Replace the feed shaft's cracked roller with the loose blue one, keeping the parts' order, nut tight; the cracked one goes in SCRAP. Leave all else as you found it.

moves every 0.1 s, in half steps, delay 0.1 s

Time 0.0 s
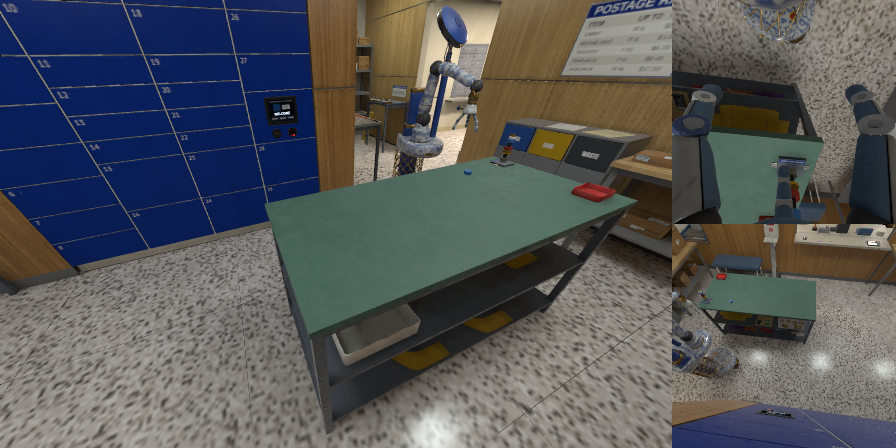C534 R729593681500600500600500500142t500418647i571541647m429541647e682506743

hold
R496492491500502500500t500506500i495497500m505497500
R489480479500506500500t500512500i490494500m510494500
R479466463500512500500i490494500m510494500
R471454447500518500500t500509499i491495499m509495499
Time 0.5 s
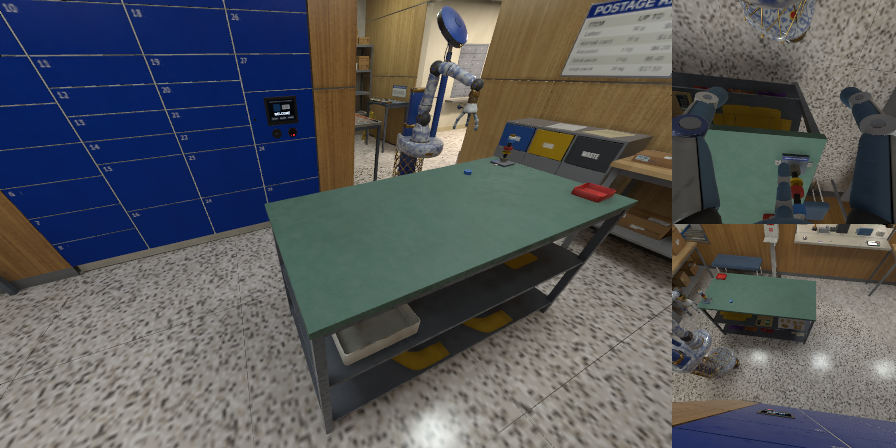C534 R727590678500600500600500497131t500427647i564537647m436537647e682506742

R467448438501520502500t500506500i491495500m509495500
R468446436501520502500t500506500i490495500m510495500
R469446437498520501500t500506500i490494500m510494500
R468448440498520501500t500507500i490494500m510494500
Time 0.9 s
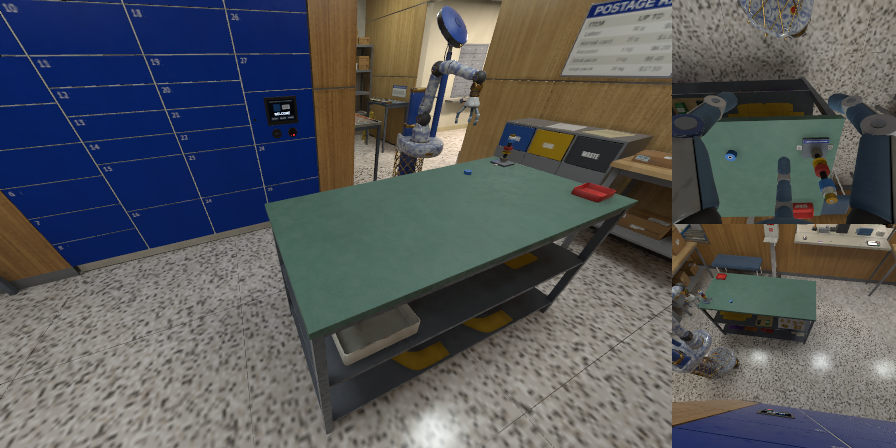C534 R720579665500600501598500482109t500435647i553531647m447531647e683506737

R473458451500516500500t500507500i490494500m510494500
R482470464500512500500t500508500i490494500m510494500
R490482480t500508500i490494500m510494500
R496494493t500509500i490494500m510494500
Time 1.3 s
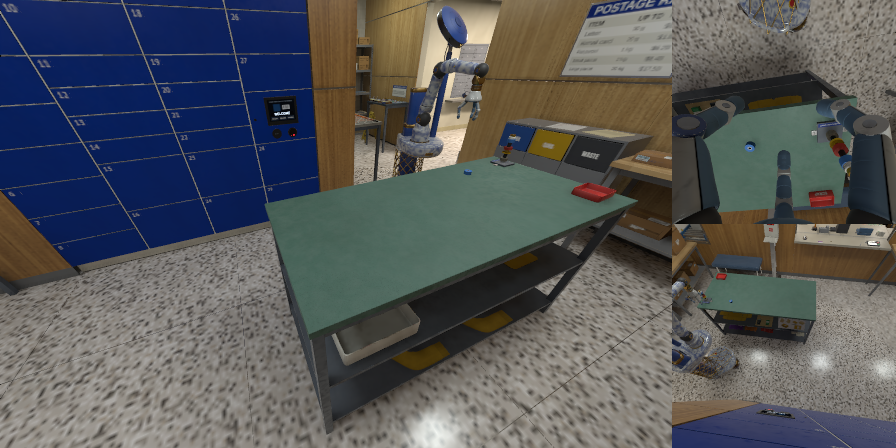C534 R715571656500600501596500471085t500444647i541524647m459524647e685508731

R499500498t500509500i489494500m511494500
Rt500509500i489494500m511494500
Rt500512500i495497500m505497500
Rt500512500i495497500m505497500
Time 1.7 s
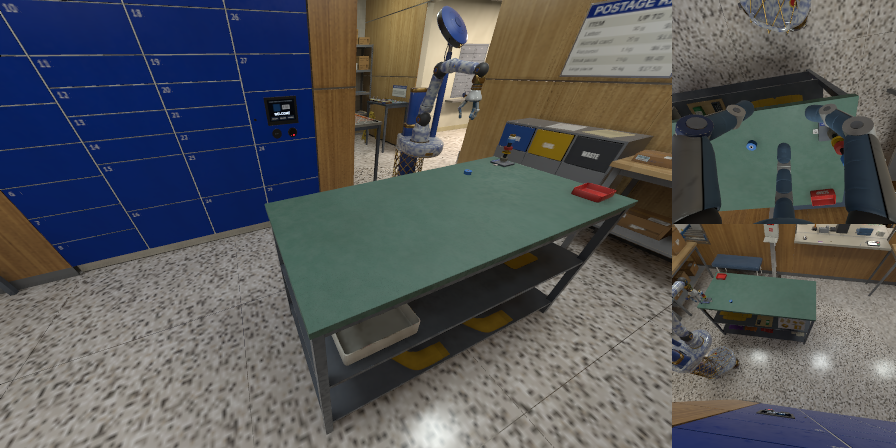C534 R715570655500600500596500471059t500455647i529517647m471517647e685508731

Rt500512500
Rt500502499i495497499m505497499
Rt500514495i480488491m520488491
Rt500504500i499500500m501500500
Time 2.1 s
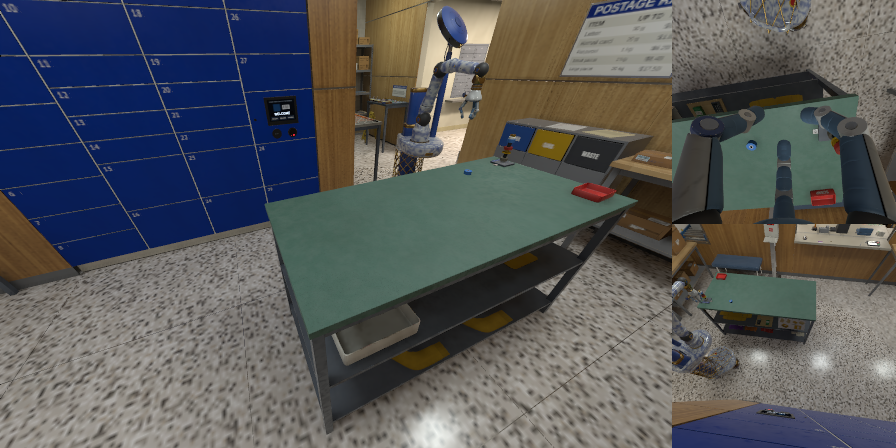C534 R715570655500600500596500472046t500466646i525515646m475515646e685508731

Rt500511498i489494496m511494496 B500503499
Rt500498503i510506504m490506504 B500507497
B500512495
Rt500496502 B501515493
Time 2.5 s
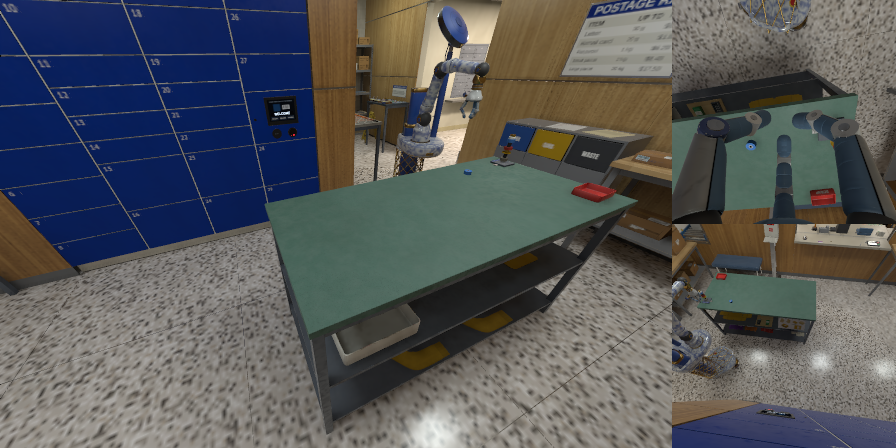C534 R716570655500600500596500471031t500474646i519511645m481511645e686508731

B501519491
B501522490
B501526488
B501530487
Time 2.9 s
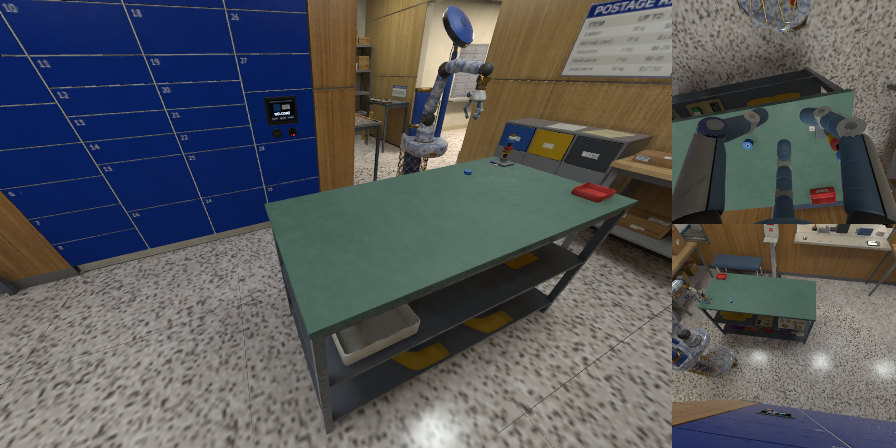C534 R722570654500600500595500468043t500471647i525515647m475515647e693508730

B501533486
B502536484
B502539482
B502541481
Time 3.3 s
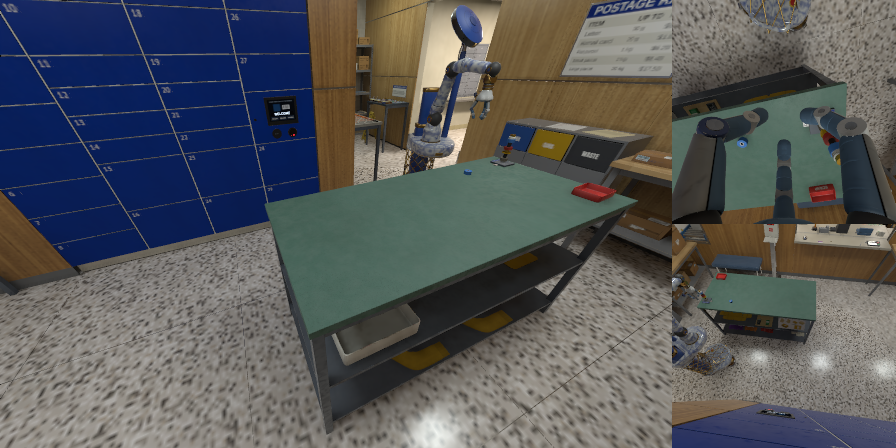C534 R731570651500600500593500464043t500471647i525515647m475515647e706508729

B502544481
B502546480
B502549478
B502550477
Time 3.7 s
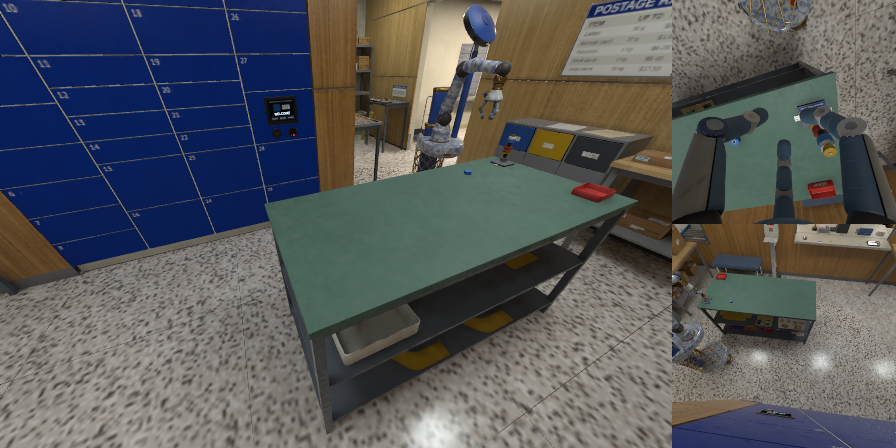C534 R744570647500600500591500459043t500471647i525515647m475515647e722508726

B503552477
B503553476
B503554476
B503555475
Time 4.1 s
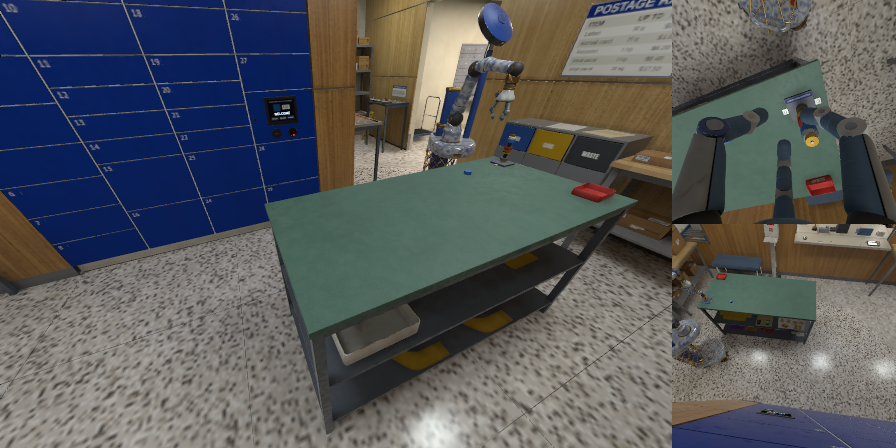C534 R758571641500600500588500452043t500471647i525515647m475515647e742508722

B503555475
B502555475
B502555476
B503555476
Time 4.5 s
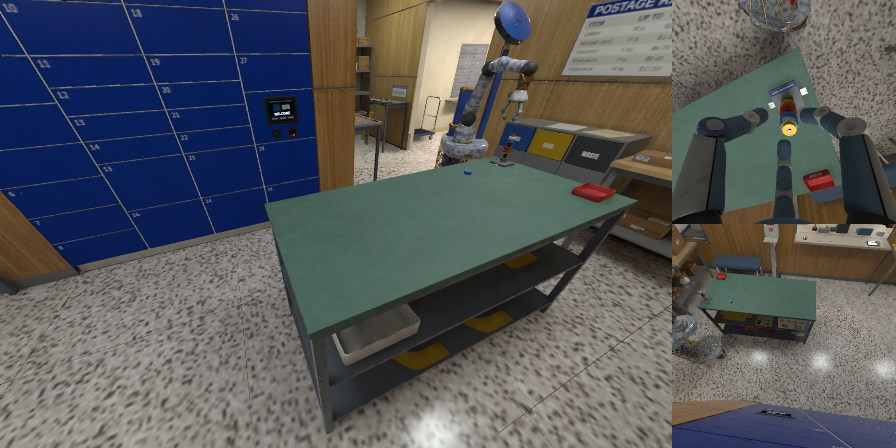C534 R772570634500600500584500446043t500471647i525515647m475515647e762508715

B503555476
B503554476
B502552476
B502550477
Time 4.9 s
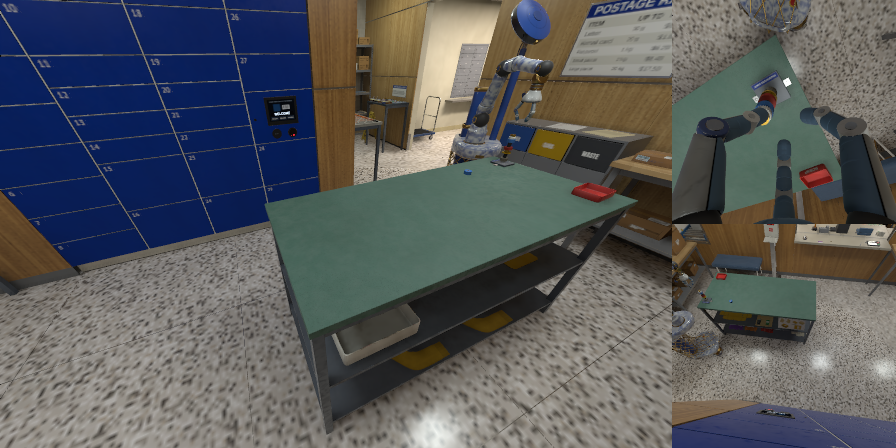C534 R786570626500600500580500440043t500471647i525515647m475515647e782508708

B502548478
B503547479
B502545480
B502542482
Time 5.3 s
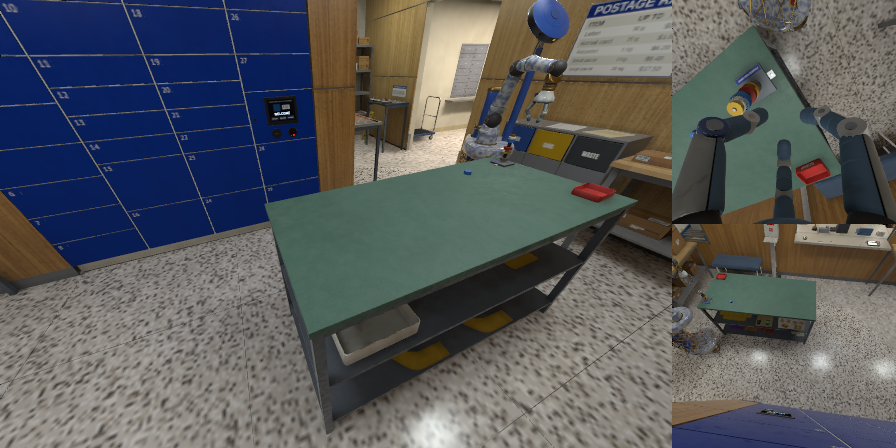C534 R797570618500600500576500435043t500471647i525515647m475515647e799508700

B502539483
B502536484
B501533485
B501530487
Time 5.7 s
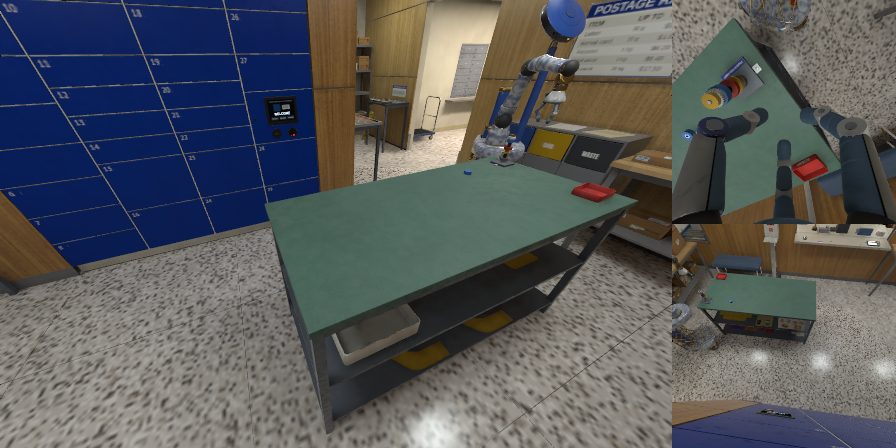C534 R806571611500600500572500431043t500471647i525515647m475515647e813508692

B501526488
B501523489
B501519491
B501515493
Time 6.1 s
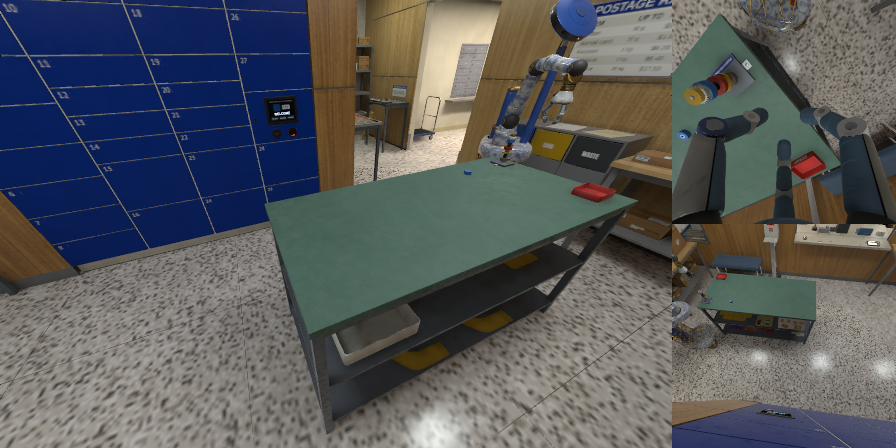C534 R811570606500600500570500428043t500471647i525515647m475515647e821508687

B500511495
B500508497
hold
hold
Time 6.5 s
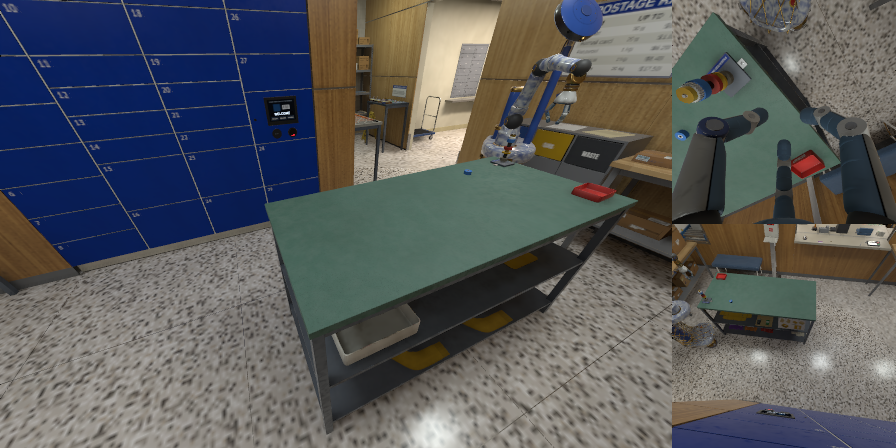C534 R814570604500600500569500428043t500471647i525515647m475515647e825508684

hold
hold
hold
hold
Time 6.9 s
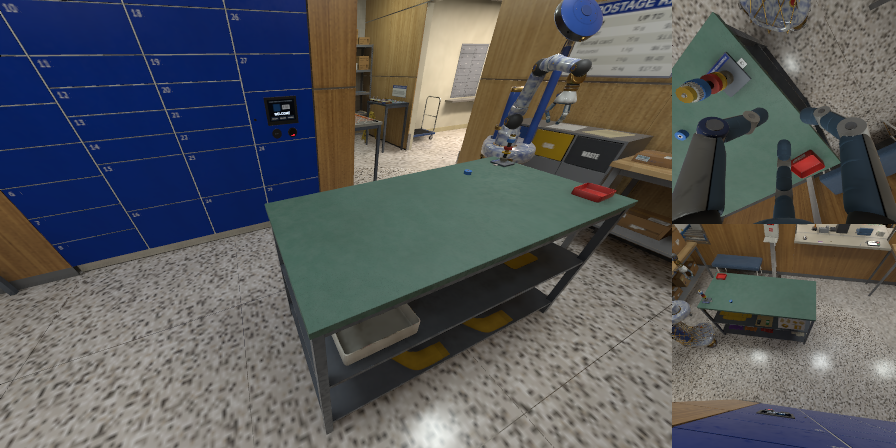C534 R814570604500600500569500428043t500471647i525515647m475515647e826508684

hold
R500492500e500494500
R500478500e500478500
R500462500e500464500
R500456500e500458500
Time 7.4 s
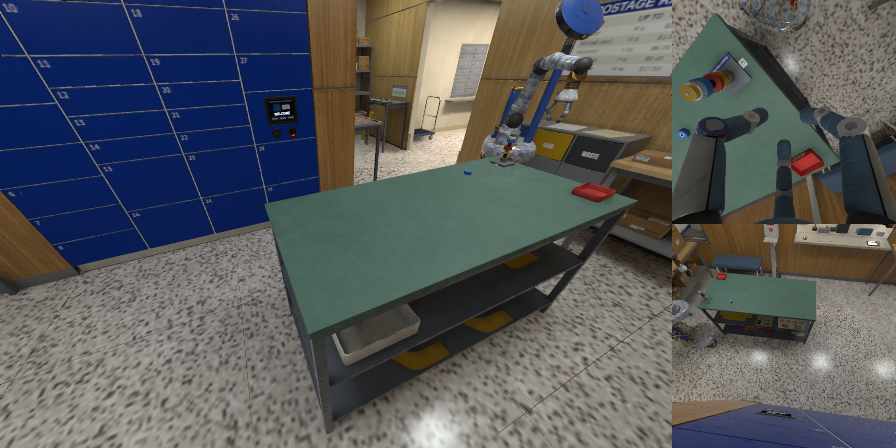C534 R814567604500600500569500428043t500471647i525515647m475515647e826506684

R500458500e500458500
R500470500e500464500
hold
R500498500
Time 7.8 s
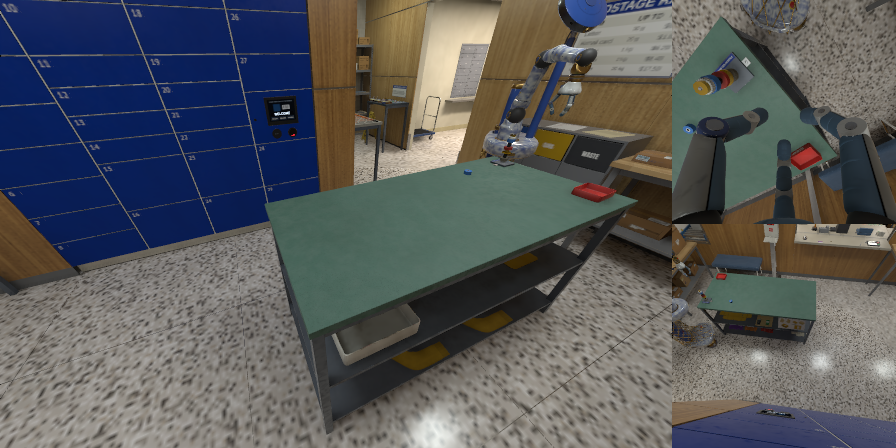C534 R814559604500600500569500428043t500471647i525515647m475515647e826497684

hold
hold
hold
hold
B501504497
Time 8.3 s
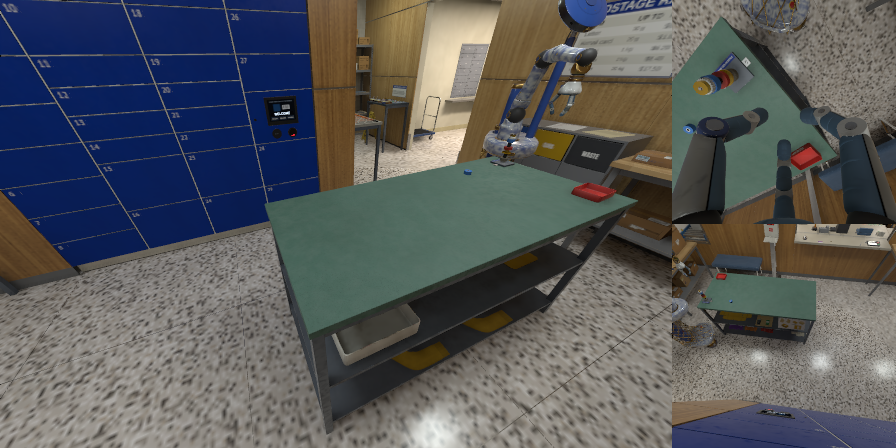C534 R814560604500600500569500428043t500471647i525515647m475515647e826497684

B503510492
B505518486
B507524480
B509530475
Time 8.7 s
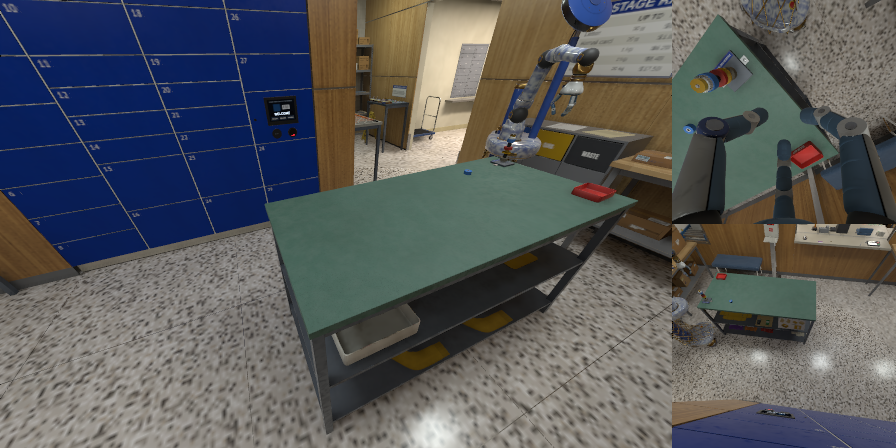C534 R814560601500600500567500426043t500471647i525515647m475515647e828497682

B511536471
B513542467
B514546462
B516550459
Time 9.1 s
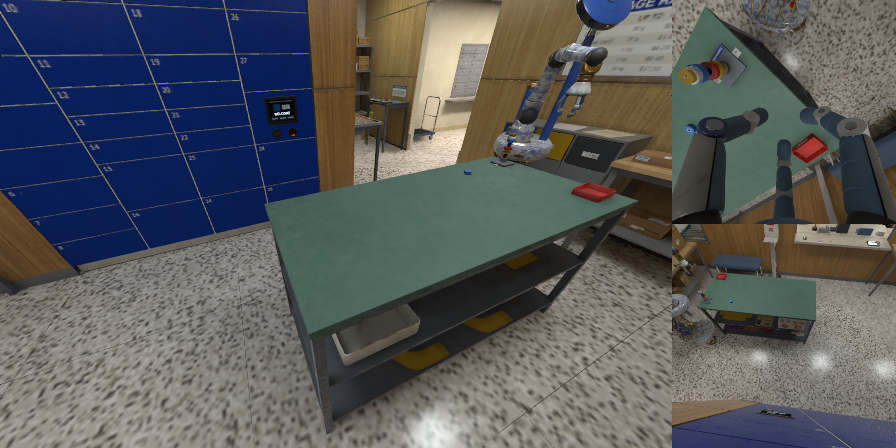C534 R815559591500600500560500420043t500471647i525515647m475515647e835497671

B517554456
B518557454
B519559452
B519560451
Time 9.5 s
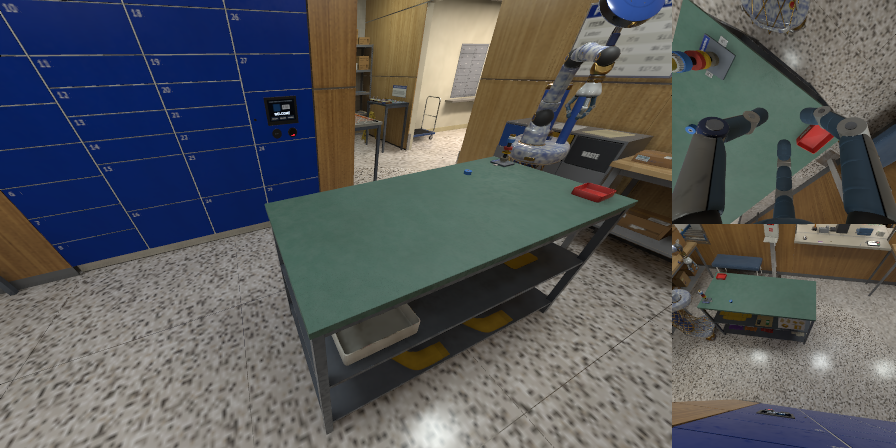C534 R815560576500600500548500412043t500471647i525515647m475515647e845497653

B519560451
B519560451
B519559452
B519557453
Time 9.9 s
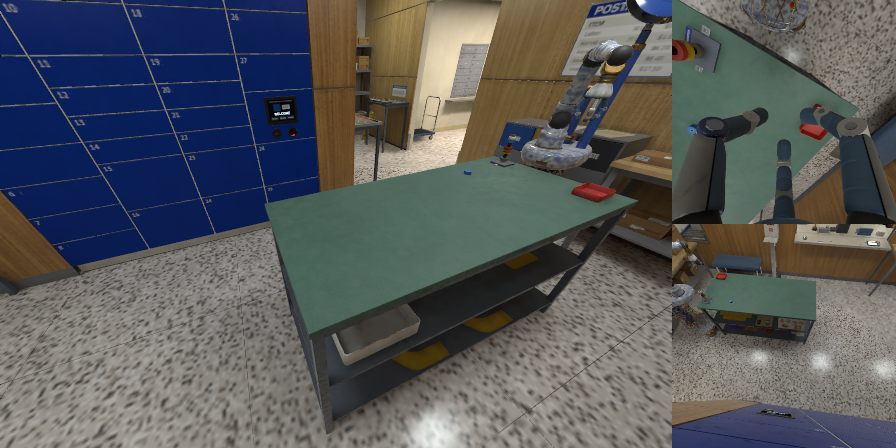C534 R812559560500600500535500406043t500471647i525515647m475515647e853497632

B517554456
B516551459
B515547462
B513542466
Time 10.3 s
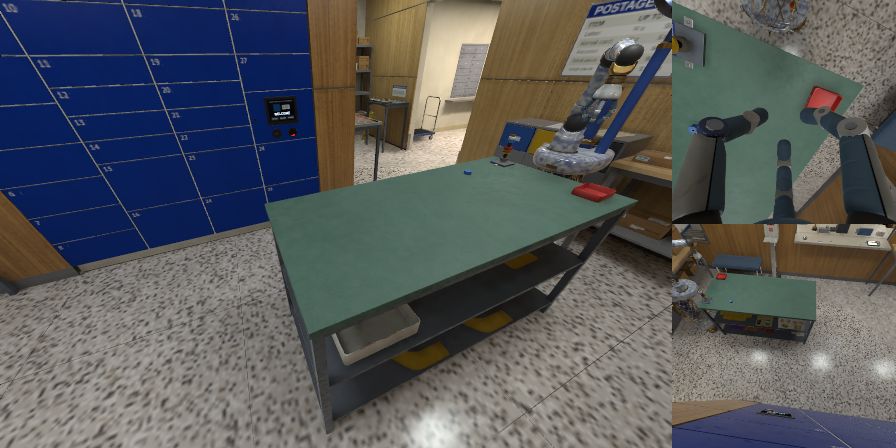C534 R807560546500600500522500403043t500471647i525515647m475515647e858497611

B511536470
B509531475
B507525480
B505518485
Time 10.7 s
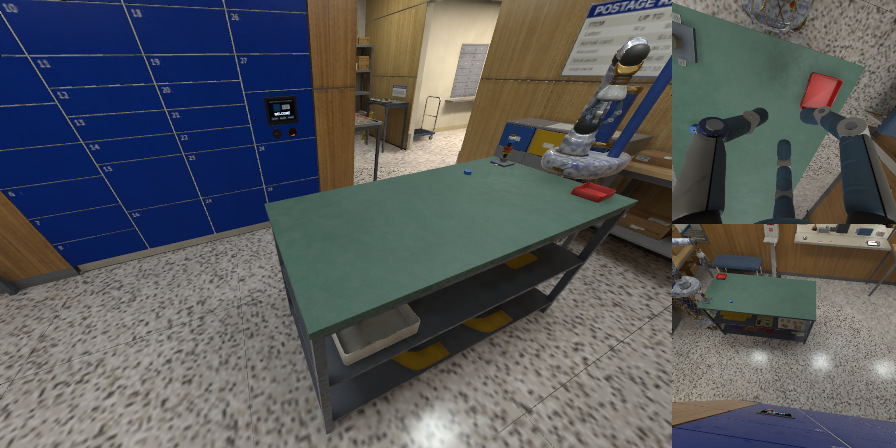C534 R803560538500600500514500401043t500471647i525515647m475515647e859497597

B503511491
B501505496
hold
hold
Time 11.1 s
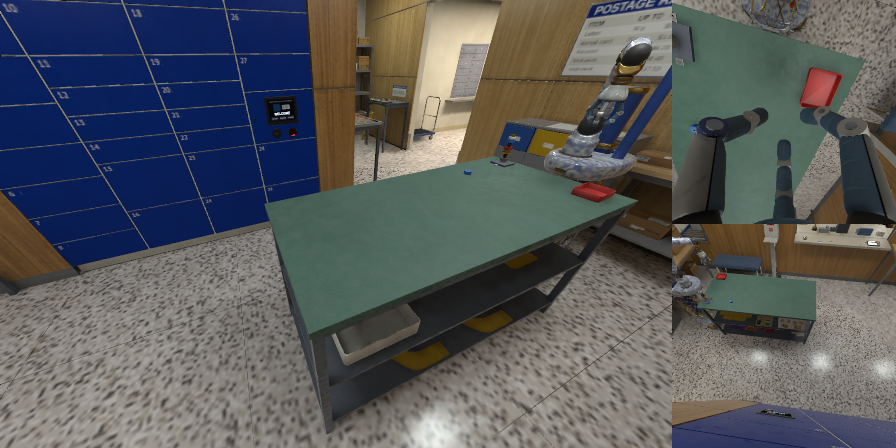C534 R802560535500600500512500401043t500471647i525515647m475515647e859497592

hold
hold
R493502521500514500500
R484506544500532500500
R474510569500548500500
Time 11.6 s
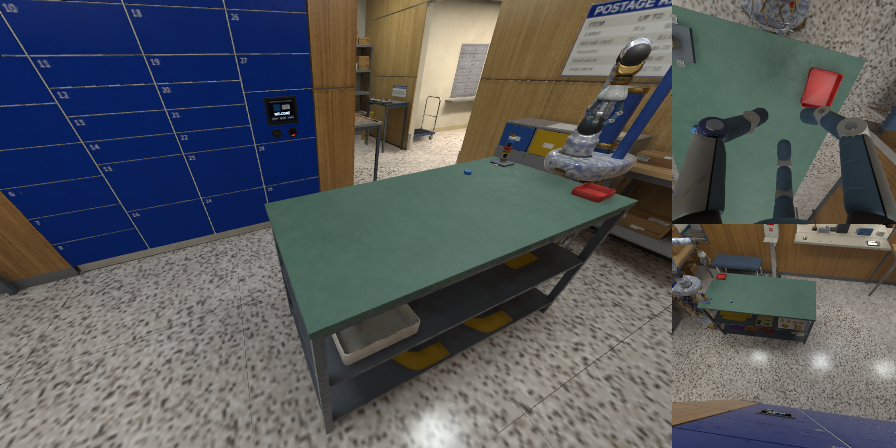C534 R801560537500600500508500400043t500471647i525515647m475515647e860497593

R467514586500560500500
R463516597500568500500
R462516599501570502500
R462516599503570501500
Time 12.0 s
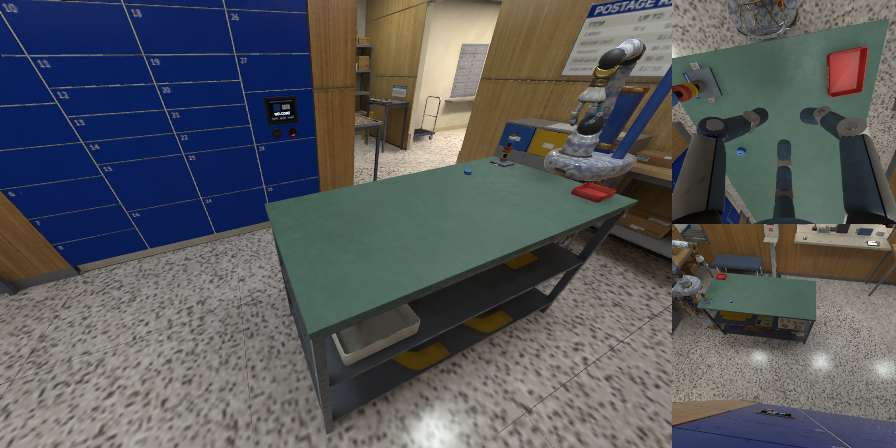C534 R795563554500600499466500406043t500471647i525515647m475515647e862495599

R462516599503570501500
R462516599500572500500
R464516598500570500500
R462516599503570501500
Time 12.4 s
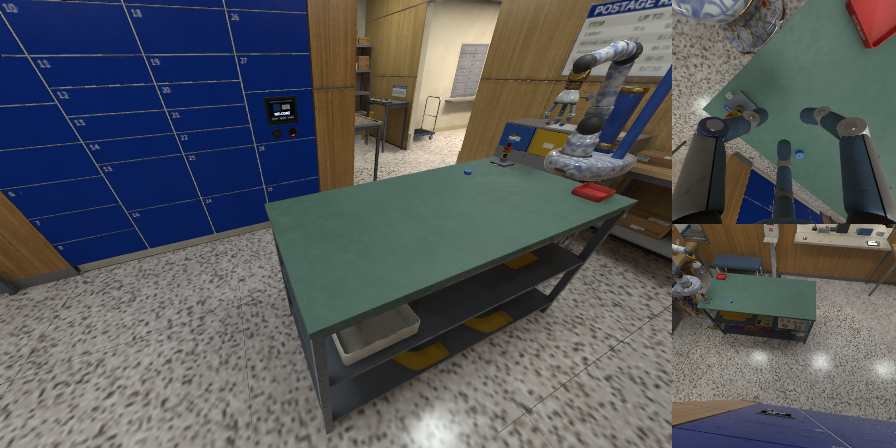C534 R787566576500600499423500437043t500471647i525515647m475515647e863495603

R462516599503570501500
R462516599501570502500
R462516599501570502500
R465516596503568501500
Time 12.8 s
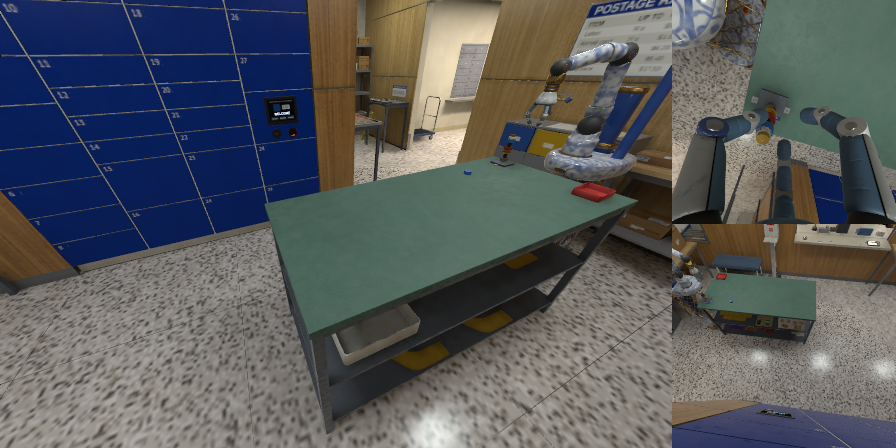C534 R780570598500600499401500484043t500471647i525515647m475515647e860495604

R468516588502562499500
R473512567501548502500
R483508542501532502500
R493502521501516502500
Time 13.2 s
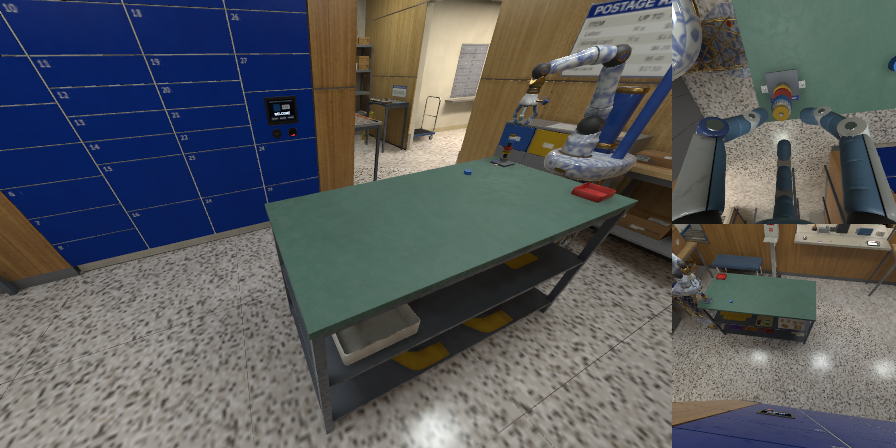C534 R773573616500600499404501529043t500471647i525515647m475515647e852497604

hold
hold
hold
R503510505502490499500
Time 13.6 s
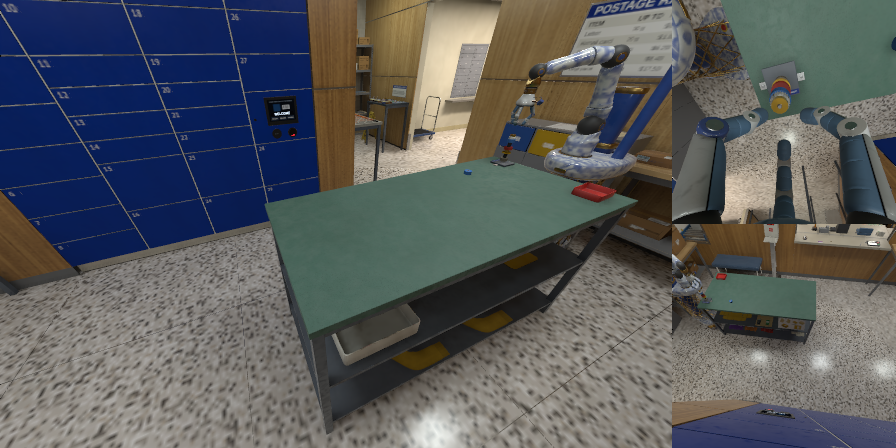C534 R772574619500600500407500536043t500471647i525515647m475515647e851497604

R505522511500482500500
R506538513500482500500
R504552509500486500500
R502558504500492500500
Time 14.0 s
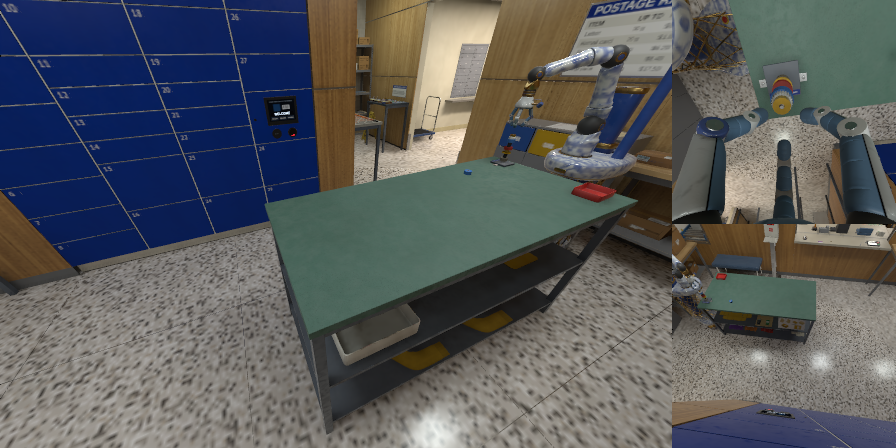C534 R773578621500600500404500527043t500471647i525515647m475515647e851497605

R501558502
R501546502
R500530500
R500514500
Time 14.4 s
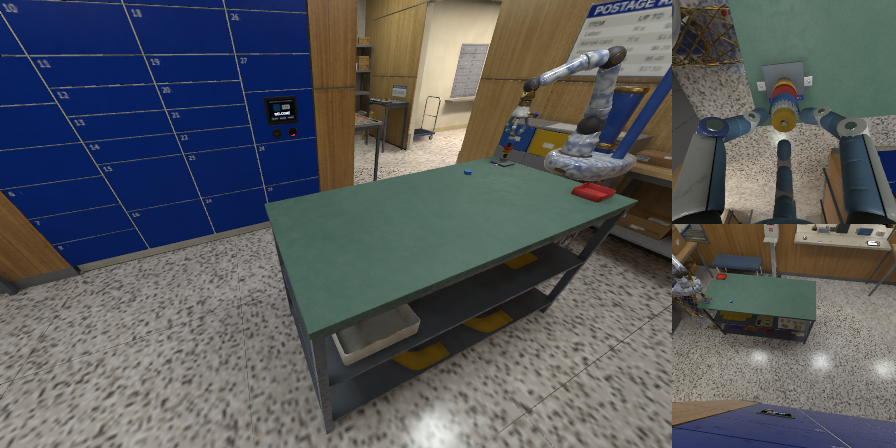C534 R773590621500600500403500523043t500471647i525515647m475515647e847499604

hold
hold
Rt500504500i498498500m502498500
Rt500506500i496497500m504497500
hold
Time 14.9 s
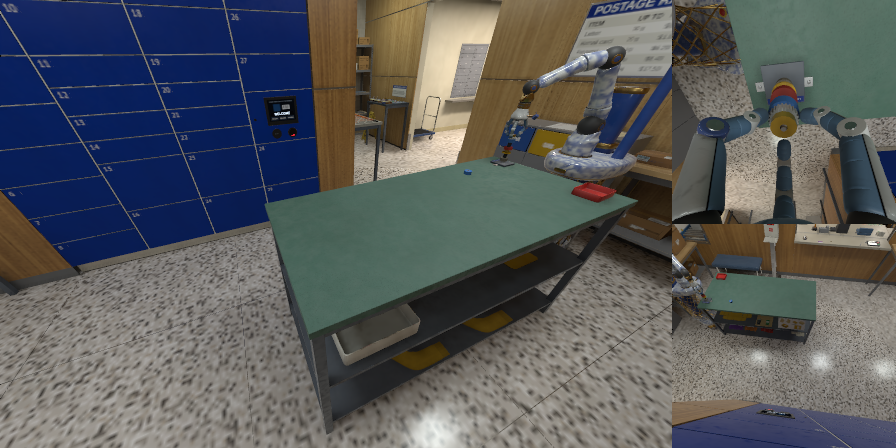C534 R773592621500600500403500523040t500472647i525514647m475514647e847499604

Rt500506500i495498500m505498500
Rt500501500i495498500m505498500
Ri495498500m505498500
R500500500t500500499i500500499m504497500
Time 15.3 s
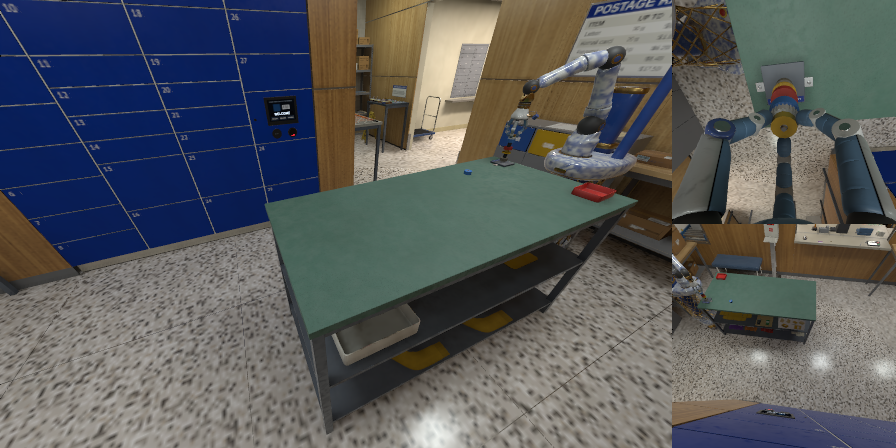C534 R773592621500600500403500523031t500476648i520512647m481512647e847499604

Ri501500499m504497500
Rm504497500
Rm505497500
Rt500502499i499499500m502499499
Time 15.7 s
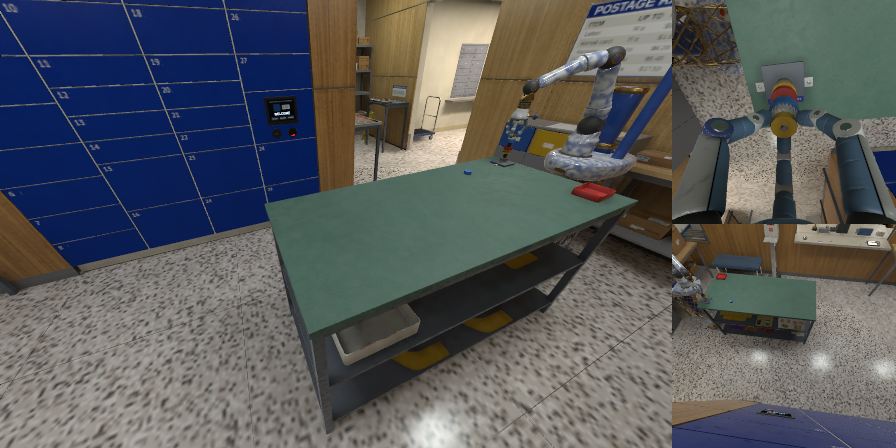C534 R774592621500600500403500523028t500476647i521512646m485509647e847499604

Rt500507497i493496497m506496496
Rt500507498
Ri493496497m507496496
Rt500506498i493495497
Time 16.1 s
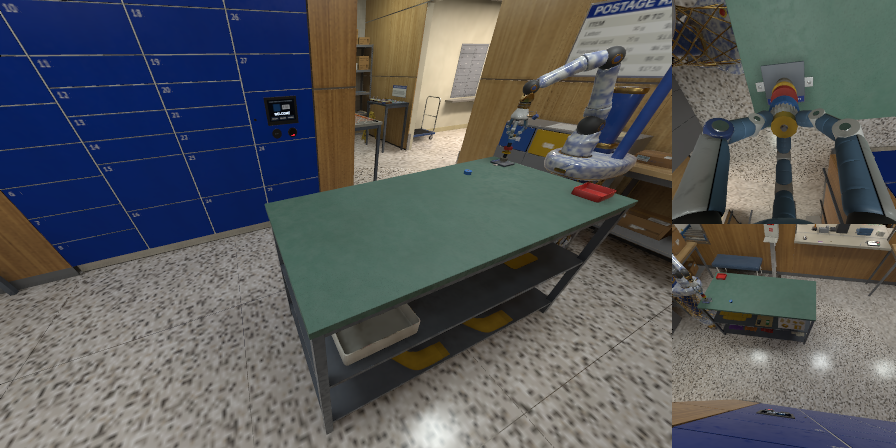C534 R774592621500600500403500523025t500478646i520512646m486508646e847499604

Rt500507497i492494497m508496496
Rt500508497i491494496m509495495
R499498498500496500500t500509497i490493496m511494495
R500496496500472500500t500510496i489492495m511494494
R501496493500448500500i488492494m513493493
R503496492500436500500t500511495i488490494m515494492
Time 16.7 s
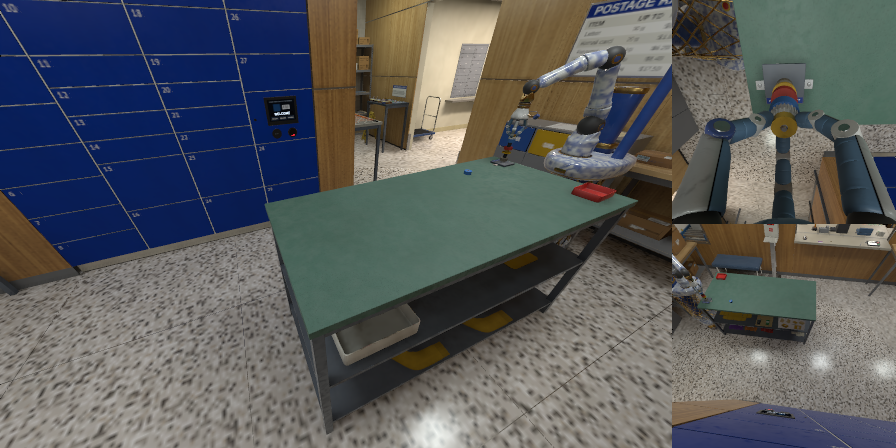C534 R773592621500600500401500510024t500478646i518513646m485506646e847499604

R503496492500432500500t500511495i489488493m518495491
R504496494499430498500t500512495i491485493m521496490
R504496496499430498500i492482493m523496489
R504498496500432500500t500513494i492480492m524496488
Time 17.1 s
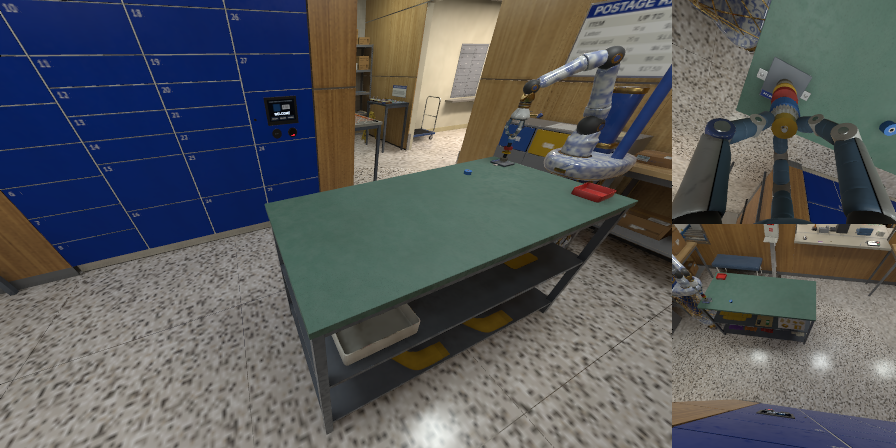C534 R774592621500600500408500461023t500479646i514515645m483504646e847499605

R504498496500430500500t500513494i489480491m525496487
R504498498499420498500t500514493i488479490m527498486
R504498498499410498500i488477489m529501486
R504498498499406498500t499515493i488475488m530504486
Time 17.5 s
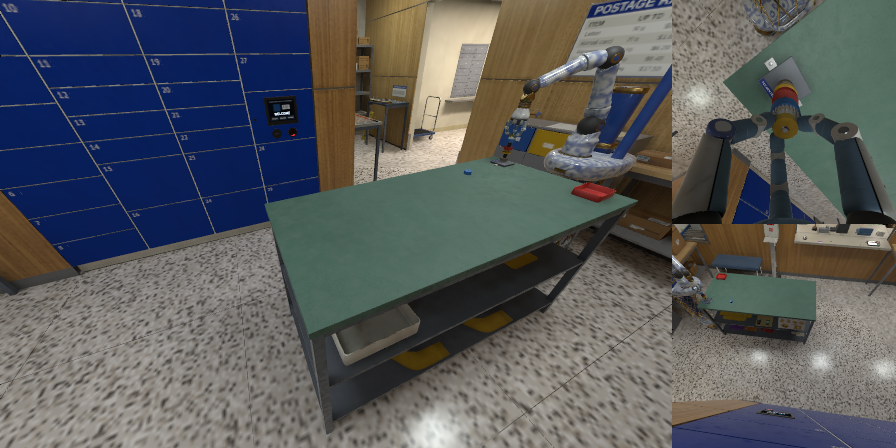C534 R773592621500600500441500419023t500481645i516515646m483499645e848498606

R503498496500404500500t499513494m530506486
R504498498500404500500t499513494i486474487m530506486
R504498498499404498500t499513494i484477487m531507486
R504500498499404498500t499512494i480479485
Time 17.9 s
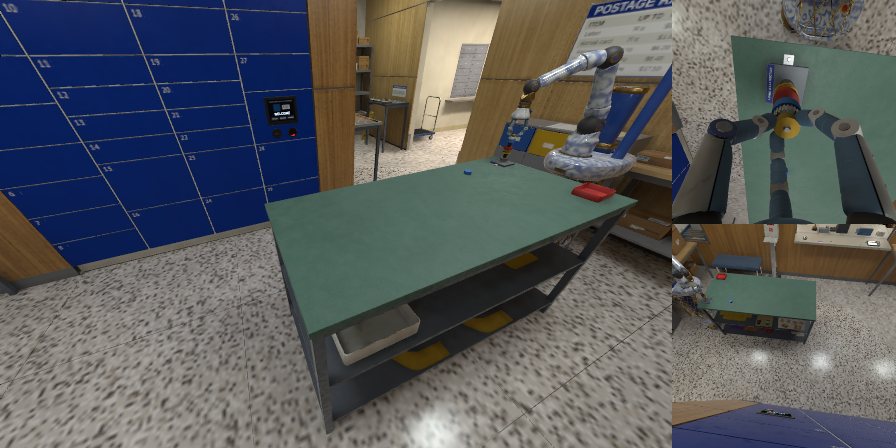C534 R773591621500600500506500400022t500484644i523507646m484499645e848498607

R506500495499404498500t499508496i474491486
R511500495500404500500t499506497i475502490m530502484
R510498497500410500500t499505497i476506491m530499483
R513500498501442497500t500509496i486509498m523489485
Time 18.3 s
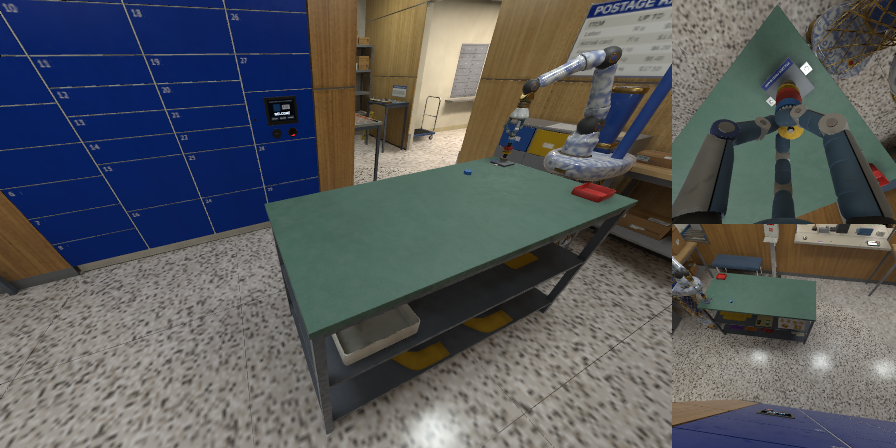C534 R772591621499600500569501427014t500486643i511490637m485507647e848498609

Rm523489485
Rt500508496i490510499
Ri490510499m524495486
Rm524498488
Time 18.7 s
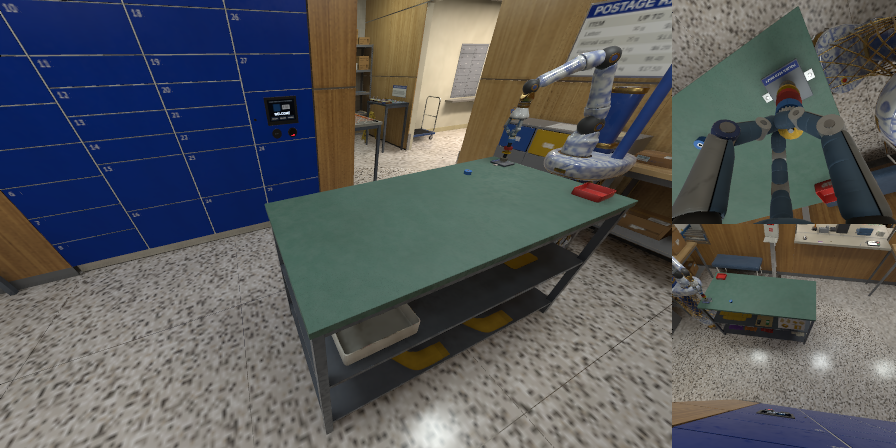C534 R772591621499600500580501440013t500487643i511490637m484501645e848498609

hold
hold
R513492500t500504498i496502500m512497495
R513482500t500499500i500499500m500499500
R513476500i501500500m499501500
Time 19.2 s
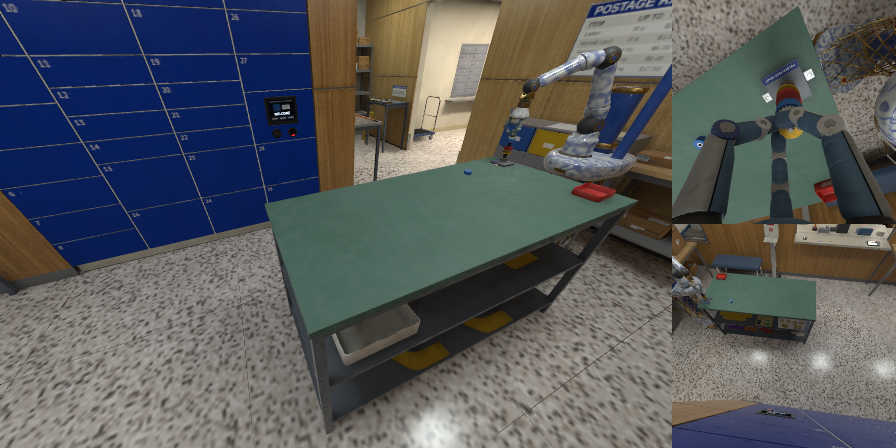C534 R772590620499600500580501440013t500487643i511490638m484500645e848498609

R510476502i500500499m500502500
Ri500501500
R500496500t500493501i506509504m494507500
Rt500486503i514513507m490511501
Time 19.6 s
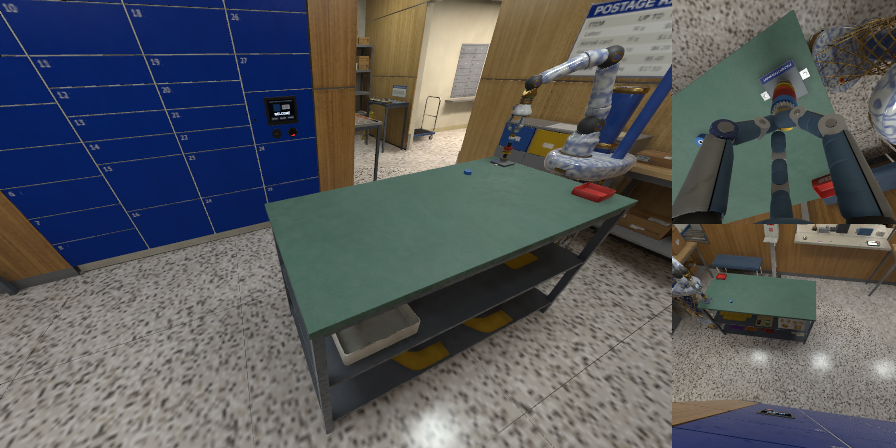C534 R774587621500600500580500440015t500486643i512491637m484501645e850498609

Ri513518507m491511501
Rt500491502i509515505m494508501
Rt500496501i504512503
Ri502507502m499503500
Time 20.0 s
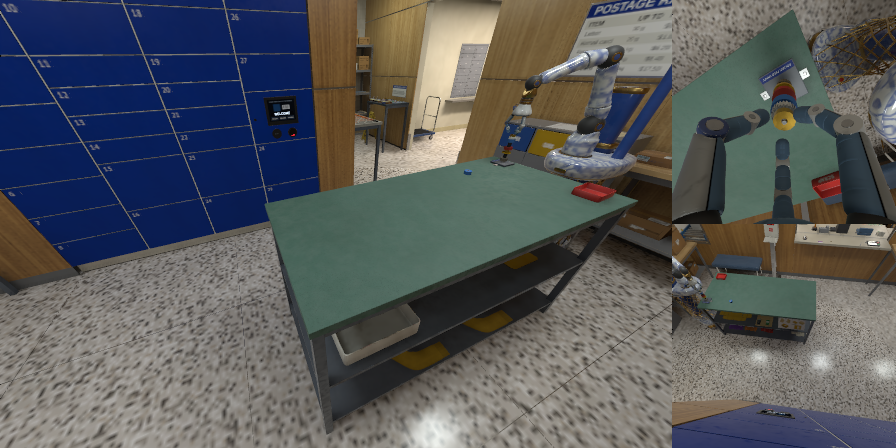C534 R774587620500600500580500440039t500472646i524509645m475513646e850498609

Ri501504501
Rm500501500
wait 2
R500518500
R500534500
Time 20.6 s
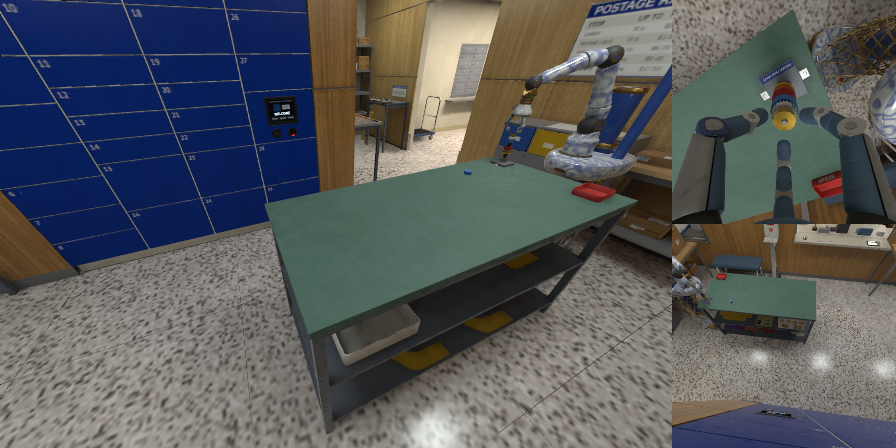C534 R774587620500600500580500440042t500471646i525514646m474515646e850498609

R498524501
R500508500500508500500
R500500500500546500500
R500500500500586500500
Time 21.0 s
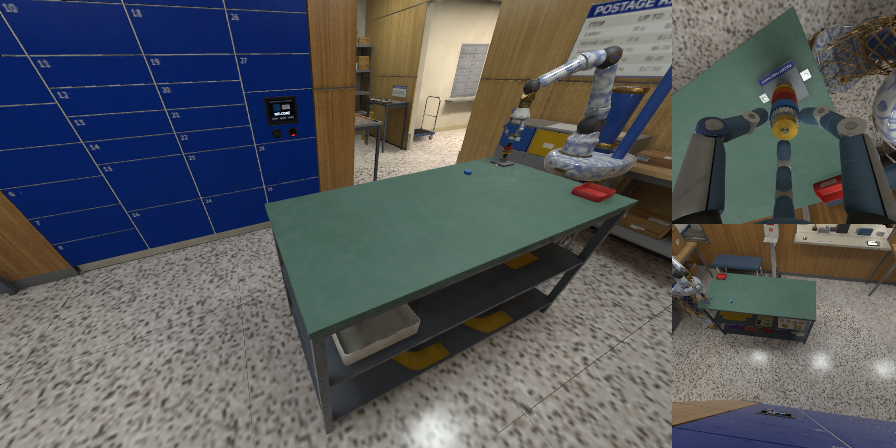C534 R774591620500600500579500438042t500471646i525514646m474515646e848498609

R500500500500606500500
R500500500501612502500
R500500500500612500500
R500500500500610500500e497502486
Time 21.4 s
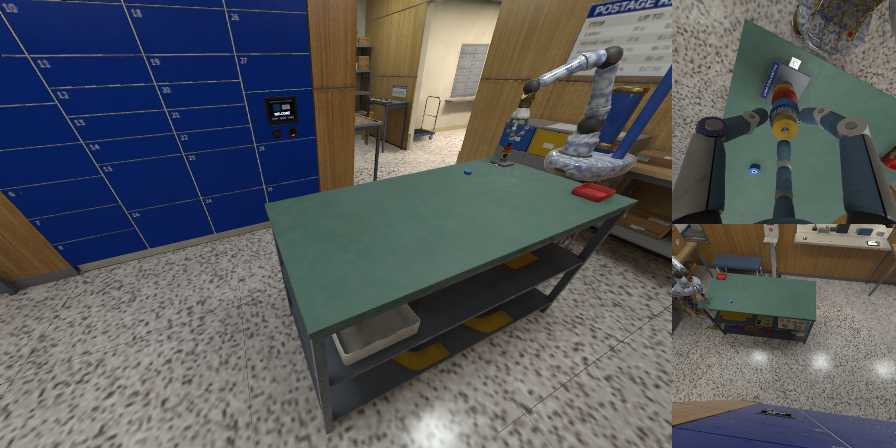C534 R774591620500600500518500402042t500471646i525514646m474515646e848498608

R500500500500612500500
R499498498500612500500
R501498502502612499500
R500500500502610499500
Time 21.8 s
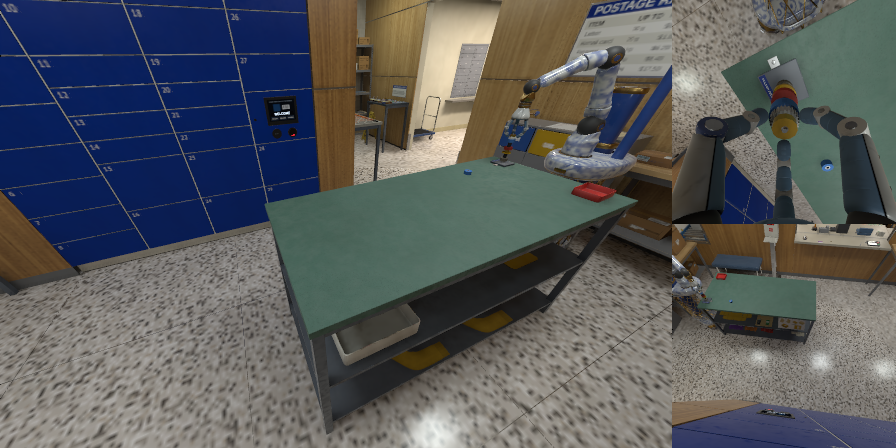C534 R774591620500600500440500420042t500471646i525514646m474515646e847499606

R500500500500610500500
R500500500501612502500
R500500500501612502500
R500500500500610500500
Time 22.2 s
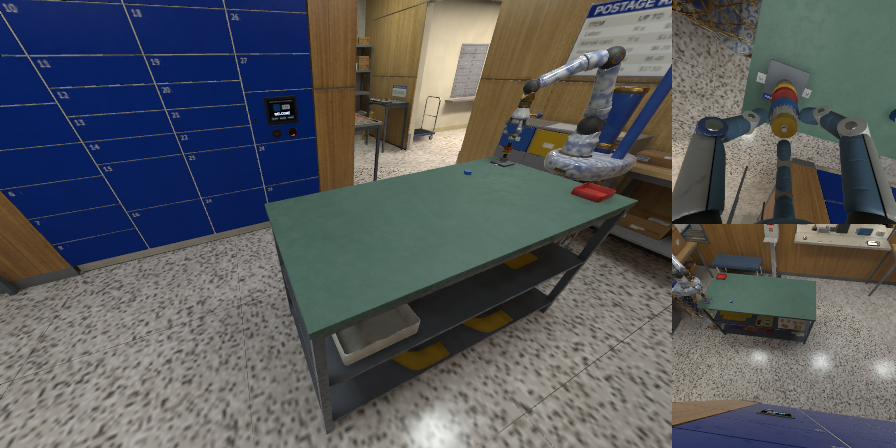C534 R774591620500600500400500491042t500471646i525514646m474515646e847499604

R500500500500612500500
R500500500501612502500
R500500500501612502500
R501498502500610500500
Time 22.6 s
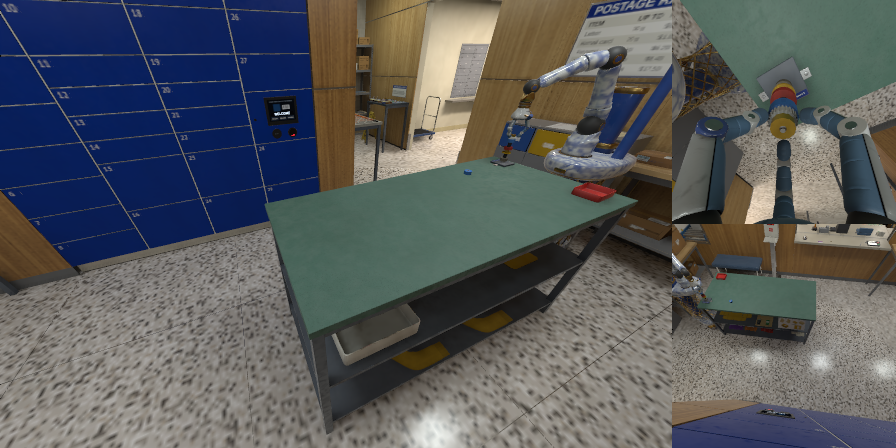C534 R774592620500600500426500567042t500471646i525514646m474515646e847499602

R500500500500612500500
R500500500500612500500
R500500500501610502500
R500500500501610502500
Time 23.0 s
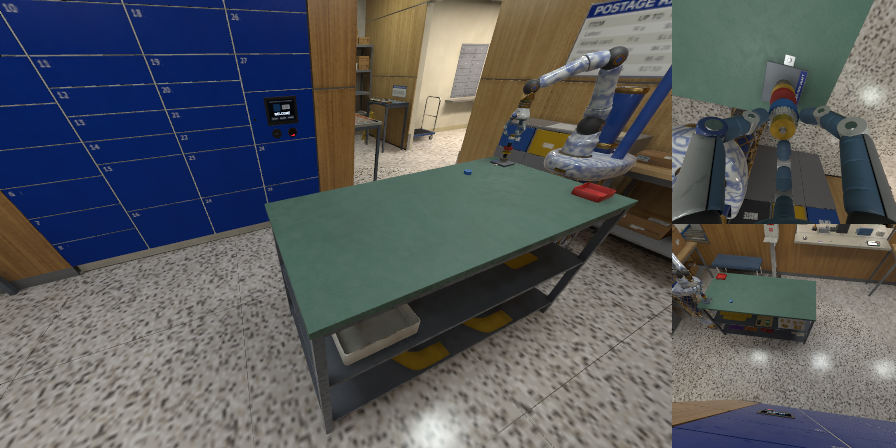C534 R774592620500600500500500600042t500471646i525514646m474515646e846499600

R502500499500612500500
R500498500500612500500e495504476
R500500500502610499500
R500500500502610499500
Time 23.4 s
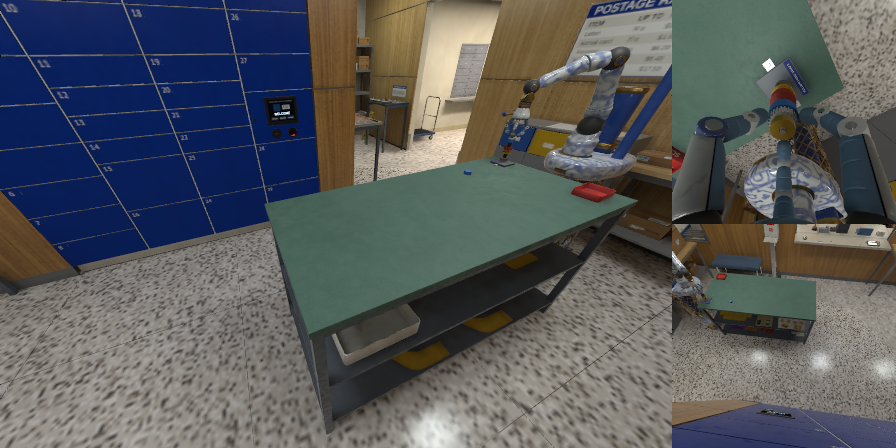C534 R774591620500600500574500568042t500471646i525514646m474515646e846500597

R500500500501612502500
R500500500501604502500
R500500500500564500500
R500500500500522500500
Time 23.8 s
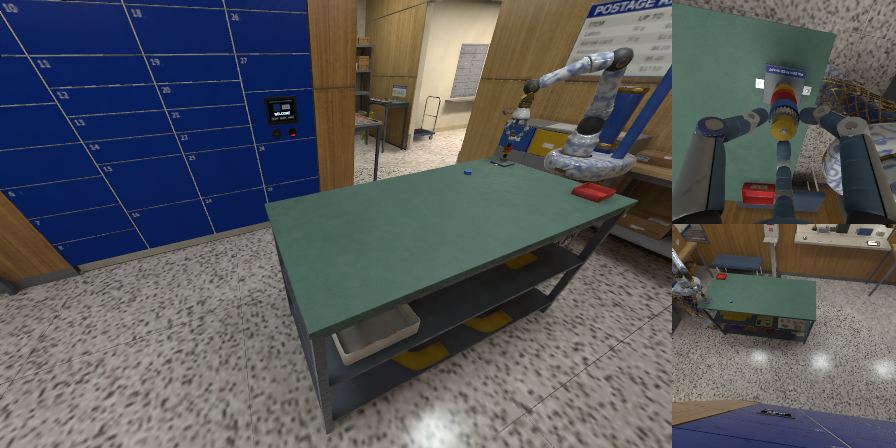C534 R774591620500600500600500493042t500471646i525514646m474515646e845501591

hold
R500498500500500500500
hold
R500500500
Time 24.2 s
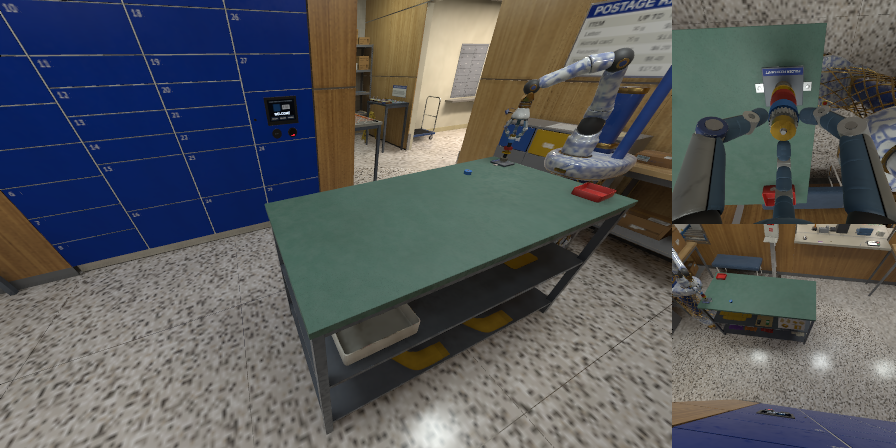C534 R774591620500600500599500483042t500471646i525514646m474515646e844501591

hold
hold
R502500499
R503500496t500502500i498500500m502499500
Rt500505500i496498500m504498500
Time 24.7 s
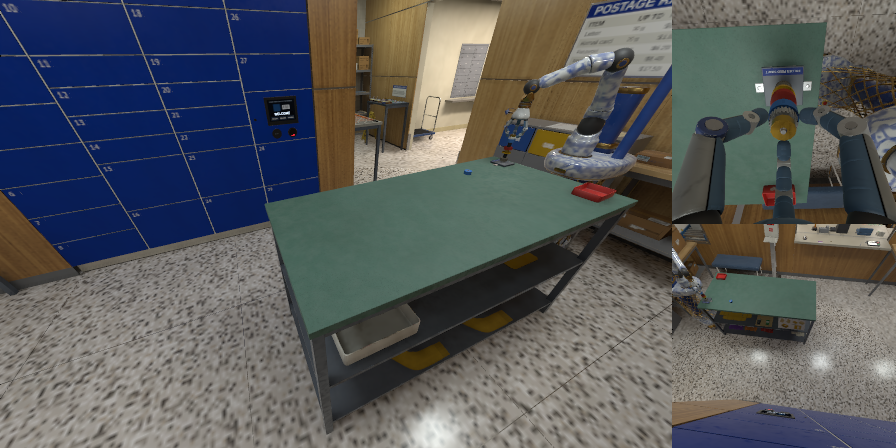C534 R774591620500600500599500483042t500471646i525514646m474515646e845501591

hold
Rt500504500i497498500m504498500
Rt500504500i497498500m504498500
Rt500504500i497498500m504498500
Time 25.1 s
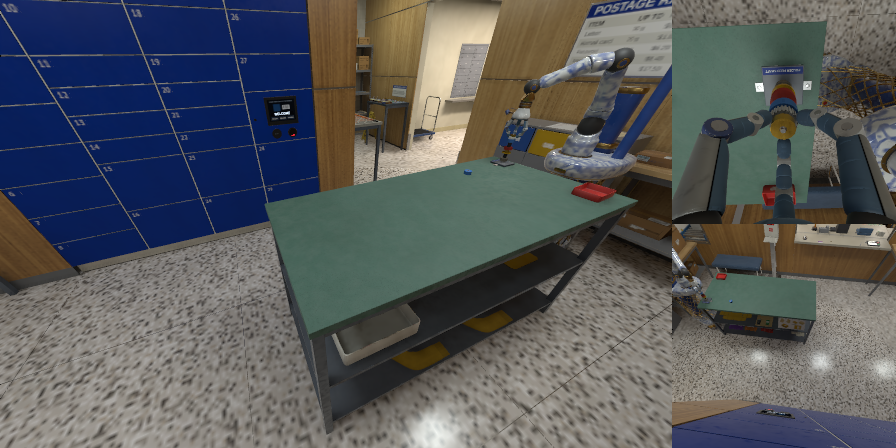C534 R774591620500600500599500483033t500476646i521512646m478513646e845501591

Rt500505500i497498500m504498500
Rt500499500i496498500m504498500
Rm504498500
Rt500506498i496498498m505497498
Rt500517493i485491491m516491491
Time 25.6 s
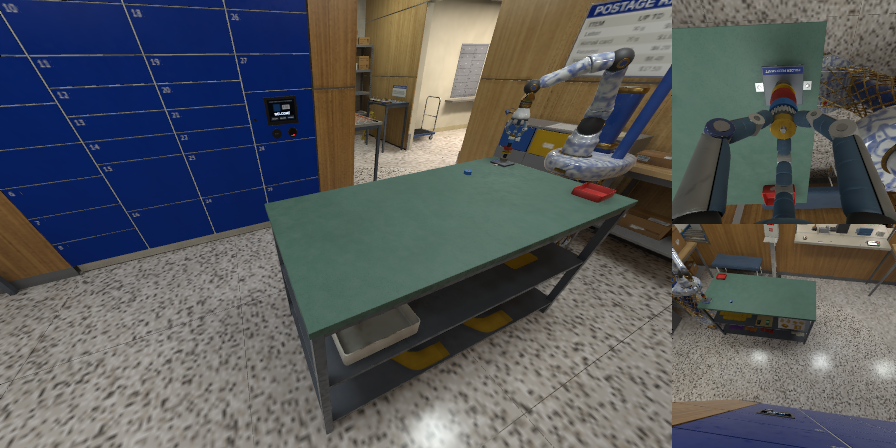C534 R774591620500600500599500483027t500477647i518510647m482510647e845501591

Rt500525488i474485483m526485482
R500500500500498500500m526485482
R501498502500488500500t500524487i473483481m528484480
R500498500500478500500t500525486i473483480m530484479
R500498500500472500500
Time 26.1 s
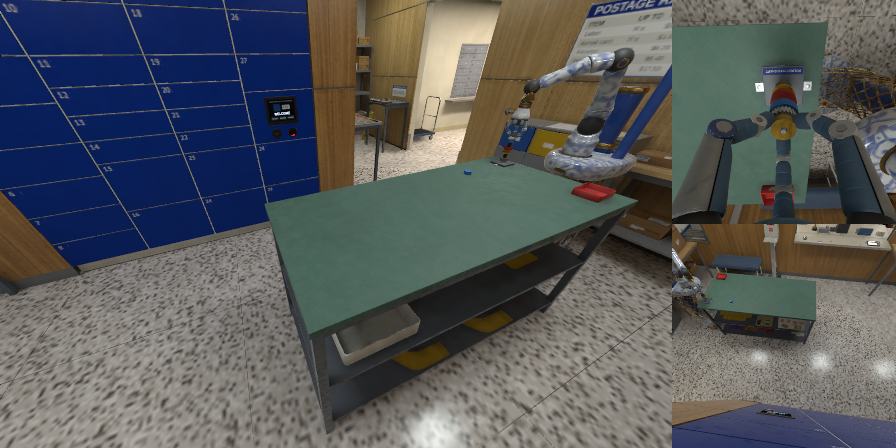C534 R774592620500600500599500487023t500480646i516511645m483509646e845501591

R501498502500470500500i474481480m531486479
R501498502500470500500
R502498504500472500500t500522488i478480483m529489482
R500498504502472499500t500524487i476477481m531488480
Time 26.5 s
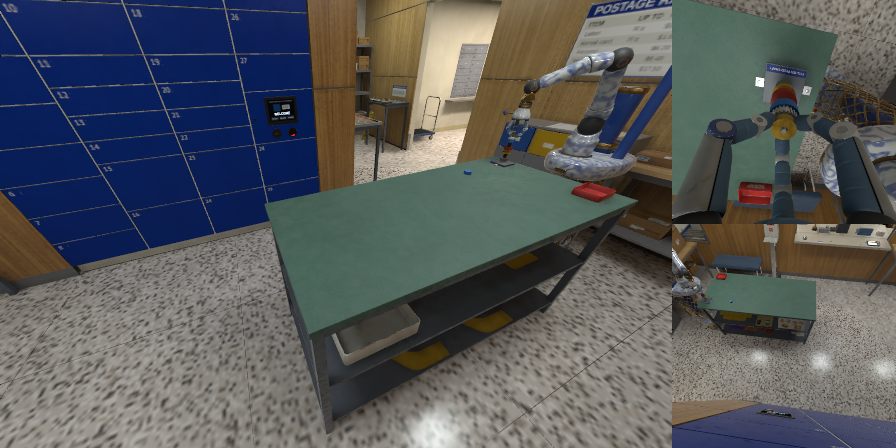C534 R774592620500600500600500508023t500480646i514513645m483508646e845501593

R500498504502472499500i477476481
R499498503500472500500i479475481m531488479
R499498503499470498500t500525486m532489479
R499498503499470498500i481473481m533490479
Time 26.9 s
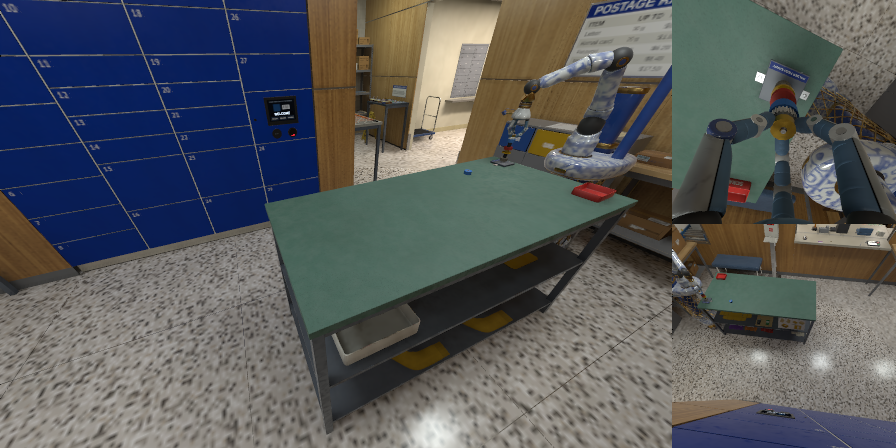C534 R774592620500600500596500528023t500480646i512515645m482507646e846500594

R499498503500470500500m533492479
R499498503500470500500
R499498503500470500500m535494479
R499498503500470500500
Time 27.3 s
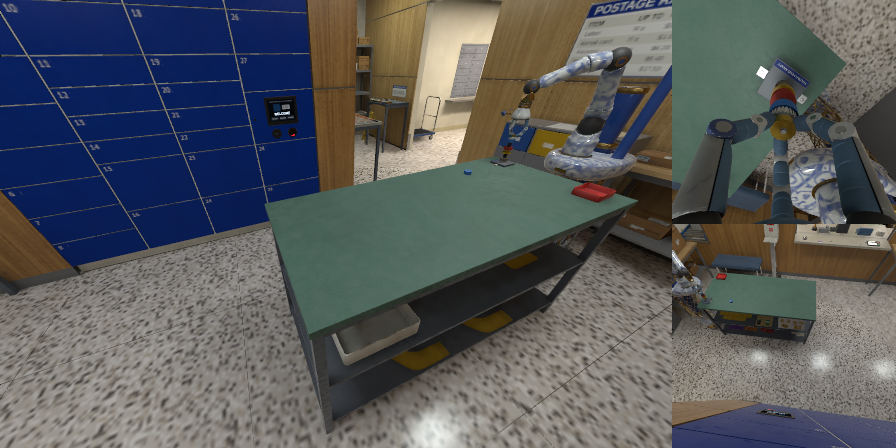C534 R774592620500600500588500548023t500480646i514512645m481506646e845500595

R499498503500472500500
R499498503500482500500
Rt499525486i474481481m530486479
Ri471488481m524480481
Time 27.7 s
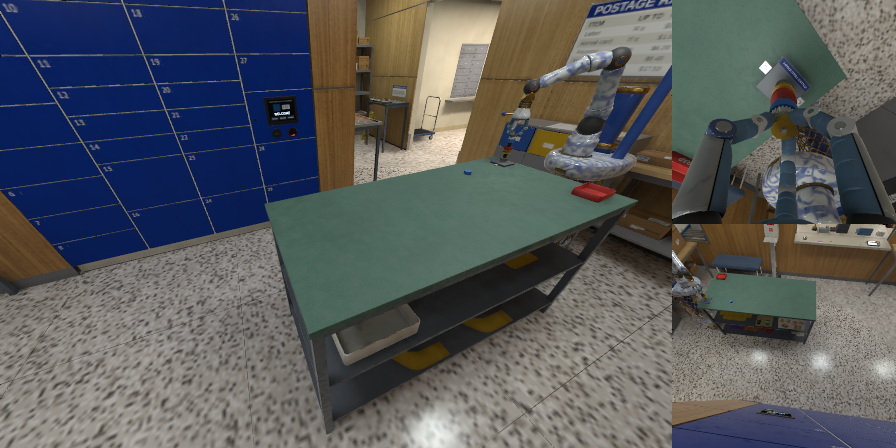C534 R774592620500600500578500563023t500480646i520503645m489516645e846500596

Ri471497484m517473483
R504498500t500525486i475503489m504471491
Rt500522488i481503492m500487498
hold
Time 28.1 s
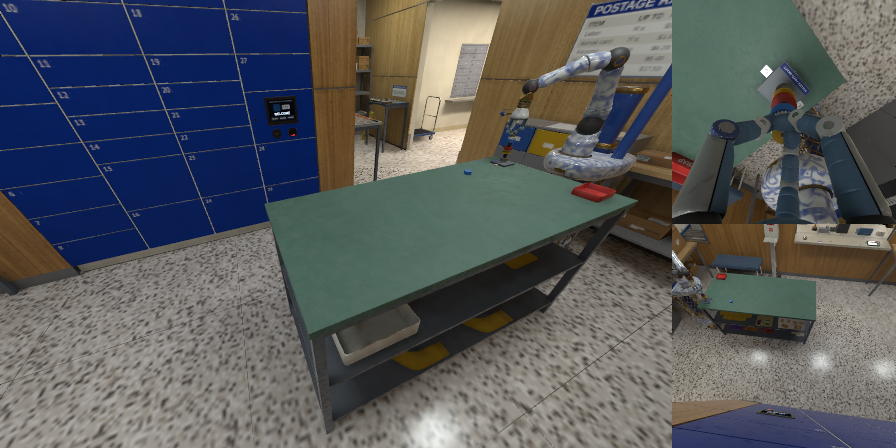C534 R772591620499600500577500563008t500485644i508491636m508504633e845500596

Rt500523487i480502491m505490495
R512502501t500524486i480500490m506490494
R512494501t500519489i486503495m499494500
R512484501t500510495i495508503m490500507
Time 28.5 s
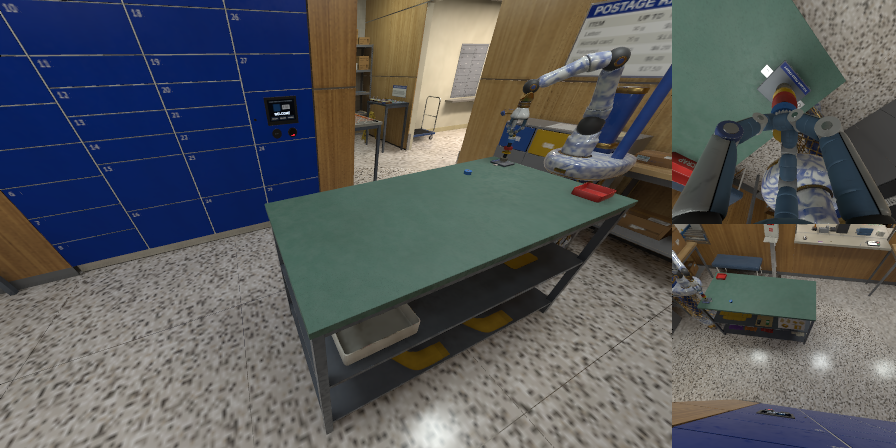C534 R772591620499600500577501563007t500486646i508491638m507503635e845500596

R513478503t500495500i509516508m477507511
R514476502t500499500i508514507m483506509
Rt500492501i513512506m484506505
R499496498t500489500i511512502m487506502
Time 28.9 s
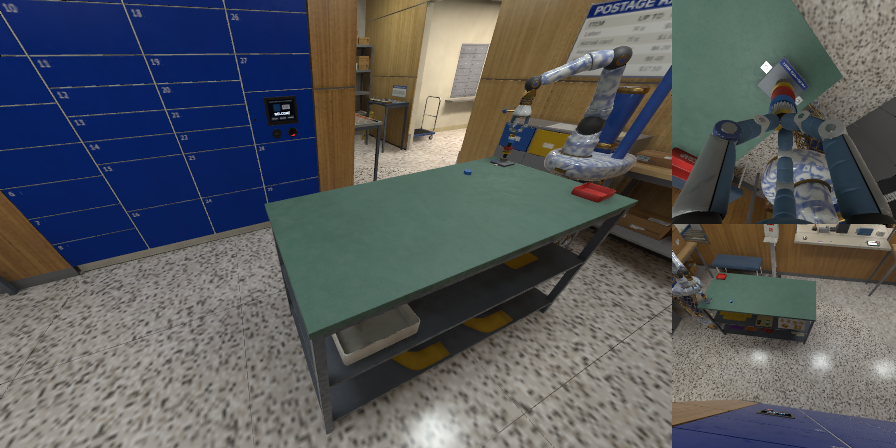C534 R774587620500600500578500563011t500484646i512502644m490507644e848499597

Rt500487500i510511501m487506501
hold
hold
Ri502501500
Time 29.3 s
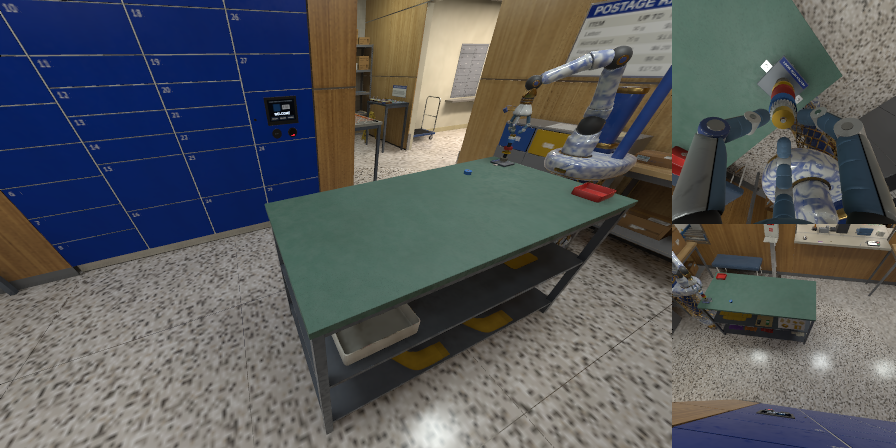C534 R774587620500600500578500563039t500472646i524514647m477513647e848499597

hold
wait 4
R500518500
R500534500
R500526500
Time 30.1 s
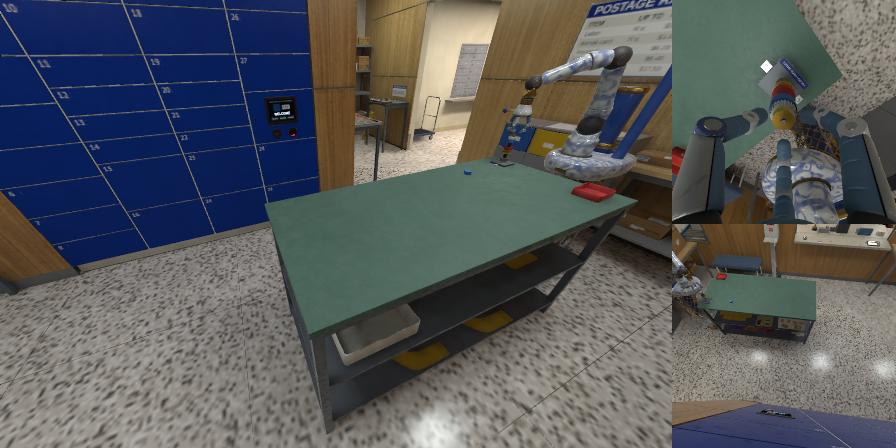C534 R774588620500600500578500563043t500470646i525515647m475515647e847499597

hold
hold
R500500500500498500500
hold
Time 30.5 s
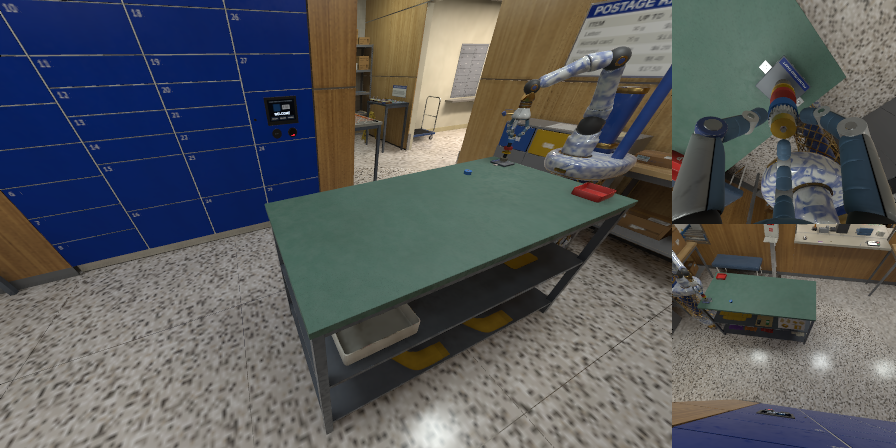C534 R774591620500600500578500563043t500470646i525515647m475515647e846500596

R500500500500498500500
hold
hold
hold
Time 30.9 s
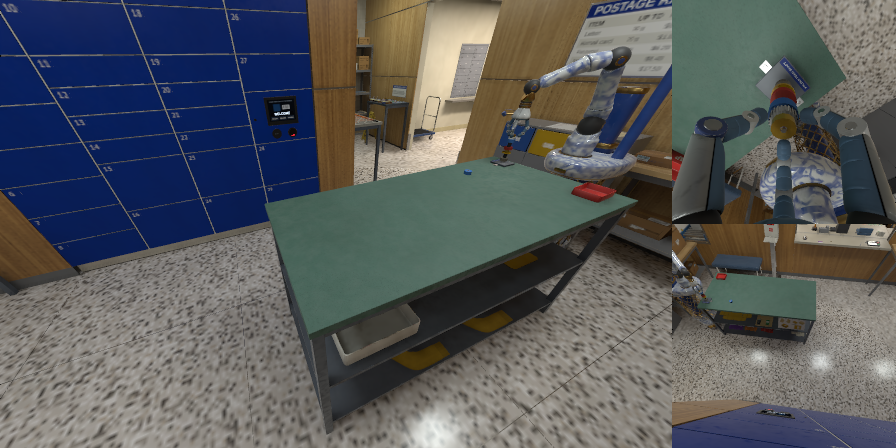C534 R774591620500600500577500564043t500470646i525515647m475515647e846500596

R500498500
Rt500502500i498499500m503499500
Rt500505500i496498500m505497500
hold
Rt500504500i496498500m504497500
Rt500504500i496497500m505497500
Rt500504500i496497500
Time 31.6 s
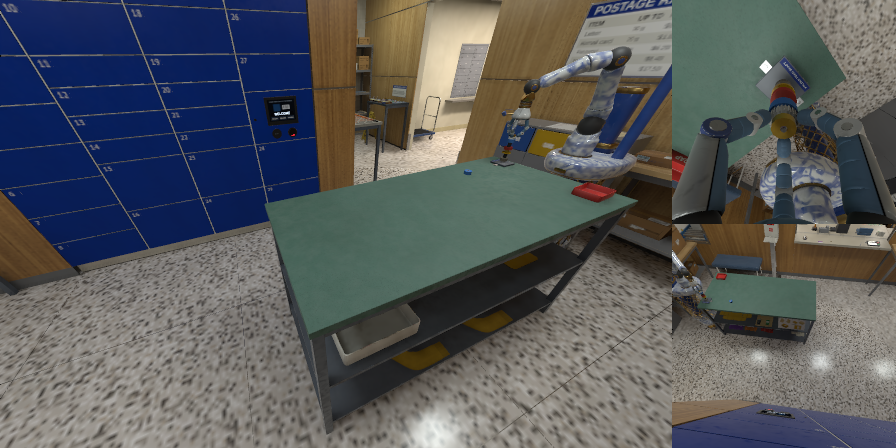C534 R774591620500600500577500564033t500475646i522513647m479512647e846500596

Rt500504500i496497500m505497500
Rt500499500i495498500m502499500
Rt500504499i495497498m506497498
Rt500510496i488493494m513493493
Rt500516493i481489489m520489488
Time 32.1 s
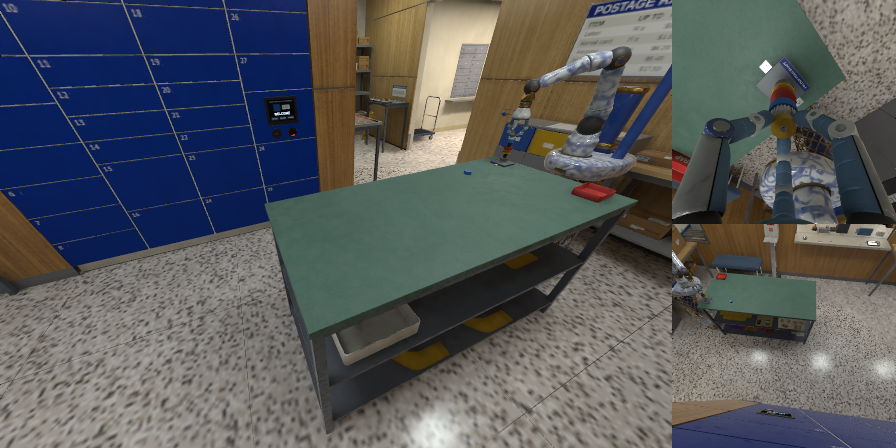C534 R774591620500600500577500564026t500478647i518510647m482510647e846500596

Rt500516492i481489488m521488487
Rm520489488
Rt500515493
hold
hold
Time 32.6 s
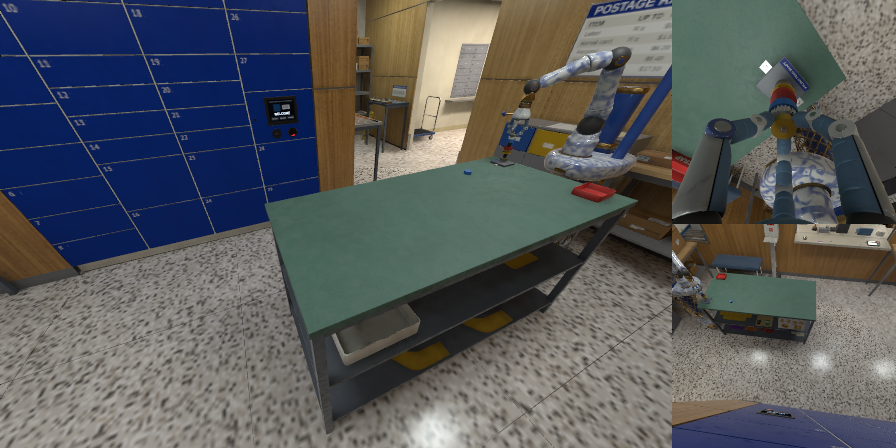C534 R774591620500600500577500564024t500479646i517510646m484509646e846500596

hold
hold
R500496500
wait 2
R500498500500472500500
R500498500500444500500
R500496500500434500500
R500496500500432500500
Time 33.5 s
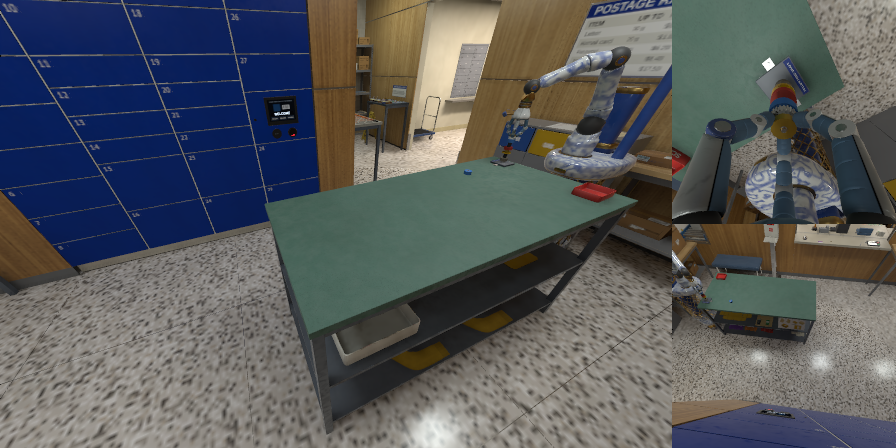C534 R774591620500600500562500578024t500479646i517510646m484509646e846500597

R500498500500416500500
R500498500500400500500
R500496500497394499500
R500496500497392499500
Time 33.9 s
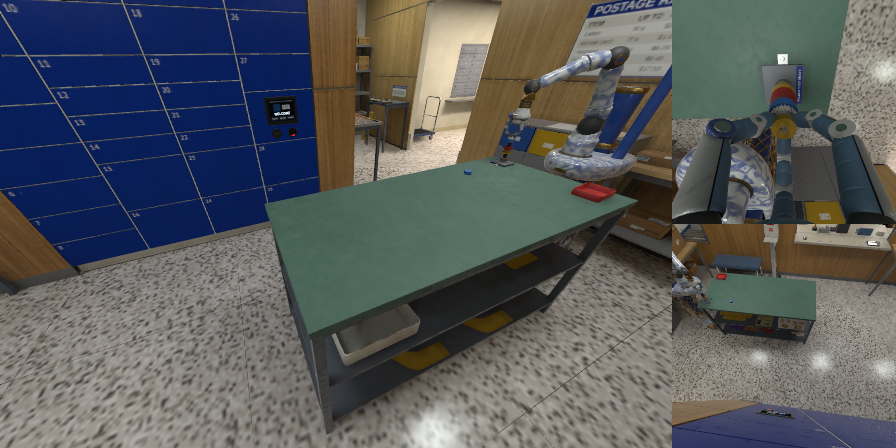C534 R774591620500600501505499600024t500480646i517510646m484510646e847499600

R500498500500390500500
R502498499500390500500
R502498499499392498500
R502498499499392498500
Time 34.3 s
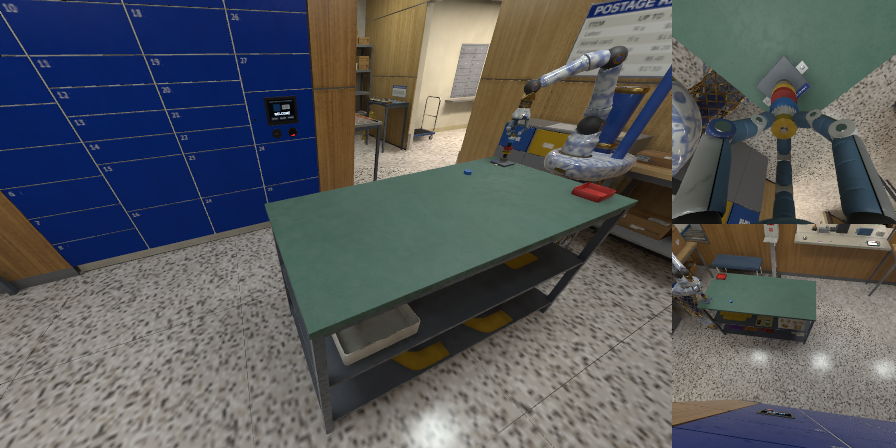C534 R774591620500600500431500573024t500480646i517510646m484510646e847499602

R502498499500392500500
R502498499500392500500i481488489m519487488
R502498499499392498500
R502498499499392498500
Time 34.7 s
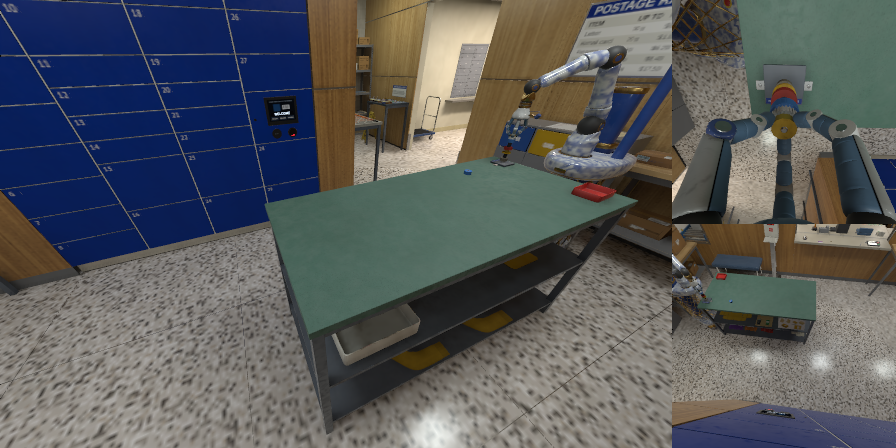C534 R774591620500600501400500501024t500480646i517510646m484510646e848498604

R502498499499392498500
R503498501500392500500
R503498501500392500500
R503498501499390498500
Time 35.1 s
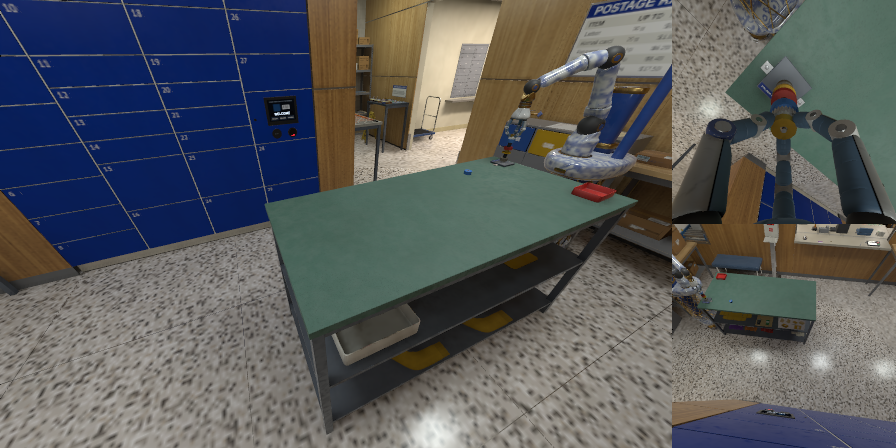C534 R774591620500600500430500428024t500480646i517510646m483509646e848498606

R503498501499390498500
R503498501500392500500
R503498501500392500500
R503498501499392498500i483487489m520489488
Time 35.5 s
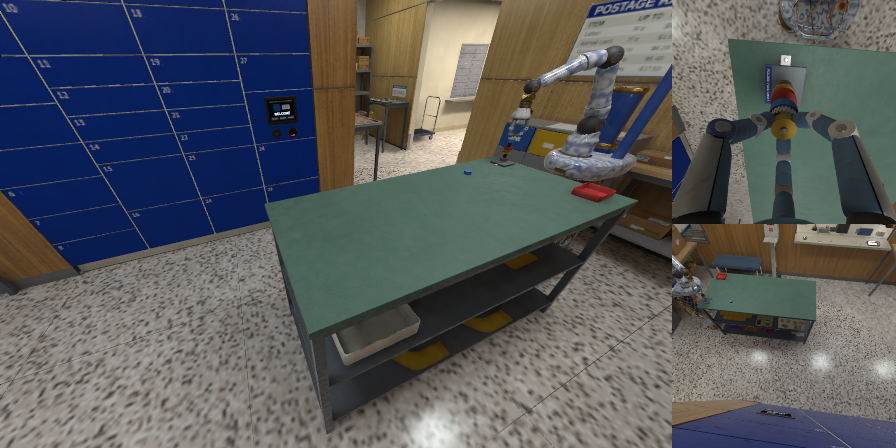C534 R774591620500600500504500400024t500480646i517510646m483509646e848498607

R501498502499392498500
R501498502500400500500
R501498502500436500500
R501498502500476500500
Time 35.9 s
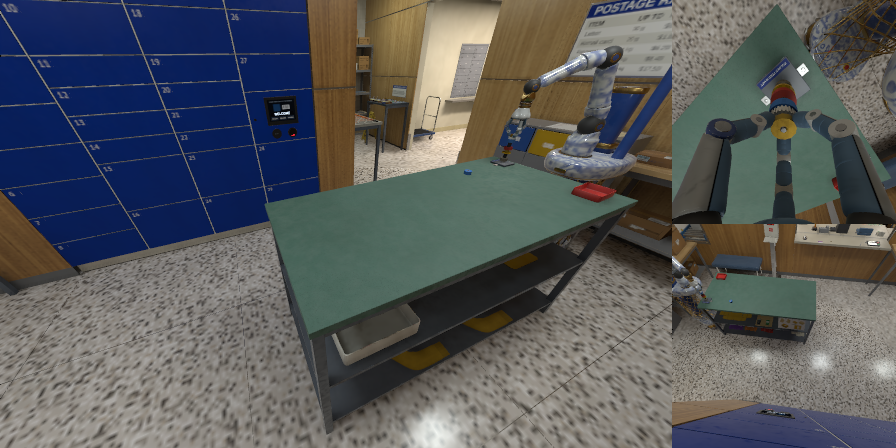C534 R774591620500600500573500432024t500479646i517510646m483509646e848498609

hold
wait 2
R501496502t500507497i491494495m510494495
Rt500499500i499500500m501500500
R501496502i501500500m499500500
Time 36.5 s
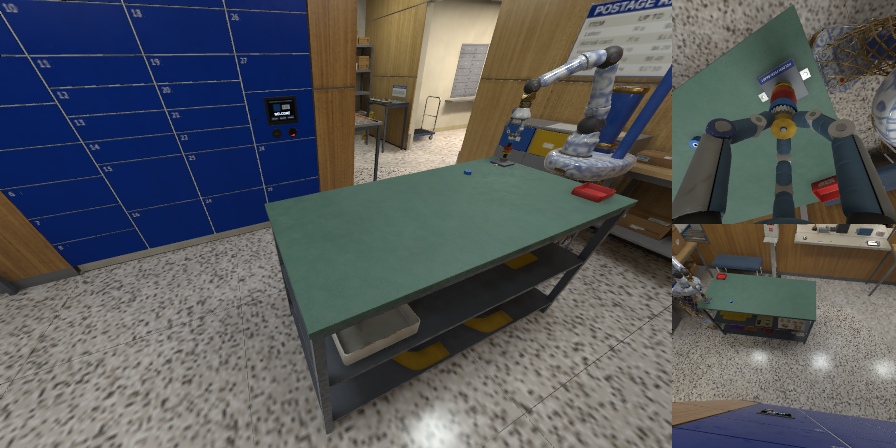C534 R774591620500600500580500441024t500479646i518510646m483510646e848498609

R501496502500508500500t500499500i501501500m499501500
R500498500500546500500t500498500i502501500m499501500
R500500500500588500500t500497500i503501500m499501499
R500500500502608499500t500493500i506504500m493504499
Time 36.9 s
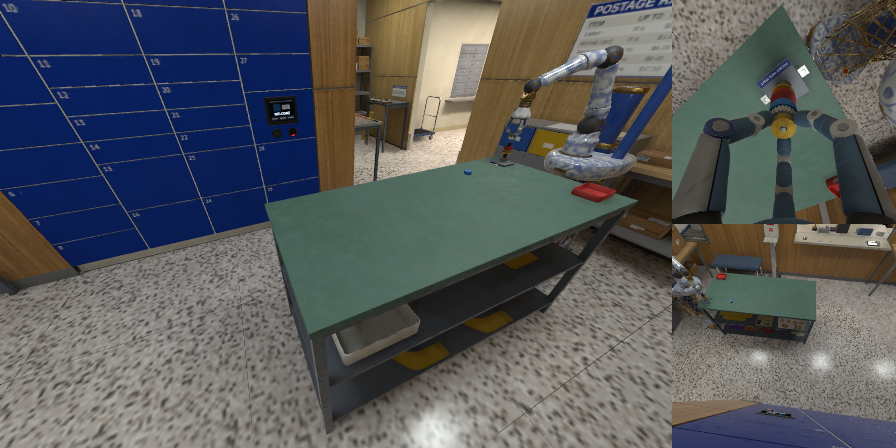C534 R774591620500600500565500424029t500477646i519511646m481511647e848498609

R500500500502610499500t500495500
R500500500501610502500
R500500500501612502500t500499500i502502500m498501500
R500498500500612500500
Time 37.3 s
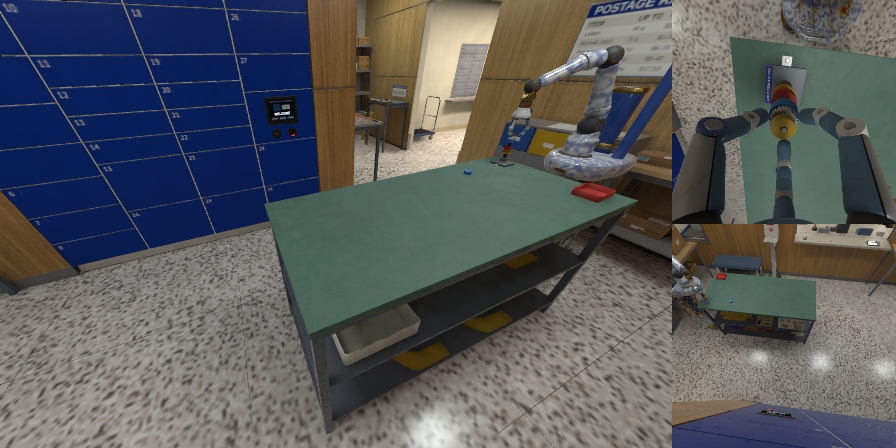C534 R774591620500600500488500401042t500471646i524514646m475515646e848498608

R500500500500610500500i501500500e497502486
R500500500500610500500
R500500500500610500500
R500500500500612500500
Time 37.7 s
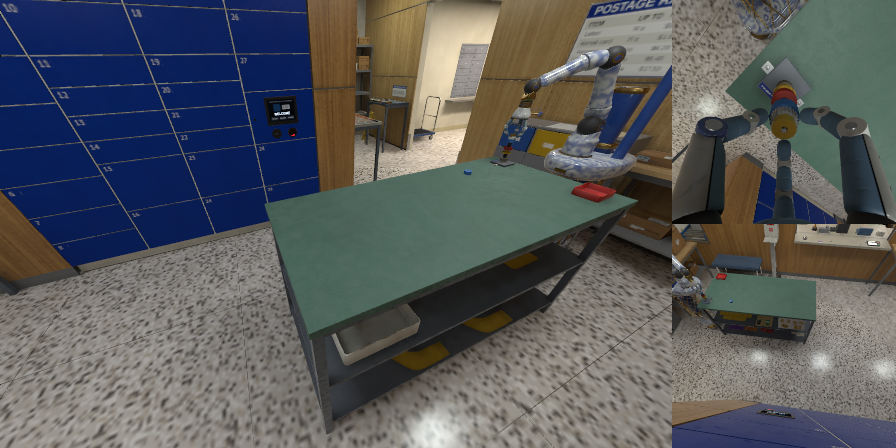C534 R774591620500600500419500442042t500471646i525514646m474515646e848498605

R500500500500612500500
R500498500500610500500
R500498500501610502500
R500500500501612502500
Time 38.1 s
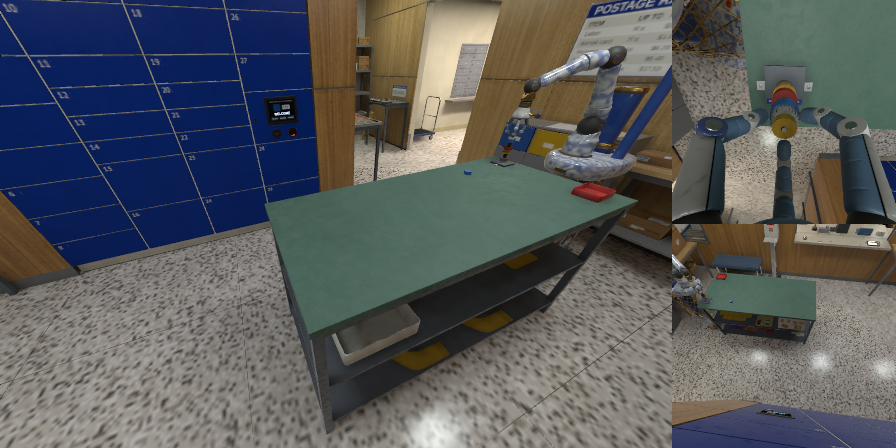C534 R774591620500600500402500520042t500471646i525514646m474515646e848499604

R500500500500610500500
R500500500500610500500
R501500502500612500500
R501500502500612500500
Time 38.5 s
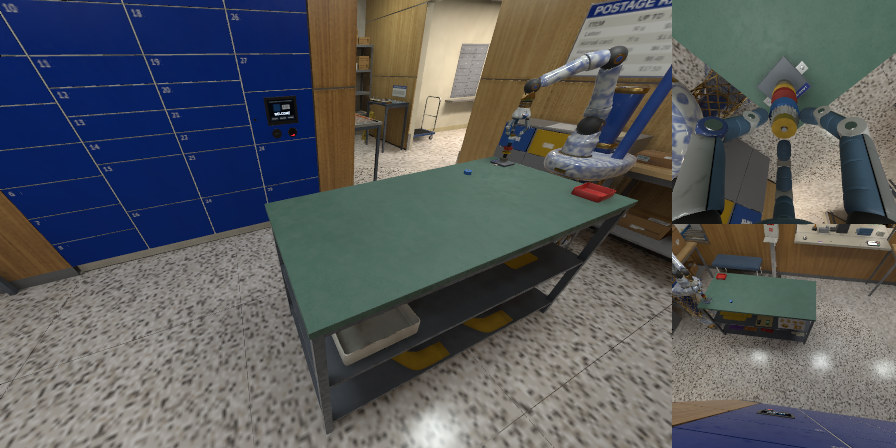C534 R774591620500600500449500586042t500471646i525514646m474515646e847499602

R500500500500610500500
R499500498503610501500
R502500499503610501500
R502498499500610500500
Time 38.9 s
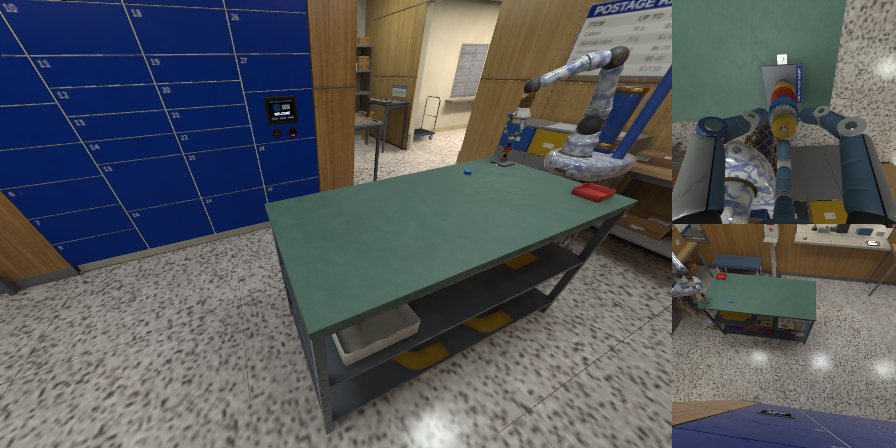C534 R774591620500600500528500596042t500471646i525514646m474515646e847499600

R500498500500612500500
R500500500501612502500e496504478
R500502500501610502500t500502500i498499500m502499500
R500500500500610500500t500504500i496498500m503498500
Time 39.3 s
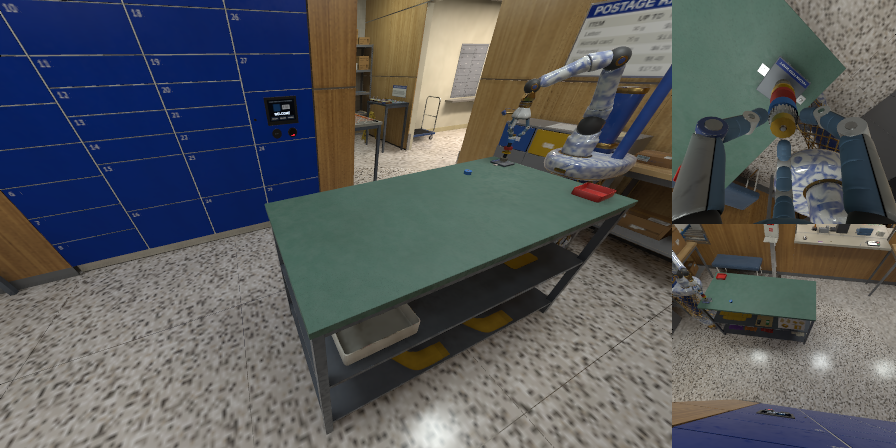C534 R774591620500600500590500544042t500471646i525514646m475515646e846500596

R500500500500610500500m503498500
R500500500502598499500t500504500i496498500m503498500e488514454
R504504503501588497500t500504500i496498500m503498500e467542402
R500502500502570499500t500504500i496498500m503498500
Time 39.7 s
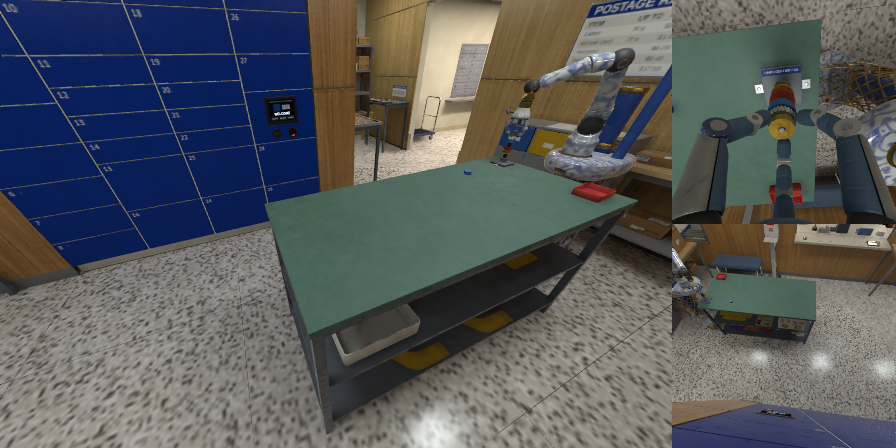C534 R774591620500600500595499469034t500475646i521512646m478513646e845501590

R496498497503536501500t500499500i496498500m504498500
Ri496498500
Ri496498500m504498500
R501500502500500500500i496497500m500501500
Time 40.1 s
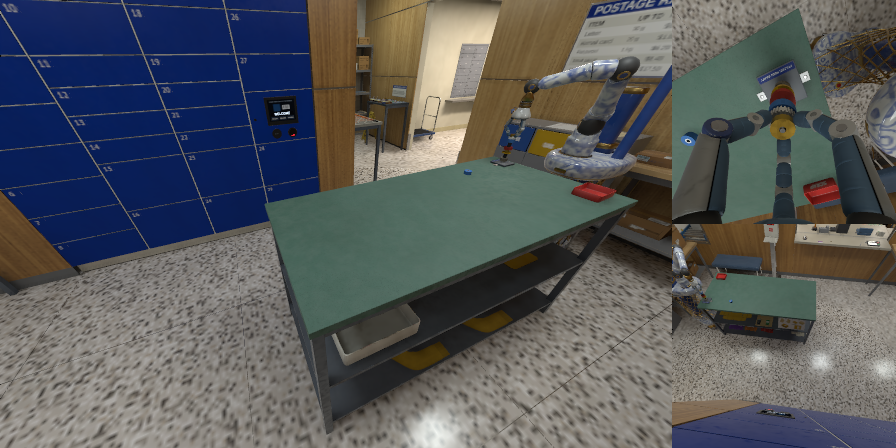C534 R774591620500600500585500447029t500475646i517510647m480511647e839510574

Rt500502500i497498499m503498499
Rt500508497i491495495m509495495
Rt500512495i486492491m515491492
R498498501500496500500t500512495i485491491m517490491
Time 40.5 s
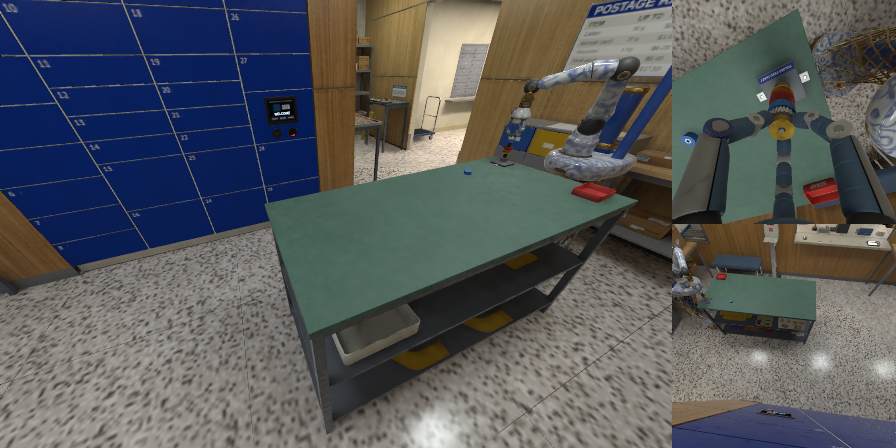C534 R774591620500600500585500447025t500478646i515509646m481511646e839510574

R498498501500462500500e496504496
R498498501498420501500
R499498498497396499500t500510496
R500498500499388498500m514491493
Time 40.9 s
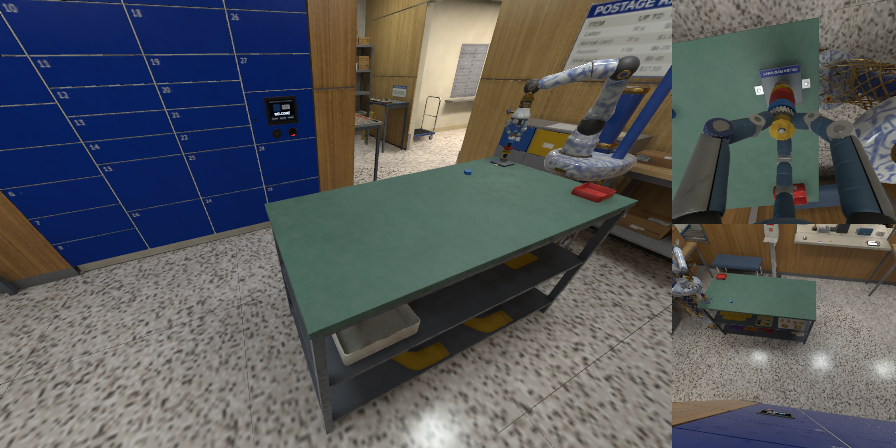C534 R774591620500600500599500483024t500478645i515509646m483511646e839509575

R499498498500388500500
R499496498498390501500
R501496497498388501500
R501498497500388500500
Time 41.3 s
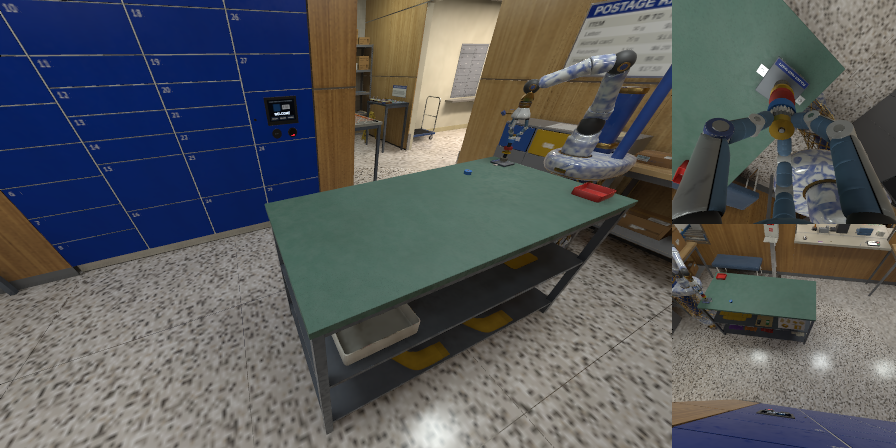C534 R774591621500600500579500561024t500478646i515509646m483511646e843504585

R501498497500390500500
R503496496499388498500
R503496496499388498500
R504498498499390498500
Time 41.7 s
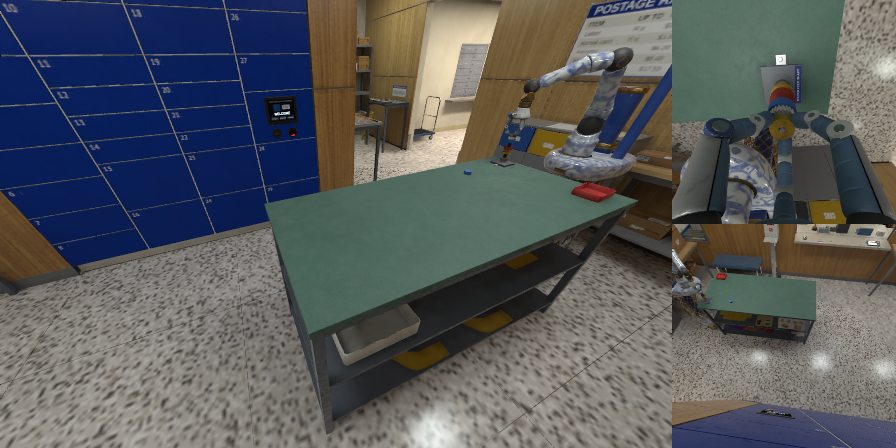C534 R774591620500600501508499600024t500478646i516509646m483511646e845501592

R504498498499390498500
R505498497499390498500
R506498499499388498500m513489492
R504498500499388498500
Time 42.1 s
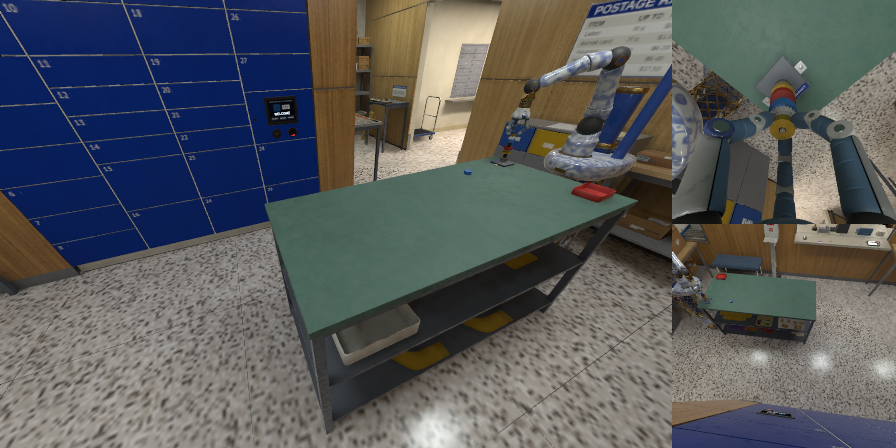C534 R773591620500600501433499574024t500479645i516510646m483512646e846499597

R504498500499390498500
R505498502499390498500
R505498502499388498500
R504498503499390498500
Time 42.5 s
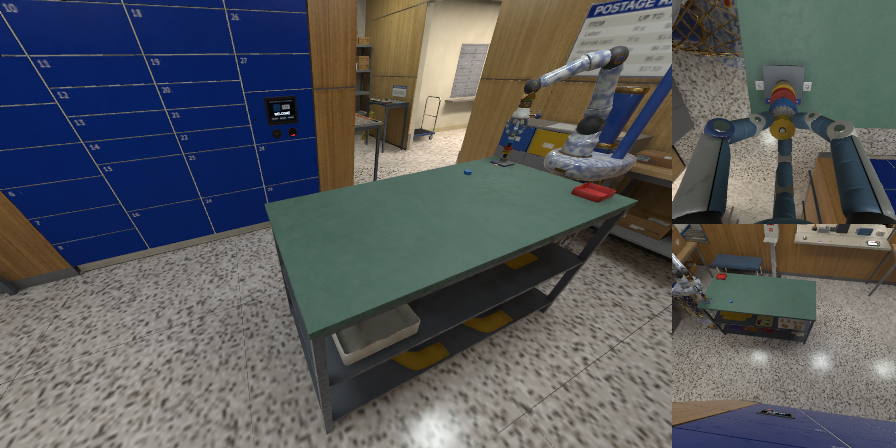C534 R774591620500600500400500500024t500479645i515510646m483511646e847499601

R504498503499390498500
R504498503500390500500
R502498504500388500500
R502498504500388500500
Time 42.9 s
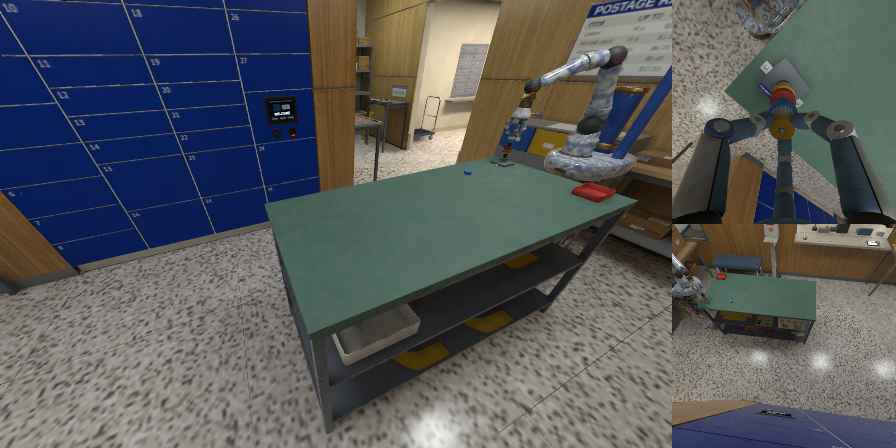C534 R774591620500600500432500427024t500479645i515510646m483511646e848498603

R500498504499390498500
R500498504500390500500
R500498504500388500500
R499498503500390500500
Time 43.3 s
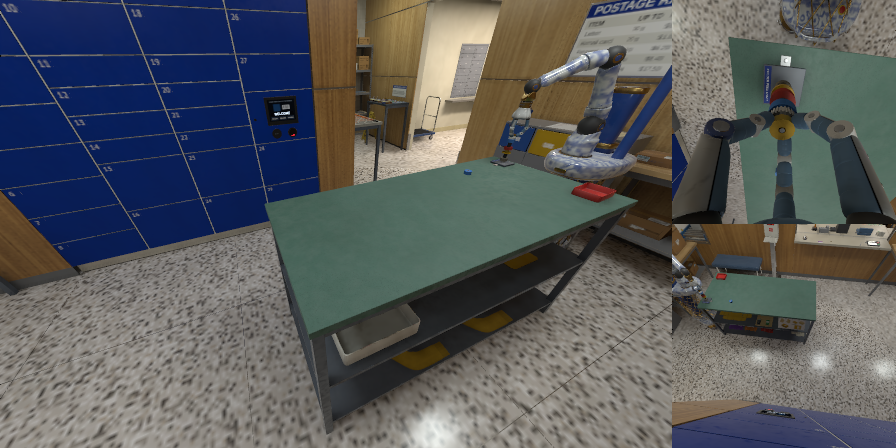C534 R774591620500600500508500400024t500479646i515510646m483511646e848498605

R497498504500390500500
R498498501500392500500e499500498
R498498501500426500500
R498498501500470500500
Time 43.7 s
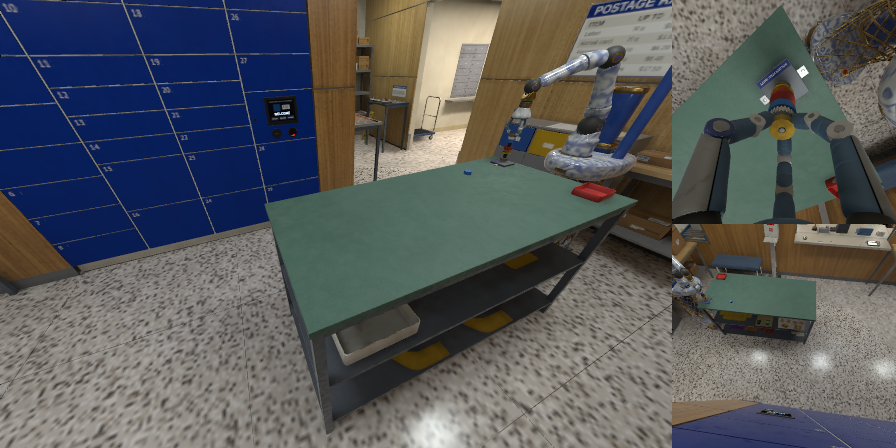C534 R774591620500600500576500435024t500478646i515509646m483511646e848498606

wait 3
R497498499t500506498i491494496m509493496
R497496499t500501499i498499499m502499499
Rt500499500i501500500m499500500
R497498499500508500500t500499500i501501500m499501500
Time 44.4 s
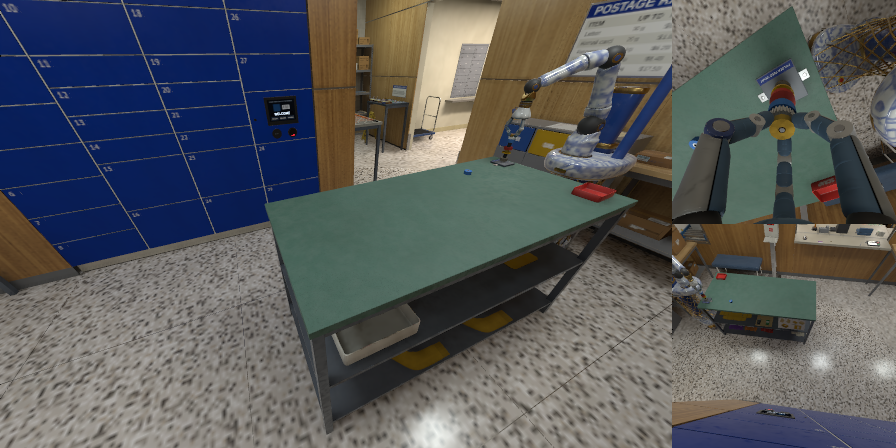C534 R774591620500600500580500440025t500478646i516510646m482511646e848498606

R497498499500546500500t500498500i501501499m498500500
R498500501500588500500t500497500i501501499m498501500
R500500500501608502500t500494500i507504499m494503500
R500500500500612500500i508504500
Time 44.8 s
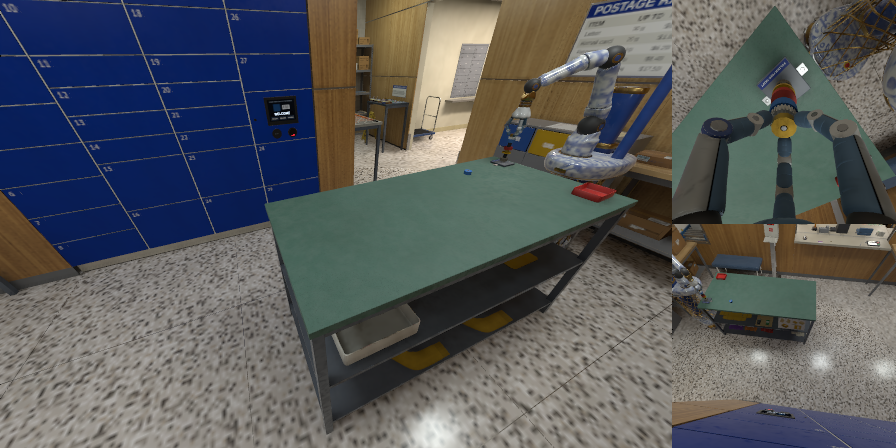C534 R774590620500600500557500418030t500476646i519512646m480512646e848498605

R500500500500612500500
R500500500500610500500
R502500499500610500500i501500500m499500500
R500500500500610500500t500500501
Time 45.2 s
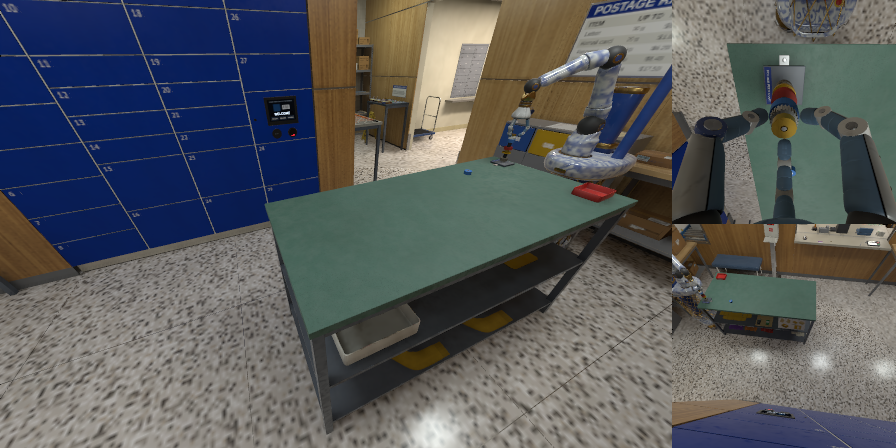C534 R774590620500600500478500403043t500471646i526515646m475515646e848498604

R500500500502610499500
R500498500500612500500
R500498500500612500500
R501500502500612500500
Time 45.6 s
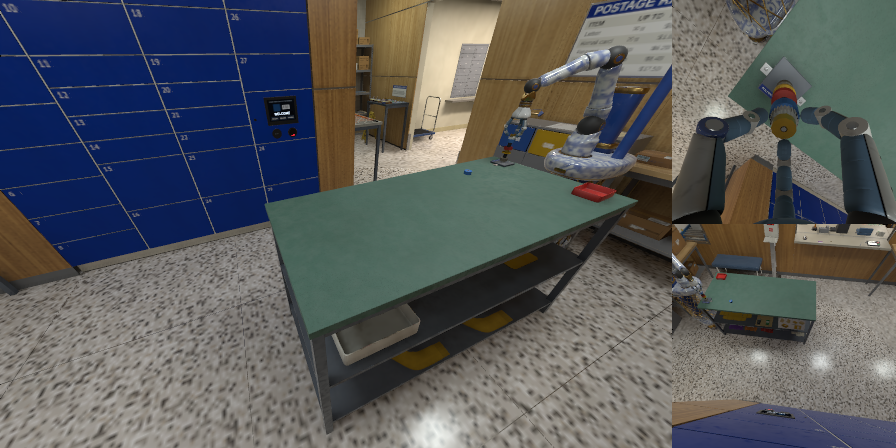C534 R774590620500600500413500450043t500471647i526515646m475515646e848498602

R500500500500610500500
R500500500501610502500e497504481
R500500500501610502500
R500500500500610500500
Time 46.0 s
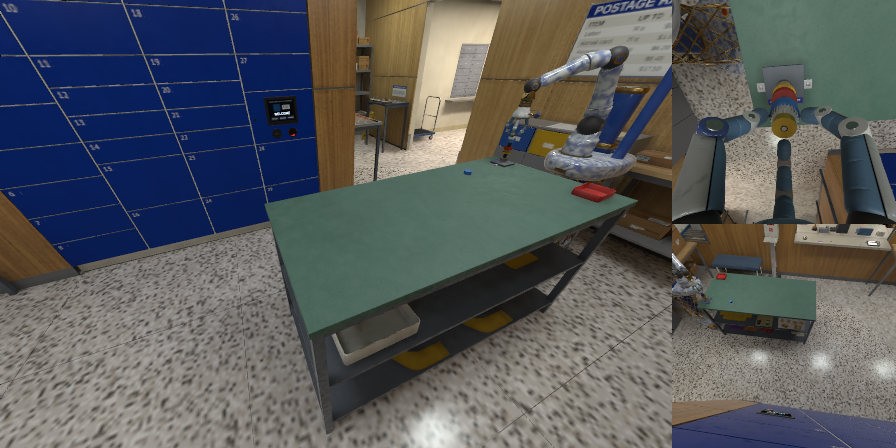C534 R774590620500600500405500530043t500471647i526515646m475515646e847499600

R500500500500612500500
R500500500502612499500
R502500499500612500500
R500500500501610502500
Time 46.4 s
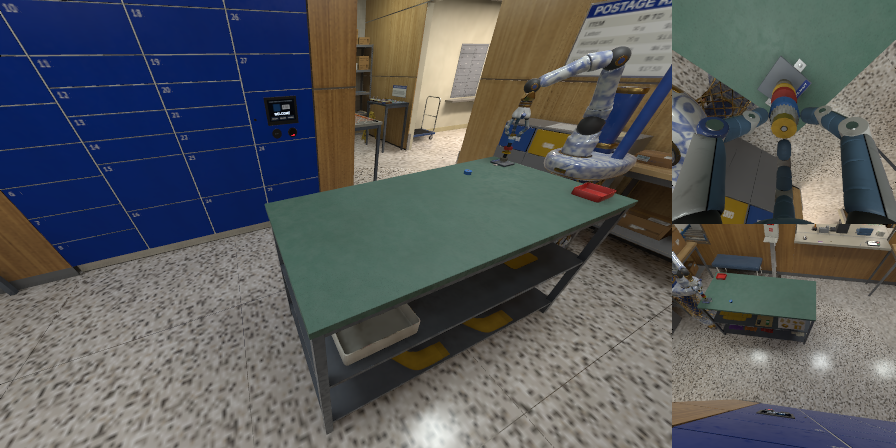C534 R774590620500600500458500591043t500471647i526515646m475515646e846500596

R500500500501610502500
R500500500500612500500
R500500500500612500500e490510467
R501500502502610499500
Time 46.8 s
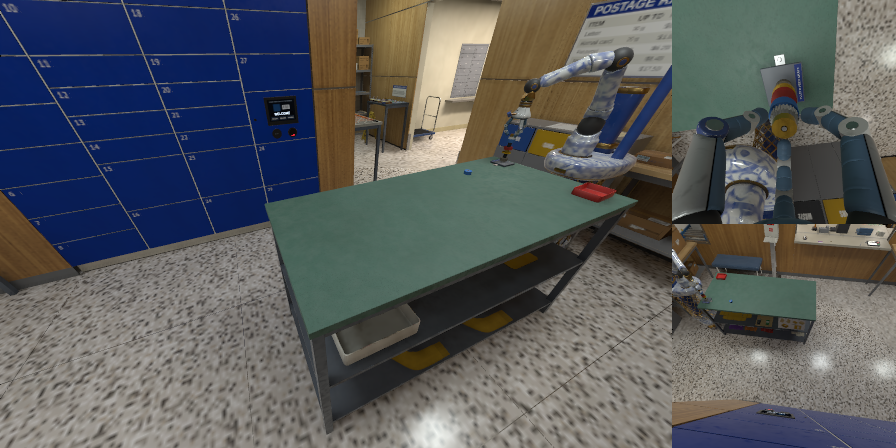C534 R774590620500600500539500592043t500471647i526515646m475515646e845501592

R500500500502610499500
R500500500501610502500t500503500i498499500m502499500
R500500500501610502500t500506500i496498500m504498500
R502500499502610499500
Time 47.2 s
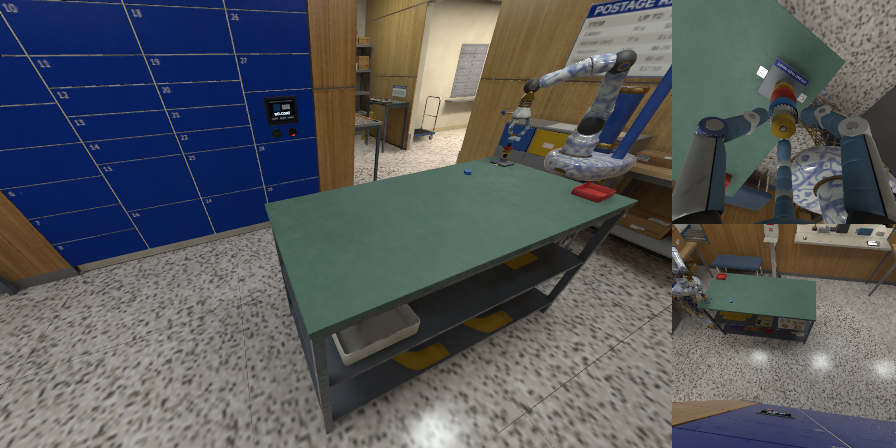C534 R774590620500600500594500535042t500471647i526515646m475515646e843504584

R500502500502610499500t500506500i496498500m504497500e472542434
R501502502502604499500t500506500i496498500m504497500e457564414
R500500500500566500500t500506500i496498500m504497500e466552436
Rt500500499i496498500m504498500
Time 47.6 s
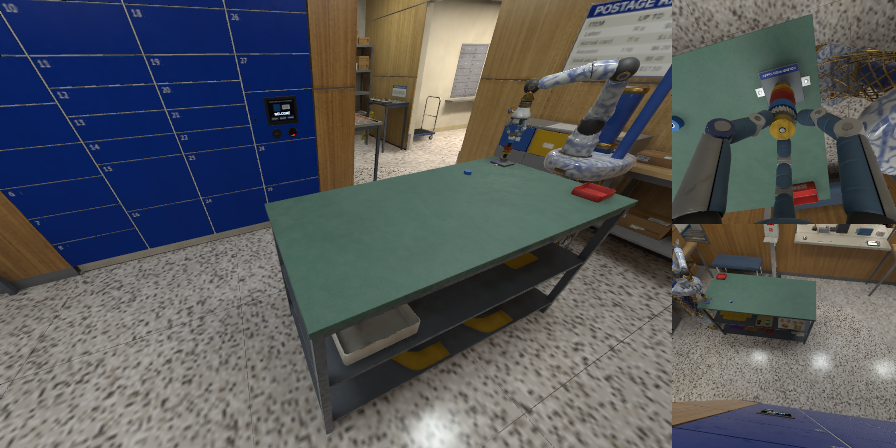C534 R774590620500600500590500455031t500478647i521513646m480512646e837513571

Ri496497500m501500500
hold
R500500500500492500500i496497500m500500499e499504498
R500500500500454500500t500503499i498499499m504497498e499502498
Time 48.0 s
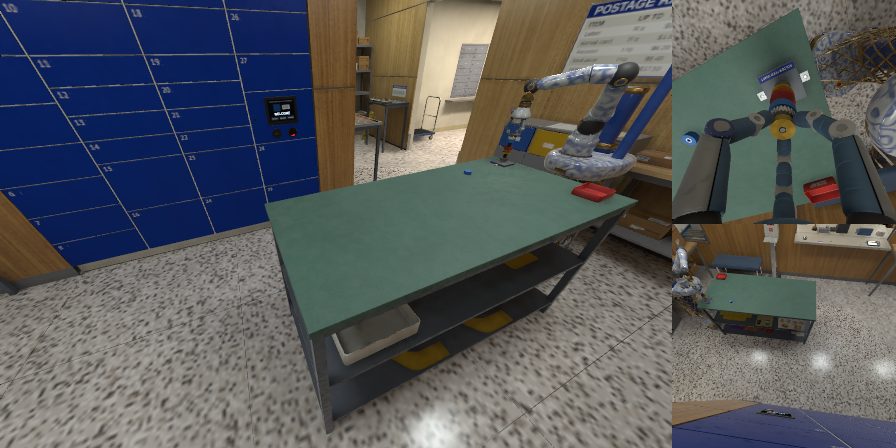C534 R774590620500600500585500447028t500477647i518510647m481511647e835515568

R500500500500412500500t500508497i492496496m510494495
R500500500500394500500t500512495i487493493m515491493
R500498500499390498500t500513494i485490491m517491492e527458554
R500496500499388498500
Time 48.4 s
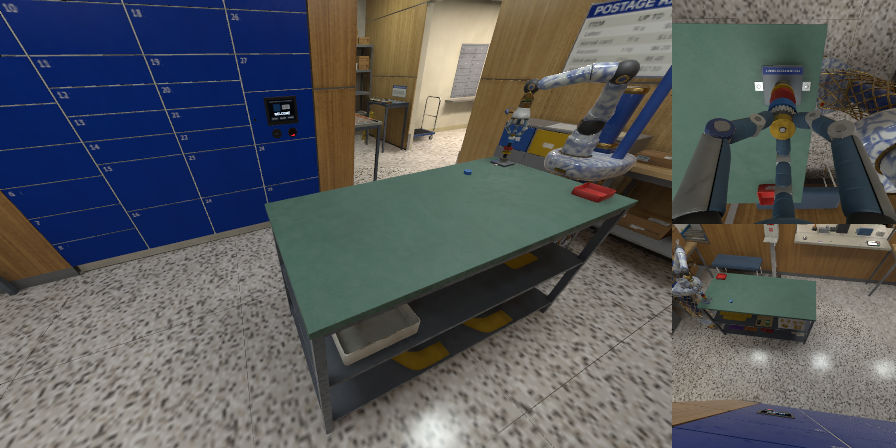C534 R774591620500600500600500498024t500479646i516510646m482509646e838512571

R500496500498388501500m516493493
R500498500498390501500t500512495
R500496500498390501500
R499496498500390500500
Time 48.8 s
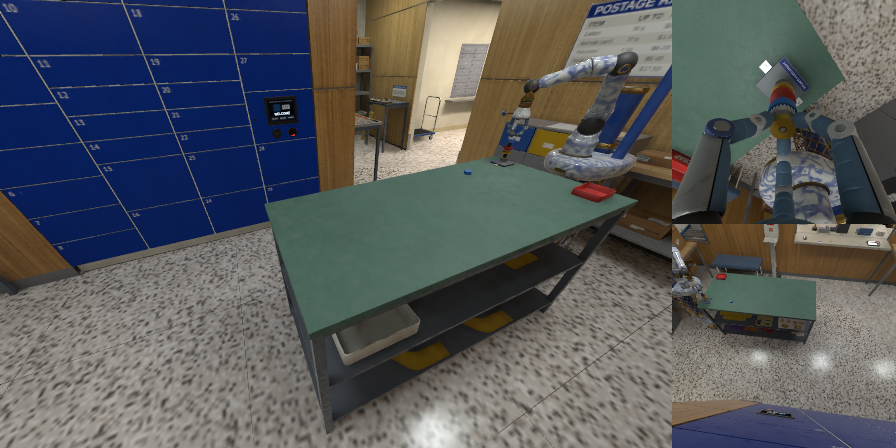C534 R774591620500600500569500572024t500479646i516510646m483509646e842505583

R501498497500390500500
R502498499499390498500
R502496499497390499500
R502496499497390499500i484489491
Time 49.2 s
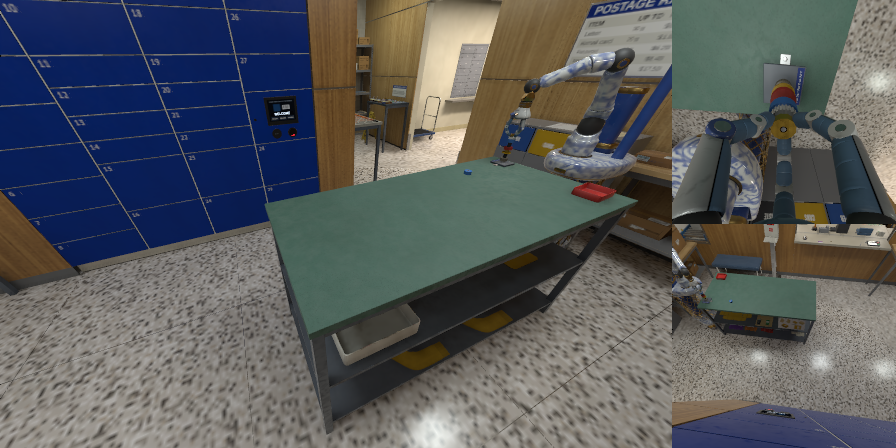C534 R774591620500600501494499600024t500479646i517510646m484510646e845501591

R502498499500390500500
R502498499500388500500
R502498499499388498500
R502498499499390498500
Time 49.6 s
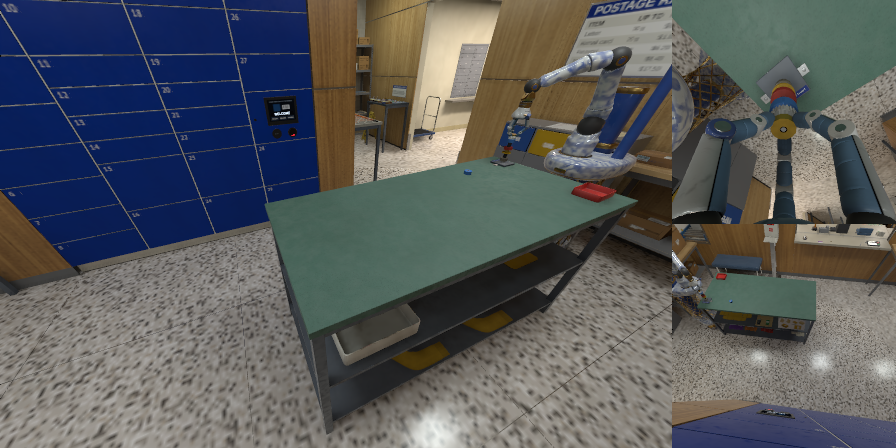C534 R774591620500600501422499563024t500480646i517510646m483510646e847500597

R502498499499390498500
R502498499499390498500e501498506
R503498501499390498500
R503498501499388498500
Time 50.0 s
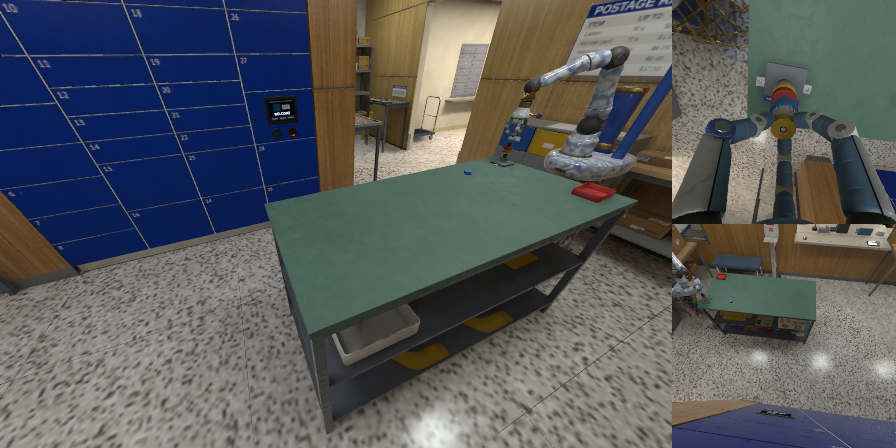C534 R774591620500600500401500486024t500480646i517510646m483510646e847499600

R503498501499388498500
R501498502499390498500
R501498502500390500500
R501498502500390500500
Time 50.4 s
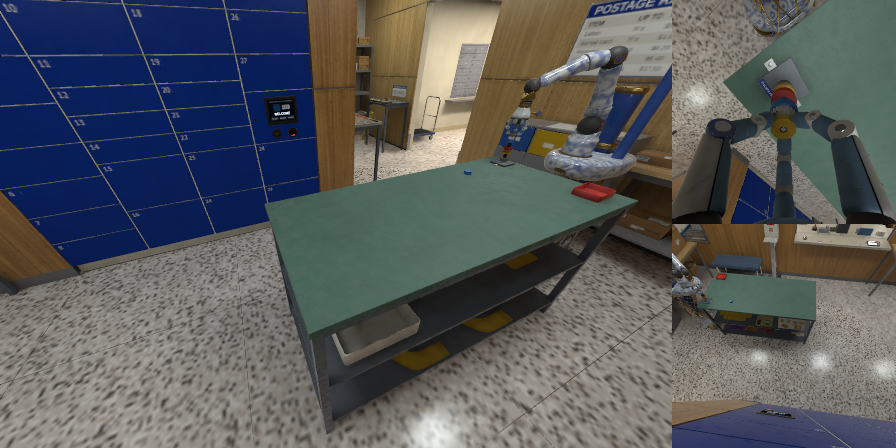C534 R774591620500600500444500417024t500479646i516510646m483510646e847499602

R501498502499390498500
R501498502499390498500
R501498502500388500500
R500498500500388500500
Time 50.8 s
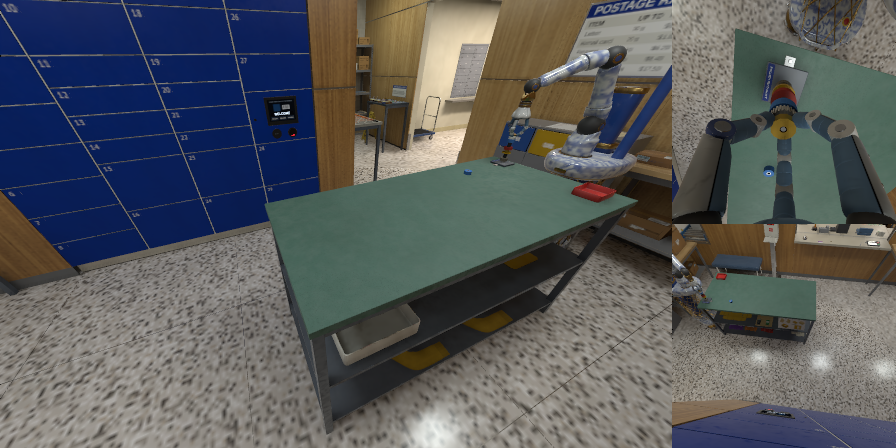C534 R774591620500600500522500402024t500479646i516510646m483510646e848498604

R500498500500396500500
R500498500500436500500
R500498500500476500500
Rt500509496i487490492m512493493
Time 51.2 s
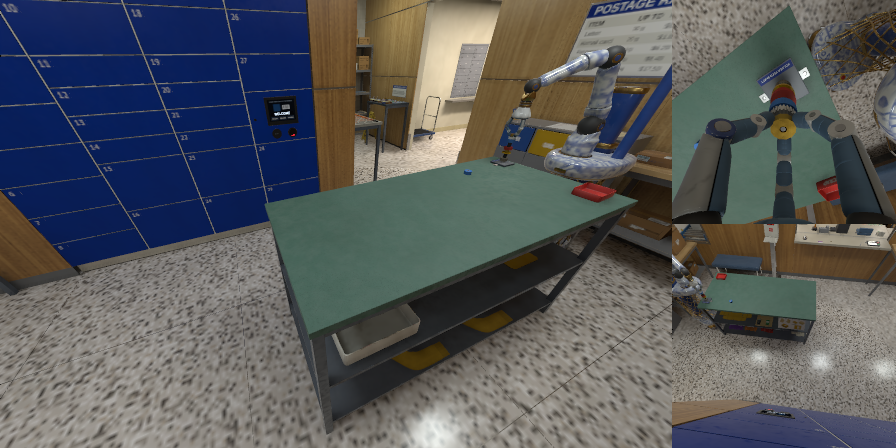C534 R774591620500600500579500439024t500479646i516510646m483510646e848498606

Rt500507497i489491494m510495495
hold
R498498501i489492494
hold
Rt500509497i488492493m510494495
Rt500507497i490493494m508495496
Rt500502499i497498498m503498499
R498496501t500499500i501500500m499500500
Rt500498500i501500500m499501500
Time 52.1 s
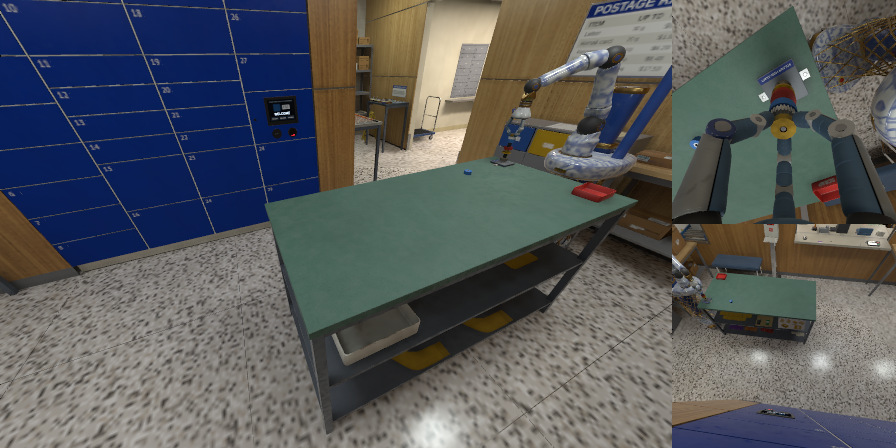C534 R774590620500600500580500440025t500479646i517510646m483510646e848498606

R500498500500508500500t500498500i501500500m498501500
R500500500500546500500t500497500i501501500
R500500500500586500500t500494500i506503500m494503500
R500500500500606500500i507505500m494503500e500502487
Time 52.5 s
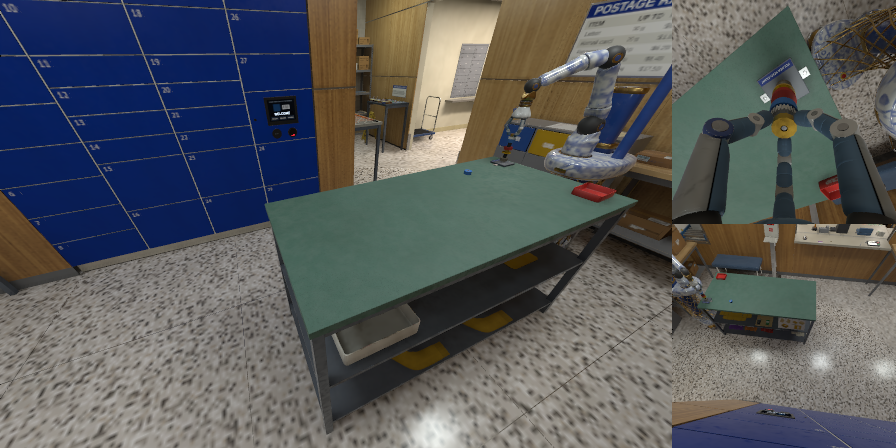C534 R774590620500600500571500430029t500476646i520511647m481512647e848498606

R502500499500610500500i506504500
R502500499500612500500i503502500
R501500502500612500500t500499500
R500500500500610500500m499500500
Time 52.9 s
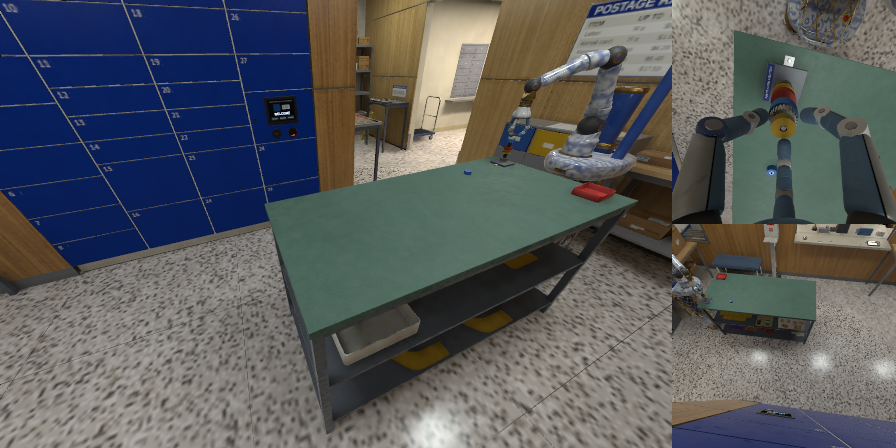C534 R774590620500600500498500400042t500471646i526515647m475515647e848499603

R499500498502610499500
R500498500502612499500
R500500500501612502500
R500500500501610502500
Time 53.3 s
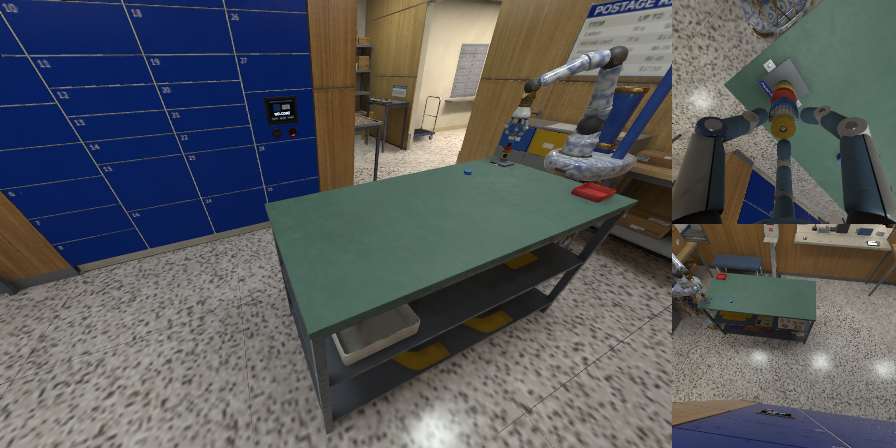C534 R774590620500600500425500434043t500471646i526515647m475515647e847499602

R500500500500610500500e496502482
R500500500500610500500
R500500500500610500500
R501500502501612502500
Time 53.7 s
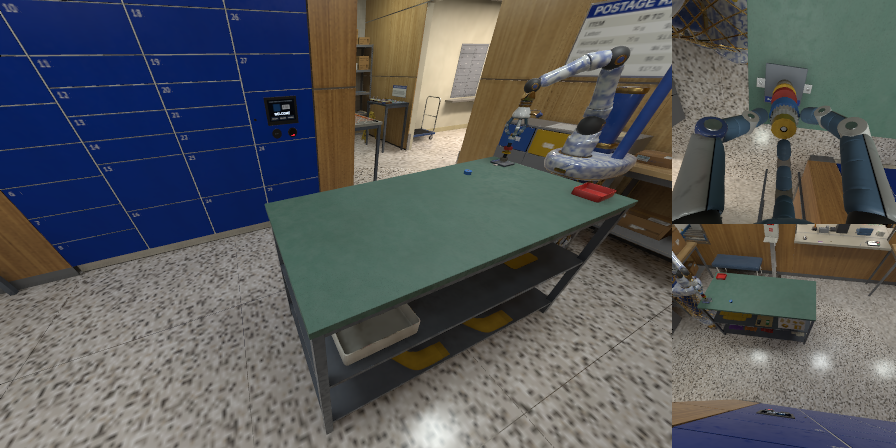C534 R774590620500600500400500510043t500471646i526515647m475514647e847499599

R501500502501612502500
R500500500500612500500
R500498500500610500500e494508474
R500498500501610502500
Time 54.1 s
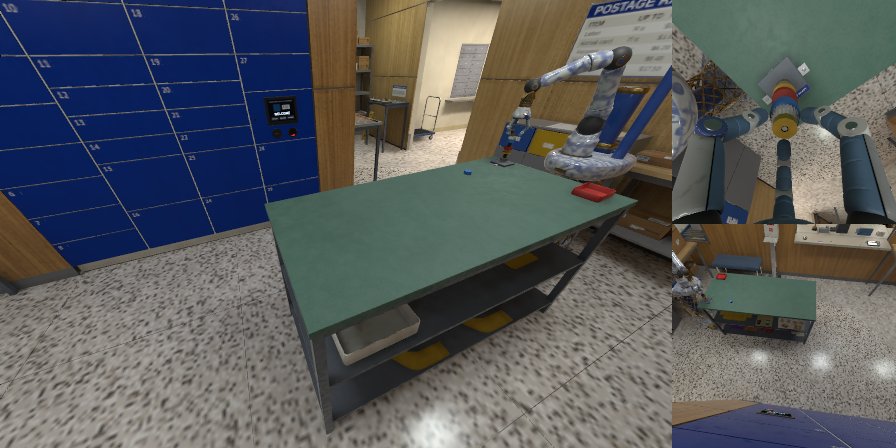C534 R774590620500600500441500580043t500471646i526515647m475514647e846500596

R500500500501610502500
R500500500500610500500
R500500500500610500500
R500500500502612499500
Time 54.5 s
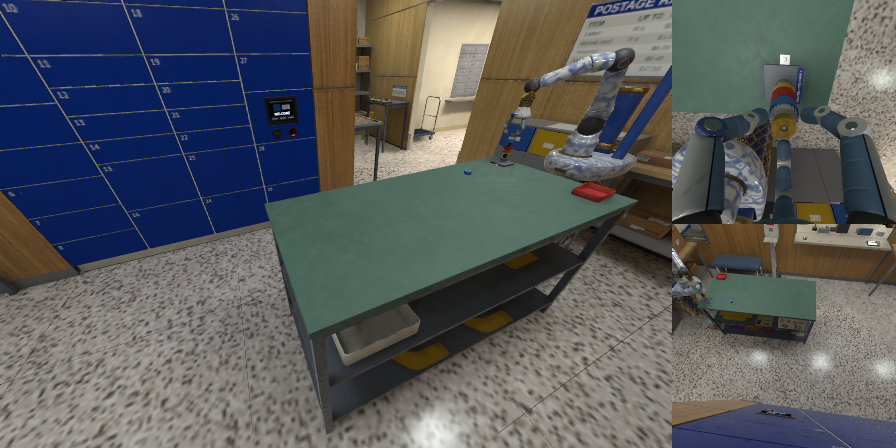C534 R774590620500600500518500598043t500471646i526515647m475514647e845502590

R500500500502612499500e483520453
R500502500500610500500
R500502500501610502500t500502500i498499500m503499500
R501500502503610501500t500504500i496497500m504498500
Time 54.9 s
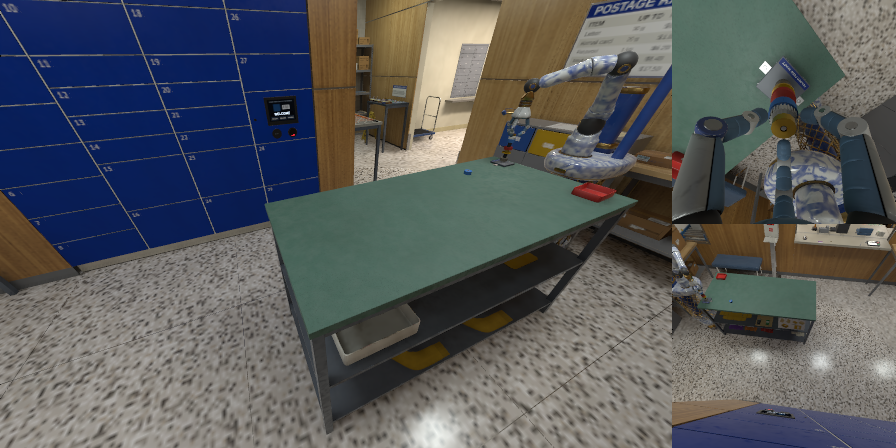C534 R774590620500600500585500553043t500471646i526515647m475514647e842505581

R500500500502610499500m504498500
R500500500500612500500t500504500i496497500m504497500
R501502502500604500500t500504500i495498500m504497500e470548448
R500500500500564500500t500504500i495498500m504497500
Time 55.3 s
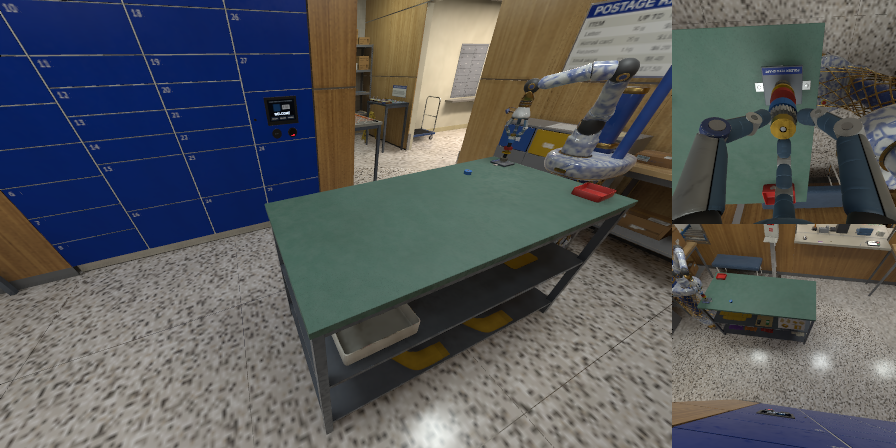C534 R774590620500600500596500473035t500475646i522512647m478513647e837512571

R499500498t500504501i495498500m501500500
R501500502500502500500t500504501i495497500
Rt500499500i495497500m499501500
Rt500503498i497498498m505497498
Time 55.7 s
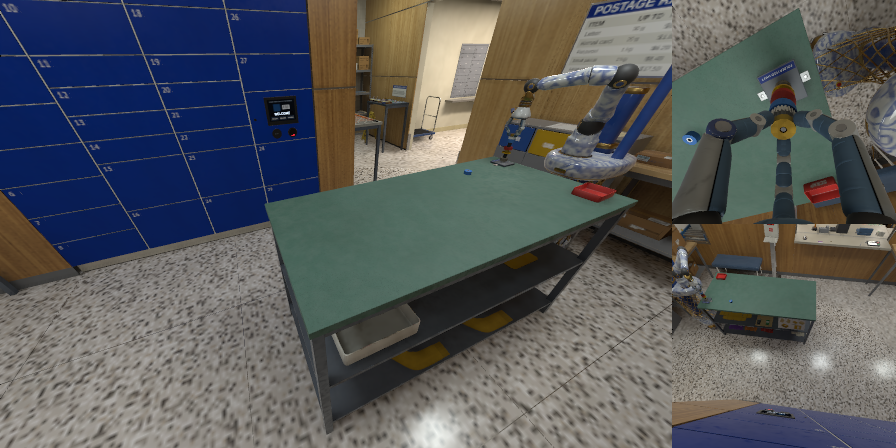C534 R774590620500600500585500447027t500479647i518511647m480511647e835517566

Rt500507496i492495495m511494495
Rt500511496i488493493m514492494
R500502500
Rt500509497
hold
Rt500510495i487492493m514493493
hold
R500500500500476500500t500511495i486491493m515492493
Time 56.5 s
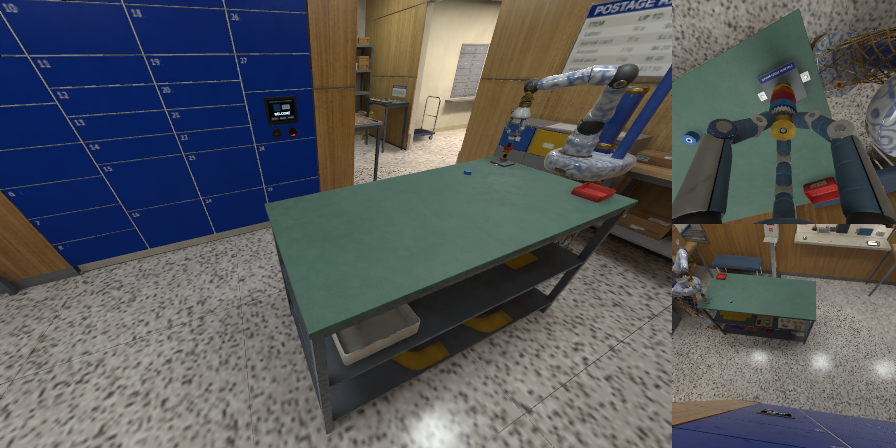C534 R774590620500600500585500447024t500480646i516510646m482510646e835517566

R500500500499432498500
R500500500499400498500m515492493
R502500499500390500500t500512495i485491492m517491492
R502498499498390501500
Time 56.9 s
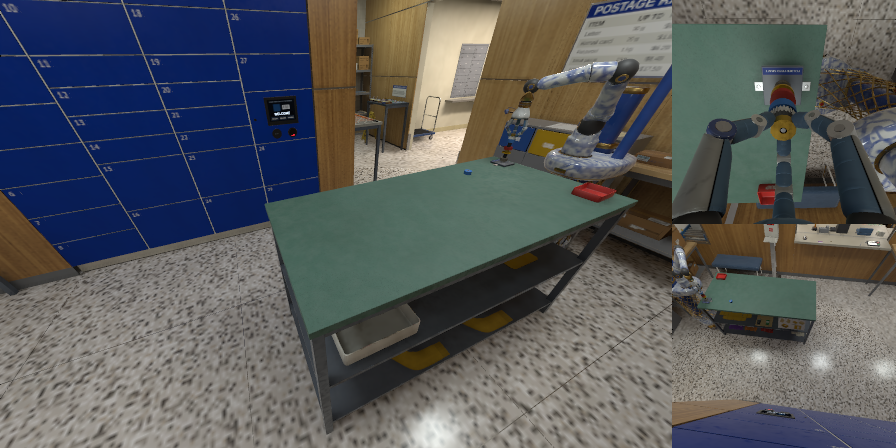C534 R774590620500600500600500498024t500480646i516509646m482510646e837512571

R502498499498388501500
R500500500500388500500i484492491m515492492
R501500497500388500500
R501498497499390498500e512482538
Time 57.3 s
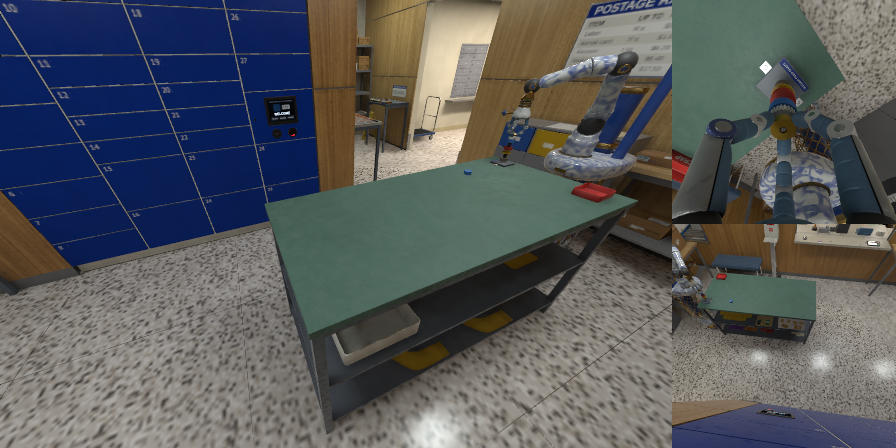C534 R774590620500600500569500572024t500480646i517509646m483510646e842505581

R502498499499390498500
R502500499499388498500
R502498499497388499500
R502498499497390499500
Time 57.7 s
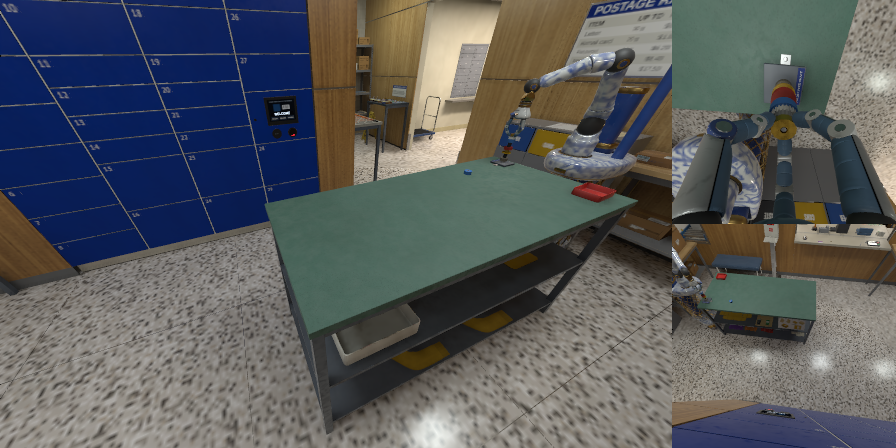C534 R774590620500600500494500600024t500480646i517510646m483511646e845502590

R502500499500390500500
R503498501500390500500
R501498502499390498500
R501500502499388498500i484491492m516490492
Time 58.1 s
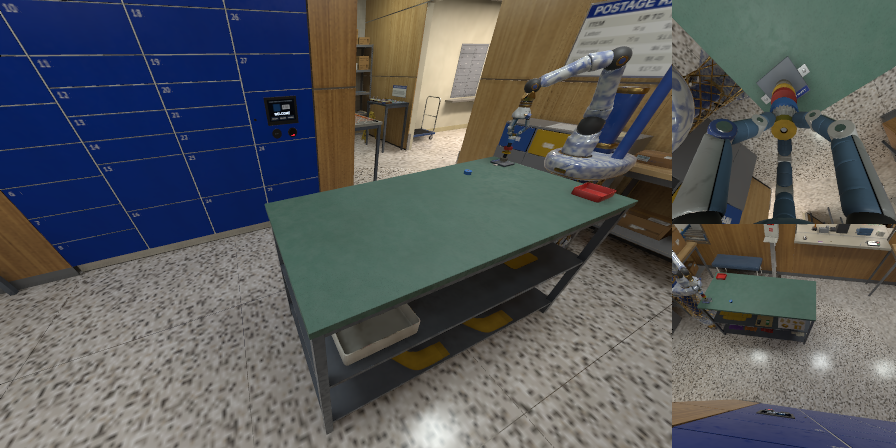C534 R774590620500600500423500563024t500481646i517510646m483511646e847500596

R501500502499390498500
R501498502500390500500
R500498500500390500500e502498508
R500500500499388498500
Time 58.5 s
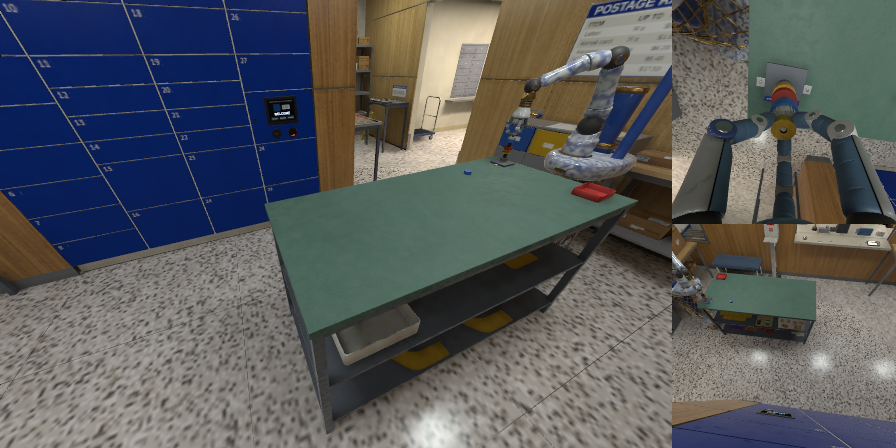C534 R774590620500600500401500486024t500480646i517510646m482511646e847499600

R500500500499388498500
R501500502500390500500
R500500500500390500500
R498500501499390498500
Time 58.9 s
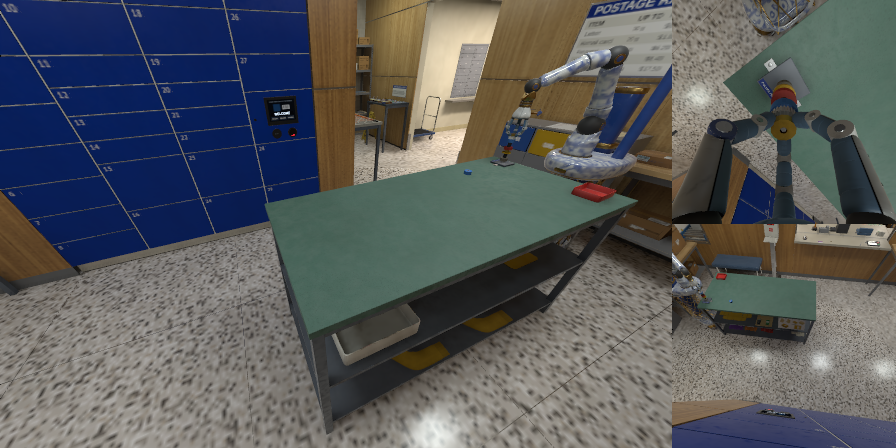C534 R774590620500600500443500418024t500480646i516510646m482511646e848498602

R498500501499388498500
R498500501500388500500
R500500500500388500500
R499500498500388500500
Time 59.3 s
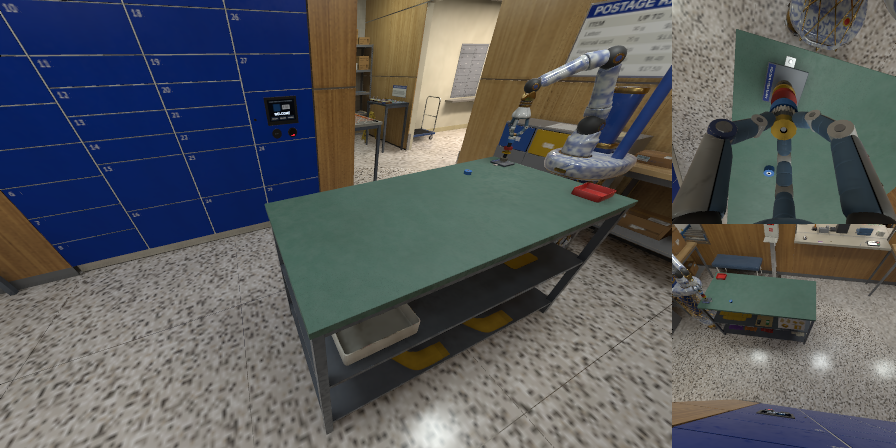C534 R774590620500600500523500403024t500480646i516510646m482511646e848498604

R499500498500390500500
R499500498500414500500
R499500498500458500500
hold
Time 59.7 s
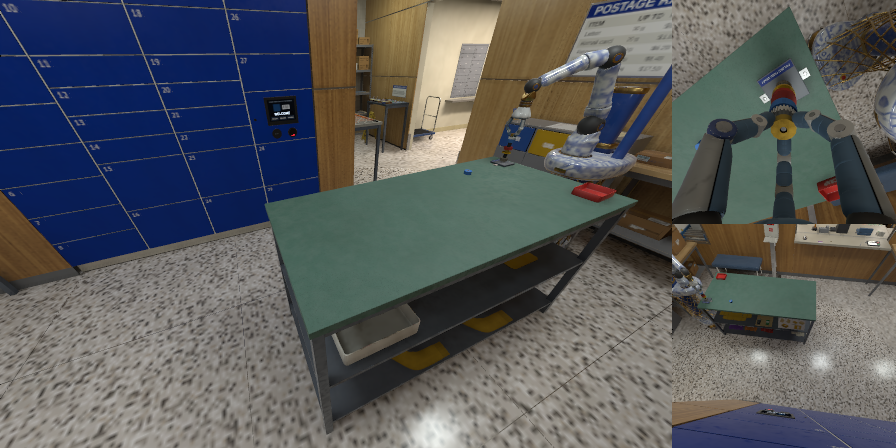C534 R774590620500600500579500439024t500480646i517509646m483510646e848498606

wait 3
R499496498t500506497i492496496m508495496
R499492498t500501500i499500500m501500500
R499492498t500499500i501500500m499500500
R499494498500506500500t500499500i501501500m498501500
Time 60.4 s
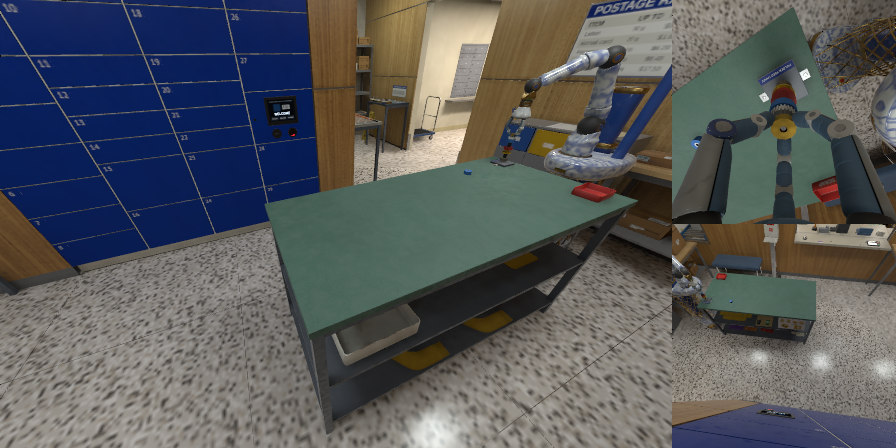C534 R774590620500600500580500440025t500479646i518510647m482511647e848498606

R500498500500538500500t500498499i501501499
R500500500500572500500t500498500i501501499m497502500
R500500500500588500500t500492500i507504499m494504500
R500500500500592500500t500494500m494503500e498502487
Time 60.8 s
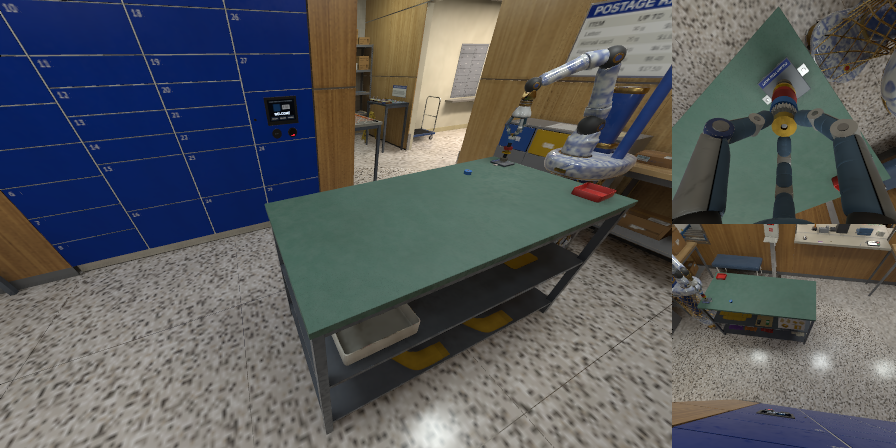C534 R774589620500600500561501421030t500477646i520511647m480512647e849498605

R501500502500592500500t500495500i505503500
R502500499500592500500
R500500500500592500500
R500500500500586500500
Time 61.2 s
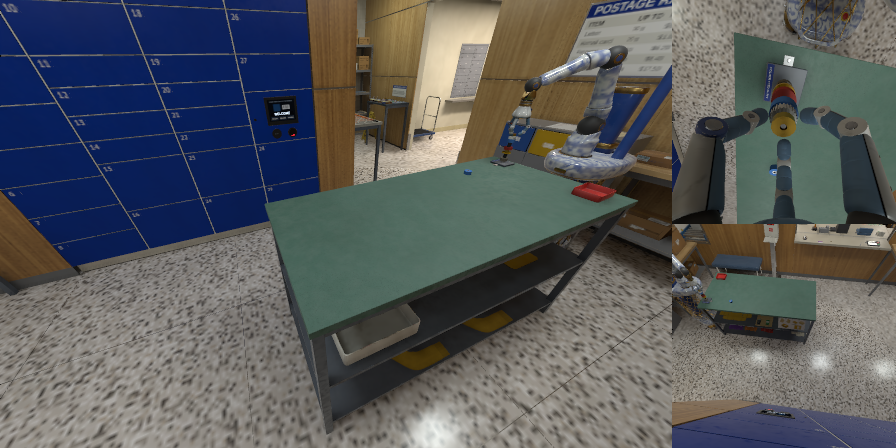C534 R774589620500600500497500400042t500471646i526515646m475515647e848498603

R500500500500554500500
hold
hold
R500498500500500500500t500502500i498499500m502499500
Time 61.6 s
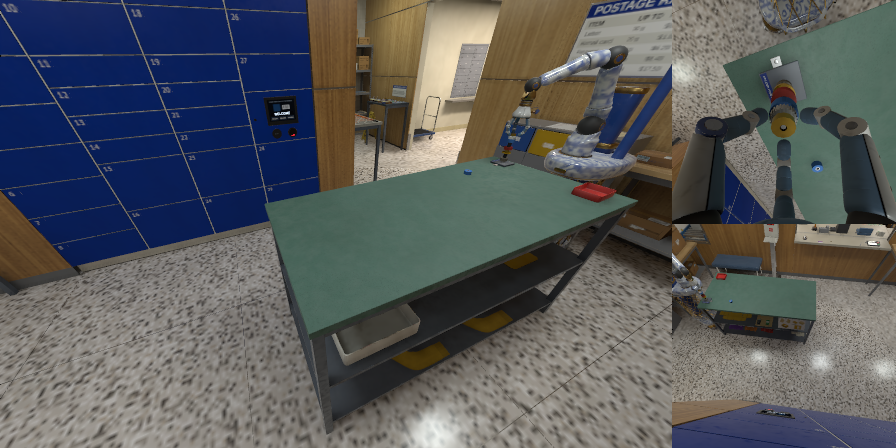C534 R774589620500600500457500410043t500471646i526515646m475515647e848498603

Rt500505500i496498500m504498500
hold
Rt500504500i496498500m504497500
Rt500504500i496498500m504497500
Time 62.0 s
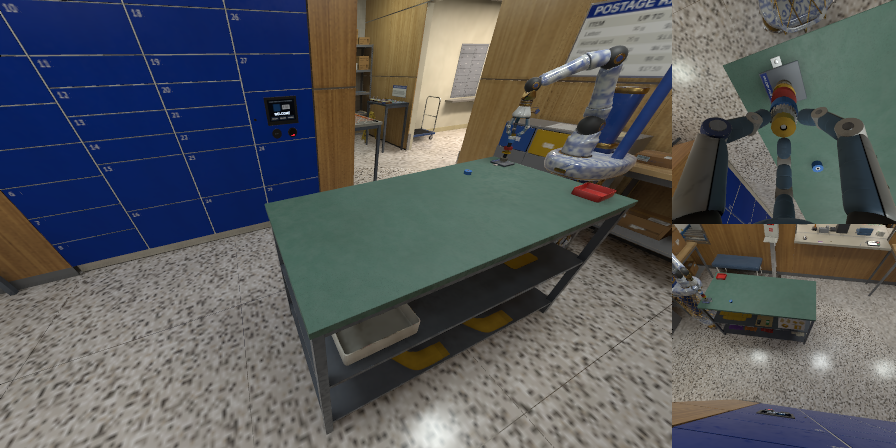C534 R774589620500600500457500410035t500475646i522513646m478513647e848498603

Rt500504500i496498500m504497500
Rt500504500i496498500m505498500
Rt500499500i496498500m501500500
Rt500499500i496498500
Rt500505498i495497498m507496497
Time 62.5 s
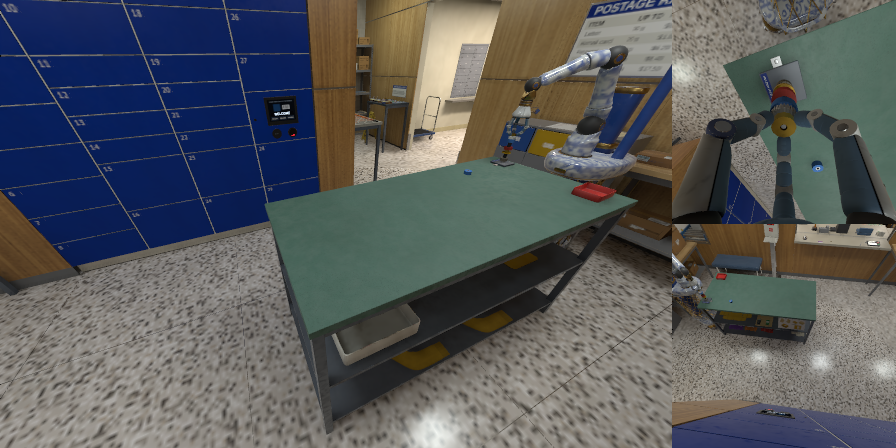C534 R774589620500600500457500410028t500477647i518511647m481511647e848498603

Rt500511496i490494494m513493494
Rt500509497i492495495m511494495
Rt500509497i490494495m511493495
Rm512492494
Rt500509496
hold
R500500500i489494495
R500500500500494500500
R500500500500462500500
R500500500500428500500
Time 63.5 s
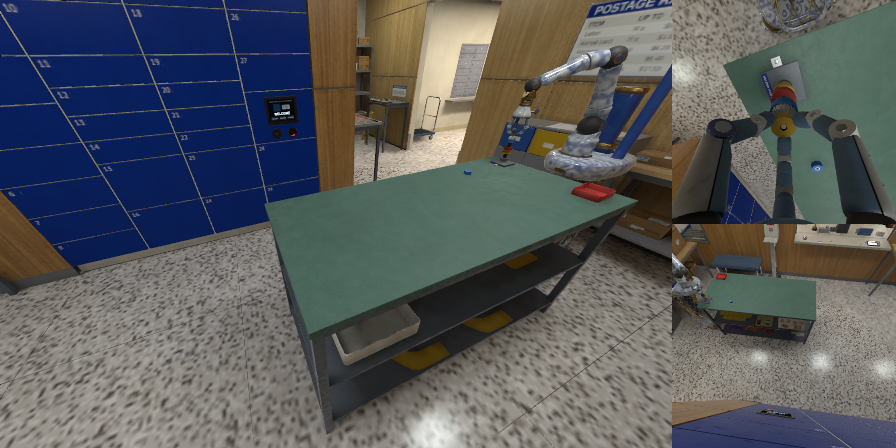C534 R774589620500600500459500409025t500479646i517510646m482511647e848498603

R500500500500412500500
R500498500500408500500t500510496i489491494m514495493
R500498500499408498500t500511495i488490493m516494492
R500500500499408498500t500513495i486489492m518494492
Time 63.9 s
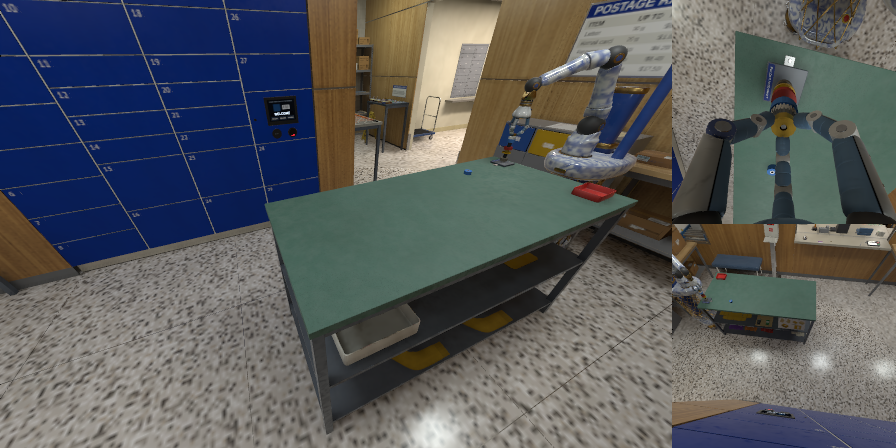C534 R774589620500600500517500401024t500479646i516511646m482509646e848498604

R500500500500408500500
R500498500500414500500
R500500500500446500500
R500500500500480500500
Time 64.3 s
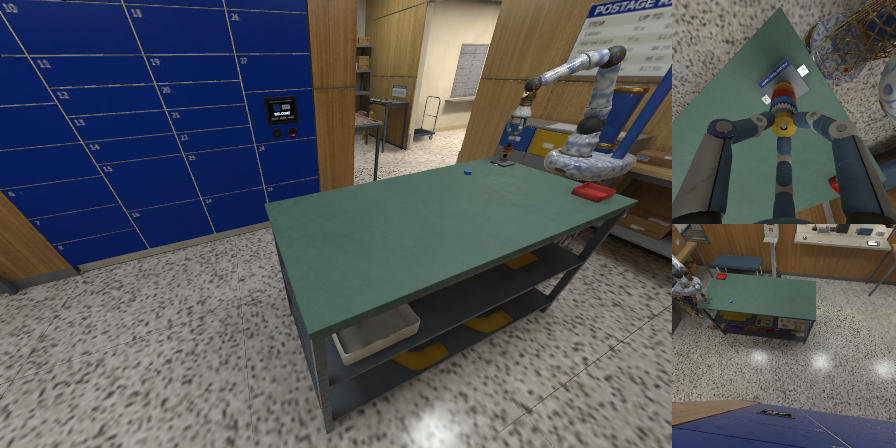C534 R774589620500600500574500433024t500480646i517510646m483510646e848498606

R500494500t500510495i488491493m514494493
R500490500t500508496i490493495m512496495
R500492500
hold
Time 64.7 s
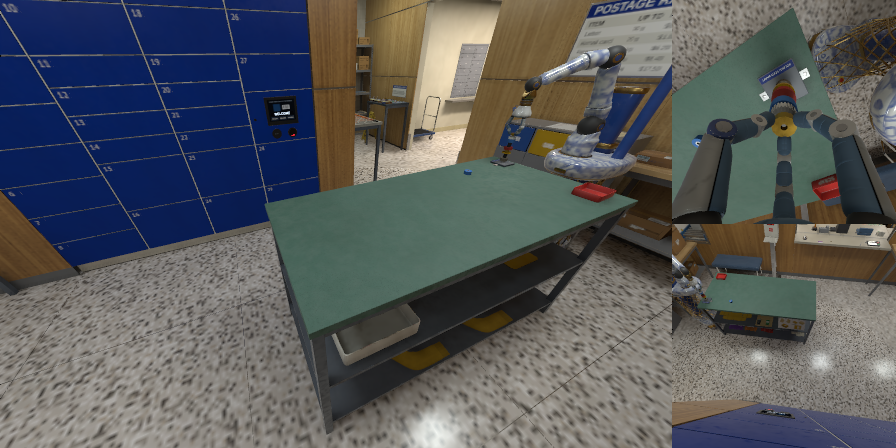C534 R774588620500600500580500440024t500480646i518510646m483510646e849498606

hold
hold
hold
R500480500
R497464499500508500500
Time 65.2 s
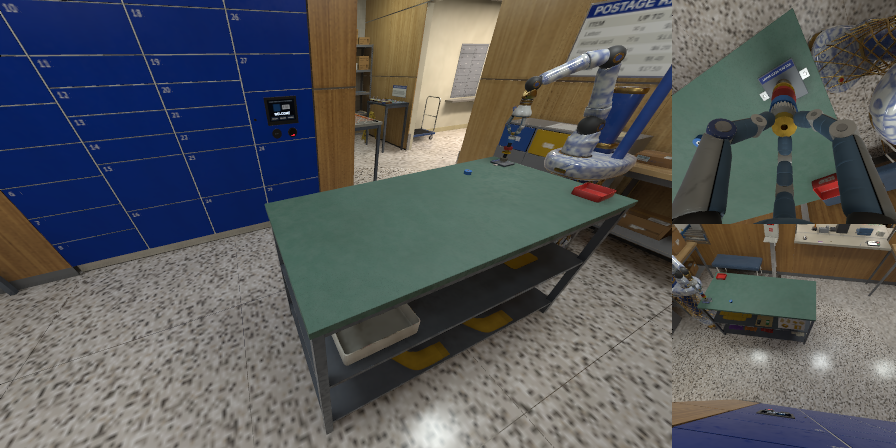C534 R774588620500600500580500440025t500480646i518511646m484511646e849498606

R487470493500538500500
R476490487500570500500
R470510484500586500500t500509496i488492494m512494494e471510478
R472522485500588500500t501510496i486491493m513493493
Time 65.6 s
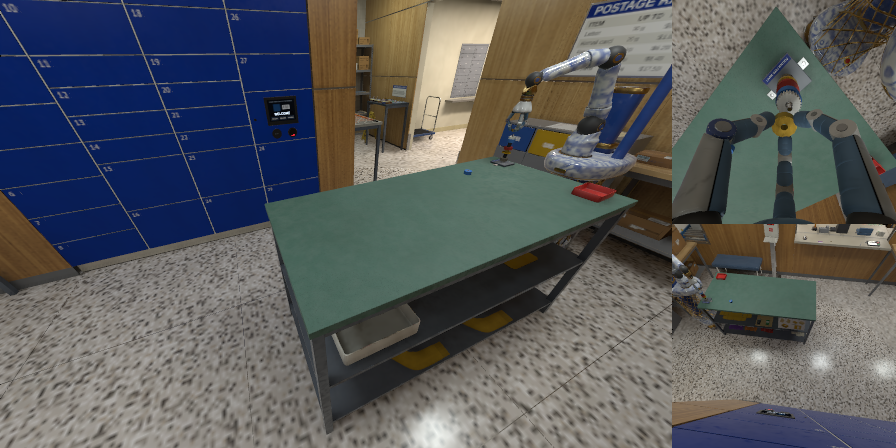C534 R770583618500600500554500416025t500480646i518511646m484511646e848498605

R471528483500588500500t501512495i484490492m515492492
R471530486501588502500i484490491m516492492
R471532486501588502500t501512495
R472532485501588502500t501512495
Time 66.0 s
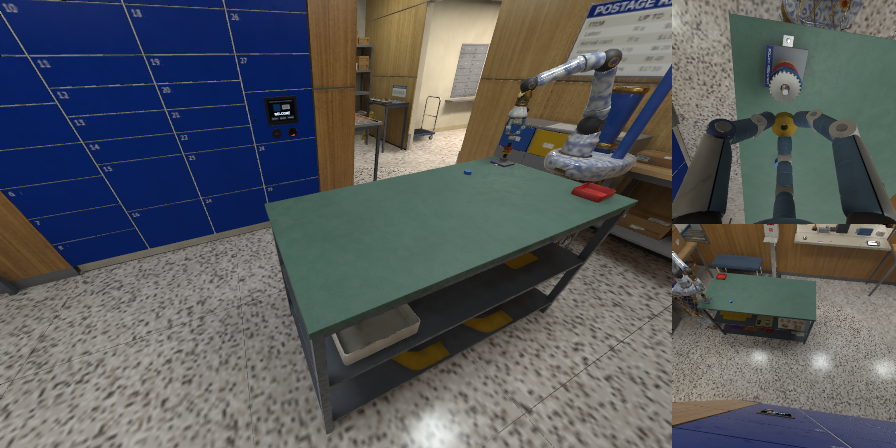C534 R764589615500600500491500400024t500480646i518510646m484510646e841501600

R472532485500588500500
R471532486498588501500
R471534486499588503500e465526466
R472536485501590502500
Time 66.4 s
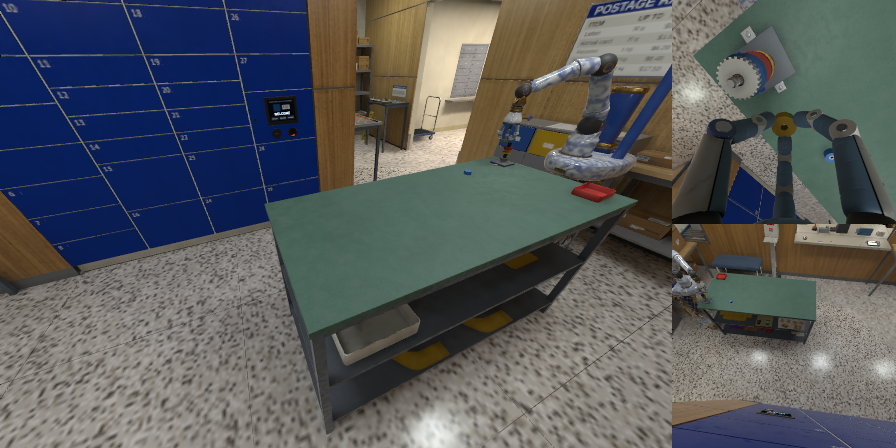C534 R757596612500600500432500427024t500480646i518510646m484510646e833506595

R471540483500588500500
R471546486500588500500
R471556486501588502500
R472566485501586502500
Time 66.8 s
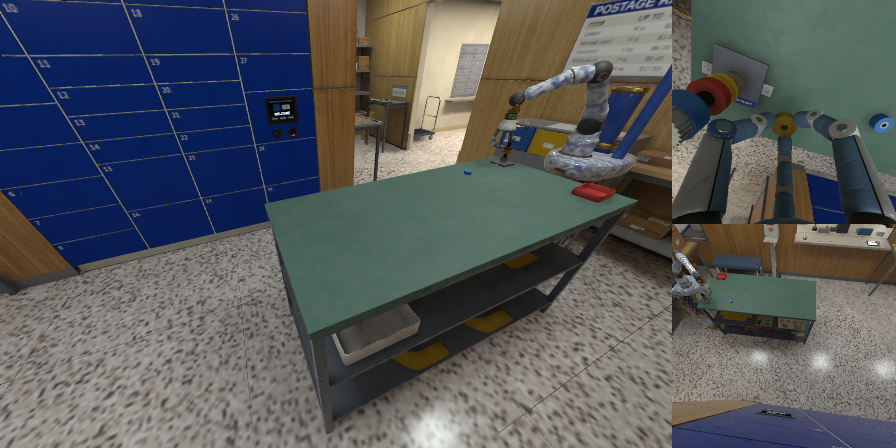C534 R751606609500600500401500484024t500480646i518510646m484510646e825513588

R479580488500574500500
R482592491500558500500e459554471
R490588494501534502500e465548479
R497574499499512503500e474534488
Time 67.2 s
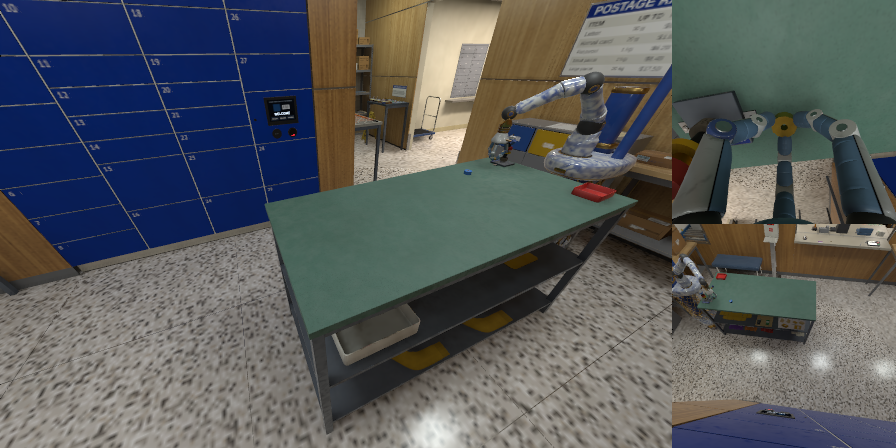C534 R746624606501600500406501533024t500480646i518510646m484511646e815524581

R503552501e483522497
R502532499500500500500t501509496i487493494m512495495e489512501
R502514499t500503499i496498499m504498499e496506500
Rt500499500i501500500m499500500
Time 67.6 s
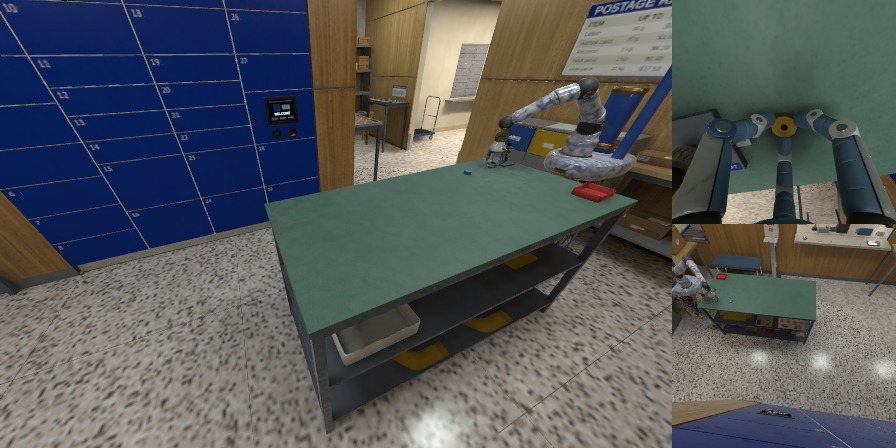C534 R746634606500600500407500536024t500480646i518511646m483511646e811530580

Rt500499500i501500500m499501500
Rt500498500i502501500m498501500
Rt500498500i502501500
Rt500494500i506503500m494504500
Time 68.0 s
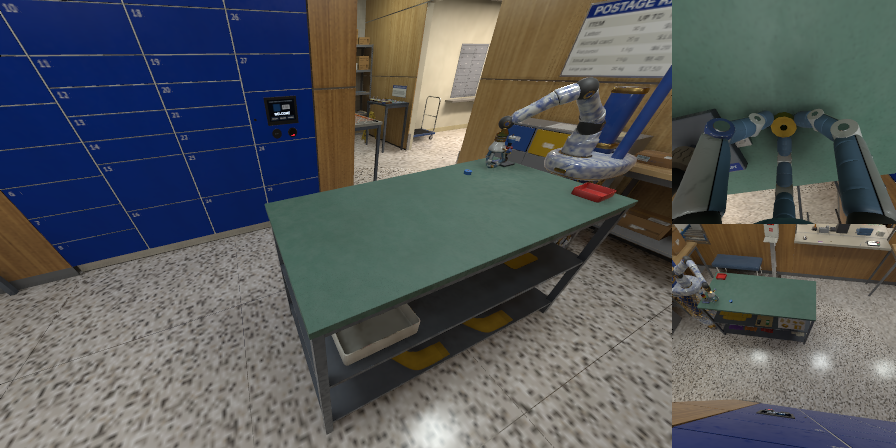C534 R746634606500600500407500536028t500477646i519511646m482511646e811530580

Rt500491500i508504500m491505500
Rt500491500i509505500m489506500
Rt500492500i508504501m491504501
Ri506503501m493503501
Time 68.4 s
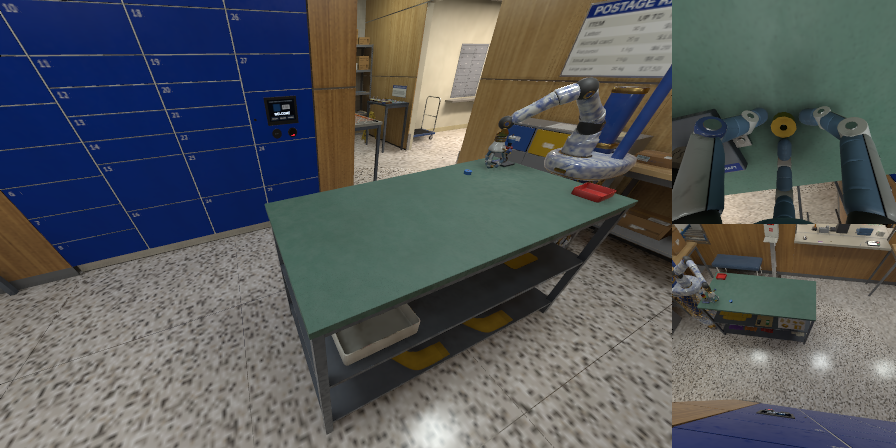C534 R746634606500600500407500536044t500469646i525515645m475515646e811530580

Rt500501500i500499500m500499500
Rt500509498i491495498m509494498
Rt500514497i485491495m516491495
Rt500513496i484491494m516491494
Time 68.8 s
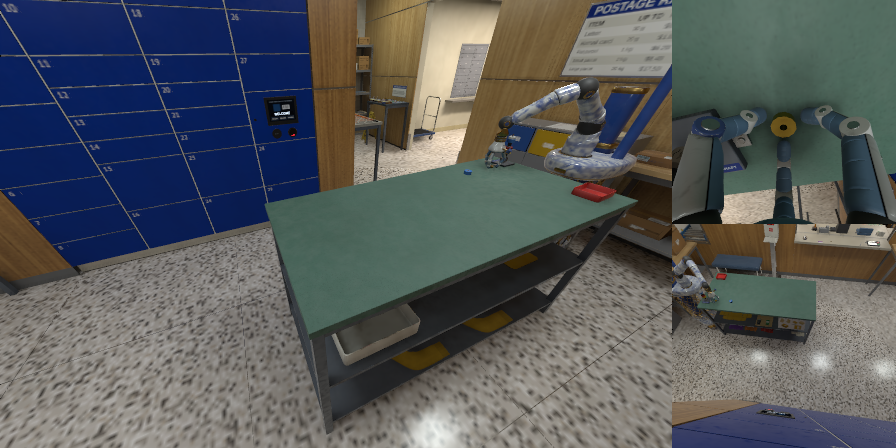C534 R746634606500600500407500536040t500471645i524514645m476514645e811530580

R500498500t500492502i508505502m492505502
R500484500t500488503i514508504m486508504
R500468500t500487503i516509504m485509504
R501452502t500495501i507504502m493504502
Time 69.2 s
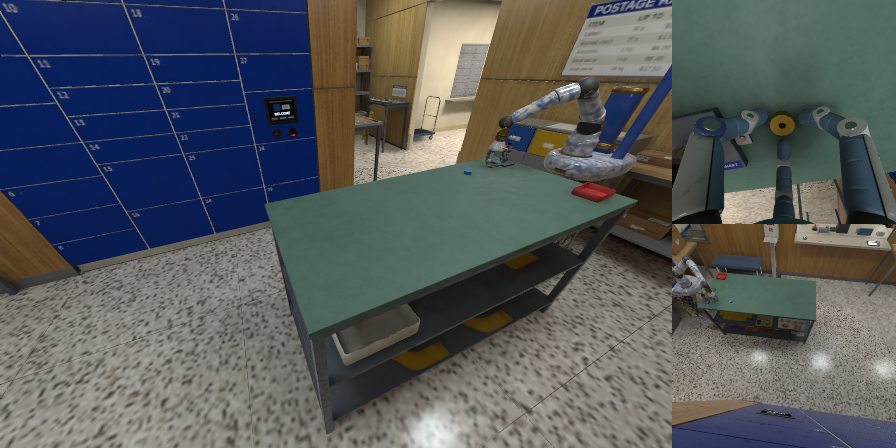C534 R746632606500600500407500536046t500468646i526515646m473515646e811529580

R502436504t500502500i499500500m501500500
R510418506
R521406512
R534404519
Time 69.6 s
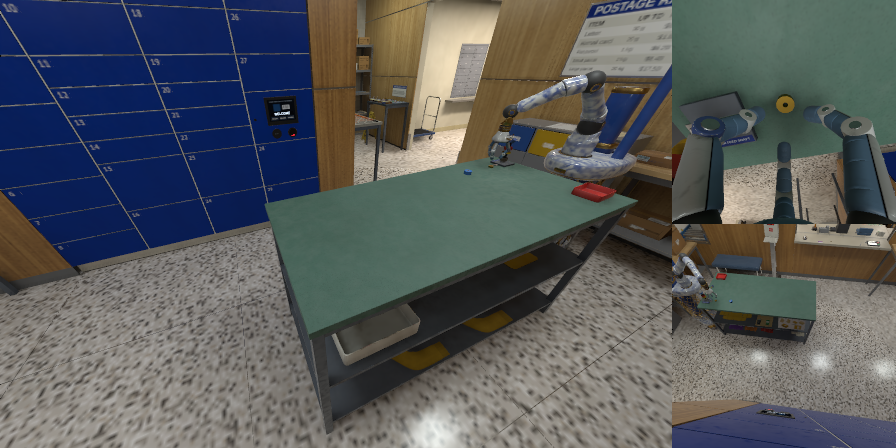C534 R748617607500600500407500536050t500468647i529517647m471517647e817523581

R543408523e555450513
R552414528e559450515
R559418533e564450522
R561422537502500499500
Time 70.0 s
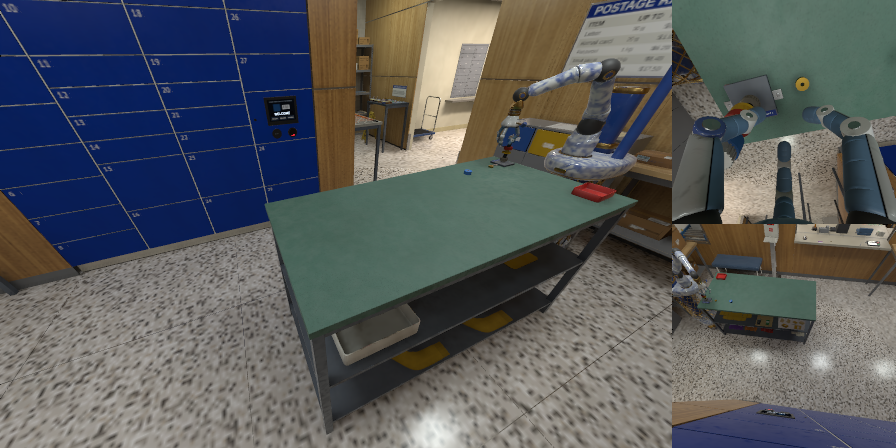C534 R758597612499600500407500536049t500468647i528516646m472517647e829511584

R563428536
R559452533
R553482530
R531514518
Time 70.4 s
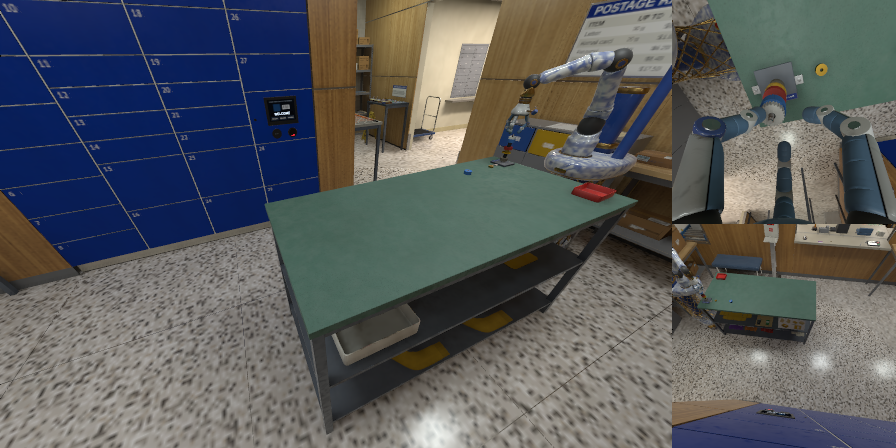C534 R771585619499600500407499536049t500468647i528516646m472517647e844501591

R512530505
R500524500
hold
hold
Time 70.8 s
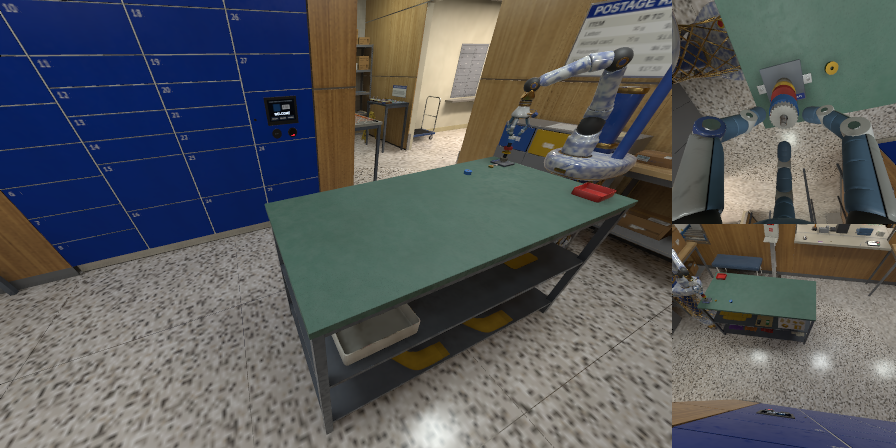C534 R773589621500600500407500536048t500468647i528516646m472517647e845501593

hold
hold
R502510499
R502520499
R502522499
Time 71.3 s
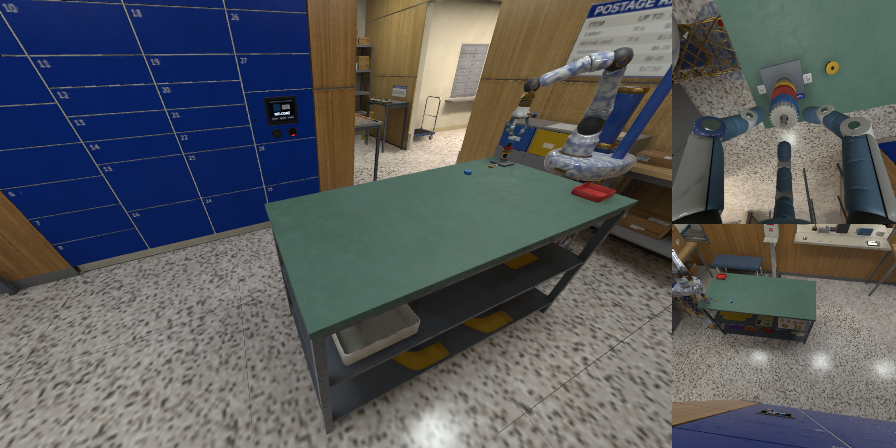C534 R774590621500600500407500536048t500468647i528516646m472517647e845501593

R500518500
R500510500
hold
hold
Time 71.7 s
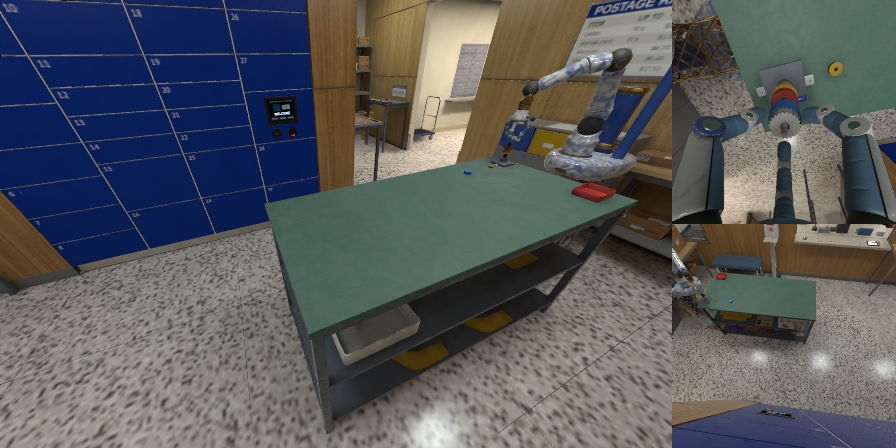C534 R774594621500600500407500536048t500468647i528516646m472517647e844501592

Rt500503500i498499500m502498500
Rt500505500i496497500m504497500
Rt500505500m504497500
Rt500505500i496498500m505497500
Rt500505500i496498500m505497500
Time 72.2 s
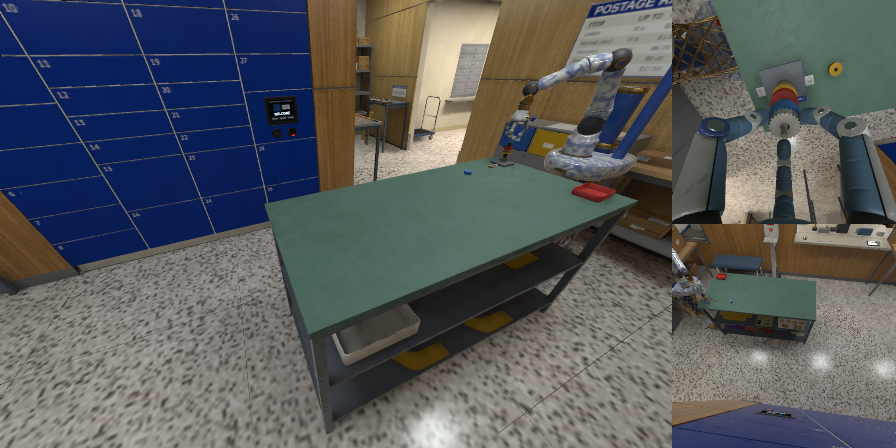C534 R774594621500600500407500536040t500473647i525514646m475514647e844501592

Rt500505500i496498500m505498500
Rt500505500i496498500m505497500
Rt500501500i500499500m505497500
Rm505497500
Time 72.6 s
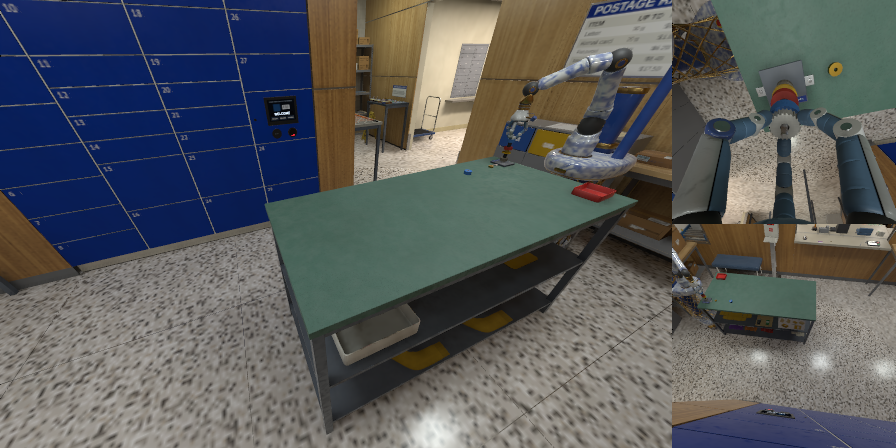C534 R774594621500600500407500536031t500477647i522513647m481511647e844501592

Rt500504499i497498499m503498499
Rt500508497i491495497m506497497
Rt500509497i490495496m506496496
Rm507496496
hold
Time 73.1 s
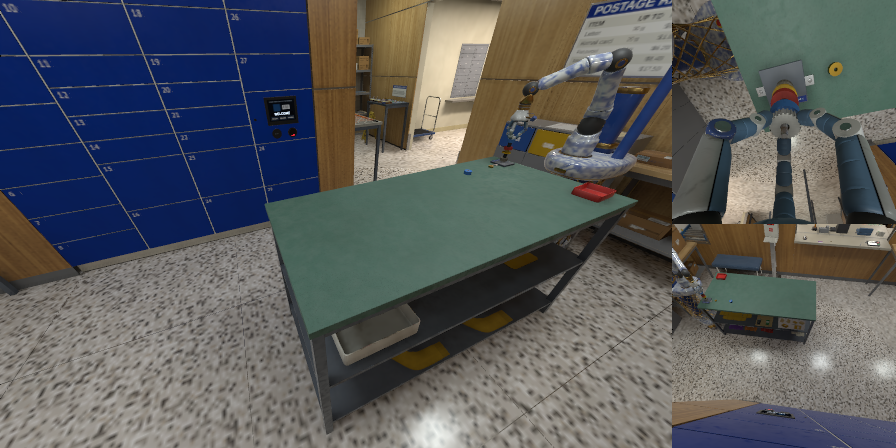C534 R774594621500600500407500536029t500478647i521513647m482510647e844501592

hold
Ri492494497
R500490500
R500472500t500508497m508496497
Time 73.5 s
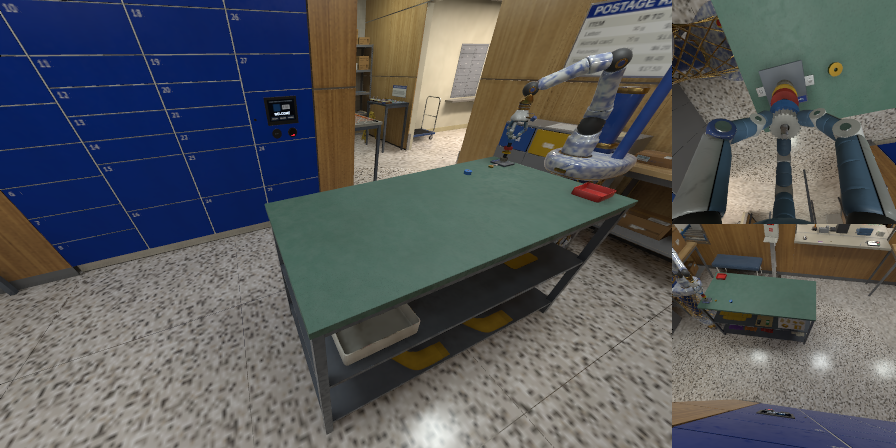C534 R774594621500600500407500536029t500478647i521513646m482510646e844501592

R499454498i491494496m508496496
R496440496
R490458476
R484502445t500509496i490493495m509495496
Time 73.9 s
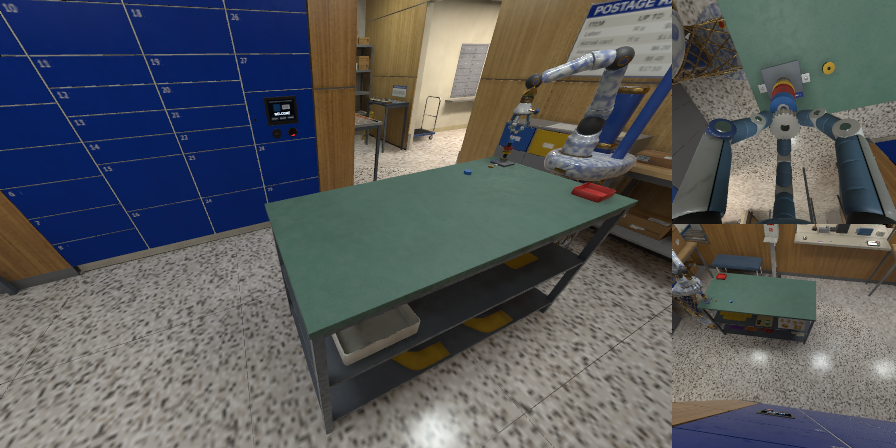C534 R773584620500600500407500536029t500478647i521513647m482510646e847500594

R476542425i489492495m510494496
R475560419t500510496e471524450
R477570427m510494495
R480580432
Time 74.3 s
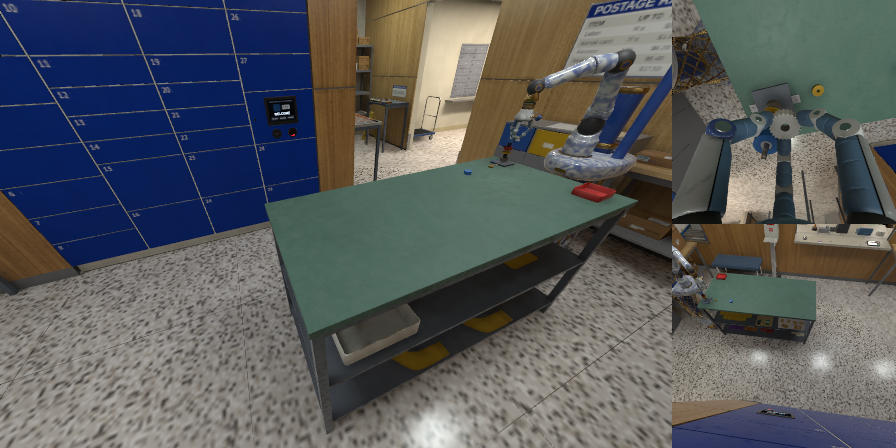C534 R768593604501600501407500536028t500479647i521512646m482510646e843503587

R484586445
R488590457
R492594470
R496596482
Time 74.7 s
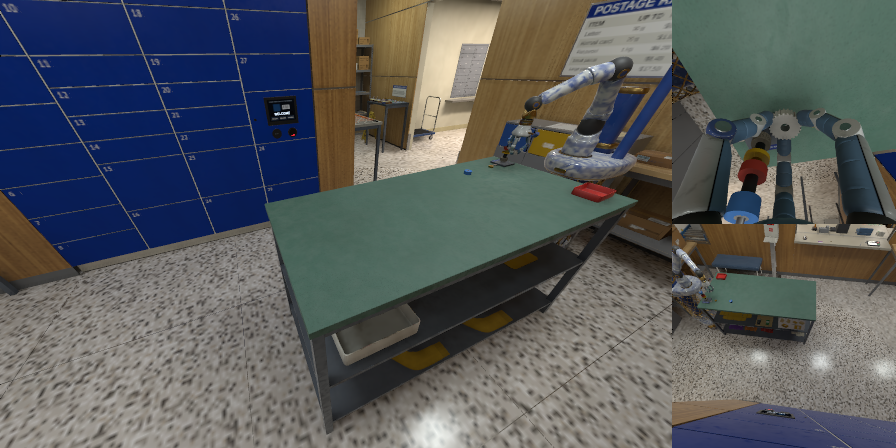C534 R764611593501600501407500536028t500479647i521512646m482510646e835510578

R497590490e461536479
R498578496e465534484
R500560500498500501500e473526491
R501538502
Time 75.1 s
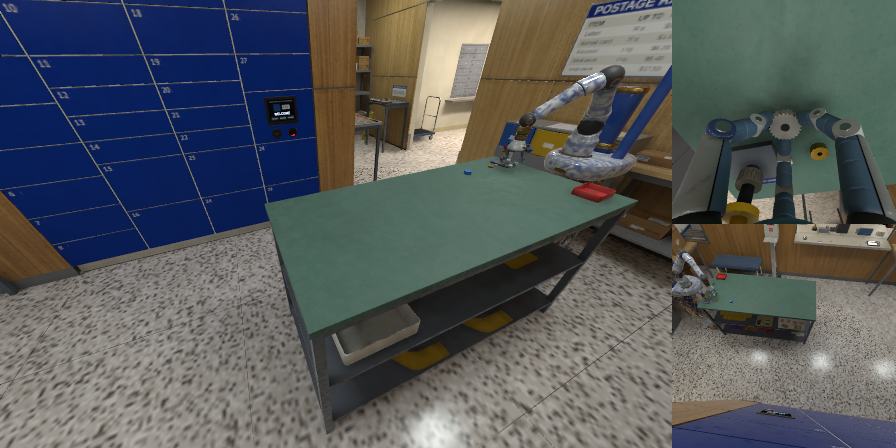C534 R764630591501600501407500536028t500479647i521512646m482510646e827518573

R501520502t500505498i494496498m505497498
Rt500501500i499500500m501500500
Rt500499500i501500500m499500500
Rt500498500i502501500m499501500
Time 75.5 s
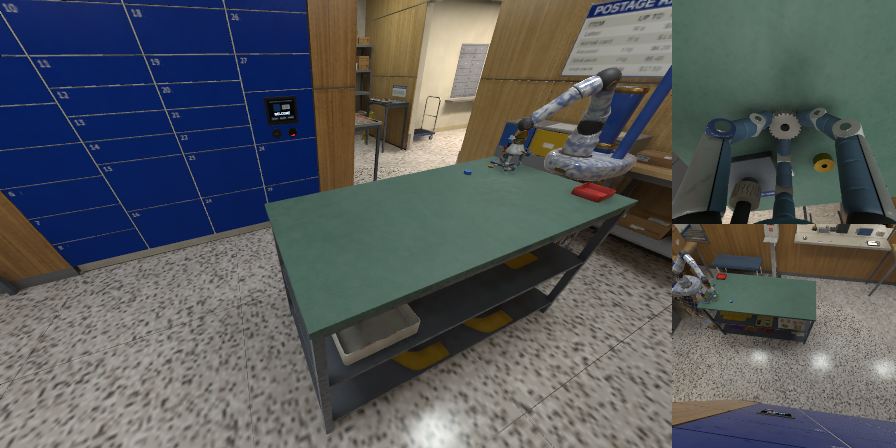C534 R764634591500600500407500536030t500478647i521513647m482511647e824520573

Rt500498500i502501500m498501500
Rt500497500i503502500m498501500
Rt500491500i508504500m492504500
Rt500490499i509505500m493504500
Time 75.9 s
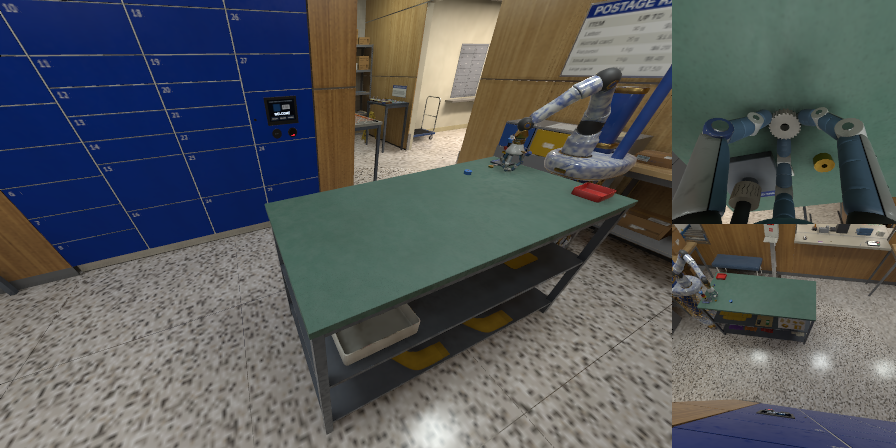C534 R764634591500600500407500536035t500475647i523514646m479512647e824520573

Rt500494500i509505500
Ri507503500m497502500
Rt500501500
hold
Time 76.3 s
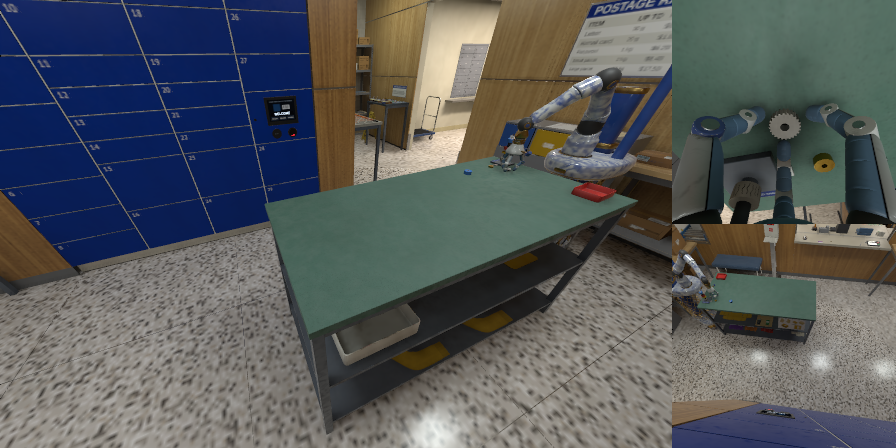C534 R764634591500600500407500536051t500467647i532519646m473515647e824520573

Ri501500500
Ri499500500
Ri498499500
R500492500t500496500i501501500m497502500
R500478500
R500458500t500497500i500500501m497502500
R500440500i498499500
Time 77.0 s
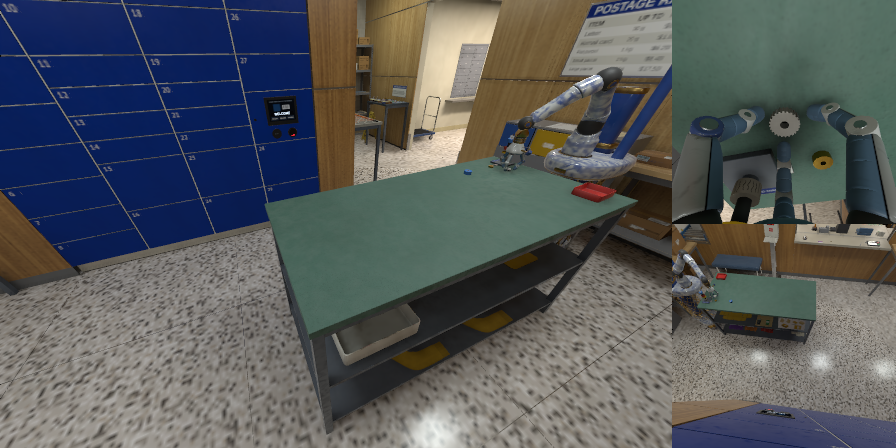C534 R764632591500600500407500536055t500465647i533519646m471517647e825519573

R500422504
R502404508i498499500
R504394516
R508394525
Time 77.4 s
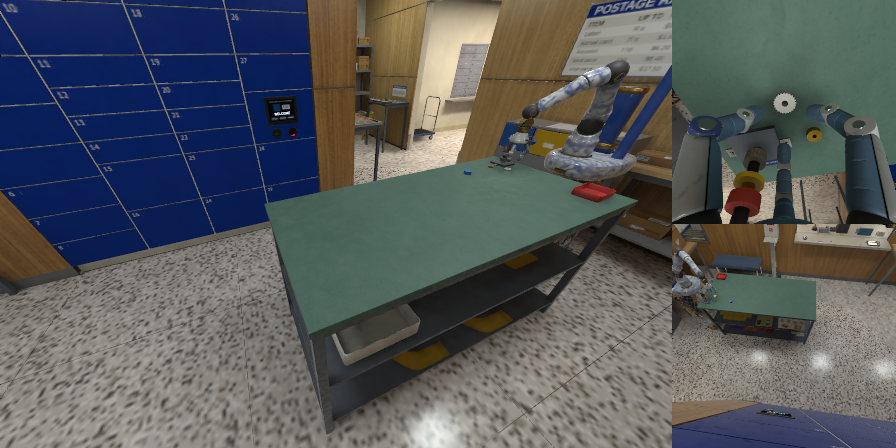C534 R764615592500600500407500536056t500464647i532518647m469518647e833512576

R511400539e539468530
R516408550
R520418564
R524432580502500499500
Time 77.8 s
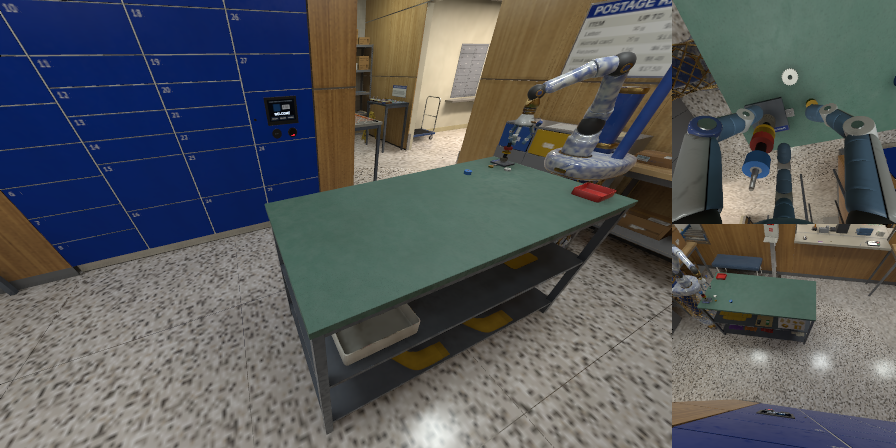C534 R767594600500600499407500536056t500464647i531518647m469518647e842504584

R525456586
R525488581
R519526560
R510560529
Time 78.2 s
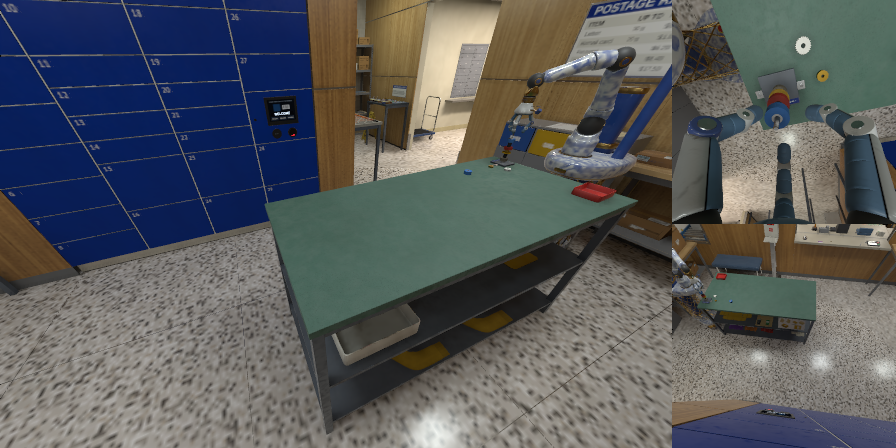C534 R772584617500600500407500536056t500464647i531518647m469518647e847500593

R503568505
R500552500
R500528500
R500510500
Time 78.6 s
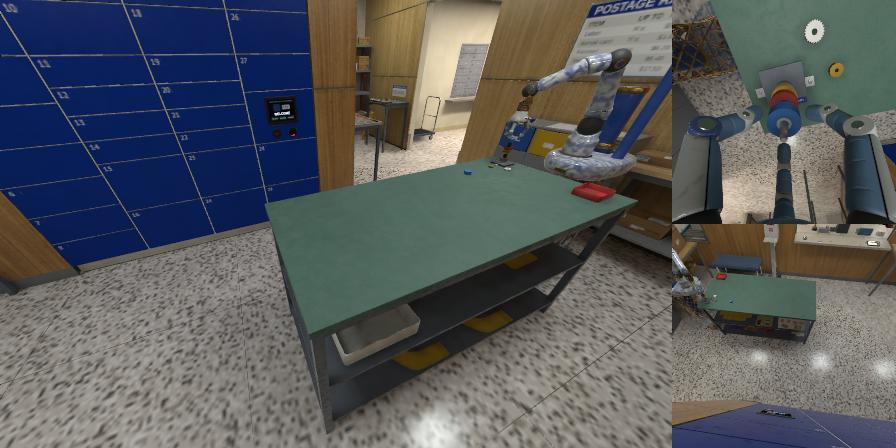C534 R774596621500600500407500536056t500464647i531518647m469518647e843502592

hold
hold
Rt500505500i495497500m504497500
hold
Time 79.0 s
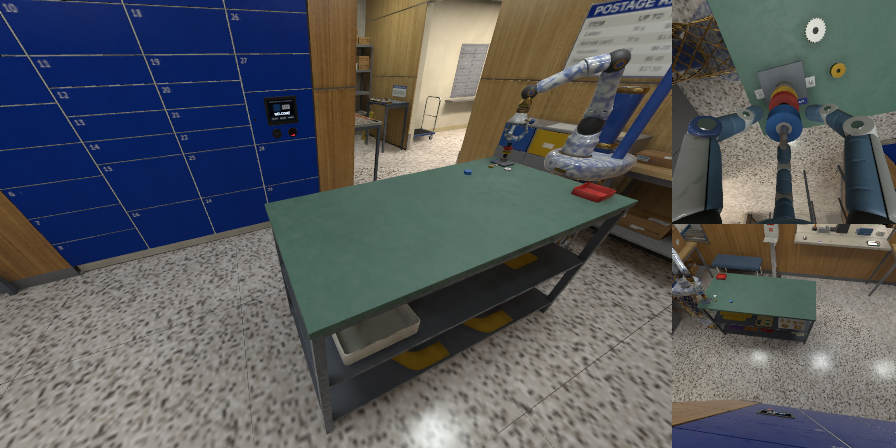C534 R774598621500600500407500536056t500464647i531518647m469518647e842502591

Rt500505500m504497500
Rt500505500i495497500m505498500
Rt500505500i495497500m505498500
Rt500505500m505498500
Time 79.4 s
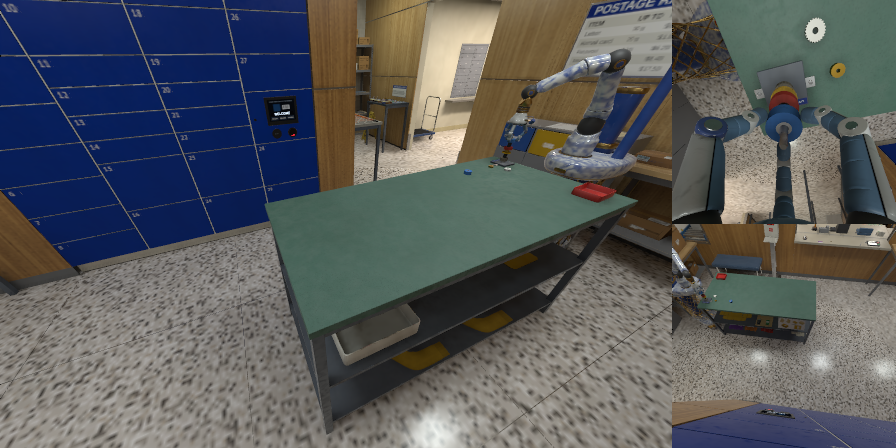C534 R774598621500600500407500536043t500471647i526515647m474515647e842502591

Rt500499500i499500500m504497500
Rt500499500m504497500
Rt500503499i497498499m502499499
Rt500508498i492495497m505497498
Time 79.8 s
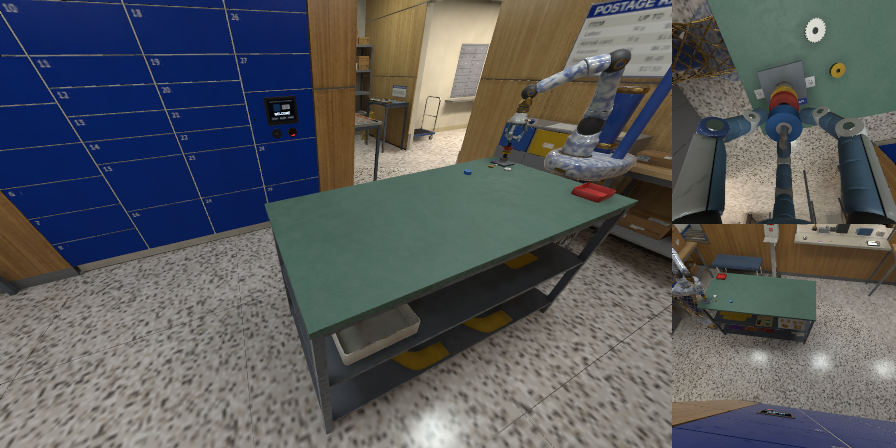C534 R774598621500600500407500536039t500471647i525514647m478513647e842502591

Rt500510497i490494496m507496497
Rt500508498
Rm507496497
Ri492494497
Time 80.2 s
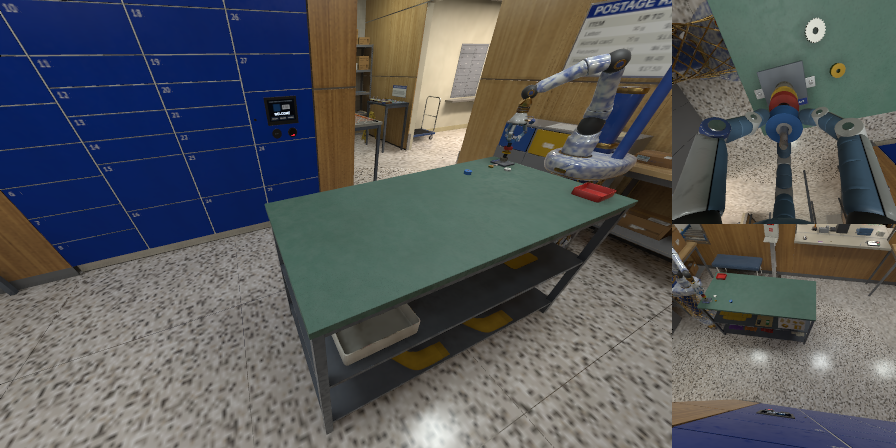C534 R774598620500600500407500536037t500473647i523514647m478513647e842502591

hold
hold
R500482500
R500462500
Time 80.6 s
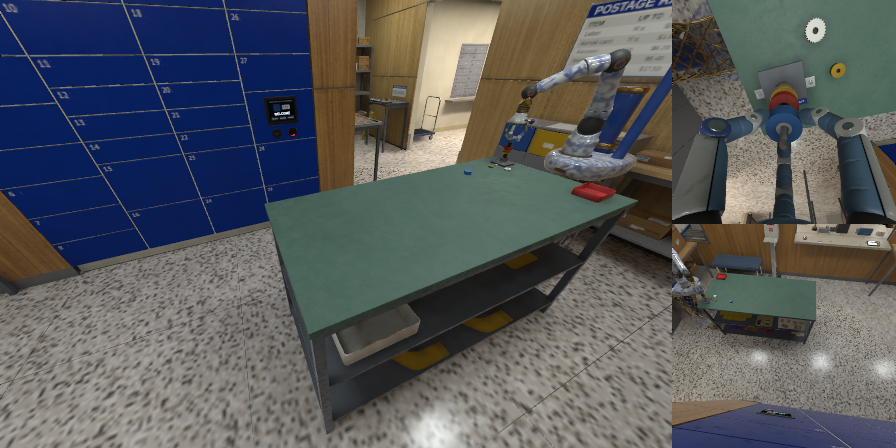C534 R774597620500600500407500536037t500473647i523513647m479513646e842502591

R501442502
R501432497e526490507
R505440482
R511460463t500509496i490493496m508495496
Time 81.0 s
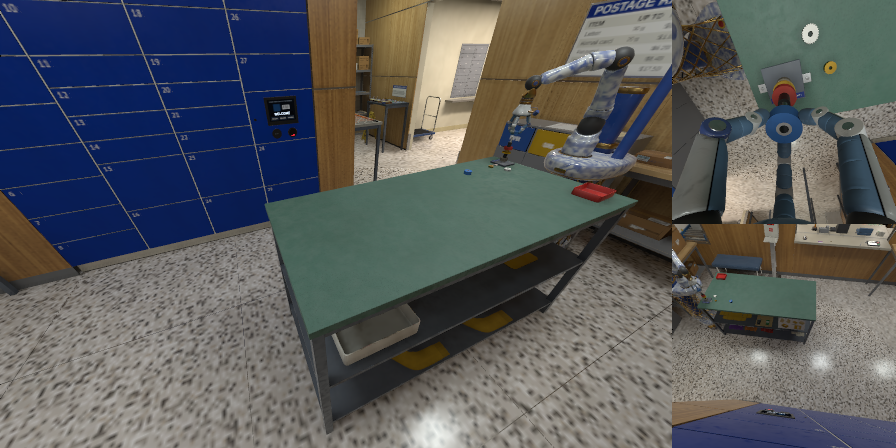C534 R774585620500600500407500536037t500473647i524513647m479513646e847500593

R518502442t500510496i489493495m509494496
R523540426i488492495m510494496
R526560418t500508497i490493496m508494497
R525564420t500509497i489493496m509494496
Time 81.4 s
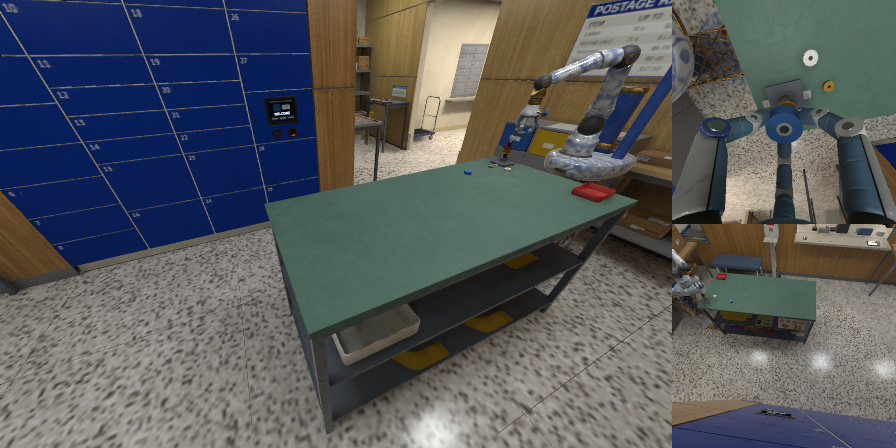C534 R778588607500600500407500536036t500474647i523513647m479513646e853498593

R524570428m509493496
R522578436
R517586449
R513588462
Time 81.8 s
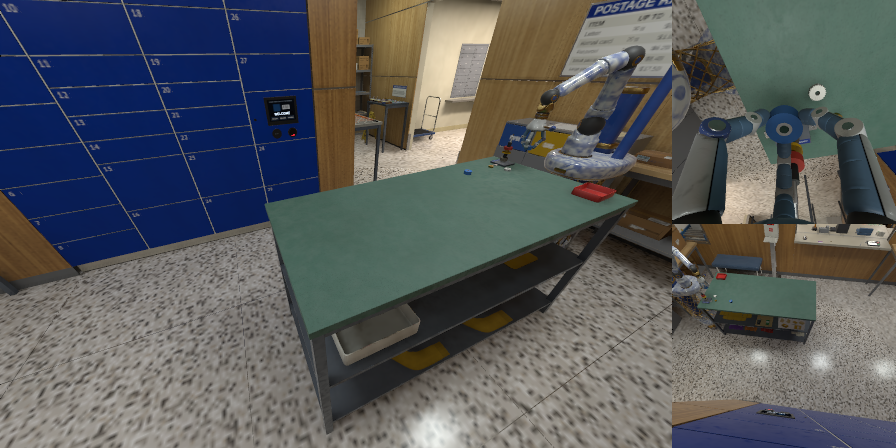C534 R782604591500600501407500536036t500473647i523513647m479512646e853500588

R508590476e463528453
R505590484e456532457
R504584491e455530469
R502570499i489492496m510494496e459526480
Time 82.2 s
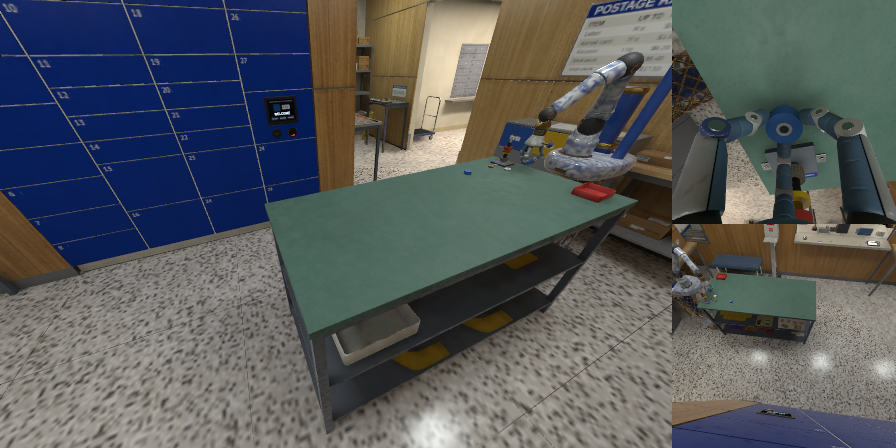C534 R784624586500600501407500536036t500473647i523513647m479512646e844506577

R501546502e472520489
R501526502t500507498i492494497m507495497e484512495
R500512500t500503499i497498499m502498499
Rt500499500i500501500m499500500
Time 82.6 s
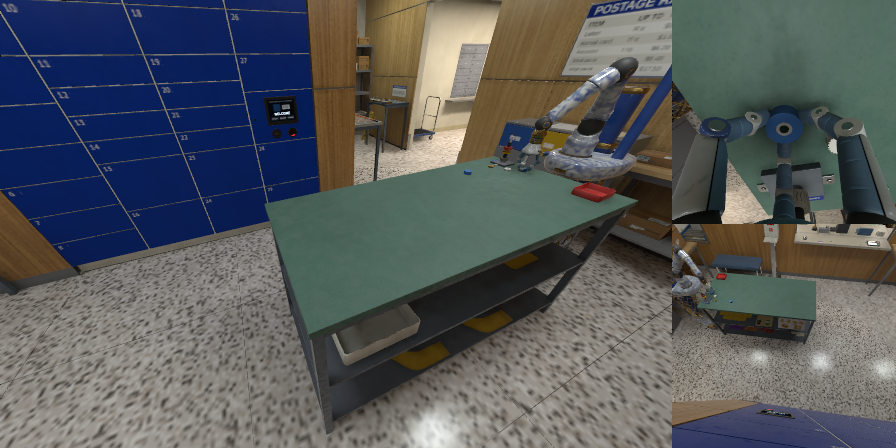C534 R784633586500600501407500536036t500473647i523513647m479513646e838510574

R500500500t500499500i501501500m499501500
Rt500498500i502501500m498501500
Rt500498500i502501500m498501500
Rt500494500i505503500m494503500
Rt500493500i506503500m493504500
hold
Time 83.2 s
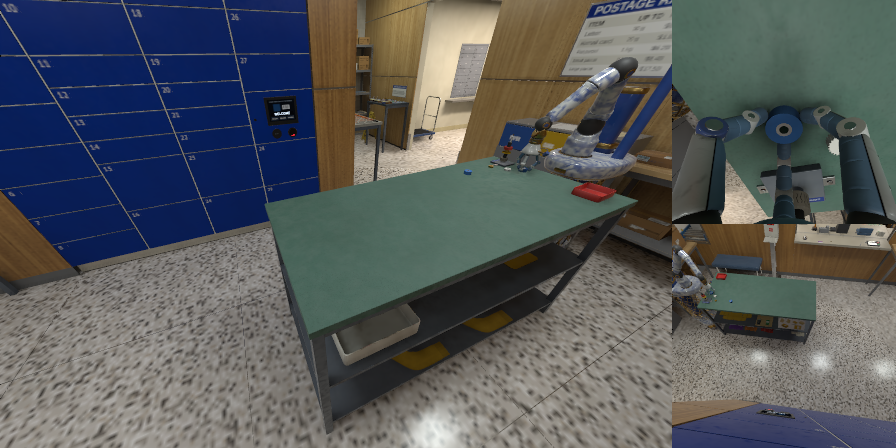C534 R784633586500600500407500536044t500469647i526515647m475514646e837510574

Rm496502500
hold
hold
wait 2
R500486500t500497499i503502499m497502500
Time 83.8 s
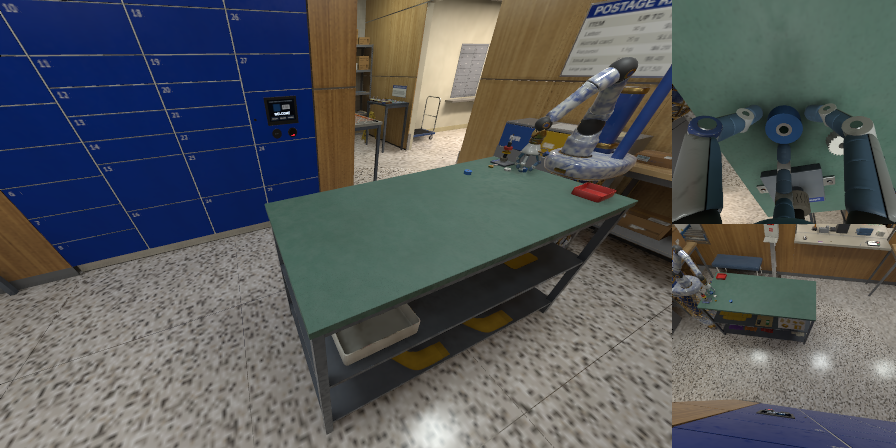C534 R784633586500600500407500536056t500464647i531518647m469518647e837510574

R500470500
R500454500t500497500m497502500
R498440501t500500501i500501500m500501500
R497422504t500501500i499500500m501500500
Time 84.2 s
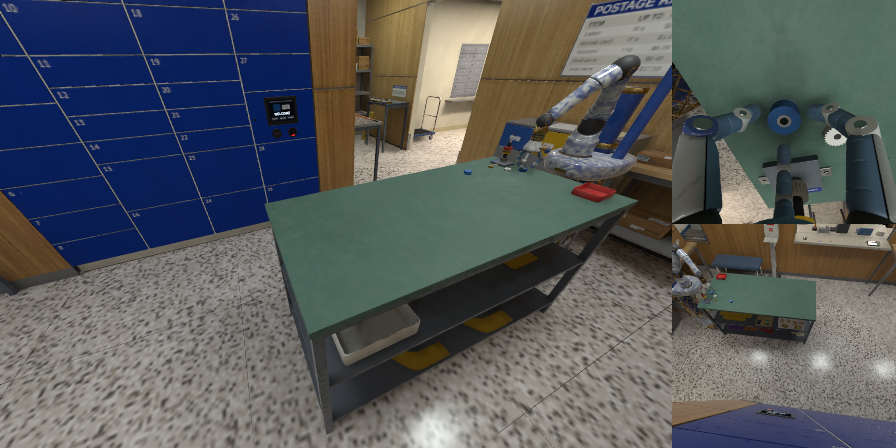C534 R784627586500600500407500536061t500461646i534519646m467519647e841508576

R496406509
R494400519t500501500
R491400527
R487406540
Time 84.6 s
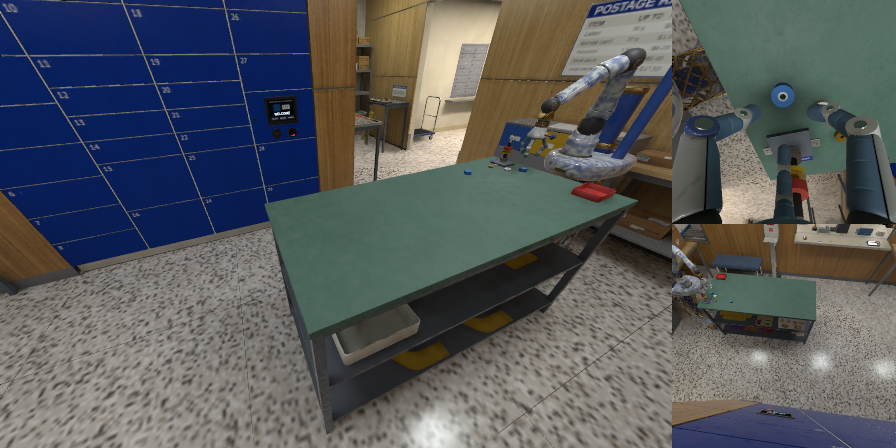C534 R783608588500600500407500536060t500462646i533519646m467519647e851501584

R484414553
R478424567
R474436578e493498513
R471452586e480504501
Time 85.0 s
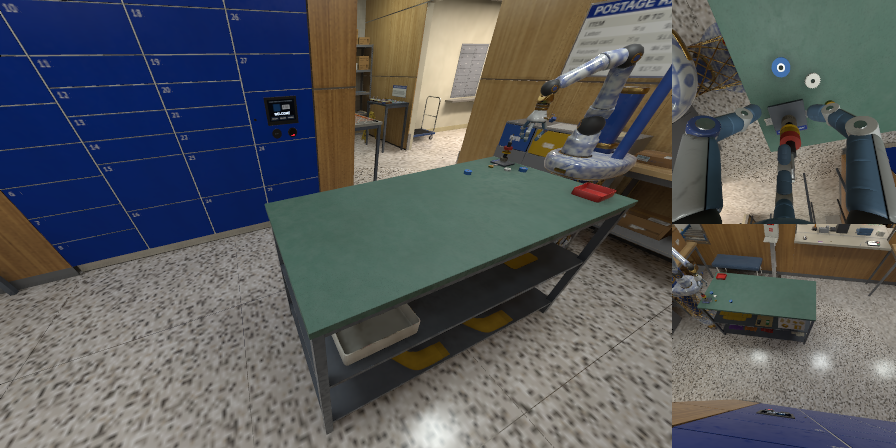C534 R780590599500600500407500536060t500462647i533519646m467519647e856498594

R472468588e468508498
R477506574e460514491
R484544553
R491574527
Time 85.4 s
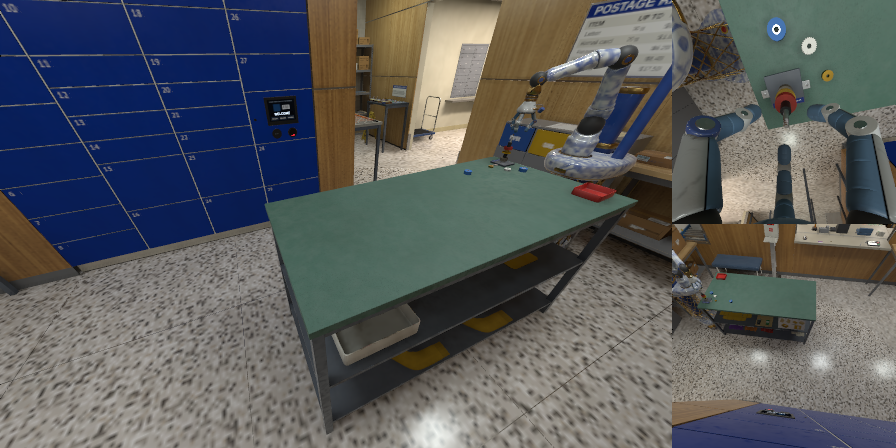C534 R775584617500600500407500536060t500462647i533519646m467519647e849499593

R497586508
R500588500
R500578500
R503558501
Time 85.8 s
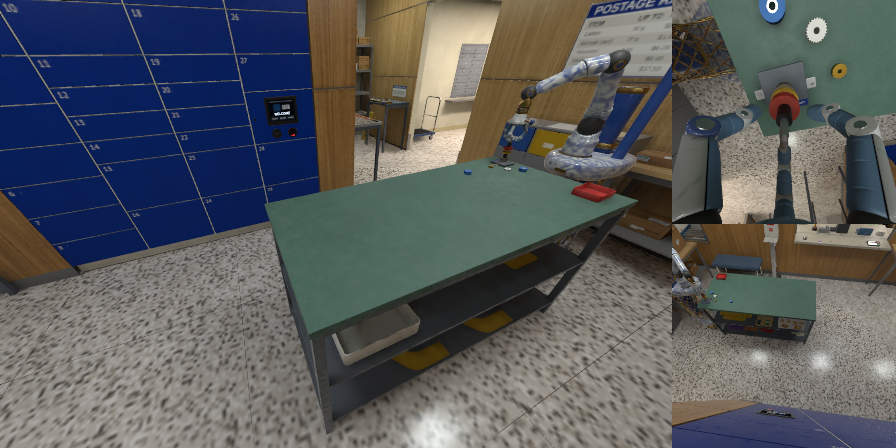C534 R774601620500600500407500536060t500462647i533519646m467519647e840503590

R503536501
R500516500
hold
hold
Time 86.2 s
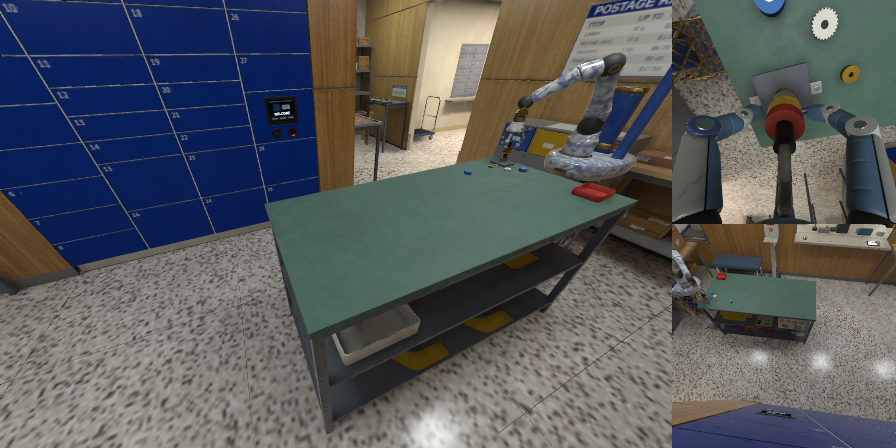C534 R774610621500600500407500536060t500462647i533519646m467519647e836506589

Rt500503500i498499500m502498500
Rt500505500i496497500m504497500
Rt500505500
Rt500505500i496497500m504498500
Rt500505500i496498500m504498500
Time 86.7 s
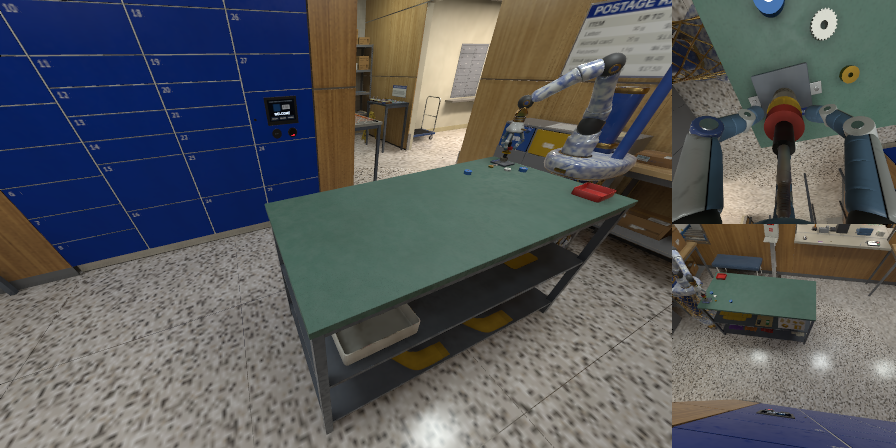C534 R774610621500600500407500536052t500466647i530517646m470517647e836506589

Rt500505500i496498500m504498500
Rt500505500i496498500m504498500
Rt500501500i496498500m504498500
Ri501500500m504498500
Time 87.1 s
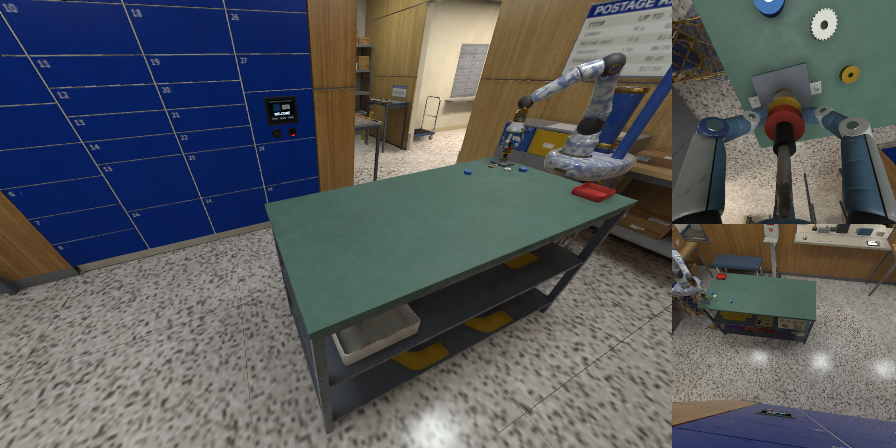C534 R774610621500600500407500536044t500471647i527516647m474515646e836506589

Rm504497500
Rt500504499i497498499m502499499
Rt500507498i491495498m505497498
Rt500511496i488493496m509495496
Rt500511496i488493496m510494496
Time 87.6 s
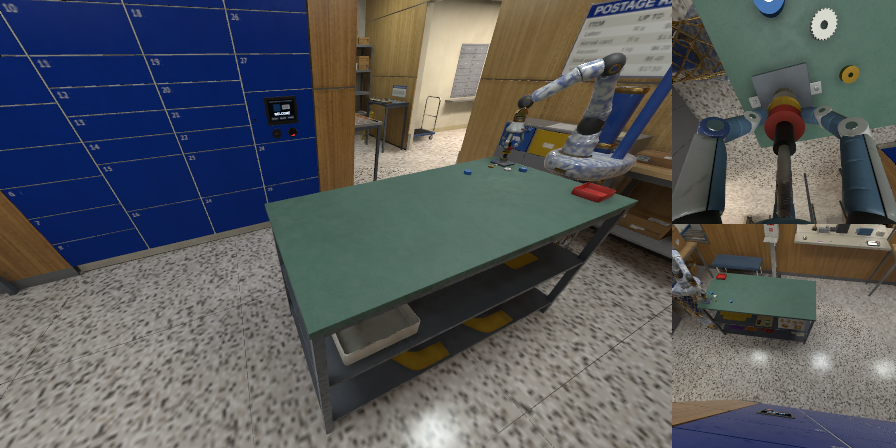C534 R774610621500600500407500536041t500472647i526515647m477514646e836506589

Rt500508497i493495497m507496497
Ri492495497m507495497
Rt500509497i491494496m508495496
Ri490493496m509494496
Rt500510497i489493496m510494496
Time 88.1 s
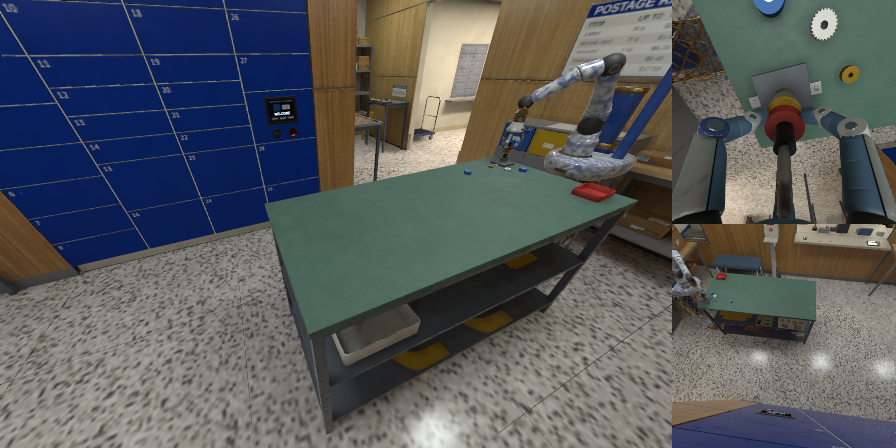C534 R774610621500600500407500536040t500472647i525515646m477513646e836506589

R500496500
R500480500
R500460500
R500436500
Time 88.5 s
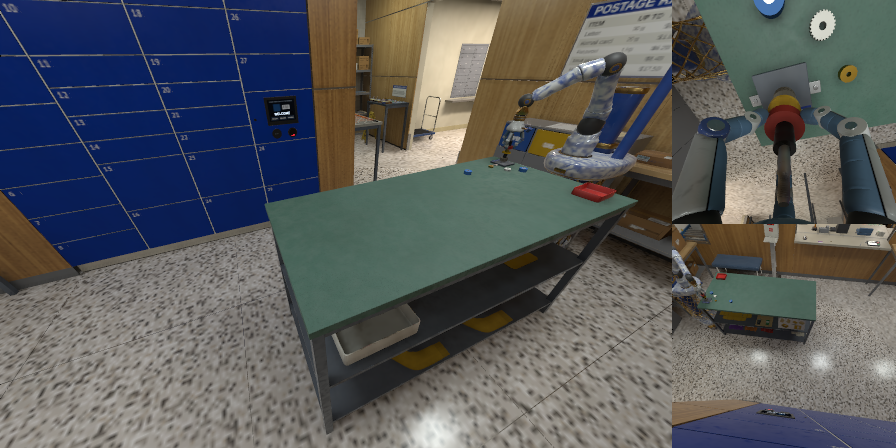C534 R774607621500600500407500536040t500472647i525515646m477513646e837505589

R500422500e534482510
R500416500e534484510
R496418497
R490430489
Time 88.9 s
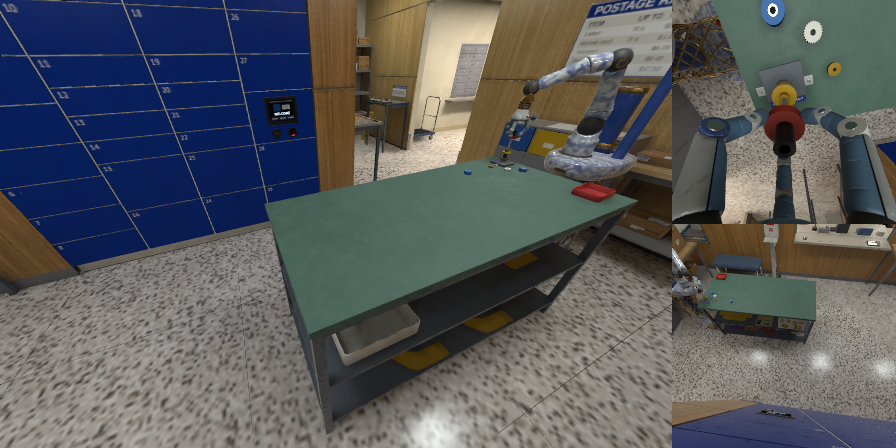C534 R774591620500600500407500536040t500472647i525515646m477513646e844501591

R479452477
R464502455
R452548439
R448572432
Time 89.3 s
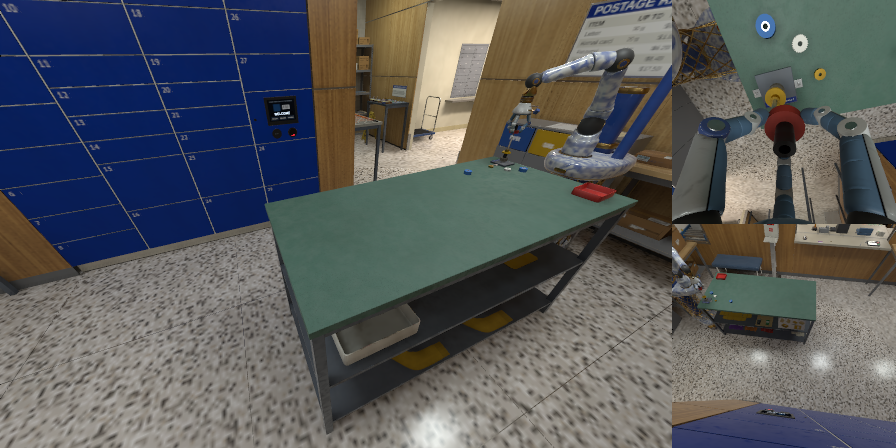C534 R768586614500600500407500536040t500472647i525515646m477513646e844502590

R448574432i490492496m509493496
R448574432
R448576432
R449578434
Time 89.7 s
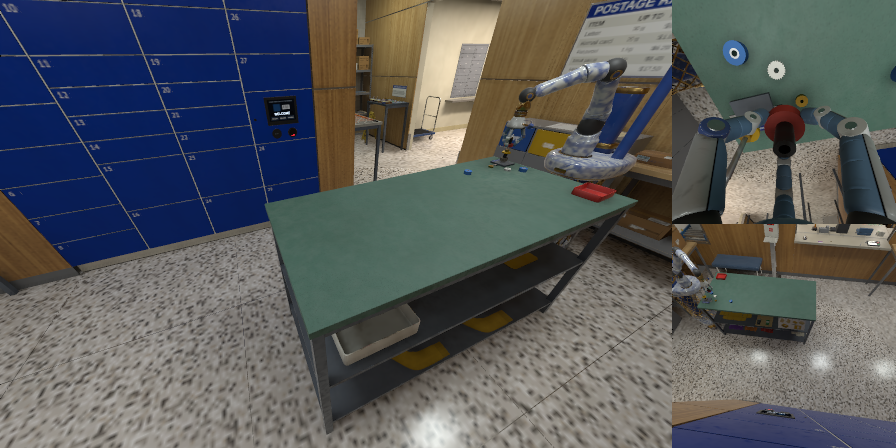C534 R756601599501600501407500536040t500472647i525515646m477513646e832511580

R451580437e450558462
R456582444e454560465
R463584453e457558472
R477582471e467548483
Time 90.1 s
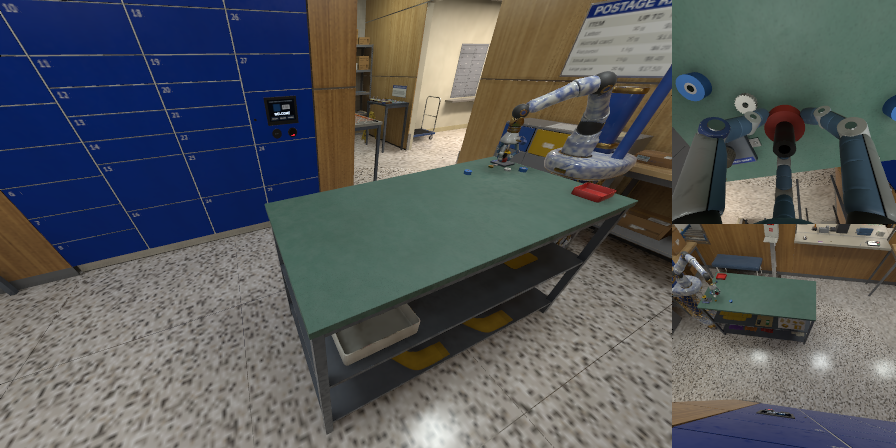C534 R746619586501600501407500536040t500472647i525515646m477513646e821524572

R489574487e475536490
R498554496496500502500e484524495
R500532500t500507497i492494497m507495497e490512498
R501514502t500503499i497498499m502498499
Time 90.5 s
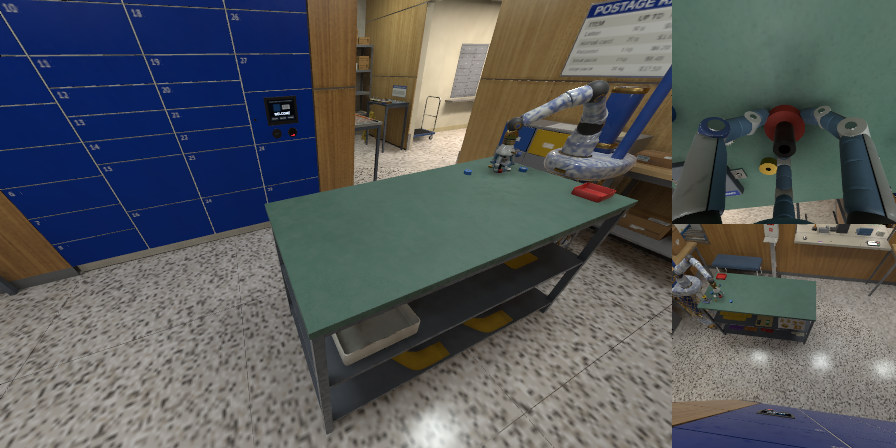C534 R744633583500600500407500536040t500472647i525515646m477513646e815532569

R501504502t500499500i501500500m499500500
Rt500499500i501501500m499501500
Rt500498500i502501500m498501500
Rt500498500i502501500m498501500
Rt500494500i505503500m495503500
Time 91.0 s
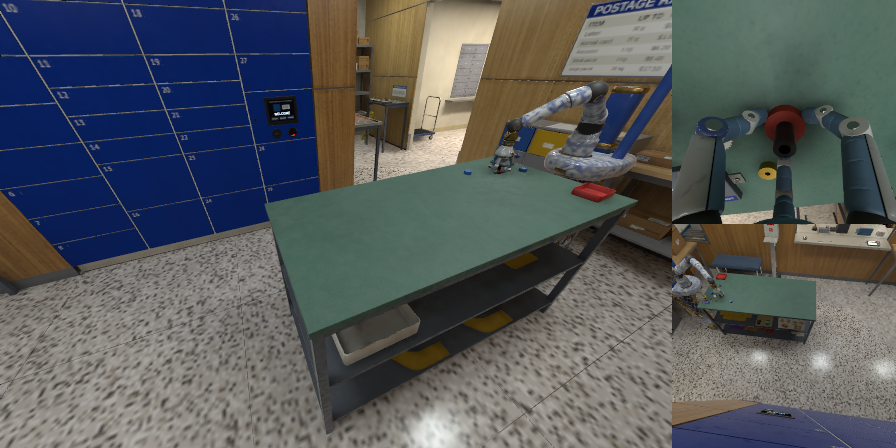C534 R744634584500600500407500536044t500470647i527516646m475514646e814533569

Rt500492500i509505500m493504500
Ri509505500m493504500
Ri508505500
Ri506503500
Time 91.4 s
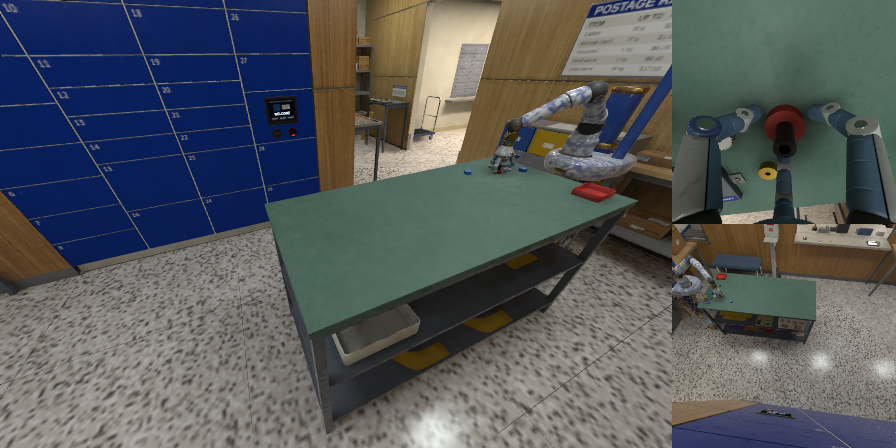C534 R744634584500600500407500536059t500462647i534520646m469518646e814533569

hold
Ri502501501m499501501
Ri500500501
Ri499500501
hold
Ri498499500m499501500
R500498500t500497500i501501500m495503500
R500486500
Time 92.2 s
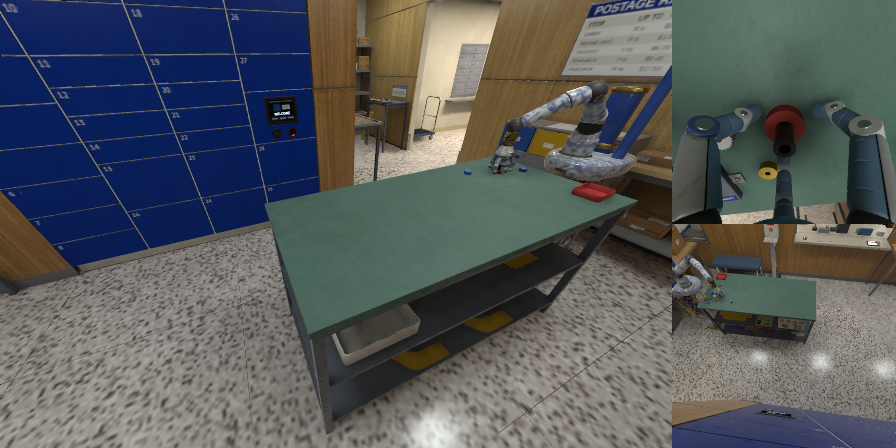C534 R744633583500600500407500536064t500462647i538522647m467519647e814533569

R500470500i500501500m497502500
R500450500i498499500m499500500
R501436502
R505428506
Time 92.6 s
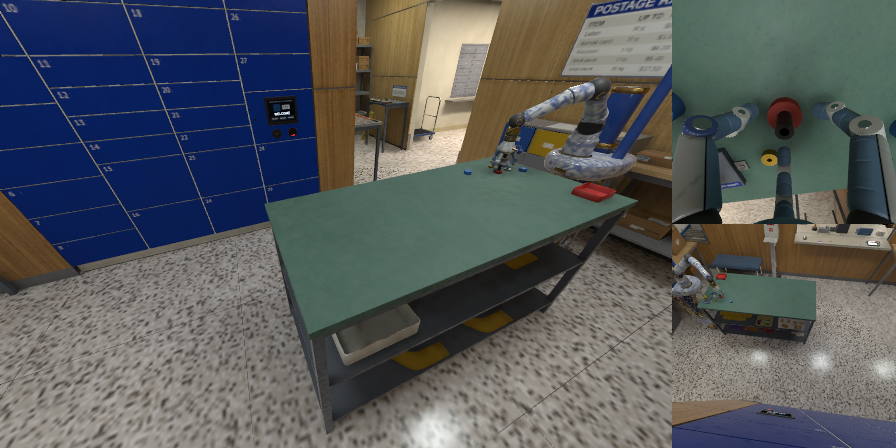C534 R744625583500600500407500536068t500459647i537522647m463521647e816530570

R511426517502500499500t500503500i498498500m503499500
R526424534t500509500i493496500m507496500
R538424550t500512500i489494500m511494500
R549426563t500513500i489494500m511494500
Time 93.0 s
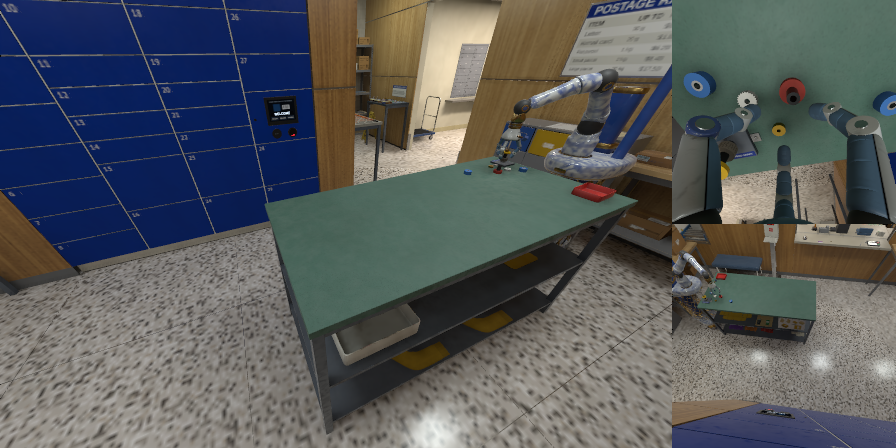C534 R748609589500600500407500536059t500464647i533519647m467519647e822521574

R552430568t500506500i494496500m509495500e549450531
R553432570t500504500i495497500m505497500e552454532
R554434569t500503499i497498499m503498499
R555436571t500507498i492495497m506496497
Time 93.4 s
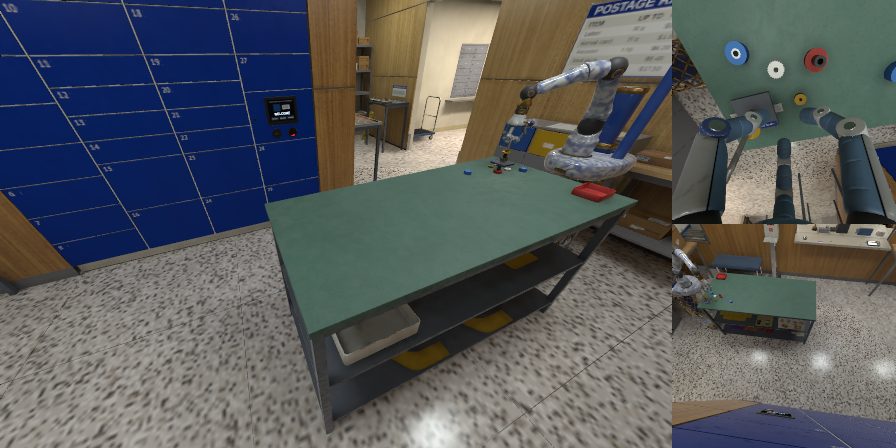C534 R759594603499600500407500536039t500473647i524514647m477514647e833510581

R553440570502500499500t500501500i498499500m501499500
R552458568
R548486561t500497501
R529528537
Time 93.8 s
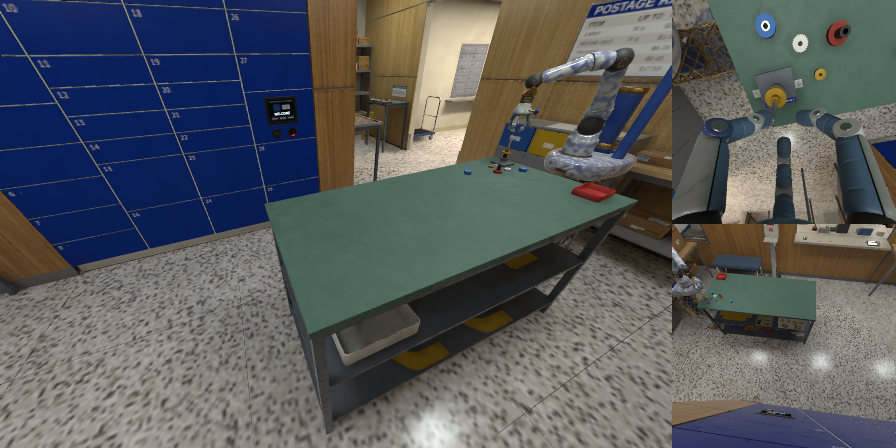C534 R771584617499600500407499536033t500476647i521512646m479512646e845501591

R511560513
R501562502
R500546500
R500524500
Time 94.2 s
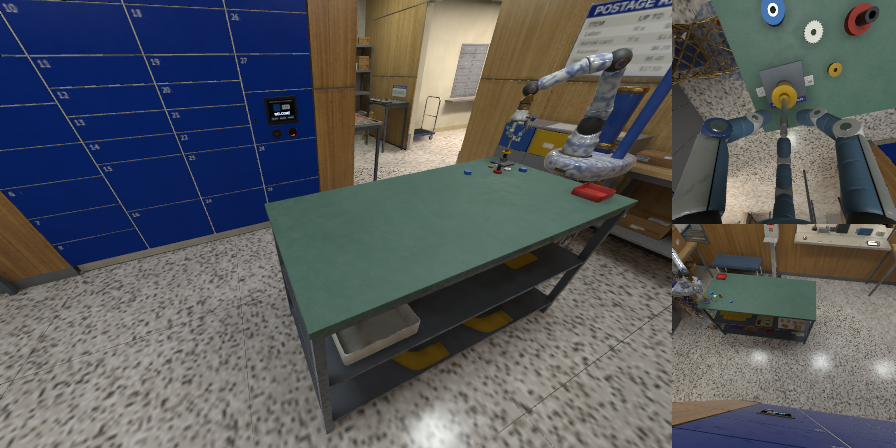C534 R774595621500600500407500536034t500475647i522513647m478512647e844501592

hold
R500500500
hold
hold
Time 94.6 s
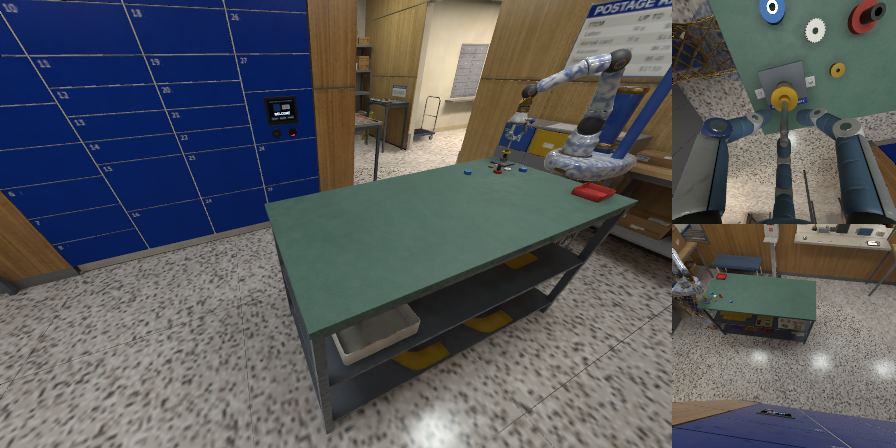C534 R774597621500600500407500536034t500475647i522513647m478512647e842502591

hold
R499520498
R499544498e479514484
R500560500
R502566499
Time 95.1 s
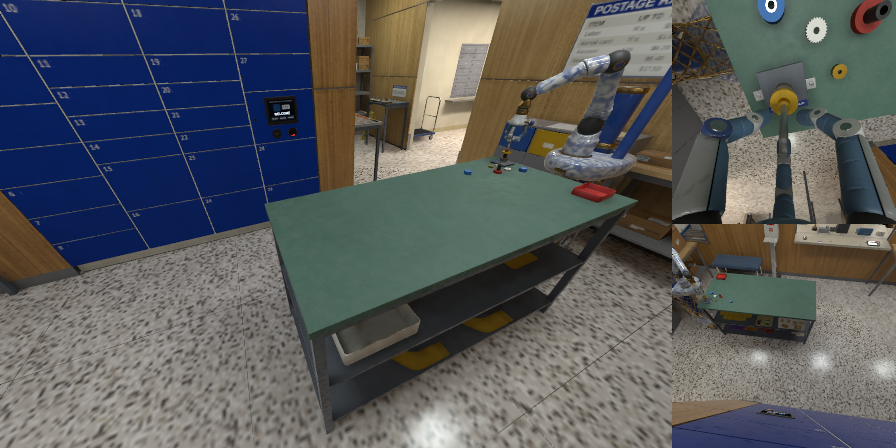C534 R774602620500600500407500536034t500475647i522513647m478512647e840504590

R503554501
R500534500
R500514500
R500504500
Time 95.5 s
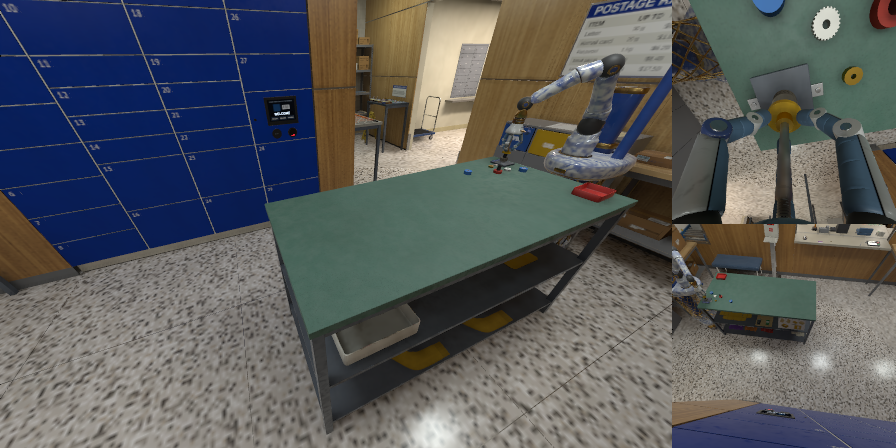C534 R774613620500600500407500536034t500475647i522513647m478512647e834507588

hold
Rt500503500i497498500m503499500
Rt500505500i495497500m504498500
Rt500505500m505498500
Rt500505500i495497500m504497500
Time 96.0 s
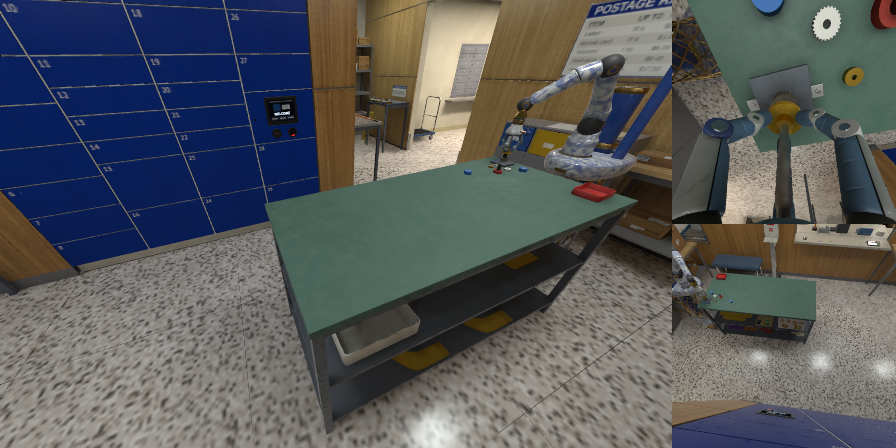C534 R774613620500600500407500536030t500477647i520512647m480512647e834507588

Rt500505500i495497500m504497500
Rt500505500i495497500m504497500
Rt500505500i495497500m505497500
Rt500500499i499499500m505498500
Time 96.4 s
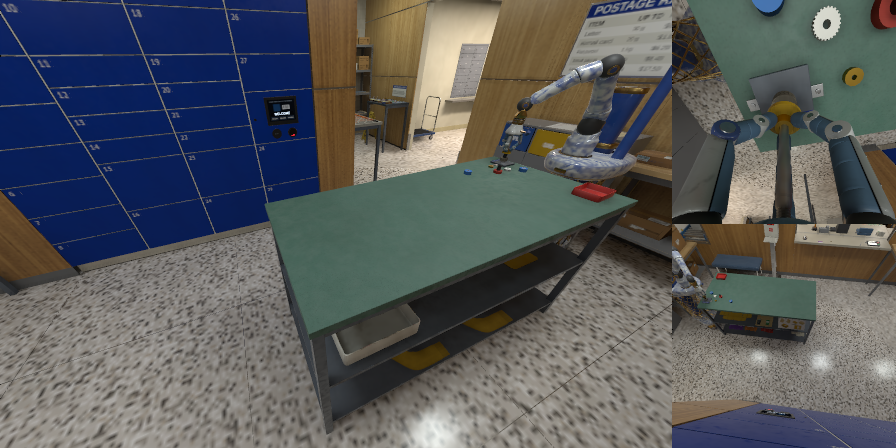C534 R774613620500600500407500536019t500483647i515509647m484509647e834507588

Rt500503499i496498498m503499499
Rt500506497i492495495m506497496
Rt500510496i487493493m510494494
Rt500510496i487493493m511494494
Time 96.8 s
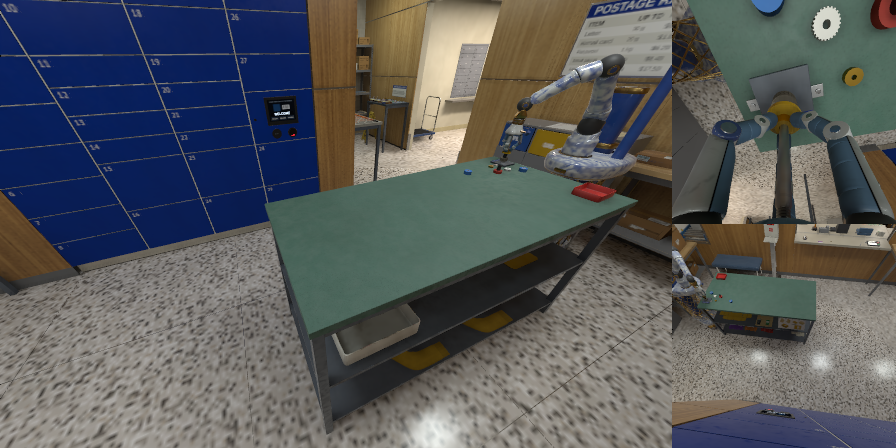C534 R774613620500600500407500536017t500483647i514508647m486508647e834507588

hold
hold
R500486500i488492493
R500472500
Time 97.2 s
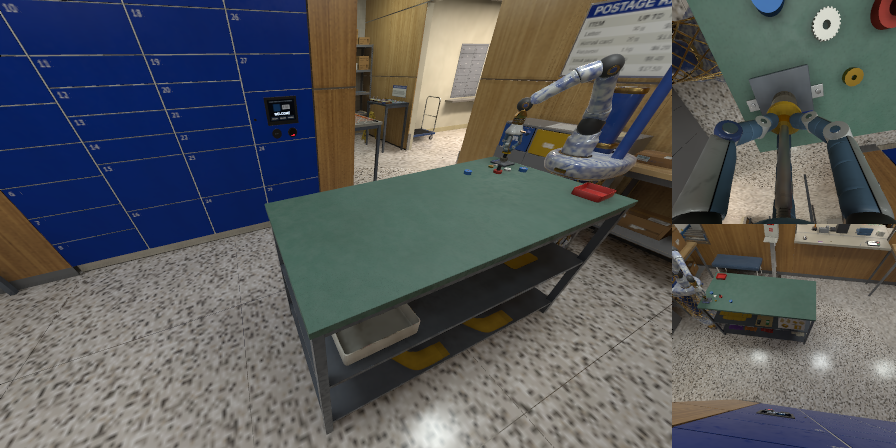C534 R774613620500600500407500536015t500484647i513508647m486508647e834507588

R501464502t500507496i490493494m509494495
R500462500t500506497i491494496m507495496
R500462500t500507497i490494495m508495496
R498464501t500508496i489493494m509495495
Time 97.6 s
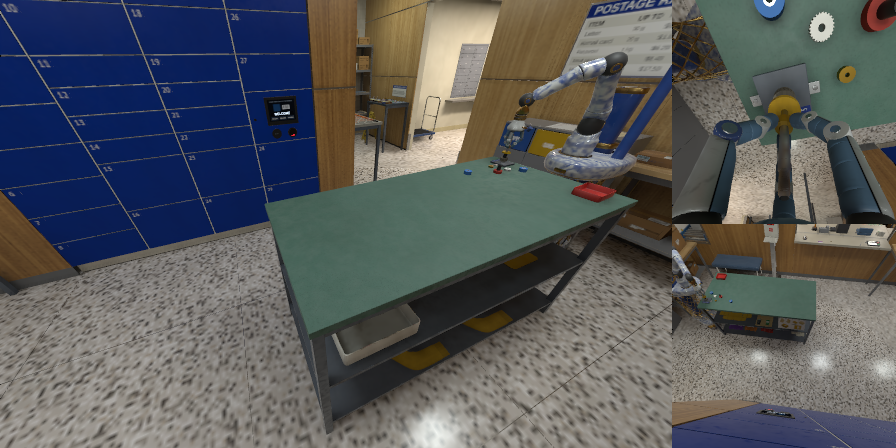C534 R774606620500600500407500536016t500484647i514508647m486508646e838505589

R500464500t500509496i488493493m511494494
R500464500
R500464500
R500464500i488493494
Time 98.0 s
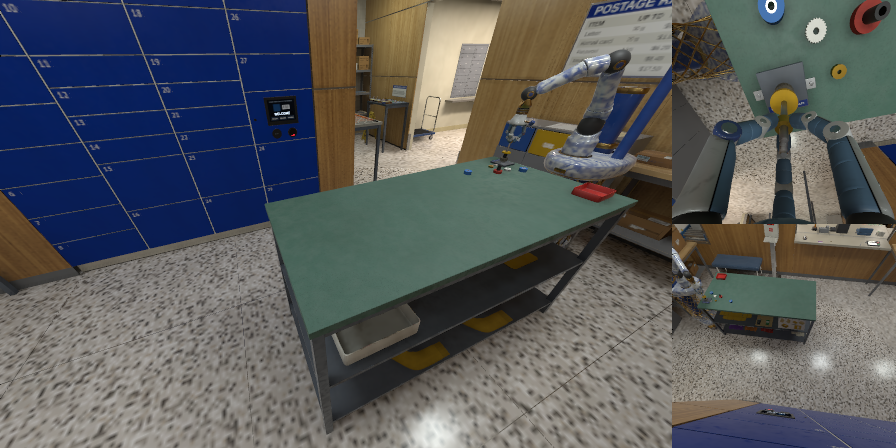C534 R774599620500600500407500536015t500484646i513508647m486507646e842503591

R498462501t500506497i492495496m507496496
R498464501
R500464500e512494501
R500464500
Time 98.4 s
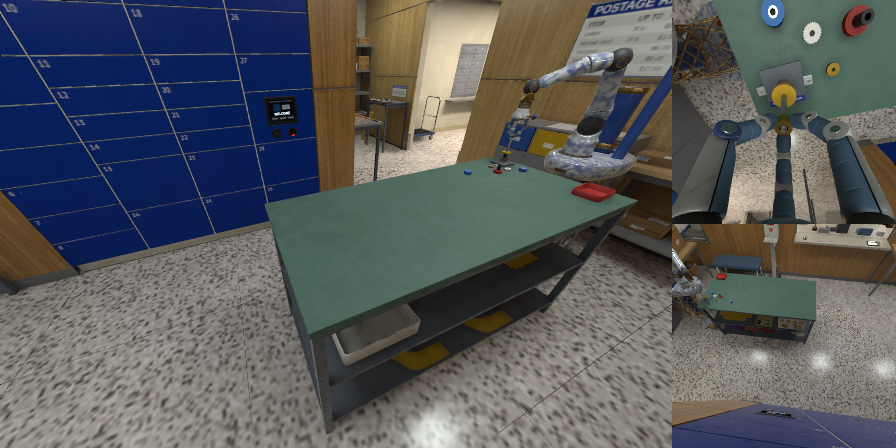C534 R774591620500600500407500536016t500484646i514508647m486507646e845501592

R499462498
R499464494
R501486466
R499514436
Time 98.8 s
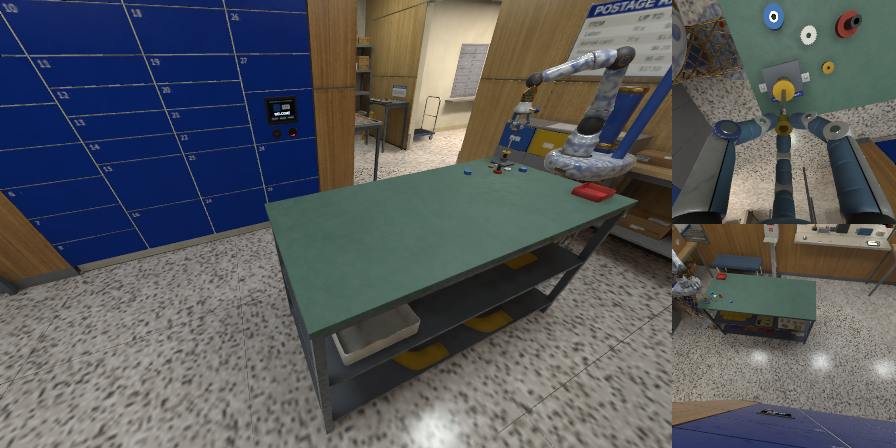C534 R774583620500600500407500536016t500484646i514508647m486507646e848500593

R497540419
R498558416
R498566416
R498568416t500508497i490493495m509495496
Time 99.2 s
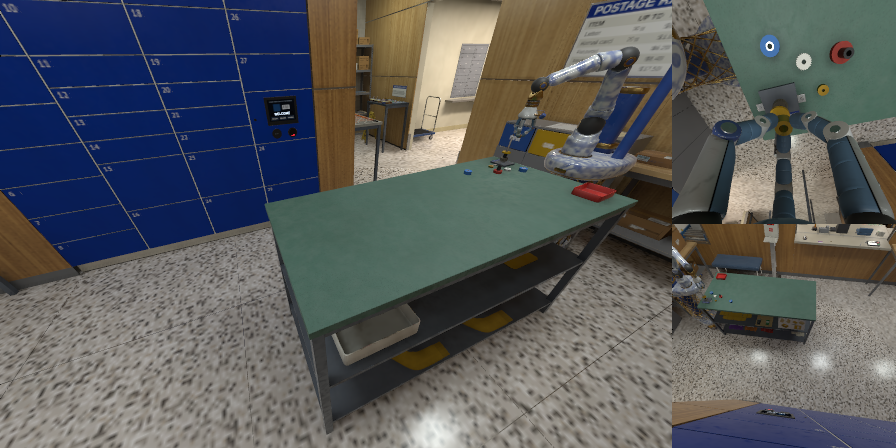C534 R773590604500600500407500536016t500484646i514508647m486508646e848501588

R498568416t500509496i489493494m510494495e484524450
R498568416e484528445
R499570418
R499572422t500509496
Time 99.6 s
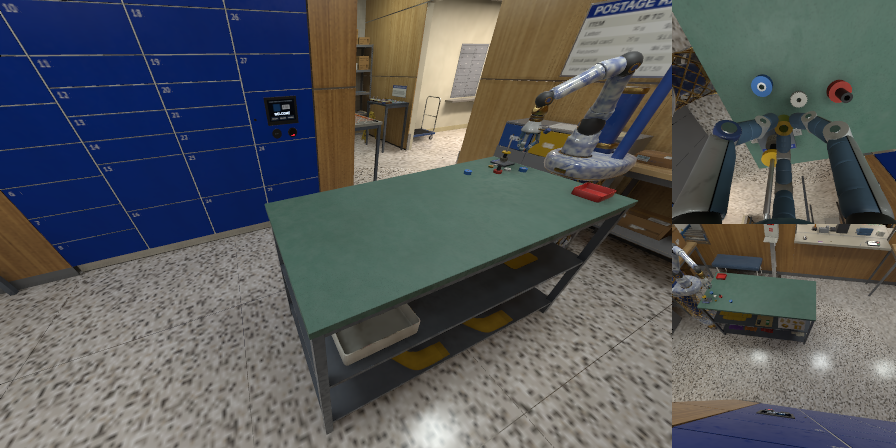C534 R772605586500600501407500536015t500484646i513508647m486507646e844506577

R499576431
R498578443
R500576464
R500568487
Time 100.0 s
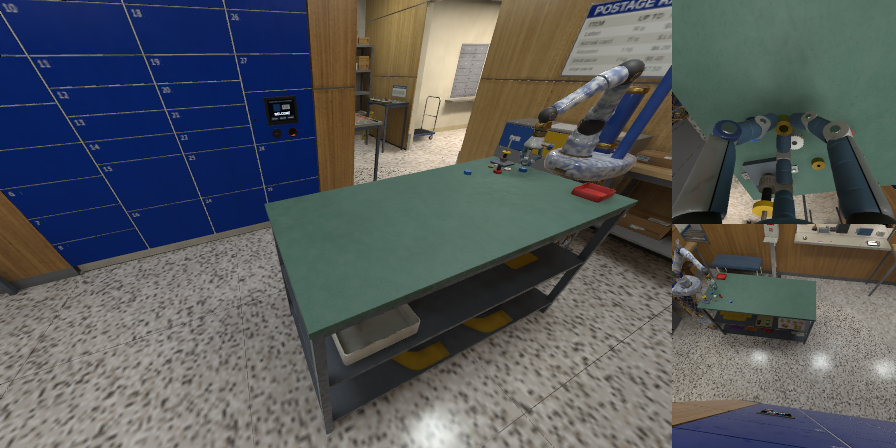C534 R771621571500600501407500536015t500484646i513508647m486507646e839514567

R501550497
R500530500t500507497i491494495m508495496
R501512502t500502499i497498499m503498499
Rt500499500i501500500m499500500
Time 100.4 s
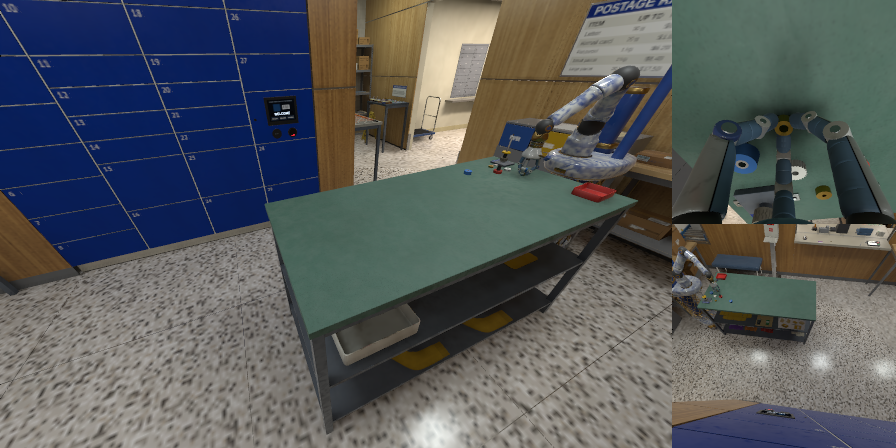C534 R771633569500600501407500536015t500484646i514508647m486507646e834519564

R500500500t500499500i501501500m499501500
Rt500498500i502501500m498501500
Rt500498500i502501500m498501500
Rt500494500i506503500m495503500
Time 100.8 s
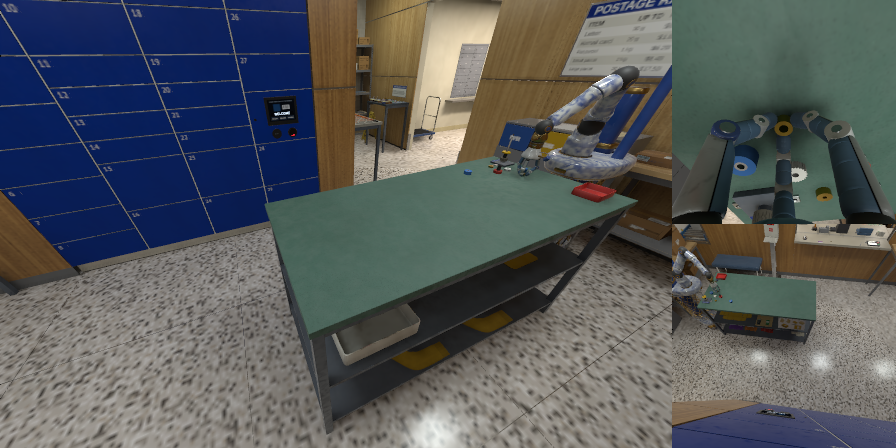C534 R771633569500600500407500536020t500482647i515509647m484508647e834519564

Rt500493500i507504500m494504500
hold
hold
hold
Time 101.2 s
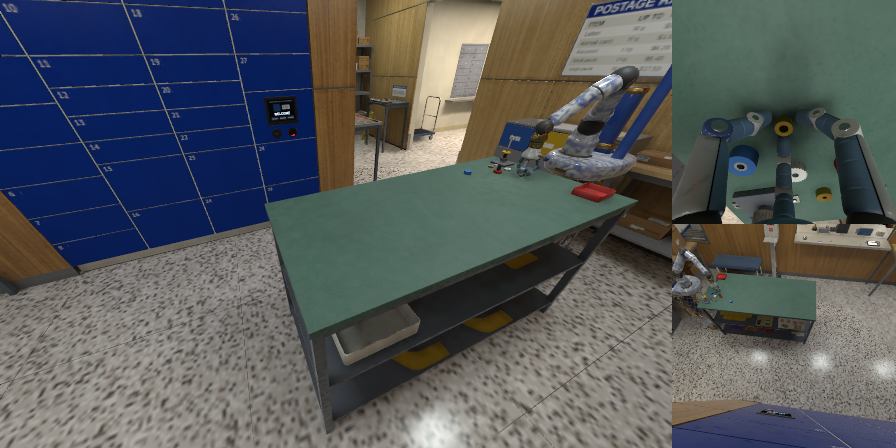C534 R771633569500600500407500536034t500475647i522512647m479512647e834519564

hold
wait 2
R500484500t500496500i503502499m497502500
R500468500
R498450505t500497500m497502500
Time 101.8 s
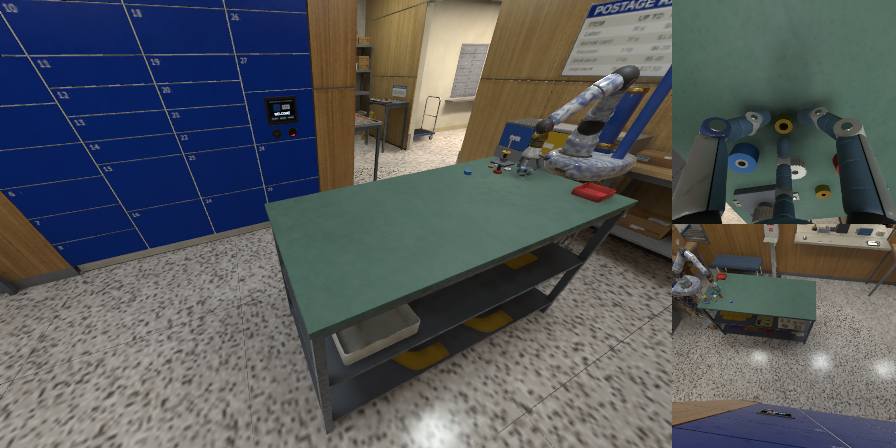C534 R771631569500600500407500536038t500473647i523513647m477513647e834518564

R498438514t500498500i502501500e525476514
R497426535501500497500t500494500i506503500m494504500
R496418555503500496500t500488500i510506500m489506500
R495418570503500496500t500486500i512507500m487507500
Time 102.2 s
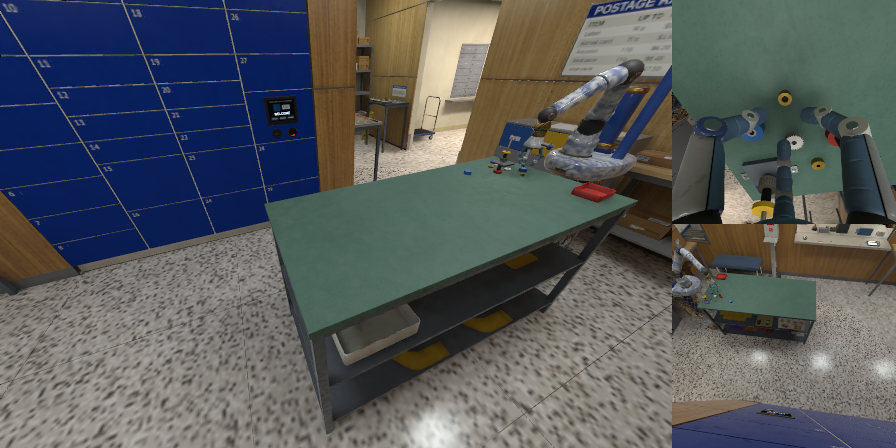C534 R771617574501600500407500536047t500468647i528516646m473516647e839513568

R497422575504500496500
R496428578504500496500m495503500
R494428579504500496500
R495430580504500496500
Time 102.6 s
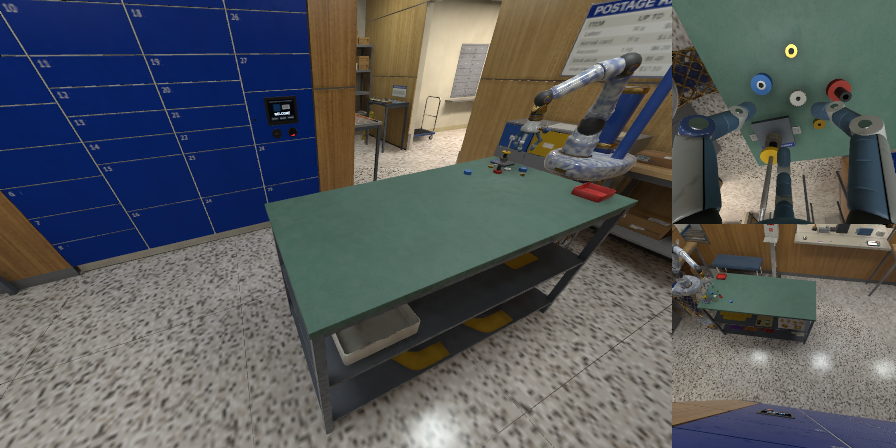C534 R771600590503600502407502536071t500456647i538522646m462521647e843506578

R495432580504500496500
R494432581504500496500e493494521
R494438579505500493500
R495472567513500485500
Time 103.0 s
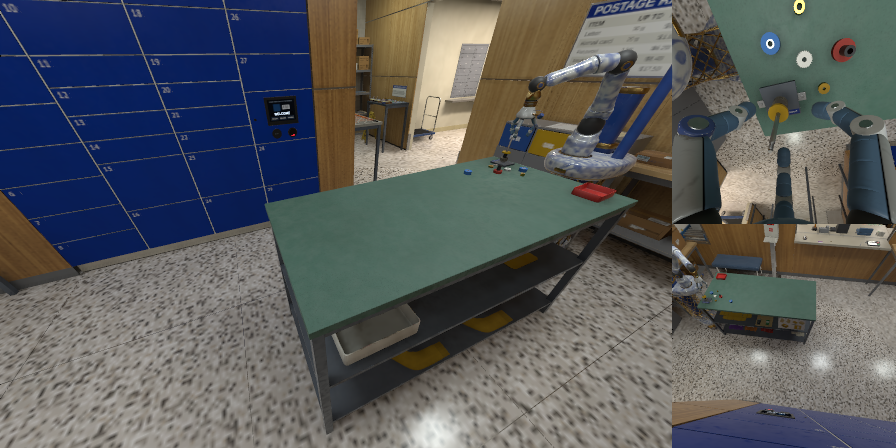C534 R770585608506600505407504536072t500456647i538522646m462522647e843503585

R495510554518500478500
R494552528522500473500
R496574509524500472500
R497570499521500479500
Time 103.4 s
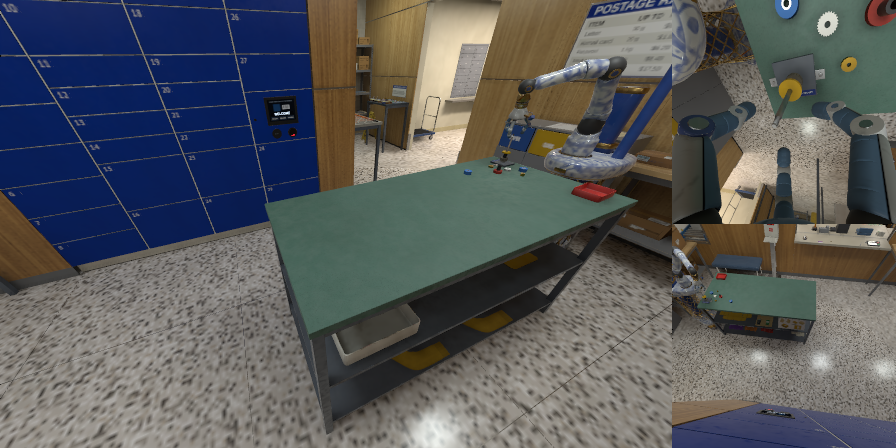C534 R770590618523596518408515537072t500456647i538522646m462522647e833509582

R499550498515500486500
R502526499507500492500
hold
hold
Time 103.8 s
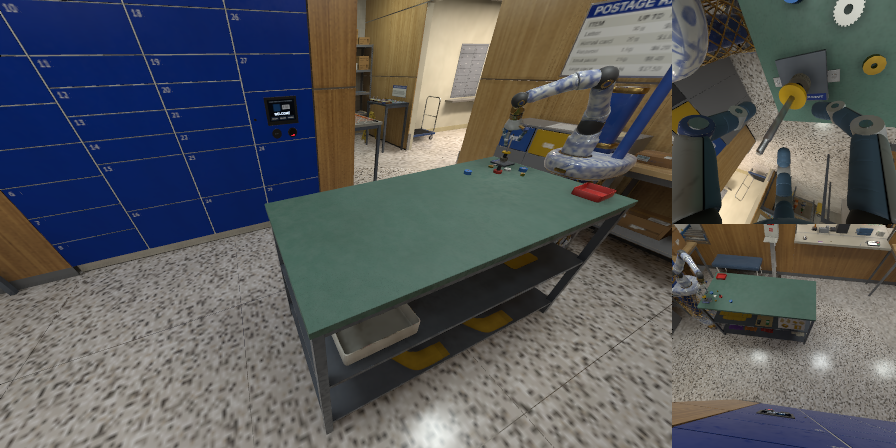C534 R770599617533591526410521539072t500456647i538522646m462522647e824518576

hold
hold
R499524498
R498552496
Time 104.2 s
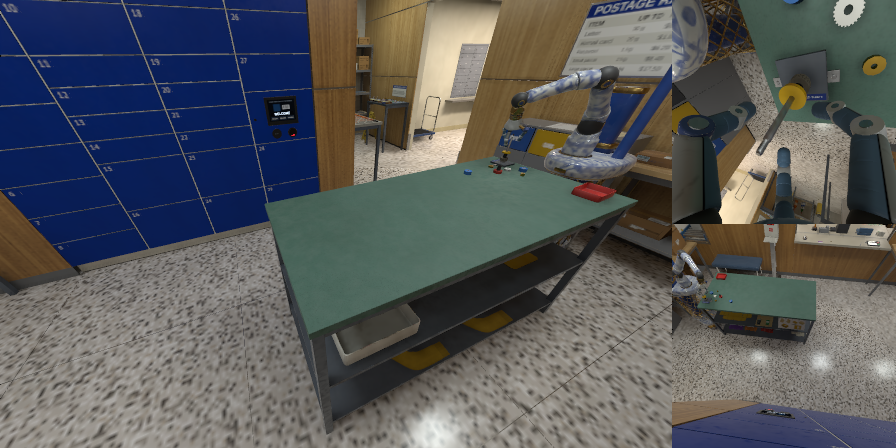C534 R770599617532591526410521539072t500456647i538522646m462522647e824518576

R498574496
R501582497e476534483
R503566501
R500542500
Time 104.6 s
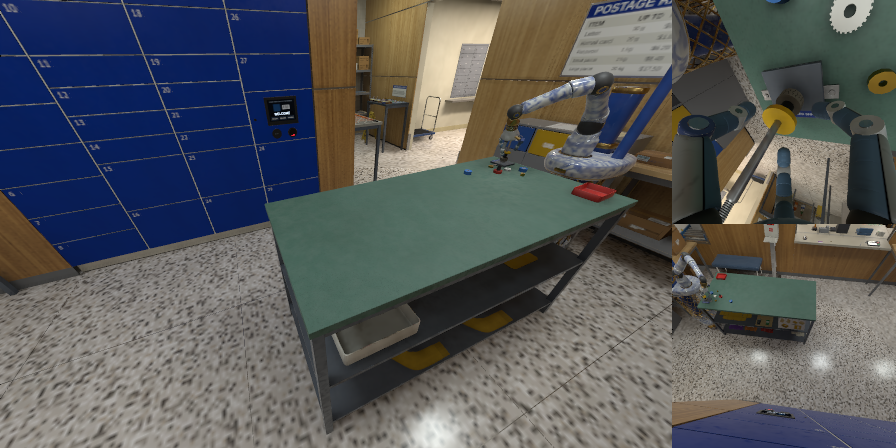C534 R770615617533591526410521539072t500456647i538522646m462522647e819524574

R500520500
hold
R500500500
Rt500503500i498499500m503499500
Rt500508500i493496500m508496500
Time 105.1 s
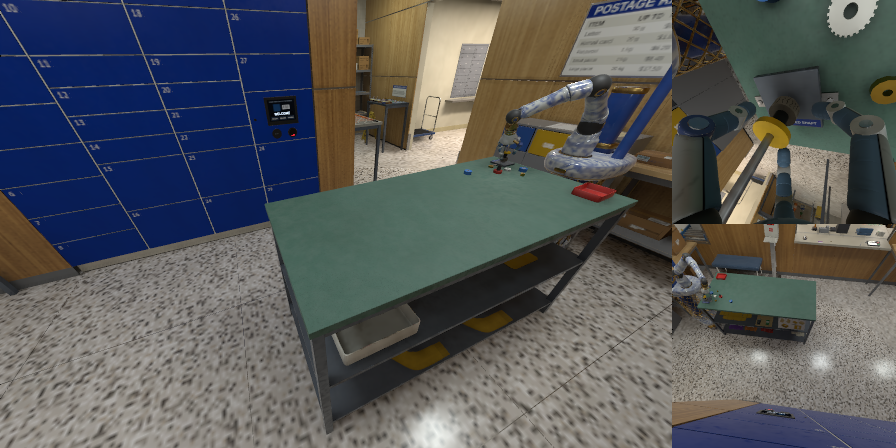C534 R770619617532591526410521539072t500456647i538522646m462522647e818526573

Rt500512500i490494500m511494500
Rt500502500i499499500m502499500
Rt500504499i495497499m505497499
Rt500504499i495498499m505497498
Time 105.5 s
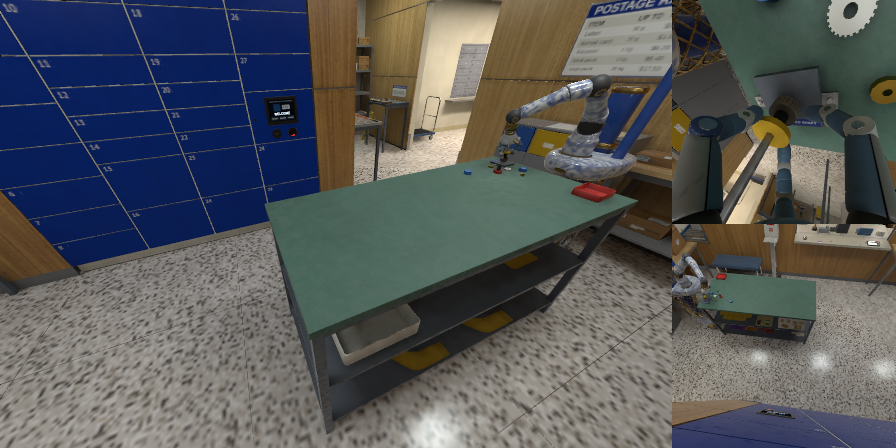C534 R770619617532591526410521539057t500464647i532518646m469518647e818526573

Ri494497499
Rm504497499
hold
hold
R500482500
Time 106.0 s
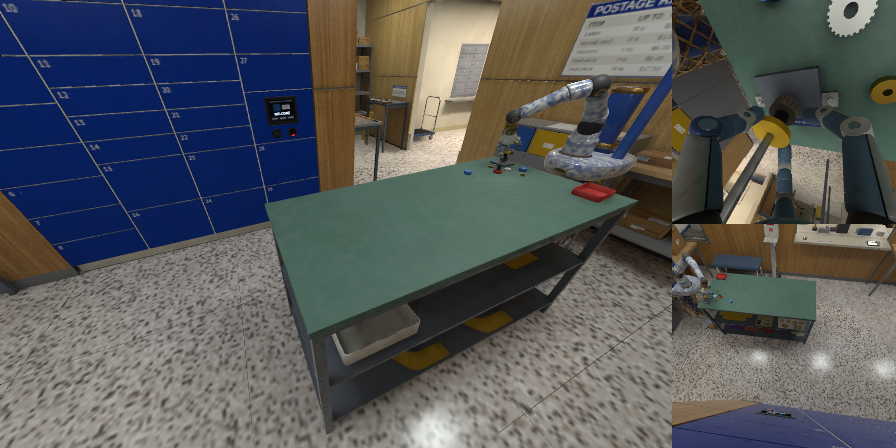C534 R770619617532591526410521539050t500466646i527516645m471518646e818526573

R500462500
R501450502495500507500
R501446502487500515500
R504444503482500522500
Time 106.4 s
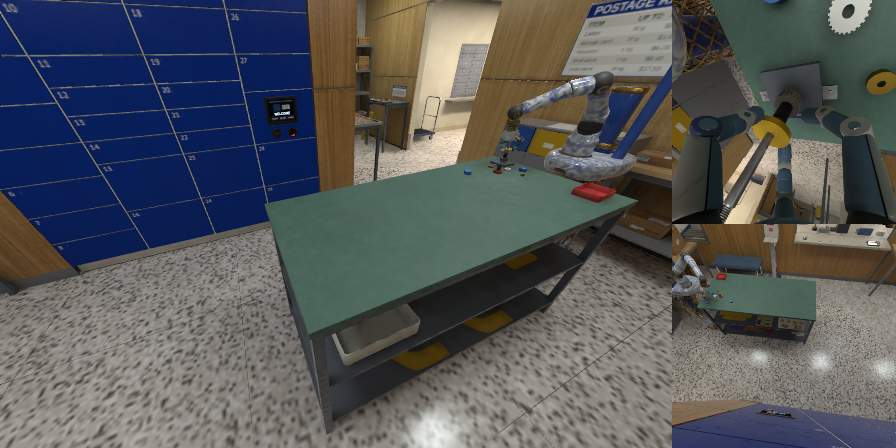C534 R770612617530592525410519538050t500466646i526515645m471518646e821522574

R504444503478500527500
R503446505476500528500
R503446505476500528500
R502444504481500521500
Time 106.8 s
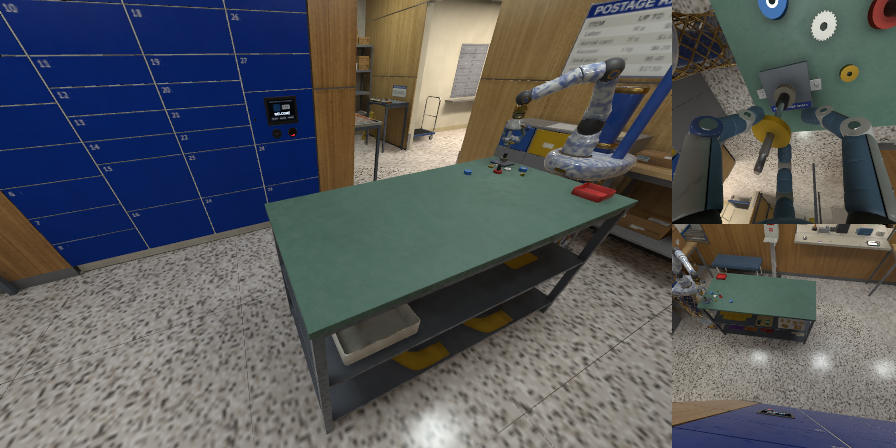C534 R770601617512599510407507536050t500466646i526515645m471518646e833509583

R502440504488500512500
R501440502495500507500e532482515
R496442497e521490505
R480458487
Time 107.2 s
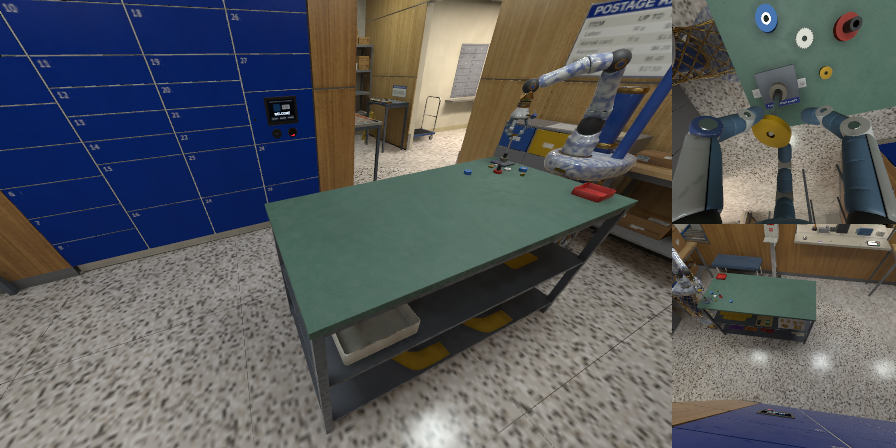C534 R770589618500600500407500536049t500466646i526515645m472518646e843502591

R463484480
R445526471
R436562465m502496499
R433580464
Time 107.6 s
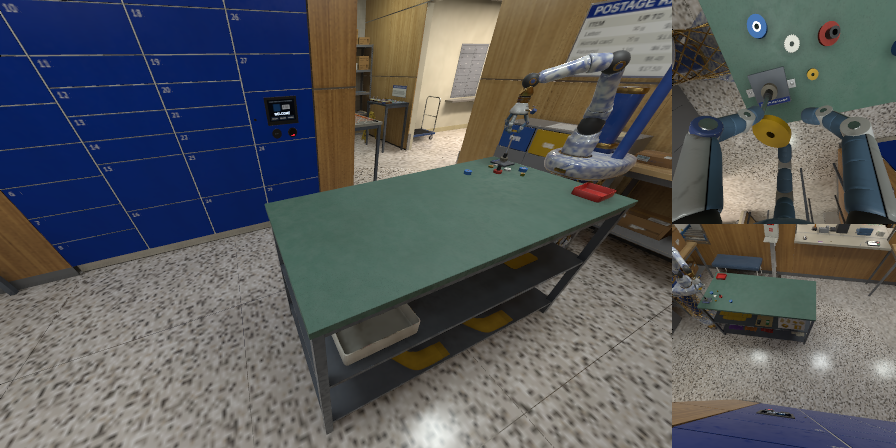C534 R763585614500600500407500536049t500466646i526515645m472518646e838505588

R434582466
R442578469
R450574471498500501500
R465564479
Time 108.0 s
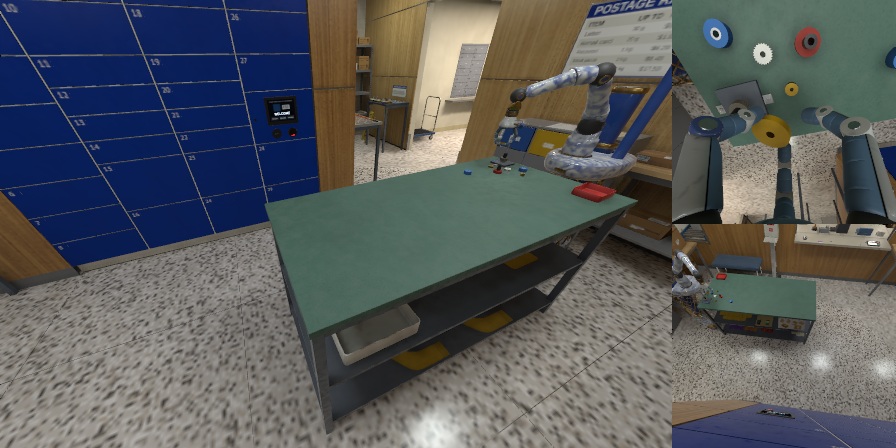C534 R749602607501600501407500536049t500466646i526515645m472517646e823516582

R476554487
R487546491
R494540496e486520489
R497526499
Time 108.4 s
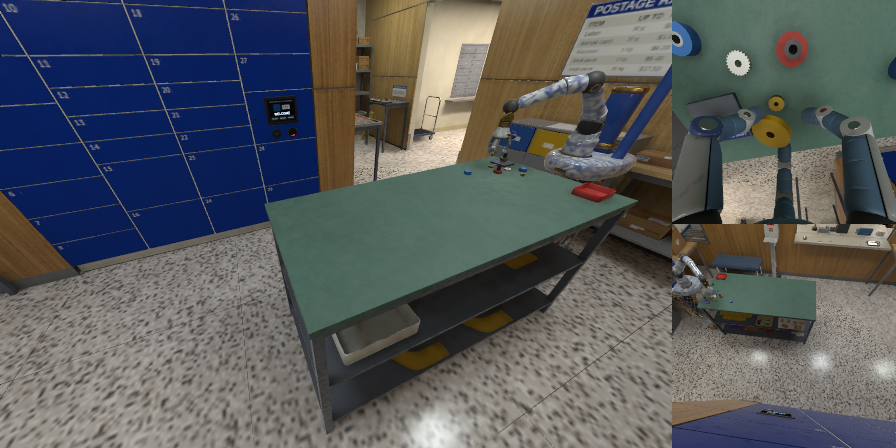C534 R743614603501600500407501536050t500466646i526515645m472517646e816524581

hold
hold
hold
hold
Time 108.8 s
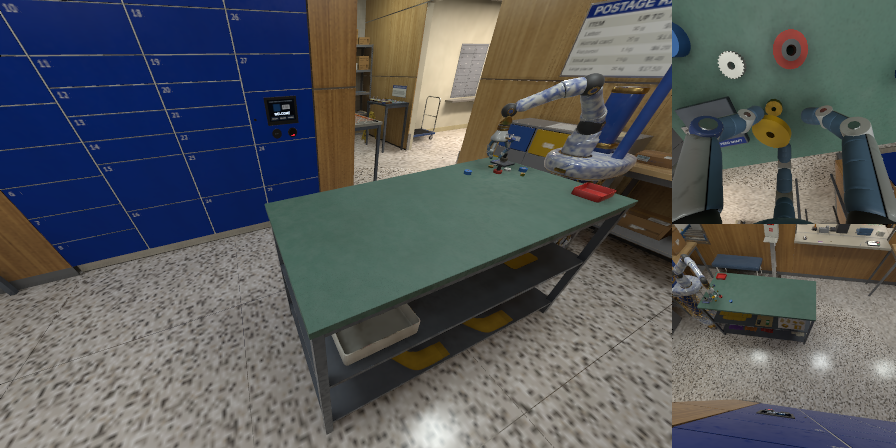C534 R743617603500600500407500536050t500466646i526515645m472517646e815525580

R503526501
R504550503
R503558501
R504552500
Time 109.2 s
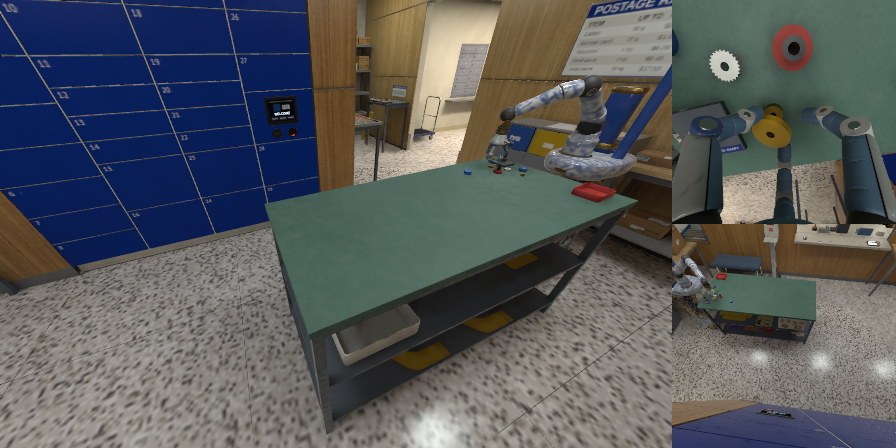C534 R743624603500600500407500536050t500466646i526515645m472517646e813527579

R502540499
R499528498m501497500
Rt500501500m500499500
R500502500t500499500m499500500
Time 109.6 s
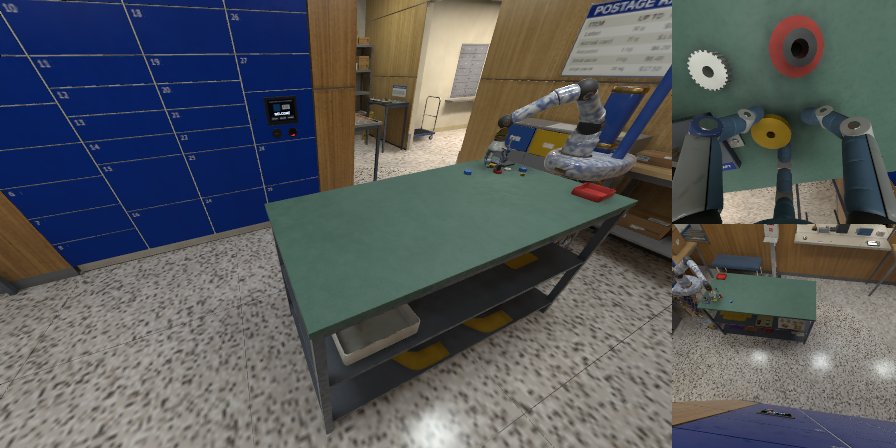C534 R743632603500600500406500535050t500466646i526515645m471517646e811531579

Rt500498500i501501500m499501500
Rt500498500i502501500m499501500
Rt500497500i503502500m498501500
Rt500495500i507504500m495503500
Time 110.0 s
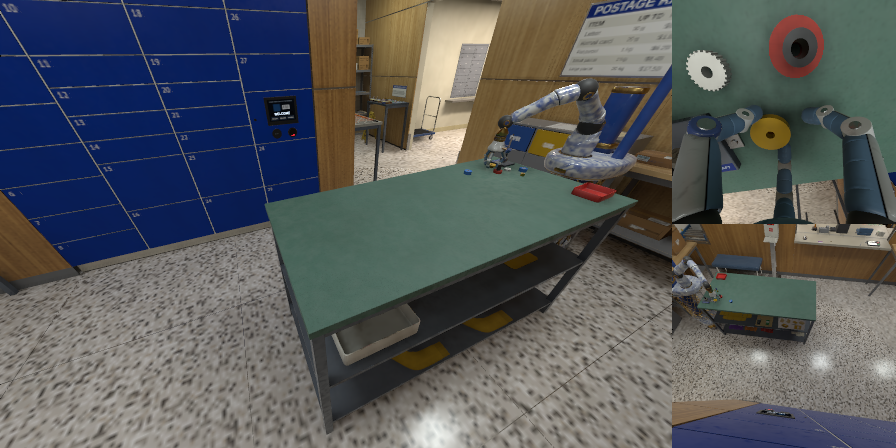C534 R743632603500600500407500535053t500464647i527516645m470518647e810531579

Rt500492500i510505501m492504500
Rt500494500i509505501
hold
hold
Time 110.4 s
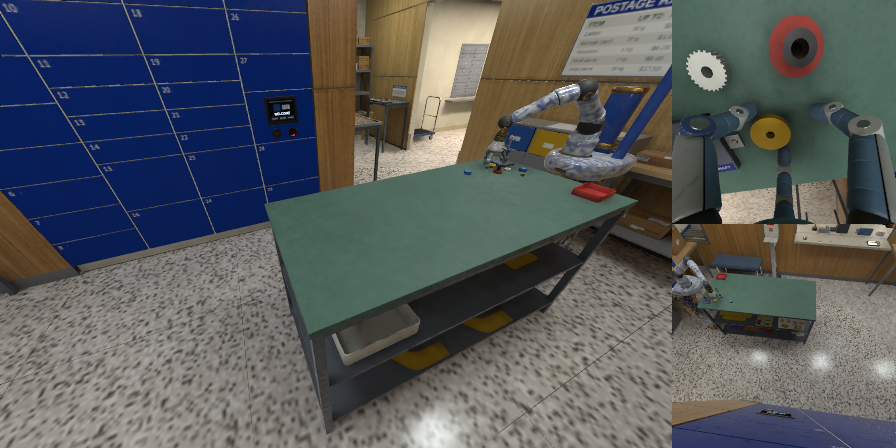C534 R743632603500600500407500535070t500456647i537521646m463522647e810531579

hold
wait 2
R500486500t500496500i504502500m496502500
R500470500
R504452503498500501500
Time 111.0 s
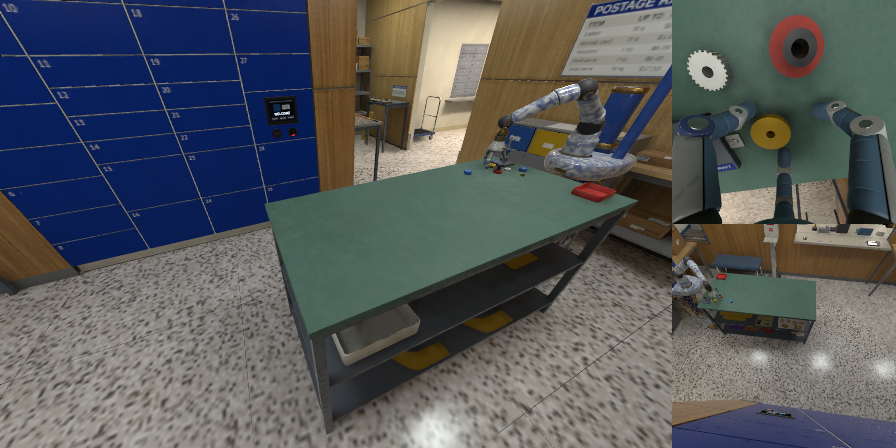C534 R743631603500600500407500535073t500455647i539522646m462523647e811530579

R507440505496500504500t500504500i497498500m503498500
R521424514488502508500t500510500i491495500m509495500
R535412521481502512500t500512500i490494500m510494500e558428536
R546408529475504517500t500512500i490494500m510494500e571422549
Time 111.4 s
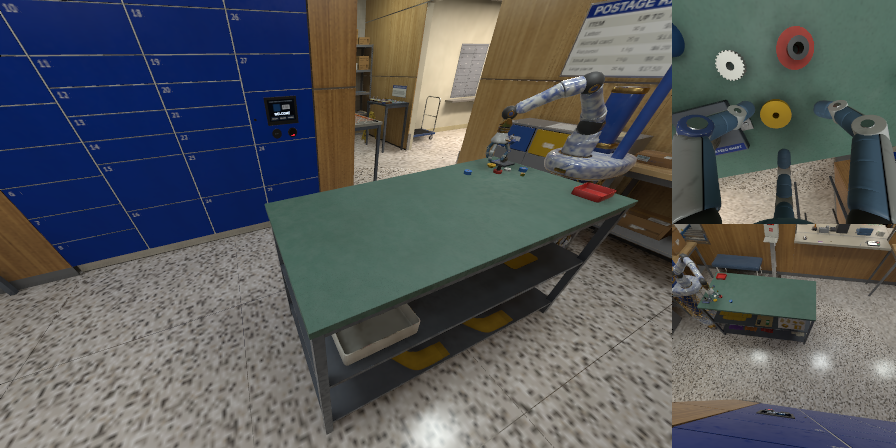C534 R745618604496600496407498536072t500456647i539522647m462522647e817522582

R550412533471504519500t500511500i490494500m510494500
R551416535471504519500t500503499i496498499m504497499
R551418535471506519500t500501500i499500500m501499500
R553420534470506520500t500502500i497499500m503498500
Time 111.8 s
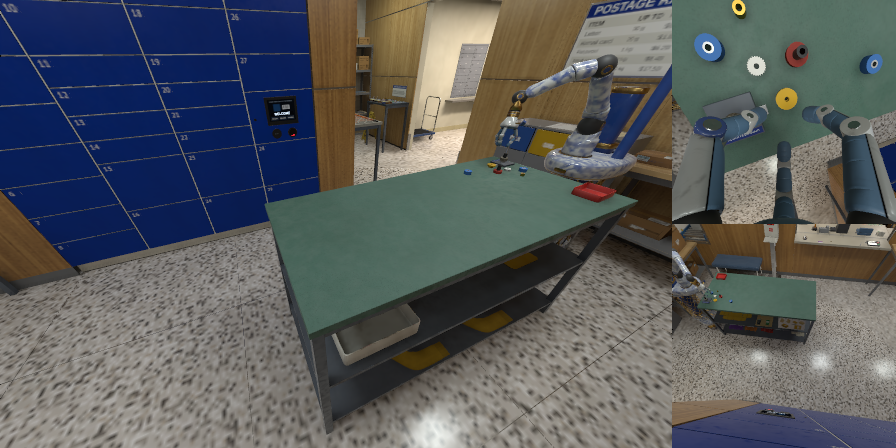C534 R755599610482596477409492540046t500470647i527516646m473516647e834505594

R553422534470506520500t500504499i496498499m504498499
R552428532470506517500t500501500i499499500m501499500
R549442531470506517500t500501500i499499500m501499500
R538484526478506513500t500502500i497498500m503498500
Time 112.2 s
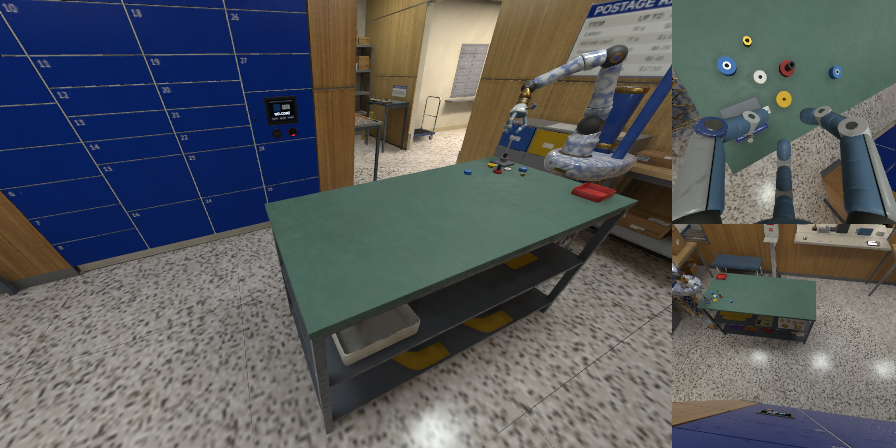C534 R766583617466584458412488546041t500471646i525515646m475514646e852497607

R526528516484504508500t500500501i499500500m501500500
R512562505t500503499i496498499m504498499
R504572503t500500501i501500501m499501501
R501562502
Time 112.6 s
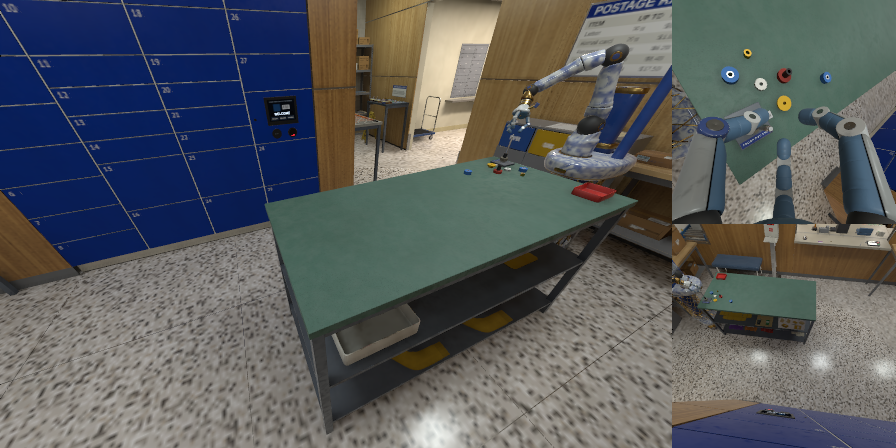C534 R772586620458575449415487551039t500472646i524514646m477513646e854497610

R500544500500500500500m498501501
R500522500t500499500
hold
hold
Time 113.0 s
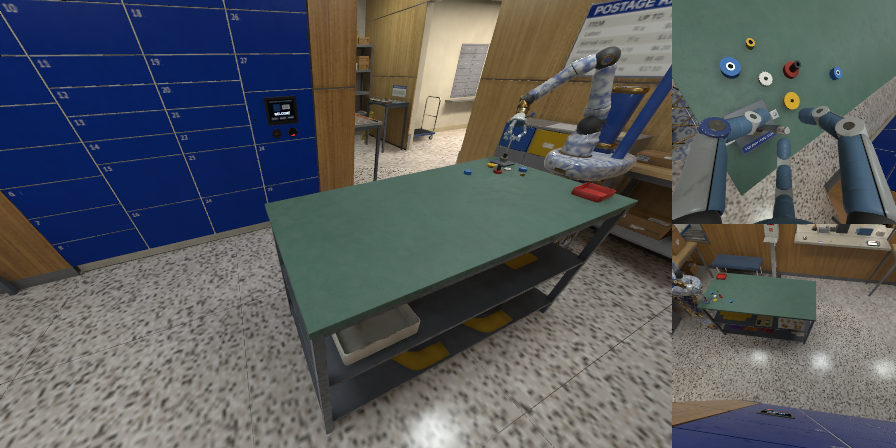C534 R772596621458575449415487551040t500472647i525514647m476514647e846499609

hold
hold
R500518500
R503540501e462514492
R501562502
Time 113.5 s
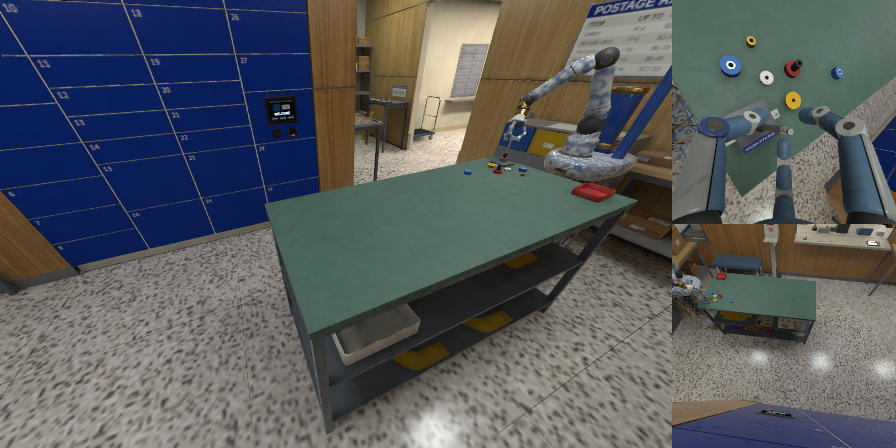C534 R772598620458575449415487551040t500472647i525514647m476514647e845499609

R500576500
R500576500
R500566500500500500500
R502548499
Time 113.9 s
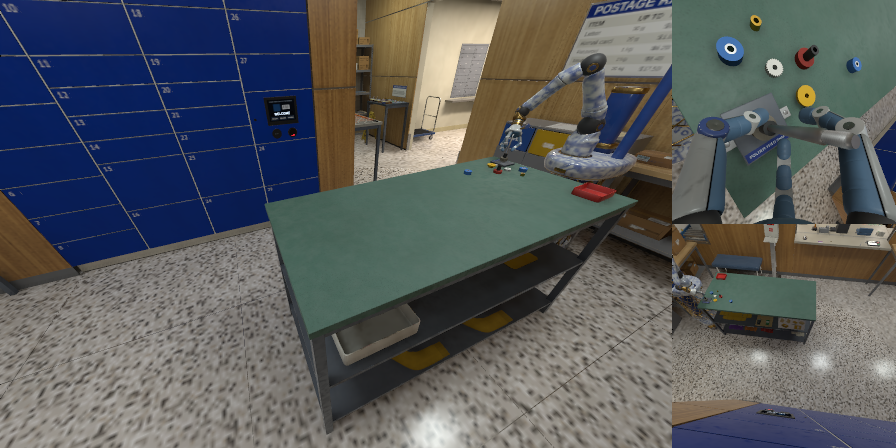C534 R772614621459576449415487550041t500472647i525514647m476514647e832505608

R503530501
R503514501
R500504500
hold
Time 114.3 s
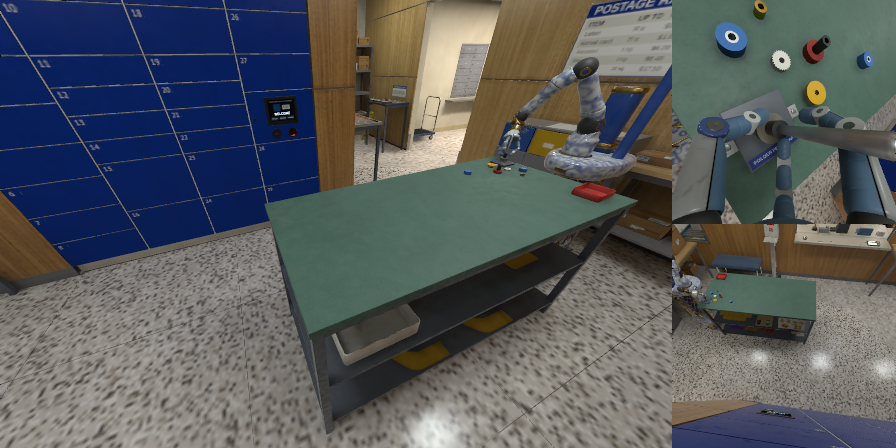C534 R772619621459576449415487550041t500472647i525514647m476514647e826509609

Rt500503500i497499500m503498500
Rt500509500i492496500m508496500
Rt500512500i489494500m511494500
Rm508495500
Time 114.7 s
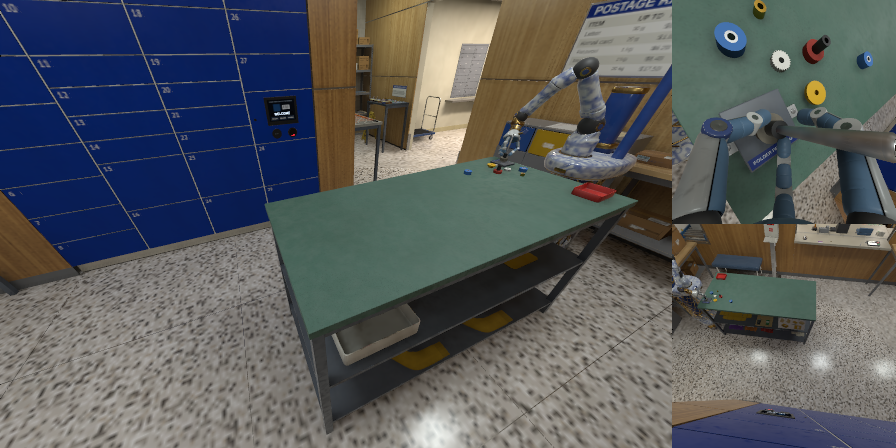C534 R772619621459576449415487550031t500477647i521512647m479512647e826509609

Rt500504498i494497497m506497497
Rm504497497
Rm503497497
hold
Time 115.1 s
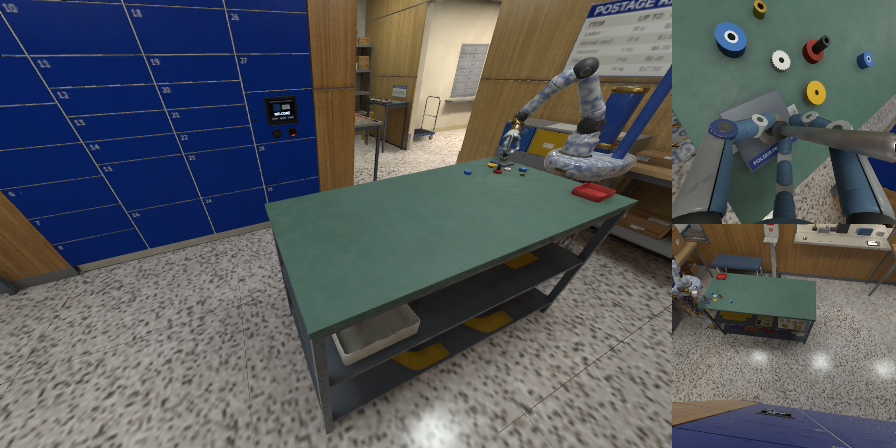C534 R772619621459576449415487550020t500480646i513508645m484510646e826509609

Rm501497499
hold
hold
R500482500
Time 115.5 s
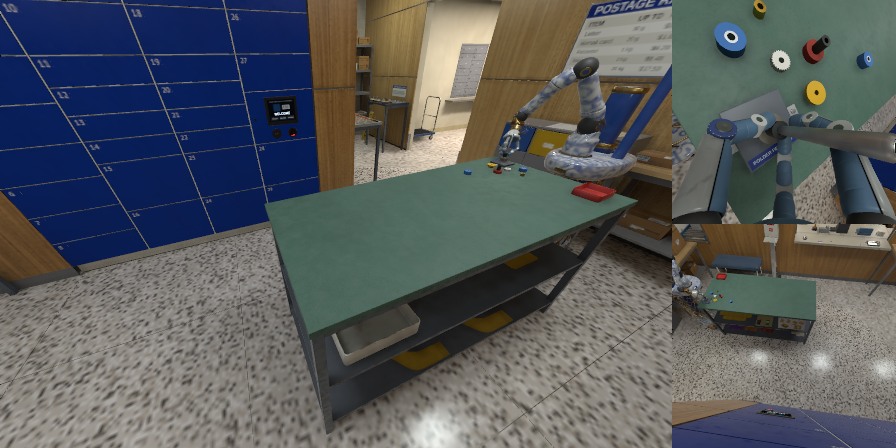C534 R772619621459576449415487550020t500480646i513508644m484510646e826509609

R500464500
R500450500
R500446500
R500442500
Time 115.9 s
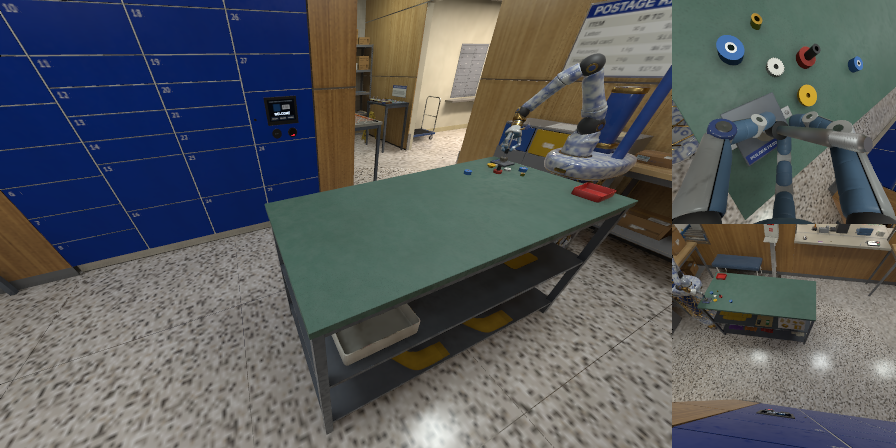C534 R772611620458576449415487550020t500480646i513508644m484510646e831506608

R501442502
R498442501
R498442501
R500442500
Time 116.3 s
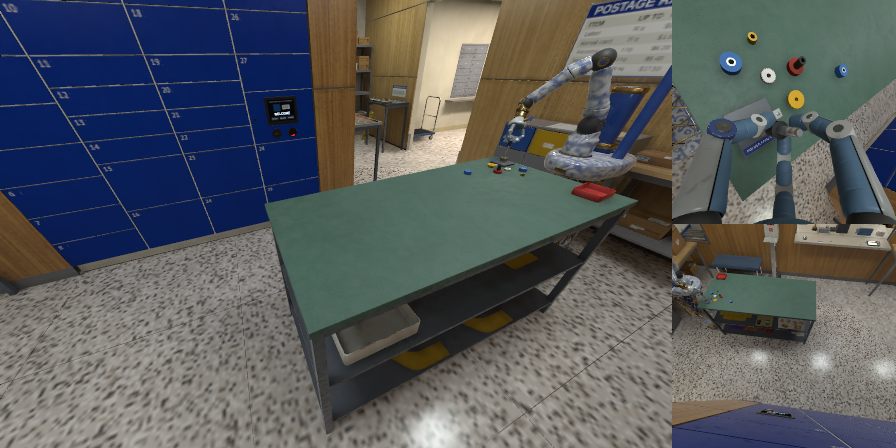C534 R772599620459576449415487551020t500480646i513508644m484510646e842500608

R498442501
R498442501
R498442501
R496442497
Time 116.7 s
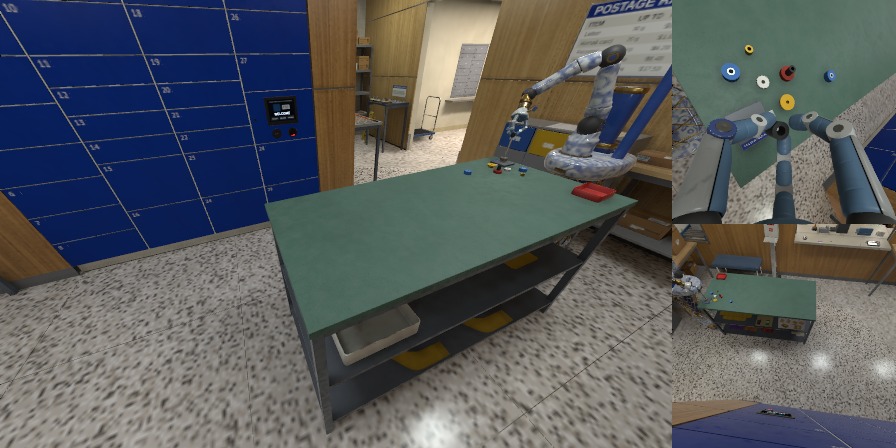C534 R772586621459575449415487551020t500480646i513508644m483510646e852497609

R488448495
R462484483
R435524472
R420552466e409530465
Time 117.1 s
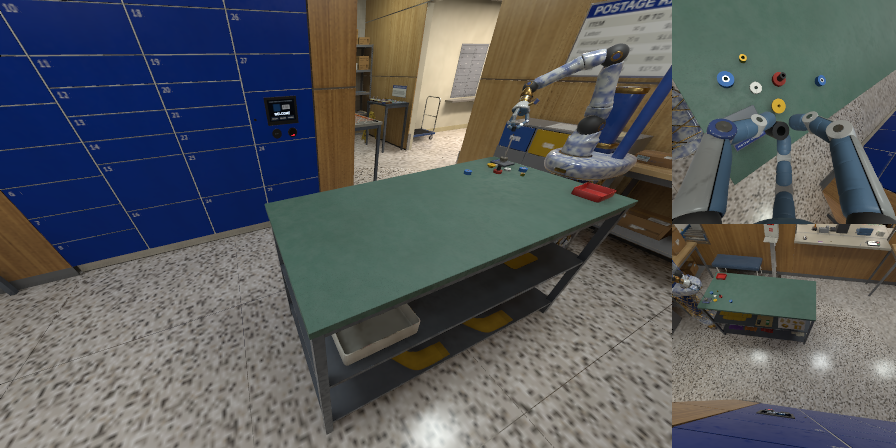C534 R767580618459576449415488550020t500480646i513508644m483510646e855496610

R422562465
R425566466
R424568469
R424570469
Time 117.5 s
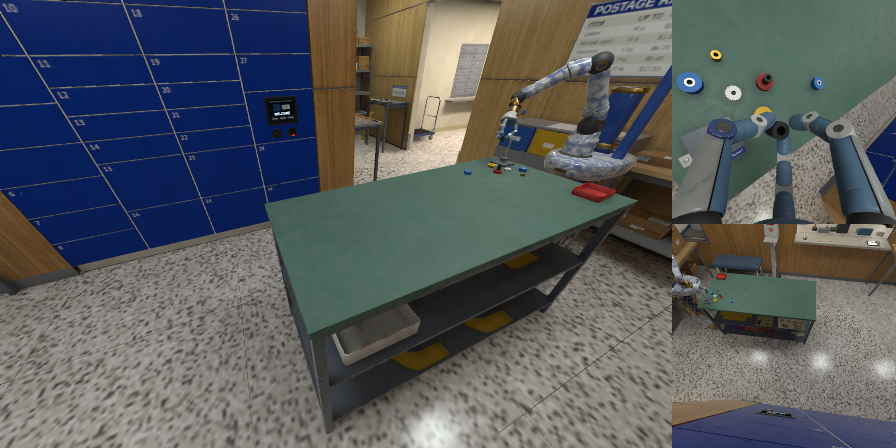C534 R750593611460576449414488550020t500480646i513508644m483510646e835504603

R426570468
R427572469
R430574472
R438576475
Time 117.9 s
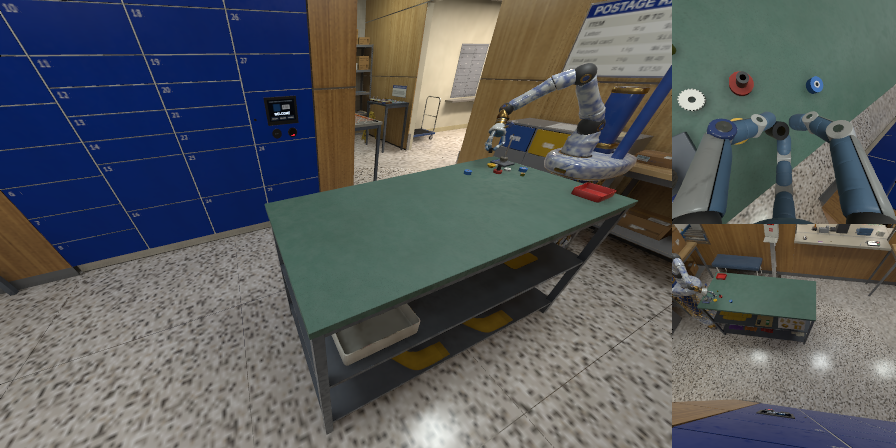C534 R734608605460576449414488550020t500480646i513508644m483510646e819515600

R450578480e446560491
R472576489e457552495
R489568496e470540499
R498550501
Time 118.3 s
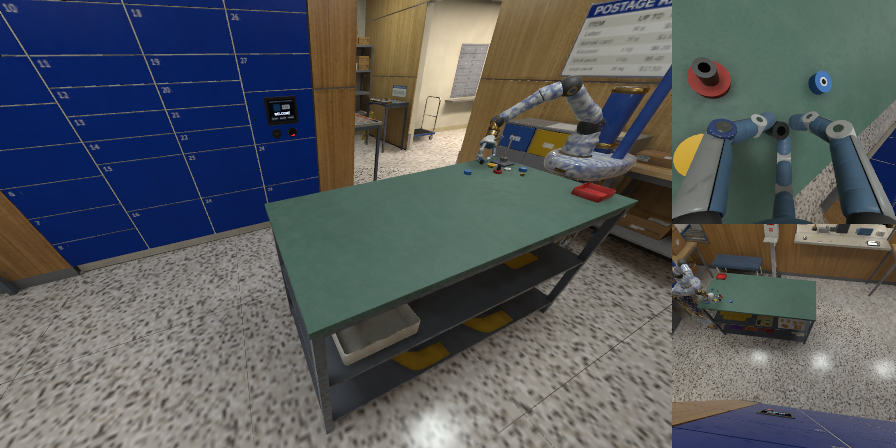C534 R725624601459576449414488550020t500480646i513508644m483510646e807528598

R501530502t500502500
R502514499500502500500t500501500m501499500
Rt500499500m499500500
Rt500499500i501501500m499501500
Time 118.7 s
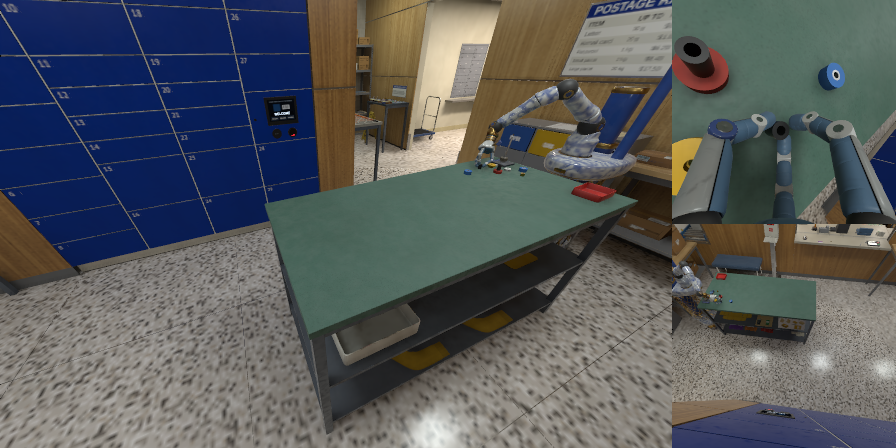C534 R725630601459576449415487550020t500480646i513508644m483510646e804532599

Rt500498500i502501500m498501500
Rt500497500i503502500m497501500
Rt500494500i507504501m494503500
Ri508504502m494503500
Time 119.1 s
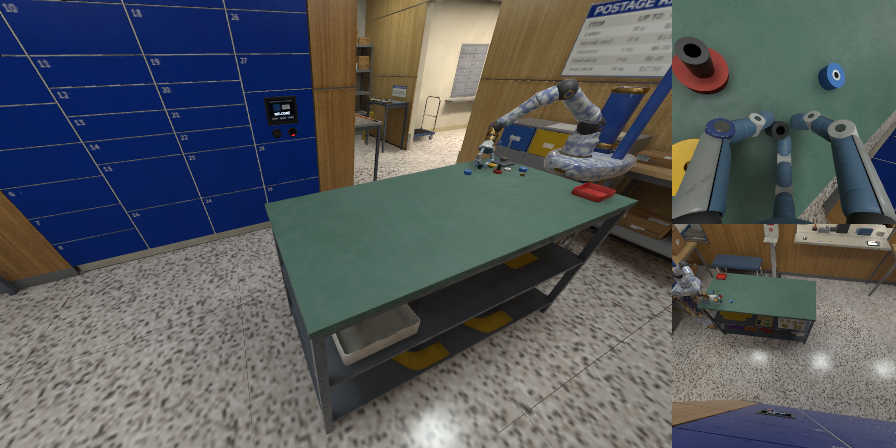C534 R725630601459576449415487551025t500477646i515509644m481511646e804532599

Rt500496500i507504502
Ri505503501
Rt500499500i503502501
hold
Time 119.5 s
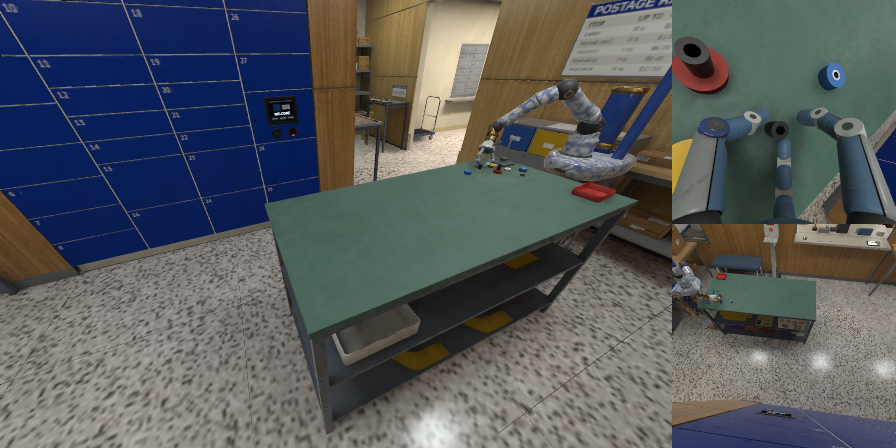C534 R725630601459576449415487551039t500472646i523514646m476514646e804532599

hold
R500484500t500496500i504502500m497502500
R500466500
R501448502m497502500
R504438503t500498500i502501500m498501500
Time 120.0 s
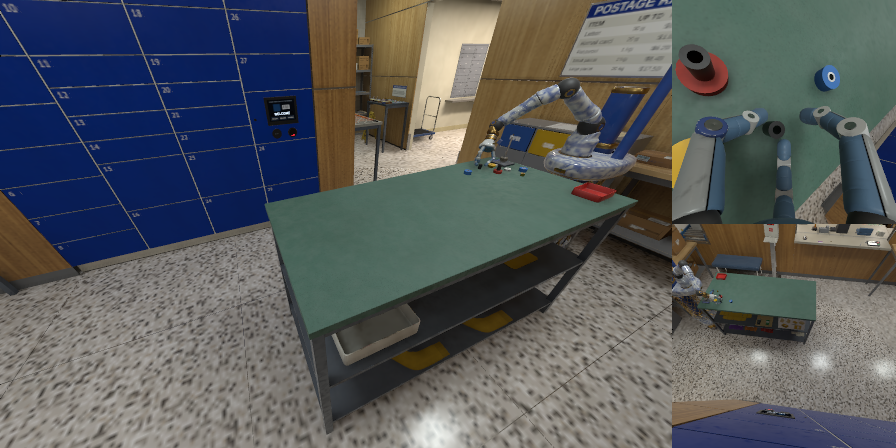C534 R725626601459576450415487551044t500470646i526515647m474515647e806530599

R518426509t500493500i506504500m494504500
R537420515t500490500i509505500m491505500
R557420525501500502500e559438502
R571422530
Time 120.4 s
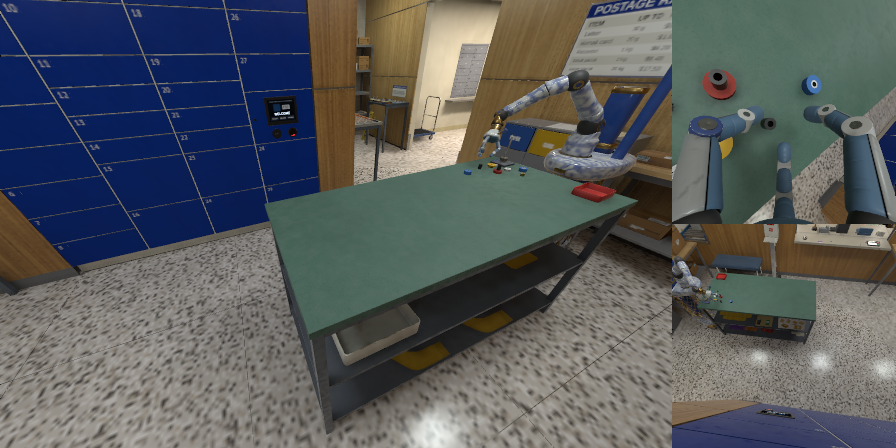C534 R729611603458576450415487551057t500463646i531518647m469518647e814520599

R578424531503498501500
R580428534
R580430536503498501500
R583432537503500501500
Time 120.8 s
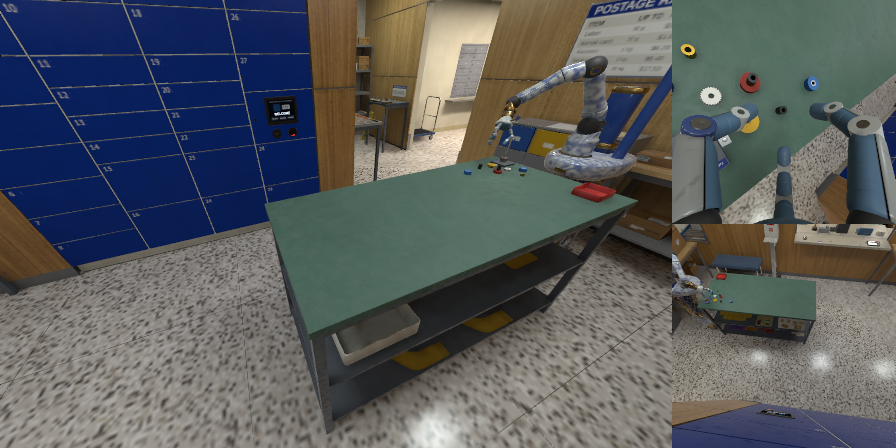C534 R745595609457575451415485551067t500459646i536521647m464521647e830506601

R585432536
R582438535502498499500
R572466533502498499500
R560502526502500499500
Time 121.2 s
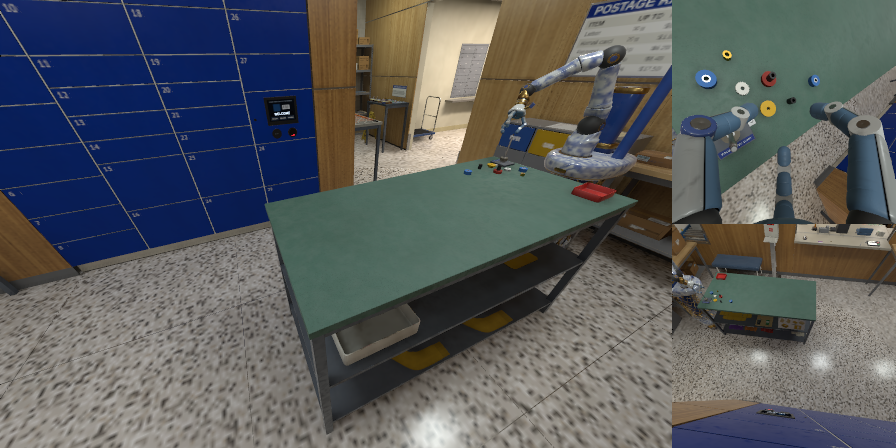C534 R763581617456575452415483551067t500458646i536521647m464521647e851497607

R535542516502500499500
R512568505
R500568500
R500550500
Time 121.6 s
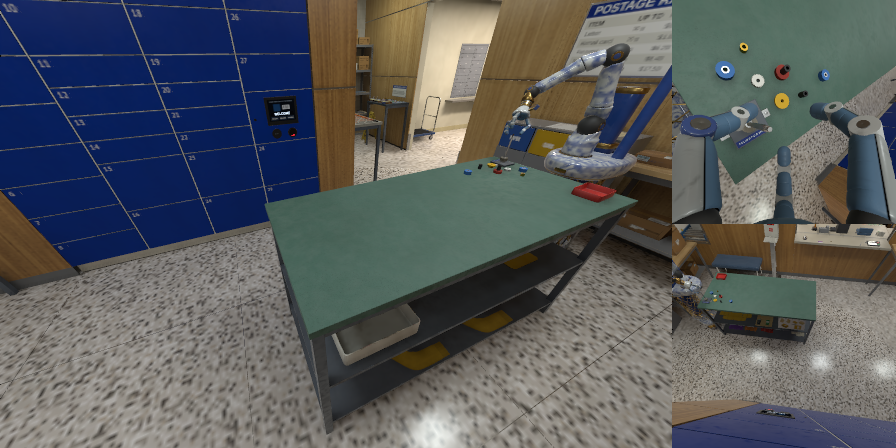C534 R771588620456576452416482551067t500458646i536521647m464521647e854496609

R503526501
hold
hold
hold
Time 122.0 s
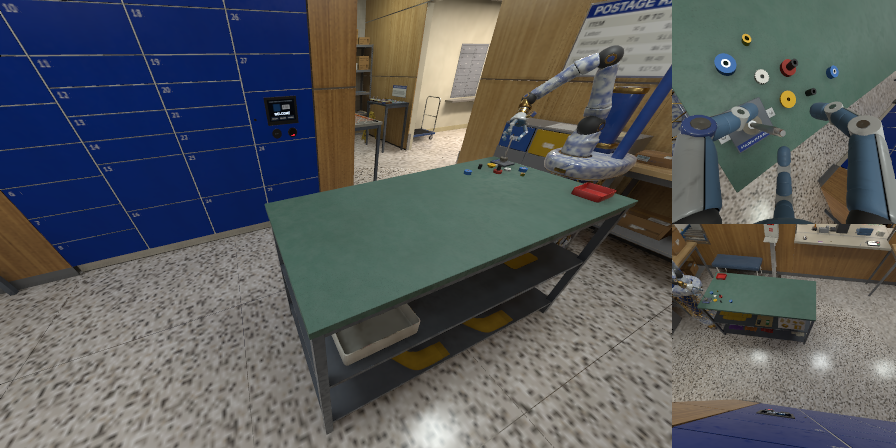C534 R771595620456576452415483550067t500458646i536521647m464521647e849498608

hold
R498524501e473510491
R498552501
R497580499
R500594500500500500500
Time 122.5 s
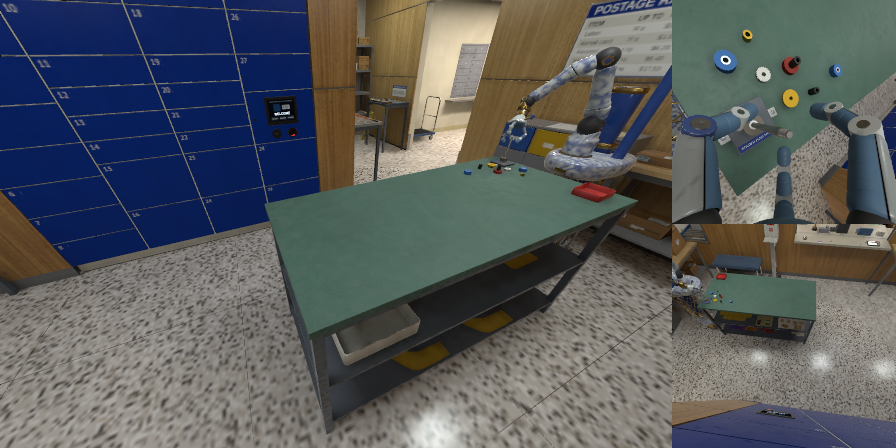C534 R771600620456576452415483550067t500458646i536521647m464521647e843500607

R503596501
R503588501
R502564499
R502540499
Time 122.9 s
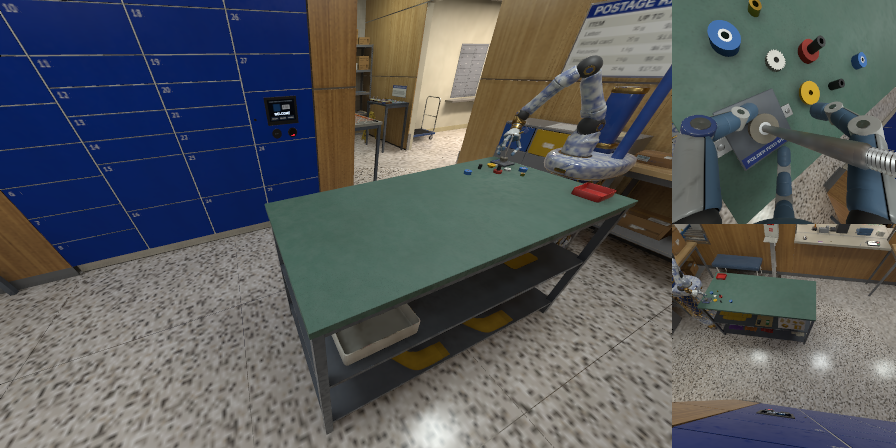C534 R771620620456576452415482550067t500458646i536521647m464521647e826509608

R502518499500500500500
R500506500
hold
Rt500502500i498499500m502499500
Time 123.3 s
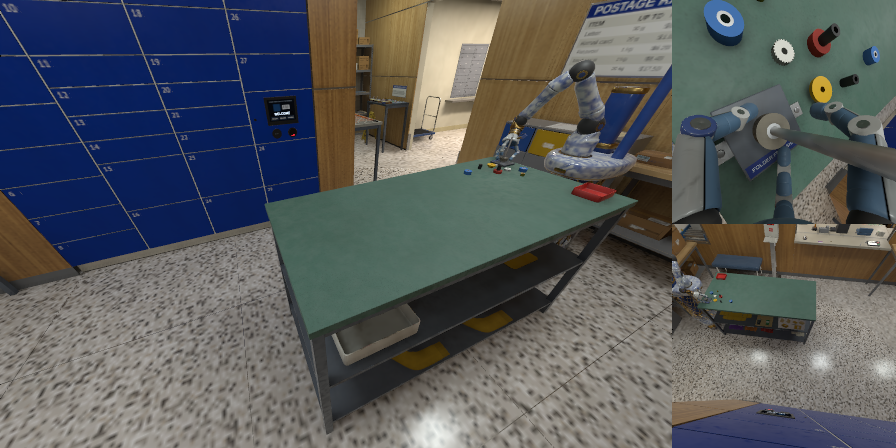C534 R771625620456576452415482550067t500458646i536521647m464521647e822512608

Rt500508500i493496500m507496500
Rt500512500i490494500m510494500
Rt500512500i490494500m510494500
Rt500511500i490494500m510494500
Rt500501499i498499499m502499499
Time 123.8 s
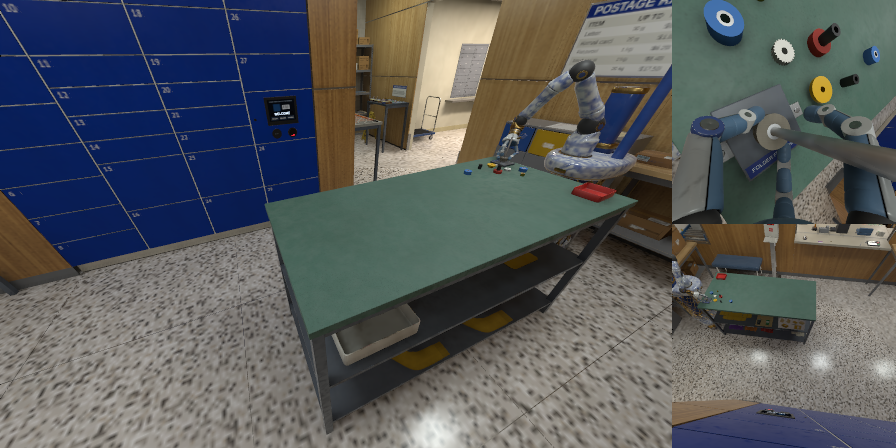C534 R771625620456576452415483550049t500467647i528516647m472516647e822512608

Rt500503498i497499498m504498498
hold
Rt500510498i494496499m508495498
Ri495497499m507495498
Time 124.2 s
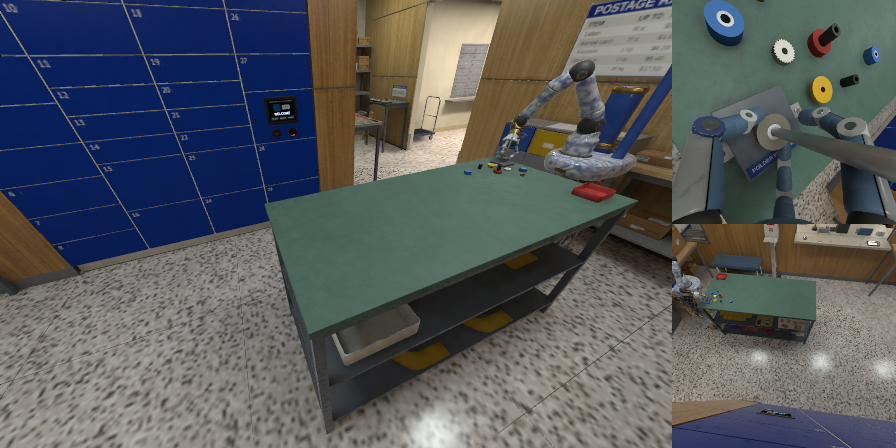C534 R771625620456576452415483550043t500468647i523514645m475515646e822512608

hold
R498496501m506494498
R498480501
R498462501
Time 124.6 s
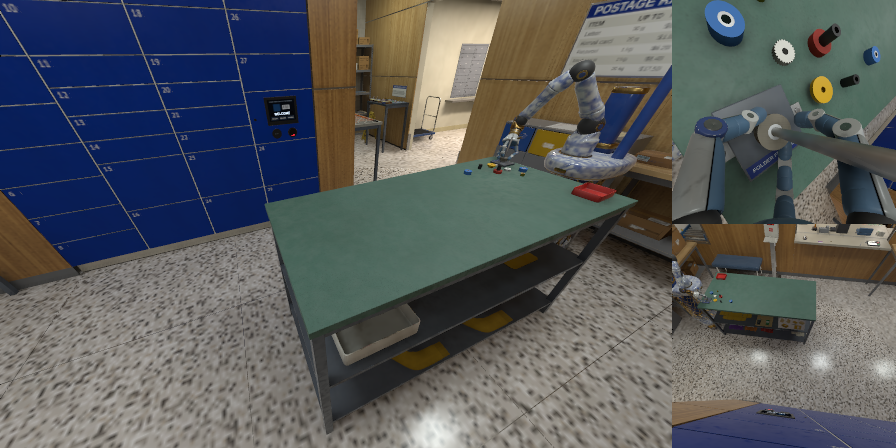C534 R771625620456576452415483550038t500469647i519511644m475515646e822512608

R498448501e540474491
R496440502e547472490
R496436502e551470495
R497436504
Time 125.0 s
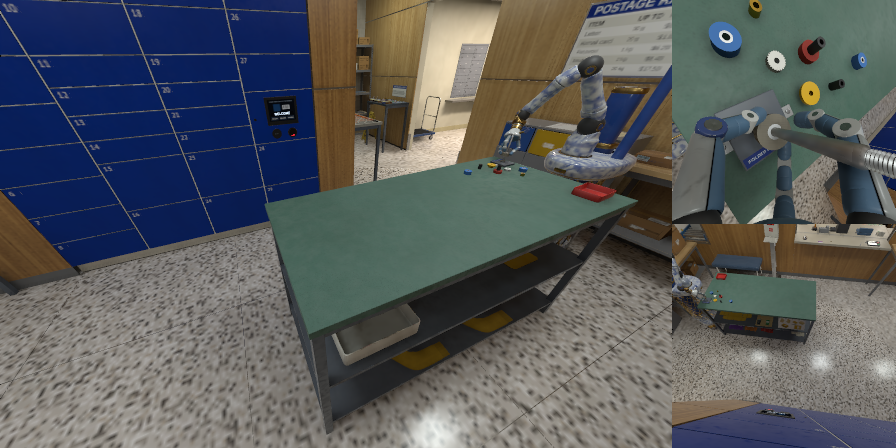C534 R771616620456576452415483550039t500469647i518511644m475515647e830507607

R497438504
R496436502
R496436502
R496436502
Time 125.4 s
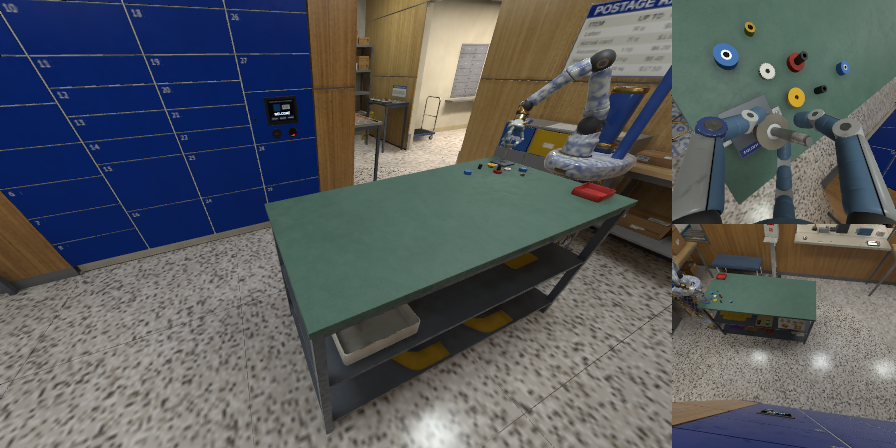C534 R771603620456576452415483550039t500468648i518511644m475514647e841501607

R496436502
R496436502
R497436504501500502500
R499438498m505494498
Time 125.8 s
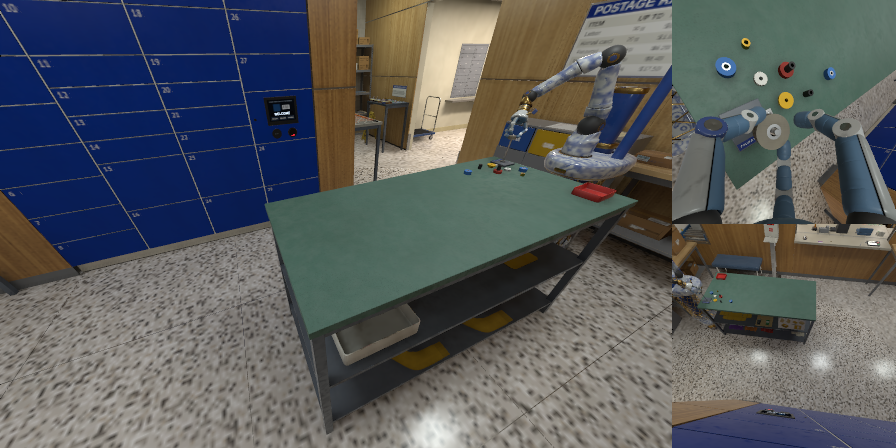C534 R771589620456576452415483550038t500468647i518511644m475514647e852497608

R506444477503494501500
R517454449503488501500
R527482424503484501500
R534508407503480501500
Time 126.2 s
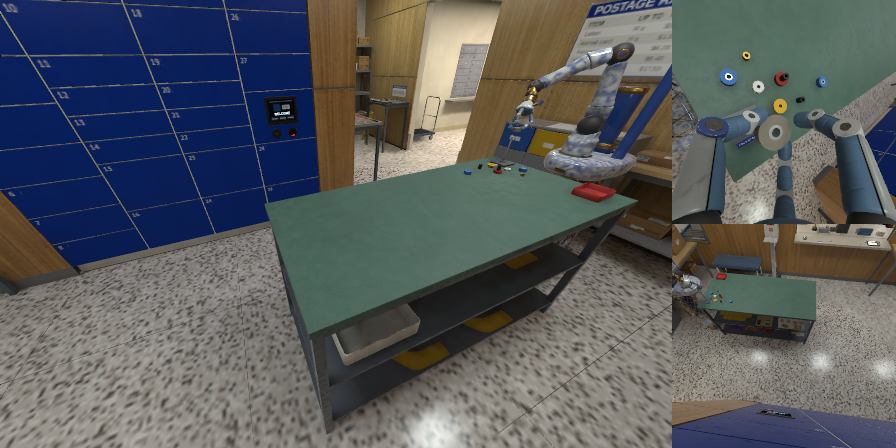C534 R773578615458577452413482547038t500470647i518511644m475516647e864495612

R537522399503478501500
R536526397502478499500
R539526398503476501500
R537526399503476501500m506491497
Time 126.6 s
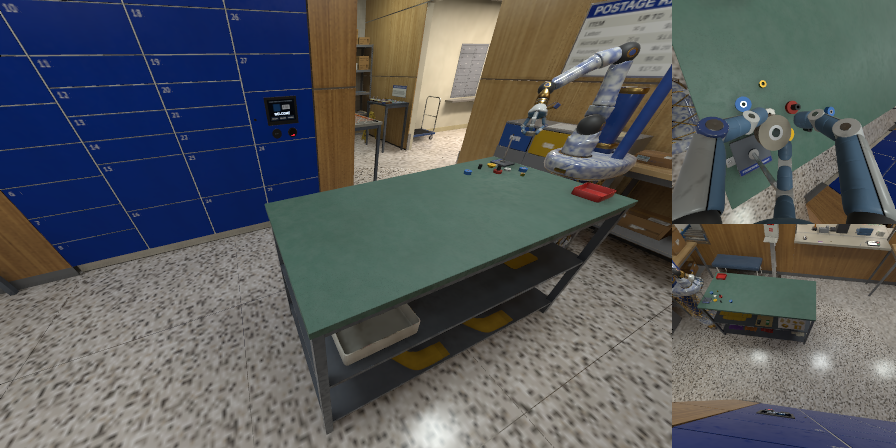C534 R780582593465578447407481533038t500470647i518511644m475516647e872495614

R539524398503478501500
R536526397503478501500
R539526398503478501500
R537526399503478501500
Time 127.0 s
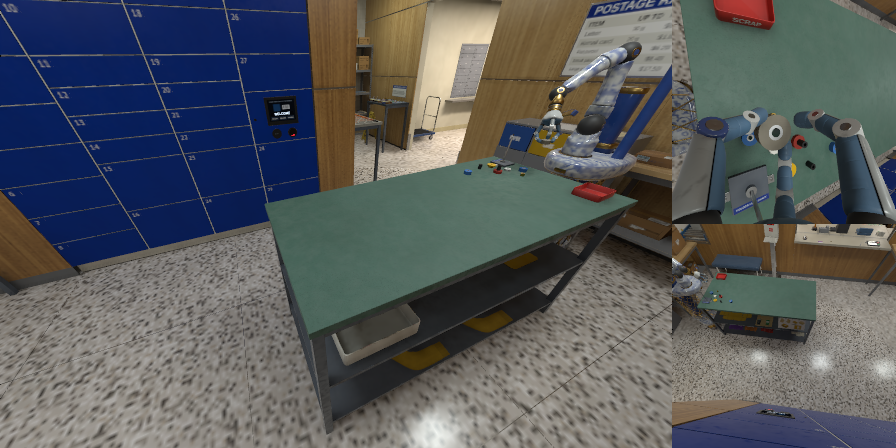C534 R788588571474579445404479516038t500470647i518511644m475516647e872494613

R539526398501478502500
R537526399501478502500
R538528401501478502500
R537528399501478502500
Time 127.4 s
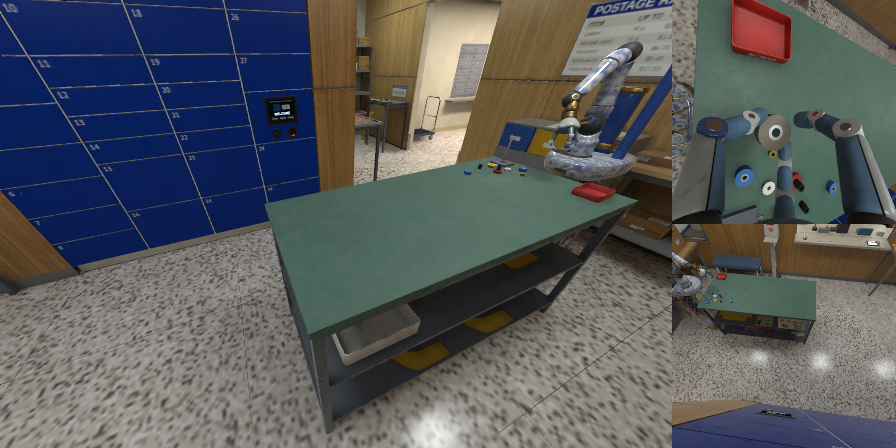C534 R796594549482580443403478500038t500470647i518511644m475516647e868494607

R537530399501478502500
R538530401501478502500
R534530407502480504500
R530528416501482502500
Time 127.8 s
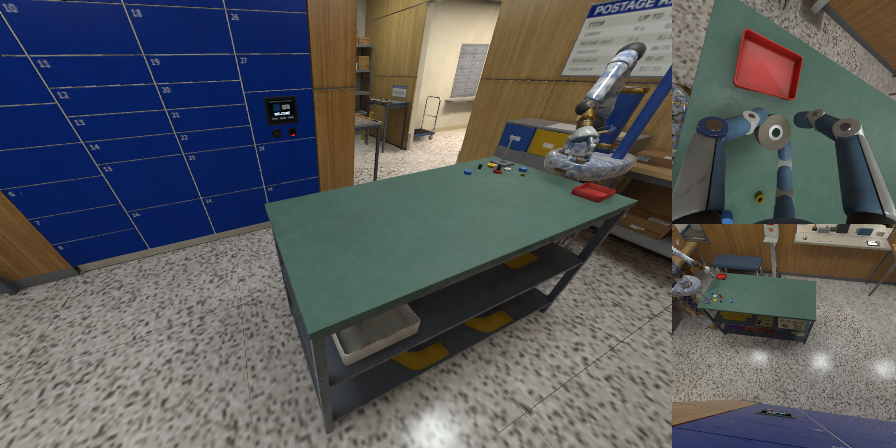C534 R804600527490581442404477483038t500470647i518511644m475516647e861496597

R526526427501484502500
R523524435501486502500e486516449
R522526440499488503500
R521530443498488501500
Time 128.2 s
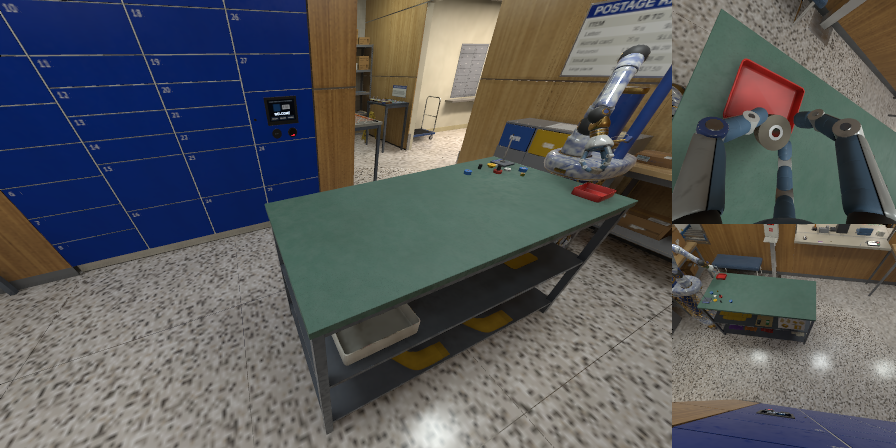C534 R810606511496582443407476471038t500470647i518511644m475516647e857499585

R514532457500490500500
R509532473500494500500
R505520488
R501506497
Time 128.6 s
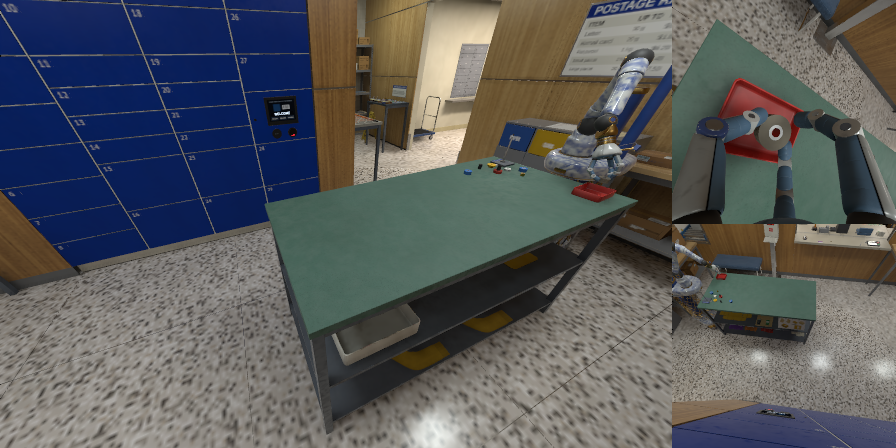C534 R813613501500582443410475465038t500470647i518511644m475516647e853503577

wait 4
R500498500
hold
hold
hold
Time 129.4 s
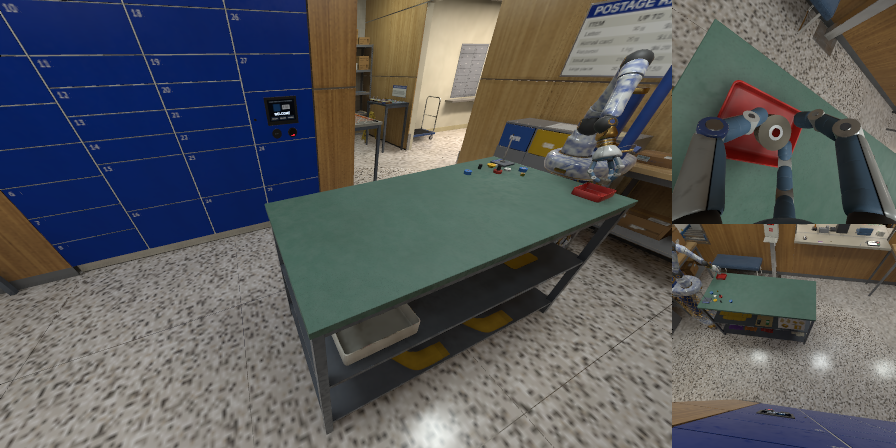C534 R813614500499582443410475465038t500470647i518511644m475516647e852504576

R498504496496488500500
R496508493493476499500
R493512490493470499500
R495514489493468499500
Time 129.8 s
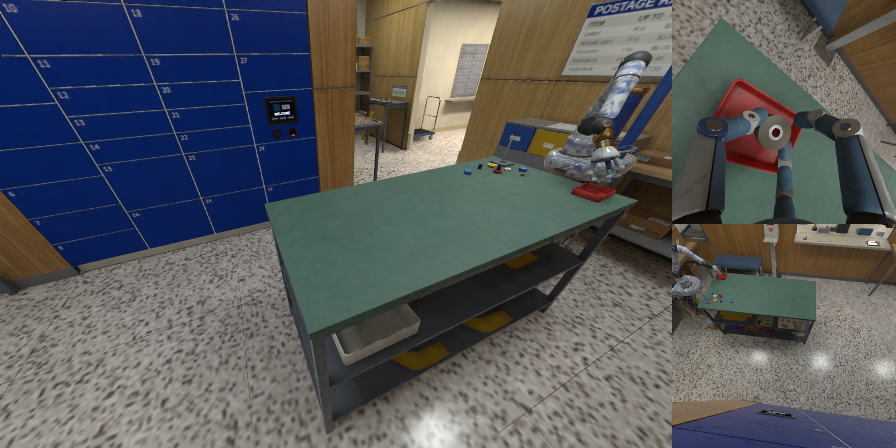C534 R813615499506580441414474456038t500470647i518511644m475516647e850505575

R495520489492468497500
R496530491492472497500
R496544496495484498500
R499554498e471530472
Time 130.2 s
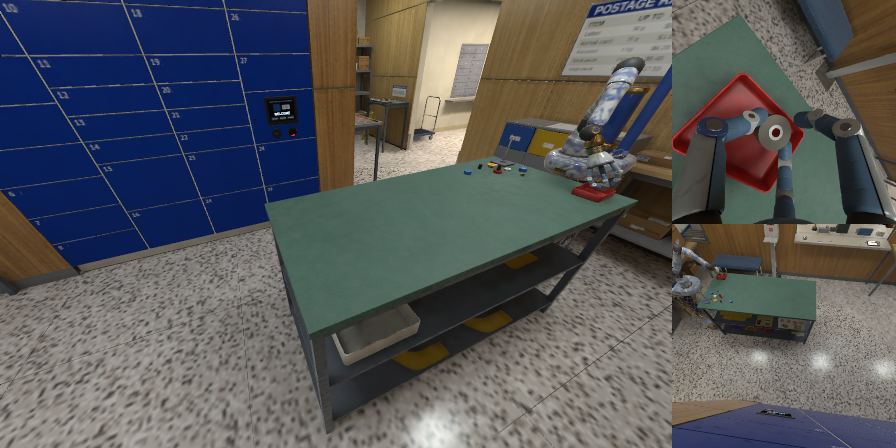C534 R812621497520577439426472440038t500470647i518511644m475516647e841510571

R500546500e480524478
R501530502t500505498m504494498e487516487
R501514502t500502499m501498499
Rt500499500i501500500m499500500
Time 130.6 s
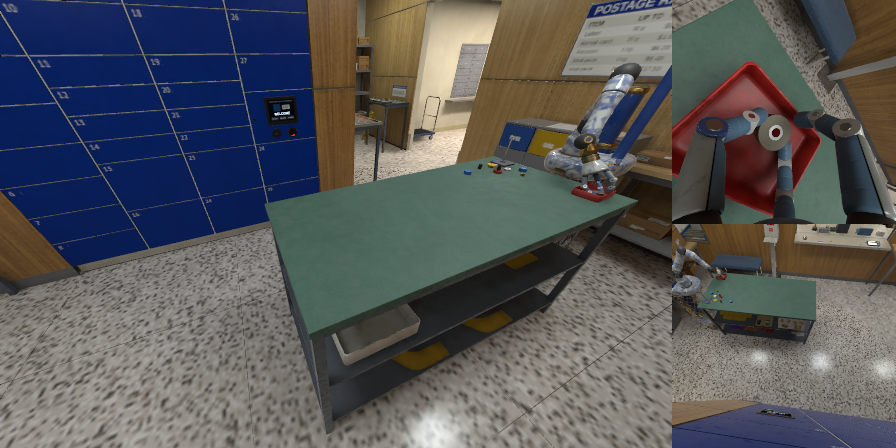C534 R812629497521577439426472439038t500470647i518511644m474516647e836516566

Rt500498500i501501500m499500500
Rt500498500i502501500m499501500
Rt500497500i503502500m498501500
Rt500495500i508504501m495502500
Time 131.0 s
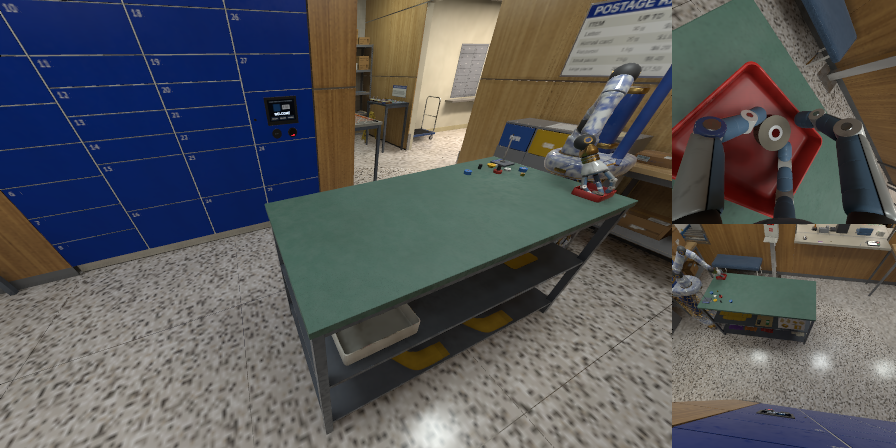C534 R812630497521577439426472439042t500468647i520511644m473517647e836516566

Rt500491500i513507502m492504500
Rt500493500i512507502m494503500
Ri509505501
hold
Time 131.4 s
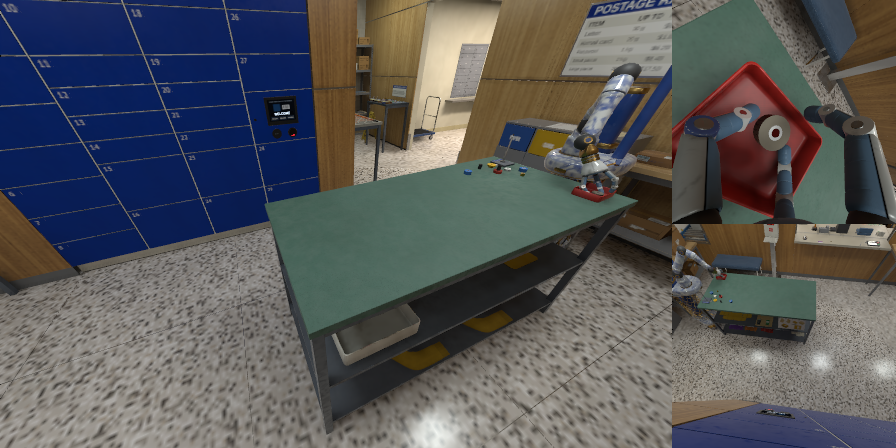C534 R812630497520577439426472439061t500460647i531518646m466520647e836516566

Rm499500499
hold
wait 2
R500476500
R496454502
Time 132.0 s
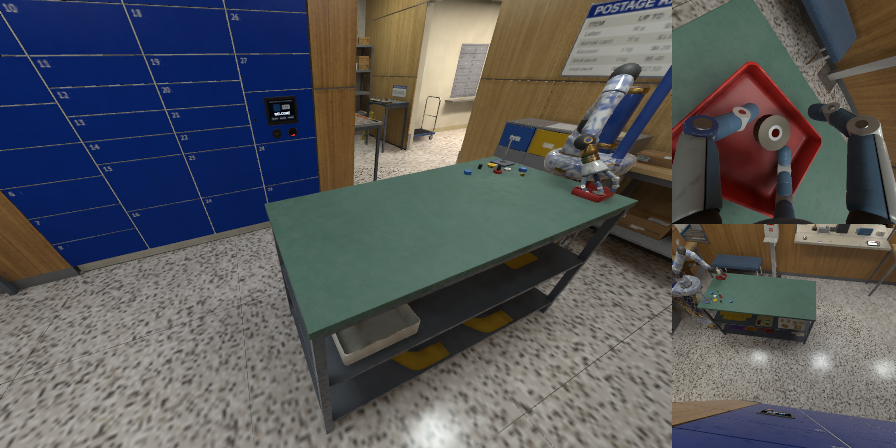C534 R812630497520577439426472439064t500459647i534520646m465520646e836516566

R489444510500504500500
R474444520501508502500i501501500m499500500
R447458537504518503500
R424474554505528502500
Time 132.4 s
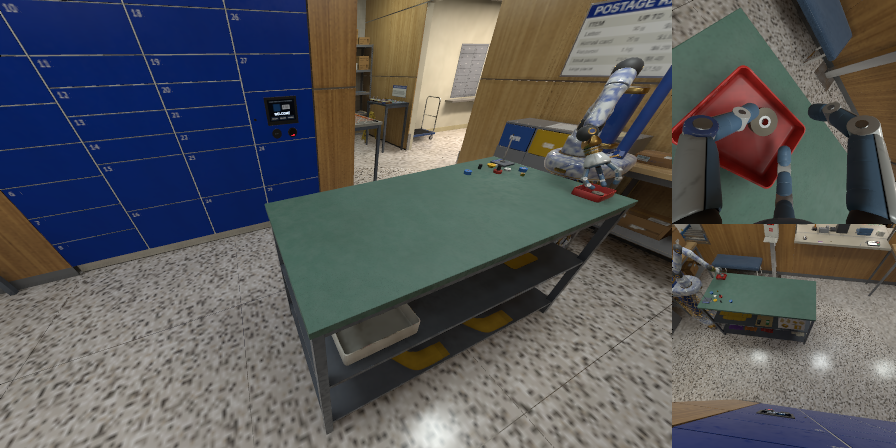C534 R810619499518577439424471441064t500459647i534520646m465520646e841510571

R411484560505532502500
R410490562505532502500
R410494562507532501500
R410496562507532501500
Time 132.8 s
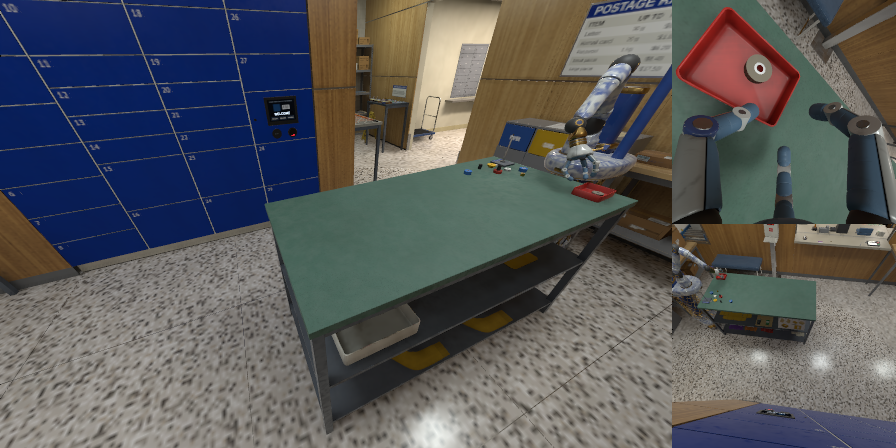C534 R792614512504579439413472458065t500459647i535520646m465520646e840508577

R410498562505532502500e487506504
R410498562505532502500
R410500562506532499500
R410500562506532499500
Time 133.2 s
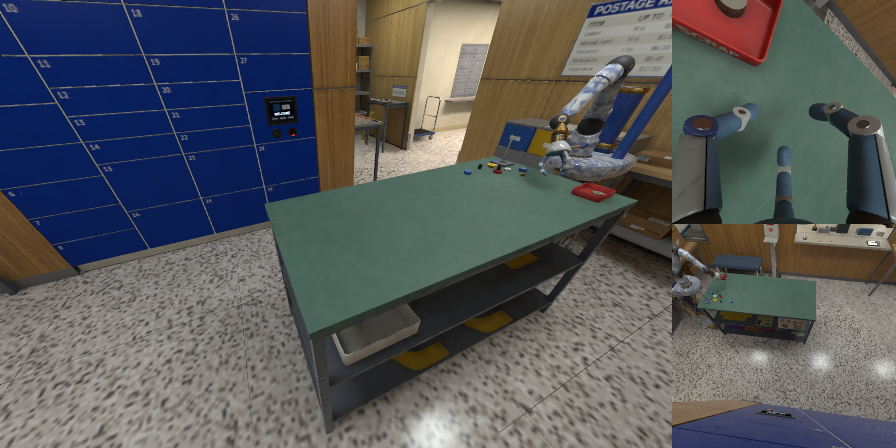C534 R772614526490582443406473479065t500459647i535520646m465520646e837509579

R417500557507530501500
R426502553507528501500
R425502551504528500500
R420502555504528500500
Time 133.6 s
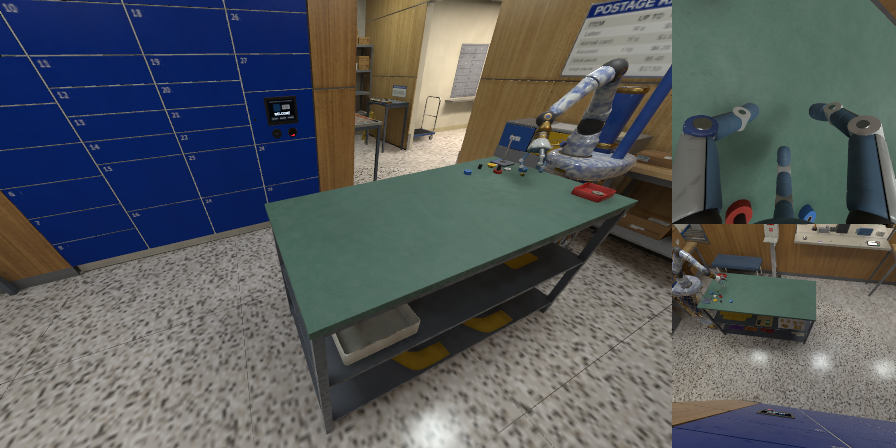C534 R754614539479585451403475499065t500459647i535520646m465520646e831512578

R416502560506530499500
R411502560506532499500e464534487
R410504562505532497500e460540487
R410506562504532498500e455544491
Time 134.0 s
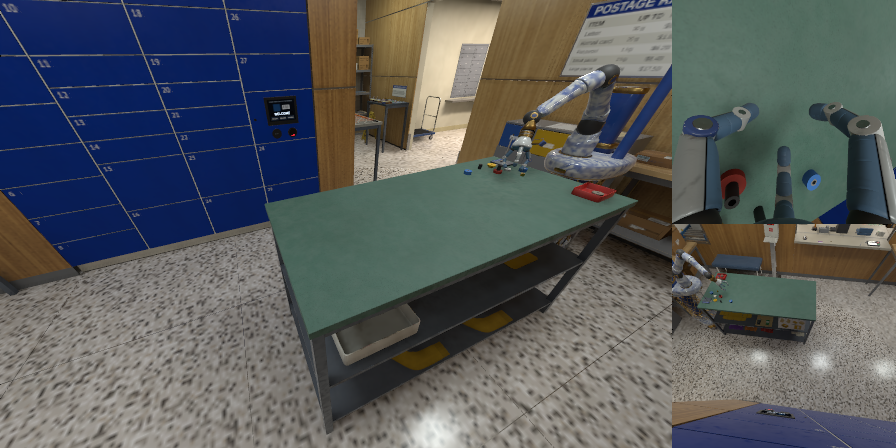C534 R736615552470587460405476519065t500459647i535520646m465520646e824518577

R410508562504532498500
R412508562504532500500
R427508552504526500500
R444506539504520498500
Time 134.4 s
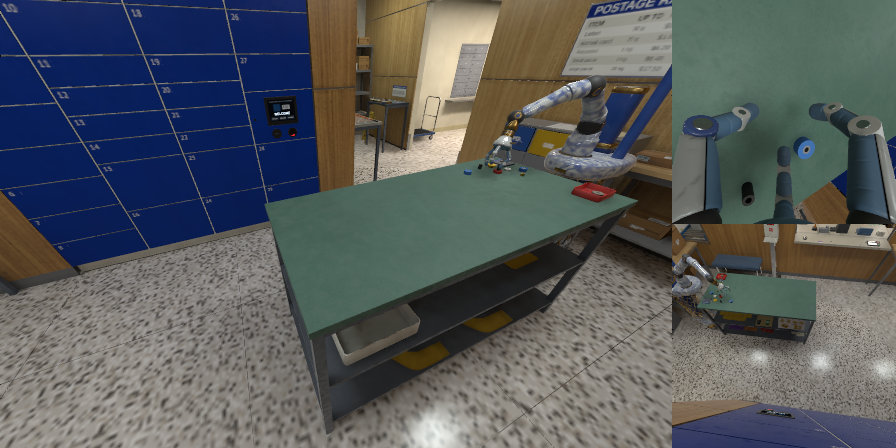C534 R717616566464589470411478540065t500459647i535520646m465520646e814529576

R460504527502514499500
R471504519500510500500
R478502518501510502500
R479504517501508502500
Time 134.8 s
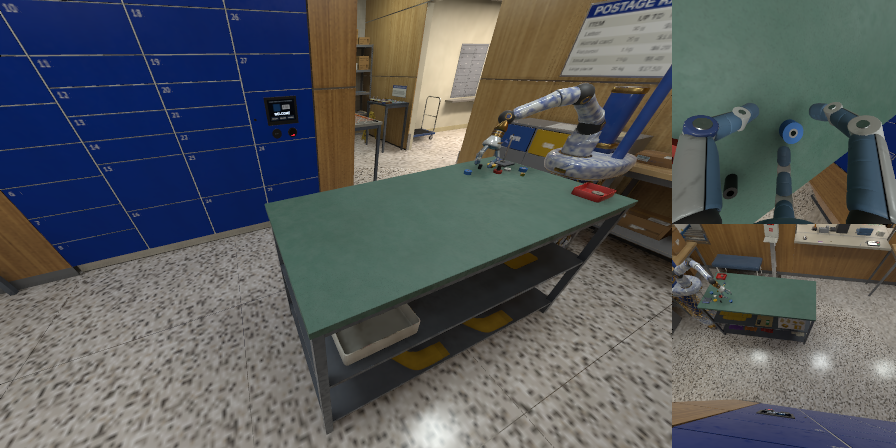C534 R707617573463590476416479550065t500459647i535520646m465520646e807536578

R479504515500508500500
R477504516502508499500
R477506516502508499500
R479506515500508500500
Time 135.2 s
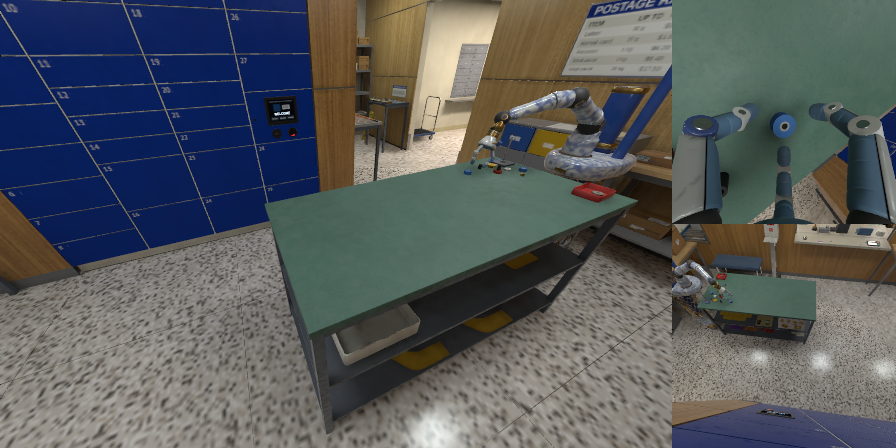C534 R703618577462590479419478555065t500459647i535520646m465520646e804540579

R479506515500508500500
R479508515502508499500
R479512515502508499500
R480514514500506500500
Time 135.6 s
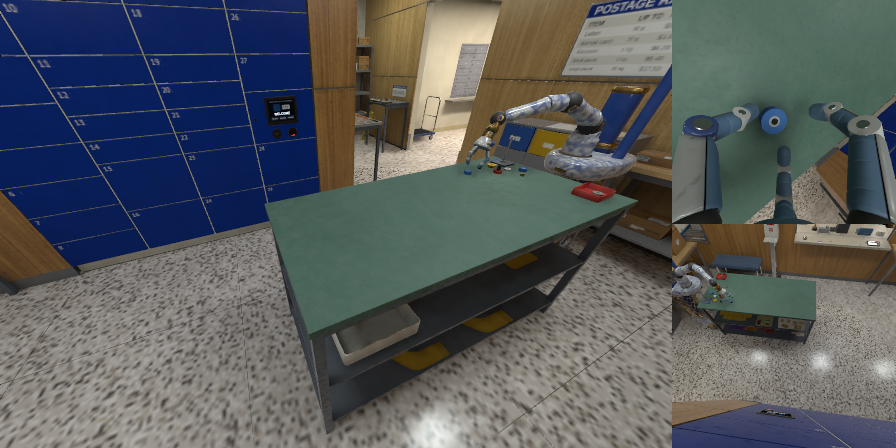C534 R698620580461591482422479559065t500459647i535520646m465520646e801545581

R487516511500504500500
R494520505
R498512501
hold
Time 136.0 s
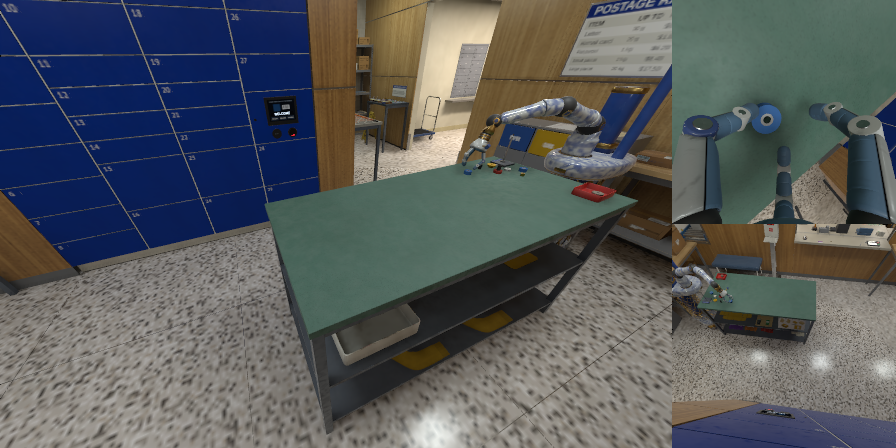C534 R695623583461591484424479562065t500459647i535520646m465520646e798550583

R500500500
hold
hold
hold
R500512491
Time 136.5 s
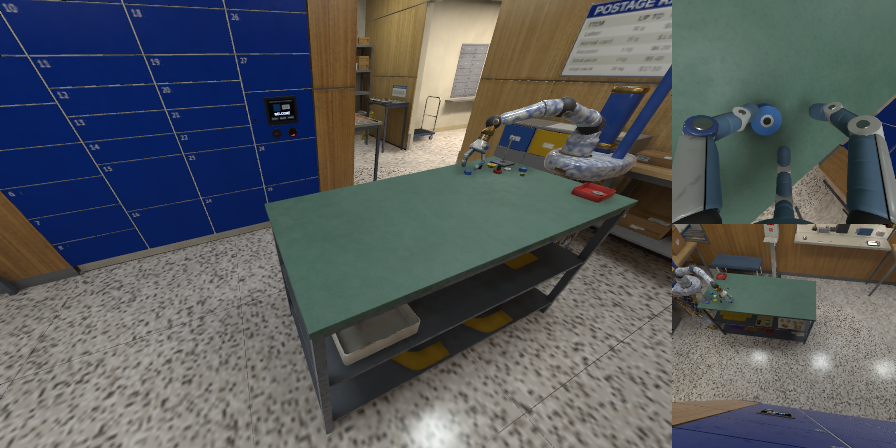C534 R695624583461591484424479562065t500459647i535520646m465520646e798550583

R499524485
R499528489
R501522497
R501514502
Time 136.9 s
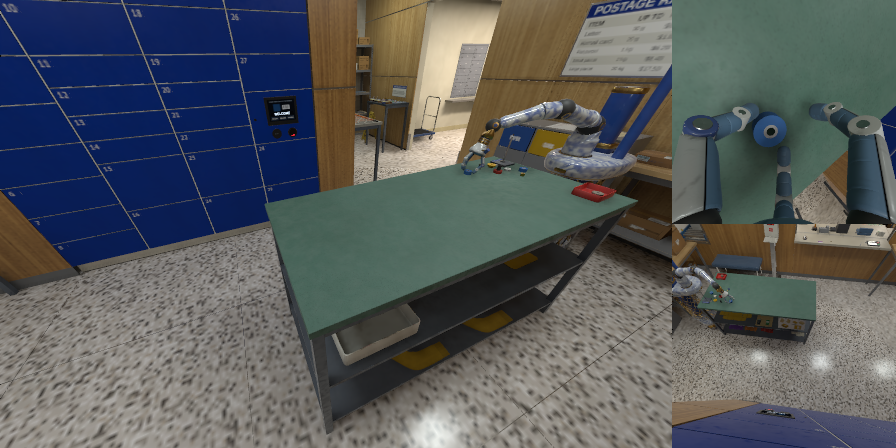C534 R695629580461591484424479562065t500459647i535520646m465520646e798553582

hold
hold
Rt500504499i498499500m502499500
Rt500509499i493496500m507496500
Rt500512500i490494501m510494501
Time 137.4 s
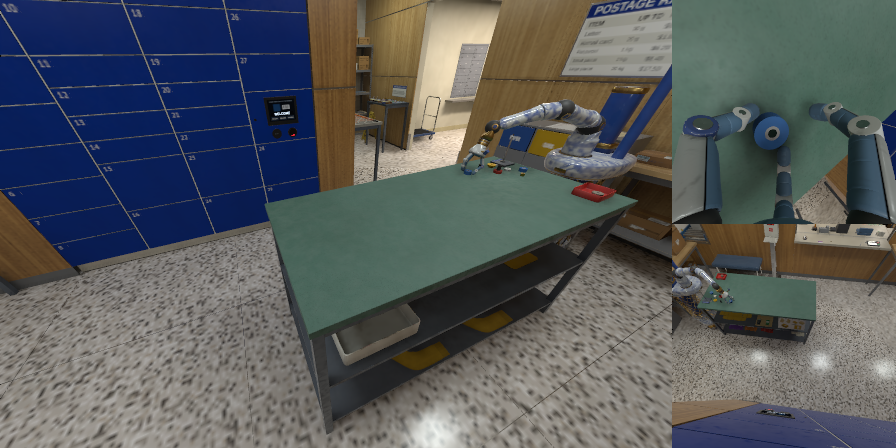C534 R695630581461591484424479562063t500461647i534520646m465520646e797553582

Ri491494500m510494500
Rt500503499i496498499m504498499
Rt500505498i494496497m507496497
hold
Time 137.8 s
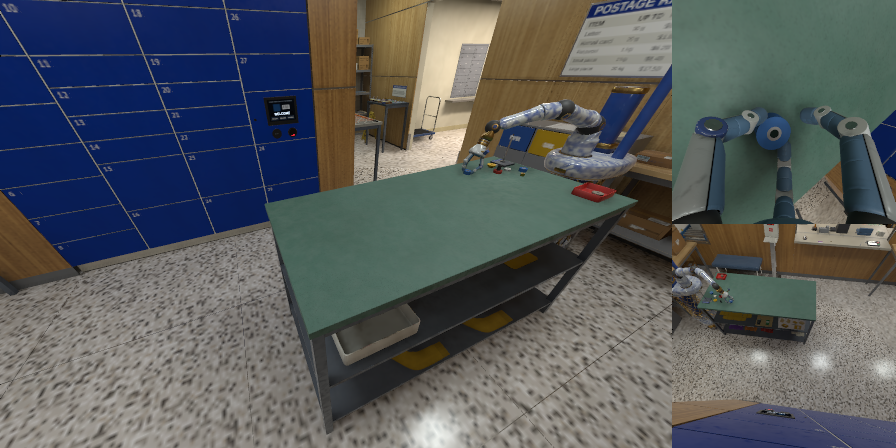C534 R695630581461591484424479562045t500469647i525515646m473516647e797553582

Rt500507499i495497499m506495498
Rm505494499
hold
Rm505493498
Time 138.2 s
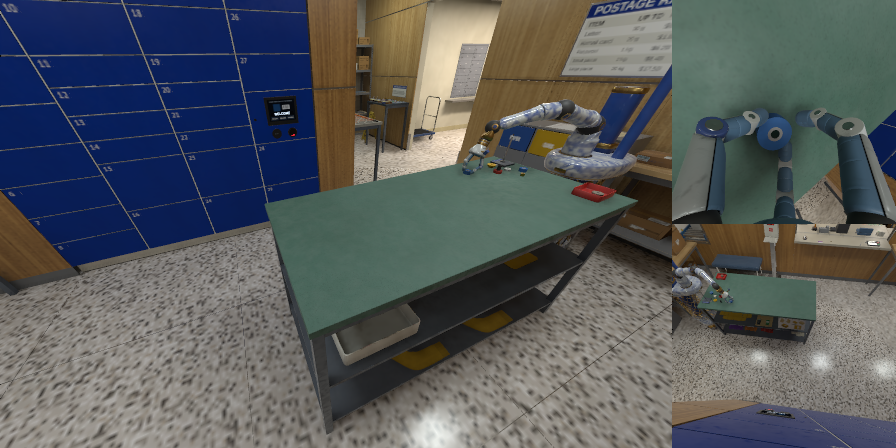C534 R695630581461591484424479562040t500471646i521512644m474517646e797553582

R500496500
R503482501
R508464503
R526444512500498500500e522452491
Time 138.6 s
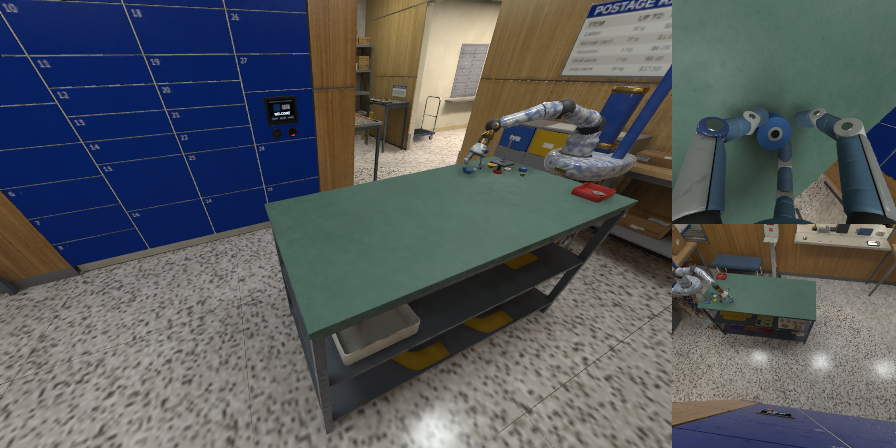C534 R695628581461591484424479562039t500471647i520511644m474517646e798552582

R546430524500496500500e537428488
R563424531500494500500
R571424536499492498500
R575428539501492497500
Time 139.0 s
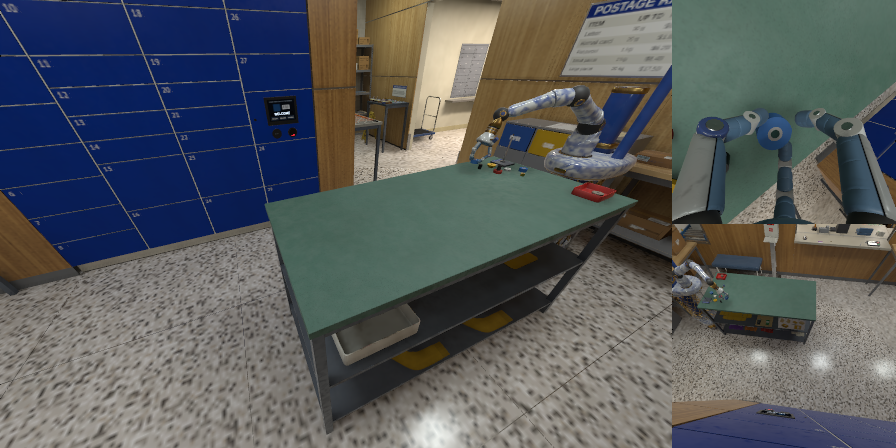C534 R706613586461590482422478559039t500471647i520511644m474517646e805538580

R577430542501492497500m504492498
R578432540501490497500
R579432541501490497500
R580432543501492497500
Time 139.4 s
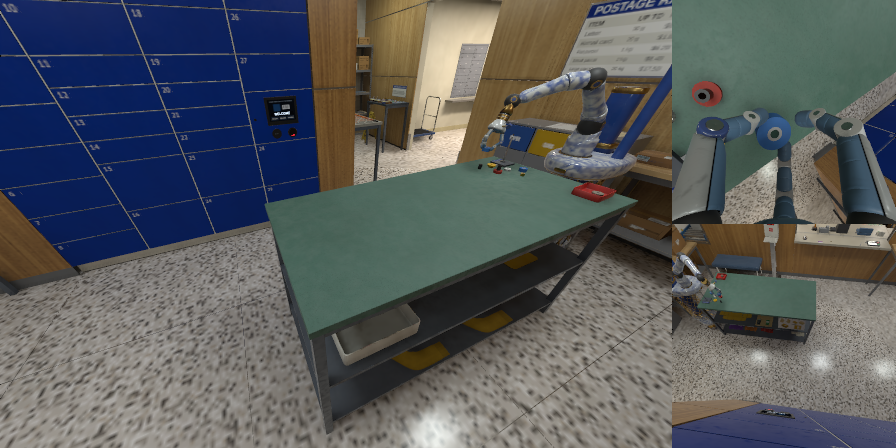C534 R722598594462590480419478554039t500471647i520511644m473516646e818520584

R581434542501492497500e571442525
R581434542502490499500e572448527
R580434540502490499500
R580434543501492497500
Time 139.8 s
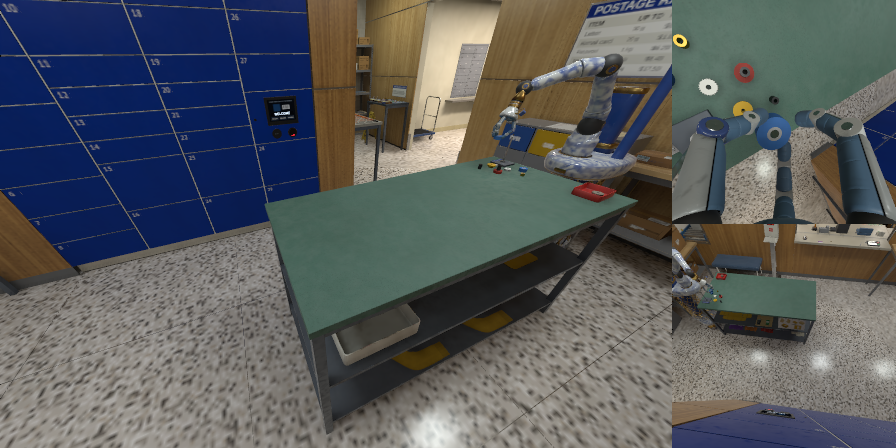C534 R740584603463590478415478549039t500471647i520511644m473516647e834507590

R580434545501492497500
R580434543499490498500
R579434541499490498500
R576442540501492497500
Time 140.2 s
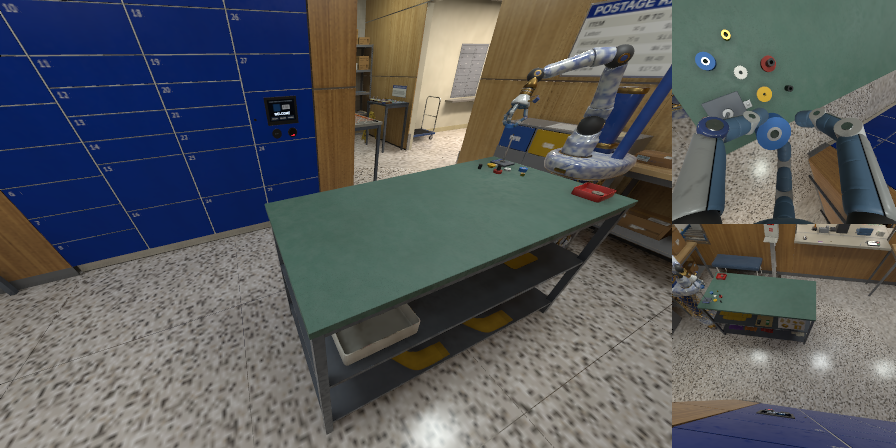C534 R757571611465590475412478543039t500471647i520511644m473516647e852498600

R567454536501494497500
R550480529501496497500
R534502519502496499500
R517512507
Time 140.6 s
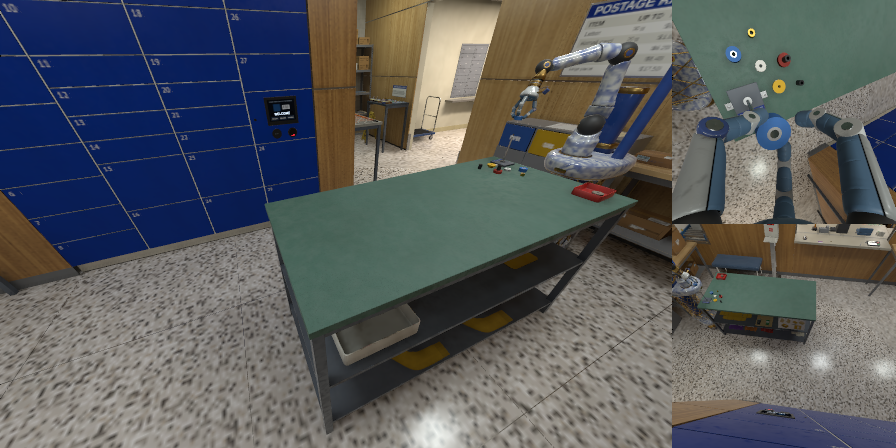C534 R770564618467590473411479539039t500471647i520511644m473516647e867495612

R505512502
hold
hold
hold
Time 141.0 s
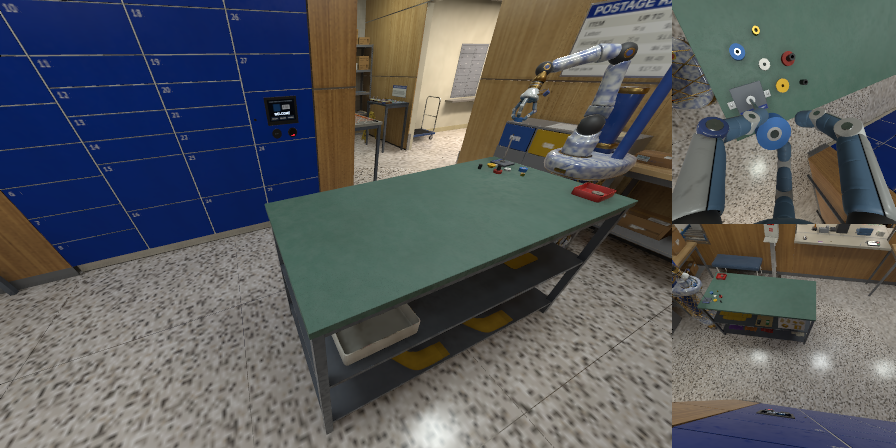C534 R771566618467591474410478539039t500471647i520511644m473516647e869495614

hold
hold
R503518501
R507536501
R504552500
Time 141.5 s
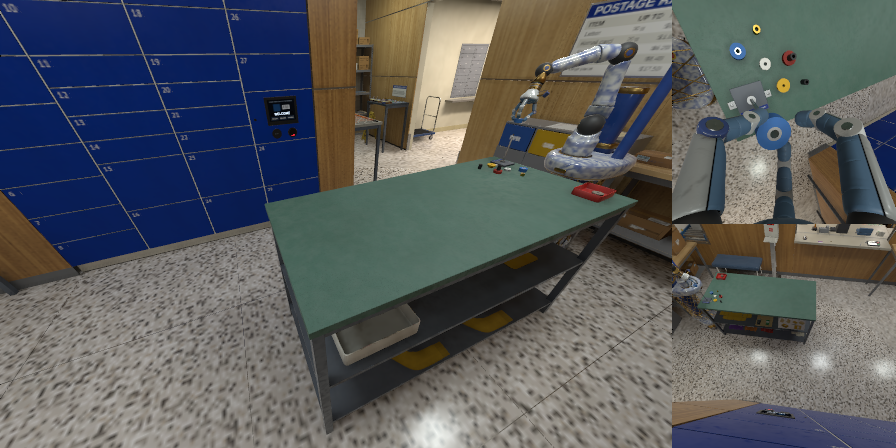C534 R772569618467591474410479539039t500471647i520511644m473516647e869495614

R502560499
R500558500
R501546502
R501534502
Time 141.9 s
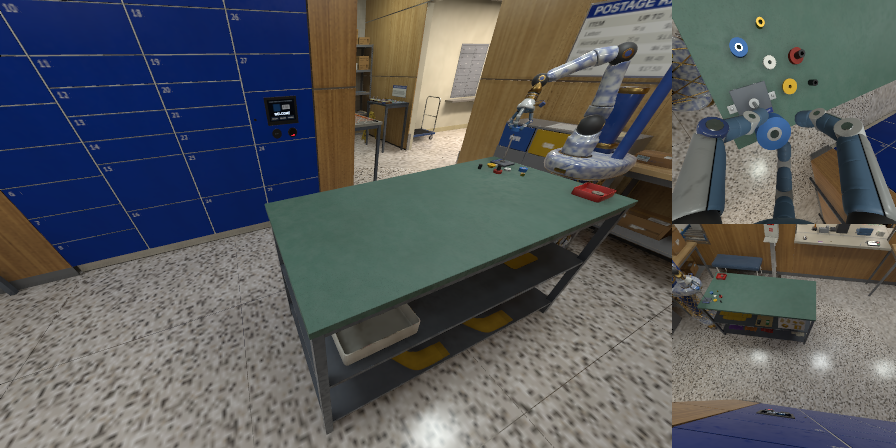C534 R772581618467591474410478539039t500471647i520511644m473516647e865495611

R500528500
R500528500499500498500
R500534500501500497500
R499534498508500489500
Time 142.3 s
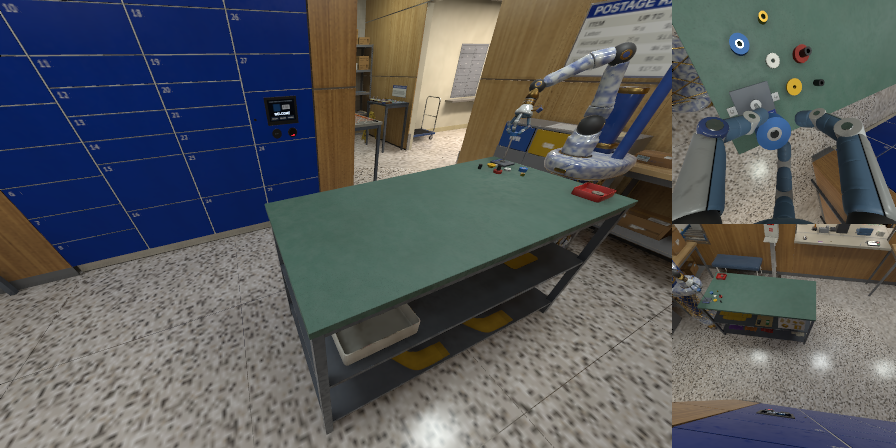C534 R772587618468591473410479539039t500471647i520511644m473516647e861495608

R496532497517500480500e454512453
R496532496523500475500e444518441
R496532496524500472500
R496532497525500470500
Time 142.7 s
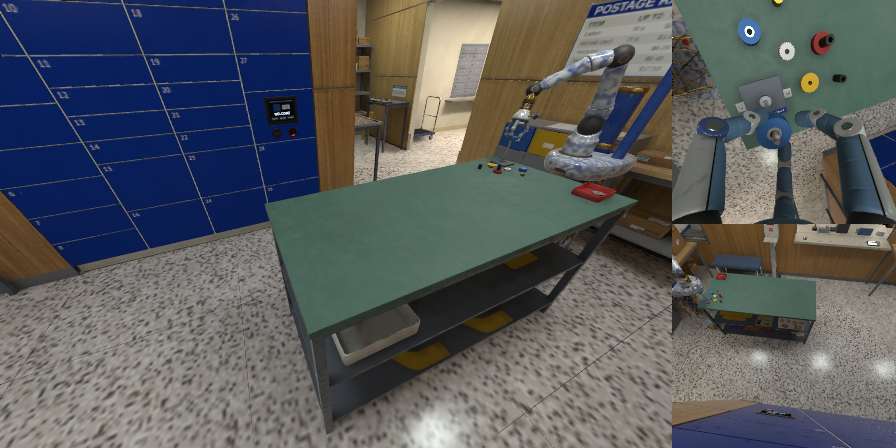C534 R772595618482597485408488536039t500471647i520511644m473516646e852498599

R496534497525500470500
R496534497526500471500
R496534497524500472500
R496534497524500472500
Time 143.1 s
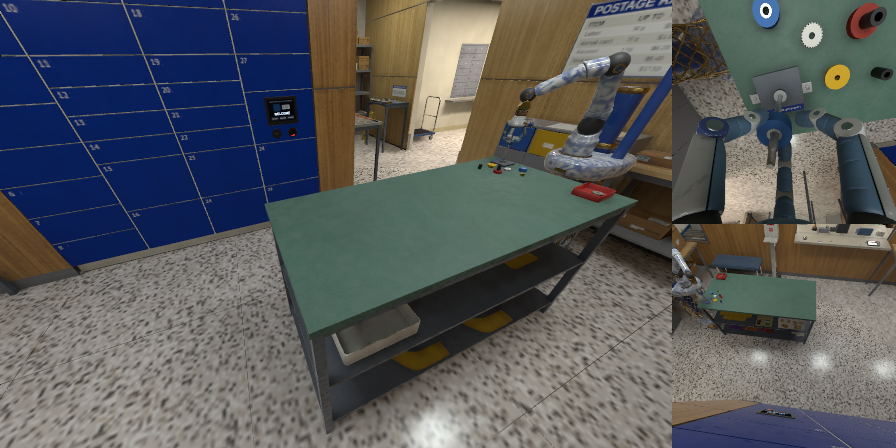C534 R771602618504600503407502536039t500471647i520511644m474516646e838505586

R496536497523500471500
R497536499525500470500
R497538499524500472500
R500548500515500481500
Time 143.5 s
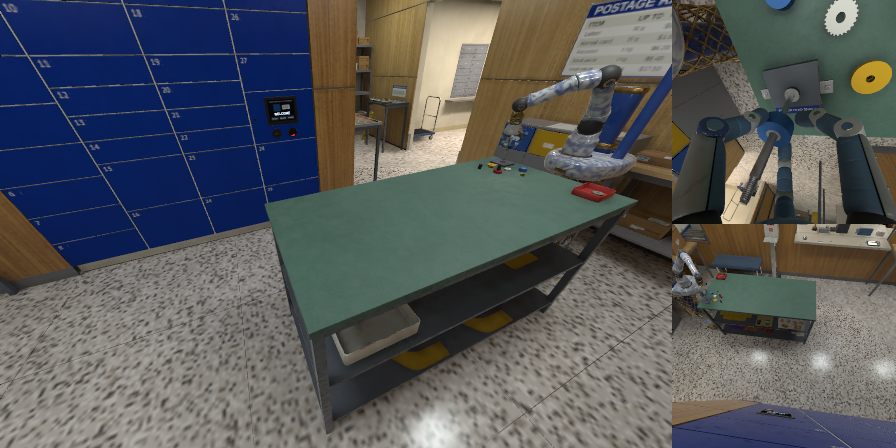C534 R771609618526594521409517537039t500471647i520511644m474516646e825517575

R501560502509500491500
R501566502
R503564501e478534487
R501550502
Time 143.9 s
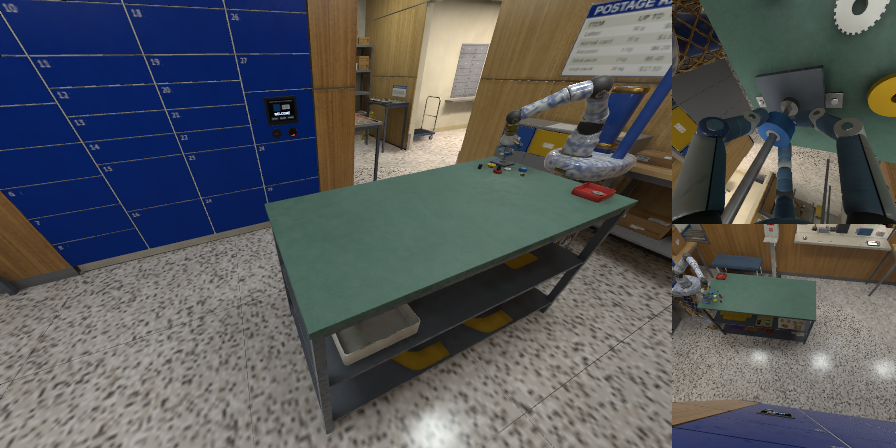C534 R771622618532591527410521539039t500471647i520511644m474516646e818527571

R501534502t500504498m503495499
R503518501498500501500t500501500m501498500
Rt500499500m499500500
Rt500498500i501501500m498500500
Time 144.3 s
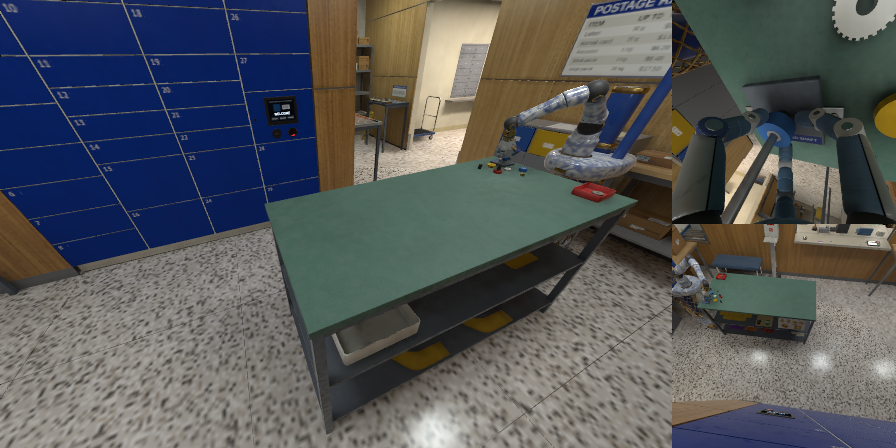C534 R771628618532591526410521539039t500471646i520511644m474518647e815532570

Rt500498500i502501500m498500500
Rt500497500i503502500m497500500
Rt500496500i504502500m496501500
hold
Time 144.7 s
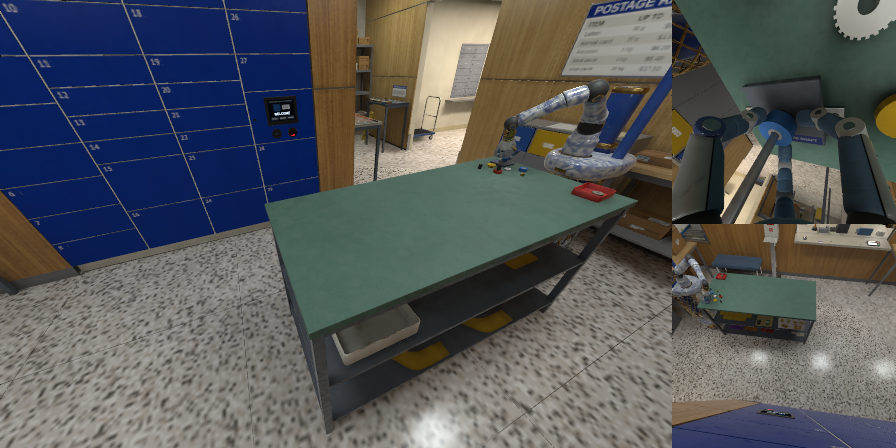C534 R771628618532591526410521539044t500468647i522513644m472518647e815532570

Ri505503501m499500500
Rt500499500i505503502
R500498500t500497500i507504502m499500500
R500492500t500493500i509505501m495502500
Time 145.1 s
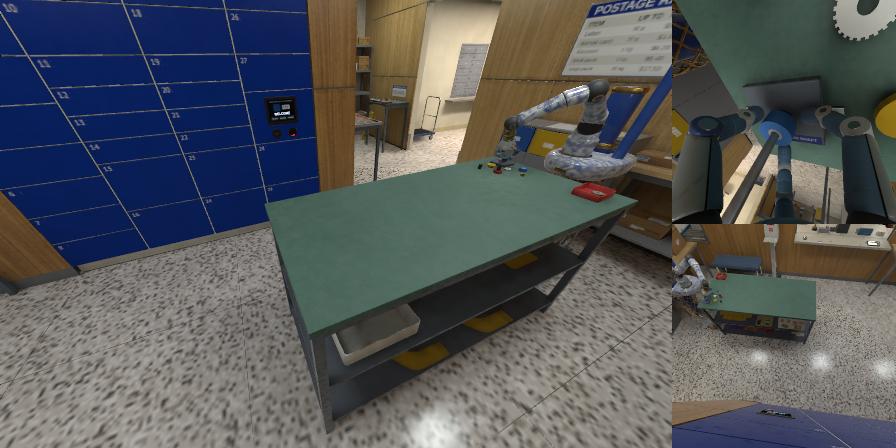C534 R771628618532591526410521538052t500465646i527515646m470518647e815531570

R500488500t500494500i508505501
R500490500
hold
hold
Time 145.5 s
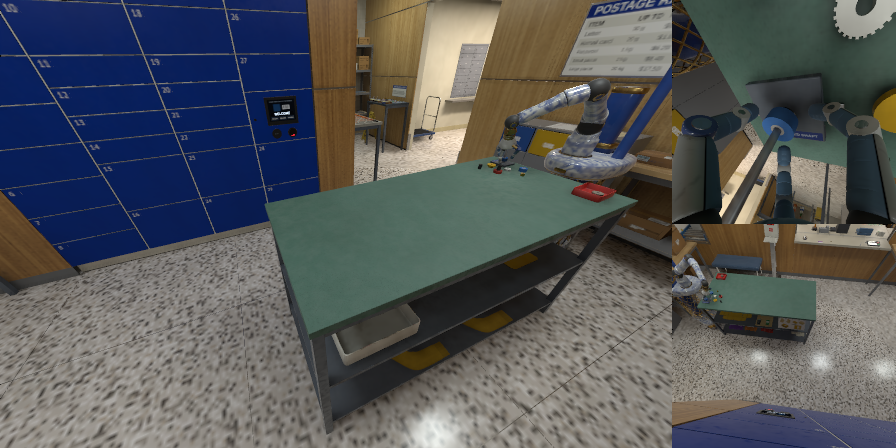C534 R771626618532591526410521538065t500459647i535520647m465520647e816530570

hold
R500476500
R498450501
R498424501
R500408500
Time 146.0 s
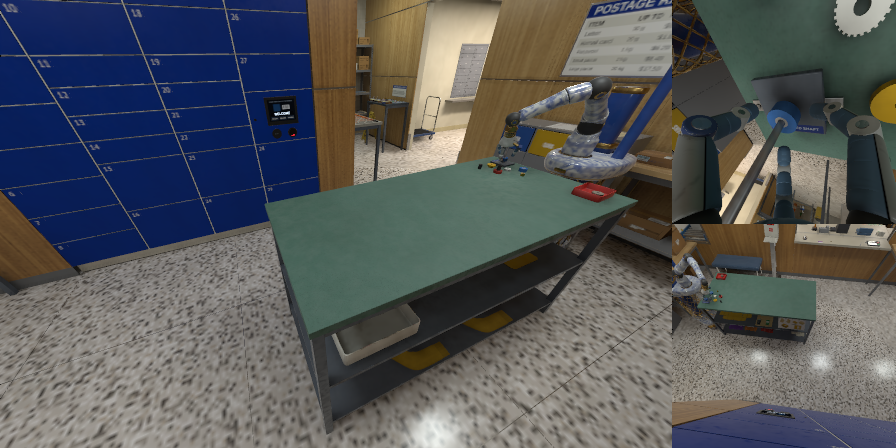C534 R771621618532591526410520538066t500459647i536521647m465520647e818528571

R500402500499500503500
R500406500495500507500e538458517
R501414502487500515500
R504422503480500523500
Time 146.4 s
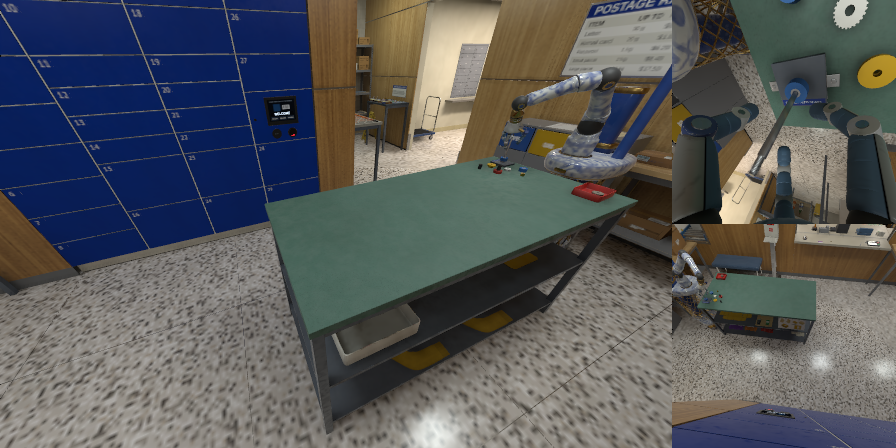C534 R771601618529593524409518538066t500459647i536521647m465520647e825518574

R504426504476500528500
R498432501475502526500
R475454490484500517500
R453482481493500508500t500503500i497498500m502499500
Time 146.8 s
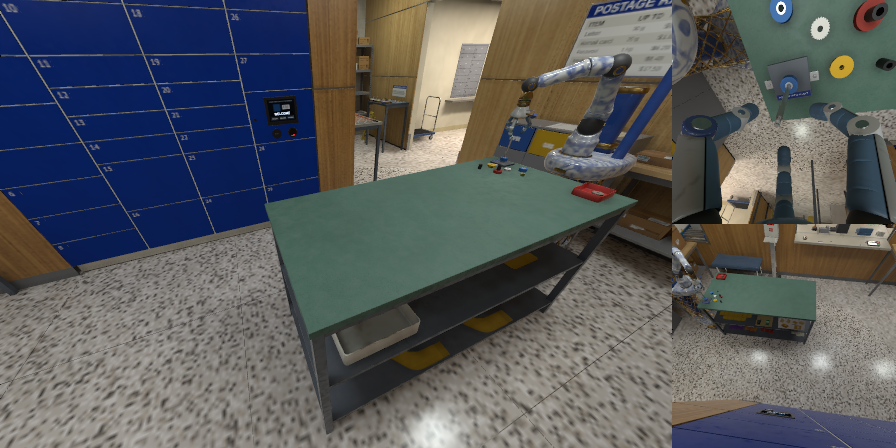C534 R771585618510599509407507536066t500459647i536521647m465520647e839506584

R432520471497500504500t500508500i492496500m507496500
R422550469497500504500t500506500i495497500m505497500
R418566469496500504500t500504499i494497498m506496499e427558478
R417568468496500504500t500501500i498499500m501499500
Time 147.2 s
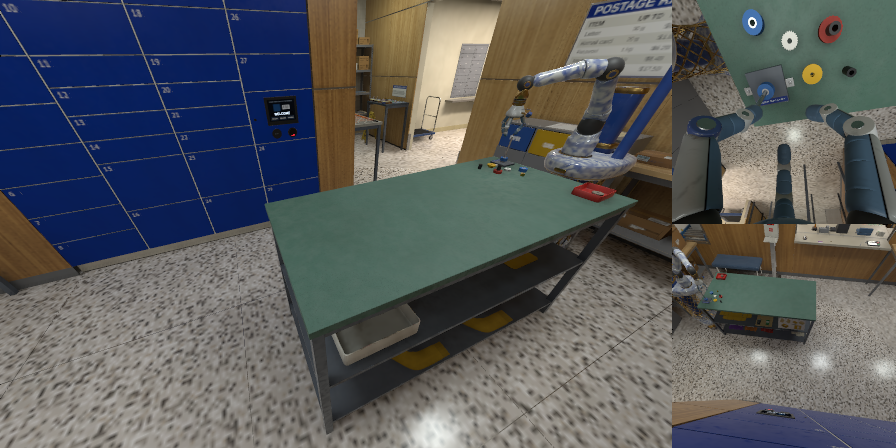C534 R758587612506600505407504536055t500465647i530518647m469518647e829511583

R419568467496500504500t500504500i496497500m504498500
R422568469496500506500
R428566471496500506500t500504500i497498500m504498500
R436562474496500506500i496498499m503498499
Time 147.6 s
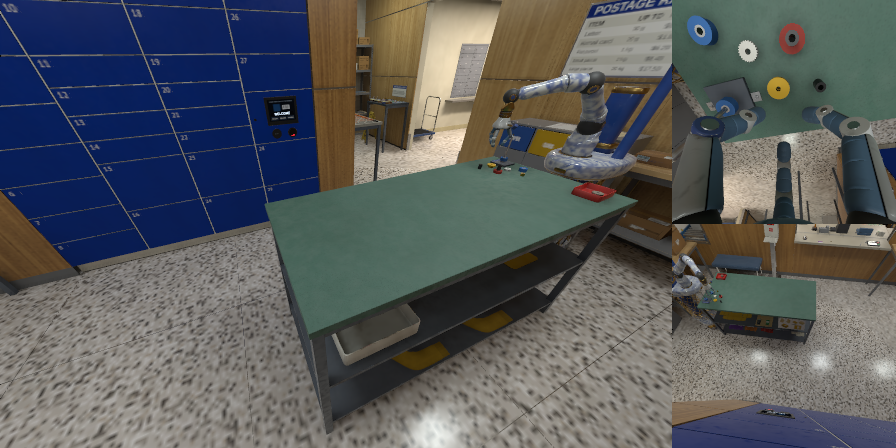C534 R740602606504600503407503535047t500468646i527515647m472516646e814525581

R453548481t500505499i492496498m507496498
R470534488497500504500t500501500i498499500m501499500
R479526493t500504499i496497499m505497499
R481522494t500499501i504502501m497501501
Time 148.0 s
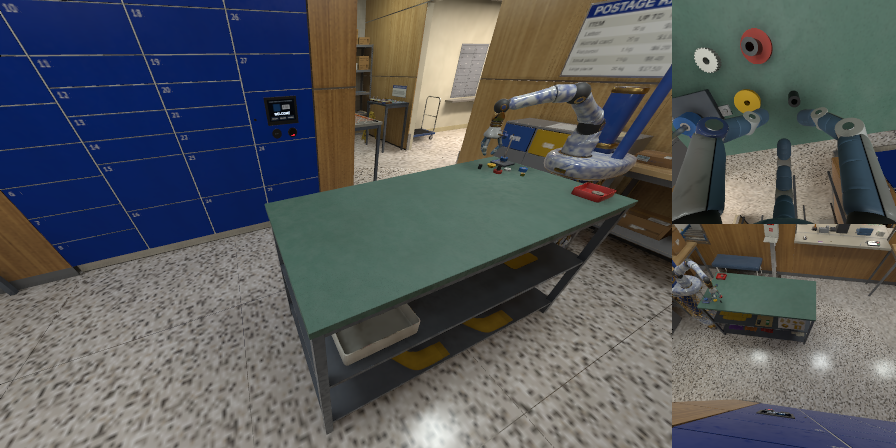C534 R729612602502600501406501535036t500472646i521512645m478513645e806535582

R484522495499502503500m498501501
R487522496t500498501
R488522495
R488524495
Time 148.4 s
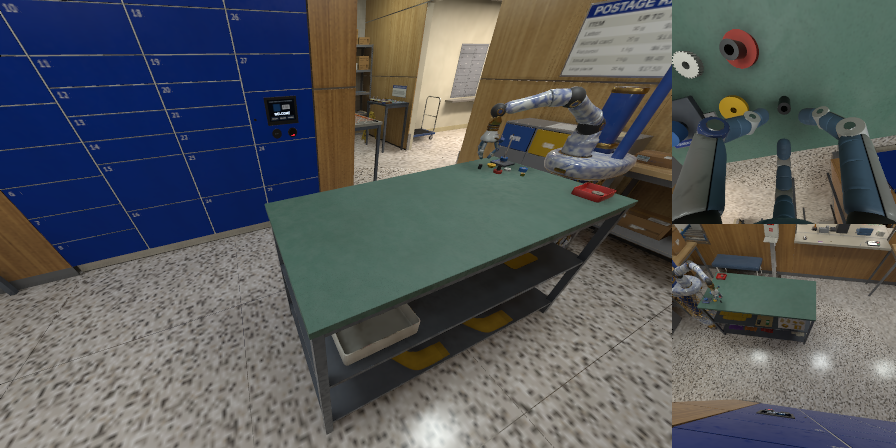C534 R726617600501600501407500536040t500472647i524514646m476514646e803540583

R494526496
R497524499
R500514500
hold
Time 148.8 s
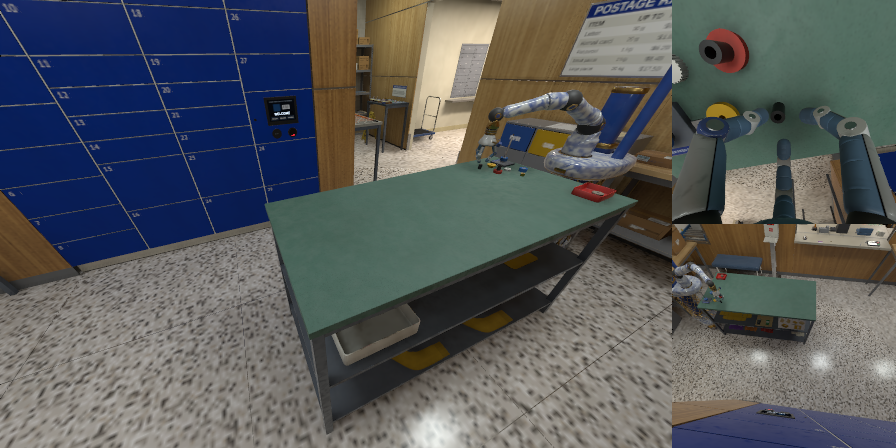C534 R724622600500600501407500536041t500471647i525514646m475514647e802543583

hold
hold
hold
R499516498
R501530497
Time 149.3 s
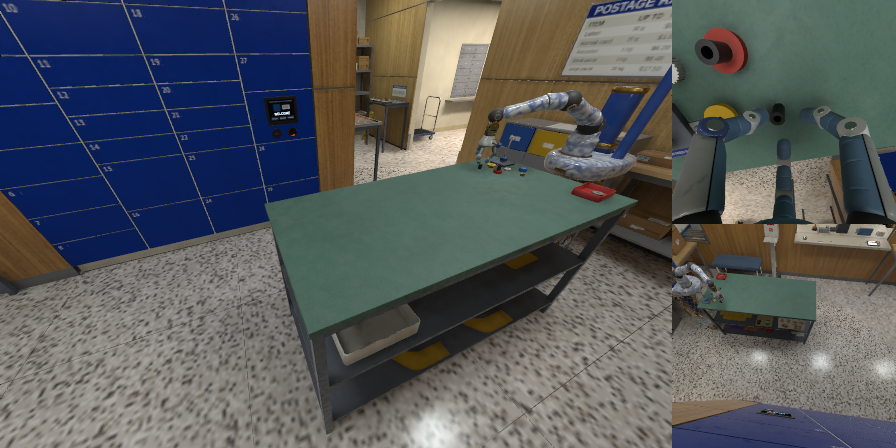C534 R724623600500600501407500536041t500471647i525514646m475514647e802543583

R501530497
R502522499e496512493
R500512500e499508494
R500504500e499502498
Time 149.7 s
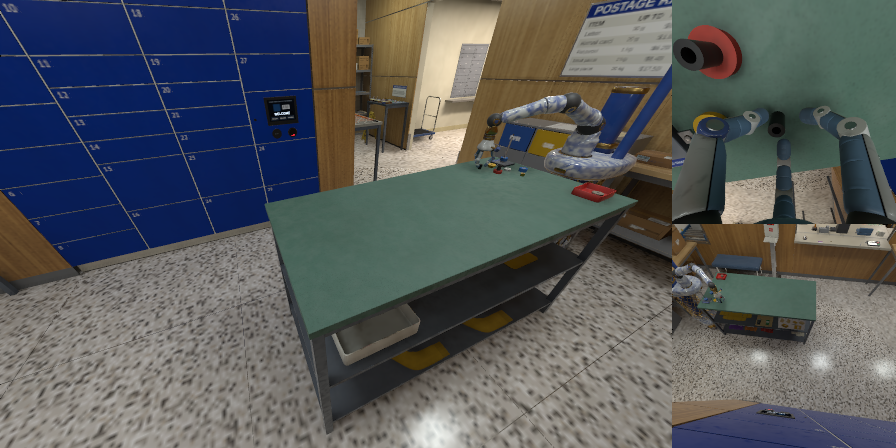C534 R724629599500600501407500536041t500471647i525514646m475514647e801546582

hold
Rt500503500i498499500m502499500
Rt500509500i493496500m507496500
Rt500512500i490494500m510494500
Rt500508500i490495500m509495500
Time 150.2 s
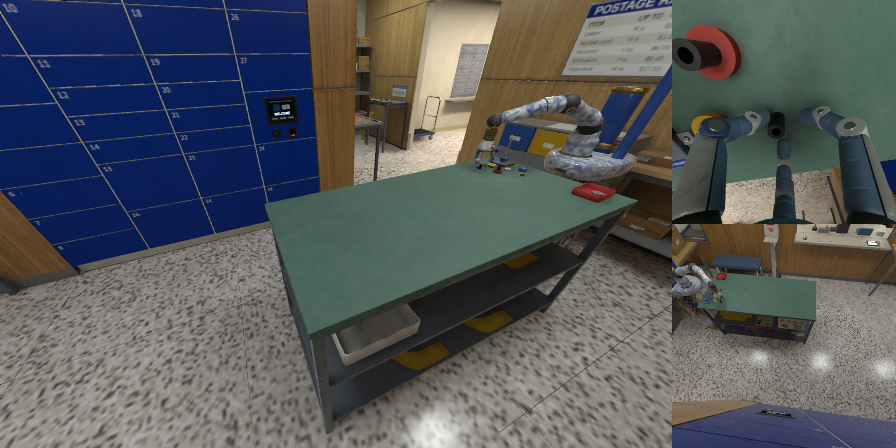C534 R724629599500600501407500536037t500474647i524513646m477513647e801546581

Rt500504498i495498498m505497498
Rt500503498i497499498m504498498
Rt500506498i497498498m505496497
Rm504496499
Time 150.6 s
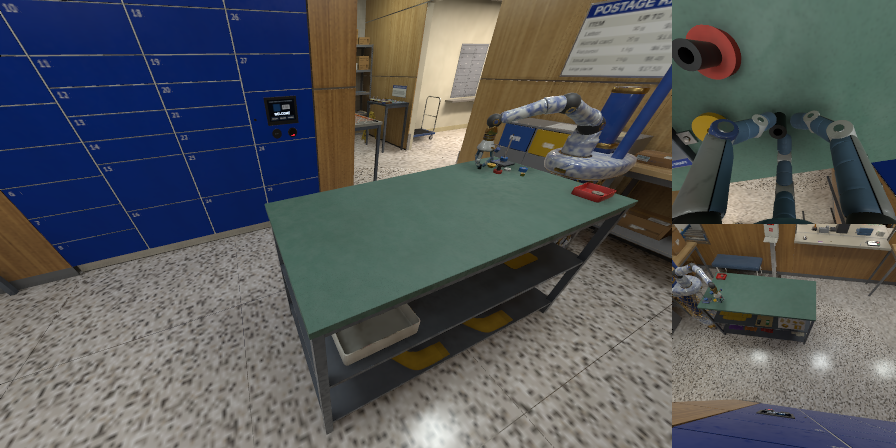C534 R724629599500600501407500536021t500481646i515509645m484510646e801546581

Rt500505499
hold
Rt500503499m504494498
R500496500
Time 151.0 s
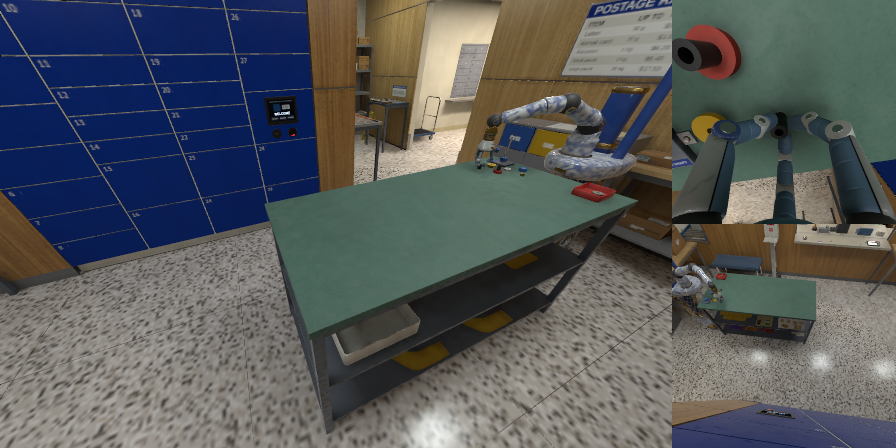C534 R724629599500600501407500536018t500483647i512507644m484511647e801546581

R500484500
R500466500
R505448502
R513434504
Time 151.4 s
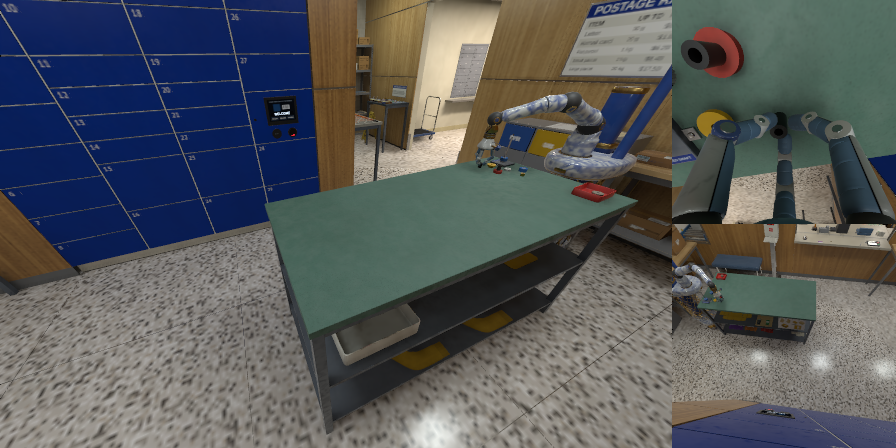C534 R724626599500600501407500536018t500482647i512507644m484511647e801544582

R531426513
R549420522e544434494
R563420527e553430494
R568422529e557430498
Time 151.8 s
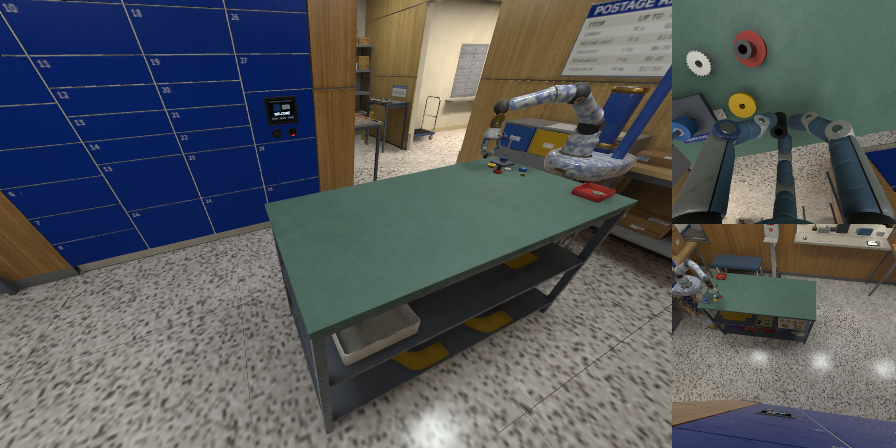C534 R730610602500600500407499536018t500482647i512507644m484511647e808533581

R569426531e560434504
R571428531e563436509
R573428531501498497500e566440512
R573428531e568444515
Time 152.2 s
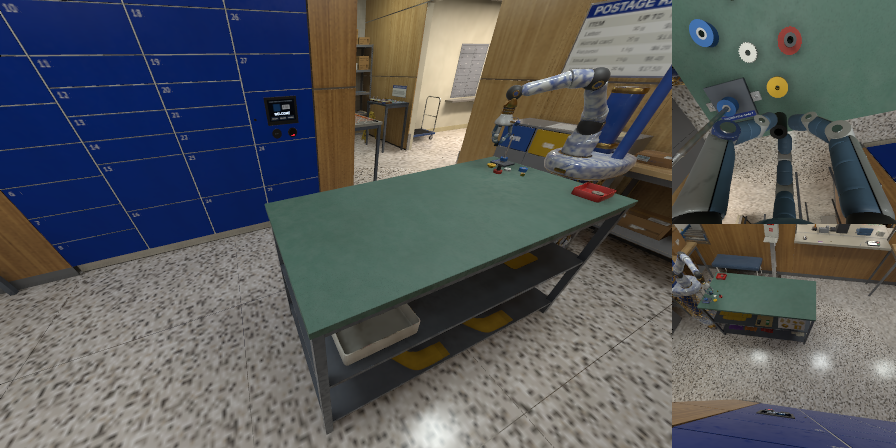C534 R745594608499600500407499536018t500482647i512507644m484511647e822518582

R572430533e571448521
R572430533e572450527
R569438531e568458529
R560452526502500499500e561466528
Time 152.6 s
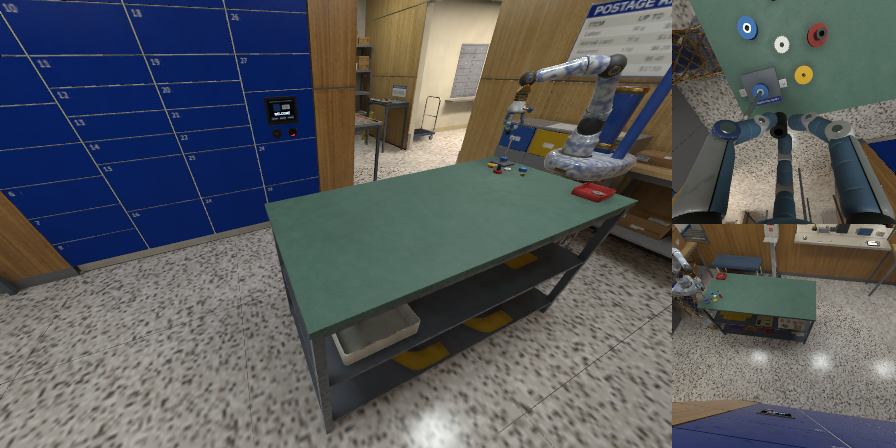C534 R761579614499600500406500535018t500482647i512507644m484511647e837506587

R546478520
R531502513
R514512506
R503510501
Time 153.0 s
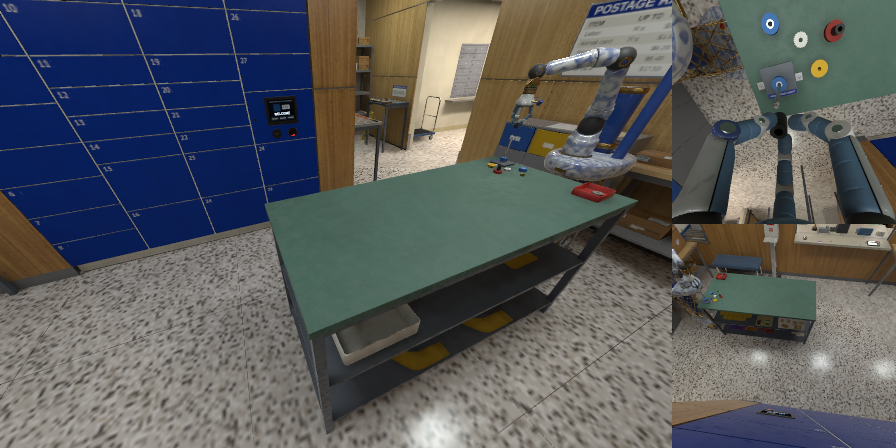C534 R772574619499600500406499535018t500482647i512507644m484511647e848500592

R500506500
hold
hold
hold
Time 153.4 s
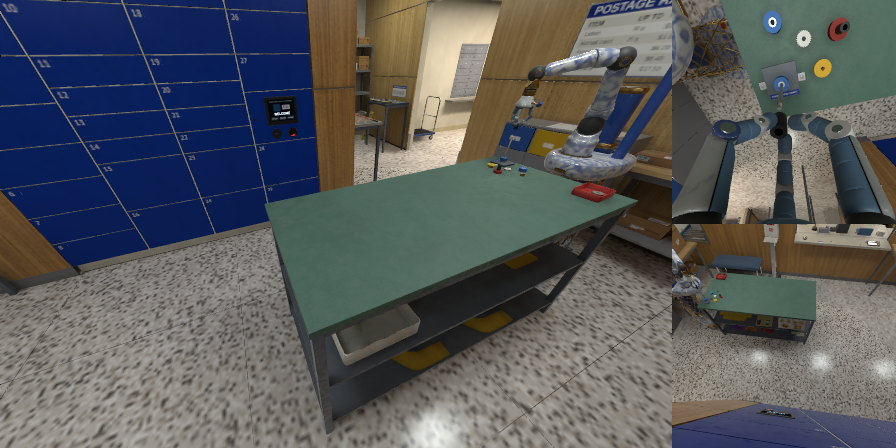C534 R772576619500600500407500536018t500482647i512507644m484511647e848500592

hold
R502516499
R504532498
R504534498
R502526499
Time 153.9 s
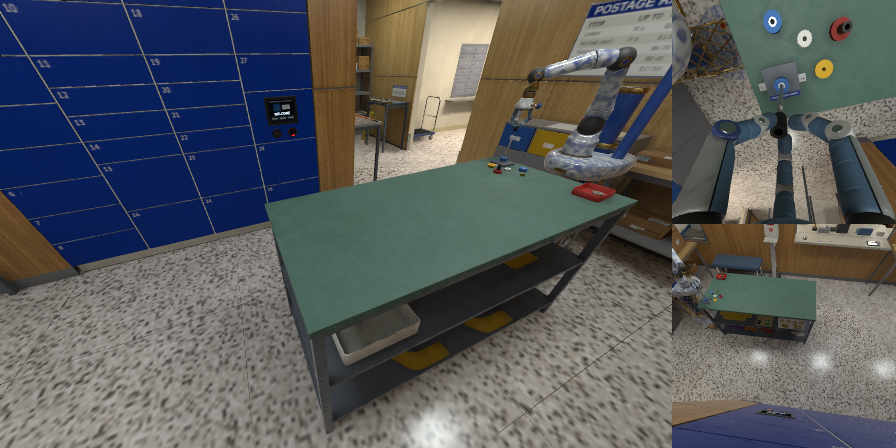C534 R772579619500600500407500536018t500482647i512507644m484511647e847500591

R500526500
R500530500
R500536500504500496500
R499542498508500489500
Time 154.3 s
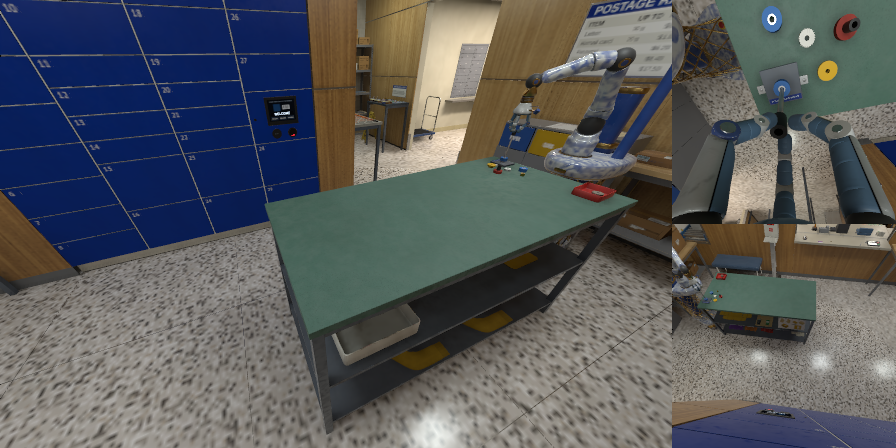C534 R772586619500600500407500536018t500482647i512507644m484511647e846501590

R496552497515500481500
R496558497521500474500
R496560497524500472500
R496562497524500472500e432570444
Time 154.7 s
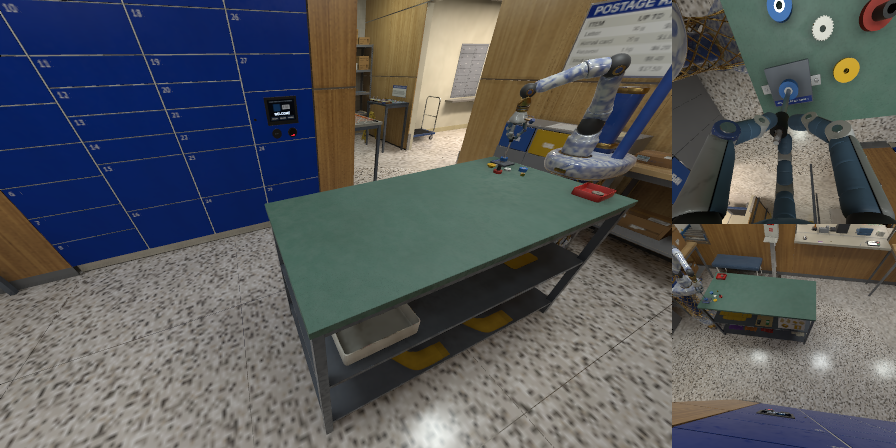C534 R772596618513599511407509536018t500482647i512507644m484511647e835508582

R497562499524500472500
R497562499522500473500
R500562500513500482500
R502562499505500493500
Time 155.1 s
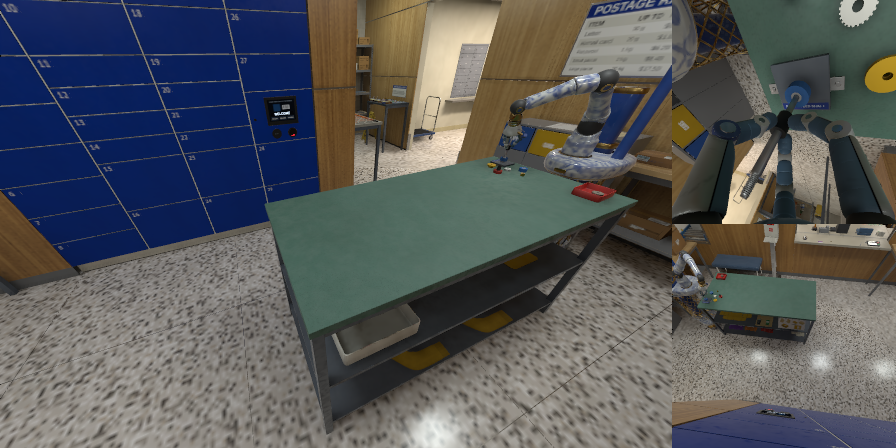C534 R772609618534590527410522539018t500482647i512507644m484511647e821523572

R502550499502500499500
R501532502t500503499m502495498
R501516502t500501499m501498499
Rt500499500m499500500
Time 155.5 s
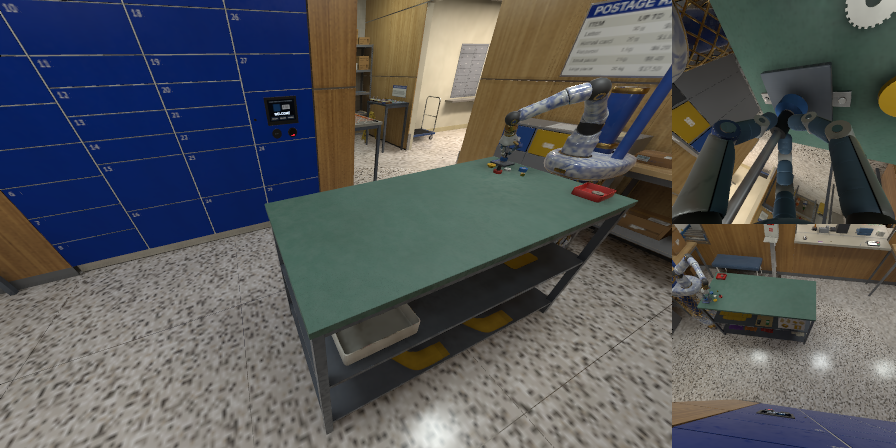C534 R772620618537588530411524539018t500482647i512507644m484511647e816530570

Rt500498500i501501500m499501500
Rt500498500i502501500m498501500
Rt500497500i503502500m497501500
Rt500494500i506504501m495502500
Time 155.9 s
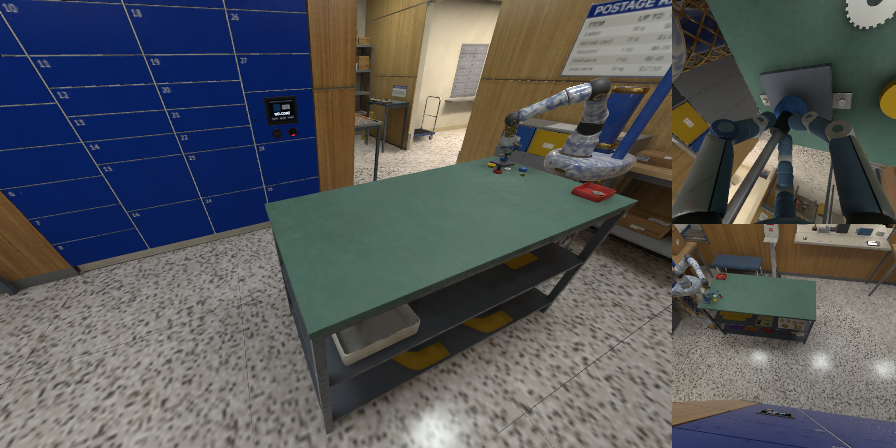C534 R772621619537588530411524539021t500480647i513508644m483512647e816530570

Rt500491500i510506502m492503500
hold
hold
Ri504502501
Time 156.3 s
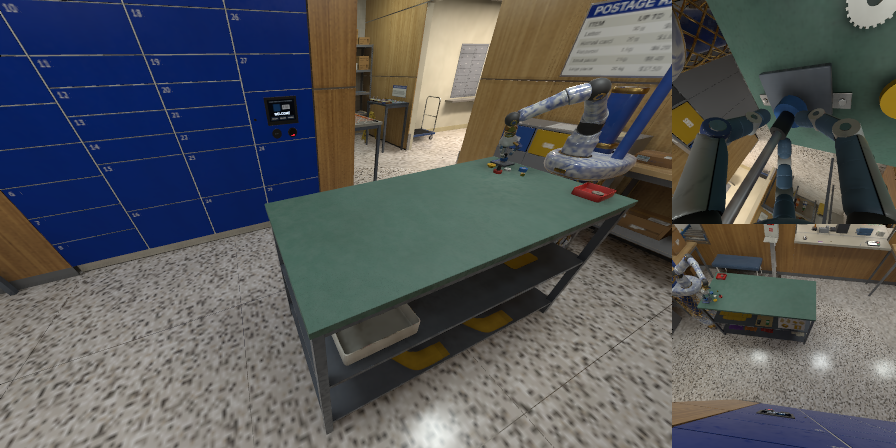C534 R772621619537588530411524539037t500472647i521512646m477514647e816530570

hold
hold
hold
R500478500
R500454500m500499500
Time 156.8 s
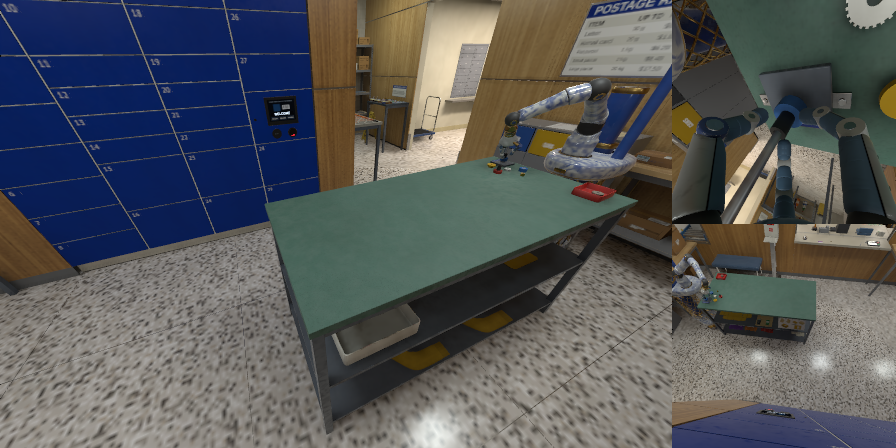C534 R772620619537588530411524539042t500471647i525514647m475515647e816530570

R500430500
R500416500500500500500e526468507
R500414500496500506500e533460513
R502422499490500512500e540452522
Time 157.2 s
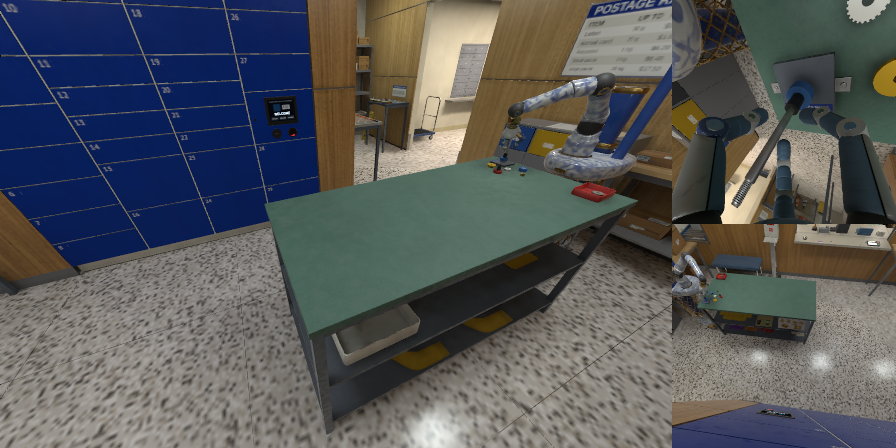C534 R772607619536589529411523539042t500471647i525514647m474514647e821524572

R504432503483500520500e549444531
R502438504479500526500
R502440504476500528500
R501444502477500525500
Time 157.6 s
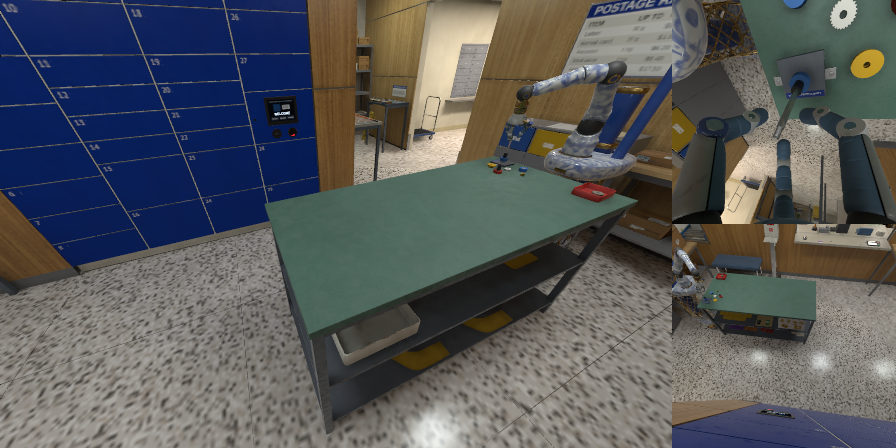C534 R772592618523596519408514537042t500471647i525514647m475514647e832512578

R491456496483500520500
R475476486490500512500t500498500i502501500m498501500
R457520477495500507500t500492500i507504500m494504500
R444562472494500505500t500487500i512507500m489507500
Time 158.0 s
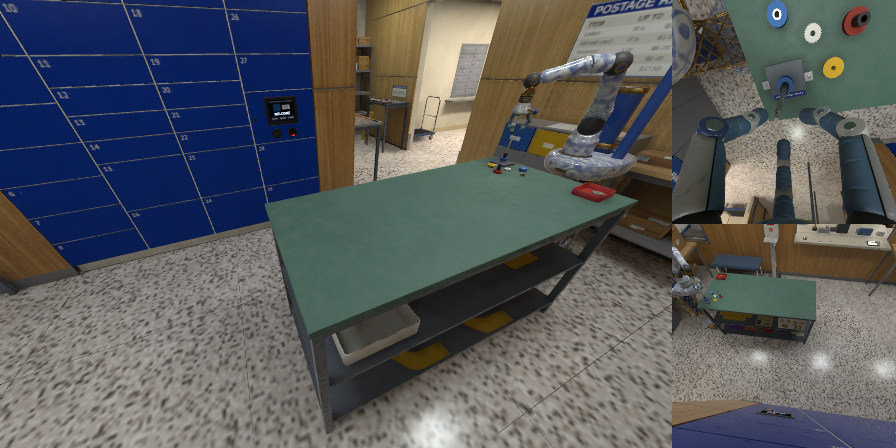C534 R770583617508599507407505536042t500471647i525514647m474514647e840505585

R440582469496500504500t500487500i512507500m489507500
R440584469496500504500
R442584469496500506500
R445584469495502507500e448550481
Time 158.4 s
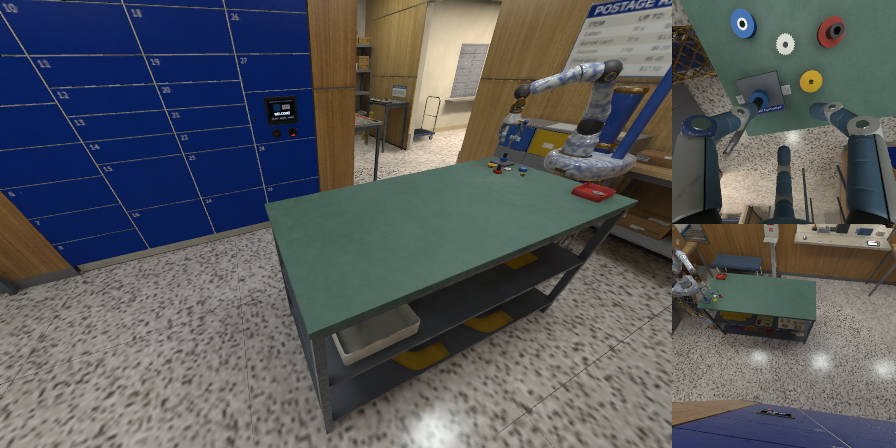C534 R757598611505600504407503535069t500457647i537521647m464521647e827513581

R454576474
R463564480497500504500
R477546489497500504500
R487532491497500504500
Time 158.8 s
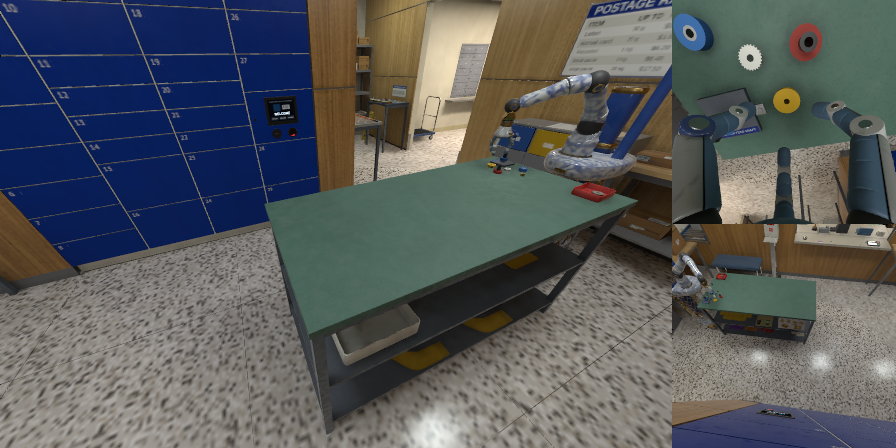C534 R747613605502600501407502536072t500456647i538522647m462522647e817523578

R490524494
R491524496
R492524497
R495526498
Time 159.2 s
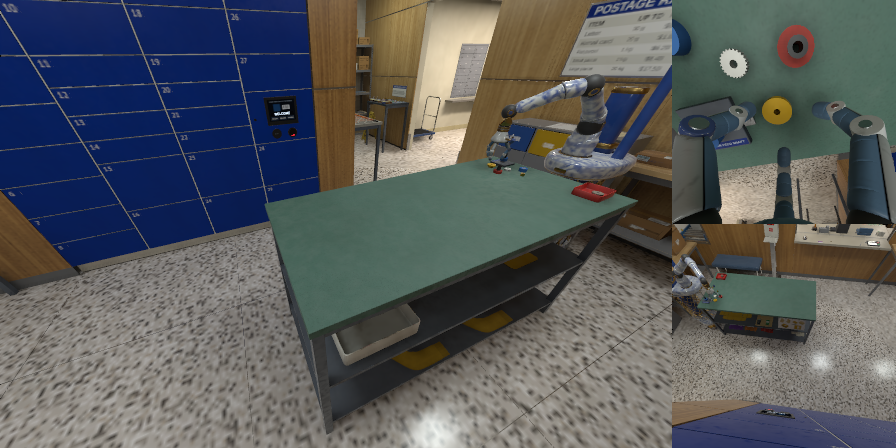C534 R744620604501600500407501536072t500456647i538522647m462522647e814527578

R499526498
R500522500
R500514500
hold
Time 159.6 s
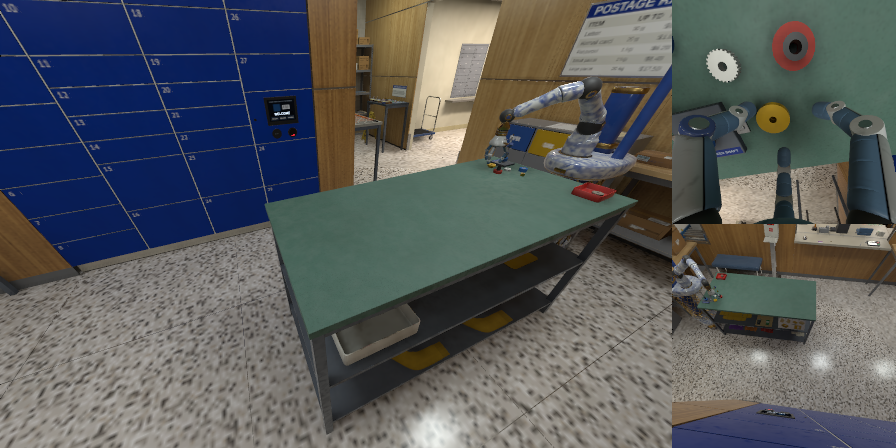C534 R743625604501600500407501536072t500456647i538522647m462522647e812529578

hold
hold
hold
R502514499
R501530497
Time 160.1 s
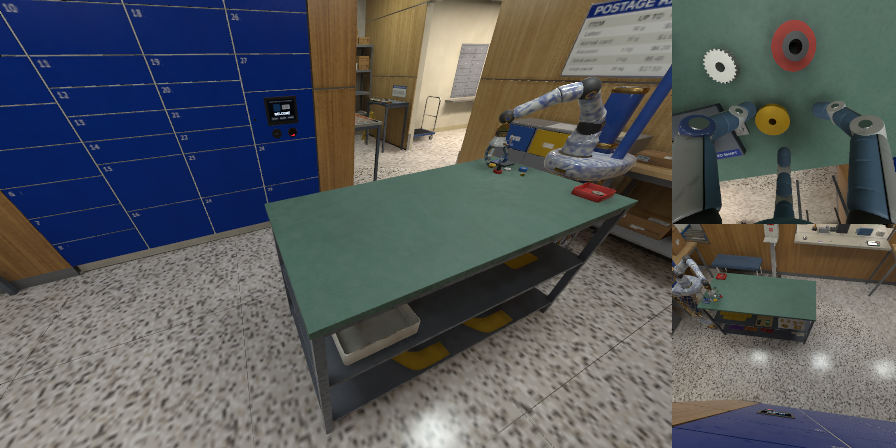C534 R743626604501600500407500536072t500456647i538522647m462522647e812529578

R501530497
R502522499
hold
R500504500
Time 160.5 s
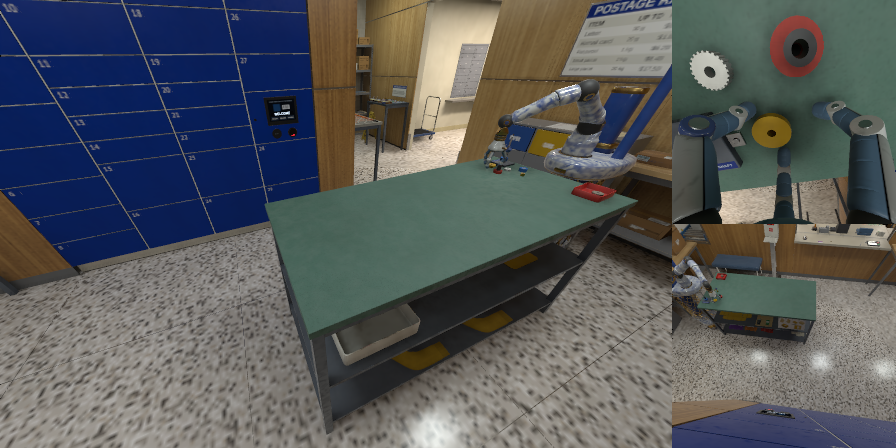C534 R743632603501600500407501536072t500456647i538522647m462522647e811532577

hold
Rt500506500i495497500m505497500
Rt500511500i490494500m510494500
Rt500512500i490494500m510494500
Rt500503499i496498499m504497499
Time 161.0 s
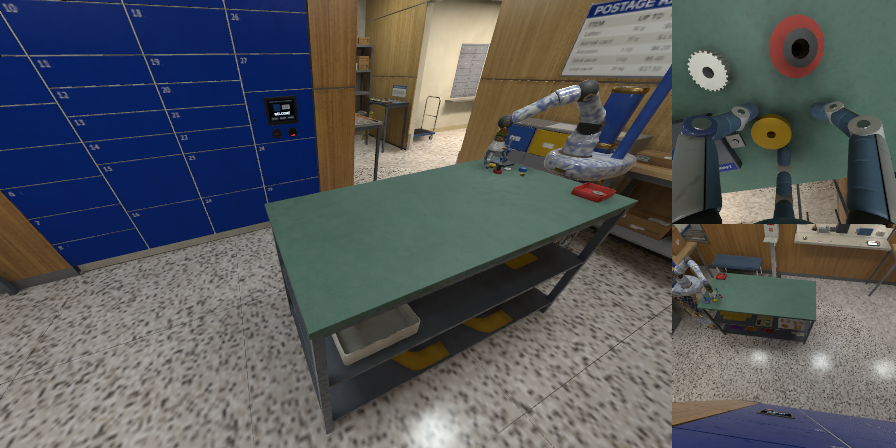C534 R743632603501600500407500536063t500461647i535520647m466520647e811532577

Rt500504499i495497499m505497499
Rt500505499i495497499m506496498
hold
Rm504496499
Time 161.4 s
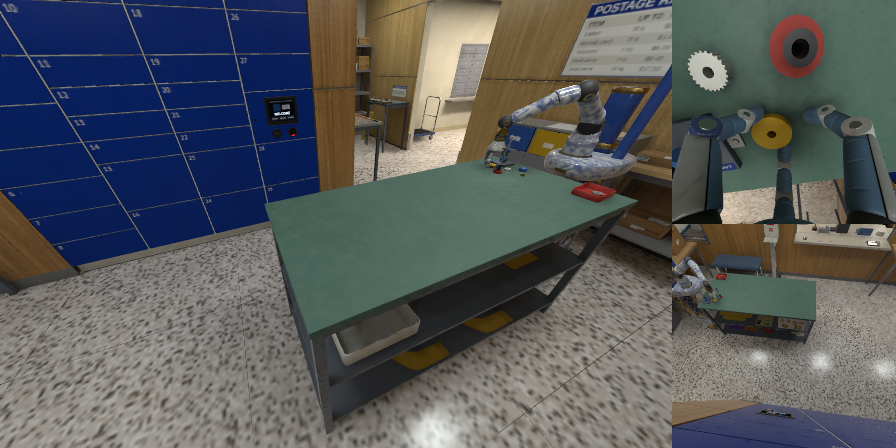C534 R743632603501600500407500536050t500466646i527516646m471518647e811532577

hold
Rm503495499
hold
R500490500
R500472500
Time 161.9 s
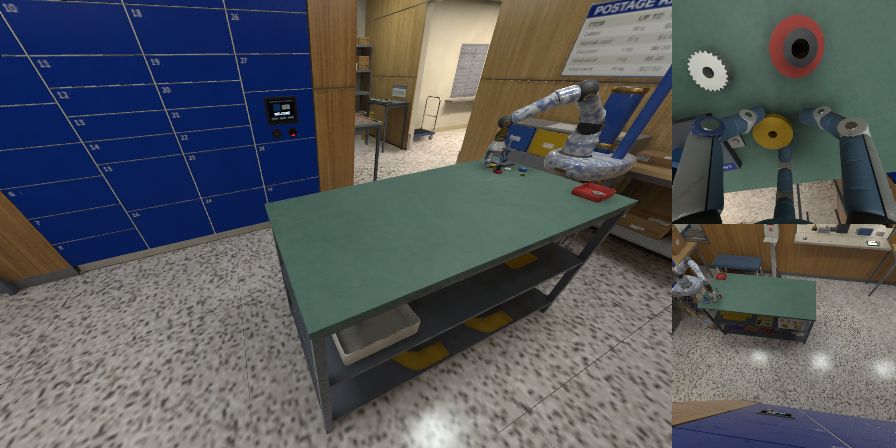C534 R743632603501600500407500536047t500467647i525514646m472518647e811532577

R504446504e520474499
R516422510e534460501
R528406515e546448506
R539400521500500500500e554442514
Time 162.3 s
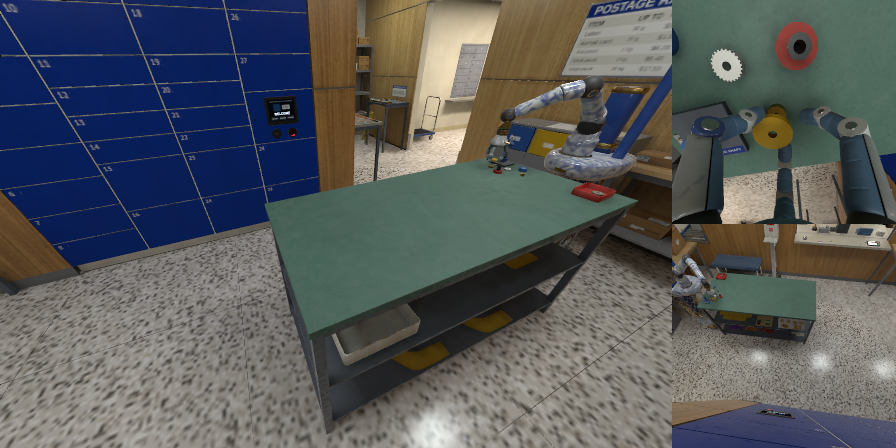C534 R745621604500600500407500536047t500467647i524514646m471518647e815526578

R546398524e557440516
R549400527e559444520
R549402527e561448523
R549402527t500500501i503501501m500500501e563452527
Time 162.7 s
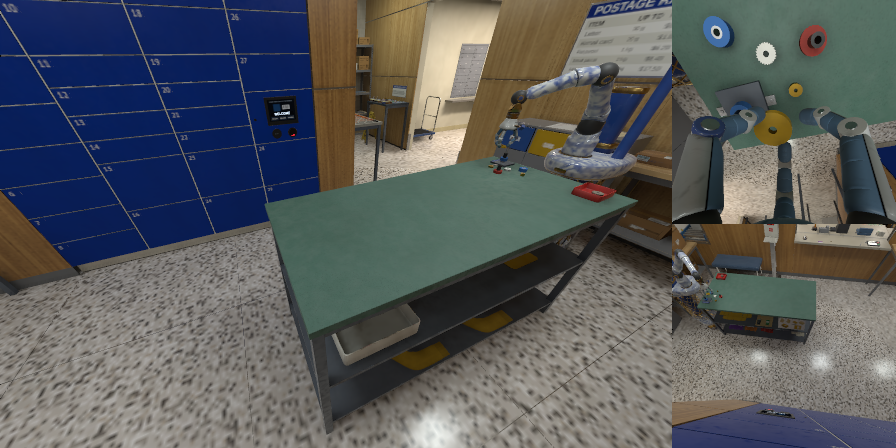C534 R754600609499600500407499536045t500469646i524514646m473516646e827513581

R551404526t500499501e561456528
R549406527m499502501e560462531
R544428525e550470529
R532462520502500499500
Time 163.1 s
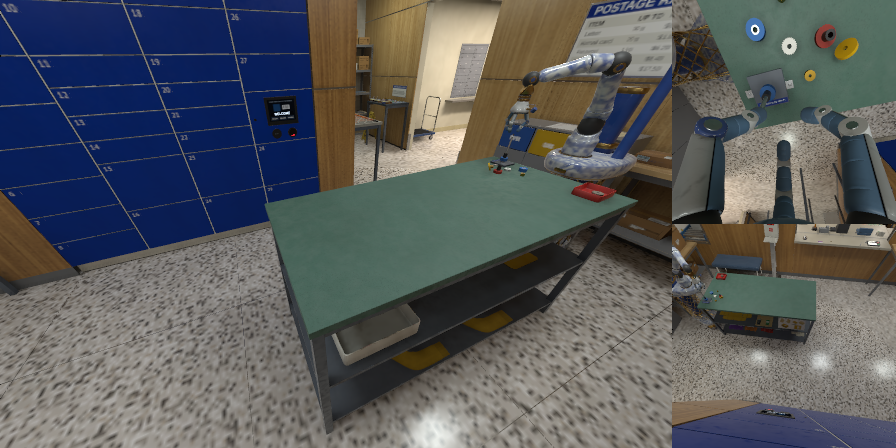C534 R765579614499600500407500536046t500469647i527515647m473515647e841504587

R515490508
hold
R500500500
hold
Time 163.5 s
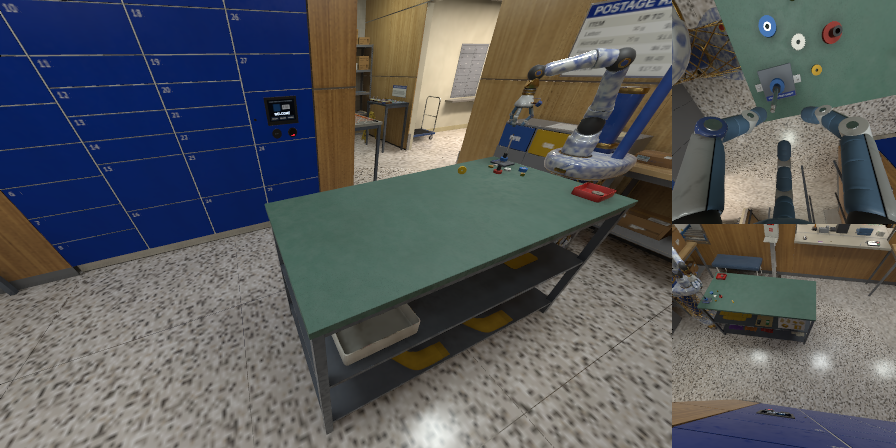C534 R769575617500600500407500536046t500469647i527515647m473516647e846501590

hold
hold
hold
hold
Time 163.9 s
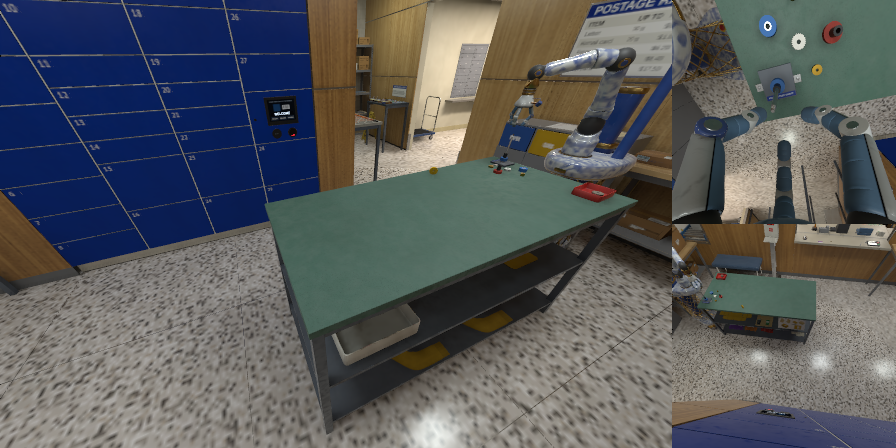C534 R769575617500600500407500536046t500469647i527515647m473516647e846501590

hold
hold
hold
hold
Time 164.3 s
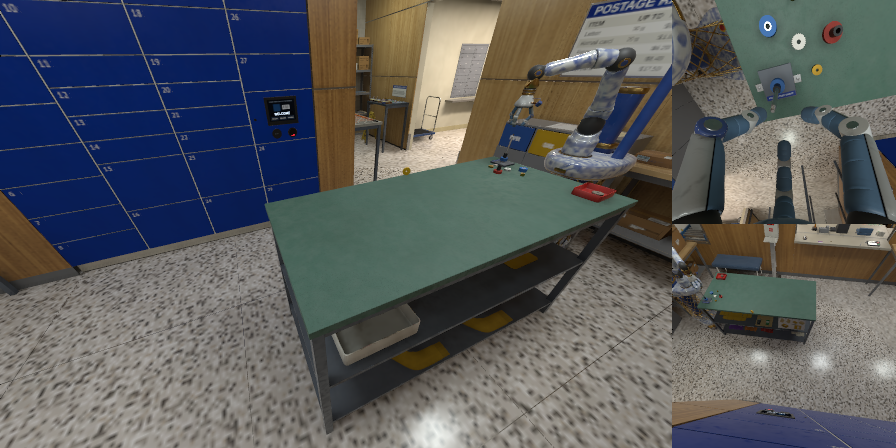C534 R769575617500600500407500536046t500469647i527515647m473516647e846501590

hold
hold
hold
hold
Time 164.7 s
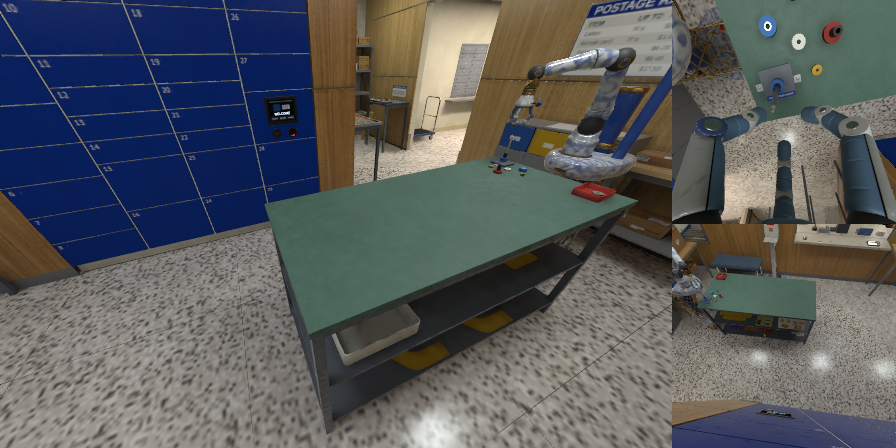C534 R769575617500600500407500536046t500469647i527515647m473516647e846501590

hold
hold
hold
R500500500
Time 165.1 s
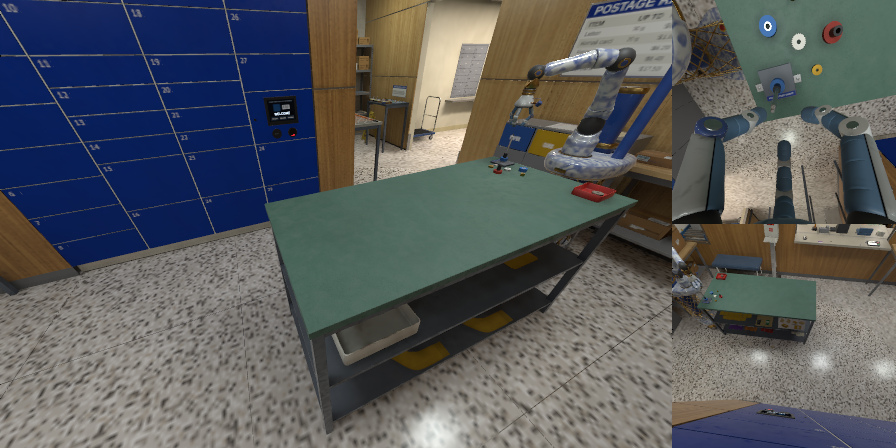C534 R769575617500600500407500536046t500469647i527515647m473516647e846501590

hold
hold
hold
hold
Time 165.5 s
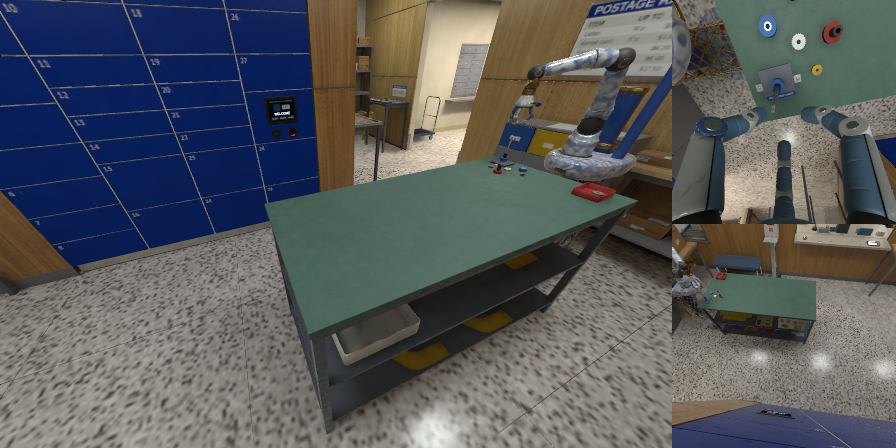C534 R769575617500600500407500536046t500469647i527515647m473516647e846501590

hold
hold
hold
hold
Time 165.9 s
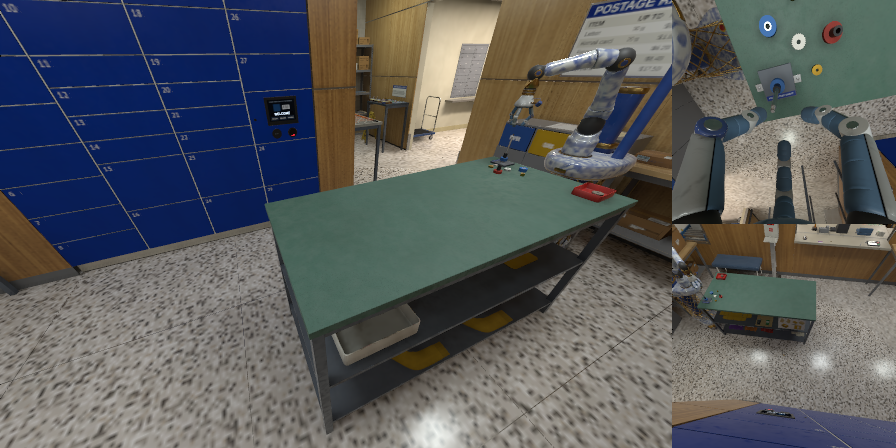C534 R769575617500600500407500536046t500469647i527515647m473516647e846501590

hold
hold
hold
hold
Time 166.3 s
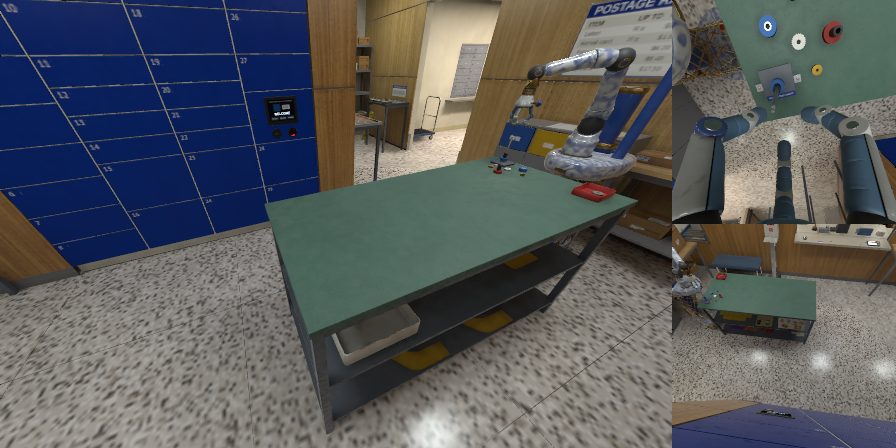C534 R769575617500600500407500536046t500469647i527515647m473516647e846501590

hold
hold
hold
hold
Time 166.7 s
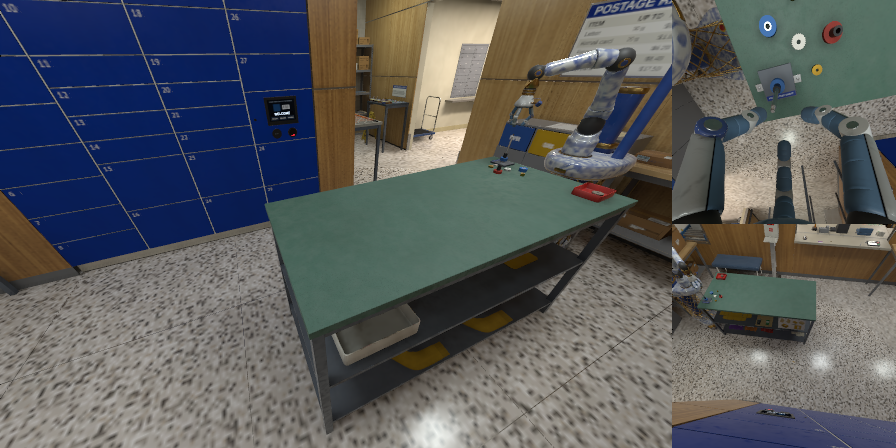C534 R769575617500600500407500536046t500469647i527515647m473516647e846501590

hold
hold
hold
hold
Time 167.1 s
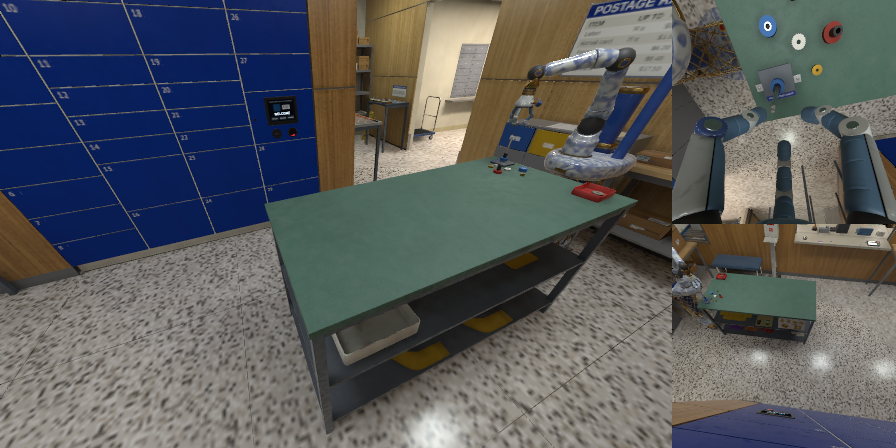C534 R769575617500600500407500536046t500469647i527515647m473516647e846501590

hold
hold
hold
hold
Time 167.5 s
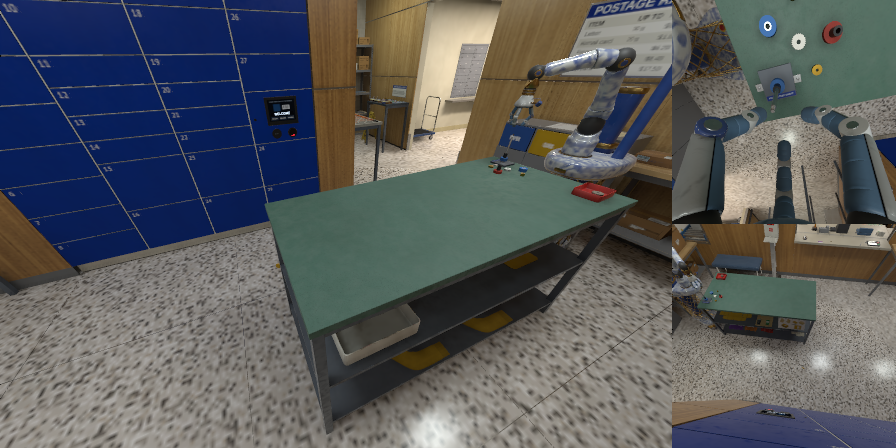C534 R769575617500600500407500536046t500469647i527515647m473516647e846501590

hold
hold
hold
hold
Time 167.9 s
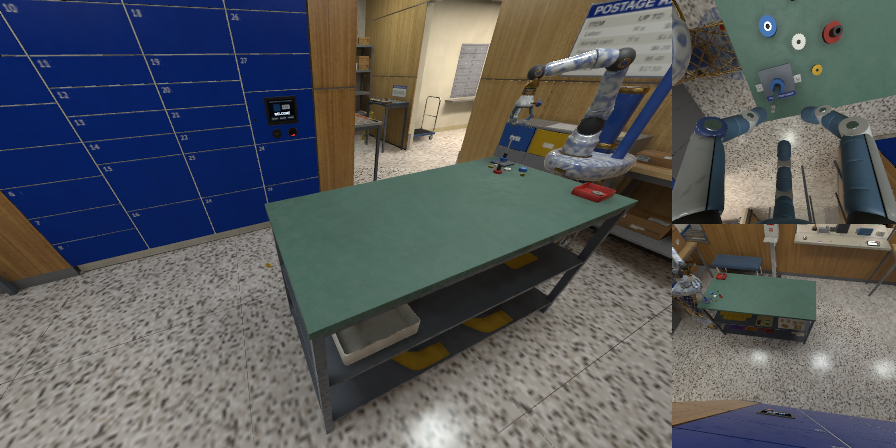C534 R769575617500600500407500536046t500469647i527515647m473516647e846501590

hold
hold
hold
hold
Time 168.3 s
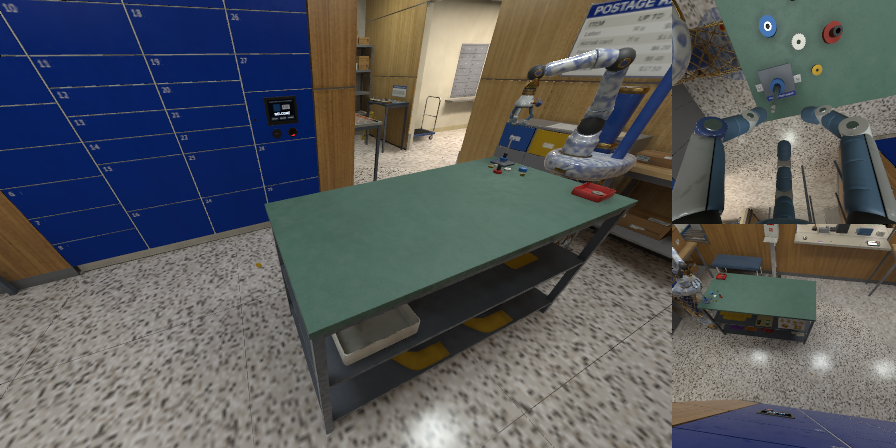C534 R769575617500600500407500536046t500469647i527515647m473516647e846501590

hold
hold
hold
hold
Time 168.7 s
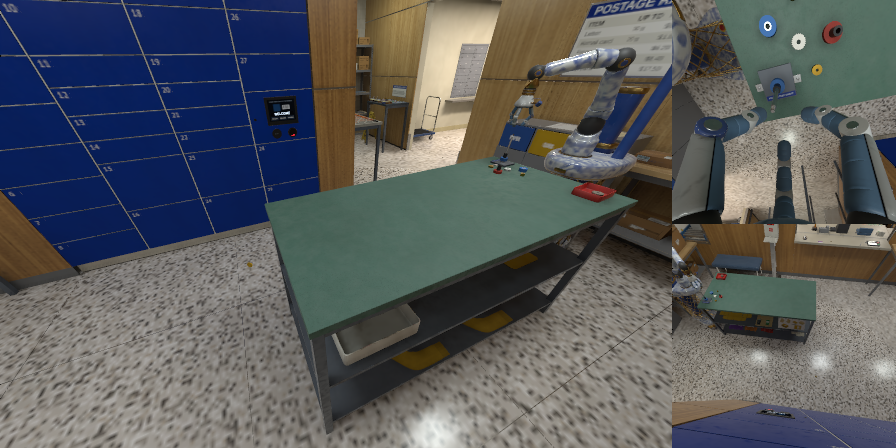C534 R769575617500600500407500536046t500469647i527515647m473516647e846501590

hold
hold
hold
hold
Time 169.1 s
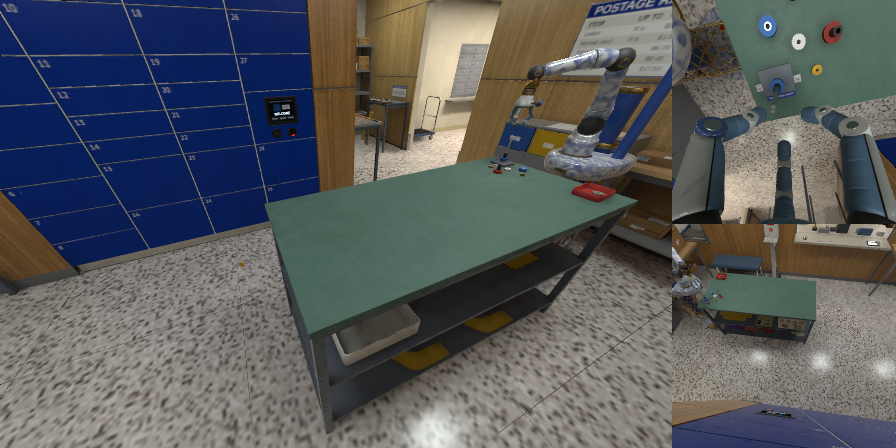C534 R769575617500600500407500536046t500469647i527515647m473516647e846501590

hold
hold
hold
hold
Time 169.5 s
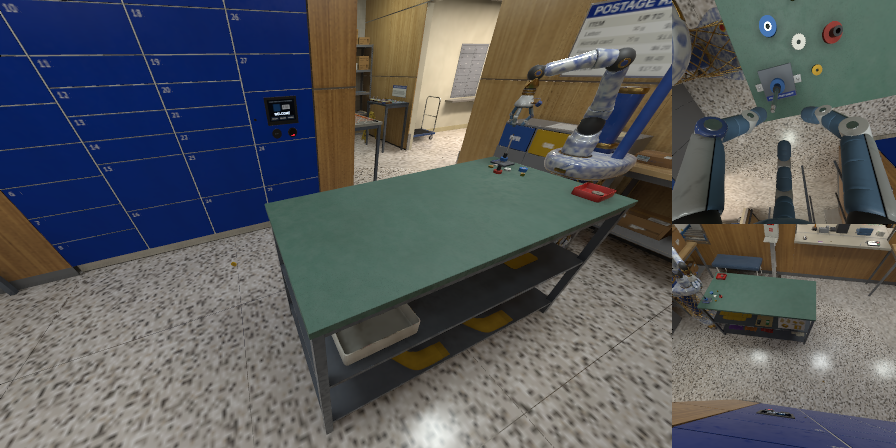C534 R769575617500600500407500536046t500469647i527515647m473516647e846501590

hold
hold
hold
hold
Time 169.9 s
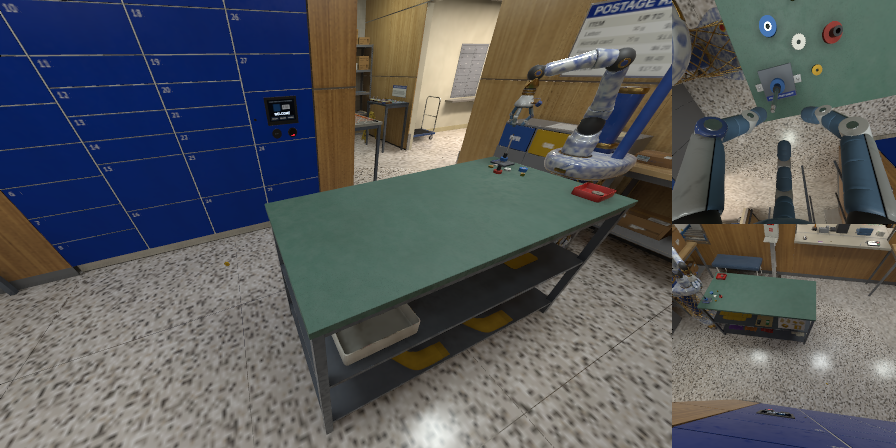C534 R769575617500600500407500536046t500469647i527515647m473516647e846501590

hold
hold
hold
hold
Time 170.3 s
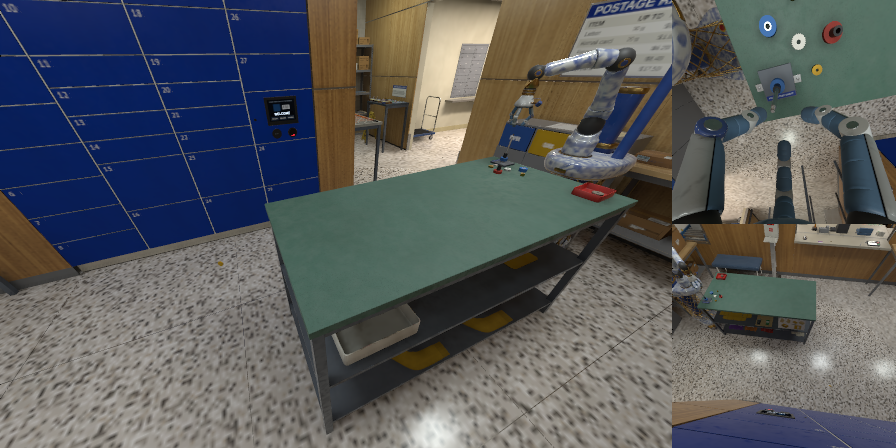C534 R769575617500600500407500536046t500469647i527515647m473516647e846501590

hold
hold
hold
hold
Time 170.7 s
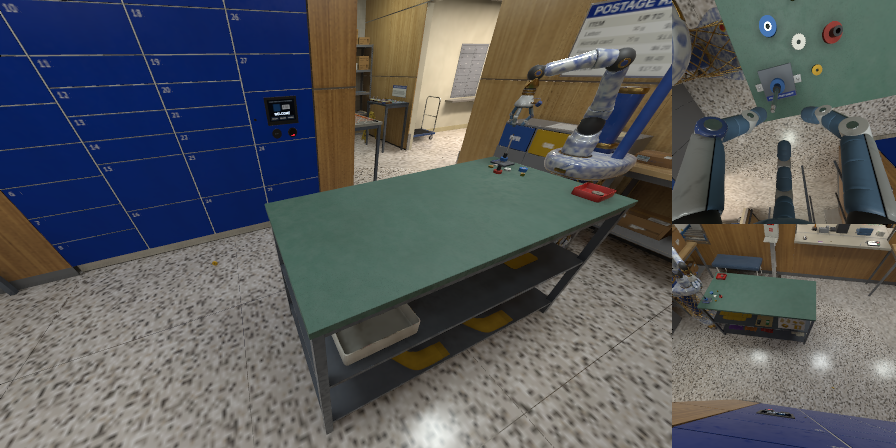C534 R769575617500600500407500536046t500469647i527515647m473516647e846501590

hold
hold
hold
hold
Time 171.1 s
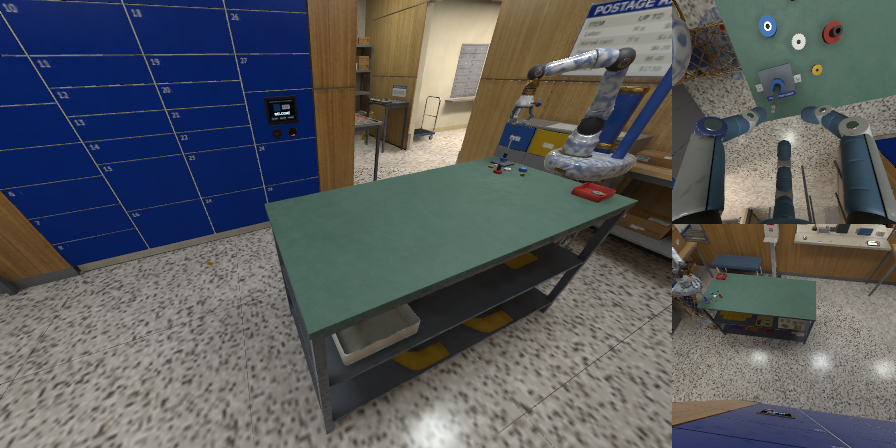C534 R769575617500600500407500536046t500469647i527515647m473516647e846501590

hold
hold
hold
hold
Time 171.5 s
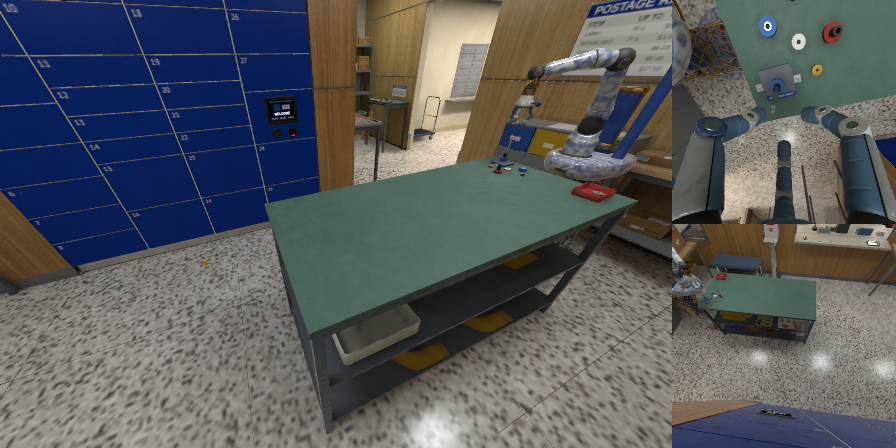C534 R769575617500600500407500536046t500469647i527515647m473516647e846501590

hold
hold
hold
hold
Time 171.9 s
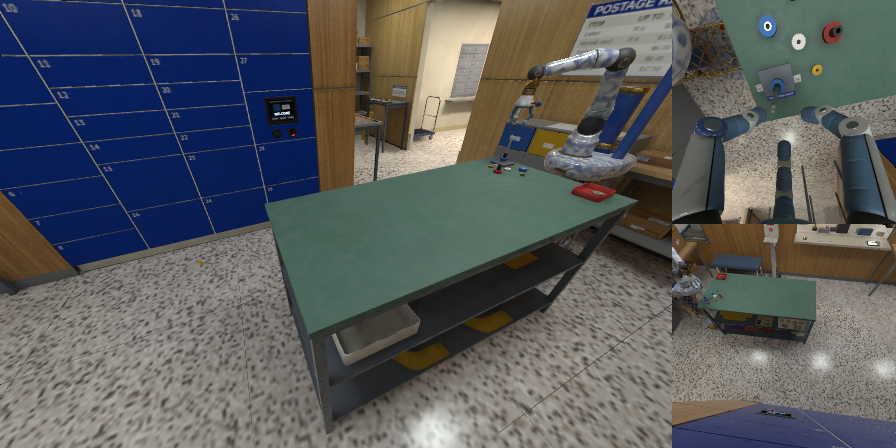C534 R769575617500600500407500536046t500469647i527515647m473516647e846501590

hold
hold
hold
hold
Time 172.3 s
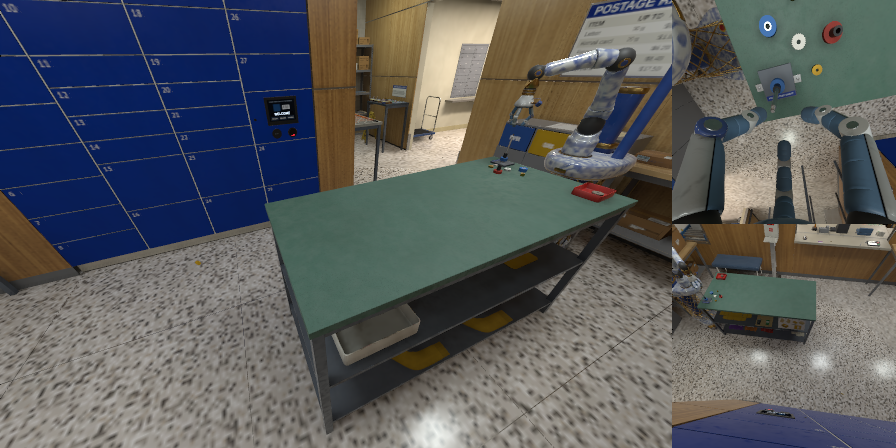C534 R769575617500600500407500536046t500469647i527515647m473516647e846501590

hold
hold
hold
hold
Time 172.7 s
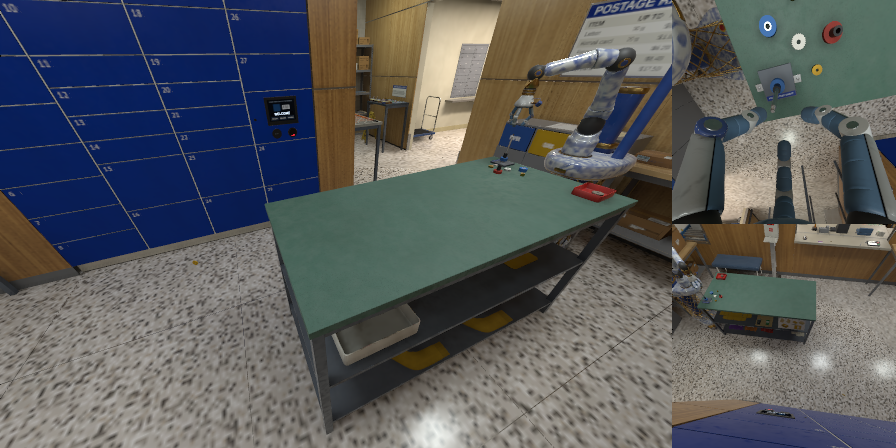C534 R769575617500600500407500536046t500469647i527515647m473516647e846501590

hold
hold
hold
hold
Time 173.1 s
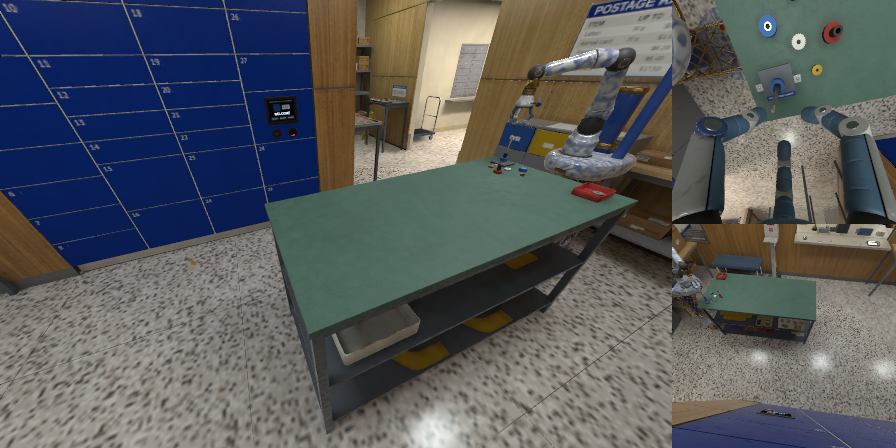C534 R769575617500600500407500536046t500469647i527515647m473516647e846501590

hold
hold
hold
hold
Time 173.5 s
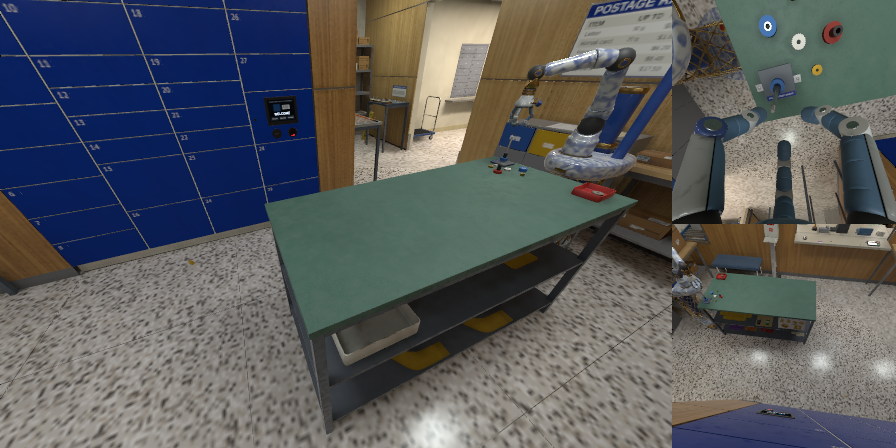C534 R769575617500600500407500536046t500469647i527515647m473516647e846501590

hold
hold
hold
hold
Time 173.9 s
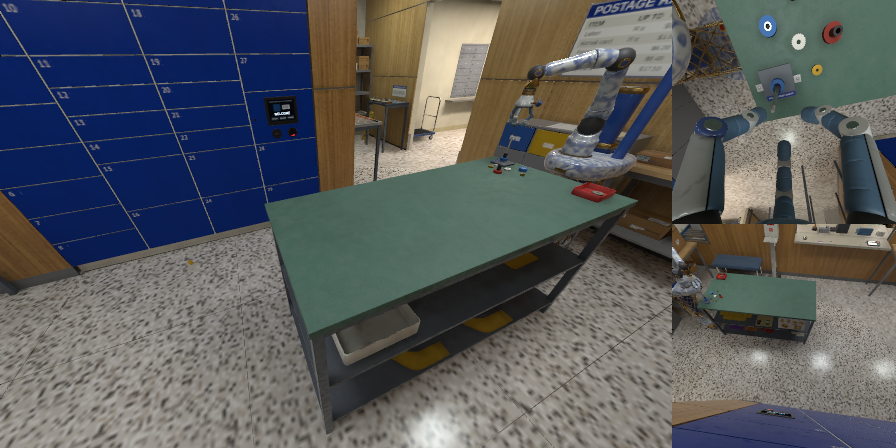C534 R769575617500600500407500536046t500469647i527515647m473516647e846501590

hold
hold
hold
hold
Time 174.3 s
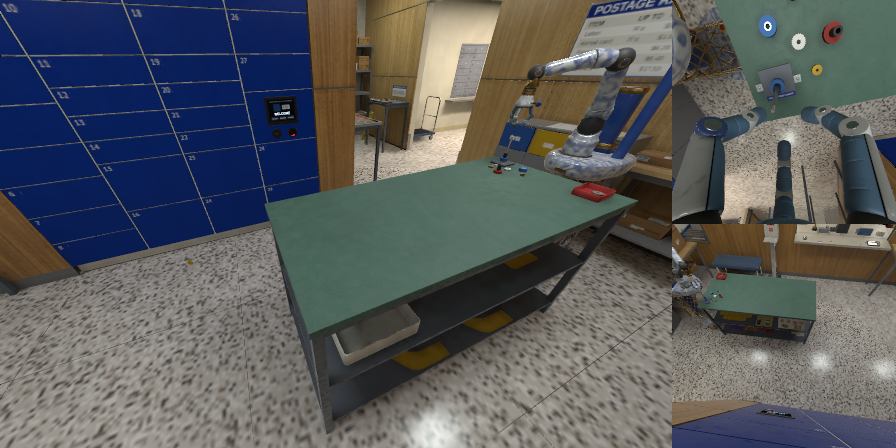C534 R769575617500600500407500536046t500469647i527515647m473516647e846501590

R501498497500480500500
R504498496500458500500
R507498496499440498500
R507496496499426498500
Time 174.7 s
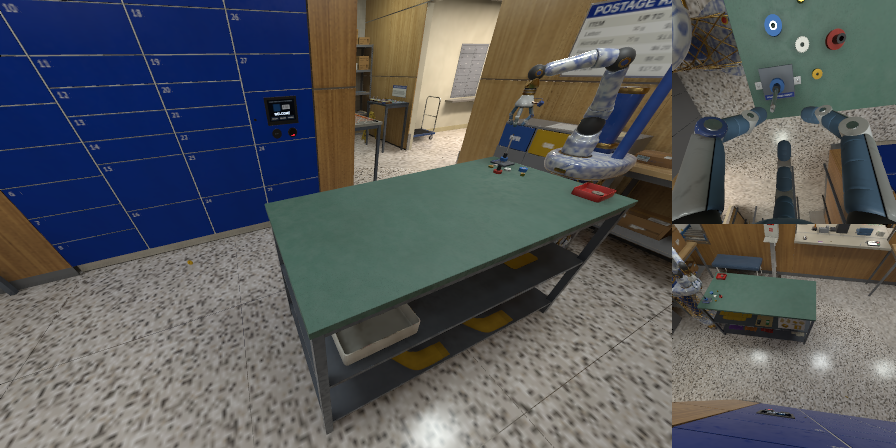C534 R770575616500600500402500522046t500469647i527515647m473516647e847500591

R505494497500420500500
R504496500500420500500
R503496501499422498500
R501496502499422498500
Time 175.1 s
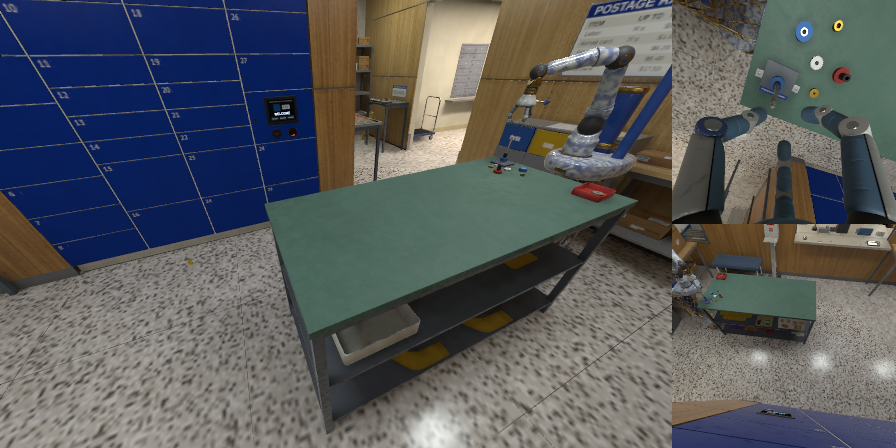C534 R771574616500600500406500465046t500469647i527515647m473516647e849499596

R501496502500420500500
R500496504500420500500
R497496504500420500500
R495496503499420498500
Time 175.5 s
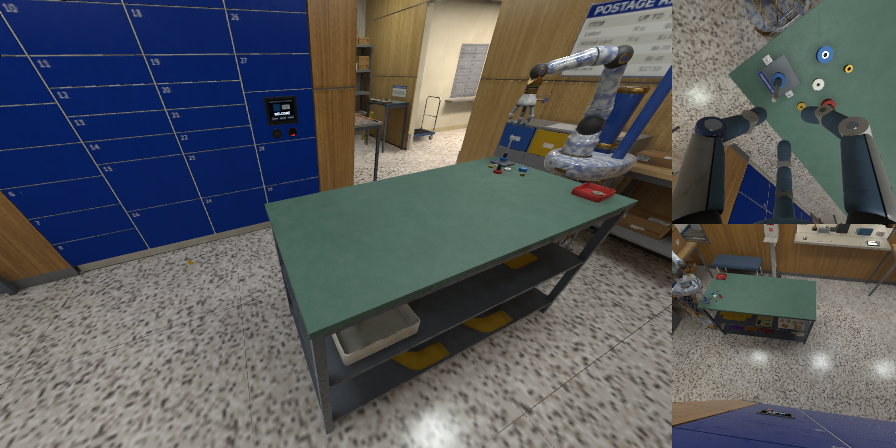C534 R771573616500600500442500419046t500469647i527515647m473516647e850498599

R494496501499422498500e493502499
R492498502500426500500
R494498501500440500500
R496498500500460500500
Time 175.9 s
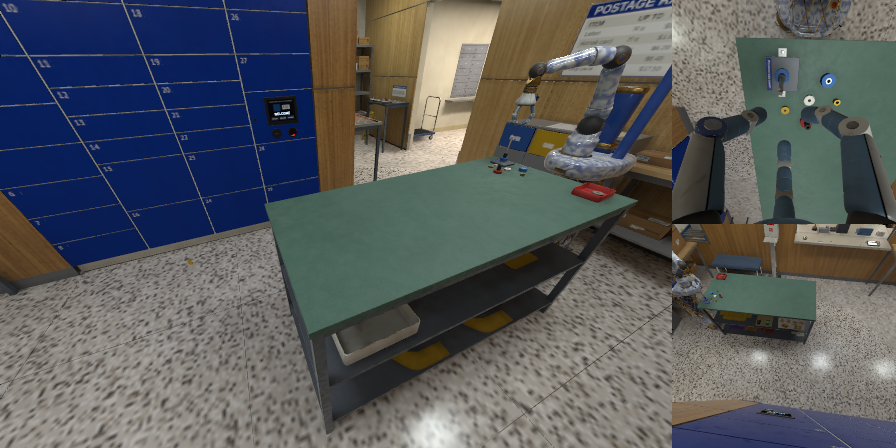C534 R770573617500600500496500400046t500469647i527515647m473516647e848498599

R497498499500480500500
hold
hold
hold
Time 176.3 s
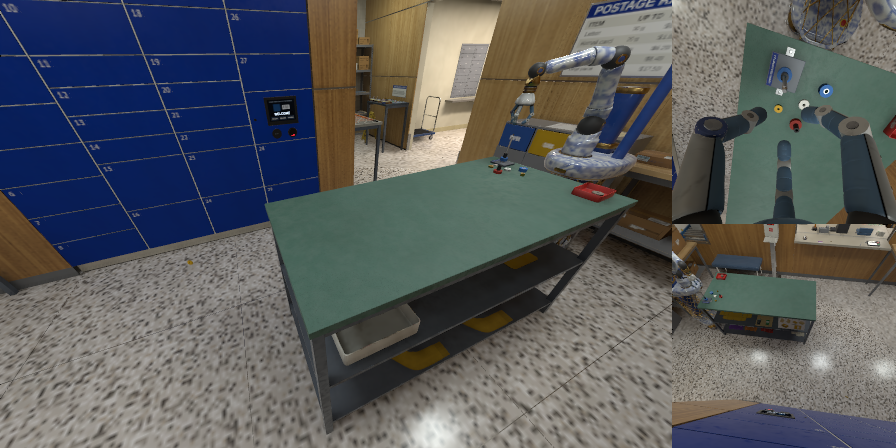C534 R769572617500600500515500401046t500469647i527515647m473516647e848499600

B500498500
B499494500
B499489500
B498484500
B498480499
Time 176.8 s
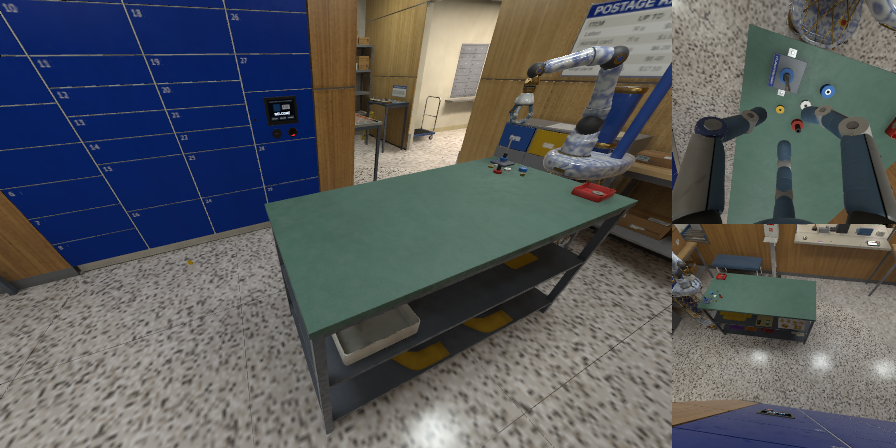C534 R769572619500600501515501401046t500469647i527515647m473516647e847499602

B498476499
B497472499
B497468499
B496464499
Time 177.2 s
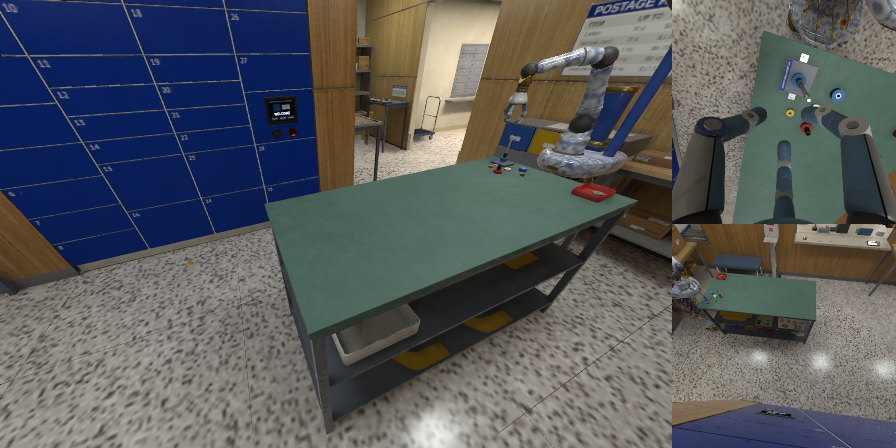C534 R766572629500600501514501401046t500469647i527515647m473516647e844499612

B496460499
B496457499
B496455499
B495452499
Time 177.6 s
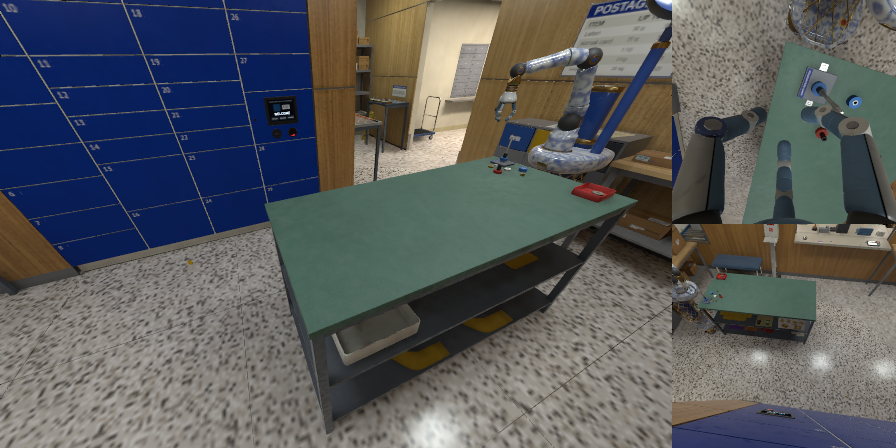C534 R761572646500600501514501401046t500469647i527515647m473516647e839499628

B494450499
B494448499
B495446499
B495445499
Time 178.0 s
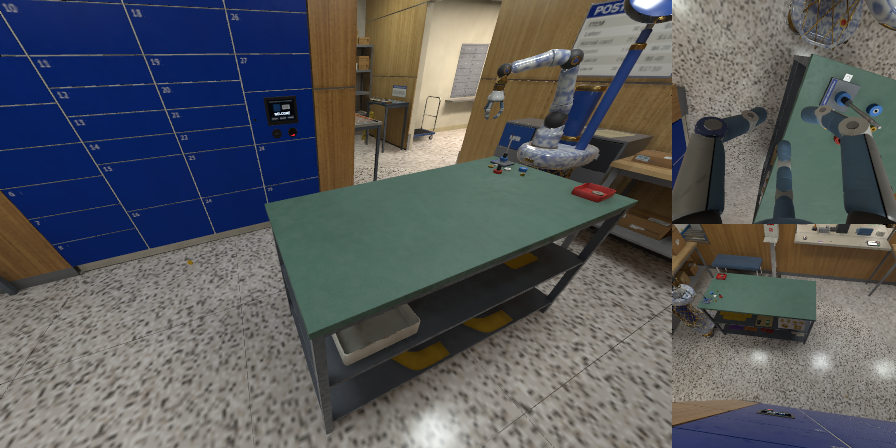C534 R754572667500600501514501401046t500469647i527515647m473516647e833499649

B494444499
B494443499
B494443498
B494443498
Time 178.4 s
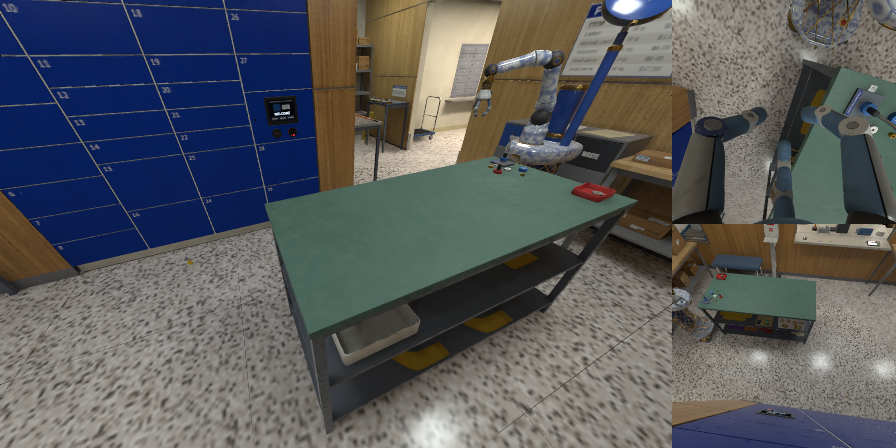C534 R747572690500600501514500401046t500469647i527515647m473516647e825499672

B494444499
B495446499
B495447499
B495448499
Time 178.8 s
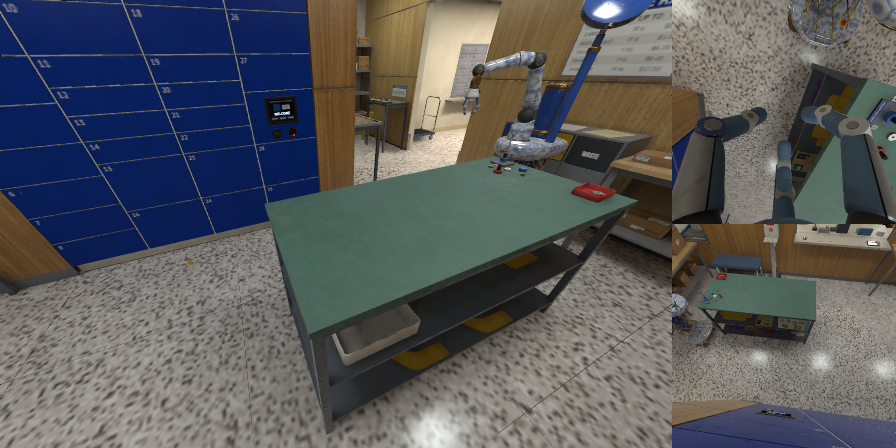C534 R740572714500600500513500401046t500469647i527515647m473516647e818499695

B495450499
B495452499
B495455499
B496458499
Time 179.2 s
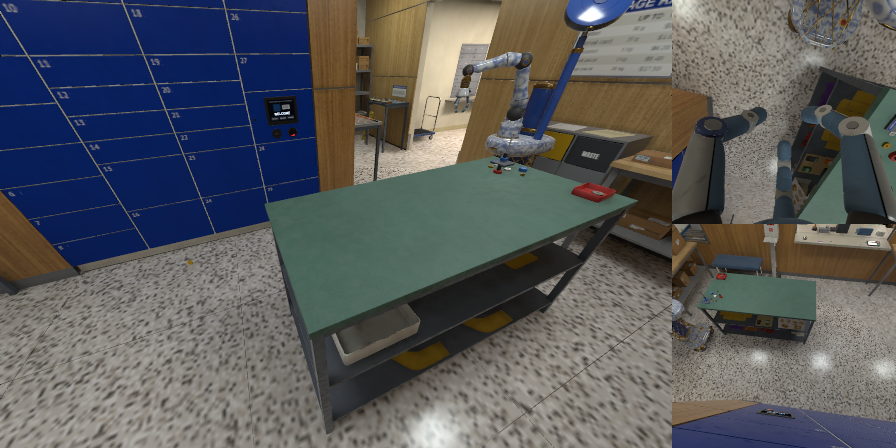C534 R734572735500600500513500401046t500469647i527515647m473516647e812499716

B496462499
B496466499
B497469499
B498473499
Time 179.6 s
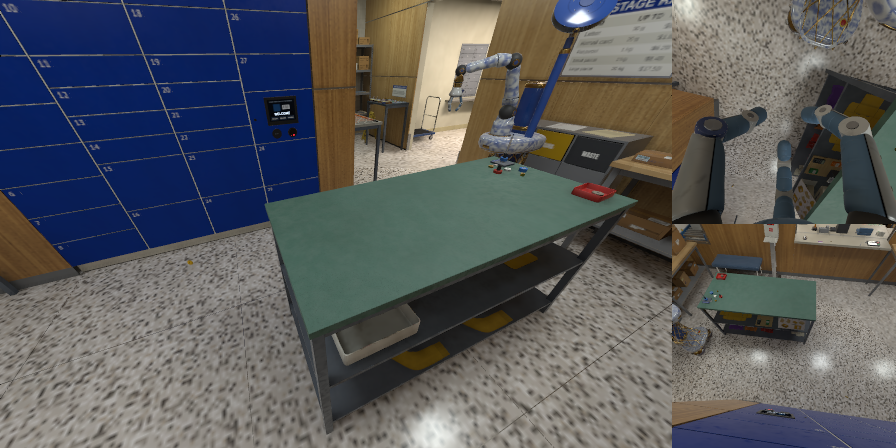C534 R729572752500600500512500401046t500469647i527515647m473516647e807499733

B498477499
B498481500
B498485500
B499490500
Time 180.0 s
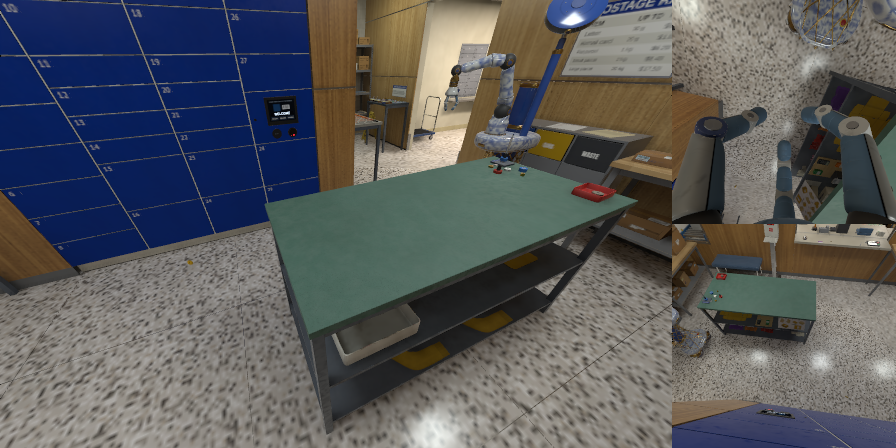C534 R726572762500600500512500401046t500469647i527515647m473516647e804499743

hold
B501498500
B504497500
B509493500
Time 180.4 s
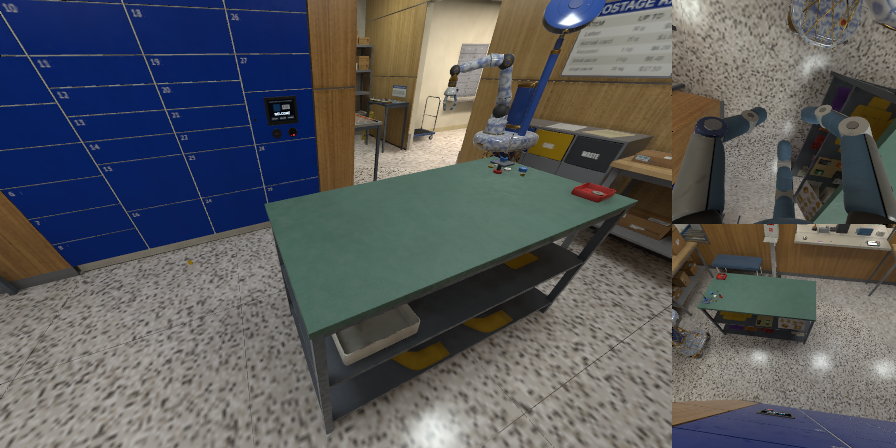C534 R725572764500600500512500401046t500469647i527515647m473516647e803499745

B515489500
B520486500
B525483500
B529480500
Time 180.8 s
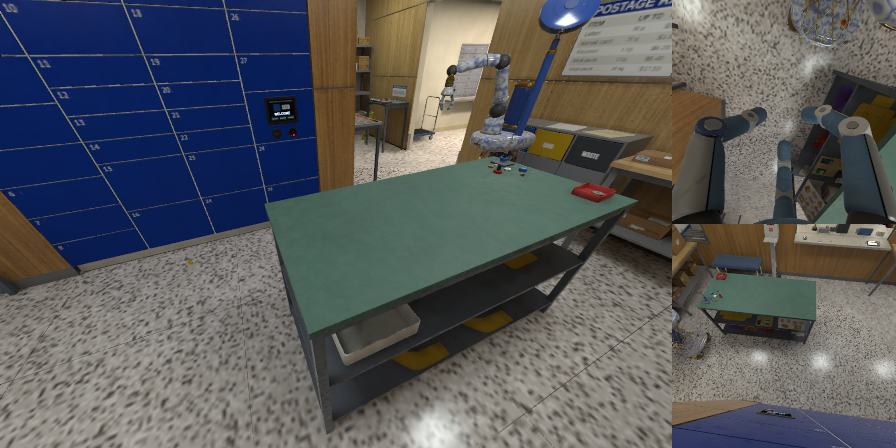C534 R718572766500600500512500401046t500469647i527515647m473516647e796499747

B533477499
B536474499
B539472500
B542470500
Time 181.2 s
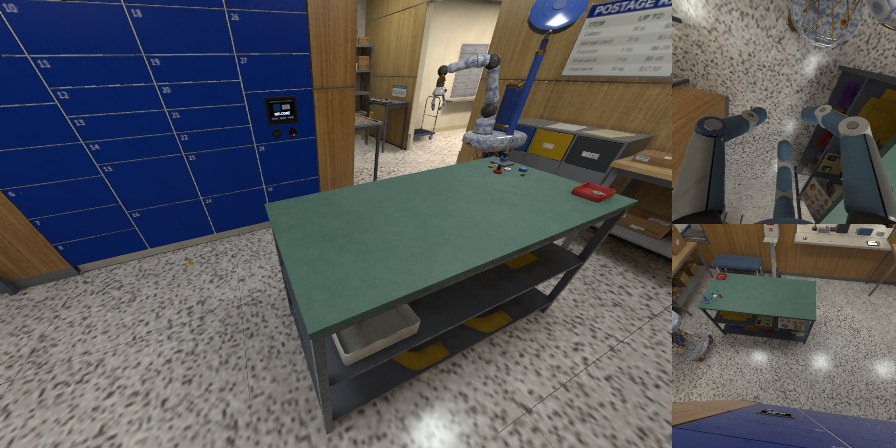C534 R702572770500600501512501401046t500469647i527515647m473516647e780499751

B544469500
B546468500
B547467500
B547466500
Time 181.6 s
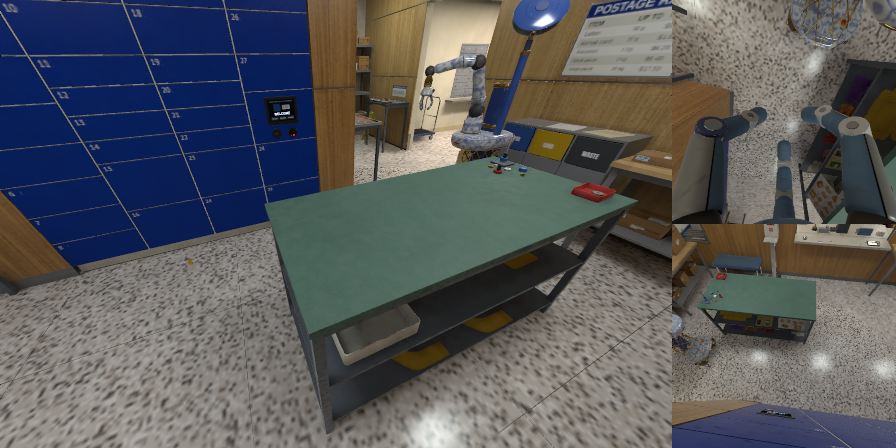C534 R679572776500600500512500401046t500469647i527515647m473516647e757499756

B547467500
B546467499
B545468499
B543469500
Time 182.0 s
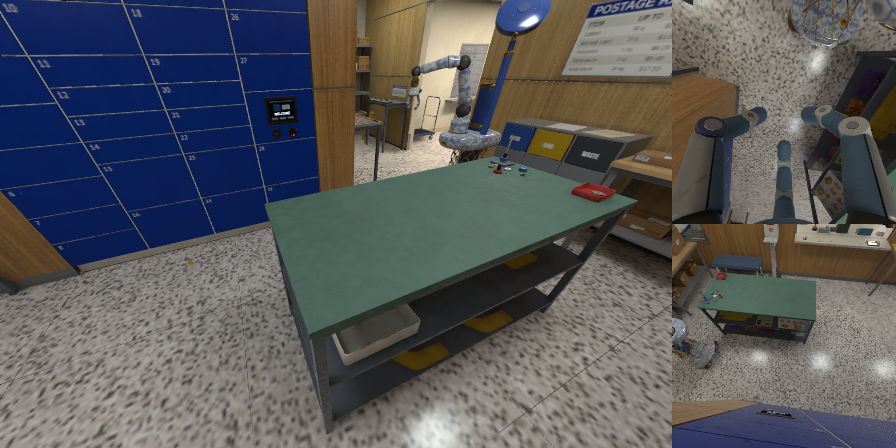C534 R655572781500600501512500401046t500469647i527515647m473516647e733499762

B541471500
B538474500
B535476500
B531478500
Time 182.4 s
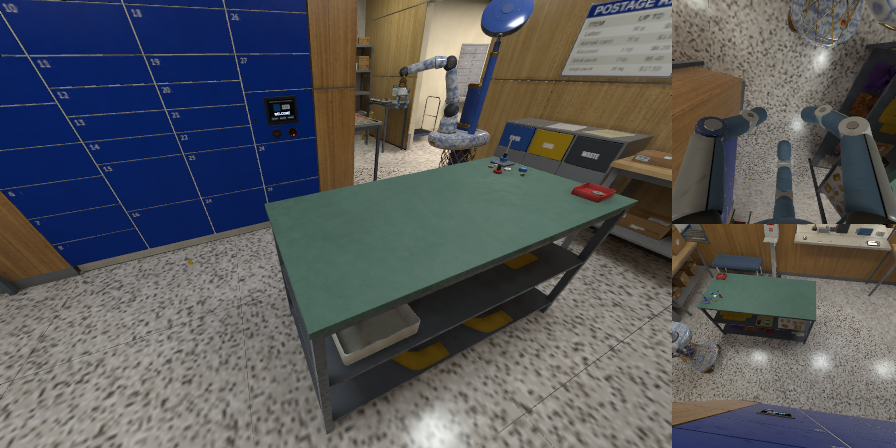C534 R634572787500600500512500401046t500469647i527515647m473516647e712499767

B526481500
B522484500
B518488500
B513491499
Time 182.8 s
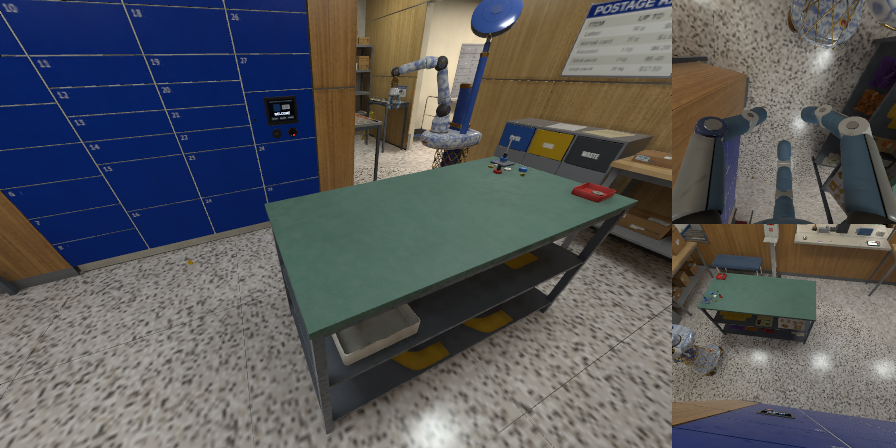C534 R620572790500600500512500401046t500469647i527515647m473516647e698499771

B507495499
hold
hold
hold
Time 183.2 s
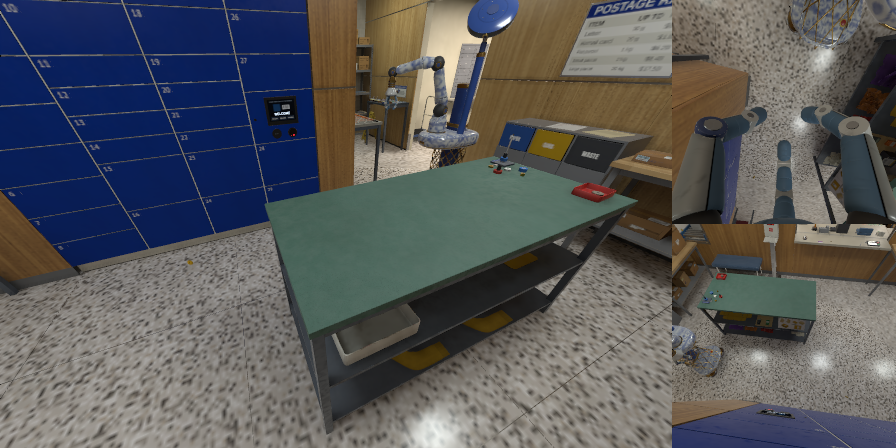C534 R615572791500600500512500401046t500469647i527515647m473516647e693499772

hold
hold
hold
B502500500
B505500500
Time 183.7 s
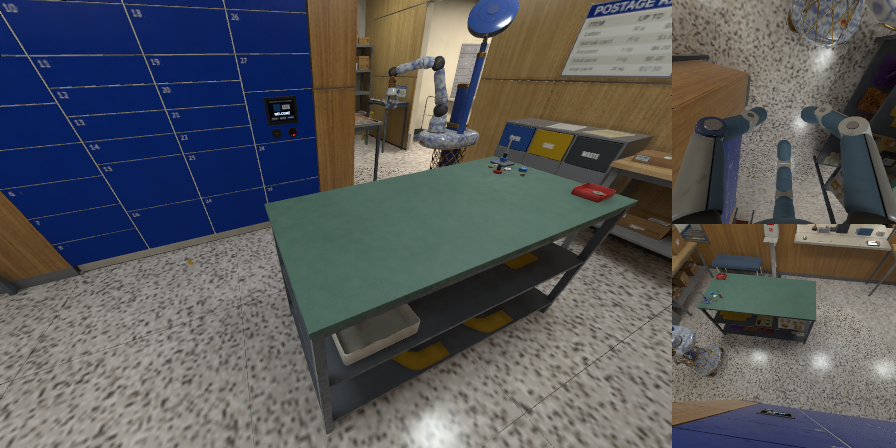C534 R615572791500600501512500401046t500469647i527515647m473516647e693499772

B508500500
B509500500
B511500500
B513500500
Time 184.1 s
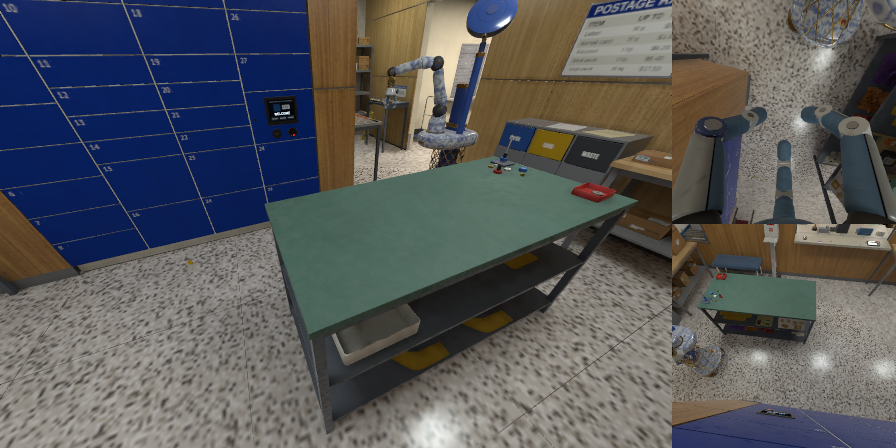C534 R613572790500600500512500401046t500469647i527515647m473516647e691499771

B516500500
B518500500
B520499501
B522499501
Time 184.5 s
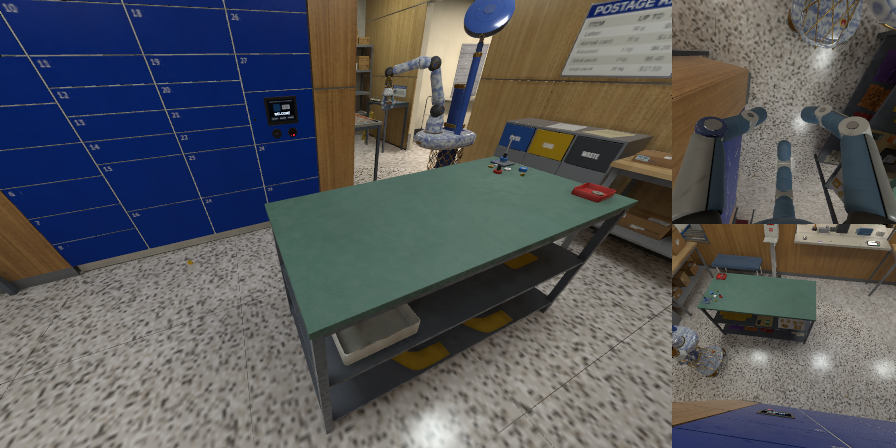C534 R607572788500600500512500401046t500469647i527515647m473516647e685499768

B524500500
B526500500
B527500500
B529499501
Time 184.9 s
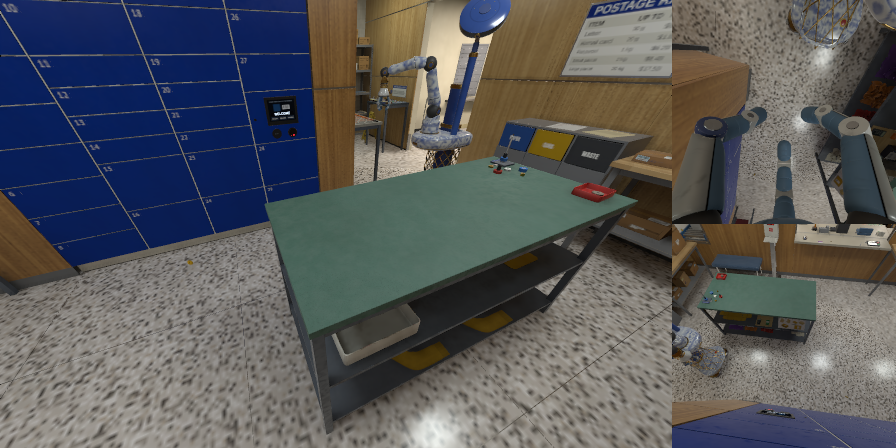C534 R597572784500600501512500401046t500469647i527515647m473516647e675499764

B531499500
B534500500
B535500500
B536500501
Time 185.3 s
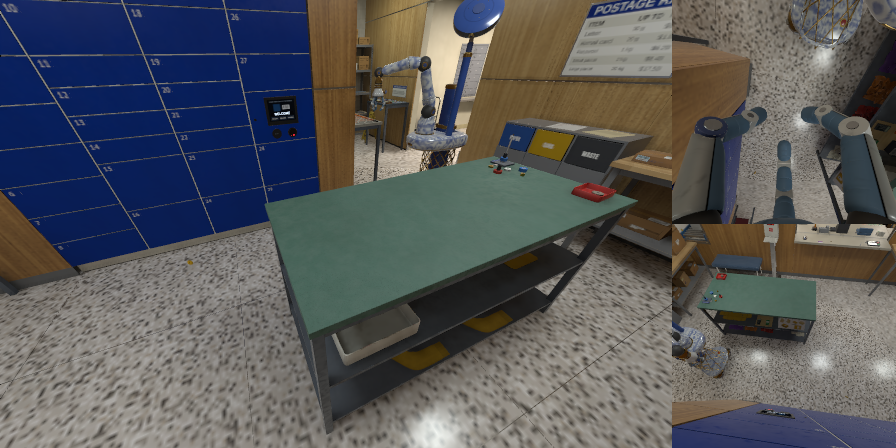C534 R585572779500600500512500401046t500469647i527515647m473516647e663499760

B538499501
B539499501
B541500500
B542500500
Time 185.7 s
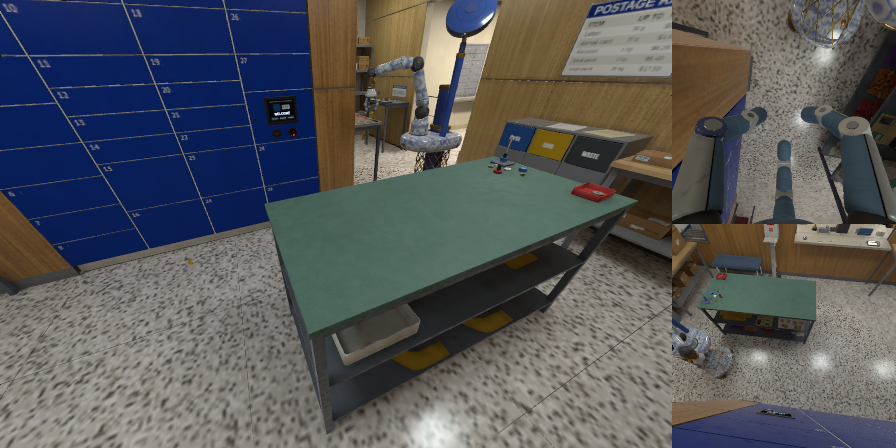C534 R569572773500600501512500401046t500469647i527515647m473516647e647499754

B543499501
B544499501
B545500500
B546500500
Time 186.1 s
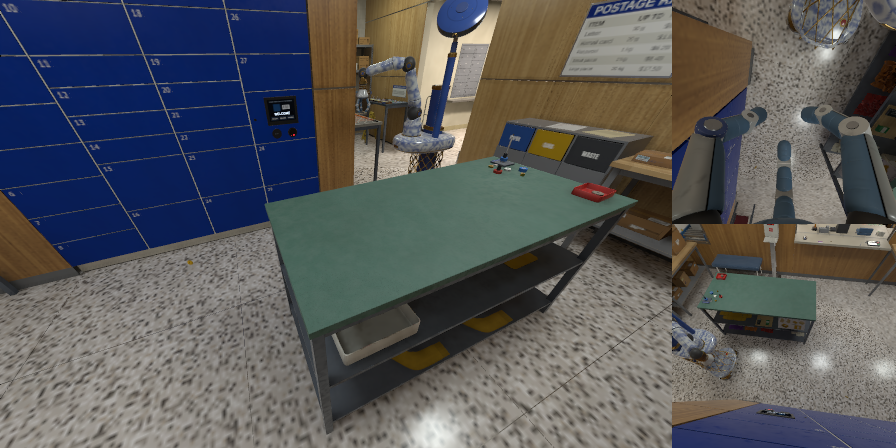C534 R552572766500600500512500401046t500469647i527515647m473516647e630499747

B547499501
B548499501
B549499501
B549500500
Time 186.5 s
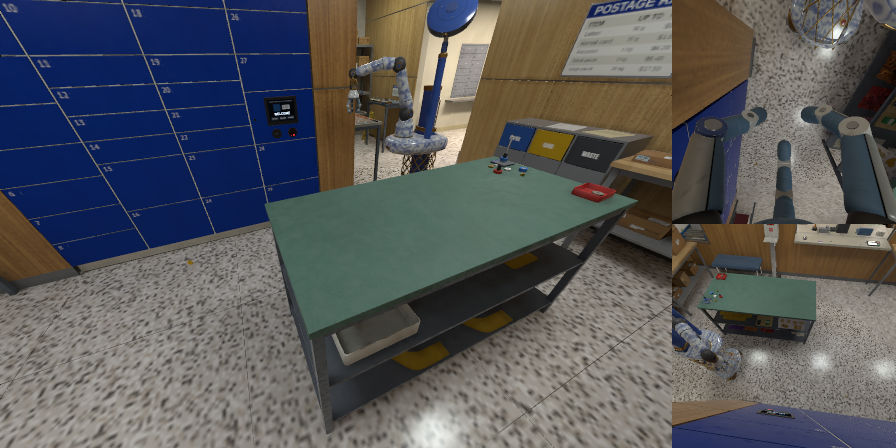C534 R533572758500600500513500401046t500469647i527515647m473516647e611499739

B550500500
B550500501
B550499501
B550499501
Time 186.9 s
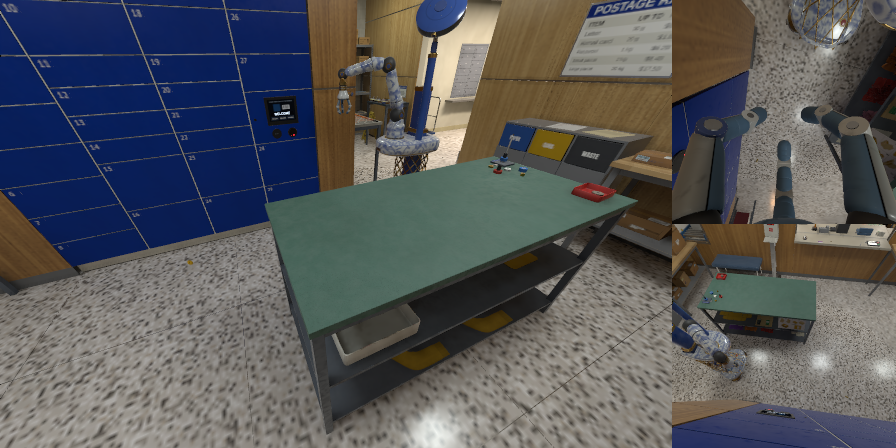C534 R513572750500600501513500401046t500469647i527515647m473516647e591499731

B551499500
B551499501
B550500501
B550500501
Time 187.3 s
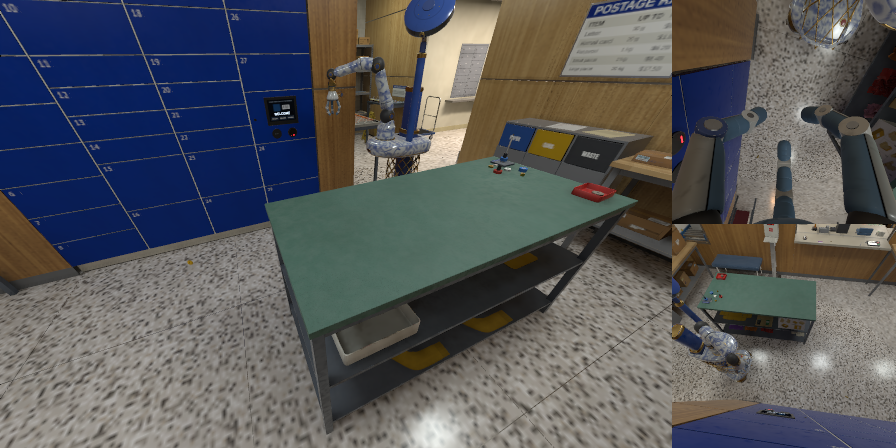C534 R493572742500600501513500401046t500469647i527515647m473516647e571499723

B550499500
B550499500
B549499500
B548500501
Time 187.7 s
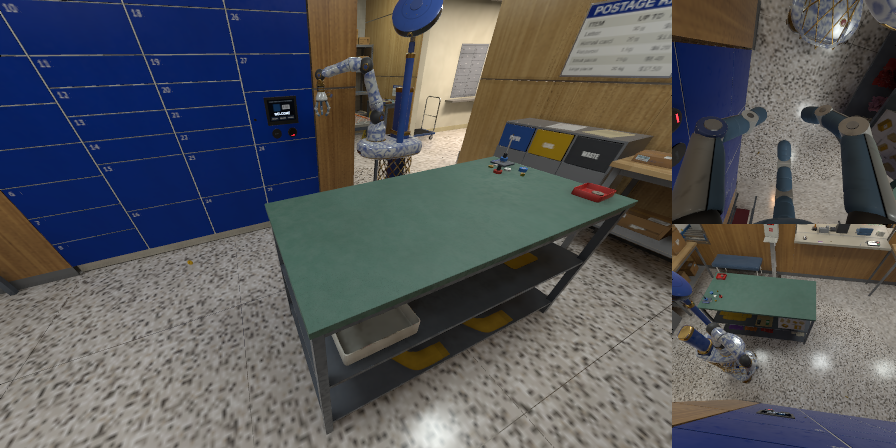C534 R472572734500600500513500401046t500469647i527515647m473516647e551499715

B547500501
B547499501
B546499500
B545499500
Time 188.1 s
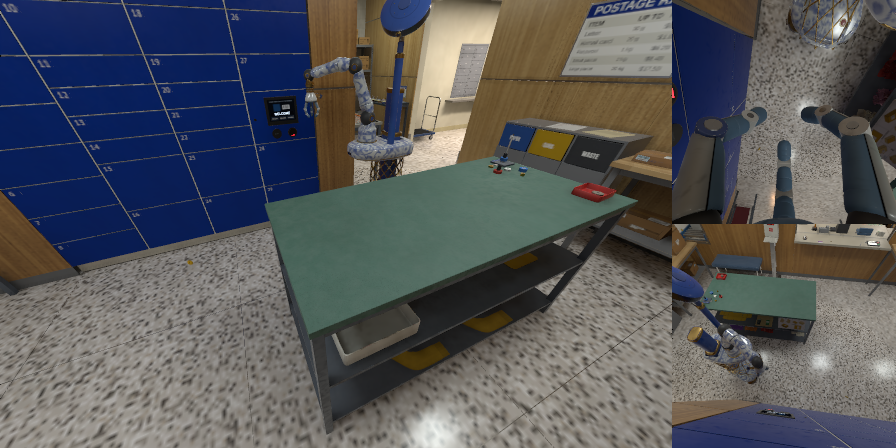C534 R454572725500600501513501401046t500469647i527515647m473516647e532499707

B544500501
B543500501
B541500500
B540499500
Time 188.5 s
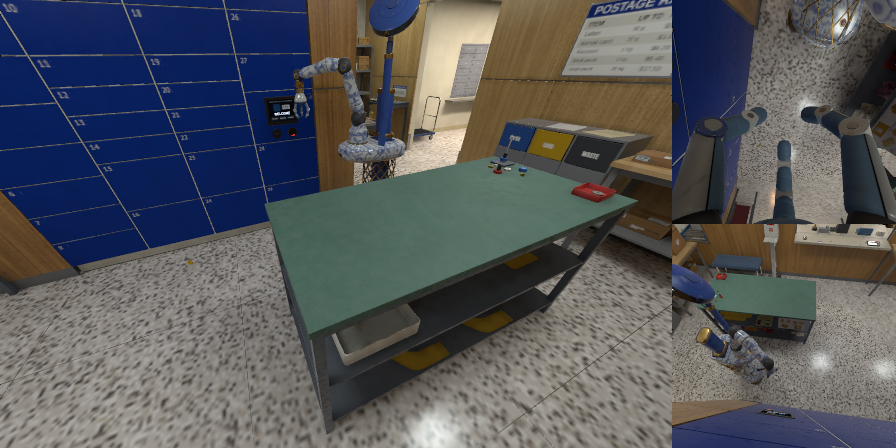C534 R436572718500600501513500401046t500469647i527515647m473516647e514499700

B539499501
B537499501
B536500500
B534500500
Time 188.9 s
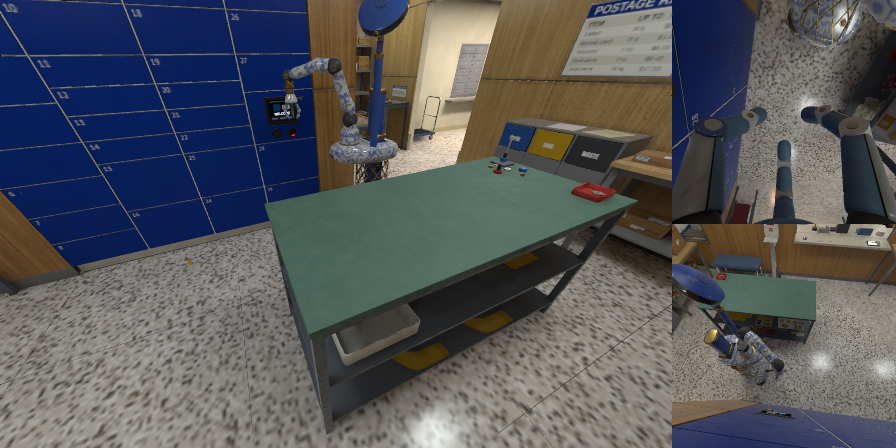C534 R420572712500600501514500401046t500469647i527515647m473516647e498499694

B533500501
B531499501
B529499500
B527500500
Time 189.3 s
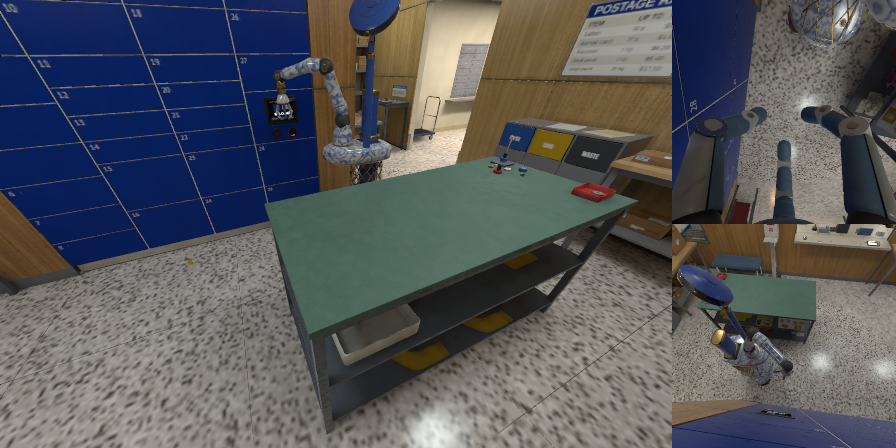C534 R407572706500600501514500401046t500469647i527515647m473516647e485499688

B525500500
B523500500
B521500500
B519500501
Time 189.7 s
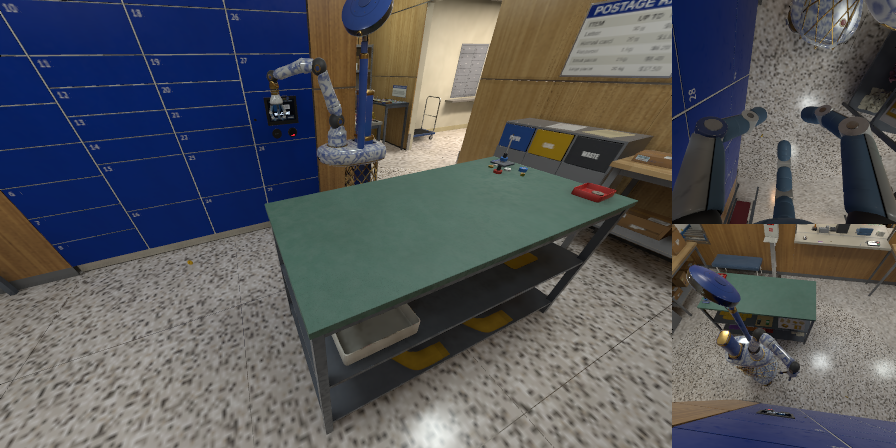C534 R397572702500600501514500401046t500469647i527515647m473516647e475499684

B517500501
B515500500
B513500500
B510499500
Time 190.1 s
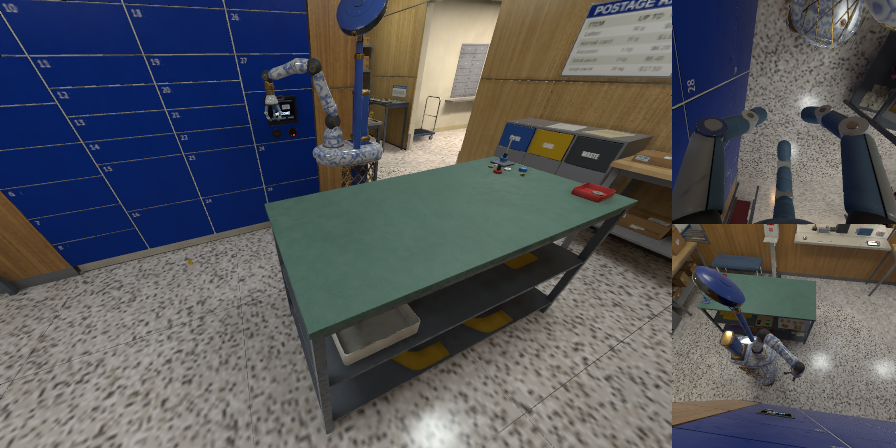C534 R390572699500600501514500401046t500469647i527515647m473516647e468499681

B508499500
B506500500
B504500500
hold
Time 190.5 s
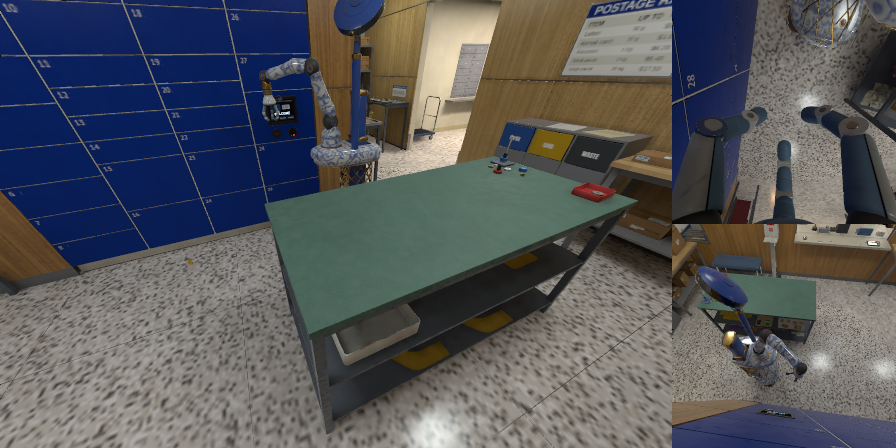C534 R386572698500600500514500401046t500469647i527515647m473516647e465499680

B501500500
B503500500
B506500500
B508500500
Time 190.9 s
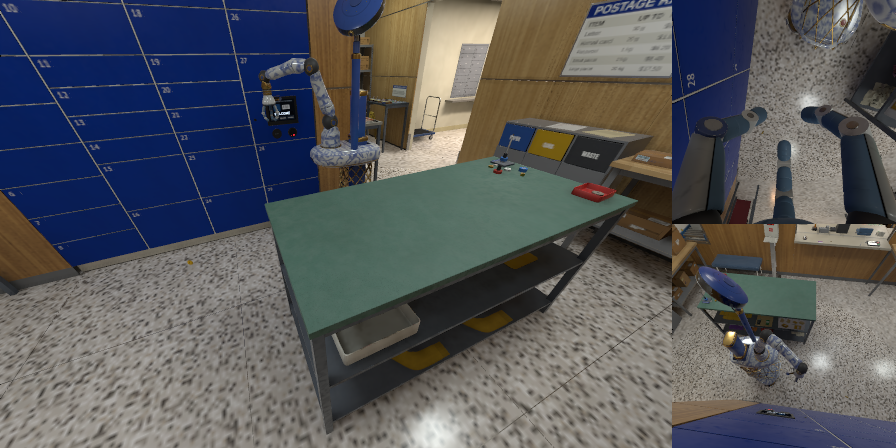C534 R386572697500600500514500401046t500469647i527515647m473516647e464499680

B510500500
B512500500
B514500500
B516500500
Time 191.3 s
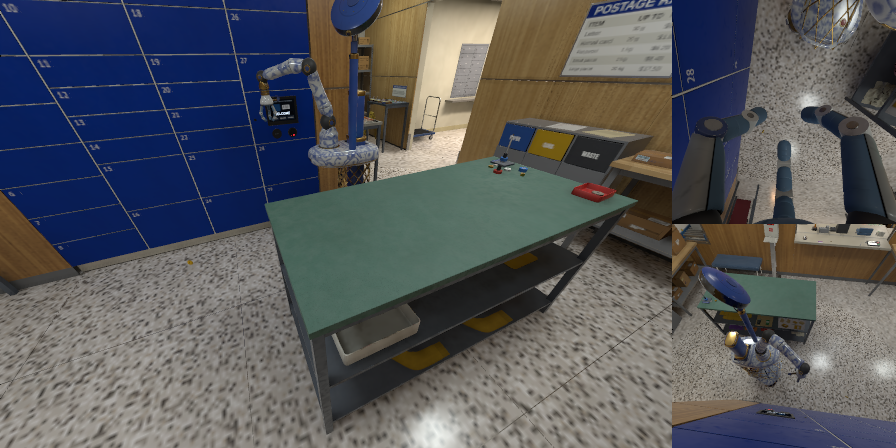C534 R382572696500600500514500401046t500469647i527515647m473516647e460499678

B519499500
B521499500
B523500500
B525500500
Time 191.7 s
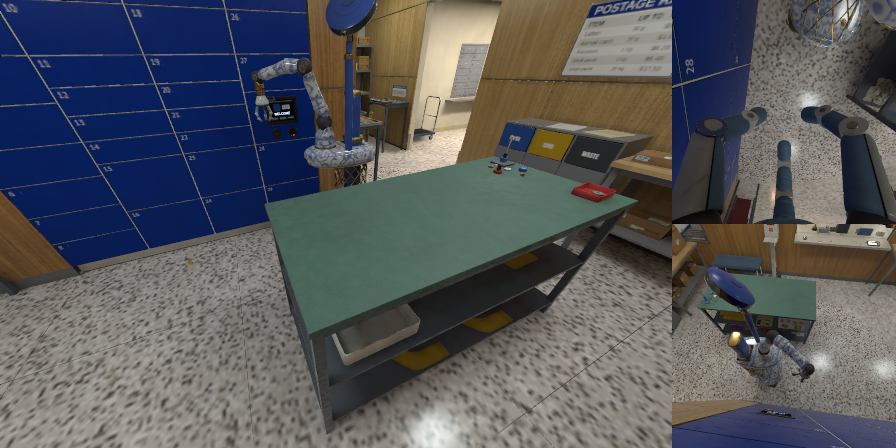C534 R374572693500600500514500401046t500469647i527515647m473516647e453499675

B527499500
B529499500
B531499500
B533500500
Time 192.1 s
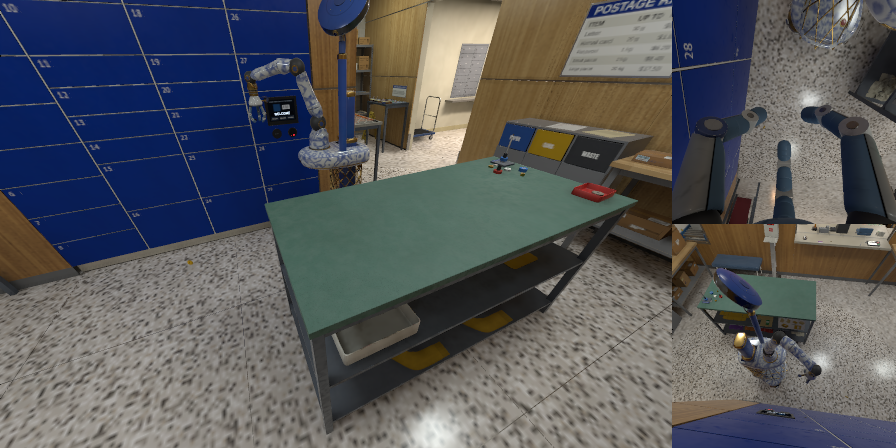C534 R363572689500600500514500401046t500469647i527515647m473516647e442499671

B534500500
B536499500
B537499500
B539499500
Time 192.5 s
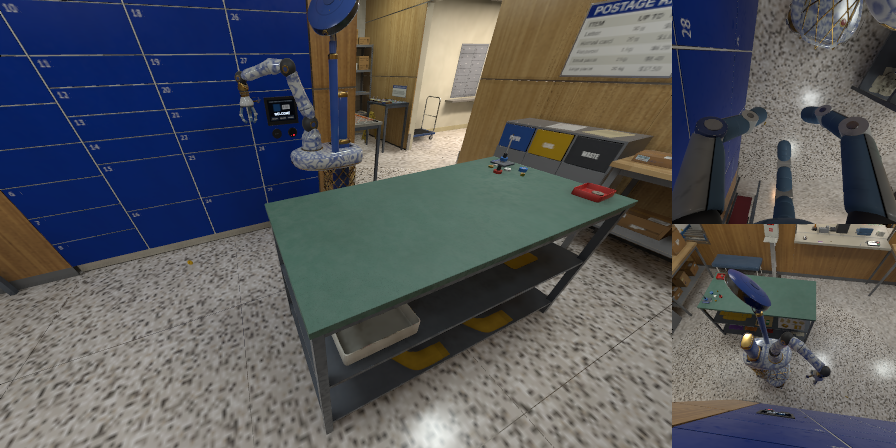C534 R350572683500600501514501401046t500469647i527515647m473516647e428499665

B541499500
B542499500
B543499500
B544499500
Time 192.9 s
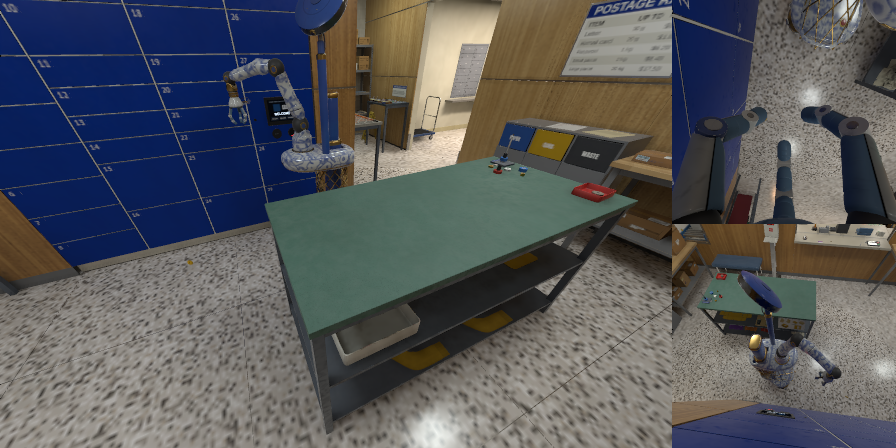C534 R334572677500600500514500401046t500469647i527515647m473516647e412499659

B545499500
B547499499
B548499499
B548499500
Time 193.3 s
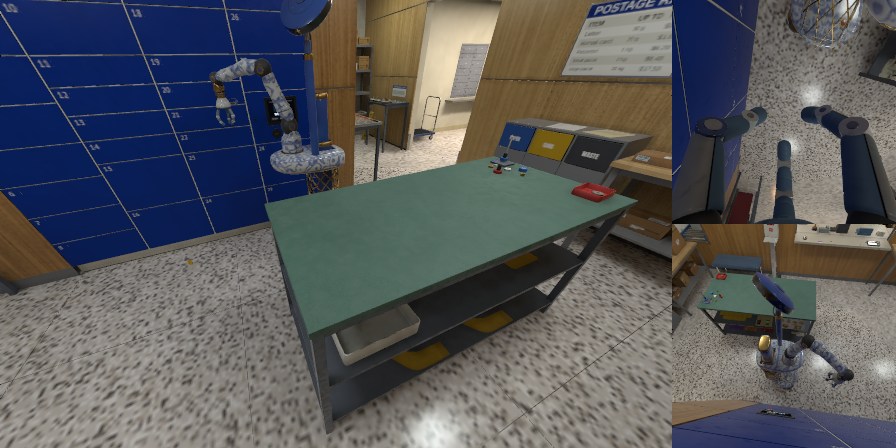C534 R316572670500600500514500401046t500469647i527515647m473516647e394499652

B548499500
B549499500
B550499500
B550499500
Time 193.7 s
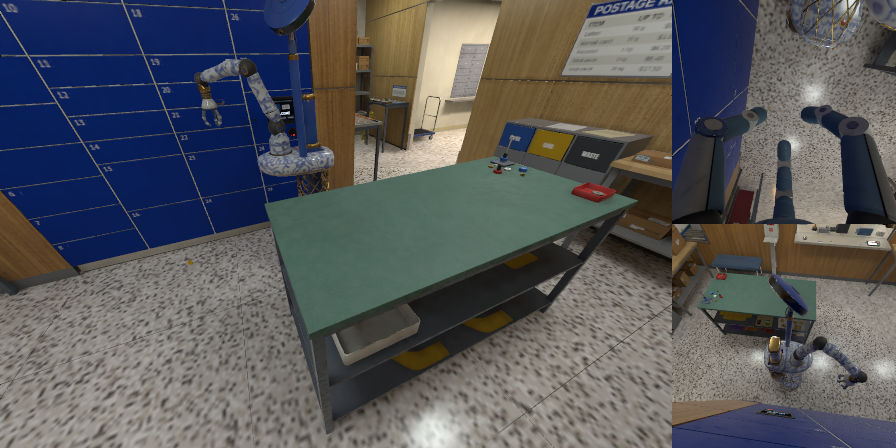C534 R296572662500600500514500401046t500469647i527515647m473516647e374499644

B550499500
B550499500
B551499500
B550499500
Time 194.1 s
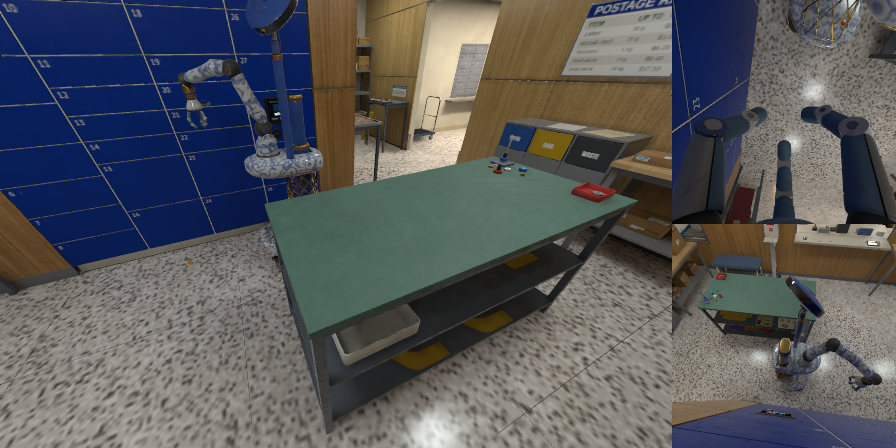C534 R276572654500600500514500401046t500469647i527515647m473516647e354499636

B550499500
B550499500
B550499500
B549499500
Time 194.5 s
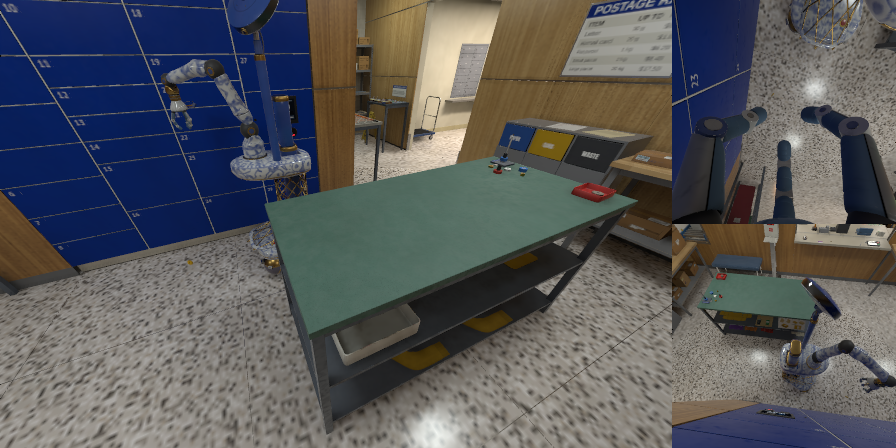C534 R256572646500600500514500401046t500469647i527515647m473516647e334499628

B548499500
B548499500
B547499500
B546499500
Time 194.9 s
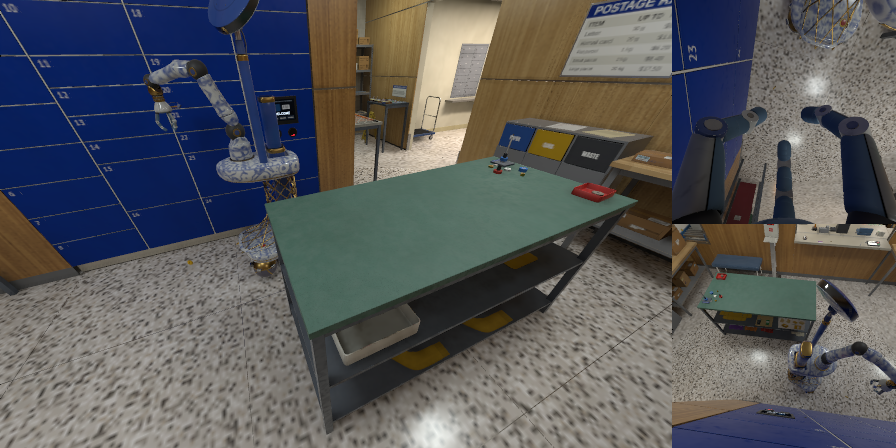C534 R236572638500600500514500401046t500469647i527515647m473516647e314499620

B545499500
B544499500
B543499500
B542499499
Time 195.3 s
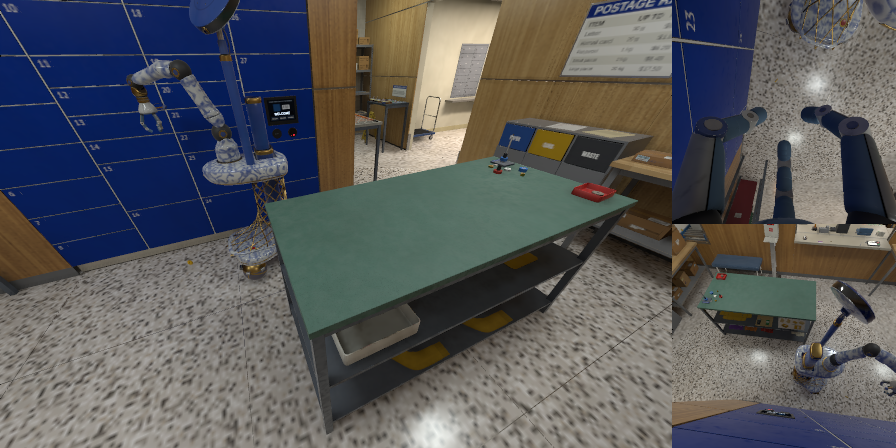C534 R218572631500600501514500401046t500469647i527515647m473516647e296499613

B540499499
B538499500
B537499500
B536500500
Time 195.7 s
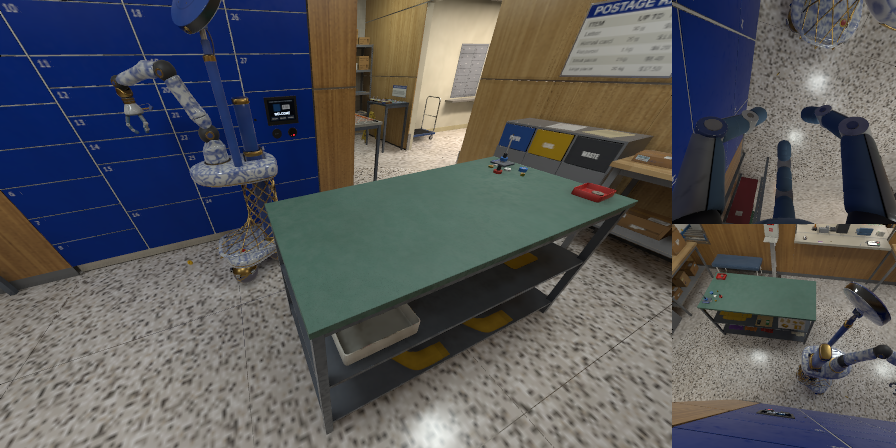C534 R201572624500600501514500401046t500469647i527515647m473516647e280499606

B534500500
B533499500
B531499500
B528499500
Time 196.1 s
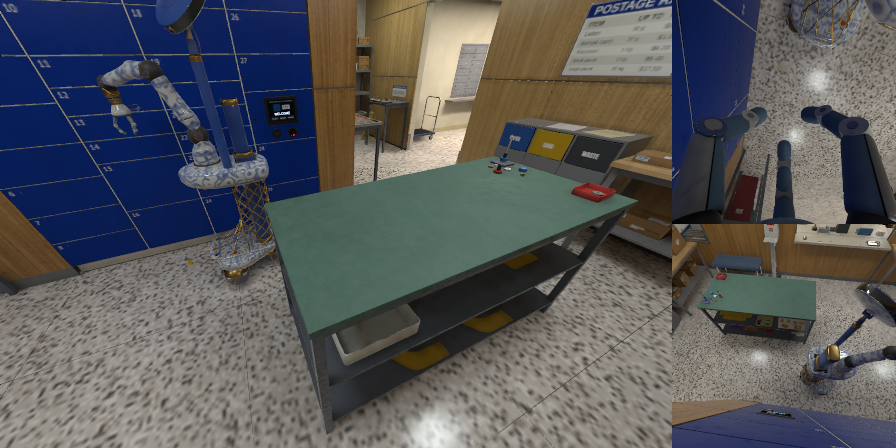C534 R188572619500600501514501401046t500469647i527515647m473516647e266499601

B526500500
B525500500
B523500500
B521499500
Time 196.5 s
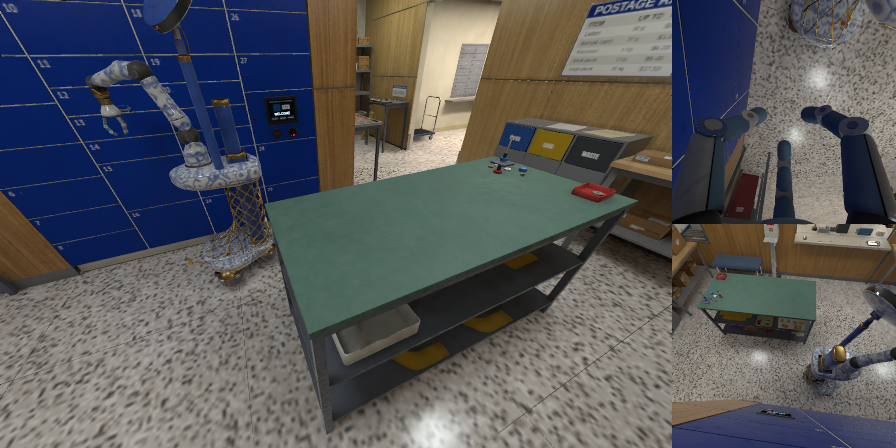C534 R177572614500600501514500401046t500469647i527515647m473516647e255499596

B518499500
B516500500
B514500500
B512500500
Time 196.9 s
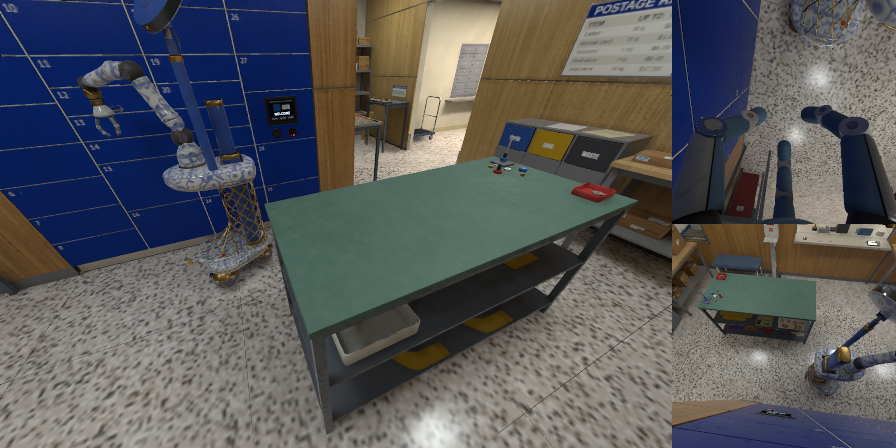C534 R169572612500600500514500401046t500469647i527515647m473516647e247499593

B509499500
B507500500
B505500500
hold
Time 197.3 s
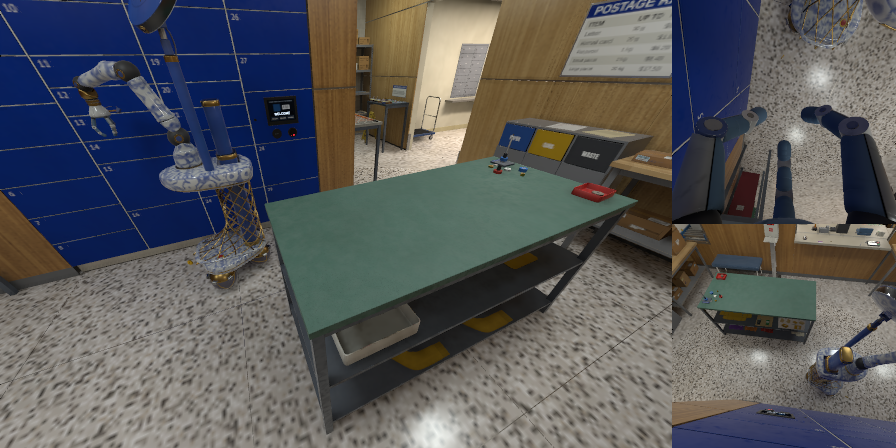C534 R165572610500600500514500401046t500469647i527515647m473516647e244499592

hold
hold
hold
hold
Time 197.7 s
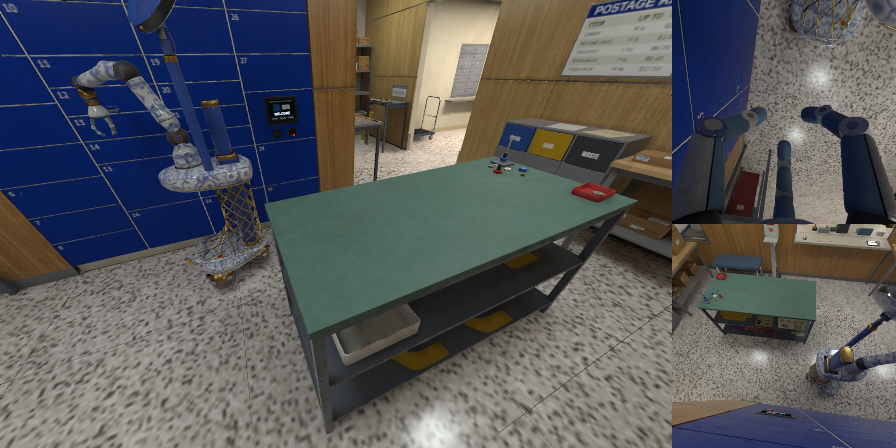C534 R165572610500600501514500401046t500469647i527515647m473516647e243499592

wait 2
R500504500
R500508500e500510500
R500516500e500518500
R500522500e500524500
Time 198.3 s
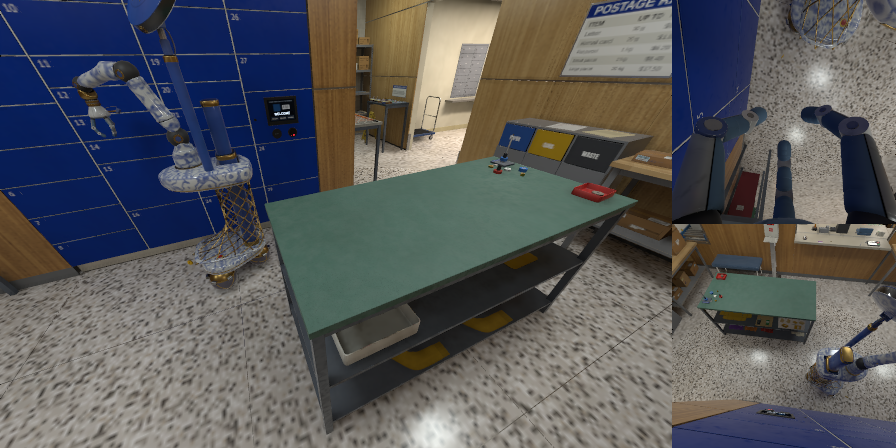C534 R165573610500600500514500401046t500469647i527515647m473516647e243499592

R500528500e500530500
R500534500e500536500
R500540500e500540500
R500546500e500542500
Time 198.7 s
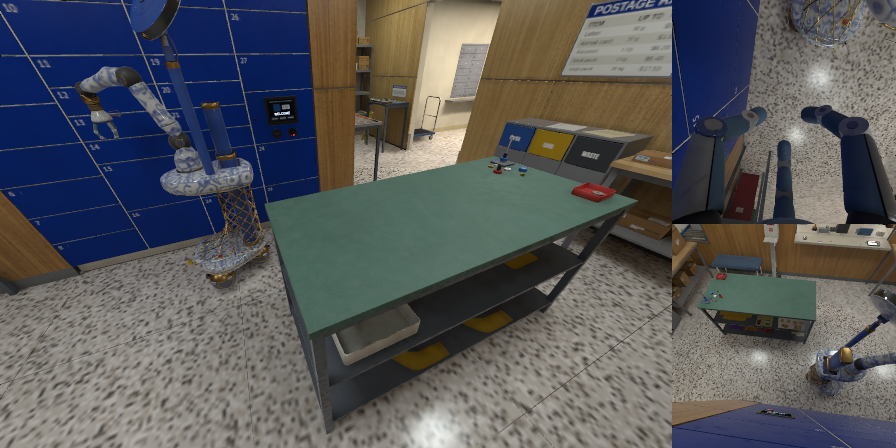C534 R165579610500600501514500401046t500469647i527515647m473516647e243506592

R500550500e500542500
R500546500e500542500
R500544500e500542500
R500540500e500542500
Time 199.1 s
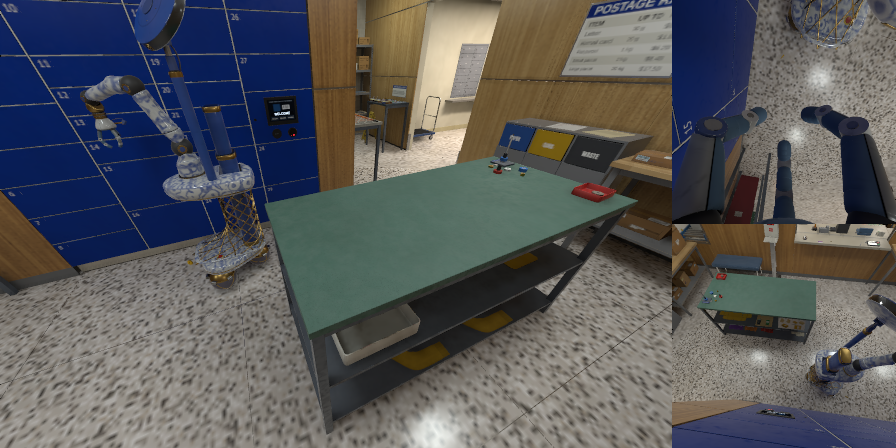C534 R165590610500600501514500401046t500469647i527515647m473516647e243515592

R500542500e500542500
R500544500e500542500
R500540500e500542500
R500540500e500542500
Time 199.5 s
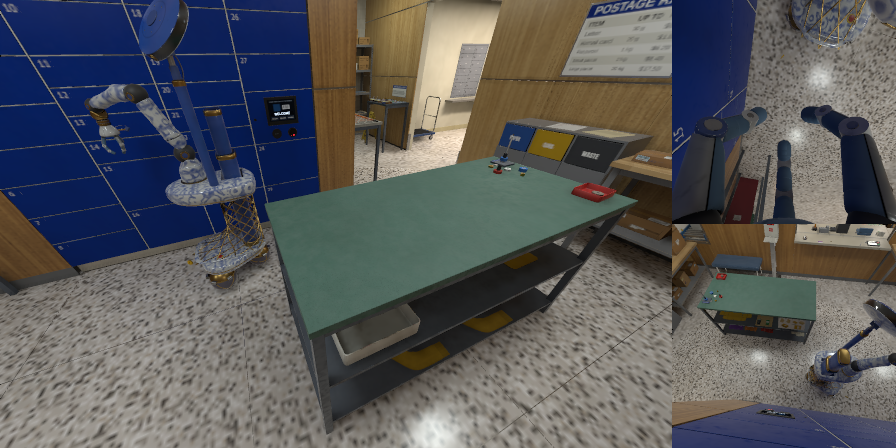C534 R165599610500600501514500401046t500469647i527515647m473516647e243524592

R500542500e500542500
R500540500e500542500
R500542500e500542500
R500542500e500542500
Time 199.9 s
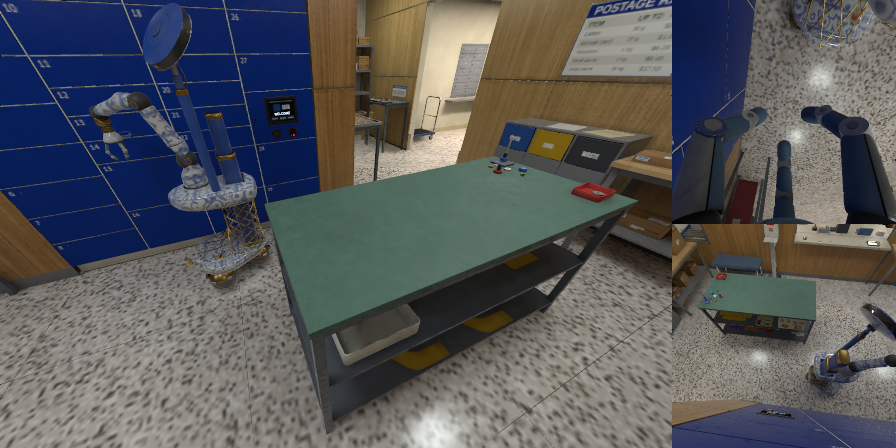C534 R165608610500600501514500401046t500469647i527515647m473516647e243533591

R500540500e500542500
R500542500e500542500
R500542500e500542500
R500540500e500542500
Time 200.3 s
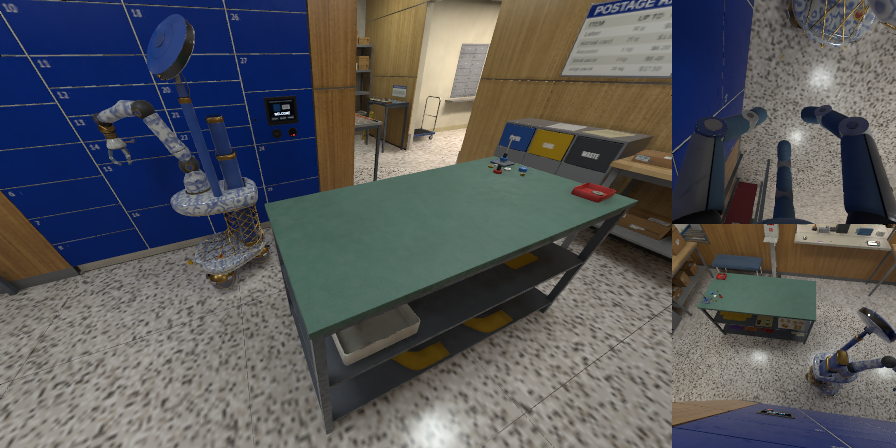C534 R165617610500600501514500401046t500469647i527515647m473516647e243542591

R500538500e500542500
R500542500e500542500
R500542500e500542500
R500540500e500542500
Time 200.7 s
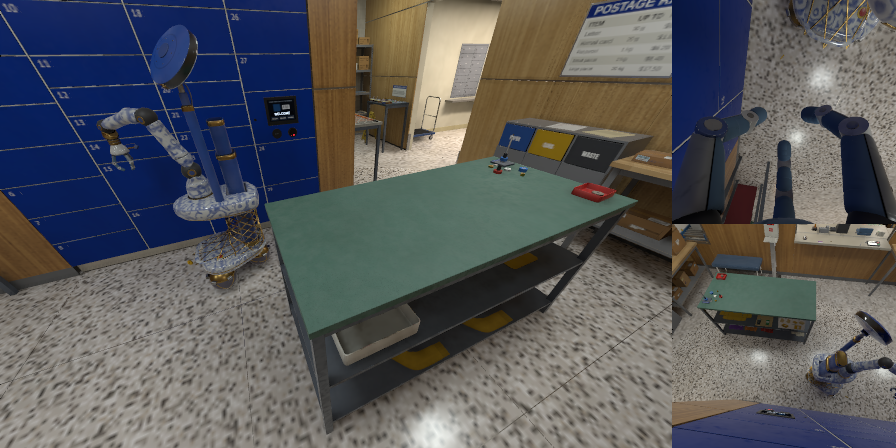C534 R165626610500600501514500401046t500469647i527515647m473516647e243551591

R500542500e500542500
R500542500e500542500
R500542500e500542500
R500540500e500542500
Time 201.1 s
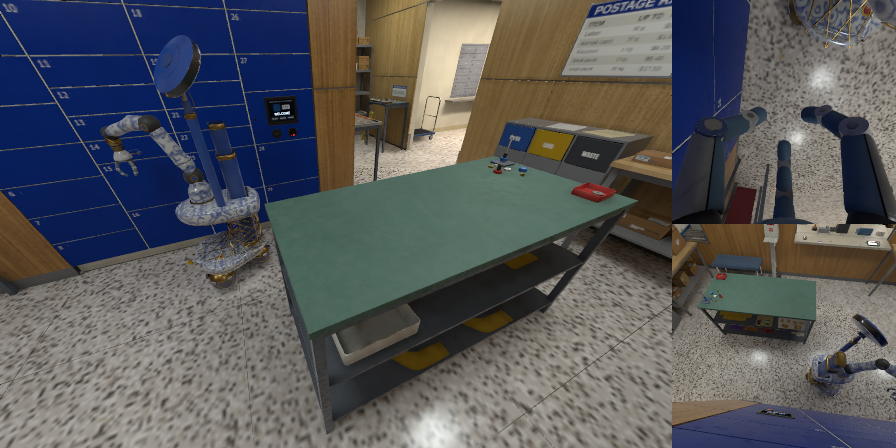C534 R165636610500600501514500401046t500469647i527515647m473516647e243560591

R500542500e500542500
R501542502e500542500
R501542502e500542500
R500540500e500542500
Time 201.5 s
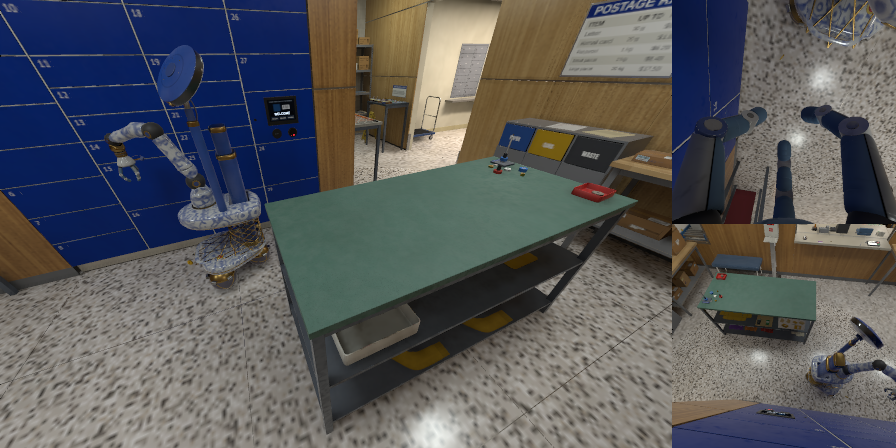C534 R165645610500600501514500401046t500469647i527515647m473516647e243569591

R500540500e500542500
R500540500e500542500
R500542500e500542500
R500542500e501542502
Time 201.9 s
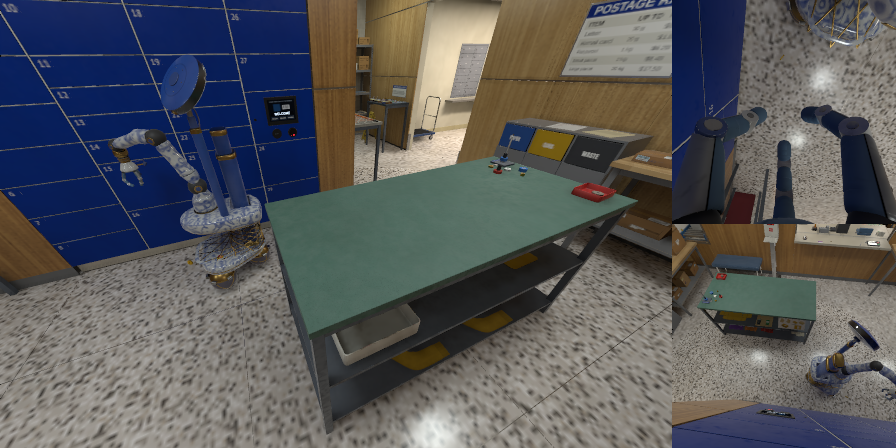C534 R165653610500600500514500401046t500469647i527515647m473516647e243578591

R500540500e501542502
R500540500e500542500
R500542500e499542498
R500540500e500542500
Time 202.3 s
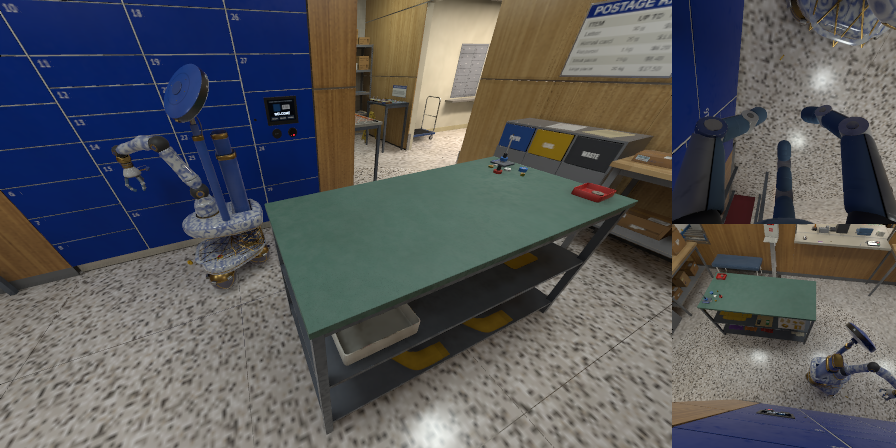C534 R165663610500600501514500401046t500469647i527515647m473516647e243588592

R500534500e501542502
R500528500e503538501
R500522500e502528499
R500514500e500516500
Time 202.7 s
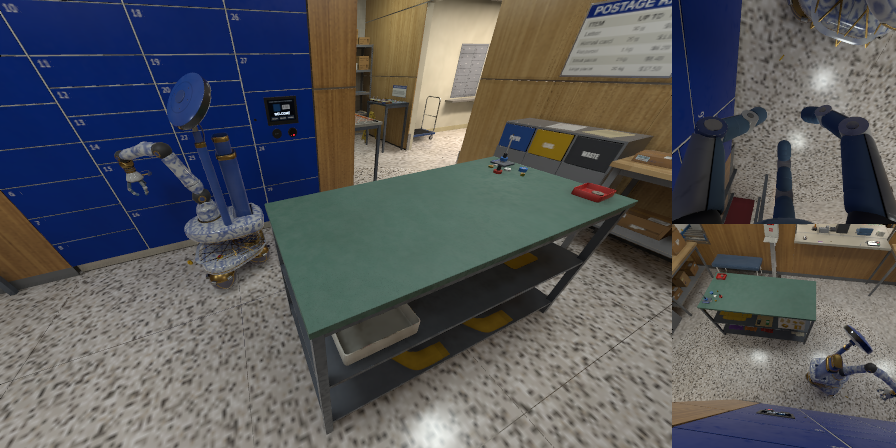C534 R165670610500600500514500401046t500469647i527515647m473516647e243596592

R500508500e500506500
hold
hold
hold
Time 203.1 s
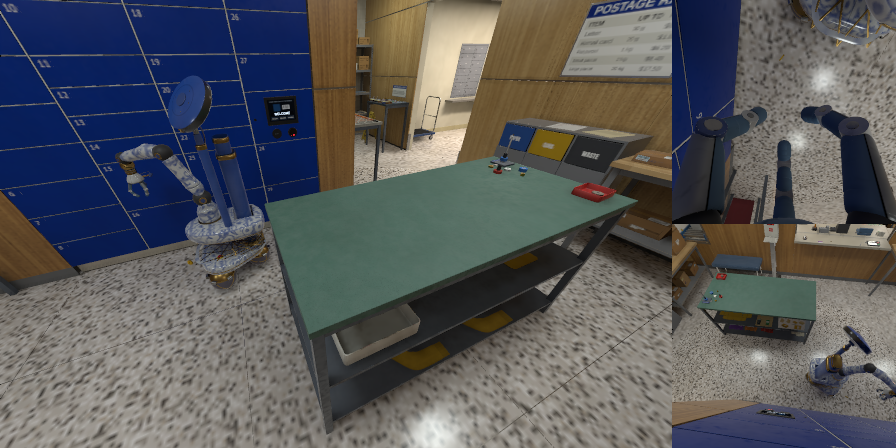C534 R165672610500600501514500401046t500469647i527515647m473516647e243599592

R504522503500506500500t500495500i504503500m496502500
R506548504500514500500t500489500i509506500m491505500
R507574505500524500500t500487500i511507500m489506500
R508592507498530501500
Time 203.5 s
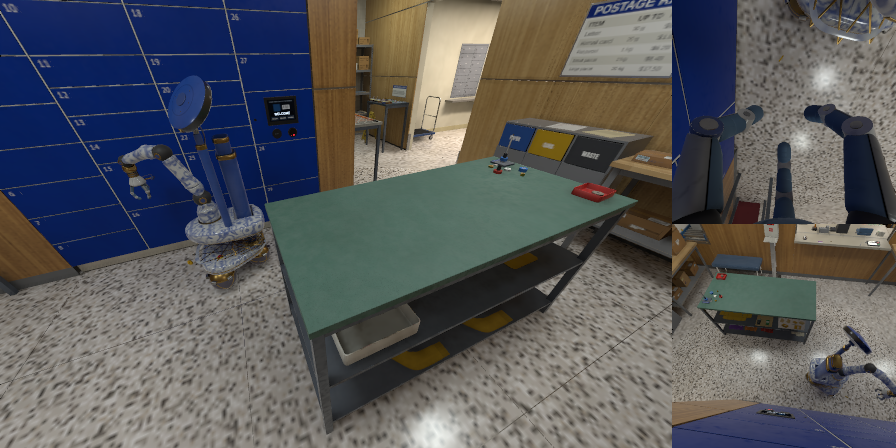C534 R165679610500600500506500400058t500462647i532518647m468518647e243599591

R511602508500532500500
R511604508500534500500
R511606508501534502500
R511606508501534502500e455526478
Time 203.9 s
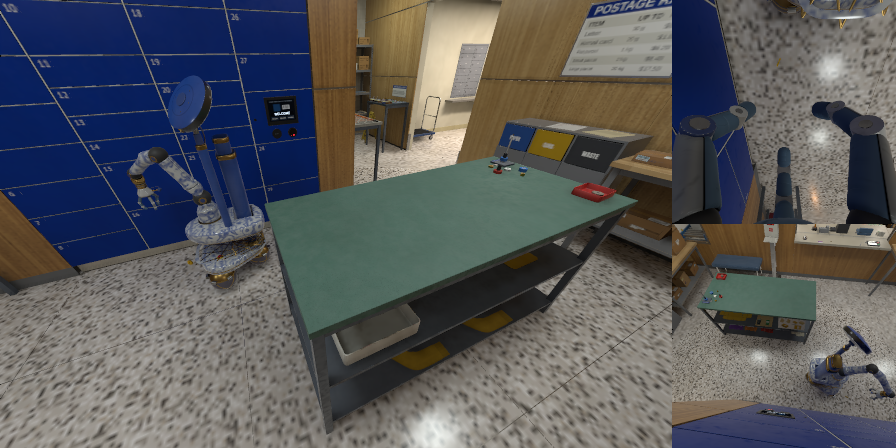C534 R167701612501600500482500402072t500456647i538522647m462522647e237601589

R510606506500532500500e448532477
R510606506500534500500e444536481
R510606506501534502500e440538487
R508604507501534502500e438544493
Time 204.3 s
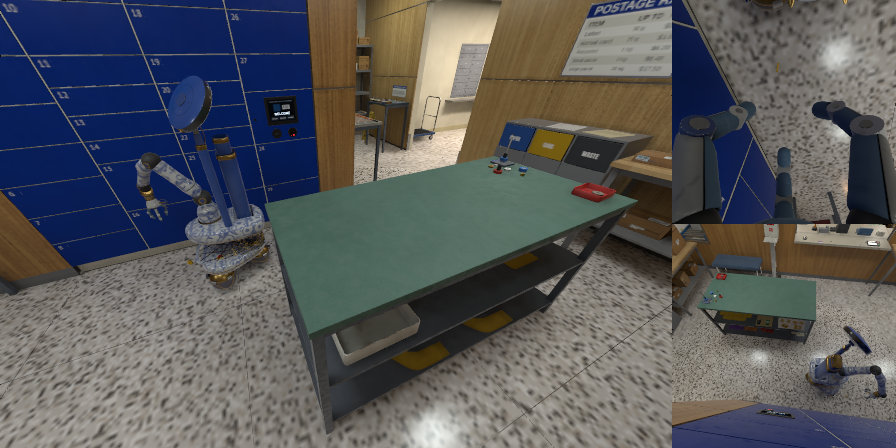C534 R169724613501600500457500410072t500456647i538522647m462522647e225608585

R507604505500534500500e438550497
R507606505498534501500e436556503
R507604505499532503500
R505604506501530502500
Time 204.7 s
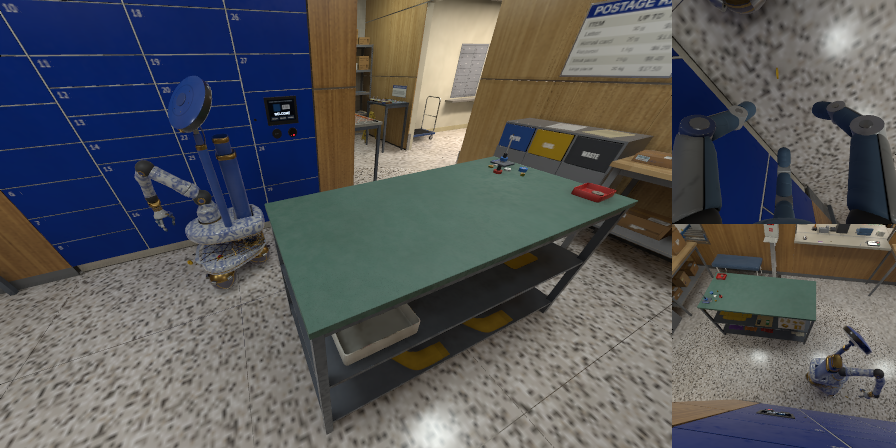C534 R171748615501600500436500423072t500456647i538522647m462522647e211619584

R504604504500530500500
R504606503498528501500
R504606503499524503500
R501604502501522502500e453576535
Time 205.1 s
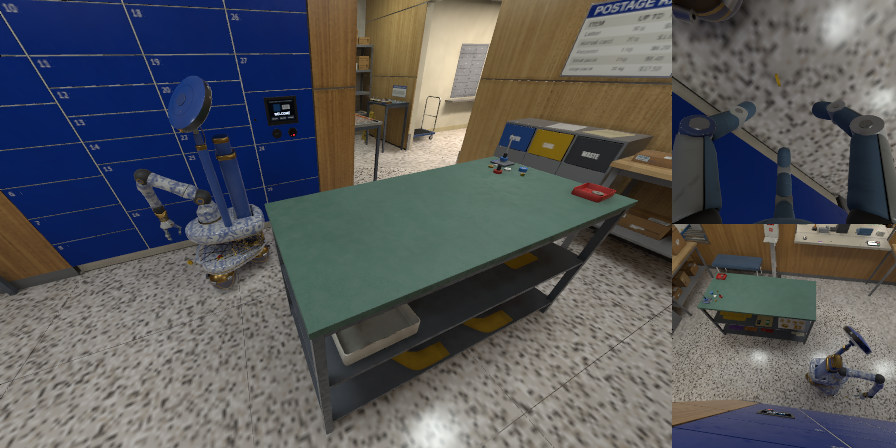C534 R172771616501600500421501439072t500456647i538522647m462522647e198634589

R501604502500520500500e457582535
R501604502498516501500e463584543
R501604502499514503500e470586546
R500604500499512503500
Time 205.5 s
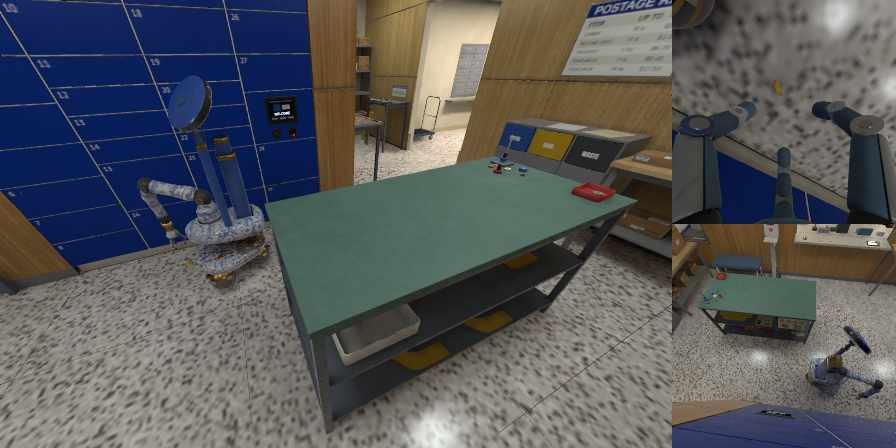C534 R172794617501600500413501450072t500456647i538522647m462522647e189652596

R498604501499510503500
R498604501499506503500
R497602499500504500500
R497594499
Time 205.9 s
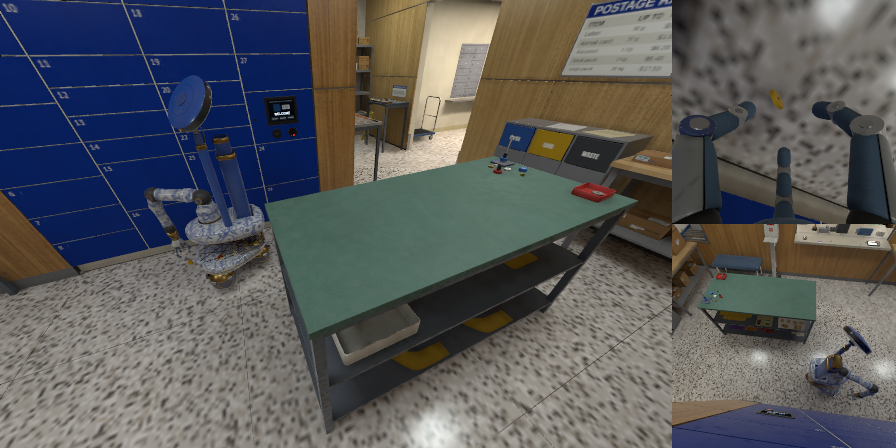C534 R172817617501600500410501456072t500456647i538522647m462522647e185672604

R500572500
R498548501
R497524499
hold
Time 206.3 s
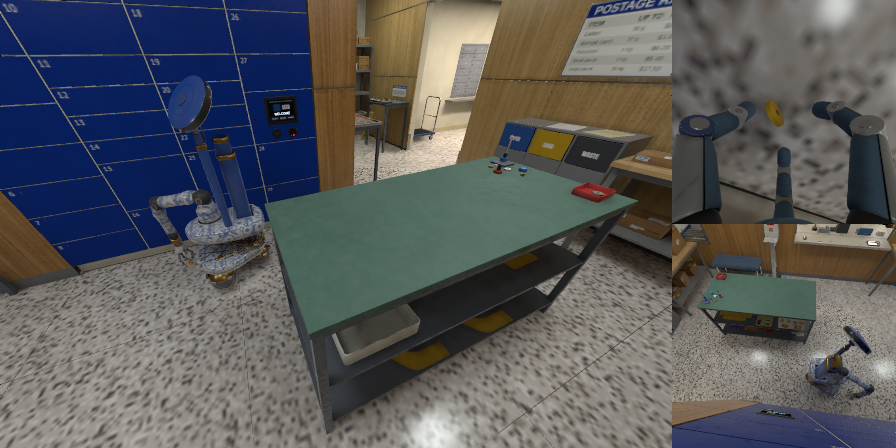C534 R172831617501600500410501457072t500456647i538522647m462522647e185689603

R498498501499500503500
hold
hold
hold
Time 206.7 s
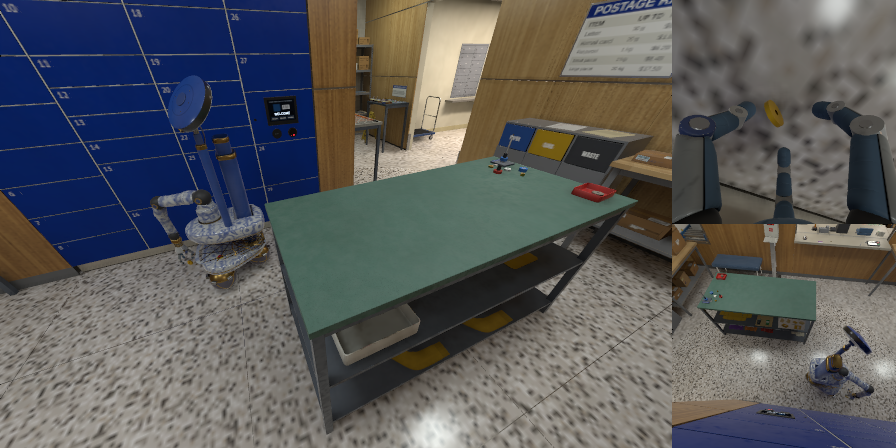C534 R172831617500600500410500457072t500456647i538522647m462522647e185689605

R496518502
R494540505502500499500
R496550504
R499550503e513556480
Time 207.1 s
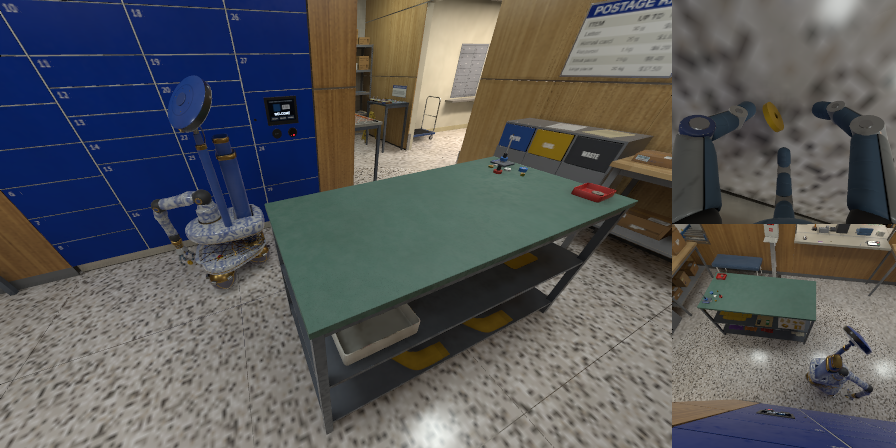C534 R171837618501600500410501456072t500456647i538522647m462522647e186694603

R501544502
R500534500
R500518500
hold
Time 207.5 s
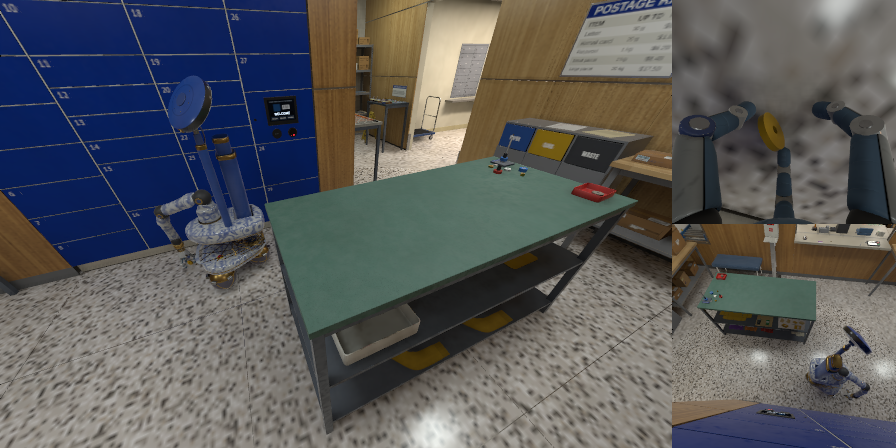C534 R171845618501600500410501456072t500456647i538522647m462522647e188705599

hold
hold
Rt500506500i495497500m505497500
R499498498t500512500i490494500m510494500
Rt500512500i490494500m511494500
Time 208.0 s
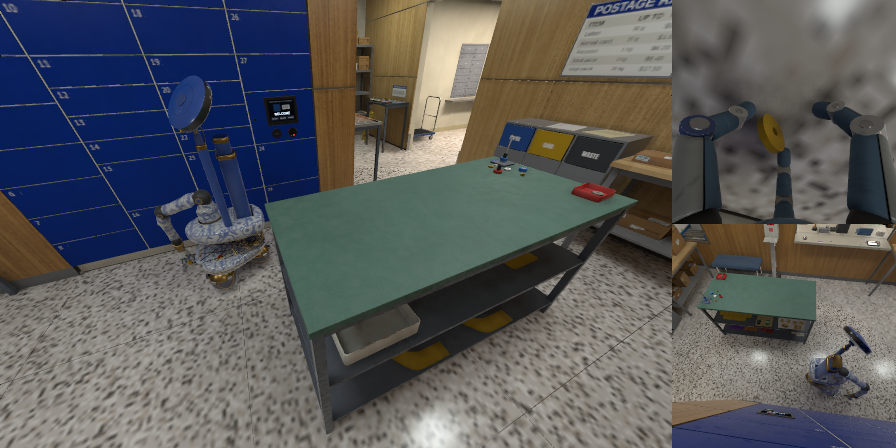C534 R171845618500600501410500456071t500456647i538522647m462522647e189705600

Rt500504499i496498499m504498499
Rt500506498i493496498m508495497
hold
Rt500507499i494496499m507494498
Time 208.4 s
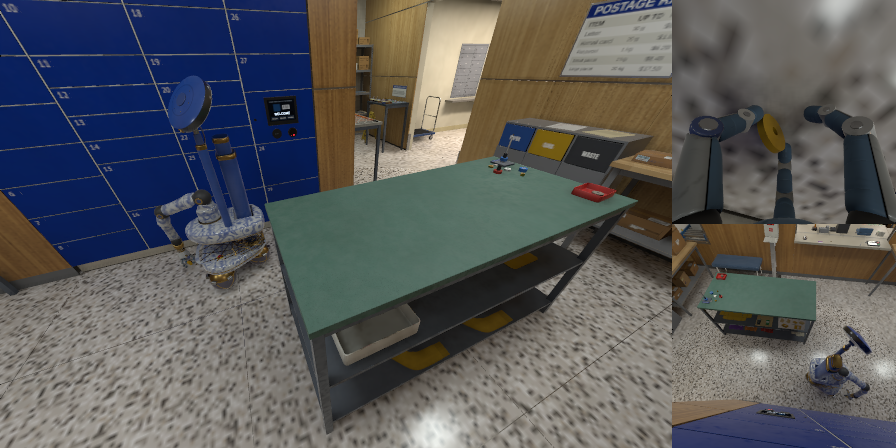C534 R171845618500600501410500456053t500465647i529517646m470518647e189705599

R500500500t500506499
R500498500m505493499
R500490500i499500500
R500478500
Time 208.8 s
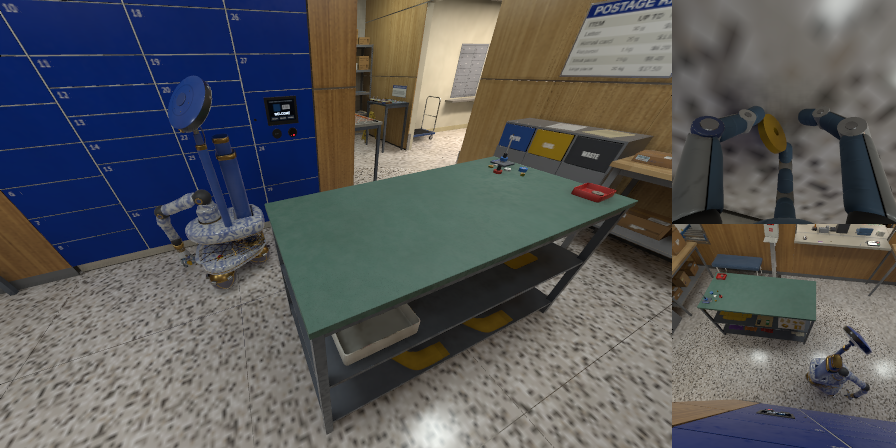C534 R171845618500600501410500456047t500467647i524513645m472519646e188705599

R500462500
R499450498m505492498
R499452498
R500464500
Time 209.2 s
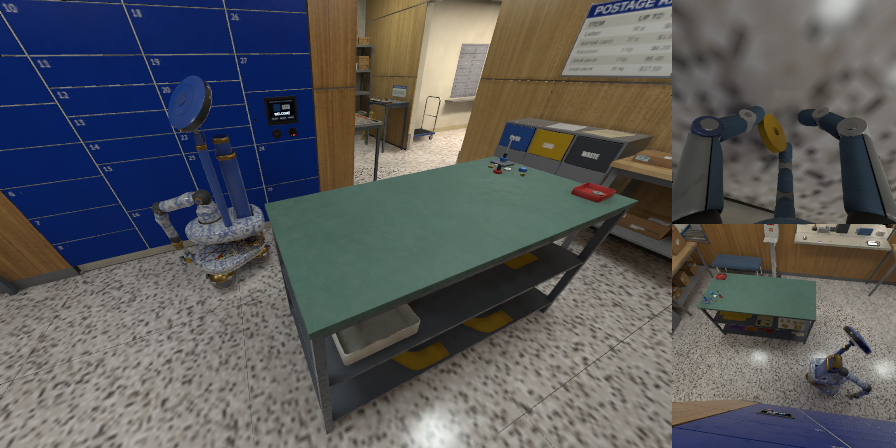C534 R171838617500600501410500456047t500467647i523514645m472519647e186697602

R500480500
hold
hold
hold
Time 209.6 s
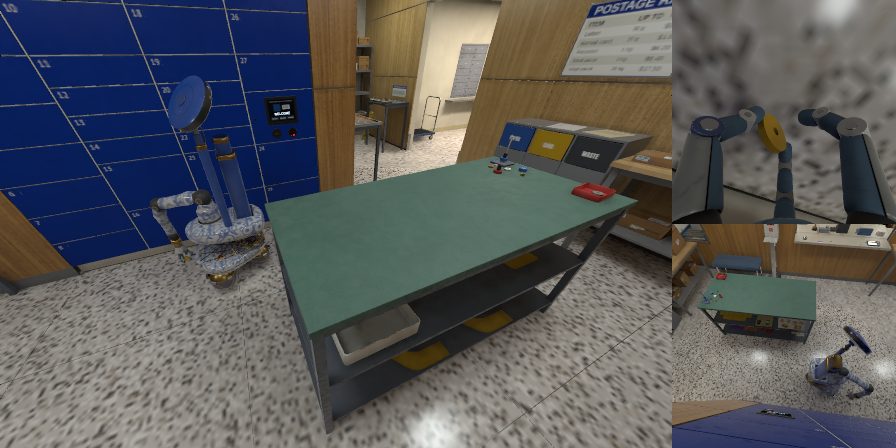C534 R171833618500600501410500457047t500466647i523514645m471518647e185691602

Rm504492498
R500496500
R500476500
R499450498
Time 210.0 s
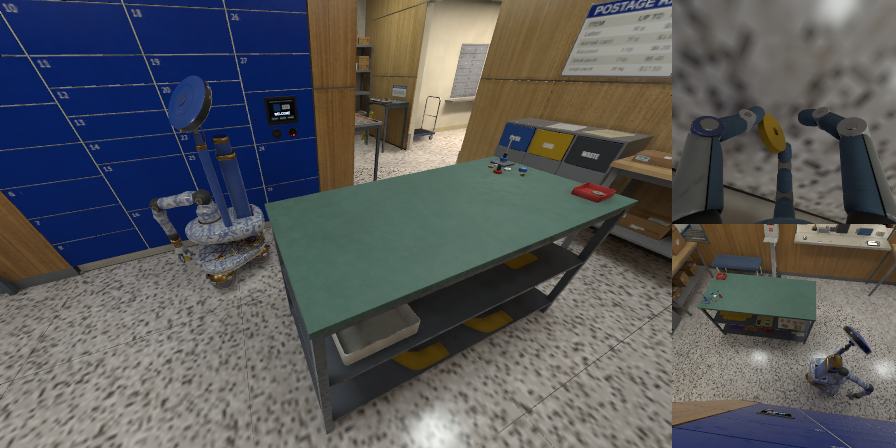C534 R171832617500600501410501456047t500466647i523514645m471518647e185691602

R500426496
R501410493
R501402488e503408474
R503400483e509408460
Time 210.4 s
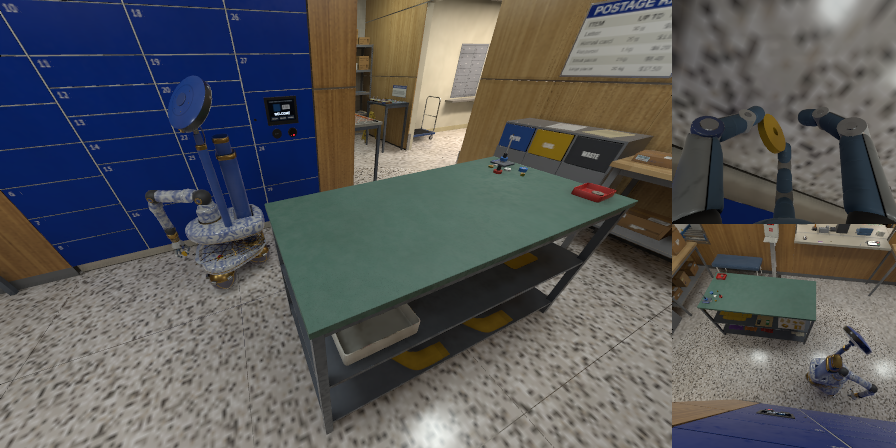C534 R171815616500600501410500457047t500466647i523514645m471518647e184676603

R503398479e516406452
R504398476e522412442
R505402470e530418429
R505404466e538422428
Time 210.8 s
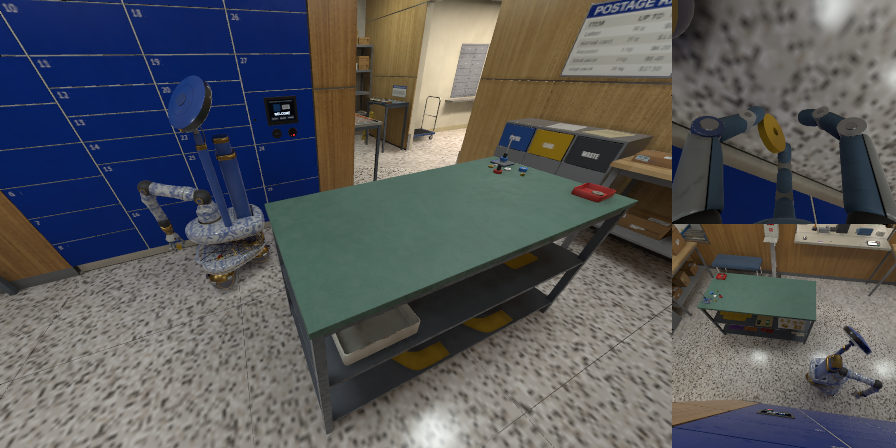C534 R171793611500600500410500457047t500466647i523514645m470518647e188656595

R504404462
R504406458
R504408453501498497500
R505410451
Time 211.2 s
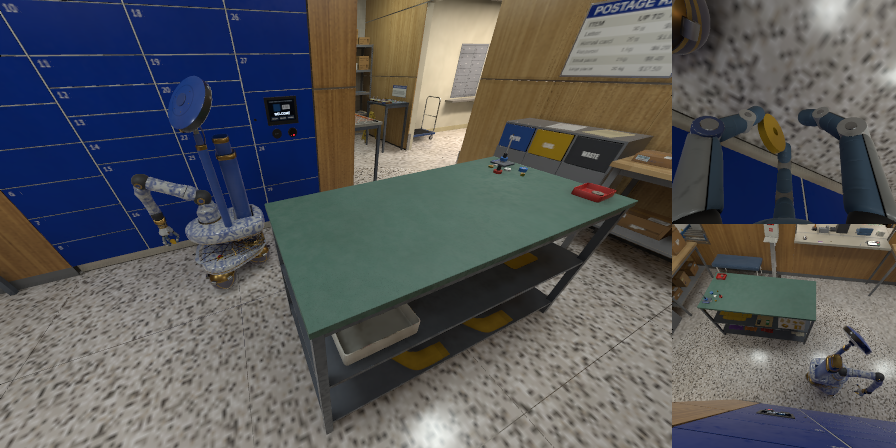C534 R172773603499600500410500457047t500466647i523514645m470518647e197639581

R505410448
R505410448
R505410448e573450450
R505412448
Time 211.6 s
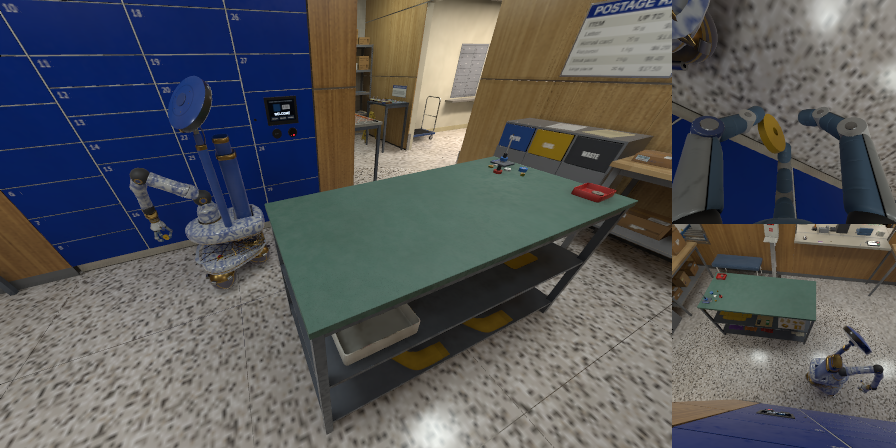C534 R173754592500600500410500456047t500466647i523514645m470518647e211625569

R503410447
R503410447502500499500
R505410446
R505410446
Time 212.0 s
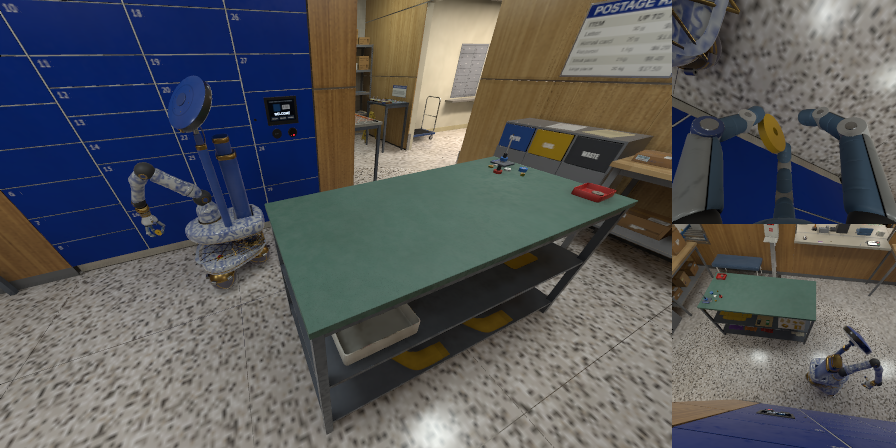C534 R175734580500600500410500456047t500466647i523514645m470518647e227615563

R503410447e564470495
R502410445e562474498
R502408445e556476505
R505408446
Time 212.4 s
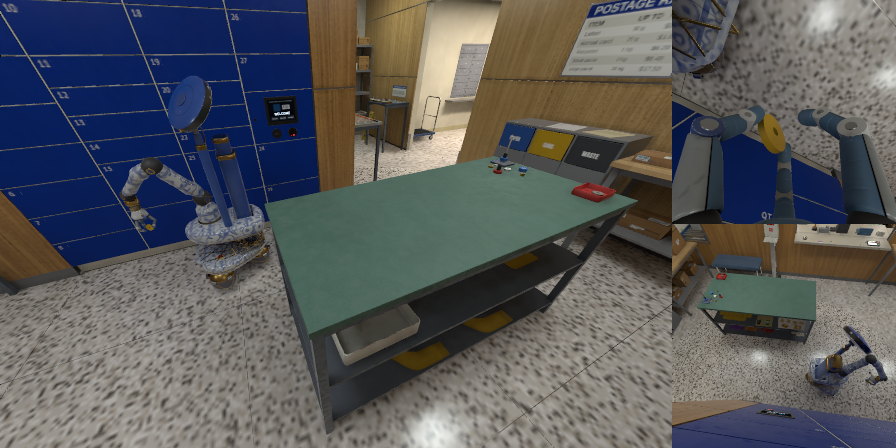C534 R175715569500600500410500456047t500466647i523514645m470518647e241608562

R505410446
R503410447
R505408446
R505410446501502502500
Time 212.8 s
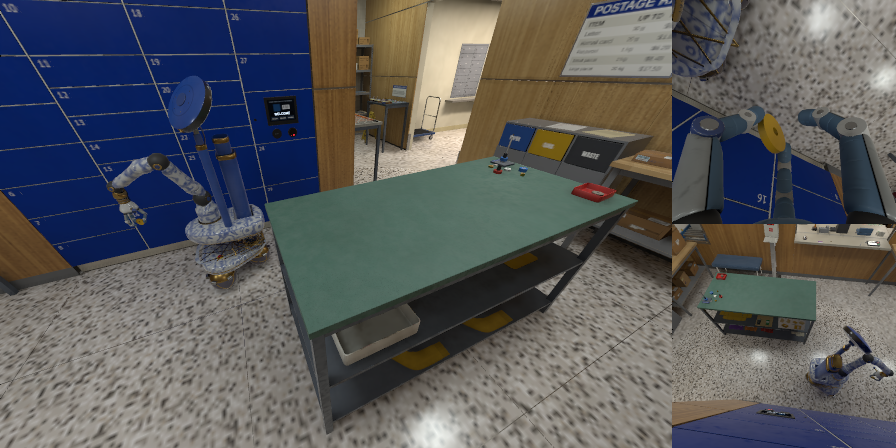C534 R177696558501600500410501456047t500466647i523514645m470518647e250604566

R504418449e520496499
R503426456
R503444465
R502462477
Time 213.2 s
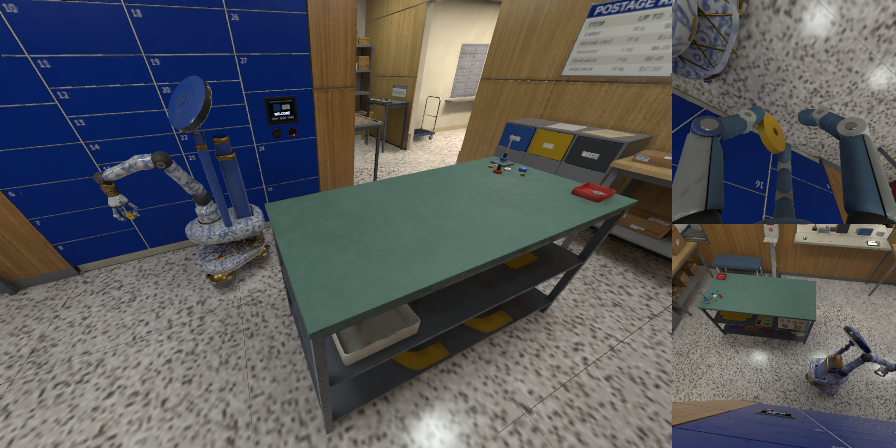C534 R177679548500600500410500457047t500466647i523514645m470518647e255602567

R501480488
hold
hold
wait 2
R500494500e500496496
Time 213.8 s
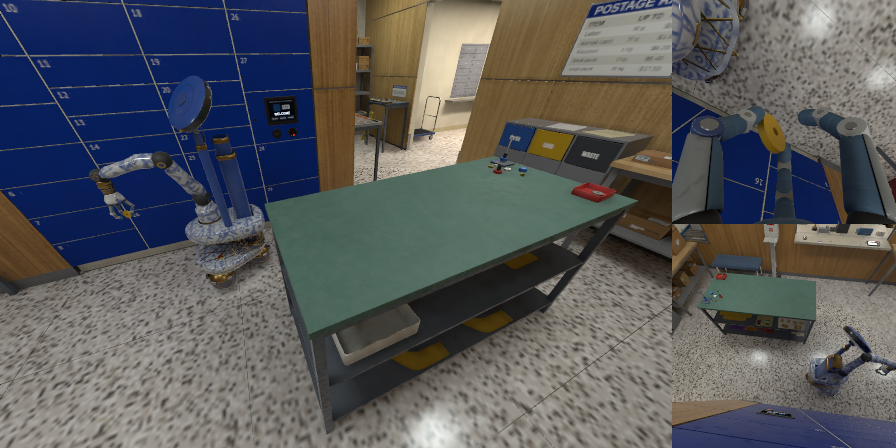C534 R178676546500600500410500457047t500466647i523514645m470518647e255602567

R500486500e500488496
R500480500e499480498
R500474500e497474499
R500468500e497468499
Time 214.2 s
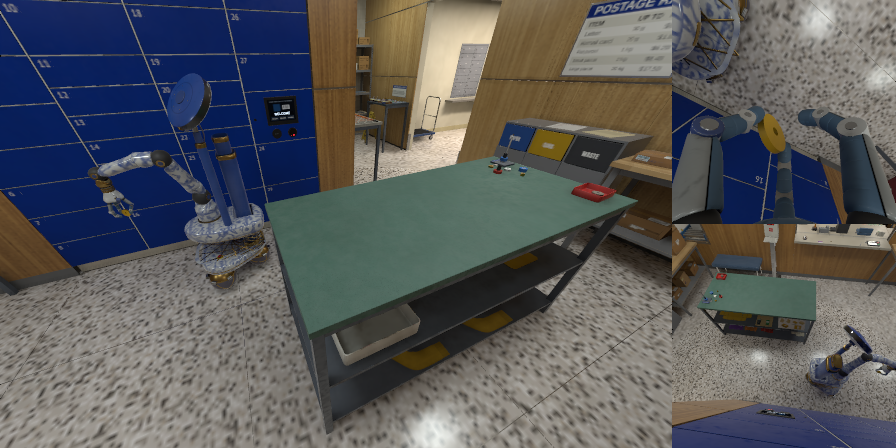C534 R178672546500600500410500457047t500466647i523514645m470518647e255600567

R500462500e498462501
R500456500e498458501
R500450500e498458501
R500450500e498458501
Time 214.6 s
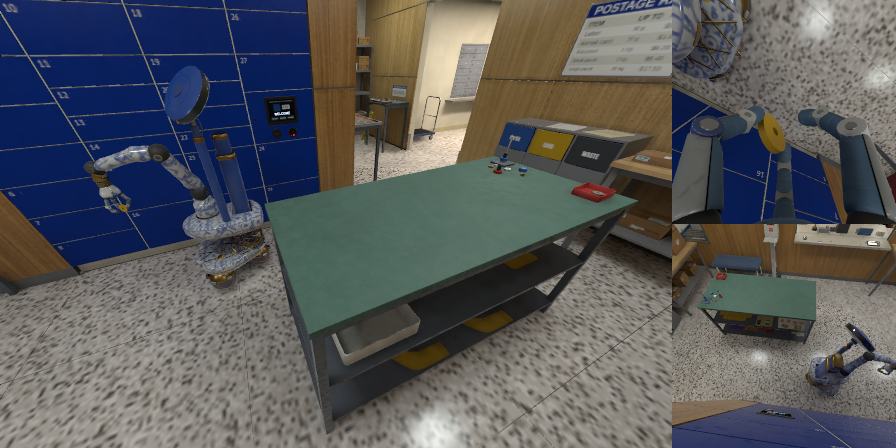C534 R178664546500600500410500457047t500466647i523514645m470518647e255592567

R500454500e498458501
R500458500e500458500
R500460500e499460498
R500458500e499460498
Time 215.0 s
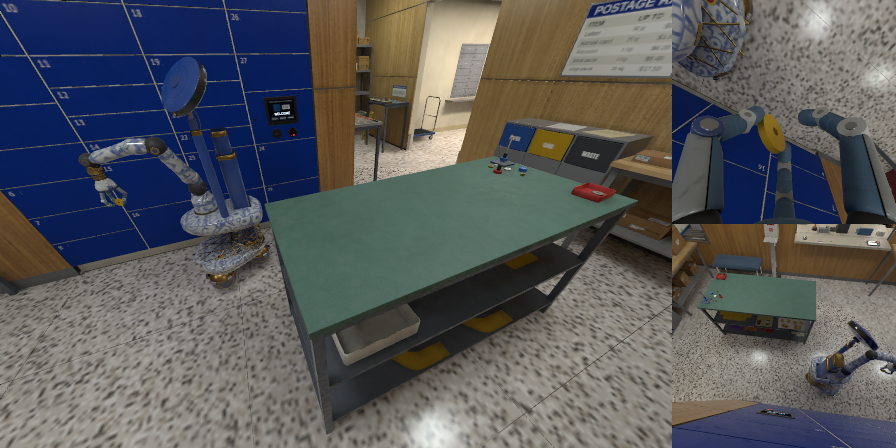C534 R177654546500600500410500457047t500466647i523514645m470518647e255583567

R501458502e500458500
R501458502e498458501
R500460500e498458501
R500458500e497458499
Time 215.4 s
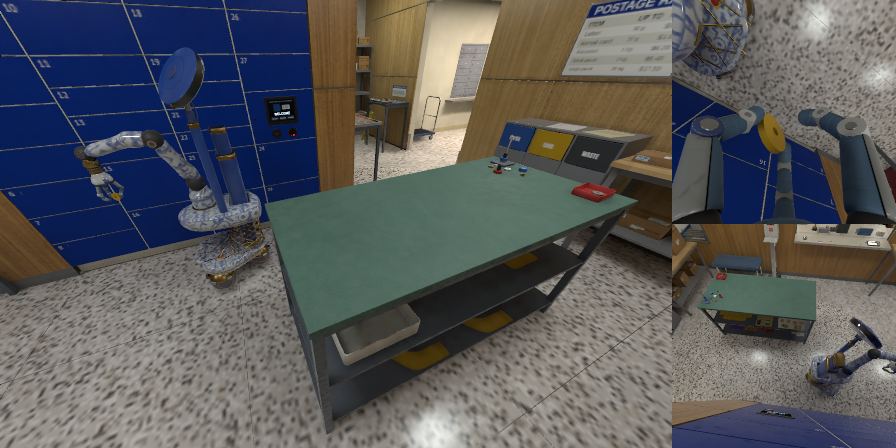C534 R178645546500600500410500457047t500466647i523514645m470518647e255574567

R500458500e499458498
R500456500e500458500
R500458500e500458500
R500460500e499458498
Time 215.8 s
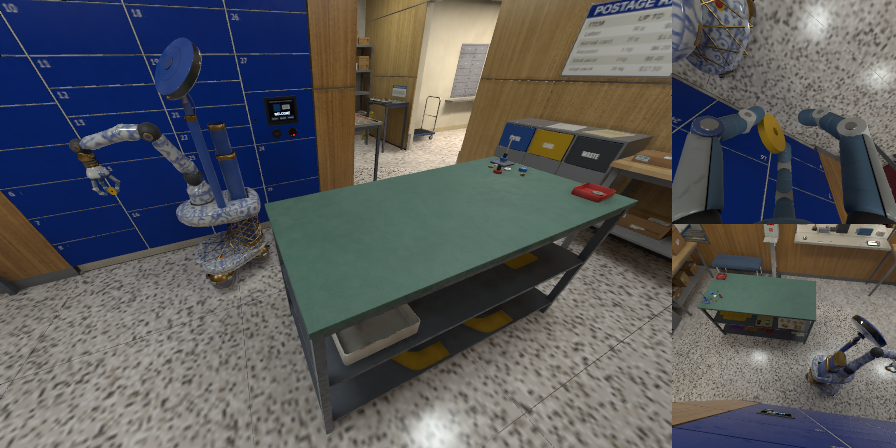C534 R177635546500600500410500457047t500466647i523514645m470518647e255564567

R500458500e499458498
R500456500e500458500
R500458500e498458501
R500456500e498458501
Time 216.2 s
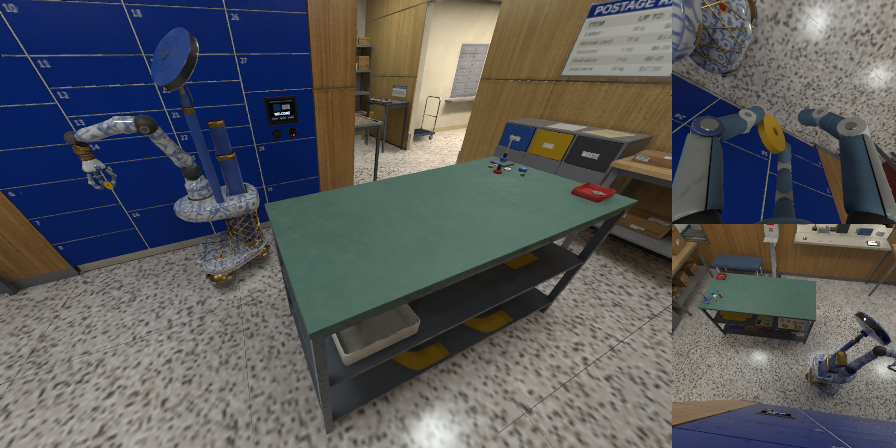C534 R177626546500600500410500457047t500466647i523514645m470518647e255555567

R501456502e500458500
R501458502e500458500
R500462500e499460498
R500462500e499460498
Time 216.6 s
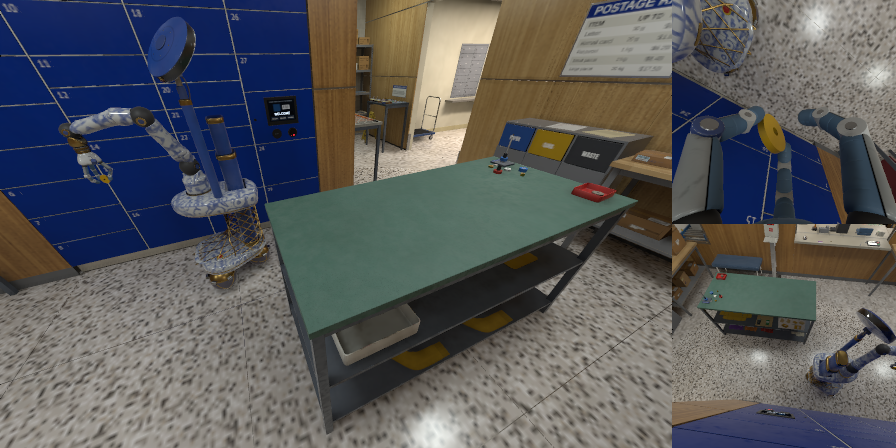C534 R178617546500600500410500457047t500466647i523514645m470518647e255546567

R500458500e498460501
R500458500e498460501
R500460500e499460498
R500460500e499460498
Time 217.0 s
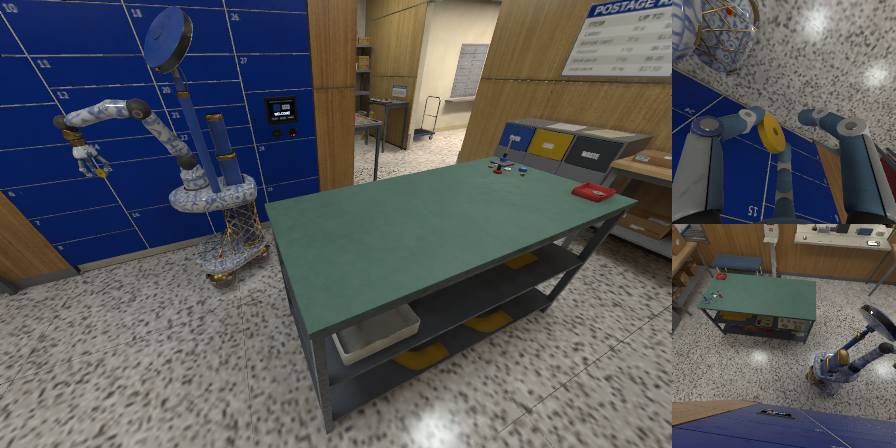C534 R177609546500600500410500457047t500466647i523514645m470518647e255538567

R500456500e498458501
R500456500e498458501
R500458500e500458500
R500460500e499460498
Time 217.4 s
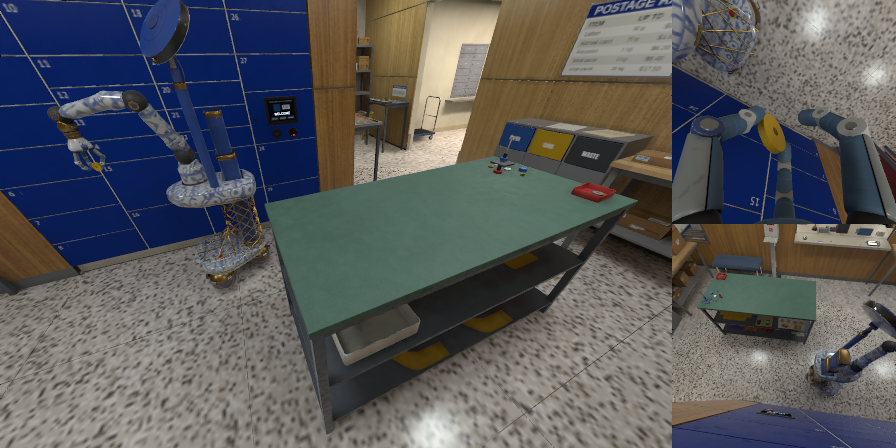C534 R177600546500600500410500457047t500466647i523514645m470518647e255529567

R501458502e500460500
R501460502e500460500
R500462500e497460499
R500460500e497460499
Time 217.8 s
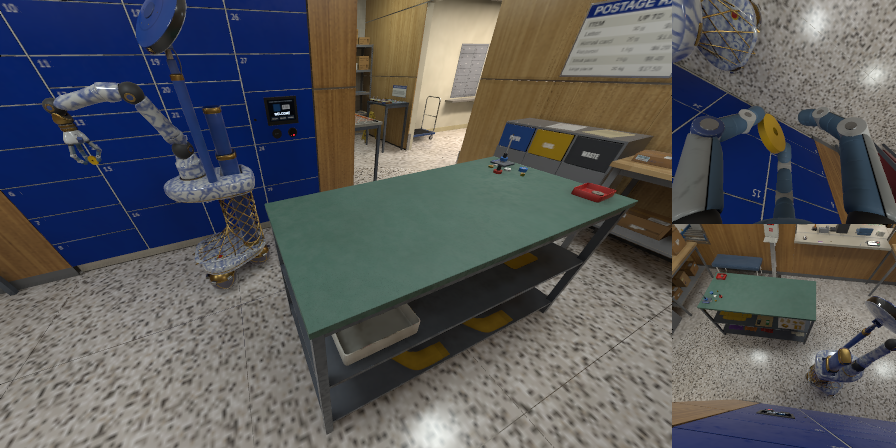C534 R178591546500600500410500457047t500466647i523514645m470518647e255520567

R500460500e500460500
R500458500e500460500
R500460500e499460498
R500464500e499460498
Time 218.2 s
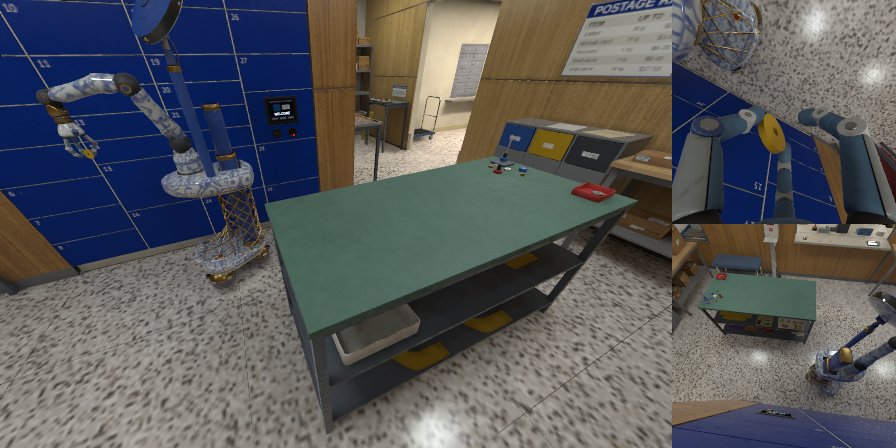C534 R177582546500600500410500457047t500466647i523514645m470518647e255511567

R500470500e498460496
R500476500e499470498
R500484500e499482498
R500490500e498492501
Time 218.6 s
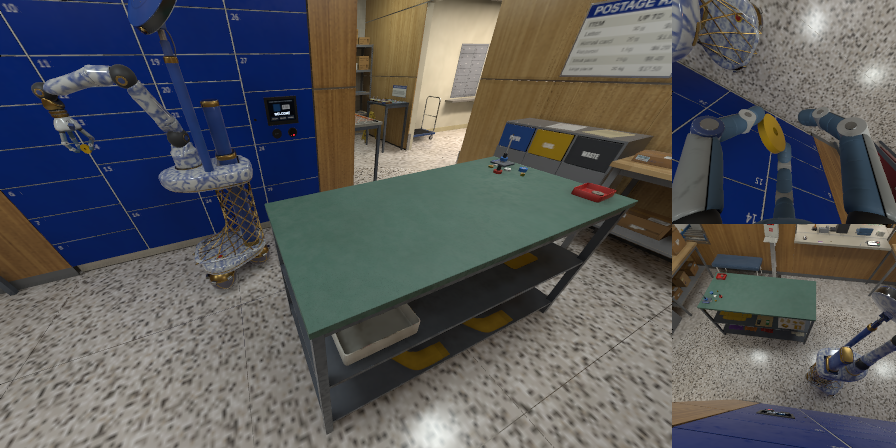C534 R178577546500600500410500457047t500466647i523514645m470518647e255503567

hold
hold
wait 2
B497500500
B493500500
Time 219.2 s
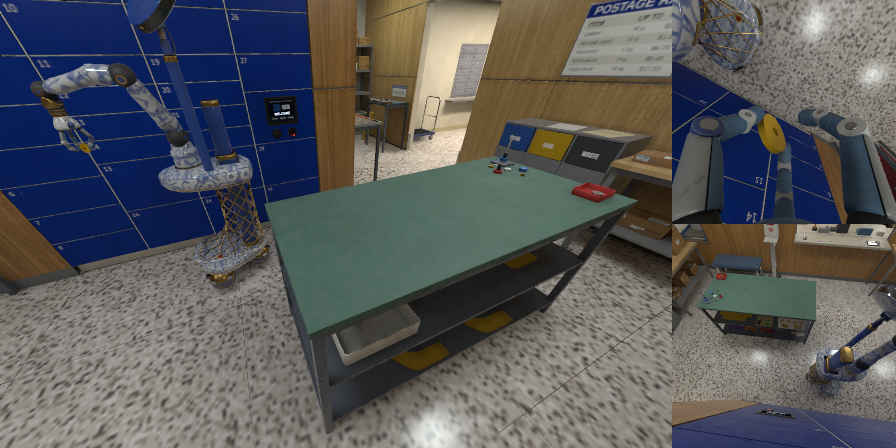C534 R178576546500600500410500457047t500466647i523514645m470518647e255502567

B490500500
B487500500
B483500500
B479499500
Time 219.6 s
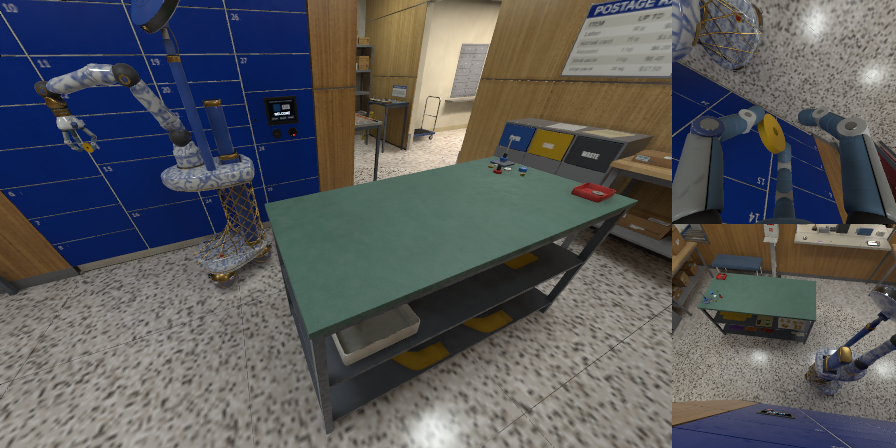C534 R181576547500600500410500457047t500466647i523514645m470518647e259502568

B476499500
B472500500
B469500500
B466500499
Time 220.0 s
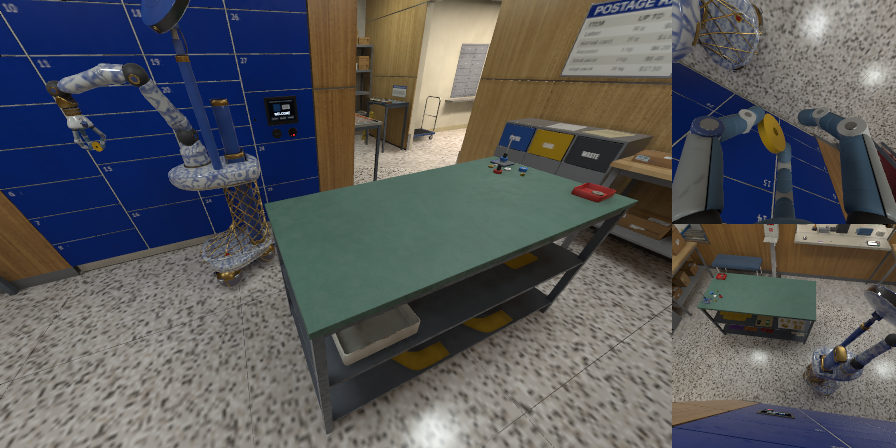C534 R190576552500600500410500457047t500466647i523514645m470518647e268502572

B463499499
B460499500
B457499500
B454500500
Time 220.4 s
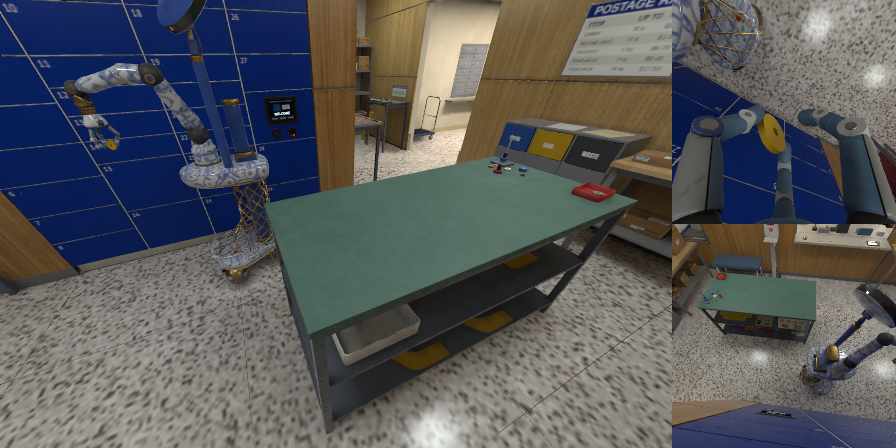C534 R205576558500600500410500457047t500466647i523514645m470518647e283502579

B451500500
B448499500
B445499499
B443499499
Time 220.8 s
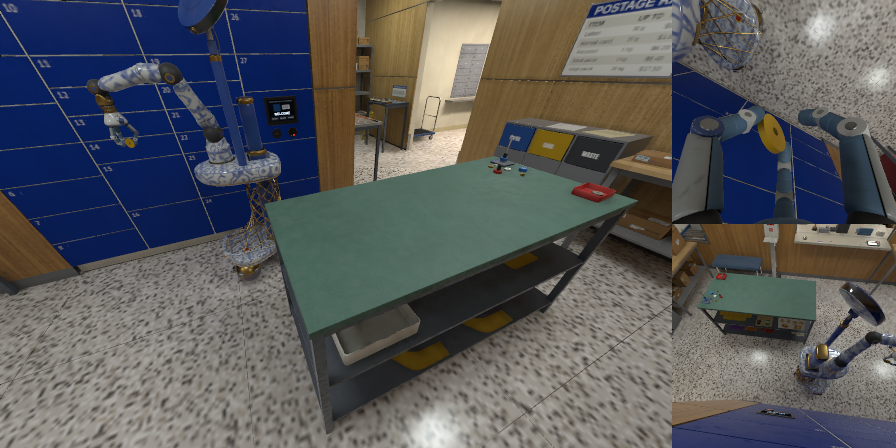C534 R224576566500600500410500457047t500466647i523514645m470518647e302502587

B441499500
B439499500
B436499500
B434499499
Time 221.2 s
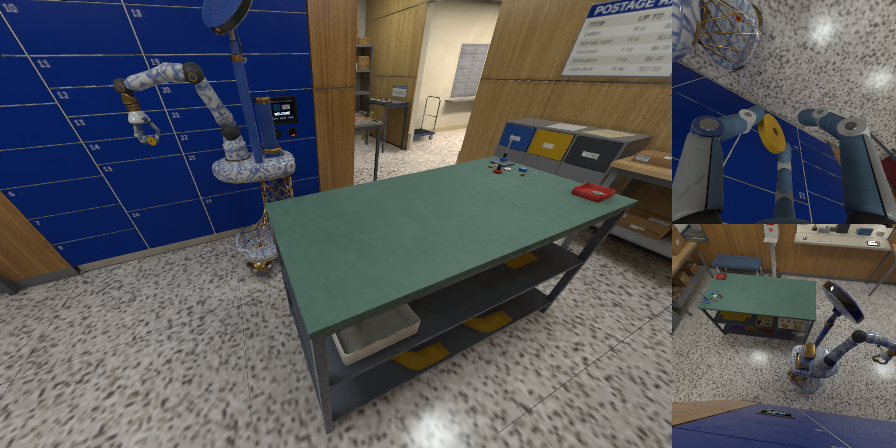C534 R247576577500600500410500457047t500466647i523514645m470518647e325502597

B433499499
B431499499
B430499500
B428499500
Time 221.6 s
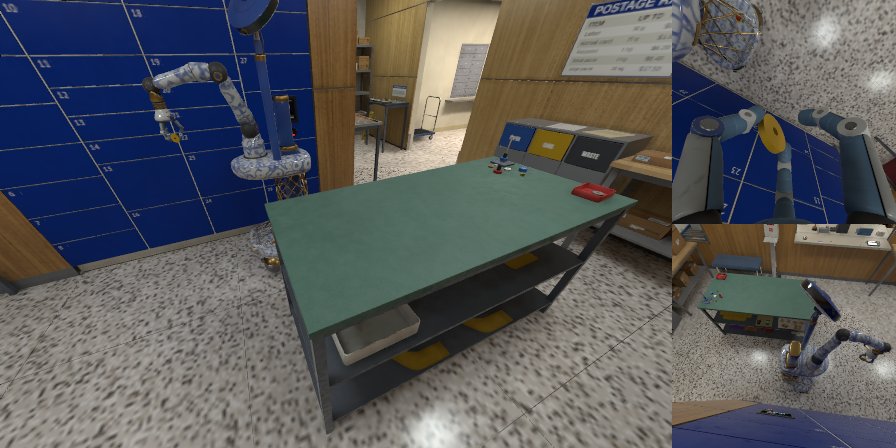C534 R274576588500600500410500457047t500466647i523514645m470518647e352502609

B427499500
B426499499
B425499499
B424499500
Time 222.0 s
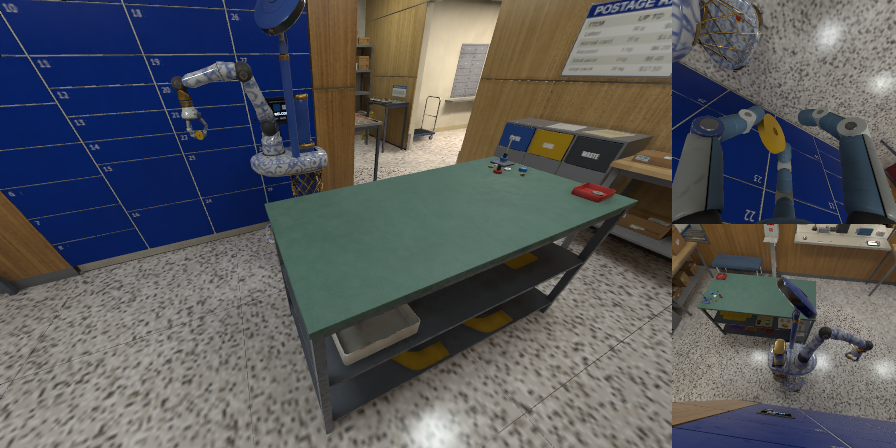C534 R303576601500600500409500457047t500466647i523514645m470518647e381502622

B423499500
B423499500
B423499499
B423499499
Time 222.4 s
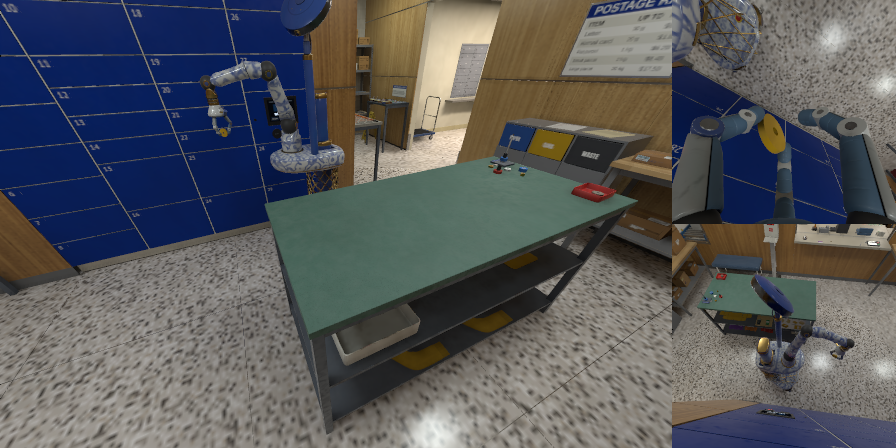C534 R333576614500600500409500458047t500466647i523514645m470518647e411502635

B423499500
B423499500
B423499499
B424499499
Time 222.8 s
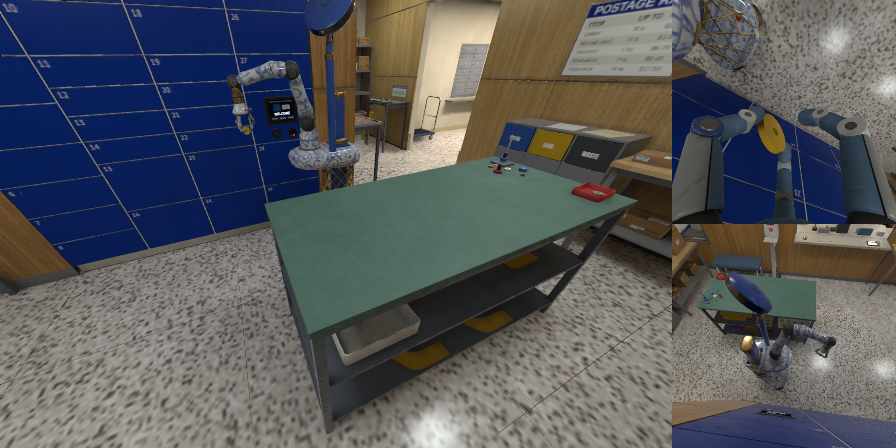C534 R364576627500600500409500458047t500466647i523514645m470518647e442502648

B425499500
B426499500
B427499499
B429499499
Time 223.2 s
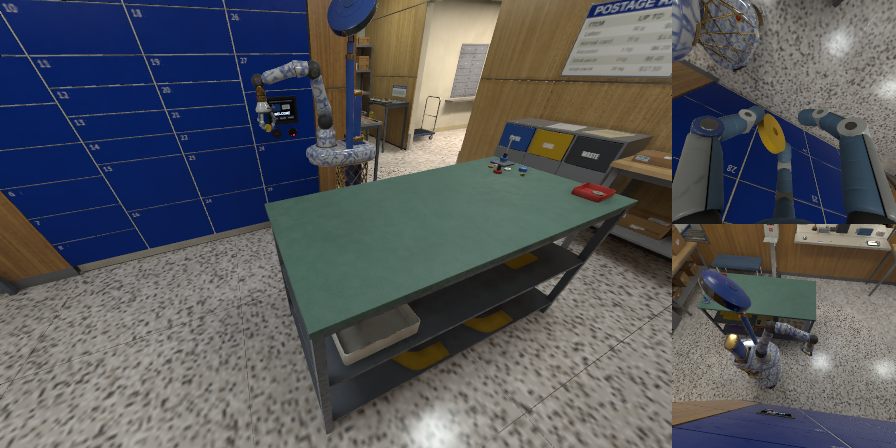C534 R394576640500600500409500458047t500466647i523514645m470518647e472502661

B430499500
B431499500
B433499500
B435499499
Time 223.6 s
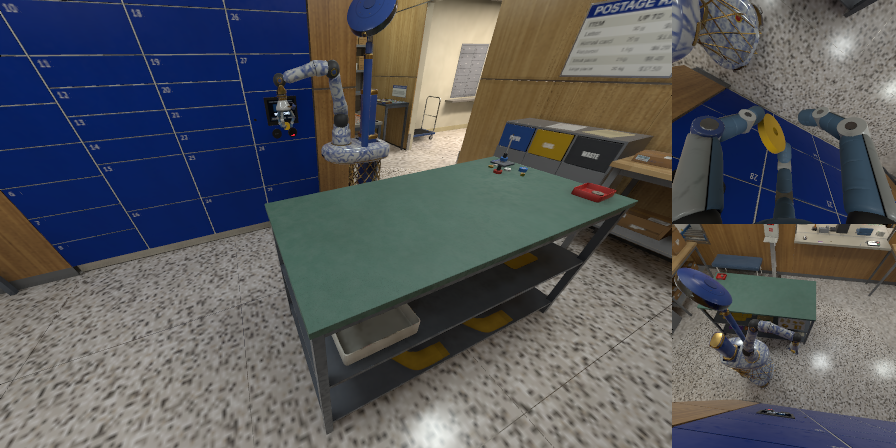C534 R422576652500600500409500458047t500466647i523514645m470518647e500502673

B437499499
B439499500
B441499500
B443499500
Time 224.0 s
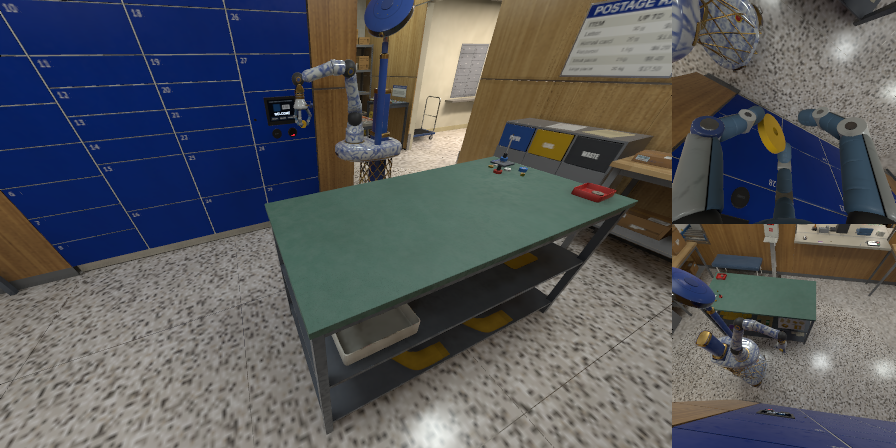C534 R447576663500600500409500458047t500466647i523514645m470518647e525502683

B446499500
B449499500
B452499499
B454500499
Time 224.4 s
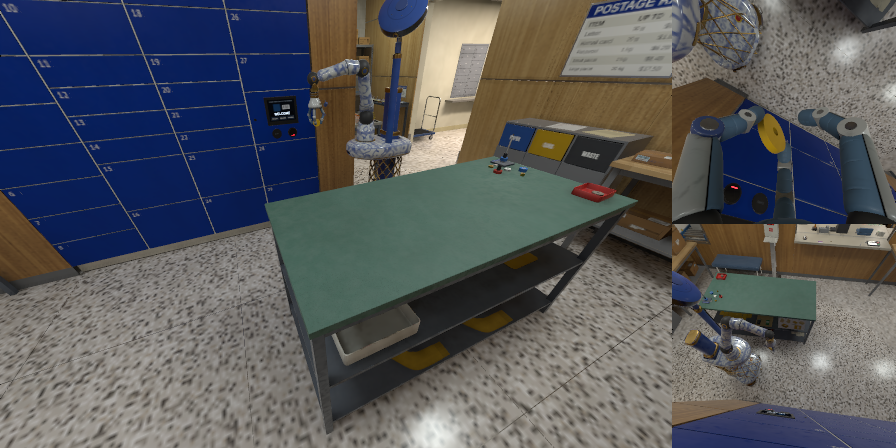C534 R469576673500600500409500458047t500466647i523514645m470518647e547502693

B457500500
B461499500
B464499500
B467500500
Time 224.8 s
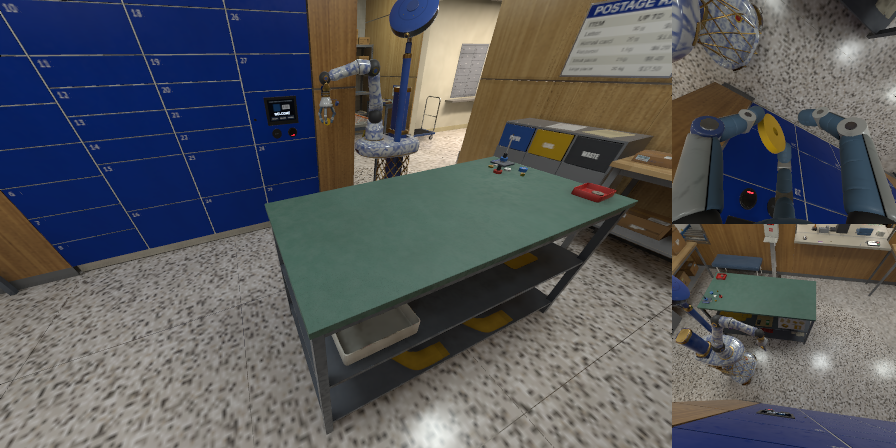C534 R486576680500600500409500458047t500466647i523514645m470518647e564502700

R500500500 B470500500
B473500500
B476499500
B480499499
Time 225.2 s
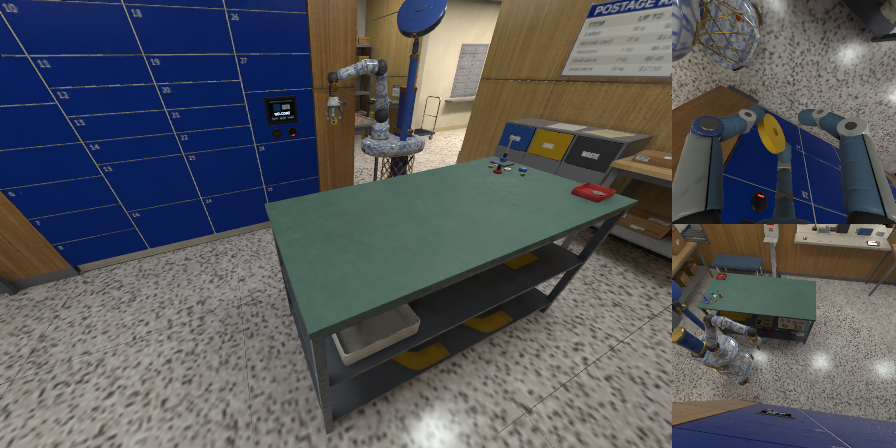C534 R498576685500600500409500458047t500466647i523514645m470518647e576502705

B483500499
B487500500
B491500501
B495500500
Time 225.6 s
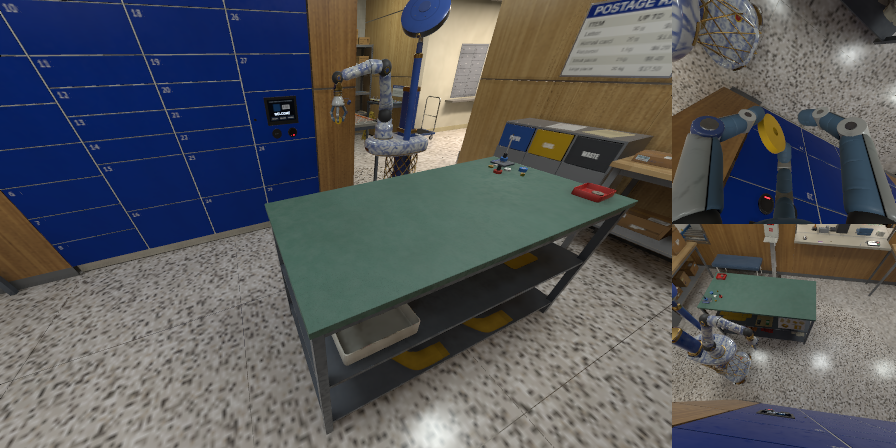C534 R505576688500600500409500458047t500466647i523514645m470518647e583502708

hold
B499501503
B500504510
B500507517
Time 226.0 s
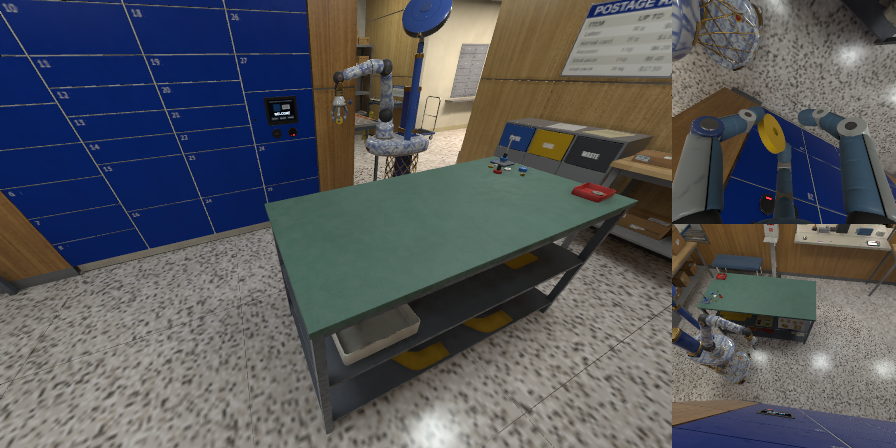C534 R506576688500600500409500458047t500466647i523514645m470518647e585502708

B500510523
B499513529
B499516536
B499518543
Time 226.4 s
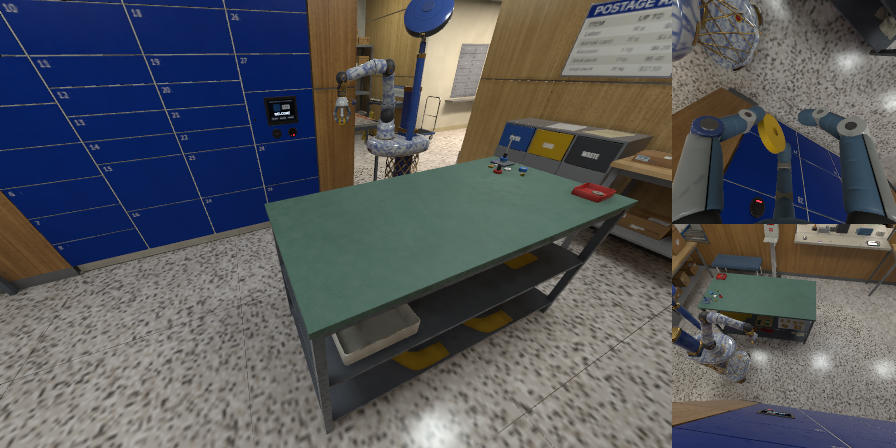C534 R512576678500600500412500452047t500466647i523514645m470518647e589502703

B499520549
B498523554
B498526559
B498528564
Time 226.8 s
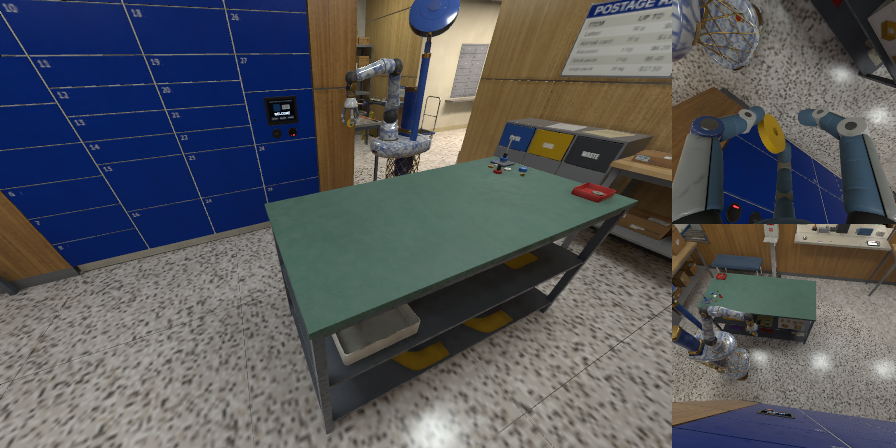C534 R527576657500600500420500440047t500466647i523514645m470518647e599502692

B498529568
B497531572
B497532576
B497533579
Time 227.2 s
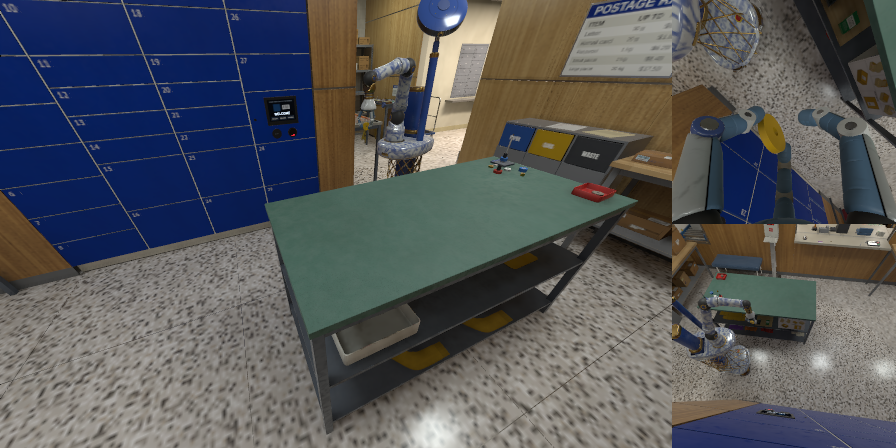C534 R553576630500600500434500425047t500466647i523514645m470518647e617502680

B496534581
B496535583
B497536584
B497536585
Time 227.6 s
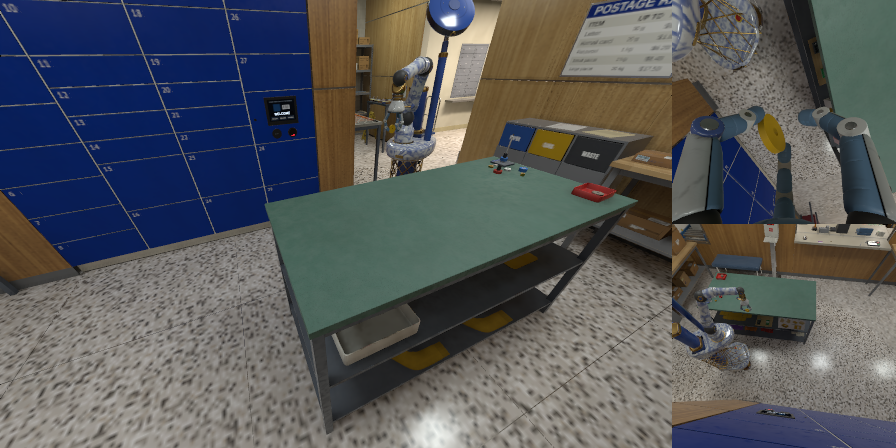C534 R591576607500600500454500411047t500466647i523514645m470518647e640502670

B496537585
B496536584
B497536583
B497535582
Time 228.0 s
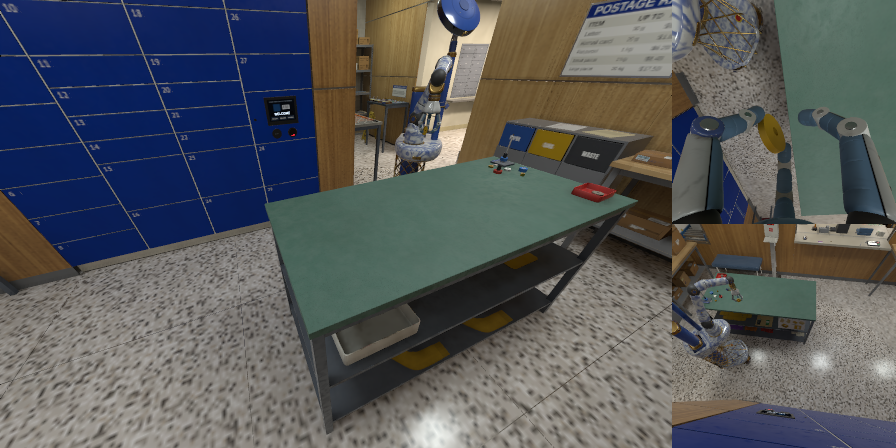C534 R635576592500600500478500403047t500466647i523514645m470518647e667502666

B497534581
B496533579
B497532575
B497530571
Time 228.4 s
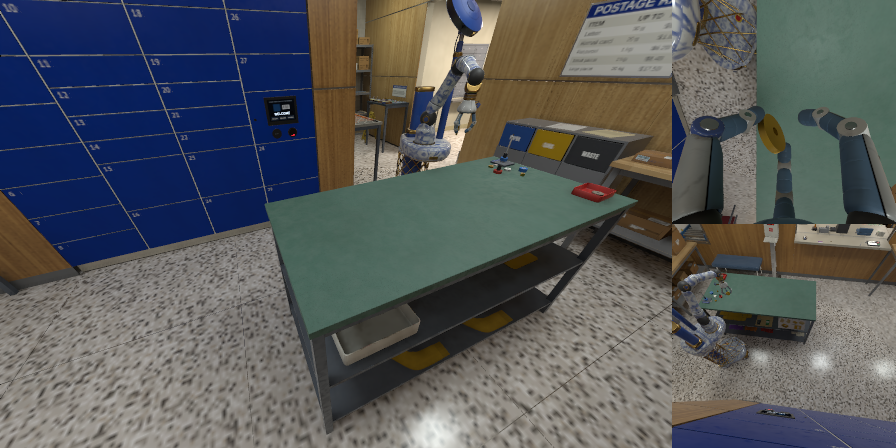C534 R679576589500600500502500400047t500466647i523514645m470518647e692502669

B498529567
B498527562
B498524557
B498522553
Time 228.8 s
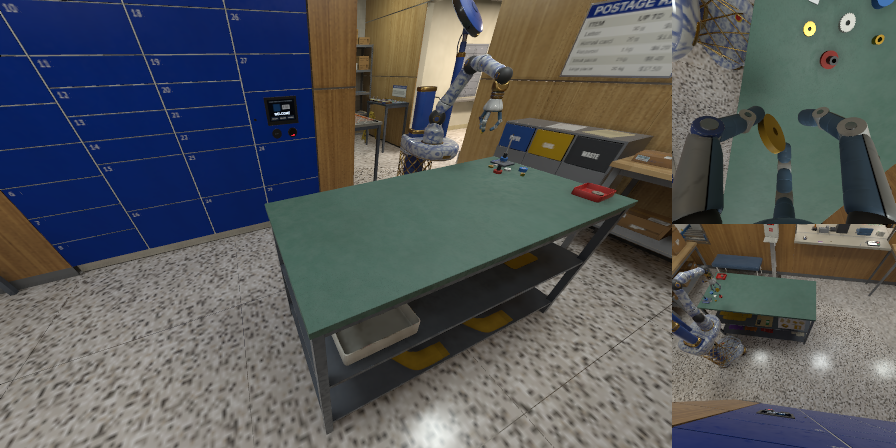C534 R716576595500600500522500402047t500466647i523514645m470518647e713502676

B499520547
B499518541
B499515535
B500512528
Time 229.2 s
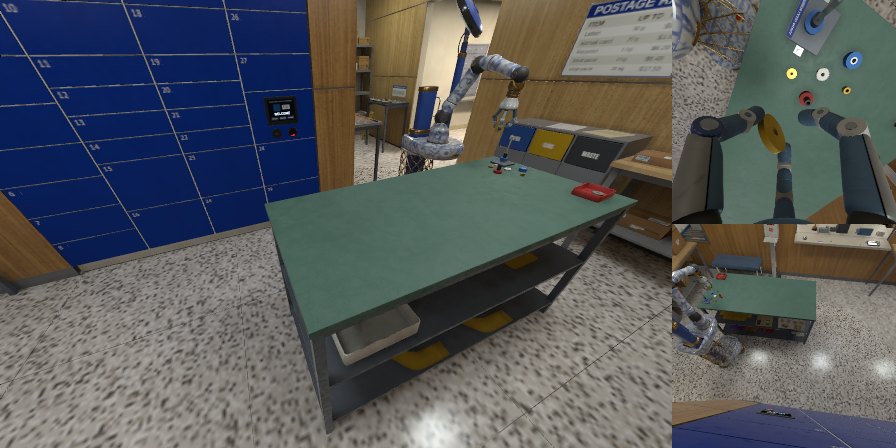C534 R741576604500600500536500407047t500466647i523514645m470518647e726502683

B500509521
B500506514
B500503508
hold
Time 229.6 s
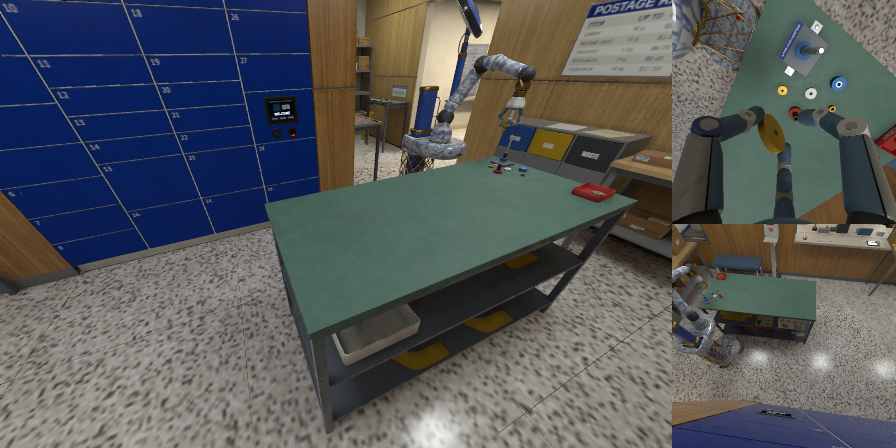C534 R752576609500600500542500409047t500466647i523514645m470518647e732502687

hold
hold
hold
R499514498500500491500
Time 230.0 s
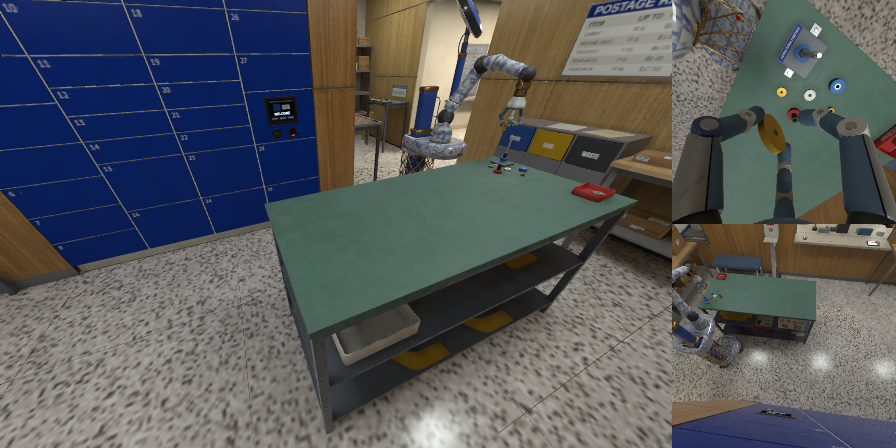C534 R753576609500600500543500410047t500466647i523514645m470518647e732502687

R496530496498500483500
R493544495498500474500
R492554493497500468500
R491560491497500463500
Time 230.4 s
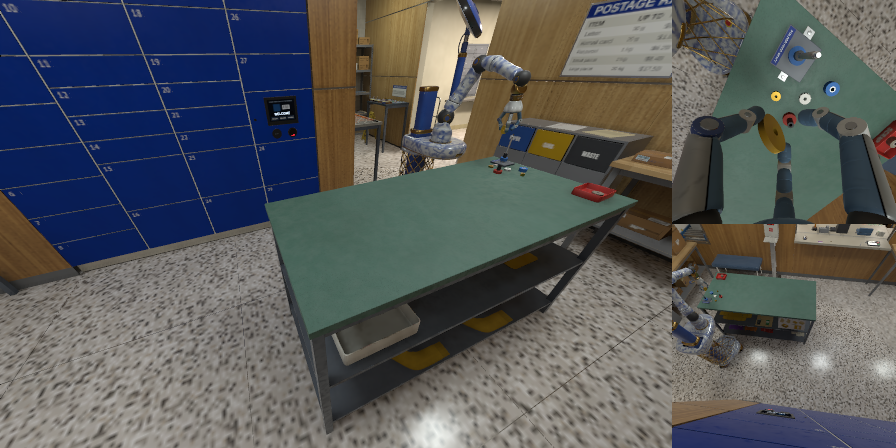C534 R752582608511599499542495410047t500466647i523514645m470518647e729501686

R492564493499500462500
R492566493499500462500
R489566492497500463500
R489566492497500463500e505518448
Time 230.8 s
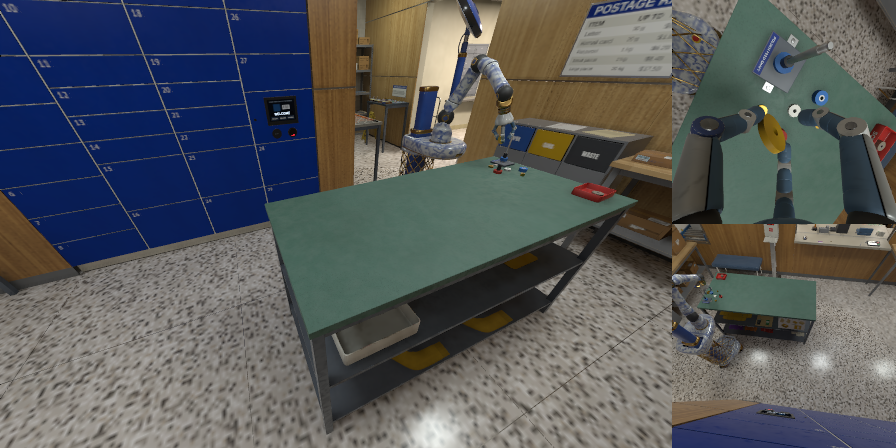C534 R752595607537593498539482410047t500466647i523514645m470518647e725501681

R489566492497500463500e511526437
R491564491498500465500e509532428
R490558494497500468500e506536428
R493544495498500474500
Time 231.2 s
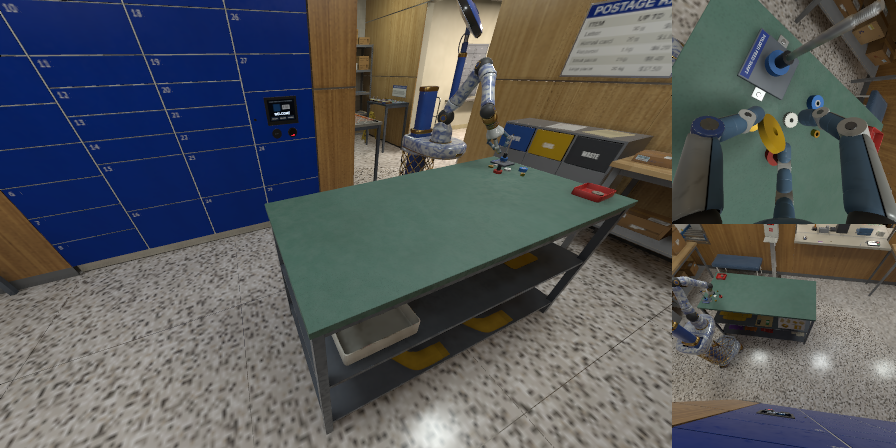C534 R750609604560580496533470410047t500466647i523514645m470518647e726506667

R496530496497500481500
R497516499
R498504501501502497500
hold
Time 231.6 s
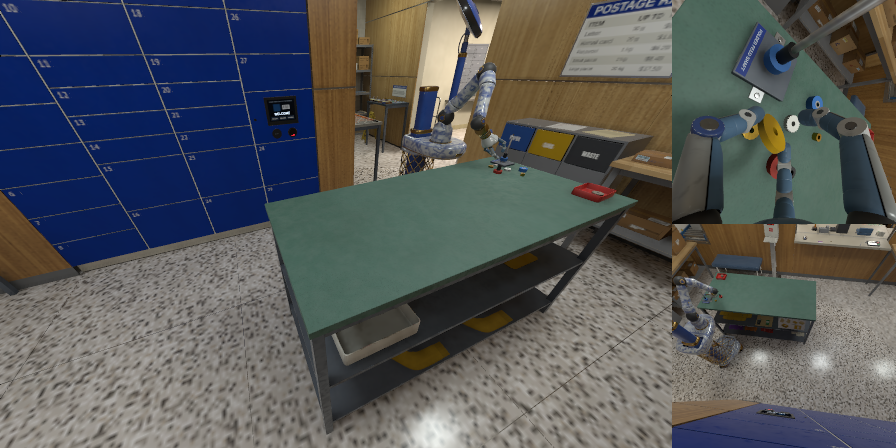C534 R749616603570571494528464411047t500466647i523514645m470518647e726511658

R500500500500500500500
R500500500
hold
hold
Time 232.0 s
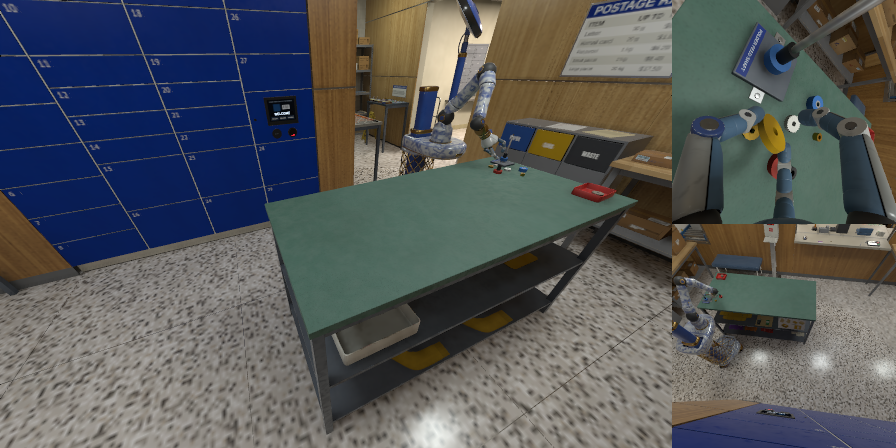C534 R749616604570571494528465411047t500466647i523514645m470518647e726511658

hold
R501520497
R501540497
R501548497
R501542497
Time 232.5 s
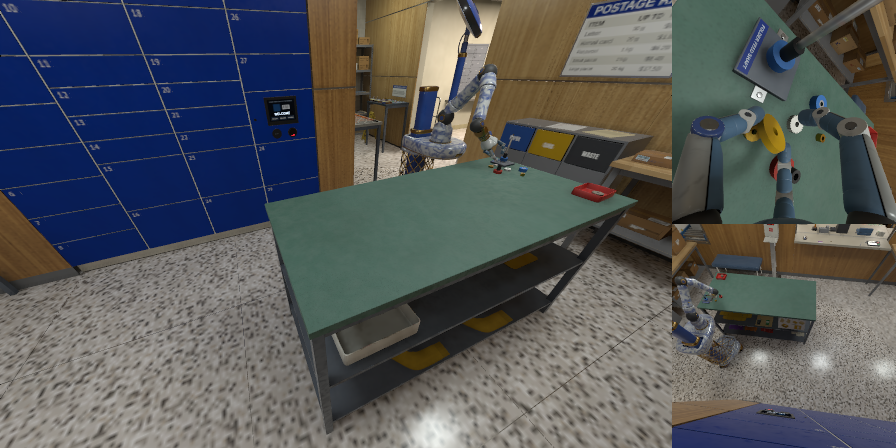C534 R749620603570571494528465411047t500466647i523514645m470518647e727514655

R499528498499500503500
R500516500500500509500
R501508502502500517500
R503504501503500523500
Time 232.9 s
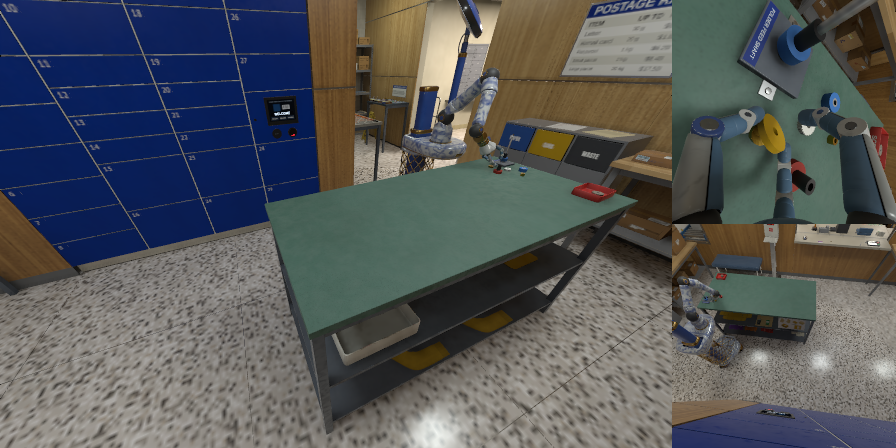C534 R749627603568573494529466411047t500466647i523514645m470518647e729517651

R504504500501500529500
R504504498502500530500e533492535
R504504498502500530500
R503504501501500529500
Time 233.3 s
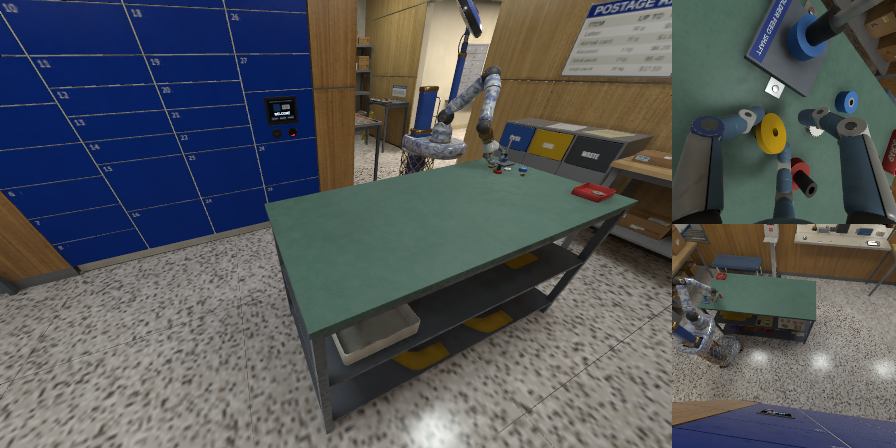C534 R750628603553584496535473410047t500467647i523514645m470517647e735515657

R503504501501500529500
R504506498501500529500
R504506498502500530500
R504506500502500530500
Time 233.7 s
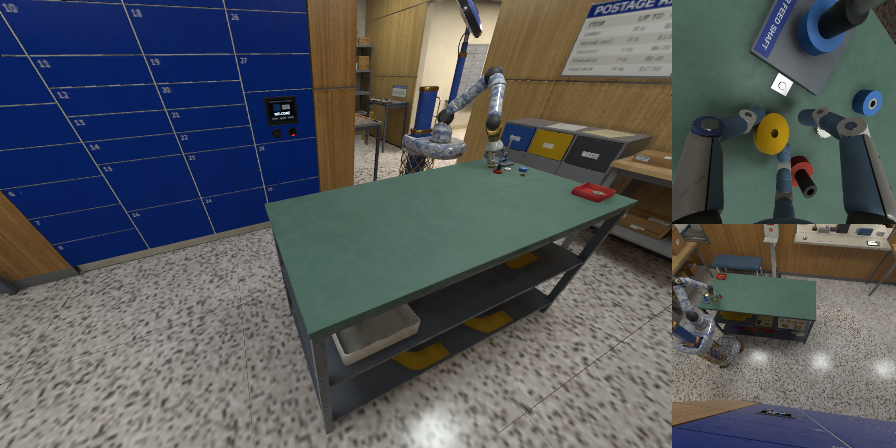C534 R750630603535594497540483410047t500467647i523514645m471517647e741516663

R504506500501500529500
R502508499501500529500
R502508499502500526500e549532522
R503506501501500524500e546532520
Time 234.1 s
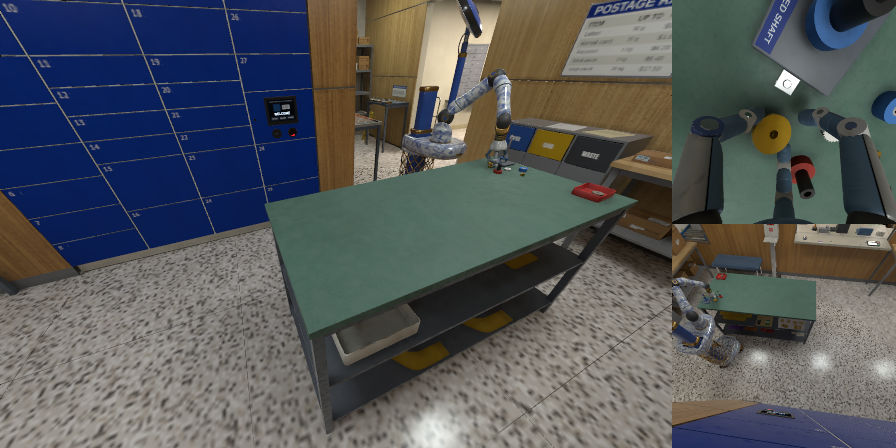C534 R750631603513599499542493410047t500467647i523514645m471517646e751520668

R503504501502500517500
R502502499501500511500
R500502500
hold
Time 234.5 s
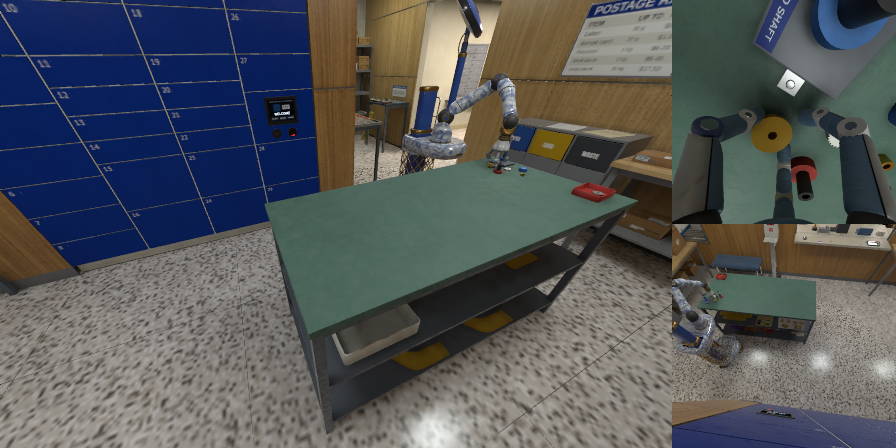C534 R750632603500600500542500409047t500467647i523514645m471517646e757525671

hold
hold
hold
hold
R500502500
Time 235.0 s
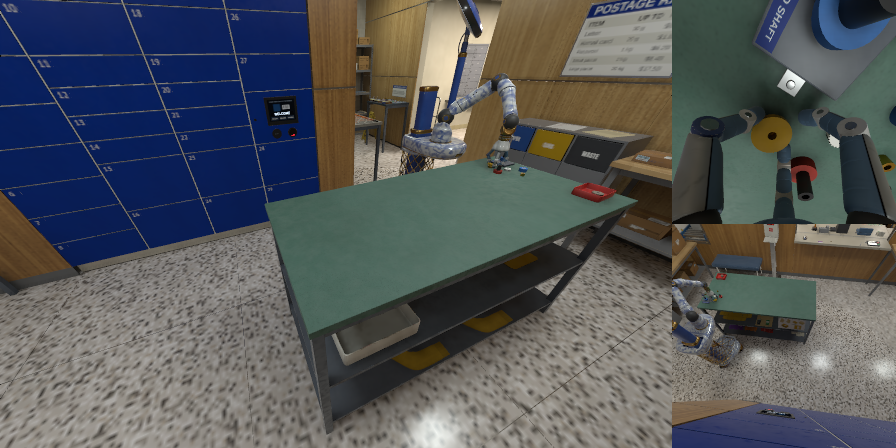C534 R750632603500600500542500409047t500467647i523514645m471517646e758525671

hold
hold
hold
hold
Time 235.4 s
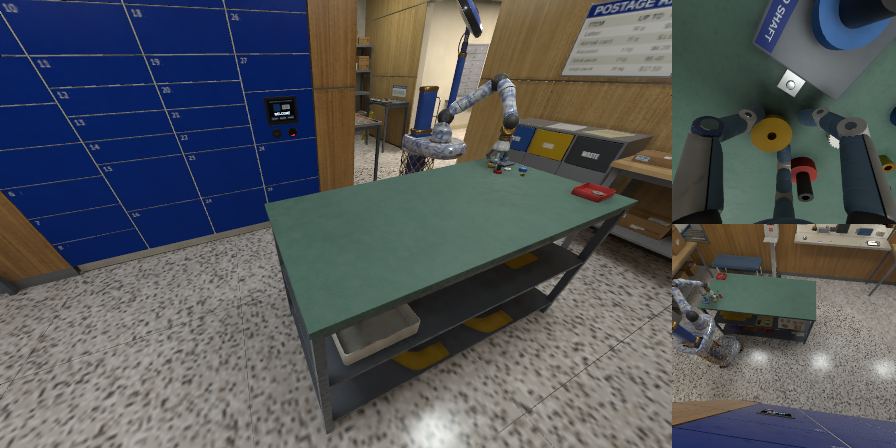C534 R750632603500600500543500409047t500467647i523514645m471517646e758525671

hold
hold
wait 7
Rt500504499m503495499
Rt500501500m501499500
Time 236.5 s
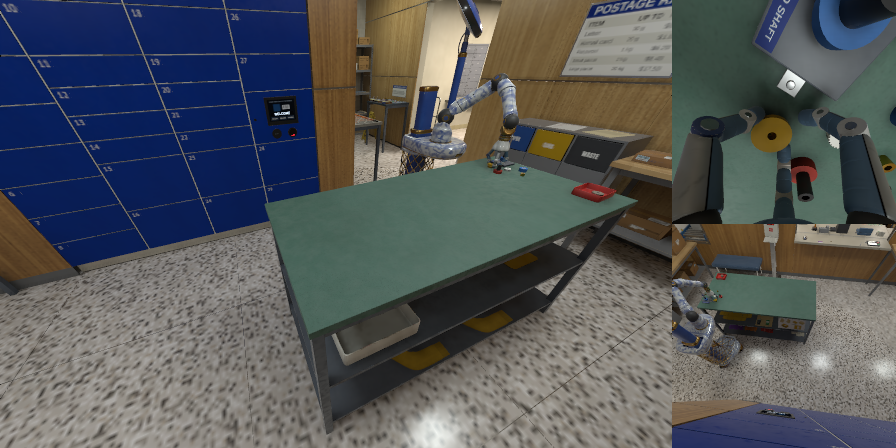C534 R750632603500600500543500409047t500467647i523514645m471517646e758525671

Rt500499500i501500500m499500500
Rt500498500i502501500m499501500
Rt500498500m498501500
Rt500497500i503502500m498501500
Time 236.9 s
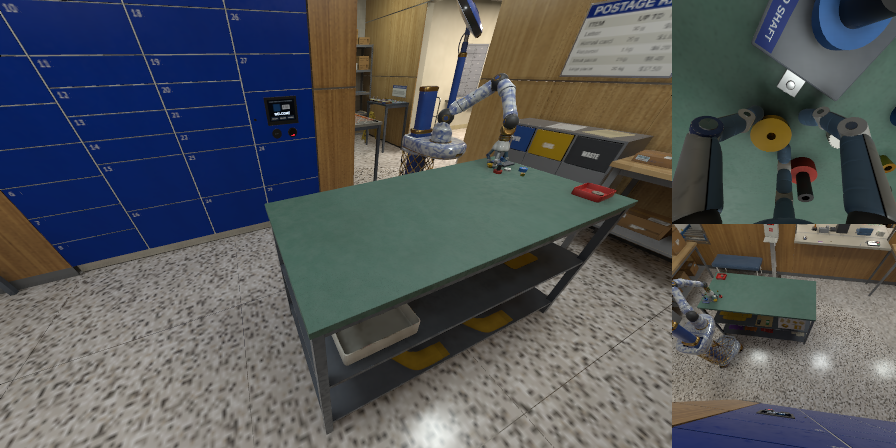C534 R750632603500600500543500409050t500465647i524514645m469518647e758525671

Rt500494500i508505501m495503500
Rt500491500i512507501m492504500
Rt500493500i511506501m494503500
Ri508504501
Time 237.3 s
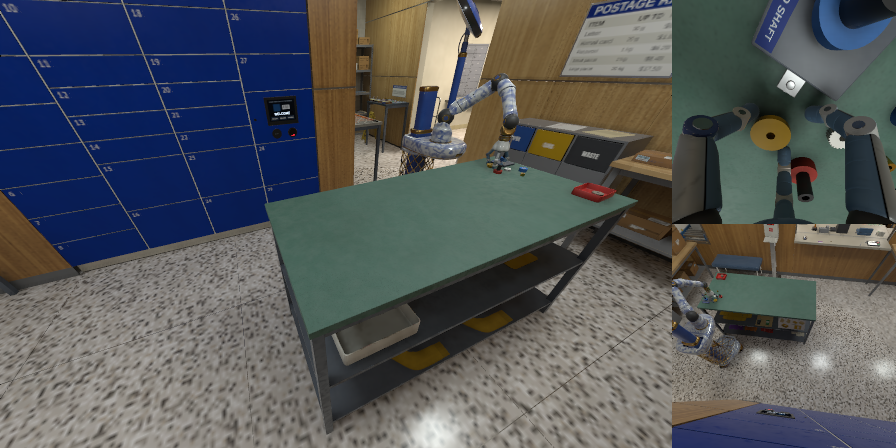C534 R750632603500600500543500409065t500458647i532519646m464521647e758525671

hold
hold
Ri501501500
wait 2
R500498500
R499496498t500503500i498499500m503498500
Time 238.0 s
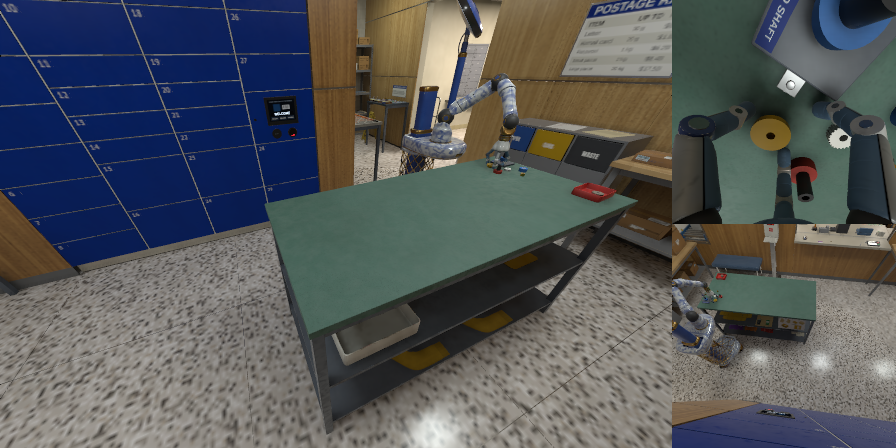C534 R750632603500600500543500409072t500456647i538522647m462522647e758525671

Rt500509500i493496500m507496500
Rt500512500i490494500m510494500
Rt500508500i493496500m506497500
Rt500504499i495497499m506497499
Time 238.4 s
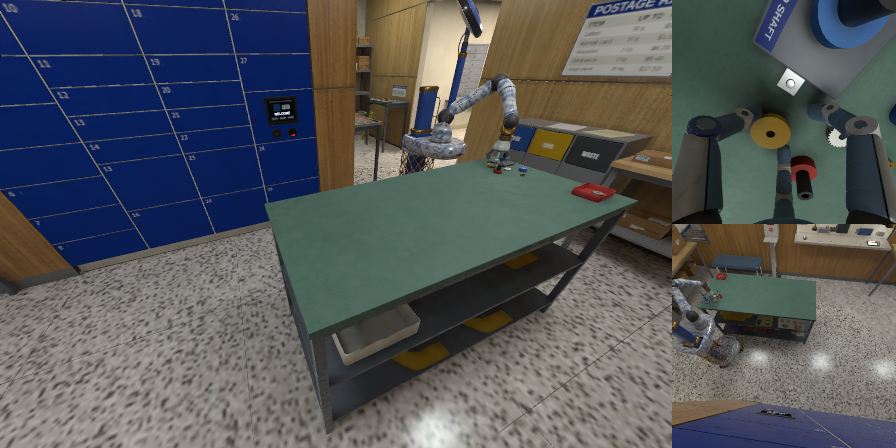C534 R750632603500600500543500409056t500465647i532518647m469518647e758525671

Rt500503499i496498499m505497499
Rt500504499i496497499m506496499
Rm504496499
Rt500504499i498499500
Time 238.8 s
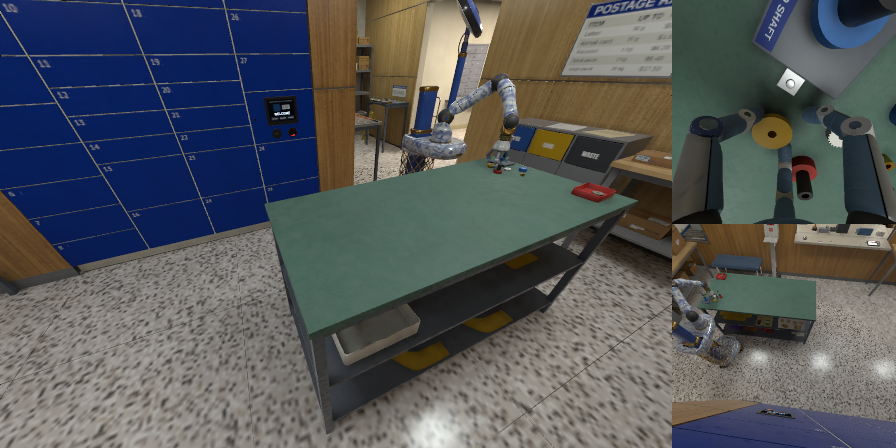C534 R750632603500600500543500409050t500466647i527516646m472518647e758525671

Rm502495499
hold
R500498500
R500484500
R500468500
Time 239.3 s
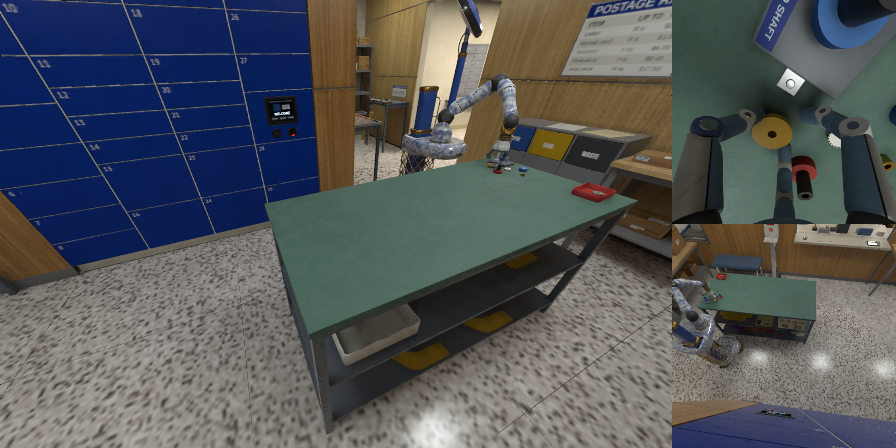C534 R750632603500600500542500409049t500466647i526515646m471518647e758525671

R503446501
R504428503
R513412507e483468538
R521402512e483470542
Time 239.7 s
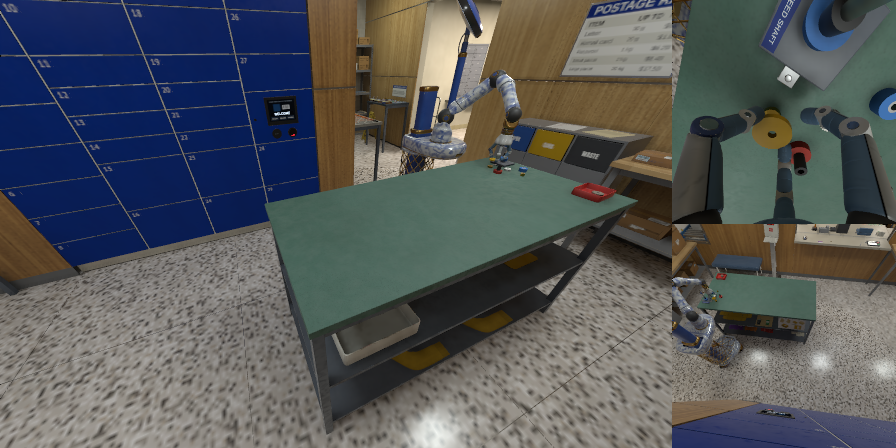C534 R751621603500600500542500409049t500466647i526515646m471518647e754520675

R534400519e482470545
R542404522500498500500e483474542
R549408527
R554412531
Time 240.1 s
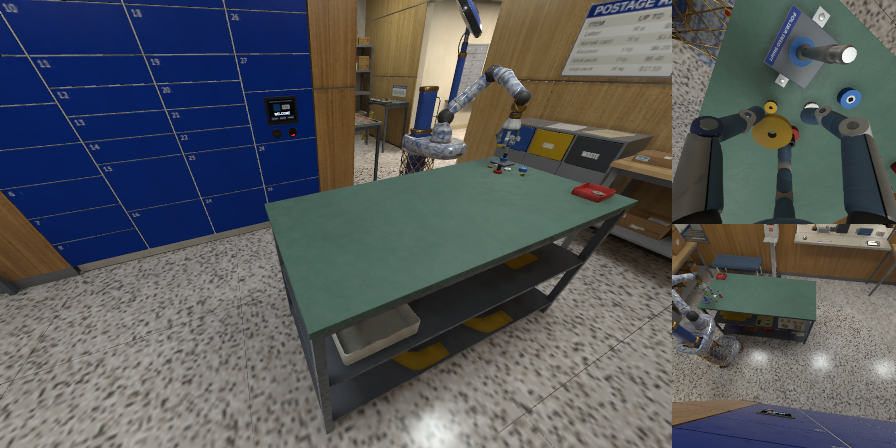C534 R757600607501600500543499410049t500466647i526515646m471517647e751513684

R555414531
R555416531
R550426529501498502500e499498521
R544442525
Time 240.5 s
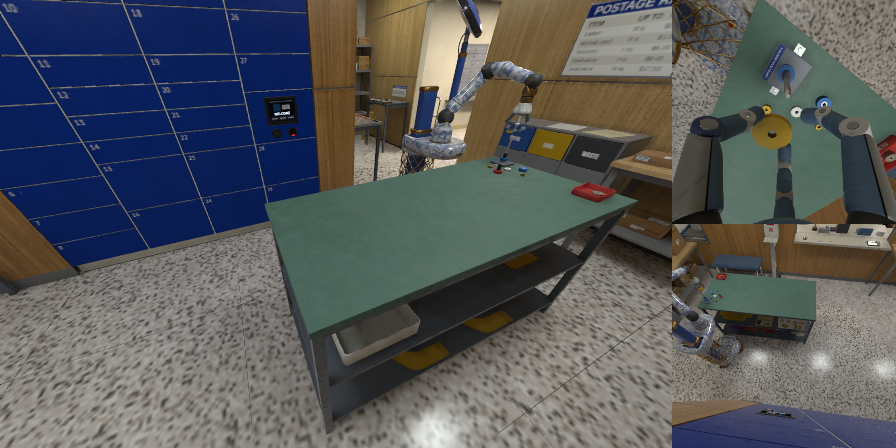C534 R769581613500600500543499410049t500466647i526515646m471517647e747510691

R536472518
R525498514
R513510507
R504510503
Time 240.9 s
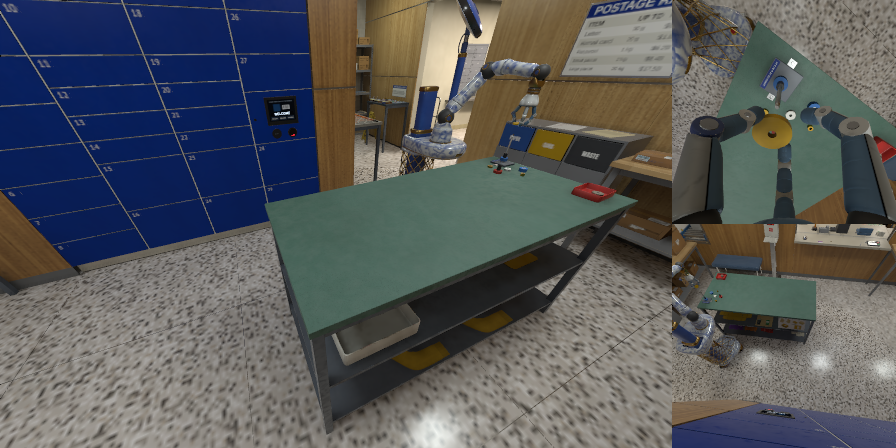C534 R776574617499600500544500410049t500466647i526515646m471517647e748510694

hold
hold
R500500500
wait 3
R500518500
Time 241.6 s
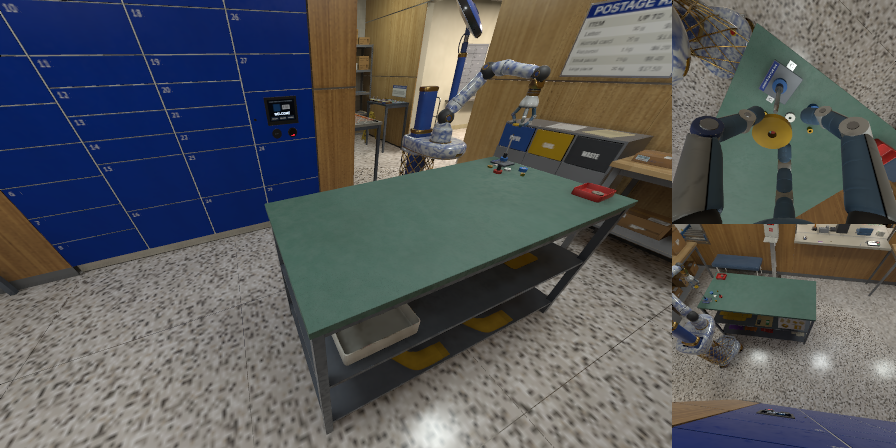C534 R777576618500600500544500410049t500466647i526515646m471517647e749510694

R498538501
R498548501
R500548500
R500538500e514510502
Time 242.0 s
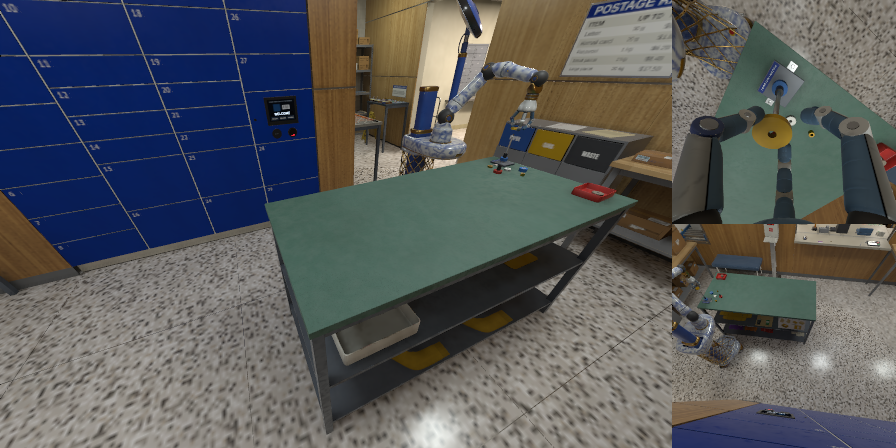C534 R777583618500600500544500410049t500466647i526515646m471518647e750511694

R500528500e513508503
R500526500e509506500
R498532501e511510499
R500540500500500509500
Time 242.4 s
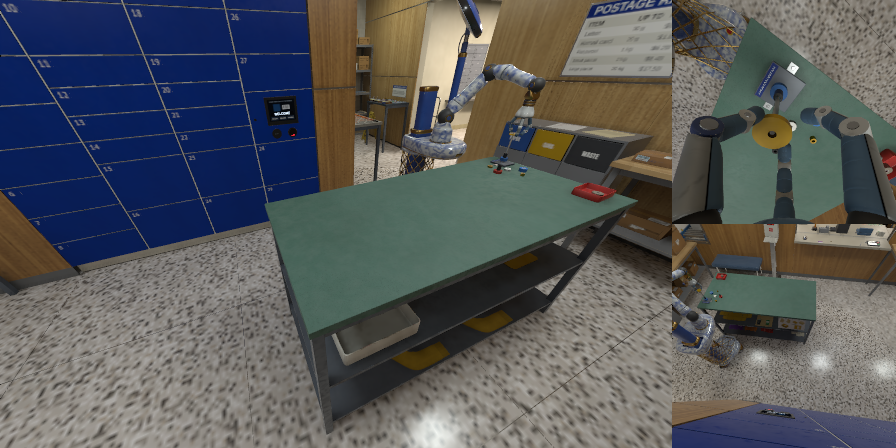C534 R777590618500600500544500410049t500466647i526515646m471517647e752513694

R502544499501500520500
R504550498502500530500
R504554500502500535500
R504556500501500538500
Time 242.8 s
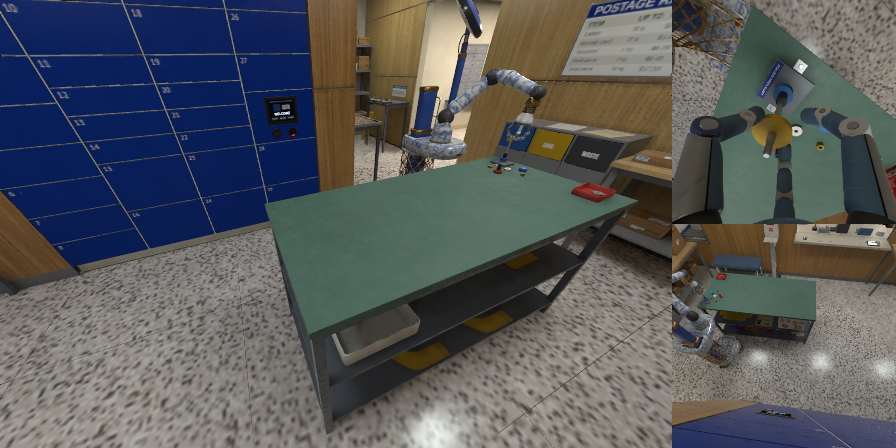C534 R777599617486599501544507410049t500466646i526515646m471518647e760521692

R502556499501500538500
R500558500501500529500
R498560501502500517500
R498548501e521536496
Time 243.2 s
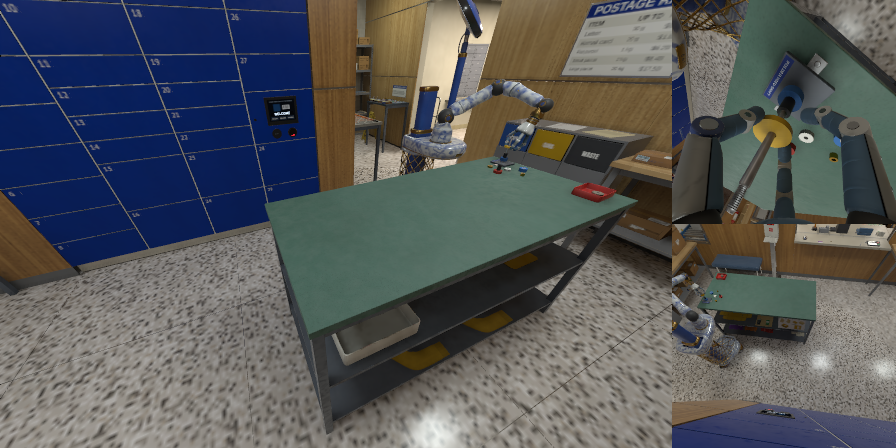C534 R777612618461592503540519410049t500467646i526515646m471518647e771535689

R500532500t500502500m502496499
R500516500t500501500m501499500
Rt500499500m499500500
Rt500499500i501501500m499501500
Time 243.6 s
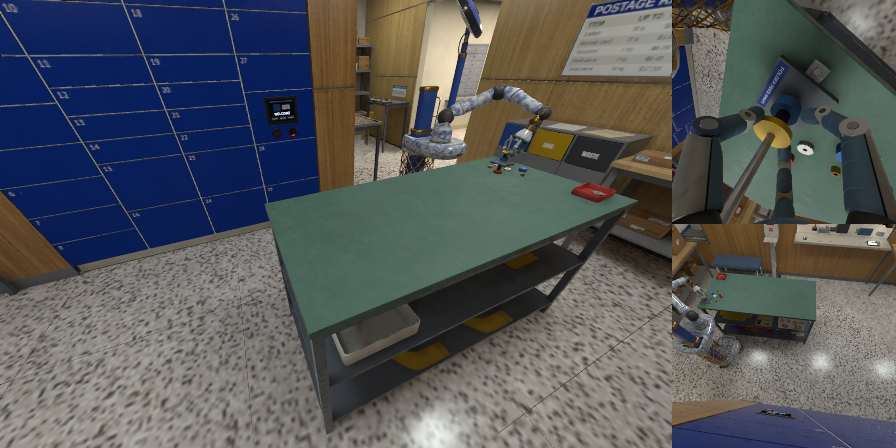C534 R777619617459591503540521411049t500466647i526515646m471517647e774540689

Rt500498500i502501500m498501500
Rt500498500i503502500m498501500
Rt500494500i507504500m495503500
Rt500491500i510506501m492504500
Rt500493500i509505501
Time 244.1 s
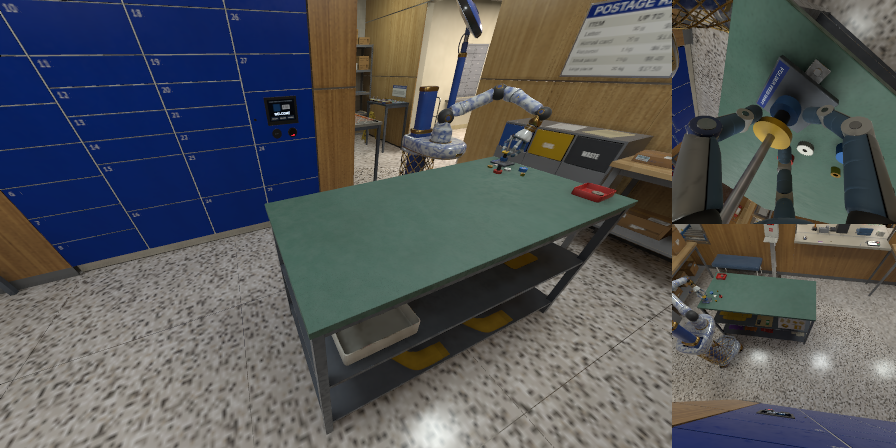C534 R777619617459591503540521411056t500463647i529517646m468519647e774540689

hold
Ri503502500
Rm499500500
hold
Ri501500500
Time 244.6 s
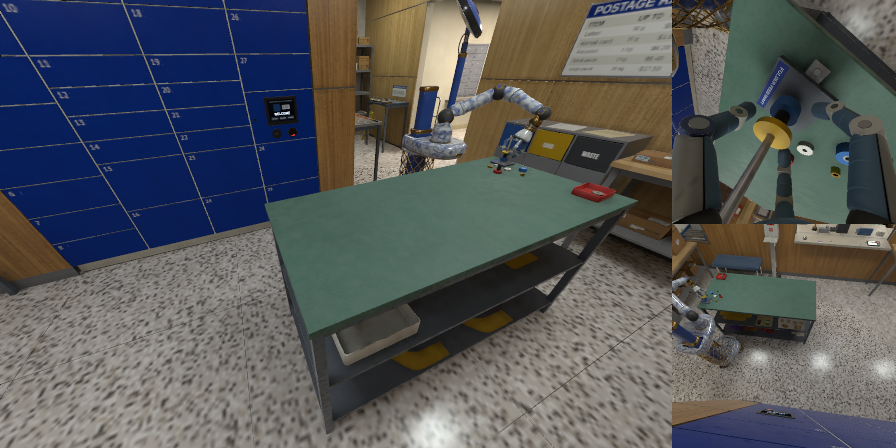C534 R777619617459591503540521411072t500456647i538522647m462522647e774540689

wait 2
R500478500
R500452500
R500428500
R500414500
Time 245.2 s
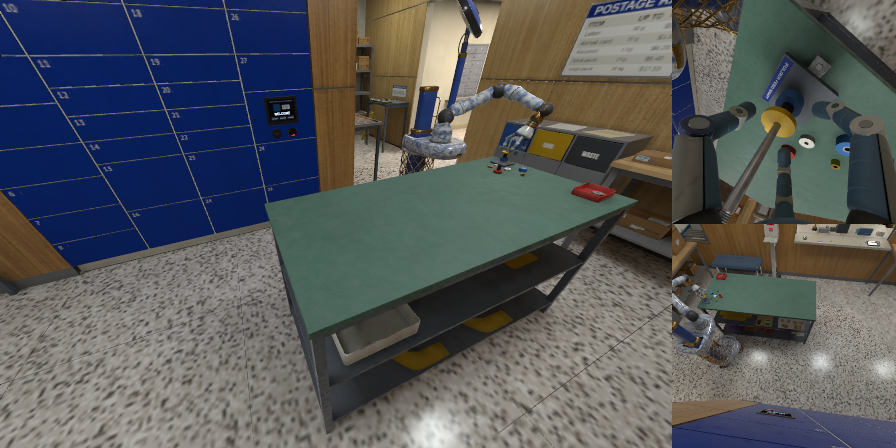C534 R777612618459591503540521411072t500456647i538522647m462522647e772538689

R500412500499500489500e470454508
R497418499499500476500e460442513
R496424500498500470500
R496428500499500467500
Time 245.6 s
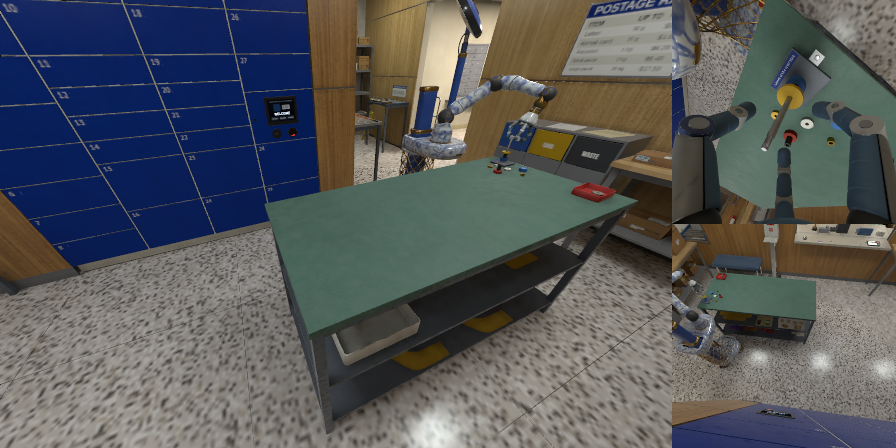C534 R777594617470595502542515410072t500456647i538522647m462522647e766528691

R496432497498500470500
R495440485500500478500t500503500i498499500m502498500
R495474453500500487500t500509500i493496500m507496500
R492514421500502491500t500512500i490494500m510494500
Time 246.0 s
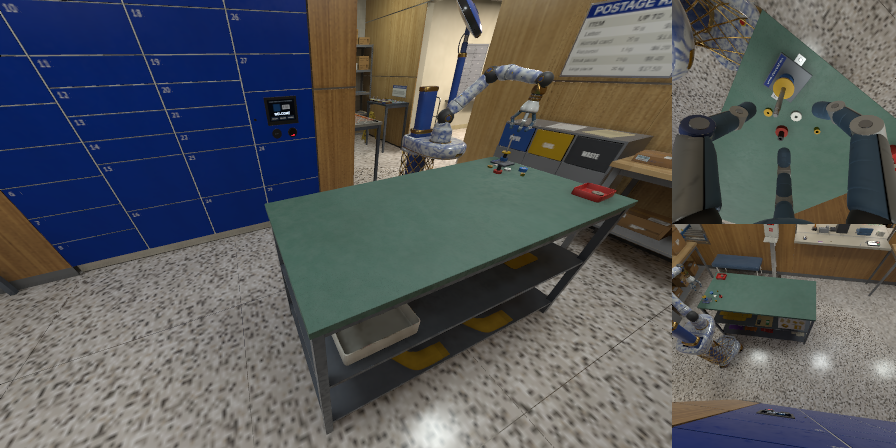C534 R776581615490599501544505411071t500457647i538522647m462522647e755516692

R489542407t500512500i489494500m511494500e521538425
R488552408499500494500t500511500i489494500m511494500e520546423
R489558410499500494500t500506500i495497500m505497500
R489560410499500494500t500505500i495497500m505497500
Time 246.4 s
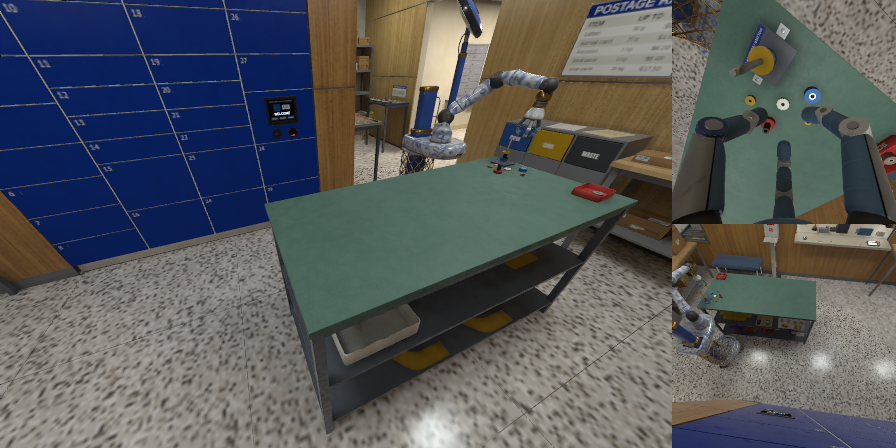C534 R774590596494600501544504410043t500472647i526515647m474515647e757522676

R489562411499500494500t500503499i497498499m504498499
R489566416499500494500t500504498i495497498m505497498
R492562430497500495500t500501500i499499500m501499500
R494554447497500495500t500499501
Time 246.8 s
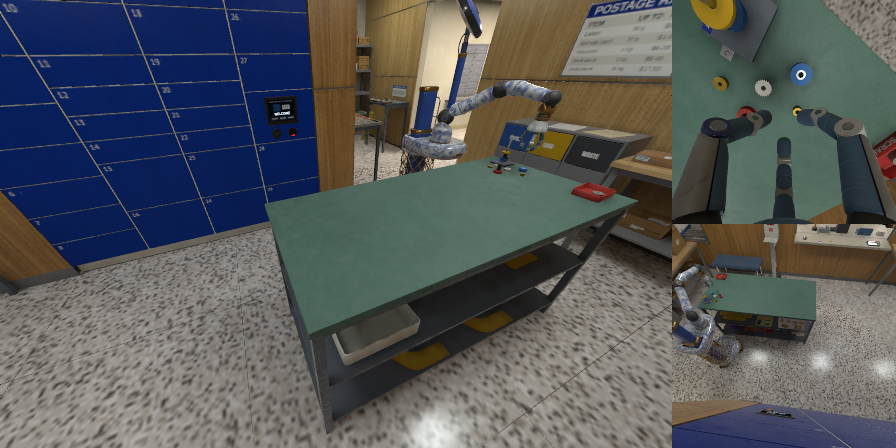C534 R772603578497600501544502410033t500476646i521512646m479512646e757534658

R496540466t500498501
R498528479
R499524485499500498500
R497522486
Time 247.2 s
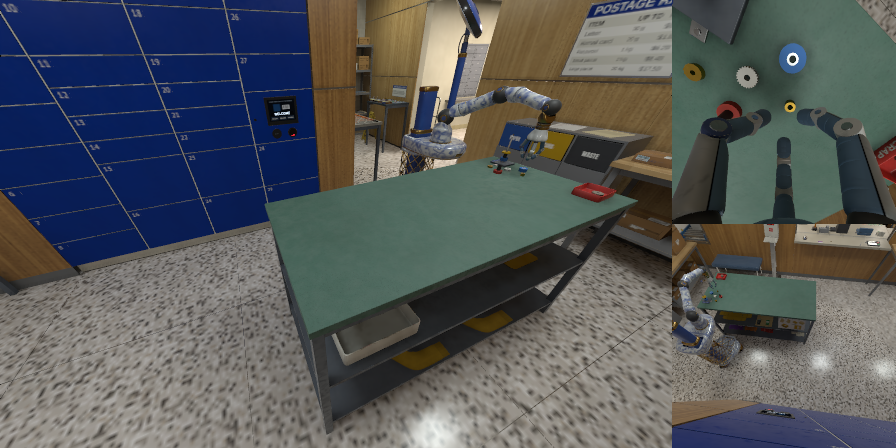C534 R771611571499600500544501410035t500474647i522513647m478513647e755541650

R498524487
R499524489
R499524489499500498500e504518491
R497524490
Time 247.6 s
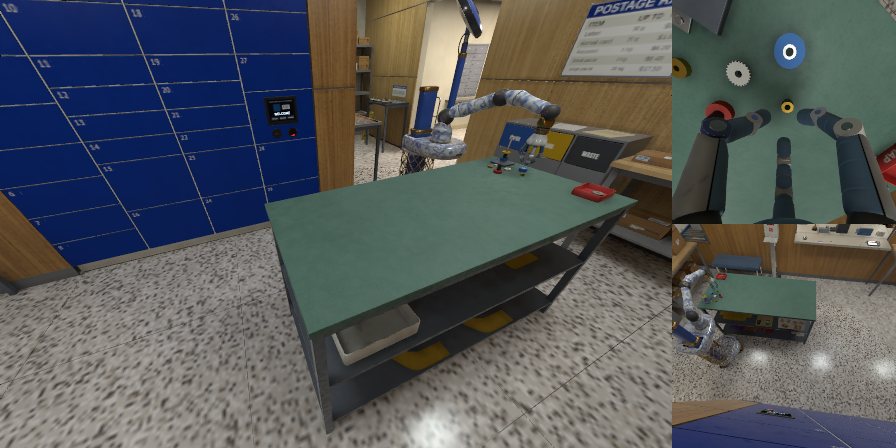C534 R771616568499600500544501410035t500474647i522513647m478513647e755544647

R498524492
R499524494
R500526496
R500526496
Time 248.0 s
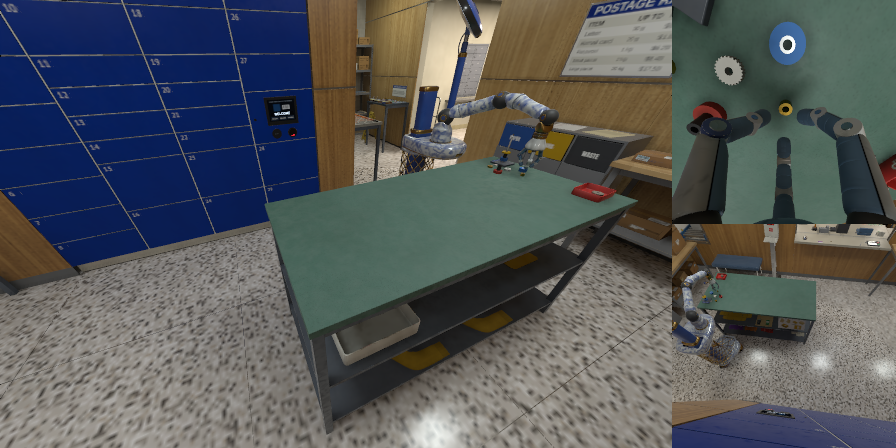C534 R771621566500600500544500410035t500474647i522513647m478513647e755548646

R499526498
R498524501
R500514500
hold
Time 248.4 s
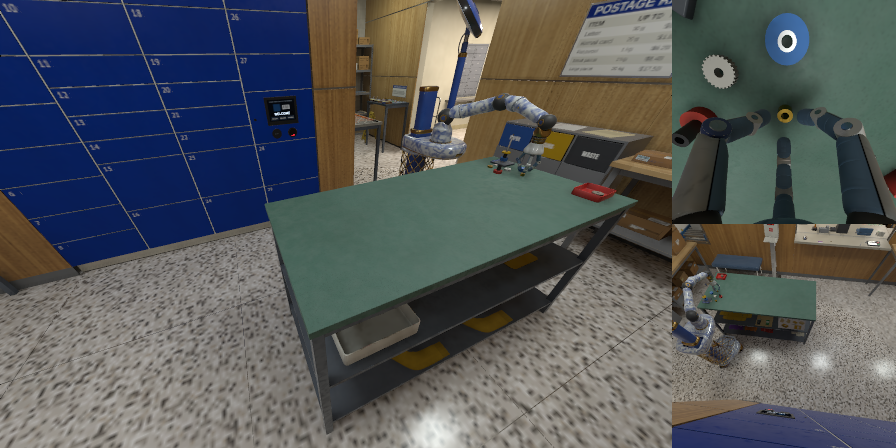C534 R770627566500600500544500410035t500474647i522513647m478513647e756550645

hold
hold
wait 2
R501514502
R503526501
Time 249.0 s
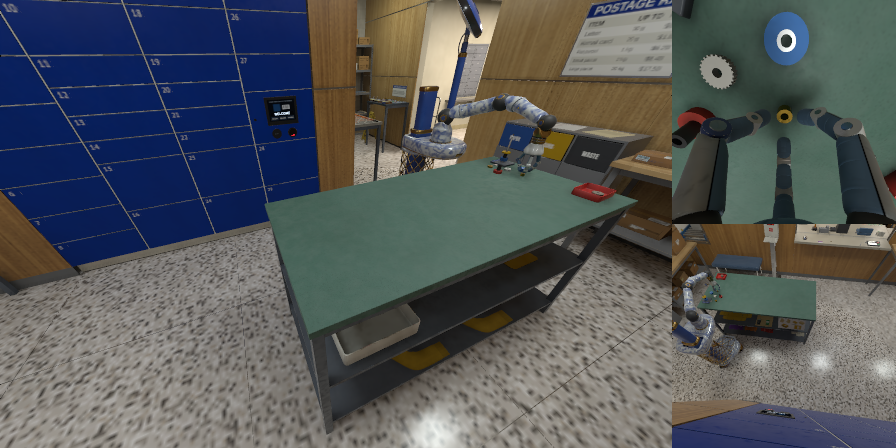C534 R771627566500600500544500410035t500474647i522513647m478513647e756550645

R503528501
R500520500
R498510501
hold
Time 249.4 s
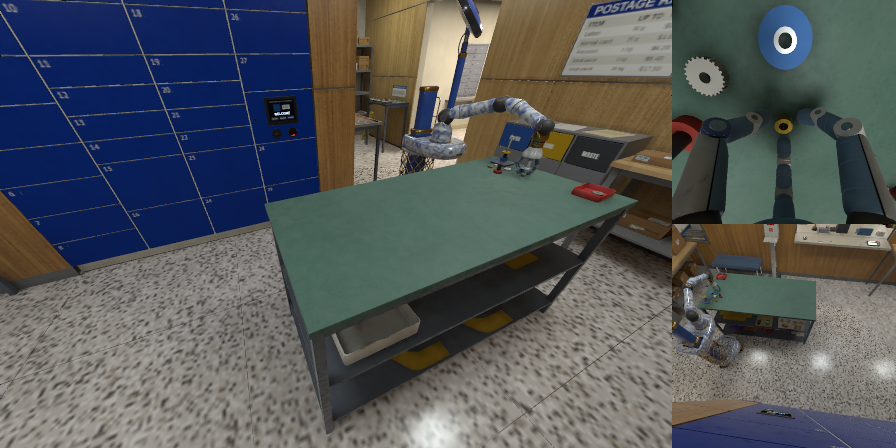C534 R771632566500600500544500410035t500474647i522513647m478513647e756553644

hold
Rt500503500i497499500m503499500
R500500500t500505500i496498500m505498500
Rt500505500i496498500m505497500
Rt500505500i496497500m505497500
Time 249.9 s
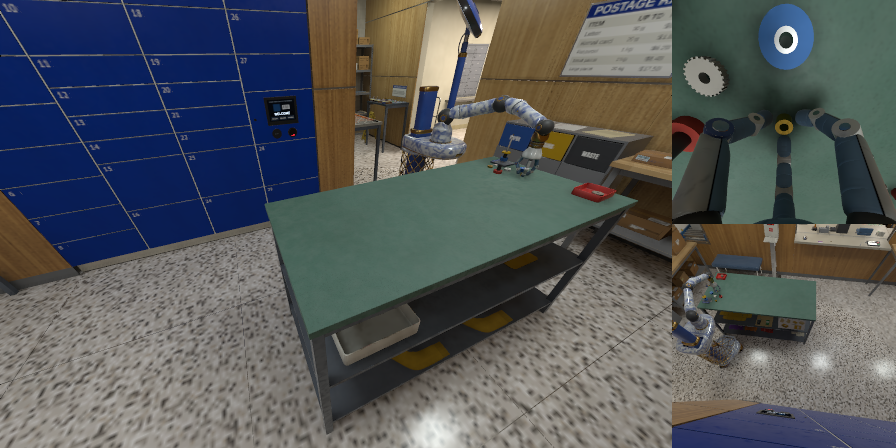C534 R771633566500600500544500410029t500478647i520512647m481512647e756553644

Rt500505500i496497500m505497500
Rt500505500i496497500m505497500
Rt500505500i495498500m505497500
Rt500501500i498499500m503498500
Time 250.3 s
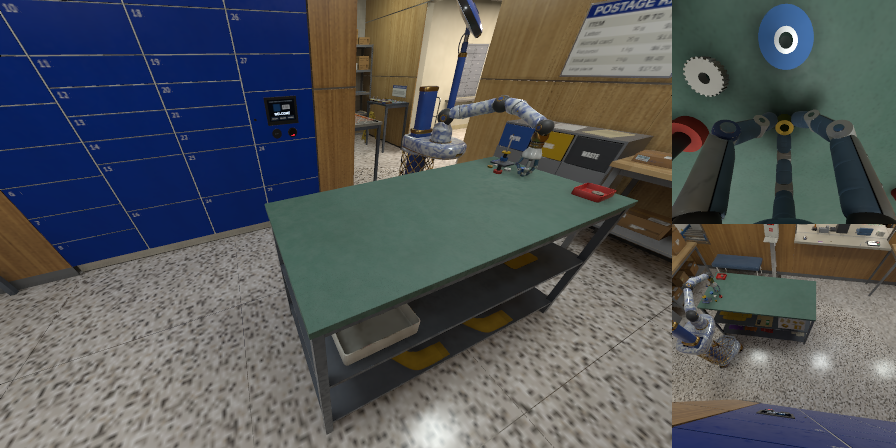C534 R771633566500600500544500410019t500483647i516509647m485508647e756553644

Rt500503498i495498497m505497497
Rt500506497i491495495m509495495
Rt500509496i489493494m512494493
hold
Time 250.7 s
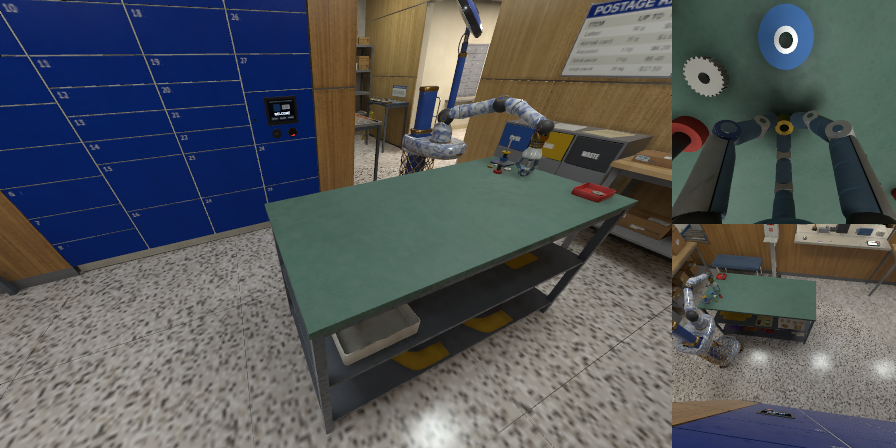C534 R771633566500600500544500410016t500484646i515508646m487507647e756553644

Rt500508496
hold
Rm510494494
R500496500
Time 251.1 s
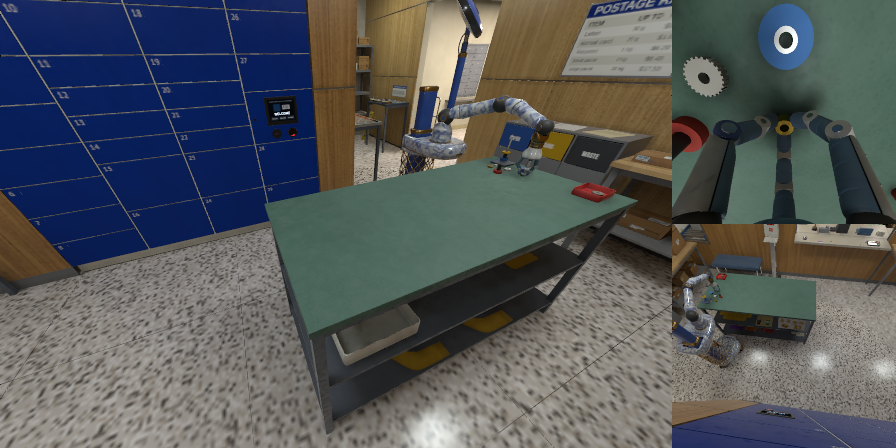C534 R771633566500600500544500410016t500484646i515508646m487508646e756553644

R500482500
R501466502
R501450506
R500436513e501468520
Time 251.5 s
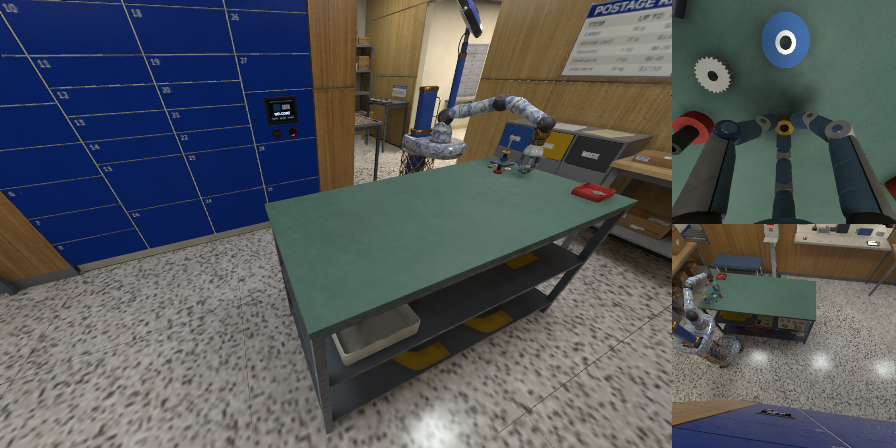C534 R771628566500600500544500410016t500484646i515508646m487507646e756551645

R499424534e508452538
R502418553
R503420568
R501424573
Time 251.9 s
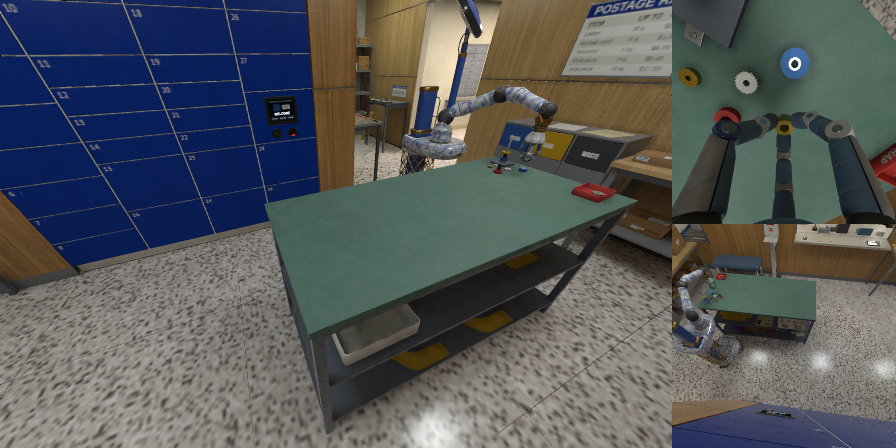C534 R771612575500600500544499410016t500484646i515508646m487507646e757540653

R501426578
R502428580e495442576
R502430580e493448575
R503430579501500502500
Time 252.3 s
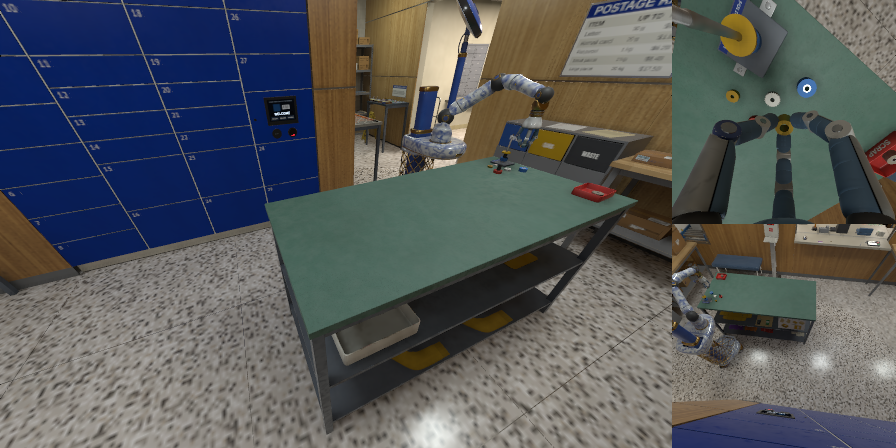C534 R772596591501600500544499410016t500484646i515508646m487507646e757525669

R501430578
R501432578
R501440573
R502452566e474470555
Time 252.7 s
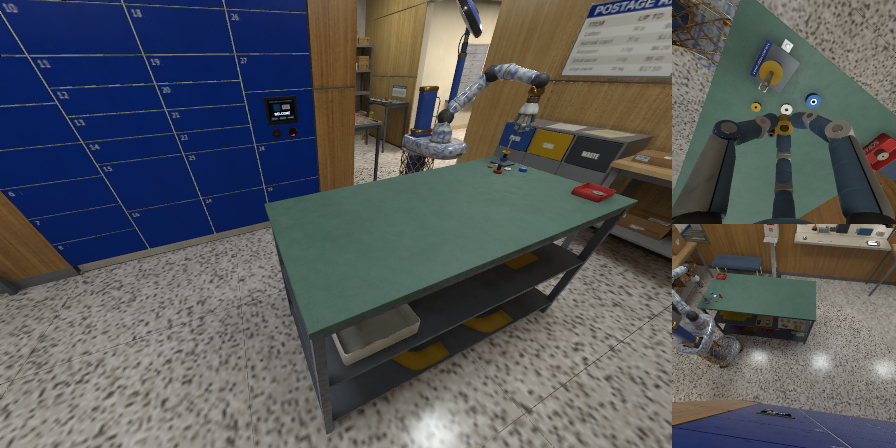C534 R772582608501600499544499410016t500484646i515508646m487507646e751514685

R502478548
R503502532501500502500
R501512515i491493495m510495495
R500510504
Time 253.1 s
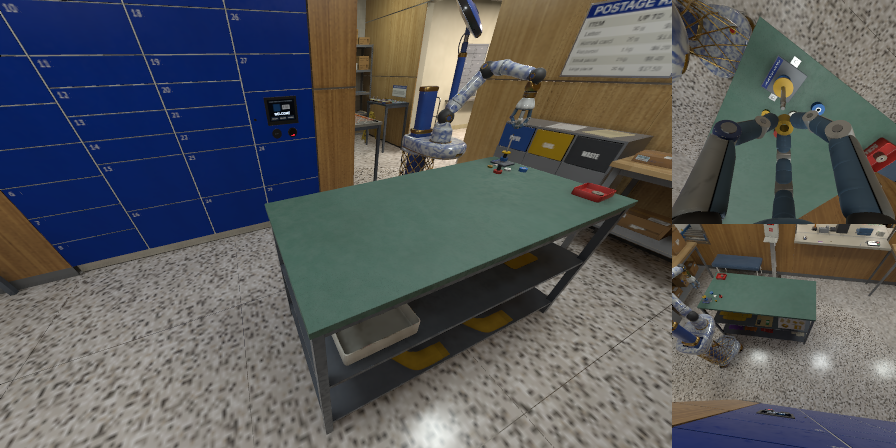C534 R773578617500600500544500410016t500484646i515508646m487507646e747509694

R500506500
hold
hold
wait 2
R498516501
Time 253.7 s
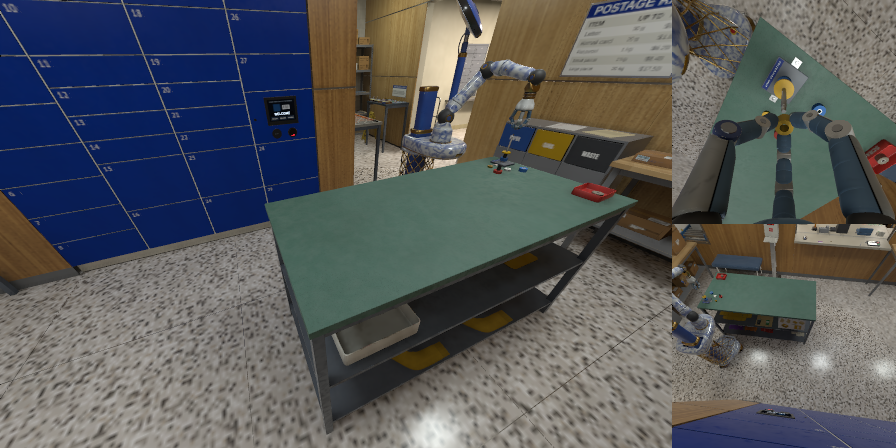C534 R773580618500600500544500410016t500484646i515508646m487507646e747509695

R496532502
R498532501
R500526500
R500526500
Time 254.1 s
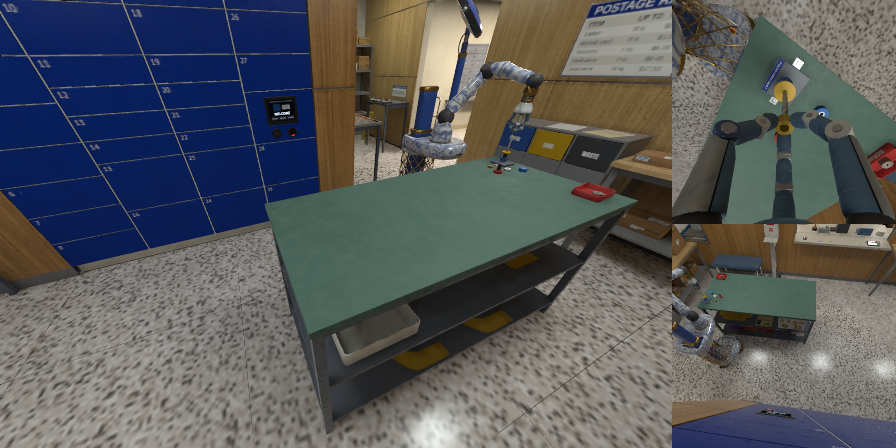C534 R772585618500600500544500410016t500484646i515508646m487507646e748510695

R500530500
R500534500
R498540501
R498542501e517514498
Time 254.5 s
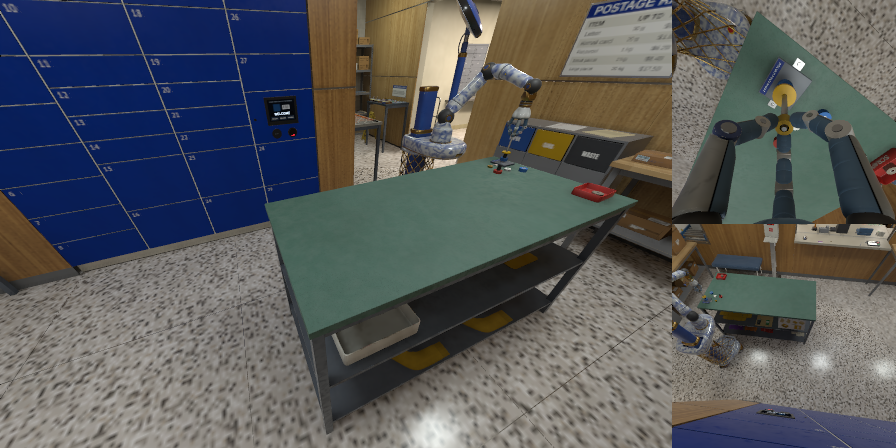C534 R773591618500600500544500410016t500484646i515508646m487507646e750511694

R498544501
R500544500
R498544501
R500544500
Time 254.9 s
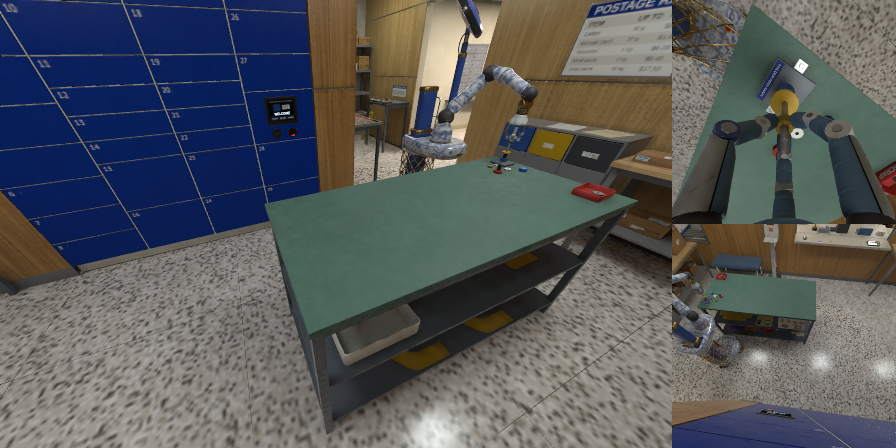C534 R772601618500600500544500410016t500484646i515508646m487508646e753514693

R499542503
R498536501
R498528501t500506497i492495496m507496496
R499516503t500502499i497498499m502498499
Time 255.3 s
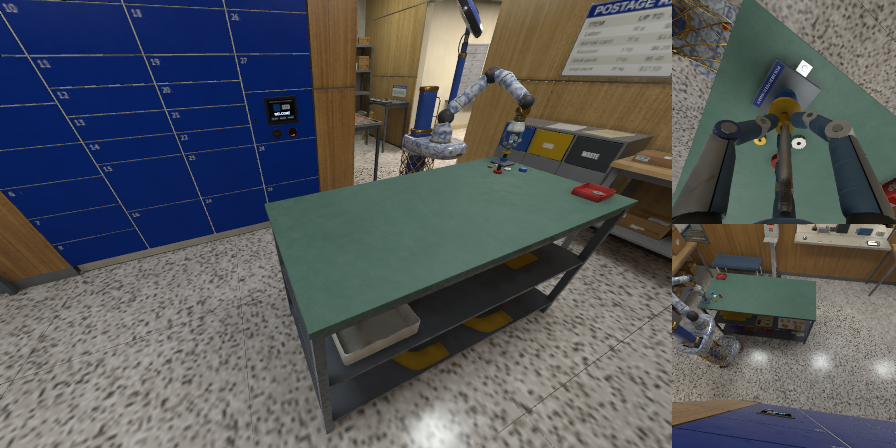C534 R772610618500600500544500410016t500484646i515508646m487508646e756516691

Rt500499500i501500500m499500500
Rt500498500i501500500m499500500
Rt500497500i502500500m499501500
Rt500497500i502501499m498501499
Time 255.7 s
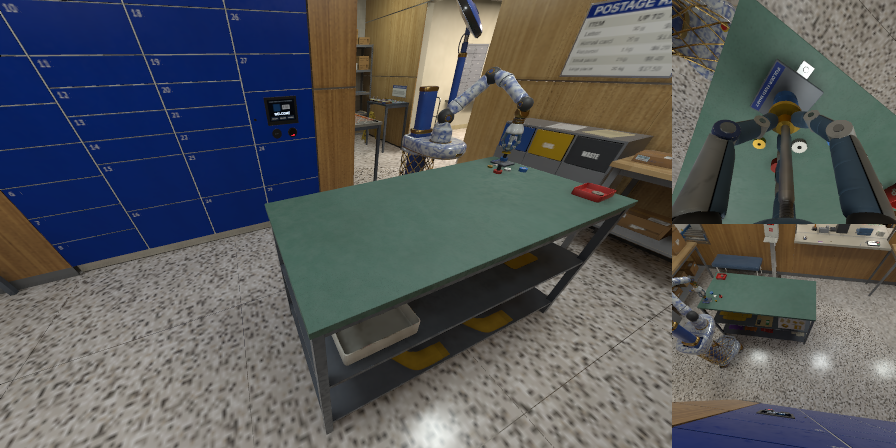C534 R772612618500600500544500410019t500483646i516509647m485509647e756517691

Rt500494500i505503499m494503499
Rt500494501i505504500m493504500
Rt500495501
hold
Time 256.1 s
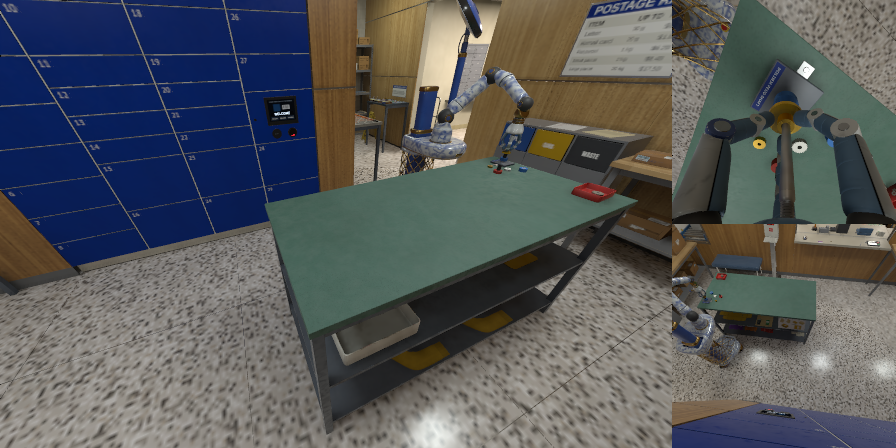C534 R772612618500600500544500410029t500478646i520511646m481511646e756517691

Rt500498500
hold
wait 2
R499478498
R501452497e489490510
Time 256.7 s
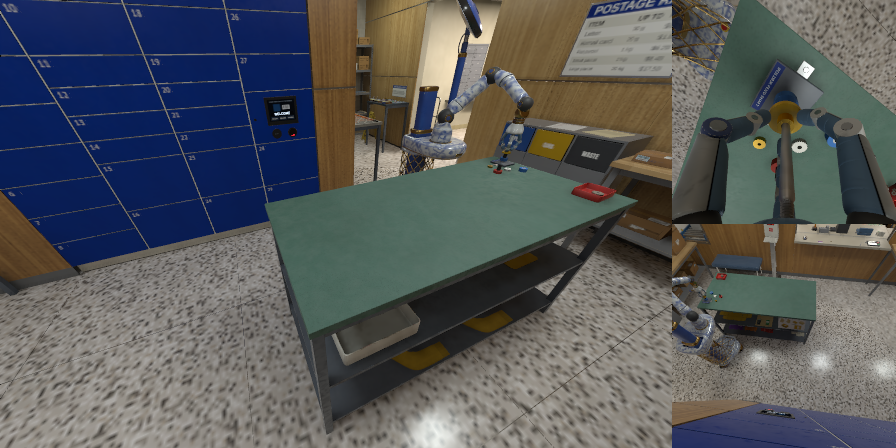C534 R772612618500600500544500410035t500474647i522513647m478513647e756517691

R502428499e483482515
R501414502e476478514
R500406500
R498410496
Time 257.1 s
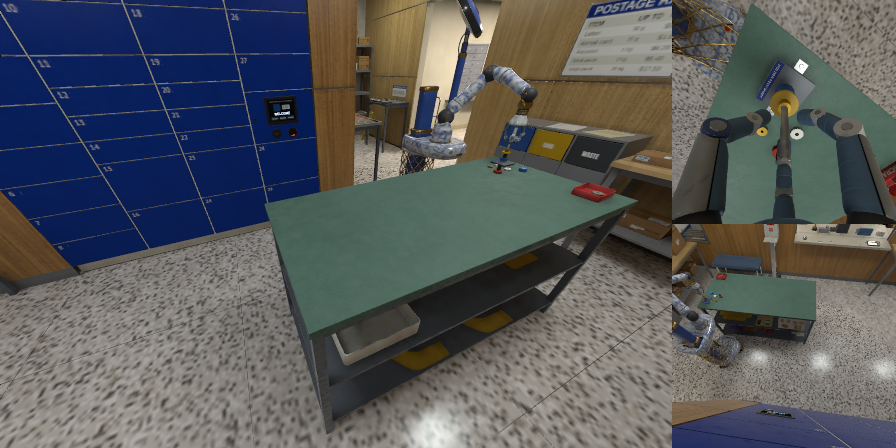C534 R773598618500600500544500410035t500474647i522513647m478513647e752513694

R490430485
R479456470t500497500i502502500m497501500
R463500452t500492500i507504500m493504500
R451538437t500488500i510506500m490506500e515520450
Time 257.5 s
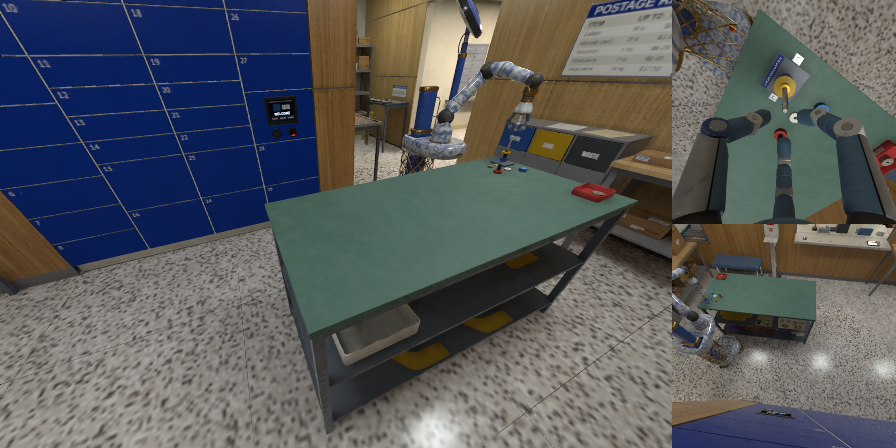C534 R770583615500600500544500410036t500474647i522513647m478513647e747510692

R447558430i509505500e521526443
R447562430e515528437
R446562433e510530435
R446562433e507534434
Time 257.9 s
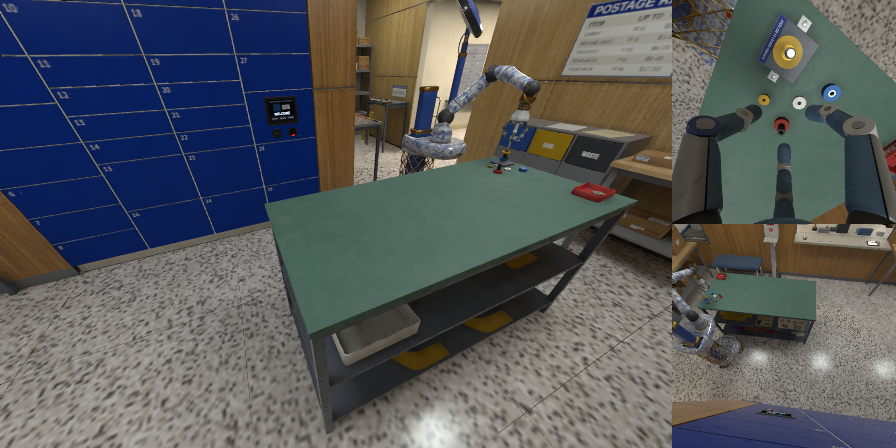C534 R759593601500600500544500410058t500462647i532519647m468519647e751515680

R451560437m499500500e505534435
R457558445e502532441
R469544460e500526455
R480530474
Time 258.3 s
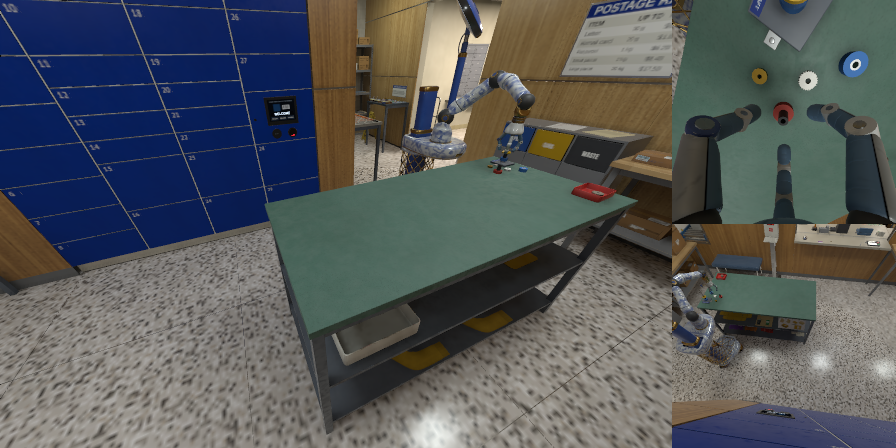C534 R748607587500600500544500410060t500462647i533519647m467519647e752522666

R488524484
R488520486
R489520487
R490522489
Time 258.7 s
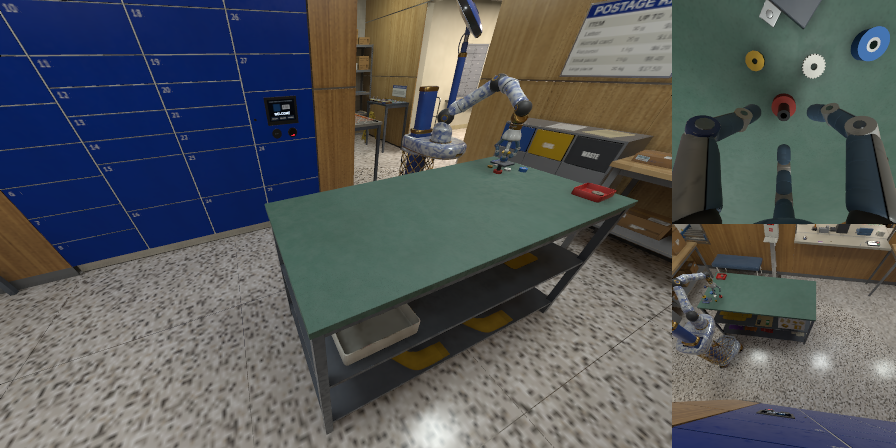C534 R745612583500600500544500410060t500462647i533519647m467519647e751526661

R493522490
R494522492
R496524496502500499500
R497522499
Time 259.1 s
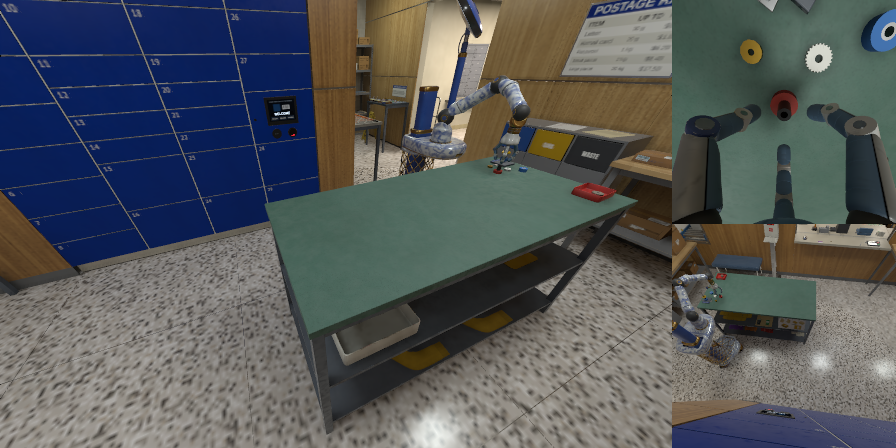C534 R743617581500600500544500410060t500462647i533519647m467519647e751528657

R499512498
R500504500
hold
hold
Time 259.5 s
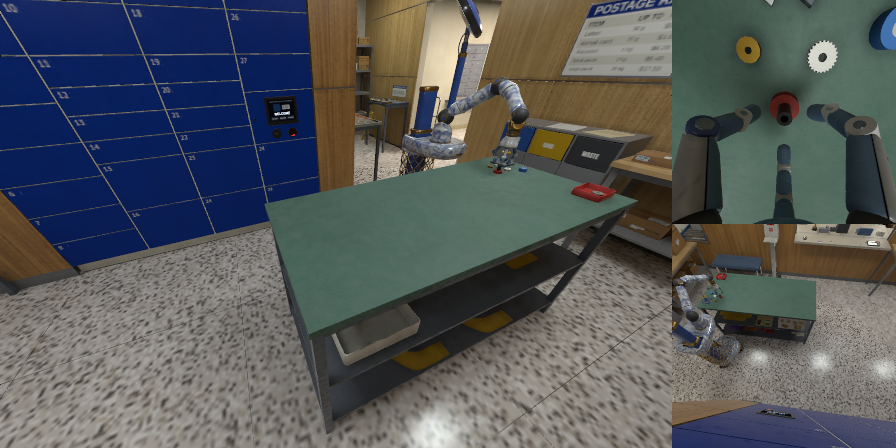C534 R743621580500600501544500410060t500462647i533519647m467519647e751530656

hold
R500516500
R502536499
R503546501e512522492
R501546502e512524492
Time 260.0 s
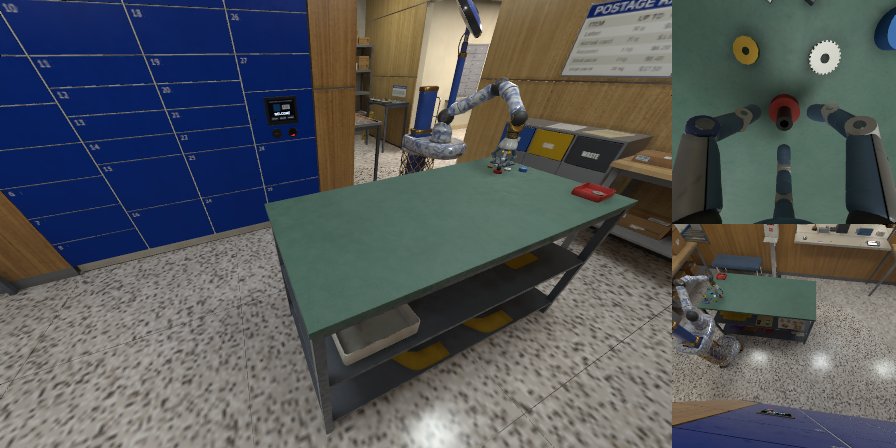C534 R743624580500600501544501410060t500462647i533519647m467519647e752531655

R499538503e507518492
R498526501e504510494
R500512500
hold
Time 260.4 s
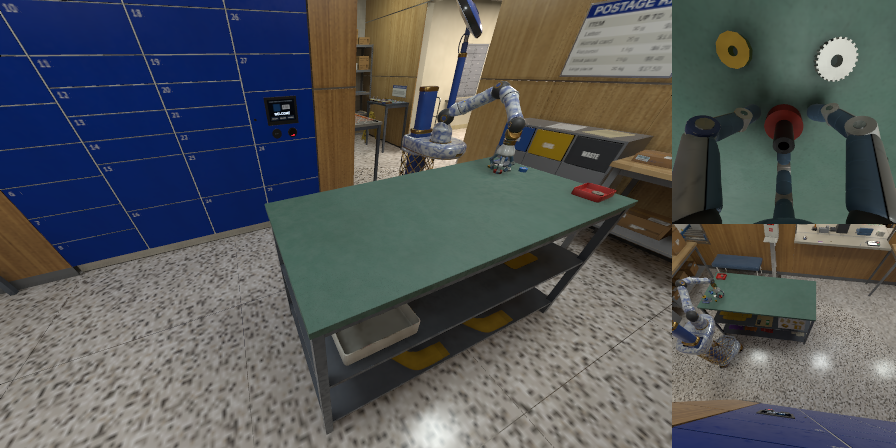C534 R743632580500600501544501410060t500462647i533519647m467519647e754535653

hold
Rt500503500i498498500m503499500
Rt500505500i496497500m504498500
Rt500505500m504498500
Rt500505500i496498500m504497500
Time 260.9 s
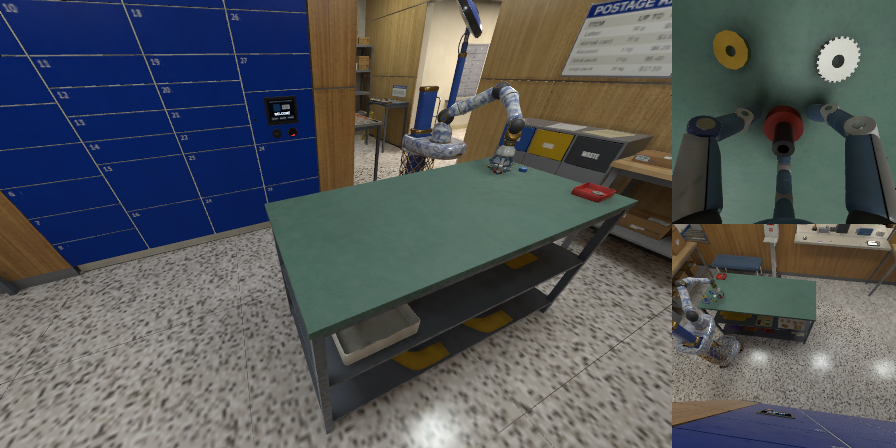C534 R743633580500600500544500410056t500464647i532518647m469518647e754535653

Rt500505500i496498500m504497500
Rt500505500i496498500m504497500
Rt500505500i496498500m504498500
Rt500501500i496498500m502499500
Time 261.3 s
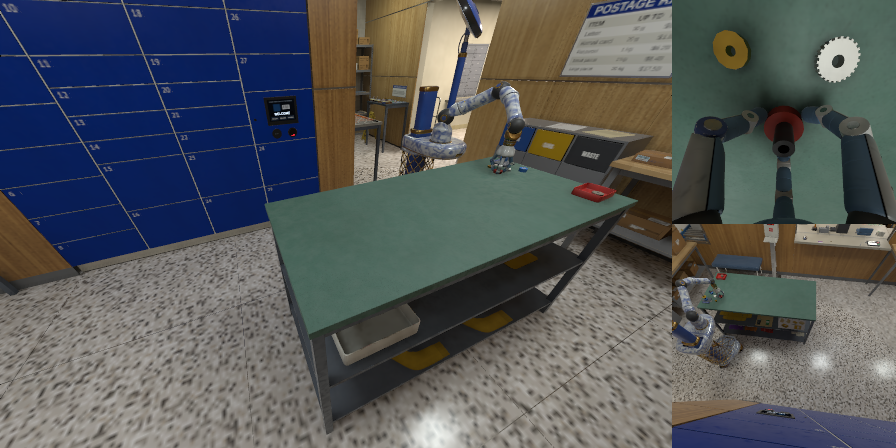C534 R743633580500600500544500410045t500470647i527515647m473515647e754535653

Rt500501500i499500500
Rt500504498i495497498m505497498
Rt500508497i491495496m510494496
Rt500510496i489493495m512493495
Rt500509497
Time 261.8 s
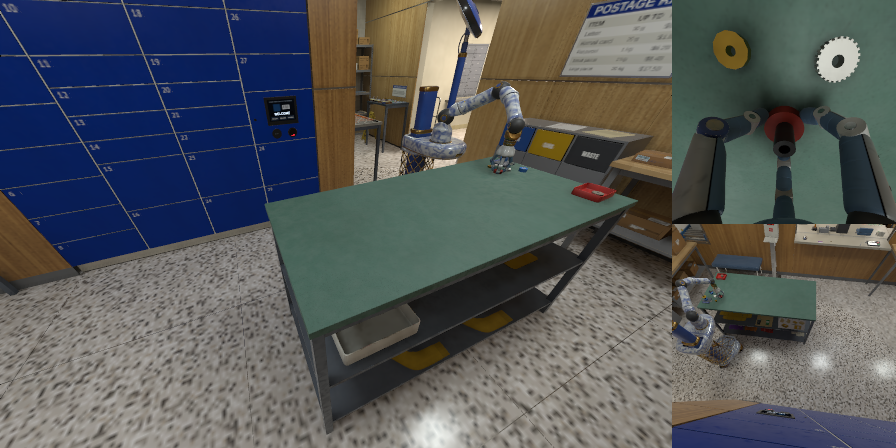C534 R743633580500600500544500410042t500472646i525514646m474515646e754535653

hold
hold
R500484500
R502466504
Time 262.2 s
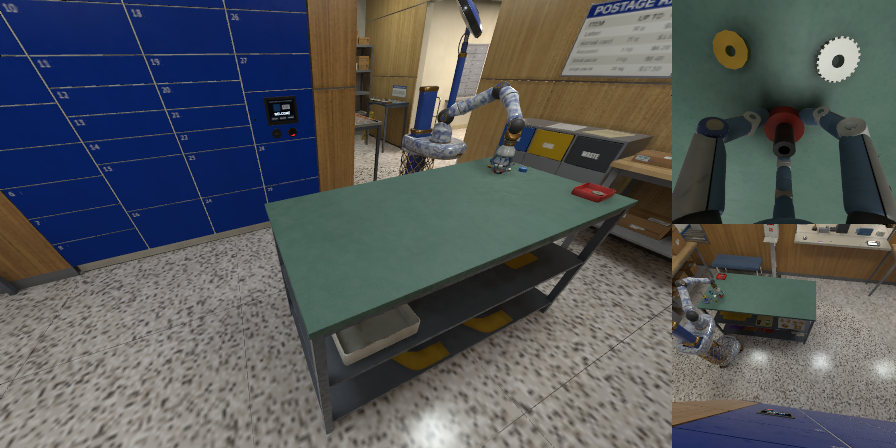C534 R743633580500600500544500410041t500472646i524514646m475514646e754535653

R509442513
R519424524
R527416536e500456554
R533414544e502458562
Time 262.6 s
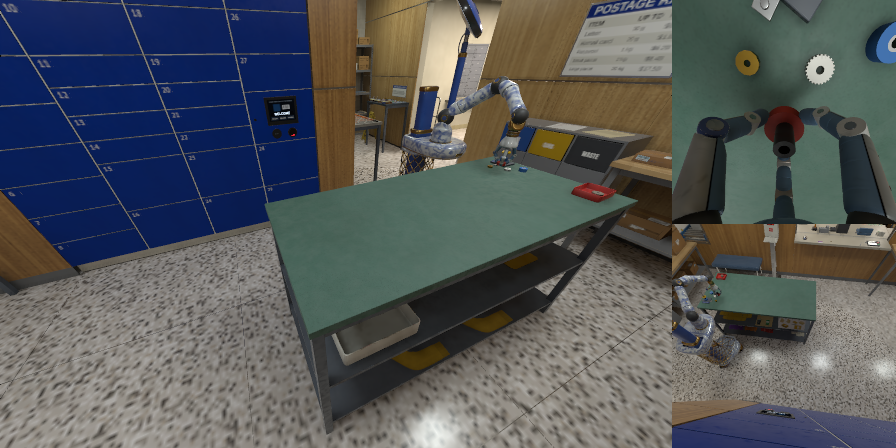C534 R746619584500600500544500410040t500473646i524514646m475514646e753529658

R537416548
R540418549500500500500
R540418549
R539418552e490468556
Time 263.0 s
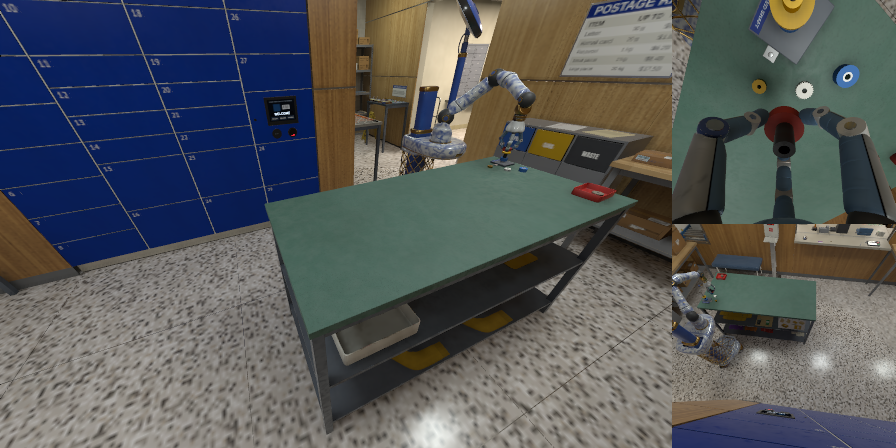C534 R754601594501600499544499410040t500473646i524514646m475514646e752519672

R539420552
R542420553501500502500
R541420551
R539422552
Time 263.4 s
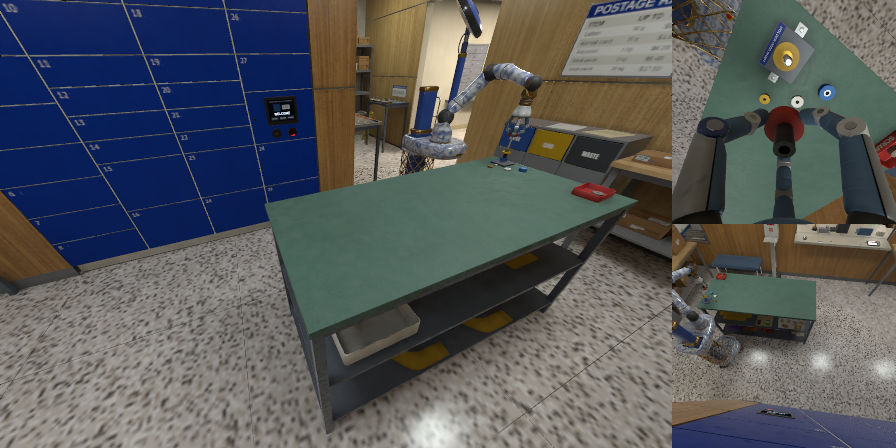C534 R763584606500600499544499410040t500473646i524514646m475514646e749512684

R537428548e487484536
R535440543
R528470533
R518498522
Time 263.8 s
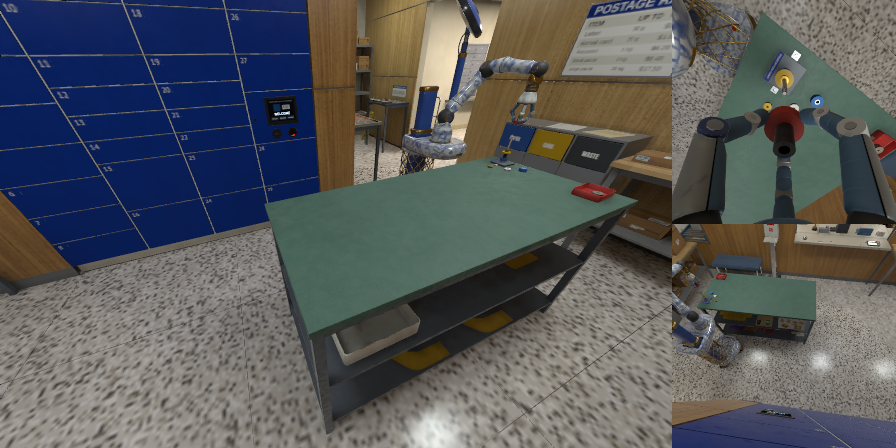C534 R771570615500600499544500410040t500473646i524514646m475514646e745508692

R508510512
R503510505
R500506500
hold
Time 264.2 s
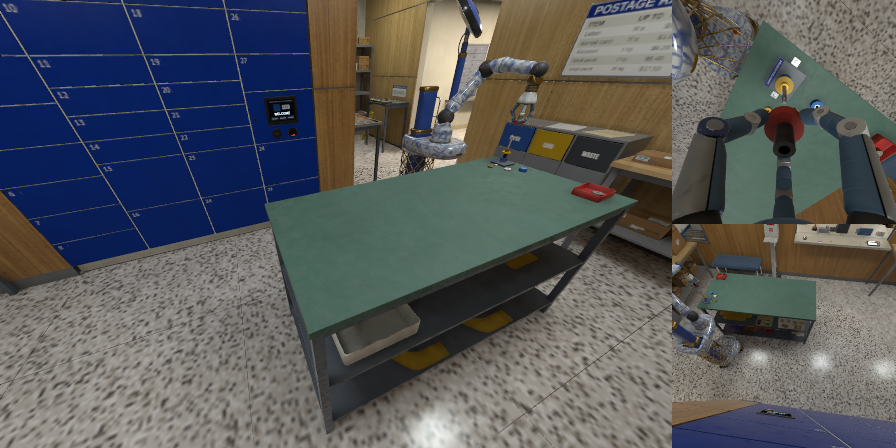C534 R773572618500600500544500410040t500473646i524514646m475514646e745508694

hold
hold
hold
R499518503
R499540503
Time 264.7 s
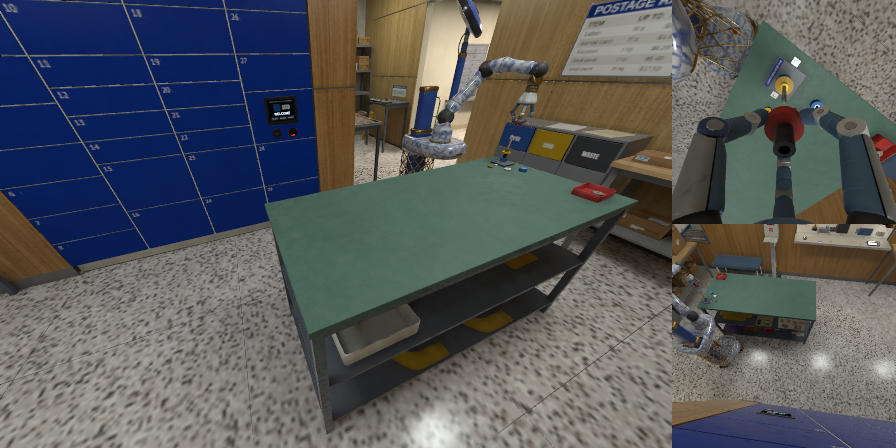C534 R773572618500600500544500410040t500473646i524514646m475514646e745508694

R499554503
R498558501e517512503
R500546500
R501532502
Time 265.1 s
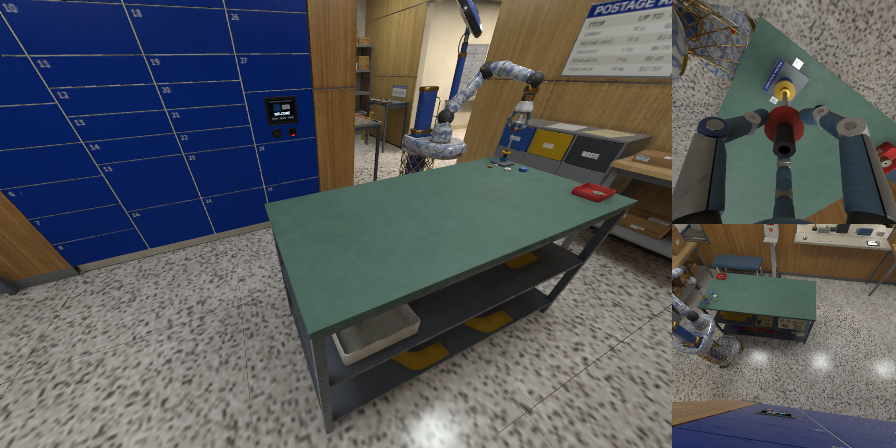C534 R773584618500600500544500410040t500473646i524514646m475514646e747509695

R498526501m510493496
R498526501
R500528500
R500534500
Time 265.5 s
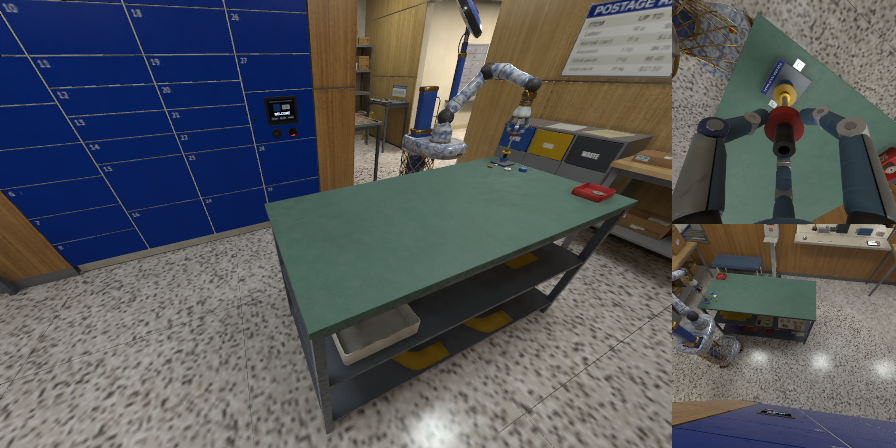C534 R773590618500600500544500410040t500472646i524514646m475514646e749511695

R500540500
R500548500
R498558501e522518496
R498566501e526522494
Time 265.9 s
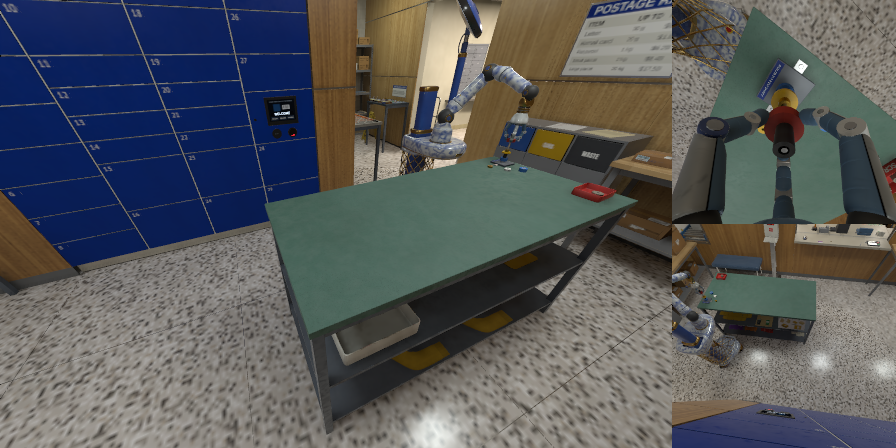C534 R773599618500600500544500410040t500472646i524514646m475514646e751513693

R498556501
R498536501t500506498i493496498m508495497
R499516503t500502499i498498499m503498499
Rt500499500i501500500m499500500
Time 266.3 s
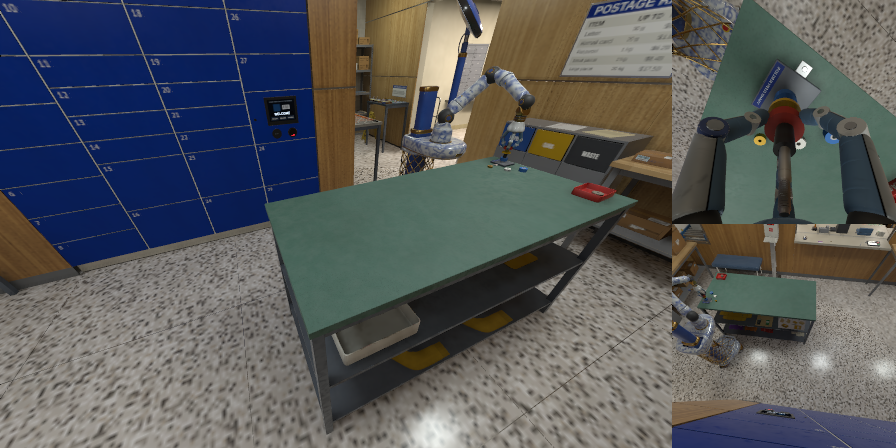C534 R773610618500600500544500410040t500473646i524514646m475514646e756516692

Rt500498500i501500500m499500500
R500502500t500498500i501501500m498500500
Rt500497500i502501500m498501500
Rt500494500i505503500m495503500
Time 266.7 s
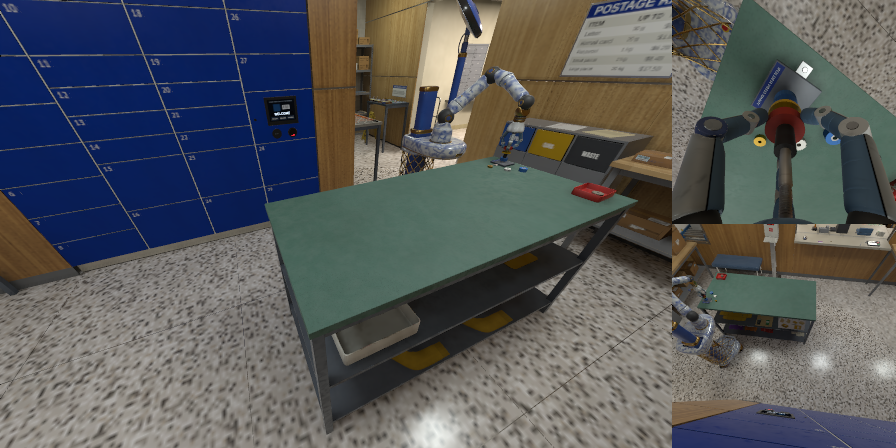C534 R773610618500600500544500410044t500471646i526515646m473515646e756517692

Rt500492500i507504500m494504500
Ri505503500m496503500
hold
hold
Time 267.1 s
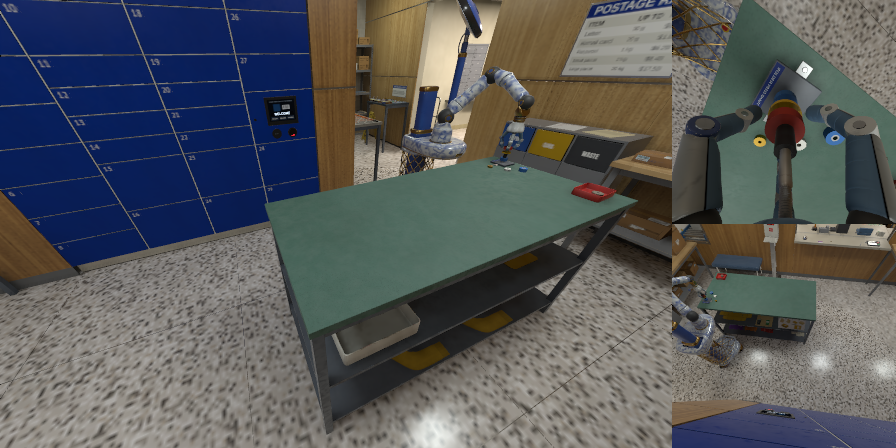C534 R773610618500600500544500410059t500463646i532519646m468519646e756517692

hold
R500478500
R500452500
R500428500
R499412498e475478512
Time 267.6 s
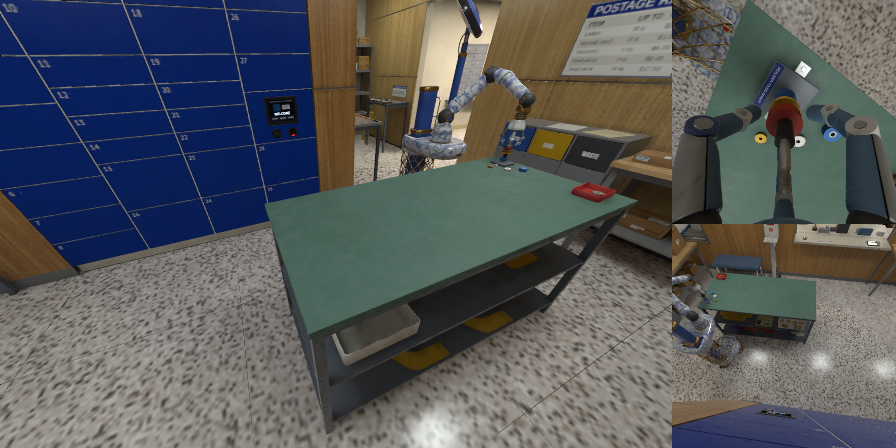C534 R773605618500600500544500410059t500462646i532519646m468519646e754515693

R500408500e477480512
R502414495e479484504
R507436474e497500481
R514462448t500502500i499499500m501499500e518520455
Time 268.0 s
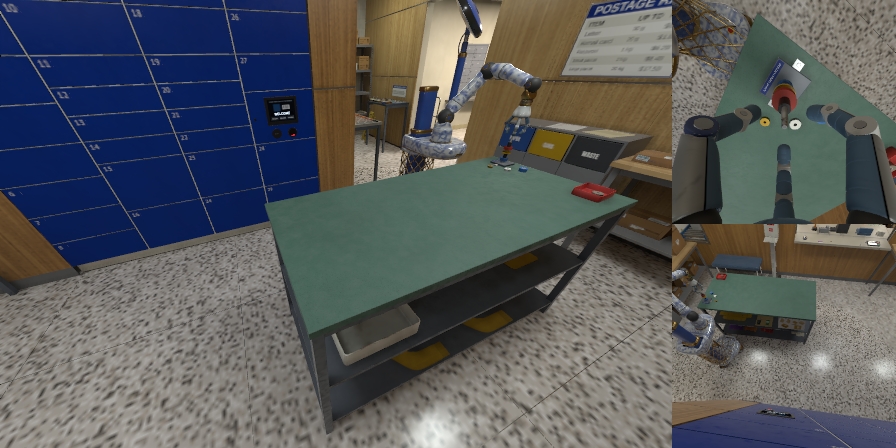C534 R773586618500600500544500410059t500462646i532519646m468519646e749510695

R525498425i497498500m503498500e533540432
R527528411t500501500i499499500m501499500e540554418
R526548409t500502500i497498500m503498500e538560414
R525560416t500500501i501500501m499501501e527562420
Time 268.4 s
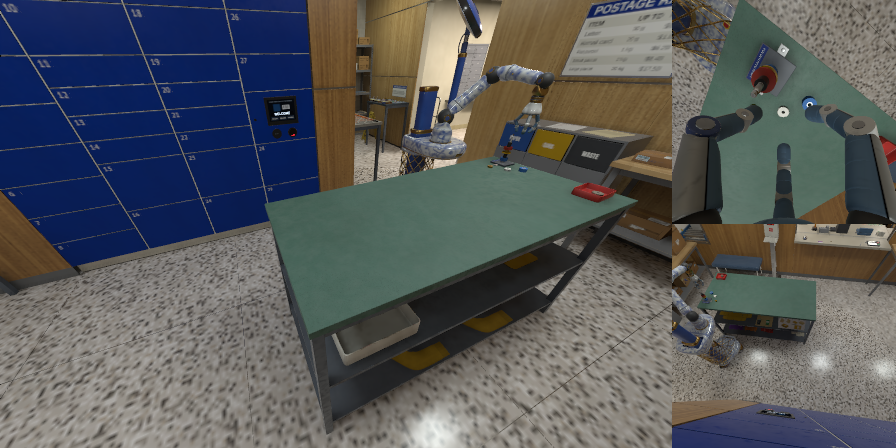C534 R777584603499600500544501410055t500464646i530518646m469517646e754518681

R520562437e518552437
R514558455m499501500e514542457
R509544473e510528475
R505532484e506518486
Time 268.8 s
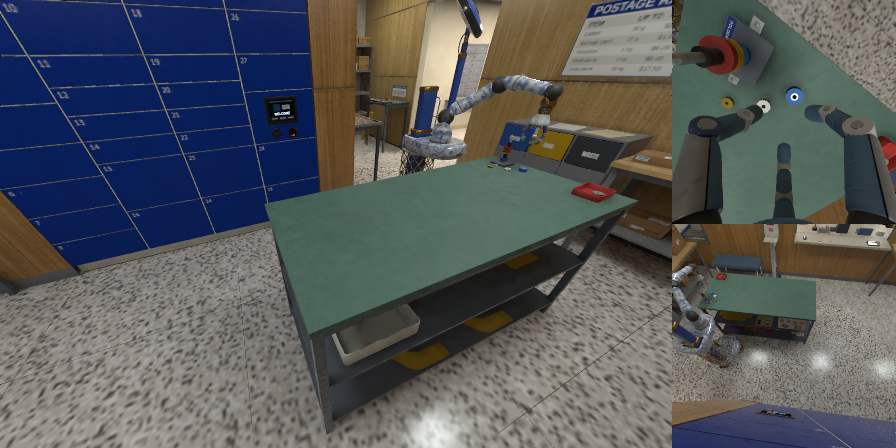C534 R781596589499600501544501410056t500464647i531518647m469518647e759530667

R502526490499500498500e504512491
R502524490e504512491
R503524492
R503524492
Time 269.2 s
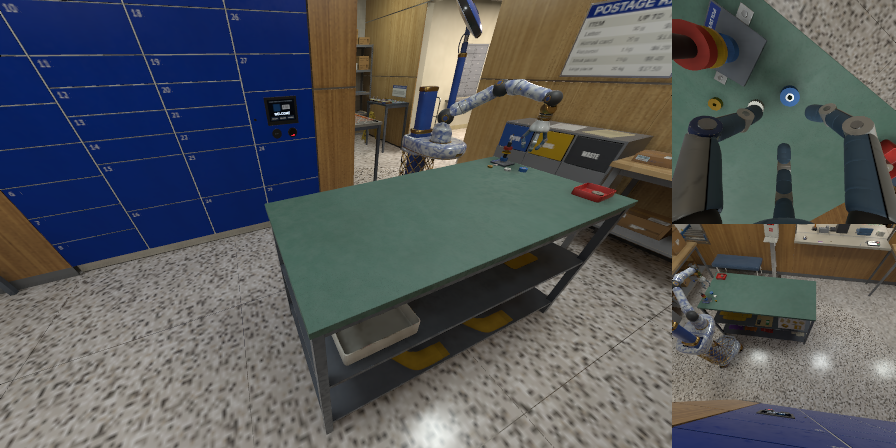C534 R782603586500600500544500410056t500464647i531518647m469518646e760533664

R501524493
R502526495
R500526496
R500526496
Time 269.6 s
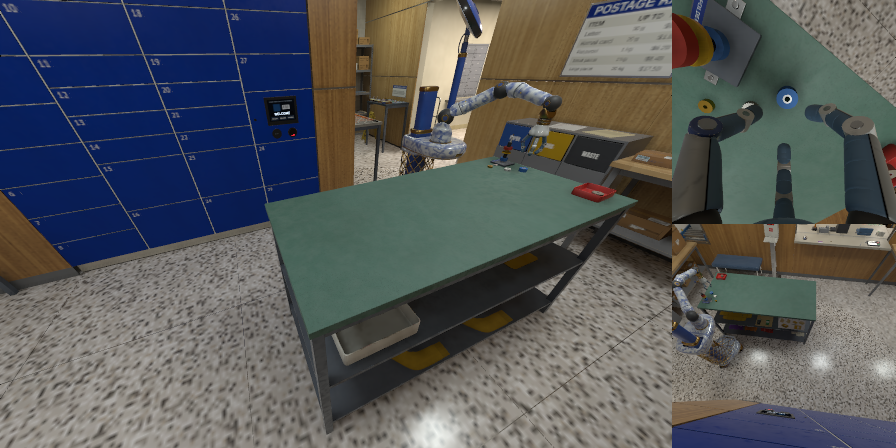C534 R782608585500600500544500410056t500464647i531518647m469518646e761536663

R500526496
R501526497
R501526497
R501526497
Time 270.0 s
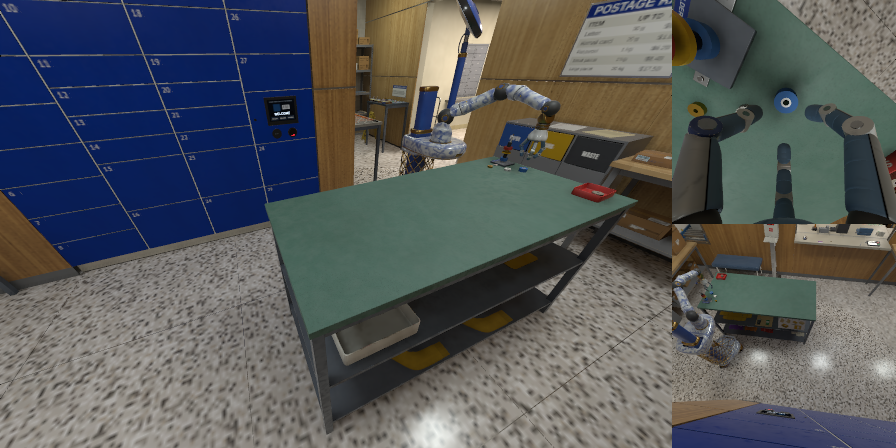C534 R783614584500600500544500410056t500464647i531518647m469518646e762538661

R502526499
R499526498
R499524498
R500524500e508514498
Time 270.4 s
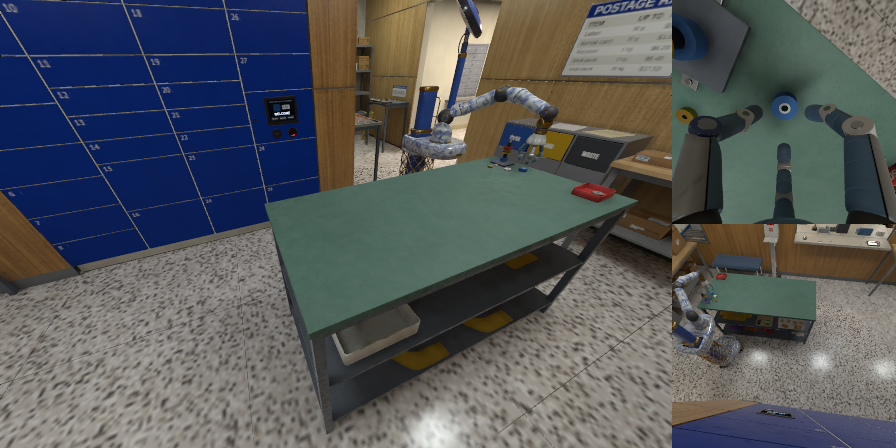C534 R783620583500600500544500410056t500464647i531518647m469518646e763540660

R500526500e509514500
R500524500e506512499
R500514500
hold
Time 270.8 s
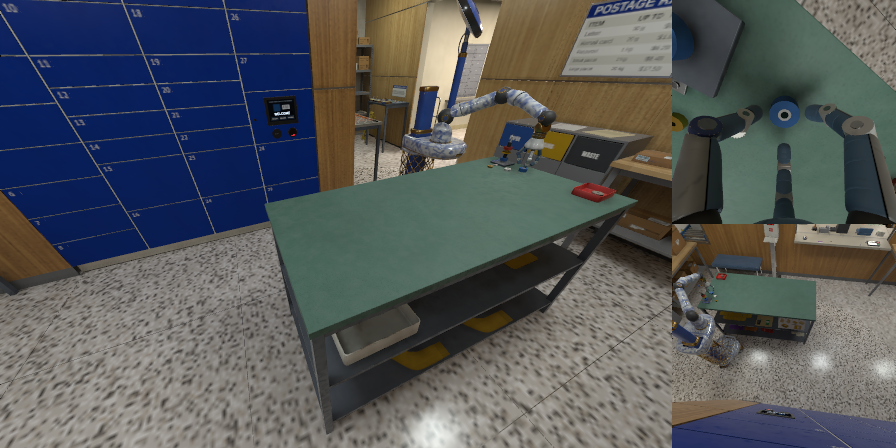C534 R783625583500600500544500410056t500464647i531518647m469518646e764543660

hold
hold
hold
R501514502
R504528503
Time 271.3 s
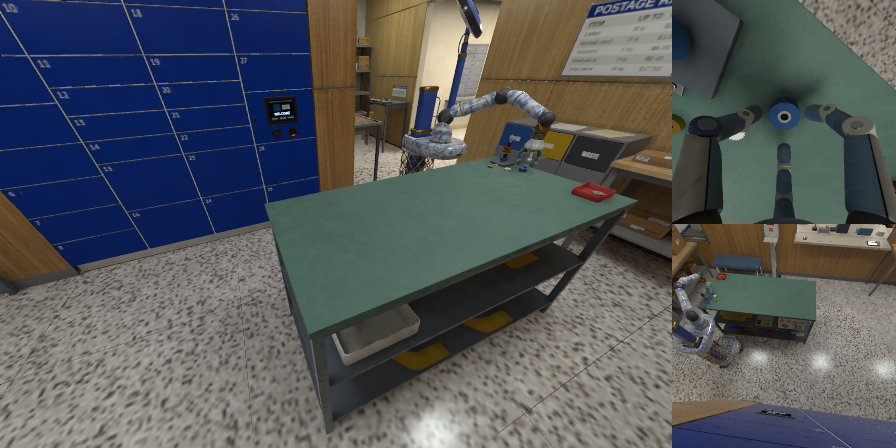C534 R783626583500600500544500410056t500464647i531518647m469518646e764543660

R503530501
R500522500
R498512501
hold
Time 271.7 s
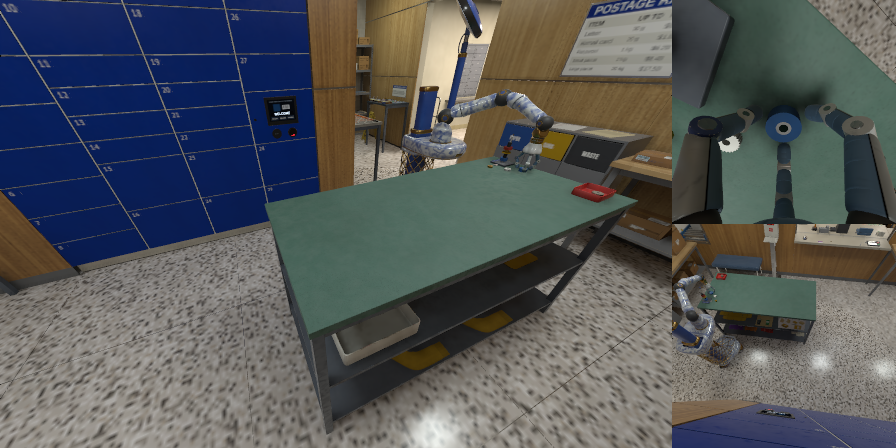C534 R783632583500600500544500410056t500464647i531518647m469518646e765546659

hold
Rt500504500i497499500m502499500
Rt500506499i495497499m504498500
hold
Rt500506500i495497500m504498500
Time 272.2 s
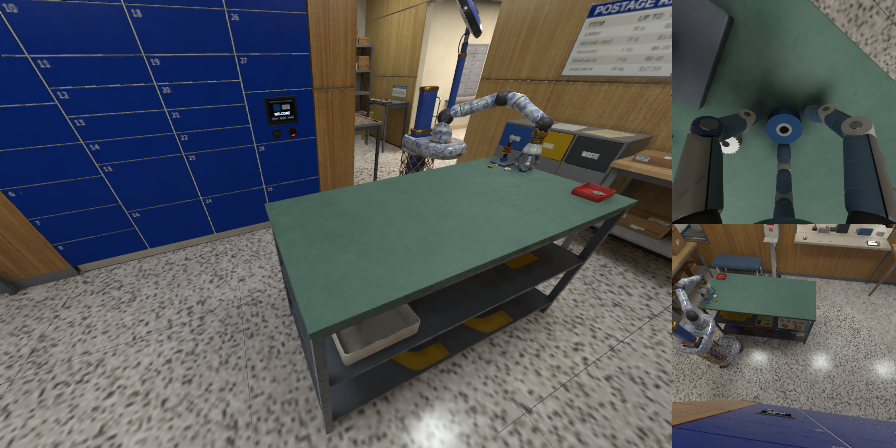C534 R783632584500600500544500410051t500467647i529517647m470517646e765546660

Ri496498500m504498500
Rt500504500i496498500m504498500
Rt500505500i496498500m504498500
Rt500505500i496498500m504497500
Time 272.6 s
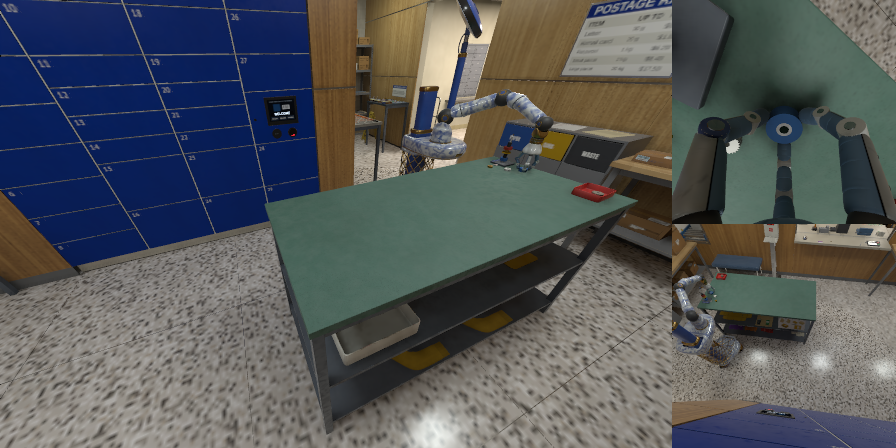C534 R783632584500600500544500410041t500472647i524514646m475515646e765546660

Rt500500499i501500500m501499500
Rt500503498i496497498m504497498
Rt500506497i491494496m508495496
Rt500508497i490494496m509495496
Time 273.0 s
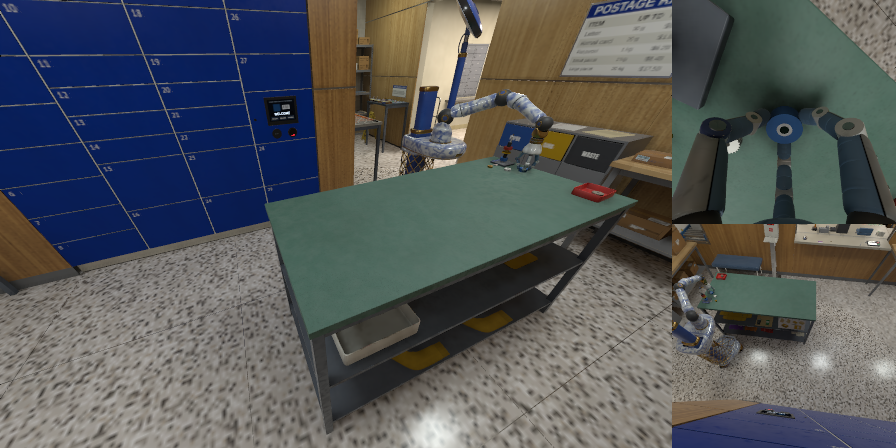C534 R783632584500600500544500410039t500473646i524514647m476514647e765546660

Rt500506498i492496497m507496497
Rt500506498
hold
Ri493495497
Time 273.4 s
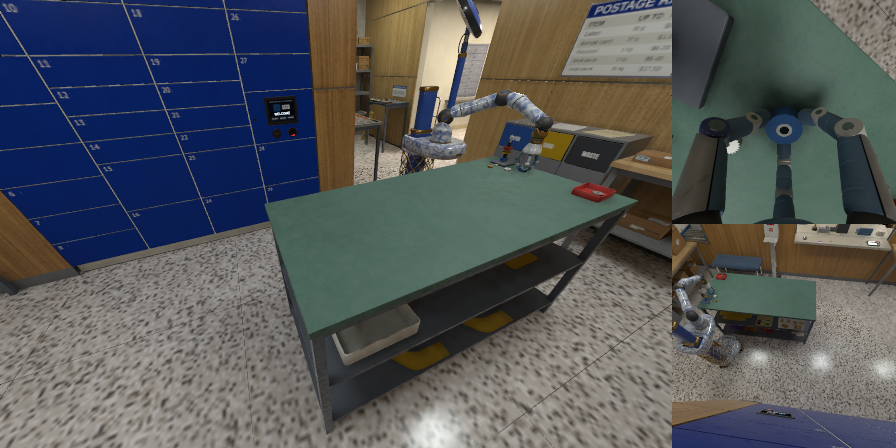C534 R783632584500600500544500410037t500474646i523513646m477513646e765546660

hold
R500496500
R500482500
R499464503
R497440513
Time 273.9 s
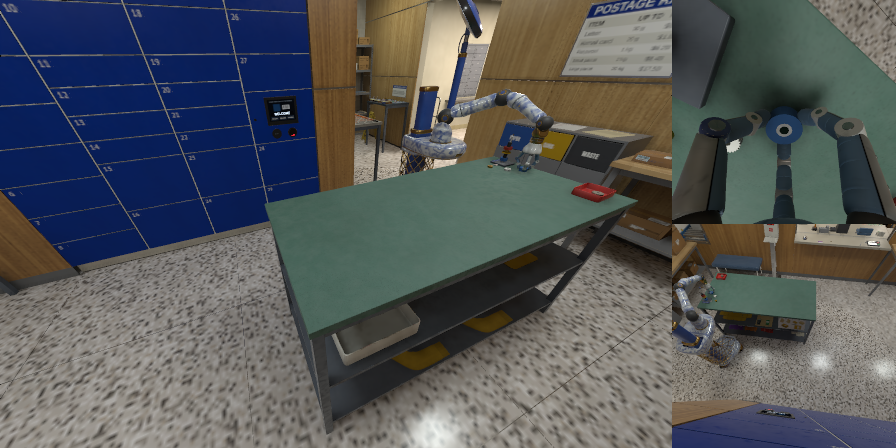C534 R783631583500600500544500410036t500474646i523513646m477513646e765545660

R492420524e492454533
R487410538t500507498i492495497m508496497e491444545
R485406546t500508498i490494496m509495497e485438550
R483406551t500509497m510495496e479438553
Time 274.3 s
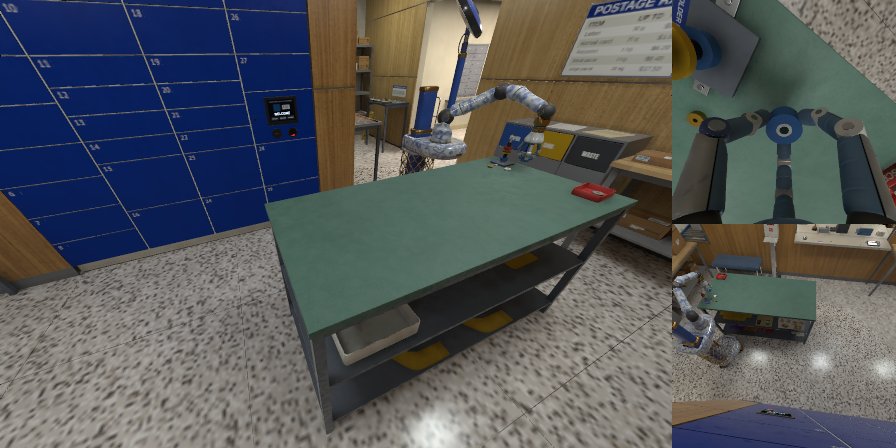C534 R782615588500600500544499410036t500474646i523513646m477513646e763535666

R482408554e476442555
R483408555e473444554
R483408555
R482408554
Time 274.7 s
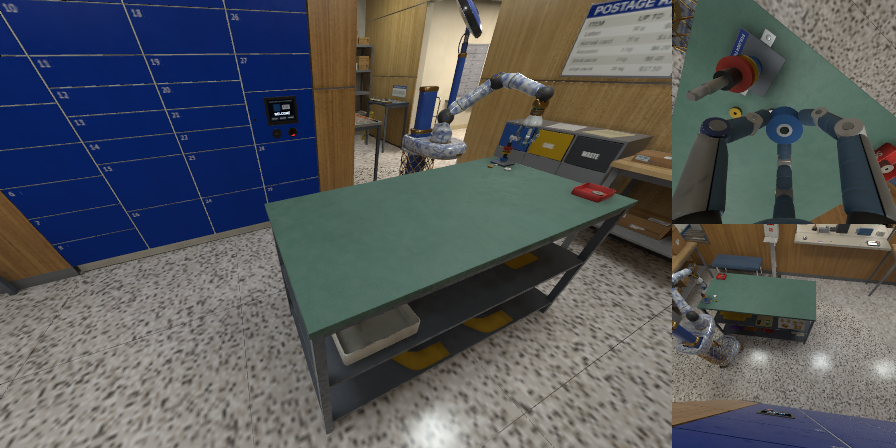C534 R778595600501600499544499410036t500475646i523513646m477514646e758522678

R482410554
R484416553e462462546
R485426550501500502500e467468541
R488456539e474478533
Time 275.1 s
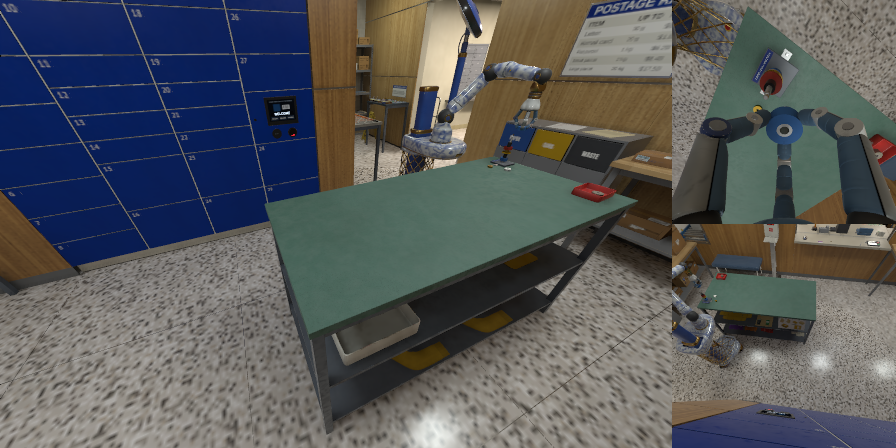C534 R775576611501600500544499410036t500475646i523513646m477514646e749512689

R489488528
R496506513
R500508504
R500506500
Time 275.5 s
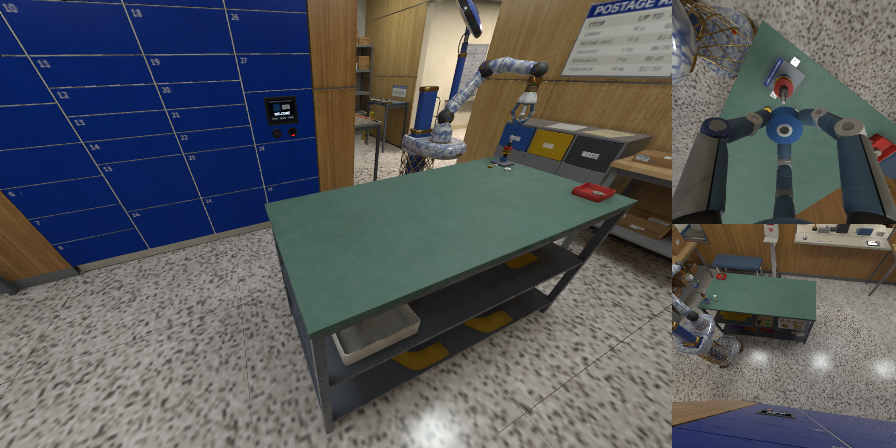C534 R773572618500600500544500410036t500475646i523513646m477514646e745508694

hold
hold
hold
hold
R498516501
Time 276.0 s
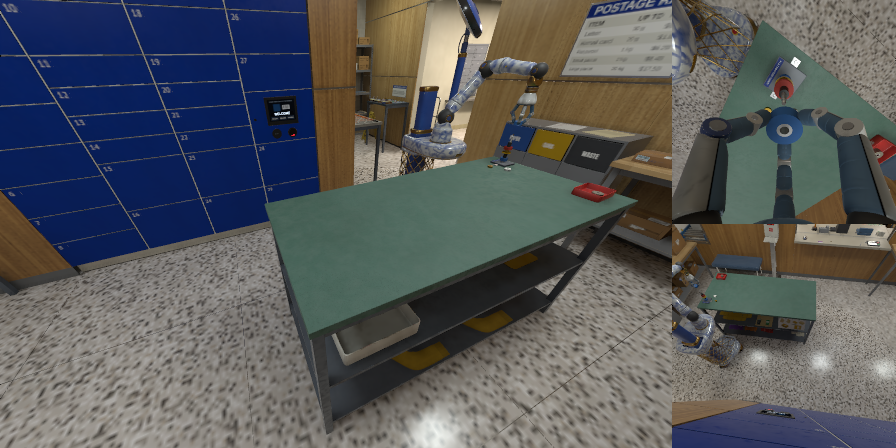C534 R773572618500600500544500410036t500475646i523513646m477514646e745508694

R497536504
R499550503
R498554501i489493495
R498542501
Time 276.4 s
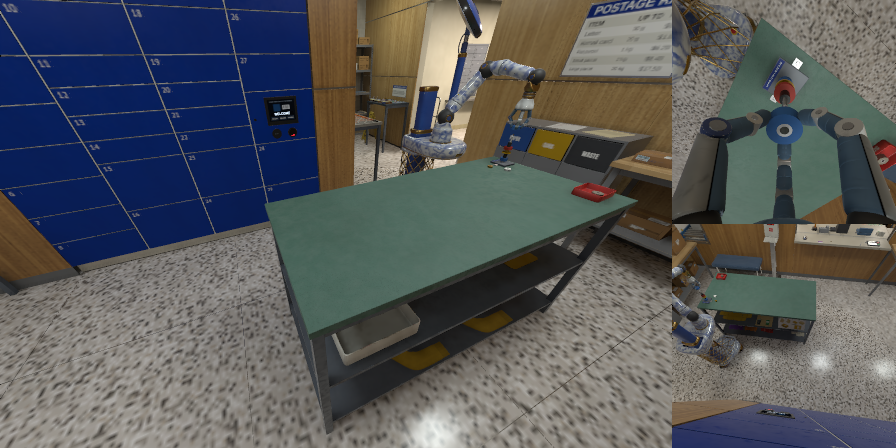C534 R772581618500600500544500410036t500475646i523513646m477514646e746509695

R500530500
R500526500e513508503
R498530501
R500538500
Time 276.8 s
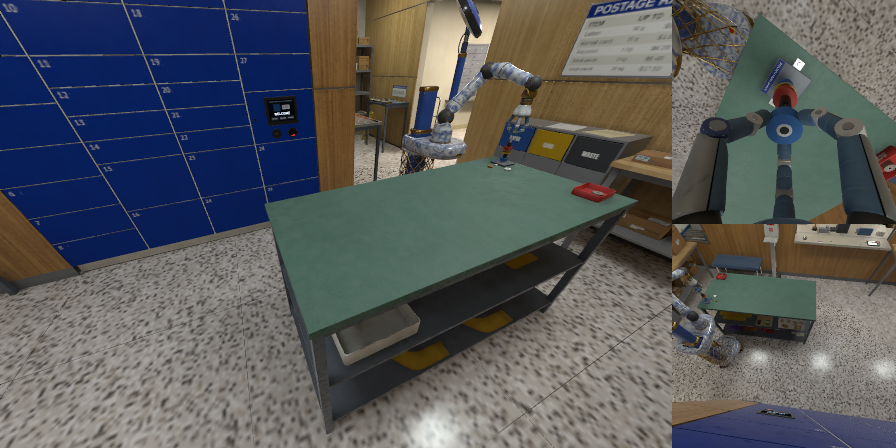C534 R772588618500600500544500410036t500475646i523513646m477514646e748510695

R498542501
R498538501
R498530501t500506498i492495497m507495498
R498518501t500502499i497498499m502498499
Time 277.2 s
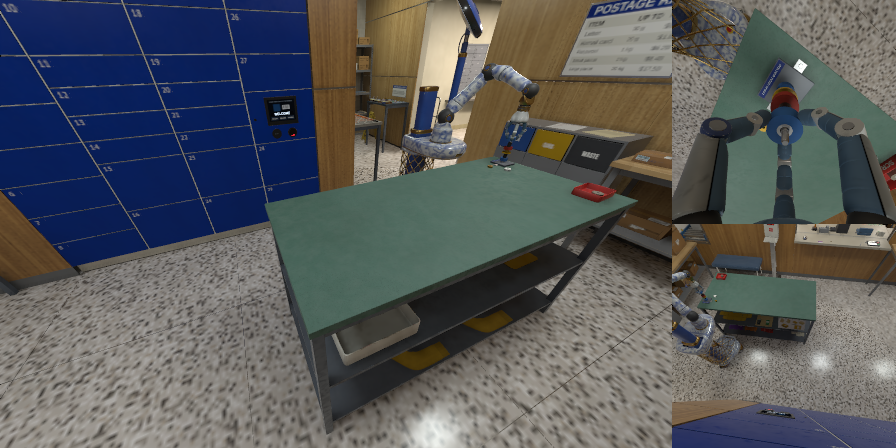C534 R773596618500600500544500410036t500475646i523513646m477514646e751512694

Rt500499500i501500500m499500500
Rt500498500i501500500
Rt500498500i501500500m498501500
R500500500t500497500i502501500m498501500
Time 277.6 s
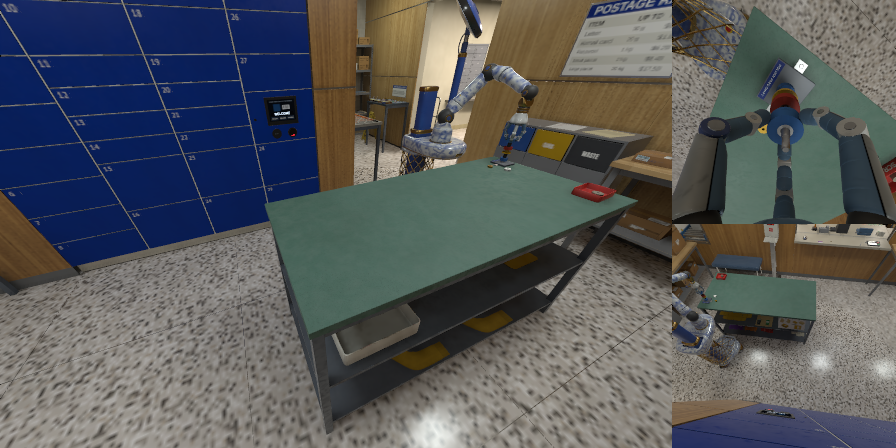C534 R772598618500600500544500410039t500473646i524514646m476515646e751512694

Rt500494500i505503500m495503500
Rt500492500i507504500m494503500
Ri505503500
hold
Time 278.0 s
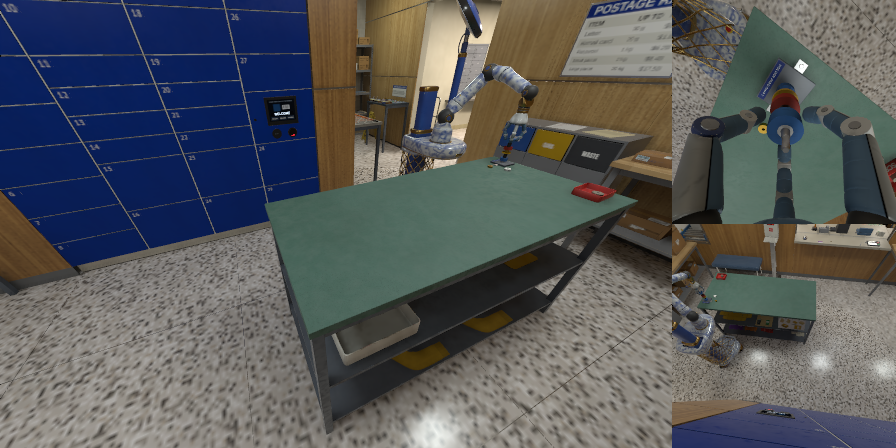C534 R772598618500600500544500410051t500467646i529517646m471517646e751513694

hold
hold
R500476500
R500450500
R499432498e484488508
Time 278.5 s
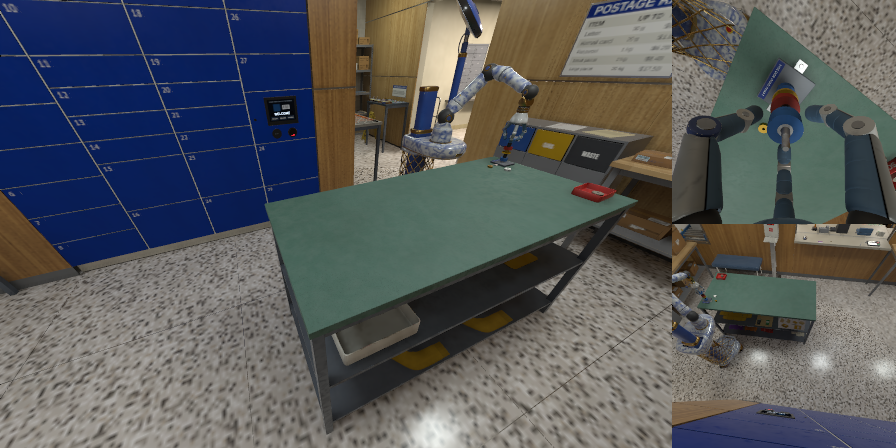C534 R773596618500600500544500410055t500465646i531518646m469518646e751512694

R498432492t500502500i498499500m501499500e487492502
R490468467t500501500e502504477
R481514440t500504500i494496499m506496499e520520450
R478554424i498499500m503498500e531534436
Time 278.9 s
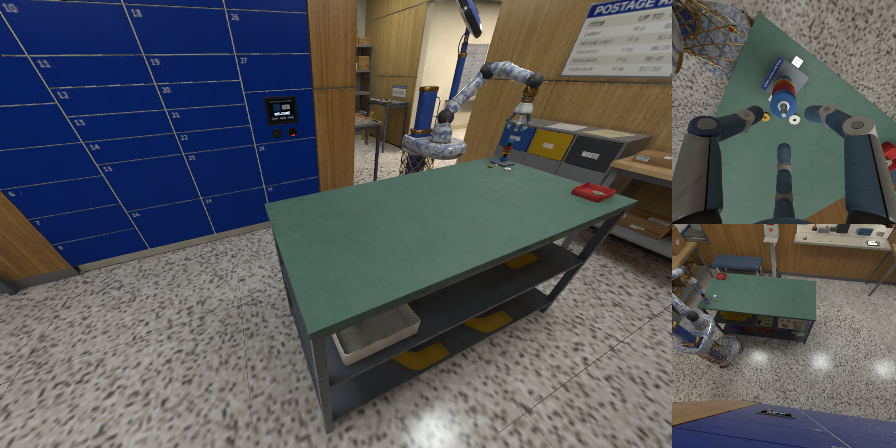C534 R771584616500600500544500410053t500466646i530517646m470518646e748510693

R477572422i497498500m503498500
R477580427t500500501i501500501m500500501
R478582433
R484574450
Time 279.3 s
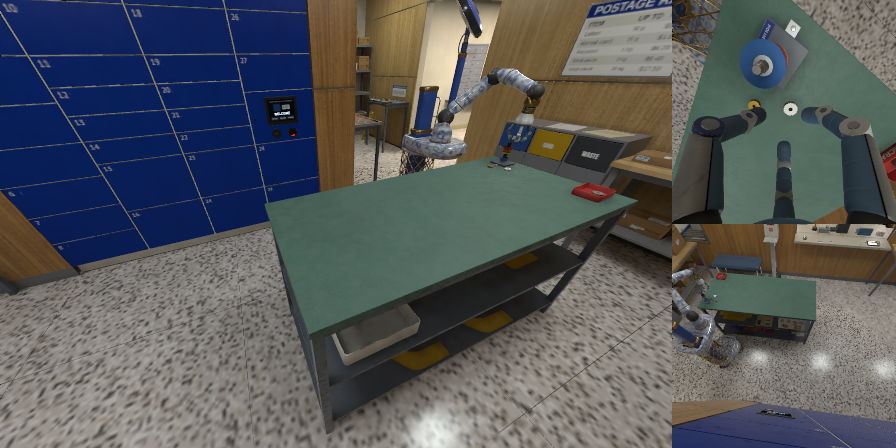C534 R766598599500600501544501410046t500468646i527515646m473515646e754519678

R488558466
R492542479e512524479
R496532488
R498528492
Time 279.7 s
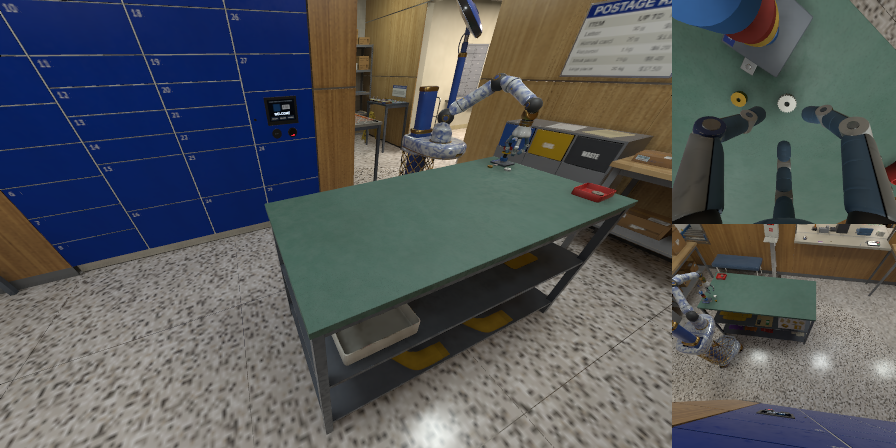C534 R764611591500600500544500410048t500468647i528516647m473516647e757526669

R496526493
R496526493
R497526495
R498526496
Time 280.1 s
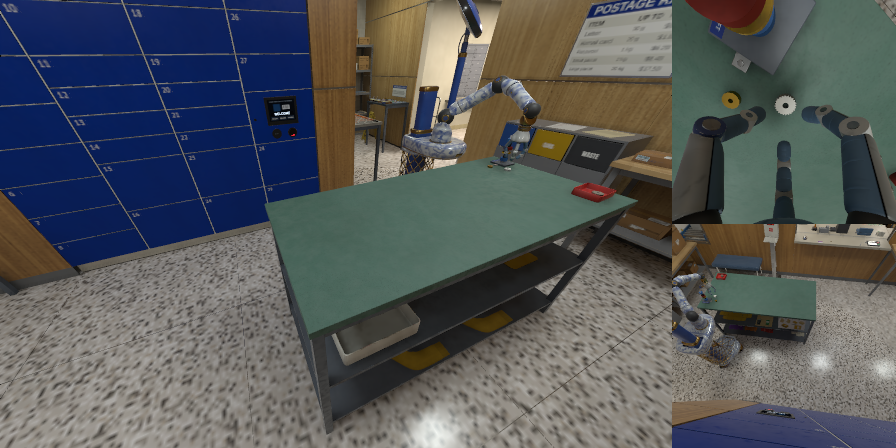C534 R763617589500600500544500410048t500468647i528516647m473516647e758529667

R498526496
R498528496
R499528498
R500526500
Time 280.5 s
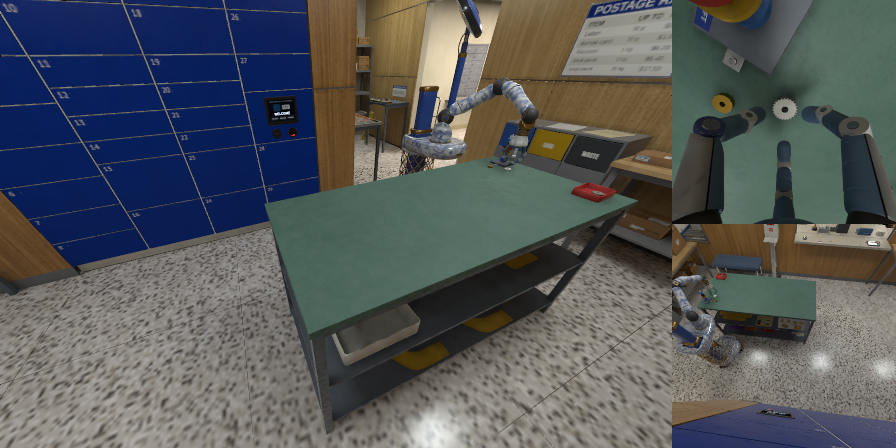C534 R763623588500600500544500410048t500468647i528516647m473516647e759531665

R500524500
R500514500e507512496
R500504500
hold
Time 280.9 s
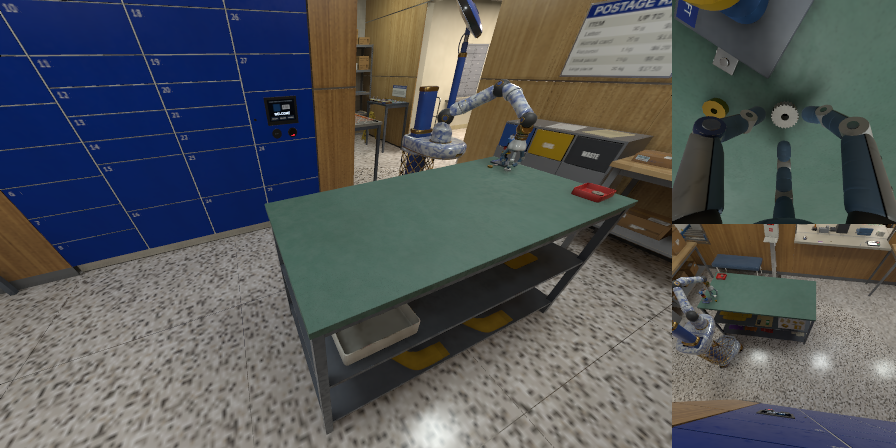C534 R763628588500600500544500410048t500468647i528516647m473516647e760534663

hold
R500500500502500499500
R500500500
hold
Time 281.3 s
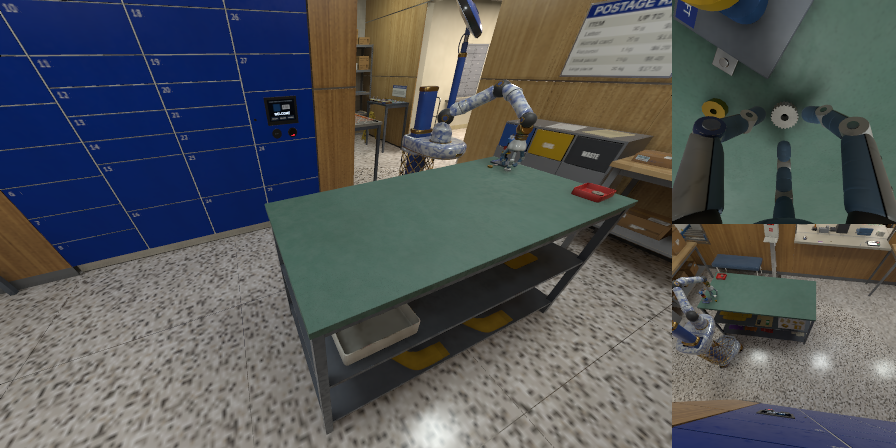C534 R763628588500600500544500410048t500468647i528516647m473516647e760534663

hold
R500512500
R502526499
R502528499
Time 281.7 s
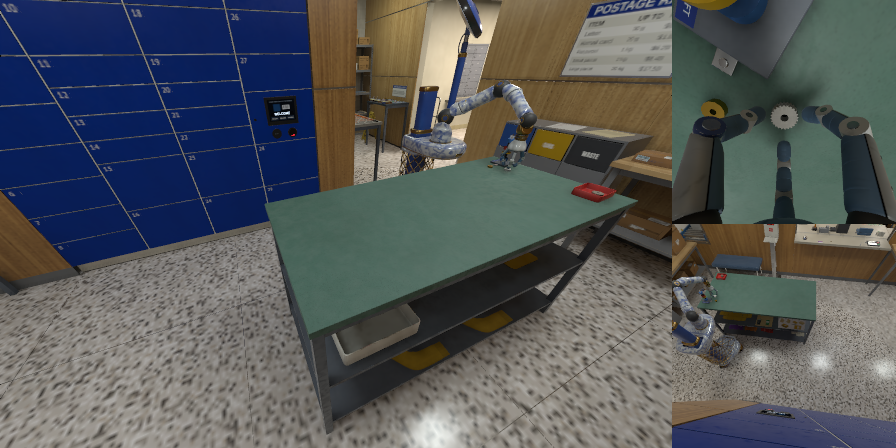C534 R763629588500600500544500410048t500468647i528516647m473516647e760534663

R501522502
hold
R500502500
hold
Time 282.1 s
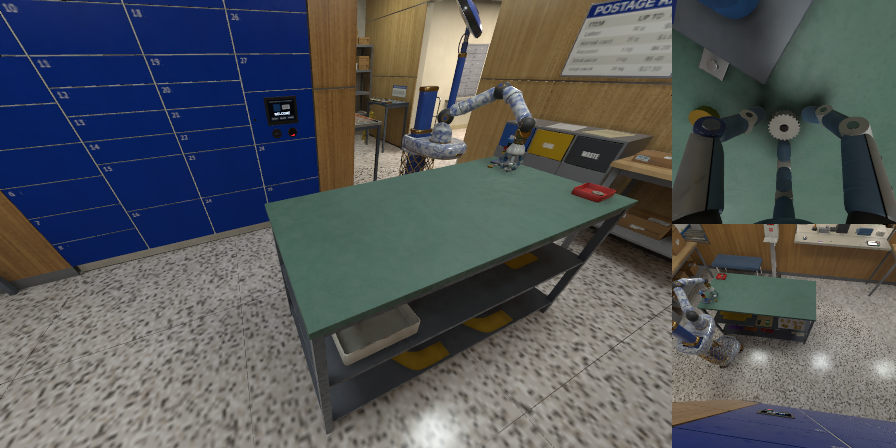C534 R763633588500600500544500410048t500468647i528516647m473516647e761536662

Rt500506500i495498500m504498500
hold
Rt500506500i495498500m504497500
Rt500506500i495497500m504497500
Rt500506500i495497500m504497500
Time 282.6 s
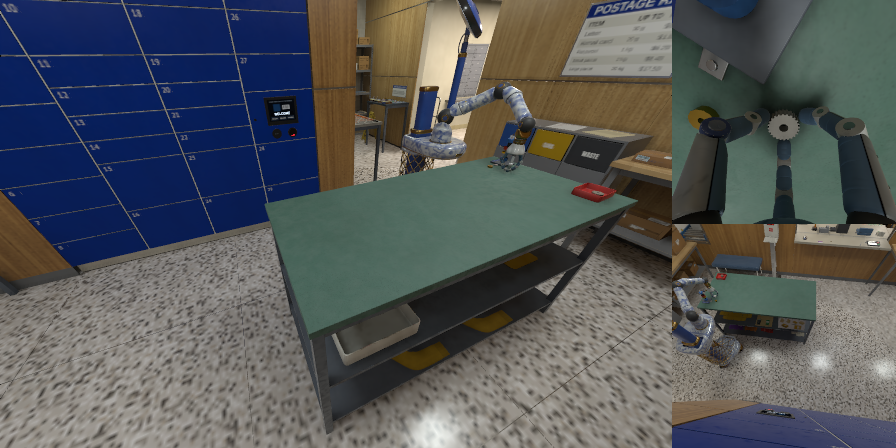C534 R763633588500600500544500410039t500473647i524514647m476514647e761536662

Rt500506500i495497500m505498500
Rt500506500i495497500m505498500
Rt500503498i496498498m503498498
Rt500506497i492495496m507495496
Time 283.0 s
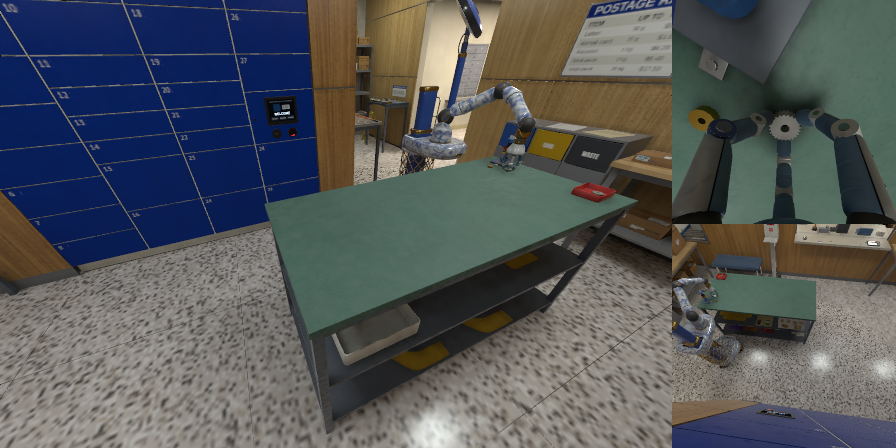C534 R763633588500600500544500410031t500478648i521512648m479512647e761536662

Rt500509495i488493493m511493494
Ri488493494
hold
Ri489494495
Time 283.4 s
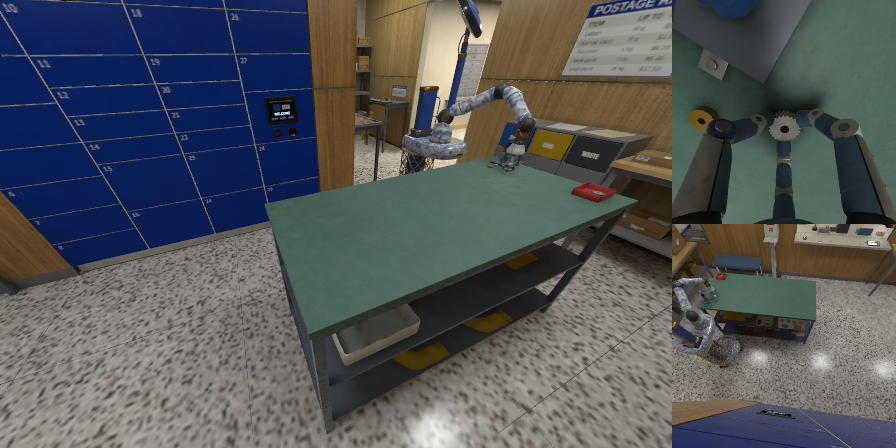C534 R763633588500600500544500410029t500479646i520511646m480511646e761536662

hold
hold
R500484500
R500464500
R502442504
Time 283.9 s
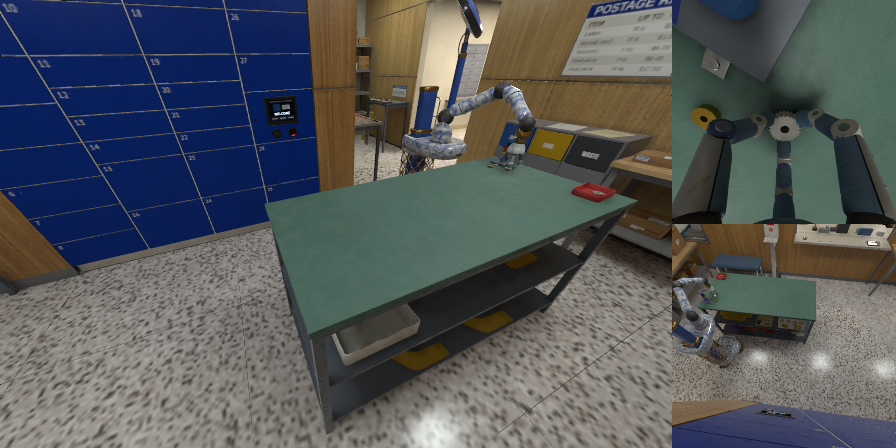C534 R763631588500600500544500410028t500479646i520511646m480511646e761536662

R502428508e492470524
R505414520e491462536
R508408530e486456543
R512406538
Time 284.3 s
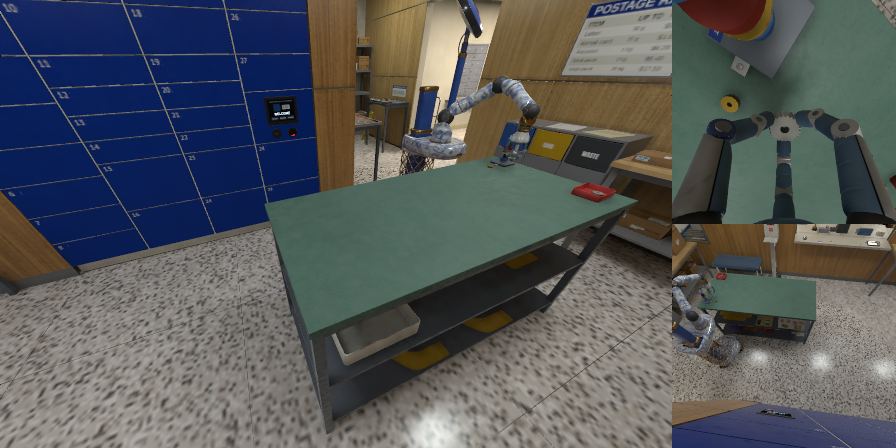C534 R764615591500600500544500410028t500479646i519511646m480511646e759529667

R514408547
R517412552
R516414555e479462557
R516414555501500502500
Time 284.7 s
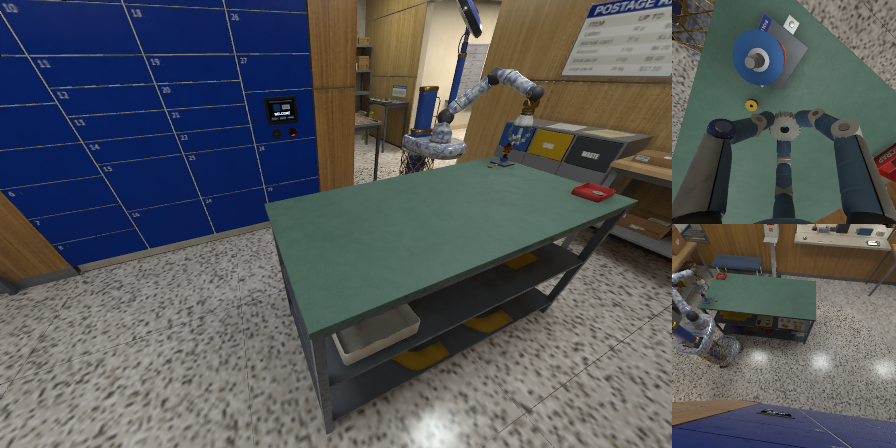C534 R767595601501600500544500410028t500479646i519511646m480511646e754518679

R519416555
R517422552
R515434548500500500500
R512464538
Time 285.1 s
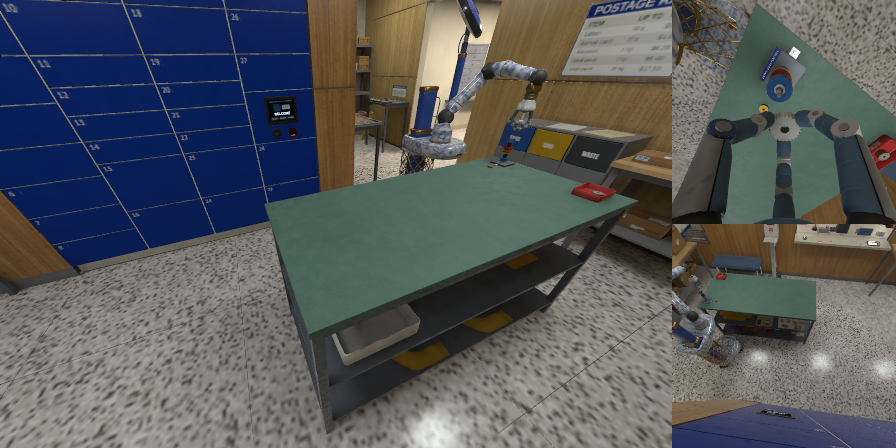C534 R771578613500600500544500410028t500480646i520511646m480511646e748510690

R509492527
R504508512
R500510504e509504504
R500506500
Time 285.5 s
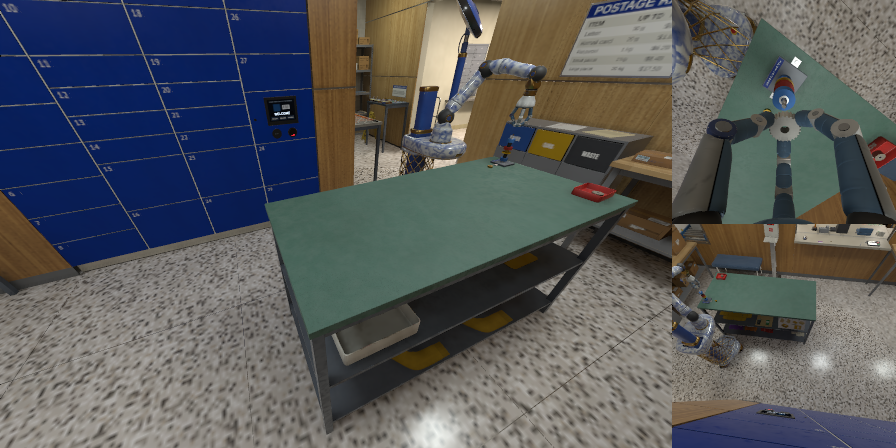C534 R772576618500600500544500410028t500480646i520511646m480511646e745508694

hold
hold
Ri488495495m512494495
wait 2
R499516503
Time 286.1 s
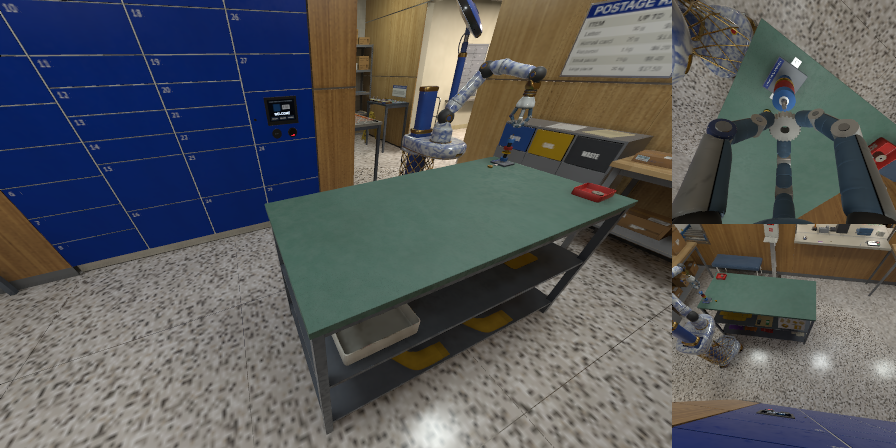C534 R773577618500600500544500410028t500480646i519512646m480512646e746508695

R500532504
R500540504
R501538502
R500532500
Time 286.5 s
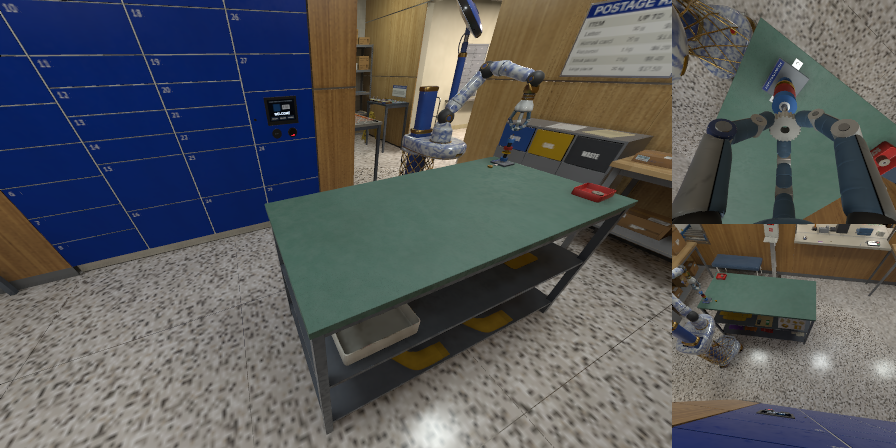C534 R773582618500600500544500410028t500480646i519512646m480512646e747509695

R500526500
R498526501
R498530501
R500530500
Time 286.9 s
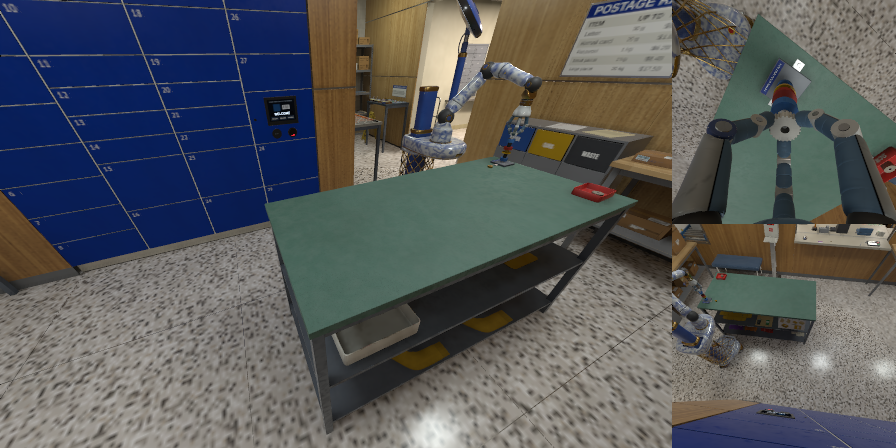C534 R773589618500600500544500410028t500480646i519512646m480512646e748510694

R500524500t500506498i491496497m509495497
R498512501t500502499i497499499m503498499
Rt500499500i501500500m499500500
R500502500t500498500i501500500m499501500
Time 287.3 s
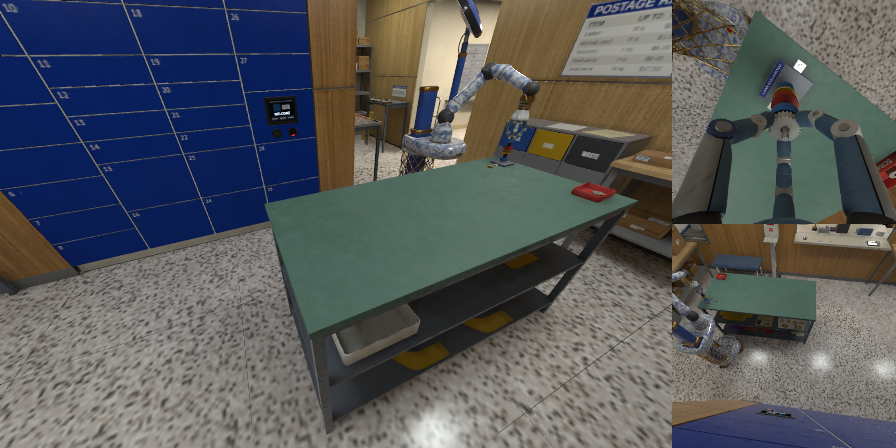C534 R773594618500600500544500410029t500480646i520512646m480512646e750511694

Rt500498500i501501500m498501500
Rt500497500i502501500m498501500
Rt500493500i505503500m495503500
Rt500492500i506503500m494503500
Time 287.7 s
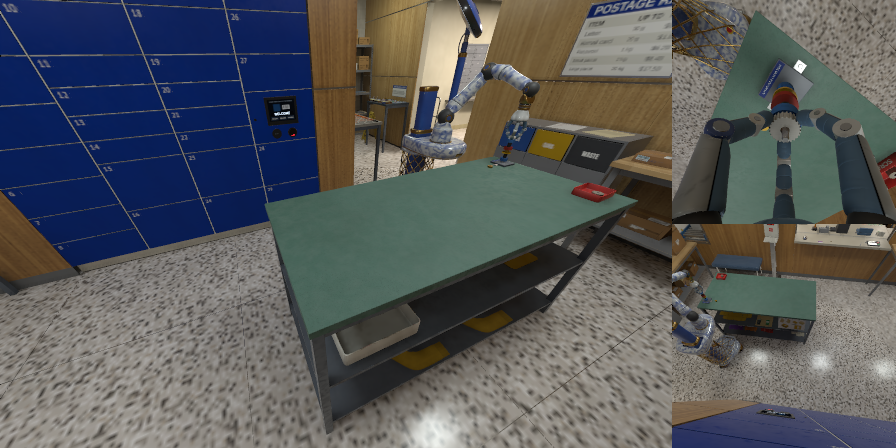C534 R773594618500600500544500410033t500477646i521513647m477513646e750511694

Rt500493500m496502500
hold
hold
hold
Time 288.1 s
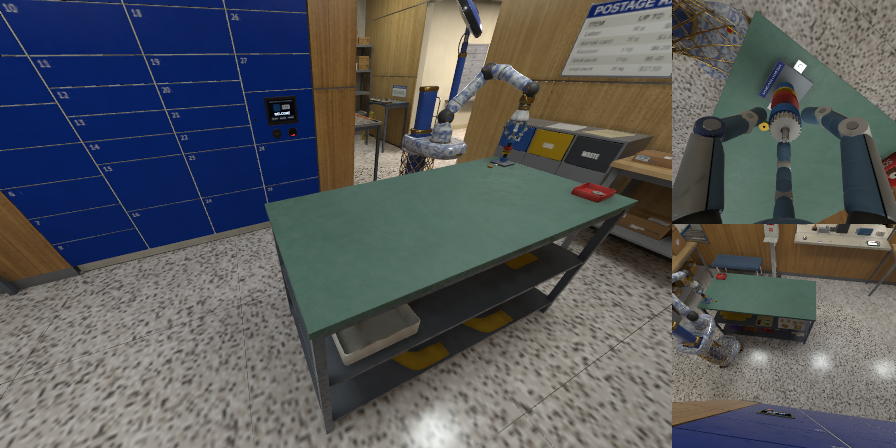C534 R773594618500600500544500410047t500469646i527516647m473516647e750511694

R499478498e500500504
R499454498500498500500
R495440498500488500500
R487440493500474500500t500502500i499499500m502499500
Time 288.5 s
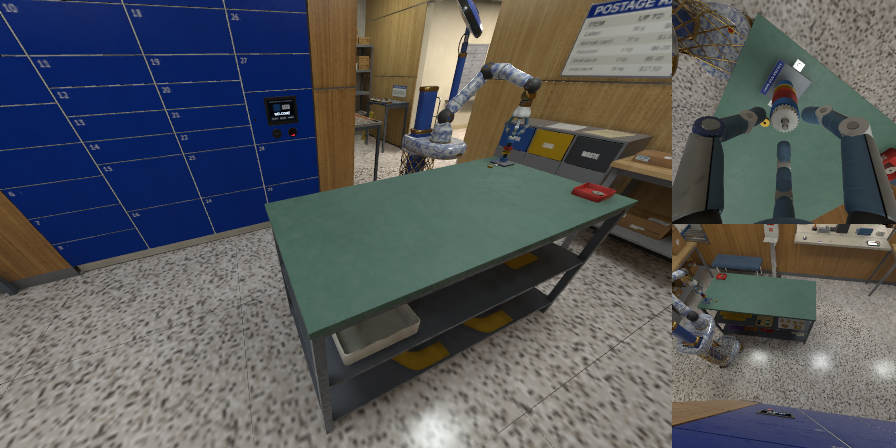C534 R773588618500600500546500411047t500468646i527516647m473516647e749511695

R477464485500450500500t500503500i495497499m504498499
R465494479501428502500t500501500i499499500m501499500
R459512476501416502500t500502499i496498499m504498499e471488474
R458518474500414500500t500499500i501501500m499501500e476490474
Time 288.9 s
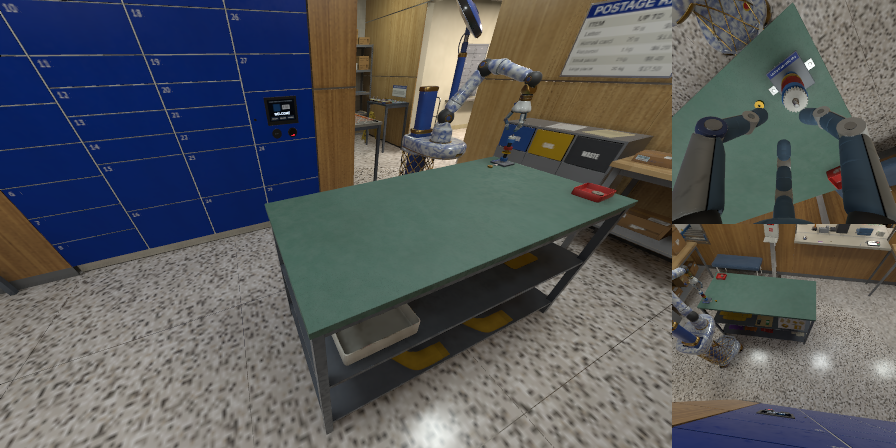C534 R766582615500600500578500437042t500470646i525514646m475514646e742506692

R459522476502414499500e476490474
R459526476500414500500t500499501e476492474
R459532476500414500500e480496474
R460538478500414500500e484498472
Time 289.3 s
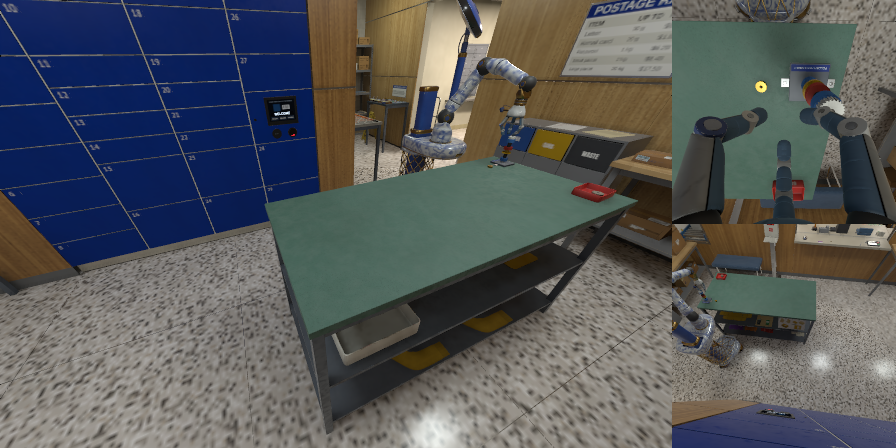C534 R757588610500600500600500497044t500470647i525515646m474515646e736504686

R462550478500420500500e489502470
R465558479500428500500e496506469
R475550486500448500500e499508476
R485536492500466500500e501506484
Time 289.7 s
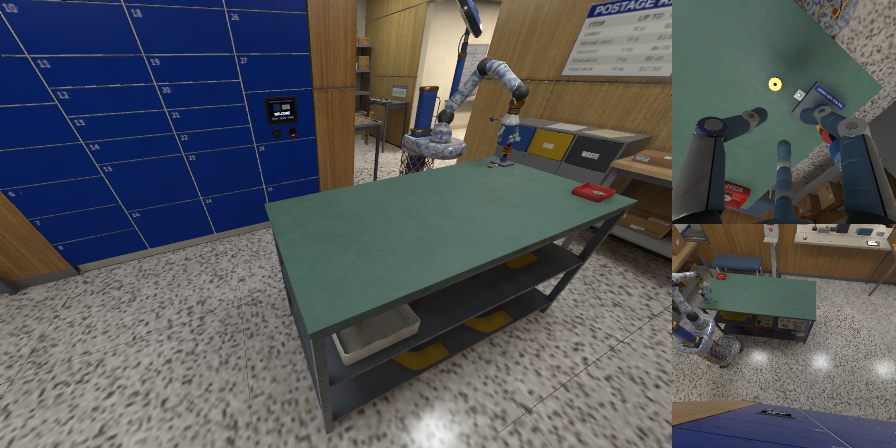C534 R750599605500600501586500551044t500470647i525515646m474515646e734505679

R491526496499478498500e504504489
R493524495499484498500e504504491
R492526497500488500500
R494526496500488500500
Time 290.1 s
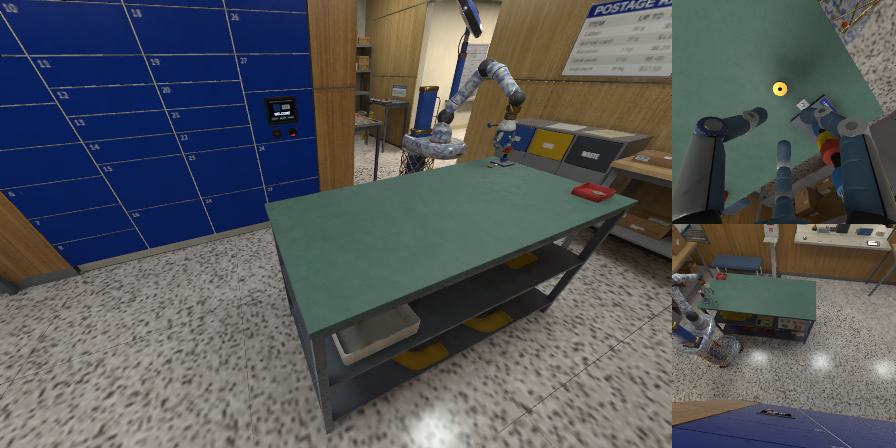C534 R748605604500600500577499564044t500470647i525515646m474515646e735506676

R495526498500488500500
R495526498498490501500
R496526497498492501500
R496526497500492500500
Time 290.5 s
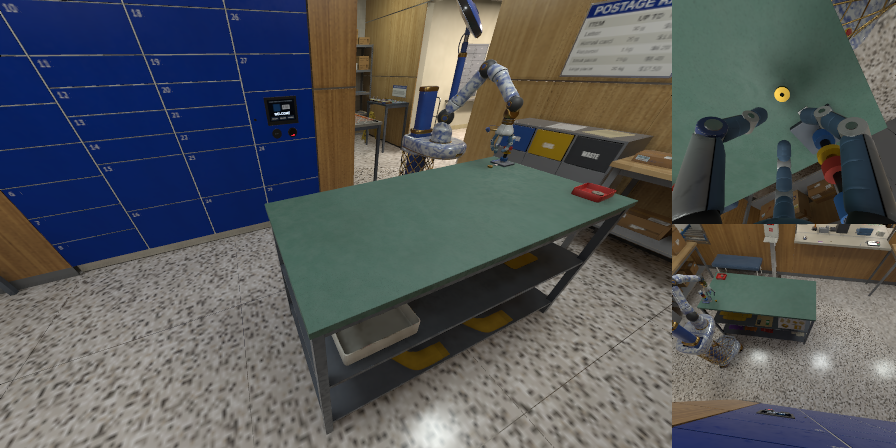C534 R746611604500600500572500570044t500470647i525515646m474515646e736507674

R496526497500494500500
R497526499500494500500
R497526499
R497526499500496500500
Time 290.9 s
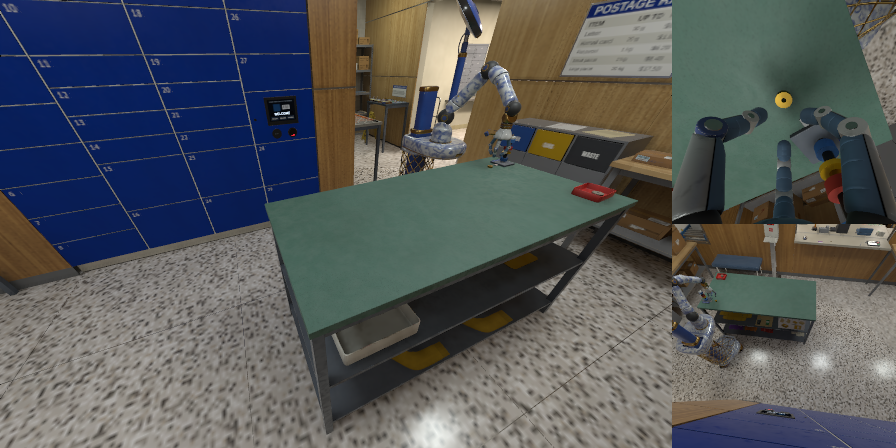C534 R746616603500600500568500573044t500470647i525515646m474515646e737509671

R497526499499496498500
R498526501
R500526500500498500500
R500526500
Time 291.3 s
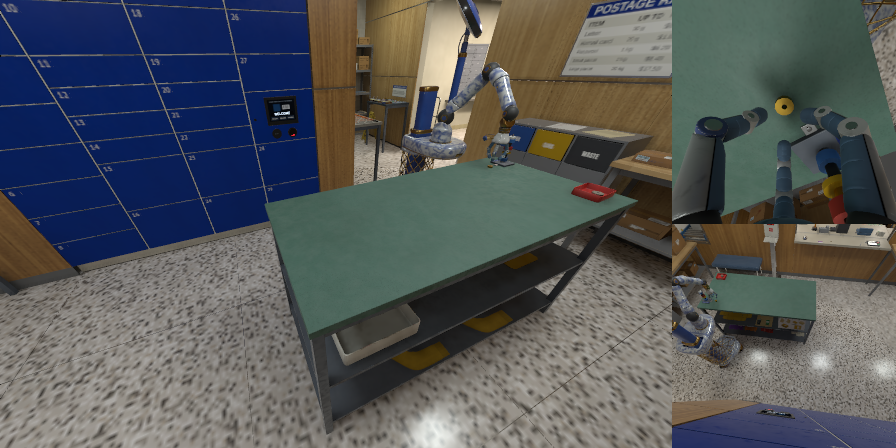C534 R745622603500600500566500575044t500470647i525515646m474515646e738511668

R500524500
R498522501
R498514501
hold
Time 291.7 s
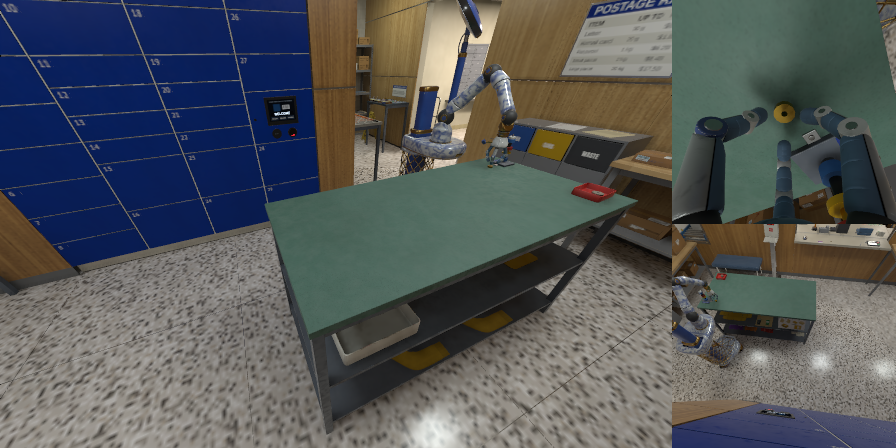C534 R745627603500600500566500575044t500470647i525515646m474515646e740513666

R500500500
hold
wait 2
R496514502e510508497
R495528503
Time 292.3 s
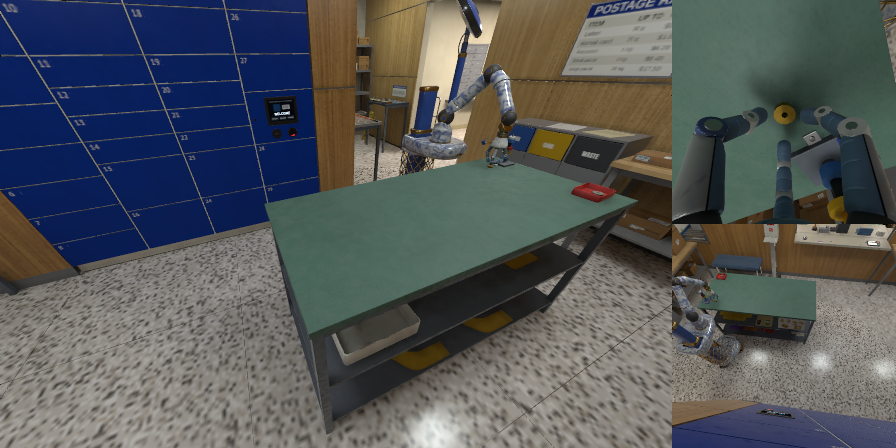C534 R745628603500600500566500575044t500470647i525515646m474515646e740513665

R496528502
R500520500
R500510500
R500504500
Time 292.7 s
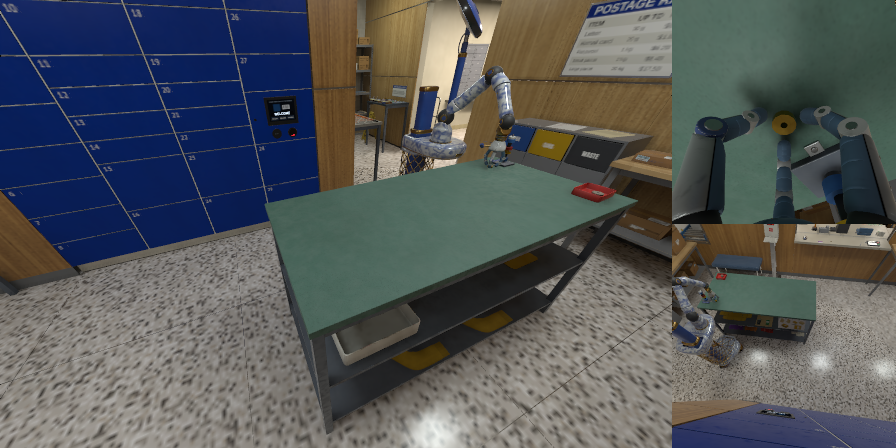C534 R745633603500600500566500575044t500470647i525515646m474515646e742516663

hold
Rt500503500i498499501m501499501
Rt500506500i496498501m503498501
Ri496498500m504498500
Rt500506500i495497500m505497500
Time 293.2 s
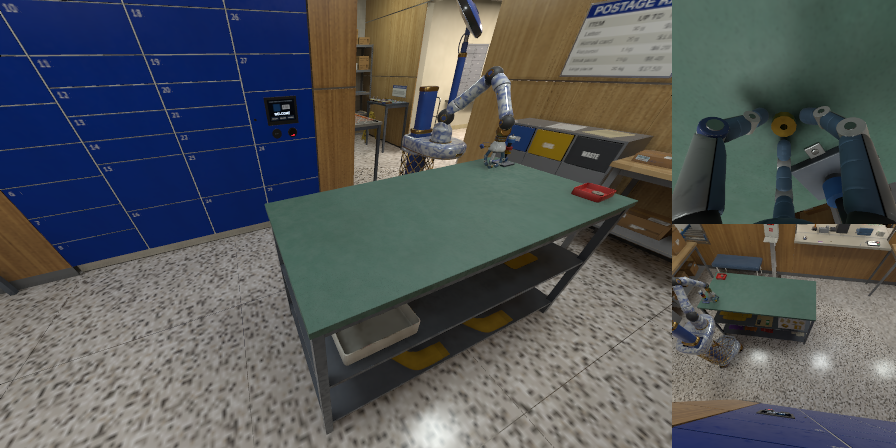C534 R745634603500600500566500575041t500472647i524514647m475515647e742516663

Rt500505500i495497500m505497500
Rt500505500i495497500m505497500
Rt500506500i495497500m505497500
Rt500501500i499499500m505497500
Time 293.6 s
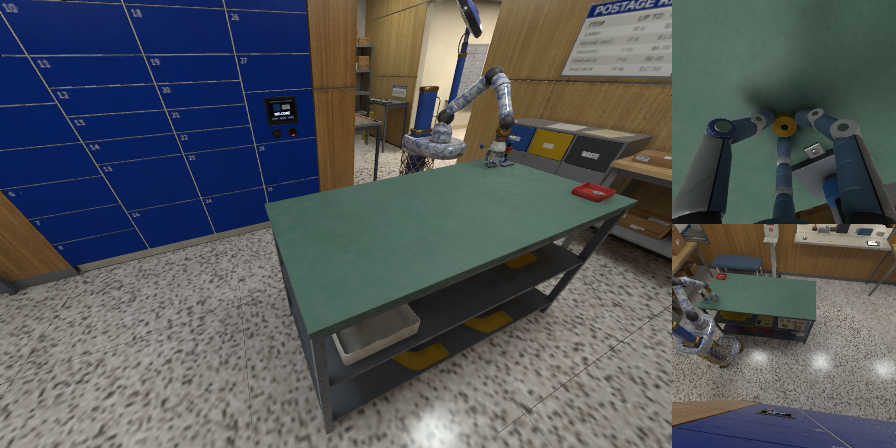C534 R745634603500600500566500575028t500479647i519511647m480512647e742516663

Rt500502499i497498499m503498499
Rt500505497i492495496m507496496
Rt500508496i490494495m508495495
hold
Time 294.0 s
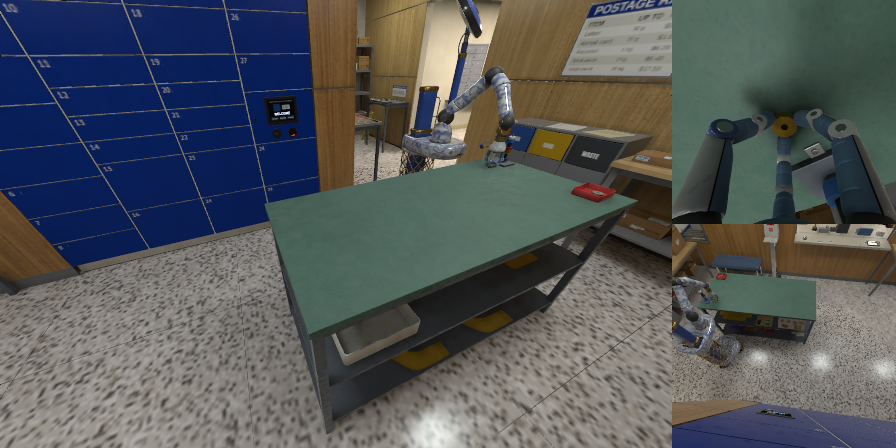C534 R745634603500600500566500575026t500480647i518511647m482511647e742516663

Rm507496497
Rt500506498
hold
hold
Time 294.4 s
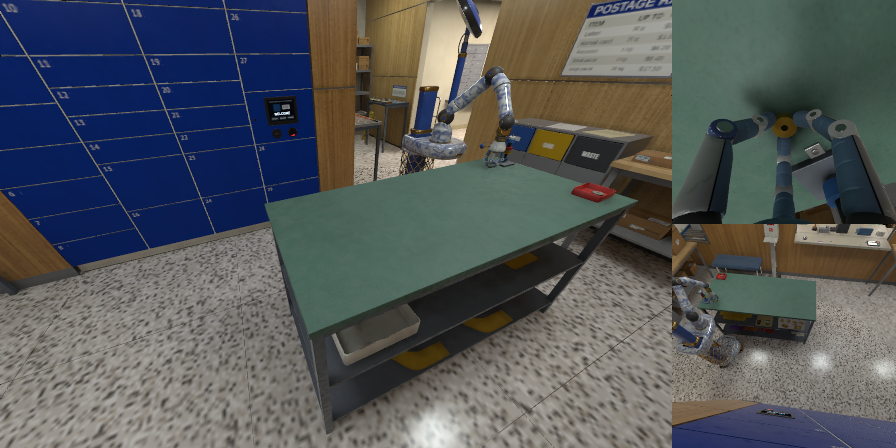C534 R745634603500600500566500575025t500481646i518510647m482511646e742516663

R500484500
R500466500
R504446503
R512430505
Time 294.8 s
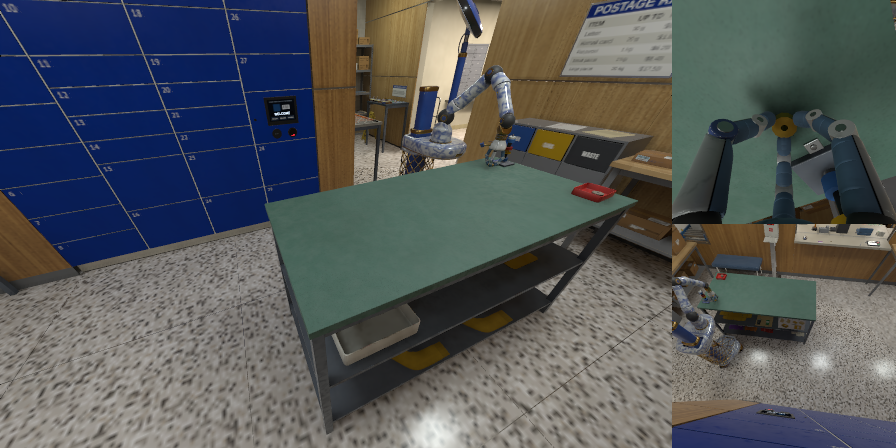C534 R745630603500600500566500575025t500480647i518510647m482510646e741514665

R524418513
R534410519t500508497i490494495m509495496e485470550
R542410522t500509496i489493494m510494495e486474549
R547412523m511494495e484478544
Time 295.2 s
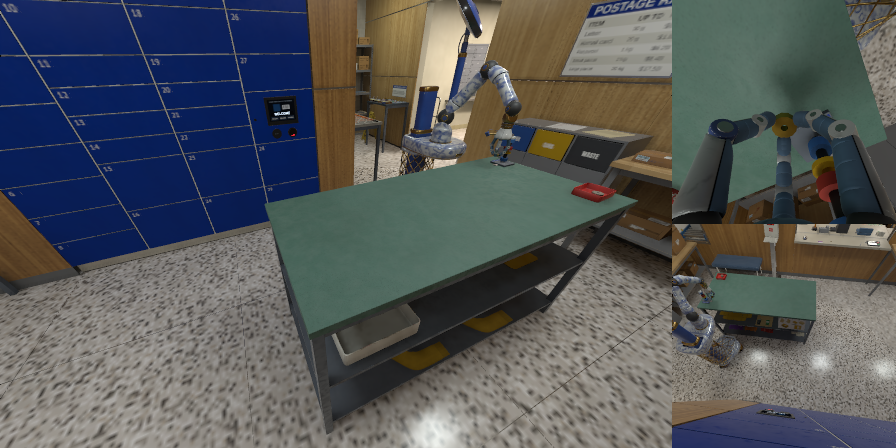C534 R749613606500600500566500575025t500480647i518510647m482510646e736508674

R548412525
R548414525
R548414525
R548416525
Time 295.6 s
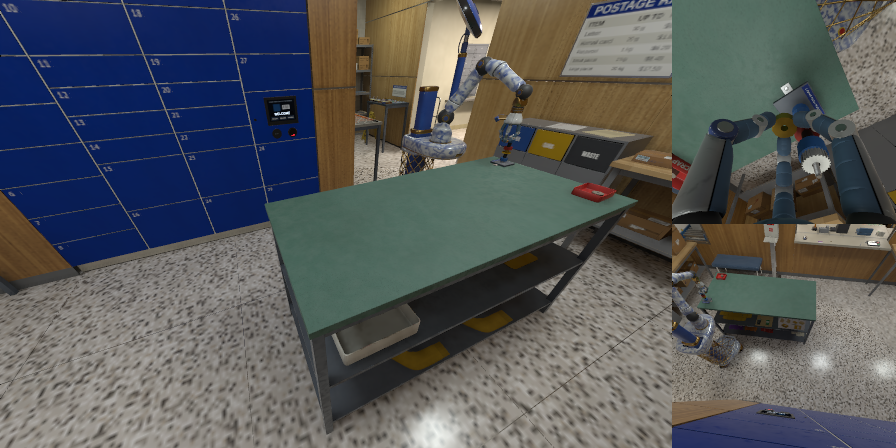C534 R760594611500600500566500575024t500481646i517510646m482510646e732503682

R546422526
R543434523500500500500
R533464517
R523494511
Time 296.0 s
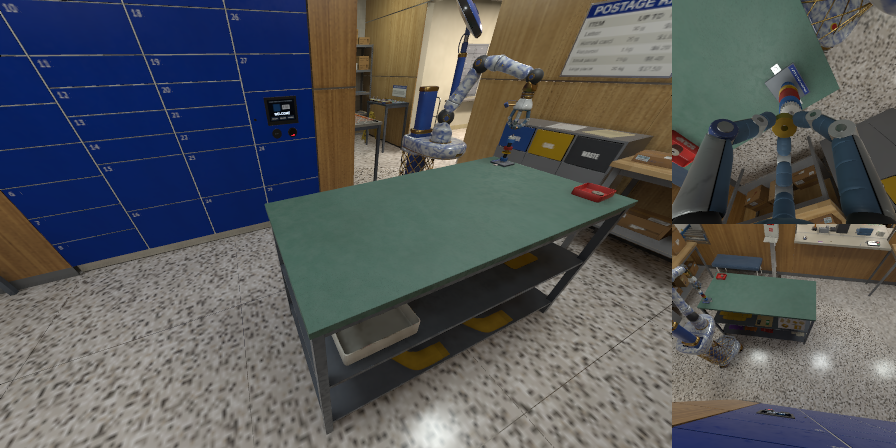C534 R770577616500600500566500575024t500481646i517510646m482510646e730501686

R512510505e513504504
R504510503
hold
hold
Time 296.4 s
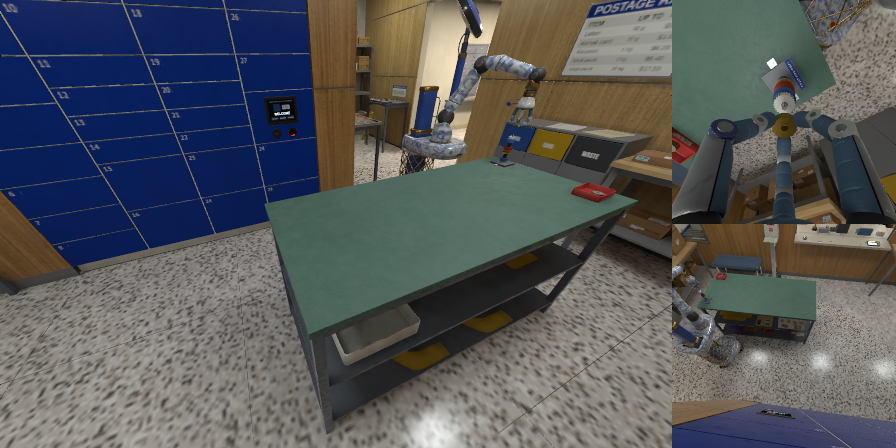C534 R773578618500600500566500575024t500481646i517510646m482510646e732502687

hold
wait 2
R497520499
R497538499
R497540499
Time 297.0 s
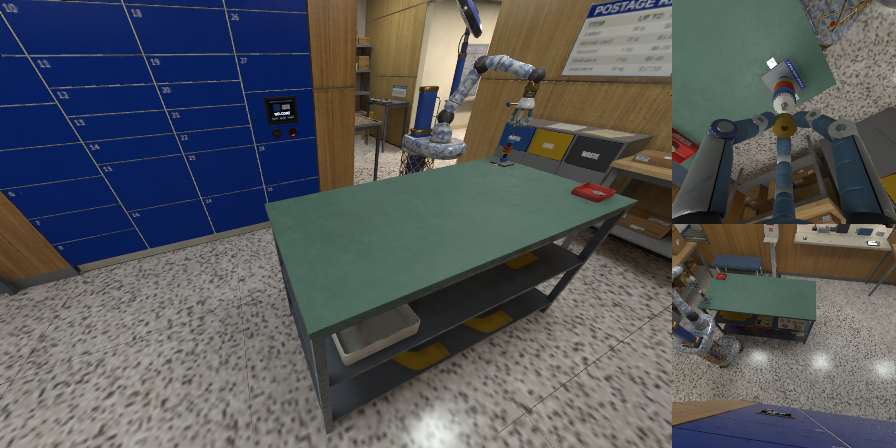C534 R773579618500600500566500575024t500481646i517510646m482510646e732502687

R498532501
R500524500
R500518500
R500516500
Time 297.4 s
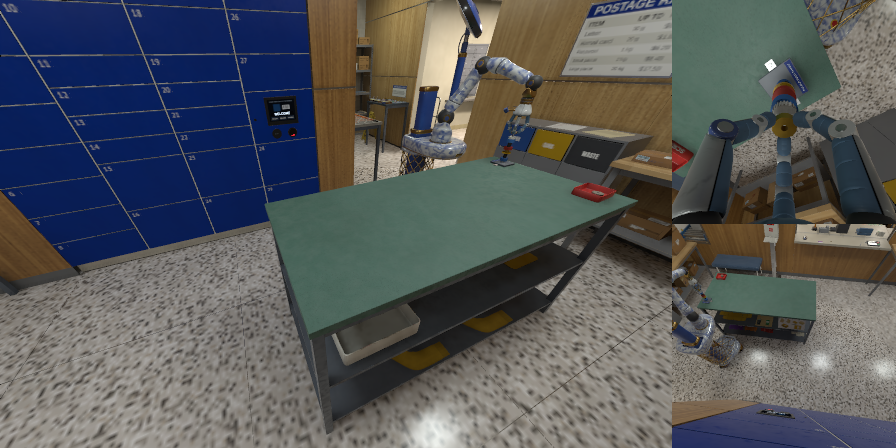C534 R772587618500600500566500575024t500481646i517510646m482510646e734503686

R498514501
hold
Rm510493495
hold
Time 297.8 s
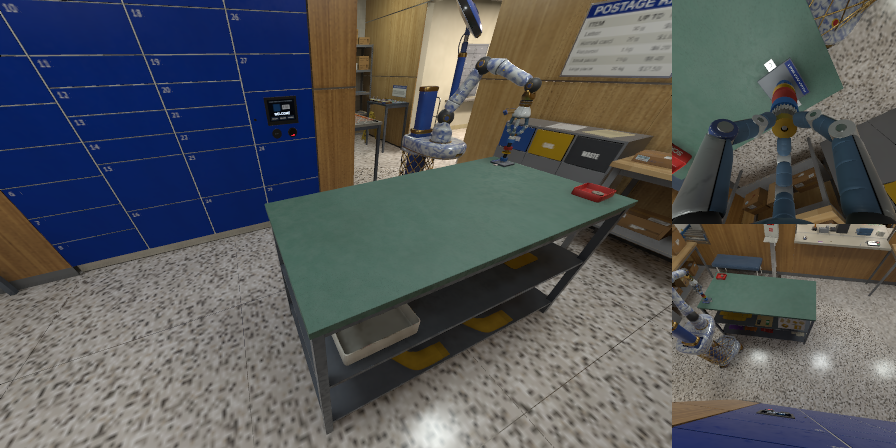C534 R772589618500600500566500575024t500481646i517510646m482510646e734503686

hold
R500504500500544500500t500510496i487492494m512492494
R500504500500590500500t500511495m513492493e521508510
R500504500500608500500
R500504500500610500500
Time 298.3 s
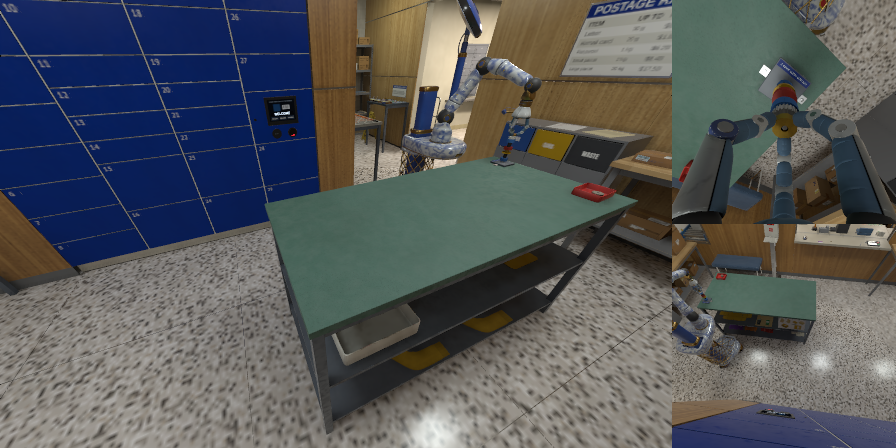C534 R772589618500600500591500542024t500481646i518510646m483510646e736504687

R499502498500612500500i486493493m512491494e528512515
R499502498501612502500
R499504498501610502500
R499504498498612501500e531518518
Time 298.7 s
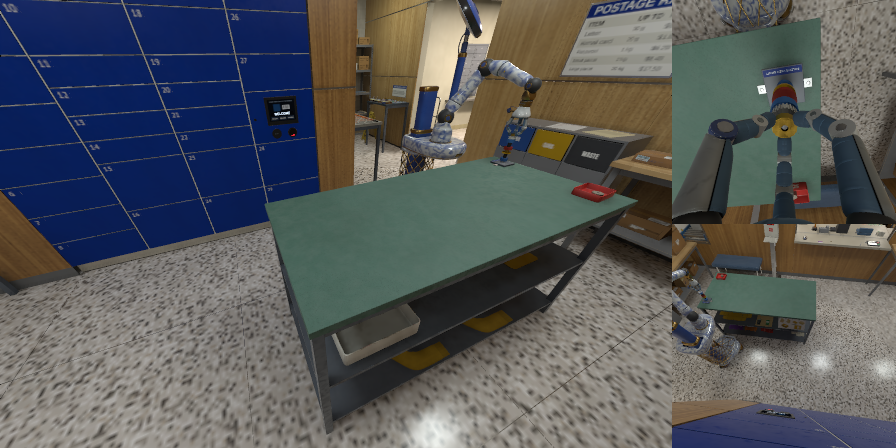C534 R772589618500600500593500463024t500481646i518510646m483510646e741506690

R499504498498612501500
R499504498498612501500e536522518
R499504498500612500500
R499504498500610500500e539528516
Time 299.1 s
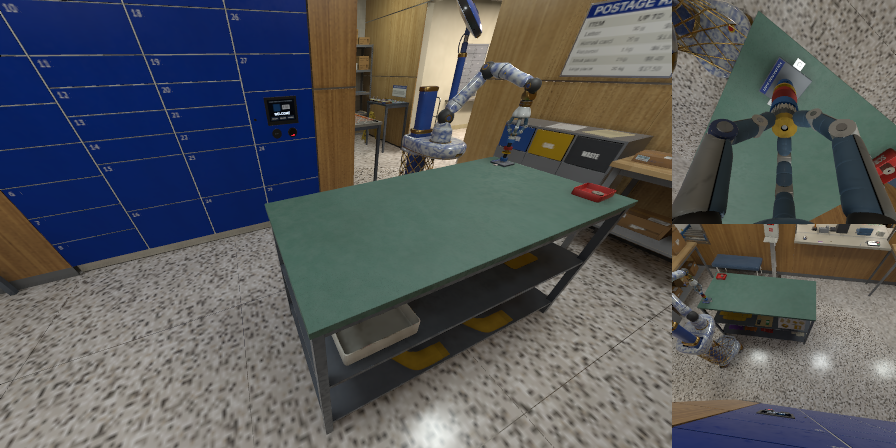C534 R773589618500600500536500407024t500481646i518509646m483510646e748510693

R496504497498610501500
R496504497498612501500i485494494m511491494
R496504497500612500500e540536513
R496504497501612502500
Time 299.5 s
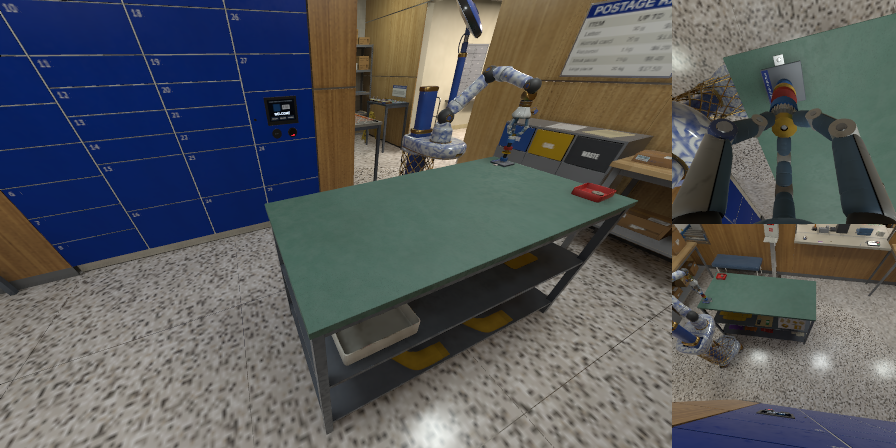C534 R773589618501600500457500410024t500480646i518509646m483509646e755515697

R496504497499612503500
R496504497499610503500e538540508
R497504499498610501500
R497504499498612501500i487495495m511494495
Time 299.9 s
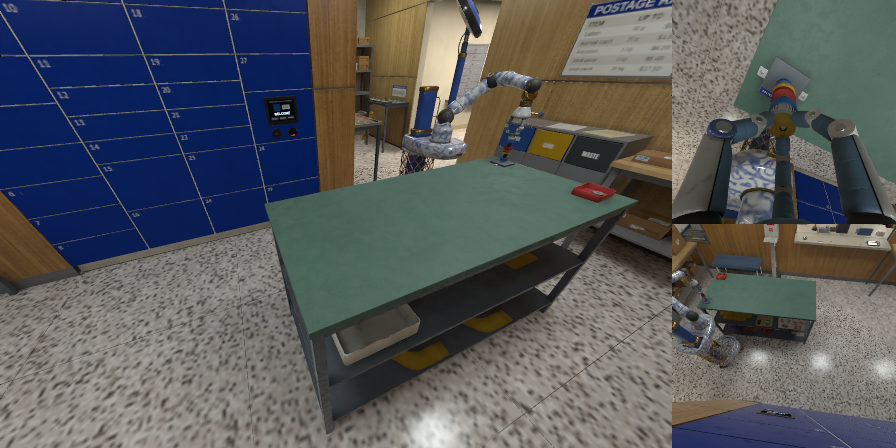C534 R773589618500600500405500469024t500479646i517509646m482508646e763523699

R495504498501612502500e531544500
R496504497501612502500
R496504497499610503500
R496504500498610501500m514493494e526542498
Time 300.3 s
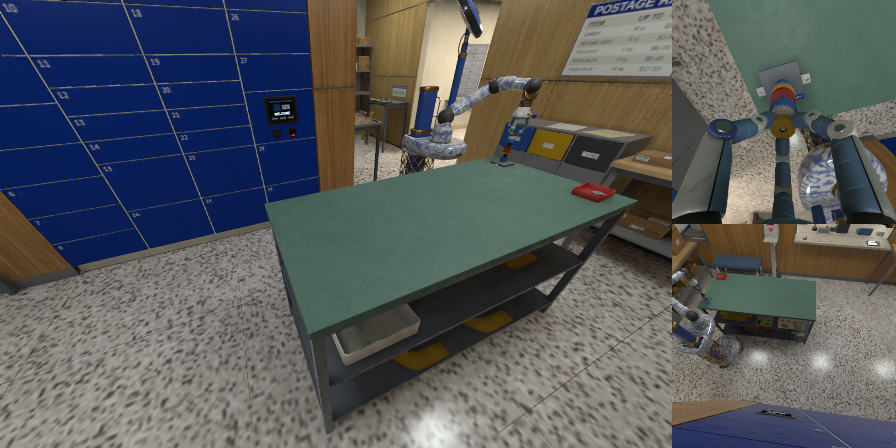C534 R773589618500600500413500548024t500480646i516509646m481509646e769532699

R497504499498612501500
R496504497501604502500
R496504497501566502500
Rt500512495i490493495
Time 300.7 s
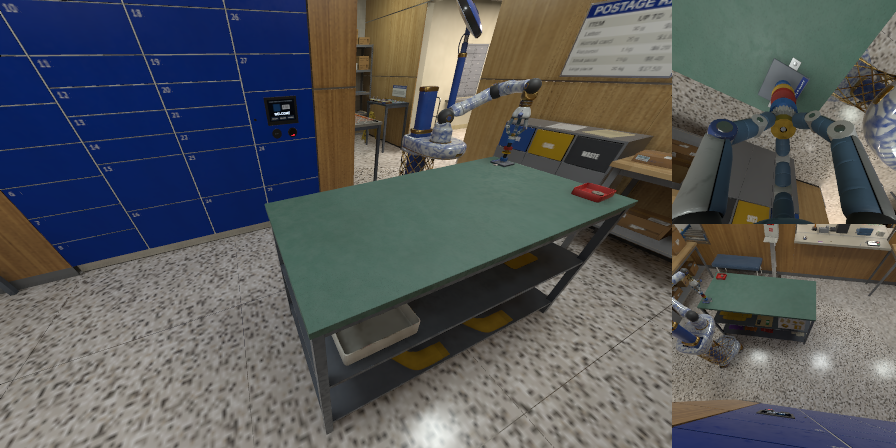C534 R773589618500600500469500595024t500481646i515510646m481509646e774539698

hold
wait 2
R497506499t500506498i495496498m508496497
R498510501t500499500i499500500m501500500
Ri501500500m499500500
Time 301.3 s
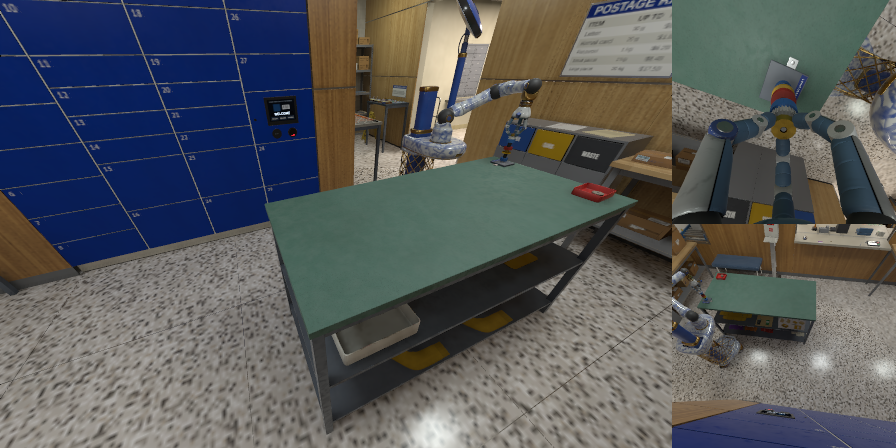C534 R773589618500600500473500596024t500481646i516511646m481509646e774540698

R500506500500494500500t500498500i501501500m499501500e504506500
R500502500500456500500t500498500i502501500m499501500e496492502
R500500500502412499500t500498500i503501500m498501500
R498498501502392499500t500493500i509504500m494504500e479464504
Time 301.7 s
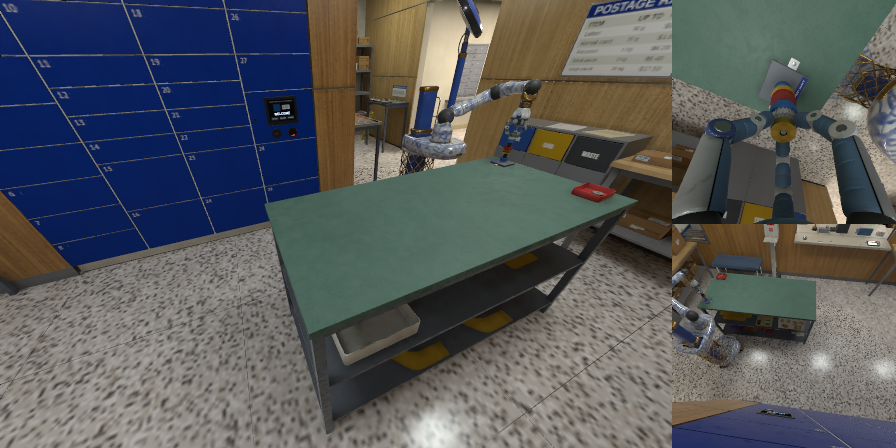C534 R773591618500600500461500592029t500478647i517512647m478511647e774540699

R500498500499390498500t500493500i508503500m495504500
R500500500499390498500m497503500
R500500500502390499500e476464501
R500498500502388499500
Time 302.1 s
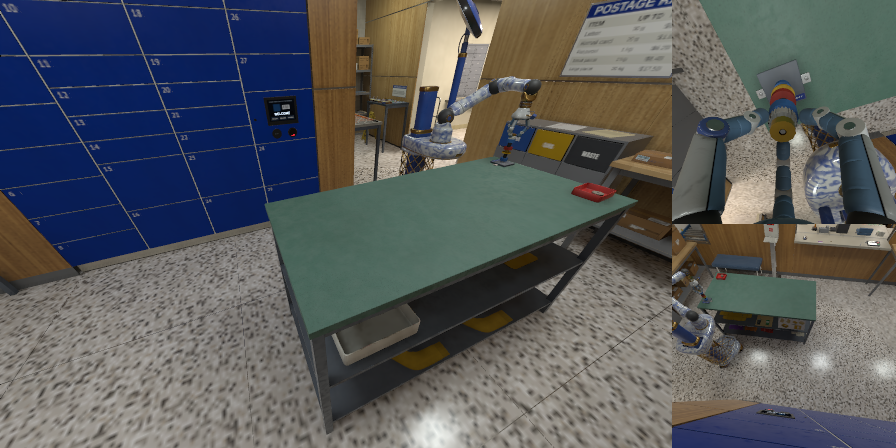C534 R773591618500600500406500535042t500471647i525515647m474514647e769532699

R502498499500388500500
R500498500499390498500e472464498
R501498502502390499500
R501500502502388499500
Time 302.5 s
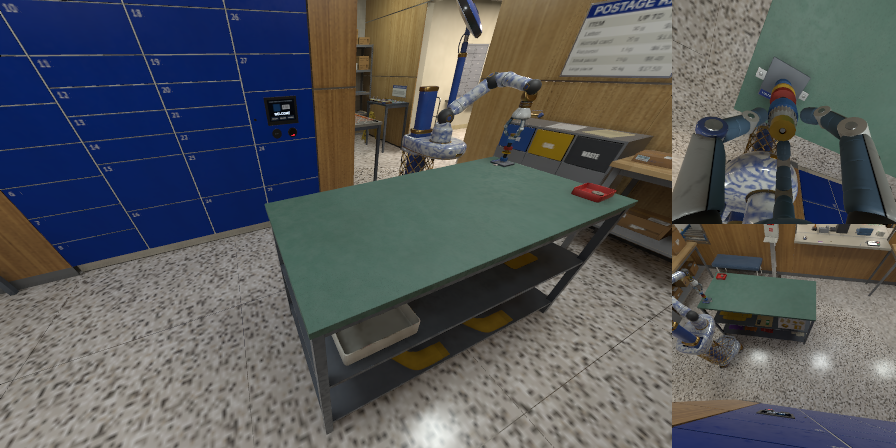C534 R773591618500600500411500455044t500470647i526515647m474515647e763524699

R500500500499388498500e464466491
R500498500499390498500
R500498500500390500500
R499498498502390499500e465470484
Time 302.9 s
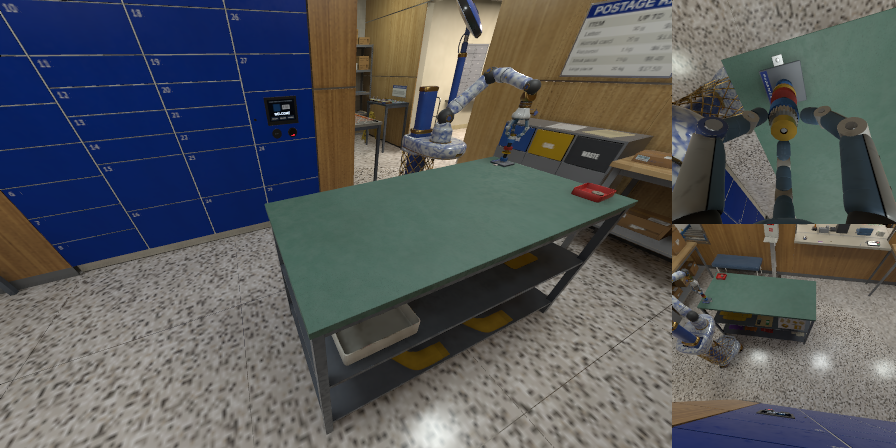C534 R773591618500600500473500404044t500470647i526515647m474515647e756516697

R500498500502388499500
R501500502500390500500
R500500500500390500500e468480485
R500498500500390500500
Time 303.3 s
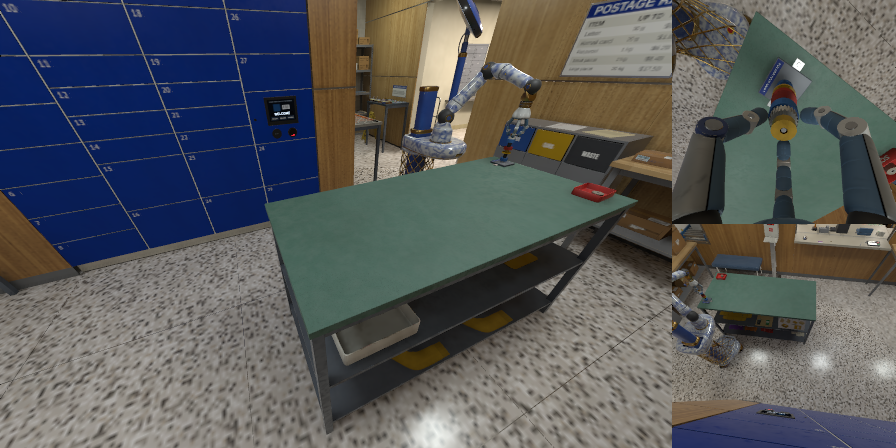C534 R773591618500600500552500415044t500470647i526515647m474515647e748510693

R502498499500390500500
R500498500502388499500e474486484
R500500500502388499500
R500500500500390500500
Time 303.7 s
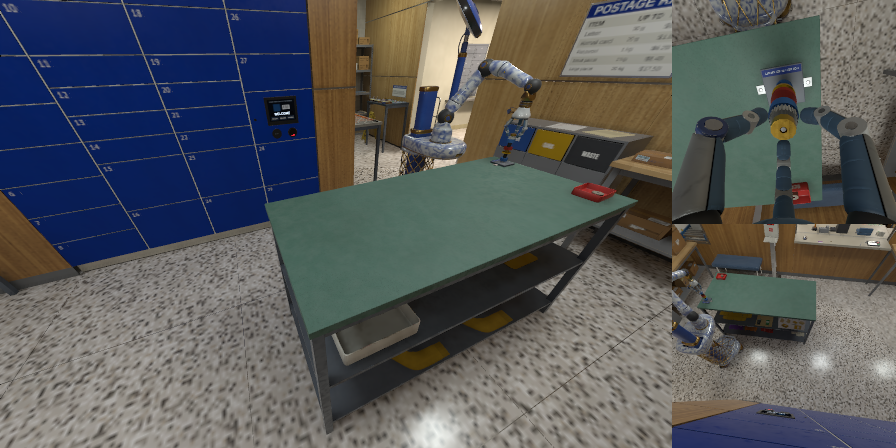C534 R773590618500600500598500481044t500470647i526515647m474515647e741506689

R498498501500390500500
R500498500500390500500e483494488
R500500500500390500500t500503500i498499500m504498500
R501500502500388500500t500505500i496498500m506497500
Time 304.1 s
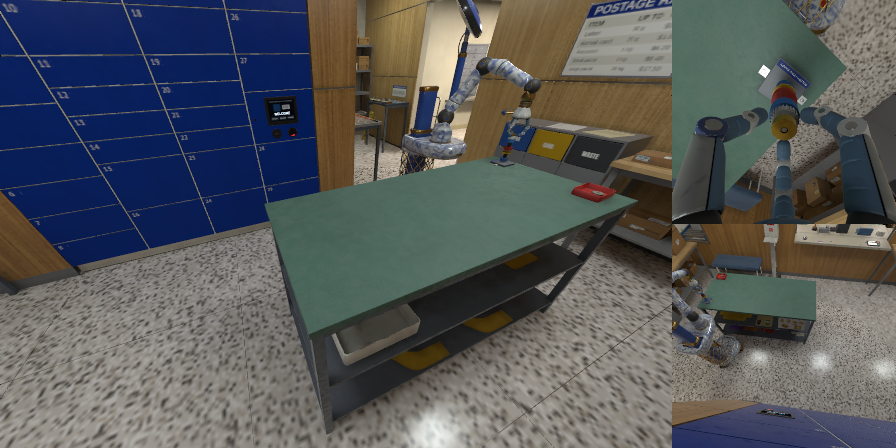C534 R772591618500600500581500559044t500470647i526515647m474515647e736504686

R498500501502390499500t500505500
R500500500502390499500t500505500i496497500m506497499e488498490
R502498499500398500500t500505500i496497500m506497499
R500498500500434500500t500505500i496497500
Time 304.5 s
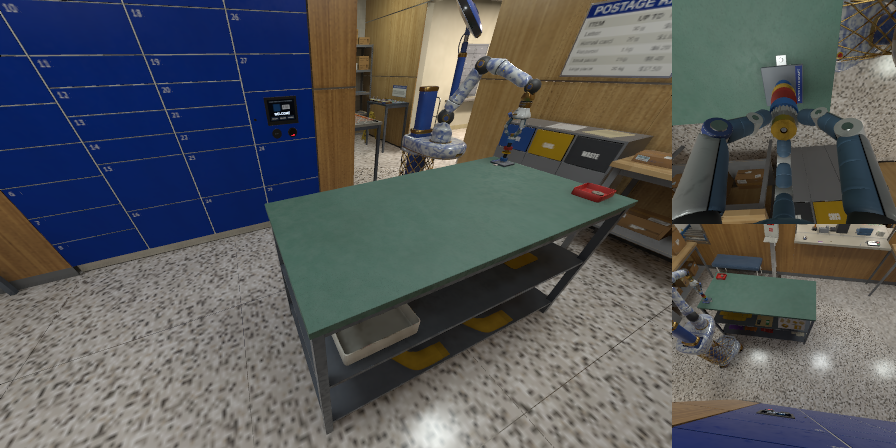C534 R773591618500600500511499599033t500476647i522513647m479512647e733503684

R497500499500476500500t500505500i495498500m504498500
Rt500501500i495498500m500501500
R500500500t500503498i496498498m505498498
R500500500500508500500t500507497i491495496m510494495
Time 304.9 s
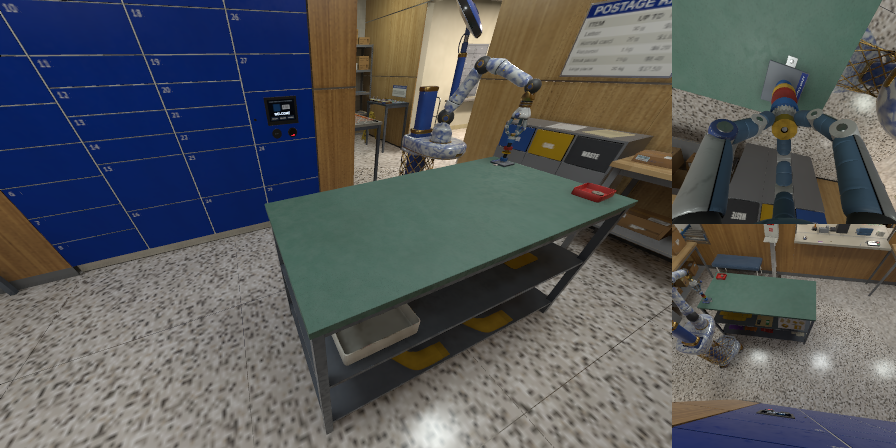C534 R773590618500600500482500598026t500479647i519511647m482510647e731503683

R500500500500546500500t500510495i489493493m513492493
R500500500500588500500t500509496i489494494
R500500500500608500500t500509496i488494494m513492493e518504513
R500500500498610501500t500511496i486493494m514491493
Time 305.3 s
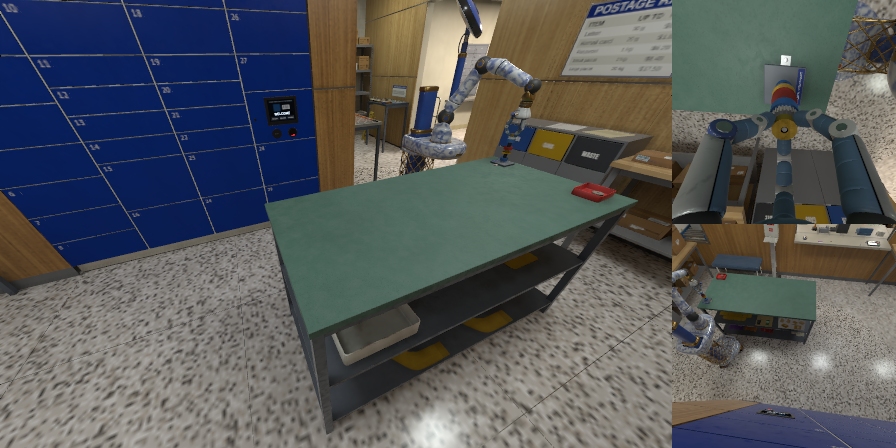C534 R773591618500600500515500599024t500480646i518510646m483510646e732503683

R500498500498610501500t500512495i485492492m515490492
R498498501500610500500i484492492
R500500500500612500500e523508515
R500500500500612500500m515490491
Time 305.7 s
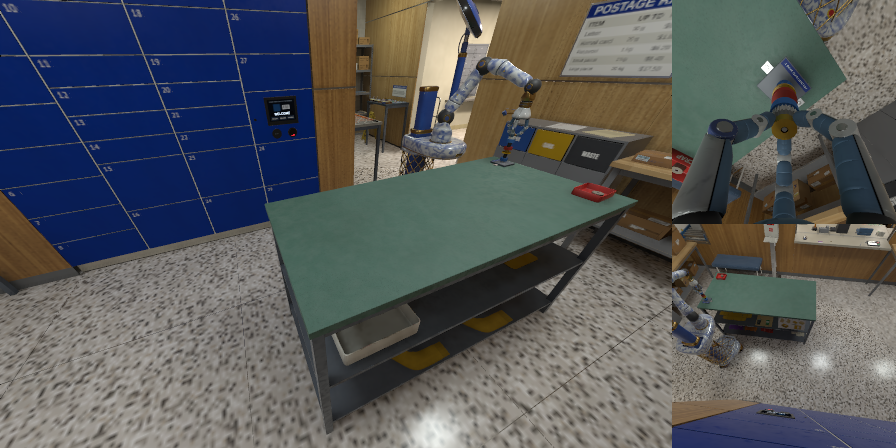C534 R773591618500600500583500557024t500480646i518510646m483510646e736504686

R500500500500612500500
R500500500500612500500e526514516
R500500500498610501500
R500498500498610501500
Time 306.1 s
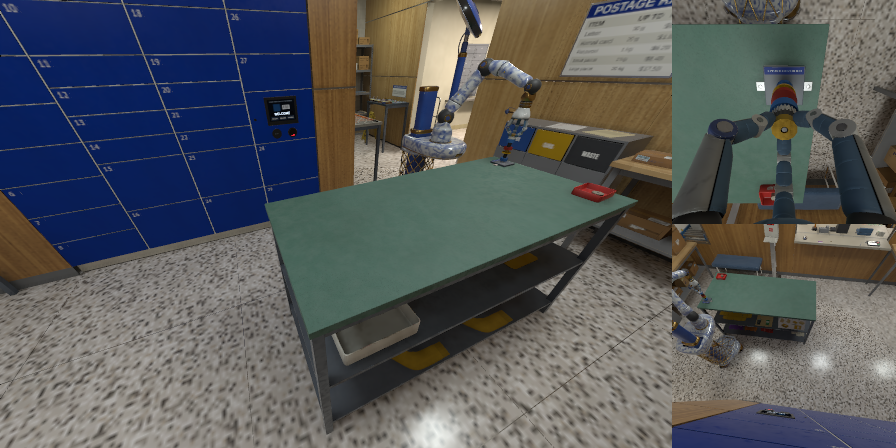C534 R773591618500600500597500477023t500480646i518510646m484510646e741506689

R500500500500610500500e533518517
R500500500500612500500
R500500500500610500500e536524518
R500500500498610501500
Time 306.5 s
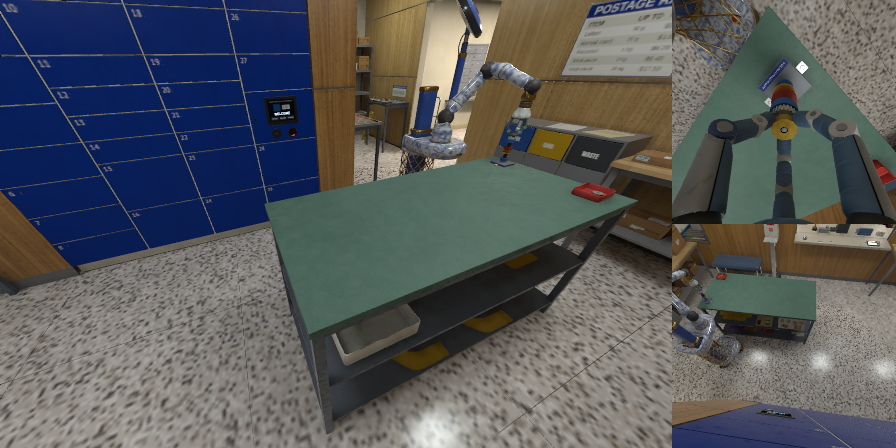C534 R773591618500600500549500413023t500480646i518510646m483510646e748510693

R500500500498612501500
R500500500500612500500e538532514
R499500498500610500500
R499500498498610501500
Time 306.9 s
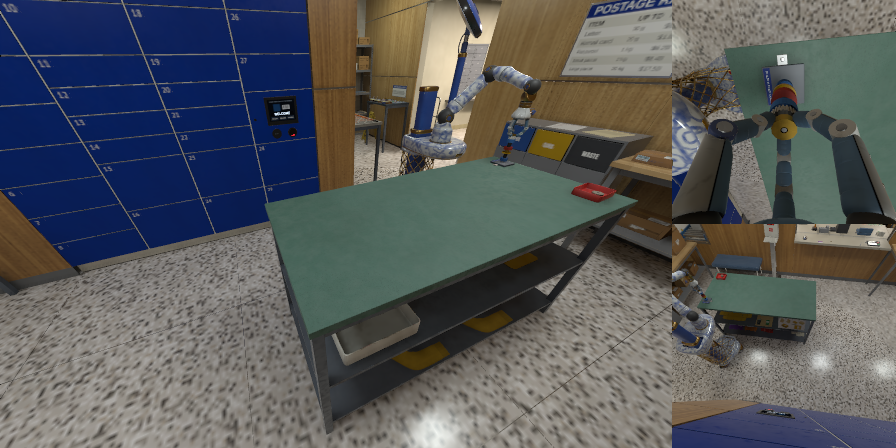C534 R773591618500600500469500405024t500480646i518510646m483510646e756516697

R497500499498612501500e537538511
R499500498499612503500
R499500498501612502500
R497500499500610500500e532540502
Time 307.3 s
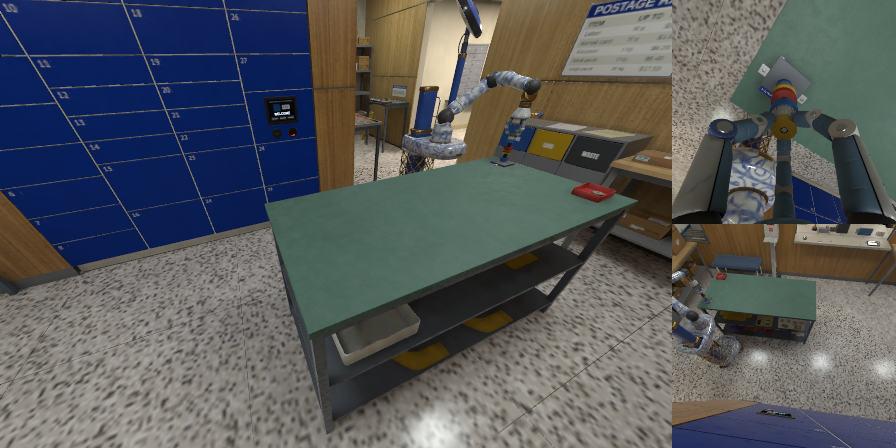C534 R773591618500600500409500458024t500480646i518510646m483509646e764524699

R497500499498610501500
R497500499499612503500
R496500497499612503500e525540496
R496500497498612501500t500513494i485493493m516490492
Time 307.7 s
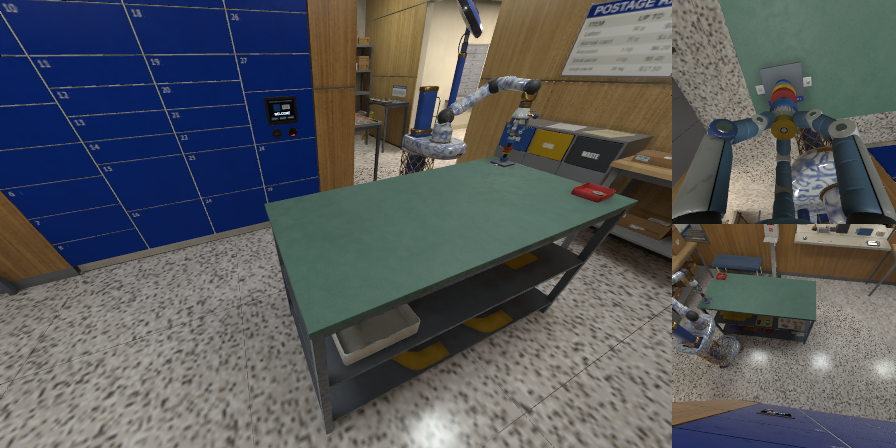C534 R773590618500600500408500538024t500480646i517510646m483509646e770532699

R496500497498610501500e524540495
R496502497500604500500
R497502499501566502500
R496500500501524502500
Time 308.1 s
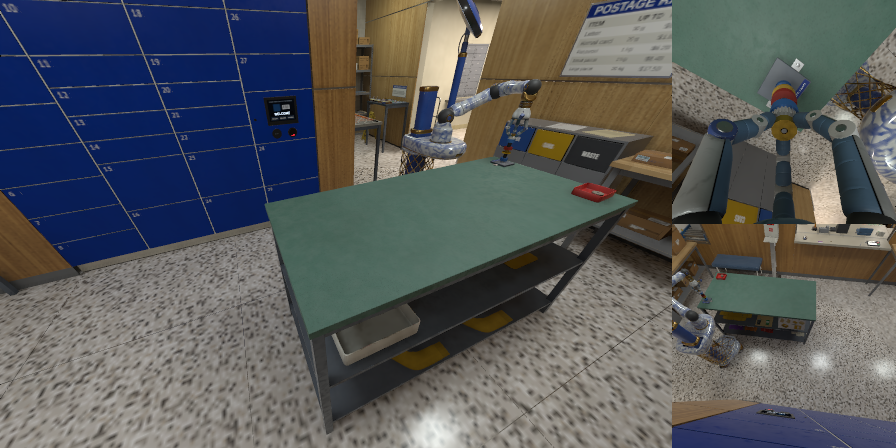C534 R773590618500600499464501593024t500481646i517511646m482509646e775540699

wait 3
Rt500506498i493496497m509495496
Rt500499500i499500500m501500500
Ri501500500m499500500
Rt500499500i502501500m499501500
Rt500499500m499501500
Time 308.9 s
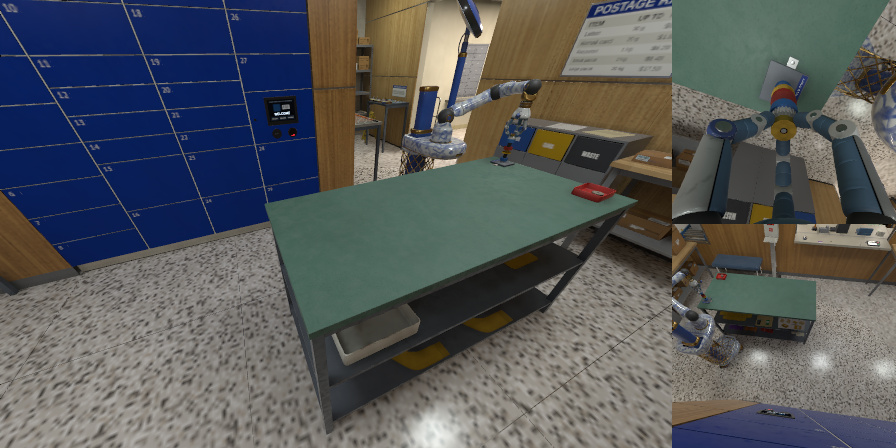C534 R773590618500600500474500597026t500479647i517511646m480510647e775541699

Rt500498500i503502500m499501500
Rt500492499i506503500m494504499
Rt500493500i506503500m494505499
Ri505502500m495504499
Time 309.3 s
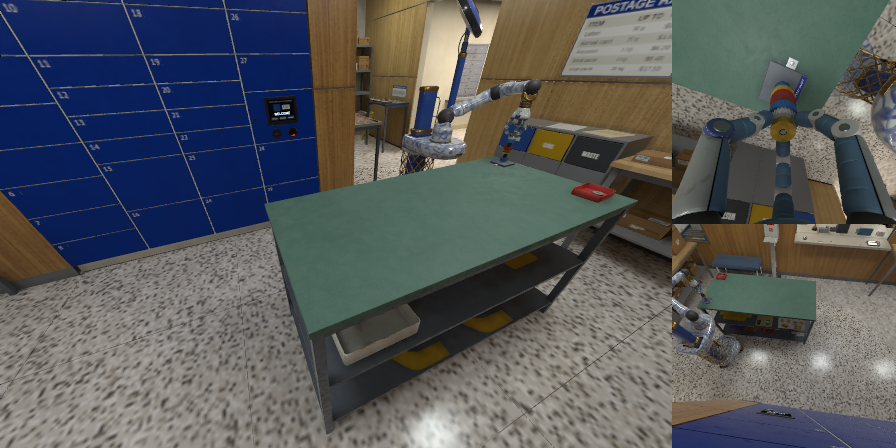C534 R773591618500600500474500597032t500476646i520513646m478511647e775541699

R500500500m498502500
hold
Rm501500500
R500500500500476500500
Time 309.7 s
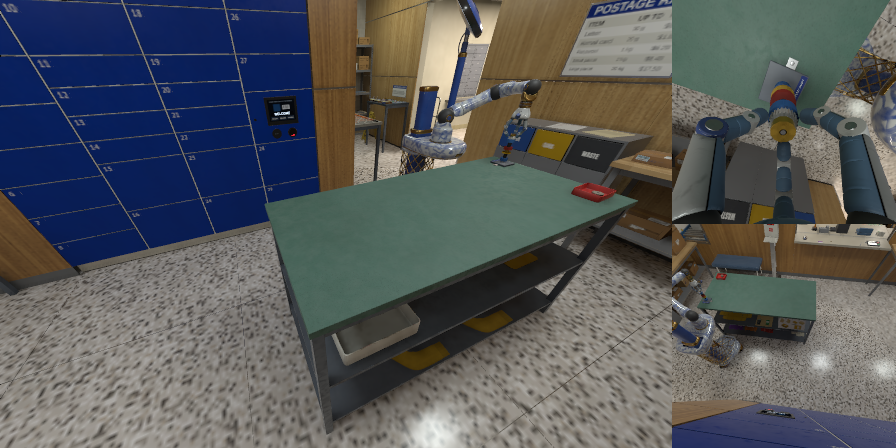C534 R773591618500600500474500596043t500471647i525515646m473515646e775541699

R500500500502432499500e488480504
R500498500502400499500
R500498500501390497500e479464504
R498498501501390497500
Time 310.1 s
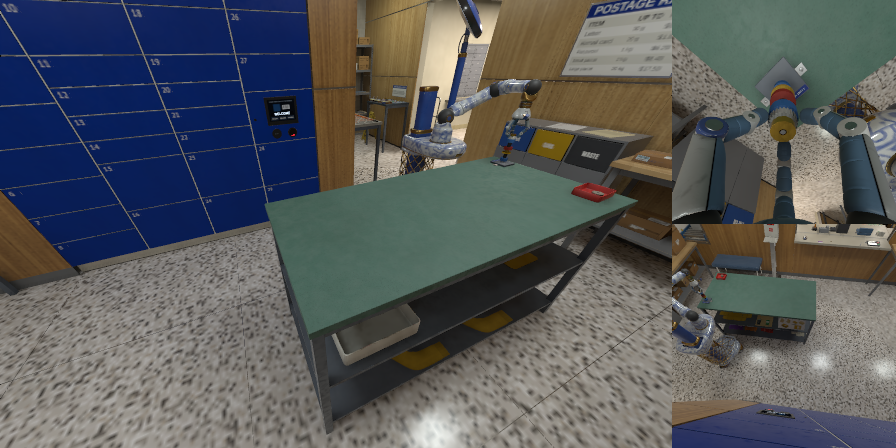C534 R773591618500600500428500570043t500471647i525515646m474515646e773537699

R500500500500390500500
R501500502500388500500e474464502
R501498502500388500500
R500498500502390499500
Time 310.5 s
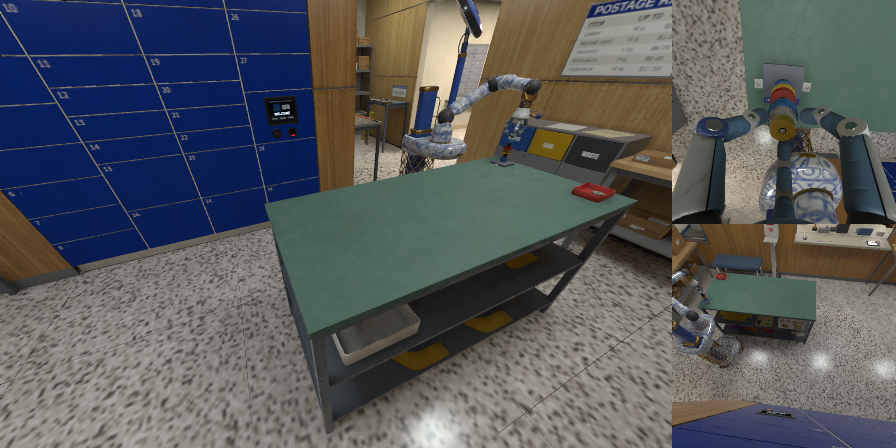C534 R773591618500600500400500494043t500471647i525515646m474515646e768529699

R500498500502390499500e470462493
R500498500501390497500
R501500502499388498500e467466492
R500498500500388500500
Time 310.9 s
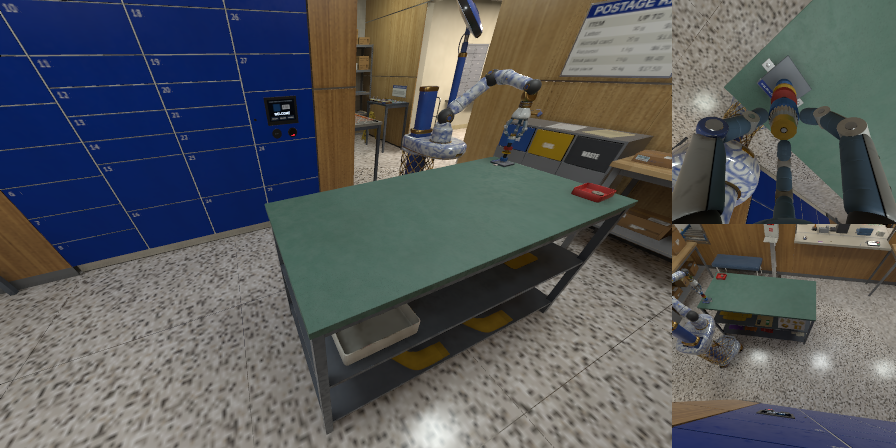C534 R773591618500600500437500423043t500471647i525515646m474515646e760520698

R500498500500390500500
R500498500502390499500e463470485
R500498500502390499500
R500498500500390500500
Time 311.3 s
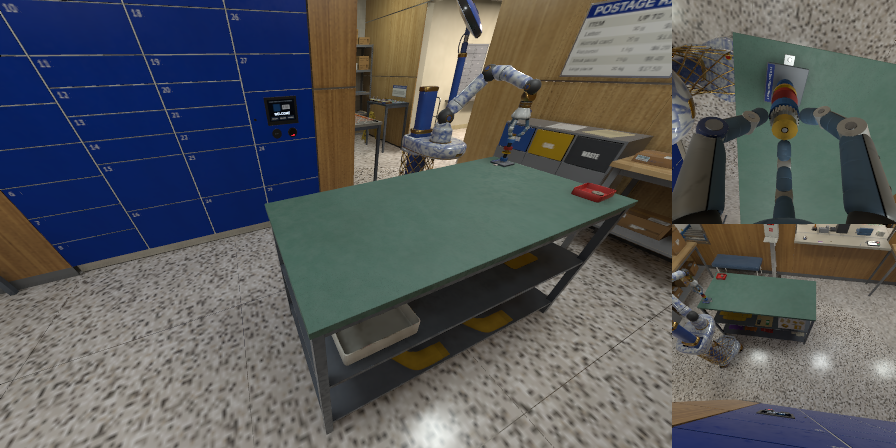C534 R773591618500600500514500401043t500471647i525515646m474515646e753513695

R500500500500390500500e468476485
R500500500502390499500
R502500499502390499500e471484483
R500498500502388499500
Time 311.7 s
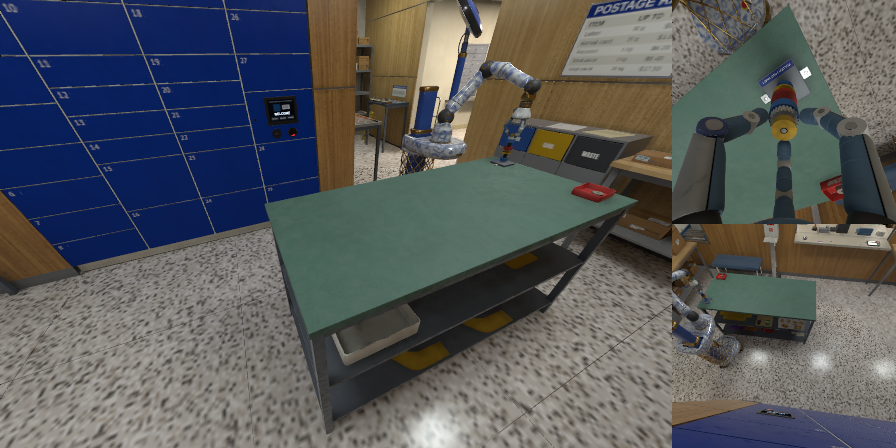C534 R773591618500600500582500443043t500471647i525515646m474515646e745508692

R500498500500388500500
R500498500500390500500e476488487
R498500501500390500500
R500500500502390499500
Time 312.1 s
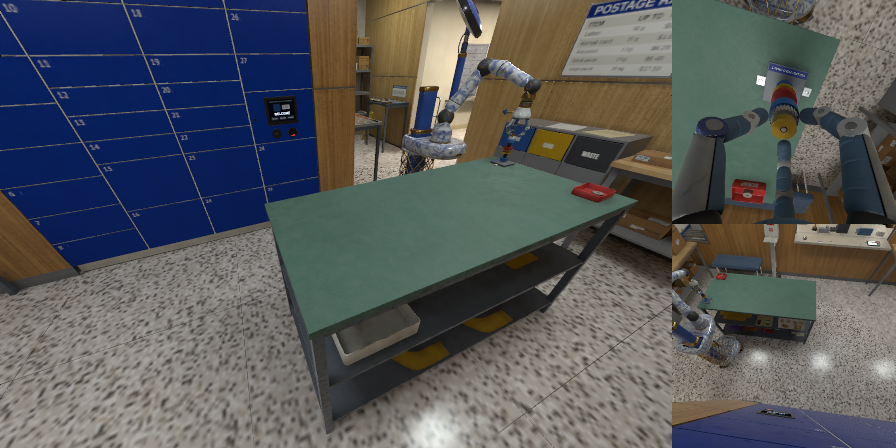C534 R773591618500600500598500522043t500471647i525515646m474515646e739505688

R500498500502390499500e482492487
R500498500500390500500t500505500i496498500m504498500
R501500502500390500500
R500500500502390499500t500505500i496498500
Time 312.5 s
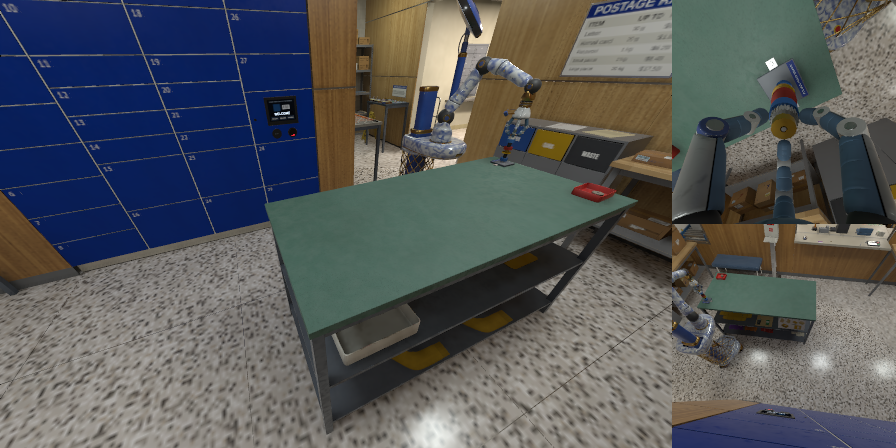C534 R773591618500600500550500587039t500473647i524514646m476514646e735503685

R499498498502388499500t500505500i496497500m504498500e487498491
R500498500500414500500t500505500i496497500m503498500
R500500500500458500500t500505500m503498500
Rt500501500i496498500m503497500
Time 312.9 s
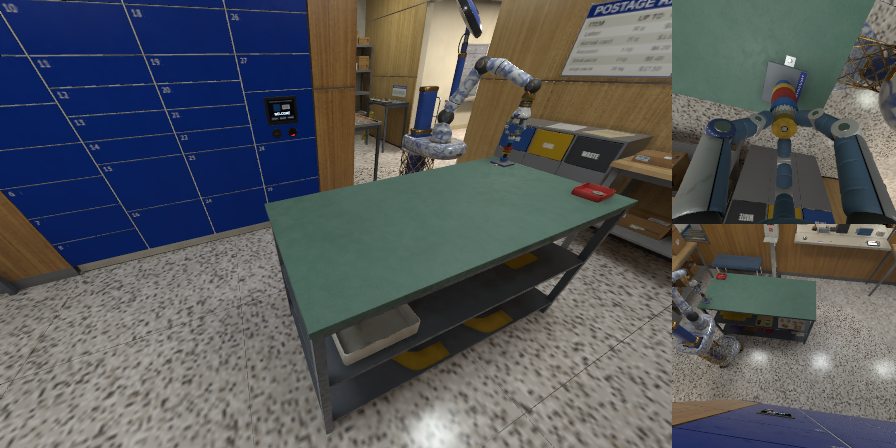C534 R773590618500600500484500599029t500479647i520511647m480512646e732503683

Rt500499500i501500500m503498501
Ri501500500m504498501
R500500500500526500500t500504498i496498498m503499498
R500500500500568500500t500510496i489494495m508495495
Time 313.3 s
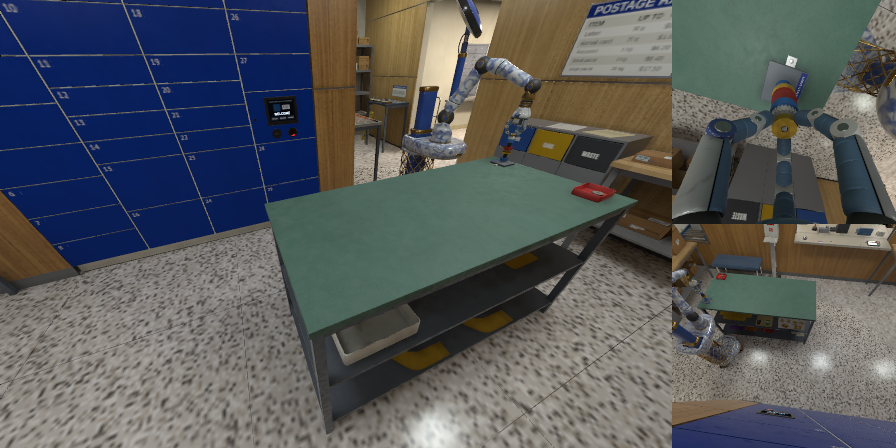C534 R773591618500600500484500599028t500478647i520511647m482511648e732503683

R500500500500600500500t500512495i485492493m511493493
R498500501498610501500t500511496i486493494m511492494e517504516
R499498503498610501500t500512495i485492493m512492493
R501498502500610500500i484491492m514491492
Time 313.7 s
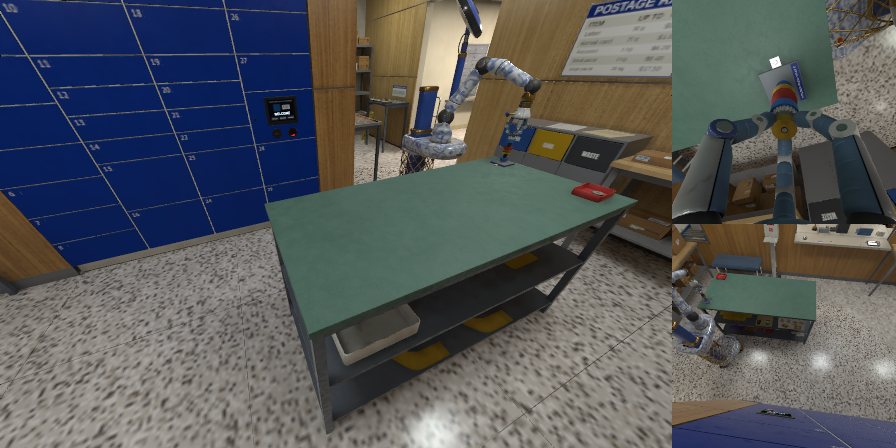C534 R773591618500600500553500585024t500480646i518510646m483511646e734503685

R500500500500612500500t500514494m515491492e521508514
R500500500498612501500
R500498500498612501500
R500498500500610500500e526510516
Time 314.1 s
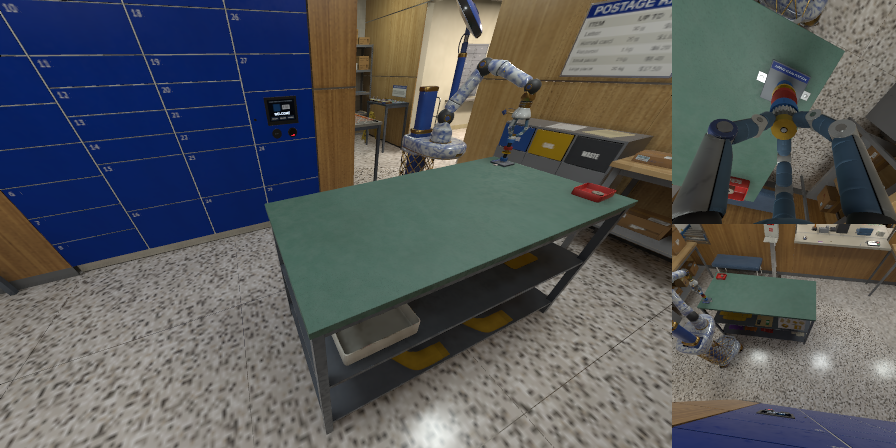C534 R773591618500600500598500518024t500480646i517510646m483510646e738505688

R500500500500610500500
R500500500500610500500
R500500500498612501500e529518519
R500500500498610501500
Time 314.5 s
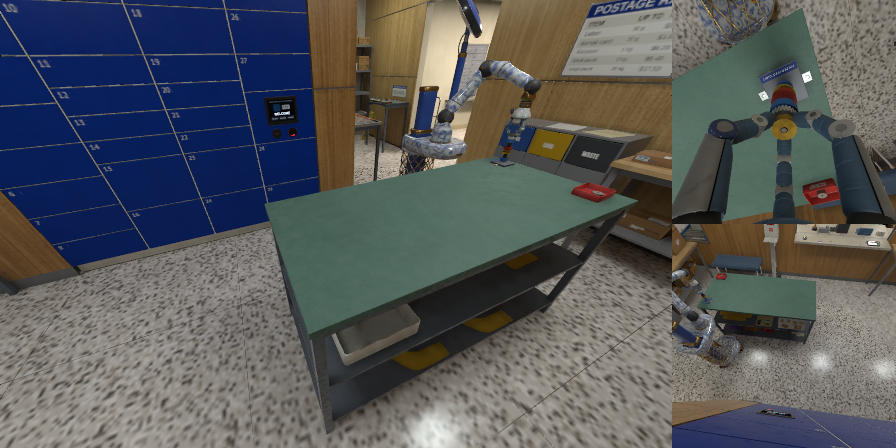C534 R773591618500600500580500440024t500480646i517510646m483510646e743507691

R500500500498610501500e537522520
R499500498500610500500
R500500500500610500500e538528517
R497500499498610501500
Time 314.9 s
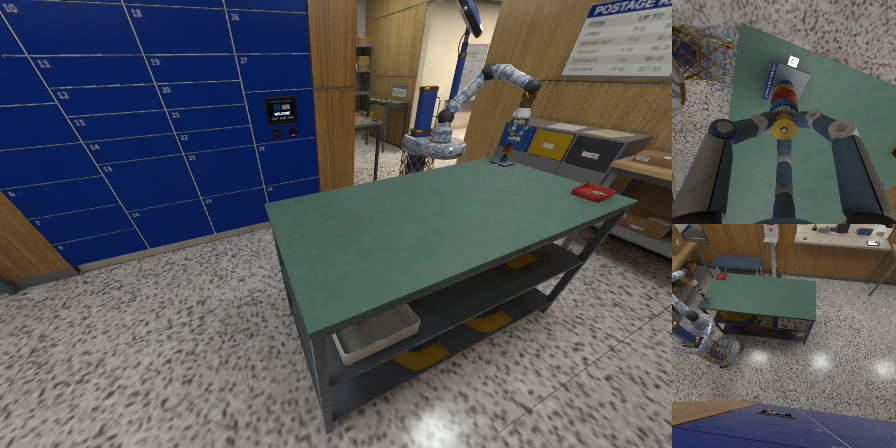C534 R773591618500600500510500401024t500480646i517510646m483510646e751512695

R497500499498612501500
R497500499498612501500e538536513
R497500499500612500500
R497500499501612502500m514492493
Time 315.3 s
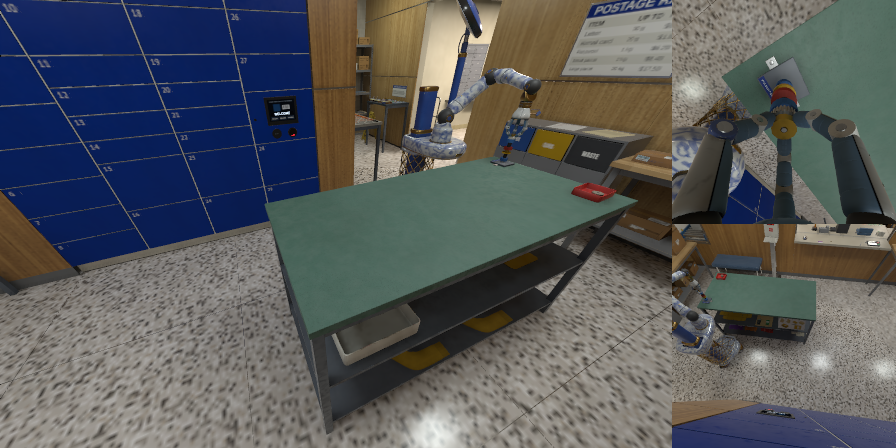C534 R773591618500600500433500425024t500480646i517510646m483510646e759519698

R497500499499610503500e537540506
R497500499499610503500
R497500499498610501500e533542504
R497502499498612501500
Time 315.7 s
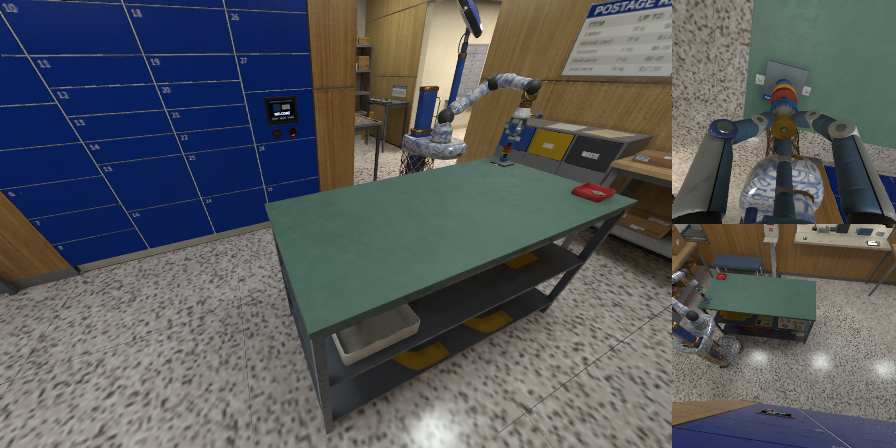C534 R773590618500600500400500498024t500480647i517510646m483510646e766527699

R497502499498612501500
R496500500500610500500e525540496
R496500500501610502500
R497500499501612502500
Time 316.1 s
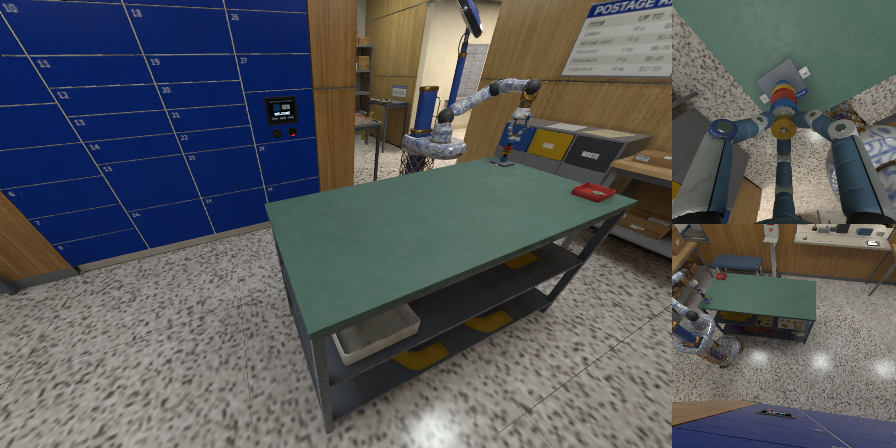C534 R773590618501600500431501572024t500480647i517510646m482510646e772535700

R497500499501588502500
R497500499500542500500
hold
hold
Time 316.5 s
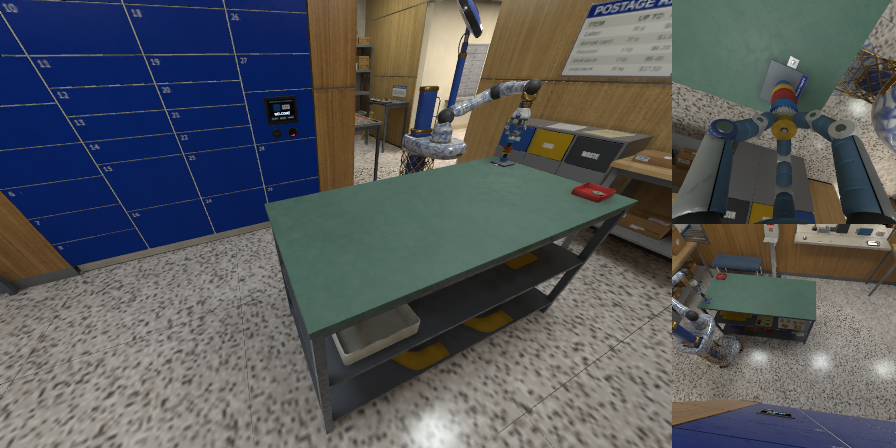C534 R773590618501600500474500597024t500481646i517510646m482510646e775541699

R497500499501500502500
hold
hold
R496502500t499511495i489493494m511494495
Rt500504498i496497498m504498498
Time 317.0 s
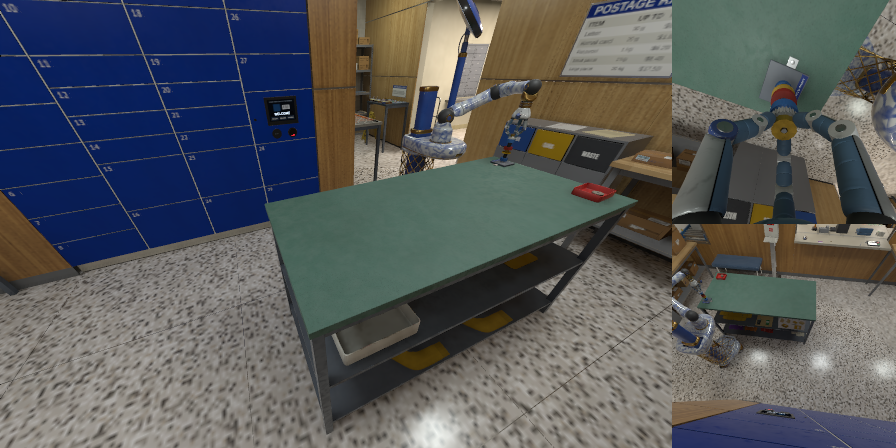C534 R773590618500600500474500597024t500481646i517510646m482510646e775541699

R498502501t500499500i501500500m500501500
R498502501500492500500t500499500i501501500m499501500e502504499
R498502501500452500500t500498500i502501500m499501500e495492503
R498500501502412499500t500498500i502501500m498501500
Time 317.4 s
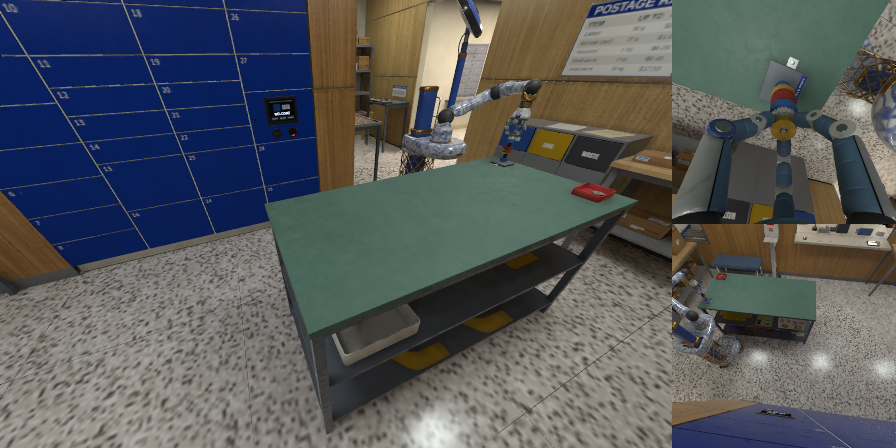C534 R773591618500600500472500596027t500479647i518511646m481511647e775541699

R498498501502394499500t500494500i505503500m496503500e481464503
R500500500500388500500t500492500i507503501m494504500
R503500501500388500500i506503500m496503500
R500498500502388499500t500497500e474462502
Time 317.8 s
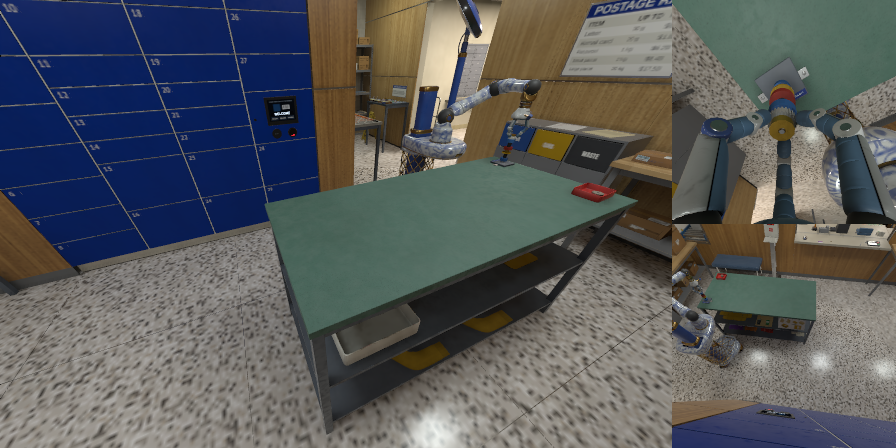C534 R773591618500600500416500554037t500473647i522513646m477514647e771534699

R500498500501390497500m499500500
R500498500501390497500i501500500
R500498500500390500500e470464497
R500498500500388500500
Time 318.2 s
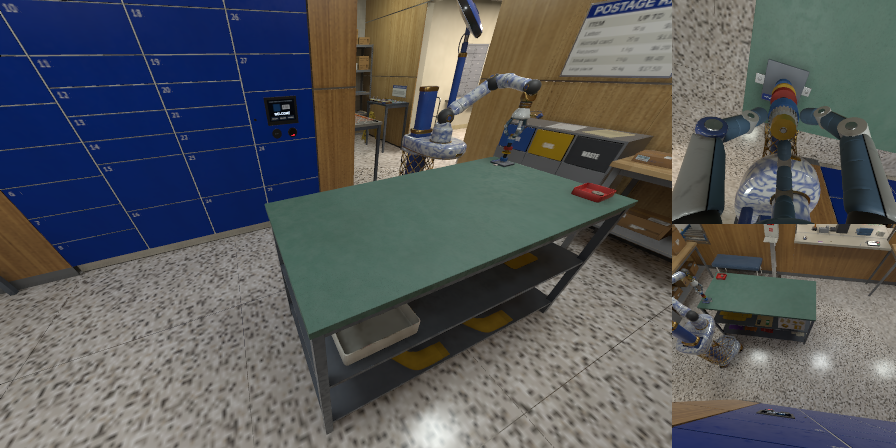C534 R773591618500600500403500474043t500470647i525515646m475515647e765525699

R501500502502388499500e467464492
R500498500502390499500
R500498500500390500500e465468488
R500498500499390498500
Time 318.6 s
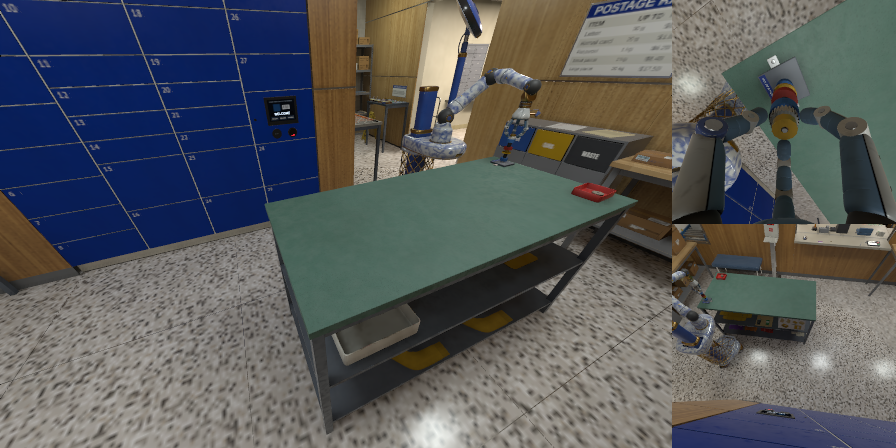C534 R773591618500600500454500411043t500470647i525515646m474515647e758518697

R500498500502390499500e463470485
R500498500502390499500
R500500500502390499500e467476483
R500500500500390500500
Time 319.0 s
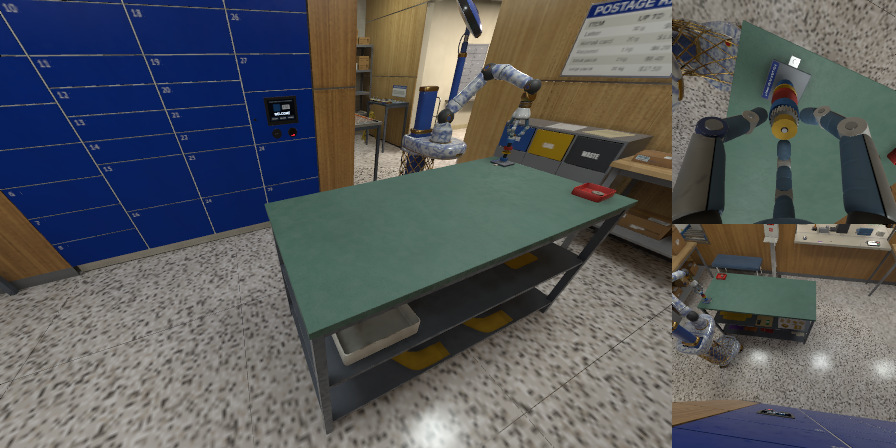C534 R773591618500600500534500406043t500470647i525515646m474515647e750511694

R500498500500390500500
R500498500502390499500e471484483
R500498500502390499500
R502500499500390500500
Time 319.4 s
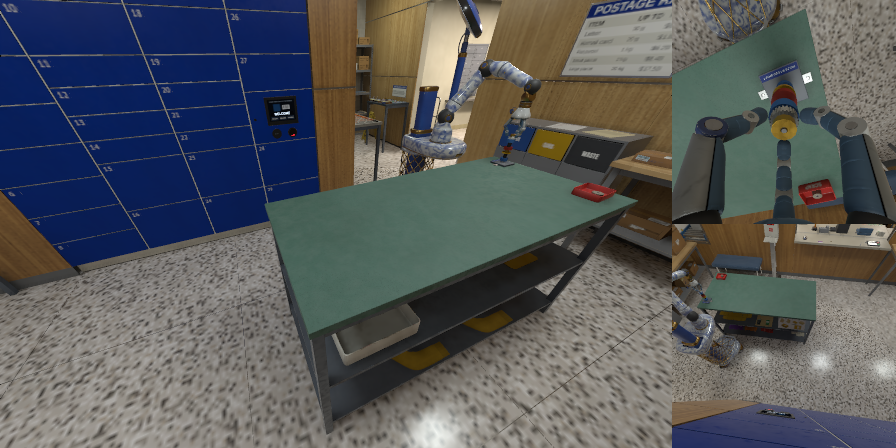C534 R773591618500600500592500461043t500470647i525515646m474515647e743507690

R500500500500388500500e478490487
R498500501500388500500
R500498500502390499500
R500498500502390499500t500503500i498499500m503498500
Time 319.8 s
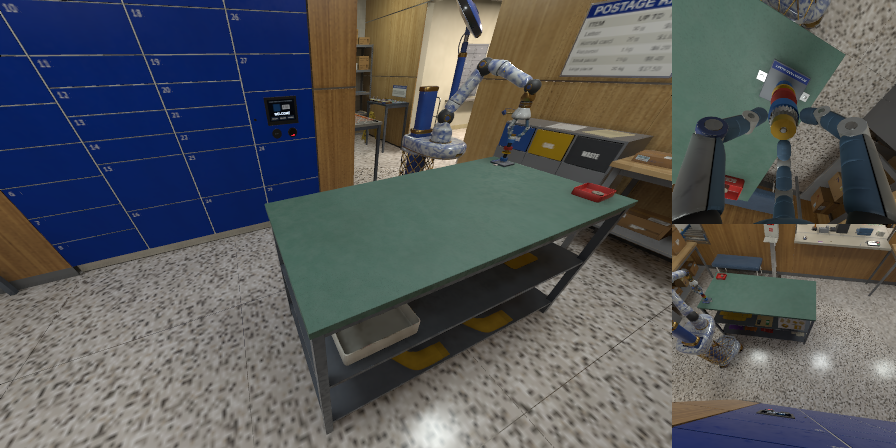C534 R773591618500600500591500542043t500470647i525515646m474515647e737504687

R500500500500390500500t500506500i496498500m504497500e484494490
R500500500500390500500m504497500
R500500500500390500500t500506500i496498500m505497500
R500498500502396499500t500506500i496498500m505498500
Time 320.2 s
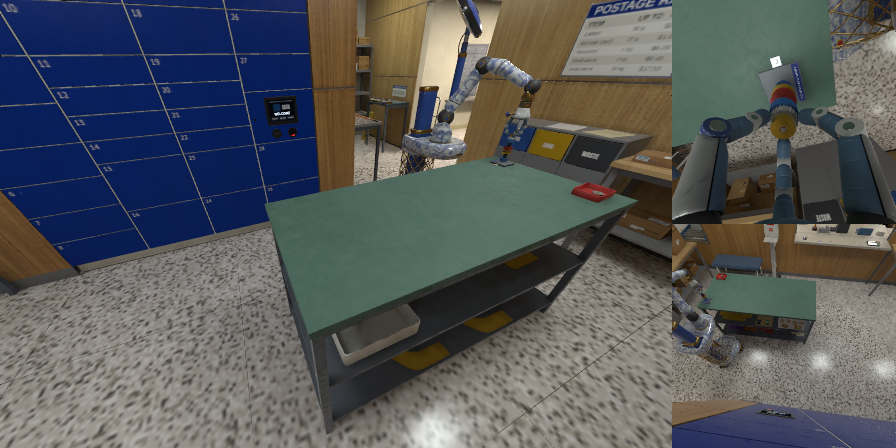C534 R773591618500600500531500595036t500475647i523513646m478513647e733503684

R500498500502434499500t500505500i496498500m505498500e495498498
R500500500t500501500i496498500m505498500
Ri496498500m501500499
Rt500506497i495497497m506496497
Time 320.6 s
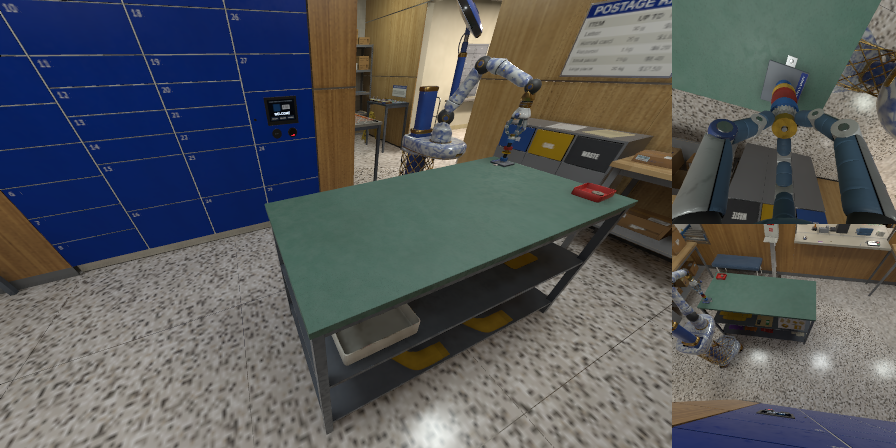C534 R773591618500600500482500598027t500479647i519511647m482511647e732503683

R500500500500508500500t500512495i489494495m511493494
R500500500498546501500t500512495m512493494
R500500500498586501500i490494495
R500500500500606500500i489493495m511492495
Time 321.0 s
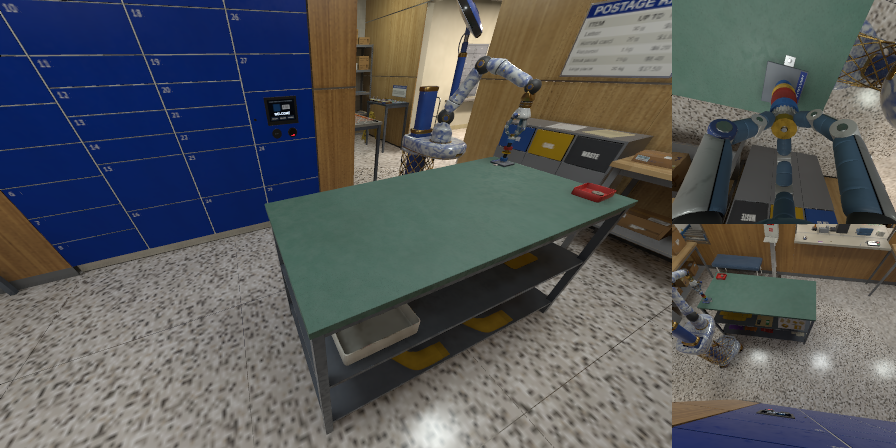C534 R773591618500600500496500600025t500480646i518511646m483510646e732503683

R501498502500612500500t500512495i488492493m513491493e516506514
R499498503500612500500t500513494i486492492m514490492
R498500501498610501500t500514494i485492492m515490492
R498500501498610501500e521508516
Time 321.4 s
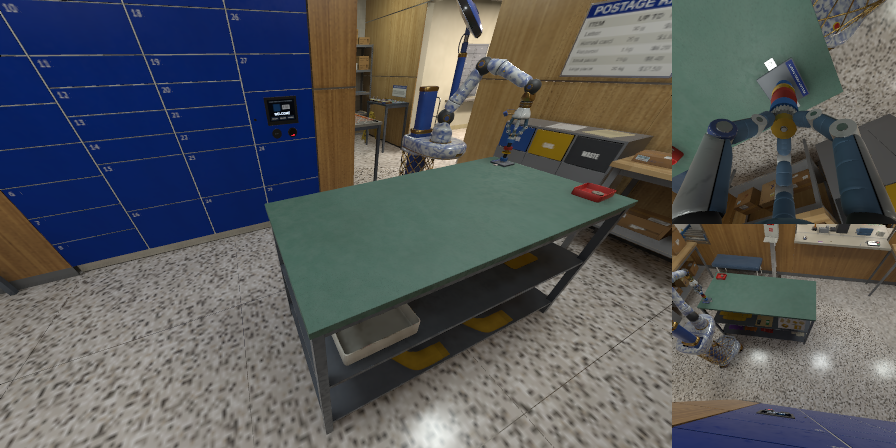C534 R773591618500600500570500572024t500480647i518510646m483510646e735504686

R498498501500612500500
R501498502500612500500
R501500502500610500500e529512517
R501500502500610500500
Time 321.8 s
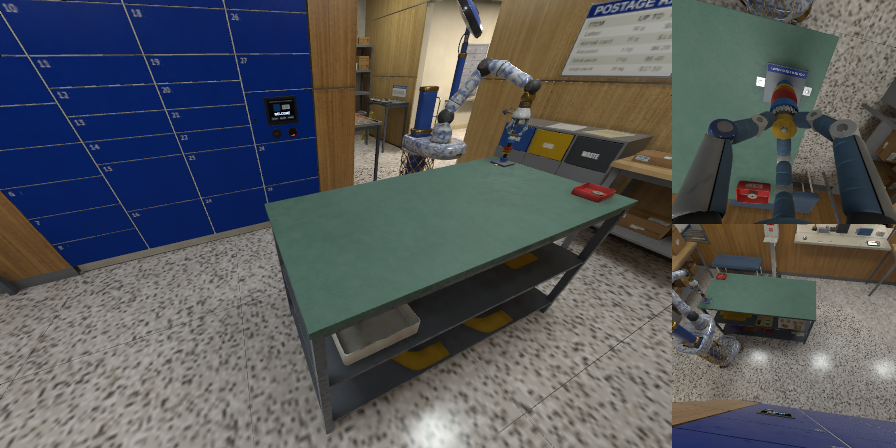C534 R773591618500600500600500497024t500480646i517511646m483510646e740506689

R500498500500612500500
R498500501500610500500e531518518
R498500501498610501500
R500500500498610501500
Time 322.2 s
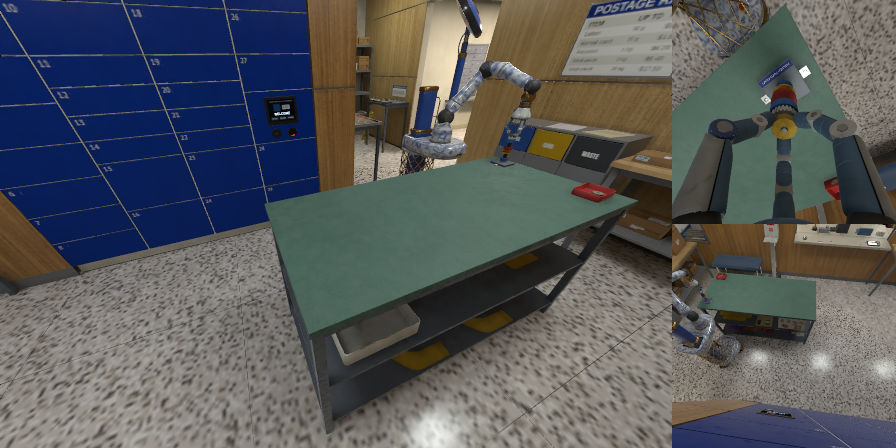C534 R773591618500600500566500425024t500480646i517511646m483510646e746509692

R500500500500612500500i487490493e538528517
R500500500500612500500
R500500500500612500500
R498500501500610500500e538534514
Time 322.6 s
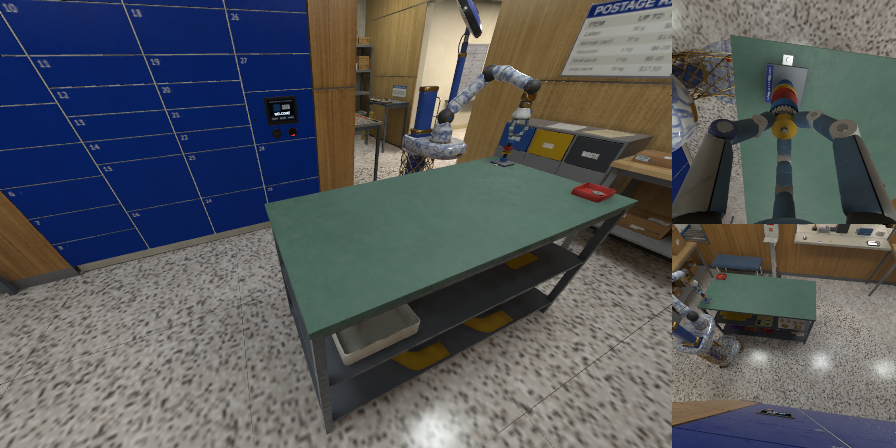C534 R773591618500600500489500401024t500480646i518510646m483510646e754514696

R498500501498610501500
R500500500499610503500
R499500498500612500500e535540507
R497500499500612500500
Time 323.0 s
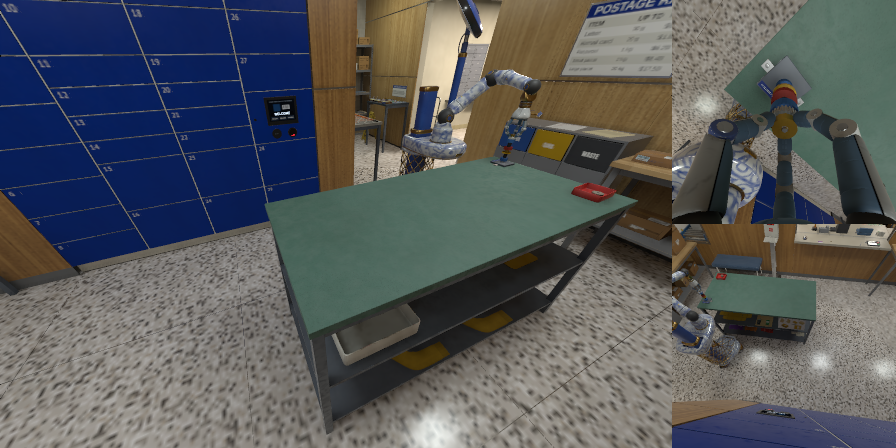C534 R773591618500600500420500440024t500480646i518510646m484510646e762522699

R497500499498612501500
R497500499499612503500i485492493m514489492e530542503
R497500499499610503500
R497500499500610500500
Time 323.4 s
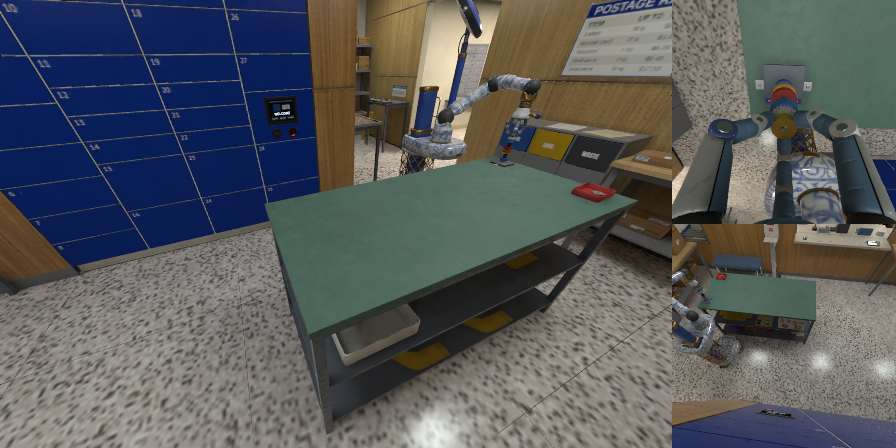C534 R773591618500600500402500519024t500480647i518510646m484510646e769530700

R497500499500612500500e525540496
R497502499499612503500
R497502499499604503500
R497500499500566500500
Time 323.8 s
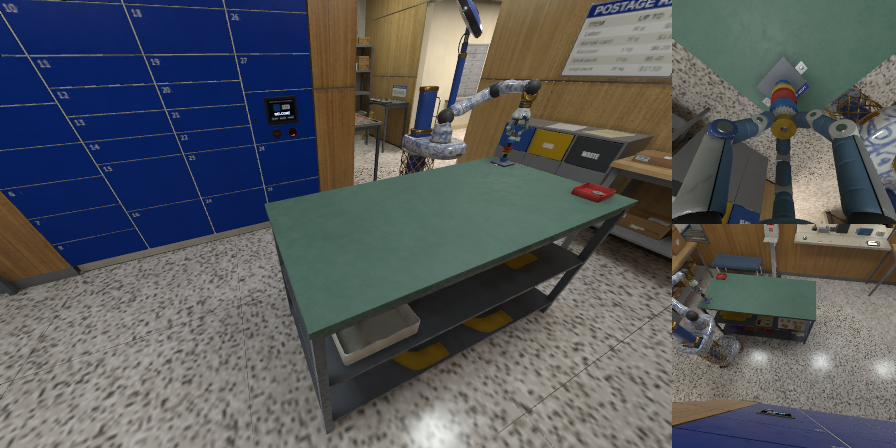C534 R773591618500600500447500585024t500480647i517510646m483509646e774539699

hold
hold
R497500499501500502500
Ri487491493
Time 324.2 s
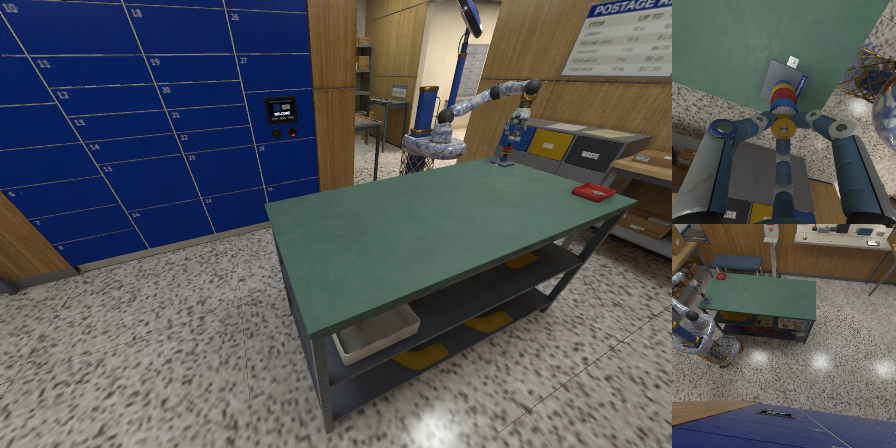C534 R773591618501600500474500597024t500480647i517510646m483509646e775541699

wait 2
Rt500507497i493495497m508495496
R496502500t500501500i499500500m501500500
Rt500499500i501500500m499500500
Rt500498500i502501500m499501500
Ri502501500m499501500
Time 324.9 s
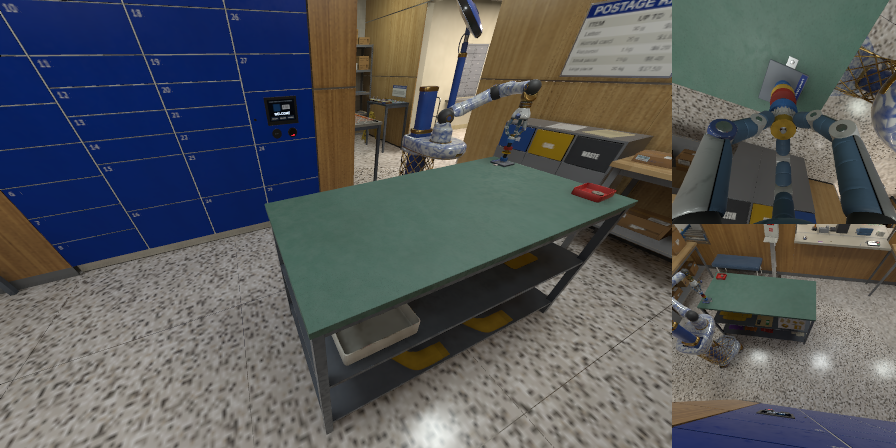C534 R773591618500600500474500597026t500478647i517511646m481510647e775541699

Rt500498500i503502500m499501500
Rt500492499i507504500m494504499
Ri506503500m493505499
Rt500495500m495504500
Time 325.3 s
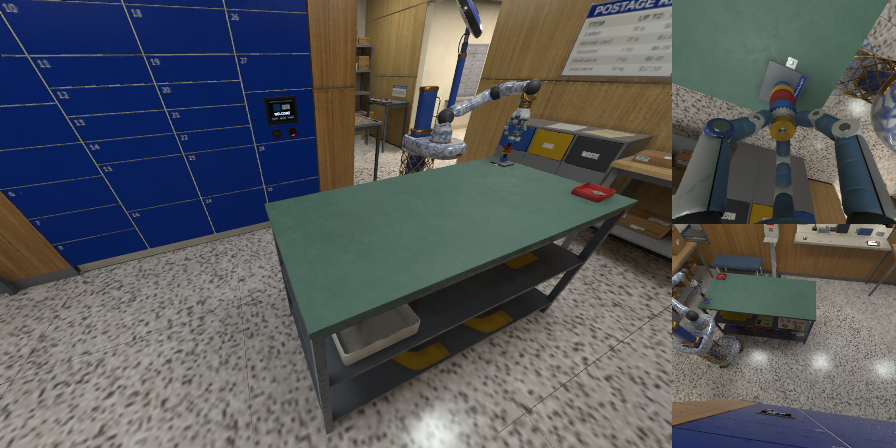C534 R773591618500600500474500597033t500475647i521512646m479511647e775541699

Rt500499500m498502500
hold
hold
R500500500499476498500e498496501
R500500500499434498500
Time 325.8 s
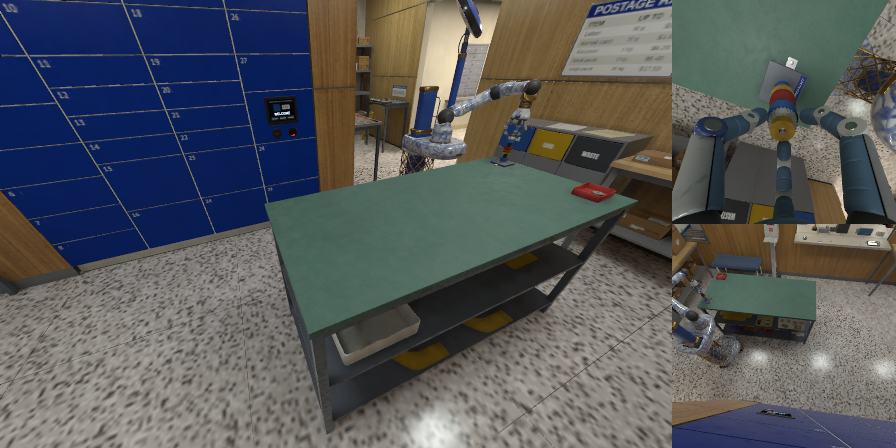C534 R773591618500600500474500597043t500470646i525515646m474515646e775541699

R500498500500406500500
R500498500502396499500e481468503
R500498500502396499500
R500500500500396500500
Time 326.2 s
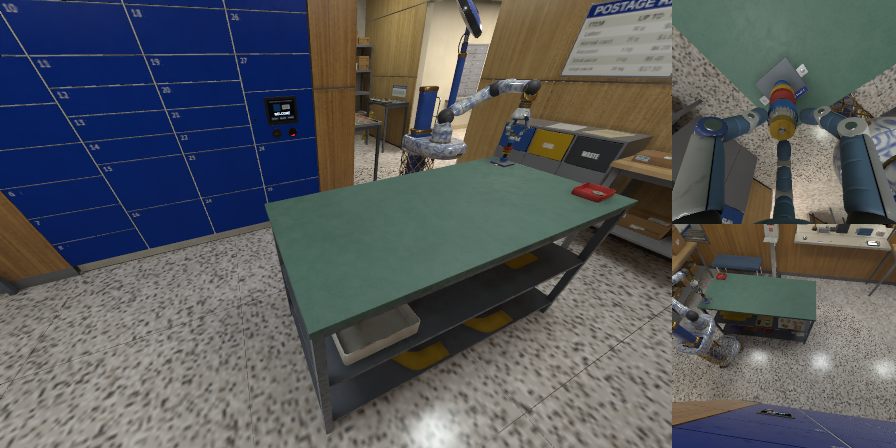C534 R773591618500600500423500564043t500470646i525515646m474515646e772536699

R500498500500394500500e477464503
R501498502502394499500
R502500499502394499500
R500500500501394497500e471464496
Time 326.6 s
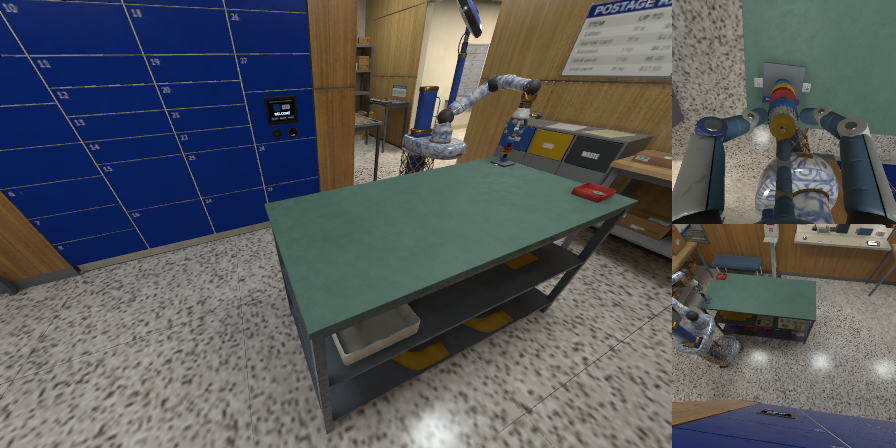C534 R773591618500600500400500491043t500470646i525515646m474515646e767528699

R500498500499396498500
R501498502500396500500
R500498500500418500500
R500498500502460499500
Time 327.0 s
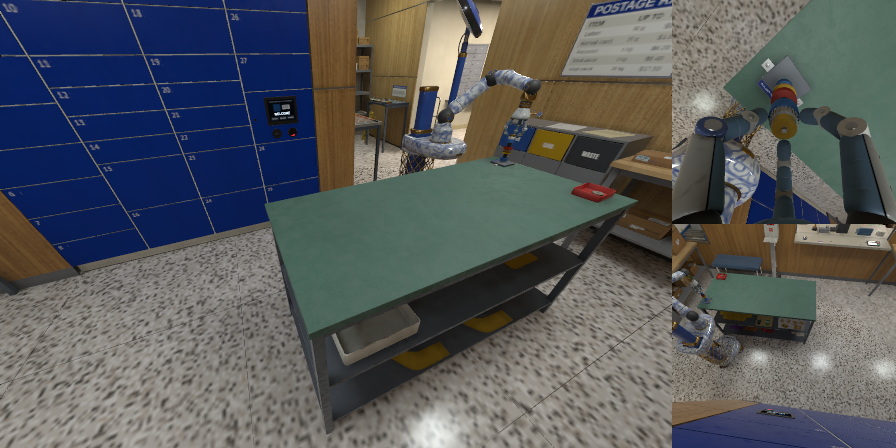C534 R773591618500600500436500424043t500470646i525515646m474515646e760520698

hold
R500500500500500500500
hold
hold
R499500498
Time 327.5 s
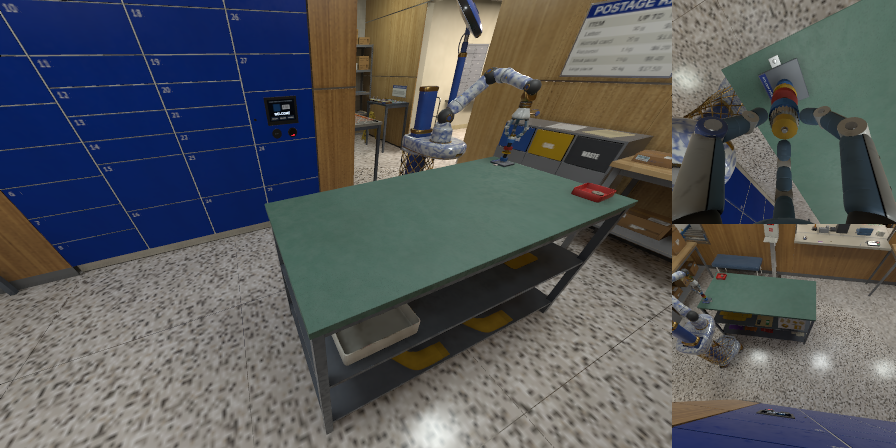C534 R773591618500600500450500413043t500470646i525515646m474515646e758518697

R500500496t500502500i499499500m502499500
Rt500505500i497498500m504498500e506506499
hold
Rt500505500i497498500m504498500
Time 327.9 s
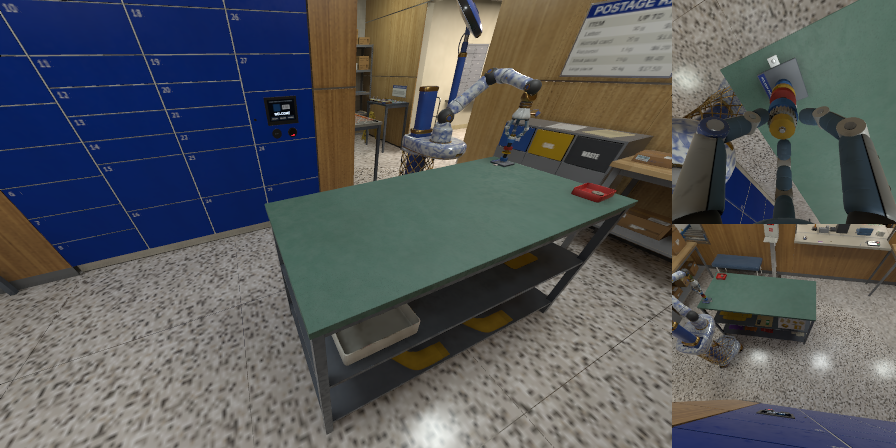C534 R773591617500600500450500413039t500473646i524514646m476514646e758518697

Rt500505500i497498500m504498500
Rt500505500i497498500m504498500
Rt500499500i497498500m504497500
Rt500499500i497498500m504497500
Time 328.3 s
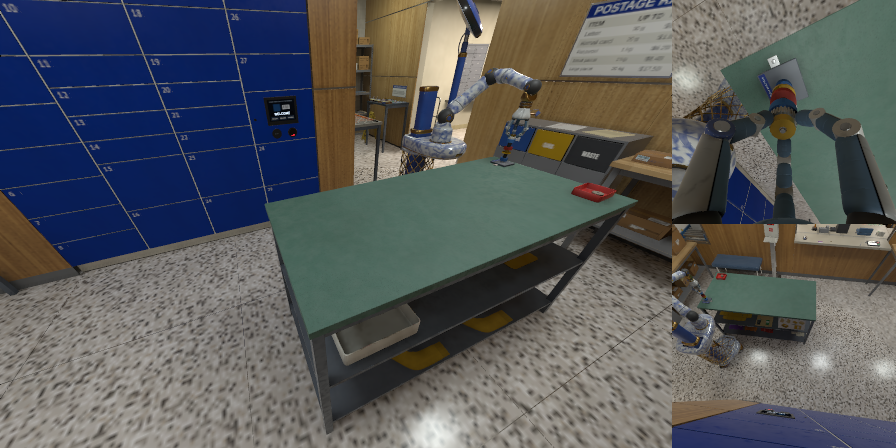C534 R773591618500600500450500413030t500478647i520512646m480512646e759518697

Ri497498501m504497500
Ri496498501m499500500
Ri496498500m499501500
Rt500505498i495497497m506497497
Rt500512495i487492492m516491492
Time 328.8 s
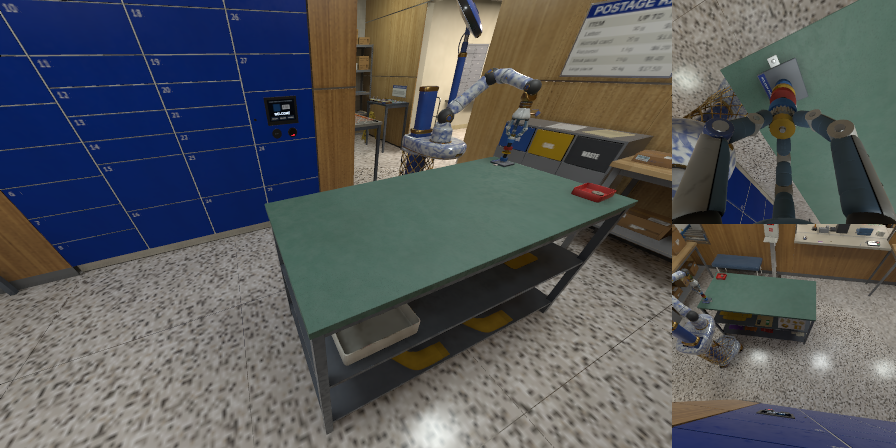C534 R773591617500600500450500413028t500476647i517510647m481511647e759518697

hold
R498498501500506500500t500512495i485491491m517490491
R498498501500542500500t500514494i482490490m519489490
R500498500500580500500t500515493i481489489m520488489
R500498500498598501500t500516493i479490488m521487488e531536509
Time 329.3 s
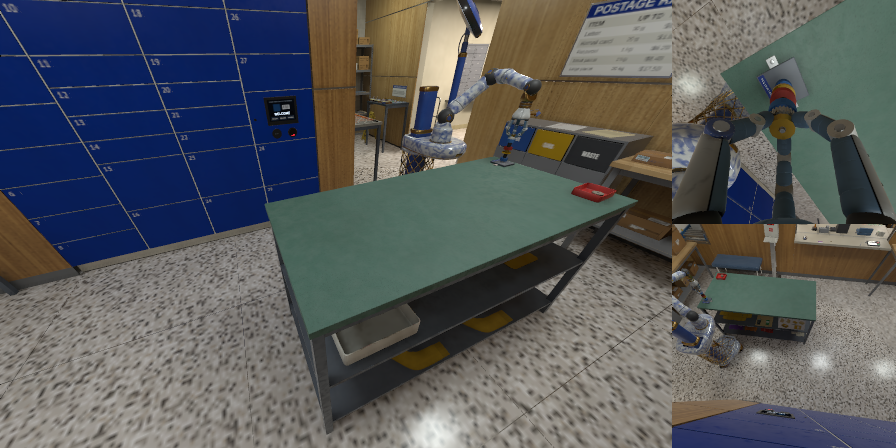C534 R773591617500600500439500421024t500478646i517508646m484510646e760519697

R500498500498598501500t500518491i476488485m523485485
R500498500498580501500t500520490i474487483m525484483
R500498500500560500500t500521490i473486482m526483482
R500498500500552500500e518522500
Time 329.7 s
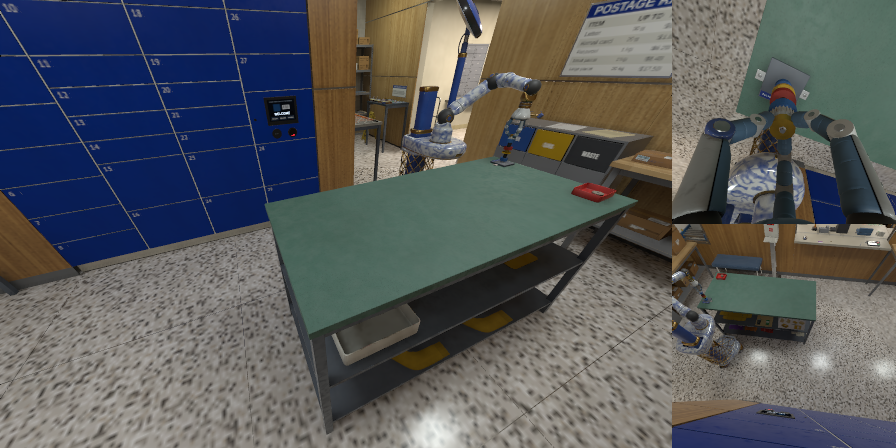C534 R773591618500600500403500476023t500479646i516508646m484510646e765526699

R500498500500550500500i472488482
R501498502498550501500
R501498502498550501500i471490482m523479482
R501498502500550500500
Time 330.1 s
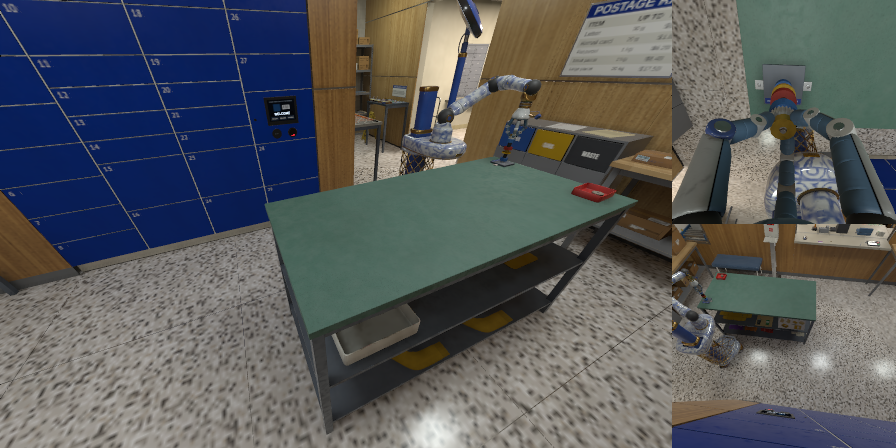C534 R773591618500600500401500514023t500480646i518506646m487513646e768530700

R501498502500548500500i470493483m521476482
R502498504500530500500i469495482m520474482
Ri469497483m519472482
Rt501519490i468498483m518471482
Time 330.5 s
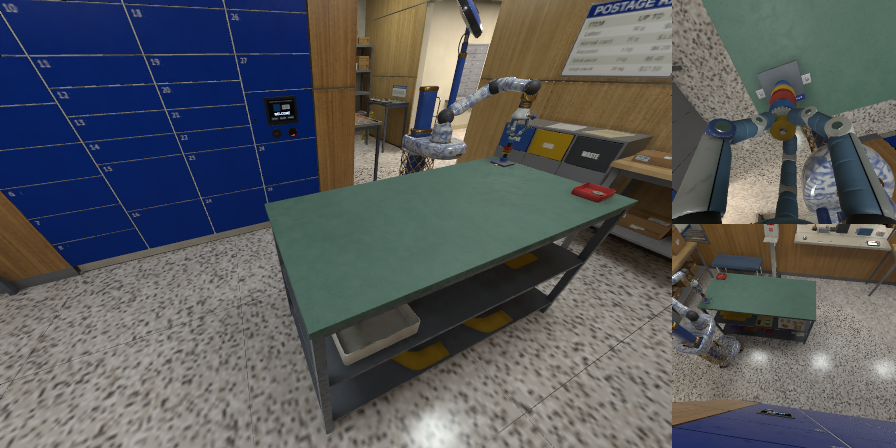C534 R773591618500600500410500544022t500480646i518503645m488516646e770533700

Rt501519490i468499483m518470481
hold
Rt501520490i468501483m517468481
hold
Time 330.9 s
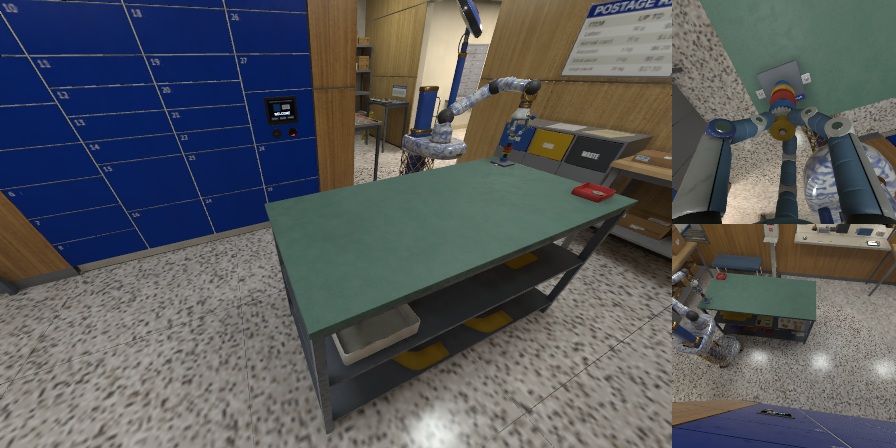C534 R773591618500600500410500544022t500480646i517503645m488515646e770533700

Rt501520490i467502483m517467480
hold
Rt501520490i468501483m518467480
Rt501521489i467500482m520466478
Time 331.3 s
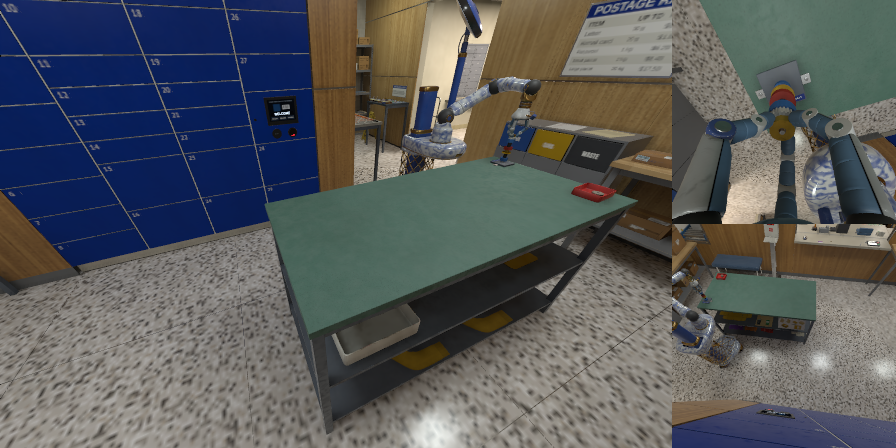C534 R773591617500600500410500544022t500480646i516505645m486514646e770533700

Rt501532479i458489467m532463462
Rt501538473i472473470m538466455
R494500496501506502500t500534475i488476482m541490463
R486496498501514502500t500529479i495482491m536500474
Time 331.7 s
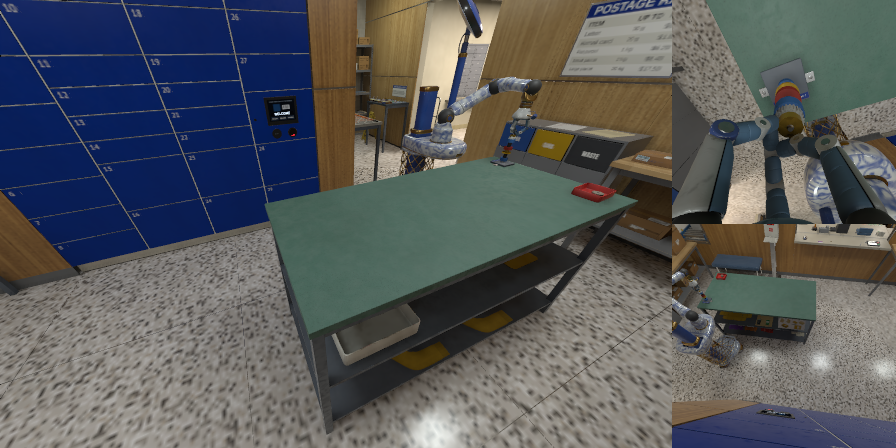C534 R775591619500600500410501544016t500488642i483505627m491485635e770533700

R483496502500514500500t500527481m534503478e506508499
R482496500t500528481i492485489m536502475
Rt500530479i489485485m538500471
Rt500493504i520502516m503521510
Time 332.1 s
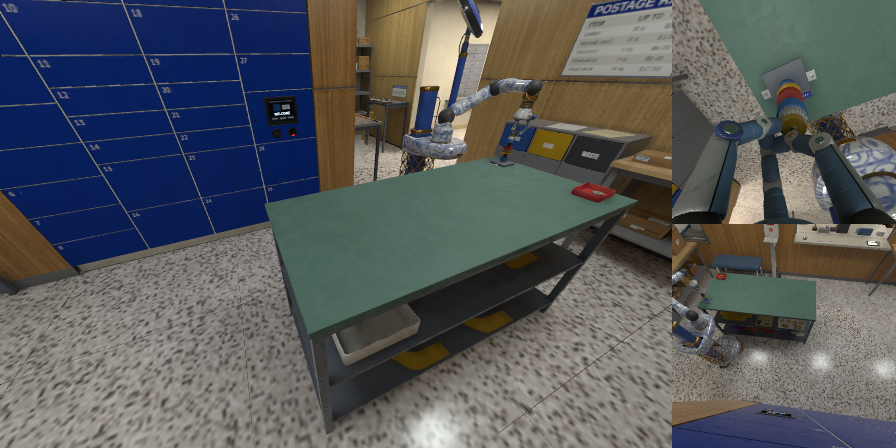C534 R776591618501600500413501550014t500491642i485500630m491483637e772535700

R494498501500500500500i519503516
Rt500493503i518503514m504520508
Rt500511499i511501506m511514500
Rt500528488i493491491m530501482
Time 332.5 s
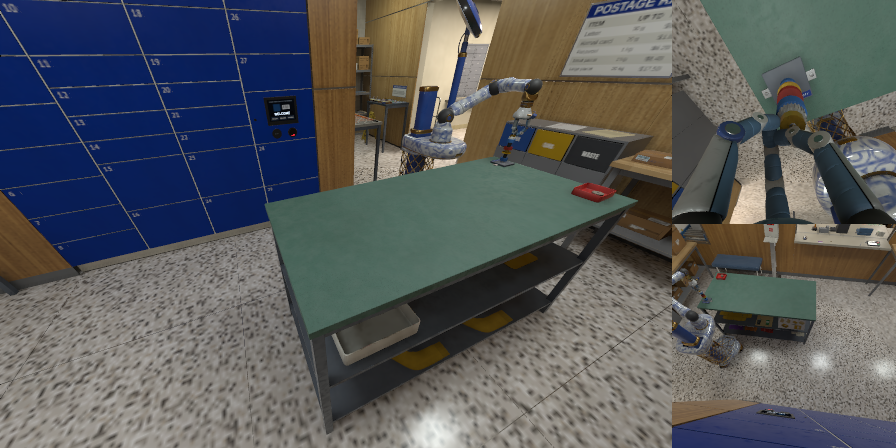C534 R776590619502600500414501550012t500486646i490500638m487488644e771534700

Rt500540474i481483473m542493461
R492506497t500540467i476481466m544489453
R488498499t500533473i481483473m540491461
R483486502500500504500t500513489i498494495m526504484
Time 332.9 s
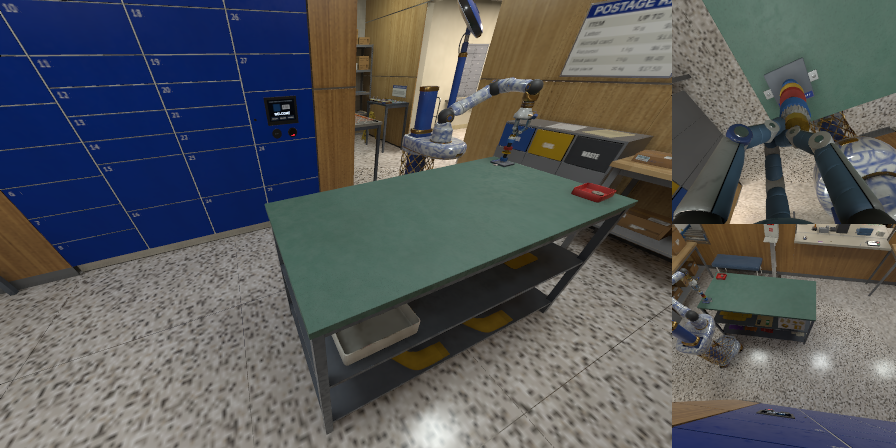C534 R777591618502600500414502550007t500498644i486499634m491483639e771534700

R472476503t500492502i520505511m503516505
R462478499t500483505i528512514m489524510
R462486495t500486503i524511513m496525508
R475492495501500502500t500487501i522509509m495522505
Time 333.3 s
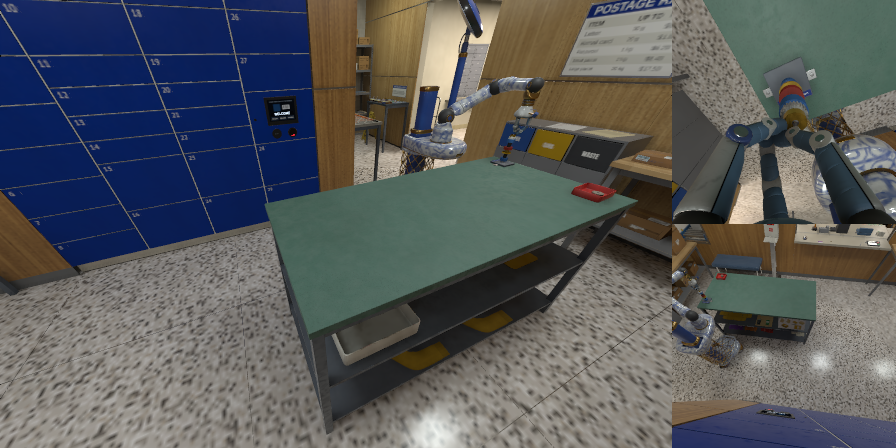C534 R775588618500600500413500550006t500490646i494502638m488486642e771533700

Rt500488498i516505503m491514502
Rt500484497i516505501m487511501
Rt500491499m490508500
Rt500497500
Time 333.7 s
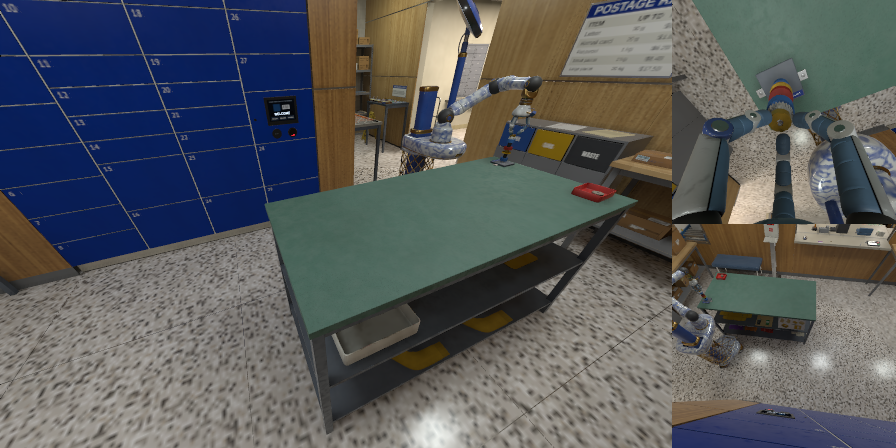C534 R772587618500600500414500550031t500473646i519511647m481510647e770532699

Rt500502501
hold
hold
hold
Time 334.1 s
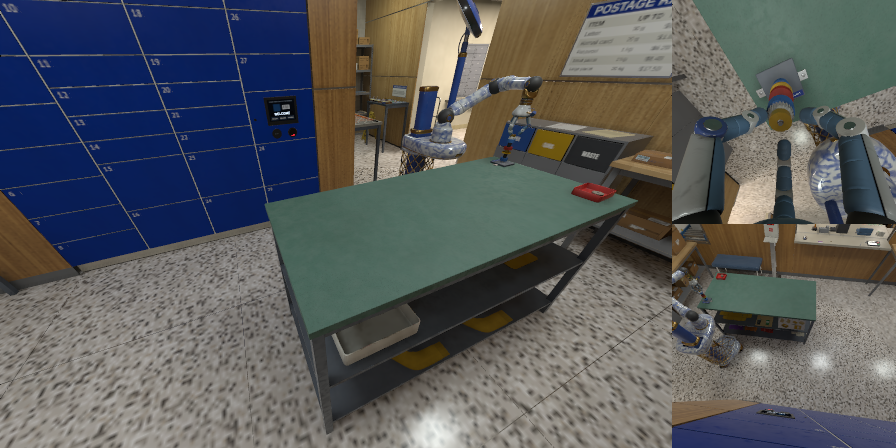C534 R772587618500600500414500550043t500470647i525514647m475515647e770532699

hold
R502514499
R503526496
R501520497
R500508500499494498500
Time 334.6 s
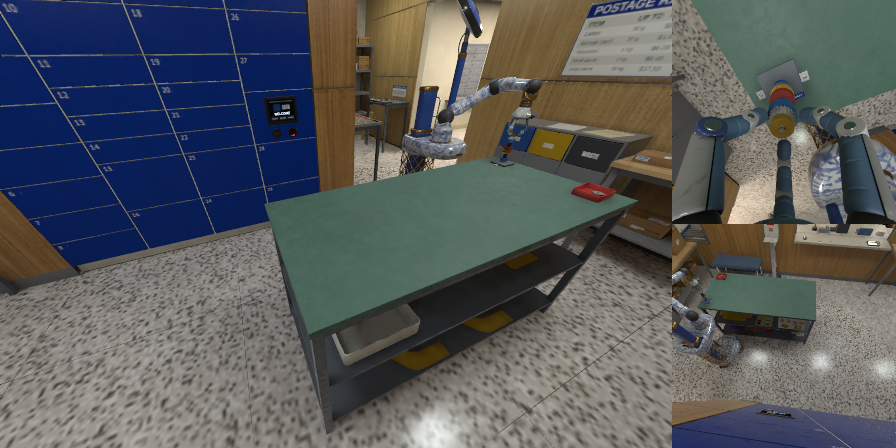C534 R773590617500600500413499550043t500470647i525514647m475515647e771533699

R500502500499466498500e496492502
R500500500500436500500
R500498500500422500500
R500498500502424499500
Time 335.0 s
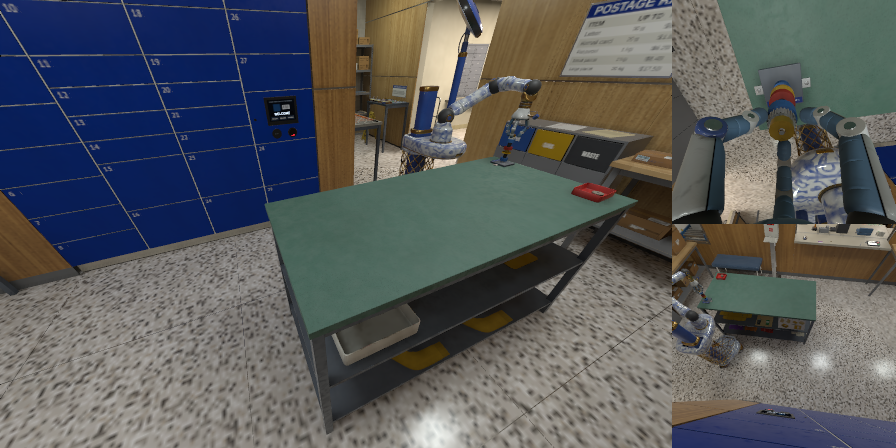C534 R772591617500600500402500521043t500470647i525514647m475515647e770532699

R500498500500452500500e488486499
R500498500500482500500
hold
hold
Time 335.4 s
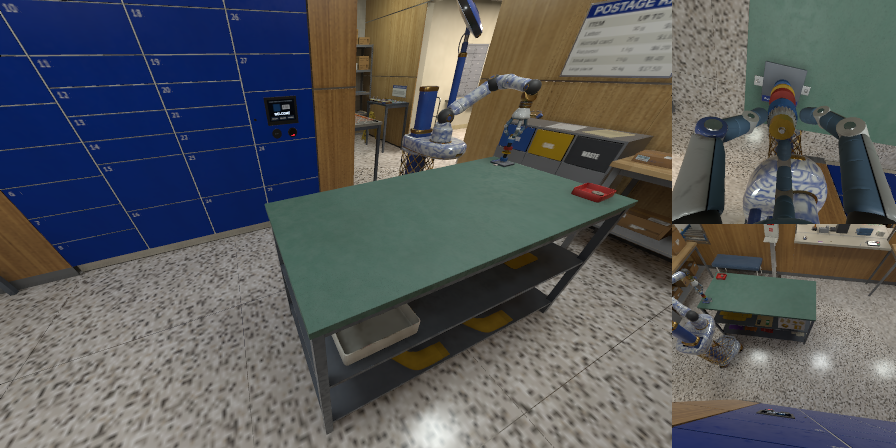C534 R773591617500600500400500491043t500470647i525514647m475515647e767528699

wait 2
R501500502
Rt500503500i497498500m502498500
R501500502t500505500i495497500m504497500
Ri495497500
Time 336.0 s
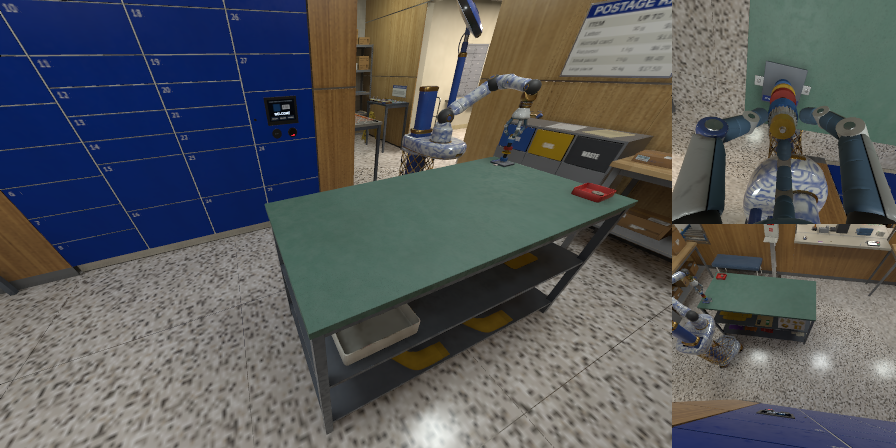C534 R773591618500600500400500492041t500472647i524514647m475514647e767528699

Rt500505500i495497500m505498500
Rt500505500i495497500m505498500
Rt500505500i495497500m505498500
Rt500502500i494497500m504497500
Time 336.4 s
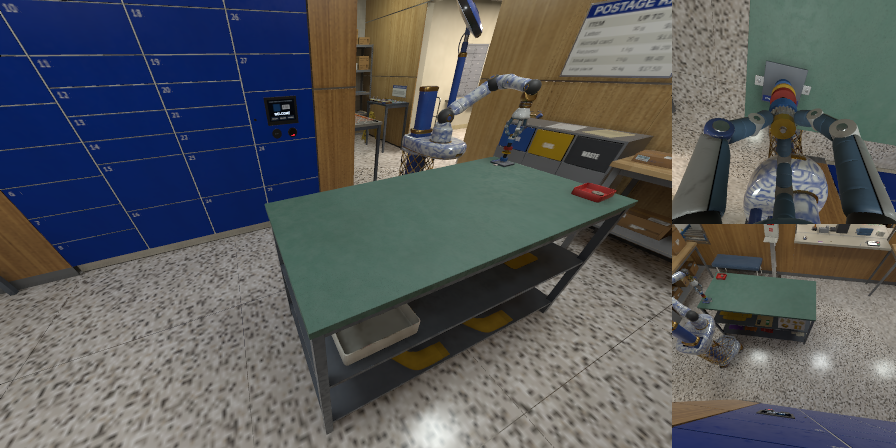C534 R773591618500600500400500492028t500477647i519510647m481512647e767528699

Ri498499499m501499500
Rt500509496i488493493m511493494
Rt500518491i478487486m521488487
R500500500500504500500t500524487i472484480m528484481
R500498500500520500500t500522488i473484481m527485482
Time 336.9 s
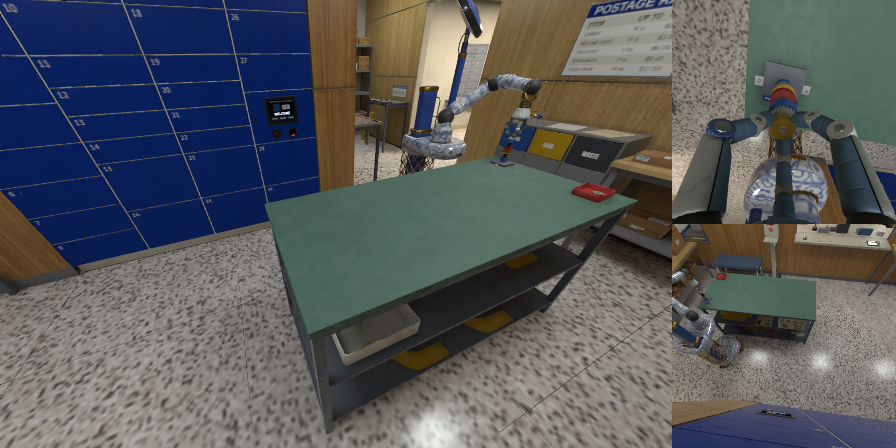C534 R773591618500600500400500492024t500479646i516509646m483510646e767528699

R499498503500538500500
R499498503498546501500t500519491i476486485m523486486
R499498503498548501500t500515494i479491489m516487490e513520504
R502498504500548500500
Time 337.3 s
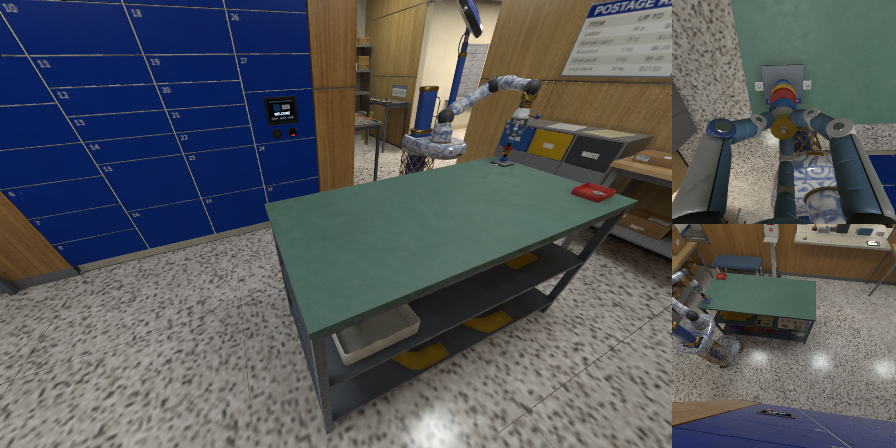C534 R773591618500600500402500519023t500480646i518506646m486513646e768530700

R502498504500546500500t500517492i474493486m516483488
R499498503500530500500t500519490i469493483m517480486
Rt500522488i467493480m518477484
Ri467495481m518476484
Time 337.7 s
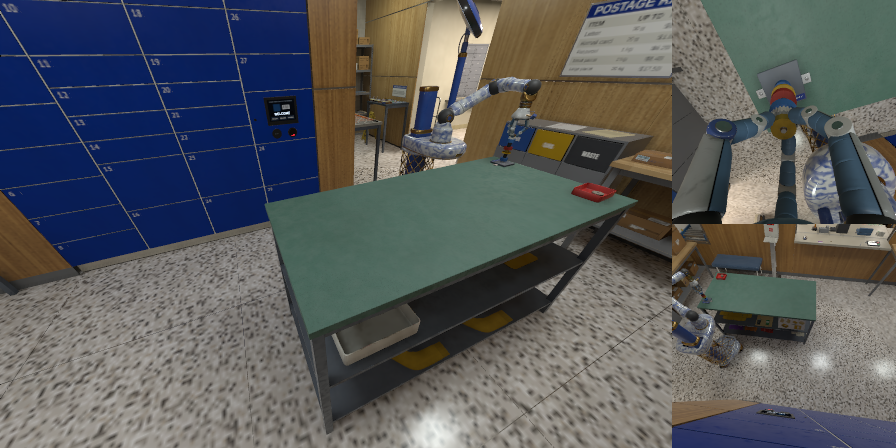C534 R773591618500600499410500544023t500480646i519503646m487514645e771533700

Ri468496482m518475484
Ri468497482
Ri467498482m517474484
hold
Ri467499482m517473483
Rt501526485i462495476m522470477
Rt501537473i452487457m535465458
R503498505500502500500t501540469i451485451m538465452
R503498505500512500500t501540469
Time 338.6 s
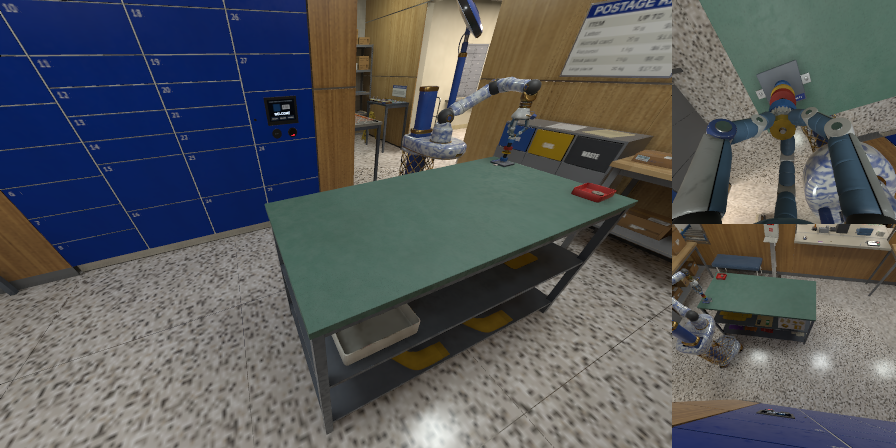C534 R773591618500600499410500544022t500480646i517504646m486513646e771533700

R502498508502520499500t501539470m538464451
R501498506502516499500t501539471i451486452m537463452
Rt501539470m537462450
Rt501539470i450488452m536462451
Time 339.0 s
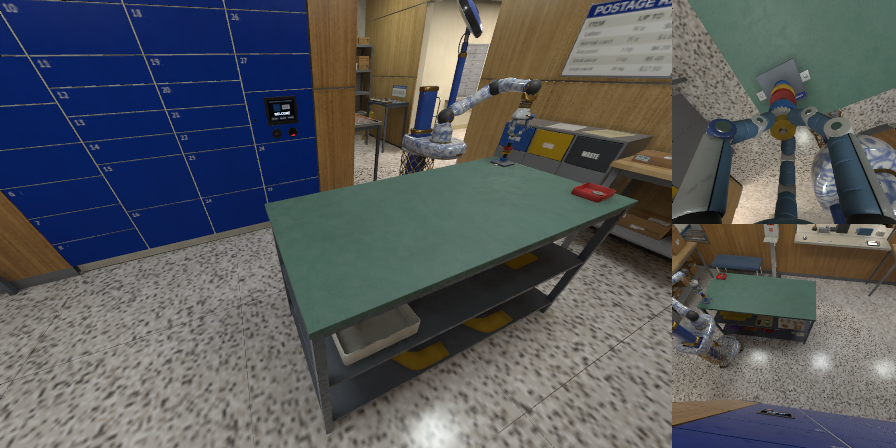C534 R773591618500600500415500553022t500481645i517503646m487514645e771534700

hold
hold
Rt501539470i450489452m536461451
R502498508500502500500t501539470
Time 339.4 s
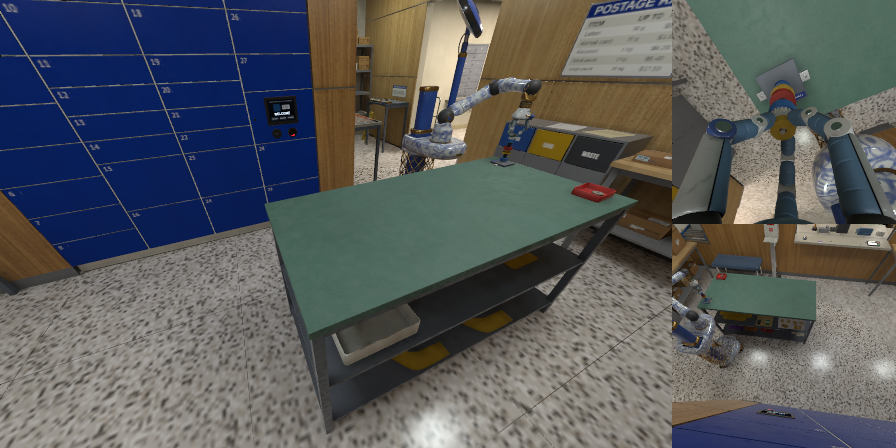C534 R773591618500600500415500553021t500481645i517504646m486514645e771534699

R502498508500506500500t501539470
R502498508499510498500t501539470i450489453m536461451
R502498508499508498500t501539470i450490453
Rt502539470m536460451
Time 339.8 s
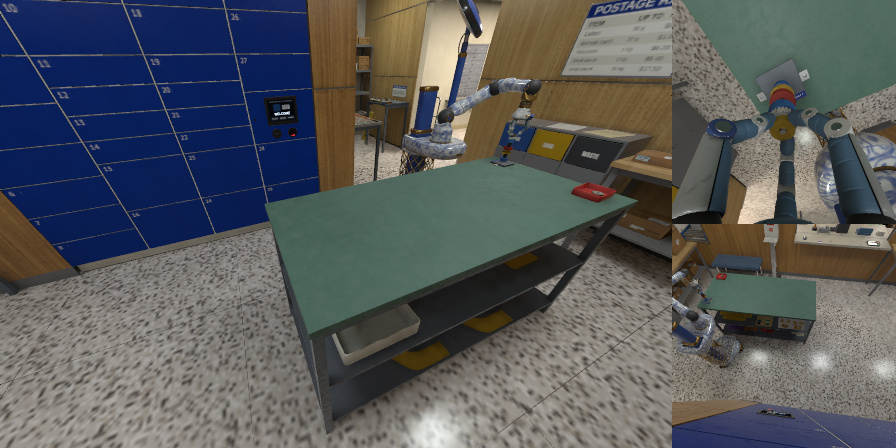C534 R773591618500600500417500556021t500481645i517504646m486513646e771534700

R504498507t502539470i450490453
Rt502539470m536460450
Rt502539470
Rt502539470i450490453
Rt502539470
Rt502539470i450491453
Rt501531480i455490462m535464459
Rt500512495i482494491m516486490
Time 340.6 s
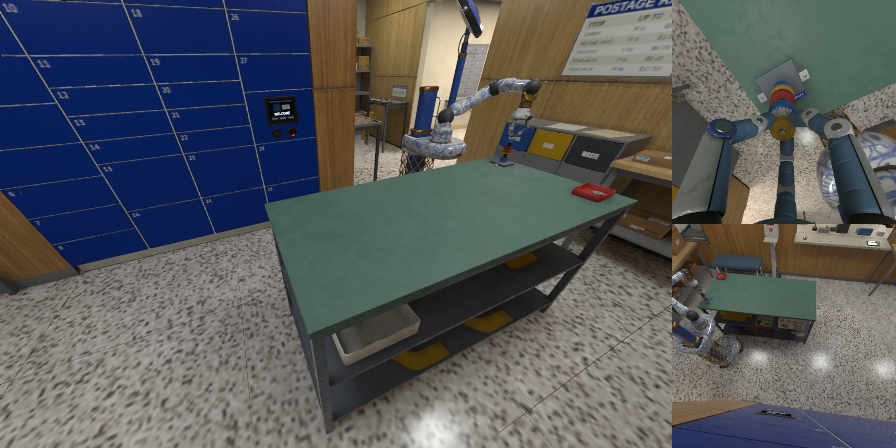C534 R773591618500600500418500557021t500481645i516505646m485513646e771535700

Rt500499500i500500501m500500501
Rt500499500i501501500m499500500
Rt500499499i500503499m497500500
Rt500499499i499503499m497500500
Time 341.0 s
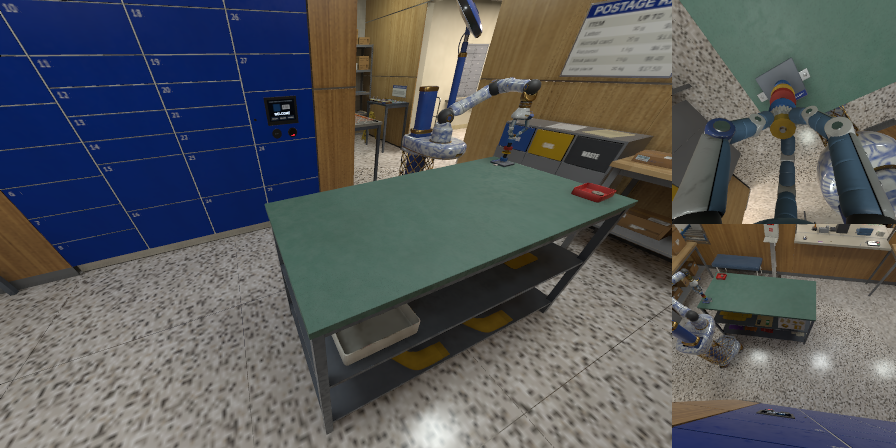C534 R773591618500600499418500558026t500478646i520504647m486514646e771535700

Rt500495500i502505499m493502500
Rt500492500i505508499m492502500
Rt500492501i505509499m493501500
Rt500497501i504507500m495500501
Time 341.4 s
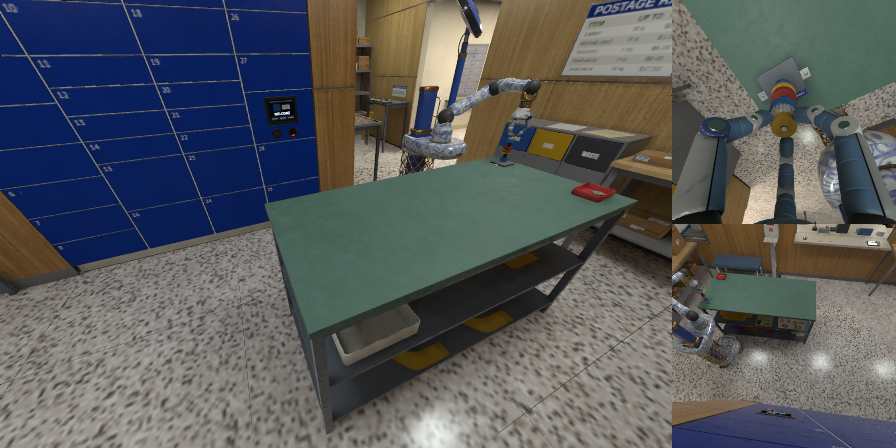C534 R773591619500600500418500558035t500473646i523509646m480515646e771535700

R499496498t500498501i503504501m495501501
R499478498t500493500i506504500m491504500e500498496
R498458501t500491500i508504501m490505500
R497442504t500492500i507504500
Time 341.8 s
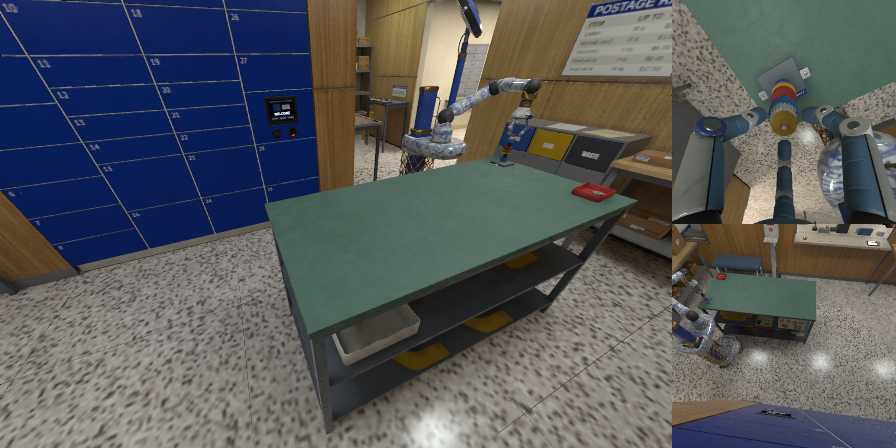C534 R773589618500600499418500558048t500468647i528516646m473516647e771534700

R495432507500496500500
R484428517500484500500
R472428529502474499500t500498500i502501500m498501500
R464440540503466501500t500492500i506504500m493504500e469464531
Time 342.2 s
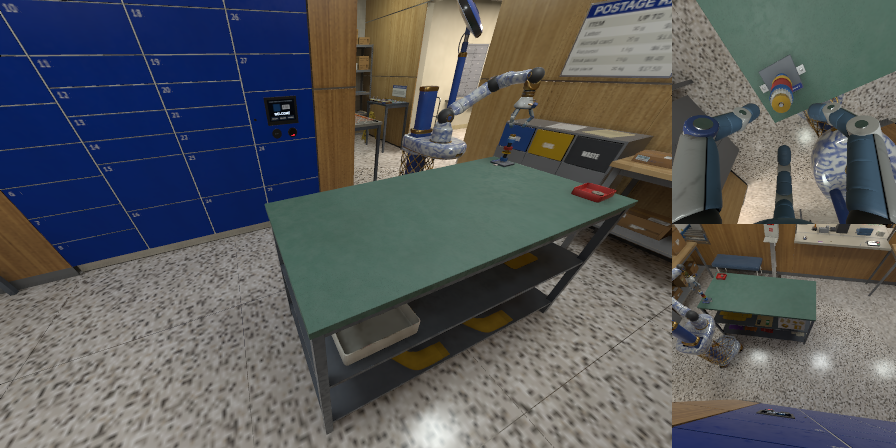C534 R771575620500600499415501553064t500460647i535520646m466520647e767528701

R462454541501464502500t500490500i508505500m491505500
R463462543501464502500
R461462544501464502500
R461464542501464502500i502501500
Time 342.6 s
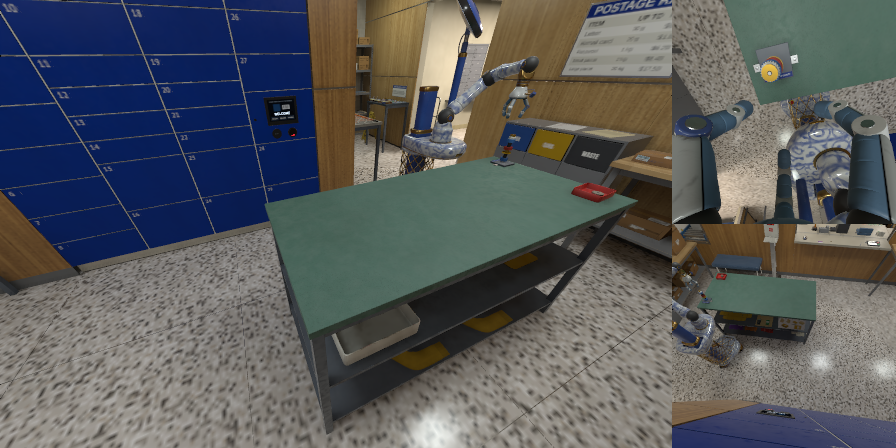C534 R764564629500600499405500530080t500451647i541524647m458524647e760520709

R464466540503466501500
R471472532503472501500
R479480521500480500500
R490490512
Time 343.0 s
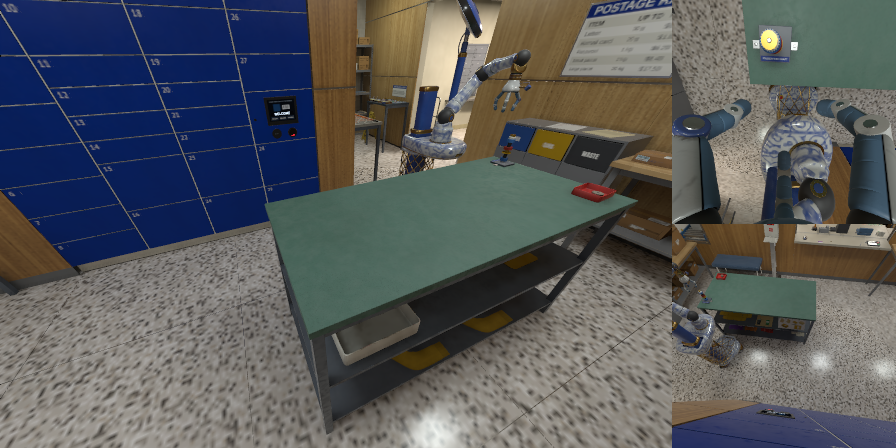C534 R756557638500600500400500506083t500450647i543525647m457525647e752514717

R497496504501498502500
R500500500
hold
hold
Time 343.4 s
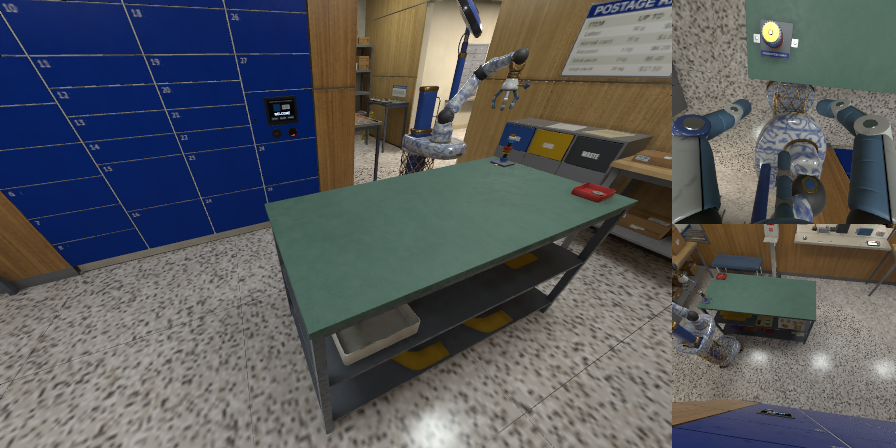C534 R755556639500600500400500502083t500450647i543525647m457525647e750514718

hold
hold
hold
hold
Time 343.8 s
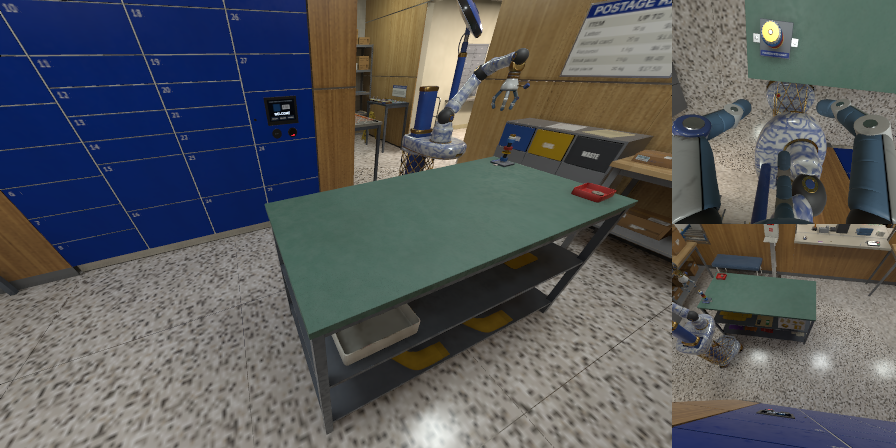C534 R755556639500600500400500502083t500450647i543525647m457525647e750514718

hold
hold
hold
hold
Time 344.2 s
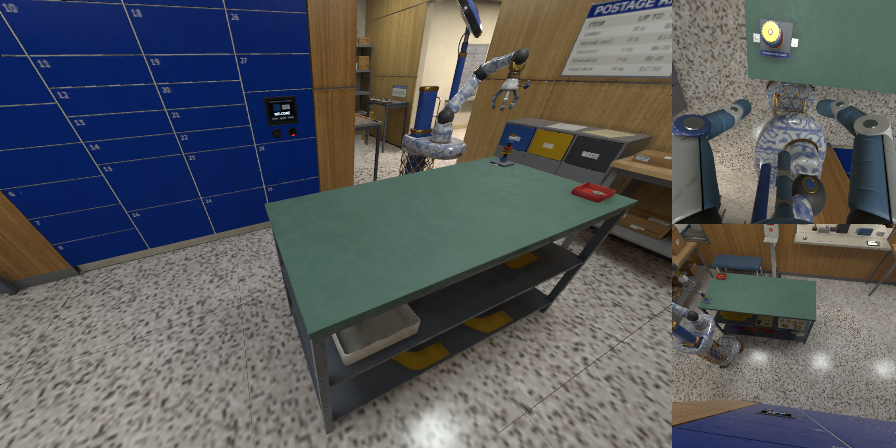C534 R755556639500600500400500502083t500450647i543525647m457525647e750514718

done
